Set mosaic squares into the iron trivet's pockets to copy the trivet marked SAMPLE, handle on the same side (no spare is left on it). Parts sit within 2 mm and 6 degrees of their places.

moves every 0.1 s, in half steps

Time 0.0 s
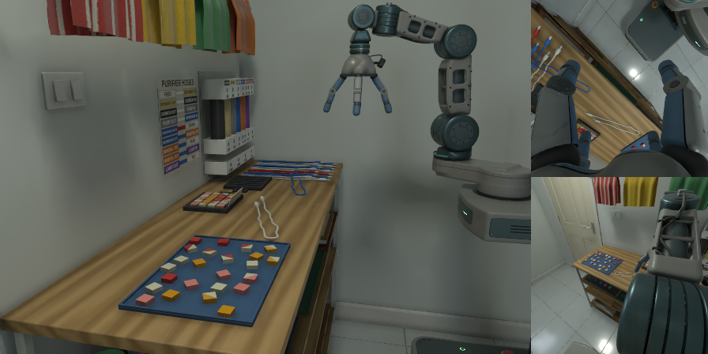C513 R571525586500600500478500402160t500407658i593500658m500593658r407500658e641477585

hold
B500500503
B500500511
B501500523
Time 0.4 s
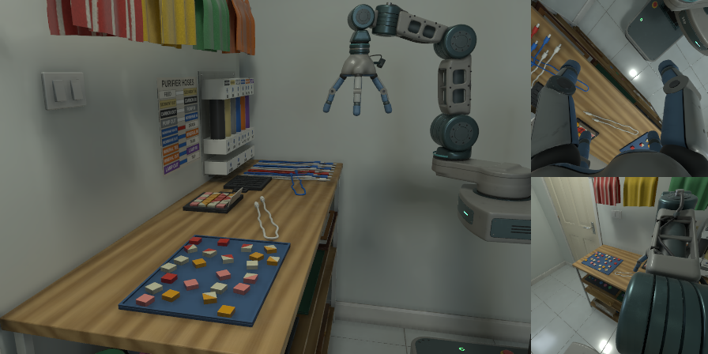C513 R570525584500600500480500402160t500407658i593500658m500593658r407500658e640477584

R499500498 B502500534
B502500544
R499500498 B502500553
B502500560
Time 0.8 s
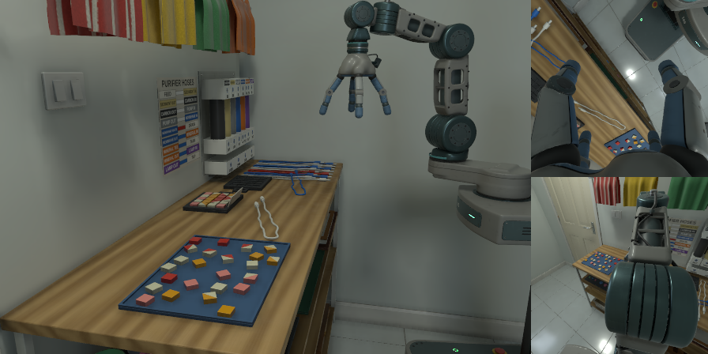C513 R565525567500600500494500400160t500407658i593500658m500593658r407500658e635477578

B503500566
B503500572
R499500498 B503500576
B503500579
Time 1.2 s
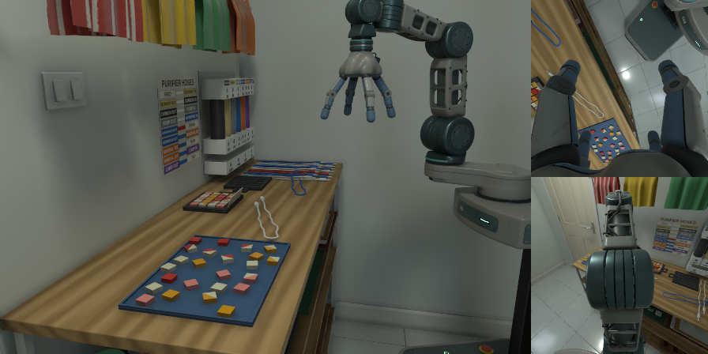C513 R563525539500600500516500401160t500407658i593500658m500593658r407500658e629477566

B503500579
B503500578
B504500575
B503500572
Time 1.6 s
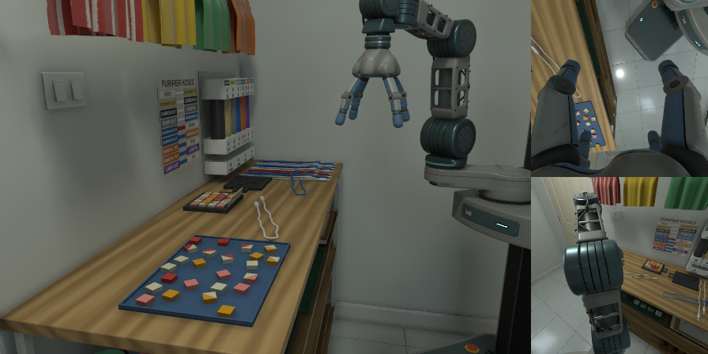C513 R567525511500600500538500408160t500407658i593500658m500593658r407500658e625477553

B503500566
B503500559
R501500502 B502500550
R499500503 B501500541
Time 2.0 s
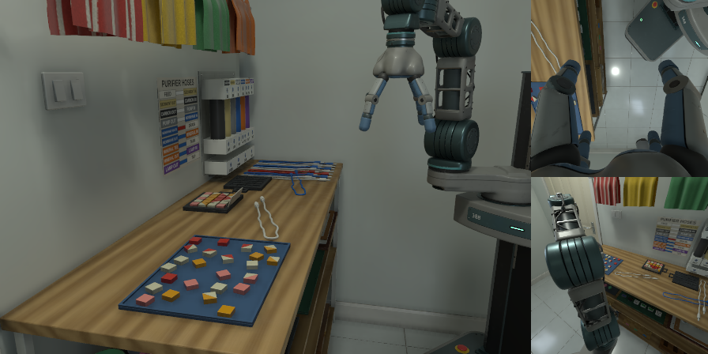C513 R574525492500600500554500416160t500407658i593500658m500593658r407500658e624477541

B501500530
B501500520
B501500509
R499500503 B507500502
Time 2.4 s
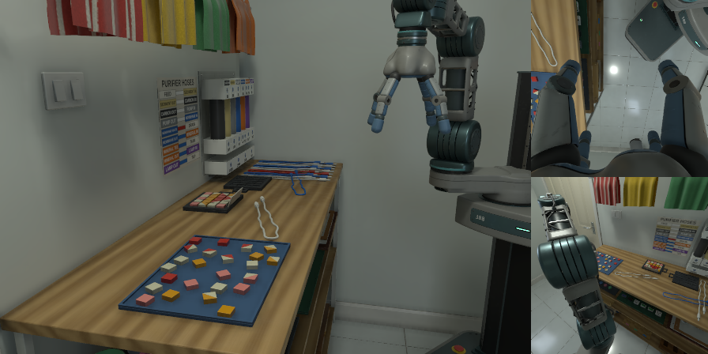C513 R577525486500600500558500418160t500407658i593500658m500593658r407500658e624477537

B519500499
B534500499
B546500500
B554500500
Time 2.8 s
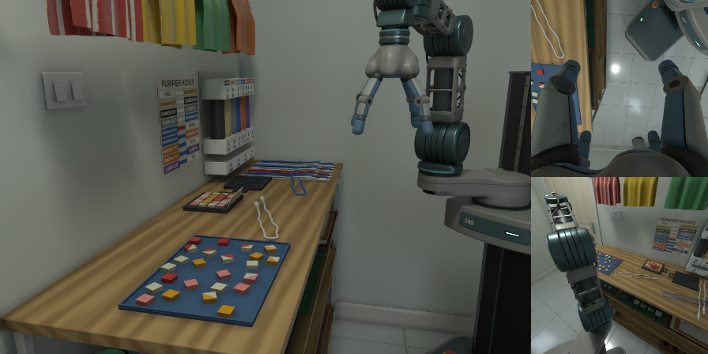C513 R563525477500600500558500418160t500407658i593500658m500593658r407500658e613477530

B556500500
B553500500
B544500500
B532500500
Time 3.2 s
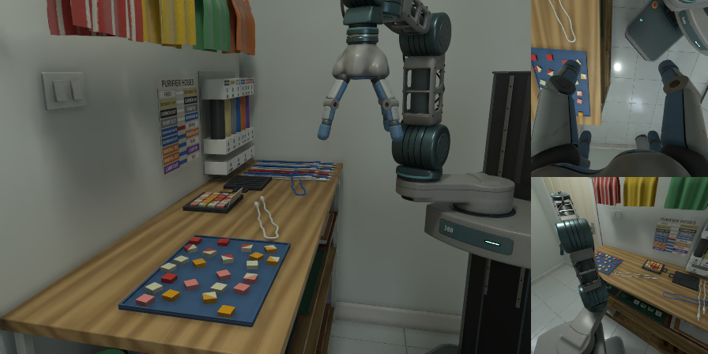C513 R545525465500600500558500418160t500407658i593500658m500593658r407500658e595477517

B517500500
B506500497
B504500489
B507500477
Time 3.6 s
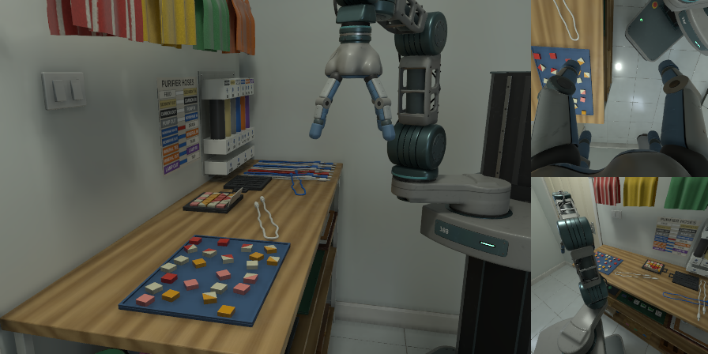C513 R542525465500600500556500417160t500407658i593500658m500593658r407500658e591477515

B511500466
B515499456
R499500503 B518499447
B520499440
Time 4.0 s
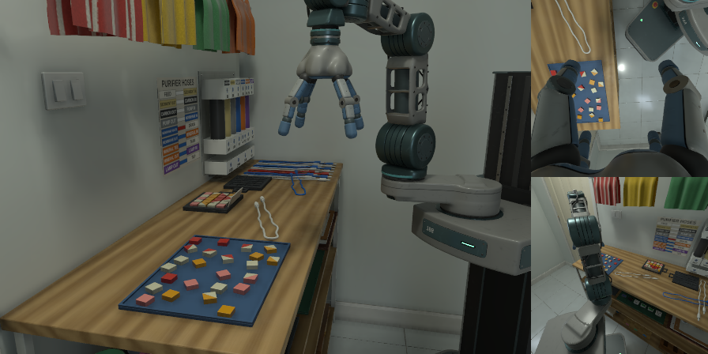C513 R528525477500600500544500410160t500407658i593500658m500593658r407500658e585477519

B522499434
B524498428
B526498424
B527498423
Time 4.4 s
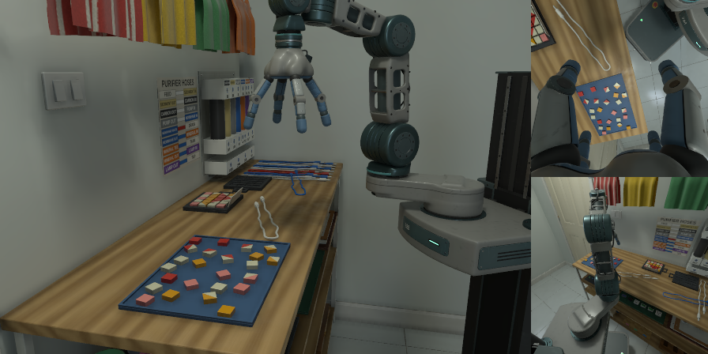C513 R511525500500600500523500403160t500407658i593500658m500593658r407500658e576477528

B527498423
B527498423
B526498426
B524498430
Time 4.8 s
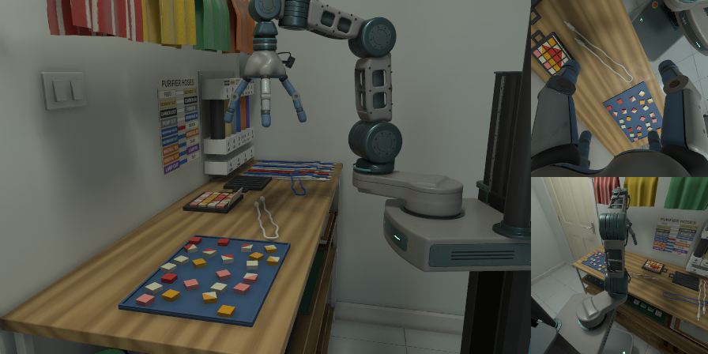C513 R500525524500600500502500400160t500407658i593500658m500593658r407500658e569477539

B522498435
B520499442
B518499451
B515499459
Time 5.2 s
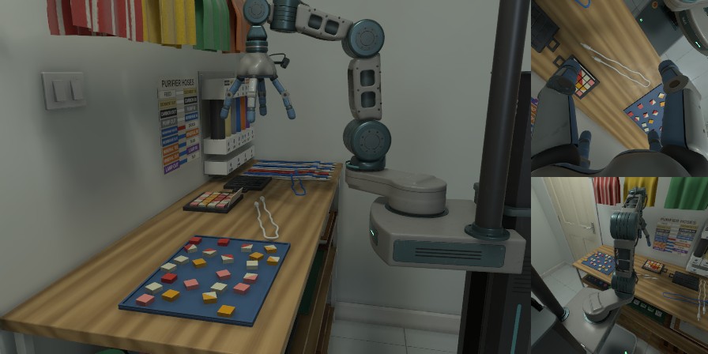C513 R494525548500600500483500402160t500407658i593500658m500593658r407500658e565477549

B511499468
R502498499 B507499479
R501498497 B503500490
hold
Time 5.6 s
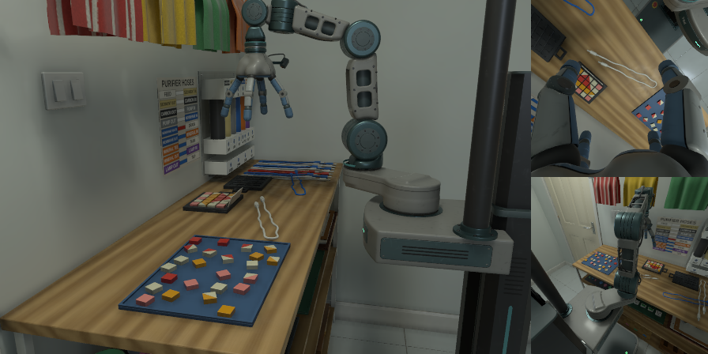C513 R494525555500600500477500403160t500407658i593500658m500593658r407500658e564477553

hold
R500500500
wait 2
Ri501500500r499500500
Ri507500497r493500497
Ri517500491r483500491
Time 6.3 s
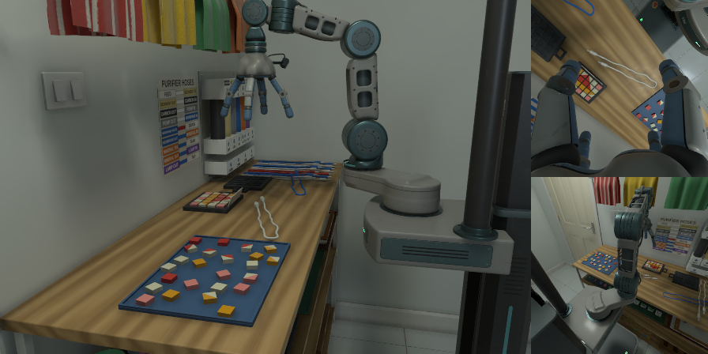C513 R494525555500600500477500403160t500407658i595500657m500593658r405500657e564477553

Ri519500489r481500489
Ri521500486r479500486
Ri516500488r484500488
Ri511500491r489500491
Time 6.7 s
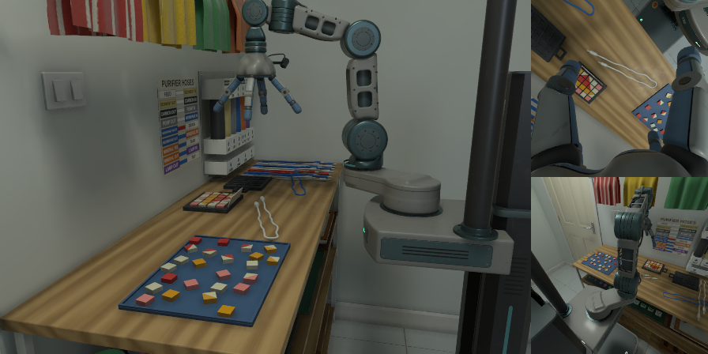C513 R494525555500600500477500403160t500407658i619500643m500593658r381500643e564477553

hold
hold
R501508488500506500500t500508500m500492500
R500516473500514500500t500512500m500488500
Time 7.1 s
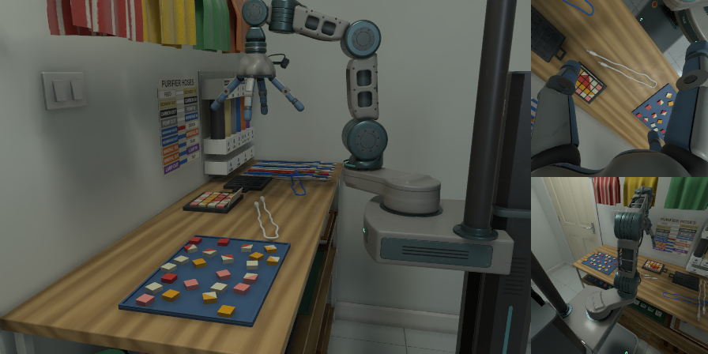C513 R494525554500600500476500403160t500409658i624500638m500591658r376500638e564477553

R499526453500524500500t500511500m500489500
R498536438500532500500t500511499m500490499
R500548420500540500500t500511500m500489500
R500554406500546500500t500511500m500489500
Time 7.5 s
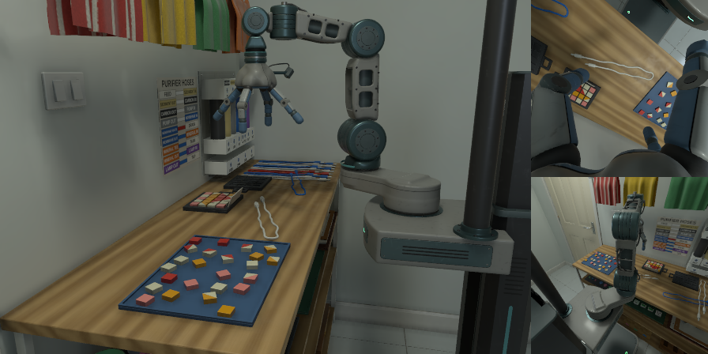C513 R494533541500600500454500411132t500425657i624500638m500577658r376500638e565477550

R499556400500550500500t500512500m500489500
R499556400500552500500t500511500m500489500
R498558403498550501500t500511500m500489500
R498558403498550501500t500512500m500489500
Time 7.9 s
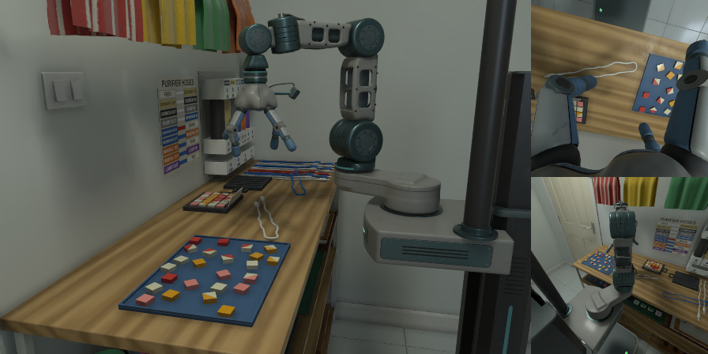C513 R494546520500600501425501434105t500440658i624500638m500563658r376500638e562477545

R500558402498550501500t500512500m500489500
R500558402498550501500t500512500m500488500
R500554406498548501500t500512500m500488500
R498550416497542499500t500512500m500488500
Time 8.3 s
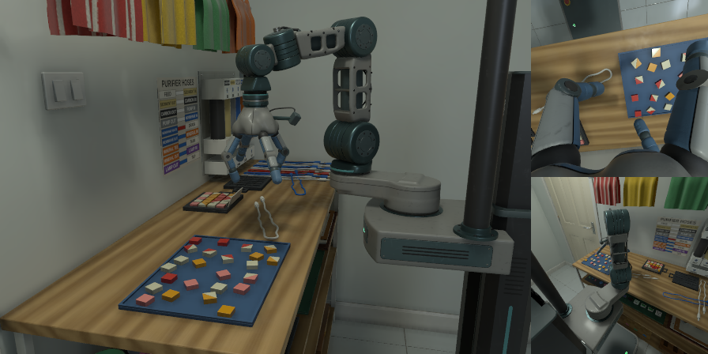C513 R495558500500600501406500466075t500455658i624500638m500550658r376500638e555477536

R499542431497534499500t500513500m500487500
R498532447498528501500t500513500m500487500
R500520464498518501500t500513500m500487500
R500512478498510501500t500513500m500487500
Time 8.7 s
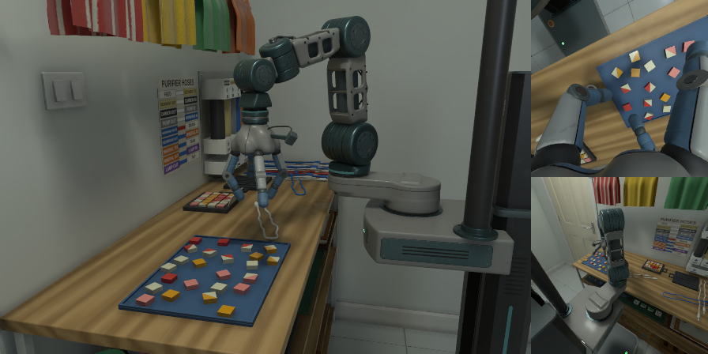C513 R495565488500600501401501487044t500472658i624500638m500534658r376500638e549477529

R499506489498504501500t500512500m500487500
Rt500506499m500487499
Rt500503498m500495498
Rt500511495i496500503m500485493r504500503
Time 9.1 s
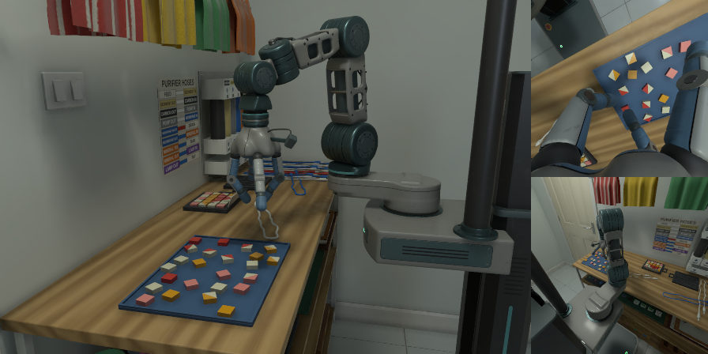C513 R495566486500600500401500489020t500482657i624500638m500521658r376500638e549478528

Rt500503499i500500501m500495498r500500501
Rt500508496i497500503m500485493r503500503
Rt500513492i494500505m500477486r505500505
Rt500515491m500476485r507500506
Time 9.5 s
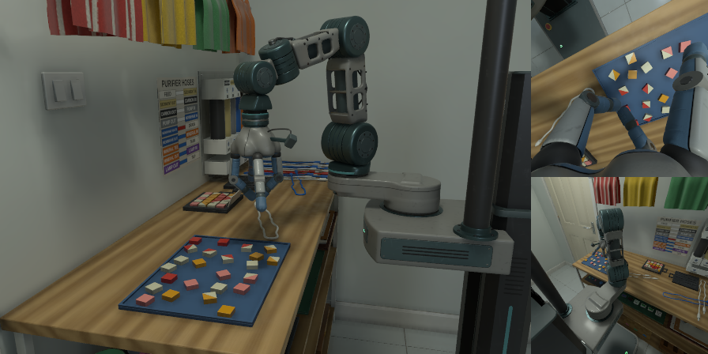C513 R495566486500600500401500489000t500492652i620500641m500506651r380500641e549478528

R500500500500502500500t500492505i503500497m500511506r497500497
R501504497500508500500t500490505i506500495m500513507
R500512491500516500500t500494503i503500497m500508504r496500497
R499522485500526500500t500496502i503500498m500506503r497500497
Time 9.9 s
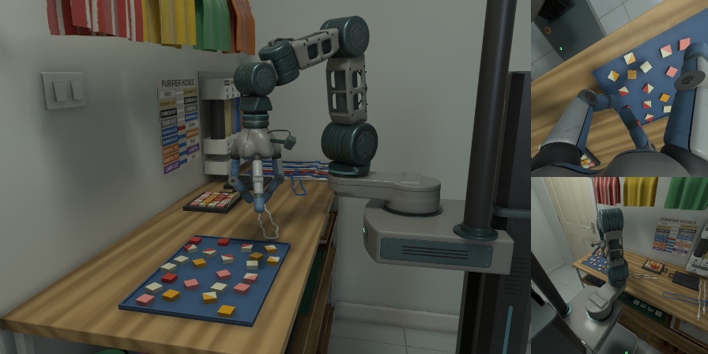C513 R495567486500600500400500495012t500484657i622500639m500515656r378500640e548478528

R499532480500538500500t500504498i499500501m500496498r501500501
R501540475500550500500t500509496i494500505m500488494r504500504
R501544470498556501500t500511494m500484491r507500506
R501544470498554501500t500507496i493500505m500489494r507500506
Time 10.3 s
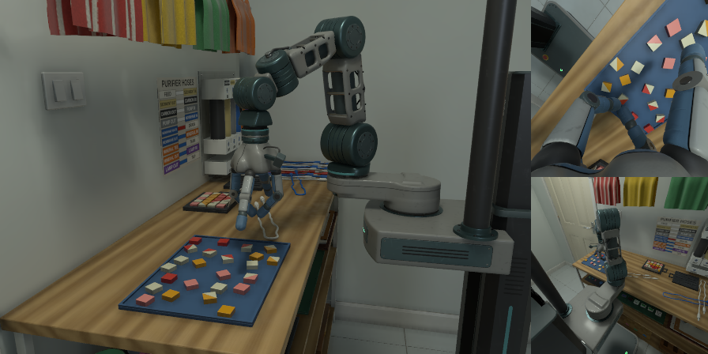C513 R495575480500600500404500529000t500491653i618500643m500507652r380500642e544478522

R500540473500550500500t500492504i506500495m500509506r495500496e478508478
R500534478500542500500m500510506
R499526485498534501500
R501516488498522501500t500498501
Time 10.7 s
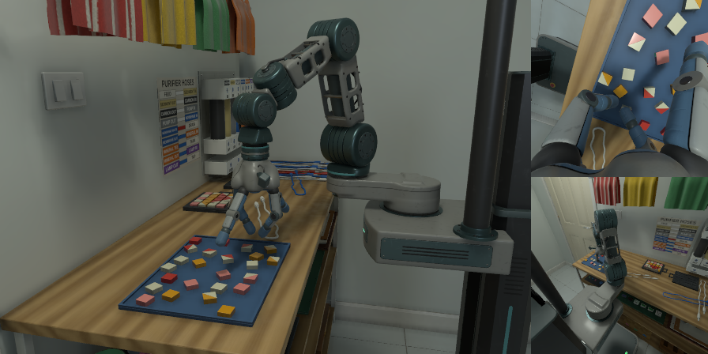C513 R495583476500600500418500558011t500484657i623500639m500515657r377500639e540480517

R501510493500514500500
hold
hold
hold
hold
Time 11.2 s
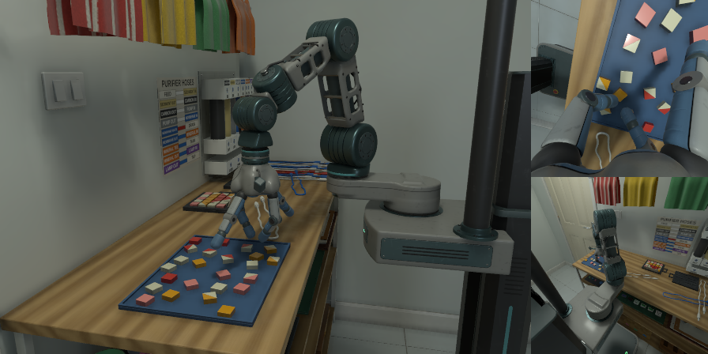C513 R495584475500600500422500563013t500484657i624500638m500516657r376500638e540480516

hold
R500514500
R498526501
R498520501
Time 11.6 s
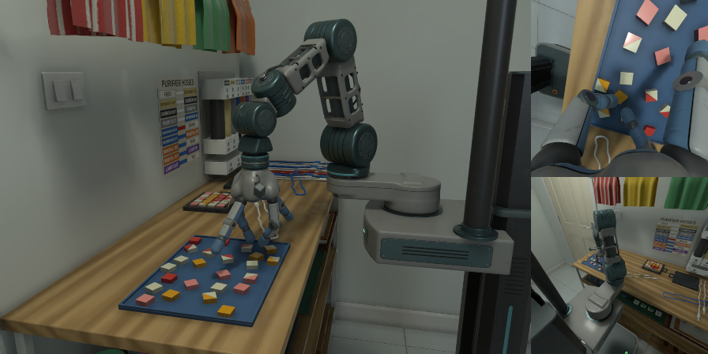C513 R495587475500600500422500563013t500484657i624500638m500516657r376500638e539481515

hold
R503500501
hold
hold
R500502500
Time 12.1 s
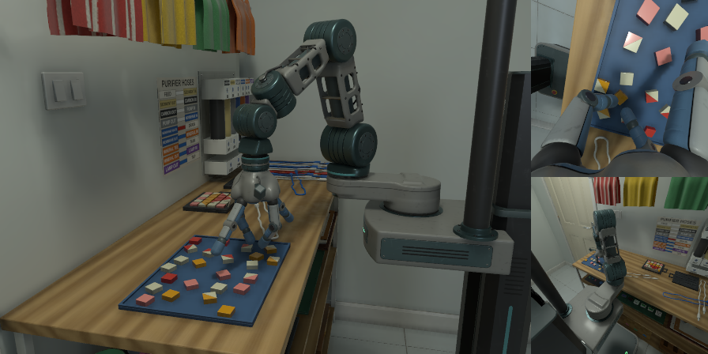C513 R495587475500600500422500563013t500484657i624500638m500516657r376500638e538481515

R500504500
R500506500
R500506500
R500506500
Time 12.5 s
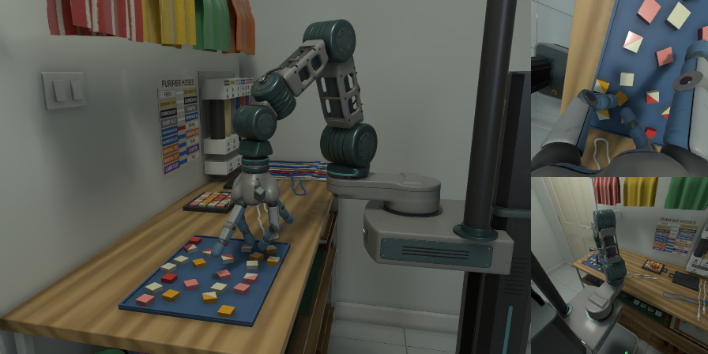C513 R495589475500600500422500563013t500484657i624500638m500516657r376500638e538481514

R500506500
R500506500
R500506500
R500506500
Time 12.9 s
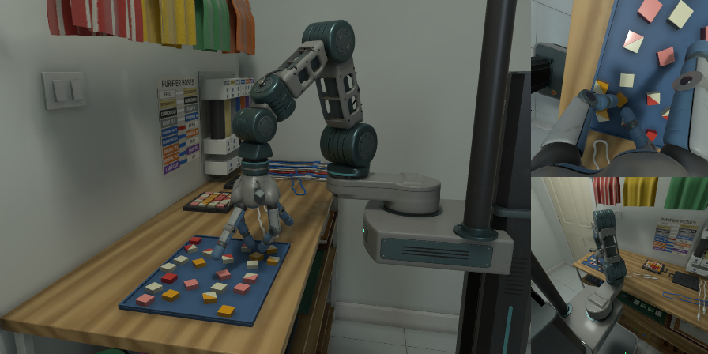C513 R495590475500600500422500563013t500484657i624500638m500516657r376500638e537481514

R500504500
R500504500
R500506500
R500506500
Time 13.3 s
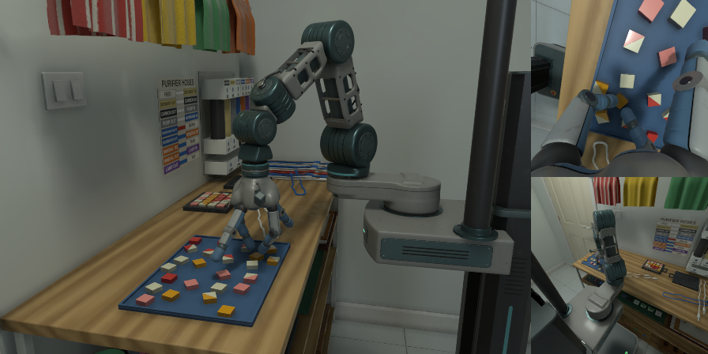C513 R495591475500600500422500563013t500484657i624500638m500516657r376500638e537482513

R500506500
R501506502
R501506502
R500504500
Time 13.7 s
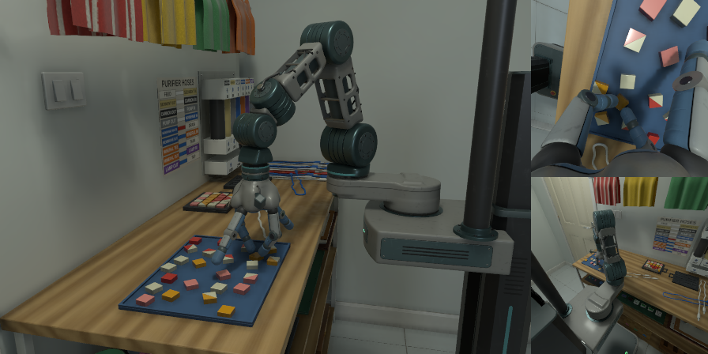C513 R495592475500600500422500563013t500484657i624500638m500516657r376500638e536482513

R500504500
R500506500
R500506500
R500506500
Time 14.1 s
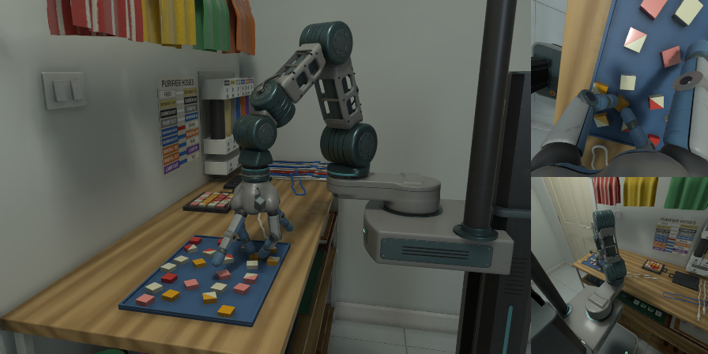C513 R495594475500600500422500563013t500484657i624500638m500516657r376500638e536482512

R500506500
R500500500
hold
R500500500
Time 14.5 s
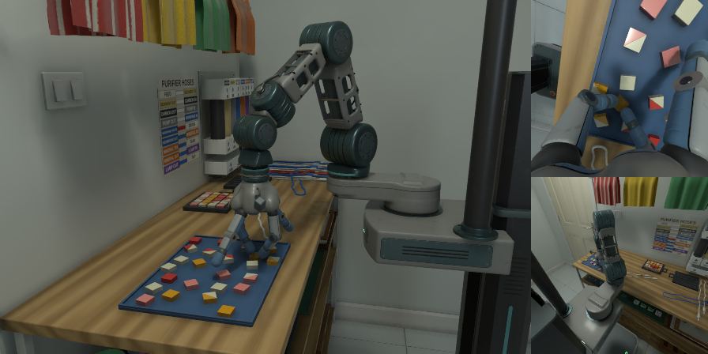C513 R495593475500600500422500563013t500484657i624500638m500516657r376500638e536482512

hold
hold
hold
R500500500t500500501
R500498500m500501501
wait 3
Rt500507499m500494499
hold
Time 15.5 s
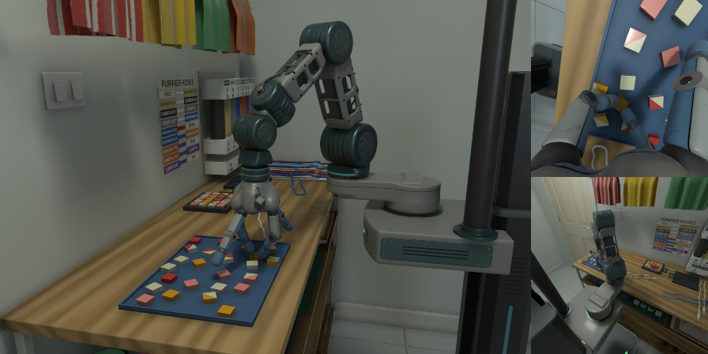C513 R495593475500600500422500563012t500485658i624500638m500516658r376500638e536482512

Rt500507499m500494499
Rt500506500m500494500
Rt500502499m500498499
R498502501501500502500t500504497i497500502m500493496r502500502
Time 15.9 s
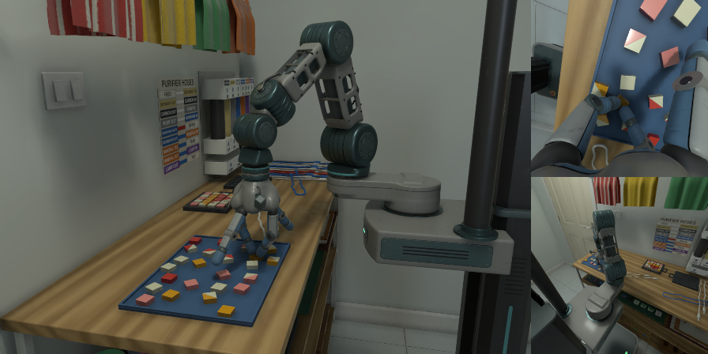C513 R495593475500600500422500562004t500490659i624500638m500513659r376500638e536482512

Ri495500505r505500505
R500502500i493500506r507500506
Ri493500505r506500505
Ri494500505r504500504
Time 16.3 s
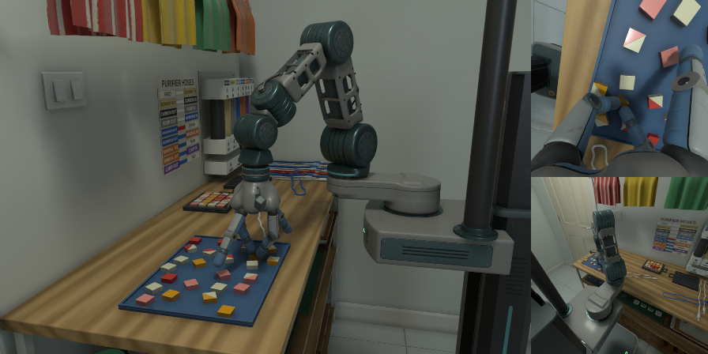C513 R495593475499600500422499563004t500489658i617500644m500513658r382500644e536482512

Ri494500505r505500504
R500494500i493500504
R500482500i499500501r501500501
R500466509i500500499
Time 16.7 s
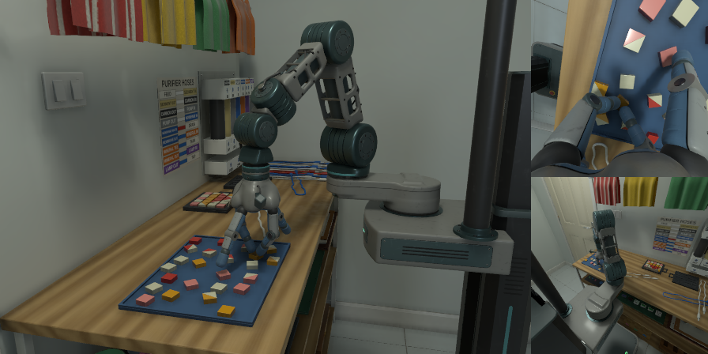C513 R495591475499600500422499562004t500489658i610500649m500513658r386500647e537481513

R500454522500498500500i498500501
R498452546500496500500i498500501
R497458566500494500500i496500502
R495470589499494498500
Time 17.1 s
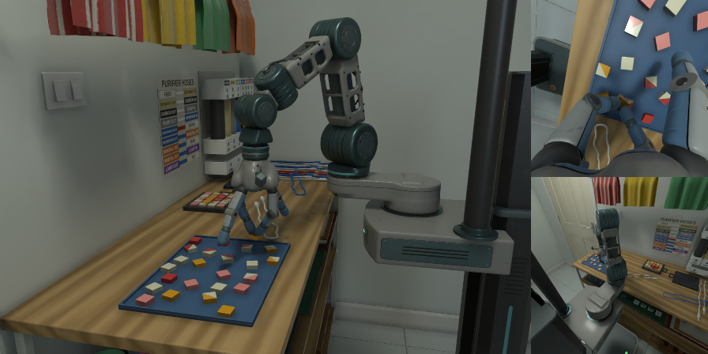C513 R494582483499600500420499560004t500489658i609500649m500513658r386500647e543479522

R494482610499492498500
R493492622500492500500
R495496625502490499500
R496498623502490499500
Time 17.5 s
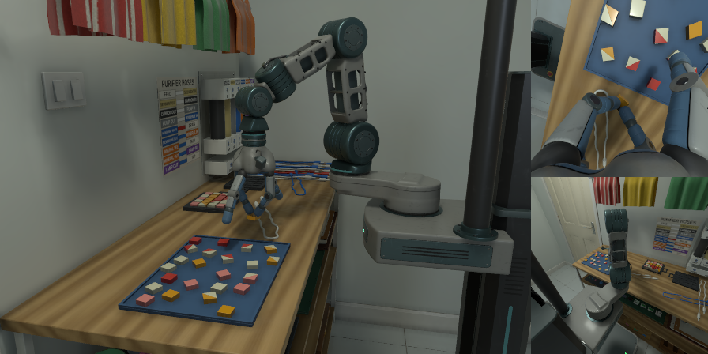C513 R493579508500600499416500555004t500489658i607500650m500513658r386500647e549478535

R494500623502492499500
R495500625500492500500
R495500625500490500500
R494500623501490502500
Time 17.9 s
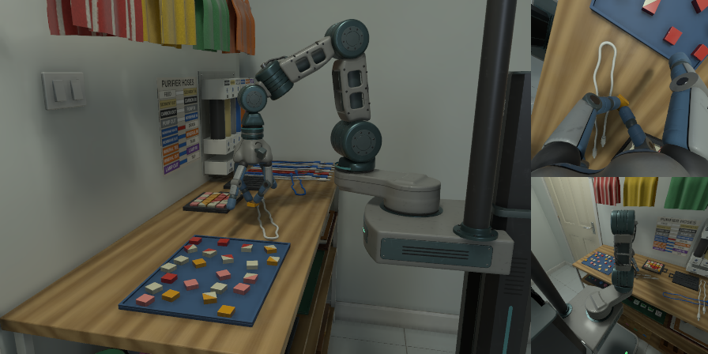C513 R492579531500600499413500550004t500489658i607500651m500513658r386500647e553478545

R494502623503492501500
R494500623503492501500
R494500623502490499500
R494500623500490500500
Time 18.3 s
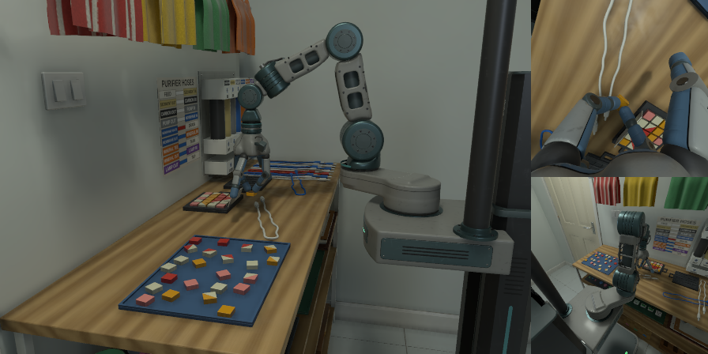C513 R490579561500600499409500542004t500489658i607500650m500513658r386500647e552479553

R494500623500492500500
R494500623503492501500e486516554
R494500623503490501500
R496500623503490501500
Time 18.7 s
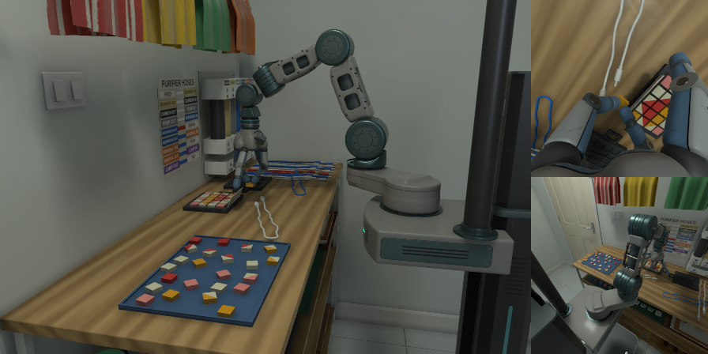C513 R488579587500600499407500536004t500489658i607500650m500513658r386500647e548482565

R494500623501492502500
R494504623501492502500
R495508625503490501500
R494514619503492501500
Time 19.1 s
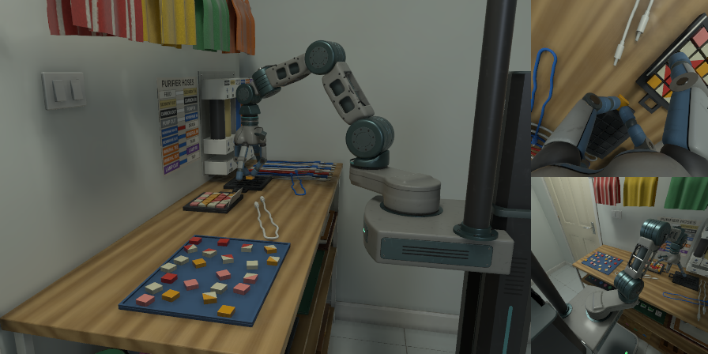C513 R487580613500600499404500529004t500489658i607500650m500513658r386500647e543489577

R494520610503492501500
R494526595503492501500
R494526577
R495522554501496502500
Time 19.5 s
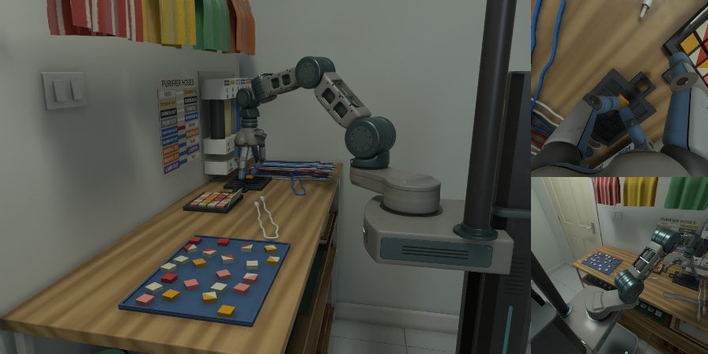C513 R485585634500600499403500524004t500489658i607500650m500513658r386500647e538499589

R496518533
R497510517
R498504505
hold
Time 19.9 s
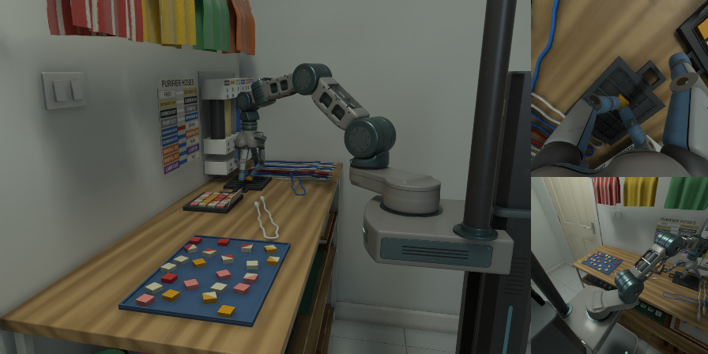C513 R485588639499600499403499523004t500489658i607500650m500513658r386500647e536503592

hold
hold
hold
R502510499502500499500
R504520498
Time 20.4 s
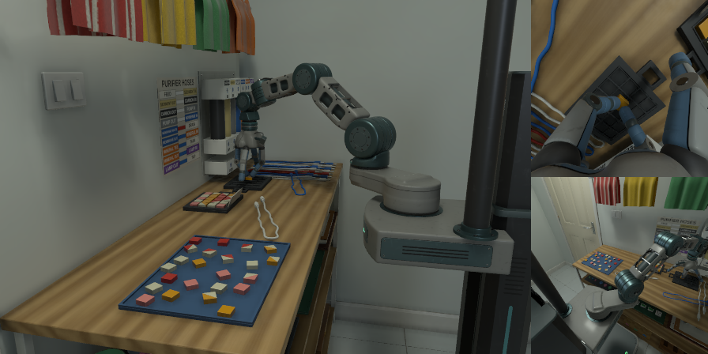C513 R485588639499600500403499523004t500489658i607500650m500513658r386500647e536503592

R502522499
R500516500
R500510500
R500506500
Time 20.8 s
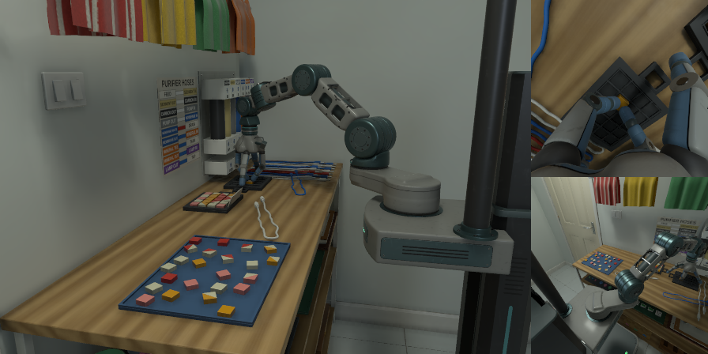C513 R485592639500600500403499523004t500489658i607500650m500512658r386500647e536504592

hold
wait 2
Rt500504498i502500499m500494497r499500499
Rt500500499i507500496m500498498r495500496
Rt500496499i514500490m500502499r494500495
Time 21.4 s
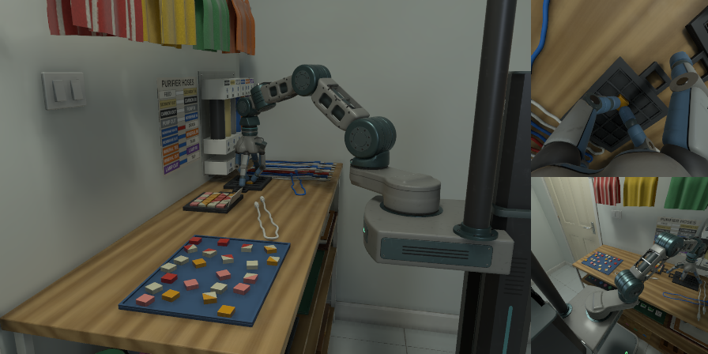C513 R485592639500600500403499523004t500489658i609500649m500512658r385500646e536504593

Rt500495500i515500489m500504500r494500495
Ri510500492r495500495
Ri505500495r495500496
R500494500i502500498
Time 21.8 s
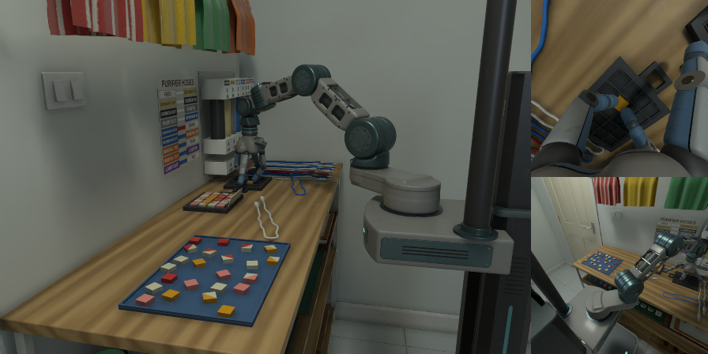C513 R485592639499600500403499523013t500484657i623500639m500516658r378500640e536504593

R500486500
R507482496
R523488493
R539492489
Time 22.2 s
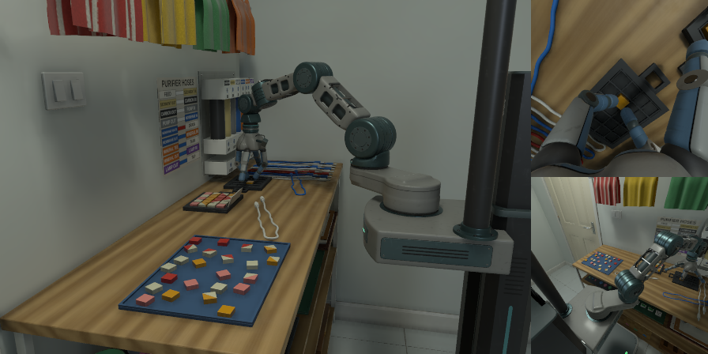C513 R487590638499600501403499523013t500484658i624500638m500516658r376500638e538501592

R550496488
R547496488
R533498490
R520498495
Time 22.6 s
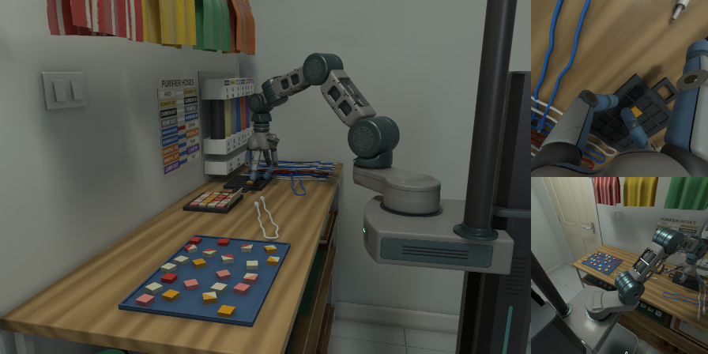C513 R496589636499600501403499523013t500484658i624500638m500516658r376500638e545495590

R507500496
hold
R500500500499502498500
R500500500
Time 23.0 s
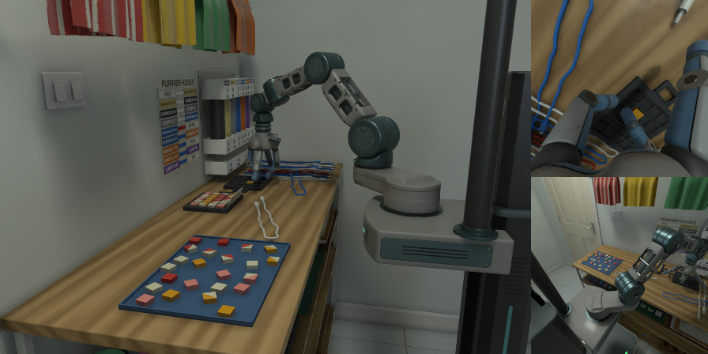C513 R497589636500600500403500523013t500484658i624500638m500516658r376500638e545495590

hold
hold
R500508500
R500518500e502510508
R500522500
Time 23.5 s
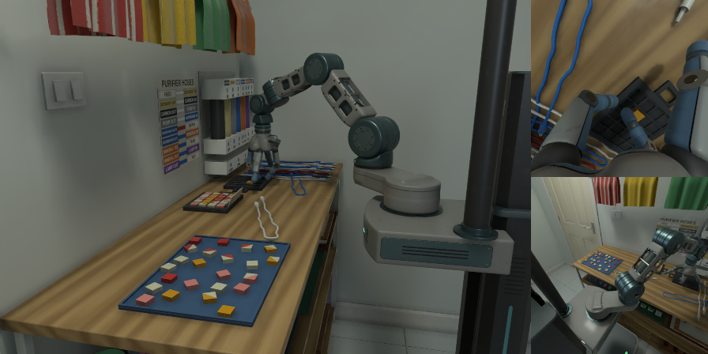C513 R497591636500600500403500524013t500484658i624500638m500516658r376500638e545496590

R500520500
R499514498
R500510500
hold
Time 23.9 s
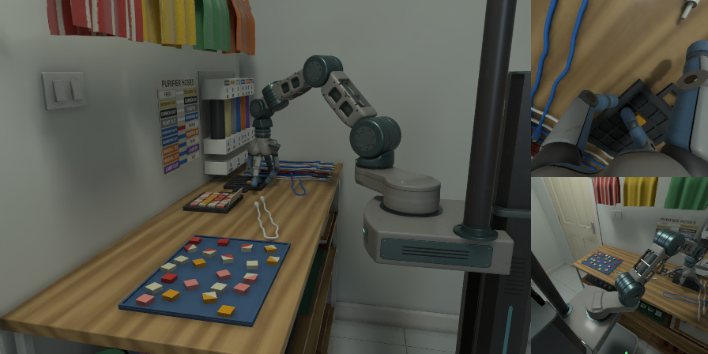C513 R497594636500600500403500524013t500484658i624500638m500516658r376500638e544497591

hold
hold
Rt500505500m500495500
hold
Rt500505500m500495500
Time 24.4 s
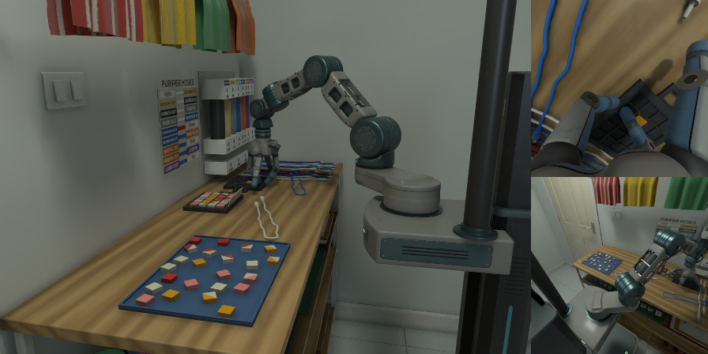C513 R497594636500600500403500524006t500488658i624500638m500513658r376500638e545497591

Rt500505500m500494500
Rt500505500m500494500
Rt500502499m500498499
Rt500505497i498500502m500493496r501500501
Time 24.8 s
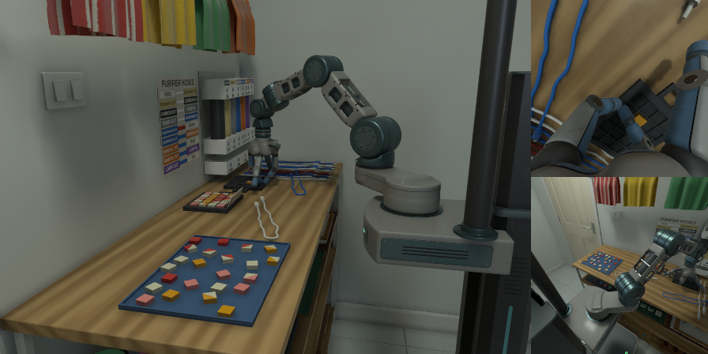C513 R497594636500600500403500524000t500492658i624500638m500509658r376500638e545497591

Rt500508496i494500505m500488494r505500504
Rt500508496i493500506m500488494r507500506
Ri493500505r507500506
Ri493500505r507500505
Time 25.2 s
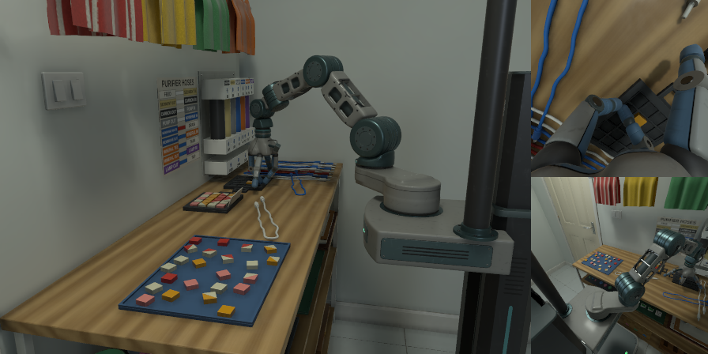C513 R497594636500600500403500524000t500493657i618500643m500508658r382500643e545497591

Ri493500505r507500505
Ri493500505r507500505
Ri493500505r507500505
Ri493500504r507500505
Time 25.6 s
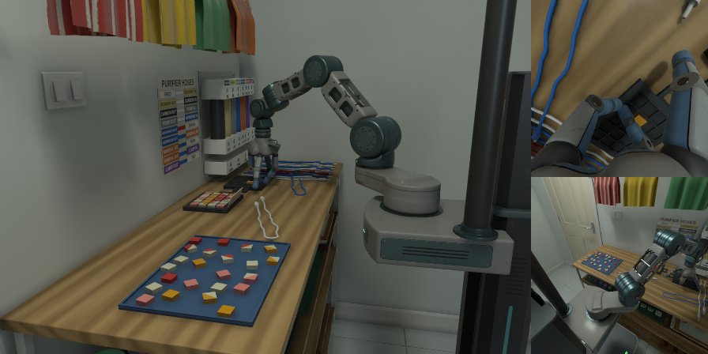C513 R497594636500600500403500524000t500493657i609500649m500508658r390500649e545497591

R502502499i493500504r507500504
R503502496i492500504r504500502
hold
R504502496i494500503r503500502
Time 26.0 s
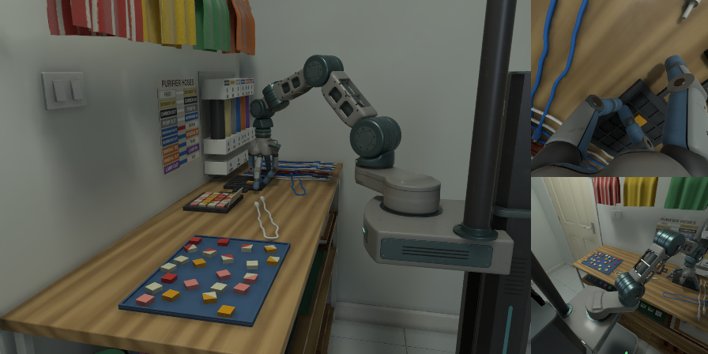C513 R497594636500600501403500524000t500493657i601500654m500508658r397500653e545497591

Rr504500502
R506502495
R508502494m500487493r501500500
R510502493r501500500
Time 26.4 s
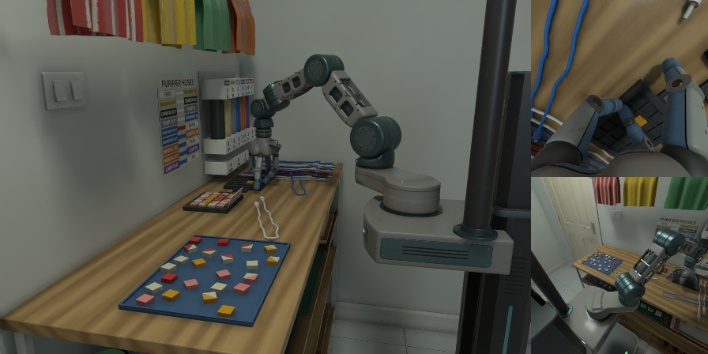C513 R498594636499600501403499524000t500494657i597500656m500510658r400500655e545496591

R511502490r502500501
R513504489
R514504488r502500501
R500500500500500500500t500504498
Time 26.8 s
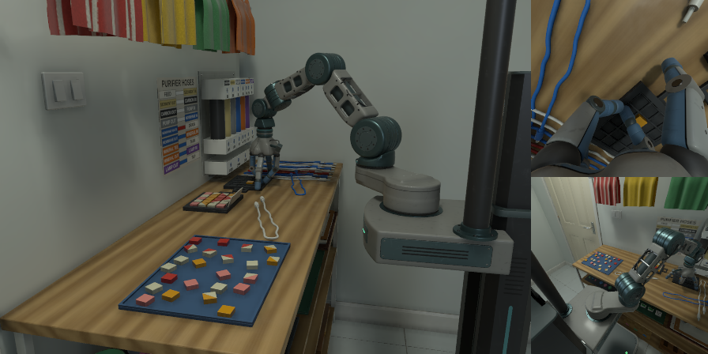C513 R499593635499600501403498524000t500497655i597500656m500513660r402500656e546495590

R496502502499500498500
Rt500502499m500485492
R502502499t500502499i504500498m500488494r496500498
Ri506500497r494500497
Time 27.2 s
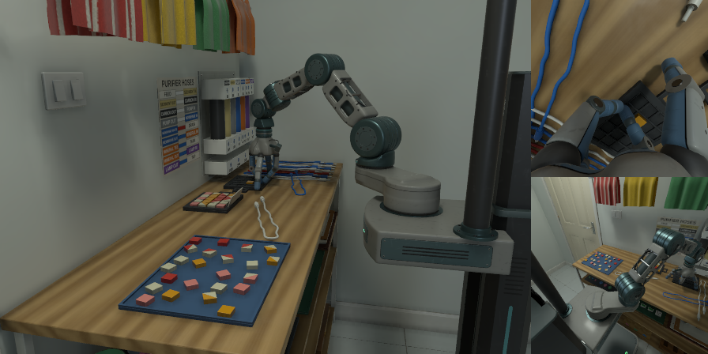C513 R498593635499600501403499524000t500497655i598500655m500511659r402500656e546496590

Rt500501499i507500496m500489494r493500496
R503504501497500499500i506500497m500490494r494500497
R501506502496500497500t500497500i509500495m500494495r491500495
R500506504496500496500t500491502i512500493m500502498r486500491
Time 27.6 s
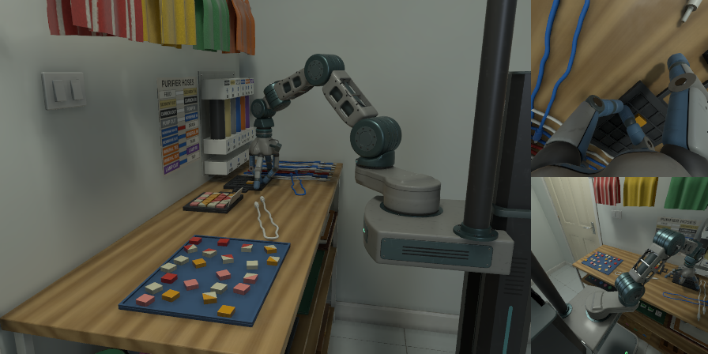C513 R498594635499600500403499524000t500495655i606500651m500511658r393500651e545497591

R500508504t500487502i514500490m500506499r486500490
R501508502i513500489m500507500r489500491
R504506498i509500492m500507501r493500494
R503504496t500499500m500507502r495500495
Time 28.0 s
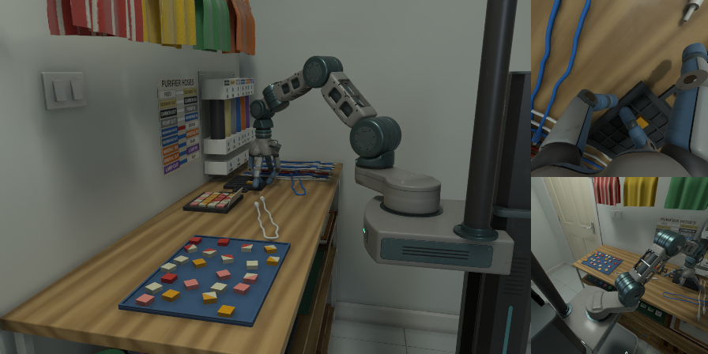C513 R498595636501600499403501524011t500483657i622500640m500513655r379500641e545498592

R504504496i502500499
R504504496t500501500i501500499m500506503
R506504495
R506504495m500504503
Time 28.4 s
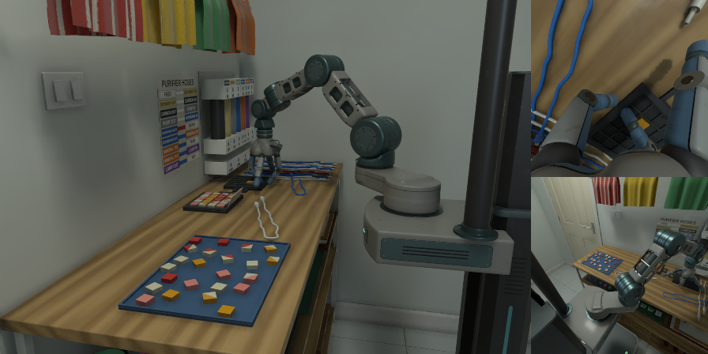C513 R499594635500600499403501524014t500483657i624500638m500517657r376500638e546497591

R505504493
R505506493
Rm500501501
Rm500499501
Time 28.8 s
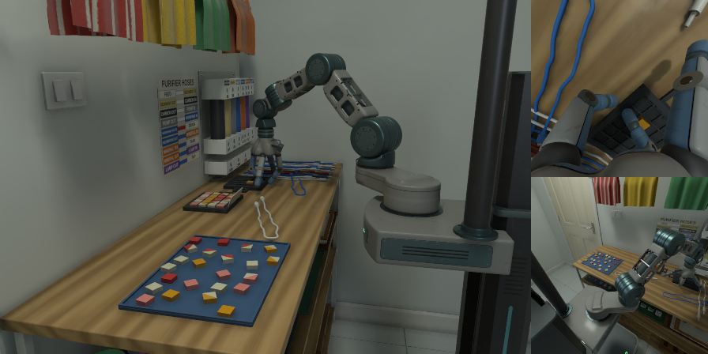C513 R500594635500600500403500524016t500484657i624500638m500519659r376500638e546496591

hold
Rm500498501
Rm500497500
hold
Rm500497499
Rm500496499
R502506495t500493500m500504499
R500498496t500481500m500518499
R494488496t500473500m500532498
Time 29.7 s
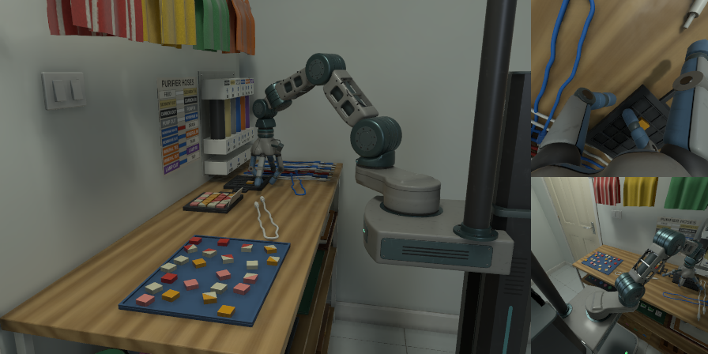C513 R500594634501600499403501524029t500476657i624500638m500523658r376500638e546496591

R481476503t500471501m500542498
R473472504t500464500m500539499
R460480504t500461500m500536500
R449490505t500469499m500527500
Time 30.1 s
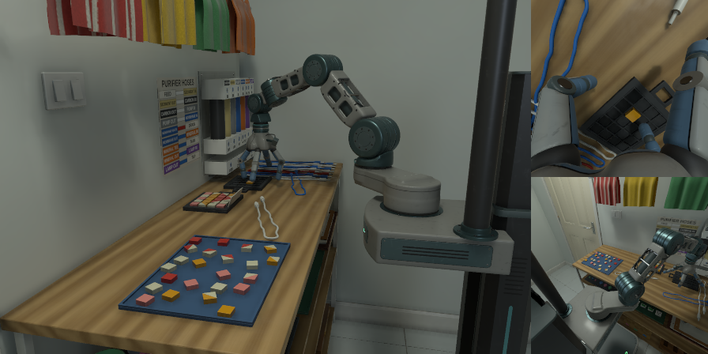C513 R495589635501600499403501524121t500431659i624500638m500571658r376500638e543497590

R445498507t500481499m500519500
R448500508t500490499
R458500505
R469500504
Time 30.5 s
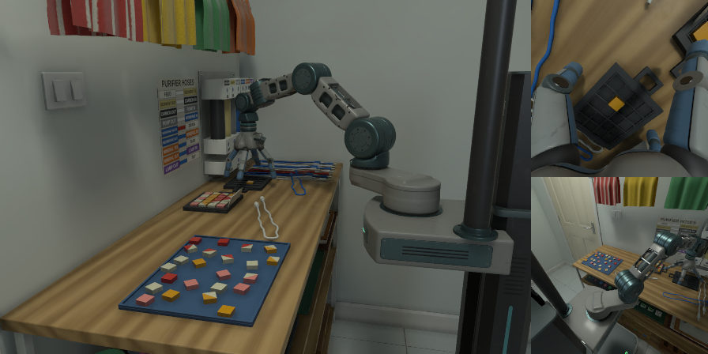C513 R484589636501600498403502524160t500410657i624500638m500589658r376500638e535503591

R481500503
R489502501
hold
hold
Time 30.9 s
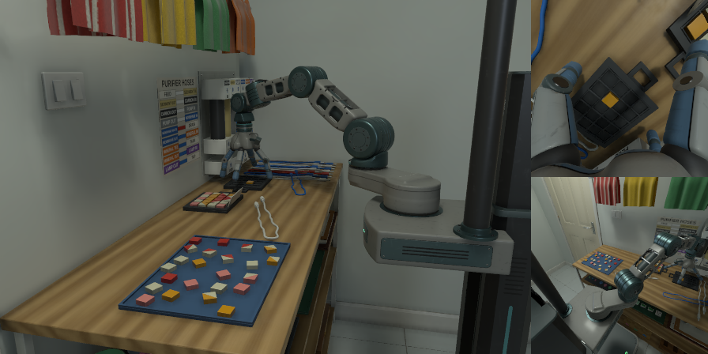C513 R481589636501600499403501524160t500410657i624500638m500590658r376500638e533505591

hold
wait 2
R500518500501500502500
R500534500504500503500
R500534500
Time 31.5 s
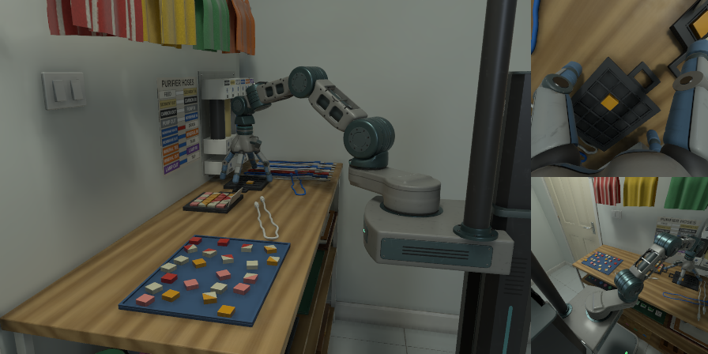C513 R481592637500600500403500524160t500410657i624500638m500590658r376500638e533505592

R499524498
R500516500
R500510500
hold
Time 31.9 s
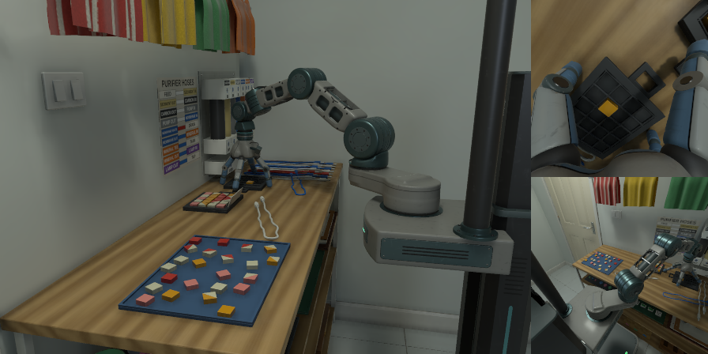C513 R481596636500600500403500524160t500410657i624500638m500590658r376500638e533506592

hold
hold
Rt500512500m500489500
hold
Rt500510500m500489500
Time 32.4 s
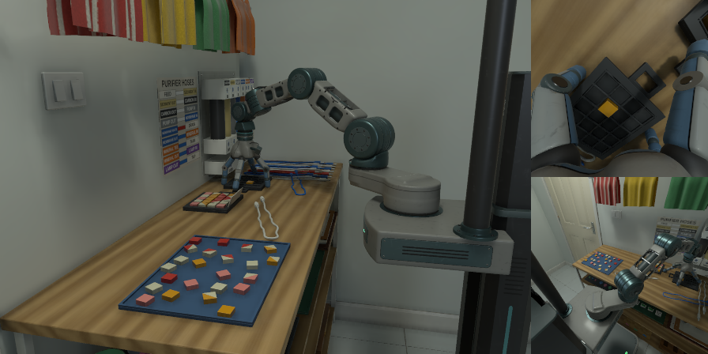C513 R481596636500600500403500524143t500420658i624500638m500582658r376500638e533506592

Rt500502501i499500501m500496501r501500500
Rt500512502i497500503m500479503r503500502
Rt500524502i494500505m500462502r507500506
R500500500t500529501i493500506m500454500r507500505
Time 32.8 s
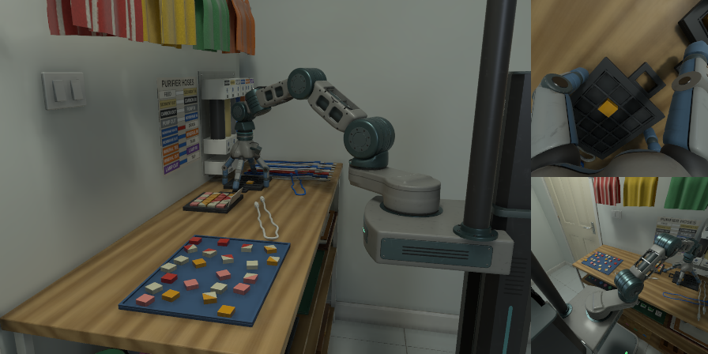C513 R481596636500600500403500524138t500422658i621500640m500579658r379500640e533506592

Rt500531500i493500505m500453498r507500505
Ri493500505m500453498r507500505
Ri493500505r507500505
Rt500529500i493500505r506500504
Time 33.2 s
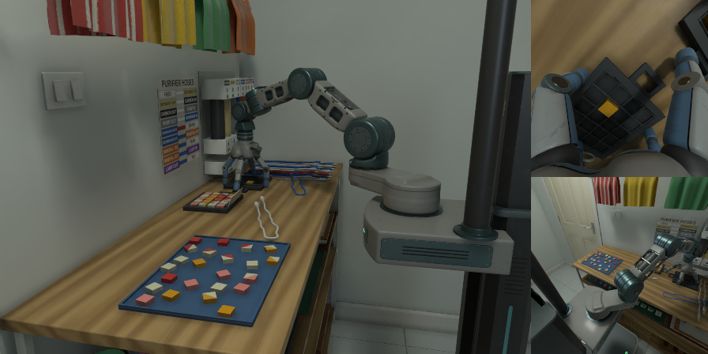C513 R481596636500600500403500524137t500423658i613500647m500579658r388500647e533506592

Ri493500505m500454498r507500504
Rt500528500i493500504m500455498r506500504
Ri493500504m500456499r505500503
R502500499t500527501m500457499r505500503
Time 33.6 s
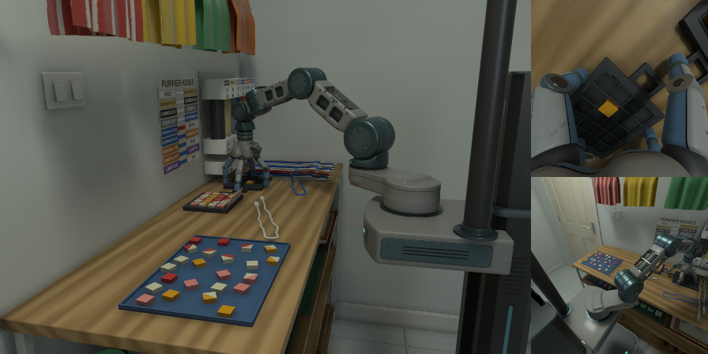C513 R481596636500600501403500524137t500423658i604500652m500579658r392500650e533506592

Rt500526501i494500503m500458499r506500504
R503500496497500499500t500525501m500459500
Rr506500504
R504500496i497500501m500460500r508500504
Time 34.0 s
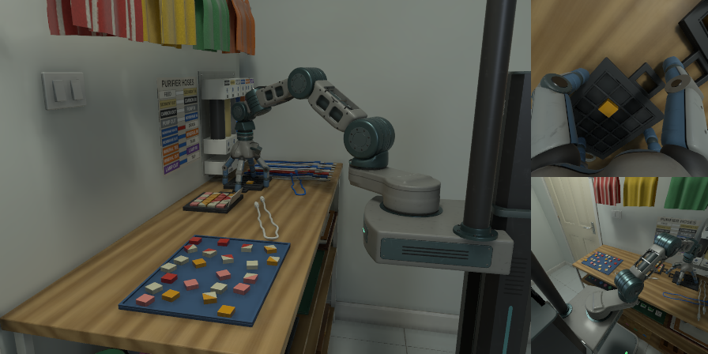C513 R481596636500600501403500524137t500423658i599500655m500580658r393500651e533506592

R506500495
R506500495
R508500494t500522501r507500504
R507500492t500521501m500460501
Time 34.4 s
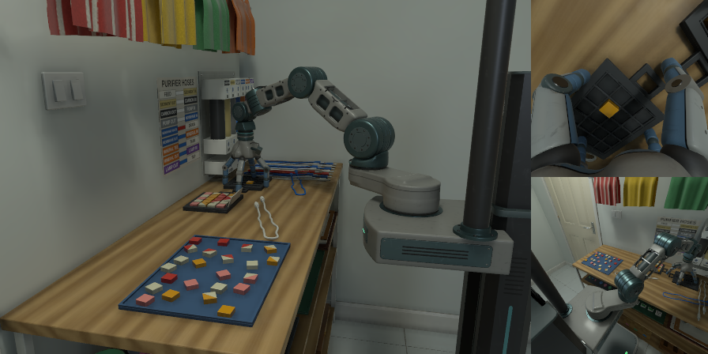C513 R482596636500600501403500524137t500425658i597500656m500582658r395500652e533505591

R509500491t500520501m500460501
R509500491t500518501m500460501r507500504
R509500491m500460501
R511500490
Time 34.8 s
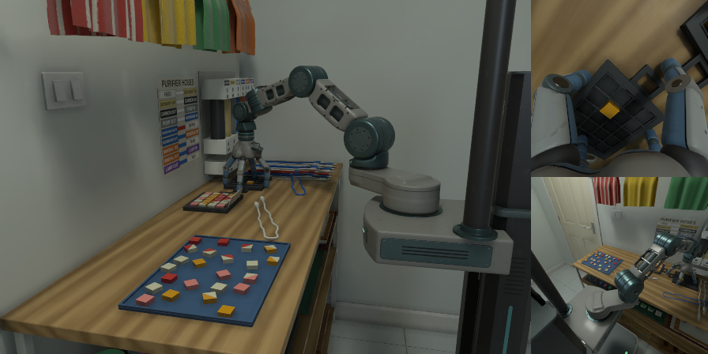C513 R482596636500600501403500524137t500427658i597500656m500583657r397500653e534505591

R513500489
R514500488
R514500488t500515501m500460502r503500502
R516500488
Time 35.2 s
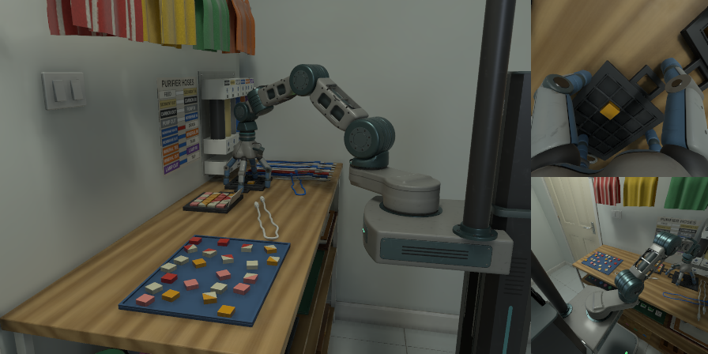C513 R483596635500600501403500523138t500428658i597500656m500584657r399500654e534503591

R518500487t500514501m500461502r502500501
R520500486r501500500
R520500486
R519500488t500513500m500461502r502500501
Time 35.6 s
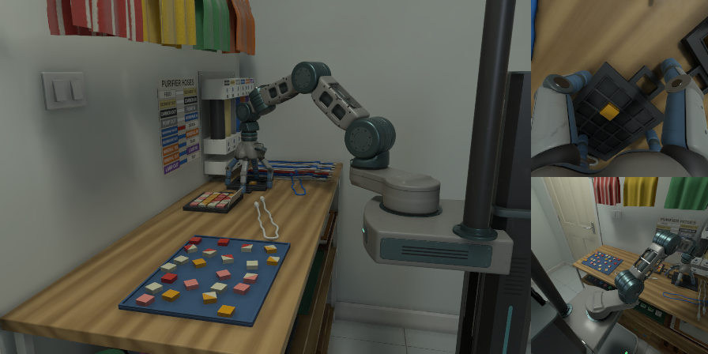C513 R485596633500600501403500522138t500428658i597500656m500585657r398500654e536502590

R519500488r504500502
R519500488
R521500488t500511501m500462503
R521500488t500509501m500464503
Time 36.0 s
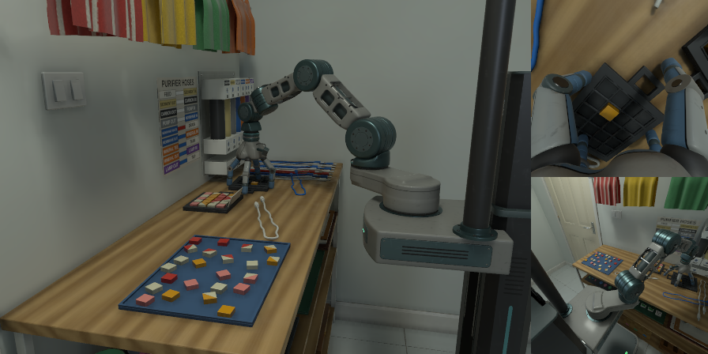C513 R487596632500600501402500522138t500428658i597500656m500585657r399500654e537500589

R519500488t500508501m500466503
R518500491m500467503
R516500492m500466503
R516500492
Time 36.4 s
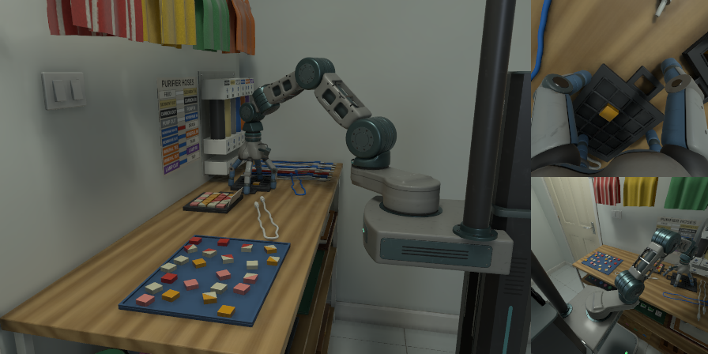C513 R489596630500600501402500522139t500427658i597500656m500585657r399500654e539499588

R514500493t500510501m500464503
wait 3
Rt500511501m500463503
hold
hold
R510500497498506501500
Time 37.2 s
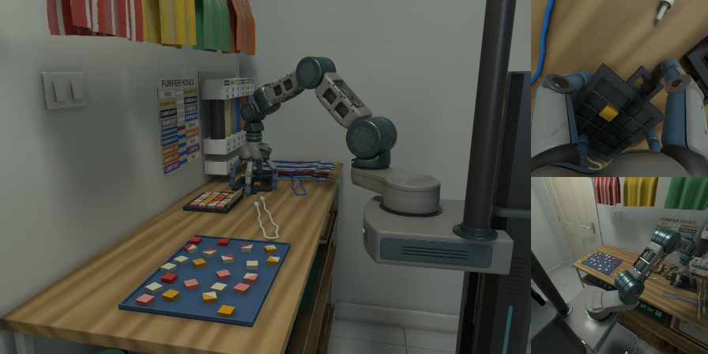C513 R489596630500600501402500522138t500427658i597500656m500585657r399500654e539498588

R511500495498508501500
R513500494497510499500
R513500494497512499500
R514502493497514499500m500462503
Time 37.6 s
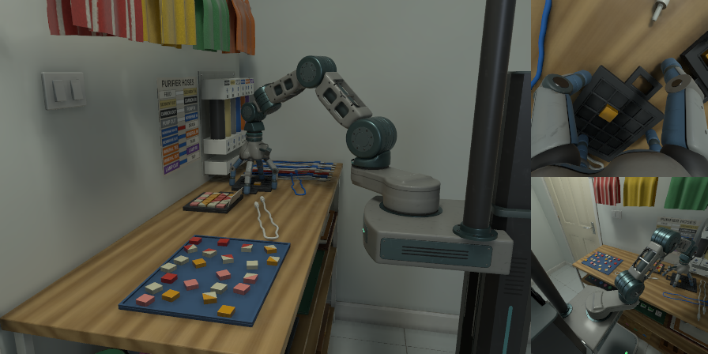C513 R489596629499600501403499526138t500428658i597500656m500585657r399500654e539498588

R517502494497516499500
R517506494498516496500
R513510494497514495500t500513500i501500500m500470501
R513510494496514493500t500508500m500477501
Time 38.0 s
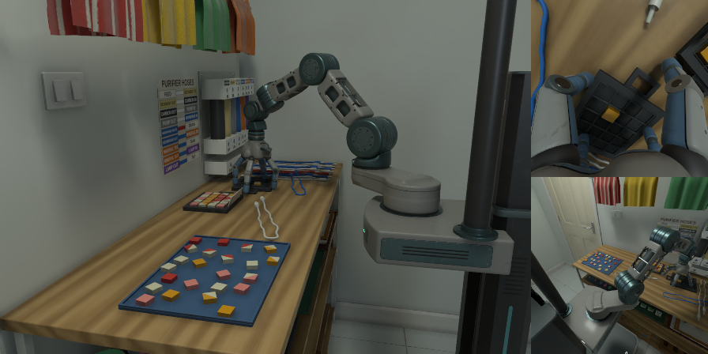C513 R491595628498600502405497532128t500432659i597500656m500579658r400500655e541496587

R513510496495512494500t500504500m500483501r502500501
R513510498496510496500t500500499i499500500m500485502
R511510499t500498500i501500499m500488502r501500500
R511510499t500497500i505500498m500490502r498500499
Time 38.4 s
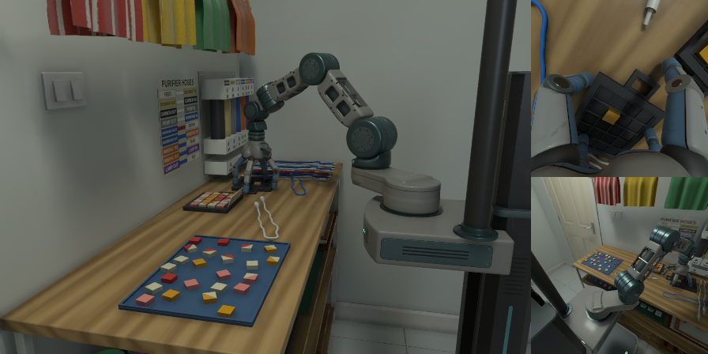C513 R491595628498600501406498534131t500431658i598500655m500581657r400500654e541496587

Rt500496500i509500496m500491501r494500497
Ri510500494m500492501r491500495
R510508502497506495500t500494499i516500489m500493501r483500489
R508508503i514500490m500491502r484500488
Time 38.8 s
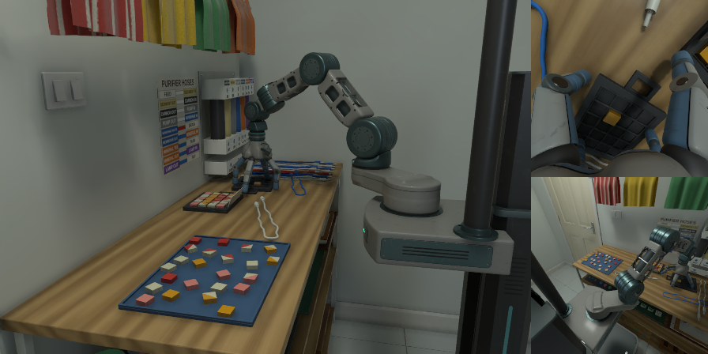C513 R491595628498600501406498535139t500425658i612500647m500584656r386500647e541496587

Ri512500491m500489502r487500490
Rt500499500i508500493m500488502r492500493
R500500500500500500500i506500495m500486502r496500496
Rm500485503
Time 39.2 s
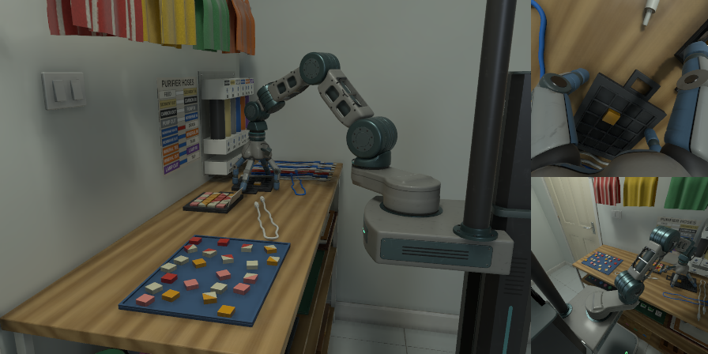C513 R491595628497600501406496535136t500423657i623500639m500579656r376500639e542495587

Rm500485503
R502504499m500490502
hold
Rt500499500m500495501
R503498496t500492500m500503502
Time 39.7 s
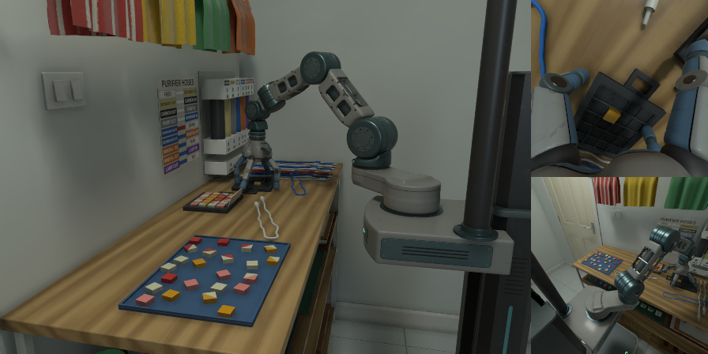C513 R491595628496600502406496535131t500423657i624500638m500574658r376500638e542495586

R501486497m500506502
R501480511498498496500m500507501
R502480526498494496500m500507499
R502488548498488496500m500505498
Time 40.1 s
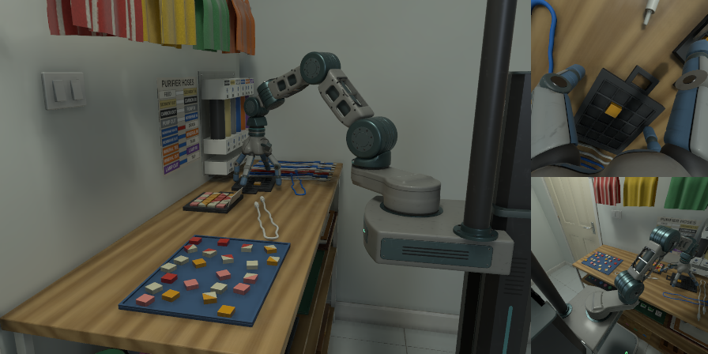C513 R491591630498600500406498533146t500415657i624500638m500581659r376500638e542495587

R501496569498484496500m500504498
R502500580498484496500
R502502581498488496500
R503502568
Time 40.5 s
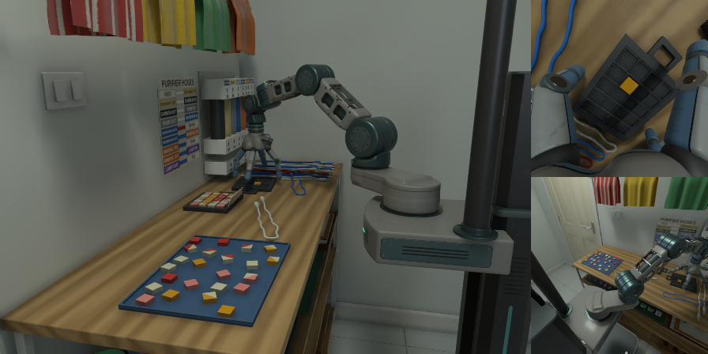C513 R491591646501600498403502523150t500415657i624500638m500584657r376500638e538505596

R502502548
R500500527
hold
hold
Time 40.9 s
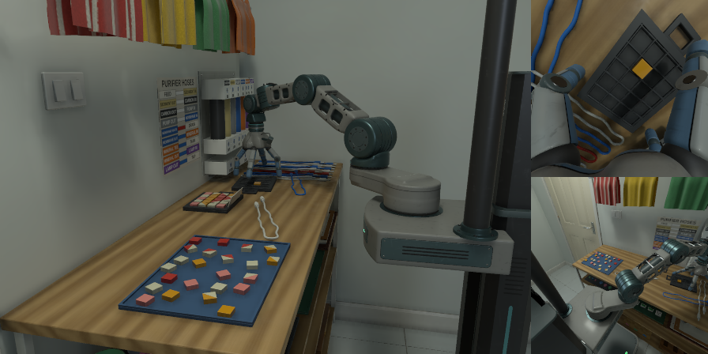C513 R492591653502600498403502522150t500415657i624500638m500584657r376500638e537511600

hold
hold
R498508501503500501500
R498518501504498503500
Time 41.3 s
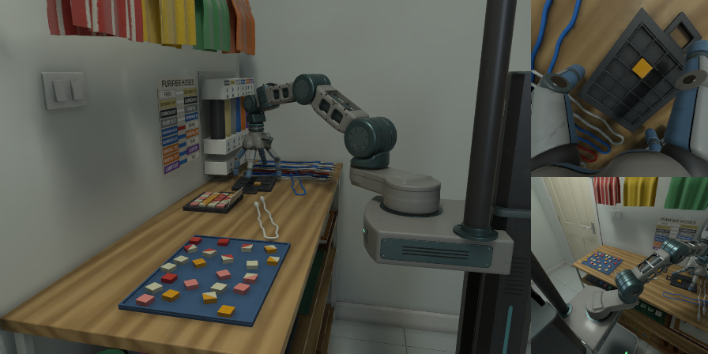C513 R491591653501600500403501523150t500415657i624500638m500585657r376500638e537511600

R498522501
R498522501
R498518501
R500512500
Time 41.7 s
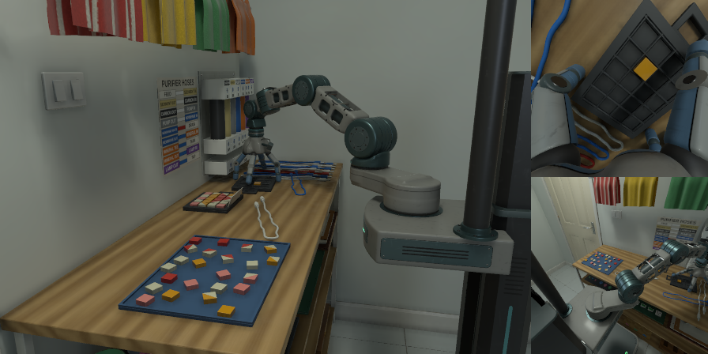C513 R491596653500600500402500522150t500415657i624500638m500585657r376500638e537512600

R504504498
R507502496
R507500496
R510500497
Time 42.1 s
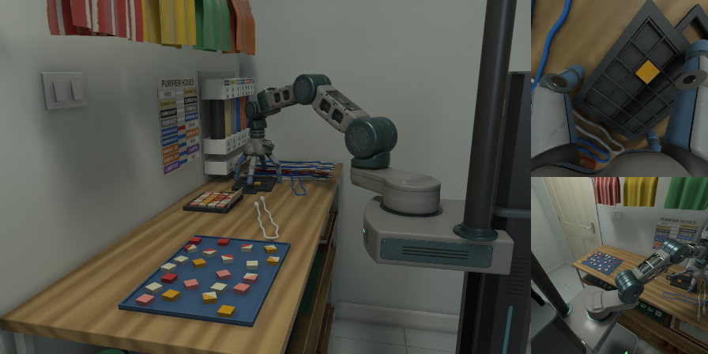C513 R492597652500600500402500522150t500415657i624500638m500585657r376500638e538511600

R512500496
R513500494m500498501
R513498494
R514498493m500493502
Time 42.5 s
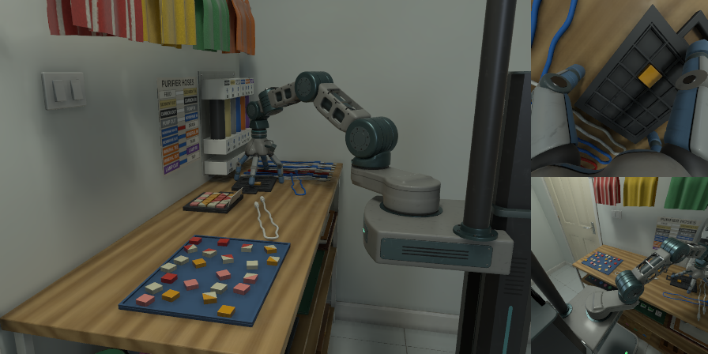C513 R494597652500600501402500522157t500415657i624500638m500591655r376500638e539509600

R515500495m500490503
R515500495m500487504
R515500495m500483505
R515500495m500480505
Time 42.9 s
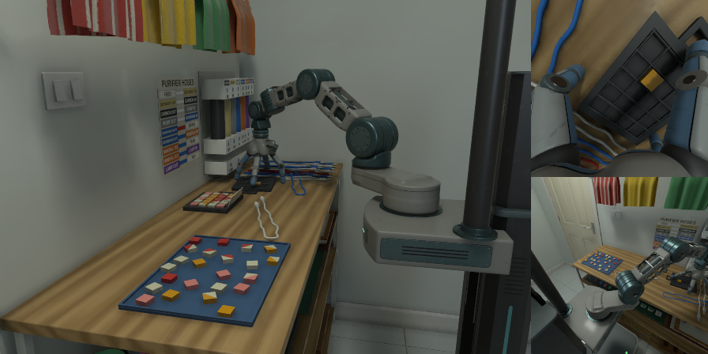C513 R495597651500600501402499522160t500415657i624500638m500596654r376500638e540507599

R513500496m500477506
Rm500475507
Rm500474507
Rm500477505
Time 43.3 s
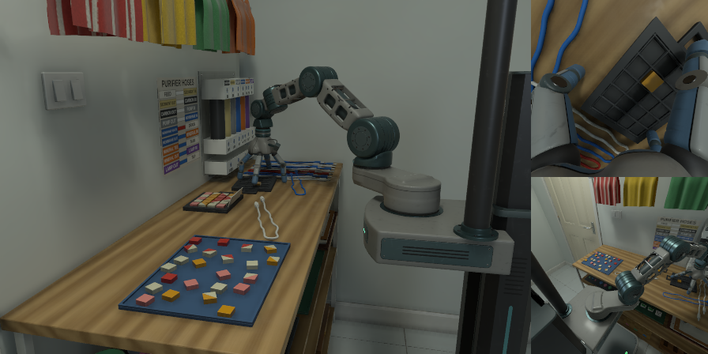C513 R496595651498600501402498522152t500415657i624500638m500587657r376500638e542505599

Rm500479504
Rm500480504
Rm500480504
hold
R508508498
R502496499497502490500
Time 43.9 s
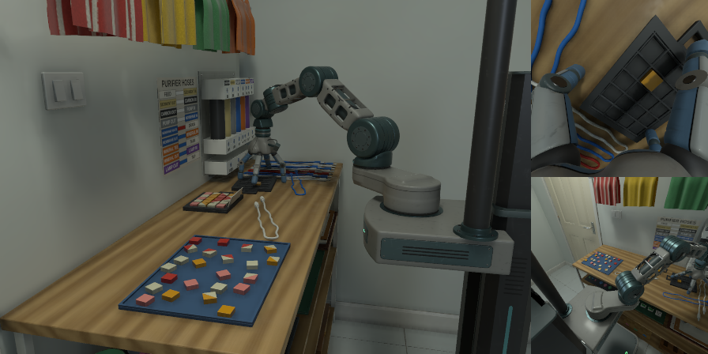C513 R496595651497600502402497521150t500415657i624500638m500585657r376500638e542505599

R495484503496502488500m500480504
R484484508m500481504
R474494511m500494501
R478506509m500512498
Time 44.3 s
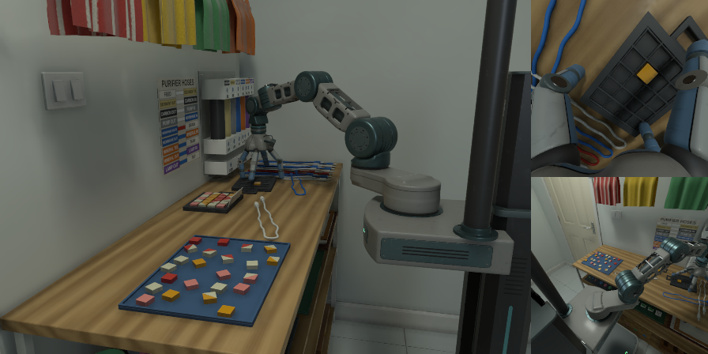C513 R493593652502600500403502522132t500415657i624500638m500567661r376500638e538510599

R487514506m500517497
R495518503m500518496
R496518502m500514497
R500516500m500508498
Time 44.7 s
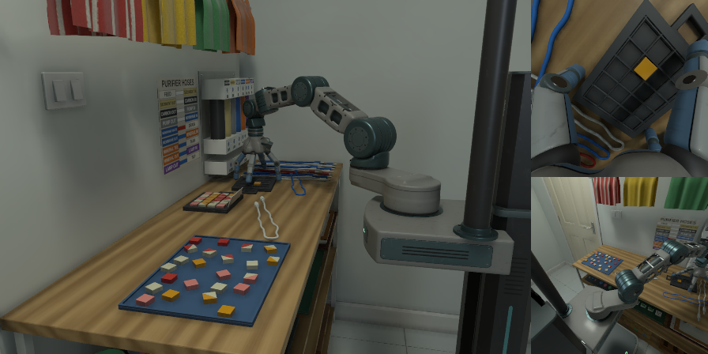C513 R491596653502600500403502522150t500415657i624500638m500585657r376500638e536513600

R502506499m500501500
R500502500m500498500
hold
Rm500498500
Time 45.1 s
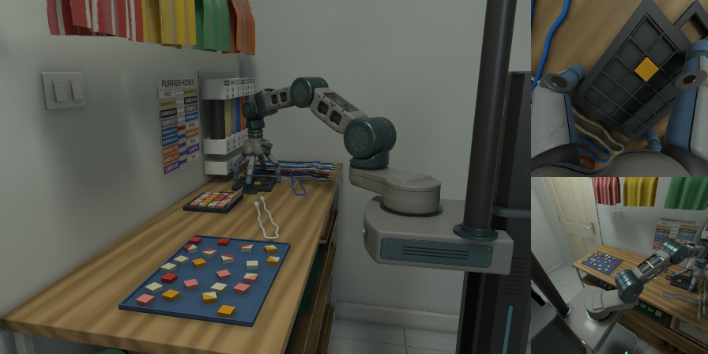C513 R491597653502600500403502522150t500415657i624500638m500585657r376500638e535513600

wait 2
R501502497
R503504496
R504504498
R504504498m500499501
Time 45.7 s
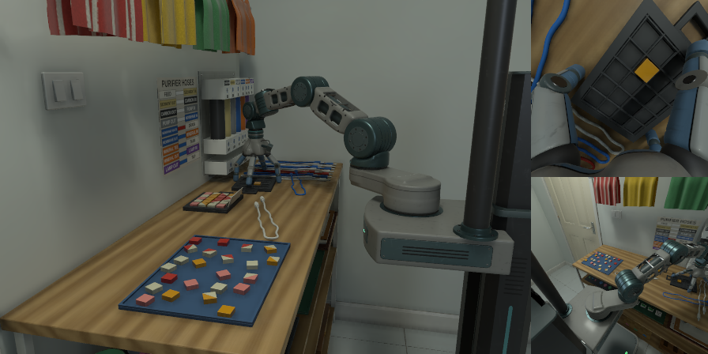C513 R491597653502600500403502522151t500415657i624500638m500586657r376500638e536513600

R505502497
R507502496
R507502496m500497501
R509502496m500496501
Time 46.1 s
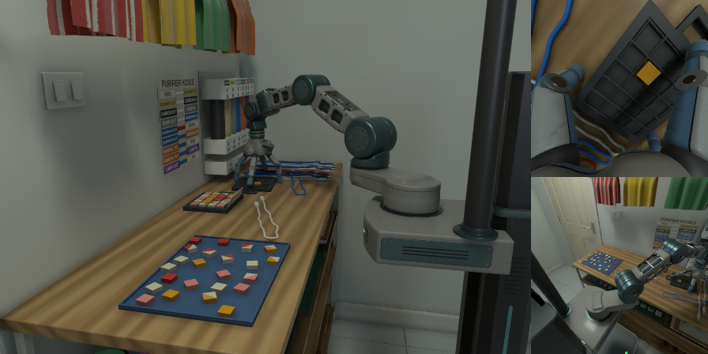C513 R493597652502600500403502522153t500415657i624500638m500588657r376500638e537511600

R509502496m500495501
R511502495m500493502
R511502495m500491503
R513500494m500489503
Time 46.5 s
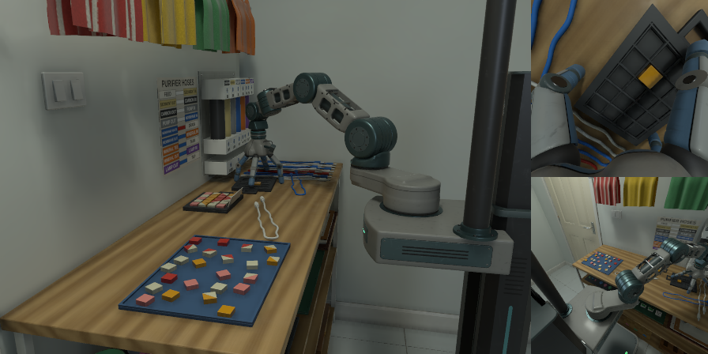C513 R494597652502600500403502522157t500415657i624500638m500592655r376500638e538510599

R514500493m500487504
R515500495m500484505
R517500494m500481505
R517500494m500478506
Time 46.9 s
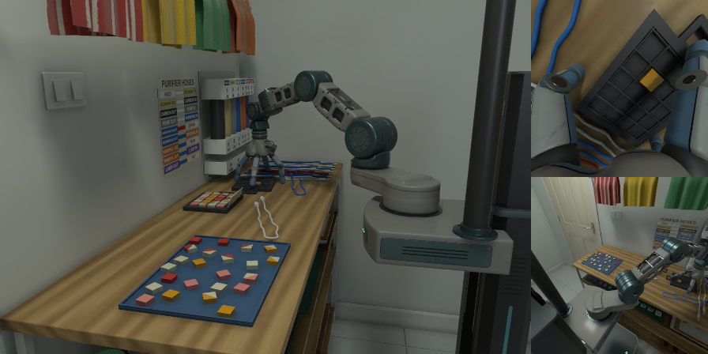C513 R495597651502600501403502522160t500415657i624500638m500596654r376500638e539508599

R515500495m500475506
R513502496m500472507
Rm500471507
R512502496m500470507
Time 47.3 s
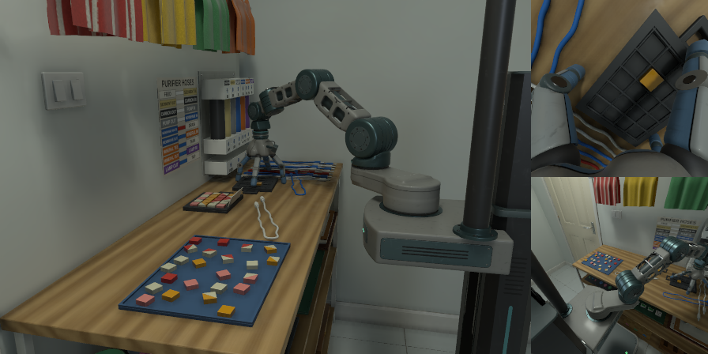C513 R496597651501600501403501522159t500415657i624500638m500593655r376500638e539507599

R512502496496498497500m500469506
Rm500468506
Rm500467506
Rm500468505
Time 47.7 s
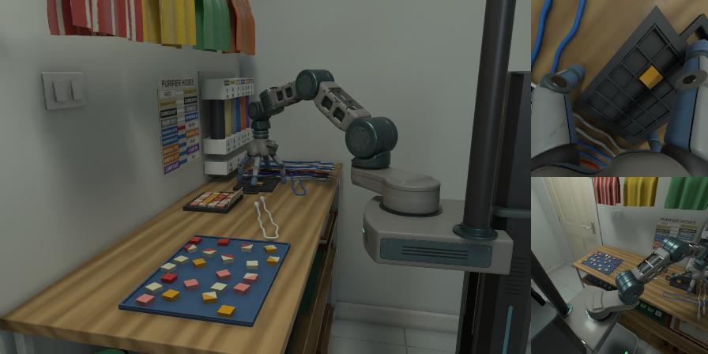C513 R496597651501600500402501522154t500415657i624500638m500588656r376500638e540507599

Rm500468505
hold
Rm500471504
R512504496498500496500
R510502497
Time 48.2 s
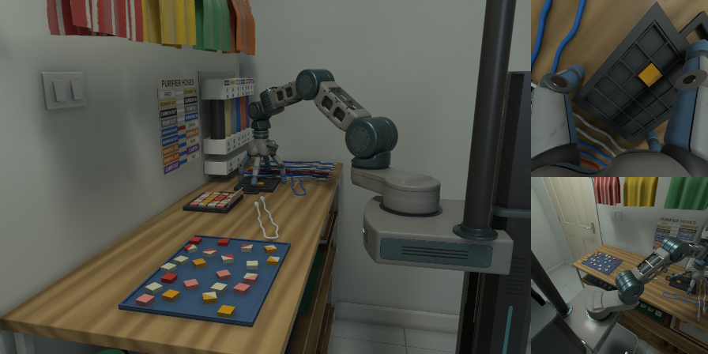C513 R496597651501600500403501522149t500415657i624500638m500584658r376500638e540507599

R502500499
R496494502
R499482503500500500500
R504468500502500504500m500479502
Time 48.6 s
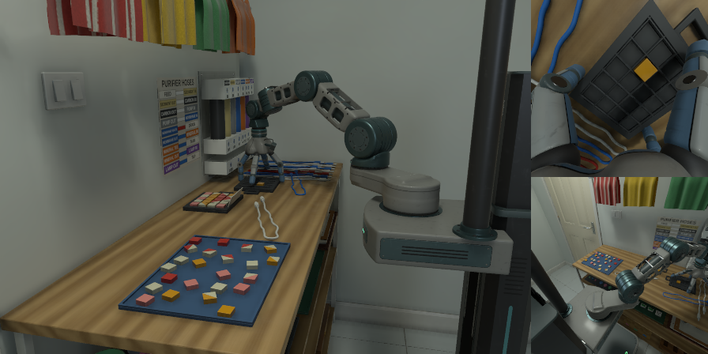C513 R494595651501600500402501522140t500415657i624500638m500575660r376500638e539508599

R509454500m500483501
R507456501m500490501
R498472501m500516498
R497486499m500522497
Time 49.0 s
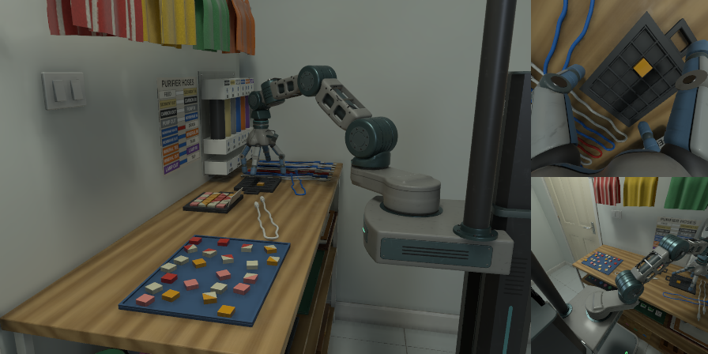C513 R495587651500600501403500522134t500415657i624500638m500569660r376500638e541504597

Rm500520497
hold
hold
Rm500502499
hold
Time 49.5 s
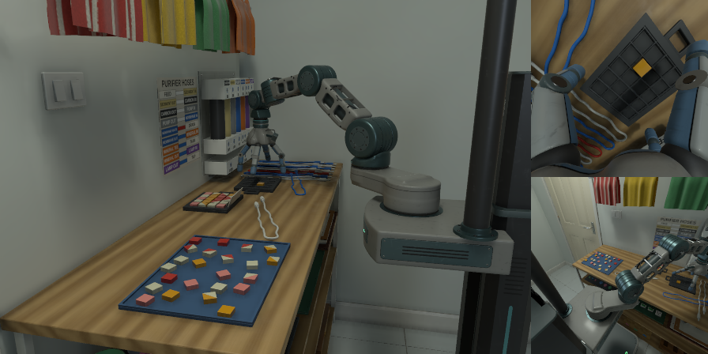C513 R495587651500600501402500522149t500415657i624500638m500584658r376500638e541504597

hold
R499484485498498501500t500510500m500491500
R497468466498496501500t500513500m500488500
R495464440500494500500t500512500m500488500e516460465
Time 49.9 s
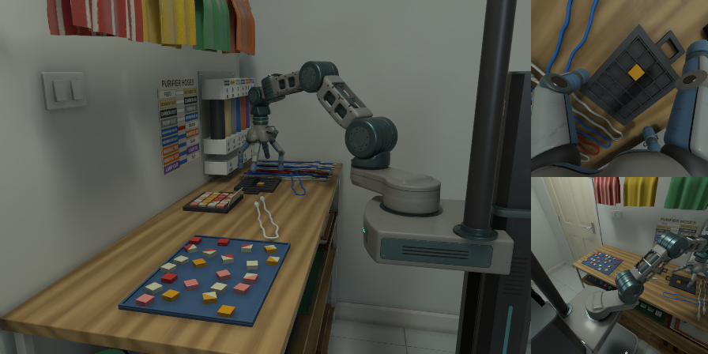C513 R495583646500600500402500520130t500426657i624500638m500575658r376500638e542501595

R491472419500492500500t500512500m500488500
R491482397499490498500t500512500m500488500
R487490379499488498500t500512500m500488500
R486496368499486498500t500512500m500488500
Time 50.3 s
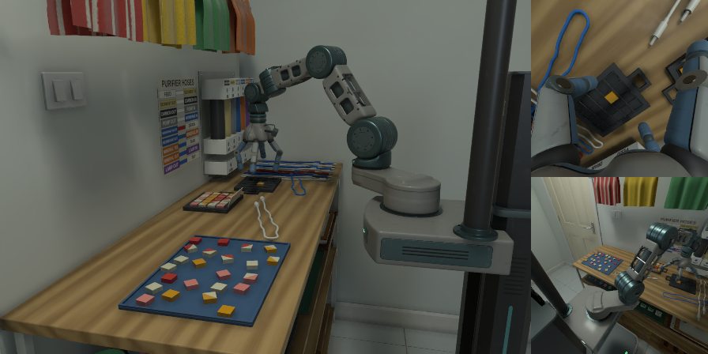C513 R493580624500600501401500513101t500441657i624500638m500561658r376500638e546491583

R487498370497486499500t500512500m500488500
R487498370497488499500t500512500m500488500
R487500370497488499500t500512500m500488500
R487500370497486499500t500512500m500488500
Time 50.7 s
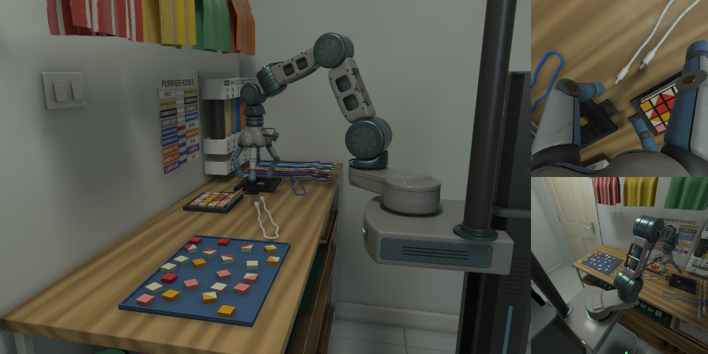C513 R491579596500600501400500503072t500456658i624500638m500547658r376500638e549483569

R486500373498486501500t500512500m500488500
R486498373500488500500t500512500m500487500
R487498370499488498500t500512500m500487500e505490457
R487500370497486499500t500512500m500487500
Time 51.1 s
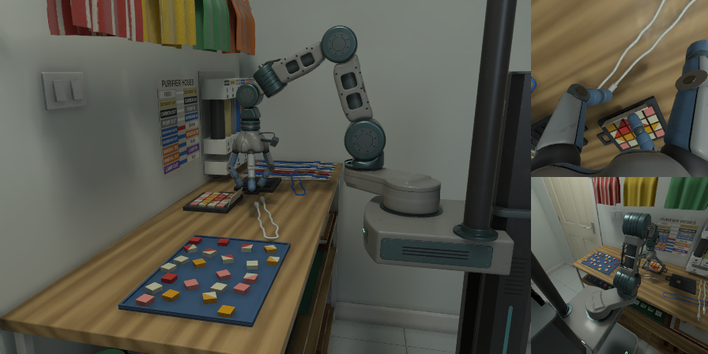C513 R488579568500600501400500494041t500472658i624500638m500532658r376500638e551480558

R489502374497486499500t500512500m500487500
R485500371497486499500t500506500m500487500
R485500371499486498500t500506500m500494500
R488500372500488500500m500494500
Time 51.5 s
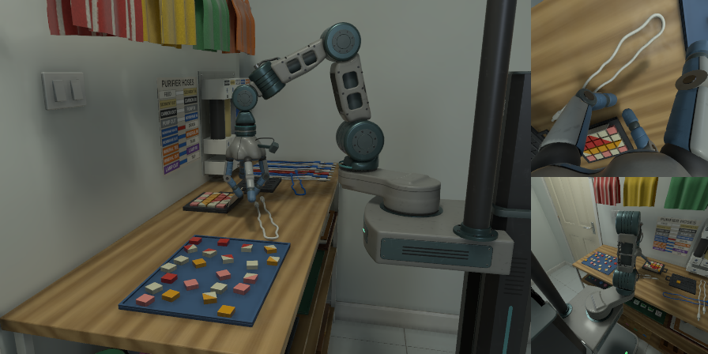C513 R486579541500600501401500484019t500482658i624500638m500520658r376500638e549479548

R488500372498488501500t500506497i499500501m500492496r501500501
R487498370497486499500t500501499i500500501m500498499r500500501
R488498372499486498500m500499500
R486500373500486500500t500498502
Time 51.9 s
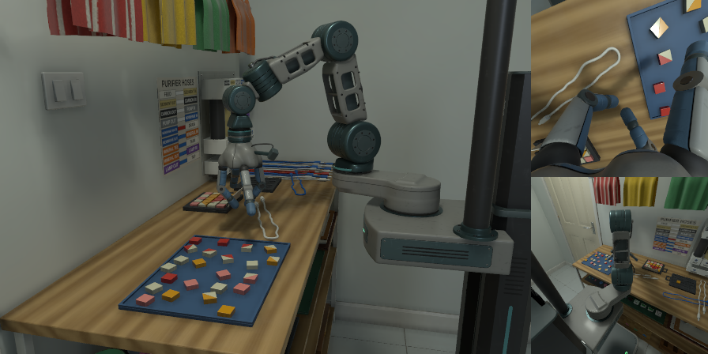C513 R484579514501600501403501475013t500484657i624500638m500516657r376500638e544479537

R487500370498486501500
R487500370498488501500
R486500373498488501500
R486504373498486501500
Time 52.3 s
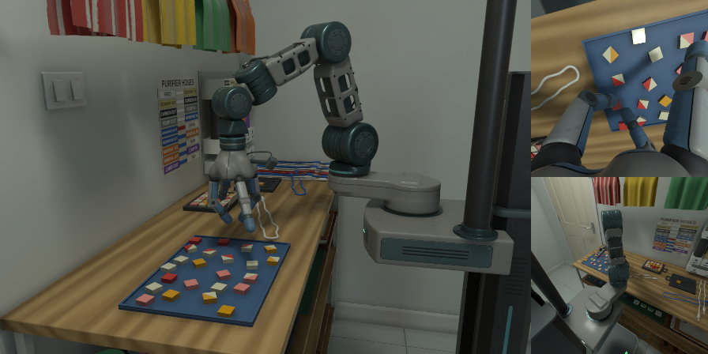C513 R482579486500600500406500466013t500483658i624500638m500516657r376500638e537481523

R487510375498486501500
R488520381500488500500
R490526389500490500500
R491528411498492501500
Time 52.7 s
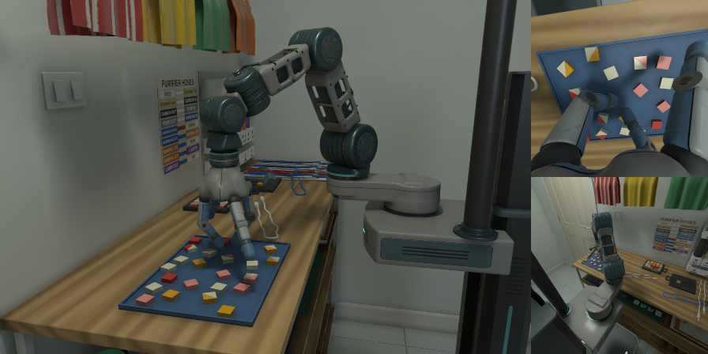C513 R480584462501600501409501458013t500483658i624500638m500516657r376500638e529486506

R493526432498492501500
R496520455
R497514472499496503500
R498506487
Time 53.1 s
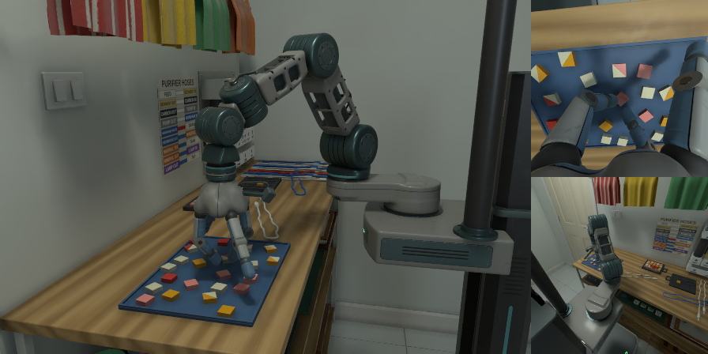C513 R479588453500600500411500454013t500483658i624500638m500516657r376500638e525490497

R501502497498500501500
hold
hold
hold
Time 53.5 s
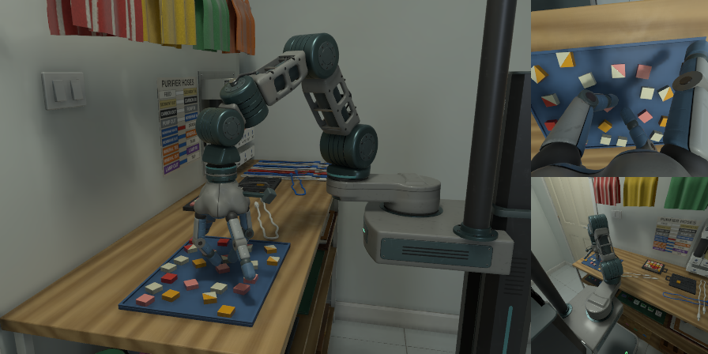C513 R479588453500600500411500455013t500483658i624500638m500516657r376500638e525490497

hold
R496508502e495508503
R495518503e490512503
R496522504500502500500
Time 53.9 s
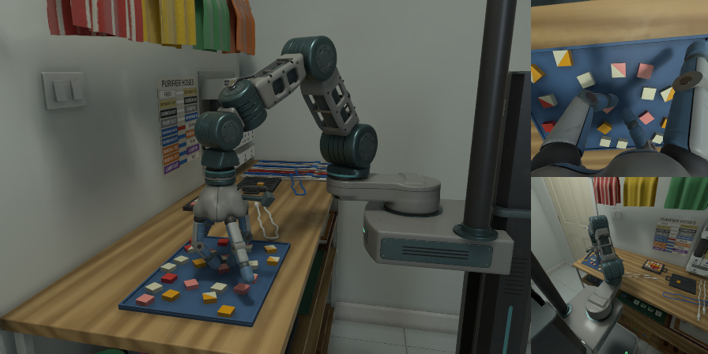C513 R478590453500600500411500455013t500483658i624500638m500516657r376500638e524491498

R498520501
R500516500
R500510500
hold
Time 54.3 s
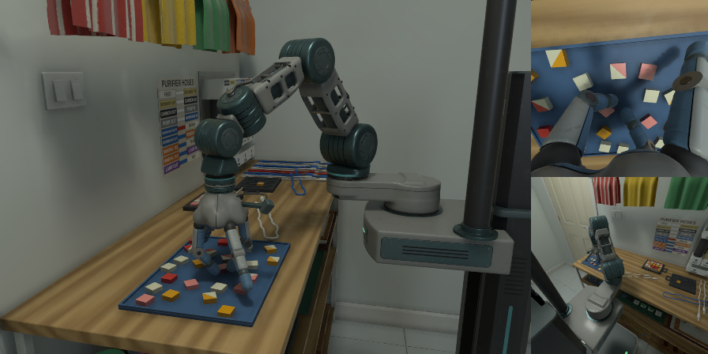C513 R478593453500600500410500456013t500483658i624500638m500516657r376500638e523492497

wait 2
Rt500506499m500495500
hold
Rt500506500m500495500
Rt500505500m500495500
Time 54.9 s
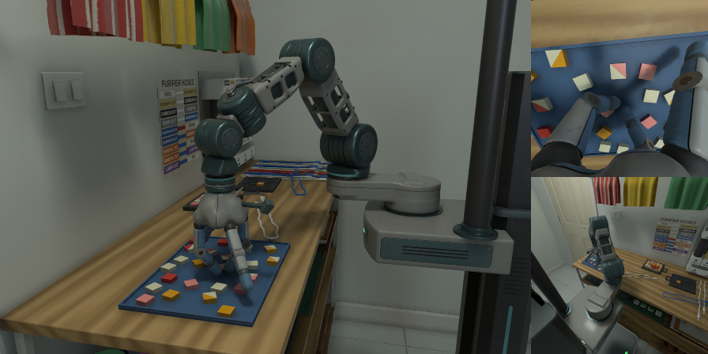C513 R478593453500600500410500456003t500489657i624500638m500511657r376500638e523492497

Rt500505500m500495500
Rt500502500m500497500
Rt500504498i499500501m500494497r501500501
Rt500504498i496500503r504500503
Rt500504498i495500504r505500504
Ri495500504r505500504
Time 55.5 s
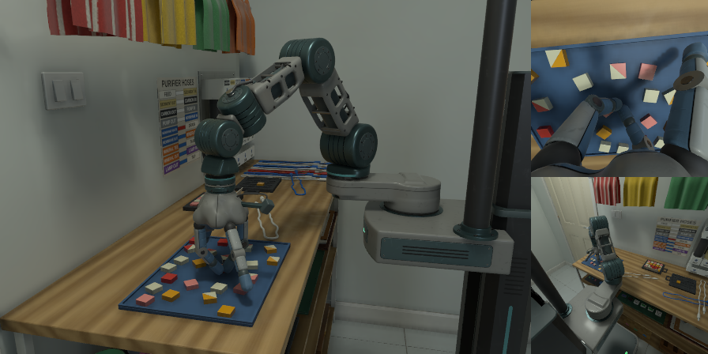C513 R478593453500600500410500456000t500493657i620500642m500508657r380500642e523492497

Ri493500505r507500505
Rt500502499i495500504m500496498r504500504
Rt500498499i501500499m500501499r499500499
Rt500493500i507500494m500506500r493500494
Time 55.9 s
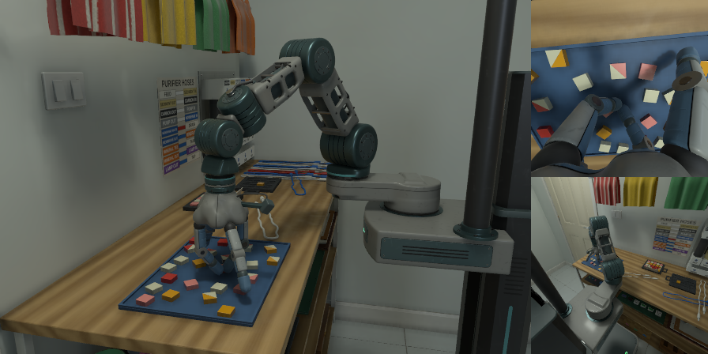C513 R478593453500600500410500456000t500491657i616500644m500509657r383500644e523492497

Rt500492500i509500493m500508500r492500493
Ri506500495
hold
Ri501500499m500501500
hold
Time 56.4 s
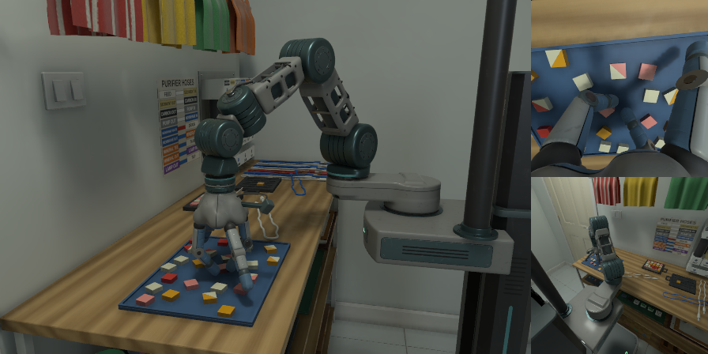C513 R478593453500600500410500456013t500484657i624500638m500516657r376500638e523492497

R500494500
R500482500
R501474502
R501476502
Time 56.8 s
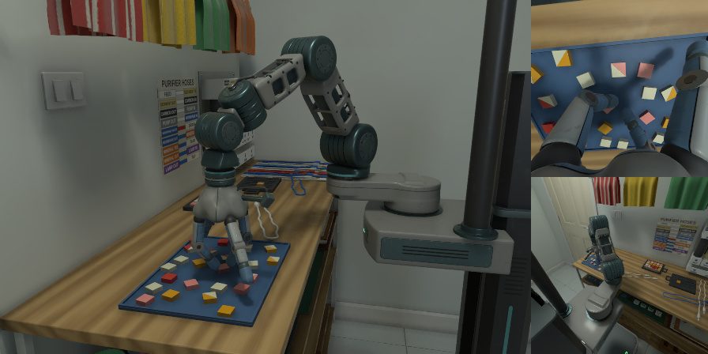C513 R478589453500600500410500456013t500484657i624500638m500516657r376500638e524491498

R500484500
hold
hold
hold
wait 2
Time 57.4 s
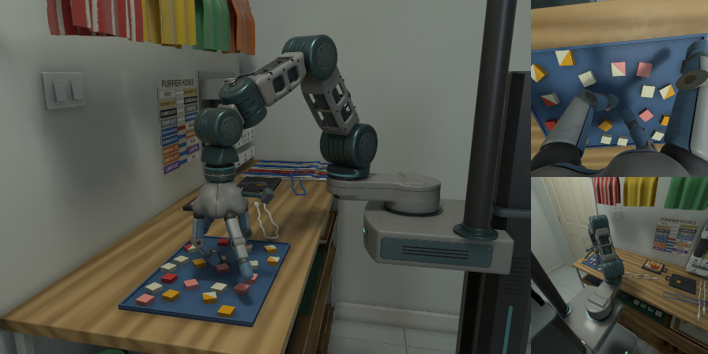C513 R478588453500600500410500456013t500484657i624500638m500516657r376500638e525490498

R500486500
R500470500
R500450500
R500438500
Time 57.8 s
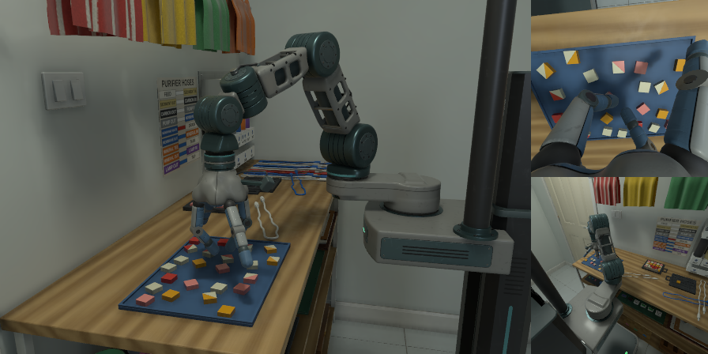C513 R478580453500600500410500456013t500484657i624500638m500516657r376500638e526489500

R500436500
R500446500
R500462500
R500478500
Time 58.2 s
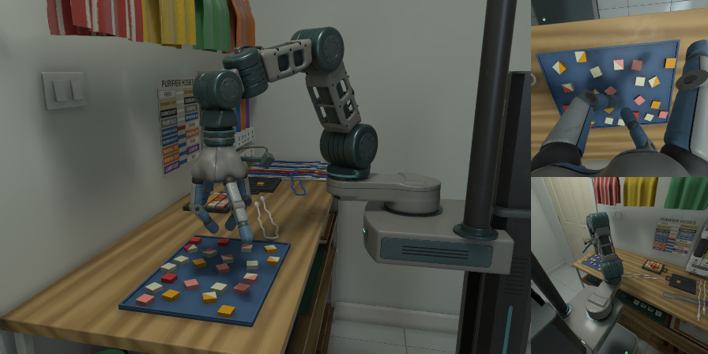C513 R478570453500600500410500456013t500484657i624500638m500516657r376500638e529486501

R500490500
R500496500
hold
hold
hold
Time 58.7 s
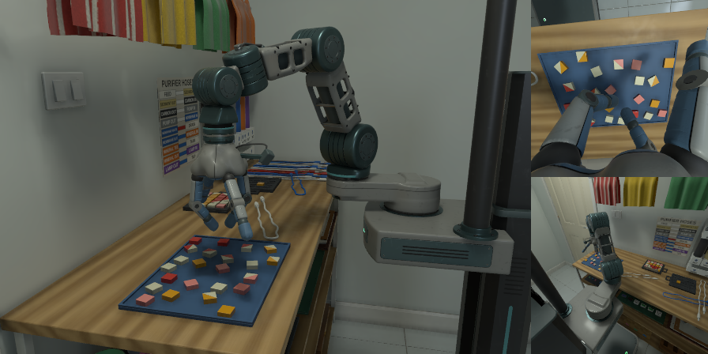C513 R478569453500600500410500456013t500484657i624500638m500516657r376500638e529486501

R498514505
R499530512
R497548521500502500500
R497562526500504500500
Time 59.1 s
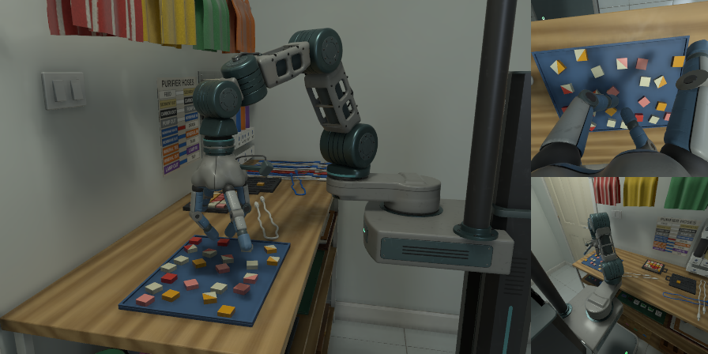C513 R478577456500600500410500457013t500484657i624500638m500516657r376500638e528487502

R496564524500504500500
R497554521500504500500
R499536516
R500522509
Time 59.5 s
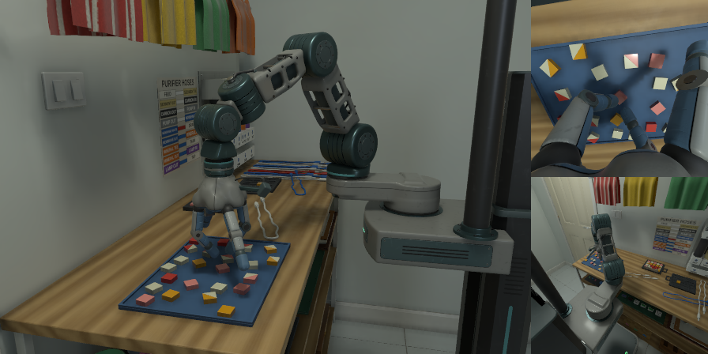C513 R477587460500600500409500459013t500484657i624500638m500516657r376500638e525489502

R499510503
hold
hold
hold
hold
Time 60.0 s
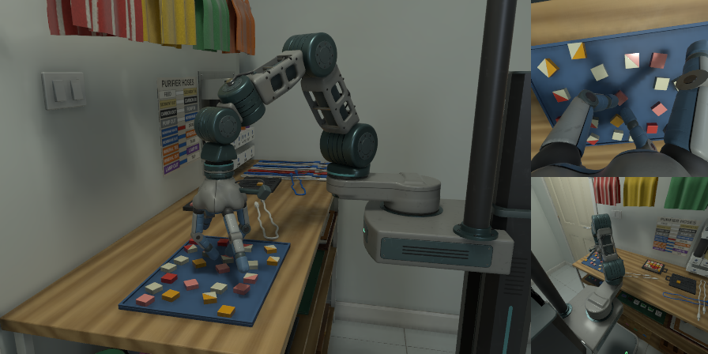C513 R477588460500600500409500459013t500484657i624500638m500516657r376500638e525489502

R500516500
R500528500
R500522500
hold
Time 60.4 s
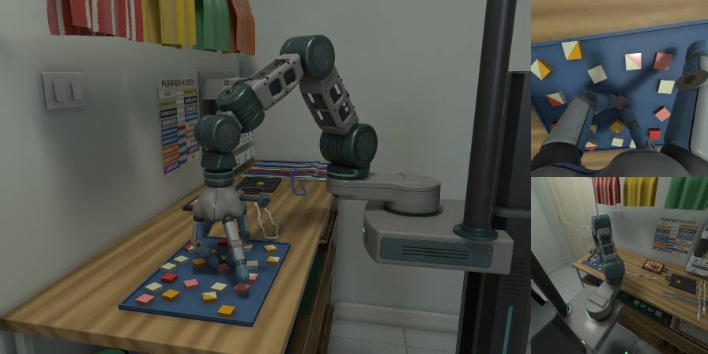C513 R477592460500600500409501459013t500484657i624500638m500516657r376500638e524490501

R501500502
hold
hold
R500502500
R500504500
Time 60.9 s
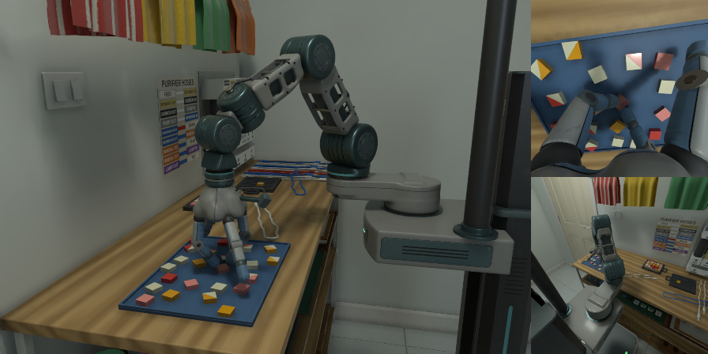C513 R477592460500600500409500459013t500484657i624500638m500516657r376500638e524490501

R500506500
R500506500
R500506500
R500506500
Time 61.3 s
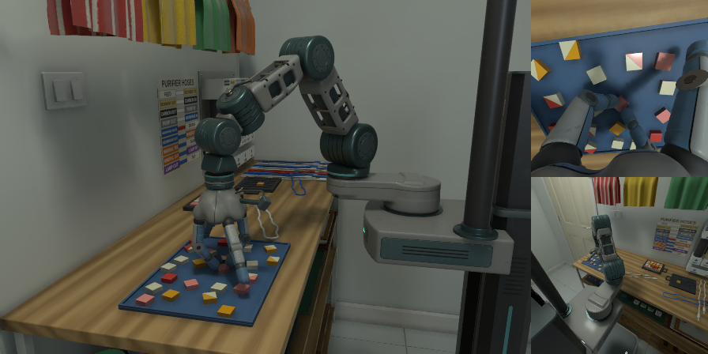C513 R477593460500600500409500459013t500484657i624500638m500516657r376500638e523491501

R500506500
R500506500
R500500500t500499500
hold
Rm500501501
hold
Rt500500501
hold
R500500500
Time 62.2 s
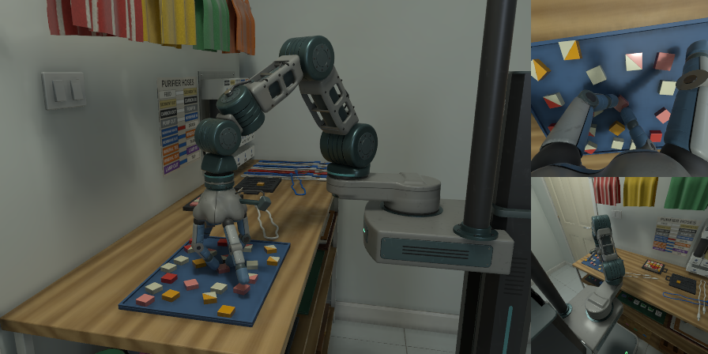C513 R477593460500600500409500459013t500484658i624500638m500516658r376500638e523491501

R500498500
hold
hold
Rt500506500m500495500
Rm500494500
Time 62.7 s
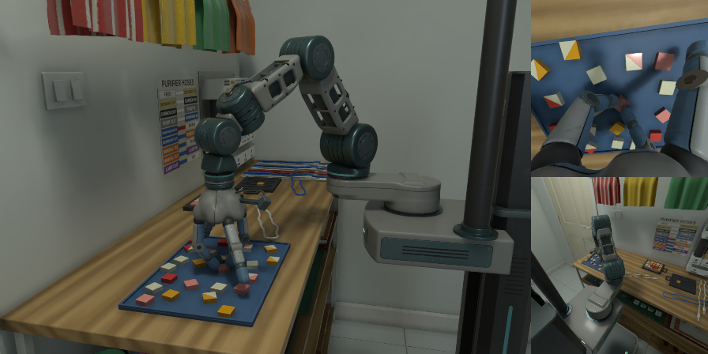C513 R477593460500600500409500459010t500486659i624500638m500515658r376500638e523491501

Rt500507499m500494499
Rt500508499m500493499
Rt500502499m500498499
Rt500505497i498500502m500493496r501500501
R500504500t500505496i494500505m500492495r504500504
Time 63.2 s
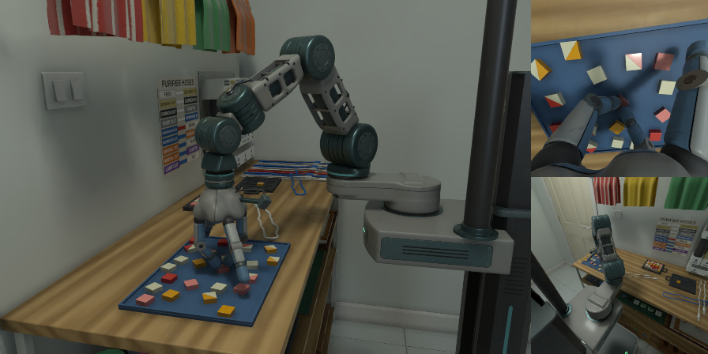C513 R477593460500600500409500459004t500489659i624500638m500512658r376500638e524490501

Ri493500506r506500505
Ri493500505r506500505
Ri493500505r506500505
Ri493500505r507500505
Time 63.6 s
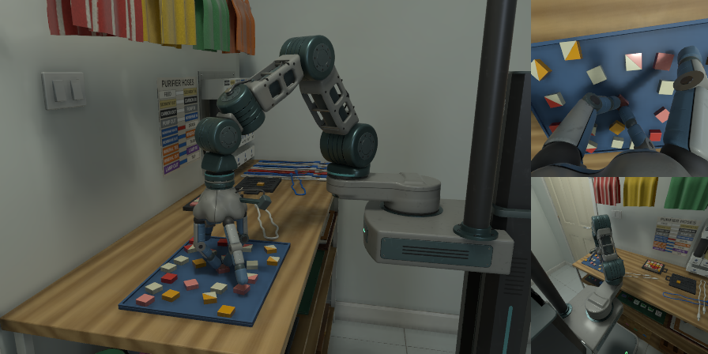C513 R477593460500600500409500459004t500489658i615500645m500512658r383500644e524490501

R500500500
R500490500i495500503r503500502
R501476502i495500503r504500503
R501460515
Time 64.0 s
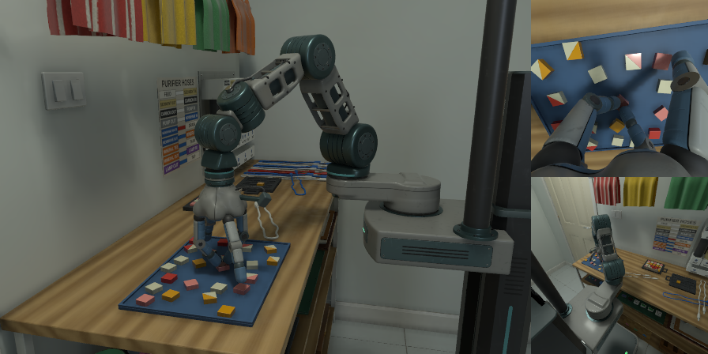C513 R477591460500600500409500459004t500489658i609500649m500512658r389500648e524490502

R503450532500502500500
R503454556500506500500r500500499
R505464578500508500500
R506476602500510500500r500500499
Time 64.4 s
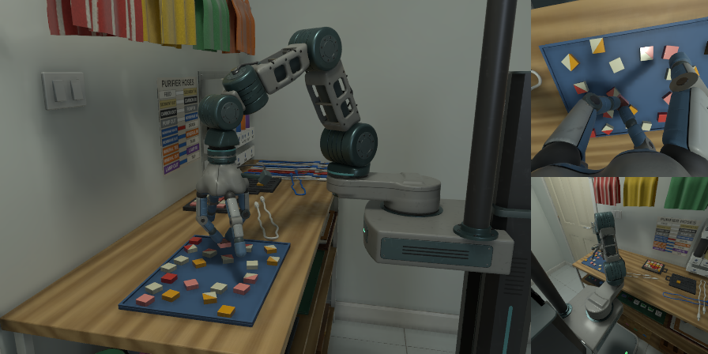C513 R478582471500600500408500462004t500489658i607500650m500512658r391500649e530485511

R508484619500512500500r502500502
R507492626500512500500
R508498628502512499500
R508500628502512499500r500500499
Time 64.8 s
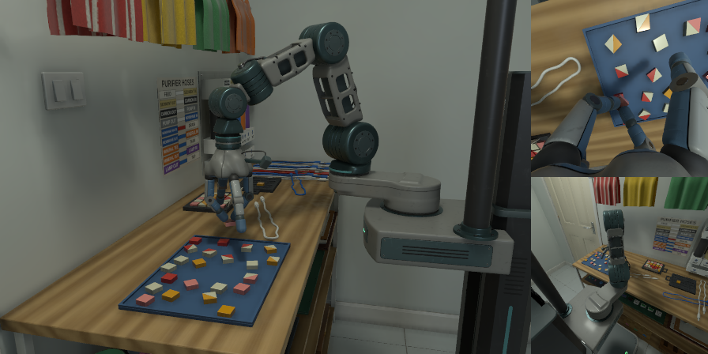C513 R479579497499600500405499470004t500489658i607500650m500512658r392500651e536481527

R508500628502512499500r497500498
R508500628500512500500r499500499
R508500628500512500500r502500501
R508500628502512499500r502500501
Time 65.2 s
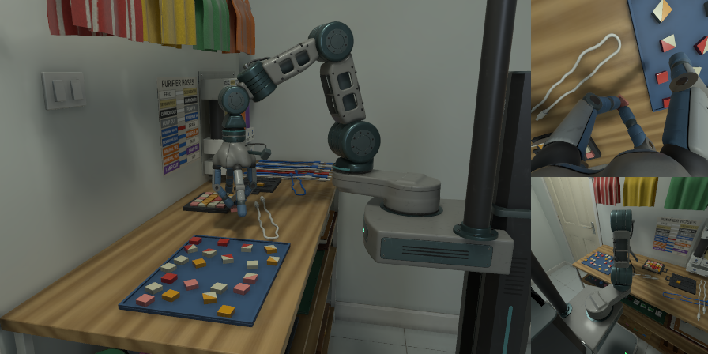C513 R480580525499600499402499478004t500489658i607500650m500512658r392500650e542480539

R508500628502512499500
R509500625502512499500
R510500627500512500500
R508500628500512500500
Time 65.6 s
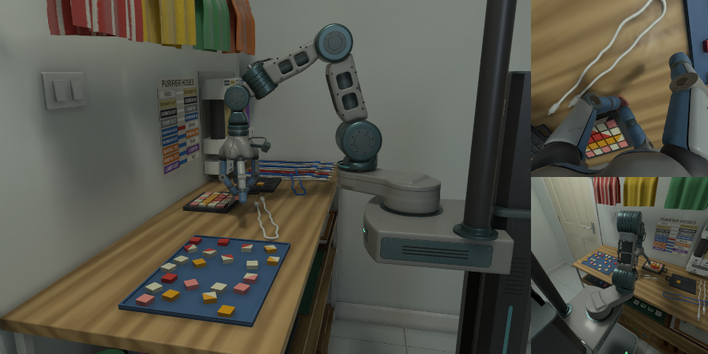C513 R481579552500600499401500487004t500489658i607500650m500512658r393500651e545480550

R508500628502512499500e502510553
R507500626502512499500
R507500626500512500500
R507500626501512502500
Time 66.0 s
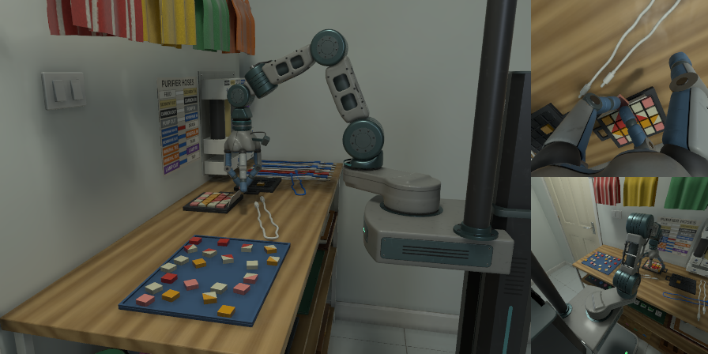C513 R482579579500600499400500495004t500489658i607500650m500512658r393500651e544482561

R508500628503512501500
R508500628503514501500
R508500628500514500500
R508500628500512500500
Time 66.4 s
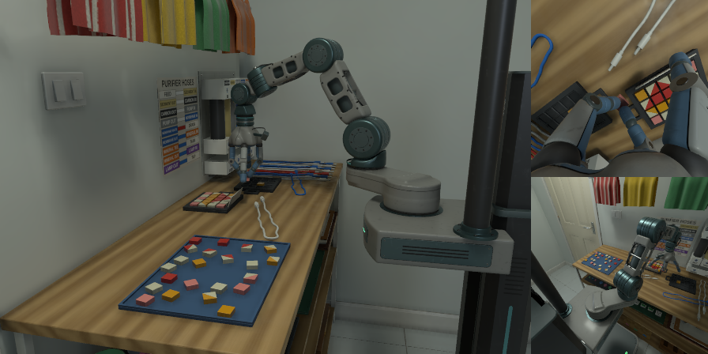C513 R483580603500600499400500504004t500489658i607500650m500512658r393500651e541487573

R508500628503512501500
R507504626503512501500
R508510623503512501500
R508518619501510502500
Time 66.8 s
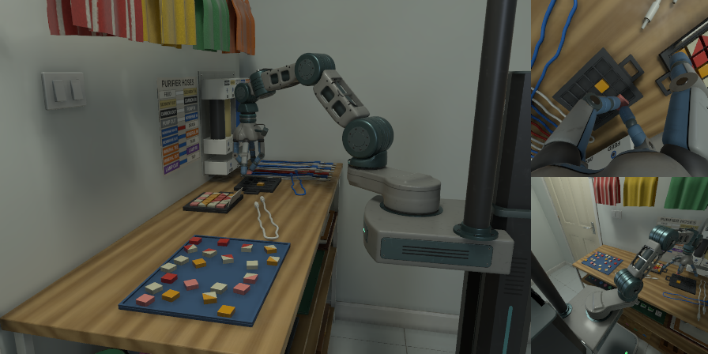C513 R485580633500600499401500513004t500489658i607500650m500512658r393500651e537498587

R505524609501510502500
R503528592503510501500
R502528571503508501500
R499520547
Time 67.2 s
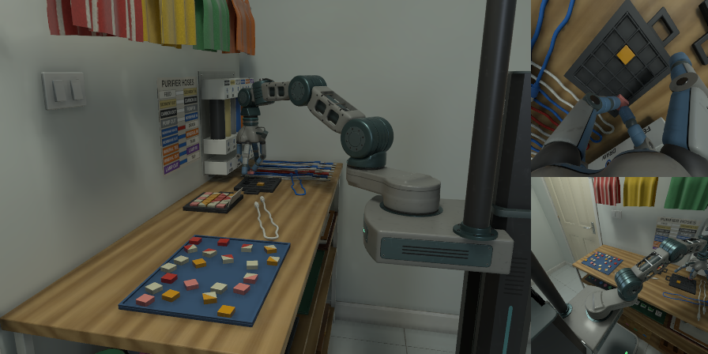C513 R486586653500600499402500520004t500489658i607500650m500512658r393500651e533514600

R499514530503502501500
R497506513
R497502504
hold
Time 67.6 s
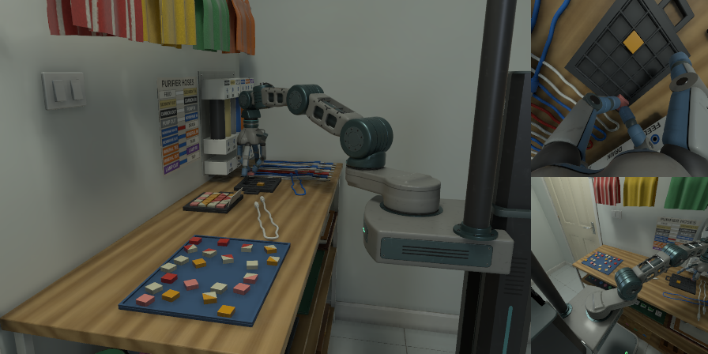C513 R486588657500600500402500521004t500489658i607500650m500512658r393500651e532519602

hold
hold
hold
R500510500
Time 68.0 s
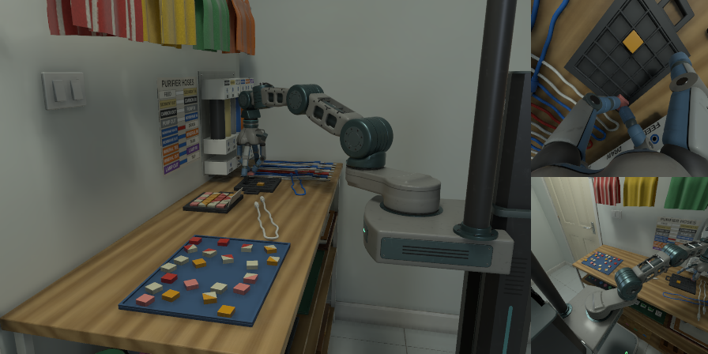C513 R486588657499600500402499521004t500489658i607500650m500512658r393500651e532519602

R500520500
R499522498
R499516498
R500510500
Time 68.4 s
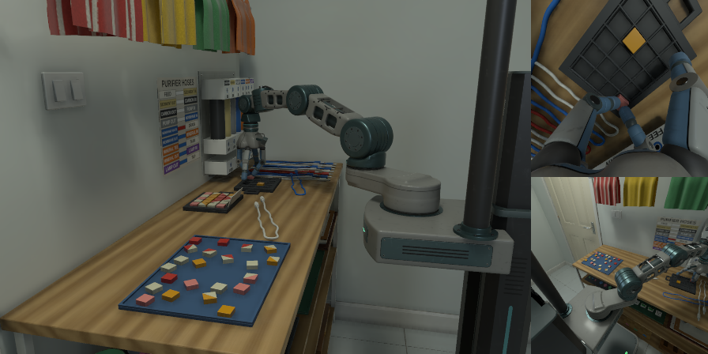C513 R485592657499600500402499521004t500489658i607500650m500512658r393500651e532519602

R500506500
R500504500
hold
hold
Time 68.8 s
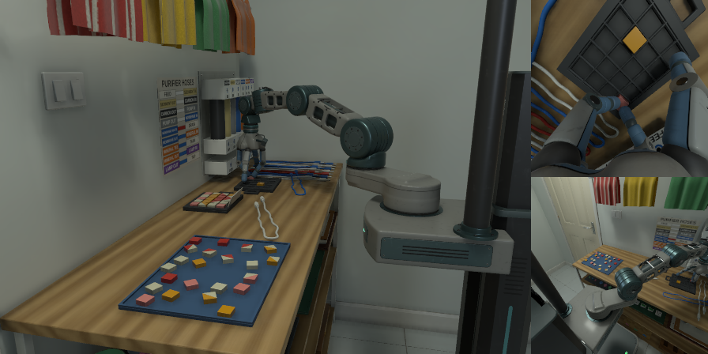C513 R485592657499600500402499521004t500489658i607500650m500512658r393500651e532520602

hold
Rt500503498i504500498m500495497r496500497
Rt500498499i512500492m500500499r489500492
Rt500495500i515500489m500503500r486500490
Rt500495500i512500491m500504500
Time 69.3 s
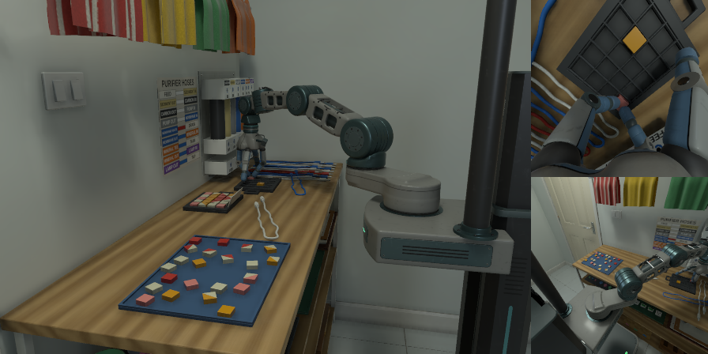C513 R485592657499600500402499521006t500487657i617500644m500513657r383500644e532520602

Ri507500494r492500494
hold
hold
R500498500
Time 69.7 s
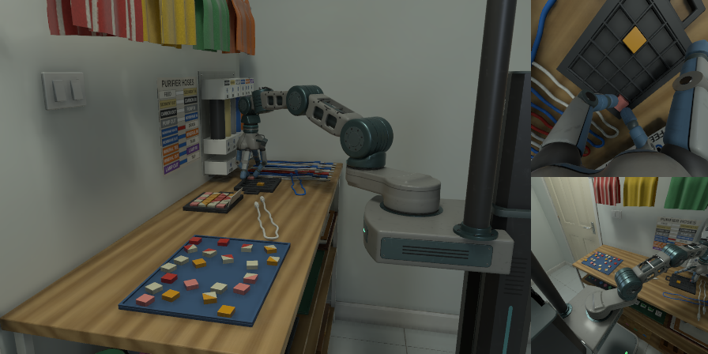C513 R485592657499600500402499521013t500484657i624500638m500516658r376500638e532520602

R500490500
R501478497
R498462483
R496452464499502498500
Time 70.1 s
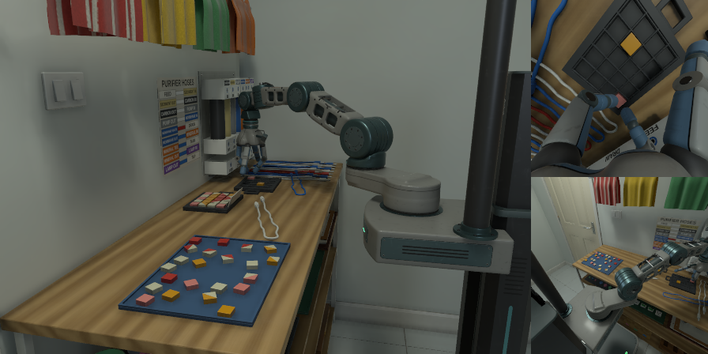C513 R485587655499600500402499521013t500484657i624500638m500516658r376500638e533517601

R492454439499504498500
R490464418500504500500e516424452
R488474394500506500500
R487482379500508500500
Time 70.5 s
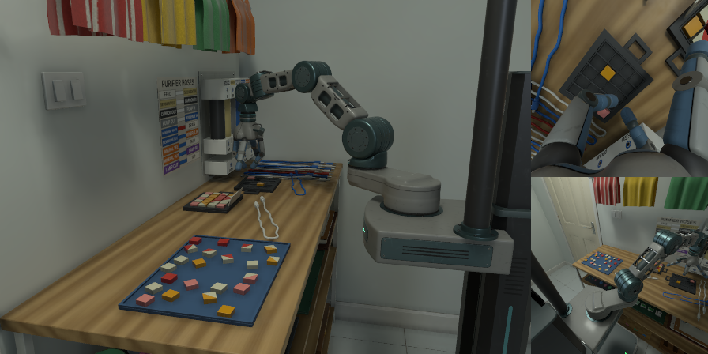C513 R483580636499600501403499525013t500484657i624500638m500516658r376500638e536501590

R482492368497508499500
R481498367497506499500
R482500368497506499500
R481500367497506499500
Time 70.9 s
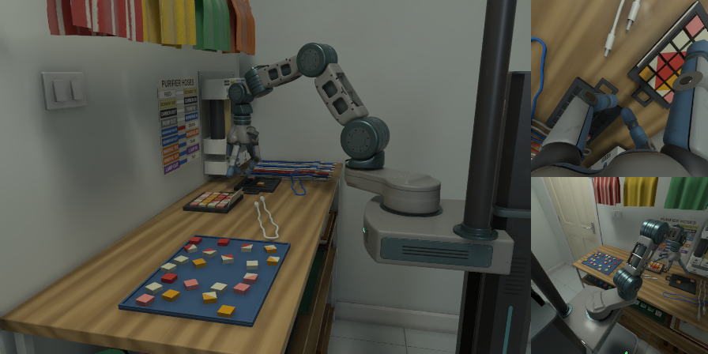C513 R480579608499600501405499530013t500484657i624500638m500516658r376500638e538490575

R480500369497508499500
R481500371499508498500
R478500370499506498500e499484445
R477500368497506499500
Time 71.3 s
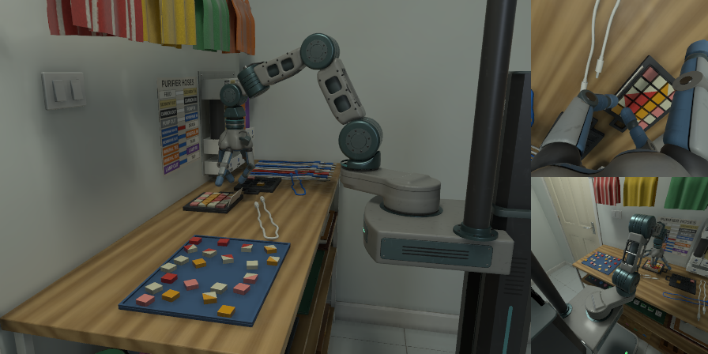C513 R476579580500600501406500535013t500484657i624500638m500516658r376500638e539484561

R478500370498508501500
R475500369498508501500
R475500369499506498500
R474500372499506498500
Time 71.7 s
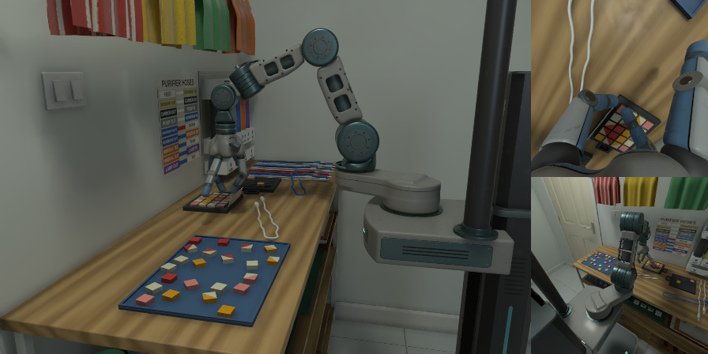C513 R471579552500600501409500541013t500484657i624500638m500516658r376500638e537482549

R473500373500506500500
R473500370498506501500
R472500371498506501500
R472498371498508501500
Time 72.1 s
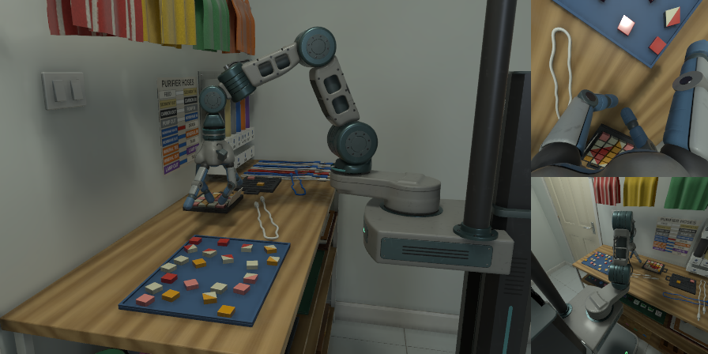C513 R466579525500600500411500545013t500484657i624500638m500516658r376500638e531483536

R472500371500508500500
R470500372500506500500
R468504373498506501500
R469510375498506501500
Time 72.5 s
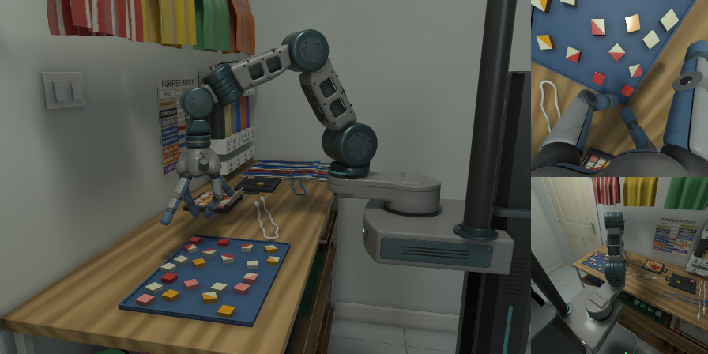C513 R460580497500600500414500550013t500484657i624500638m500516658r376500638e524486521

R470520381498506501500
R473526391500506500500e460534437
R476528411500506500500
R481526431
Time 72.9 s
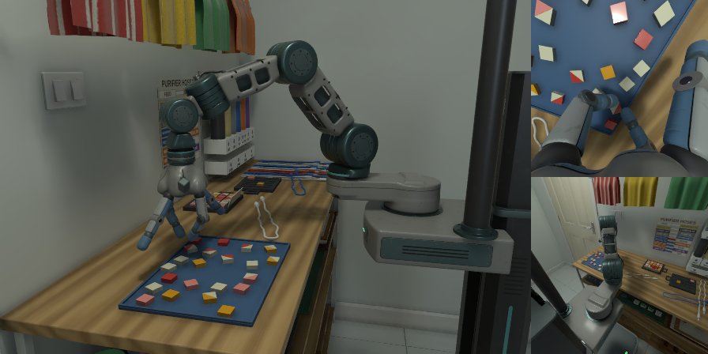C513 R455585476501600501416500554013t500484657i624500638m500516658r376500638e515493507

R487522455499502503500
R493514472
R497506490
R499502498498500501500
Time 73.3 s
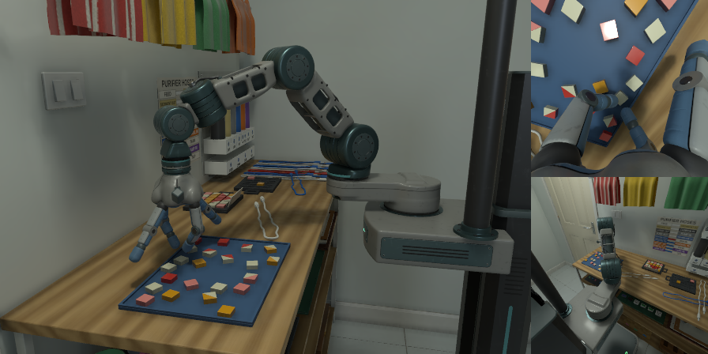C513 R454588471500600501416500555013t500484657i624500638m500516658r376500638e513496502

hold
hold
hold
hold
R500508500
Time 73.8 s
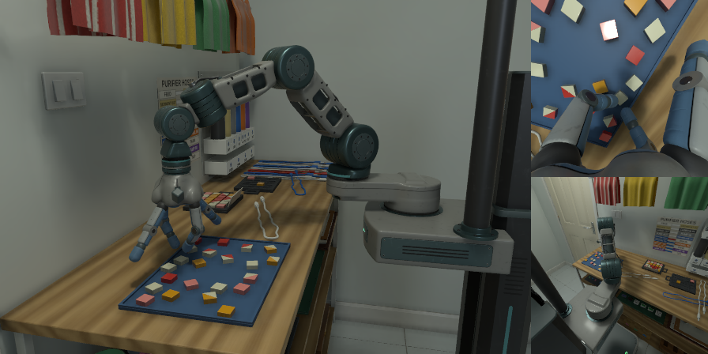C513 R454588471500600500416500555013t500484657i624500638m500516658r376500638e513495502

R500518500
R500522500
R500520500
R500514500
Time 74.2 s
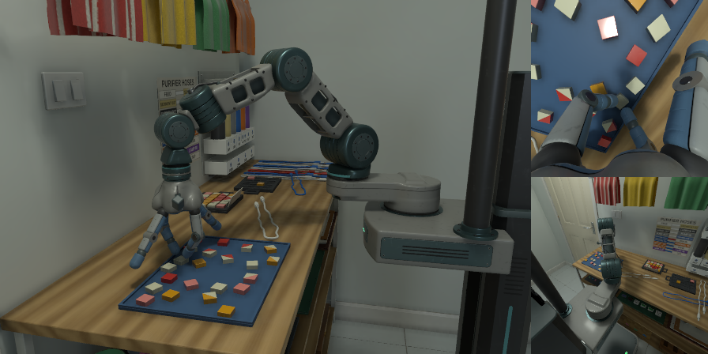C513 R454592471500600500416500555013t500484657i624500638m500516658r376500638e512497502

R500508500
R500504500
hold
hold
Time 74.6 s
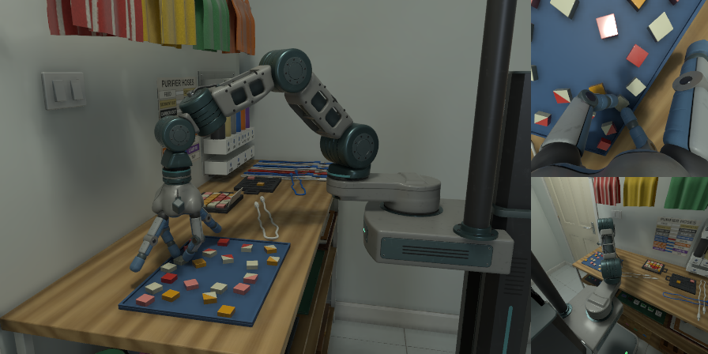C513 R454593471500600500416500555013t500484657i624500638m500516658r376500638e511497502

hold
Rt500505500m500495500
hold
Rt500505500m500495500
Rt500505500m500494500
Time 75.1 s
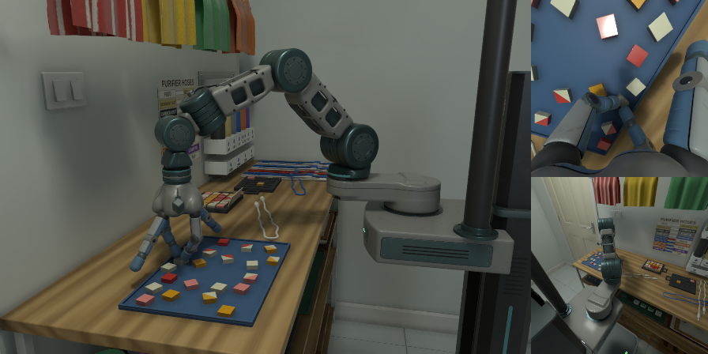C513 R454593471500600500416500555004t500488658i624500638m500512658r376500638e511497502

Rt500501500m500497500
Rt500503498i499500501m500495497r501500501
Rt500504497i496500504m500493496r504500504
R500502500i494500505r506500505
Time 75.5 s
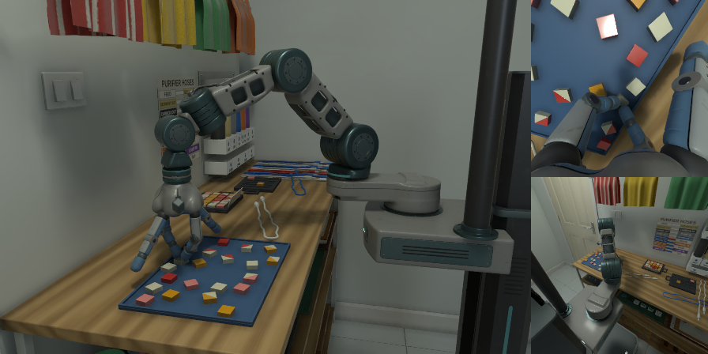C513 R454593471500600500416500555004t500488658i622500640m500511658r378500640e511497502

Ri494500505r506500505
Ri495500504r506500504
Ri493500505r507500505
Rr507500505
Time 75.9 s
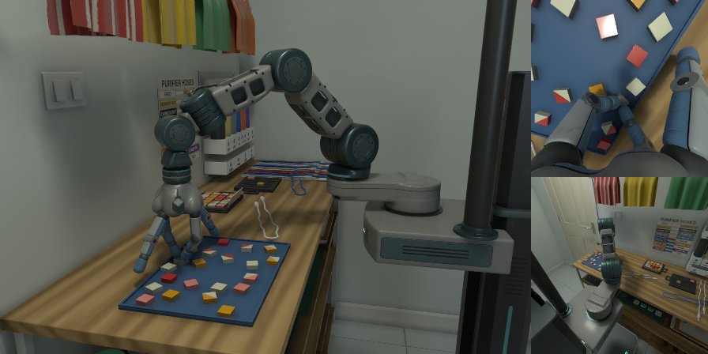C513 R454593471500600500416500555004t500488658i614500646m500511658r386500646e511497502

Ri494500504r506500504
R500494500i494500504r506500504
R500482500
R502466508
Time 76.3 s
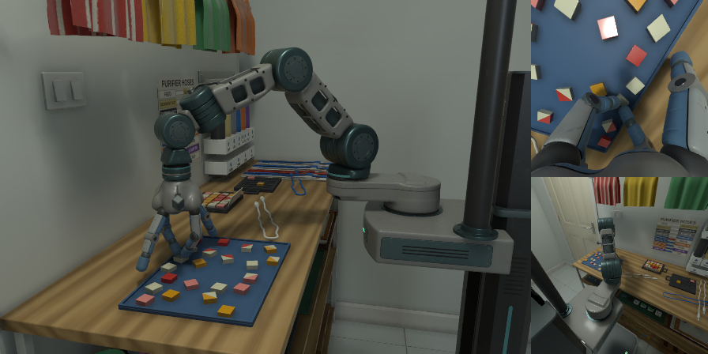C513 R454591471500600500416500554004t500488658i608500650m500512658r393500651e512497502

R504452522
R510450547500498500500
R513458567500496500500
R519470591499494498500
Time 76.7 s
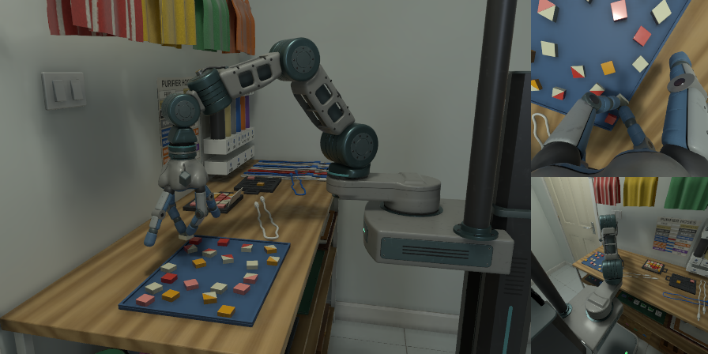C513 R456581482499600500415500553004t500488658i608500651m500512658r393500651e517491509

R523482609499494498500
R525490622502494499500
R527496625502492499500
R526498623502492499500
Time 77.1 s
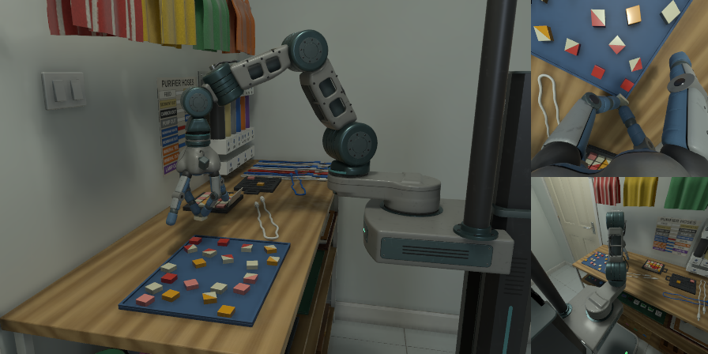C513 R460579507500600500412500548004t500488658i608500651m500512658r393500651e524486524

R527500625500494500500
R524500624500494500500
R524500624501492497500
R524500624501492497500
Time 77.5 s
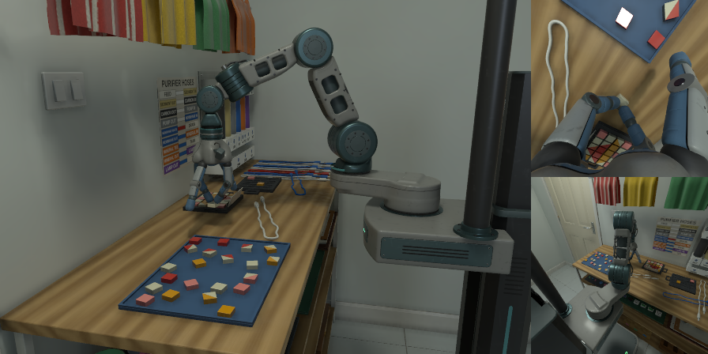C513 R465579531500600500410500544004t500488658i608500651m500512658r393500651e530483537

R526500623502494499500e525500564
R525498626500494500500e524502562
R525498626500494500500e520504557
R523500623502494499500
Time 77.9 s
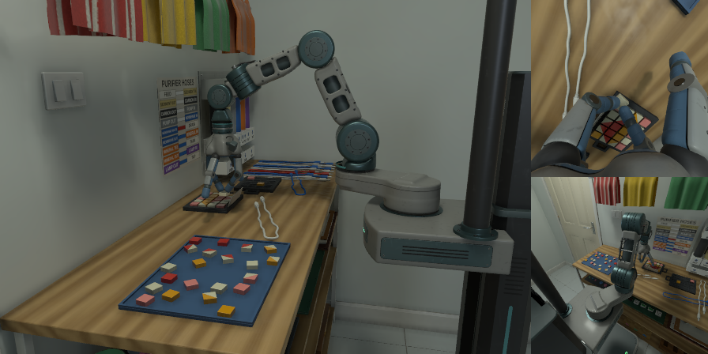C513 R470579561500600500408500539004t500488658i608500651m500512658r393500651e534483550

R523500623502492499500
R522500625500492500500
R522500625500494500500
R524500624502494499500
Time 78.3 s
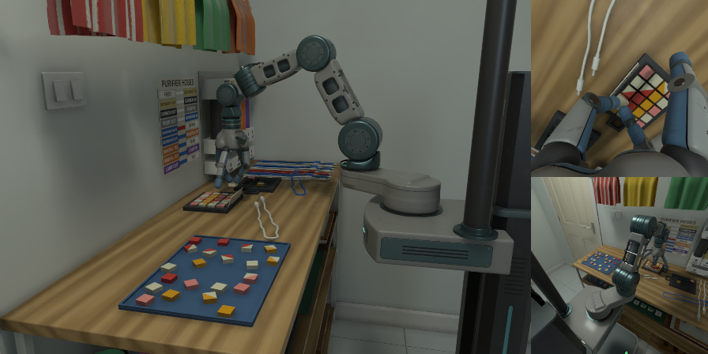C513 R474579587500600499406501533004t500488658i608500651m500512658r393500651e536486562

R521500623503494501500
R522500625501494502500
R522500625500492500500
R522504625502492499500
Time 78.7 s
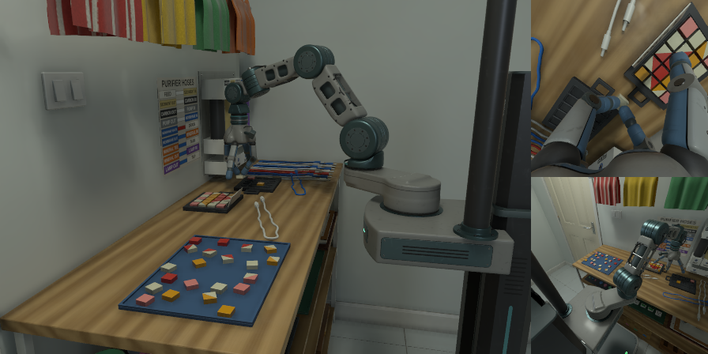C513 R479579614501600499404501528004t500488658i608500651m500512658r393500651e536491575

R519508624503494501500
R519514620503494501500
R519520614501494502500
R515526598501494502500
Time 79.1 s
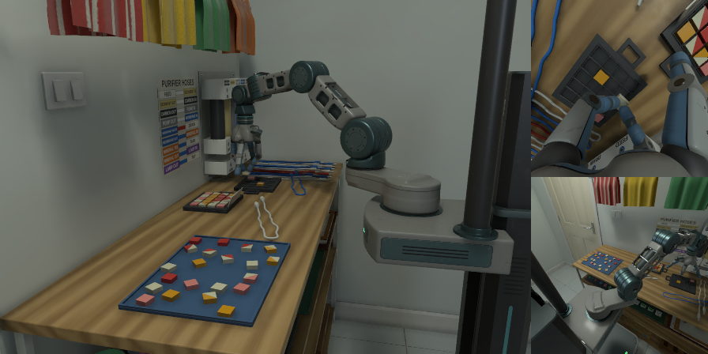C513 R482583639500600499403500523004t500488658i608500651m500512658r393500651e534501589

R512528579503496501500
R507524555
R503516532502498499500
R502510517
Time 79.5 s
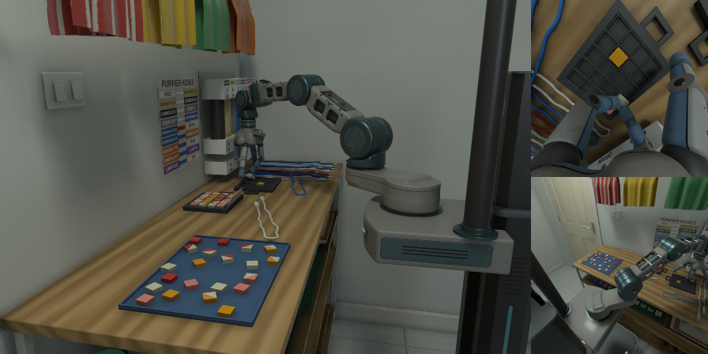C513 R484587650501600500402501521004t500488658i608500651m500512658r393500651e532511597

R501504506
hold
R499500498501500502500
hold
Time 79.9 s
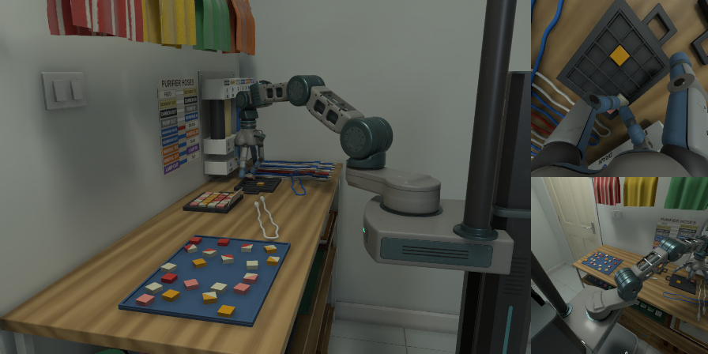C513 R484588650500600500402500521004t500488658i608500651m500512658r393500651e532512597

hold
hold
hold
R499510503
R499522503
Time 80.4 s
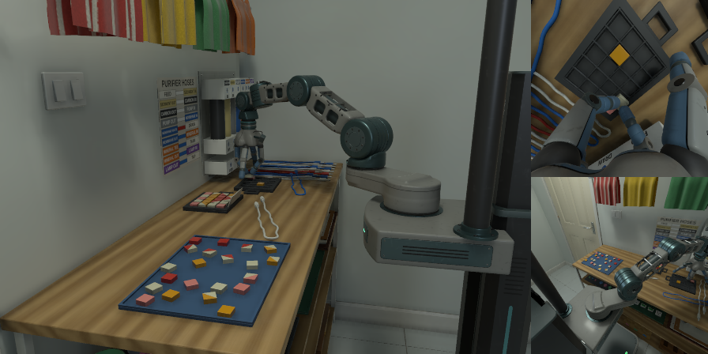C513 R484589650500600500402500521004t500488658i608500651m500512658r393500651e532512597

R498522501
R500516500
R500510500
R500506500
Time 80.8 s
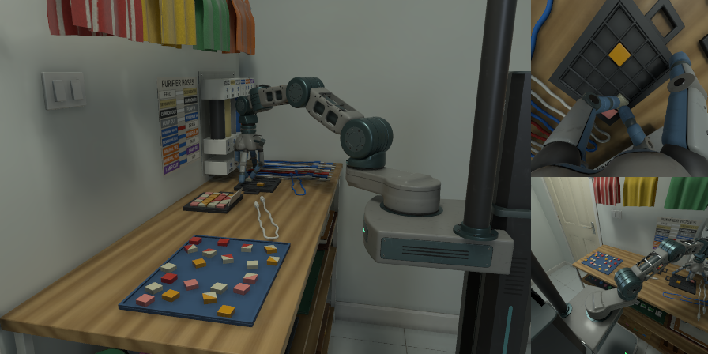C513 R484592650500600500402500521004t500488658i608500651m500511658r393500651e532513598

R500504500
hold
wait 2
Rt500504498i501500499m500495497r498500499
Rt500501499i507500495m500499498r492500494
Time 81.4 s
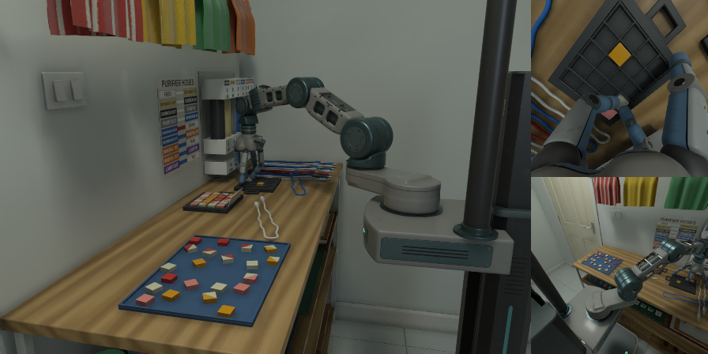C513 R484592650500600500402500521004t500488658i608500651m500511658r393500651e532513598

Rt500497499i514500490m500503499r486500490
Rt500496500i513500490m500505500r486500490
Ri510500492r490500492
hold
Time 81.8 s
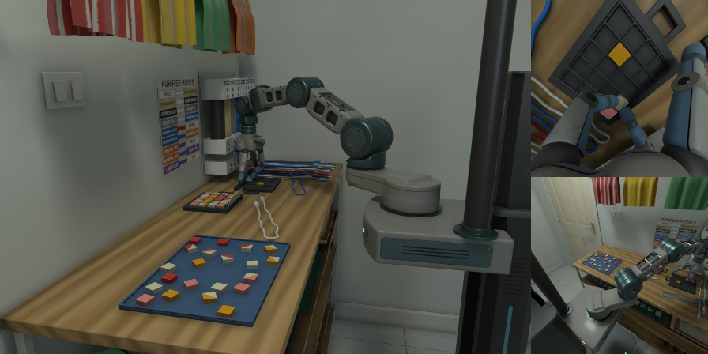C513 R484592650500600500402500521011t500485657i621500641m500515657r378500640e532513598

R500494500
R500484500
R500470491500496500500
R499458476500488500500
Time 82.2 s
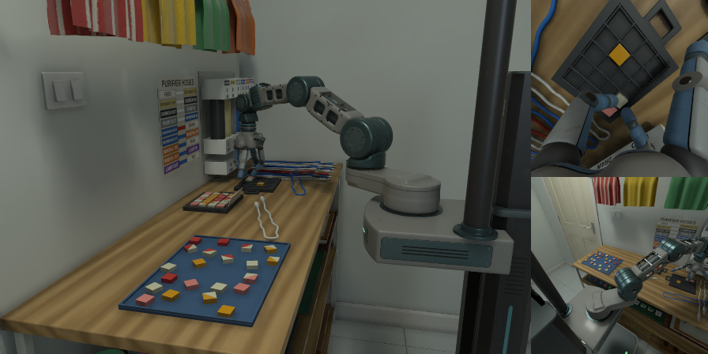C513 R484589650500600500402500520013t500484658i624500639m500516658r376500639e532512597

R497454453499478498500
R497458430499468498500e519444462
R494468407500458500500
R496478388500448500500
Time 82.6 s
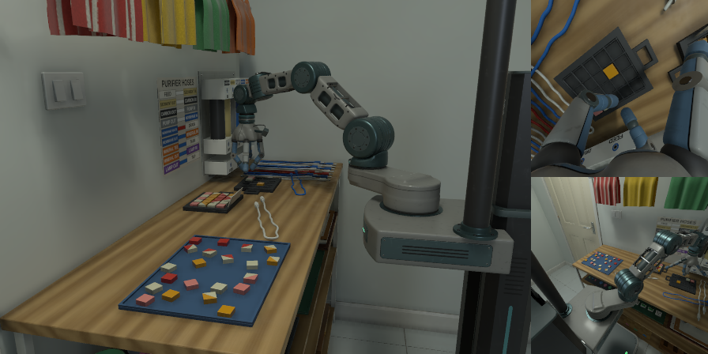C513 R483581636500600501400500498013t500484658i624500639m500516658r376500638e536500589

R491488375497442499500
R489496369497440499500
R490500371499440498500
R490500371499440498500
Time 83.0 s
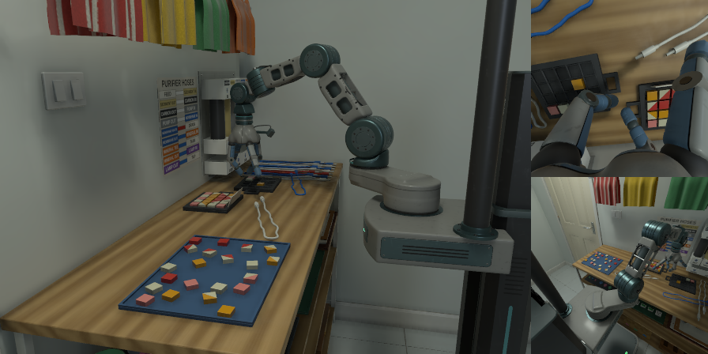C513 R482579609500600501410500455013t500484658i624500638m500516658r376500638e541489575

R488498372497440499500
R488498372497440499500
R488500372499440498500
R487500370499440498500
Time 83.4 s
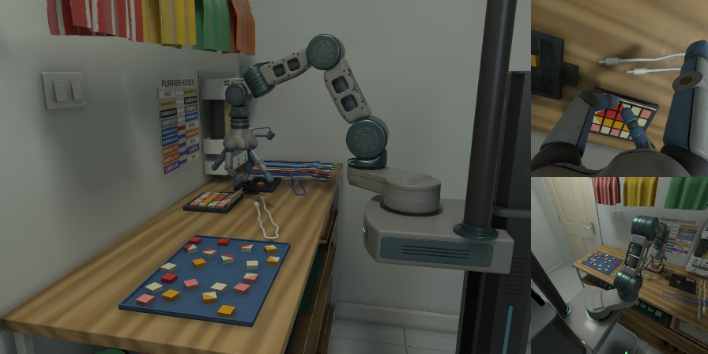C513 R480579582500600501439500421013t500484658i624500638m500516658r376500638e543484563

R486500373499440498500
R486500373498440501500
R486500373498440501500e494500461
R486500373499440498500
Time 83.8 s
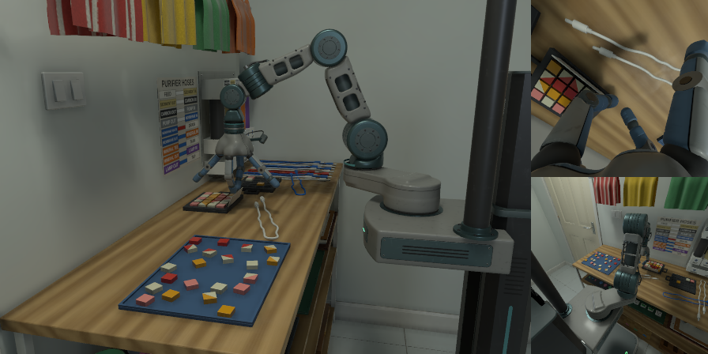C513 R477579554499600500479500402013t500484658i624500638m500516658r376500638e543483553

R484500374499440498500
R482500370500440500500
R483500372498440501500
R482500373498440501500
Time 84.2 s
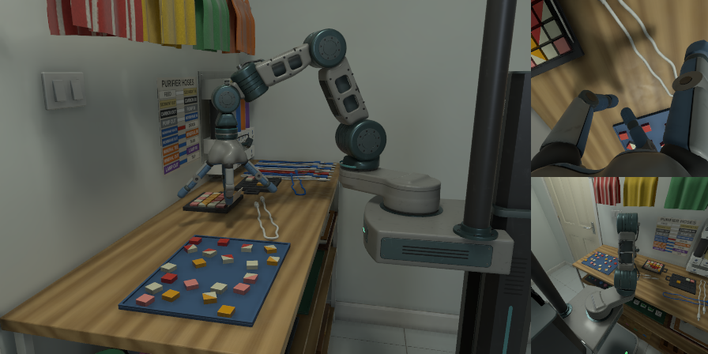C513 R474579527500600500524500403013t500484658i624500638m500516658r376500638e538483543

R482502373500440500500
R482508373500440500500
R481514377498442501500
R481522386498448501500
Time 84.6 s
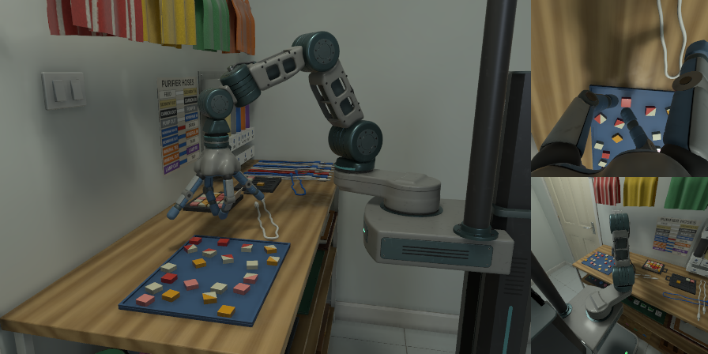C513 R471581500500600500563500422013t500484658i624500638m500516658r376500638e530486529

R484526401500454500500
R487528419500462500500
R490524445498474501500
R494518465498484501500
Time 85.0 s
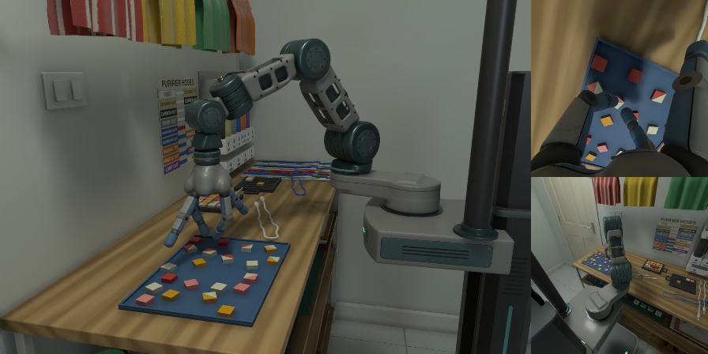C513 R468587483501600501582500443013t500484658i624500638m500516658r376500638e523491518

R496510482498492501500
hold
hold
hold
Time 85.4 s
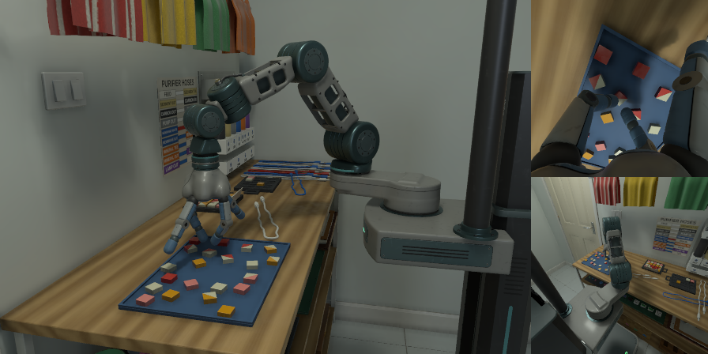C513 R468588480501600500584500446013t500484658i624500638m500516658r376500638e522492516

hold
hold
R500508500
R500518500500498500500
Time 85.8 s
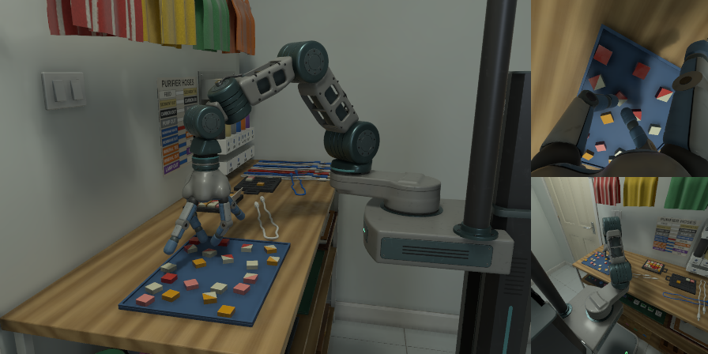C513 R468589480500600500584500446013t500484658i624500638m500516658r376500638e522492516

R500522500
R501520502
R501514502
R500510500
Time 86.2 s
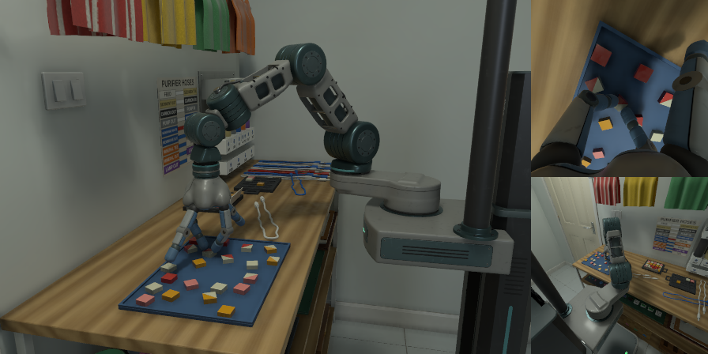C513 R468593480501600500585499447013t500484658i624500638m500516658r376500638e521494515

hold
hold
hold
Rt500505500m500494500
hold
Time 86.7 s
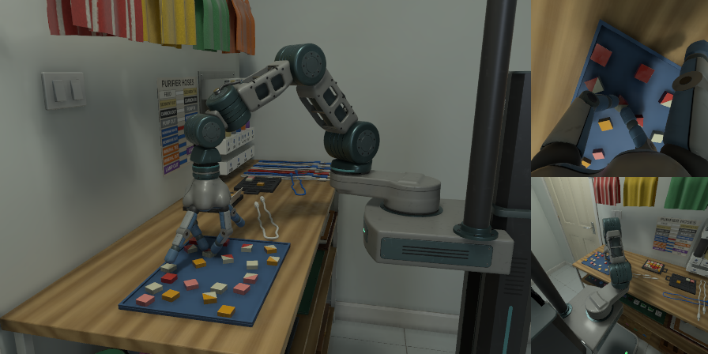C513 R468593480500600500585500447009t500486658i624500638m500514658r376500638e521494515

Rt500506500m500494500
Rt500506500m500494500
Rt500502499m500497499
Rt500504496i498500502m500492495r502500502
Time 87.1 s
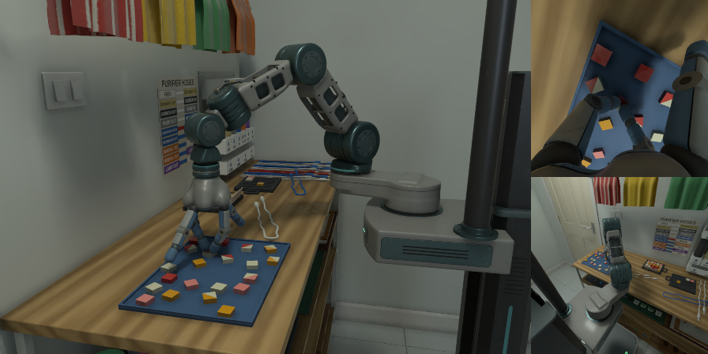C513 R468593480500600500585500447004t500489659i624500639m500512659r376500639e521494515

Ri495500504r505500504
Rt500505497i494500505r506500505
Ri494500505r506500505
Ri493500505r507500505
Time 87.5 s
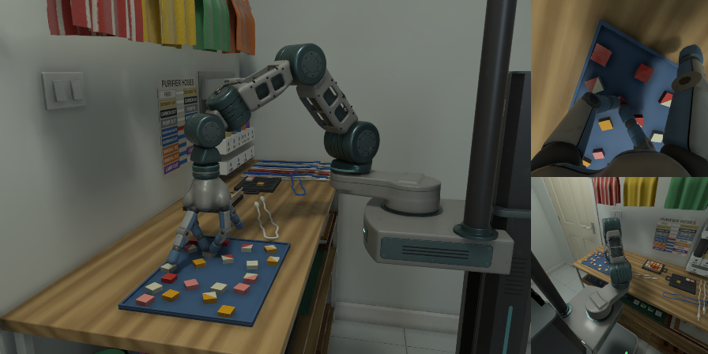C513 R468593480500600500585499447004t500488658i617500644m500512658r383500644e521494515

Ri493500505r507500505
R500494500i494500504r506500504
R500480500i494500504r506500504
R502464508501504502500
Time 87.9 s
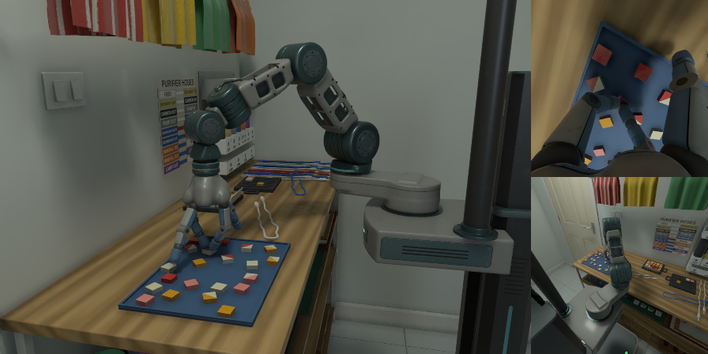C513 R468590480500600500585500447004t500488658i609500649m500512658r390500649e521493516

R504454525500512500500
R506452548500524500500
R507460572500536500500
R511470598500548500500e531484563
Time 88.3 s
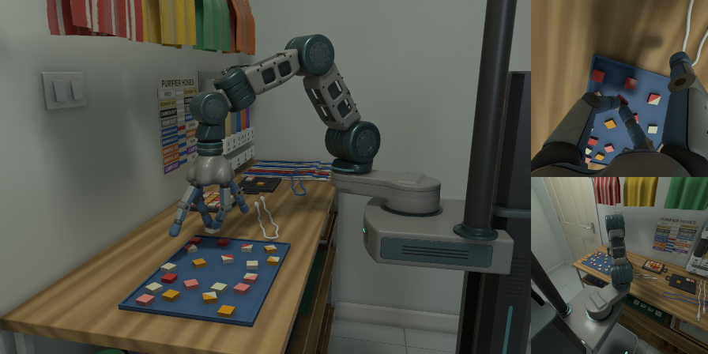C513 R469581492499600500572500431004t500488658i608500650m500512658r392500650e527488523

R512480619501558497500
R514490632499564498500
R514496632500564500500
R514500632500564500500
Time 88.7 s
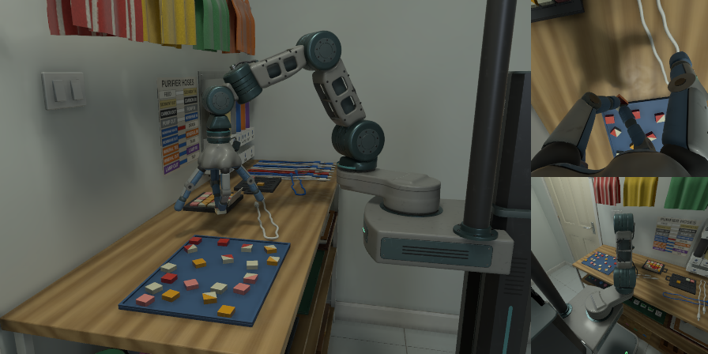C513 R471579520499600500533500406004t500488658i608500650m500512658r392500650e534485538

R515500633502566499500
R515500633502566499500
R515500633500564500500
R515500633500564500500
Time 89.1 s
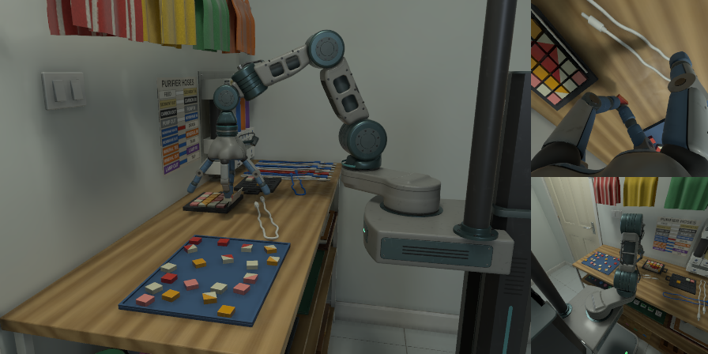C513 R474579548499600500485500401004t500488658i608500650m500512658r392500650e539483549

R515500633501566497500
R514500632501566497500
R512500632500564500500
R515500633501564502500
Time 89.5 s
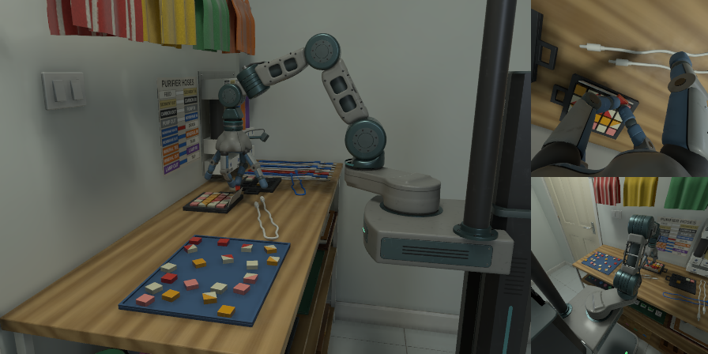C513 R476579576500600499441500420004t500488658i608500650m500512658r392500650e540485560

R515500633503566501500
R514500632502566499500
R514500632500564500500e494526561
R515502633500564500500
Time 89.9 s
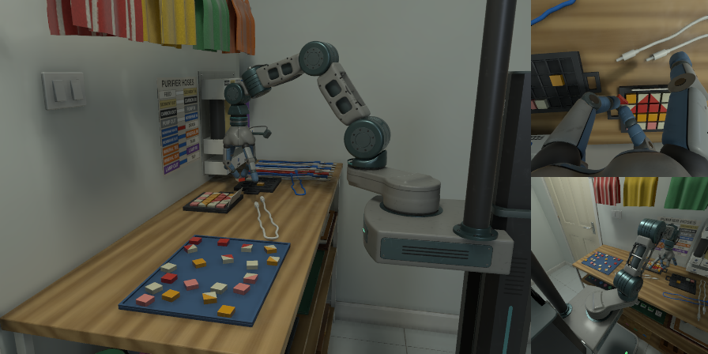C513 R479579605500600499410500457004t500488658i608500650m500512658r392500650e539489572

R515506633503566501500
R511514626503562501500
R512522619503558501500
R511526604501550502500
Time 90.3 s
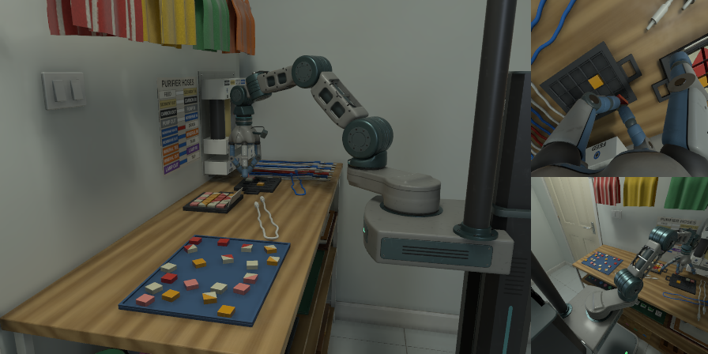C513 R481583631500600500400500501004t500488658i608500650m500512658r392500650e535498585

R508526583501542502500
R504522558503530501500
R503518537502518499500
R500510518503508501500
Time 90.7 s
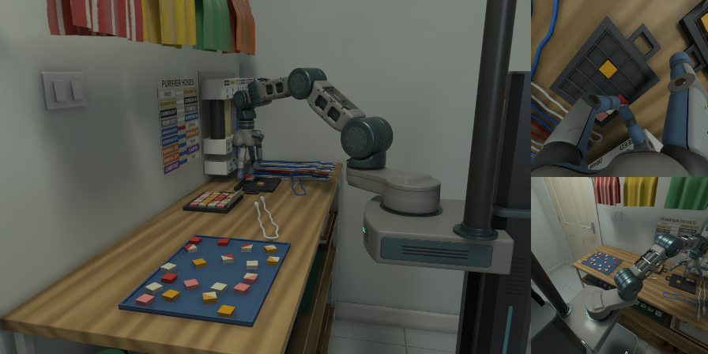C513 R482587643501600499402501520004t500488658i608500650m500512658r392500650e533506593

hold
R500500500
R500500500500500500500
hold
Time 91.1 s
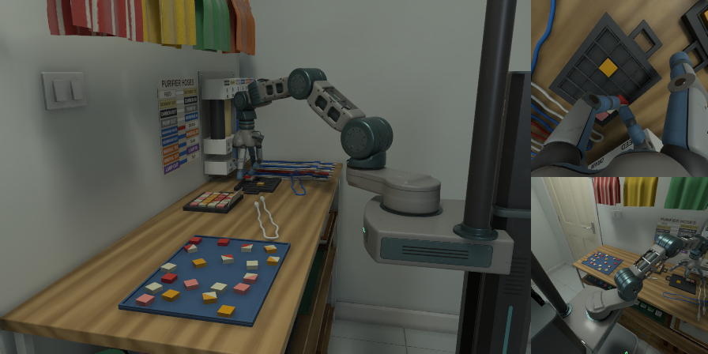C513 R482587643500600500402500521004t500488658i608500650m500512658r392500650e533507593

hold
hold
R497512499
R497522499
R499524498
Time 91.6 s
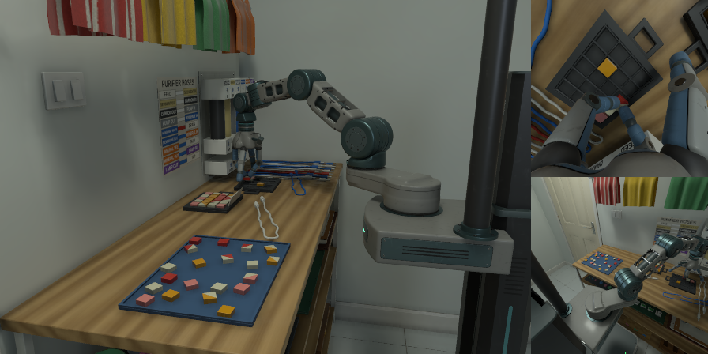C513 R482590643500600500402500521004t500488658i608500650m500512658r392500650e532507594

R500516500
R500510500
R500506500
hold
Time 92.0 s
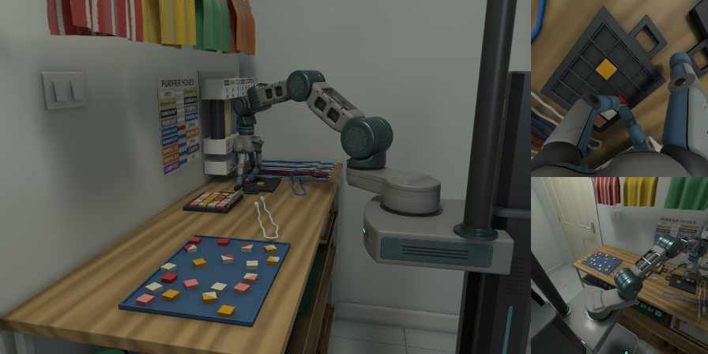C513 R482592643500600500402500521004t500488658i608500650m500511658r392500650e532508594

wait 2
Rt500504498i501500500m500494497r499500500
Rt500501499i507500495m500498498r493500495
Rt500497499i512500491m500503499r488500491
Rt500496500i514500489m500505500r486500489
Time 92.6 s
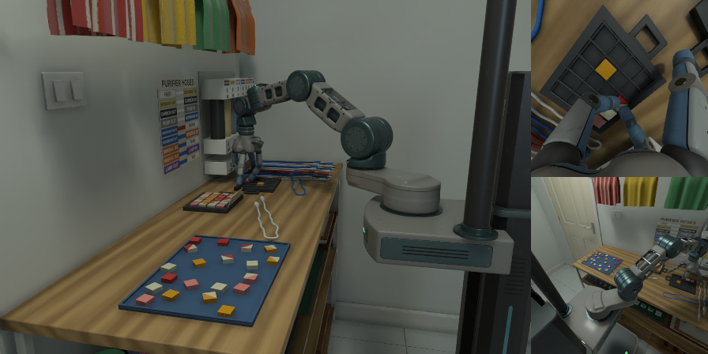C513 R482592643500600500402500521005t500487657i614500646m500512657r386500646e532508594

Rt500496500
hold
R500494500
R500486500i501500499r499500499
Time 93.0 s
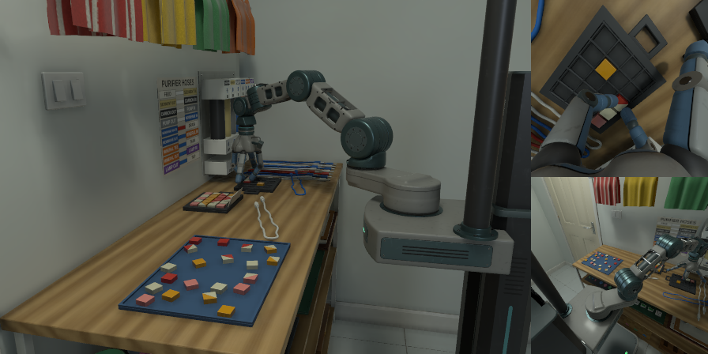C513 R482592643500600500402500521013t500484657i623500639m500516658r377500639e532508594

R500472491500496500500
R496456475500490500500
R492452453500480500500
R488458430500470500500
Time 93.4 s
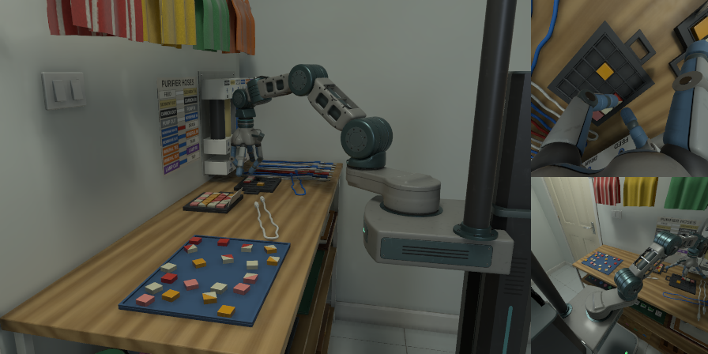C513 R481584638500600500401499513014t500483657i624500638m500516658r376500638e533502590

R486470409499462498500
R482480388499452498500e515456445
R480488374499446498500
R481494371497446499500
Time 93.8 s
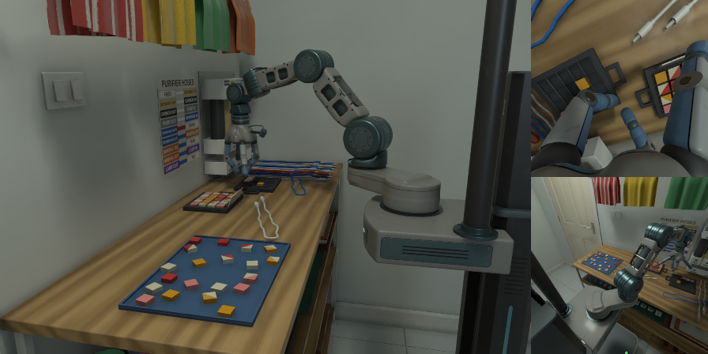C513 R478579615500600501402500480014t500483657i624500638m500516658r376500638e537493578

R478498370497444499500
R476500371499444498500
R477500373500446500500
R477500373498446501500
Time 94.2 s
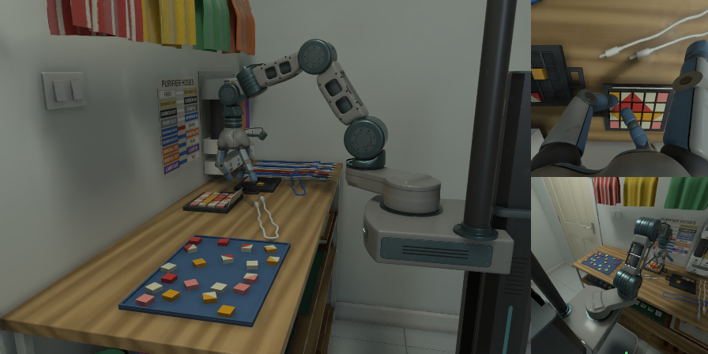C513 R474579588500600501418500443014t500483657i624500638m500516658r376500638e538487566

R479500372497444499500
R477500373499444498500
R474500372499446498500
R474500372500446500500
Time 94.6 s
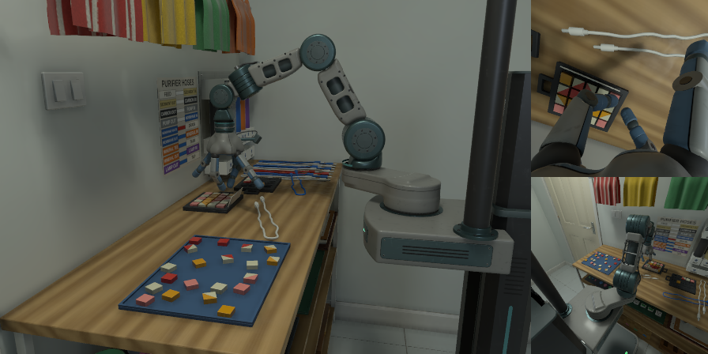C513 R469579561500600500448500415014t500483657i624500638m500516658r376500638e535485554

R477500373500446500500
R477500373500446500500
R475500374497444499500
R473500373497444499500
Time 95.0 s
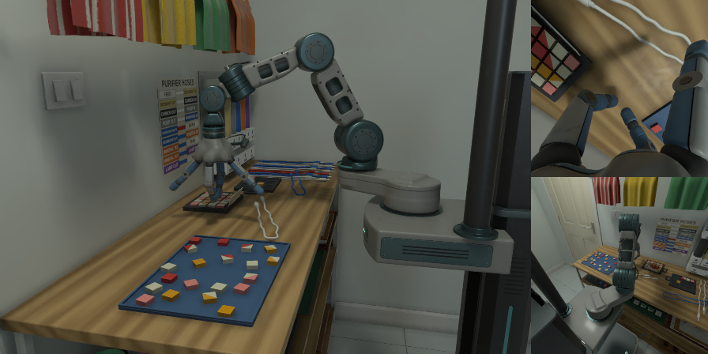C513 R465579533500600500486500401014t500483657i624500638m500516658r376500638e531486543

R473502373500446500500
R474506372501446502500e466522441
R475514378500448500500
R476522389498450501500
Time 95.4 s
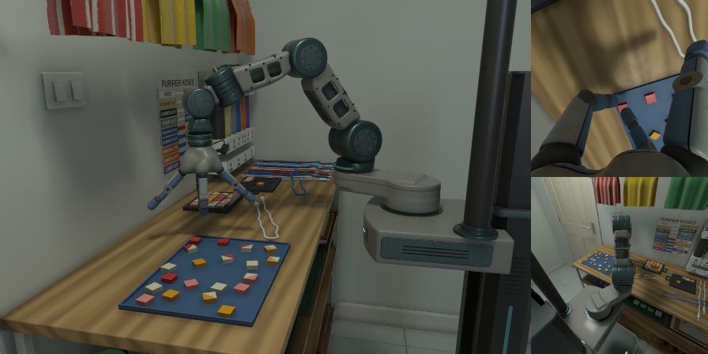C513 R460581507500600501526501403014t500483657i624500638m500516658r376500638e523490530

R478528402498458501500
R482528419498466501500
R488524444498476501500
R494518465499484503500
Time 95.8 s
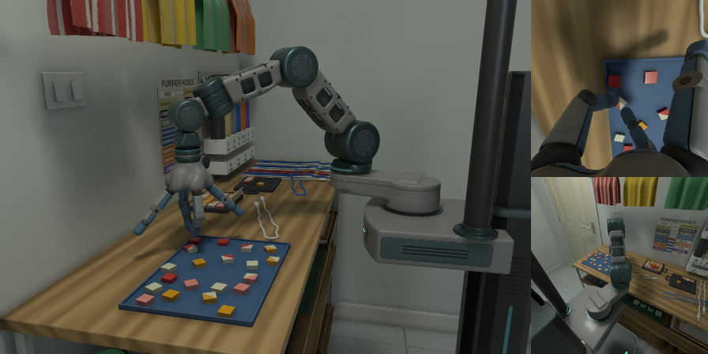C513 R456586489501600500551500414014t500483657i624500638m500516658r376500638e516496519

R497510481501492502500
hold
hold
R498500501498500501500
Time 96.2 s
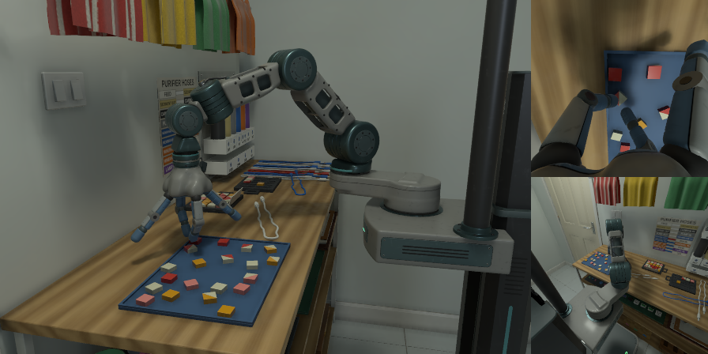C513 R456588486500600501554500416014t500483657i624500638m500516658r376500638e516496517

R500500500
hold
hold
R500508500
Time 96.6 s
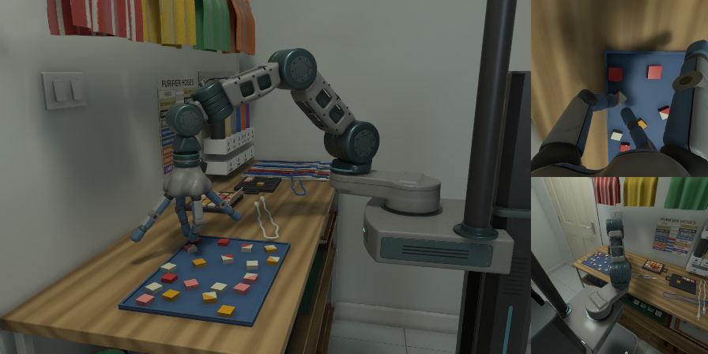C513 R456588486500600500554500416014t500483657i624500638m500516658r376500638e516496517

R500518500
R500522500
R501520502
R501516502
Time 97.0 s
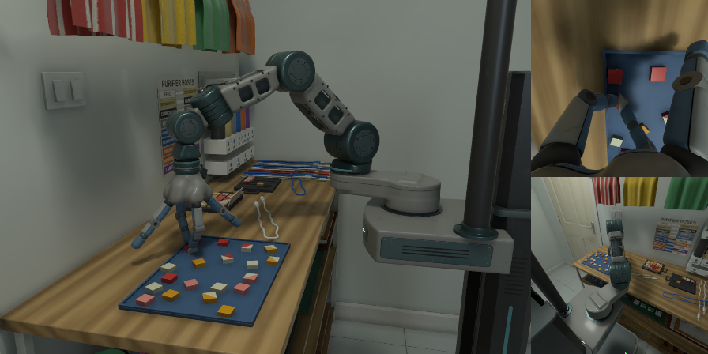C513 R456592487500600500554500416014t500483657i624500638m500516658r376500638e515498517

R500510500
hold
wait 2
Rt500504500m500495500
hold
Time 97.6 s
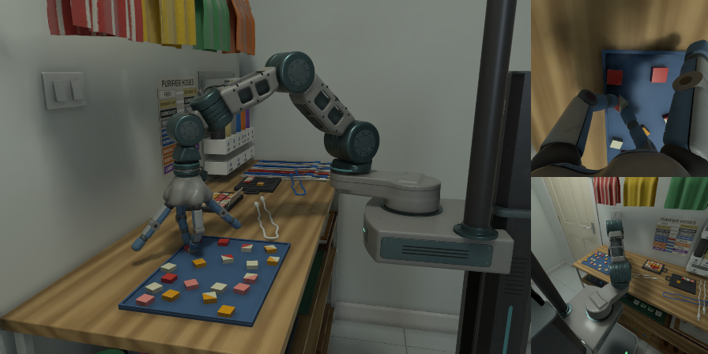C513 R456593486500600500554500416012t500484657i624500638m500515658r376500638e514498517

Rt500504500m500494500
Rt500505500m500494499
Rt500499500m500494500
Rt500502499m500497499
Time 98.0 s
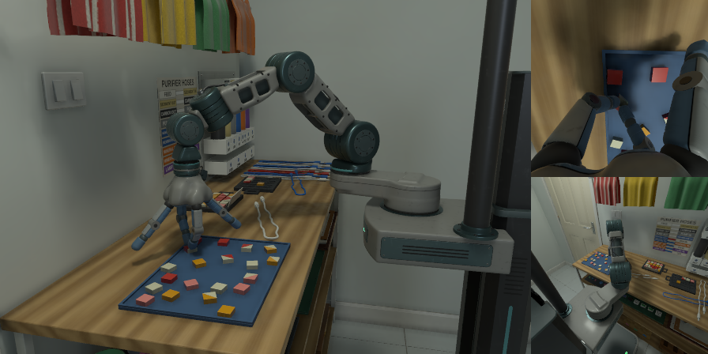C513 R456593486500600500554500416004t500486658i624500638m500510658r376500638e515498517

Rt500504497i498500502m500493496r502500502
Ri495500504r505500504
Ri494500506r507500506
Ri493500505r507500506
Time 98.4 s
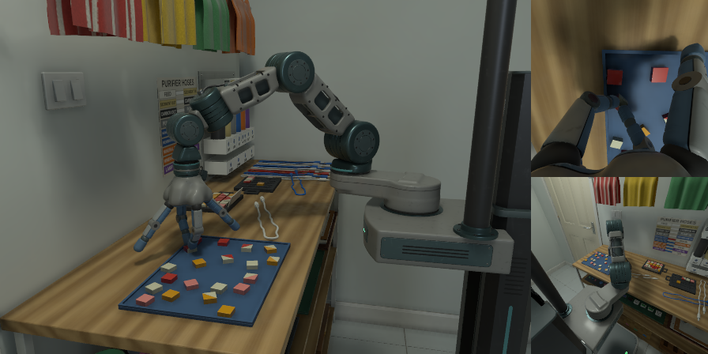C513 R456593486500600500554500416004t500487658i619500643m500510658r382500643e515498517

Rt500505498i493500505r507500505
hold
Ri493500505r503500502
R500498500i494500504r505500504
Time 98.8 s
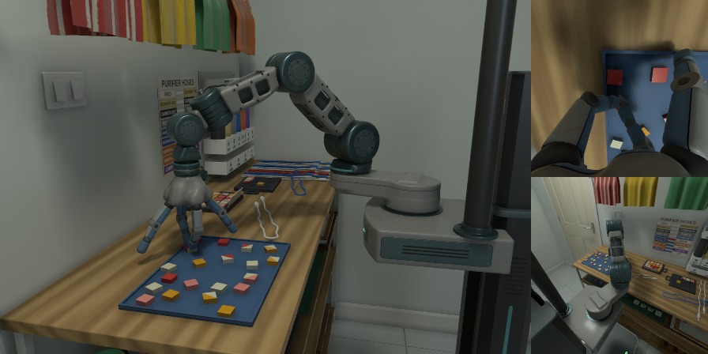C513 R456593486500600500554500416004t500487658i611500648m500510658r387500647e515498517

R500488500
R499472503i497500502r503500502
R504458516500506500500r497500498
R507452532500514500500
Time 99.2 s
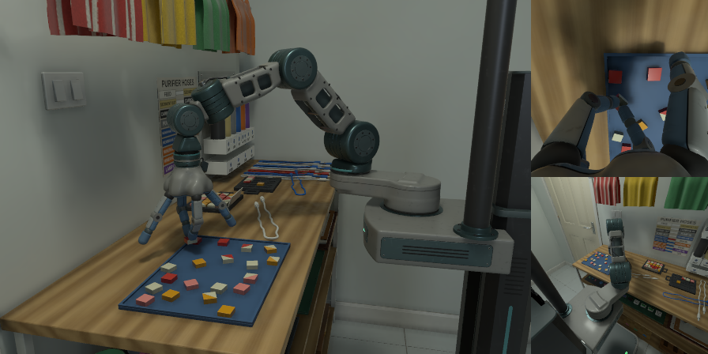C513 R456587489500600500551500414004t500487658i607500651m500510658r389500649e516496518

R510456555500526500500r498500498
R513464576500534500500r498500498
R519476600501544497500r499500499
R521484615499552498500r504500502
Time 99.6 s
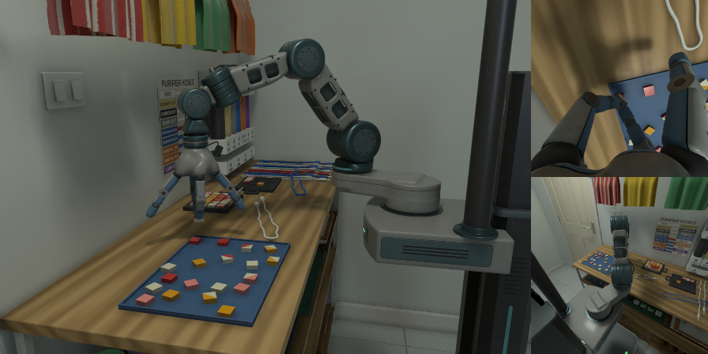C513 R459580506500600500526500403004t500487658i607500651m500510658r387500647e522490528

R523494623499556498500
R524498624500556500500r505500503
R522500621502554499500
R522500621502554499500
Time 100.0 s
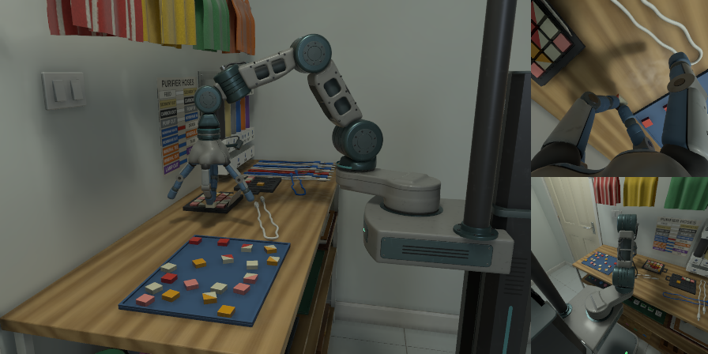C513 R463579532500600500485500401004t500487658i607500651m500510658r392500650e529487541

R523500623500554500500
R523498623500556500500
R523500623501556497500e520504555
R522500621501554497500
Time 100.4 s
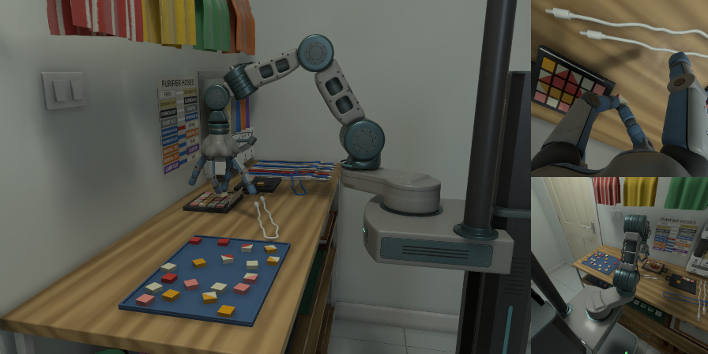C513 R468579558500600500447500415004t500487658i607500651m500510658r393500650e534486552

R523500623500554500500
R523498623501554502500
R522500621500554500500
R522502621500556500500
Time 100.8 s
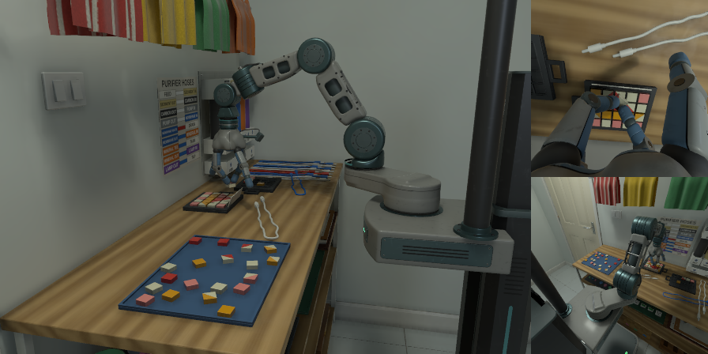C513 R472579584500600499418500443004t500487658i607500651m500510658r393500650e536487563

R523500623502556499500
R522500621502554499500
R522504621502554499500
R522510621501554502500
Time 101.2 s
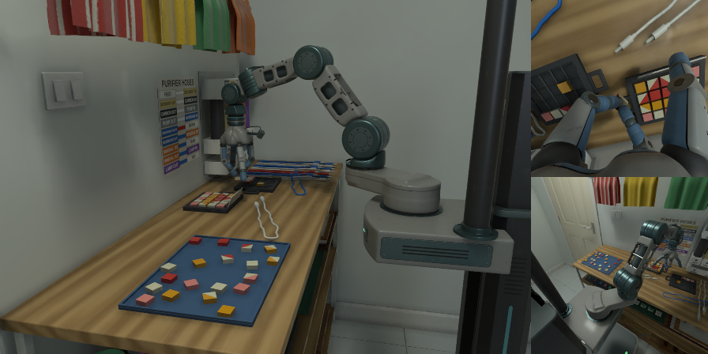C513 R476580610501600500402501481004t500487658i607500651m500510658r393500650e535491574

R521518615501552502500
R520524604503548501500
R515526584502538499500
R512524565503528501500
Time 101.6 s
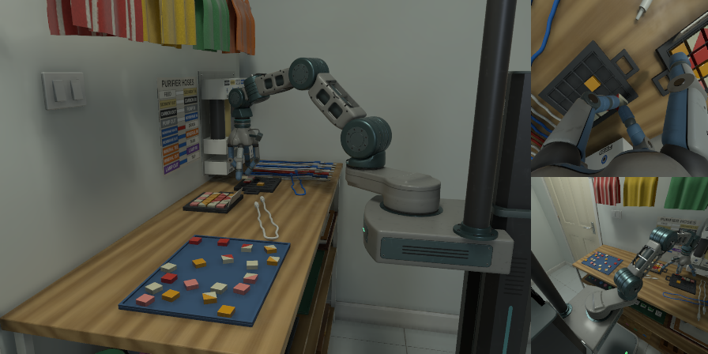C513 R480585631501600500401501513004t500487658i607500651m500510658r393500650e533499586

R506520544501520502500
R504514525501512502500
R501506511
hold
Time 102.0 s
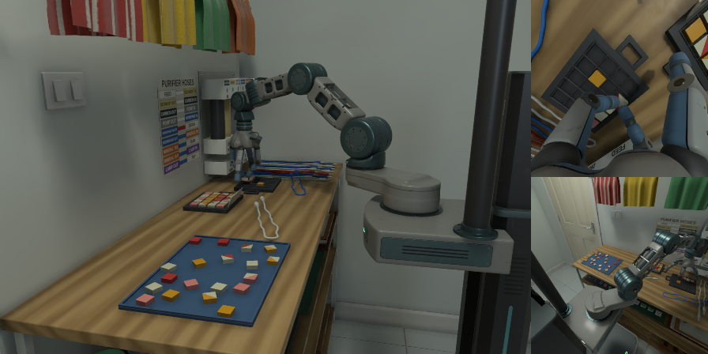C513 R481587636500600500402500521004t500487658i607500651m500510658r393500650e533503590

hold
R500500500
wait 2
R497512499
R497524499
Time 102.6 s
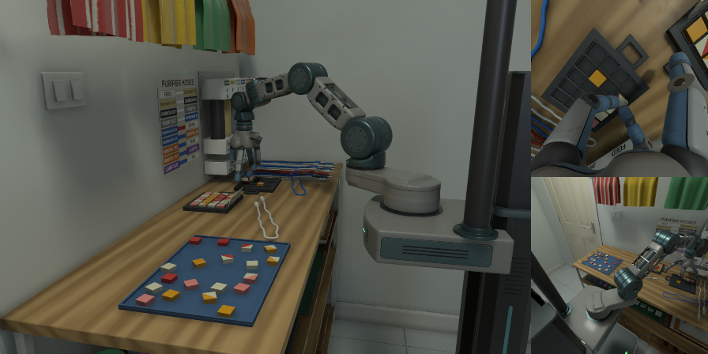C513 R481588636500600500402500520004t500487658i607500651m500510658r393500650e533503590

R497524499
R500516500
R500510500500502500500
R500506500
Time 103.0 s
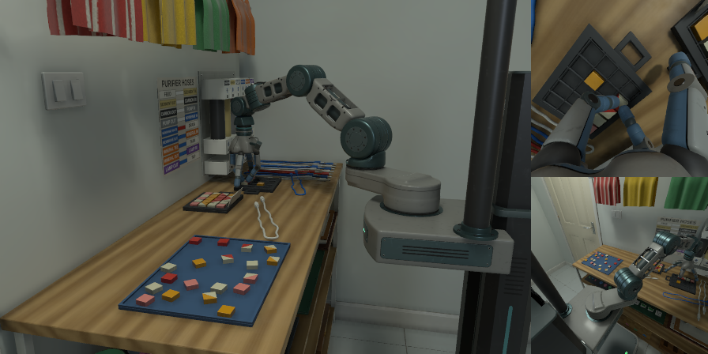C513 R480592636500600500402500521004t500487658i607500651m500510658r393500650e532504590

hold
hold
R500500500
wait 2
Rt500504498i501500499m500495497r499500499
Rt500501499i508500495m500499498r492500495
Rt500498499i514500490m500504499r488500492
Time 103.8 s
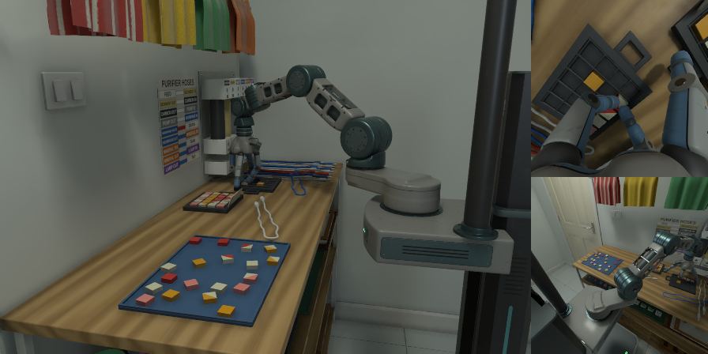C513 R480592636500600500402500521005t500487657i612500648m500511657r388500648e532504590

Rt500497500i514500489m500506500r488500491
Rr490500492
Ri505500495
R500496500
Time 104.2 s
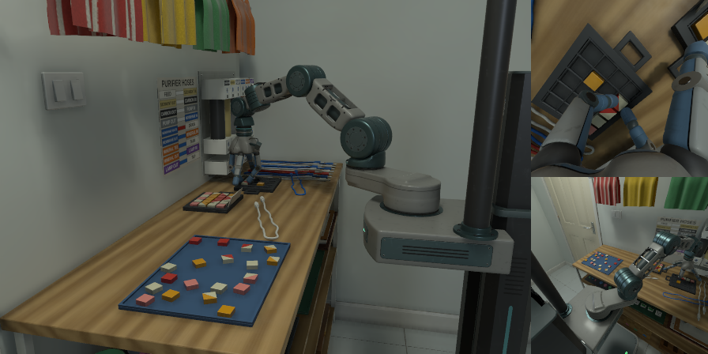C513 R480592636500600500402500521013t500484657i623500639m500516658r377500639e532504590

R500486500
R500470491
R499456476500502500500
R495452453500506500500
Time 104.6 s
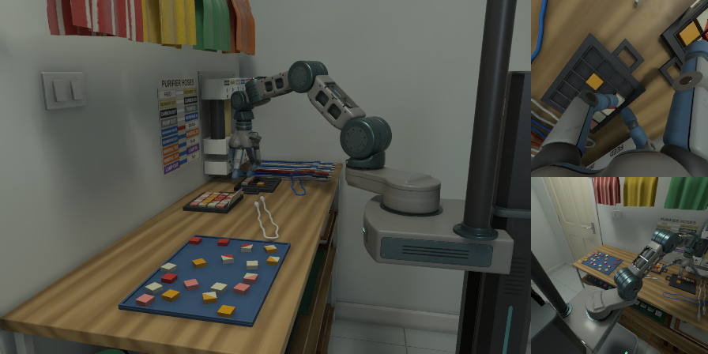C513 R480585633499600500403499522013t500484657i624500638m500516658r376500638e533501588

R490458431499510498500
R488470408499514498500e513458449
R486480386500516500500e515458441
R488488377500518500500
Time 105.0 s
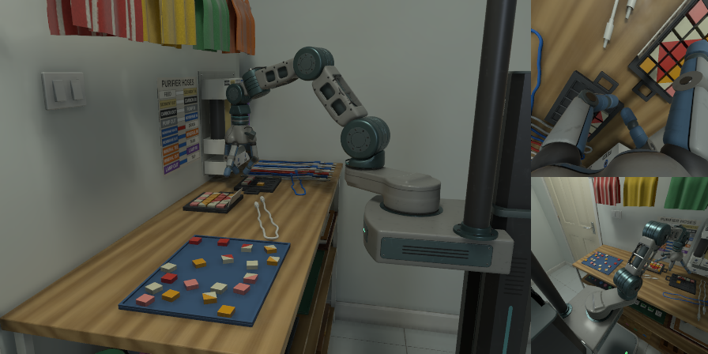C513 R478580612500600501406499533013t500484658i624500638m500516658r376500638e536492577

R485496371497518499500
R483500372497518499500
R486500373497518499500
R486498373499518498500
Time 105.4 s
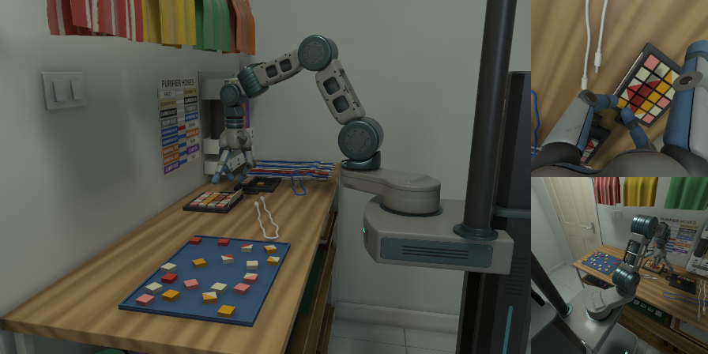C513 R476579585500600500411500546013t500484658i624500638m500516658r376500638e537485563

R486500373499518498500
R484500374498518501500
R486500373498518501500
R485500371499518498500
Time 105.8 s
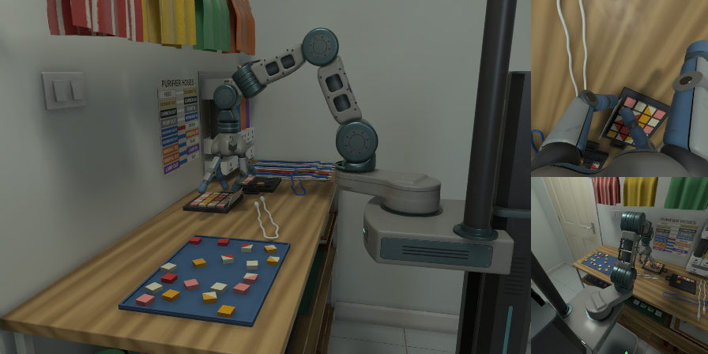C513 R473579558500600500418500557013t500484658i624500638m500516658r376500638e537482550

R483500372499518498500
R484500374498518501500
R487500375498518501500
R486500373500518500500
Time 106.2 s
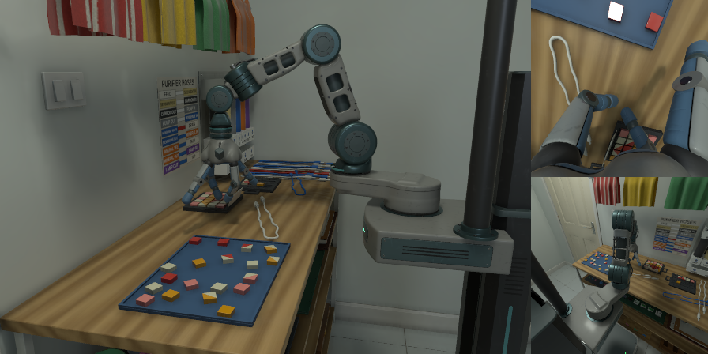C513 R470579531500600500427500568013t500484658i624500638m500516658r376500638e535481538

R486500373500518500500e479504448
R486500373498518501500
R485498376498518501500
R483502372498516501500
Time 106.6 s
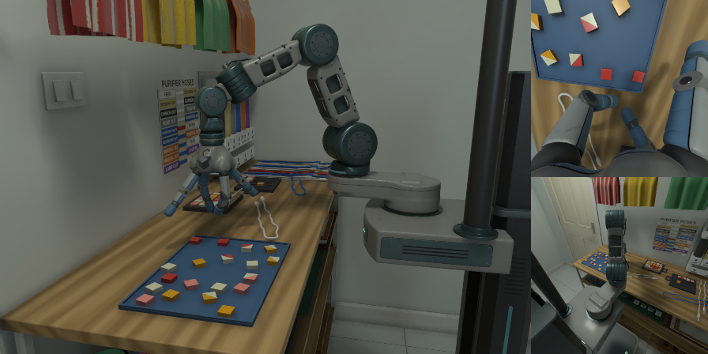C513 R468579504500600500437500577013t500484658i624500638m500516658r376500638e530482526

R485508371500516500500
R487514379500518500500
R488522385498516501500
R489526401498514501500
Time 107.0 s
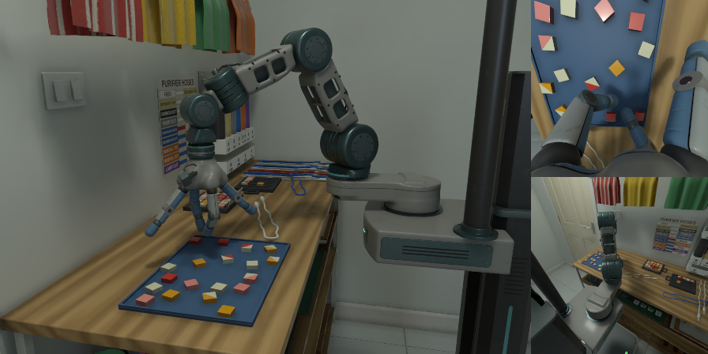C513 R465583478500600500447500585013t500484658i624500638m500516658r376500638e524486510

R490528422498512501500
R493524445498508501500
R497518466498504501500
R499510480
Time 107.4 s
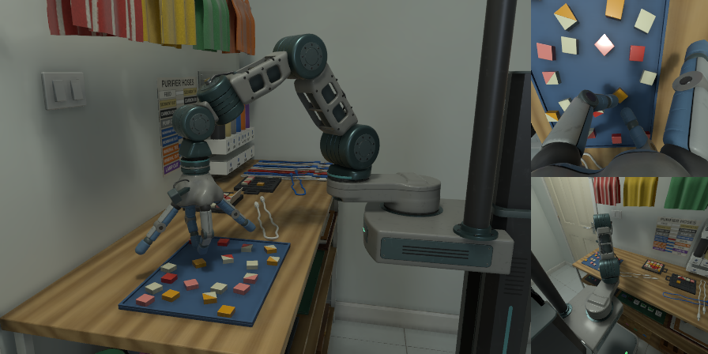C513 R464588467500600500452500588013t500484658i624500638m500516658r376500638e519490501

hold
hold
R501500502500500500500
hold
R500500500
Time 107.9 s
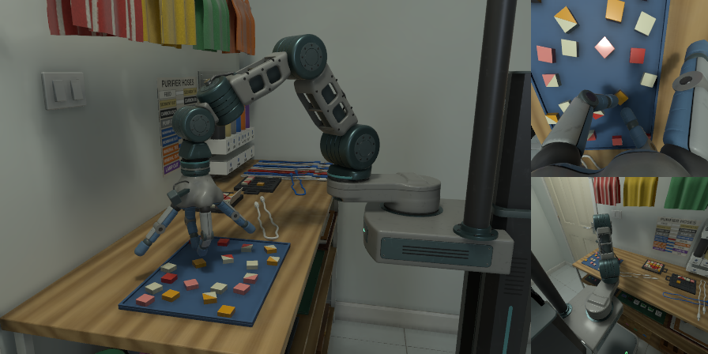C513 R464588467500600500452500588013t500484658i624500638m500516658r376500638e519490500

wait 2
R498508501
R498518501
R500522500
R500520500
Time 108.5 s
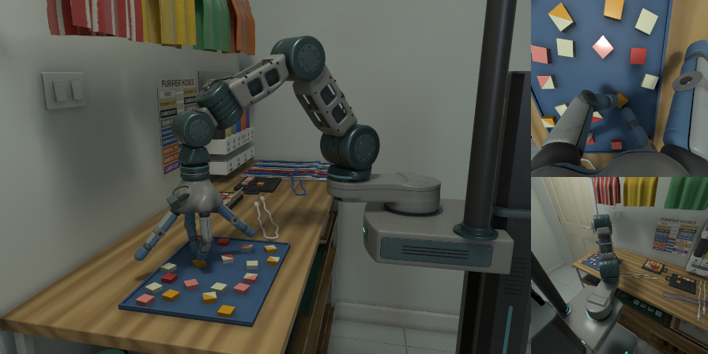C513 R464591467500600500452500588013t500484658i624500638m500516658r376500638e518491500

R500514500
R500510500
hold
hold
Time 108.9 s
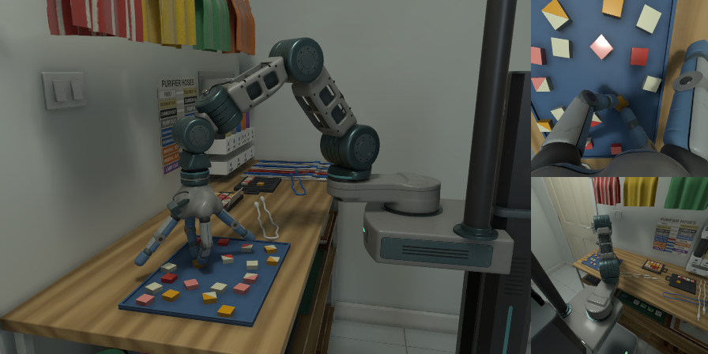C513 R464593467500600500452500588013t500484658i624500638m500516658r376500638e517492499

hold
Rt500505500m500495500
hold
Rt500505500m500495500
Rt500506500m500494500
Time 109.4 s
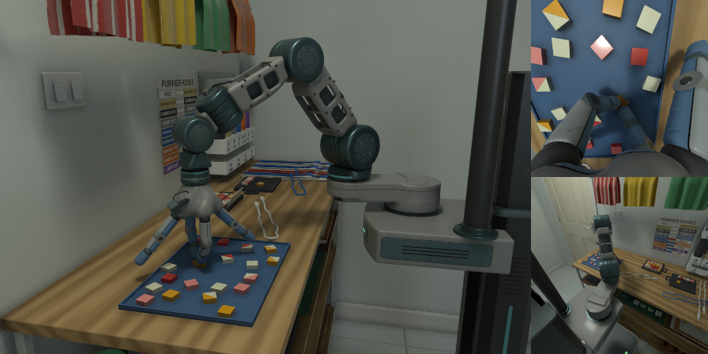C513 R464593467500600500452500588004t500489658i624500638m500512658r376500638e517492499

Rt500501500m500497500
Rt500503498i499500501m500495497r501500501
Rt500504496i496500504m500493495r504500504
Rt500505497i494500505r506500505
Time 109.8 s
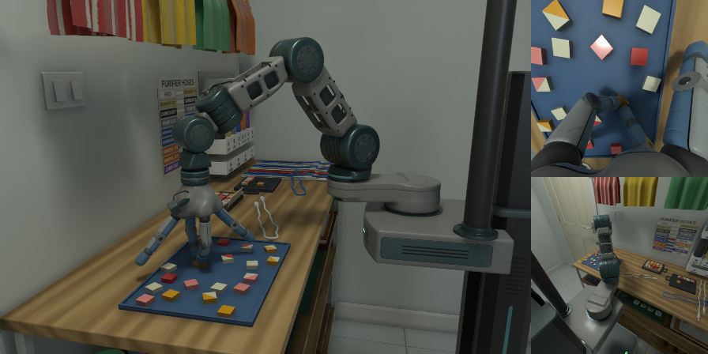C513 R464593467500600500452500588004t500488658i622500640m500512658r378500640e517492499

Ri494500505r506500505
Ri495500504r505500504
Ri493500505r507500505
hold
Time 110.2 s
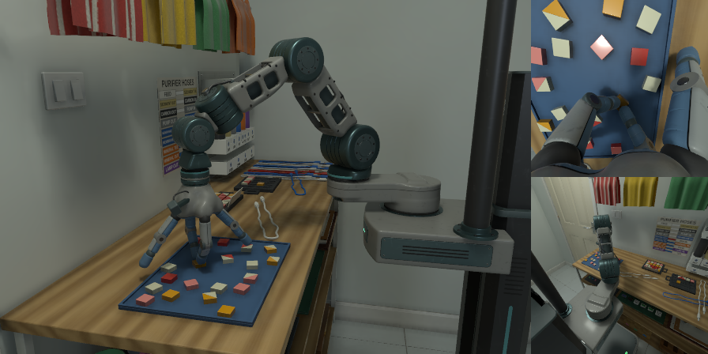C513 R464593467500600500452500588004t500489658i614500646m500512658r386500646e517492499

Ri494500504r506500504
R500494500i495500504r506500504
R500480500
R500464509
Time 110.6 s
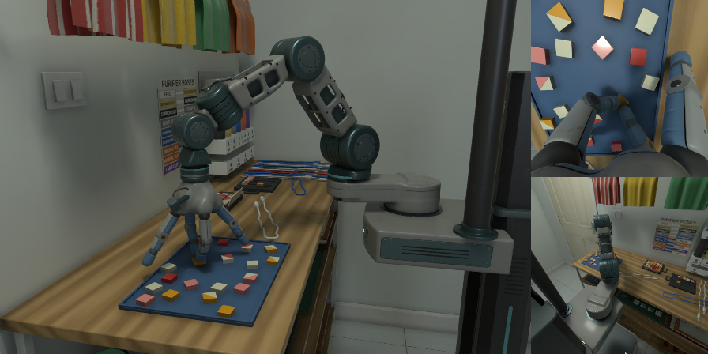C513 R464590467500600500452500587004t500489658i609500650m500512658r392500650e518491499

R504454525500504500500i503500498
R506452548500506500500i506500496
R507458572500510500500
R510470596500512500500
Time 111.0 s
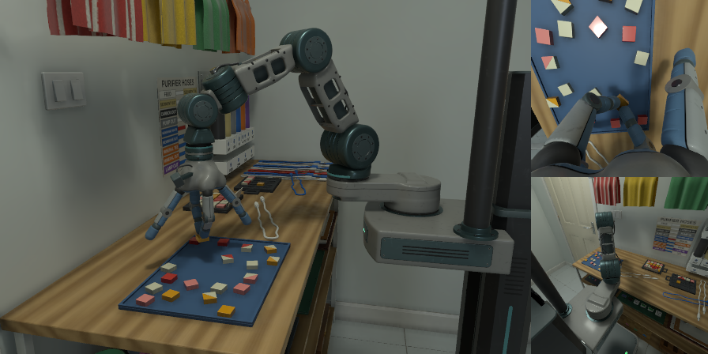C513 R465581479500600500456500590004t500489658i614500647m500512658r392500651e523486507

R514482618500516500500
R516490631502516499500
R515496633501516497500
R514500632499516498500e524492571
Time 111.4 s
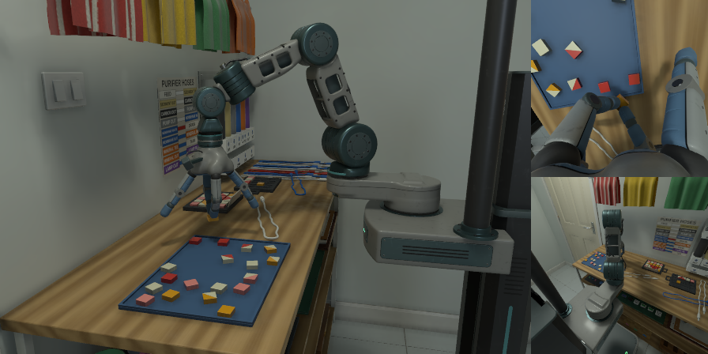C513 R468579506500600500467500594004t500489658i614500647m500512658r392500651e529482521

R514500632500518500500e524494571
R515498633502518499500
R516498631502516499500
R516500631502516499500
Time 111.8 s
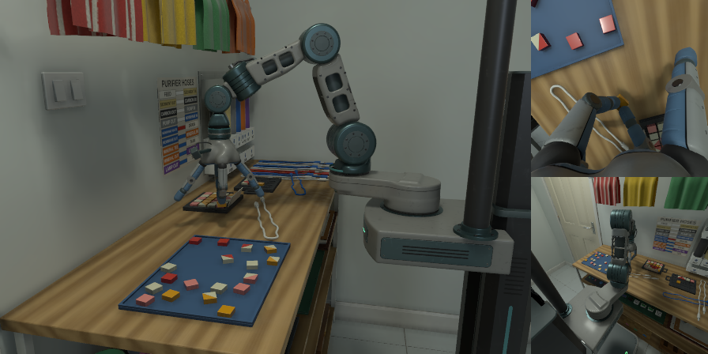C513 R470579534500600500479500598004t500489658i614500647m500512658r392500651e534481536

R515500633500518500500
R515500633500518500500
R515500633502516499500
R515500633502516499500
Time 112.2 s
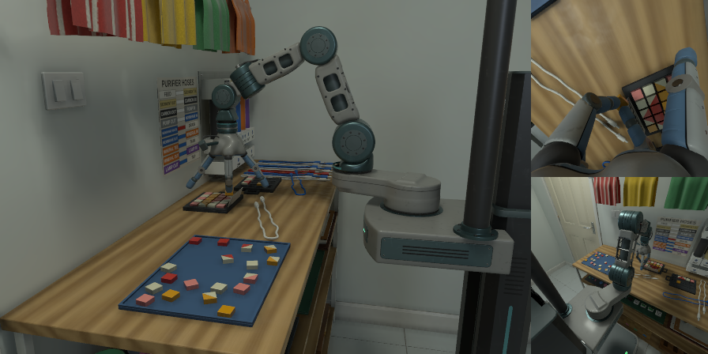C513 R473579562500600500491500600004t500489658i614500647m500512658r392500651e536481547

R515500633500518500500
R515500633500518500500
R516500631502516499500
R516502631503516501500
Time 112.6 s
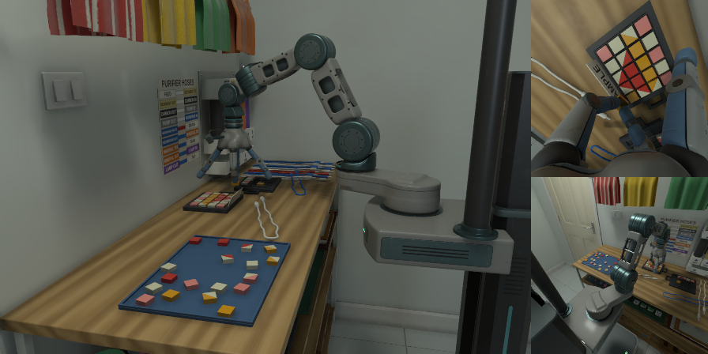C513 R476579590501600500504500600004t500489658i614500647m500512658r392500651e535485560

R514506632501518502500
R515514629501518502500
R514522618502516499500
R510526602503512501500
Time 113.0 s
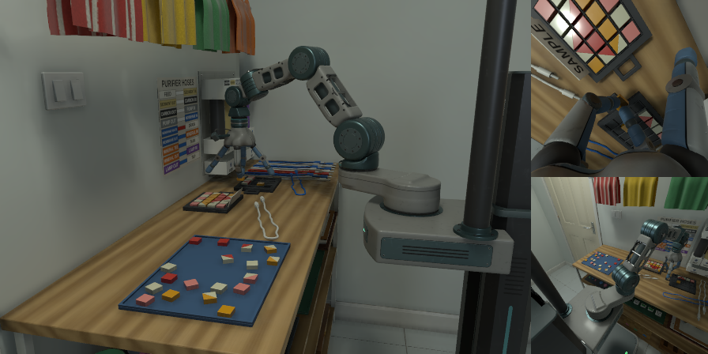C513 R478583617501600499516500599004t500489658i614500647m500512658r392500651e532492574

R508526583503510501500
R507522559501508502500
R503516537
R501510520
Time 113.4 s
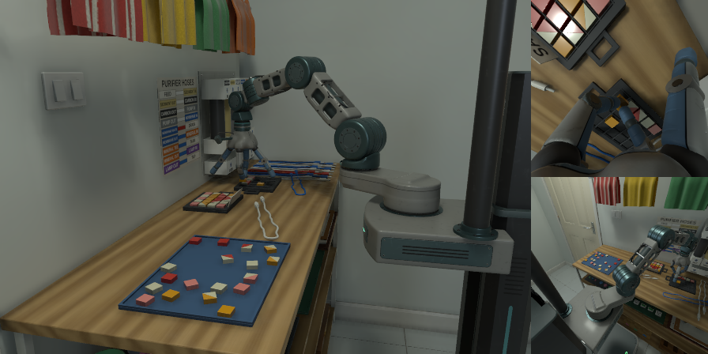C513 R479587628500600499520501598004t500489658i614500647m500512658r392500651e530498583

hold
R500502500502502499500
hold
R499500498
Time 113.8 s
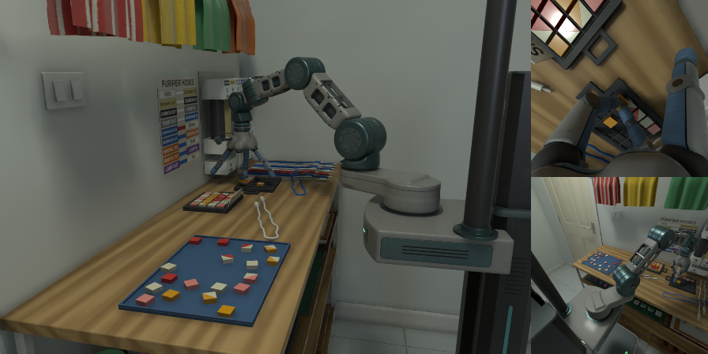C513 R479587629500600500521500598004t500489658i614500647m500512658r392500651e530499583

hold
hold
R499512498
R499522498
R499524498
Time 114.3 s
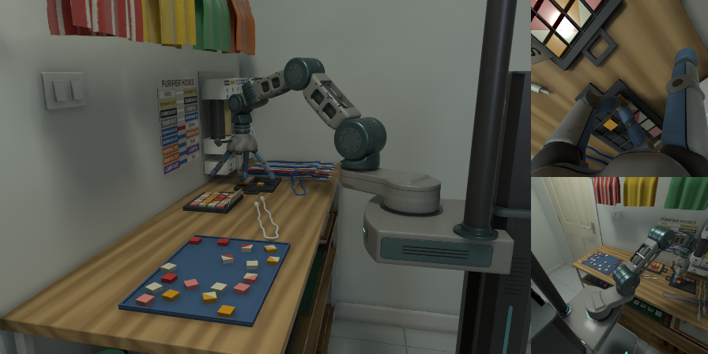C513 R479590629501600500521500598004t500489658i614500646m500512658r392500651e529499583

R500516500
R500510500
hold
R500502500
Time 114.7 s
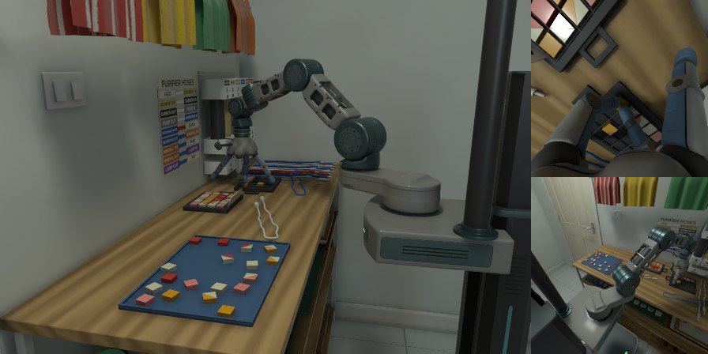C513 R479592629500600500521500598004t500489658i614500646m500512658r392500651e529500584

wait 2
Rt500504498i501500499m500494497r499500499
Rt500500499i505500496m500498498r493500495
Rt500496499i508500493m500502499r486500490
Rt500495500i509500493m500504500r487500490
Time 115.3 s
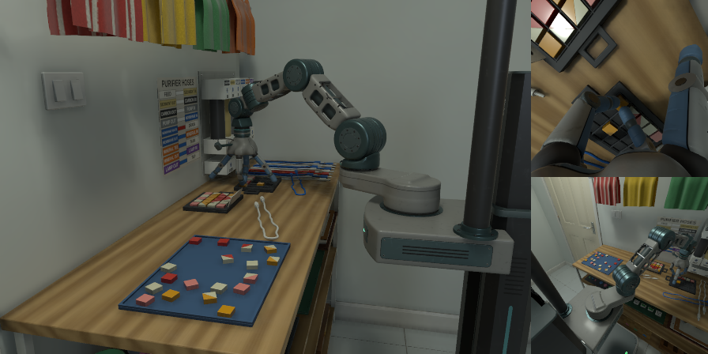C513 R479592629500600500521500598007t500487657i620500642m500513657r383500644e529500584

Rr490500492
hold
R500496500
R500486500e511496504
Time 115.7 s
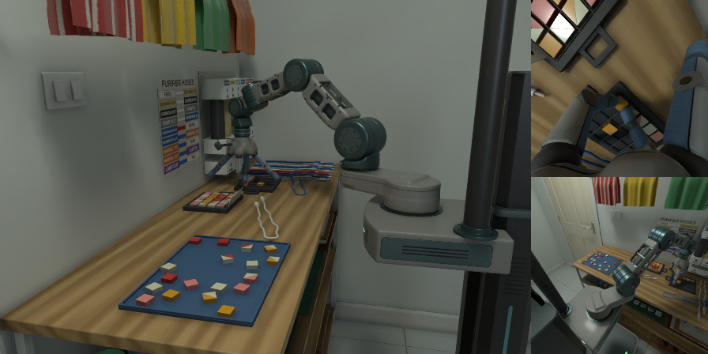C513 R479592628500600500521500598013t500484657i624500638m500516658r377500639e529500584

R501472493e513488496
R503456479498498501500
R501452453
R504458431500496500500
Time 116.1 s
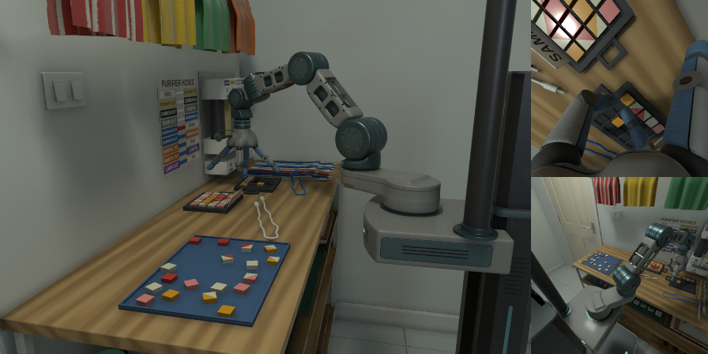C513 R480583622500600500520500598013t500484657i624500638m500516658r376500639e532495580

R506470412500496500500
R507480392500496500500
R507488378499496498500
R509494375499494498500
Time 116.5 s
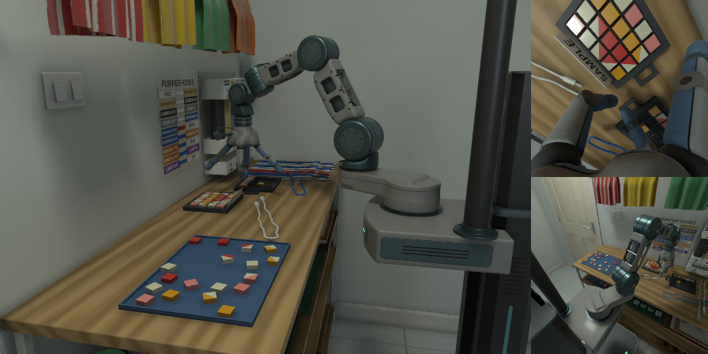C513 R482579599500600501517500599013t500484657i624500638m500516658r376500639e538485567

R507500376499494498500
R507500376499494498500
R507500376497494499500
R507500376497494499500
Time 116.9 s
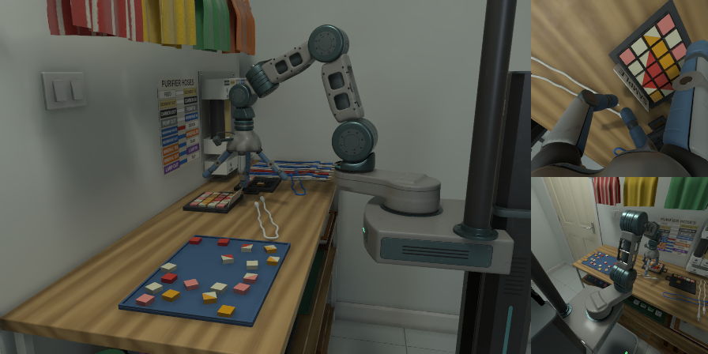C513 R484579572500600500512500599013t500484657i624500638m500516658r376500639e543480553

R507500376e523488453
R507500376499494498500
R508500377
R507500376498494501500
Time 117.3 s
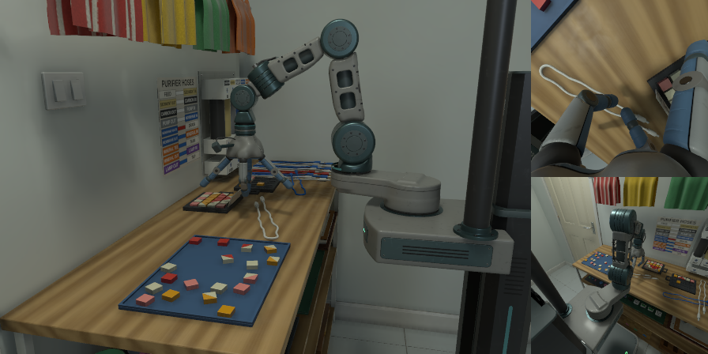C513 R486579546500600501509499600013t500484657i624500638m500516658r376500639e548478542

R507500376498494501500
R508498377499494498500
R508500377499494498500
R507500376499494498500
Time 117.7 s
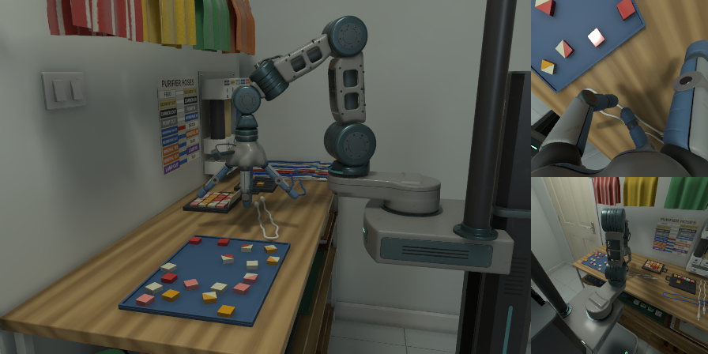C513 R488579520500600501505499600013t500484657i624500638m500516658r376500639e549477532

R507500376498494501500
R507500376498494501500
R508502377499494498500
R508506377499494498500
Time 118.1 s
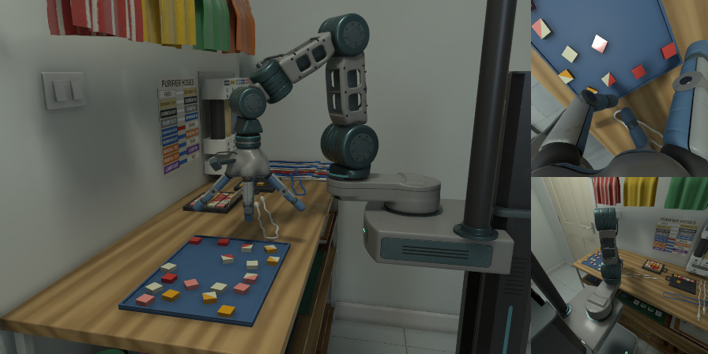C513 R490580493500600500501500600013t500484657i624500638m500516658r376500639e547477521

R507514380500494500500
R507522389498494501500e470508444
R506526405e470510448
R505528424498498501500e474510453
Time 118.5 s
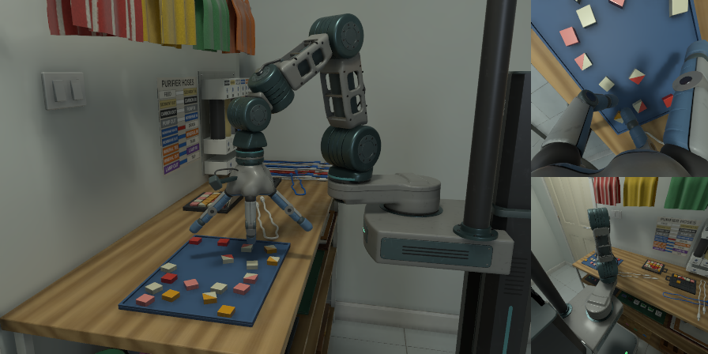C513 R492584471500600500498500600013t500484657i624500638m500516658r376500639e541479508

R503524443498498501500
R502518463
R501510484498498501500
R502504495
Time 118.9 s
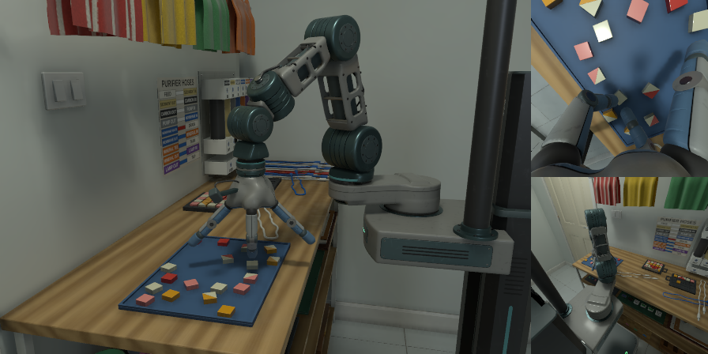C513 R493588464500600500496500600013t500484657i624500638m500516658r376500639e538480502

hold
hold
hold
hold
R500508500
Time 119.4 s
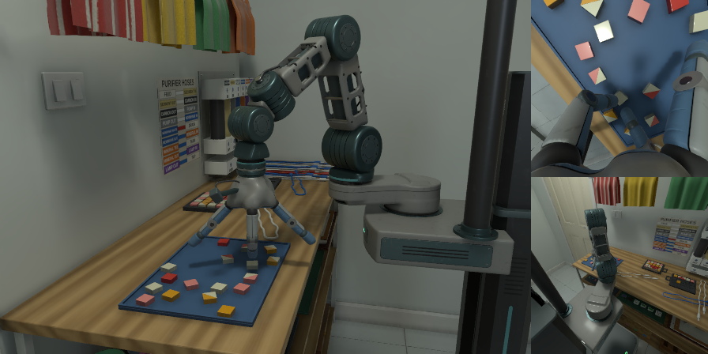C513 R493588464500600500496500600013t500484657i624500638m500516658r376500639e538480502

R500518500
R500522500
R500520500
R500514500
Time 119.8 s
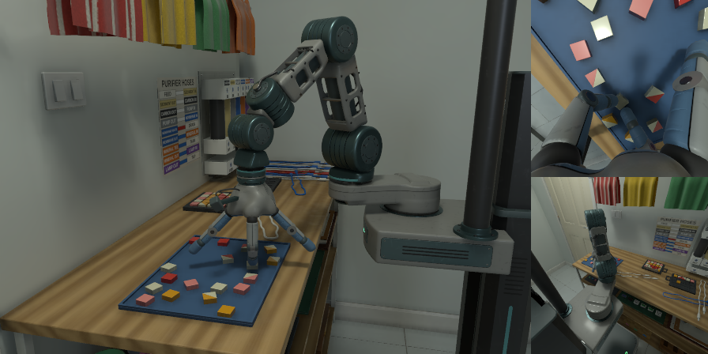C513 R493592464500600500496500600013t500484657i624500638m500516658r376500639e536481500

R498508501
R500504500
hold
hold
hold
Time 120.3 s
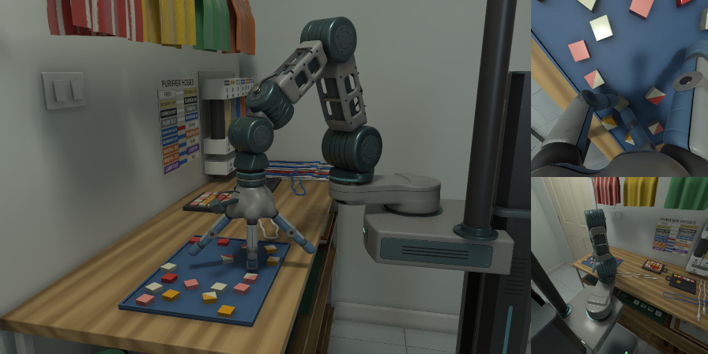C513 R493593464500600500496500600013t500484657i624500638m500516658r376500639e535481500

Rt500505500m500495500
hold
Rt500505500m500495500
Rt500506500m500494500
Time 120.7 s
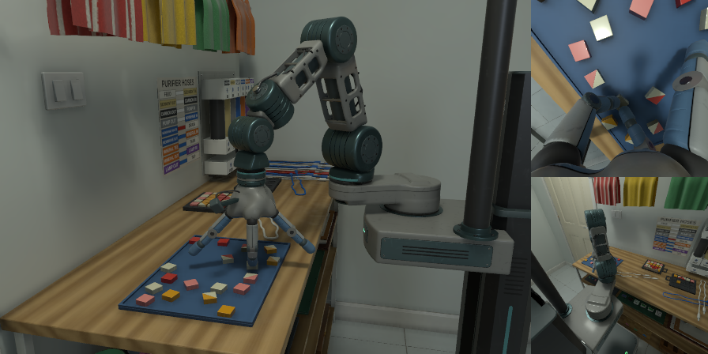C513 R493593464500600500496500600004t500488658i624500638m500512658r376500639e535481500

Rt500501500m500494500
Rt500503498i499500500m500495497
Rt500505496i496500503m500493495r503500503
Ri493500506r506500505
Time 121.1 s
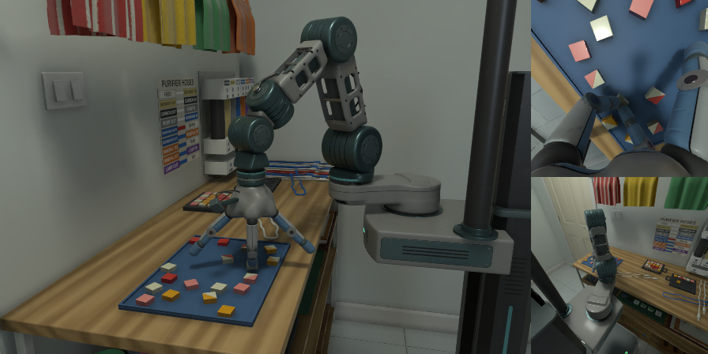C513 R493593464500600500496500600004t500488658i621500640m500511658r378500640e535481500

Ri494500505r507500506
Ri493500505r506500505
Ri493500505r506500505
Ri494500505
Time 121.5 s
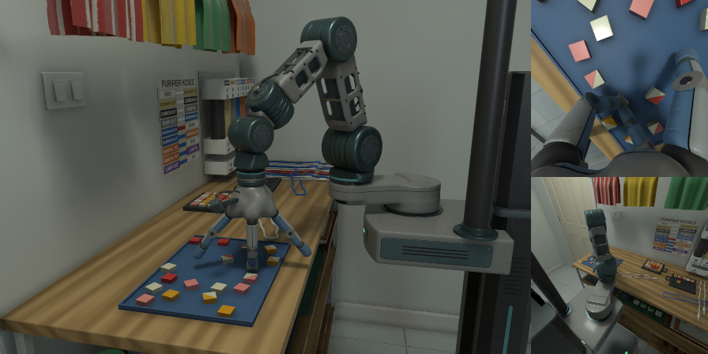C513 R493593464500600500496500600004t500488658i613500647m500512658r385500646e535481500

Ri495500503r502500501
R501494502i495500503r499500499
R501482502
R500466509500498500500
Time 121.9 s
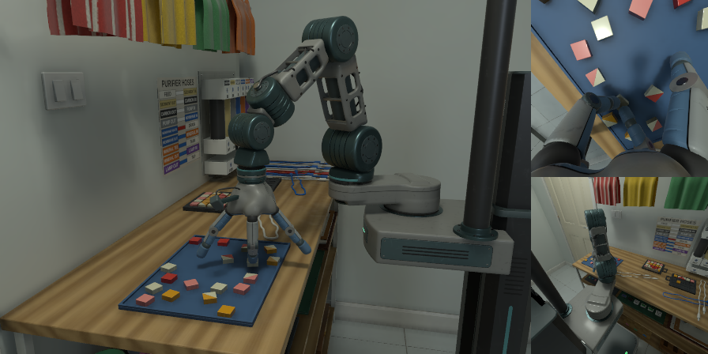C513 R493590465500600500496500600004t500488658i608500650m500512658r386500646e536481501

R498452523500496500500
R499452547500492500500
R501460573500486500500
R502470597502480499500
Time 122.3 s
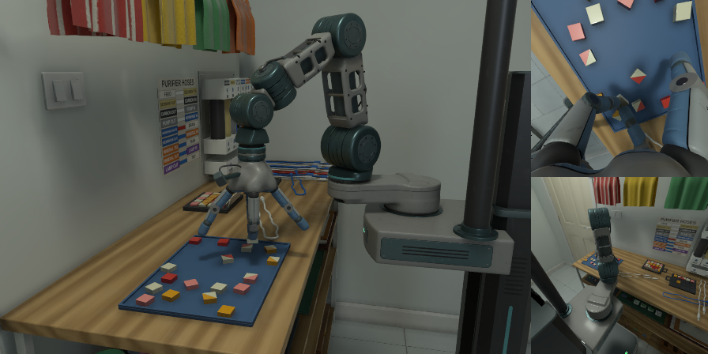C513 R493581476500600500488500599004t500488658i608500650m500512658r385500646e542478510

R502480617502476499500
R501490629500474500500
R502496635500474500500
R502500635502474499500
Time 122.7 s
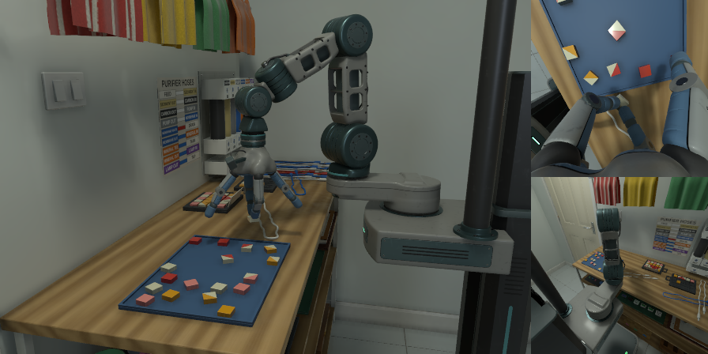C513 R493579504499600499469501595004t500488658i608500650m500512658r385500646e550477526

R503500632502474499500
R503500632502474499500
R502500635502474499500
R501500633502474499500
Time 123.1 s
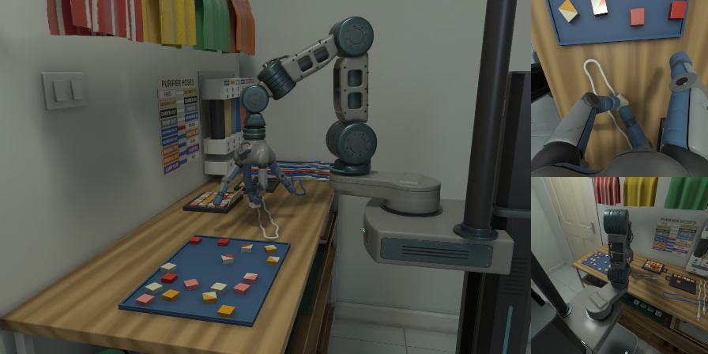C513 R493579532500600500451500587004t500488658i608500650m500512658r385500646e554477537

R501500633502474499500e504502554
R503500632500474500500
R503500632500474500500
R501500633503474501500
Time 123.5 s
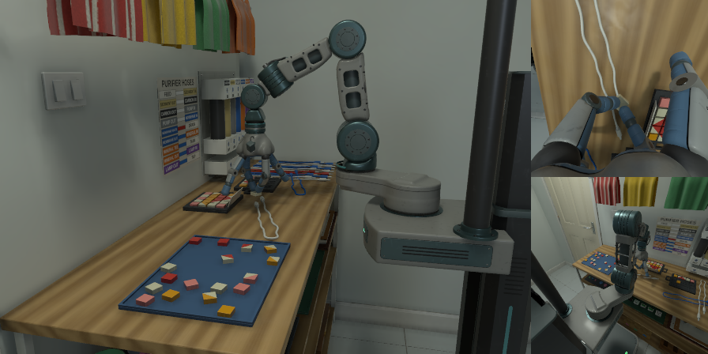C513 R493579560500600499435501576004t500488658i608500650m500512658r385500646e554478548

R501500633503474501500
R501500633501474502500
R501500633500474500500
R503500632502474499500
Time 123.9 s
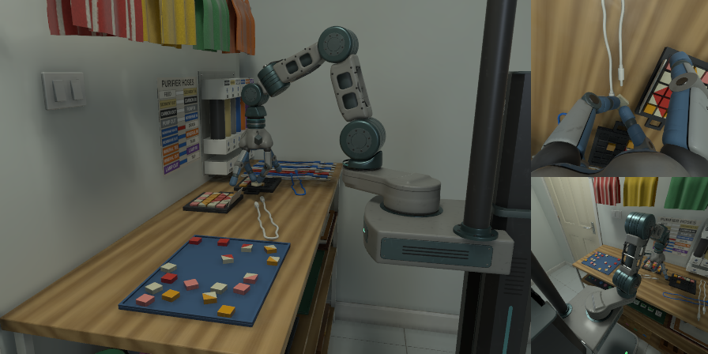C513 R493579589500600499422501562004t500488658i608500650m500512658r385500646e551480560

R501500633503474501500
R501500633503474501500
R501500633503474501500
R501502633501474502500
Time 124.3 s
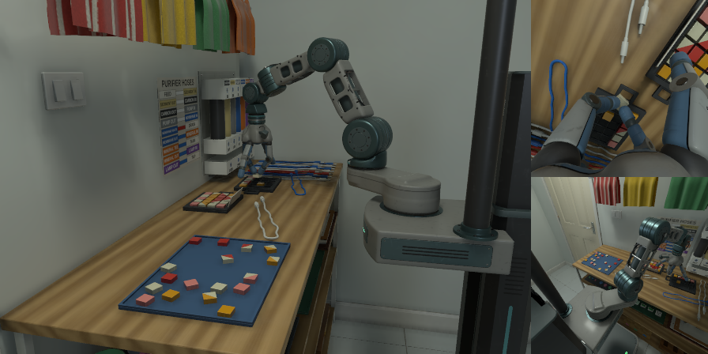C513 R493579617500600499411501546004t500488658i608500650m500512658r385500646e546486575

R501506633501474502500
R501514629503476501500
R501522618503476501500
R499526601503480501500
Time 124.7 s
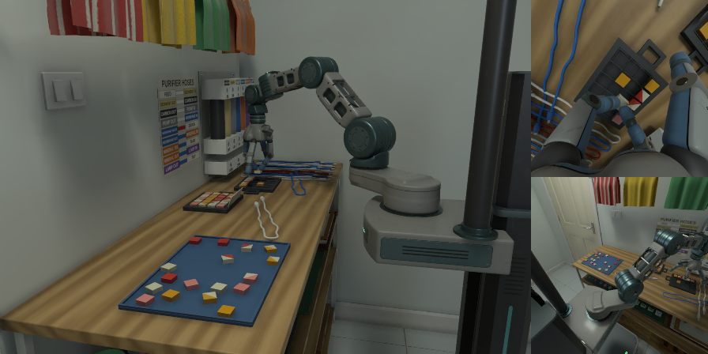C513 R493583644500600499404501529004t500488658i608500650m500512658r385500646e541498591

R499528583503484501500
R498524559503488501500
R498516537503492501500
R497508517
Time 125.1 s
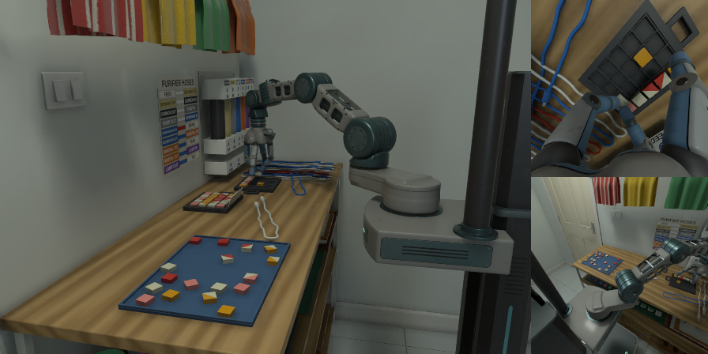C513 R493587655500600500402500521004t500488658i608500650m500512658r385500646e538510600

R498502505
R498500501
hold
hold
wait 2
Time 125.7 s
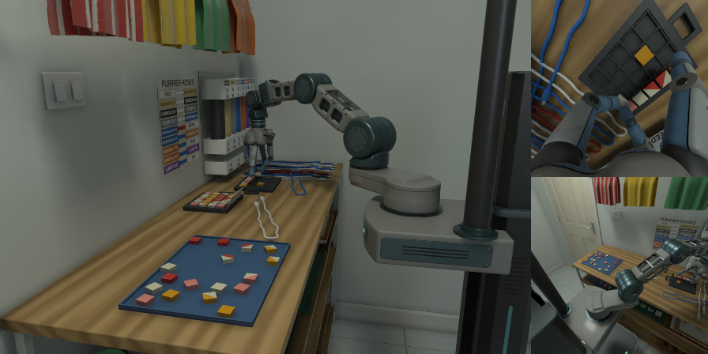C513 R493587656500600500402500521004t500488658i608500650m500512658r385500646e538510601

R498512501
R498524501
R497524499
R499516498
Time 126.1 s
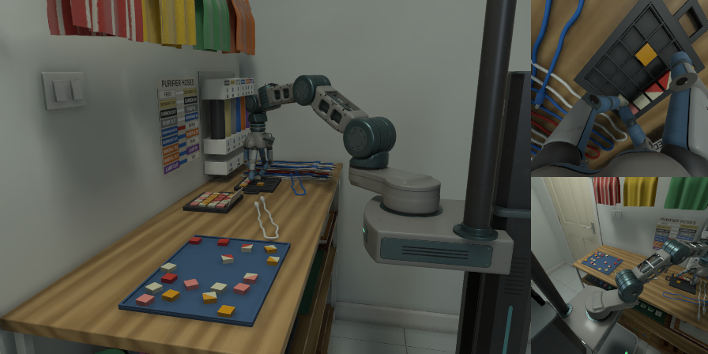C513 R492591656500600500402500521004t500488658i608500650m500512658r385500646e537512601

R500508500
R501506502
hold
hold
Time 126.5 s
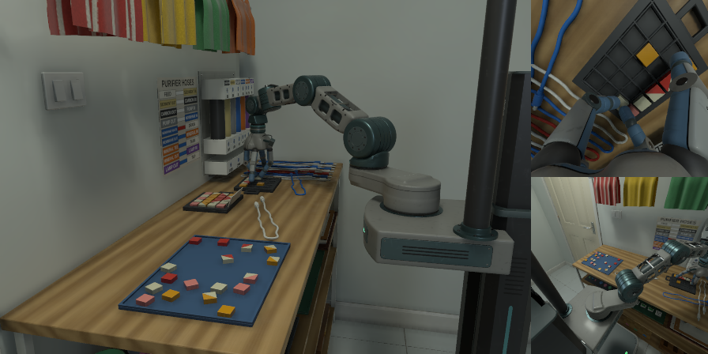C513 R492592656500600500402500521004t500488658i608500650m500512658r385500646e537512601

hold
Rt500504498i501500500m500494497
Rt500501499i507500495m500498498r496500496
Rt500497499i512500491m500503499r494500495
Rt500496500i513500490m500504500
Rt500496500m500505500r495500495
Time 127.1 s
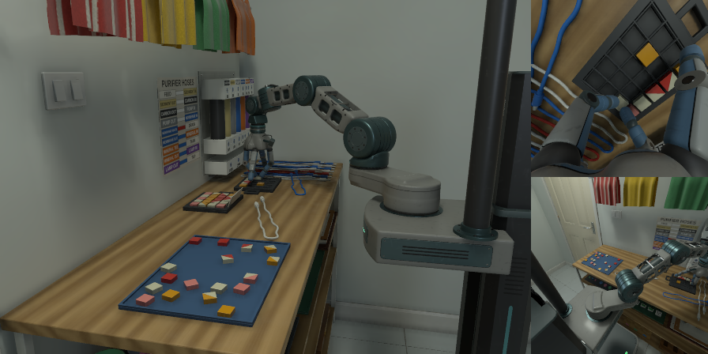C513 R492593656500600500402500521010t500485657i620500642m500514657r380500642e537512601

Ri505500496r495500496
R500494500t500499500i503500497m500502500
R499486498m500501501
R499472489500496500500
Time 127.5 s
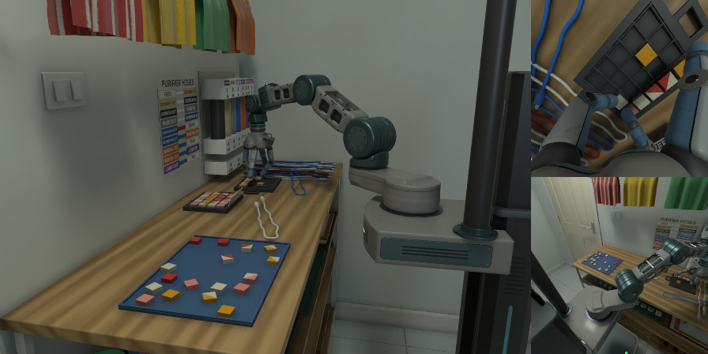C513 R492591655500600500402500521014t500484657i624500638m500517657r376500638e537511601

R497456477500492500500
R496452455500486500500
R495458431500478500500e518444460
R491468406499470498500e522440449
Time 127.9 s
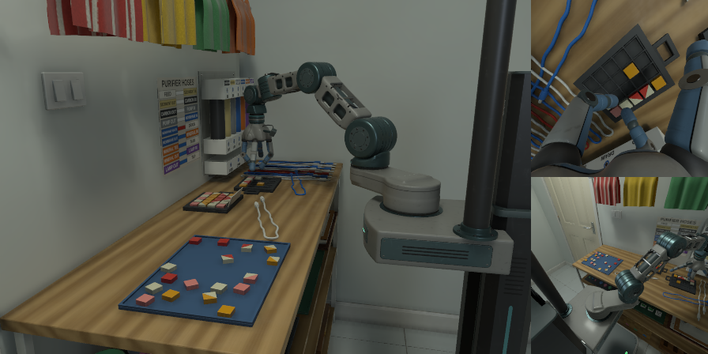C513 R491582644500600501400499508014t500484657i624500638m500517658r376500638e540502595

R491478388499464498500e521440438
R487488375497460499500
R487496370497458499500
R488500372497458499500
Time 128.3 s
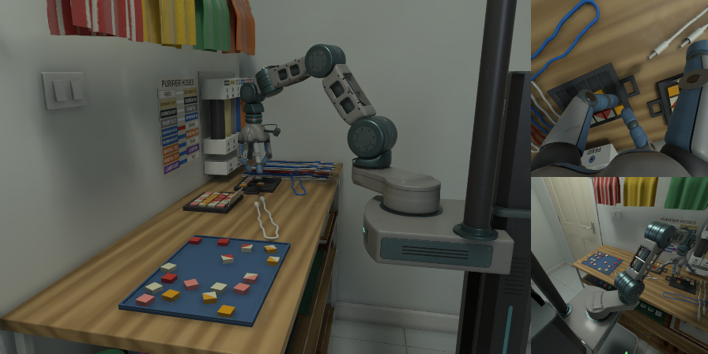C513 R489579618500600501402500479014t500484657i624500638m500517658r376500638e545490581

R488500372497460499500
R487500370500460500500
R488500372500460500500
R488500372497458499500
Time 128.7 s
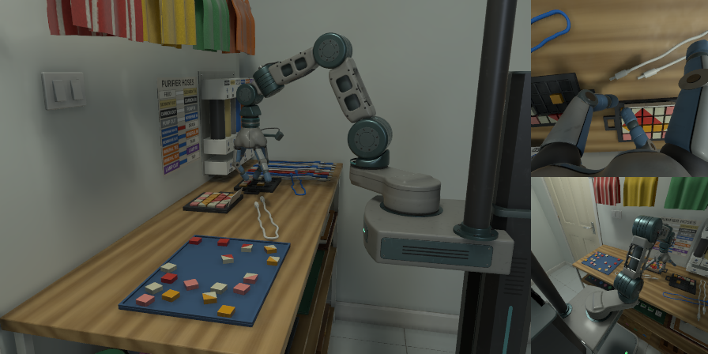C513 R487579591499600501413500451014t500484657i624500638m500517658r376500638e548484568

R488500372497458499500
R488500372499460498500
R490498371499460498500
R488500372497460499500
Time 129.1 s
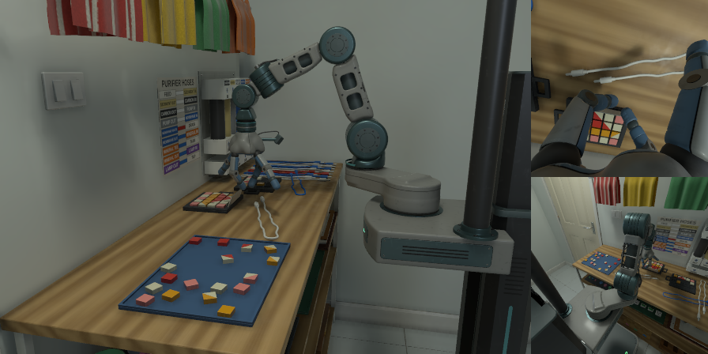C513 R486579563500600501431500427014t500484657i624500638m500517658r376500638e549481557

R488500372497458499500
R488500372500458500500
R488500372500460500500
R489500374499460498500
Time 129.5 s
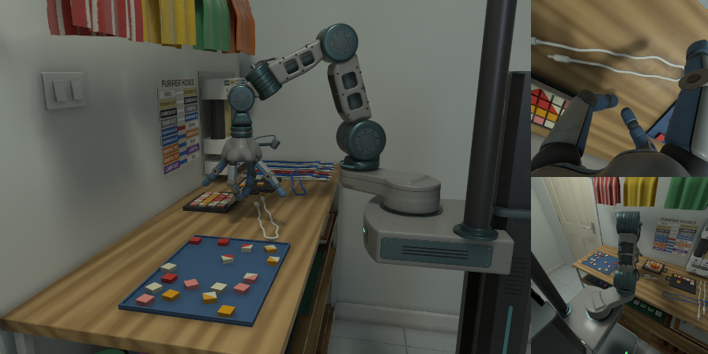C513 R484579536500600501456500410014t500484657i624500638m500517658r376500638e547480548

R488500372499460498500
R488500372498458501500e471508456
R488500372498458501500
R490502376498460501500
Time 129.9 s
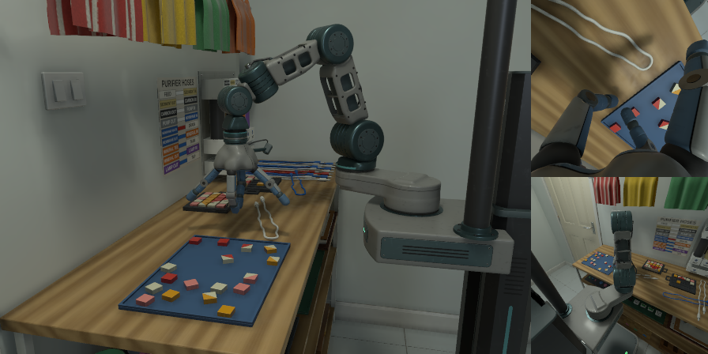C513 R482579509500600500485500401014t500484657i624500638m500517658r376500638e541481537

R488506372500460500500
R488514377500460500500
R490522385498464501500
R491528402498468501500
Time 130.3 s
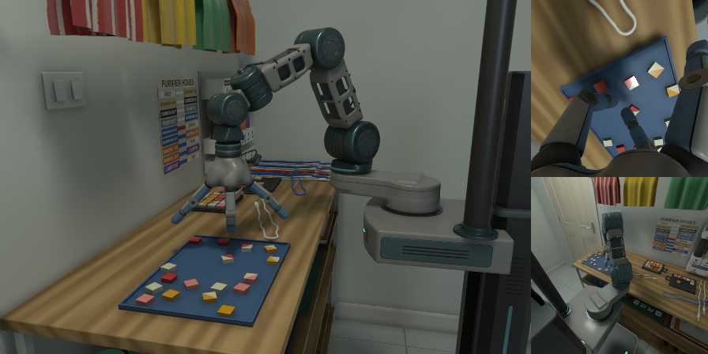C513 R480583483500600500513500401014t500484657i624500638m500517658r376500638e533484522

R493528419498474501500
R494524443498482501500
R497516466498490501500
R498510483498494501500
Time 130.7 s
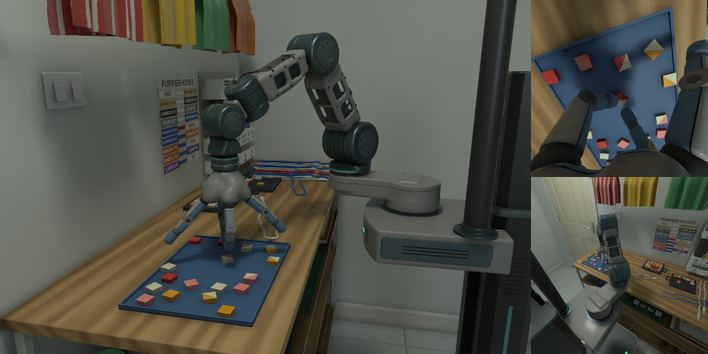C513 R479588473500600500525500403014t500484657i624500638m500517658r376500638e528488513

R499504494
hold
hold
hold
hold
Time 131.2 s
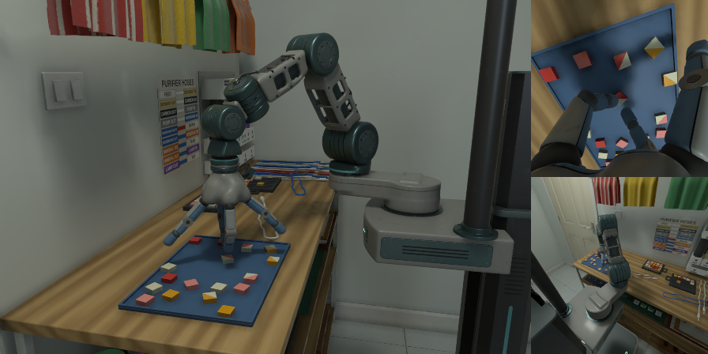C513 R479588472500600500526500403014t500484657i624500638m500517658r376500638e528488513

R500510500
R500518500
R500522500
R500520500
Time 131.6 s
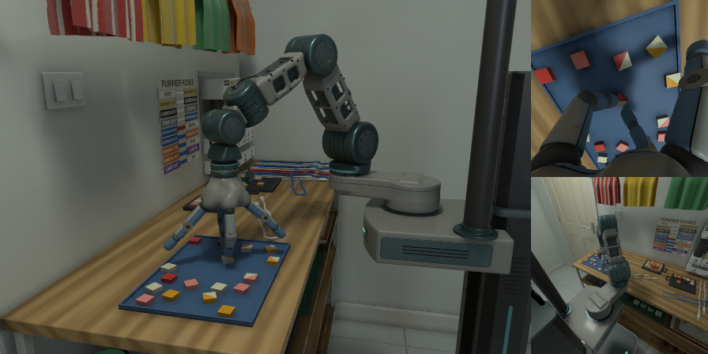C513 R479591472500600500526500403014t500484657i624500638m500517658r376500638e527489512

R500516500
R500508500
R500504500
hold
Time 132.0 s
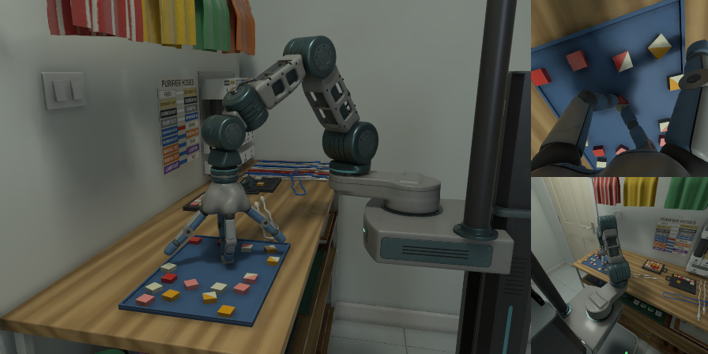C513 R479593472500600500526500403014t500484657i624500638m500517658r376500638e526490511

R500500500
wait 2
Rt500504501m500494500
hold
Rt500505500m500494500
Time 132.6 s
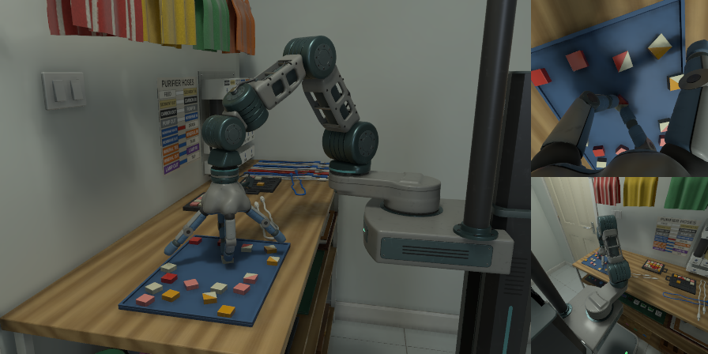C513 R479593472500600500526500403009t500486658i624500638m500514658r376500638e526490511

Rt500507499m500493499
Rt500506499m500496499
Rt500503498m500495497
Rt500505496i498500502m500492495r503500503
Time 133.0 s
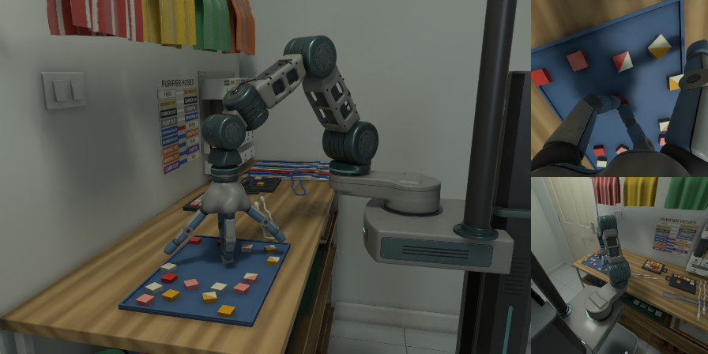C513 R479593472500600500526500403004t500488658i624500638m500512659r376500638e526490511

Ri496500504r506500505
Rt500505497i495500504r507500506
Ri493500505r506500505
Ri493500505r507500505
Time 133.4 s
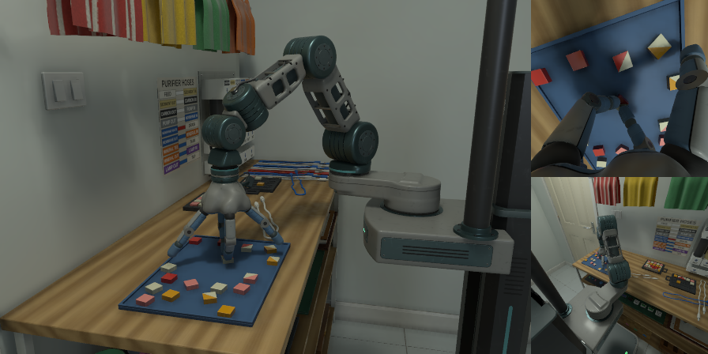C513 R479593472500600499526500403004t500488658i617500643m500511658r384500645e526490511

hold
hold
R500488500i497500502r505500503
R502474504i497500502r505500503
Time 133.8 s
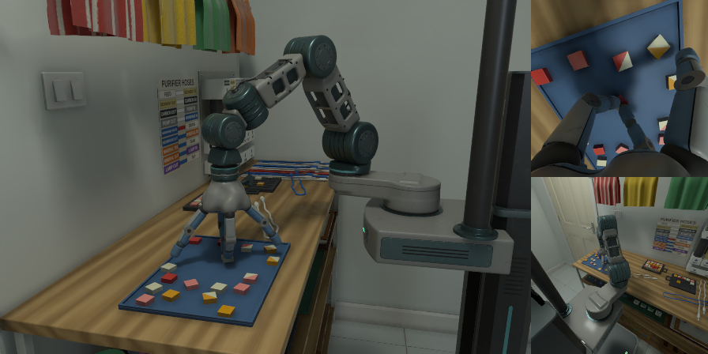C513 R479591472500600499526499403004t500488658i613500646m500511658r390500649e526490512

R502458517500504500500
R504452536502512499500
R505454560502520499500i498500502
R507464581500528500500
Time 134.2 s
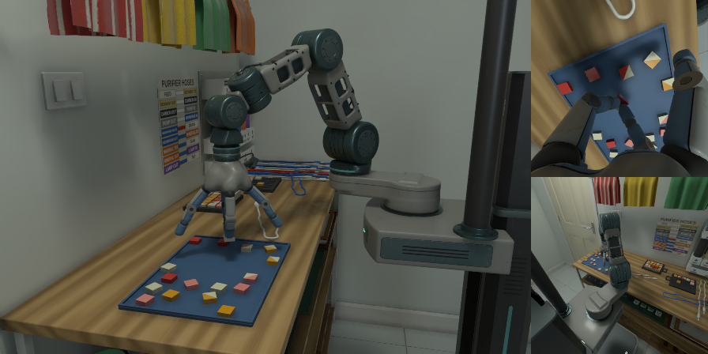C513 R479582481500600500515500401004t500488658i611500648m500511658r392500650e531485518

R510476609500536500500
R511486626500540500500i496500503
R510494633500544500500
R510498633501544497500
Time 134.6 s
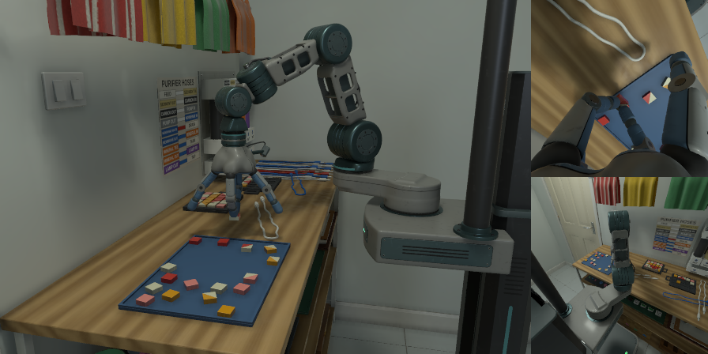C513 R481579508499600500485499401004t500488658i608500651m500511658r392500650e539481533

R512500632501544497500
R512500632502544499500
R512500632500544500500e528500557
R512500632500544500500e525502555
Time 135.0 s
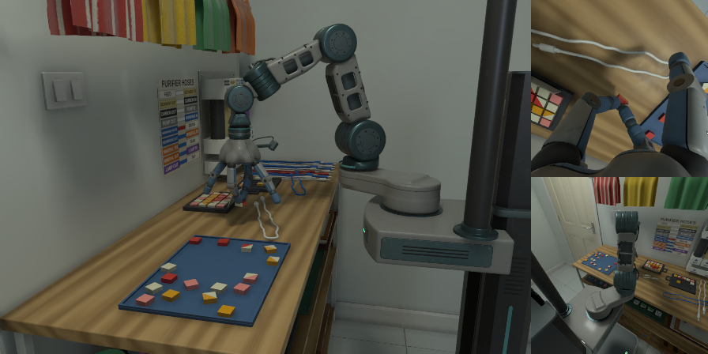C513 R483580536500600499454499411004t500488658i607500651m500511658r392500650e545480545

R512500632502544499500e520502550
R511498631502544499500
R510500633502544499500
R510500633500544500500
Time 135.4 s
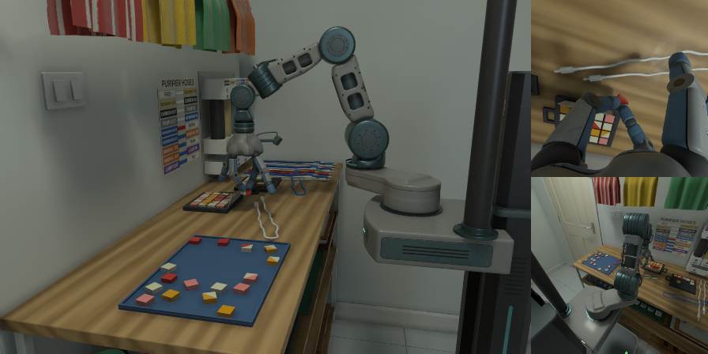C513 R485579564500600500428500431004t500488658i607500651m500511658r392500650e548481556

R512500632500544500500
R512500632503544501500
R512500632503544501500
R511500631500544500500
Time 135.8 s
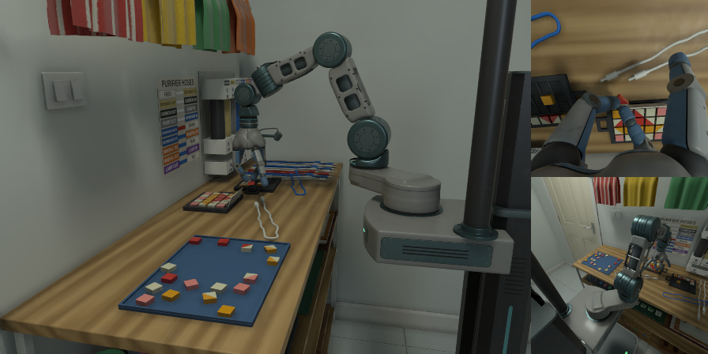C513 R487579592500600500409500458004t500488658i607500651m500511658r393500650e548483566

R512500632500544500500
R510500633503544501500
R510504632503544501500
R511510631503544501500
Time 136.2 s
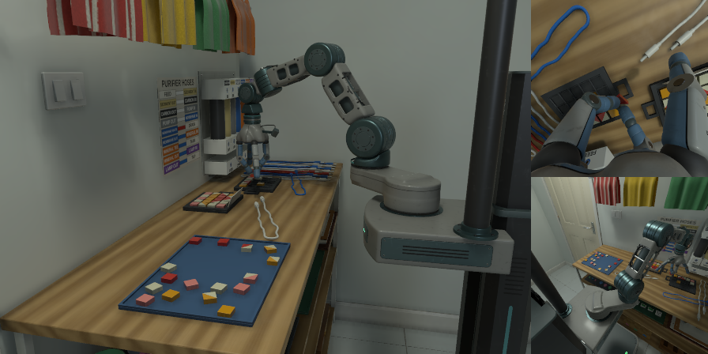C513 R489580621500600499401500489004t500488658i607500651m500511658r393500650e544489579

R510518624503542501500
R509524612503538501500
R507526590501530502500
R504526572501524502500
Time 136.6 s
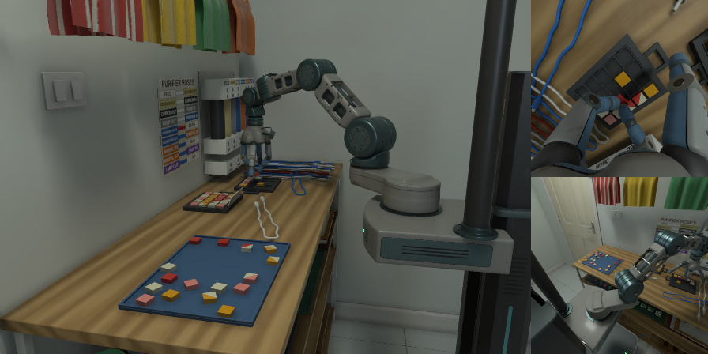C513 R491585643500600499401500515004t500488658i607500651m500511658r393500650e540500592

R503520547503516501500
R500514527502508499500
R499506512502504499500
hold
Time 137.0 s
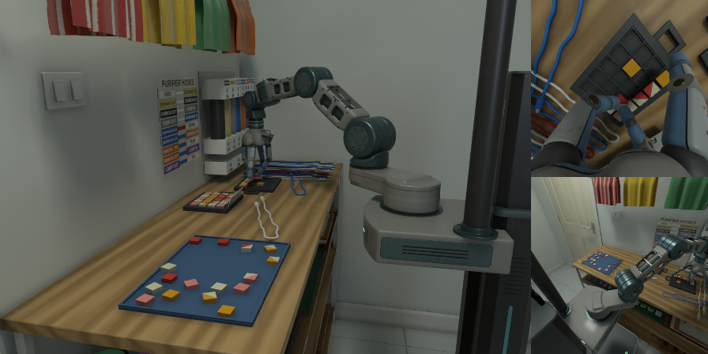C513 R491587649501600500402501521004t500488658i607500651m500511658r393500650e538506597

hold
hold
hold
R498512501
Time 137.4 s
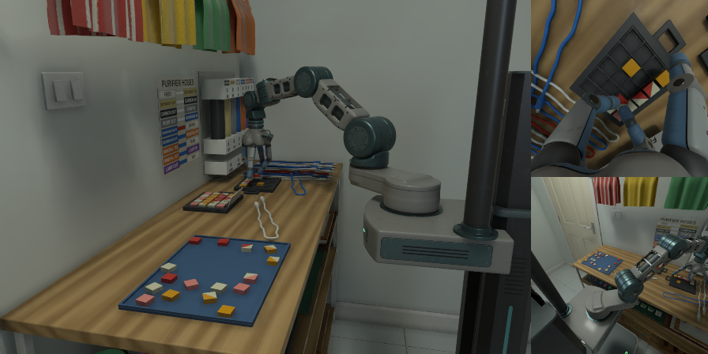C513 R491587649500600500402500521004t500488658i607500651m500511658r393500650e538505596

R498524501
R498524501
R499516498
R501510497
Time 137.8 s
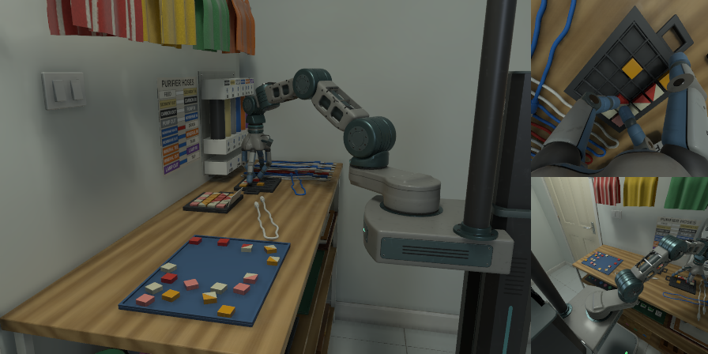C513 R491592648501600500402500521004t500488658i607500651m500511658r393500650e537507597

R500506500
hold
R500500500
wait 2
Rt500504498i502500499m500493497r499500500
Rt500501499i508500494m500498498r492500495
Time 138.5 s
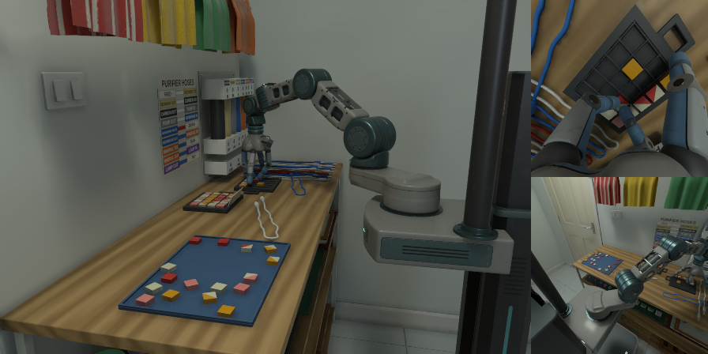C513 R491592649500600500402500521004t500488658i608500650m500511658r392500650e537507597

Rt500497499i513500490m500503499r487500491
Rt500496500i514500489m500505500r487500490
Rt500496500i509500493m500505500r490500492
Ri505500496
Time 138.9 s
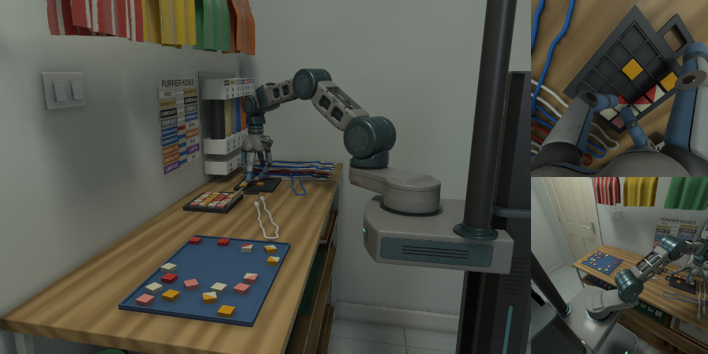C513 R491592649500600500402500521012t500484657i622500640m500515657r378500640e537507597

R500496500i503500498
R500486500
R498472492
R497456477
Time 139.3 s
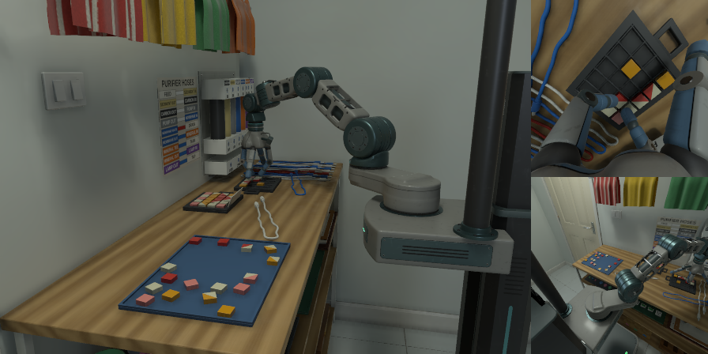C513 R491588647500600500402500521014t500484657i624500638m500516657r376500638e537506596

R493452454
R491458433e518456460
R489468410e520452450
R489478392498500501500e516448438
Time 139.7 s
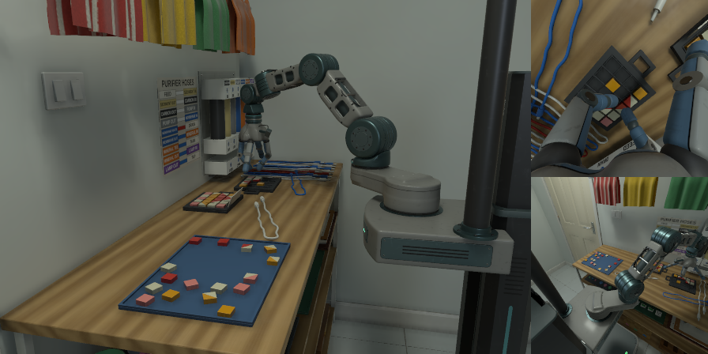C513 R489580632500600501402500521014t500484657i624500638m500517657r376500638e541496588

R484488378e512450434
R482496373e510460435
R485500376
R485500376
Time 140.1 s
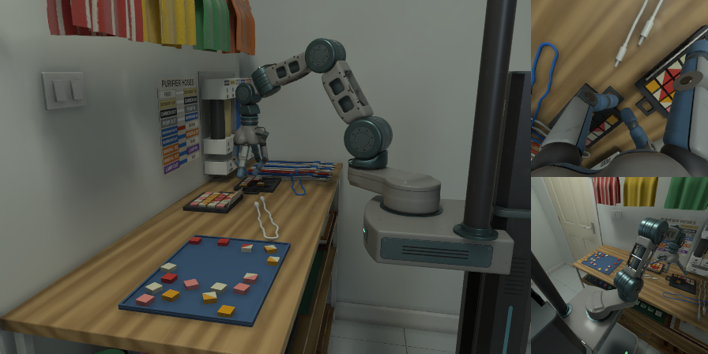C513 R486580605499600501402499521014t500484657i624500638m500517657r376500638e544487573

R484500374
R485500376
R483500377
R483500377
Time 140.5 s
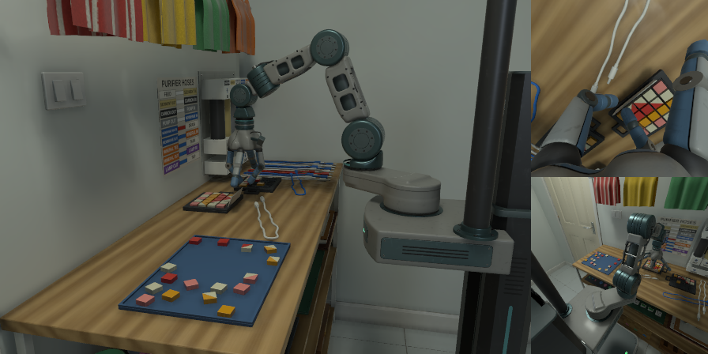C513 R483580579499600501402499521014t500484657i624500638m500517657r376500638e545482561

R484500374
R485498376
R483498377
R483500377
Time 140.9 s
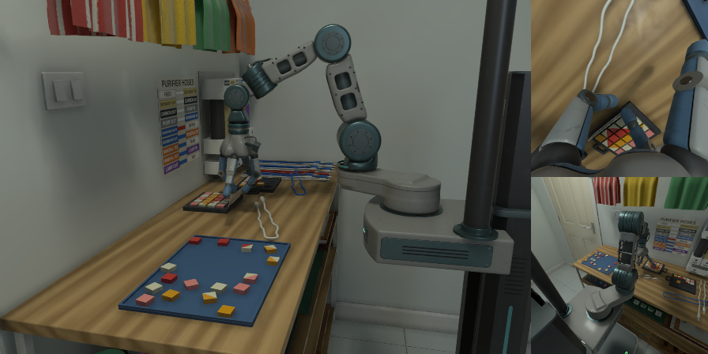C513 R480579552500600500402499521014t500484657i624500638m500517657r376500638e544480550

R484500374499498498500
R485500376e481502458
R485502376
R484508378
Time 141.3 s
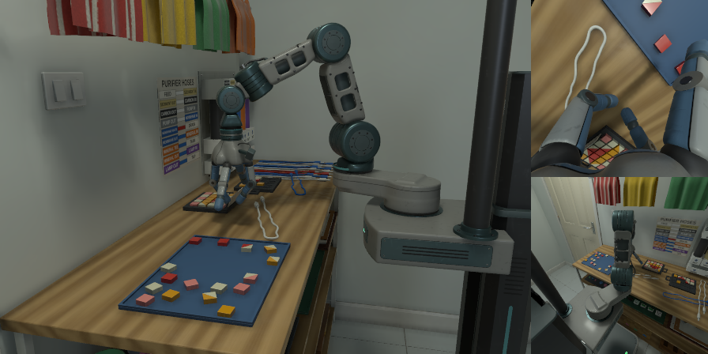C513 R478580526500600501402500521014t500484657i624500638m500517657r376500638e540480540

R484514378
R486522386
R488526403
R490528422
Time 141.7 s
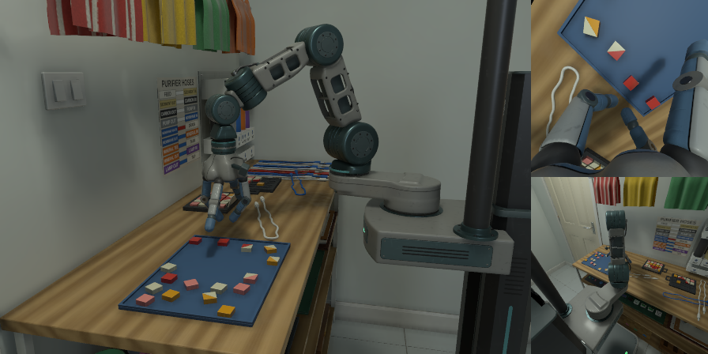C513 R475584503501600501402500521014t500484657i624500638m500517657r376500638e533482527

R492524444
R497518466
R498510483
hold
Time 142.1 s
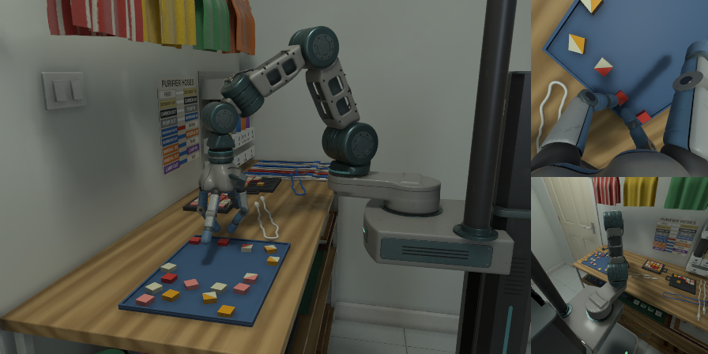C513 R475588496500600500402500521014t500484657i624500638m500517657r376500638e529484522

hold
hold
hold
hold
R498510501
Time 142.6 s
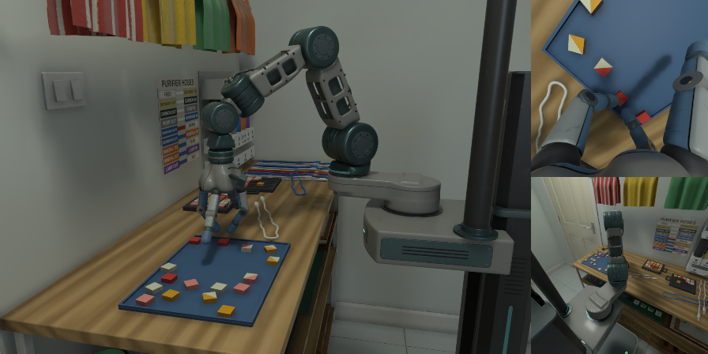C513 R475588496500600500402500521014t500484657i624500638m500517657r376500638e529484522

R498518501
R500522500
R500520500
R500514500
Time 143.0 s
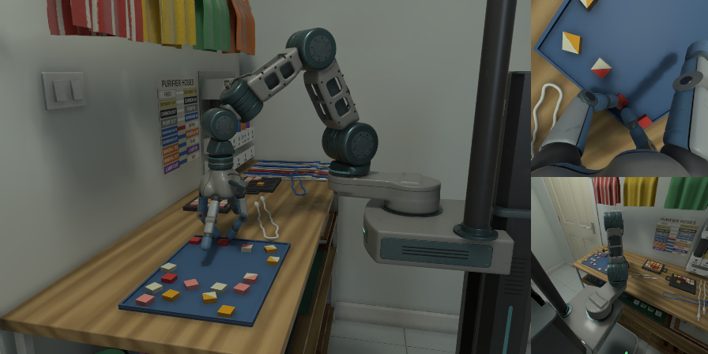C513 R474592496500600500402500521014t500484657i624500638m500517657r376500638e527485521

R500508500
R500504500
hold
hold
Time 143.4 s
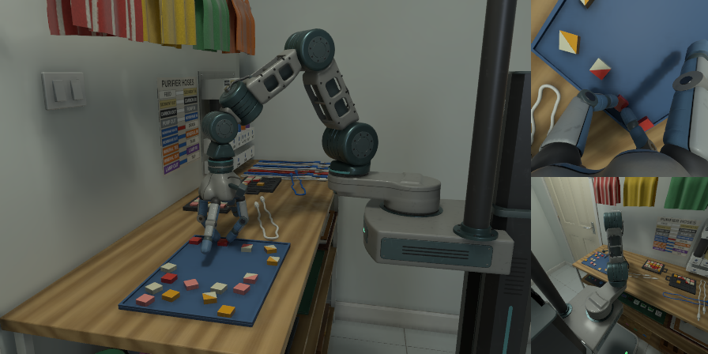C513 R474593496500600500402500521014t500484657i624500638m500517657r376500638e527485521

hold
Rt500504500m500495500
hold
Rt500504500m500495500
Rt500505500m500495500
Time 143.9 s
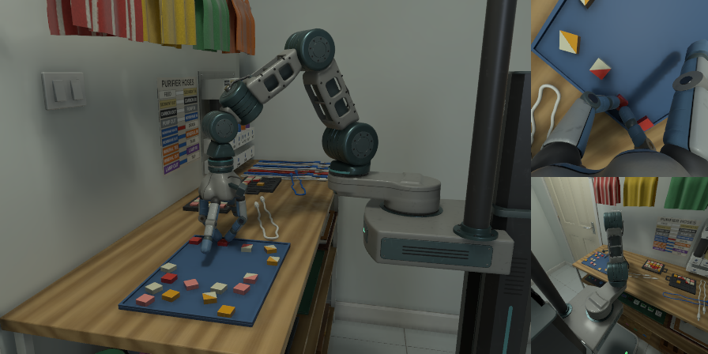C513 R474593496500600500402500521005t500487657i624500638m500512657r376500638e527485521

Rt500502500m500495500
Rt500501500m500499500
Rt500504498i498500501m500494497r501500501
Rt500505497i495500504m500494496r504500504
Ri493500506r506500505
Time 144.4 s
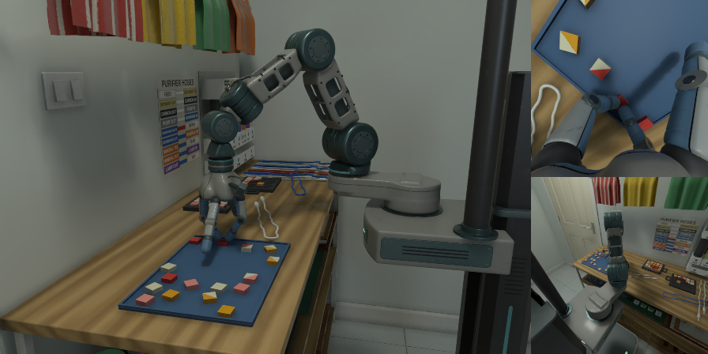C513 R474593496500600500402500521004t500488658i622500640m500511658r377500639e527485521

Ri493500505r506500505
Ri493500505r505500504
Rt500504498i493500505r507500505
hold
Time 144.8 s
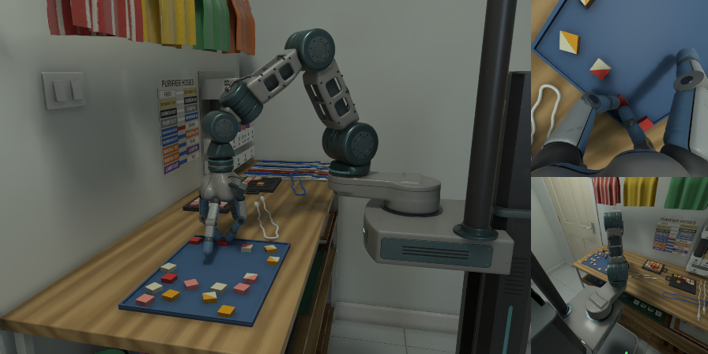C513 R474593496500600500402500521004t500488658i614500646m500511658r385500645e527485521

R500494500i496500503r506500504
R500482500i495500503r505500503
R502466508r505500503
R504454525
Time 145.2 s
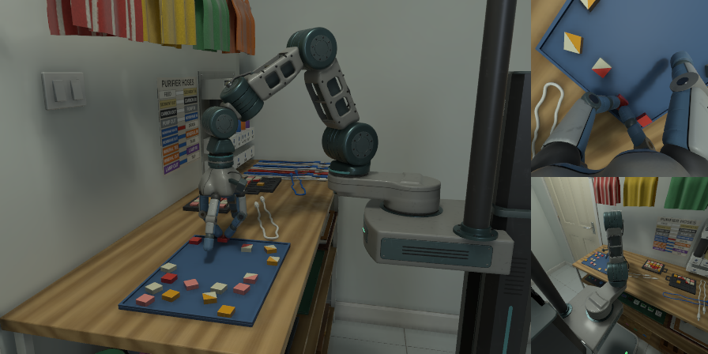C513 R474589497500600500402500520004t500488658i608500650m500511658r391500650e529484522

R506452548
R509458572
R511470595500500500500
R512482615
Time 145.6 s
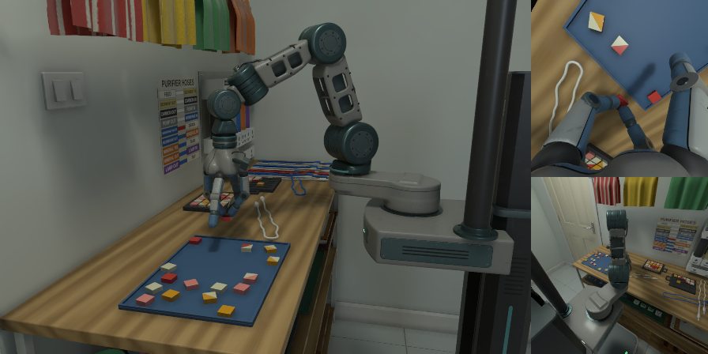C513 R476581511500600500402500520004t500488658i607500650m500511658r393500651e536481531

R516490626
R516496631
R516498631
R516500631
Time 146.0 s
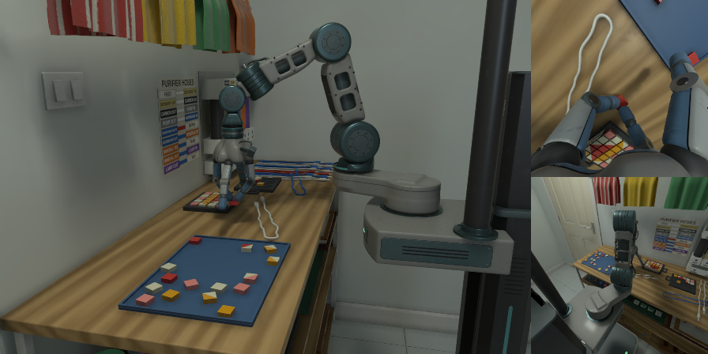C513 R479579538500600500402500520004t500488658i607500650m500511658r393500651e542480543

R516500631
R515500629
R517500628e511508557
R518500630
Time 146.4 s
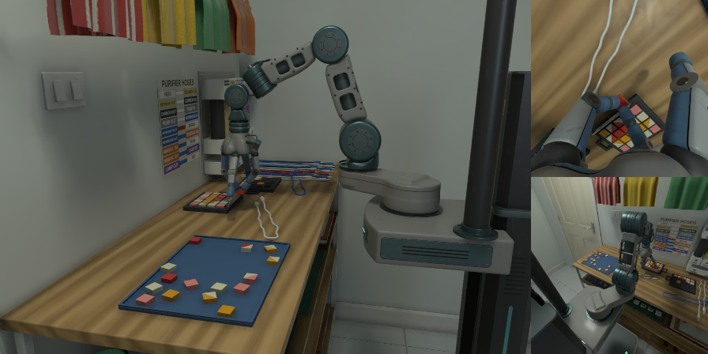C513 R481579566500600500402500520004t500488658i607500650m500511658r393500651e545481555

R518500630
R515500629
R515500629
R516500631
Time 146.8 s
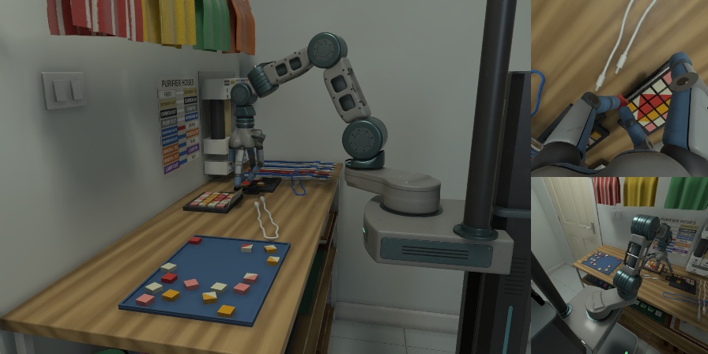C513 R484579593500600499402500520004t500488658i607500650m500511658r393500651e544484567

R516504631
R515508629
R515514624
R513520616
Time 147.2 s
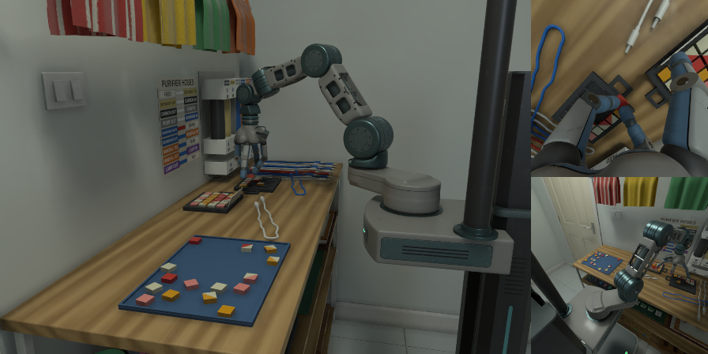C513 R487581621500600499402501520004t500488658i607500650m500511658r393500651e541491580

R512526601
R510526582
R506522557
R503516534
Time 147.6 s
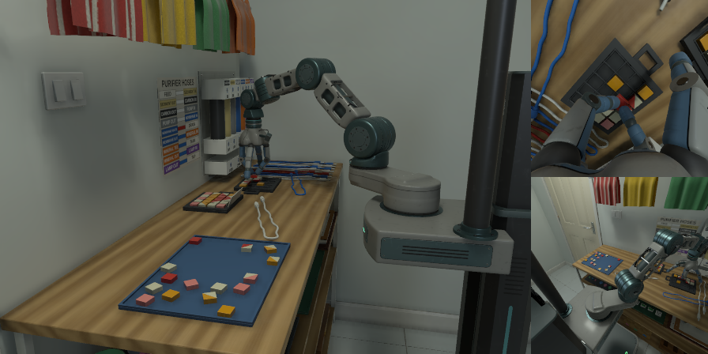C513 R489586639500600499402500520004t500488658i607500650m500511658r393500651e539500591

R500510518
hold
hold
hold
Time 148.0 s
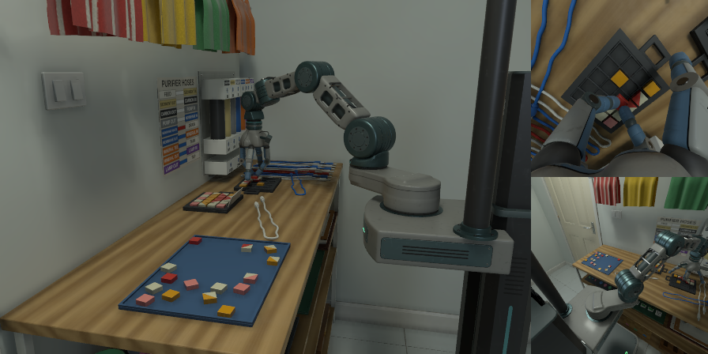C513 R489587641500600500402500520004t500488658i607500650m500511658r393500651e538501593

R500500500
hold
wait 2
R500512500
R500522500500502500500
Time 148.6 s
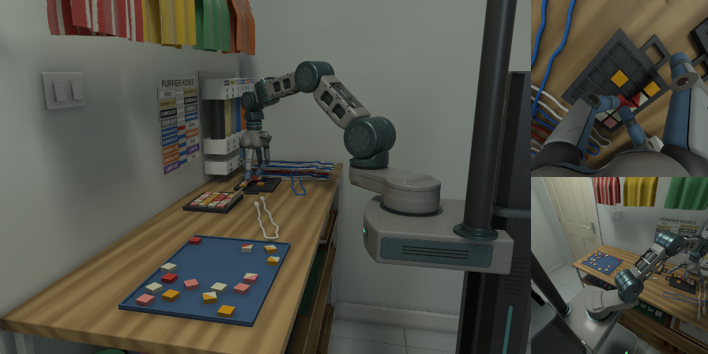C513 R489588641500600500402500520004t500488658i607500650m500511658r393500651e538502593

R500522500
R499516498
R499510498
R498506501
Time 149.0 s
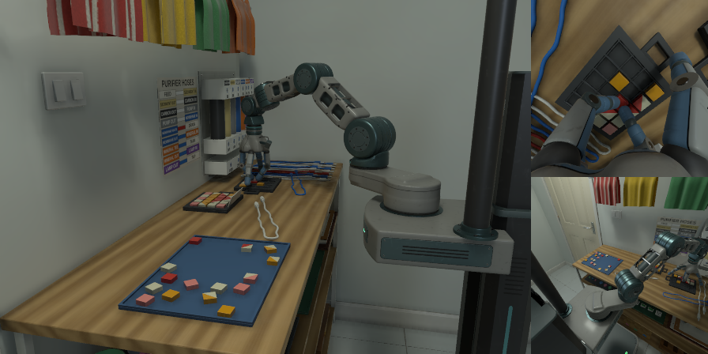C513 R489592641500600500402500521004t500488658i607500650m500511658r393500651e537503593

hold
R500500500
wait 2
Ri501500500m500495497r499500499
Rt500501499i507500496m500499498r492500495
Rt500497500i514500490m500503500r485500490
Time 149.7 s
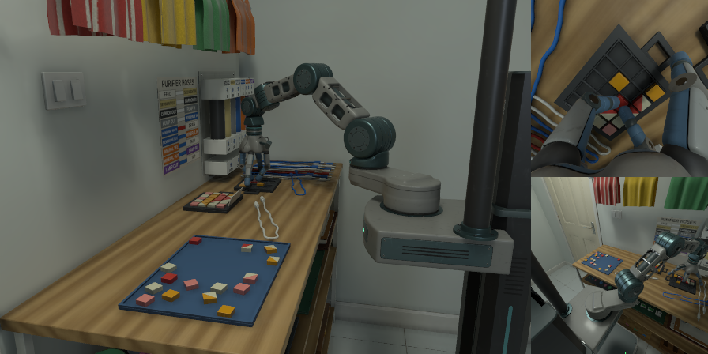C513 R489592641500600500402500521005t500488657i609500649m500512657r391500649e537503593

Rt500496500i515500489m500505500r485500489
hold
hold
R500496500
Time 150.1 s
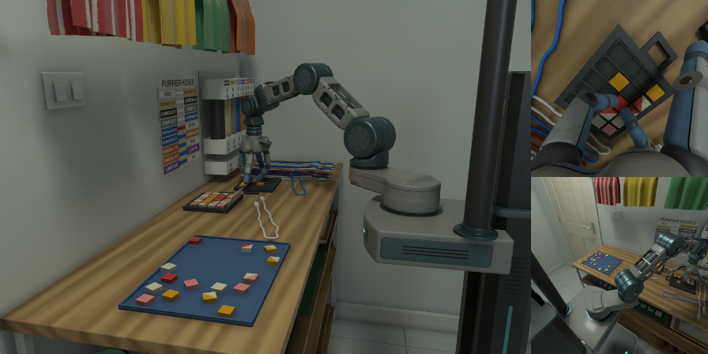C513 R489592641500600500402500521012t500484657i624500639m500515657r377500639e537503593

R500486500
R498470492
R495456476
R489452452
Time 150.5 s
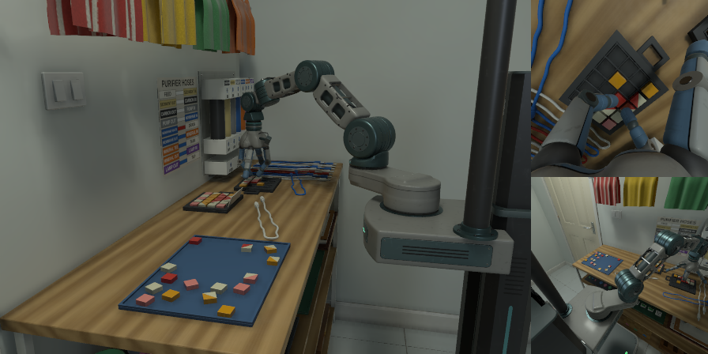C513 R489587639500600500402500521013t500484657i624500638m500516657r376500639e538500591

R483458430
R477470409e508462449
R472480389500502500500
R470488376
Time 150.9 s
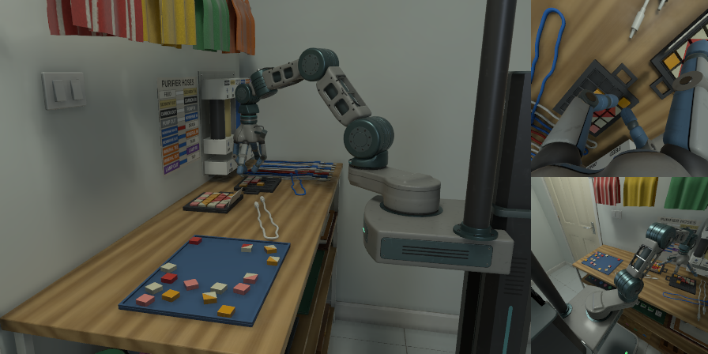C513 R485580621499600501402499522013t500484657i624500638m500516657r376500639e540491580

R467496371497502499500
R467500371497502499500
R469500375
R468498373
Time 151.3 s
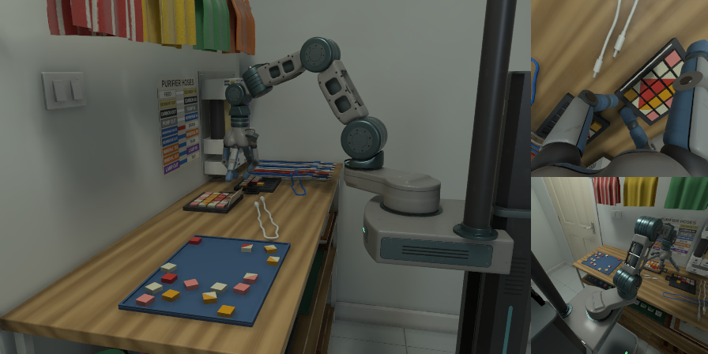C513 R478579594499600500403499523013t500484657i624500638m500516657r376500639e539486566

R468500373499502498500
R468500373
R468500373498502501500
R470500372498502501500e483498453
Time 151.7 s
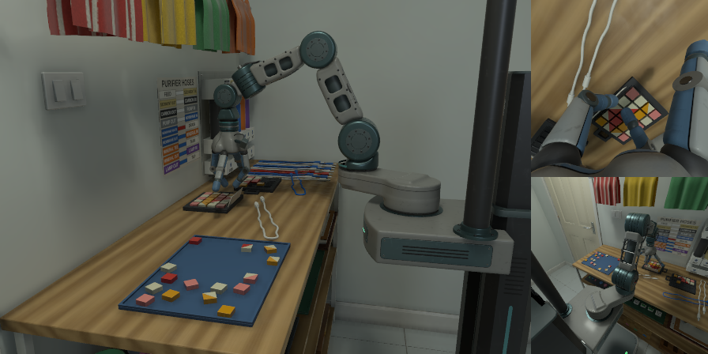C513 R472579566500600501403500525013t500484657i624500638m500516657r376500639e537483554

R470500372
R469500375
R468500373500502500500
R468502373
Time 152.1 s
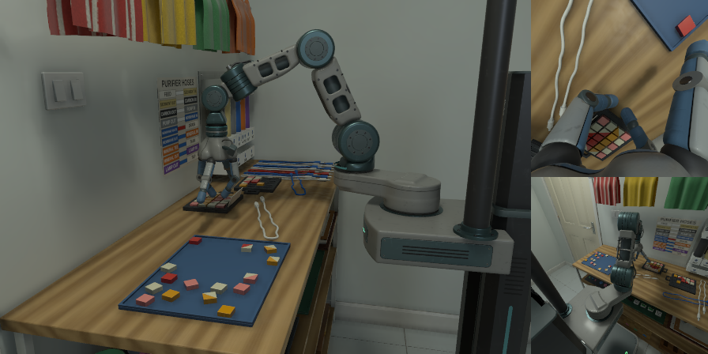C513 R466579539500600501404500526013t500484657i624500638m500516657r376500639e532484542

R468506373498502501500
R470514376
R473522386
R476526402500502500500
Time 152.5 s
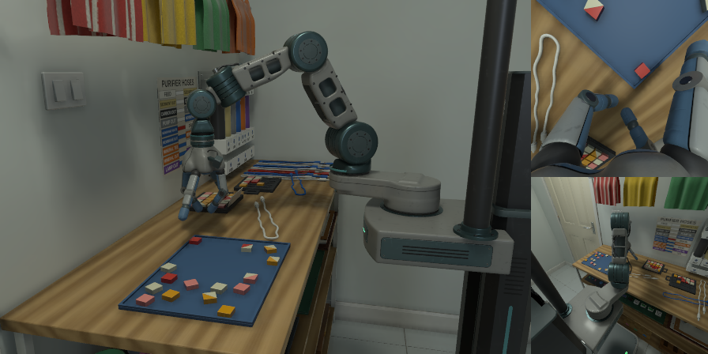C513 R460582513500600500404500527013t500484657i624500638m500516657r376500639e524486529

R479528421
R485524443
R491518464
R496510482
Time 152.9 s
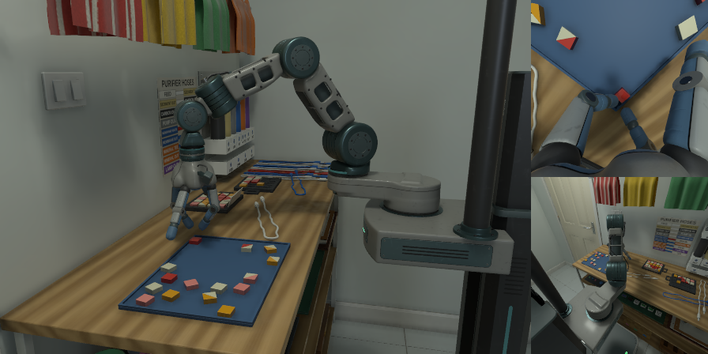C513 R457587500500600501404500528013t500484657i624500638m500516657r376500639e518490520

hold
hold
hold
hold
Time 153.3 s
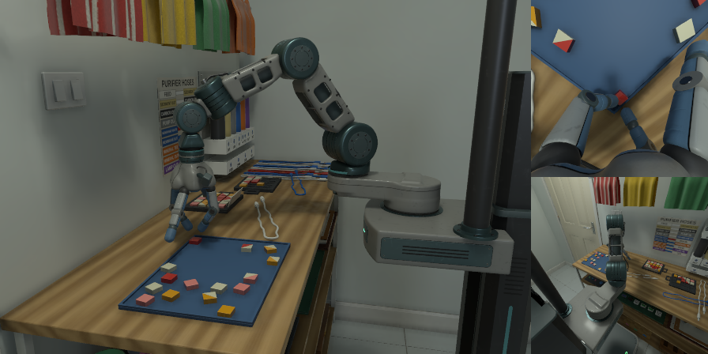C513 R457588499500600500404500528013t500484657i624500638m500516657r376500639e518490520

hold
R500510500
R500518500
R500522500
R500520500
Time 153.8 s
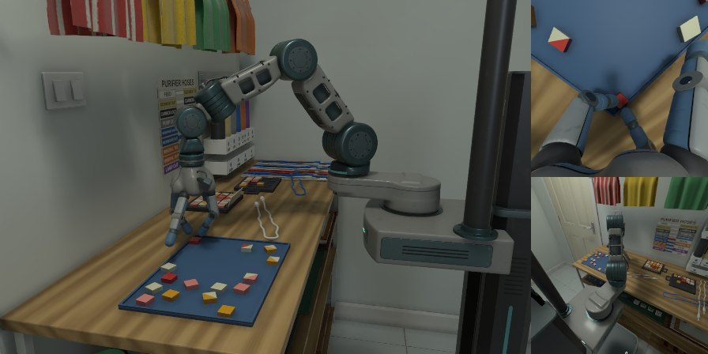C513 R457591499500600500404500528013t500484657i624500638m500516657r376500639e517491520

R500514500
R502510499
hold
hold
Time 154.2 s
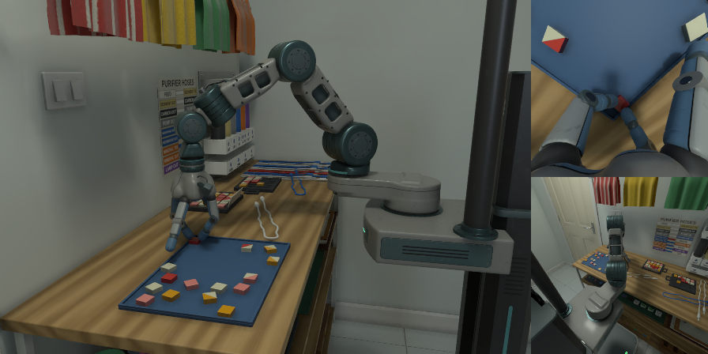C513 R457593499500600500404500528013t500484657i624500638m500516657r376500639e516492519

hold
Rt500505500m500496500
hold
Rt500505500m500495500
Rt500505500m500495500
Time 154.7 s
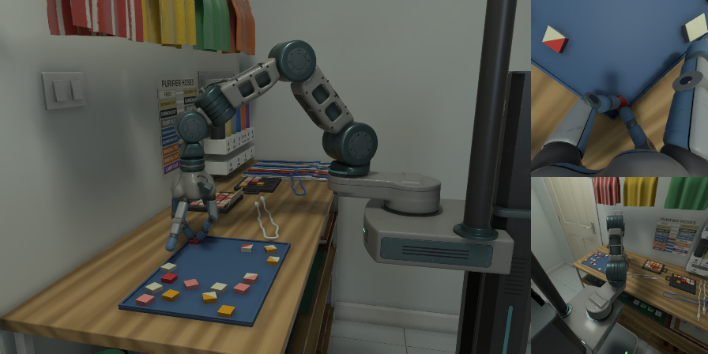C513 R457593499500600500404500528005t500489658i624500638m500513658r376500639e516492519

Rt500505500m500501500
Rt500502499m500497499
Rt500504497i498500502m500492496r502500502
Ri495500505r505500504
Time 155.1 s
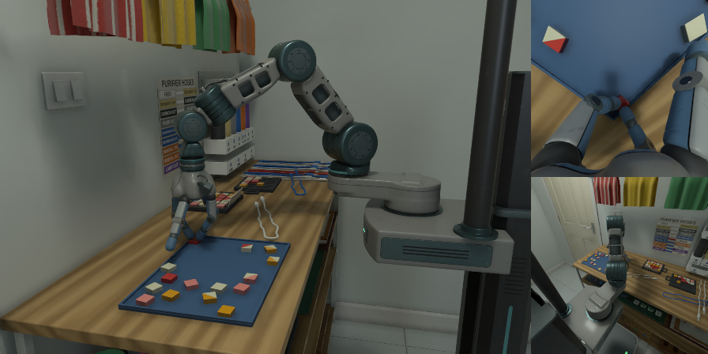C513 R457593499500600500404500528004t500490658i624500638m500514658r376500639e516492519

Ri493500506r506500505
Ri494500505r506500505
Ri496500504r507500505
Ri495500504r507500505
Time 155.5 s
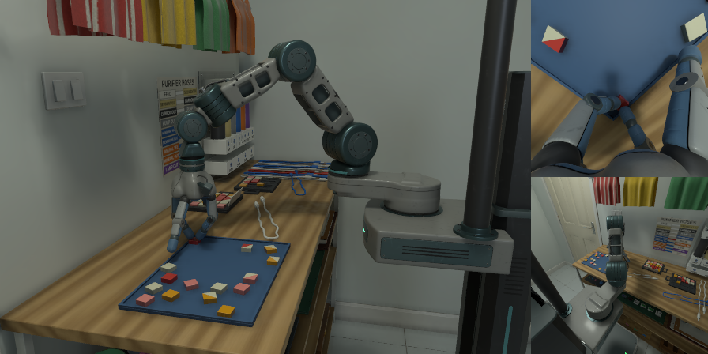C513 R457593499500600500404500528004t500490658i617500645m500513658r384500645e516492519

hold
R500494500i499500501r506500504
R500482500
R502466508
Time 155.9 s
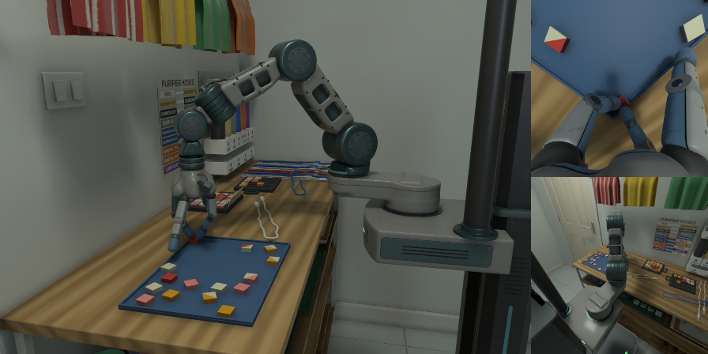C513 R457591499500600500404500528004t500490658i614500647m500513658r391500650e517491520

R505452524
R512450546
R517460565500498500500
R521472588
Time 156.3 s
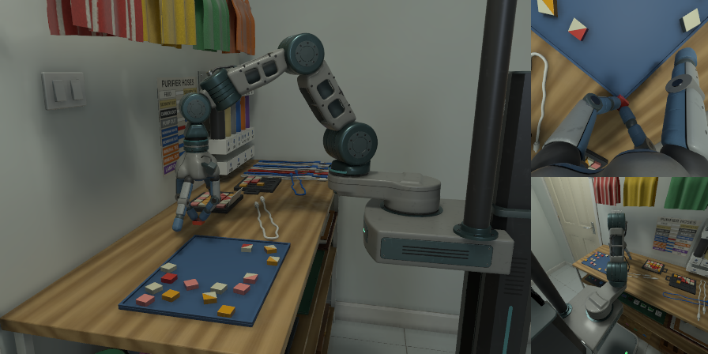C513 R458583505500600500404500528004t500490658i614500647m500513658r392500650e522487525

R524480606e535488565
R527488618500498500500e537490569
R532496623
R531500621499498498500
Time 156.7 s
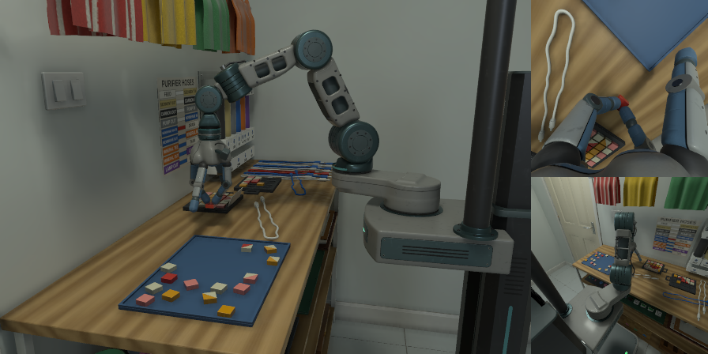C513 R464579532499600500404499526004t500490658i614500647m500513658r392500650e530484539

R531500621
R531500621
R528500620502498499500
R528500620
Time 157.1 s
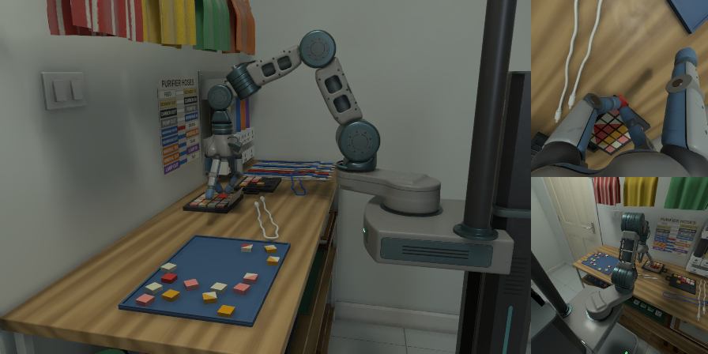C513 R470579557500600500403500525004t500490658i614500647m500513658r392500650e535484551

R529500622500498500500
R532500623
R531500621
R530500619503498501500
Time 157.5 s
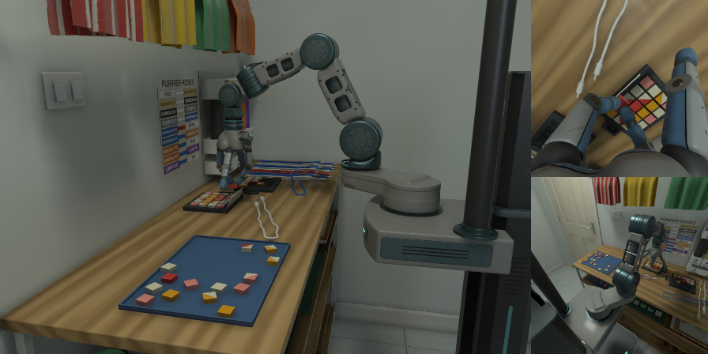C513 R476579583500600499403500524004t500490658i614500647m500513658r392500650e538485562

R530500619
R531502621500498500500
R529506622
R529514617
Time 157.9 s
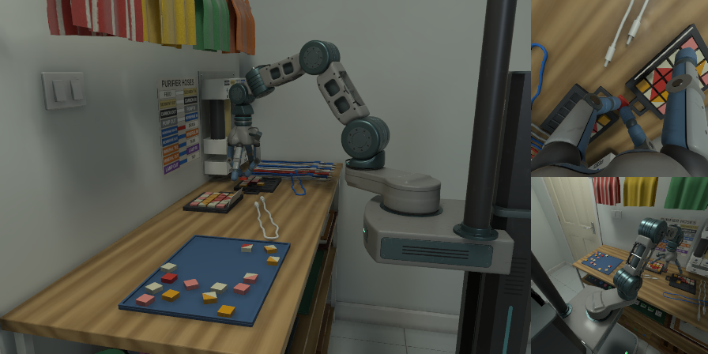C513 R482580609500600499403500522004t500490658i614500647m500513658r392500650e539489574

R527520607503498501500
R524526593
R518528576
R513524554
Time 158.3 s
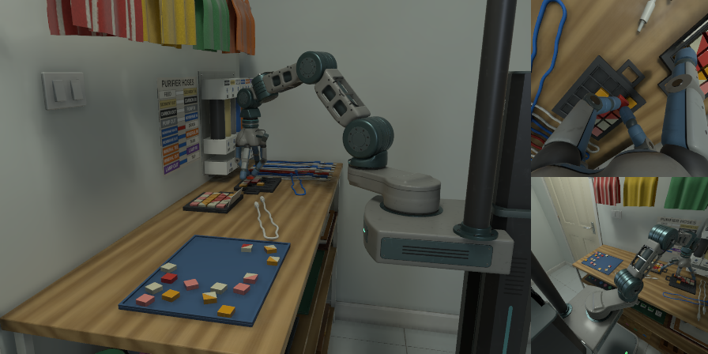C513 R487585629500600499402500521004t500490658i614500647m500513658r392500650e539496586

R508516534
R504508518
hold
hold
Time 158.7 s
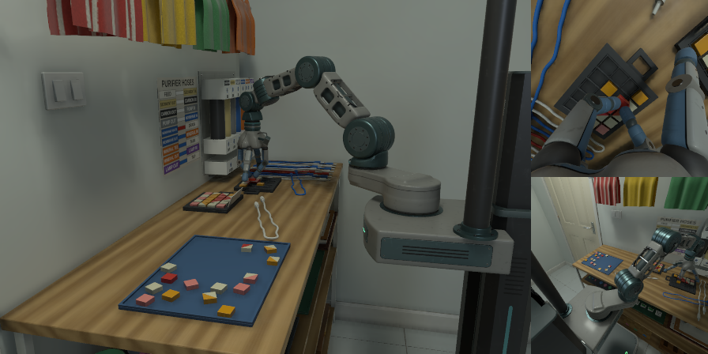C513 R488587634500600500402500521004t500490658i614500647m500513658r392500650e538498589

hold
hold
hold
R502512499
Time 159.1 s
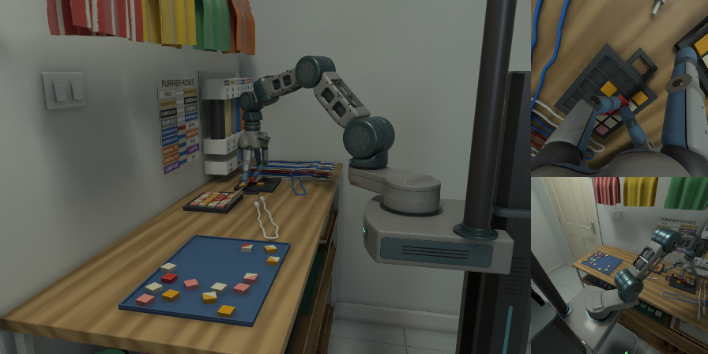C513 R488588634499600500402499521004t500490658i614500647m500513658r392500650e538498588

R502522499
R502524499
R500516500
R500510500
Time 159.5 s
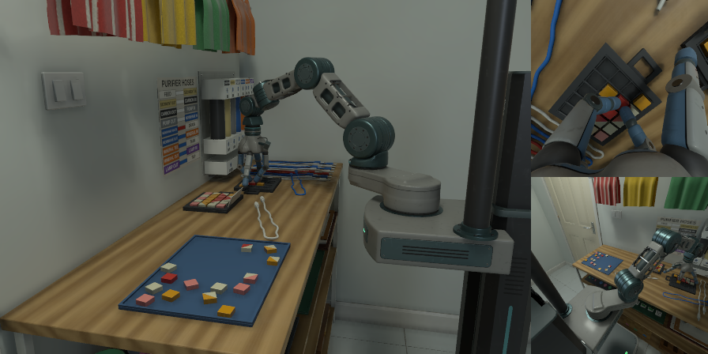C513 R488592634500600500402500521004t500490658i614500647m500513658r392500650e538499589

R500506500
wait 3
Rt500503498i501500499m500494497r499500500
Rt500500499i505500496m500497498r493500495
Rt500496500i506500495m500502499r488500491
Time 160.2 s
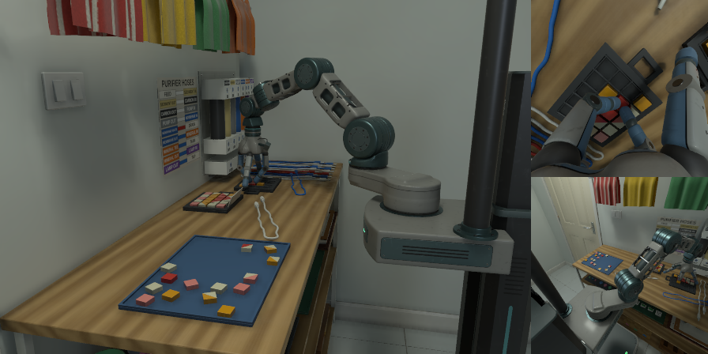C513 R488592634500600500402500521004t500489657i615500646m500513658r390500649e537499589

Rt500495500i506500495m500503500r489500492
Rt500495500i505500495m500504500r490500492
Ri505500496
hold
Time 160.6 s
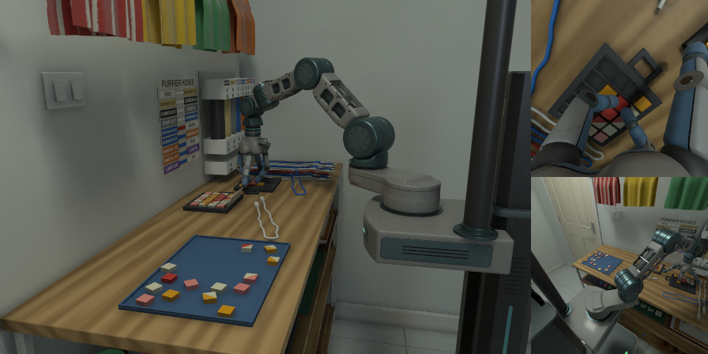C513 R488592634500600500402500521012t500484657i622500640m500516657r378500640e537499589

hold
R500496500r499500499
R500486500t500499501
R500472491e511490495
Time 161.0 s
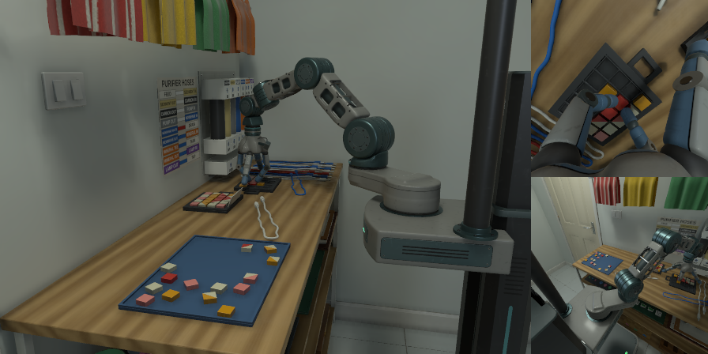C513 R488591634500600500402500521014t500483657i624500638m500516657r376500638e538499589

R501456475
R501452453500498500500
R498458429
R498470405
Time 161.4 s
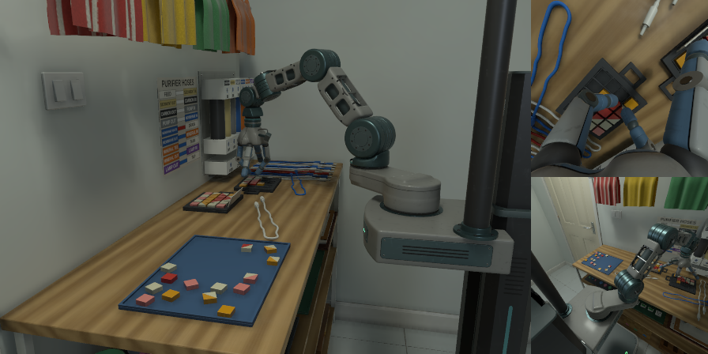C513 R488582625499600500402499521014t500483658i624500638m500516657r376500638e542492582

R498480385
R498488369499498498500
R496496366
R499500367497498499500
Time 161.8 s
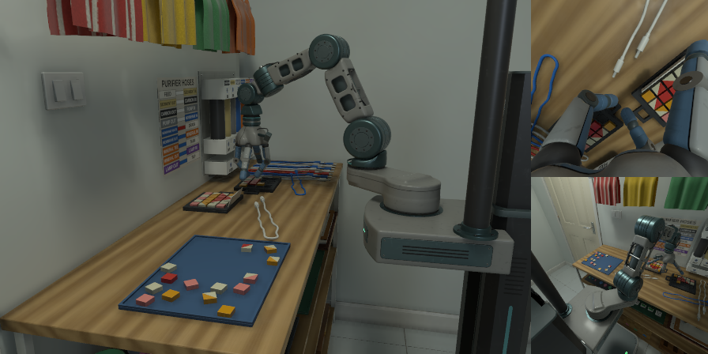C513 R488579599499600501402499520014t500483658i624500638m500516657r376500638e546483568

R499500369497498499500
R499498369
R497500368499498498500e514488453
R497500368497496499500
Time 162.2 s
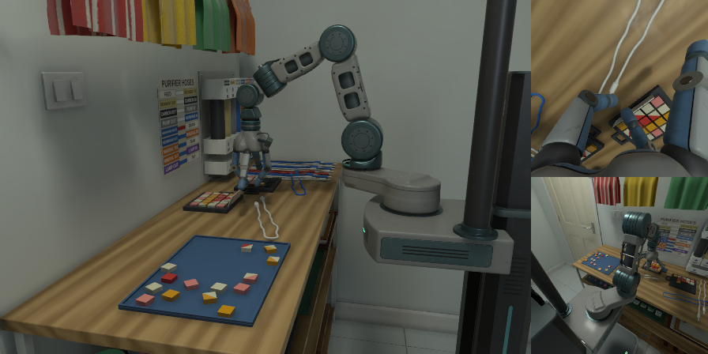C513 R489579571500600501402499519014t500483658i624500638m500516657r376500638e551479556

R499500367
R499500367
R497500368499498498500
R498500369
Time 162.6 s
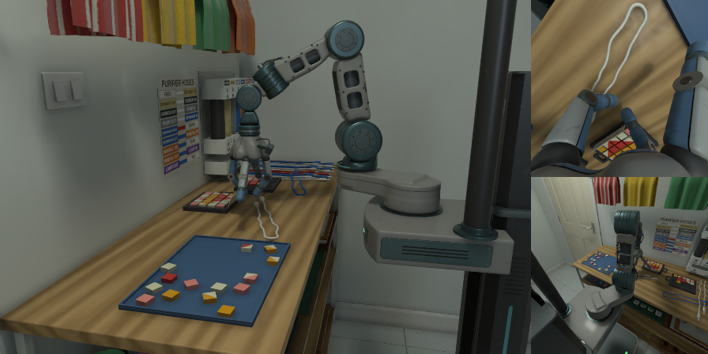C513 R489579543500600500402500517014t500483658i624500638m500516657r376500638e551478546

R498500369
R499502367498496501500
R499506367
R499514373
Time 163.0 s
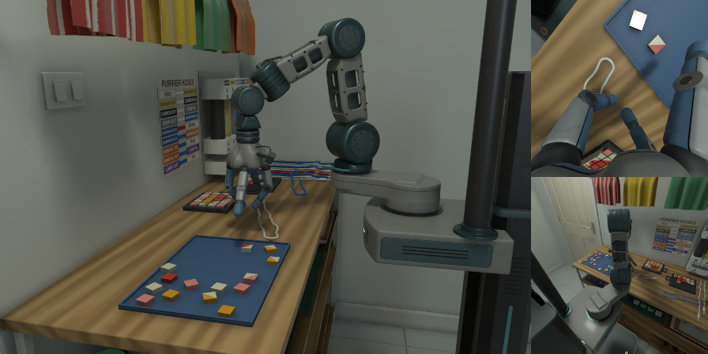C513 R489580515500600500401500516014t500483658i624500638m500516657r376500638e548478536

R499522382
R498526398
R499528418500498500500
R500524442
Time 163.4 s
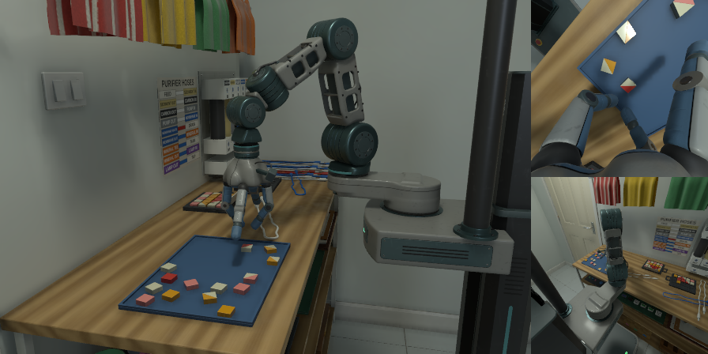C513 R489585493500600501401500515014t500483658i624500638m500516657r376500638e540479523

R499518462498498501500
R499510480
hold
hold
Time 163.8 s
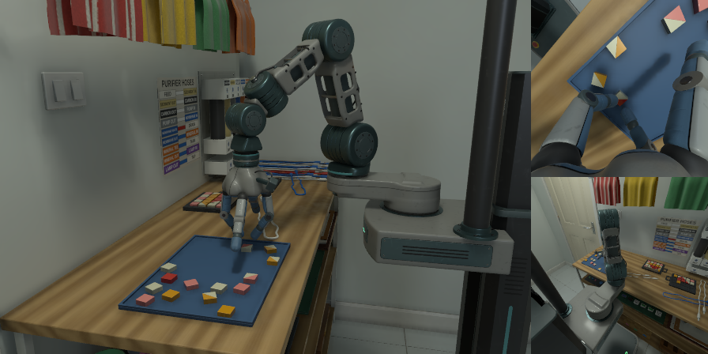C513 R489588487500600500401500515014t500483658i624500638m500516657r376500638e538480520

hold
hold
hold
R500508500
R498518501500498500500
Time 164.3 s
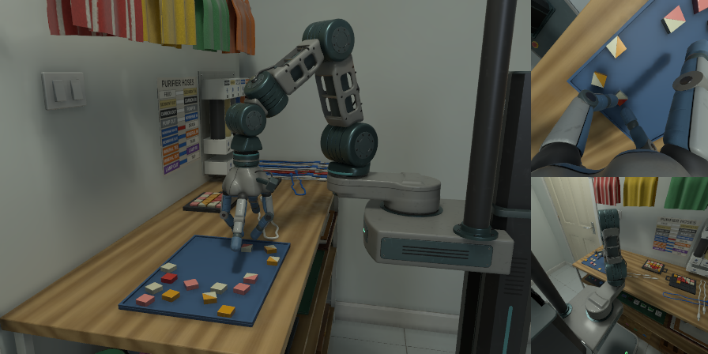C513 R489588487500600500401500515014t500483658i624500638m500516657r376500638e538480520

R498522501
R500520500
R500514500
R500508500
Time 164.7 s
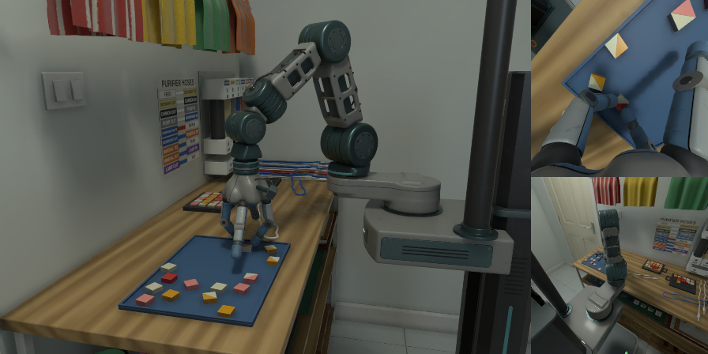C513 R489593487500600500401500514014t500483658i624500638m500516657r376500638e535481518

R500504500
hold
hold
Rt500506499m500496500
hold
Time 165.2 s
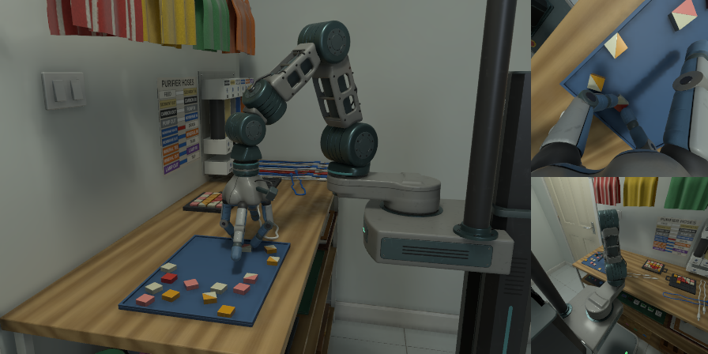C513 R489593487500600500401500514012t500485658i624500638m500516657r376500638e535481518

Rt500506500m500495500
Rt500505500m500495500
Rt500501500m500498500
Rt500502498i499500501m500495497r501500501
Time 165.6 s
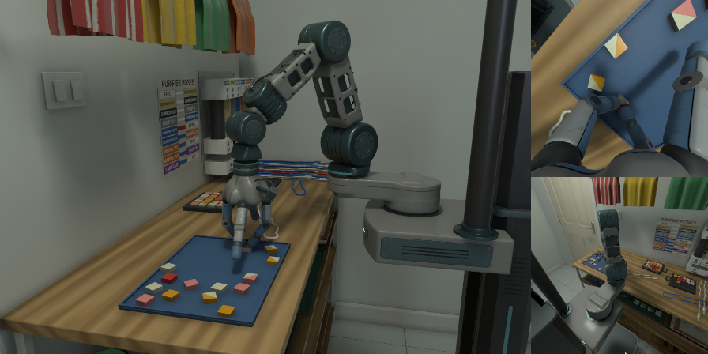C513 R489593487500600500401500514004t500489658i624500638m500513658r376500638e535481518

Rt500504497i496500504m500494496r504500504
Ri494500506r506500505
Ri493500506r506500505
Rt500504498r505500504
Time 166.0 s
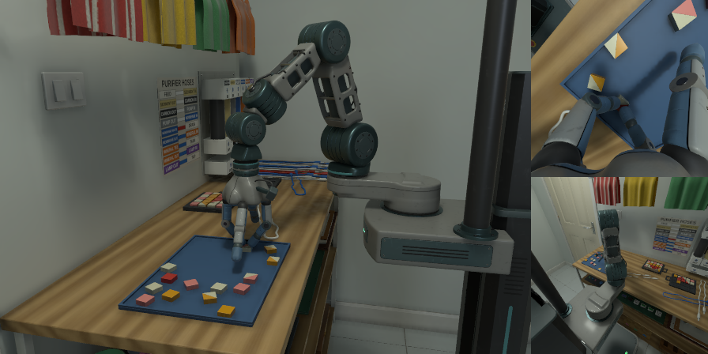C513 R489593487500600500401500514004t500489657i619500643m500513658r382500643e535481518

Ri496500503r507500505
R500498500
R501488502i497500502r506500504
R500474504i496500503r505500504
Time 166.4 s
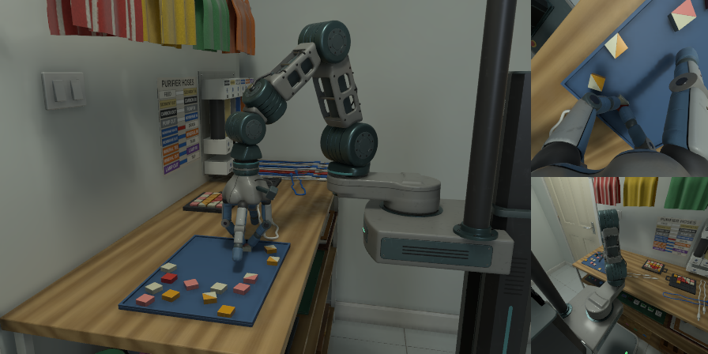C513 R489592487500600500401500514004t500489657i614500646m500513658r388500648e536481518

R499458516500506500500
R498450532500512500500i496500502r502500501
R499454556500520500500i499500501r497500498
R501466578499526498500i498500501
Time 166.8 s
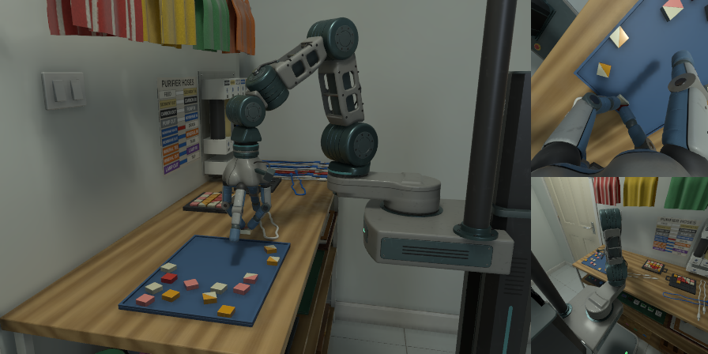C513 R489583494499600500402499522004t500489657i610500649m500513658r391500650e542479525

R502478602499534498500i498500501r499500499e529494559
R501486618500540500500i499500500r498500499
R500492625502542499500i498500501
R500498625502542499500i498500501r500500499
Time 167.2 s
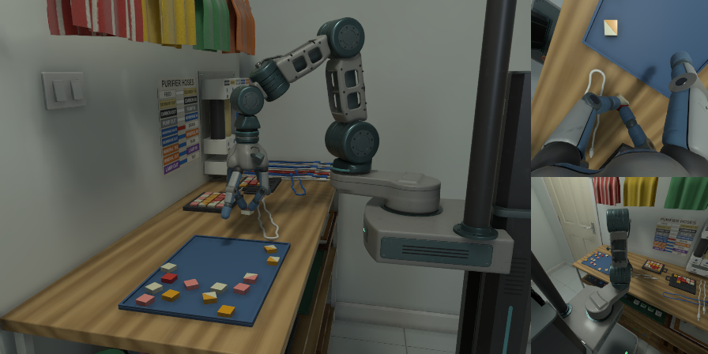C513 R488579518500600500412500548004t500489657i609500650m500513658r387500648e548478537

R500500625500542500500r499500499
R501500627500542500500r501500500
R500500625502542499500r504500503
R499500623502542499500
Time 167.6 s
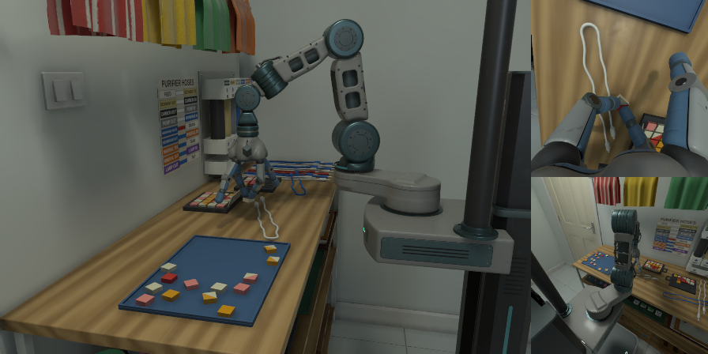C513 R488579544500600500431500572004t500489657i607500651m500513658r389500648e550478545

R500500625500542500500
R501500627500542500500r501500500
R500500625503542501500r499500499
R501500623503542501500
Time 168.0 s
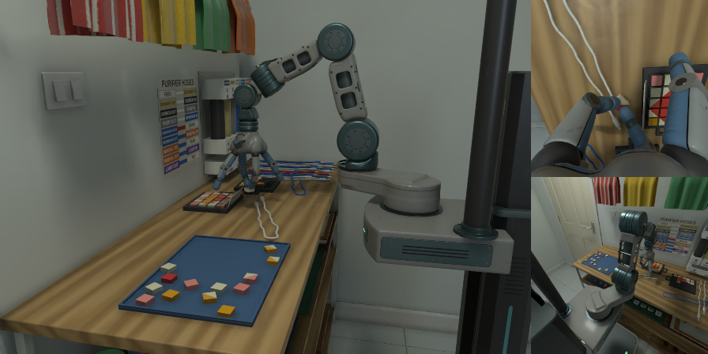C513 R487579571500600499457501590004t500489657i607500651m500513658r392500650e548479554

R502500624500542500500r502500501
R501502627500542500500
R500506625503542501500
R498510622503542501500e480530563
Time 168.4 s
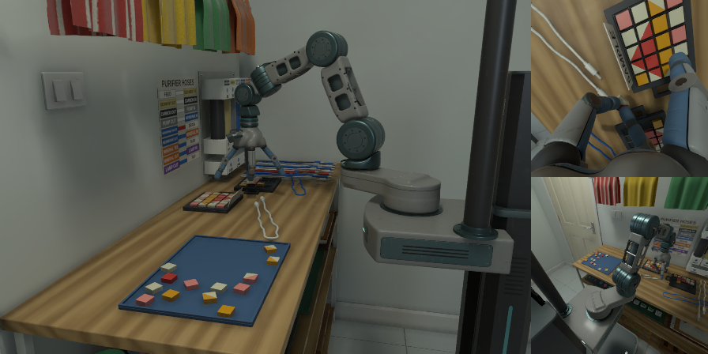C513 R487580598500600499486501599004t500489657i607500651m500513658r393500651e543483565

R500516616503540501500
R501524609501536502500
R499526588501530502500
R500526567503522501500
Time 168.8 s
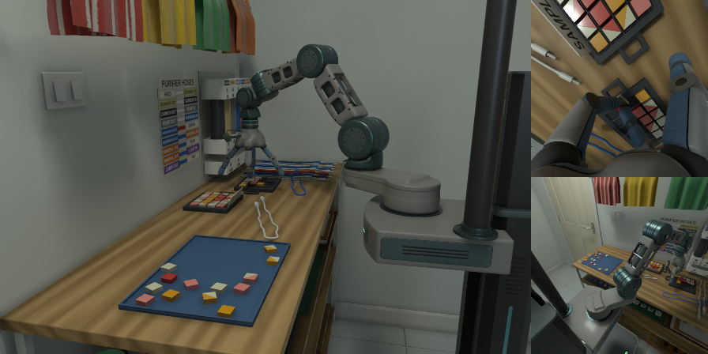C513 R487584620500600499513501599004t500489657i607500651m500513658r393500651e538491579

R499520543503514501500
R499512525503510501500
R499506512
hold
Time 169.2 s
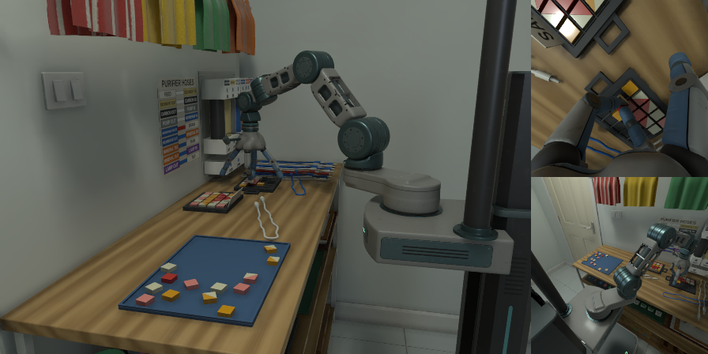C513 R486587627500600500521500598004t500489657i607500651m500513658r393500651e536494583

hold
hold
hold
R499512498
R498522496
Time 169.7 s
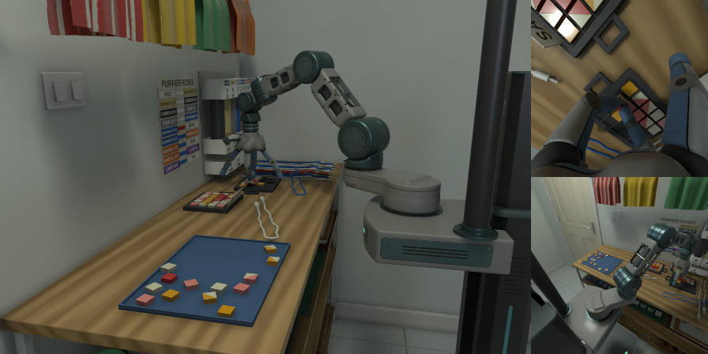C513 R486588627500600500521500598004t500489657i607500651m500513658r393500651e536495583

R499524498
R498516501
R500510500
hold
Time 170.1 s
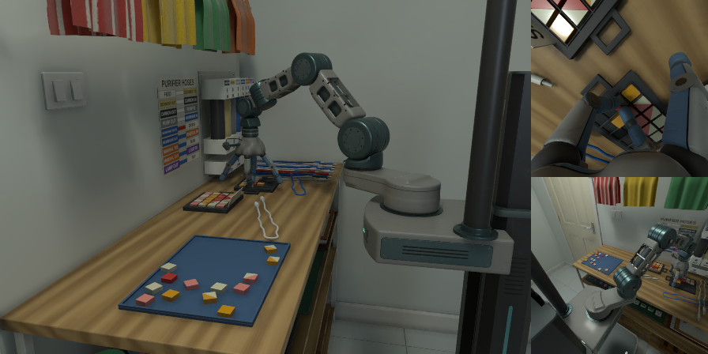C513 R486592627500600500521500598004t500489657i607500651m500513657r393500651e535496584

R499504498
R500502500
hold
hold
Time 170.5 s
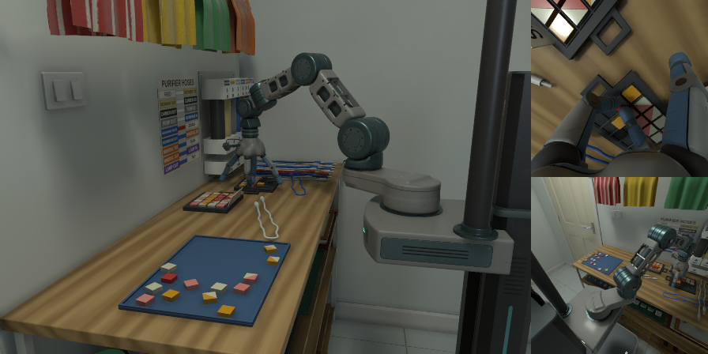C513 R486593627500600500521500598004t500489657i607500651m500513658r393500651e535496584

Rt500503498i502500499r498500499
Rt500500499i508500495m500498498r492500495
Rt500496500i514500490m500502500r487500490
Rt500495500i514500490m500504500r486500489
Ri510500492r489500491
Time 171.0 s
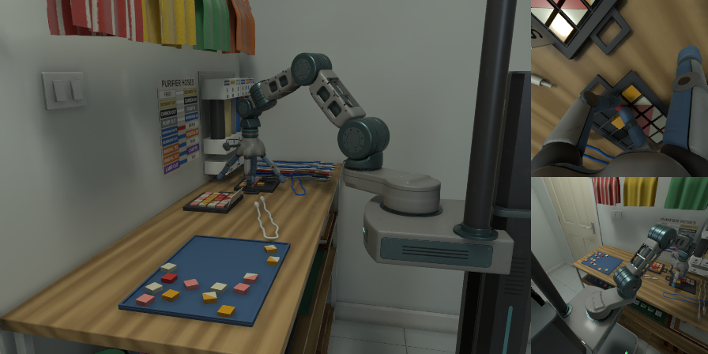C513 R486593627500600500521500598009t500486657i619500643m500514657r382500643e535496584

Rr495500496
R500494500r498500498
R500486500
R498472492500496500500
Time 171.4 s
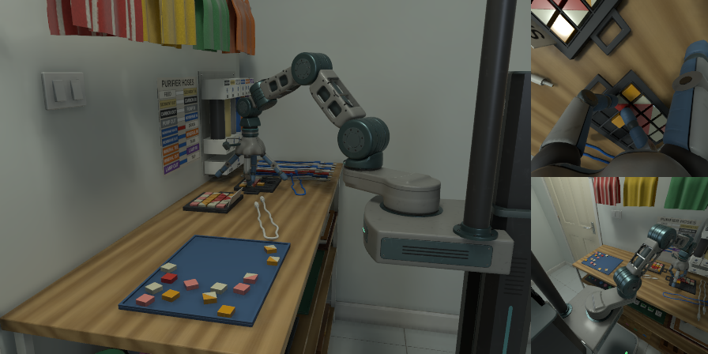C513 R486591627500600500521500598013t500484657i624500638m500516657r377500638e535495583

R497456477499490498500
R495450453500480500500
R494458429500472500500
R491468406500462500500
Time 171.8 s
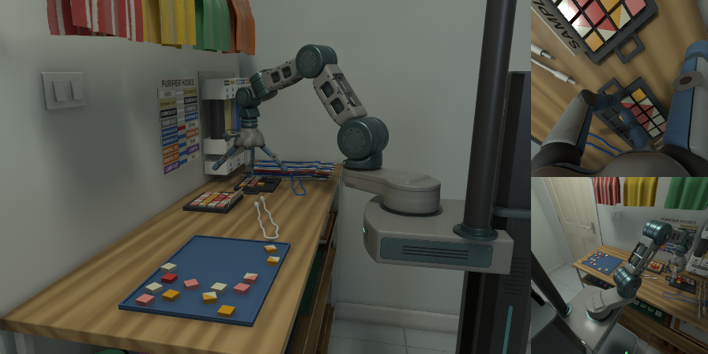C513 R486582618499600501508499600013t500484657i624500638m500516657r376500638e538489576

R492480385499452498500
R496490375499446498500
R497496372499446498500e524476445
R499498371497446499500
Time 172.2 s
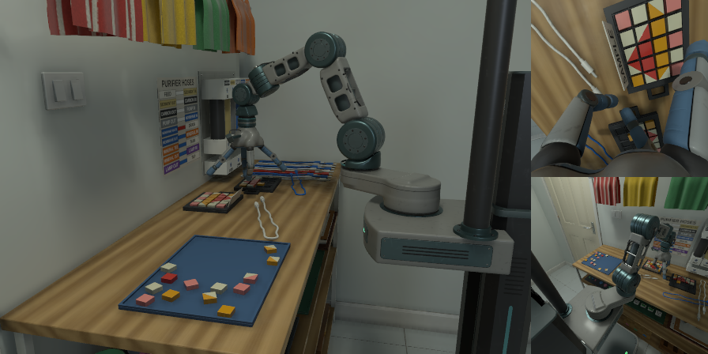C513 R485579592500600501471499596013t500484657i624500638m500516657r376500638e543483563

R503500371497448499500
R505500370497446499500
R507500371499446498500
R510500372499446498500
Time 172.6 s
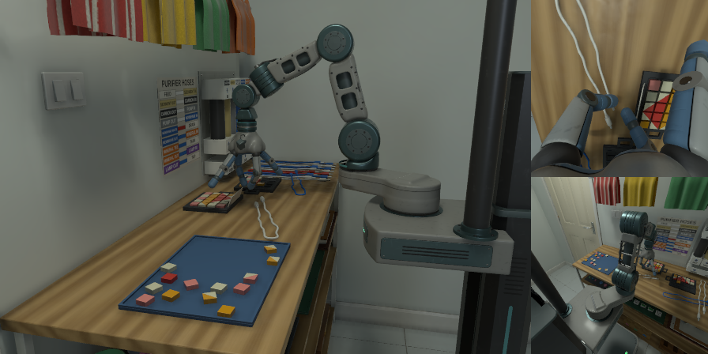C513 R486579565500600500436499577013t500484657i624500638m500516657r376500638e549479552

R512500371499448498500
R515500372497448499500
R517500373497446499500
R520500374500446500500
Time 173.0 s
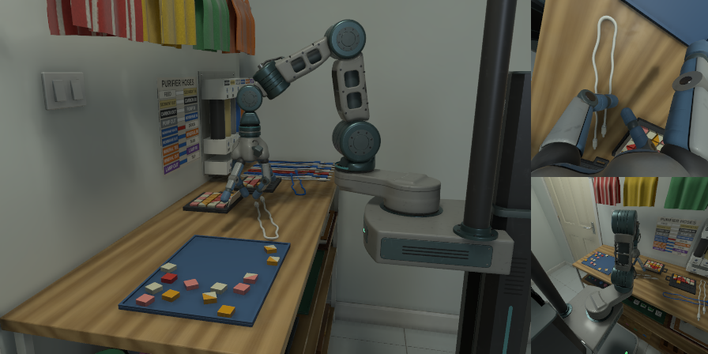C513 R490579538500600500411500546013t500484657i624500638m500516657r376500638e552478544

R522500373500446500500
R524502374499446498500
R527506375499446498500
R527514379497448499500
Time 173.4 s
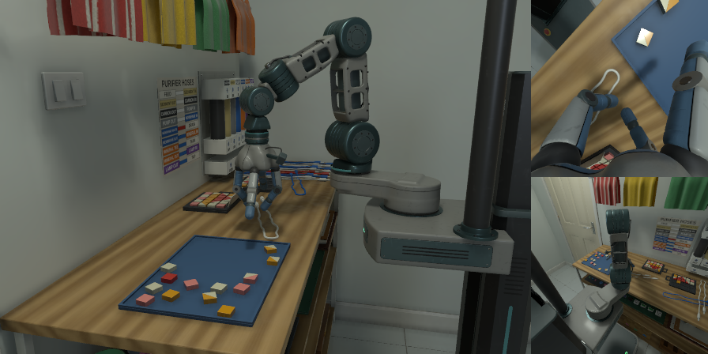C513 R496580511500600501400500508013t500484657i624500638m500516657r376500638e552477536

R526522386497452499500
R523526403497458499500
R522528422500466500500
R516524443500476500500
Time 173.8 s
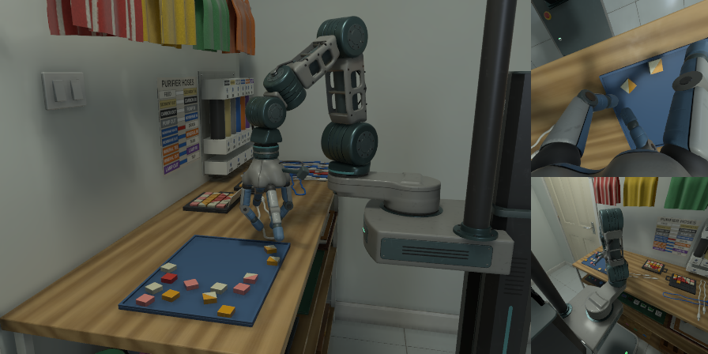C513 R501585490500600501403500476013t500484657i624500638m500516657r376500638e547478526

R509516464498486501500
R505510482498492501500
hold
hold
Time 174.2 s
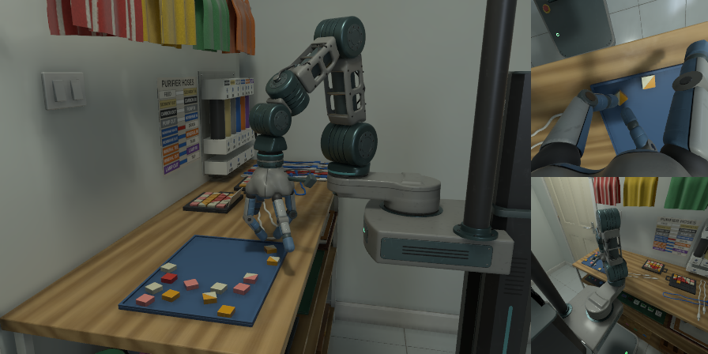C513 R503588485500600500405500469013t500484657i624500638m500516657r376500638e545478523

hold
hold
hold
R500508500
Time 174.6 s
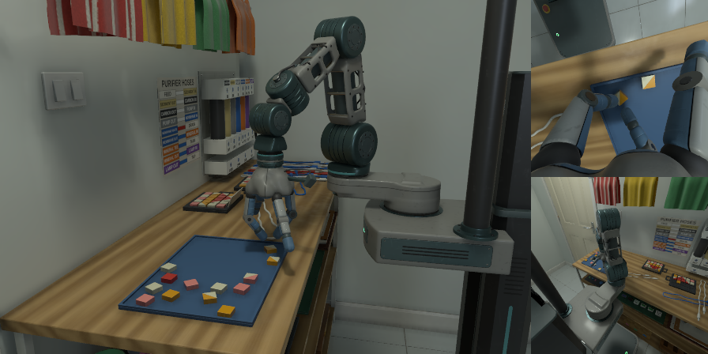C513 R503588485500600500405500469013t500484657i624500638m500516657r376500638e545478523

R500518500
R500522500
R500520500
R500514500
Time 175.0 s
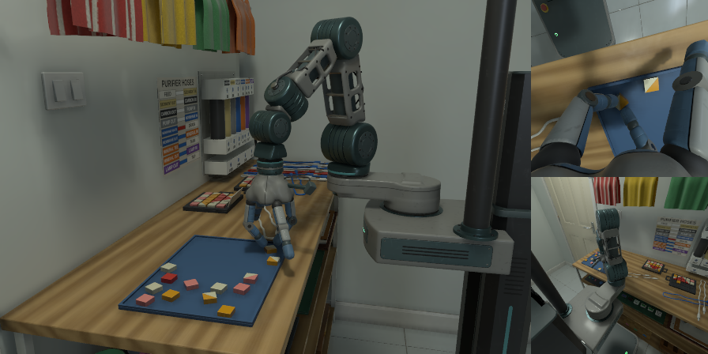C513 R503592485500600500405500469013t500484657i624500638m500516657r376500638e543479521

R500508500
R500504500
hold
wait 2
Rt500504500m500496500
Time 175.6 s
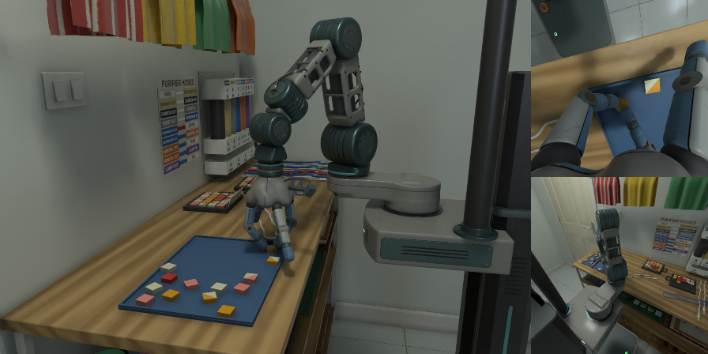C513 R503593485500600500405500469013t500484657i624500638m500516657r376500638e542479521

hold
Rt500504500m500495500
Rt500505500m500495500
Rm500495500
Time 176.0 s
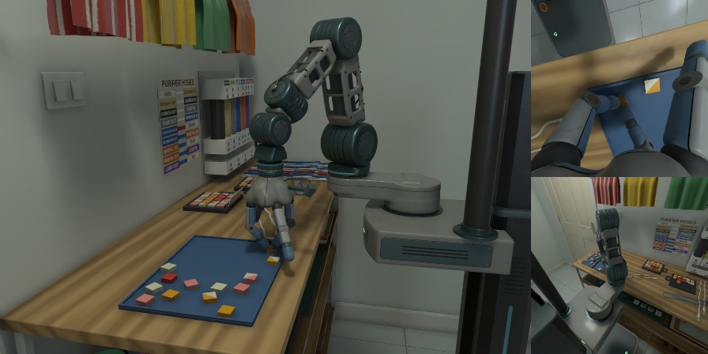C513 R503593485500600500405500469004t500488658i624500638m500512658r376500638e543479521

Rt500501499m500498499
Rt500503497i498500502m500494496r502500502
Ri495500504r504500504
Ri494500505r505500505
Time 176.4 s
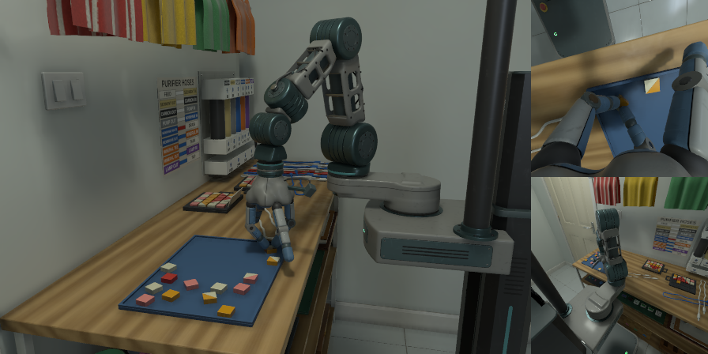C513 R503593485500600500405500469004t500488657i621500641m500512657r379500641e543479521

Ri493500505r507500505
Ri493500505r507500505
Ri493500505r507500505
Ri494500504r506500504
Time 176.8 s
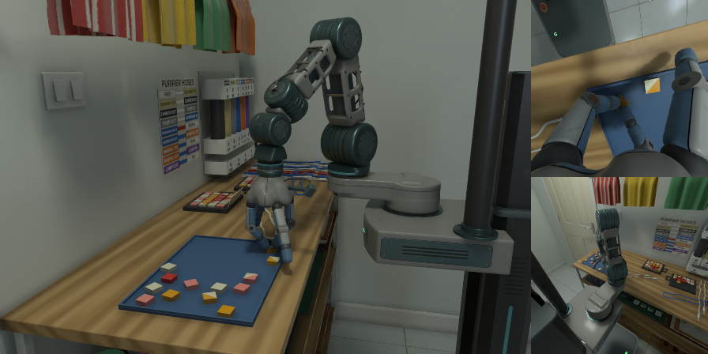C513 R503593485500600500405500469005t500488657i613500647m500512657r387500647e543479521

R500492500i495500504r506500504
R500480500i495500503r505500504
R497466508
R494454523500502500500
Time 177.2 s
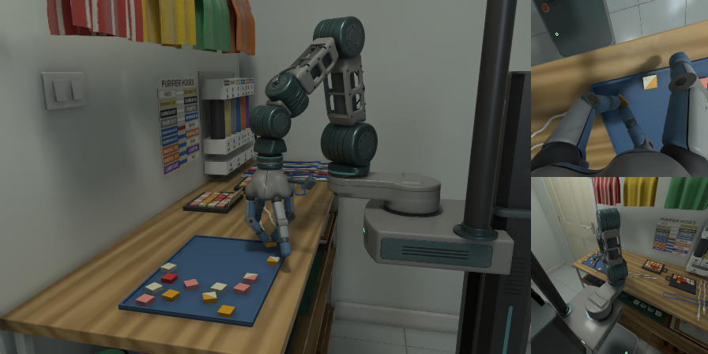C513 R502588486500600500405500469005t500488657i607500651m500512657r392500651e545478523

R487452546499504498500r500500499
R482460567499506498500r498500498
R476472590502508499500r499500499
R472482610502510499500r501500501e517500552
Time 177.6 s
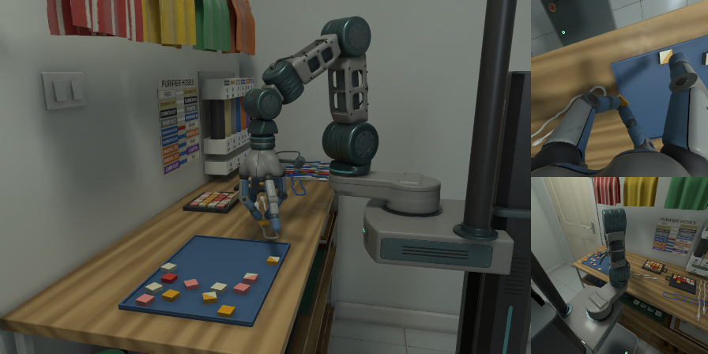C513 R498580502500600500403500474005t500488657i607500651m500512657r391500650e550477532

R471490622500512500500e512500552
R472496628500512500500
R474500627500512500500
R478500627502512499500
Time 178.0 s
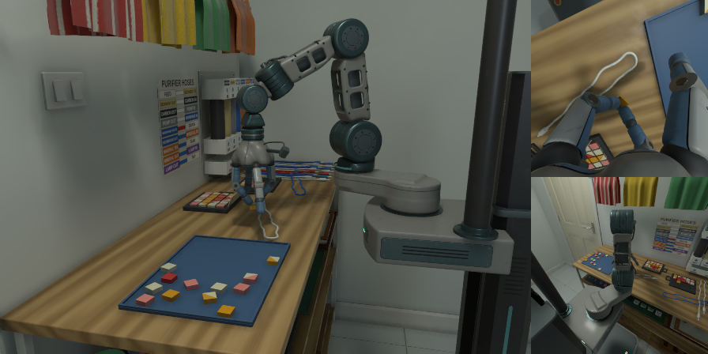C513 R491579529501600499402500482005t500488657i607500651m500512657r393500651e552478542

R482500630503512501500
R484500629501510502500
R488500629501512502500
R491500630503512501500
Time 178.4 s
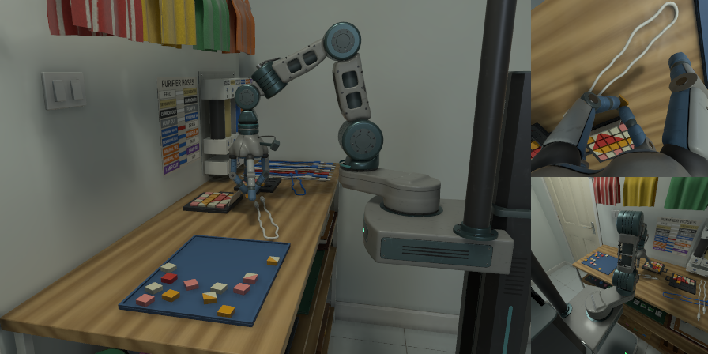C513 R488579556500600499400500491005t500488657i607500651m500512657r393500651e551479551

R494500628503512501500
R496500627502512499500
R500500630500512500500
R504500630501512502500
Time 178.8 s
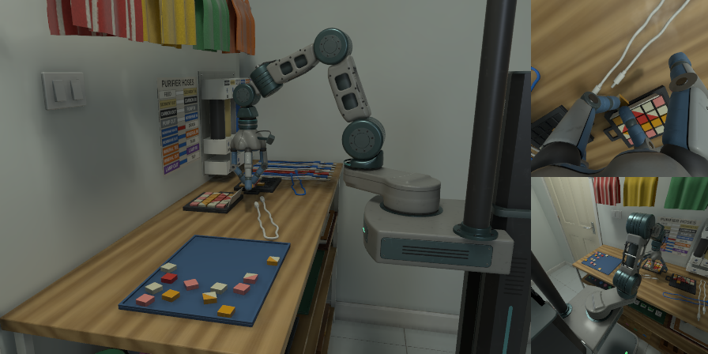C513 R487579584501600499400501499005t500488657i607500651m500512657r393500651e547481561

R509500630503512501500
R510500629503512501500
R514500627503512501500
R518500627501512502500
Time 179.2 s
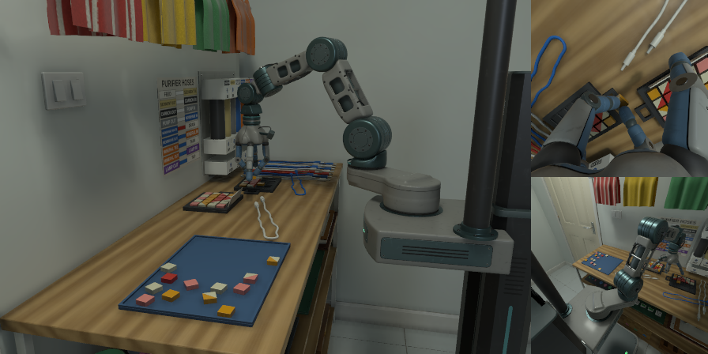C513 R489579611500600500400500508005t500488657i607500651m500512657r393500651e545486573

R523502627500512500500
R527508627502510499500
R531514621503510501500
R531520612503510501500
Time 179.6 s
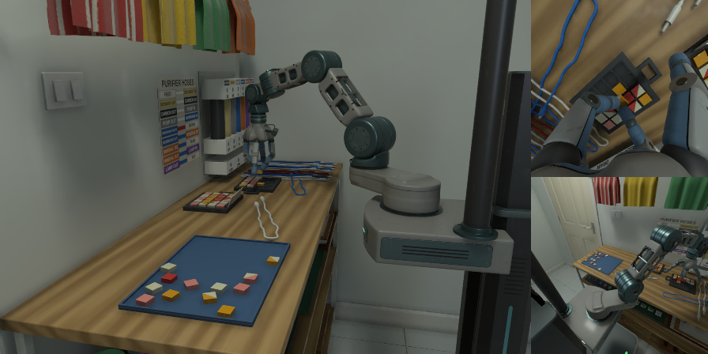C513 R495581638500600499401500515005t500488657i607500651m500512657r393500651e543494587

R529526595503510501500
R524528575503508501500
R518522554503506501500
R511516535
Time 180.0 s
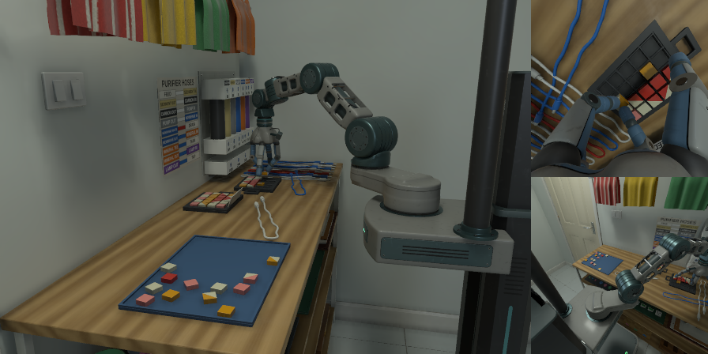C513 R499587653500600500402500520005t500488657i607500651m500512657r393500651e543503598

R504510518500502500500
R501504506
hold
R500498500503500501500
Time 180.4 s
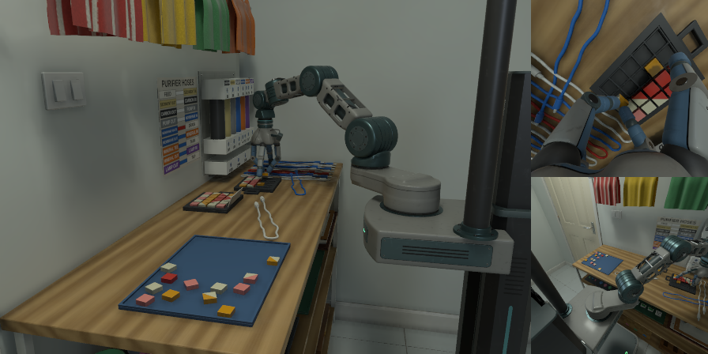C513 R499587654500600500402500521005t500488657i607500651m500512657r393500651e543505599

hold
hold
hold
R499514498
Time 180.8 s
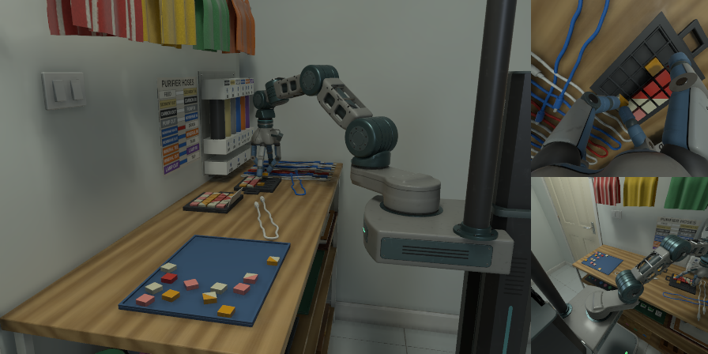C513 R499587654500600500402500521005t500488657i607500651m500512657r393500651e543504599

R499524498
R500524500
R500516500
R500512500
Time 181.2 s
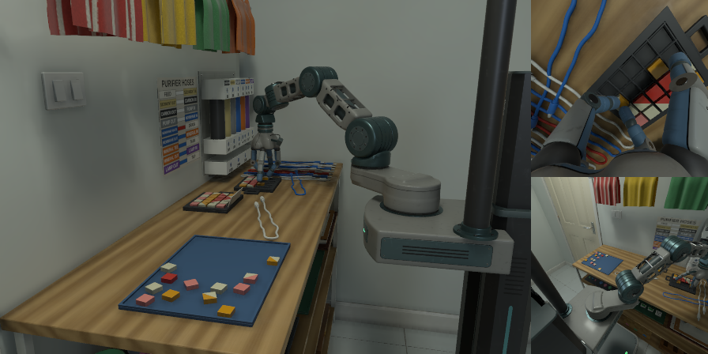C513 R500592654500600500402500521005t500488657i607500651m500512657r393500651e542505600

Re505508506
R500502500
hold
hold
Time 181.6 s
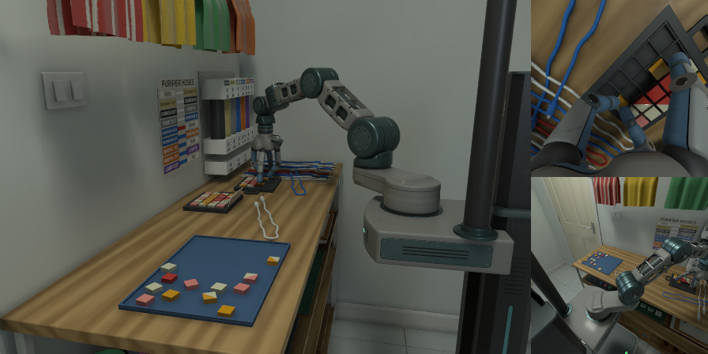C513 R500593654500600500402500521005t500488657i607500651m500512657r393500651e543506600

hold
Rr500500499
Rt500502499i505500497m500497498r495500497
Rt500499500i510500493m500501499r488500491
Rt500496500i513500491m500504500r486500490
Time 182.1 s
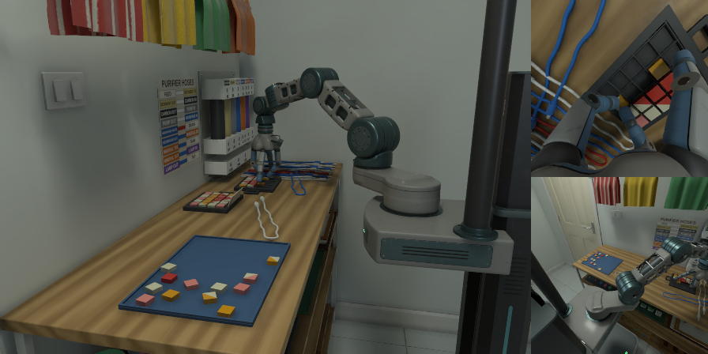C513 R500593654500600500402500521005t500487657i613500647m500512657r386500646e543506600

Ri511500492m500505501r488500490
Ri508500494m500504501
Ri505500495
R500490500
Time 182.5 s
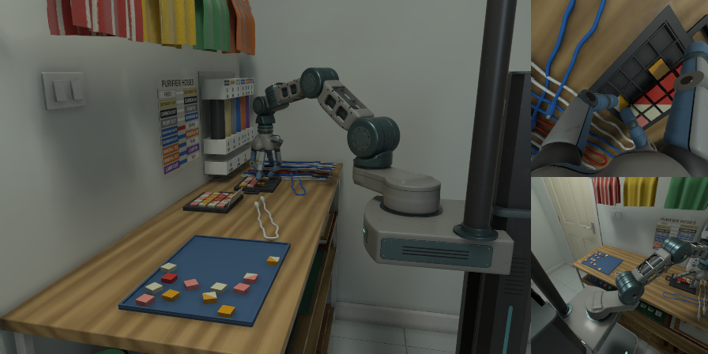C513 R500593654500600500402500521012t500484657i623500639m500515657r376500639e543506600

R499478498
R496462484
R492454466
R487454442500502500500
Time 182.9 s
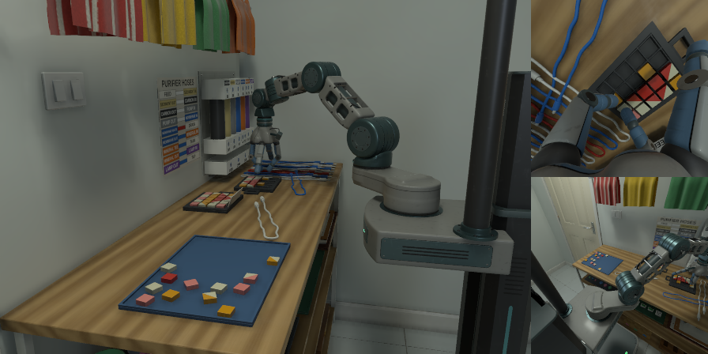C513 R498584649500600501402500521013t500484657i624500638m500516657r376500638e544502597

R483462421499504498500
R479474399497504499500
R474484381497504499500
R473492373500504500500
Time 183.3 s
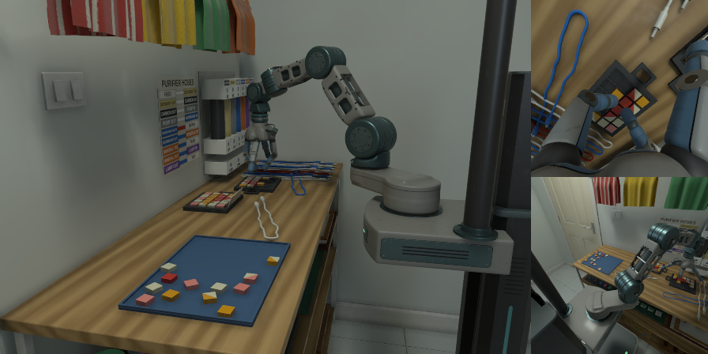C513 R494580627500600500403500524013t500484657i624500638m500516657r376500638e545491584

R473498373500504500500
R473500375497504499500
R473500375497506499500
R473500373
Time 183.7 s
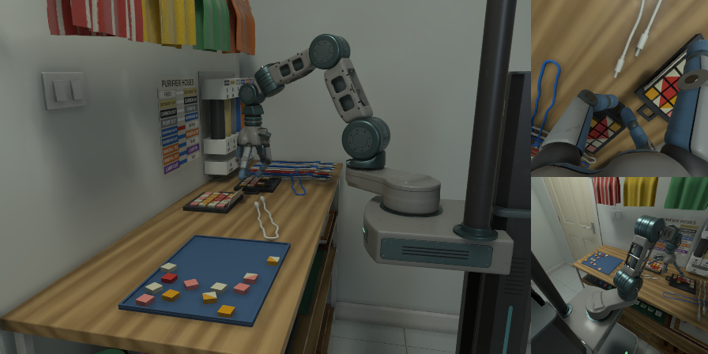C513 R489579600500600501404500528013t500484657i624500638m500516657r376500638e546484570

R473500373497504499500
R473500375497504499500
R473500375500504500500e495490453
R473498373500504500500
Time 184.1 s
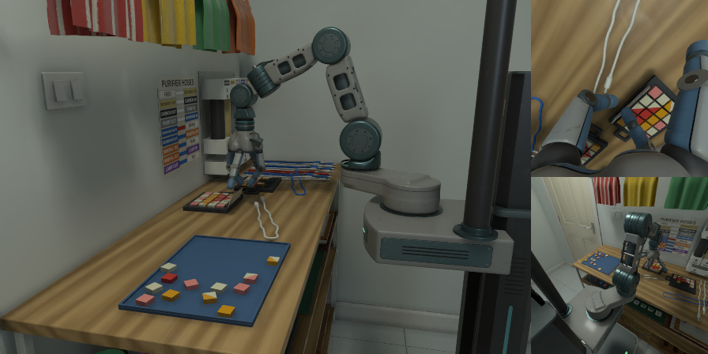C513 R484580573500600501405500531013t500484657i624500638m500516657r376500638e546481558

R473498375497504499500
R473500373497504499500
R471500374498504501500
R473500375500504500500
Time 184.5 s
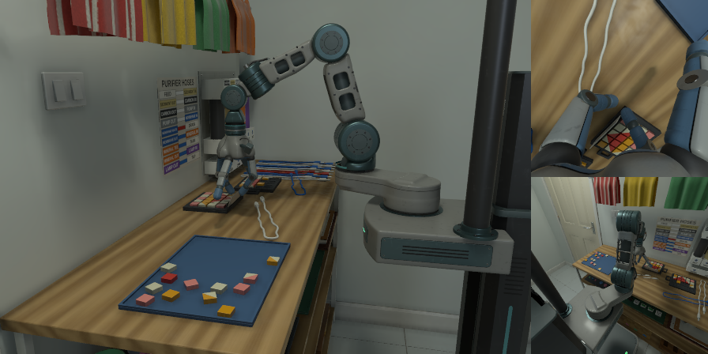C513 R478579546500600500406500534013t500484657i624500638m500516657r376500638e543480547

R473500375500504500500
R473500373498504501500
R473500375498504501500
R473500375498504501500
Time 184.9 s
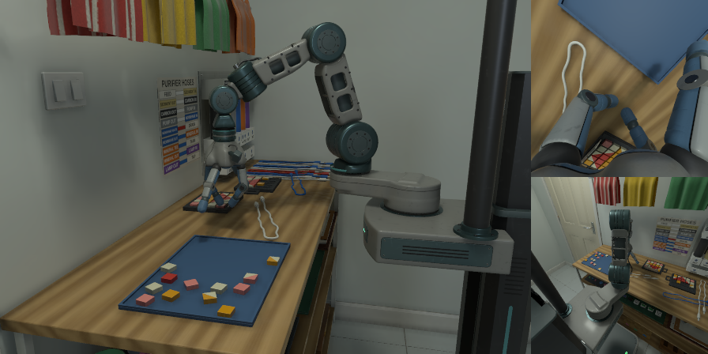C513 R473579519500600500407500538013t500484657i624500638m500516657r376500638e537480535

R473500375500504500500
R473500375500504500500
R473500375498504501500
R473500375498504501500
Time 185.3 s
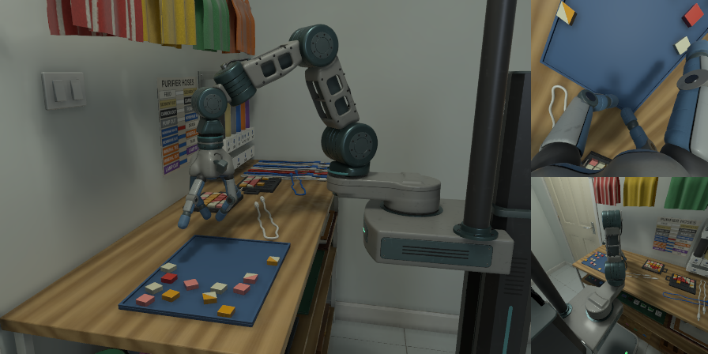C513 R468579492500600500409500541013t500484657i624500638m500516657r376500638e529483520

R473500375498504501500
R471500374498504501500
R472500376500504500500
R473504375500504500500
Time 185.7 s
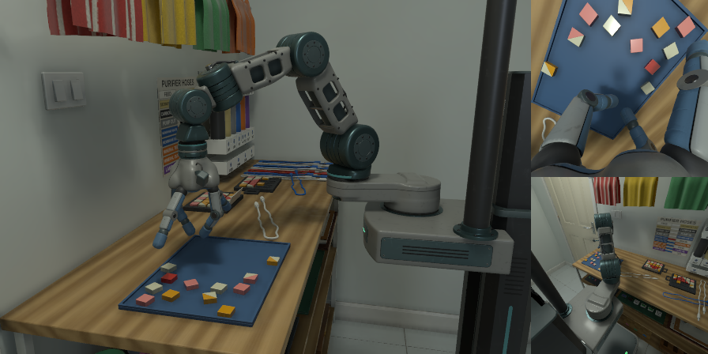C513 R463579465501600501410501544013t500484657i624500638m500516657r376500638e521489503

R473510375498504501500
R475520383499504503500
R476526394499504503500
R481528411
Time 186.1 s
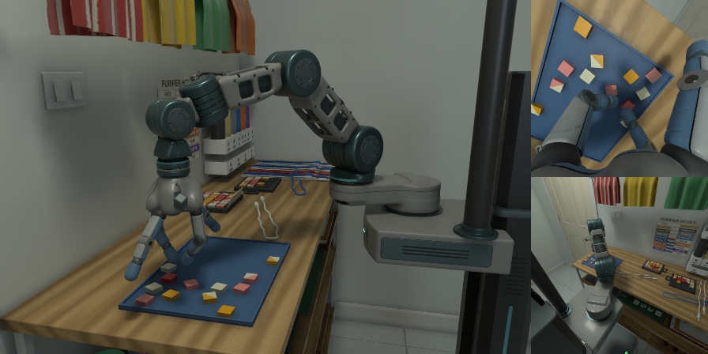C513 R458584441501600501412500547013t500484657i624500638m500516657r376500638e514499485

R485526434498502501500
R489522456
R494514474499502503500
R496506488
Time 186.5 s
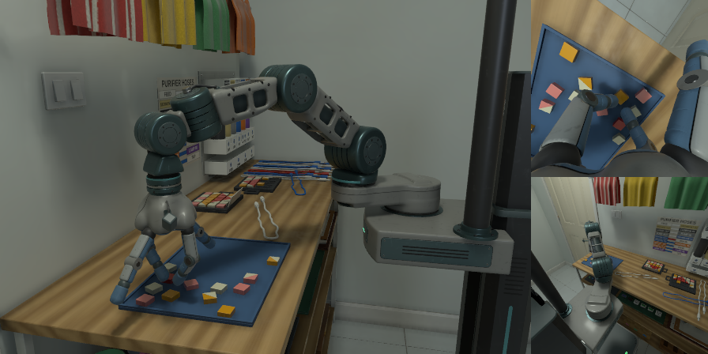C513 R456588433501600500412500548013t500484657i624500638m500516657r376500638e511506476

hold
hold
R501500502
hold
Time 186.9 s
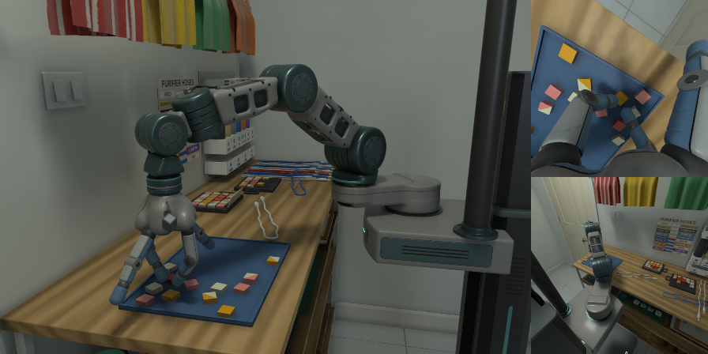C513 R456588432500600500412500548013t500484657i624500638m500516657r376500638e511506476

hold
hold
R498508501
R498518501
R500522500
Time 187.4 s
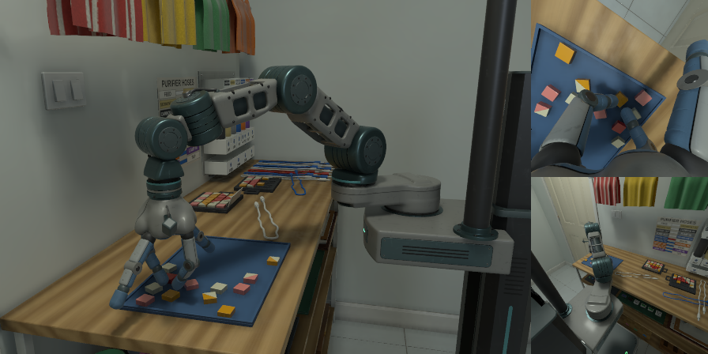C513 R456590432500600500412500548013t500484657i624500638m500516657r376500638e511506476

R500520500e493514504
R500514500e496512504
R500510500e496508502
R502504499
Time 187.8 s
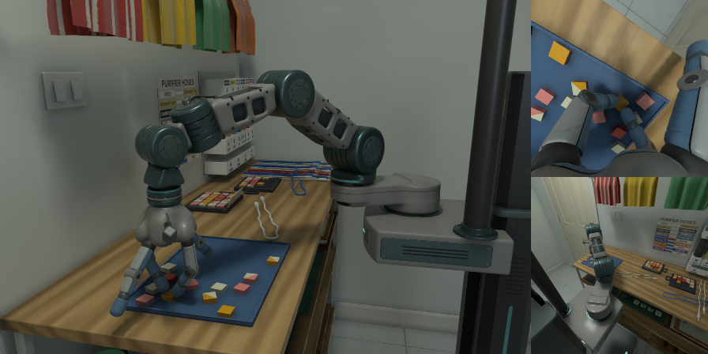C513 R456593432500600500412500548013t500484657i624500638m500516657r376500638e510509476

hold
hold
hold
hold
Rt500504500m500495500
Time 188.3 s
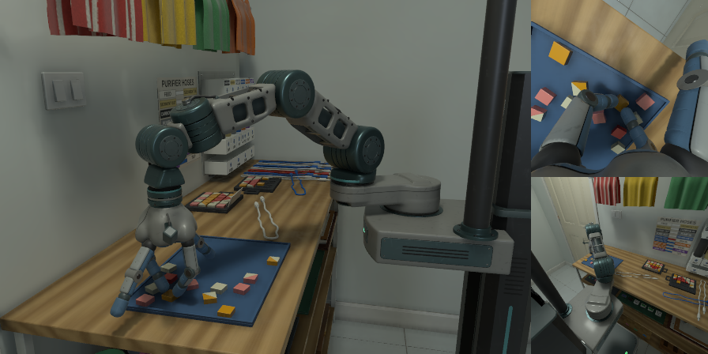C513 R456593432500600500412500548013t500484657i624500638m500516657r376500638e510509476

hold
Rt500504500m500495500
Rt500504500m500495500
Rt500499500m500495500
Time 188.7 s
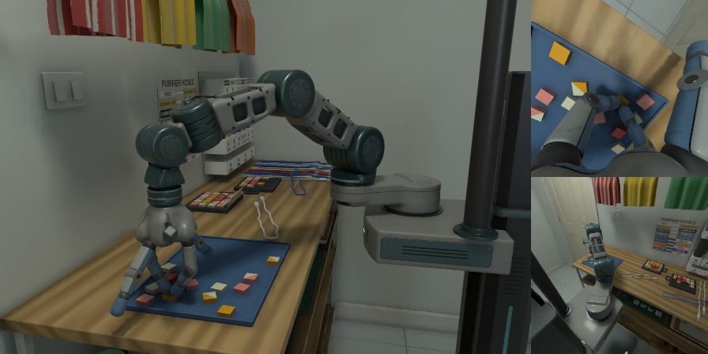C513 R456593432500600500412500548004t500488658i624500638m500511658r376500638e510509476

Rt500501499m500497498
Rt500504498i497500503m500494496r502500502
Rt500505498i494500505r505500505
Ri493500506r507500506
Ri493500505r506500505
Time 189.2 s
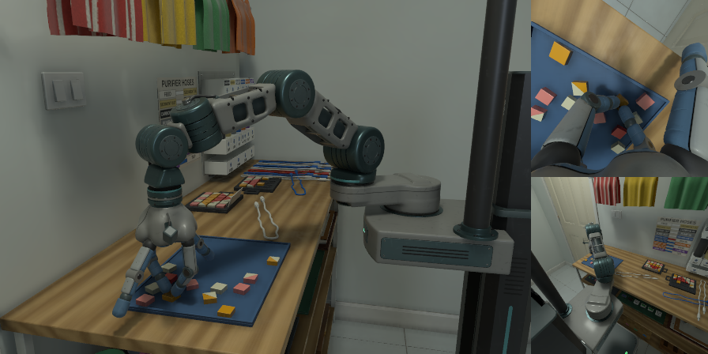C513 R456593432500600500412500548004t500488658i619500642m500511658r380500642e510509476

Ri493500505
Ri493500505r504500503
Rr504500503
R500494500i496500503r504500503
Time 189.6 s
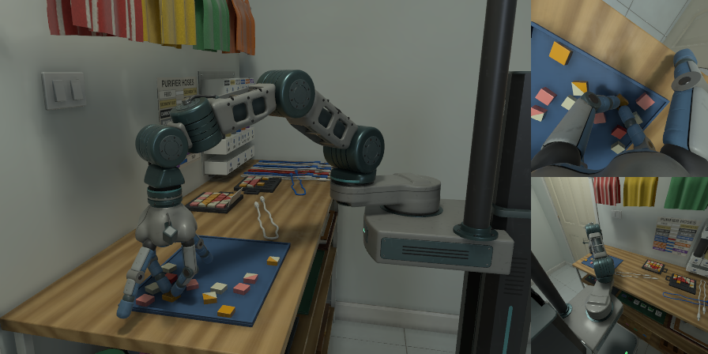C513 R456593432500600500412500548004t500488658i611500648m500511658r385500646e510509476

R500480500i496500503r504500503
R502464508
R505454524
R511452548500498500500
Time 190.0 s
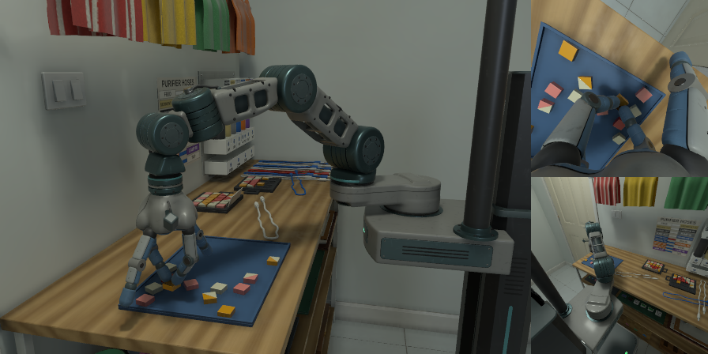C513 R457587434500600500412500548004t500487658i608500650m500511658r389500649e512505478

R515458571499496498500
R519470593499496498500
R524480615500496500500
R527488627502496499500
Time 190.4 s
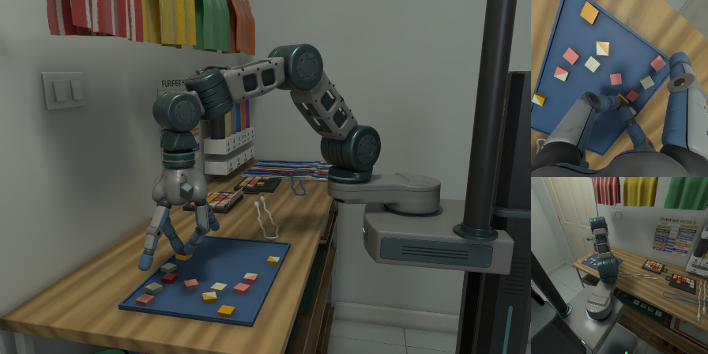C513 R460580453499600499411500545004t500488658i608500651m500511658r389500649e517494494

R529494631501496497500
R527500630501494497500
R527500632
R529500631502496499500
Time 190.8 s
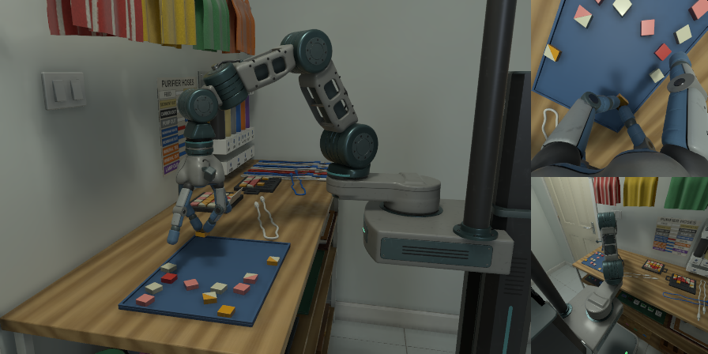C513 R466579481500600500409500542004t500488658i608500651m500511658r389500649e525486512

R528500629502494499500
R527500630501494497500
R527500632501496497500
R529500631500496500500
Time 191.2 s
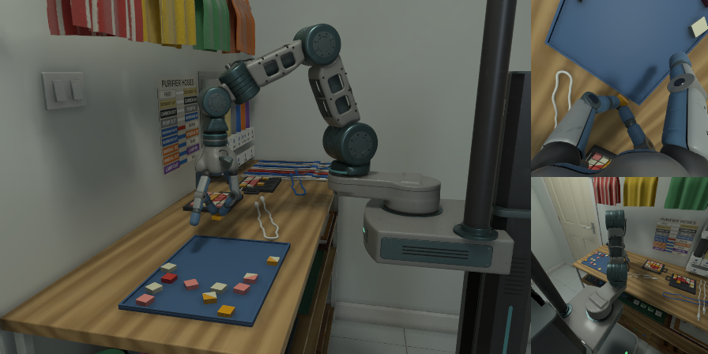C513 R471580509500600500408500538004t500488658i607500651m500511658r389500649e533482528

R528498629500496500500
R527498630502496499500
R527500630502496499500
R528500629502494499500
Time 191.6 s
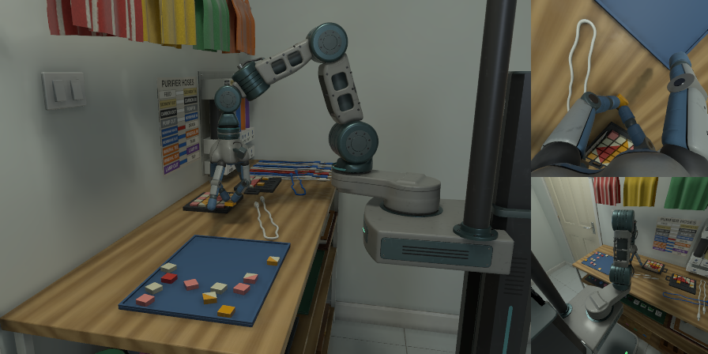C513 R476579536500600500406500535004t500488658i607500651m500511658r389500649e540480541

R529500631
R527500630500496500500
R527500630500496500500
R529500631502496499500
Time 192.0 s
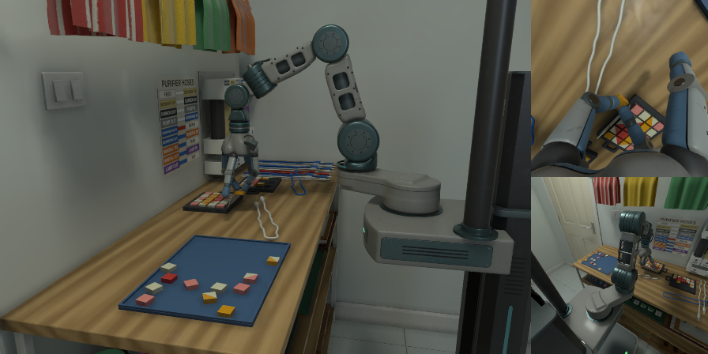C513 R482579564500600499405500532004t500488658i607500651m500511658r389500649e544480553

R528500629502496499500e511510559
R528500629502494499500
R527500632500494500500
R527500630500496500500
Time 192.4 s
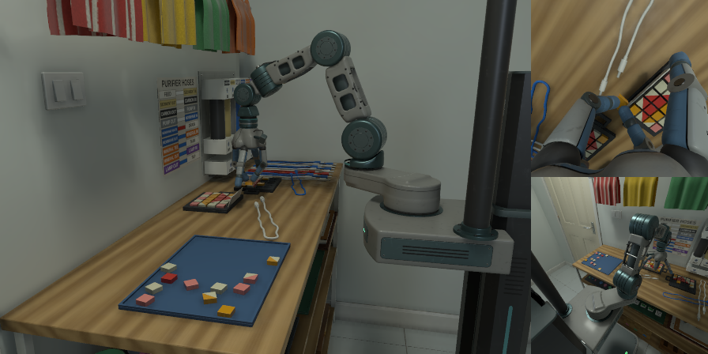C513 R487579592500600499404501527004t500488658i607500651m500511658r389500649e546483565

R528500629502496499500
R528502629503496501500
R528506629501496502500
R527514625501496502500
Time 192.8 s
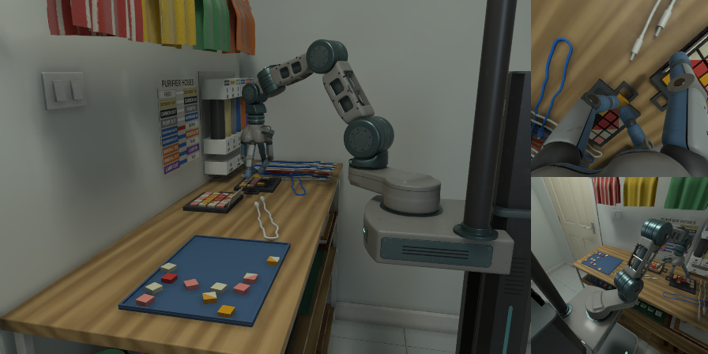C513 R493580620500600499403501524004t500488658i607500651m500511658r389500649e545488579

R525522617503496501500
R521526601502496499500
R516526581
R511524557503498501500
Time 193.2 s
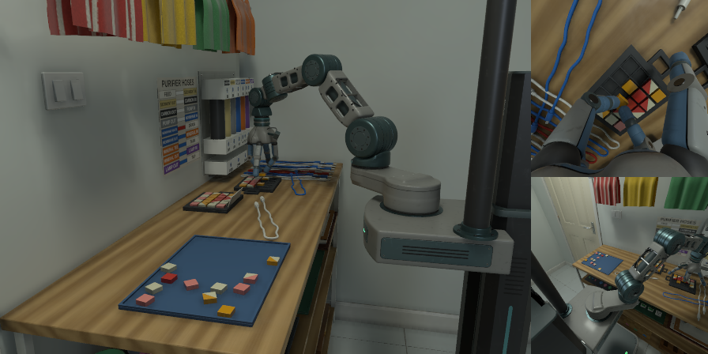C513 R497585642501600499402501521004t500488658i607500651m500511658r389500649e543498592

R506516535
R503508519
hold
R500502500
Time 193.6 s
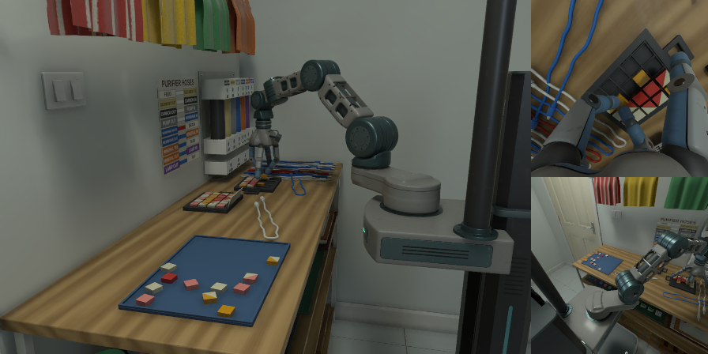C513 R498587647500600500402500521004t500488658i607500651m500511658r389500649e543500595

hold
hold
hold
R498510501
R498522501
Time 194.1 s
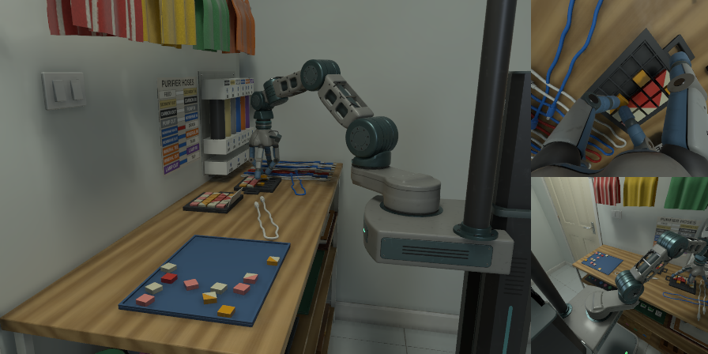C513 R498588647500600500402500521004t500488658i607500651m500511658r389500649e543500595

R498524501
R500516500
R500508500
R500506500
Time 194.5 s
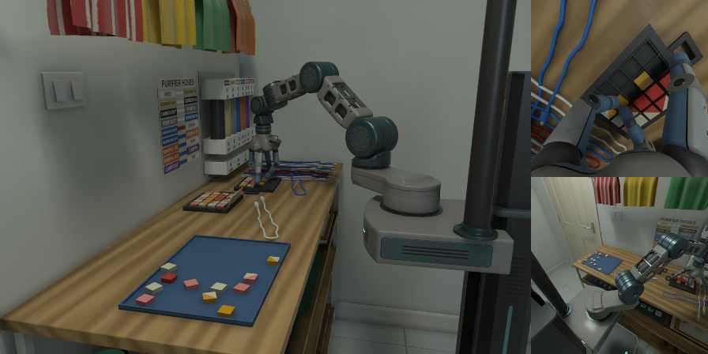C513 R498592647500600500402500521004t500487658i607500651m500511658r389500649e542502596

hold
hold
hold
Rt500504498i501500499m500495497r498500498
Rt500501499i508500495m500499499r493500495
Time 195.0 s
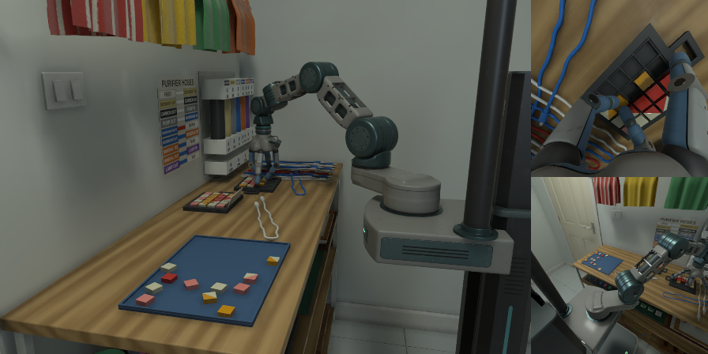C513 R498592647500600500402500521004t500487658i608500650m500511657r388500648e542502596

Rt500498500i514500490m500504500r490500492
Rt500496500i514500489m500505500r489500491
Ri508500493
Ri505500496
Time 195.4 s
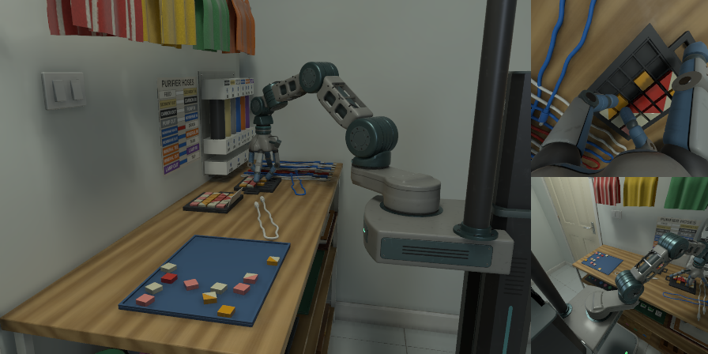C513 R498592647500600500402500521011t500484658i622500640m500515657r377500639e542502596

R500494500
R500486500m500502501
R500472491
R499456476
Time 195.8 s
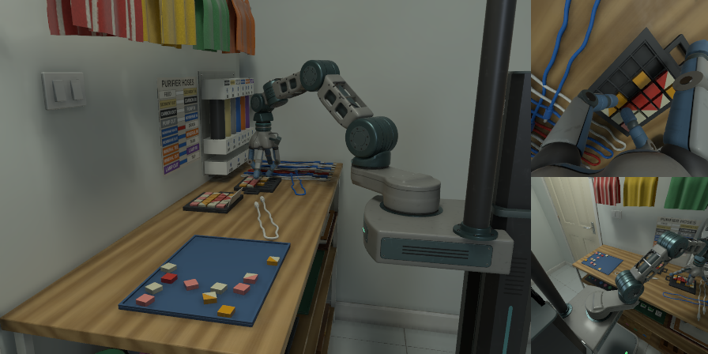C513 R498588646500600500402500521013t500483658i624500638m500516658r376500639e543501595

R496450451
R494458429
R491470406499502498500e520456445
R490480385e522454436
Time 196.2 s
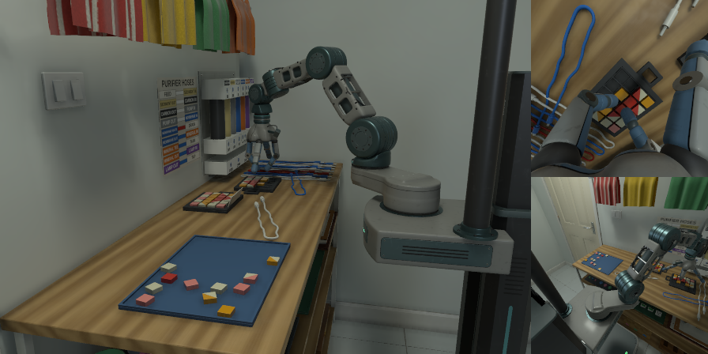C513 R496580629500600501402500522014t500483658i624500638m500516658r376500639e546491585

R490488373
R488496368498502501500
R489500369
R489500369
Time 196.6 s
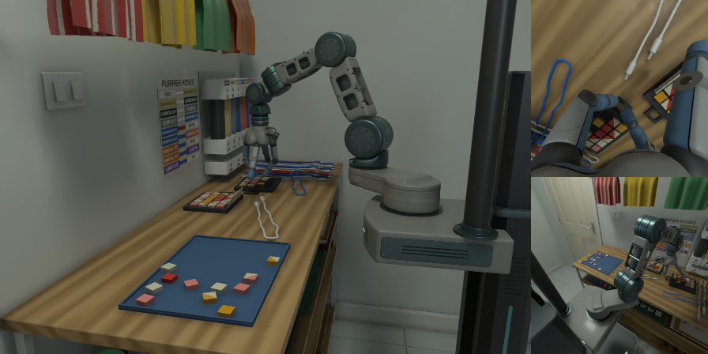C513 R495579602500600501403499523014t500483658i624500638m500516658r376500639e551483570

R488498368
R488500368497502499500
R489500369
R489500369
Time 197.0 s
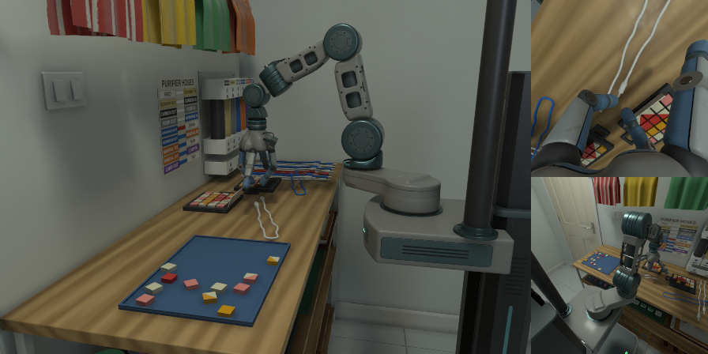C513 R493579574500600500403499524014t500483658i624500638m500516658r376500639e553479558

R489500369499500498500
R489500369499502498500
R489500369
R490500371
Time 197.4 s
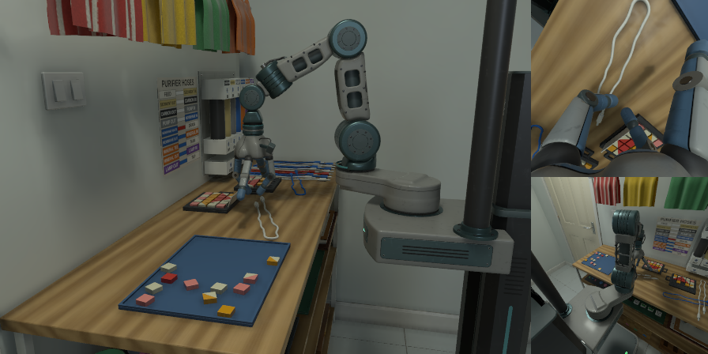C513 R491579546500600501403500525014t500483658i624500638m500516658r376500639e554477547

R490500371
R489500369498502501500e481502462
R489500369
R491498370
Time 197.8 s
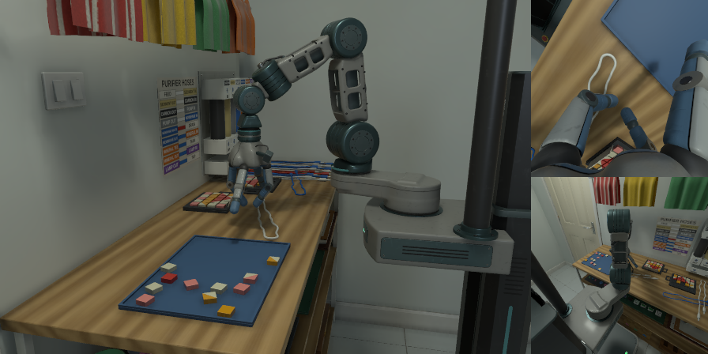C513 R490579519500600501404500527014t500483658i624500638m500516658r376500639e550478538

R489498369497500499500
R489500369
R490500371500502500500
R490500371
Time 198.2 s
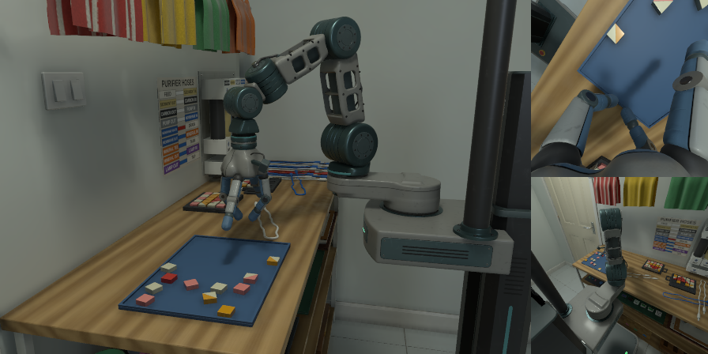C513 R488579491500600501404500528014t500483658i624500638m500516658r376500639e543478525

R489500369498502501500
R489500369
R490500371
R490500371500502500500
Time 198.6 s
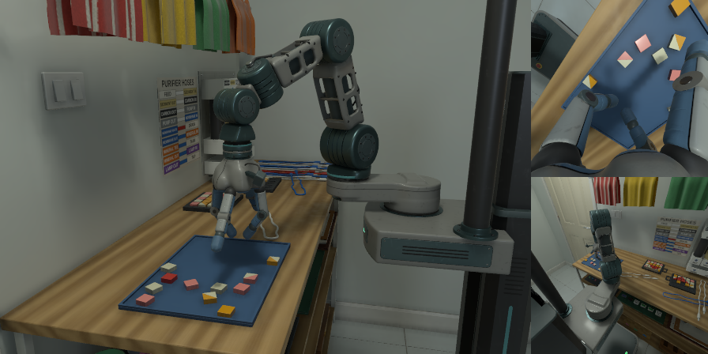C513 R486579463501600501404500529014t500483658i624500638m500516658r376500639e535481507

R490502371
R489508369
R490516373
R491522384496502502500
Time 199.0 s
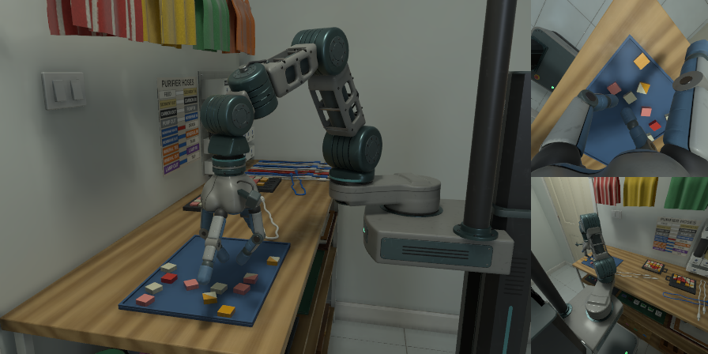C513 R485582435501600501404501530014t500483658i624500638m500516658r376500639e529488487

R493526401
R493528419
R493524441
R496518464
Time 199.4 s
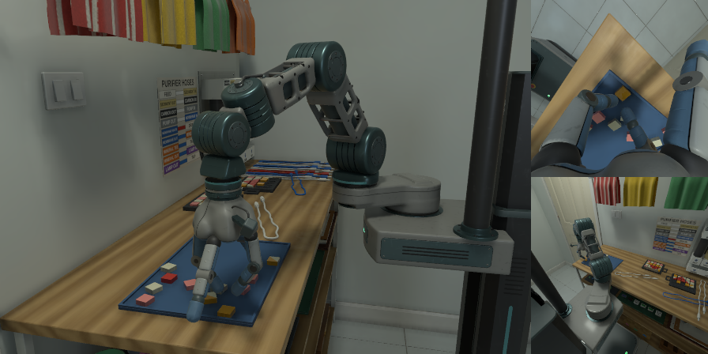C513 R484587420501600500405501530014t500483658i624500638m500516658r376500639e526495473

R498510483
hold
R499500498
hold
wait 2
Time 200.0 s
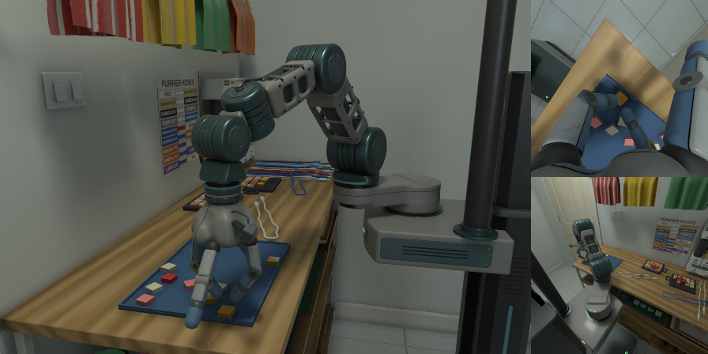C513 R483588418500600499405500530014t500483658i624500638m500516658r376500639e525497471

R498508501
R498516501
R498522501
R500520500
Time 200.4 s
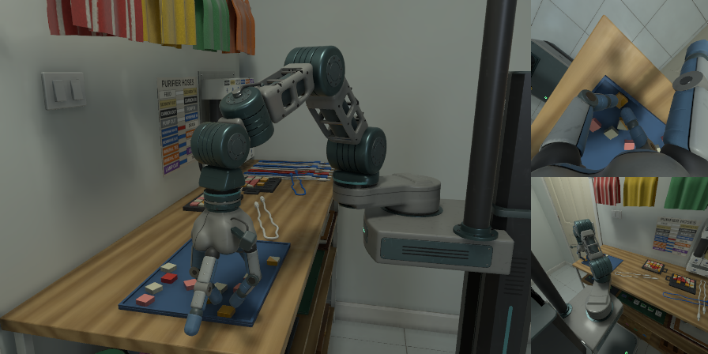C513 R483591418500600500405500530014t500483658i624500638m500516658r376500639e525498470

R500516500
R500510500
hold
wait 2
Rt500505500m500494500
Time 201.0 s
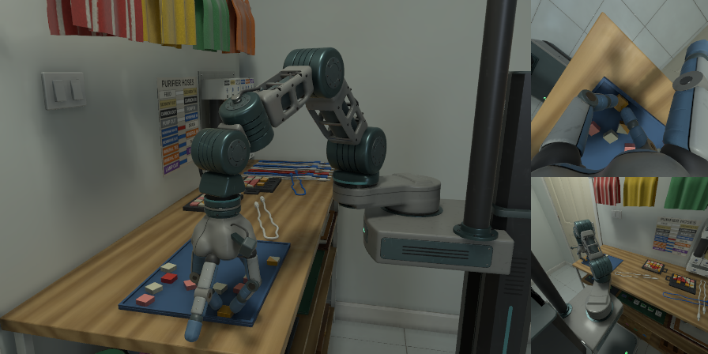C513 R483593418500600499405500530014t500483658i624500638m500516658r376500639e524498470

hold
Rt500505500m500494500
Rt500505500m500494500
Rt500502499m500498499
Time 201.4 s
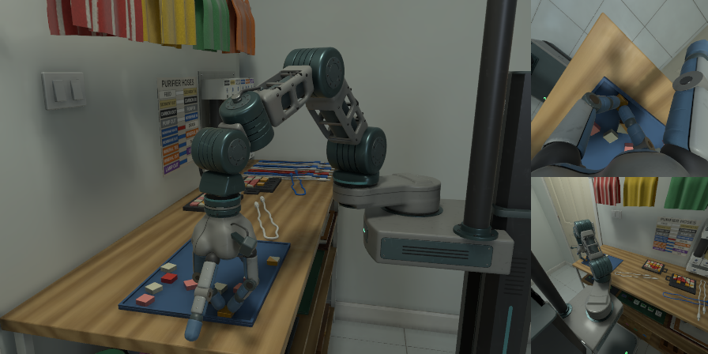C513 R483593418500600499405500530004t500488658i624500638m500511659r376500639e524498470

Rt500504497i498500501m500494496r501500501
Rt500505496i495500504m500493495r504500504
Rt500505497i493500506r506500505
Ri493500505r506500505
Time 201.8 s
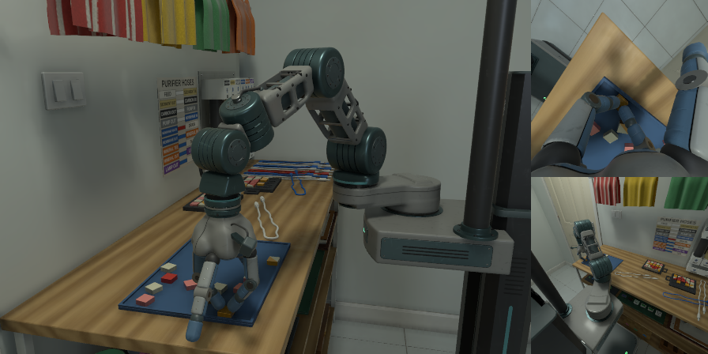C513 R483593418500600499405500530004t500488658i620500642m500511658r380500642e524498470

Ri493500505r505500504
Ri493500505r506500505
R500494500
R500480500i496500503
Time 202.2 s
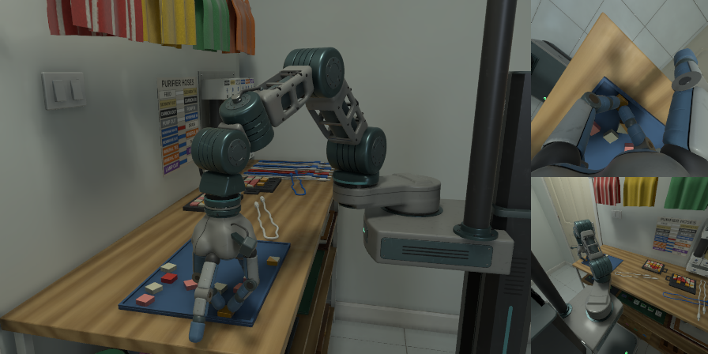C513 R483593418500600499405500530004t500488658i612500648m500511658r386500647e524498470

R502464508i495500503r499500500
R503452523
R503452547
R505460569
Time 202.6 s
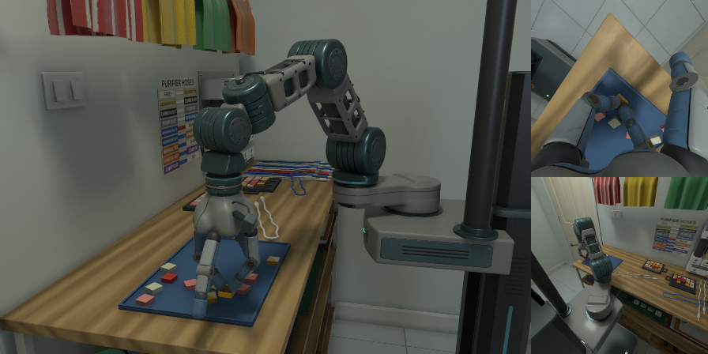C513 R483584423500600499405500530004t500488658i607500650m500511658r386500647e527493476

R508470592502500499500
R509480612502498499500e519466587
R510490623e520468595
R509496630
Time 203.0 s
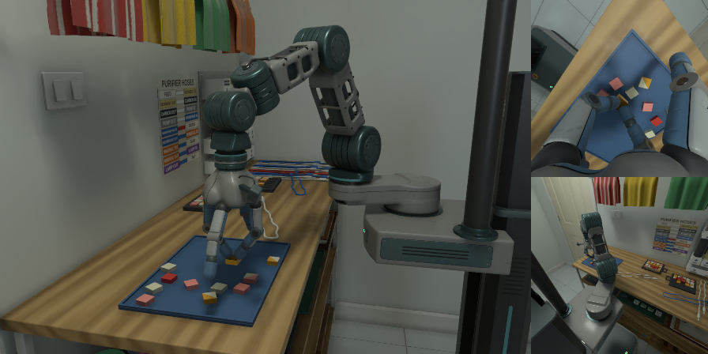C513 R485579445500600499404500529004t500488658i607500650m500511658r386500647e531486493

R510498627502498499500
R511500626
R511500626
R510500627501498497500
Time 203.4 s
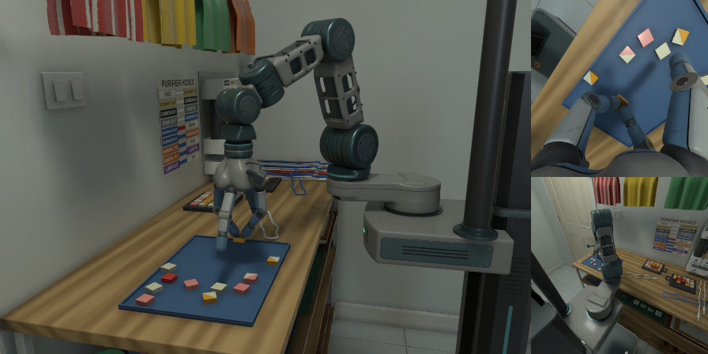C513 R486579472499600500404500528004t500488658i607500650m500511658r386500647e537480512

R509500625
R510500627
R511498626
R511498626502498499500
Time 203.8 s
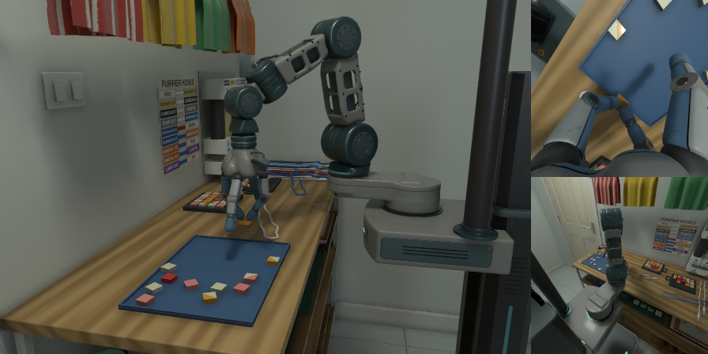C513 R488579499500600499404500527004t500488658i607500650m500511658r386500647e544478527

R509500625
R510500627
R510500627500500500500
R510500627
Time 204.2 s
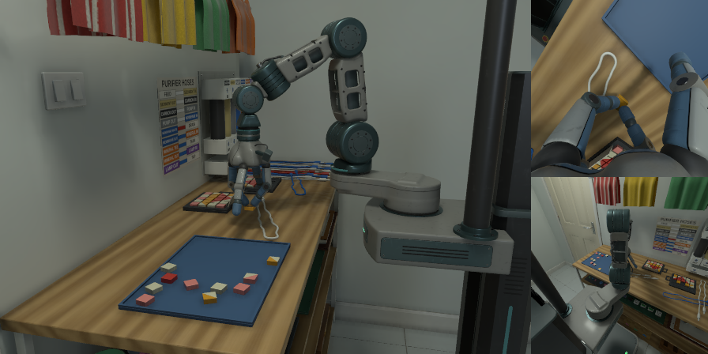C513 R490579526500600499403500526004t500488658i607500650m500511658r386500647e550477539

R509500625502498499500
R510500624
R510500624
R510500627501498502500e507504550
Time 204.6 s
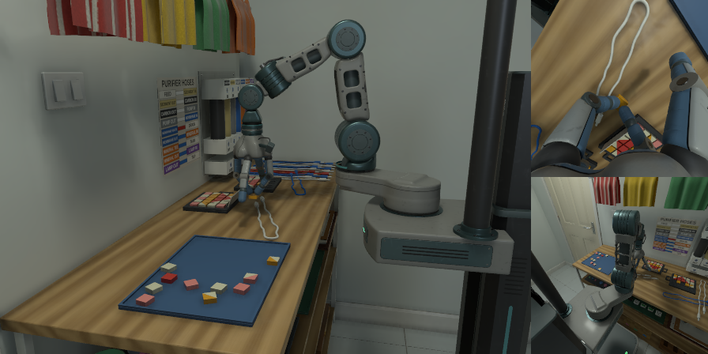C513 R491579553501600499403501525004t500488658i607500650m500511658r386500647e553478548

R510500627e503506552
R511500626
R510500624502500499500
R511500626
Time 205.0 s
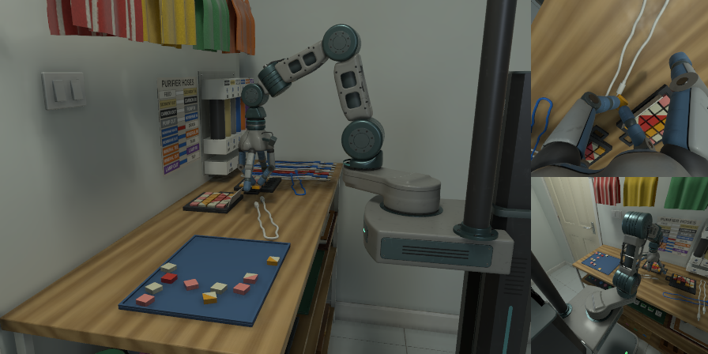C513 R493579580500600499403500523004t500488658i607500650m500511658r386500647e552479559

R510500627
R510500627501498502500
R510502627
R511506626
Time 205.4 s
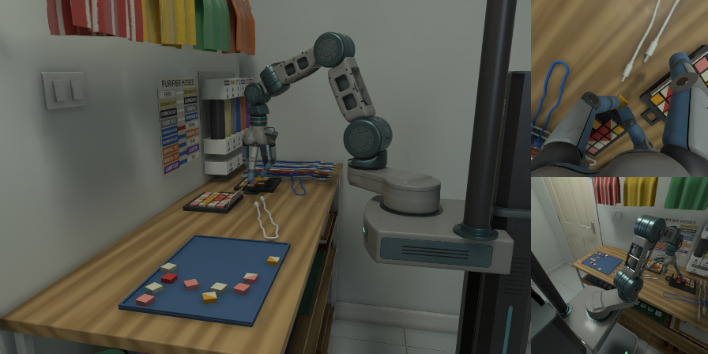C513 R494579607500600499402500522004t500488658i607500650m500511658r386500647e549484572

R509514621502498499500
R509522612
R506526598503500501500
R506526580
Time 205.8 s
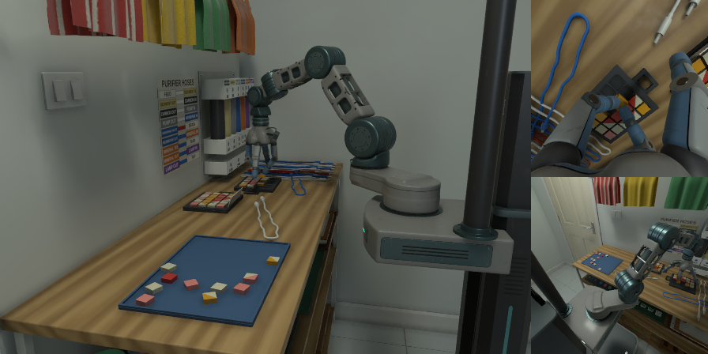C513 R496584631501600499402501521004t500488658i607500650m500511658r386500647e545492586

R503522556503500501500
R501516533
R499510516
R499504507
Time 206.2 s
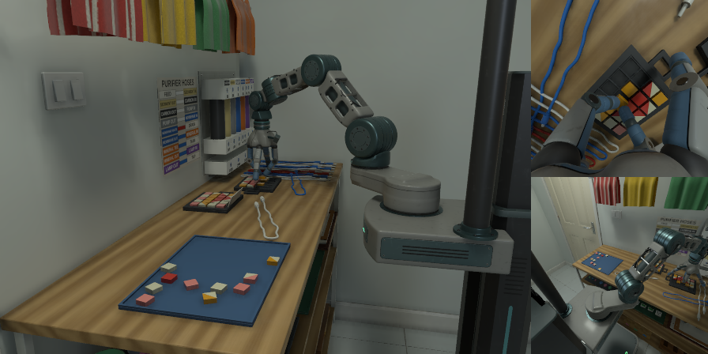C513 R497587640500600499402501521004t500488658i607500650m500511658r386500647e543497591

hold
hold
hold
hold
R499512498
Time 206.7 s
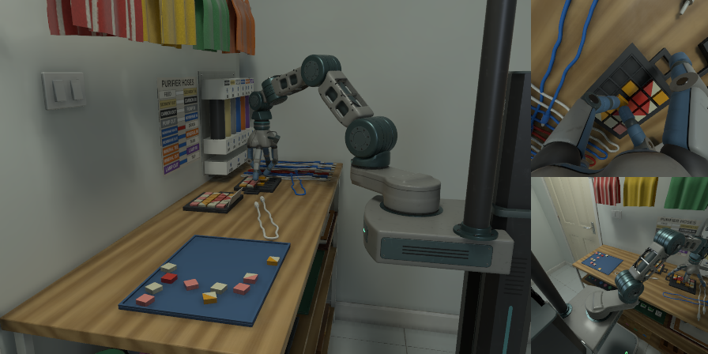C513 R497587640500600500402500521004t500488658i607500650m500511658r386500647e543497591

R499522498
R499524498
R499516498
R499510498
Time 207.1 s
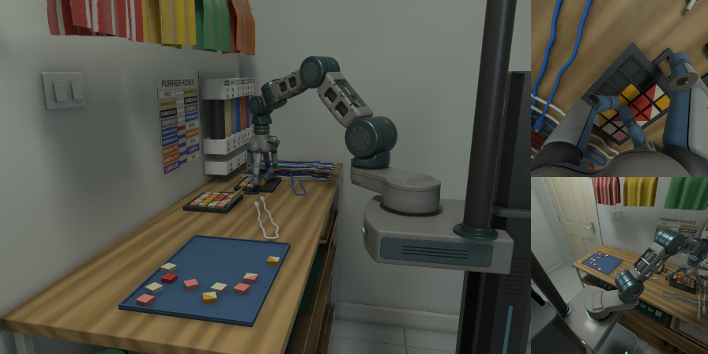C513 R496592640500600500402500521004t500488658i607500650m500511658r386500647e542498592

R500506500
hold
R500500500
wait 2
Rt500504498i501500500m500494497r498500499
Rt500501499i507500496m500498498r495500496
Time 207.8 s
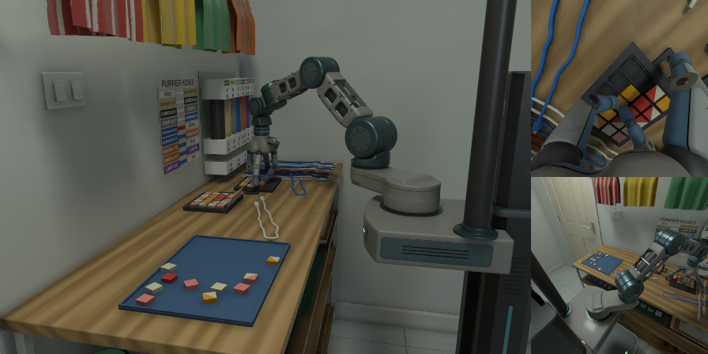C513 R496592640500600500402500521004t500488658i607500650m500511658r386500647e542498592

Rt500497500i512500492m500503500r491500493
Rt500496500i514500490m500505500r491500492
Ri511500491r495500495
Rr497500497
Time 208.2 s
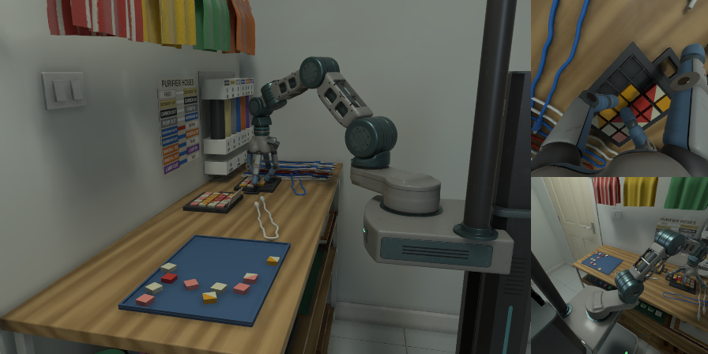C513 R496592640500600500402500521011t500484657i621500641m500515657r377500639e542498592

R500494500
R500486500
R498472492500498500500
R493456477500494500500
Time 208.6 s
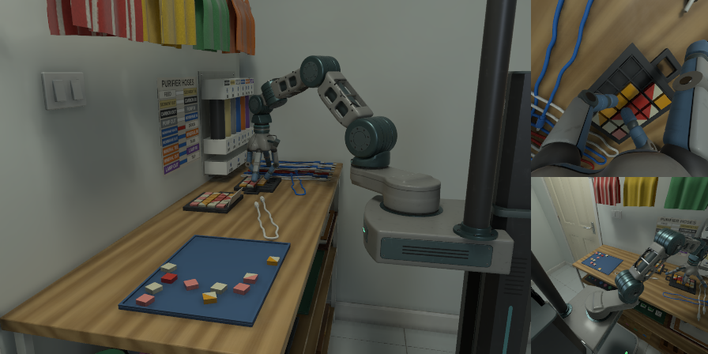C513 R496589639500600500402500521013t500484657i624500638m500516657r376500638e543497591

R488452454500488500500
R484458432500482500500
R483470408500476500500e515464450
R480480387500470500500e516466443
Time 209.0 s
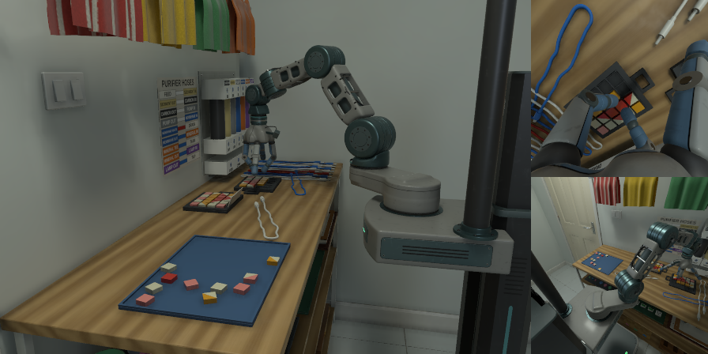C513 R493581625500600501400500508013t500484657i624500638m500516658r376500638e545490582

R481488376499468498500
R480496369497468499500
R482500370497466499500
R488500372497466499500
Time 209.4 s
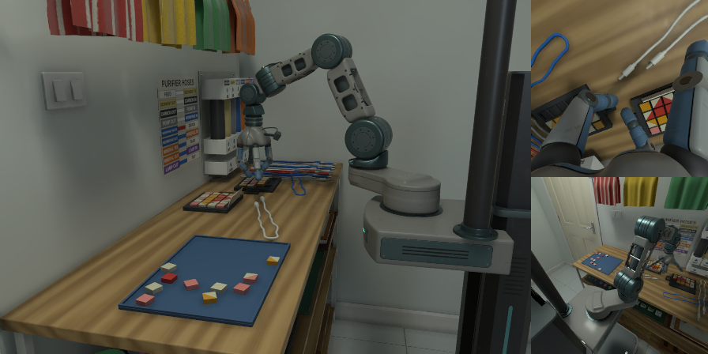C513 R490579599500600501401500484013t500484657i624500638m500516658r376500638e548483569

R490498368499468498500
R492500368500468500500
R496500370498468501500
R499500371497466499500
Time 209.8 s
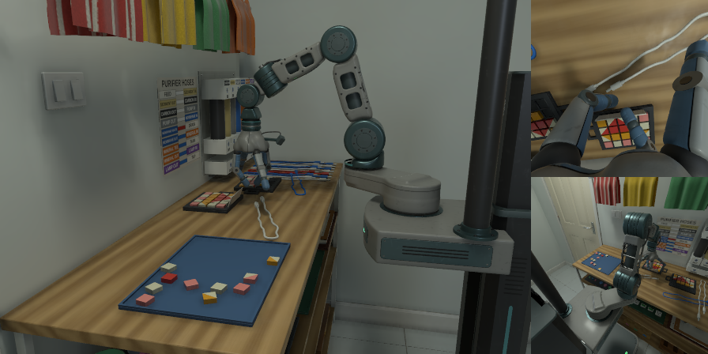C513 R489579571499600501408500461013t500484657i624500638m500516658r376500638e551480557

R501500372499466498500
R503500371499468498500
R507500369497468499500
R509500370497466499500
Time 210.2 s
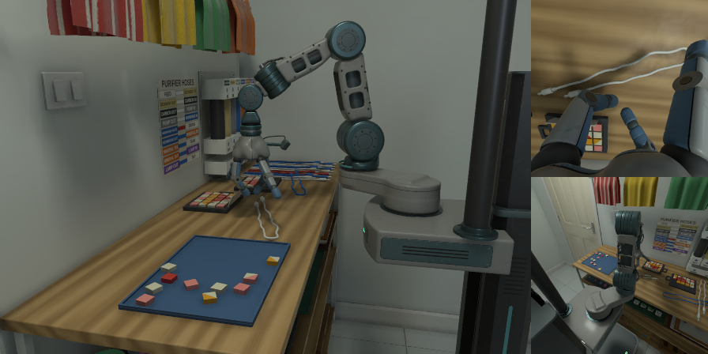C513 R490579543500600500420500440013t500484657i624500638m500516658r376500638e553478548

R512498371500466500500
R514500370500468500500
R516500371497468499500
R519500372497468499500
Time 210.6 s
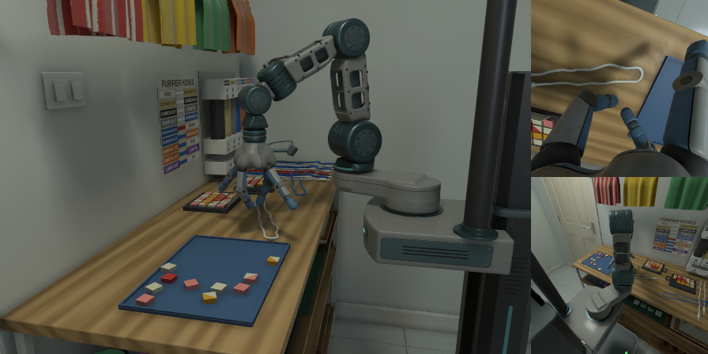C513 R494579516500600500437500423013t500484657i624500638m500516658r376500638e551478539

R522502373499466498500
R524506372500466500500
R524514377500468500500
R525522385497470499500
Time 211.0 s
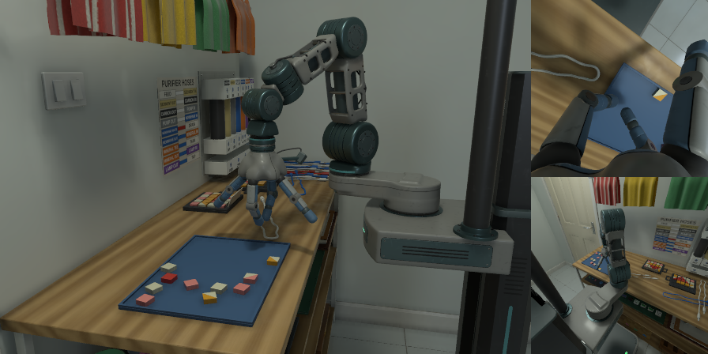C513 R499581489500600501457501410013t500484657i624500638m500516658r376500638e547478528

R524528401497474499500
R519528421498480501500e477512453
R514524444498486501500
R510516466498490501500
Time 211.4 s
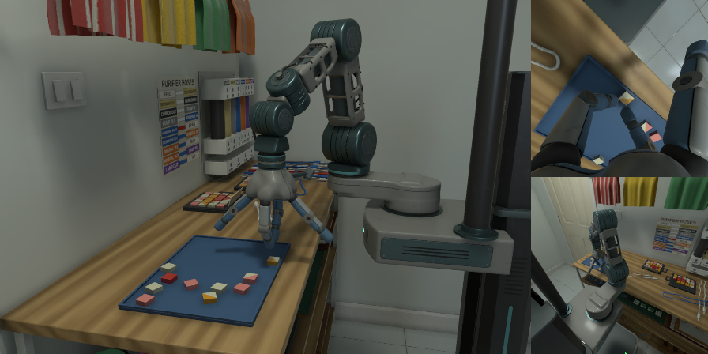C513 R504587472500600500472500404013t500484657i624500638m500516658r376500638e542480517

R506510481
hold
hold
hold
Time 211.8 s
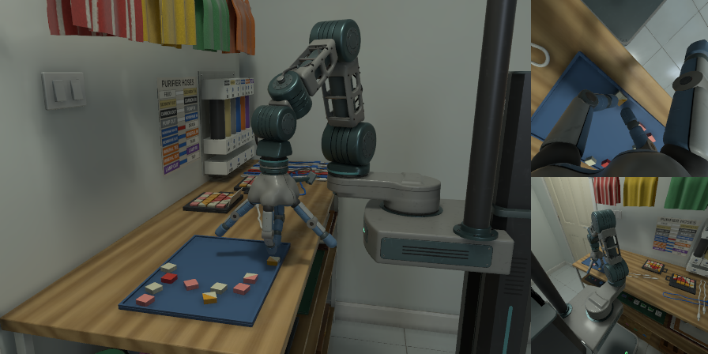C513 R504588469500600500474500403013t500484657i624500638m500516658r376500638e541481515

hold
hold
R498508501
R498518501500498500500
R498522501
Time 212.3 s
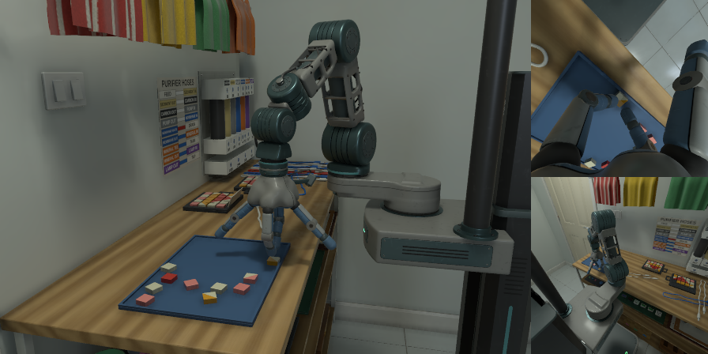C513 R504590469500600500475500403013t500484657i624500638m500516658r376500638e541481514

R498520501
R500514500
R500508500
hold
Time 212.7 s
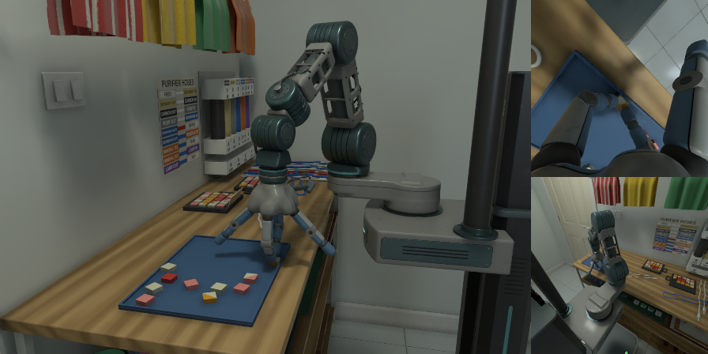C513 R504593469500600500475500403013t500484657i624500638m500516658r376500638e539482513

R500502500
hold
hold
hold
Rt500505500m500495500
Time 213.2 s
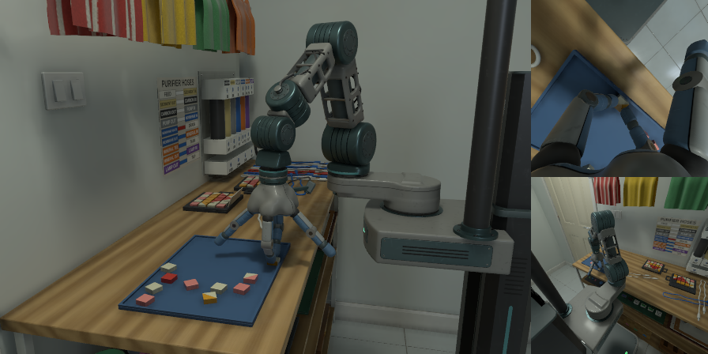C513 R504593469500600500475500403013t500484657i624500638m500516658r376500638e539482513

hold
Rt500505500m500495500
Rt500506500m500494500
Rt500501500m500497500
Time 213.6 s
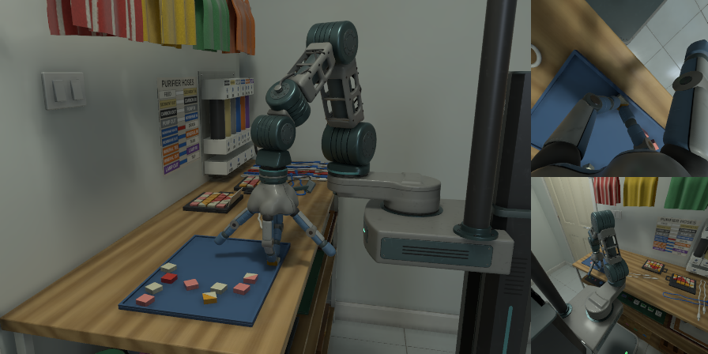C513 R504593469500600500475500403004t500489659i624500638m500512659r376500638e539482513

R500502500t500503498i499500501m500495497r501500501
Rt500504496i496500504m500493495r506500505
Rt500505497i494500505r507500506
Ri494500505r507500505
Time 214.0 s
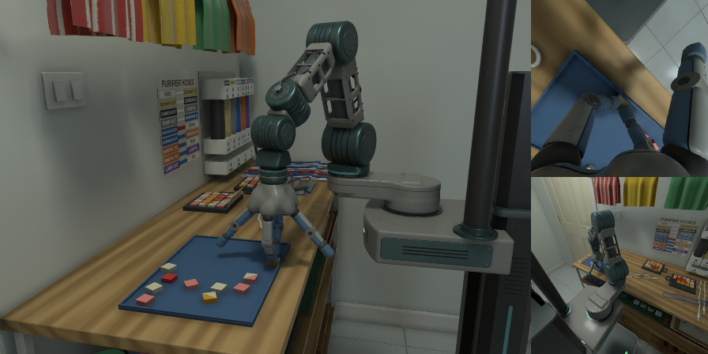C513 R504593469500600500475500403004t500488658i619500642m500512658r381500643e539482513

Ri495500504r507500505
Ri493500505r507500505
hold
Ri494500504r504500503
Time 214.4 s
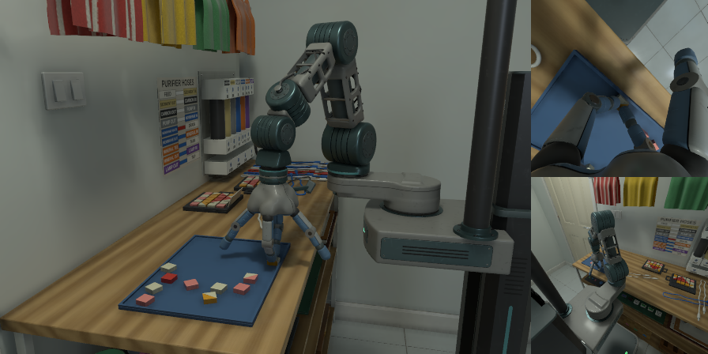C513 R504593469500600500475500403004t500488658i613500647m500512658r389500648e539482513

R500494500i494500504r504500503
R500480500
R497464508
R494454523
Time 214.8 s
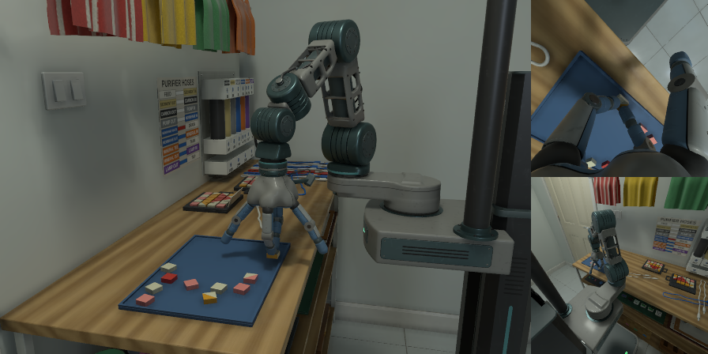C513 R504588470500600500475500403004t500489658i608500650m500512658r392500650e541481515

R486454545
R479460566
R474470591
R470480611
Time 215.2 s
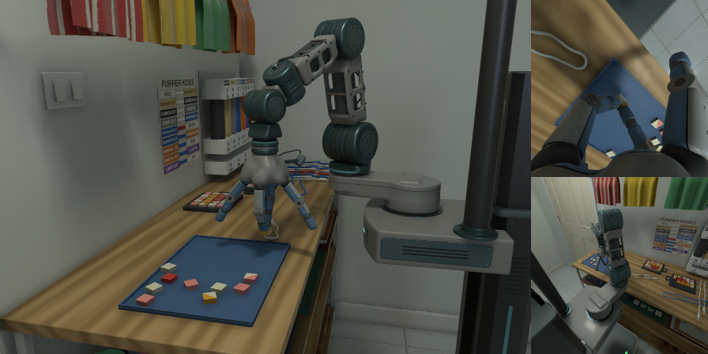C513 R499580486500600499475499403004t500489658i608500651m500512658r392500650e545479526

R470490624502498499500
R472498628
R474500627
R476500628500500500500
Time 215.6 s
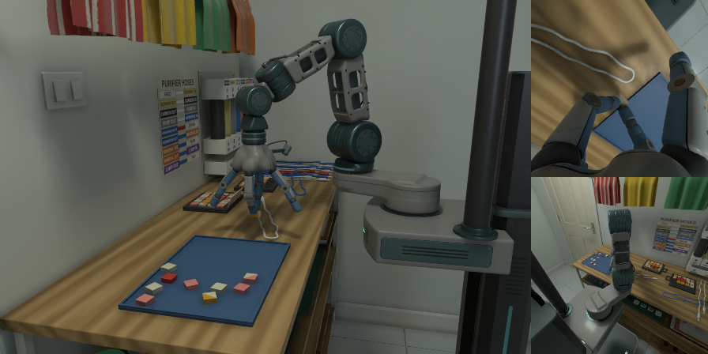C513 R492579513500600500476500403004t500489658i608500651m500512658r392500650e549478538

R479500629
R482500630
R485500628
R490500628503498501500
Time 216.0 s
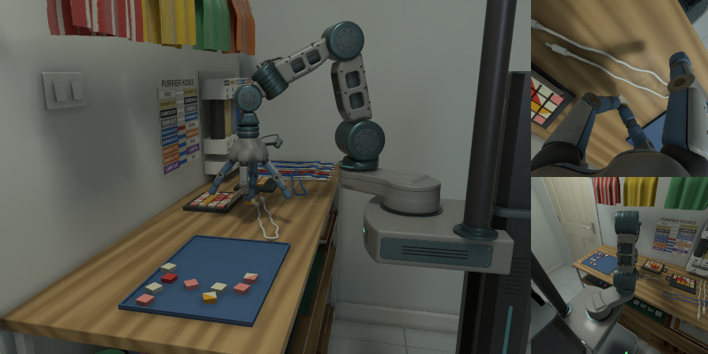C513 R488579540500600499476499403004t500489658i608500651m500512658r392500650e551479547

R493500629
R495500630
R498500631500500500500
R501500629
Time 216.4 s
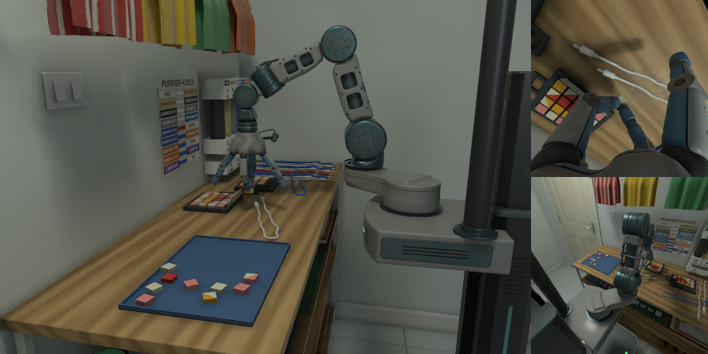C513 R487579568500600499478499403004t500489658i608500651m500512658r392500650e550480556

R506500629
R509500630503500501500
R510502629503498501500
R515506629
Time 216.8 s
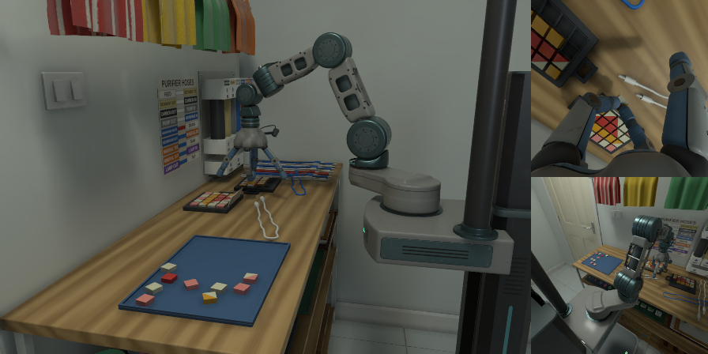C513 R488580596501600499479500402004t500489658i608500651m500512658r392500650e548483567

R517512623e495526563
R519520615
R520526599
R517528579
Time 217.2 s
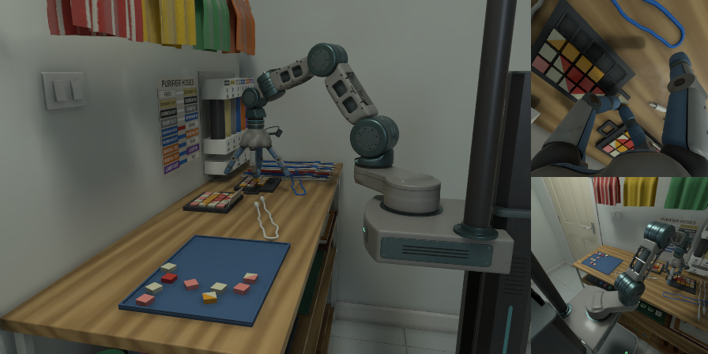C513 R492584619501600499479499402004t500489658i608500651m500512658r392500650e546489580

R512524556
R506516535
R502508517
R501504506
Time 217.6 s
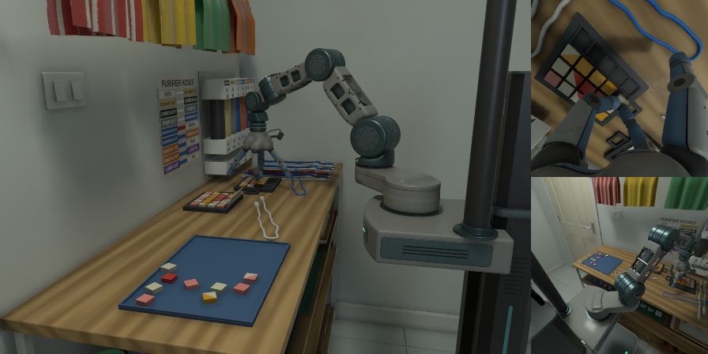C513 R493587626500600500479500402004t500489658i608500651m500512658r392500650e545493585

hold
hold
hold
R500498500500498500500
hold
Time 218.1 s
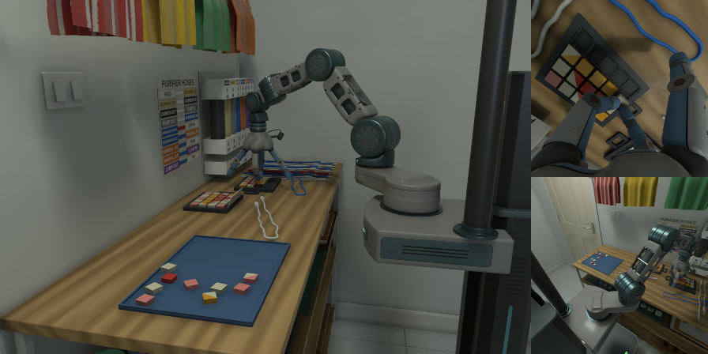C513 R493587626500600500479500402004t500489658i608500651m500512658r392500650e545493585

hold
hold
R500512500
R500524500
R500524500
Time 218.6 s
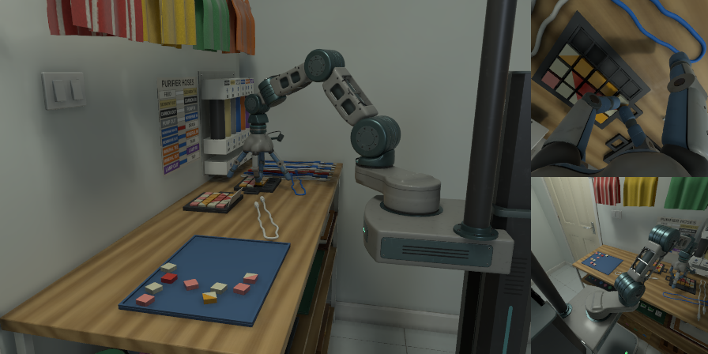C513 R493590626500600500479500402004t500489658i608500651m500512658r392500650e545494586

R500516500
R500510500
R500506500
hold
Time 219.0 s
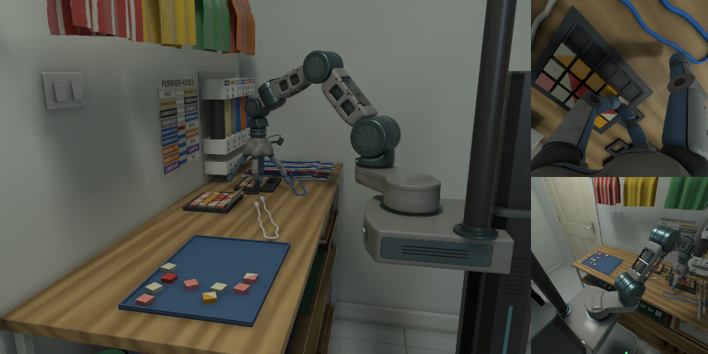C513 R493592626500600500479500402004t500489658i608500651m500512658r392500650e544494586

R500500500
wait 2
Rt500504498i501500499m500494497r499500500
Rt500500499i507500495m500498498r493500495
Rt500497500i514500490m500503500r488500491
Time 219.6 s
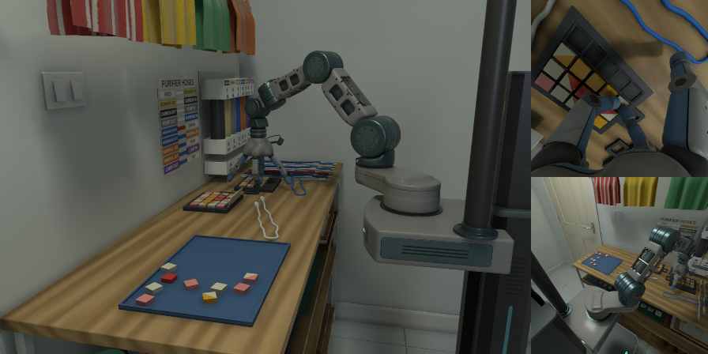C513 R493592626500600500479500402004t500488657i609500649m500512658r390500649e544494586

Rt500495500i513500490m500504500
Ri510500492r490500492
hold
R500496500
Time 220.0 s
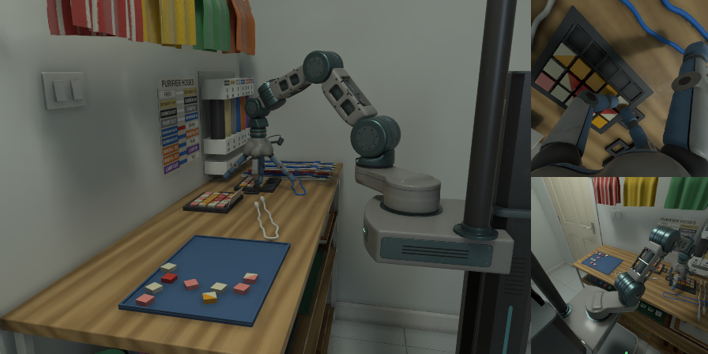C513 R493592626500600500479500402012t500485657i623500639m500516658r377500640e544494586

R500486500
R498472492500502500500
R495456476500504500500
R492452453500506500500
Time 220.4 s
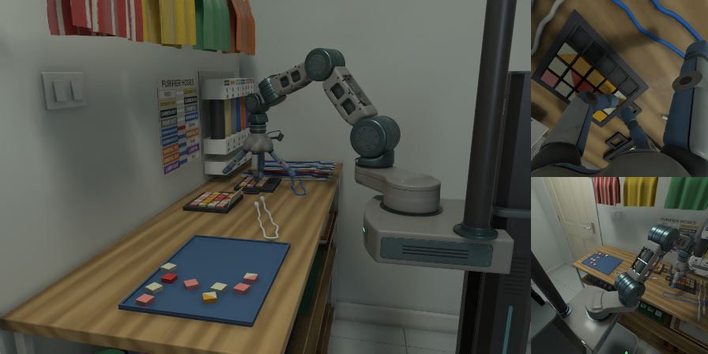C513 R493587624500600500478500402013t500484657i624500639m500516658r376500638e545492584

R488458430500510500500
R483470408499514498500
R478480388499516498500
R476488376500516500500
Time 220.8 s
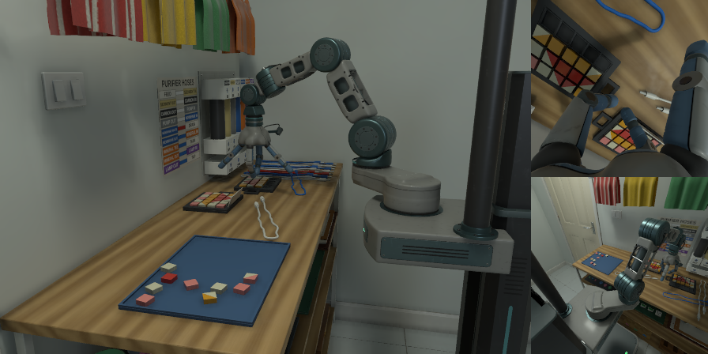C513 R490580605500600500469500405013t500484657i624500639m500516658r376500638e548485573

R477496373498518501500
R477500373497518499500
R477500373497518499500
R476500371499518498500
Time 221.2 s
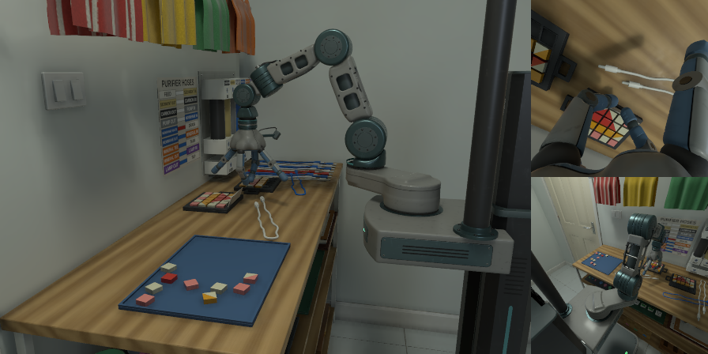C513 R485579578500600500456500410013t500484657i624500639m500516658r376500638e548481561

R477500373499518498500e489496456
R477500373500518500500
R477498373498518501500
R476500371497518499500
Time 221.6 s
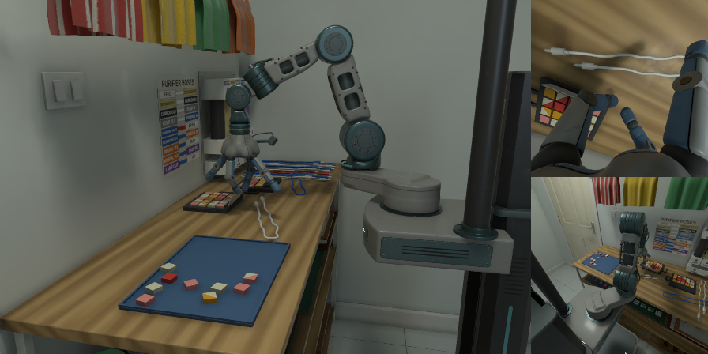C513 R481579551500600501444501417013t500484657i624500639m500516658r376500638e545480550

R477502373497518499500
R478500375498518501500
R477498373500518500500
R477500373500518500500
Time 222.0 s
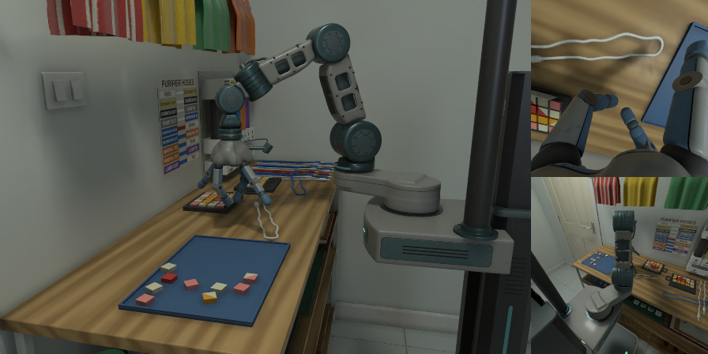C513 R477579524500600501433500426013t500484657i624500639m500516658r376500638e539481538

R475500374498518501500
R477500373498518501500
R477500373498518501500
R477500373500518500500
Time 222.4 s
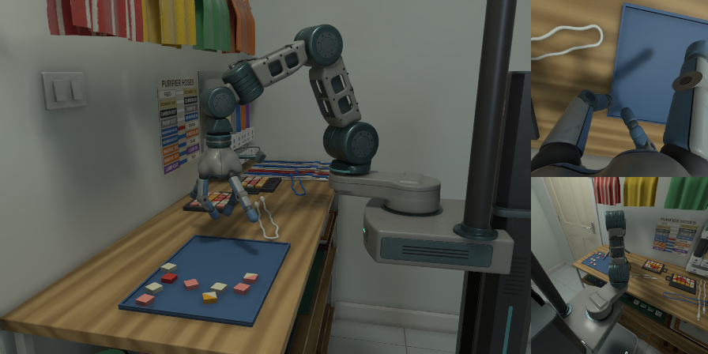C513 R472579496500600500424500436013t500484657i624500639m500516658r376500638e531483524

R478500375500518500500
R477502373498518501500
R477508373498518501500
R477514377498516501500
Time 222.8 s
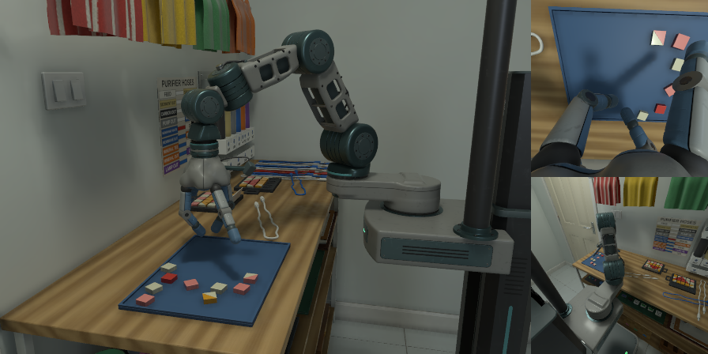C513 R468580469501600500415501447013t500484657i624500639m500516658r376500638e523488506

R479522385498516501500
R482528402499514503500
R486528422499510503500
R490524445498508501500
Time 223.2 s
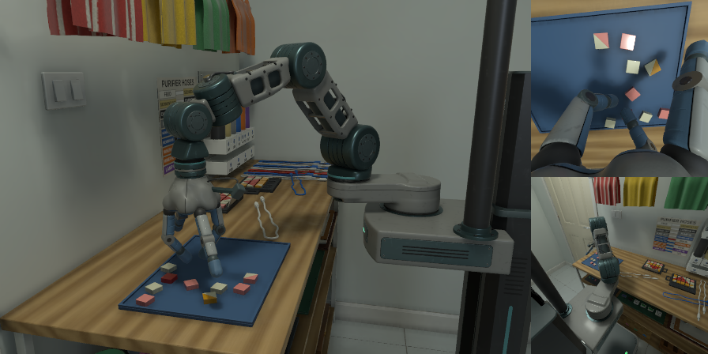C513 R465585448500600500410501456013t500484657i624500638m500516658r376500638e517495490

R494518465498506501500
R496510482
hold
hold
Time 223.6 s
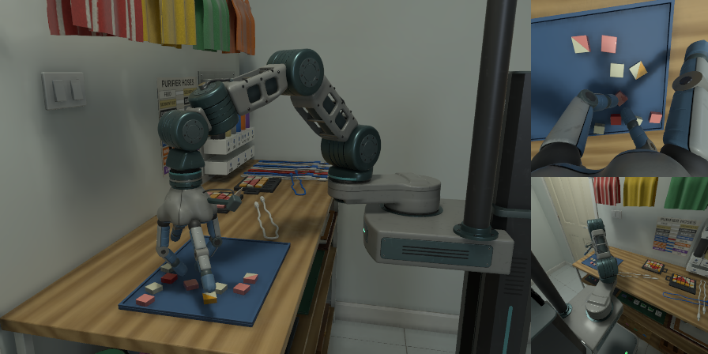C513 R464588443500600500409500458013t500484657i624500638m500516658r376500638e516498486

hold
R500500500
hold
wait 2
R500508500
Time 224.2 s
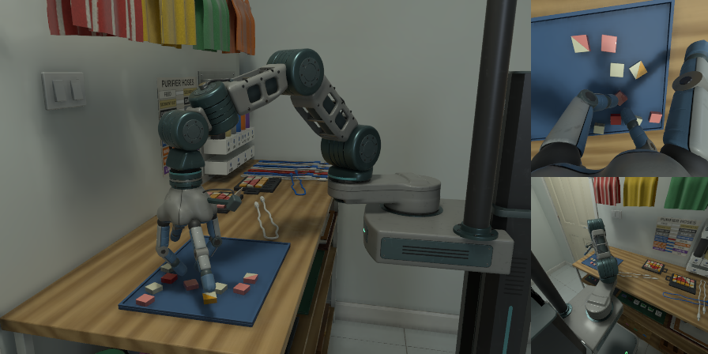C513 R464588443500600500409500458013t500484657i624500638m500516658r376500638e516498486

R500518500
R500522500
R500520500
R500516500
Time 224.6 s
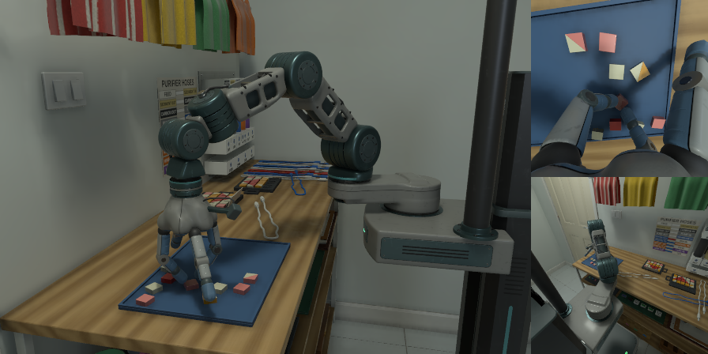C513 R464592443500600500409500458013t500484657i624500638m500516658r376500638e515499486

R500510500
hold
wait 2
Rt500505500m500495500
hold
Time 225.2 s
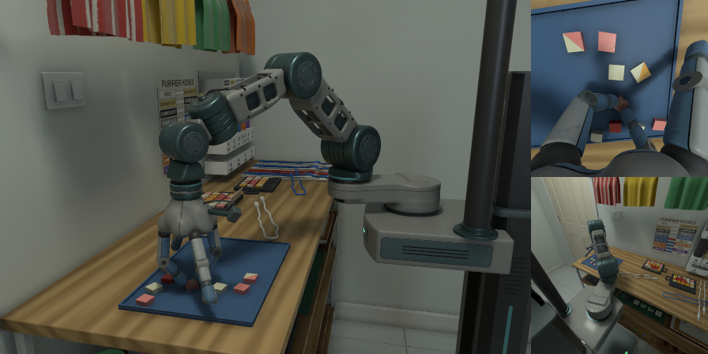C513 R464593443500600500409500458011t500485657i624500638m500515658r376500638e515500485

Rt500505500m500495500
Rt500505500m500494500
Rt500500499m500495500
Rt500503498m500495497
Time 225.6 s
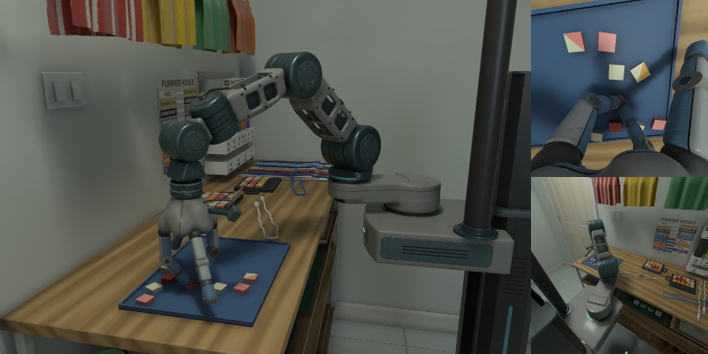C513 R464593443500600500409500458004t500487658i624500638m500511659r376500638e515500486

Rt500505497i497500503m500493495r504500503
Ri494500505r506500505
Ri493500506r507500506
Ri494500505m500493496r507500505
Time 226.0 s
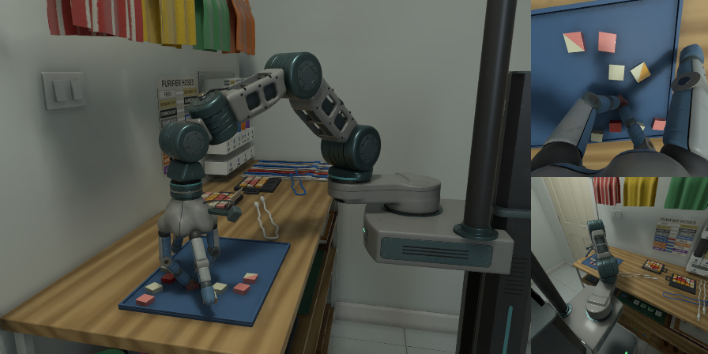C513 R464593443500600500409500458004t500488658i618500644m500511658r382500644e515500486

Ri494500505r507500505
Rr507500505
Ri498500501r506500504
R500494500
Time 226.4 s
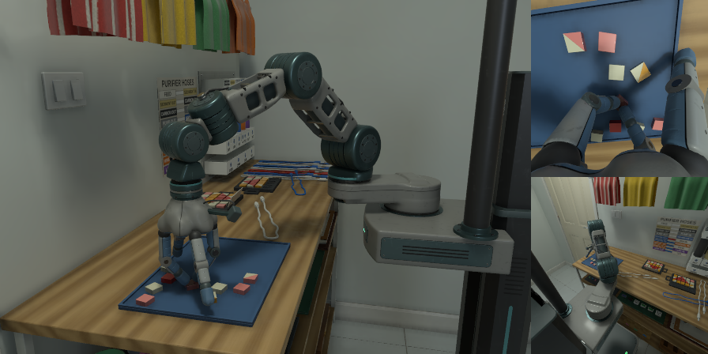C513 R464593443500600500409500458004t500488658i613500647m500511658r390500649e515500486

R500480500i501500499r504500502
R502464508
R505454524500502500500
R510454547500504500500
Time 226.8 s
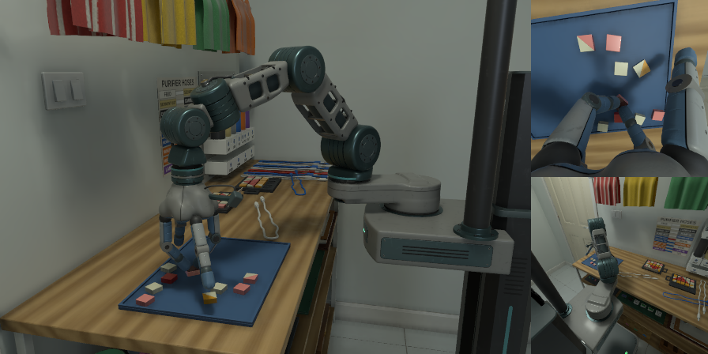C513 R464585446500600500409500459004t500488658i614500647m500512658r394500651e517497488

R517458570502506499500e525468559
R521468592502508499500
R525480613500510500500
R527490623499512498500
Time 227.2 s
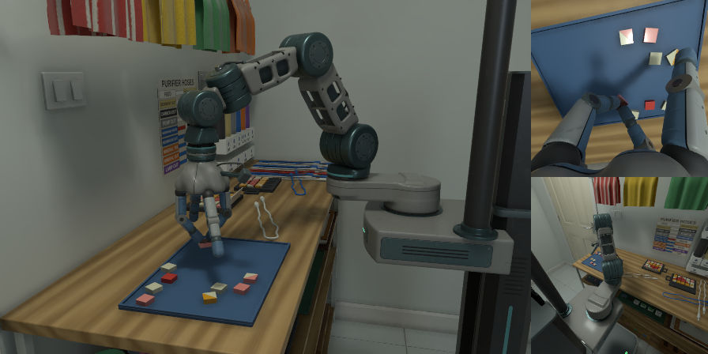C513 R469580467499600500406499465004t500488658i614500647m500512658r394500651e523489503

R527496627499512498500
R528498629501512497500
R530500628502510499500
R529500626502510499500
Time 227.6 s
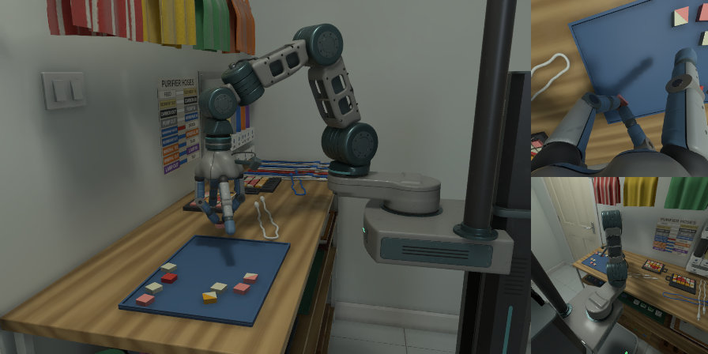C513 R474579494499600500404499472004t500488658i614500647m500512658r394500651e532483521

R527500627502512499500
R527500627501512497500
R527500627501512497500
R527500627500512500500
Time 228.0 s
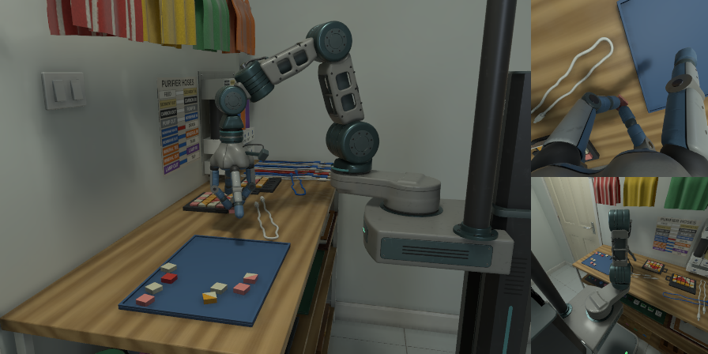C513 R480579521500600500402500481004t500488658i614500647m500512658r394500651e540480535

R529500626500512500500
R530498628502512499500
R529500626502510499500
R527500627502510499500
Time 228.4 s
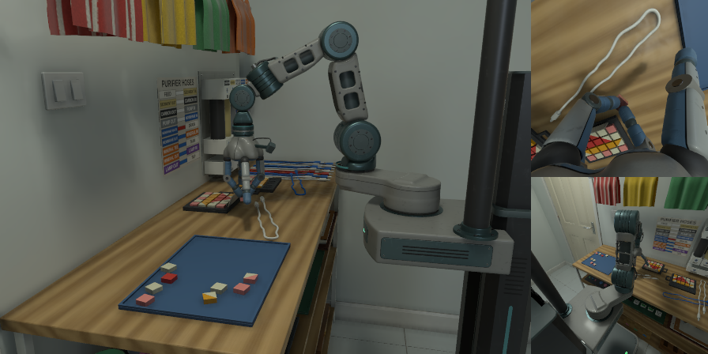C513 R485579548500600500401500489004t500488658i614500647m500512658r394500651e548479546

R527500627502512499500
R527500627500512500500
R529500626500512500500e515506553
R530500628502512499500
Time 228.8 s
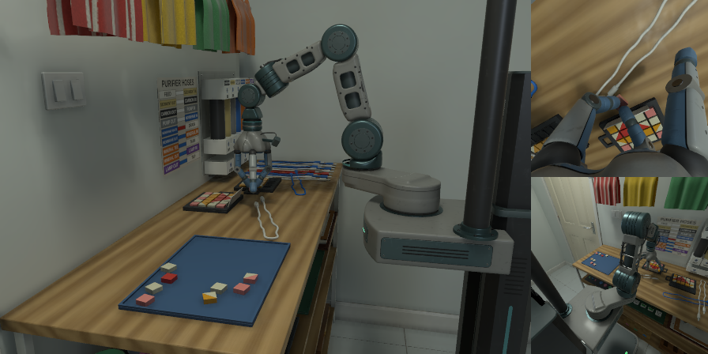C513 R491579575500600499400500497004t500488658i614500647m500512658r394500651e551479557

R529500626502512499500
R527500625500512500500
R527500627500512500500
R530500628503510501500
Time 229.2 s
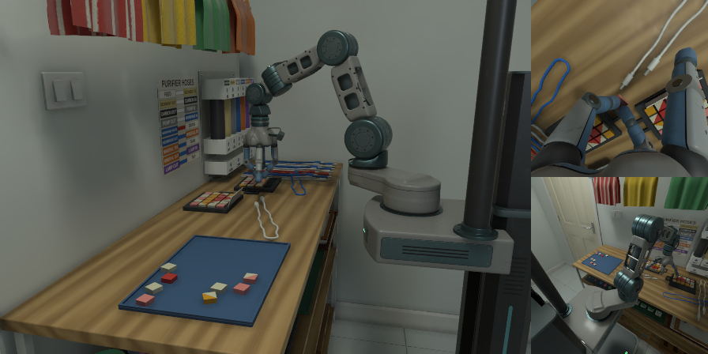C513 R496579602500600499400500506004t500488658i614500647m500512658r394500651e552482568

R529500626503510501500
R528502624503512501500
R527506627503512501500
R527512623502512499500
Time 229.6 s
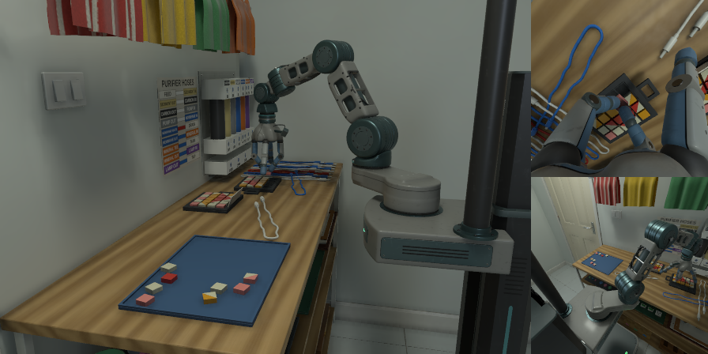C513 R502580629500600500401500514004t500488658i614500647m500512658r394500651e550487581

R526520615500510500500
R520526599501510502500
R517528579503508501500
R512524555
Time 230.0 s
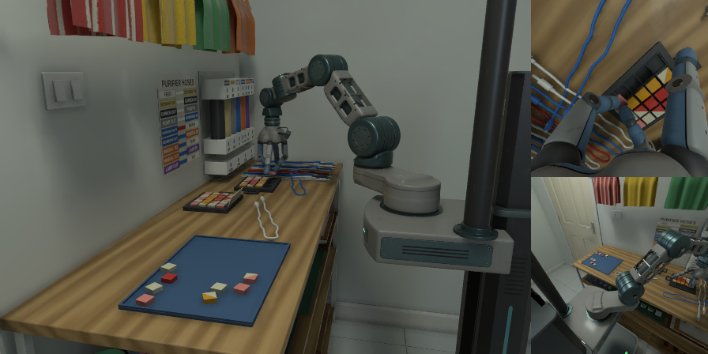C513 R506586649500600499402501520004t500488658i614500647m500512658r394500651e548497595

R505516533503502501500
R503508519
R499504507
hold
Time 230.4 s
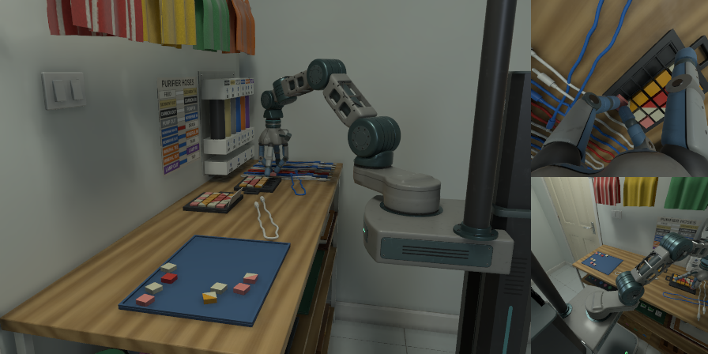C513 R507587653500600500402500520004t500488658i614500647m500512658r394500651e548500598

hold
hold
R500498500500502500500
hold
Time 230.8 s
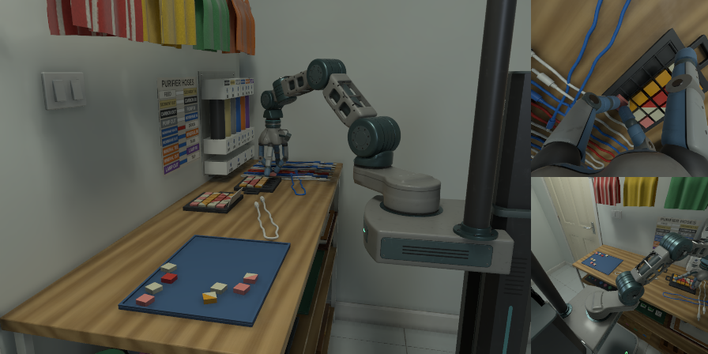C513 R507587653500600500402500521004t500488658i614500647m500512658r394500651e548500598

hold
hold
R499514498
R498524496
R499524498
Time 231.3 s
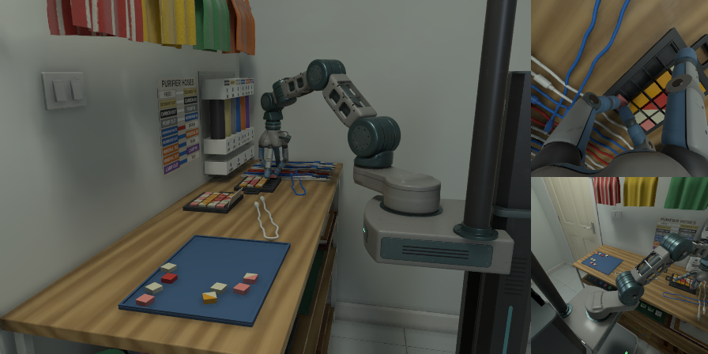C513 R507590652500600500402500521004t500488658i614500647m500512658r394500651e548500598

R500516500
R500510500
R500506500
hold
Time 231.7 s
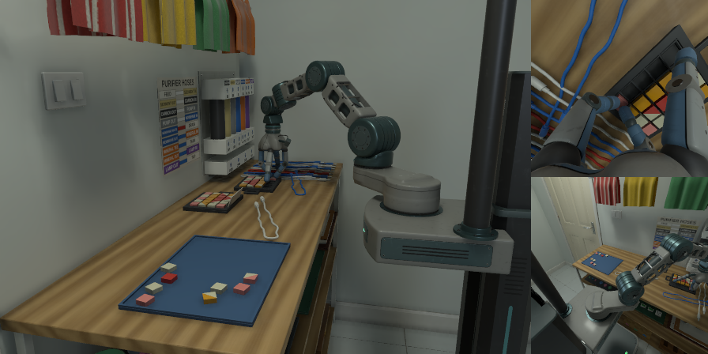C513 R507592652500600500402500521004t500488658i614500647m500512658r394500651e547501599

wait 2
Rt500504498i501500499m500494497r498500499
Rt500501499i505500496m500498498r492500495
Rt500497499i507500494m500503499r486500490
Rt500496500i508500493m500505500r485500489
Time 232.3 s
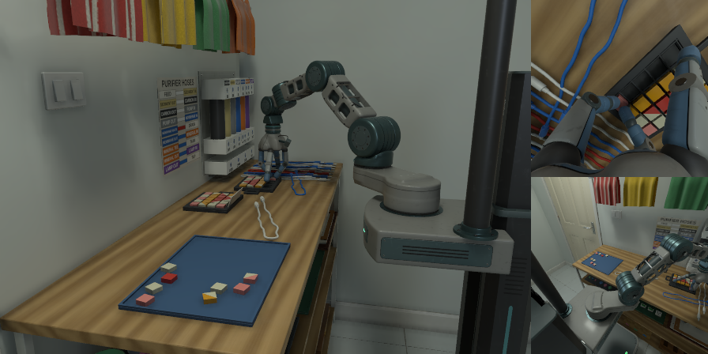C513 R507593652500600500402500521005t500488657i618500643m500512657r387500646e547501599

Rt500496500
hold
R500494500t500499500i502500498
R500486500
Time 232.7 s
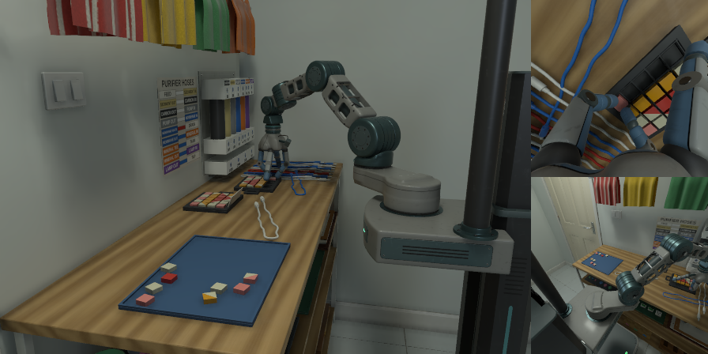C513 R507592652500600500402500521013t500484657i623500639m500516657r376500638e547501599

R496472491
R493456477
R486452453500502500500
R478458433e505464457
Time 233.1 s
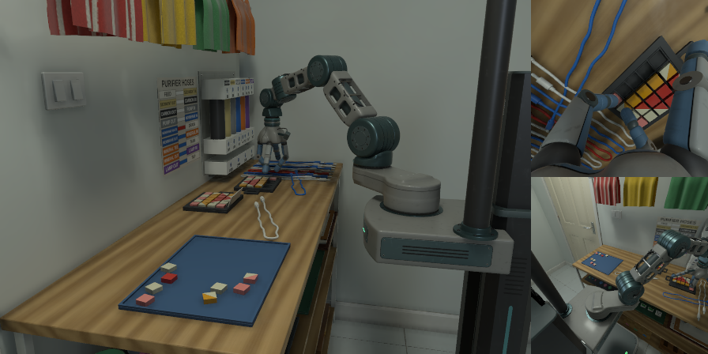C513 R505584647500600500402499522013t500484657i624500638m500516657r376500638e548496594

R470470412499504498500e503462447
R467480393499506498500e500462437
R460488379499506498500
R460496375498506501500
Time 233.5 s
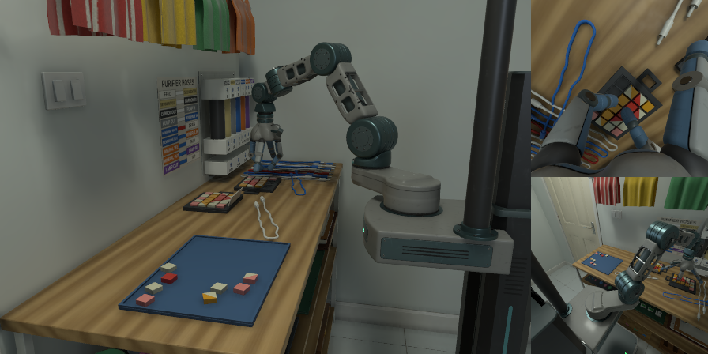C513 R498580626500600501403500525013t500484657i624500638m500516657r376500638e549488581

R461500376498506501500
R461500376497506499500
R458498376497506499500
R459500377499506498500
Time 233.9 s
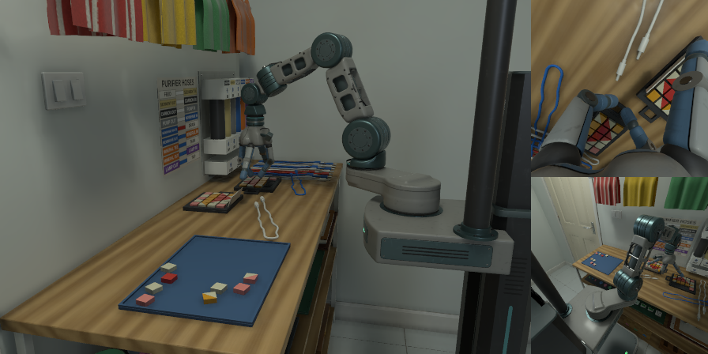C513 R490579599500600500405500530013t500484657i624500638m500516657r376500638e547483567

R461500376500504500500
R459500377498504501500
R459500377497506499500
R461500376497506499500
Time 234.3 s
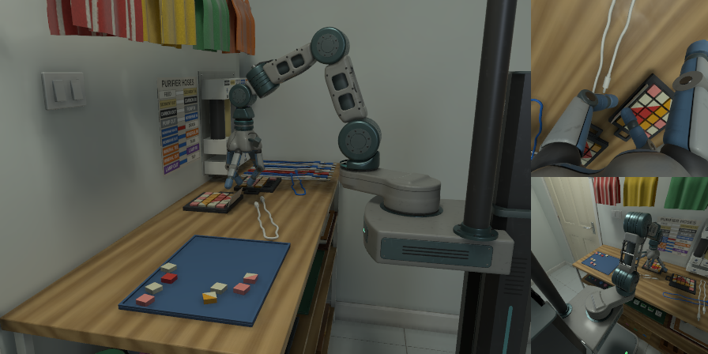C513 R482580573500600500406500534013t500484657i624500638m500516657r376500638e544481556

R461500376500506500500
R461500376500506500500e473500455
R459500377
R460500379498504501500
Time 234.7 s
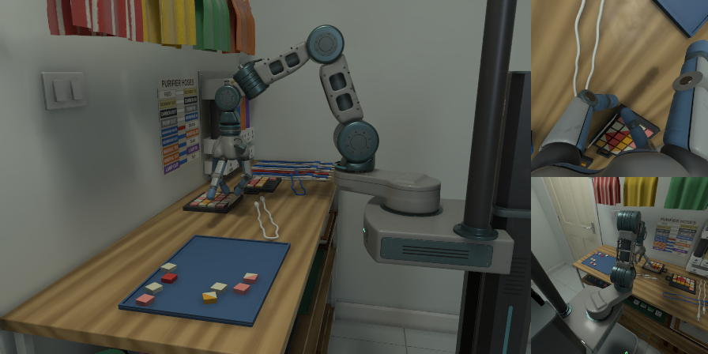C513 R475580547500600501408500538013t500484657i624500638m500516657r376500638e538481545

R461500376498506501500
R461500376498506501500
R459500377500506500500
R459500377500506500500
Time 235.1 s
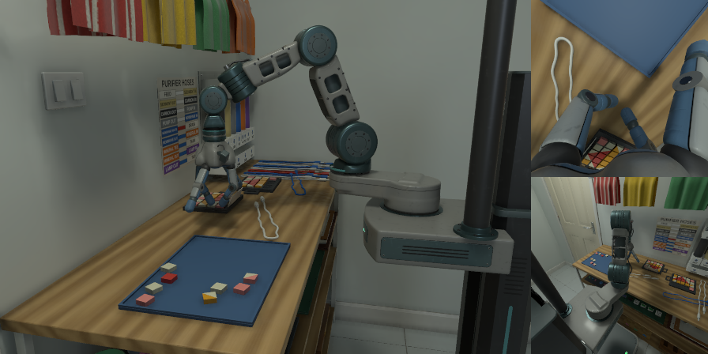C513 R467580520501600500409500542013t500484657i624500638m500516657r376500638e530483532

R461500376498506501500
R461498376498504501500
R459502377498504501500
R459508377499506503500
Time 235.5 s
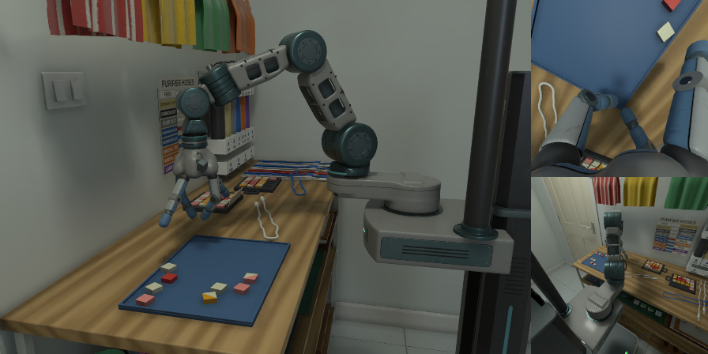C513 R459580494501600500411501546013t500484657i624500638m500516657r376500638e521487517

R462514383501506502500
R465520390501504502500
R470528403498504501500
R475530423498504501500
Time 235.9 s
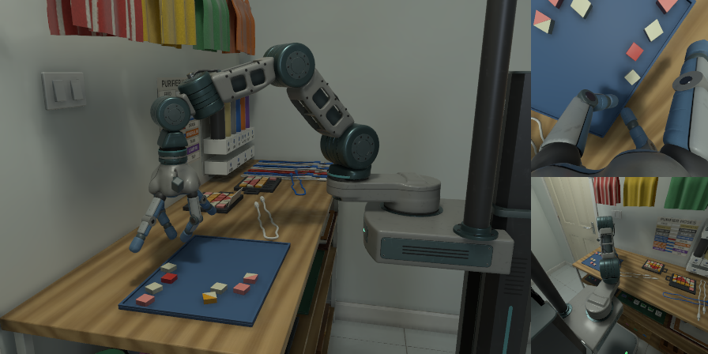C513 R452584470501600500413501550013t500484657i624500638m500516657r376500638e512495501

R482524446
R488518466
R494510483
R497504495499502503500
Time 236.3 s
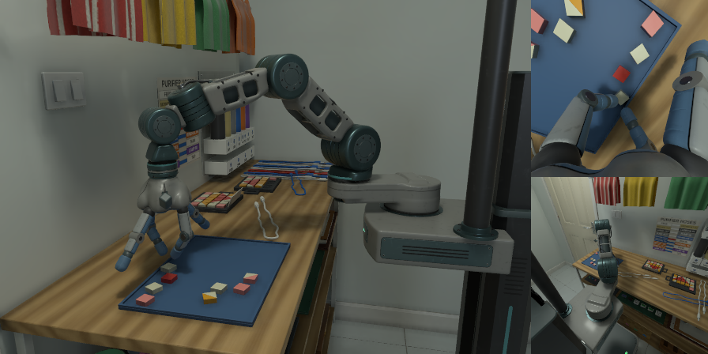C513 R449588461501600500414501550013t500484657i624500638m500516657r376500638e509500494

hold
hold
hold
hold
R500508500
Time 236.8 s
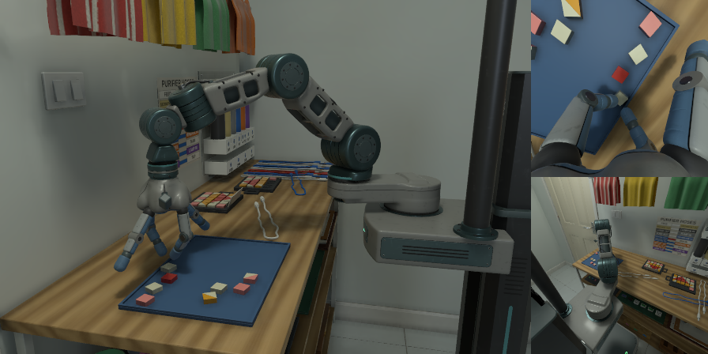C513 R449588461500600500414500551013t500484657i624500638m500516657r376500638e509500494

R498516501
R498522501
R500520500
R500514500
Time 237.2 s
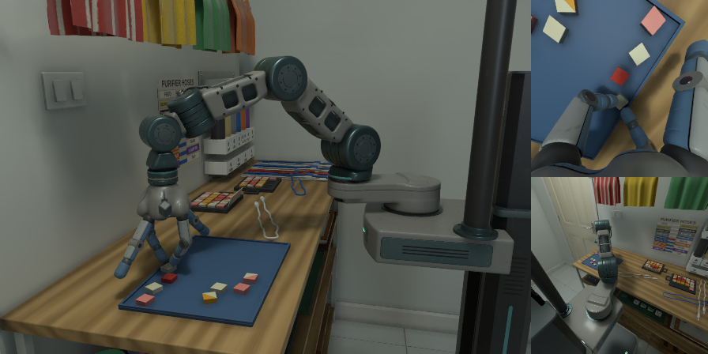C513 R449592461500600500414500551013t500484657i624500638m500516657r376500638e508501494

R500508500
R500504500
hold
hold
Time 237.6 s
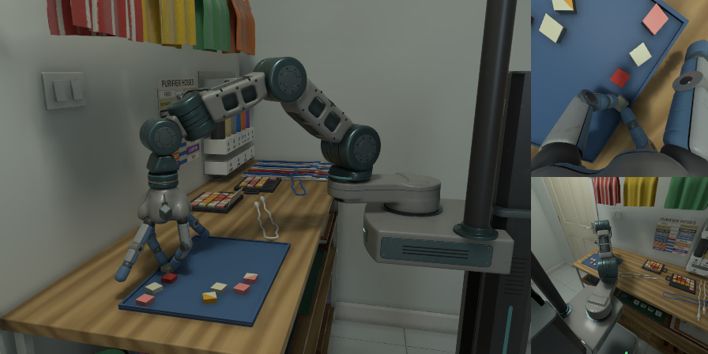C513 R449593461500600500414500551013t500484657i624500638m500516657r376500638e508502494

hold
Rt500504500m500495500
hold
Rt500505500m500495500
Rt500505500m500495500
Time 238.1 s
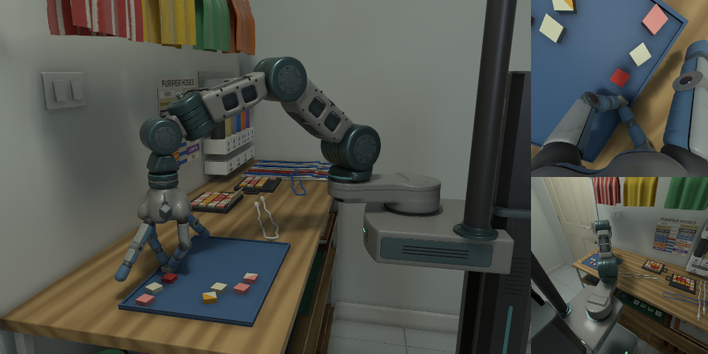C513 R449593461500600500414500551005t500488658i624500638m500512658r376500638e508502494

Rt500499500m500495500
Rt500502499m500497498
Rt500505497i497500502m500493496r502500502
Ri495500505r505500505
Ri493500506r506500506
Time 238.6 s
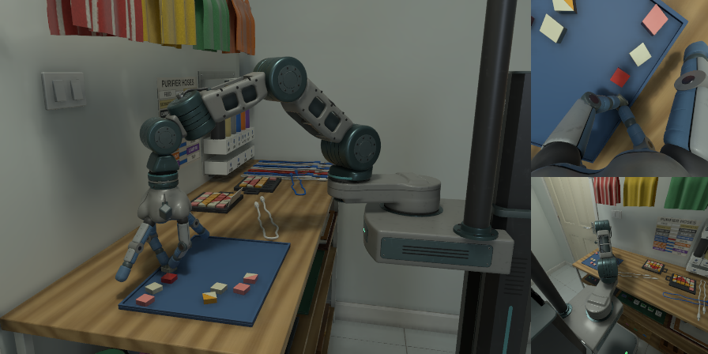C513 R449593461500600500414500551004t500488658i622500640m500511658r378500640e508502494

Ri493500505r506500505
Ri494500505
Ri494500505r503500502
Ri493500504r503500502
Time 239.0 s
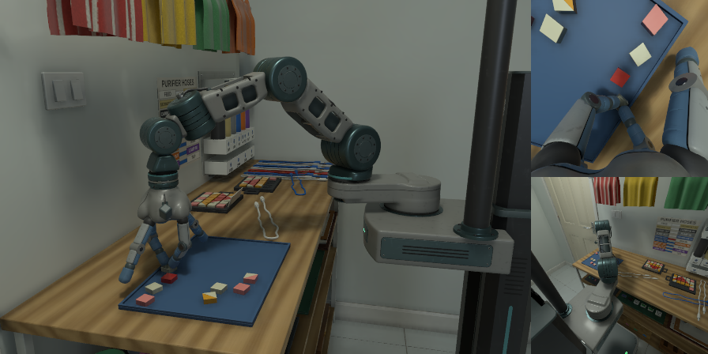C513 R449593461500600500414500551004t500488658i614500647m500511658r384500645e508502494

R500494500i499500501r504500503
R500482500i500500499r506500504
R502464508i498500501
R507452523500498500500i498500501
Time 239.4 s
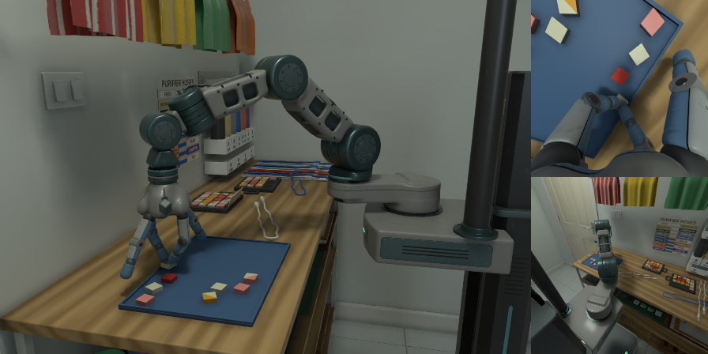C513 R449589462500600500414500551004t500488658i611500648m500511658r390500649e509500494

R513452545i496500503r503500502
R521460565499496498500e527468554
R529470586e531466567
R535480606500496500500
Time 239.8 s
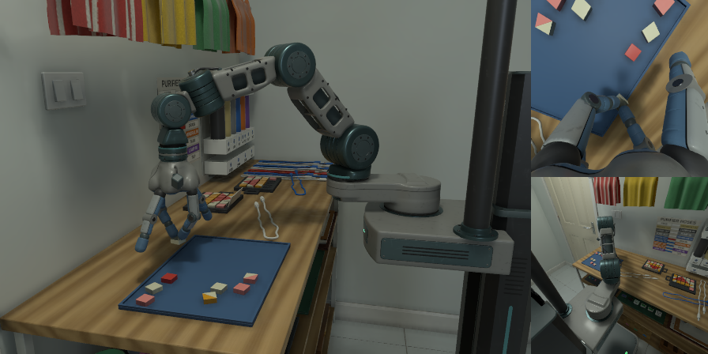C513 R452581472500600500413500549004t500488658i608500651m500511658r392500651e515493505

R537488615500494500500i501500499
R539496619502494499500
R539500619501494497500
R539500619501494497500i499500500
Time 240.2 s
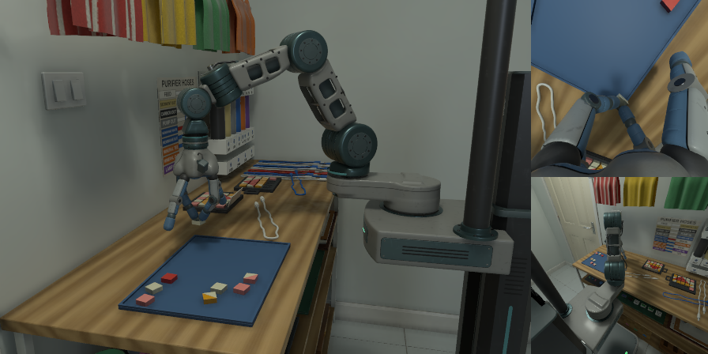C513 R460580500499600500411500545004t500488658i608500650m500511658r393500651e524486521

R539498619501494497500
R539498619500494500500
R539500619500494500500
R539500619502494499500
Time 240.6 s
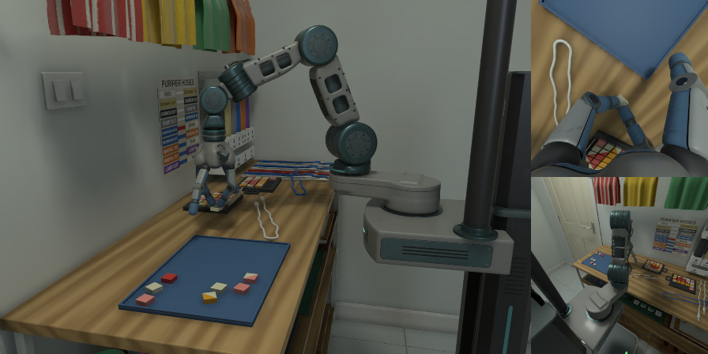C513 R468579525499600499409500541004t500488658i607500651m500511658r393500651e533482535

R538500617501494497500
R538500617501494497500
R540500621502494499500
R539500619e533498557
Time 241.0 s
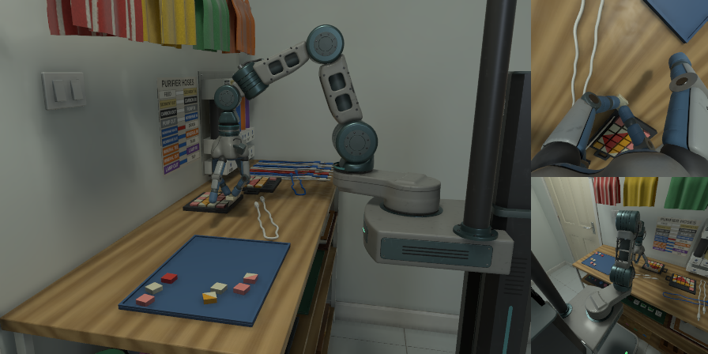C513 R476579551500600500407500536004t500488658i607500651m500511658r393500651e540481546

R539500619500496500500e528500557
R539500619500494500500e523502551
R538500617502494499500e521504547
R538500617502494499500
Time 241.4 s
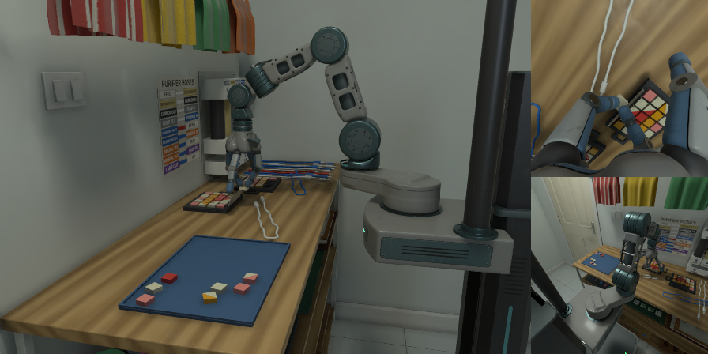C513 R484579576500600500405500532004t500488658i607500651m500511658r393500651e545481558

R539500619500494500500
R539500619500496500500
R539500619502496499500
R539500619502494499500
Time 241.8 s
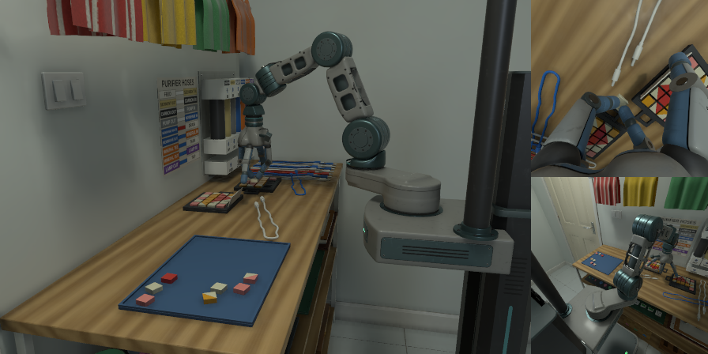C513 R492579602500600500404500529004t500488658i607500651m500511658r393500651e548483569

R539502619500494500500
R539506619501494502500
R536514614503494501500
R535520606
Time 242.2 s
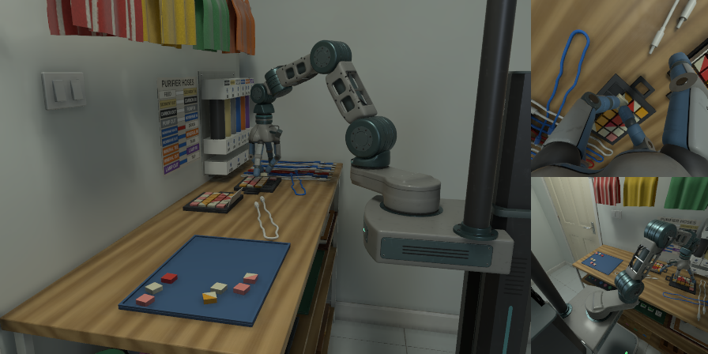C513 R499581627500600499403500524004t500488658i607500651m500511658r393500651e549488582

R530526592502496499500
R524526575
R518524554503498501500
R512516532
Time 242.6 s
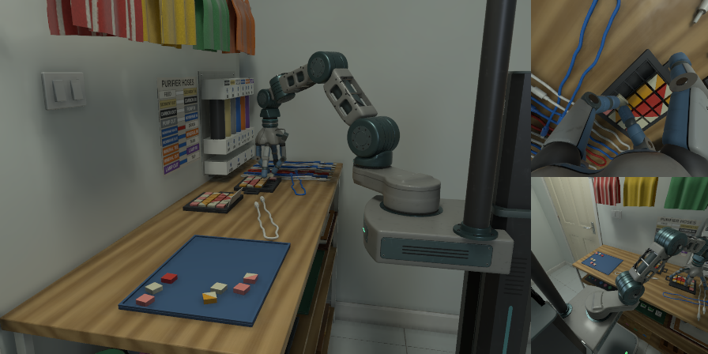C513 R505586643500600500402501522004t500488658i607500651m500511658r393500651e548495592

R504508516
R499504507500500500500
hold
hold
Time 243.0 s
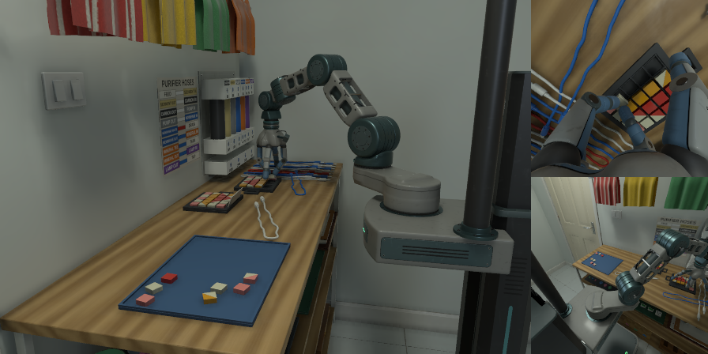C513 R505588646500600500402500521004t500488658i607500651m500511658r393500651e548496594

hold
hold
hold
R499510498
R499522498
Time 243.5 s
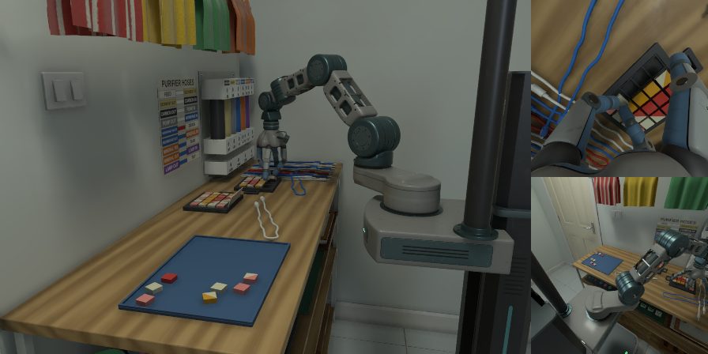C513 R505589645500600500402500521004t500488658i607500651m500511658r393500651e548496594

R499524498
R500516500
R500510500
R500506500
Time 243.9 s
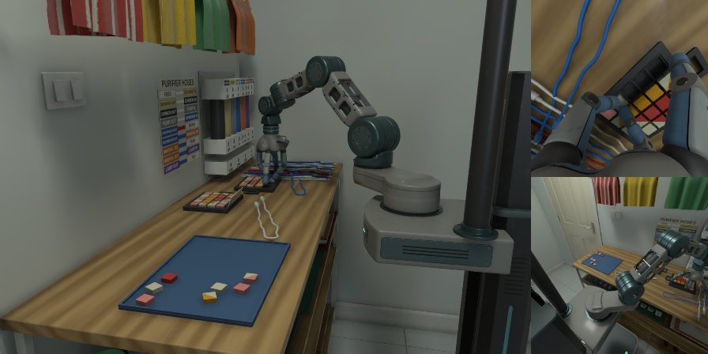C513 R505592645500600500402500521004t500488658i607500651m500511658r393500651e547498595

hold
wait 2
Rt500504498i502500499m500495497r499500499
Rt500501499i508500495m500499498r492500495
Rt500497499i512500492m500503499r487500490
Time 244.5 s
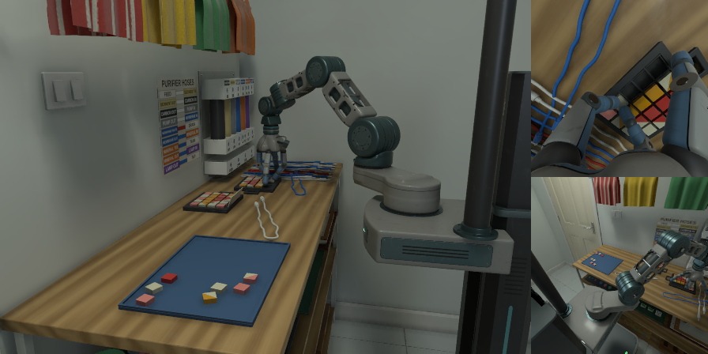C513 R505592645500600500402500521005t500488657i611500648m500512657r388500648e547498595

Rt500496500i512500491m500505500r487500490
Ri510500492
Ri507500494r494500495
R500494500
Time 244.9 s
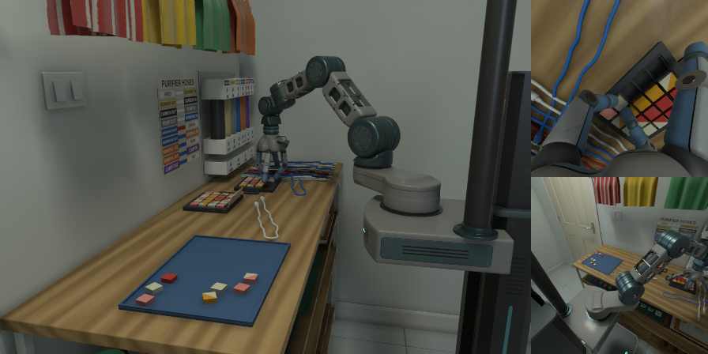C513 R505592645500600500402500521012t500484657i623500639m500515657r377500639e547498595

R500486500
R498472492
R496456478
R491452455
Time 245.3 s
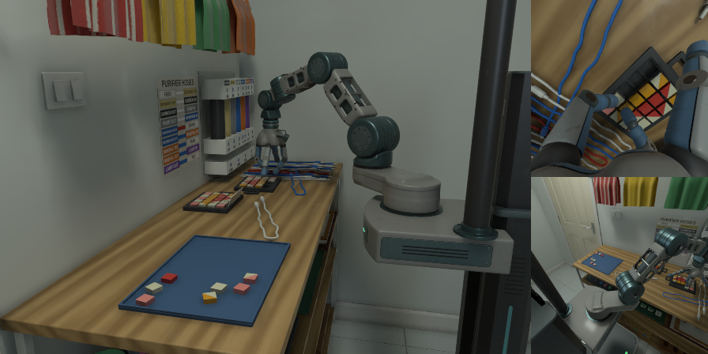C513 R504585642500600500402500521013t500484657i624500638m500516658r376500638e548495592

R489458432500502500500
R486470409500504500500
R483480390500504500500e518462437
R481488377499504498500
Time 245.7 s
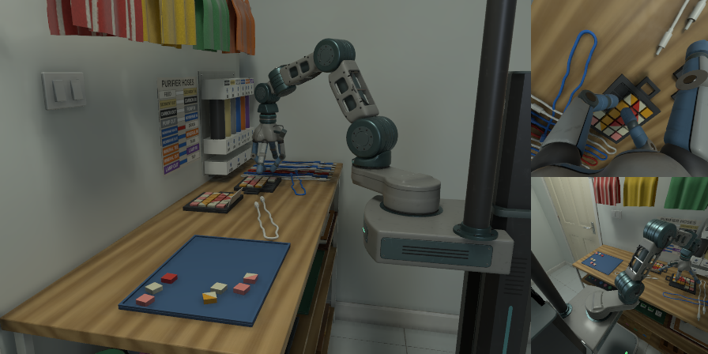C513 R502580622500600501403499524013t500484657i624500638m500516658r376500638e551486580

R482496375497504499500
R480500374497504499500
R482500373497504499500
R482500375497504499500
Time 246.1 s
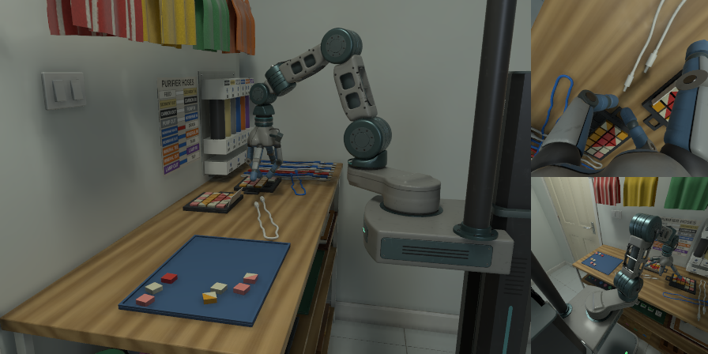C513 R498579595500600501404500527013t500484657i624500638m500516658r376500638e554481566

R482500375498504501500
R482500375498504501500
R485500376499504498500
R485500376499504498500
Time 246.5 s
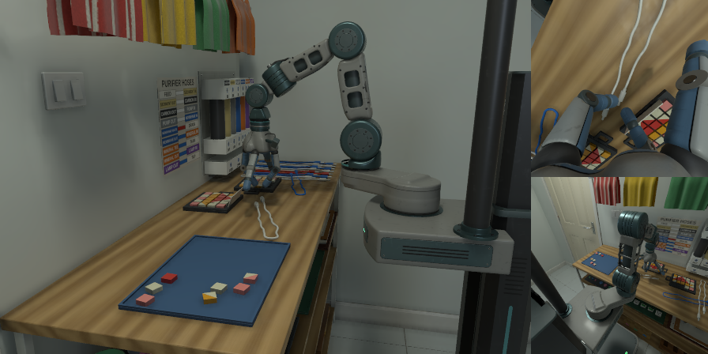C513 R495579569500600501405500530013t500484657i624500638m500516658r376500638e556478555

R486500373497504499500
R486498373497504499500
R487500375498504501500
R487500375500504500500e488500466
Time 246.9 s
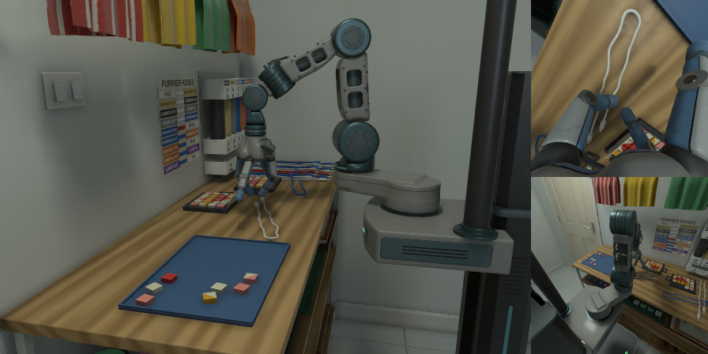C513 R493579542500600501406500534013t500484657i624500638m500516658r376500638e555477545

R490500376499504498500
R490500376497504499500
R489500374498504501500
R489500374498504501500
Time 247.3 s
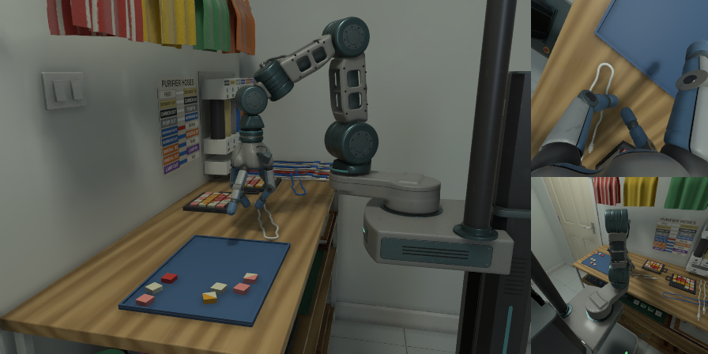C513 R491579515500600501407500537013t500484657i624500638m500516658r376500638e551477536

R491500375498504501500
R491500375498504501500
R491498375500504500500
R491500375500504500500
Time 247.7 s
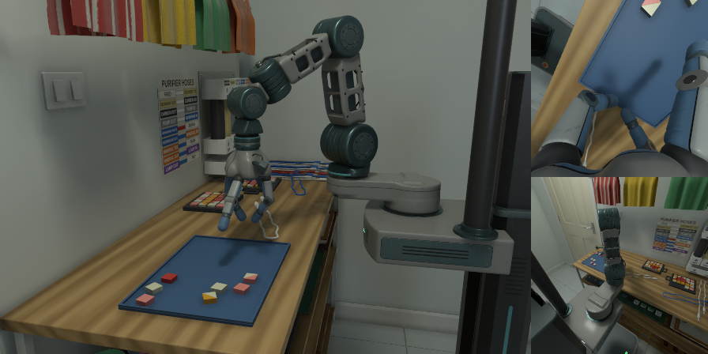C513 R490579488500600501408500540013t500484657i624500638m500516658r376500638e544478523

R493500374498504501500
R496502375498504501500
R494506376498504501500
R493514378498504501500
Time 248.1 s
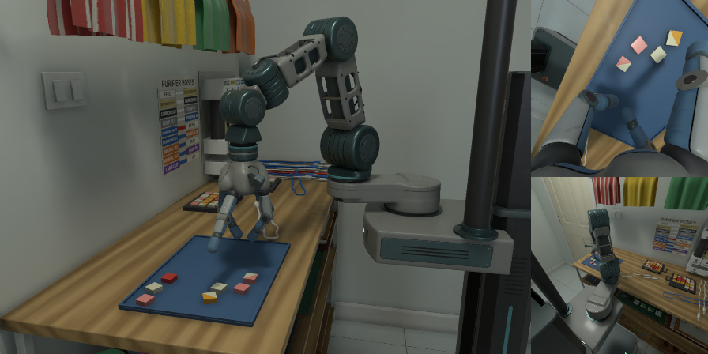C513 R489580461500600501410500543013t500484657i624500638m500516658r376500638e537480506

R495522386
R497528403498502501500
R498528420498502501500
R499524445498502501500
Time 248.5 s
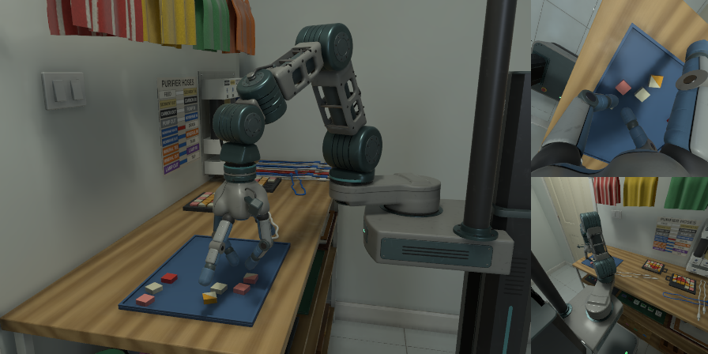C513 R489586442500600501411500545013t500484657i624500638m500516658r376500638e532485490

R498518465
R498510483
hold
R500500500
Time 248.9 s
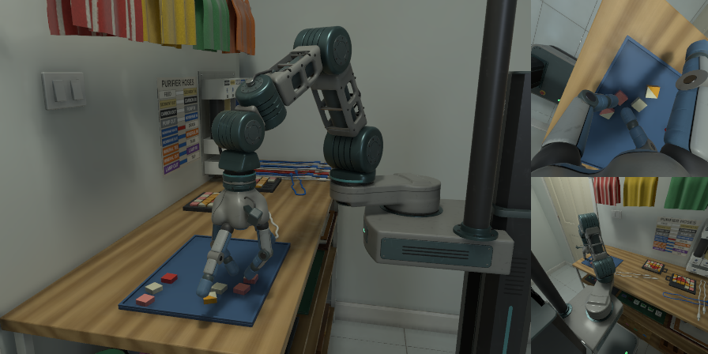C513 R489588438500600500411500545013t500484657i624500638m500516658r376500638e530487486

hold
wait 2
R500508500
R500518500
R500522500
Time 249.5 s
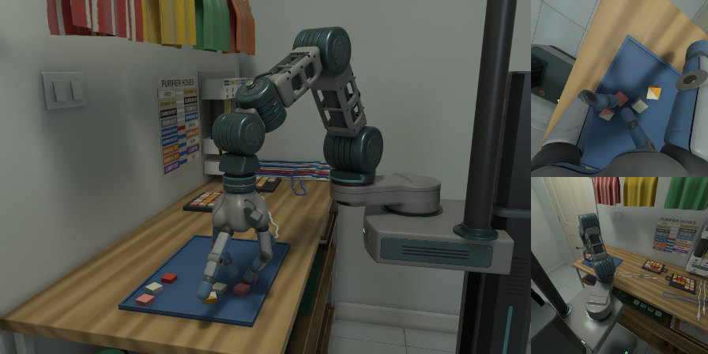C513 R489590438500600500411500545013t500484657i624500638m500516658r376500638e530488485

R500520500500502500500
R500514500
R500508500
R500504500
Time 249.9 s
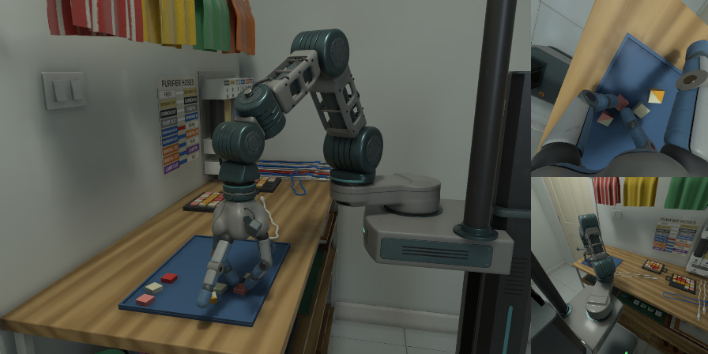C513 R489593438500600500411500546013t500484657i624500638m500516658r376500638e529489484

hold
hold
hold
Rt500505500m500495500
hold
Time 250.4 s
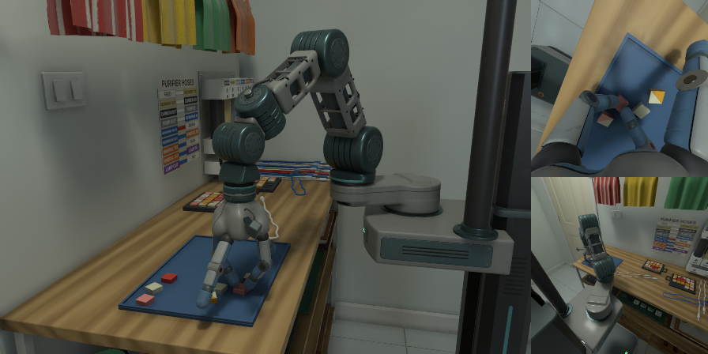C513 R489593438500600500411500546009t500486658i624500638m500514658r376500638e529489484

Rt500505500m500495500
Rt500505500m500494500
Rt500501500m500499500
Rt500504498i498500502m500494497r501500501
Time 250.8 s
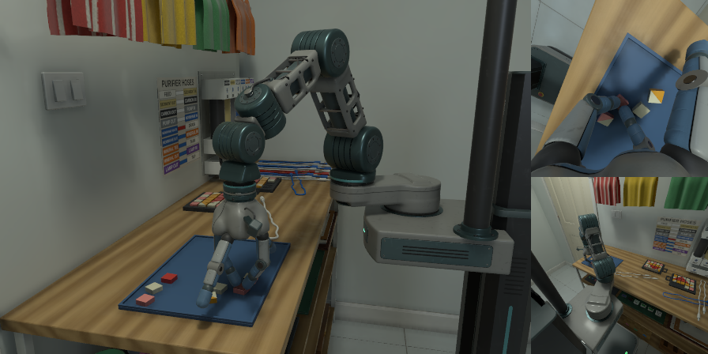C513 R489593438500600500411500546004t500489658i624500638m500512659r376500638e529489484

Rt500504497i494500505m500493496r504500504
Ri493500506m500493496r506500506
Ri493500505r507500506
Ri493500505
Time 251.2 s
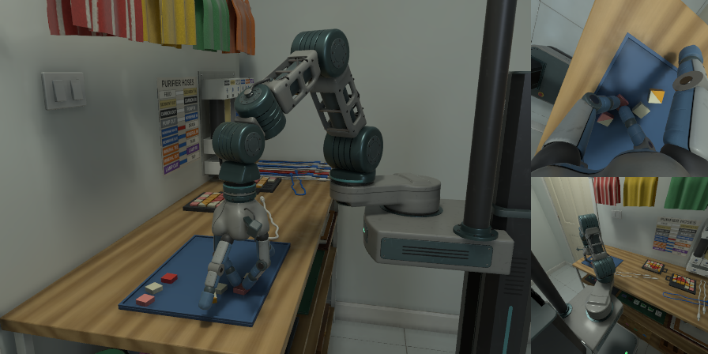C513 R489593438500600500411500546004t500488658i616500644m500512658r382500644e529489484

Ri493500505r503500503
hold
Ri495500503r502500501
R501494502i495500503
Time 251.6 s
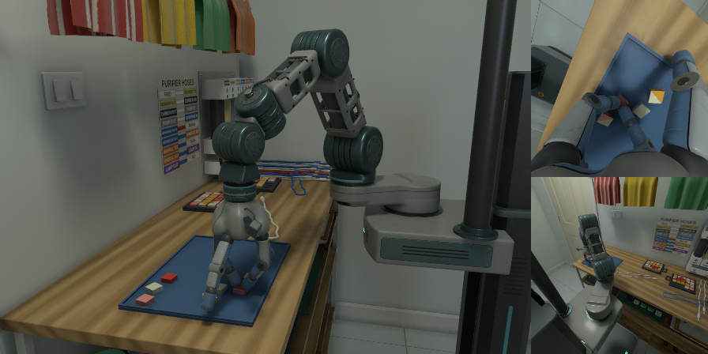C513 R489593438500600500411500546004t500488658i610500649m500512658r385500646e529489484

R501482502
R500466509r505500503
R500452522500498500500r507500505
R501452547
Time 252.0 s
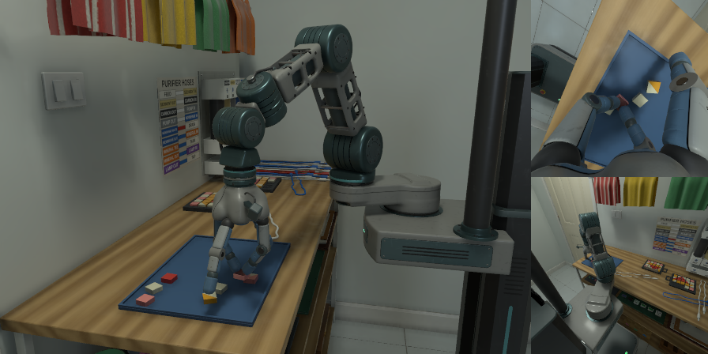C513 R489587440500600500411500545004t500488658i607500650m500512658r389500649e531486488

R502460571500498500500
R502470595500496500500
R503480614
R505490627502496499500
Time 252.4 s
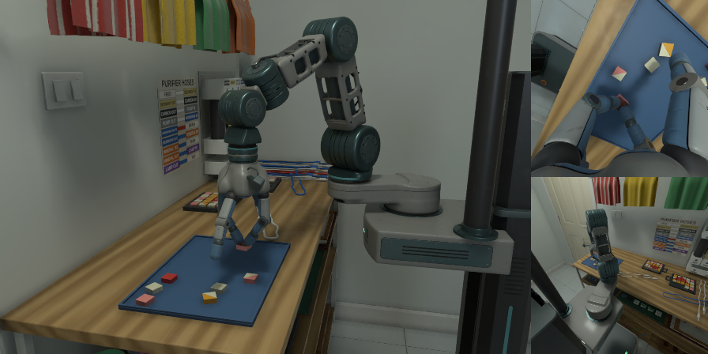C513 R489580463499600499410500543004t500488658i607500650m500512658r393500651e536481503

R505496631502494499500
R505498631502494499500e527490585
R507500631501496497500
R507500631501496497500
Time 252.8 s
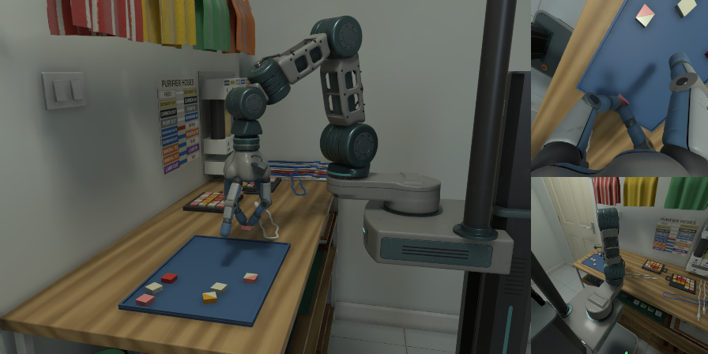C513 R490579491500600500408500540004t500488658i607500650m500512658r393500651e543478521

R508500628500496500500
R509500630500496500500
R510500632502496499500
R511500631502494499500
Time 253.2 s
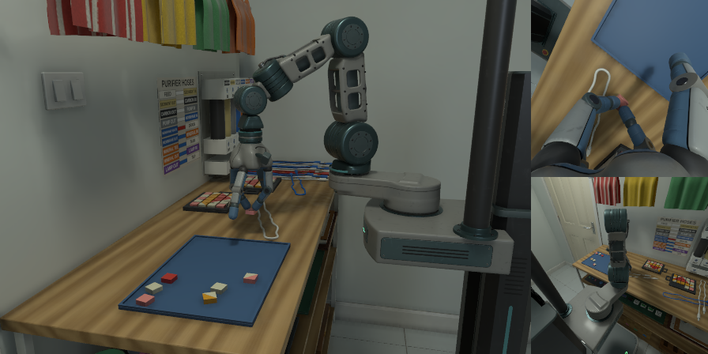C513 R491579515500600499407500537004t500488658i607500650m500512658r393500651e550477535

R510500629
R511500631502496499500
R511500631502496499500
R512500628502496499500
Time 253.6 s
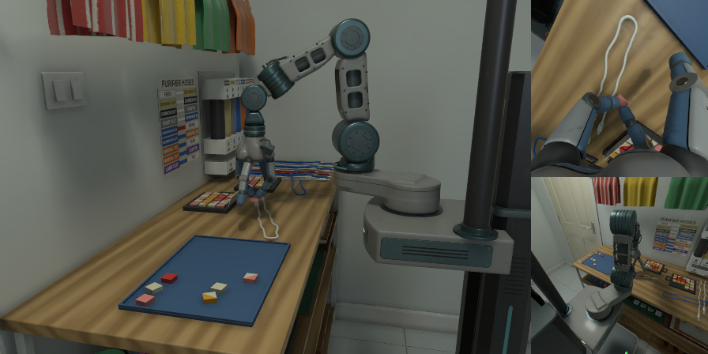C513 R493579546500600499406500533004t500488658i607500650m500512658r393500651e555477545

R515500629500496500500
R513500630501496502500
R515498629503496501500
R515498629502494499500
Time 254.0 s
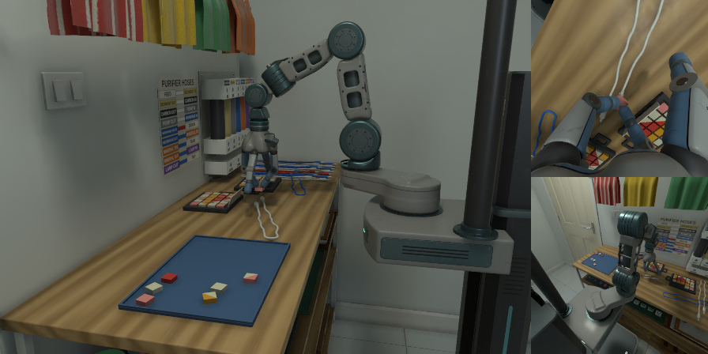C513 R496579574500600499404500529004t500488658i607500650m500512658r393500651e556478554

R515500629
R518502630501496502500
R518500630503496501500
R518502630503496501500
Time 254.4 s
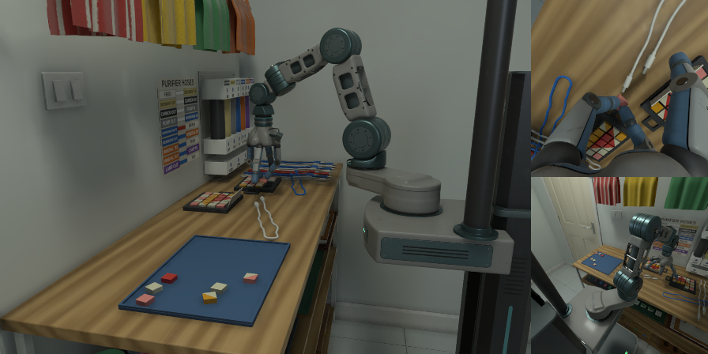C513 R499579601500600499403500526004t500488658i607500650m500512658r393500651e553481566

R517508628502496499500
R519514623502496499500
R519520615503496501500
R516524599501496502500
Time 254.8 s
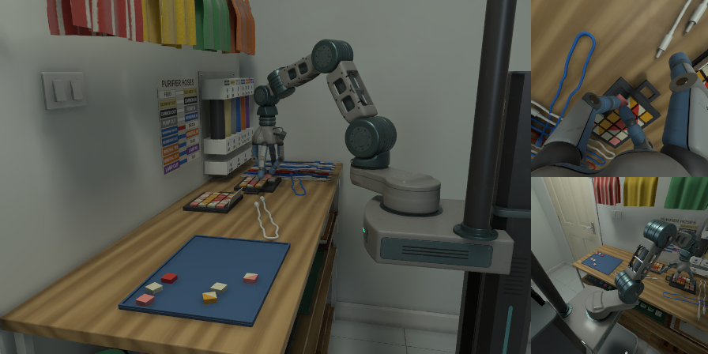C513 R502583627500600499403501522004t500488658i607500651m500512658r393500651e550487580

R513526581
R508524556503498501500
R504516536
R500508518
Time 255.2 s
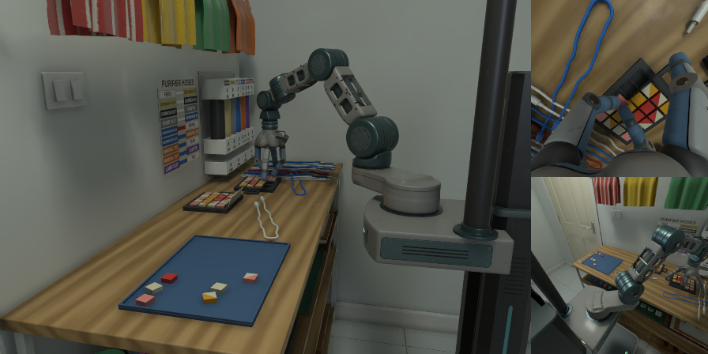C513 R504587638500600500402500521004t500488658i607500651m500512658r393500651e548492589

R499504507
hold
hold
hold
hold
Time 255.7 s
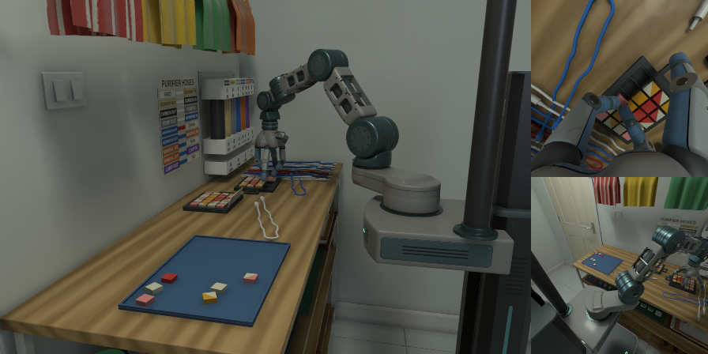C513 R504587639500600500402500521004t500488658i607500651m500512658r393500651e548493589

R499512498
R499522498
R500524500e501510511
R500516500
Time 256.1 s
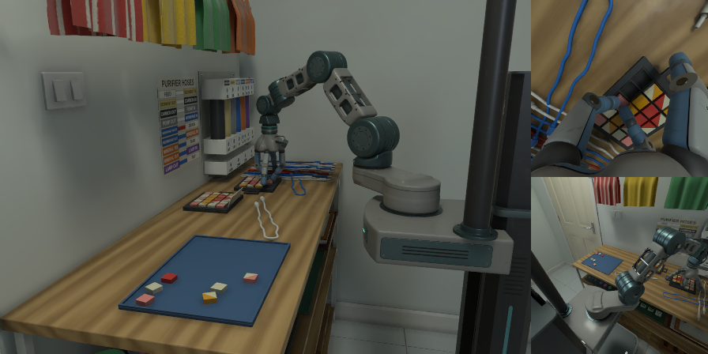C513 R503591638500600500402500521004t500488658i607500651m500512658r393500651e547494590

R503510501
hold
R500502500
hold
hold
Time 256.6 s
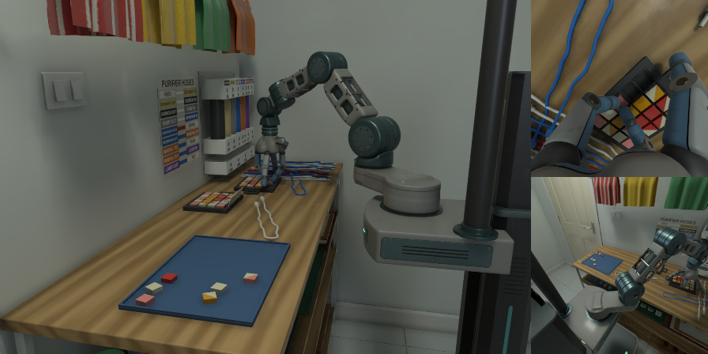C513 R504592638500600500402500521004t500488658i607500651m500512658r393500651e548495591

Rr499500499
Rt500502498i504500498m500496497r495500497
Rt500498499i510500494m500501499r488500492
Rt500496500i513500491m500504500r488500491
Rt500496500i513500490m500505500
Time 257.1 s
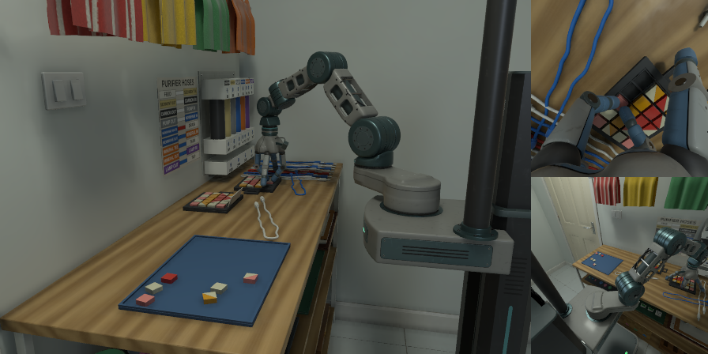C513 R504592638500600500402500521007t500486657i616500645m500513657r383500645e548495591

Ri508500493r494500495
Rt500499500m500502500r495500495
R500490500
R501478497r498500498
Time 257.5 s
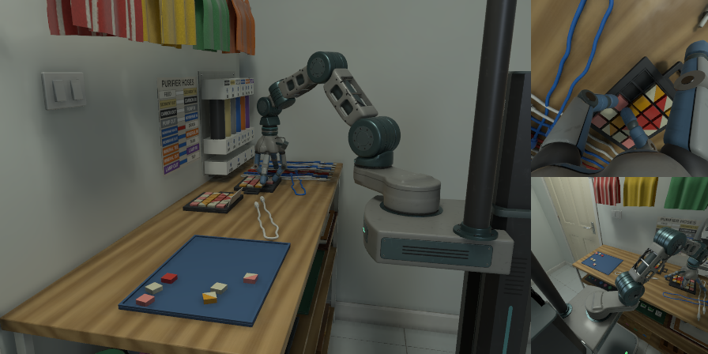C513 R504592638500600500402500521013t500484657i624500639m500516657r377500639e548494591

R498464483
R494454465
R489454441500502500500
R487462419
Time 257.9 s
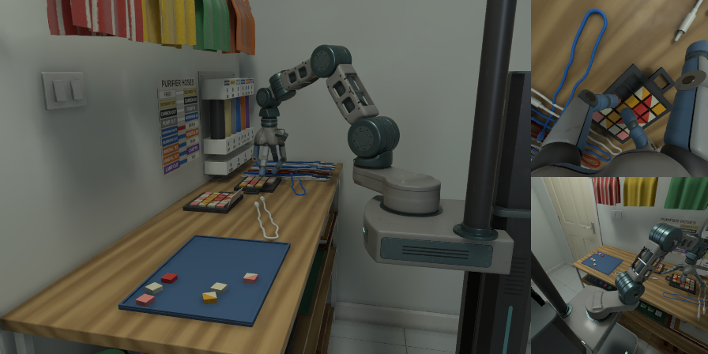C513 R503583631500600500402499522013t500484657i624500638m500516657r376500638e550489585

R484474396499502498500
R482486379499504498500
R480494369497504499500
R482498368497504499500
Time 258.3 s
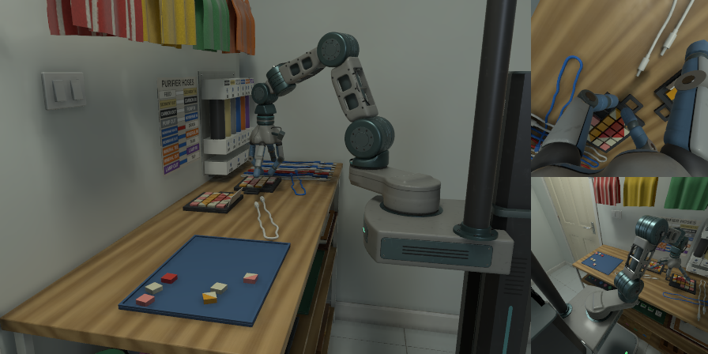C513 R499579607500600501403500524013t500484657i624500638m500516657r376500638e553482570

R481500371
R481500371500504500500
R481500371498504501500
R481500371497504499500e505492455
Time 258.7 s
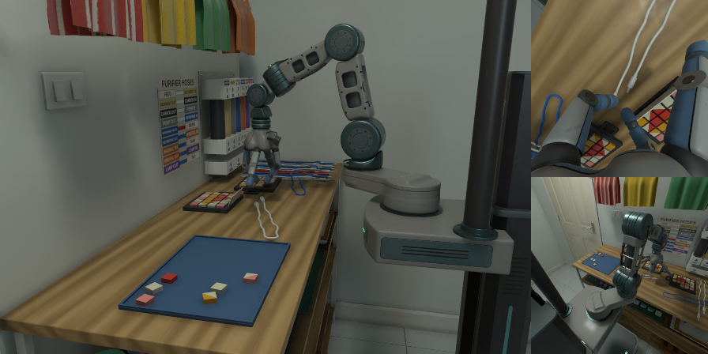C513 R496579580499600501404499527013t500484657i624500638m500516657r376500638e555478557

R481500371497504499500e500494460
R481500371
R480500369497502499500
R480500369499504498500
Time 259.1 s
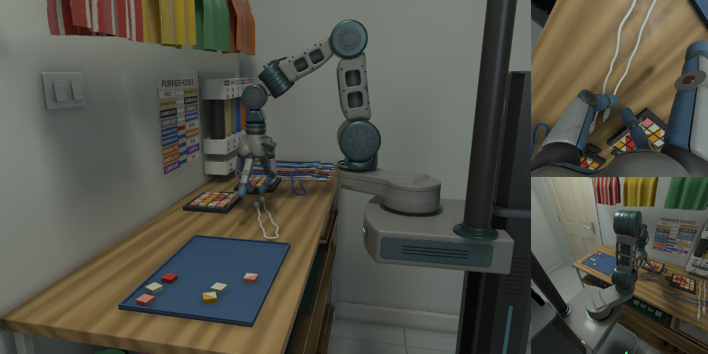C513 R492579552500600500405500530013t500484657i624500638m500516657r376500638e554477548

R481500371500504500500
R481498371498504501500
R481498371
R481500371497504499500
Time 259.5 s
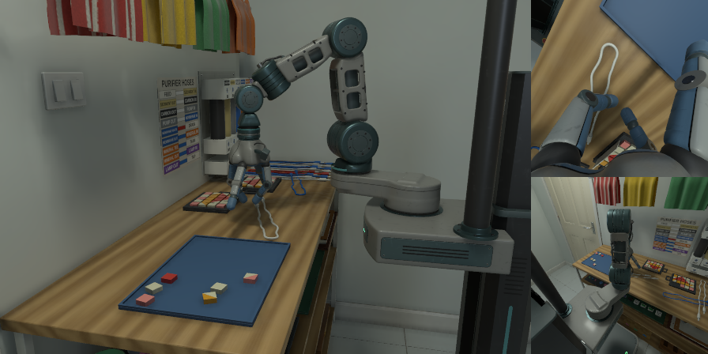C513 R489579524500600500406500533013t500484657i624500638m500516657r376500638e550477537

R481500371500504500500
R481500371500504500500
R481500371
R482500373498502501500
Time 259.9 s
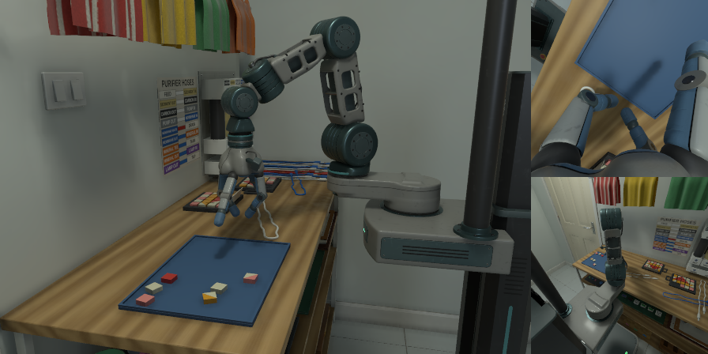C513 R485579497501600501407500536013t500484657i624500638m500516657r376500638e541478524

R482500373498504501500
R481500371498504501500
R481506371498504501500
R482510373498504501500
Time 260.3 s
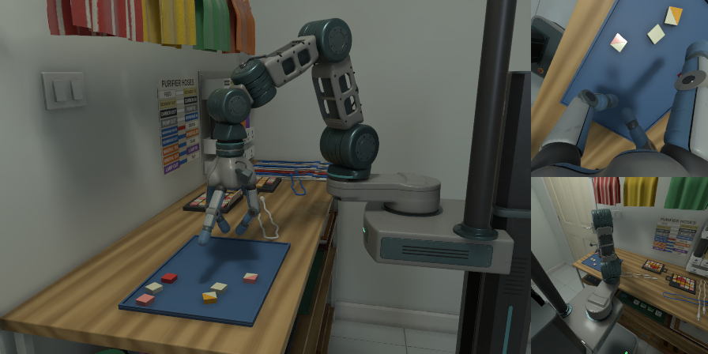C513 R482579473501600500408500538013t500484657i624500638m500516657r376500638e533482507

R482518379
R483524390499502503500e465534426
R487528411499502503500
R490528431498502501500
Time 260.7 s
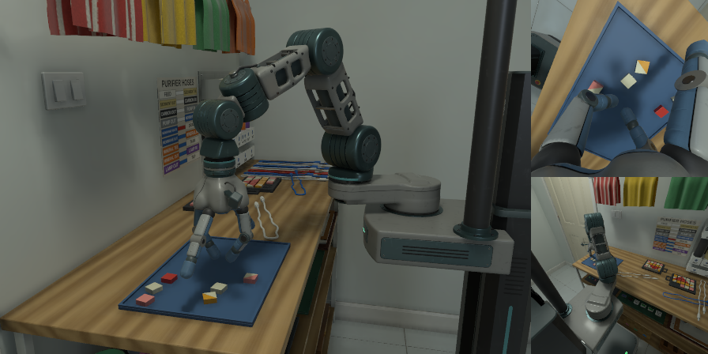C513 R479584446500600501409500541013t500484657i624500638m500516657r376500638e526488490

R493522454
R496514473
R497506490
hold
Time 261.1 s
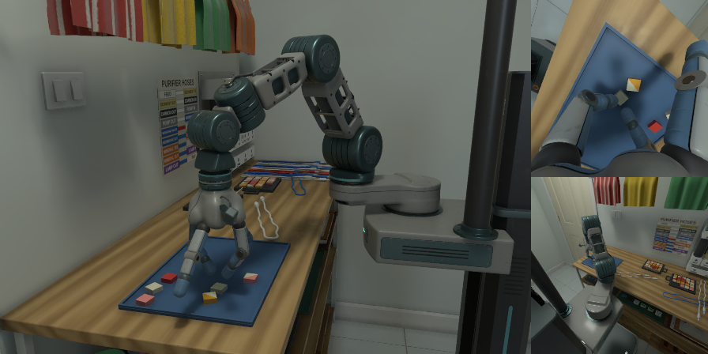C513 R478588439500600500409500541013t500484657i624500638m500516657r376500638e524491485

hold
hold
hold
hold
R498508501
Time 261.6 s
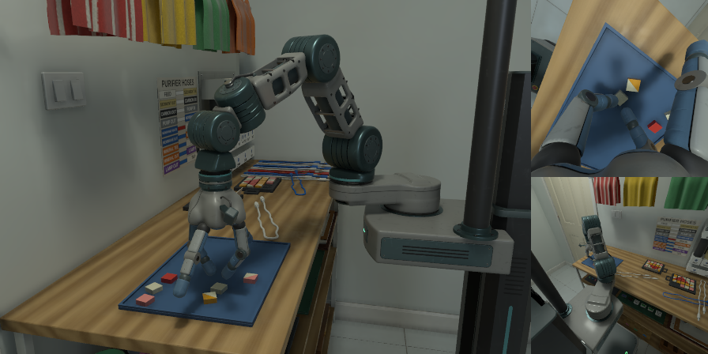C513 R478588439500600500409500541013t500484657i624500638m500516657r376500638e524491485

R498516501
R498522501
R500520500
R501514502
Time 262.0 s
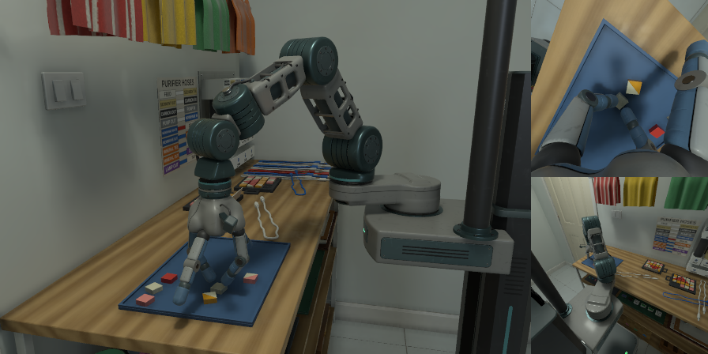C513 R478592439500600500409500541013t500484657i624500638m500516657r376500638e523493484

R500508500
R500504500
hold
hold
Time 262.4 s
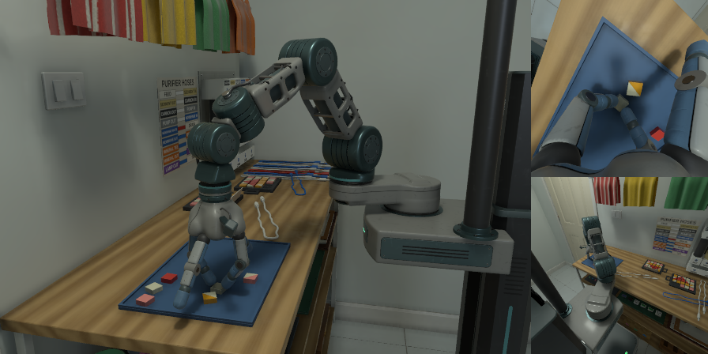C513 R478593439500600500409500541013t500484657i624500638m500516657r376500638e523493484

hold
Rt500505500m500495500
hold
Rt500505500m500495500
Rt500505500m500495500
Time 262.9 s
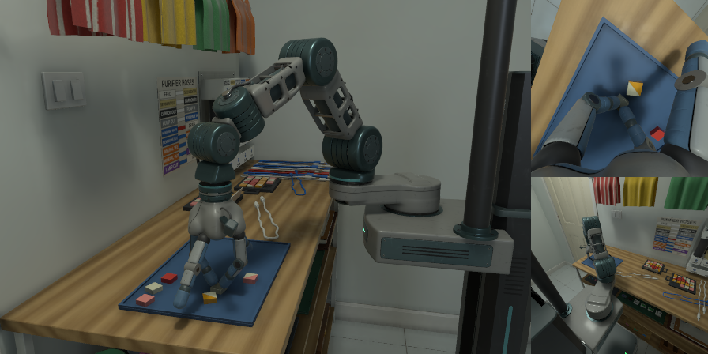C513 R478593439500600500409500541004t500488658i624500638m500512658r376500638e523493484

Rt500501500m500499500
Rt500503498i498500502m500494497r502500502
Rt500504497i493500506m500494496r507500506
hold
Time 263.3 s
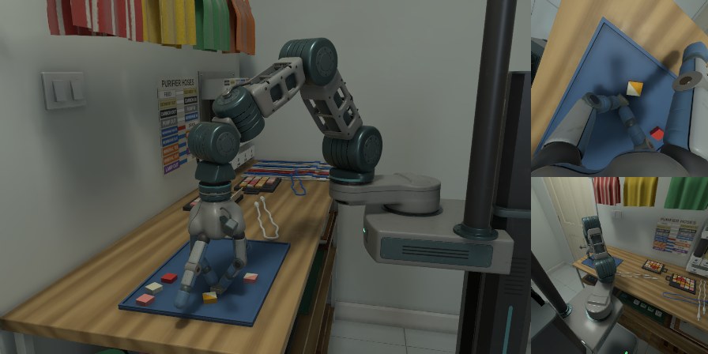C513 R478593439500600500409500541004t500488658i620500642m500512658r380500642e523493484

Ri493500505r507500505
Ri493500505r507500505
Ri493500505r507500505
R500494500i494500504r506500504
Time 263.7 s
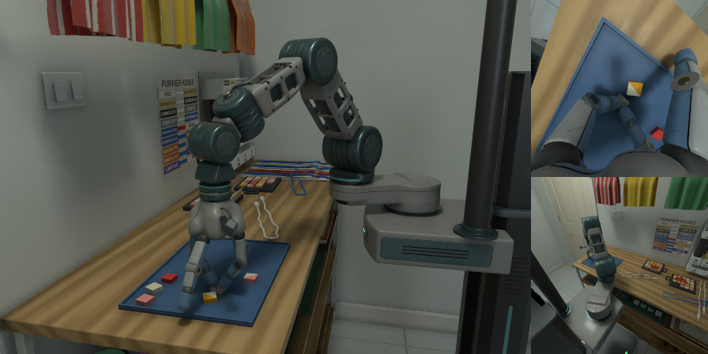C513 R478593439500600500409500541004t500489658i612500648m500512658r388500648e523493484

R500480500i494500504r506500504
R502464508
R504454522
R507454546
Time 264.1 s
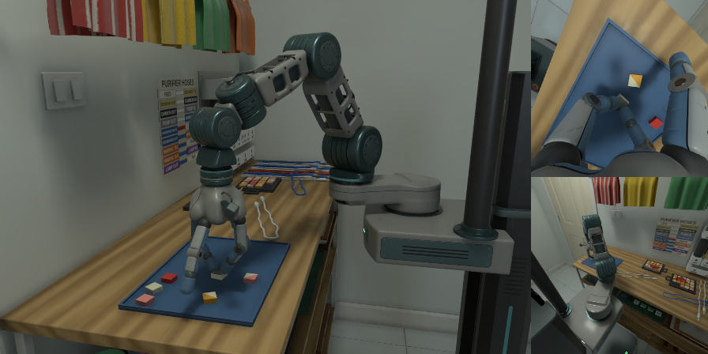C513 R478585442500600500409500541004t500489657i607500651m500512658r393500651e525490487

R509458567500498500500
R511470590
R515480611502496499500
R519490623502496499500
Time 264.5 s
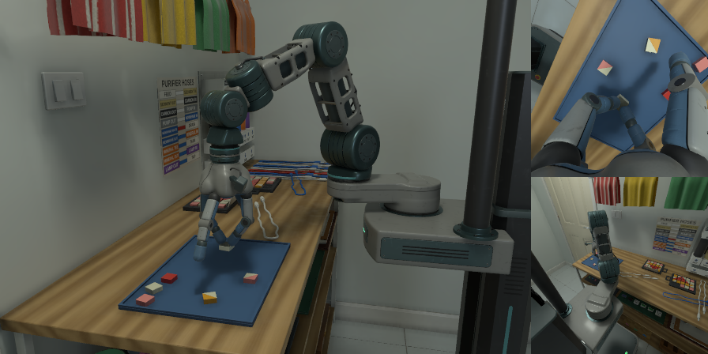C513 R481580462499600500408500539004t500489657i607500651m500512658r393500651e531484501

R518496625502496499500
R518498625
R519500624501496497500
R519500624499496498500
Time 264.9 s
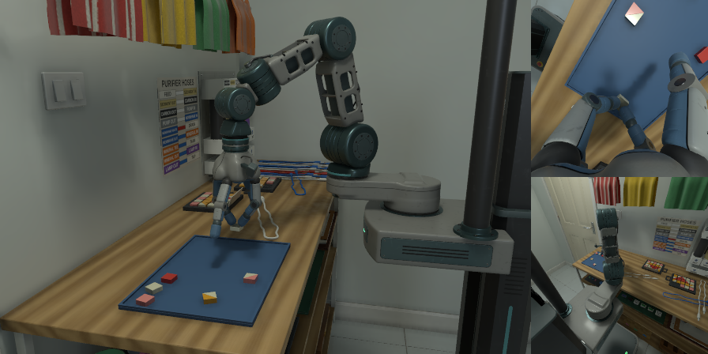C513 R484579489500600500407500536004t500489657i607500651m500512658r393500651e538479518

R518500625500496500500
R518500625502496499500
R519500624502496499500
R519500624
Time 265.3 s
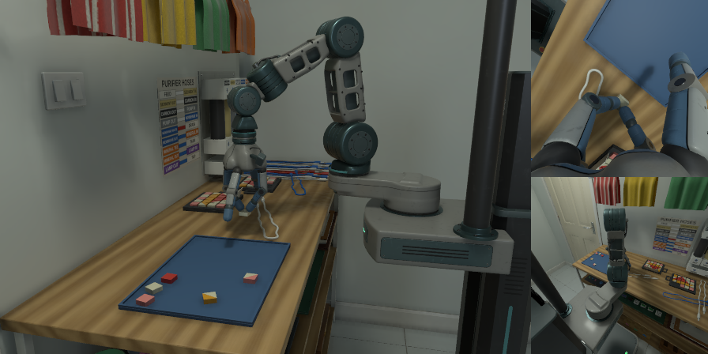C513 R487579516499600499406500533004t500489657i607500651m500512658r393500651e546478532

R519498624502496499500
R517500623
R517500623502496499500e523502551
R518500625
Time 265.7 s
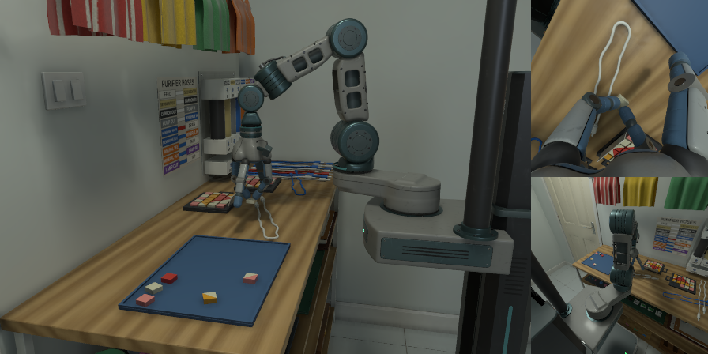C513 R491579542500600500405500530004t500489657i607500651m500512658r393500651e552477543

R519500624500496500500
R519500623500496500500
R517500623502496499500
R518500625
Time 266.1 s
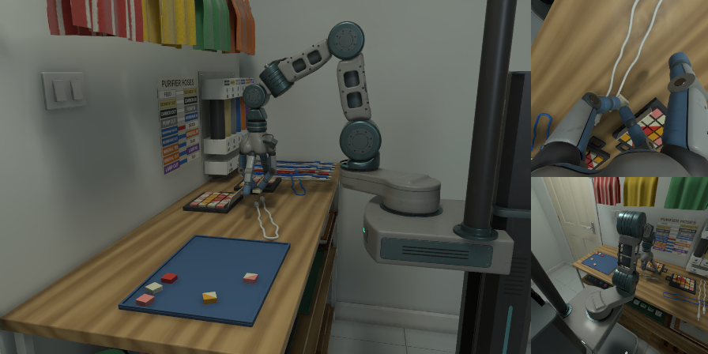C513 R494579569500600500404500527004t500489657i607500651m500512658r393500651e555478553

R518500625502498499500
R519500624501496502500
R519500624501496502500
R519502623503496501500
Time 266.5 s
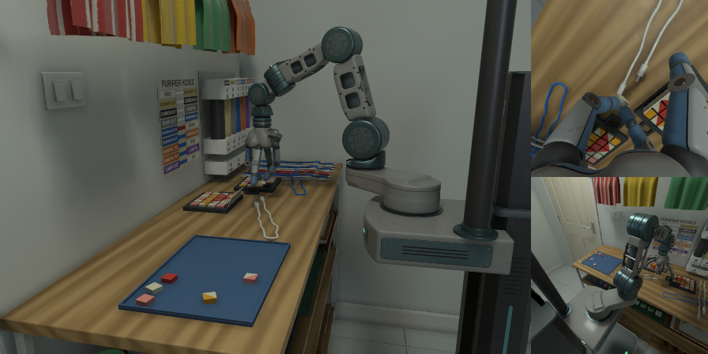C513 R498579595500600499403500525004t500489657i607500651m500512658r393500651e554480564

R517506623502496499500
R517512619
R516520613501498502500
R514526596503496501500
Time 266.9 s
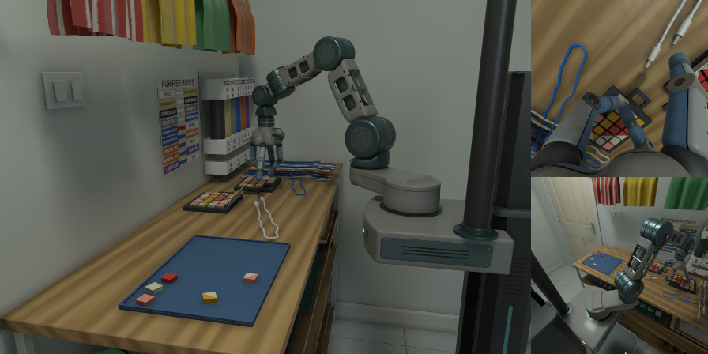C513 R501583620500600499402500522004t500489657i607500651m500512658r393500651e550485577

R511528577
R507522555
R506516535
R503510519
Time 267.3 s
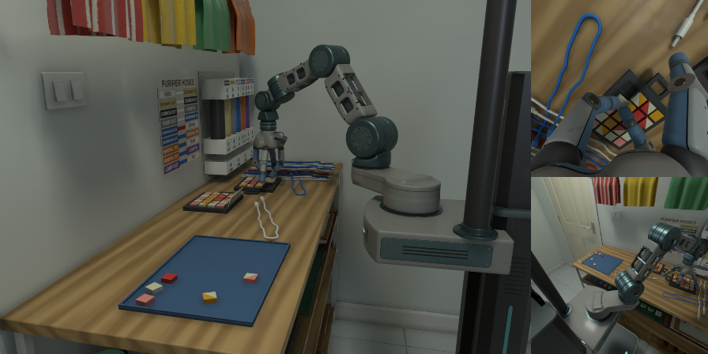C513 R502587631500600500402500521004t500489657i607500651m500512658r393500651e548490585

hold
hold
hold
hold
hold
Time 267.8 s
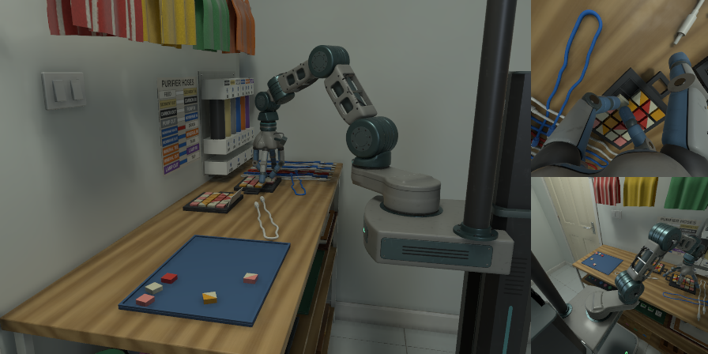C513 R502587631500600500402500521004t500489657i607500651m500512658r393500651e548490585

R500512500
R500522500
R500524500
R500516500
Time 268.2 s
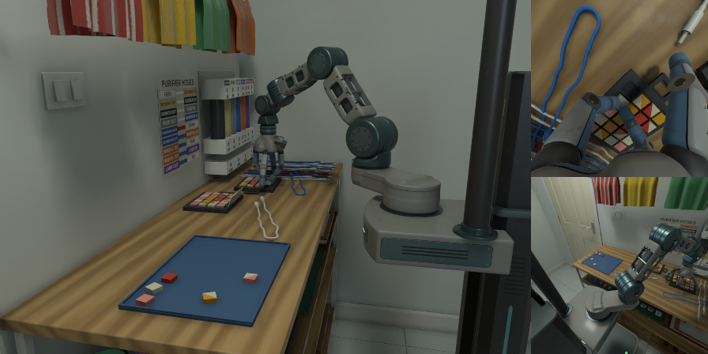C513 R502591631500600500402500521004t500489657i607500651m500512658r393500651e547491586

R500510500
R500506500
hold
hold
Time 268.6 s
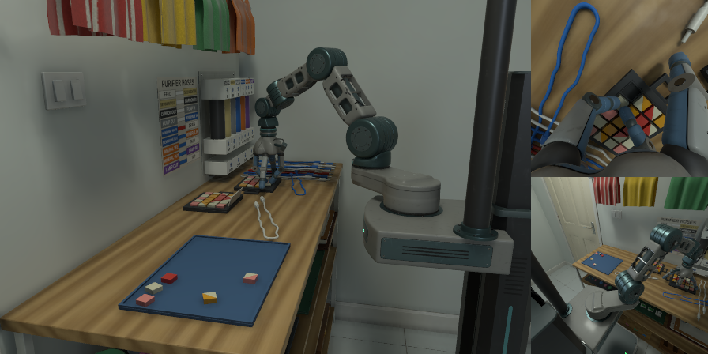C513 R502592631500600500402500521004t500489657i607500651m500512658r393500651e547492587

R500500500500498500500
hold
hold
hold
Rt500502499i504500497m500496498r496500497
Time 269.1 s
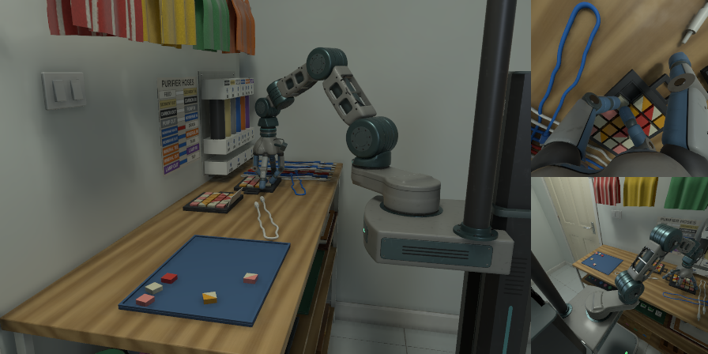C513 R502592631500600500402500521004t500489657i607500651m500512658r393500651e547492587

Rt500498500i512500492m500500499r488500492
Rt500495500i516500488m500504500r484500488
Rt500495500r488500491
Rt500497500i507500494r493500494
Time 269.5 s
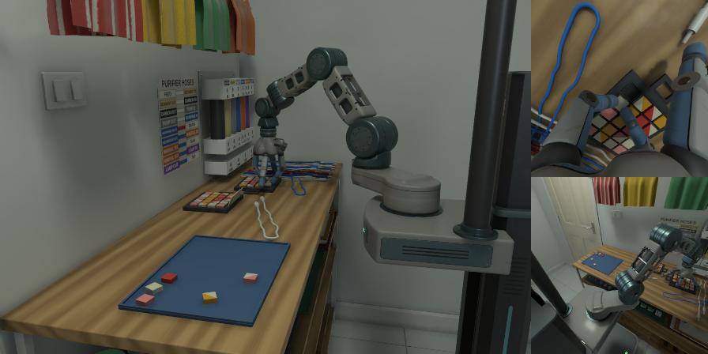C513 R502592631500600500402500521012t500484657i622500640m500515657r378500640e547492587

R500498500
R500490500
R501480497
R496464484
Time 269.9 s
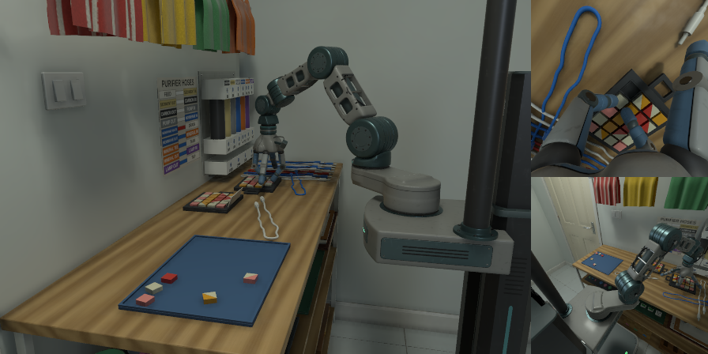C513 R502590631500600500402500521013t500484657i624500638m500516658r376500638e547491586

R490452467500502500500
R483454444
R478464424500504500500e512476456
R469476402
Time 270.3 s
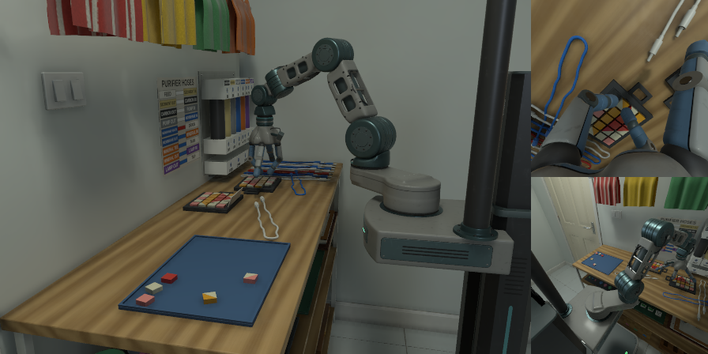C513 R498581618500600501403500523013t500484657i624500638m500516658r376500638e550486578

R465484385497504499500
R461492376497504499500
R463498376500504500500
R464500377500504500500
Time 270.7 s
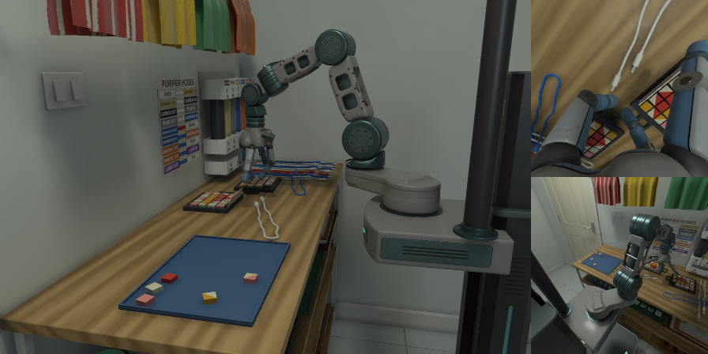C513 R491579592500600501403499526013t500484657i624500638m500516658r376500638e550482565

R464500377497504499500
R464500377497504499500
R464500377498504501500
R462500378498504501500
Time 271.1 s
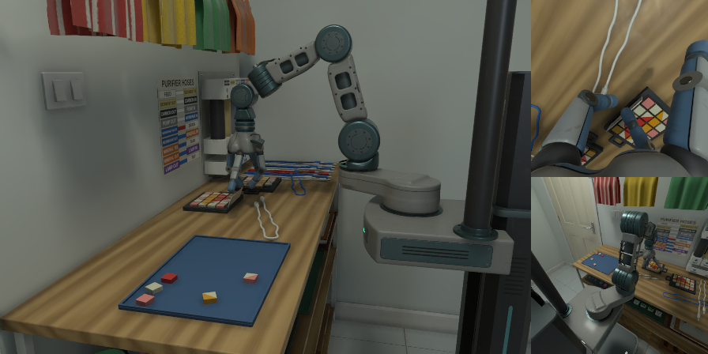C513 R484579565500600500404500529013t500484657i624500638m500516658r376500638e547480554

R464500377
R464500377499504498500
R464500377500504500500
R462500378500504500500
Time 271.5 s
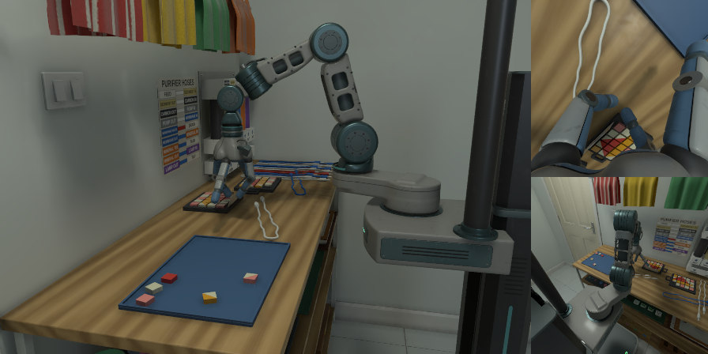C513 R477579539500600501405500532013t500484657i624500638m500516658r376500638e541480543

R462500378498504501500
R464500377498504501500
R464500377498504501500
R464500377500504500500e459514444
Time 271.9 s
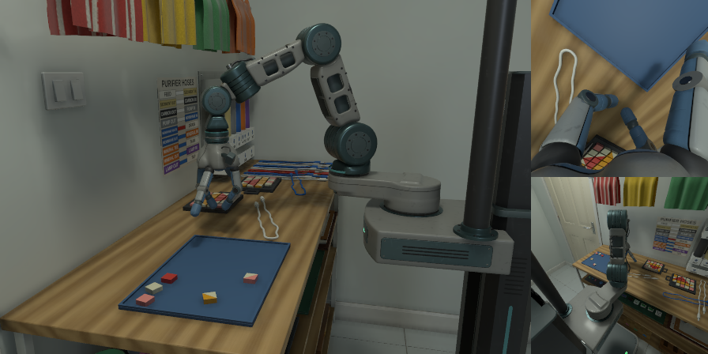C513 R469579513500600500406500535013t500484657i624500638m500516658r376500638e533481530

R464500377500504500500
R465500379
R464500377498504501500
R464500377
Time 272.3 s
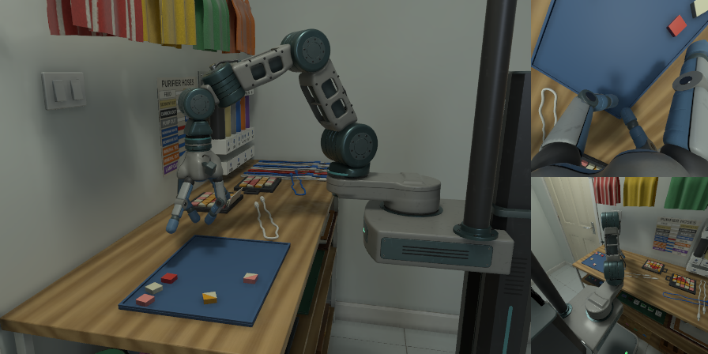C513 R462579487501600500408501538013t500484657i624500638m500516658r376500638e523486516

R462500378499504503500
R462500378499504503500
R464500377498504501500
R465504379498504501500
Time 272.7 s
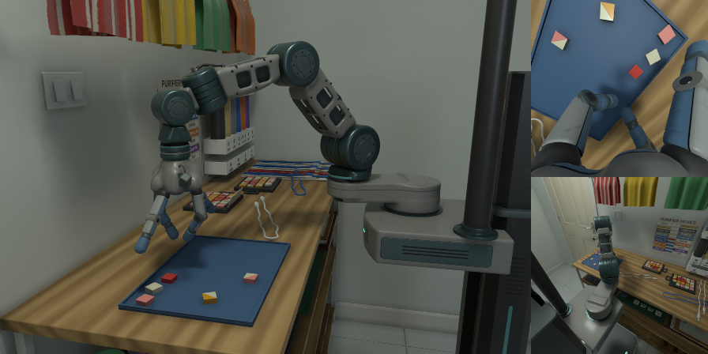C513 R455579460501600500409501541013t500484657i624500638m500516658r376500638e515494498

R465510379501504502500
R465520385501504502500
R468526395499504503500
R474528417
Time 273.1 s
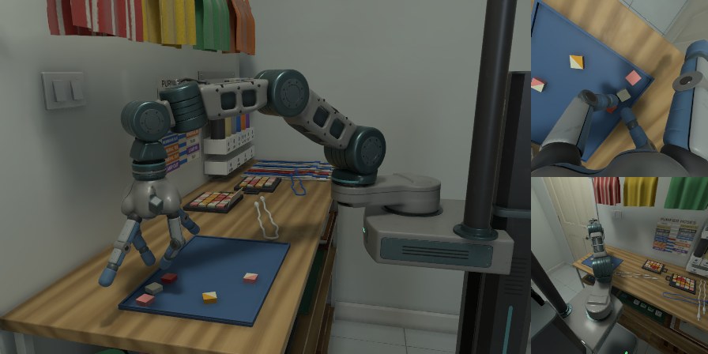C513 R448584437501600501410500544013t500484657i624500638m500516658r376500638e508508479

R479528435
R485522456498502501500
R489514474
R495506489
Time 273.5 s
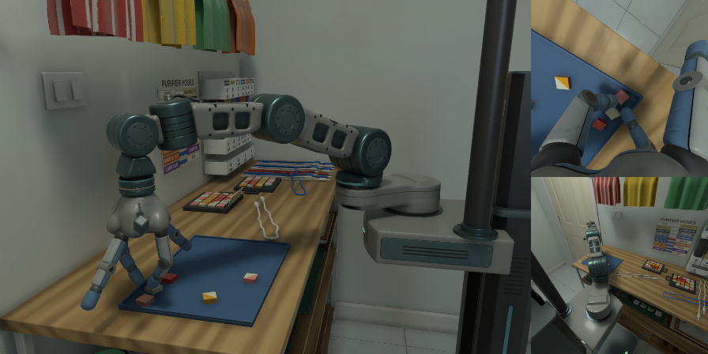C513 R446588429501600500411501545013t500484657i624500638m500516658r376500638e505520470

hold
hold
hold
hold
hold
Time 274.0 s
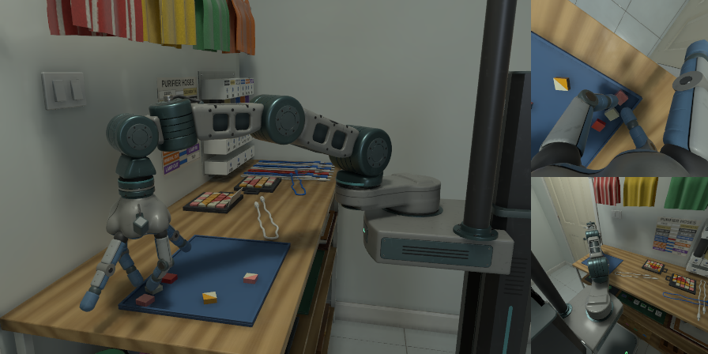C513 R446588428500600500411500545013t500484657i624500638m500516658r376500638e505521470

R498508501
R498518501
R498522501
R500520500
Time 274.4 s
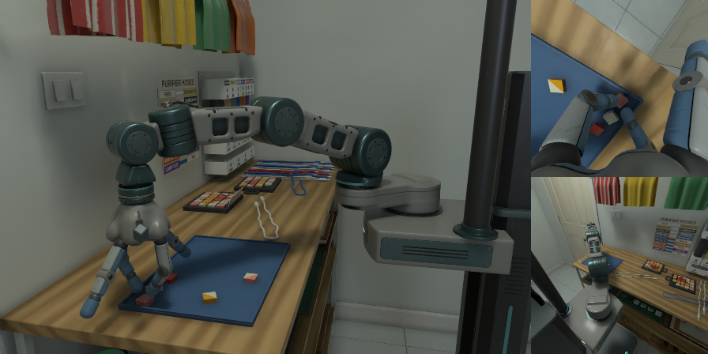C513 R445591428500600500411500545013t500484657i624500638m500516658r376500638e504522470

R500514500
R500510500
hold
hold
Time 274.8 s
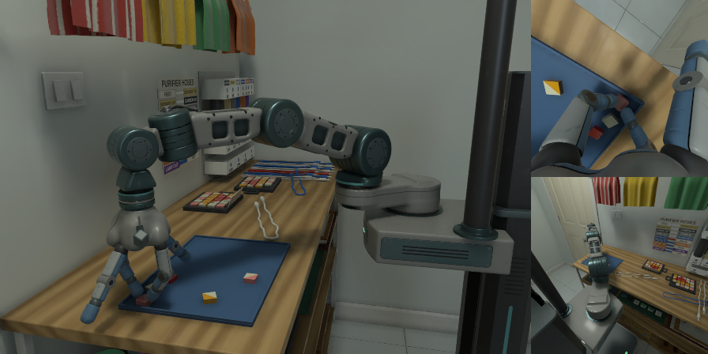C513 R445593428500600500411500545013t500484657i624500638m500516658r376500638e504522470

hold
Rt500505500m500495500
hold
Rt500505500m500495500
Rt500505500m500494500
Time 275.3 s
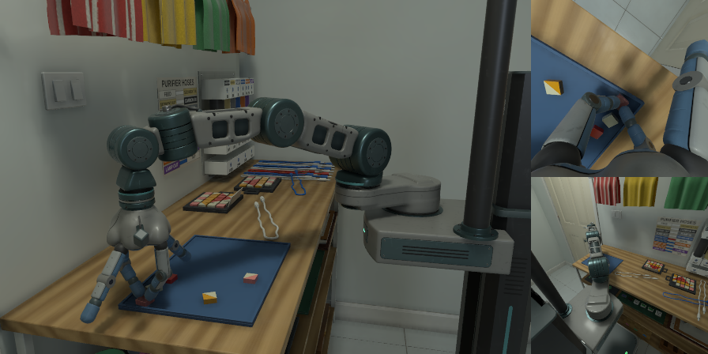C513 R445593428500600500410500545004t500488658i624500638m500512658r376500638e504522470

Rt500500499m500494500
Rt500503498m500496497r501500501
Rt500505497i497500503m500493495r504500503
Ri494500505r506500505
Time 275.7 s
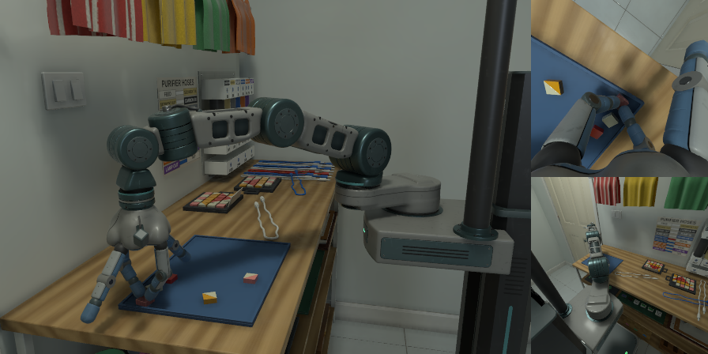C513 R445593428500600500410500545004t500488658i623500639m500511658r378500640e504522470

Ri493500506r507500506
Ri494500505m500493496r507500505
Ri493500505r507500505
Rr507500505
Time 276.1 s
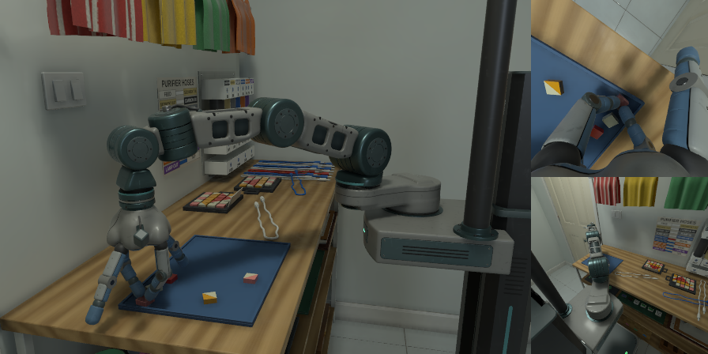C513 R445593428500600500410500545004t500488658i614500646m500512658r387500647e504522470

Ri496500503r506500504
R500494500i495500503r505500503
R500482500
R502464508
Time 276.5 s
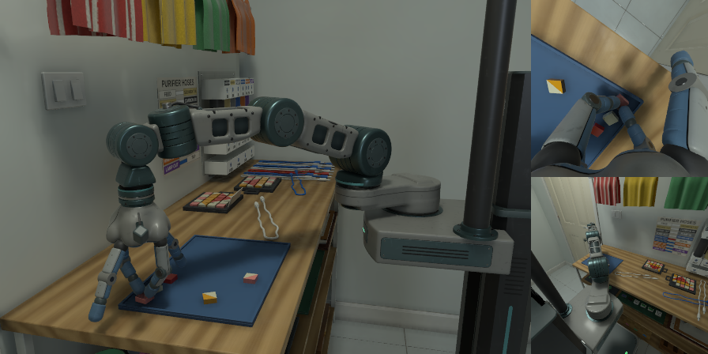C513 R445591428500600500410500545004t500488658i609500650m500512658r392500650e504522469

R507452523i498500501r501500501
R514450547500498500500
R521458570500496500500
R528470593500496500500e525422581
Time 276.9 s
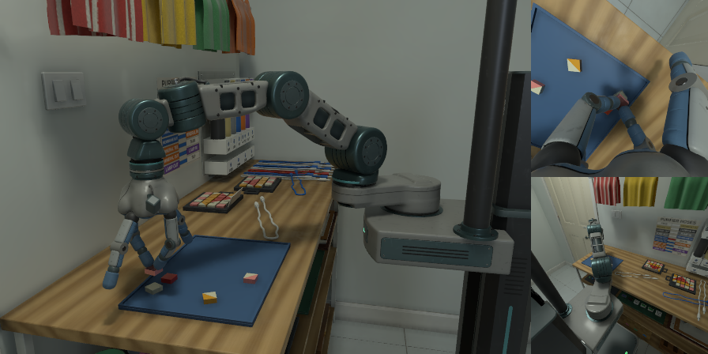C513 R448581440500600500410500543004t500488658i607500650m500512658r393500651e507509478

R534480613500496500500
R537488624
R541494627501496497500
R541498627501494497500
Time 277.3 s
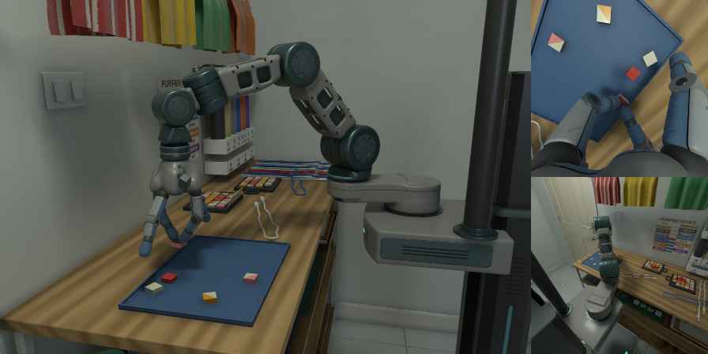C513 R456579466499600500408499540004t500488658i607500650m500512658r393500651e515494498

R539500628501494497500
R539500628501496497500
R538500626501496497500
R538500626501496497500
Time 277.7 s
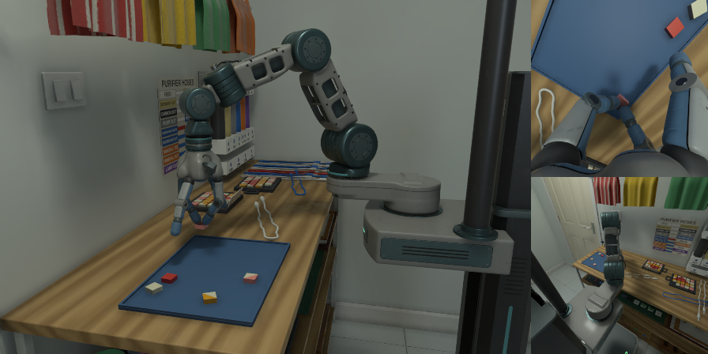C513 R463579493499600499407500537004t500488658i607500650m500511658r393500651e524486516

R538500626502496499500
R538500626502496499500
R538500626502496499500
R538498626501496497500
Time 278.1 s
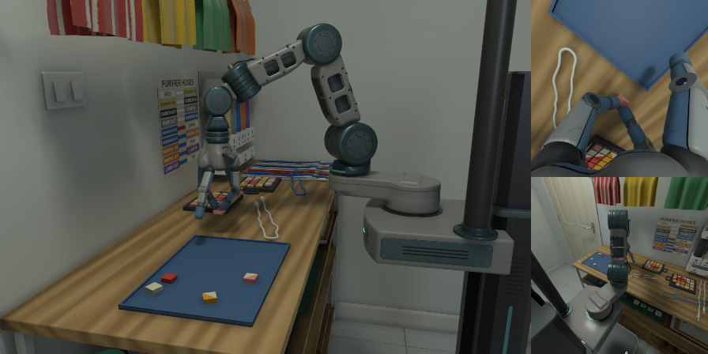C513 R471579520499600500406499534004t500488658i607500650m500511658r393500651e533481531

R539498628501496497500
R538500626500496500500e539494565
R538500626500496500500
R539500628502496499500
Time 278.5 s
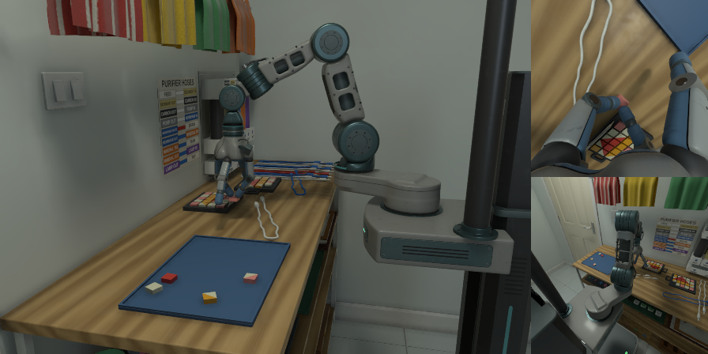C513 R479579547500600500405500530004t500488658i607500650m500511658r393500651e542480545

R538500626502496499500
R537500624502496499500
R538500626500496500500
R538500626500496500500
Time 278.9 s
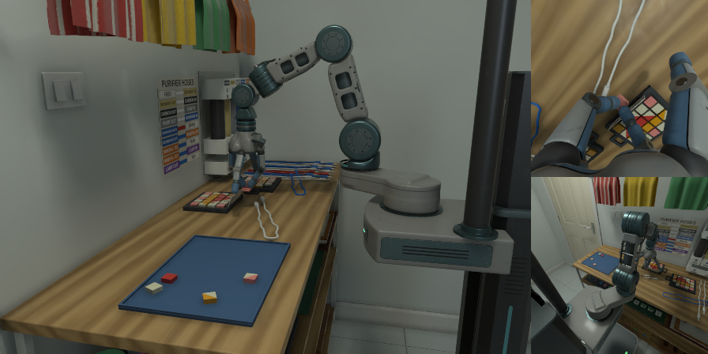C513 R486579574500600500404500527004t500489658i607500650m500511658r393500651e547480555

R539500628502496499500
R538502626502496499500
R537506624502496499500
R538514622500496500500
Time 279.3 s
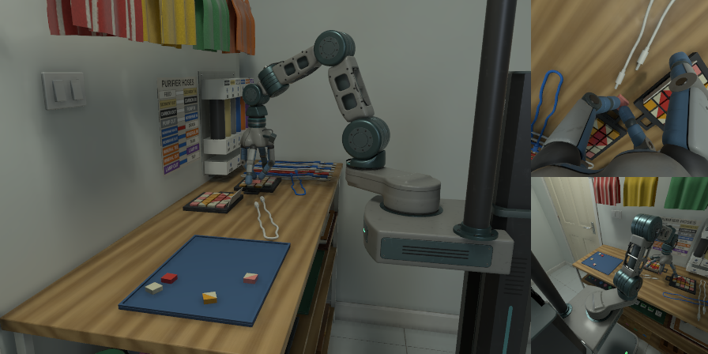C513 R494580601500600500403500524003t500489658i607500650m500511658r393500651e549482567

R536520614500496500500
R531524598
R523526578503498501500
R515524557503498501500
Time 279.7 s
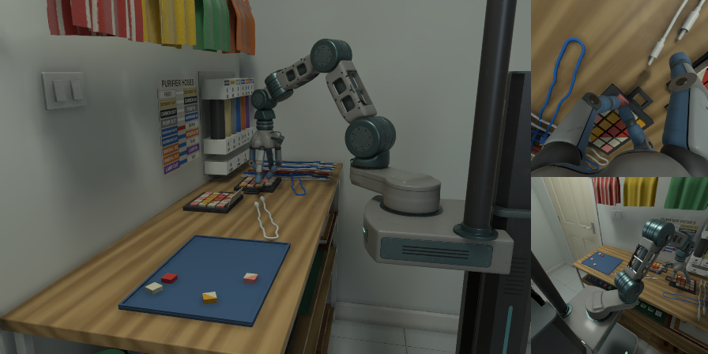C513 R500586621500600499402500521004t500489658i607500650m500511658r393500651e549487579

R509518536
R504510518
hold
hold
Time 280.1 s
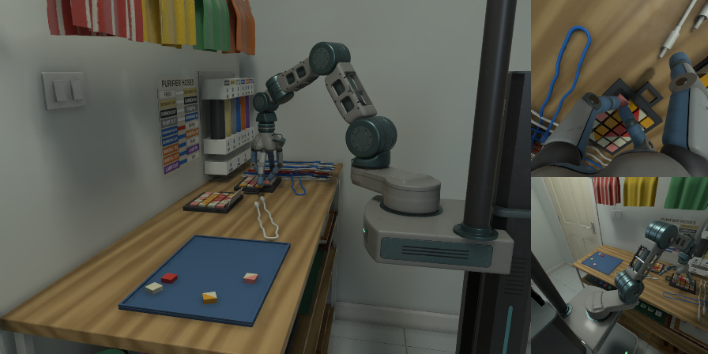C513 R501587624500600500402500521004t500488658i607500650m500511658r393500651e548488582

R500498500
hold
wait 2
R500512500
R500524500
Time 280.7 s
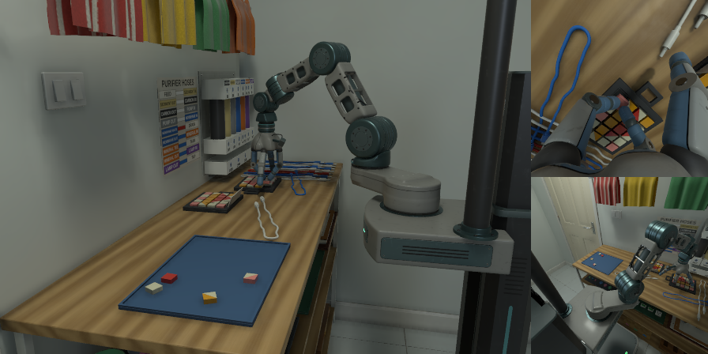C513 R501588624500600500402500521004t500488658i607500650m500512658r393500651e548488582

R500524500
R500518500
R500510500
R500506500
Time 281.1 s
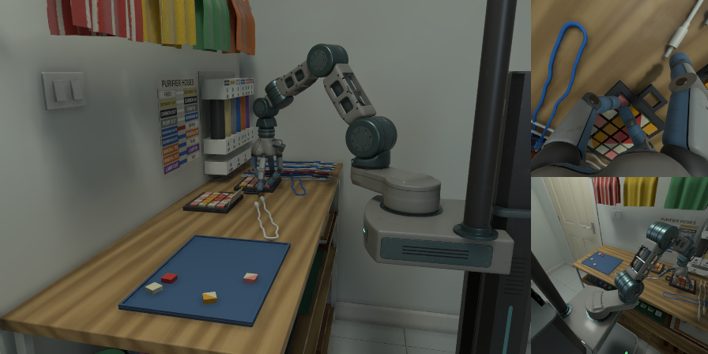C513 R501592624500600500402500521004t500488658i607500650m500512658r393500651e547490583

hold
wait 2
Rt500504498i501500499m500494497r498500499
Rt500500499i508500495m500498498r492500494
Rt500497499i512500492m500503499r487500490
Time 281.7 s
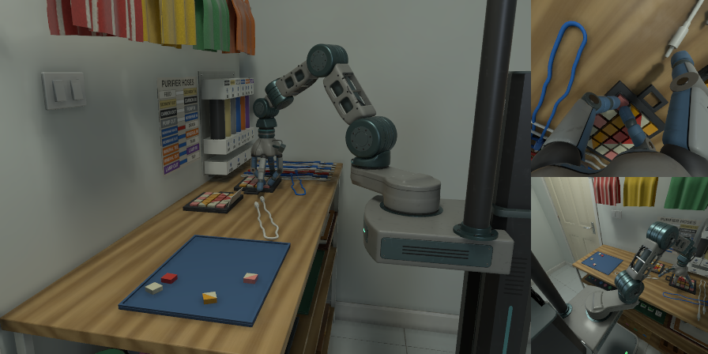C513 R501593624500600500402500521005t500488657i612500648m500512657r389500648e547490583

Rt500495500i512500491m500504500r486500489
Ri510500492m500505501r491500493
Rm500503501r495500496
R500494500r497500498
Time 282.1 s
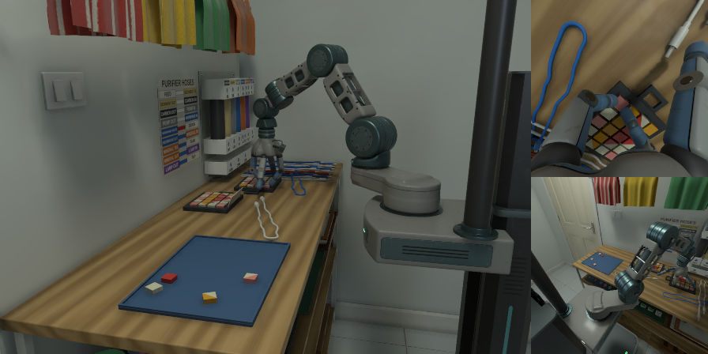C513 R501592624500600500402500521013t500483658i623500639m500515657r377500639e547490583

R500484500
R500476500
R500474500
R500480500
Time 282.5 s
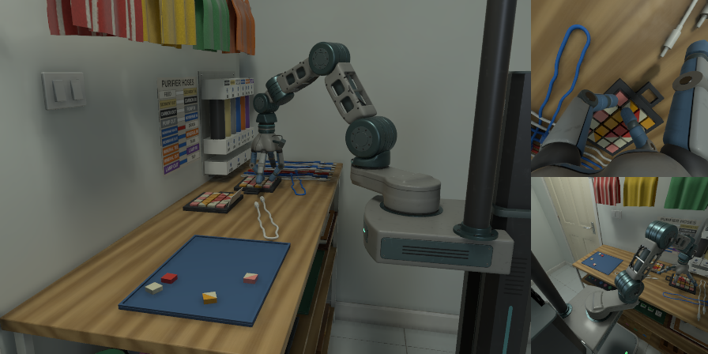C513 R501588624500600500402500521014t500483658i624500638m500516658r376500638e548488582

R500490500
hold
hold
R503468496t500495500m500506500
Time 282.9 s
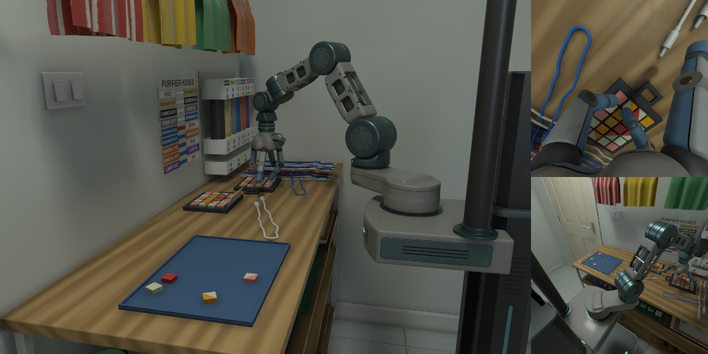C513 R501587624500600500402500521014t500483658i624500638m500517658r376500638e548488582

R508436494t500483500m500518500e528482484
R514424488t500477500m500528500
R520430486t500467500m500535500
R522428482t500464500m500538499
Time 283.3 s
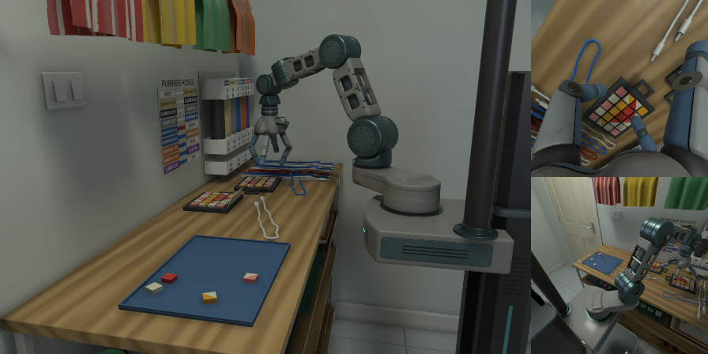C513 R504571622500600500402500521078t500452658i624500638m500548658r376500638e555484577

R524424481t500460499m500539499
R523428484t500462499m500539499
R516440488t500477500
R511456490t500489500
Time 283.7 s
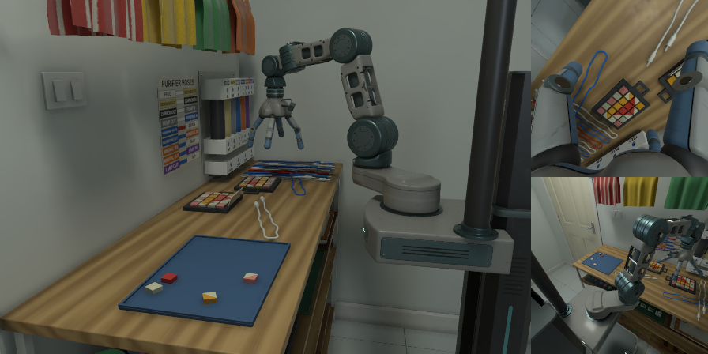C513 R508557619500600500402500521160t500409658i624500638m500591658r376500638e561480571

R506474495t500496499
R504488498
Rt500499500
hold
hold
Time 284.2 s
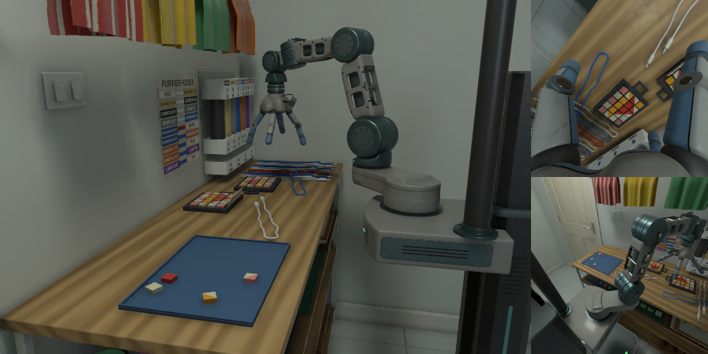C513 R509554618500600500402500521160t500406658i624500638m500593657r376500638e562480570

R499500498500498500500
hold
R500500500
hold
R498502501t500506500m500494500
R495512503t500512500m500488500
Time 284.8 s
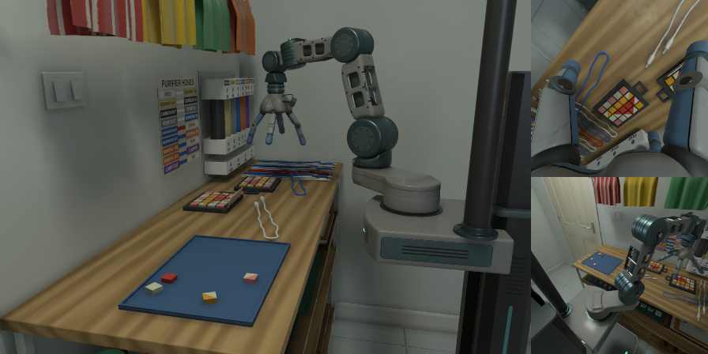C513 R509555618500600500402500520160t500408658i624500638m500592658r376500638e562480570

R489524505m500488500
R482540509t500510499m500489499
R475554512t500510500m500489500
R466572517t500511500m500488500
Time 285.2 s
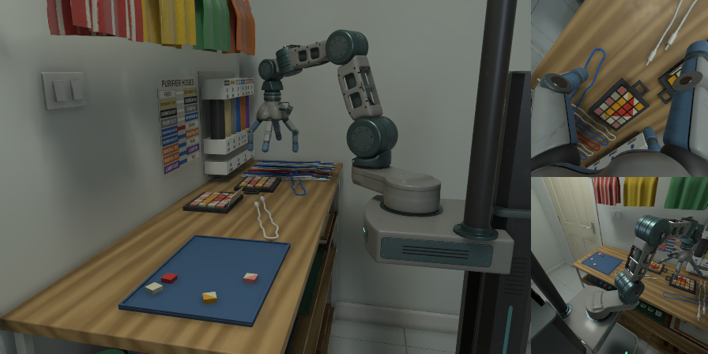C513 R505563620500600500402500520134t500423658i624500638m500577657r376500638e558482573

R461582521t500512500m500488500
R461582521t500511500m500488500
R465574520t500511500m500488500
R471562514t500511500m500488500
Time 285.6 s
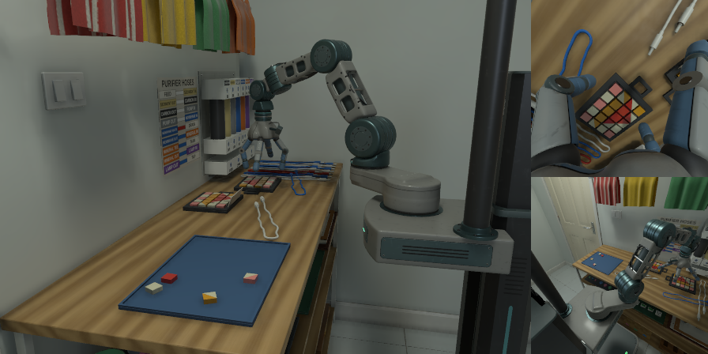C513 R497579624501600499402501520105t500438658i624500638m500562658r376500638e548488580

R477548512t500511500m500488500
R486532507t500512500m500488500
R491518504t500512500m500488500
Rt500513500m500488500
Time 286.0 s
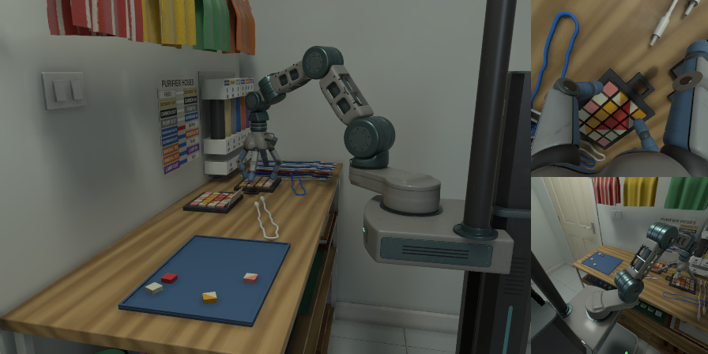C513 R494587626500600500402500520076t500453658i624500638m500548658r376500638e543491583

R498502501t500513500m500488500
Rt500513500m500488500
Rt500513500m500488500
Rt500513500m500487500
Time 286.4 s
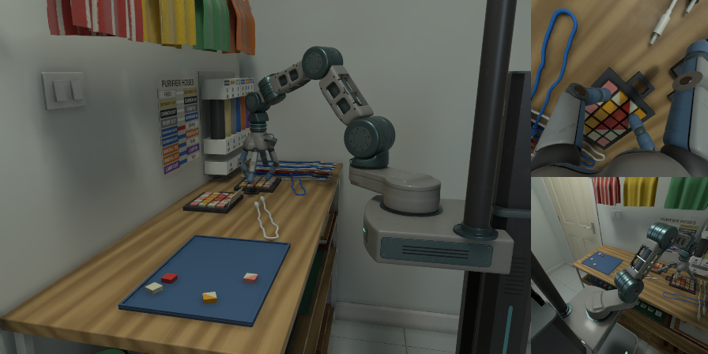C513 R493588626500600500402500520045t500470658i624500638m500534658r376500638e543491583

Rt500513500m500487500
Rt500506500m500487500
Rt500506499m500494499
Rm500494499
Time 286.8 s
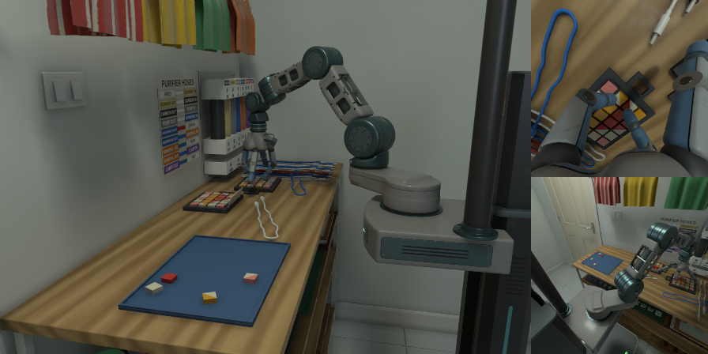C513 R493587626500600500402500520019t500481658i624500638m500520658r376500638e543491583

R500504500t500505498i499500501m500496498r501500501
R500518500t500501500i500500499m500499500r501500500
R500528500t500503499i499500501m500496498r502500501
Rt500499500i501500499m500501500r499500499
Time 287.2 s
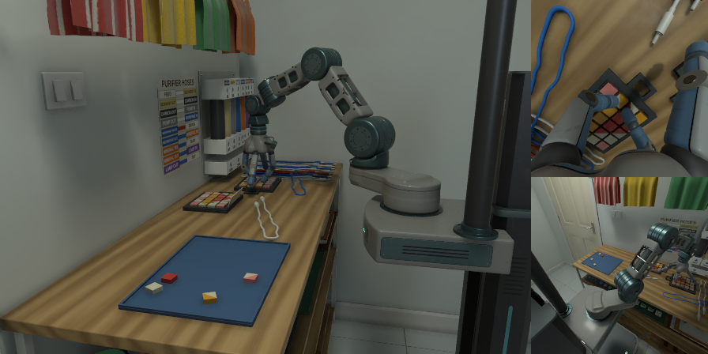C513 R493591626500600500402500520012t500485657i623500639m500517656r377500639e542492584

R500504500t500502499i498500502m500496498r502500502
Rt500502499i494500505m500496499r503500503
Ri493500506r507500506
R500502500i493500505r507500505
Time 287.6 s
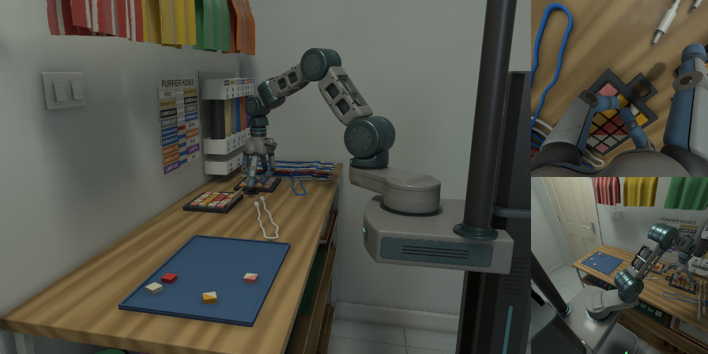C513 R493591626500600500402500520006t500487656i619500642m500513655r380500642e542493584

R500504500t500497502i505500496m500504503r496500496
R500506500
R500506500r495500496
R500504500r498500499
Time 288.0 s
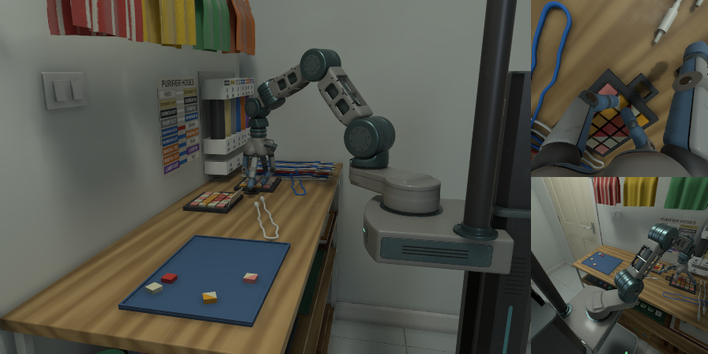C513 R493592626500600500402500520012t500484657i623500639m500515657r377500639e542493584

R500506500m500501500r499500499
R500508500t500499500
R500500500
Rm500503501
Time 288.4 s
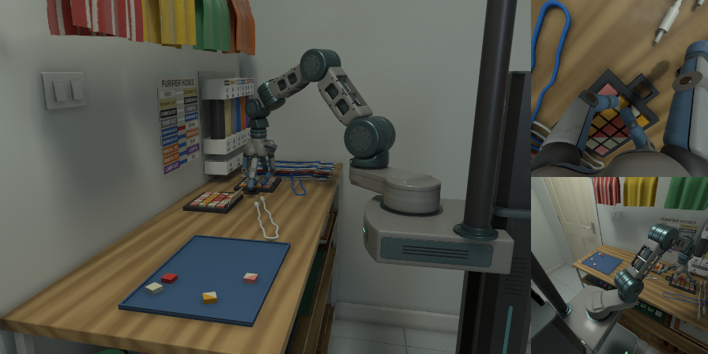C513 R493593626500600500402500520010t500485657i624500638m500515657r376500638e542493585

R500498500t500498501m500503501
hold
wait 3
R500498500m500502501
hold
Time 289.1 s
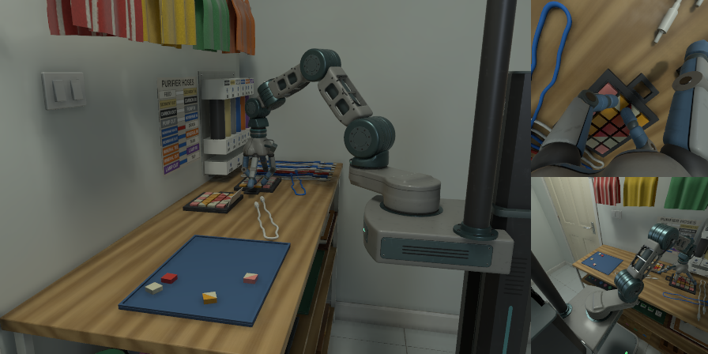C513 R493592626500600500402500520013t500484658i624500638m500516657r376500638e542493584

Rm500502501
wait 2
Rt500505500m500496500
Rm500495500
Rt500506500m500495500
Rt500506500m500495500
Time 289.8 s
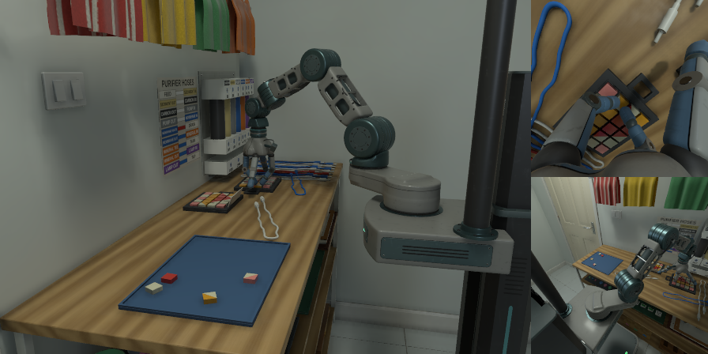C513 R493592626500600500402500520005t500488658i624500638m500512658r376500638e542493584

Rt500501500m500495500
Rt500503498m500497498
Rt500505496i497500502m500493495r503500503
Ri495500505r506500505
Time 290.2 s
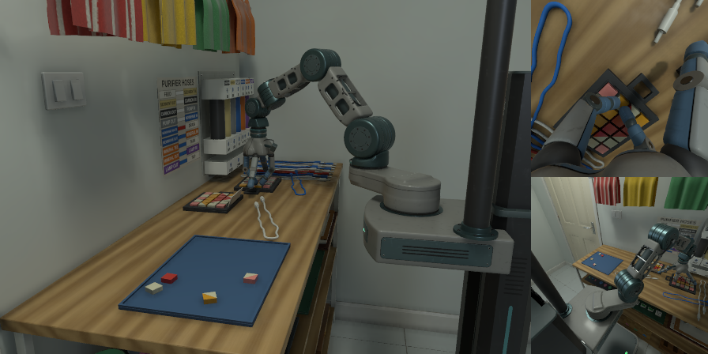C513 R494592626500600500402500520004t500489658i622500640m500512658r377500639e542493584

Ri493500506m500493496r507500506
Ri493500505r506500505
Ri494500504r507500505
Ri494500504
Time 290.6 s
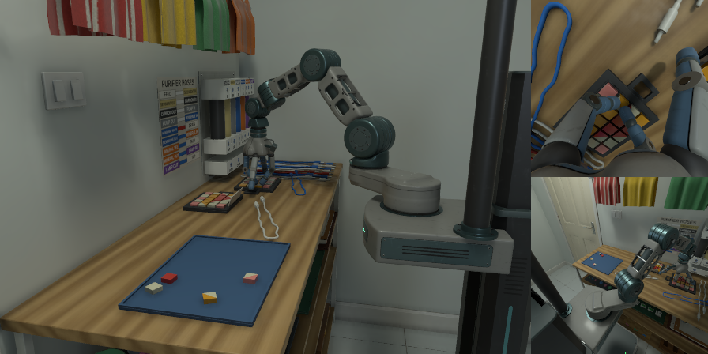C513 R494592626500600500402500520004t500489658i614500646m500512658r386500646e542493584

Ri494500504r505500503
R499492498i495500504r505500503
R499478498i495500503r505500503
R500466500500506500500
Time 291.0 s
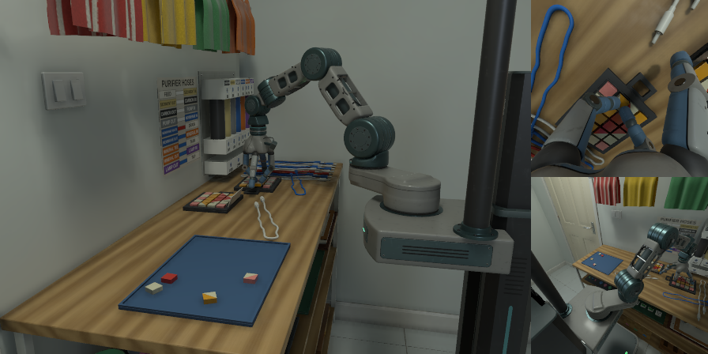C513 R493589626500600500402500521004t500489658i608500650m500512658r392500650e542492584

R501458502500514500500
R500458500500526500500
R500462500500542500500
R500472500499556498500
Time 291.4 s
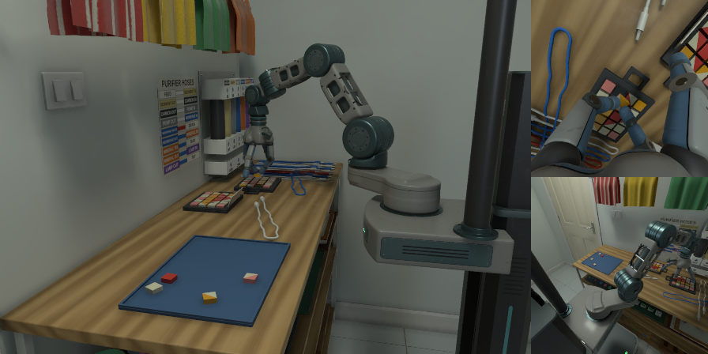C513 R493581626500600500410500544004t500489658i607500651m500512658r393500650e544490581

R500484500499568498500
R499492498500574500500
R502496499500576500500
R502502499500578500500
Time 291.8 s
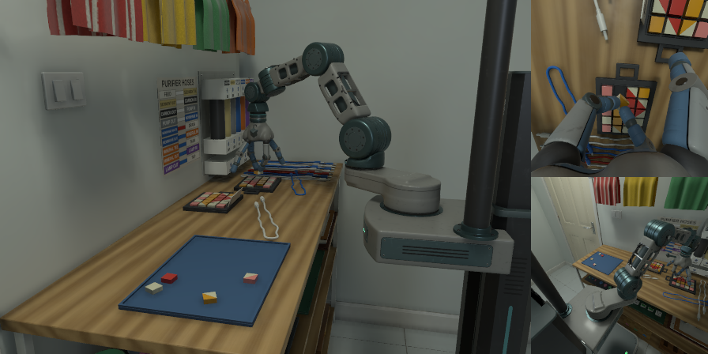C513 R494579626500600500446500584004t500489658i607500651m500512658r393500650e543489580

R500508500500578500500
R500514500500574500500
R500520500500568500500
R500524500500560500500
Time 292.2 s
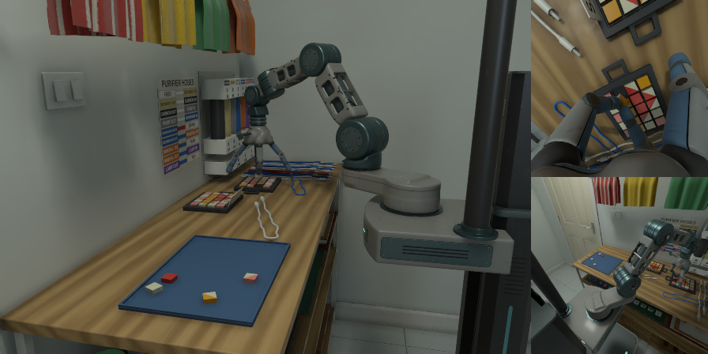C513 R494583626500600500496500600004t500489658i607500651m500512658r393500650e541489579

R500526500500550500500
R500522500501536502500
R500516500500522500500
R500510500500510500500
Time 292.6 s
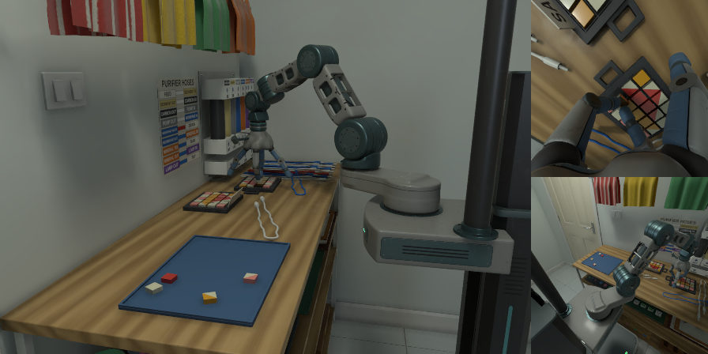C513 R494587626500600499520500598004t500489658i607500651m500512658r393500650e539490580

R499504498500504500500
hold
hold
hold
hold
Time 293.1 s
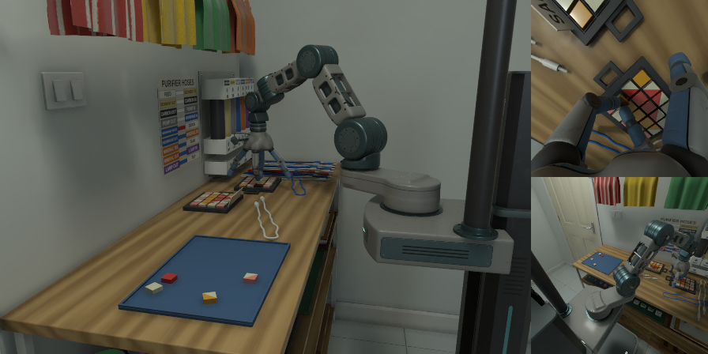C513 R493587626500600500521500598004t500489658i607500651m500512658r393500650e539490579

R502512499
R502524499
R502524499
R500516500
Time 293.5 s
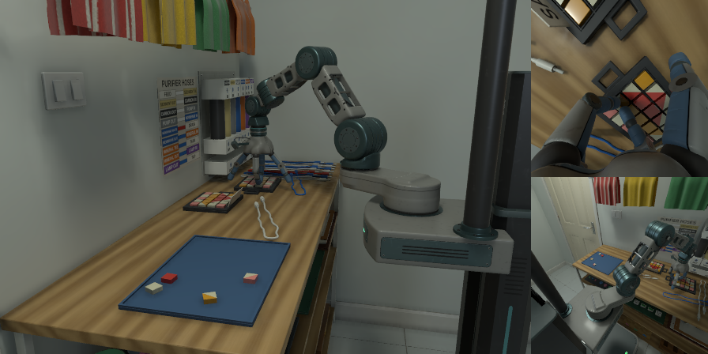C513 R494591625500600499521500598004t500489658i607500651m500512658r393500650e538491580

R500510500
R500506500
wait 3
Rt500504498i502500499m500494497r499500500
Rt500501499i508500495m500498498r492500495
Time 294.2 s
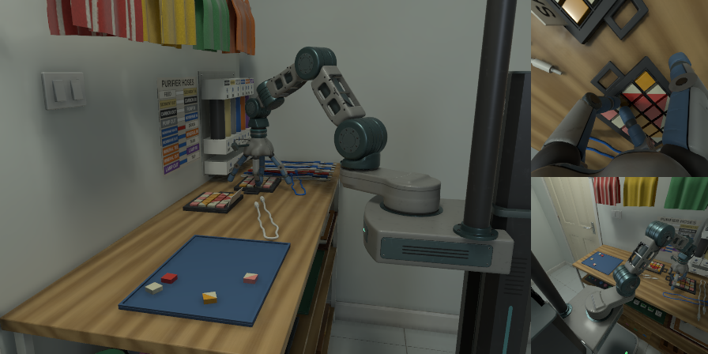C513 R494592625500600500521500598004t500489658i607500651m500512658r392500650e538492581

Rt500496500i515500489m500502500r487500491
Rt500495500i515500489m500504500r486500489
Rt500495500
hold
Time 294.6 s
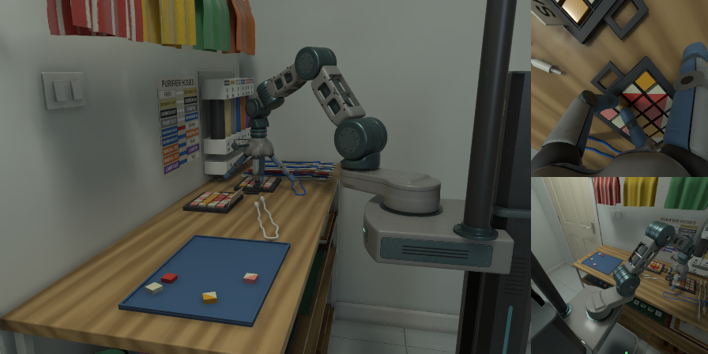C513 R494592625500600500521500598012t500484657i623500639m500515658r378500640e538492581

R500496500t500499500m500501500
R500484500r499500499
R500476500
R500474500
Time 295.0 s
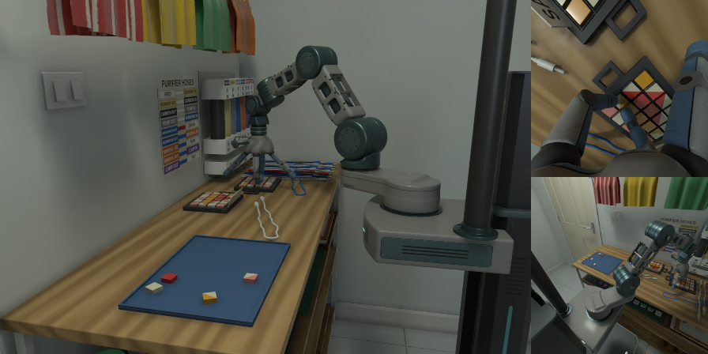C513 R494590625500600500521500598014t500483657i624500638m500516658r376500638e538491580

R500480500
R500490500
hold
hold
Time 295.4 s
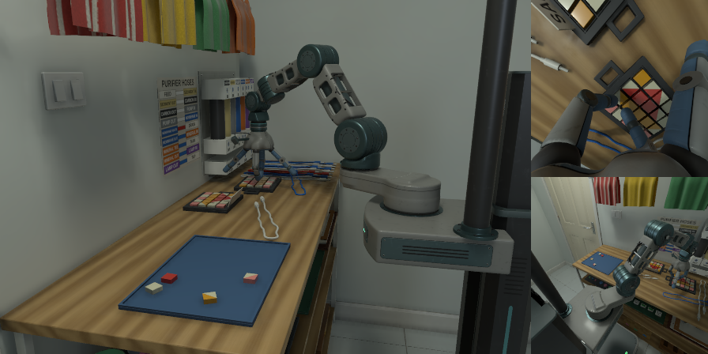C513 R494587625500600500521500598014t500483657i624500638m500516658r376500638e539490579

R499468494500490500500t500494500m500506500
R496436488500480500500t500482500m500518500
R494424479500466500500t500475500m500529500
R492430470500452500500t500472501m500536500e522480478
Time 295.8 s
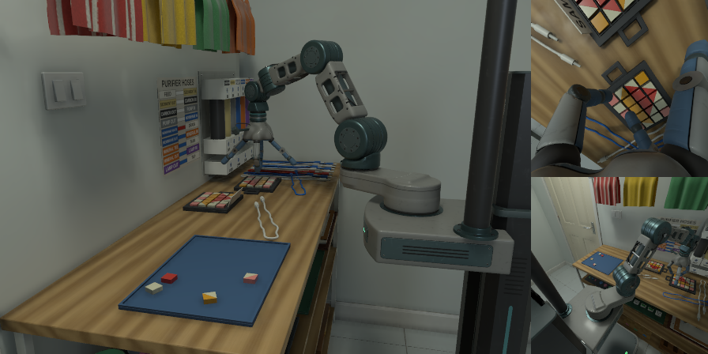C513 R493577623500600500507500600046t500467657i624500638m500532658r376500638e542487575

R492428466500442500500t500465500m500538499
R494424465500440500500t500461499m500539499
R491428469499448498500t500460499m500539499
R492438475499458498500
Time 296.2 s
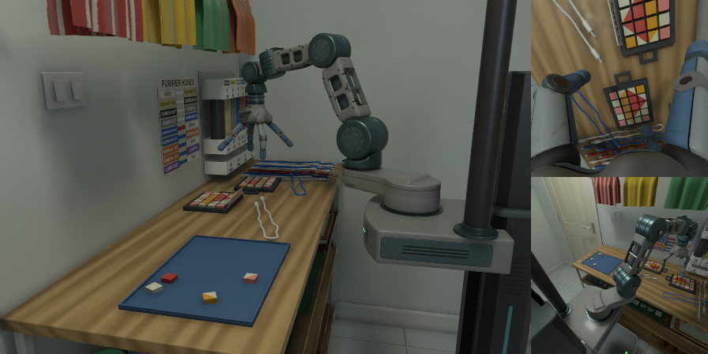C513 R491561616500600501466499594141t500419658i624500638m500579658r376500638e546483570

R496456484499472498500m500514499
R499474489500484500500
R497488495498492501500
hold
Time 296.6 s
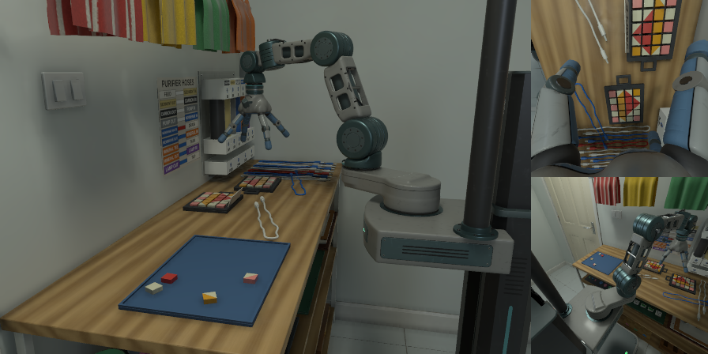C513 R491554613500600500452500587160t500407657i624500638m500594657r376500638e547482568

hold
hold
hold
hold
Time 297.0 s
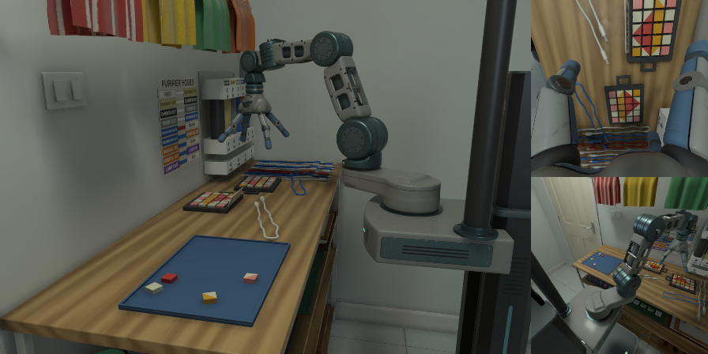C513 R491554613500600500452500588160t500407657i624500638m500594657r376500638e547482569

hold
hold
hold
hold
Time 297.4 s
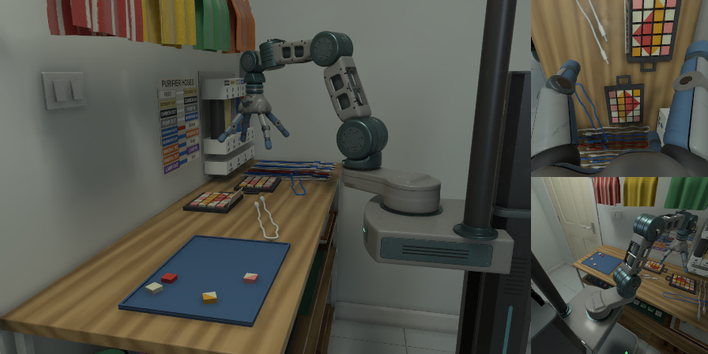C513 R491554613500600500452500588160t500407657i624500638m500594657r376500638e547482569

done
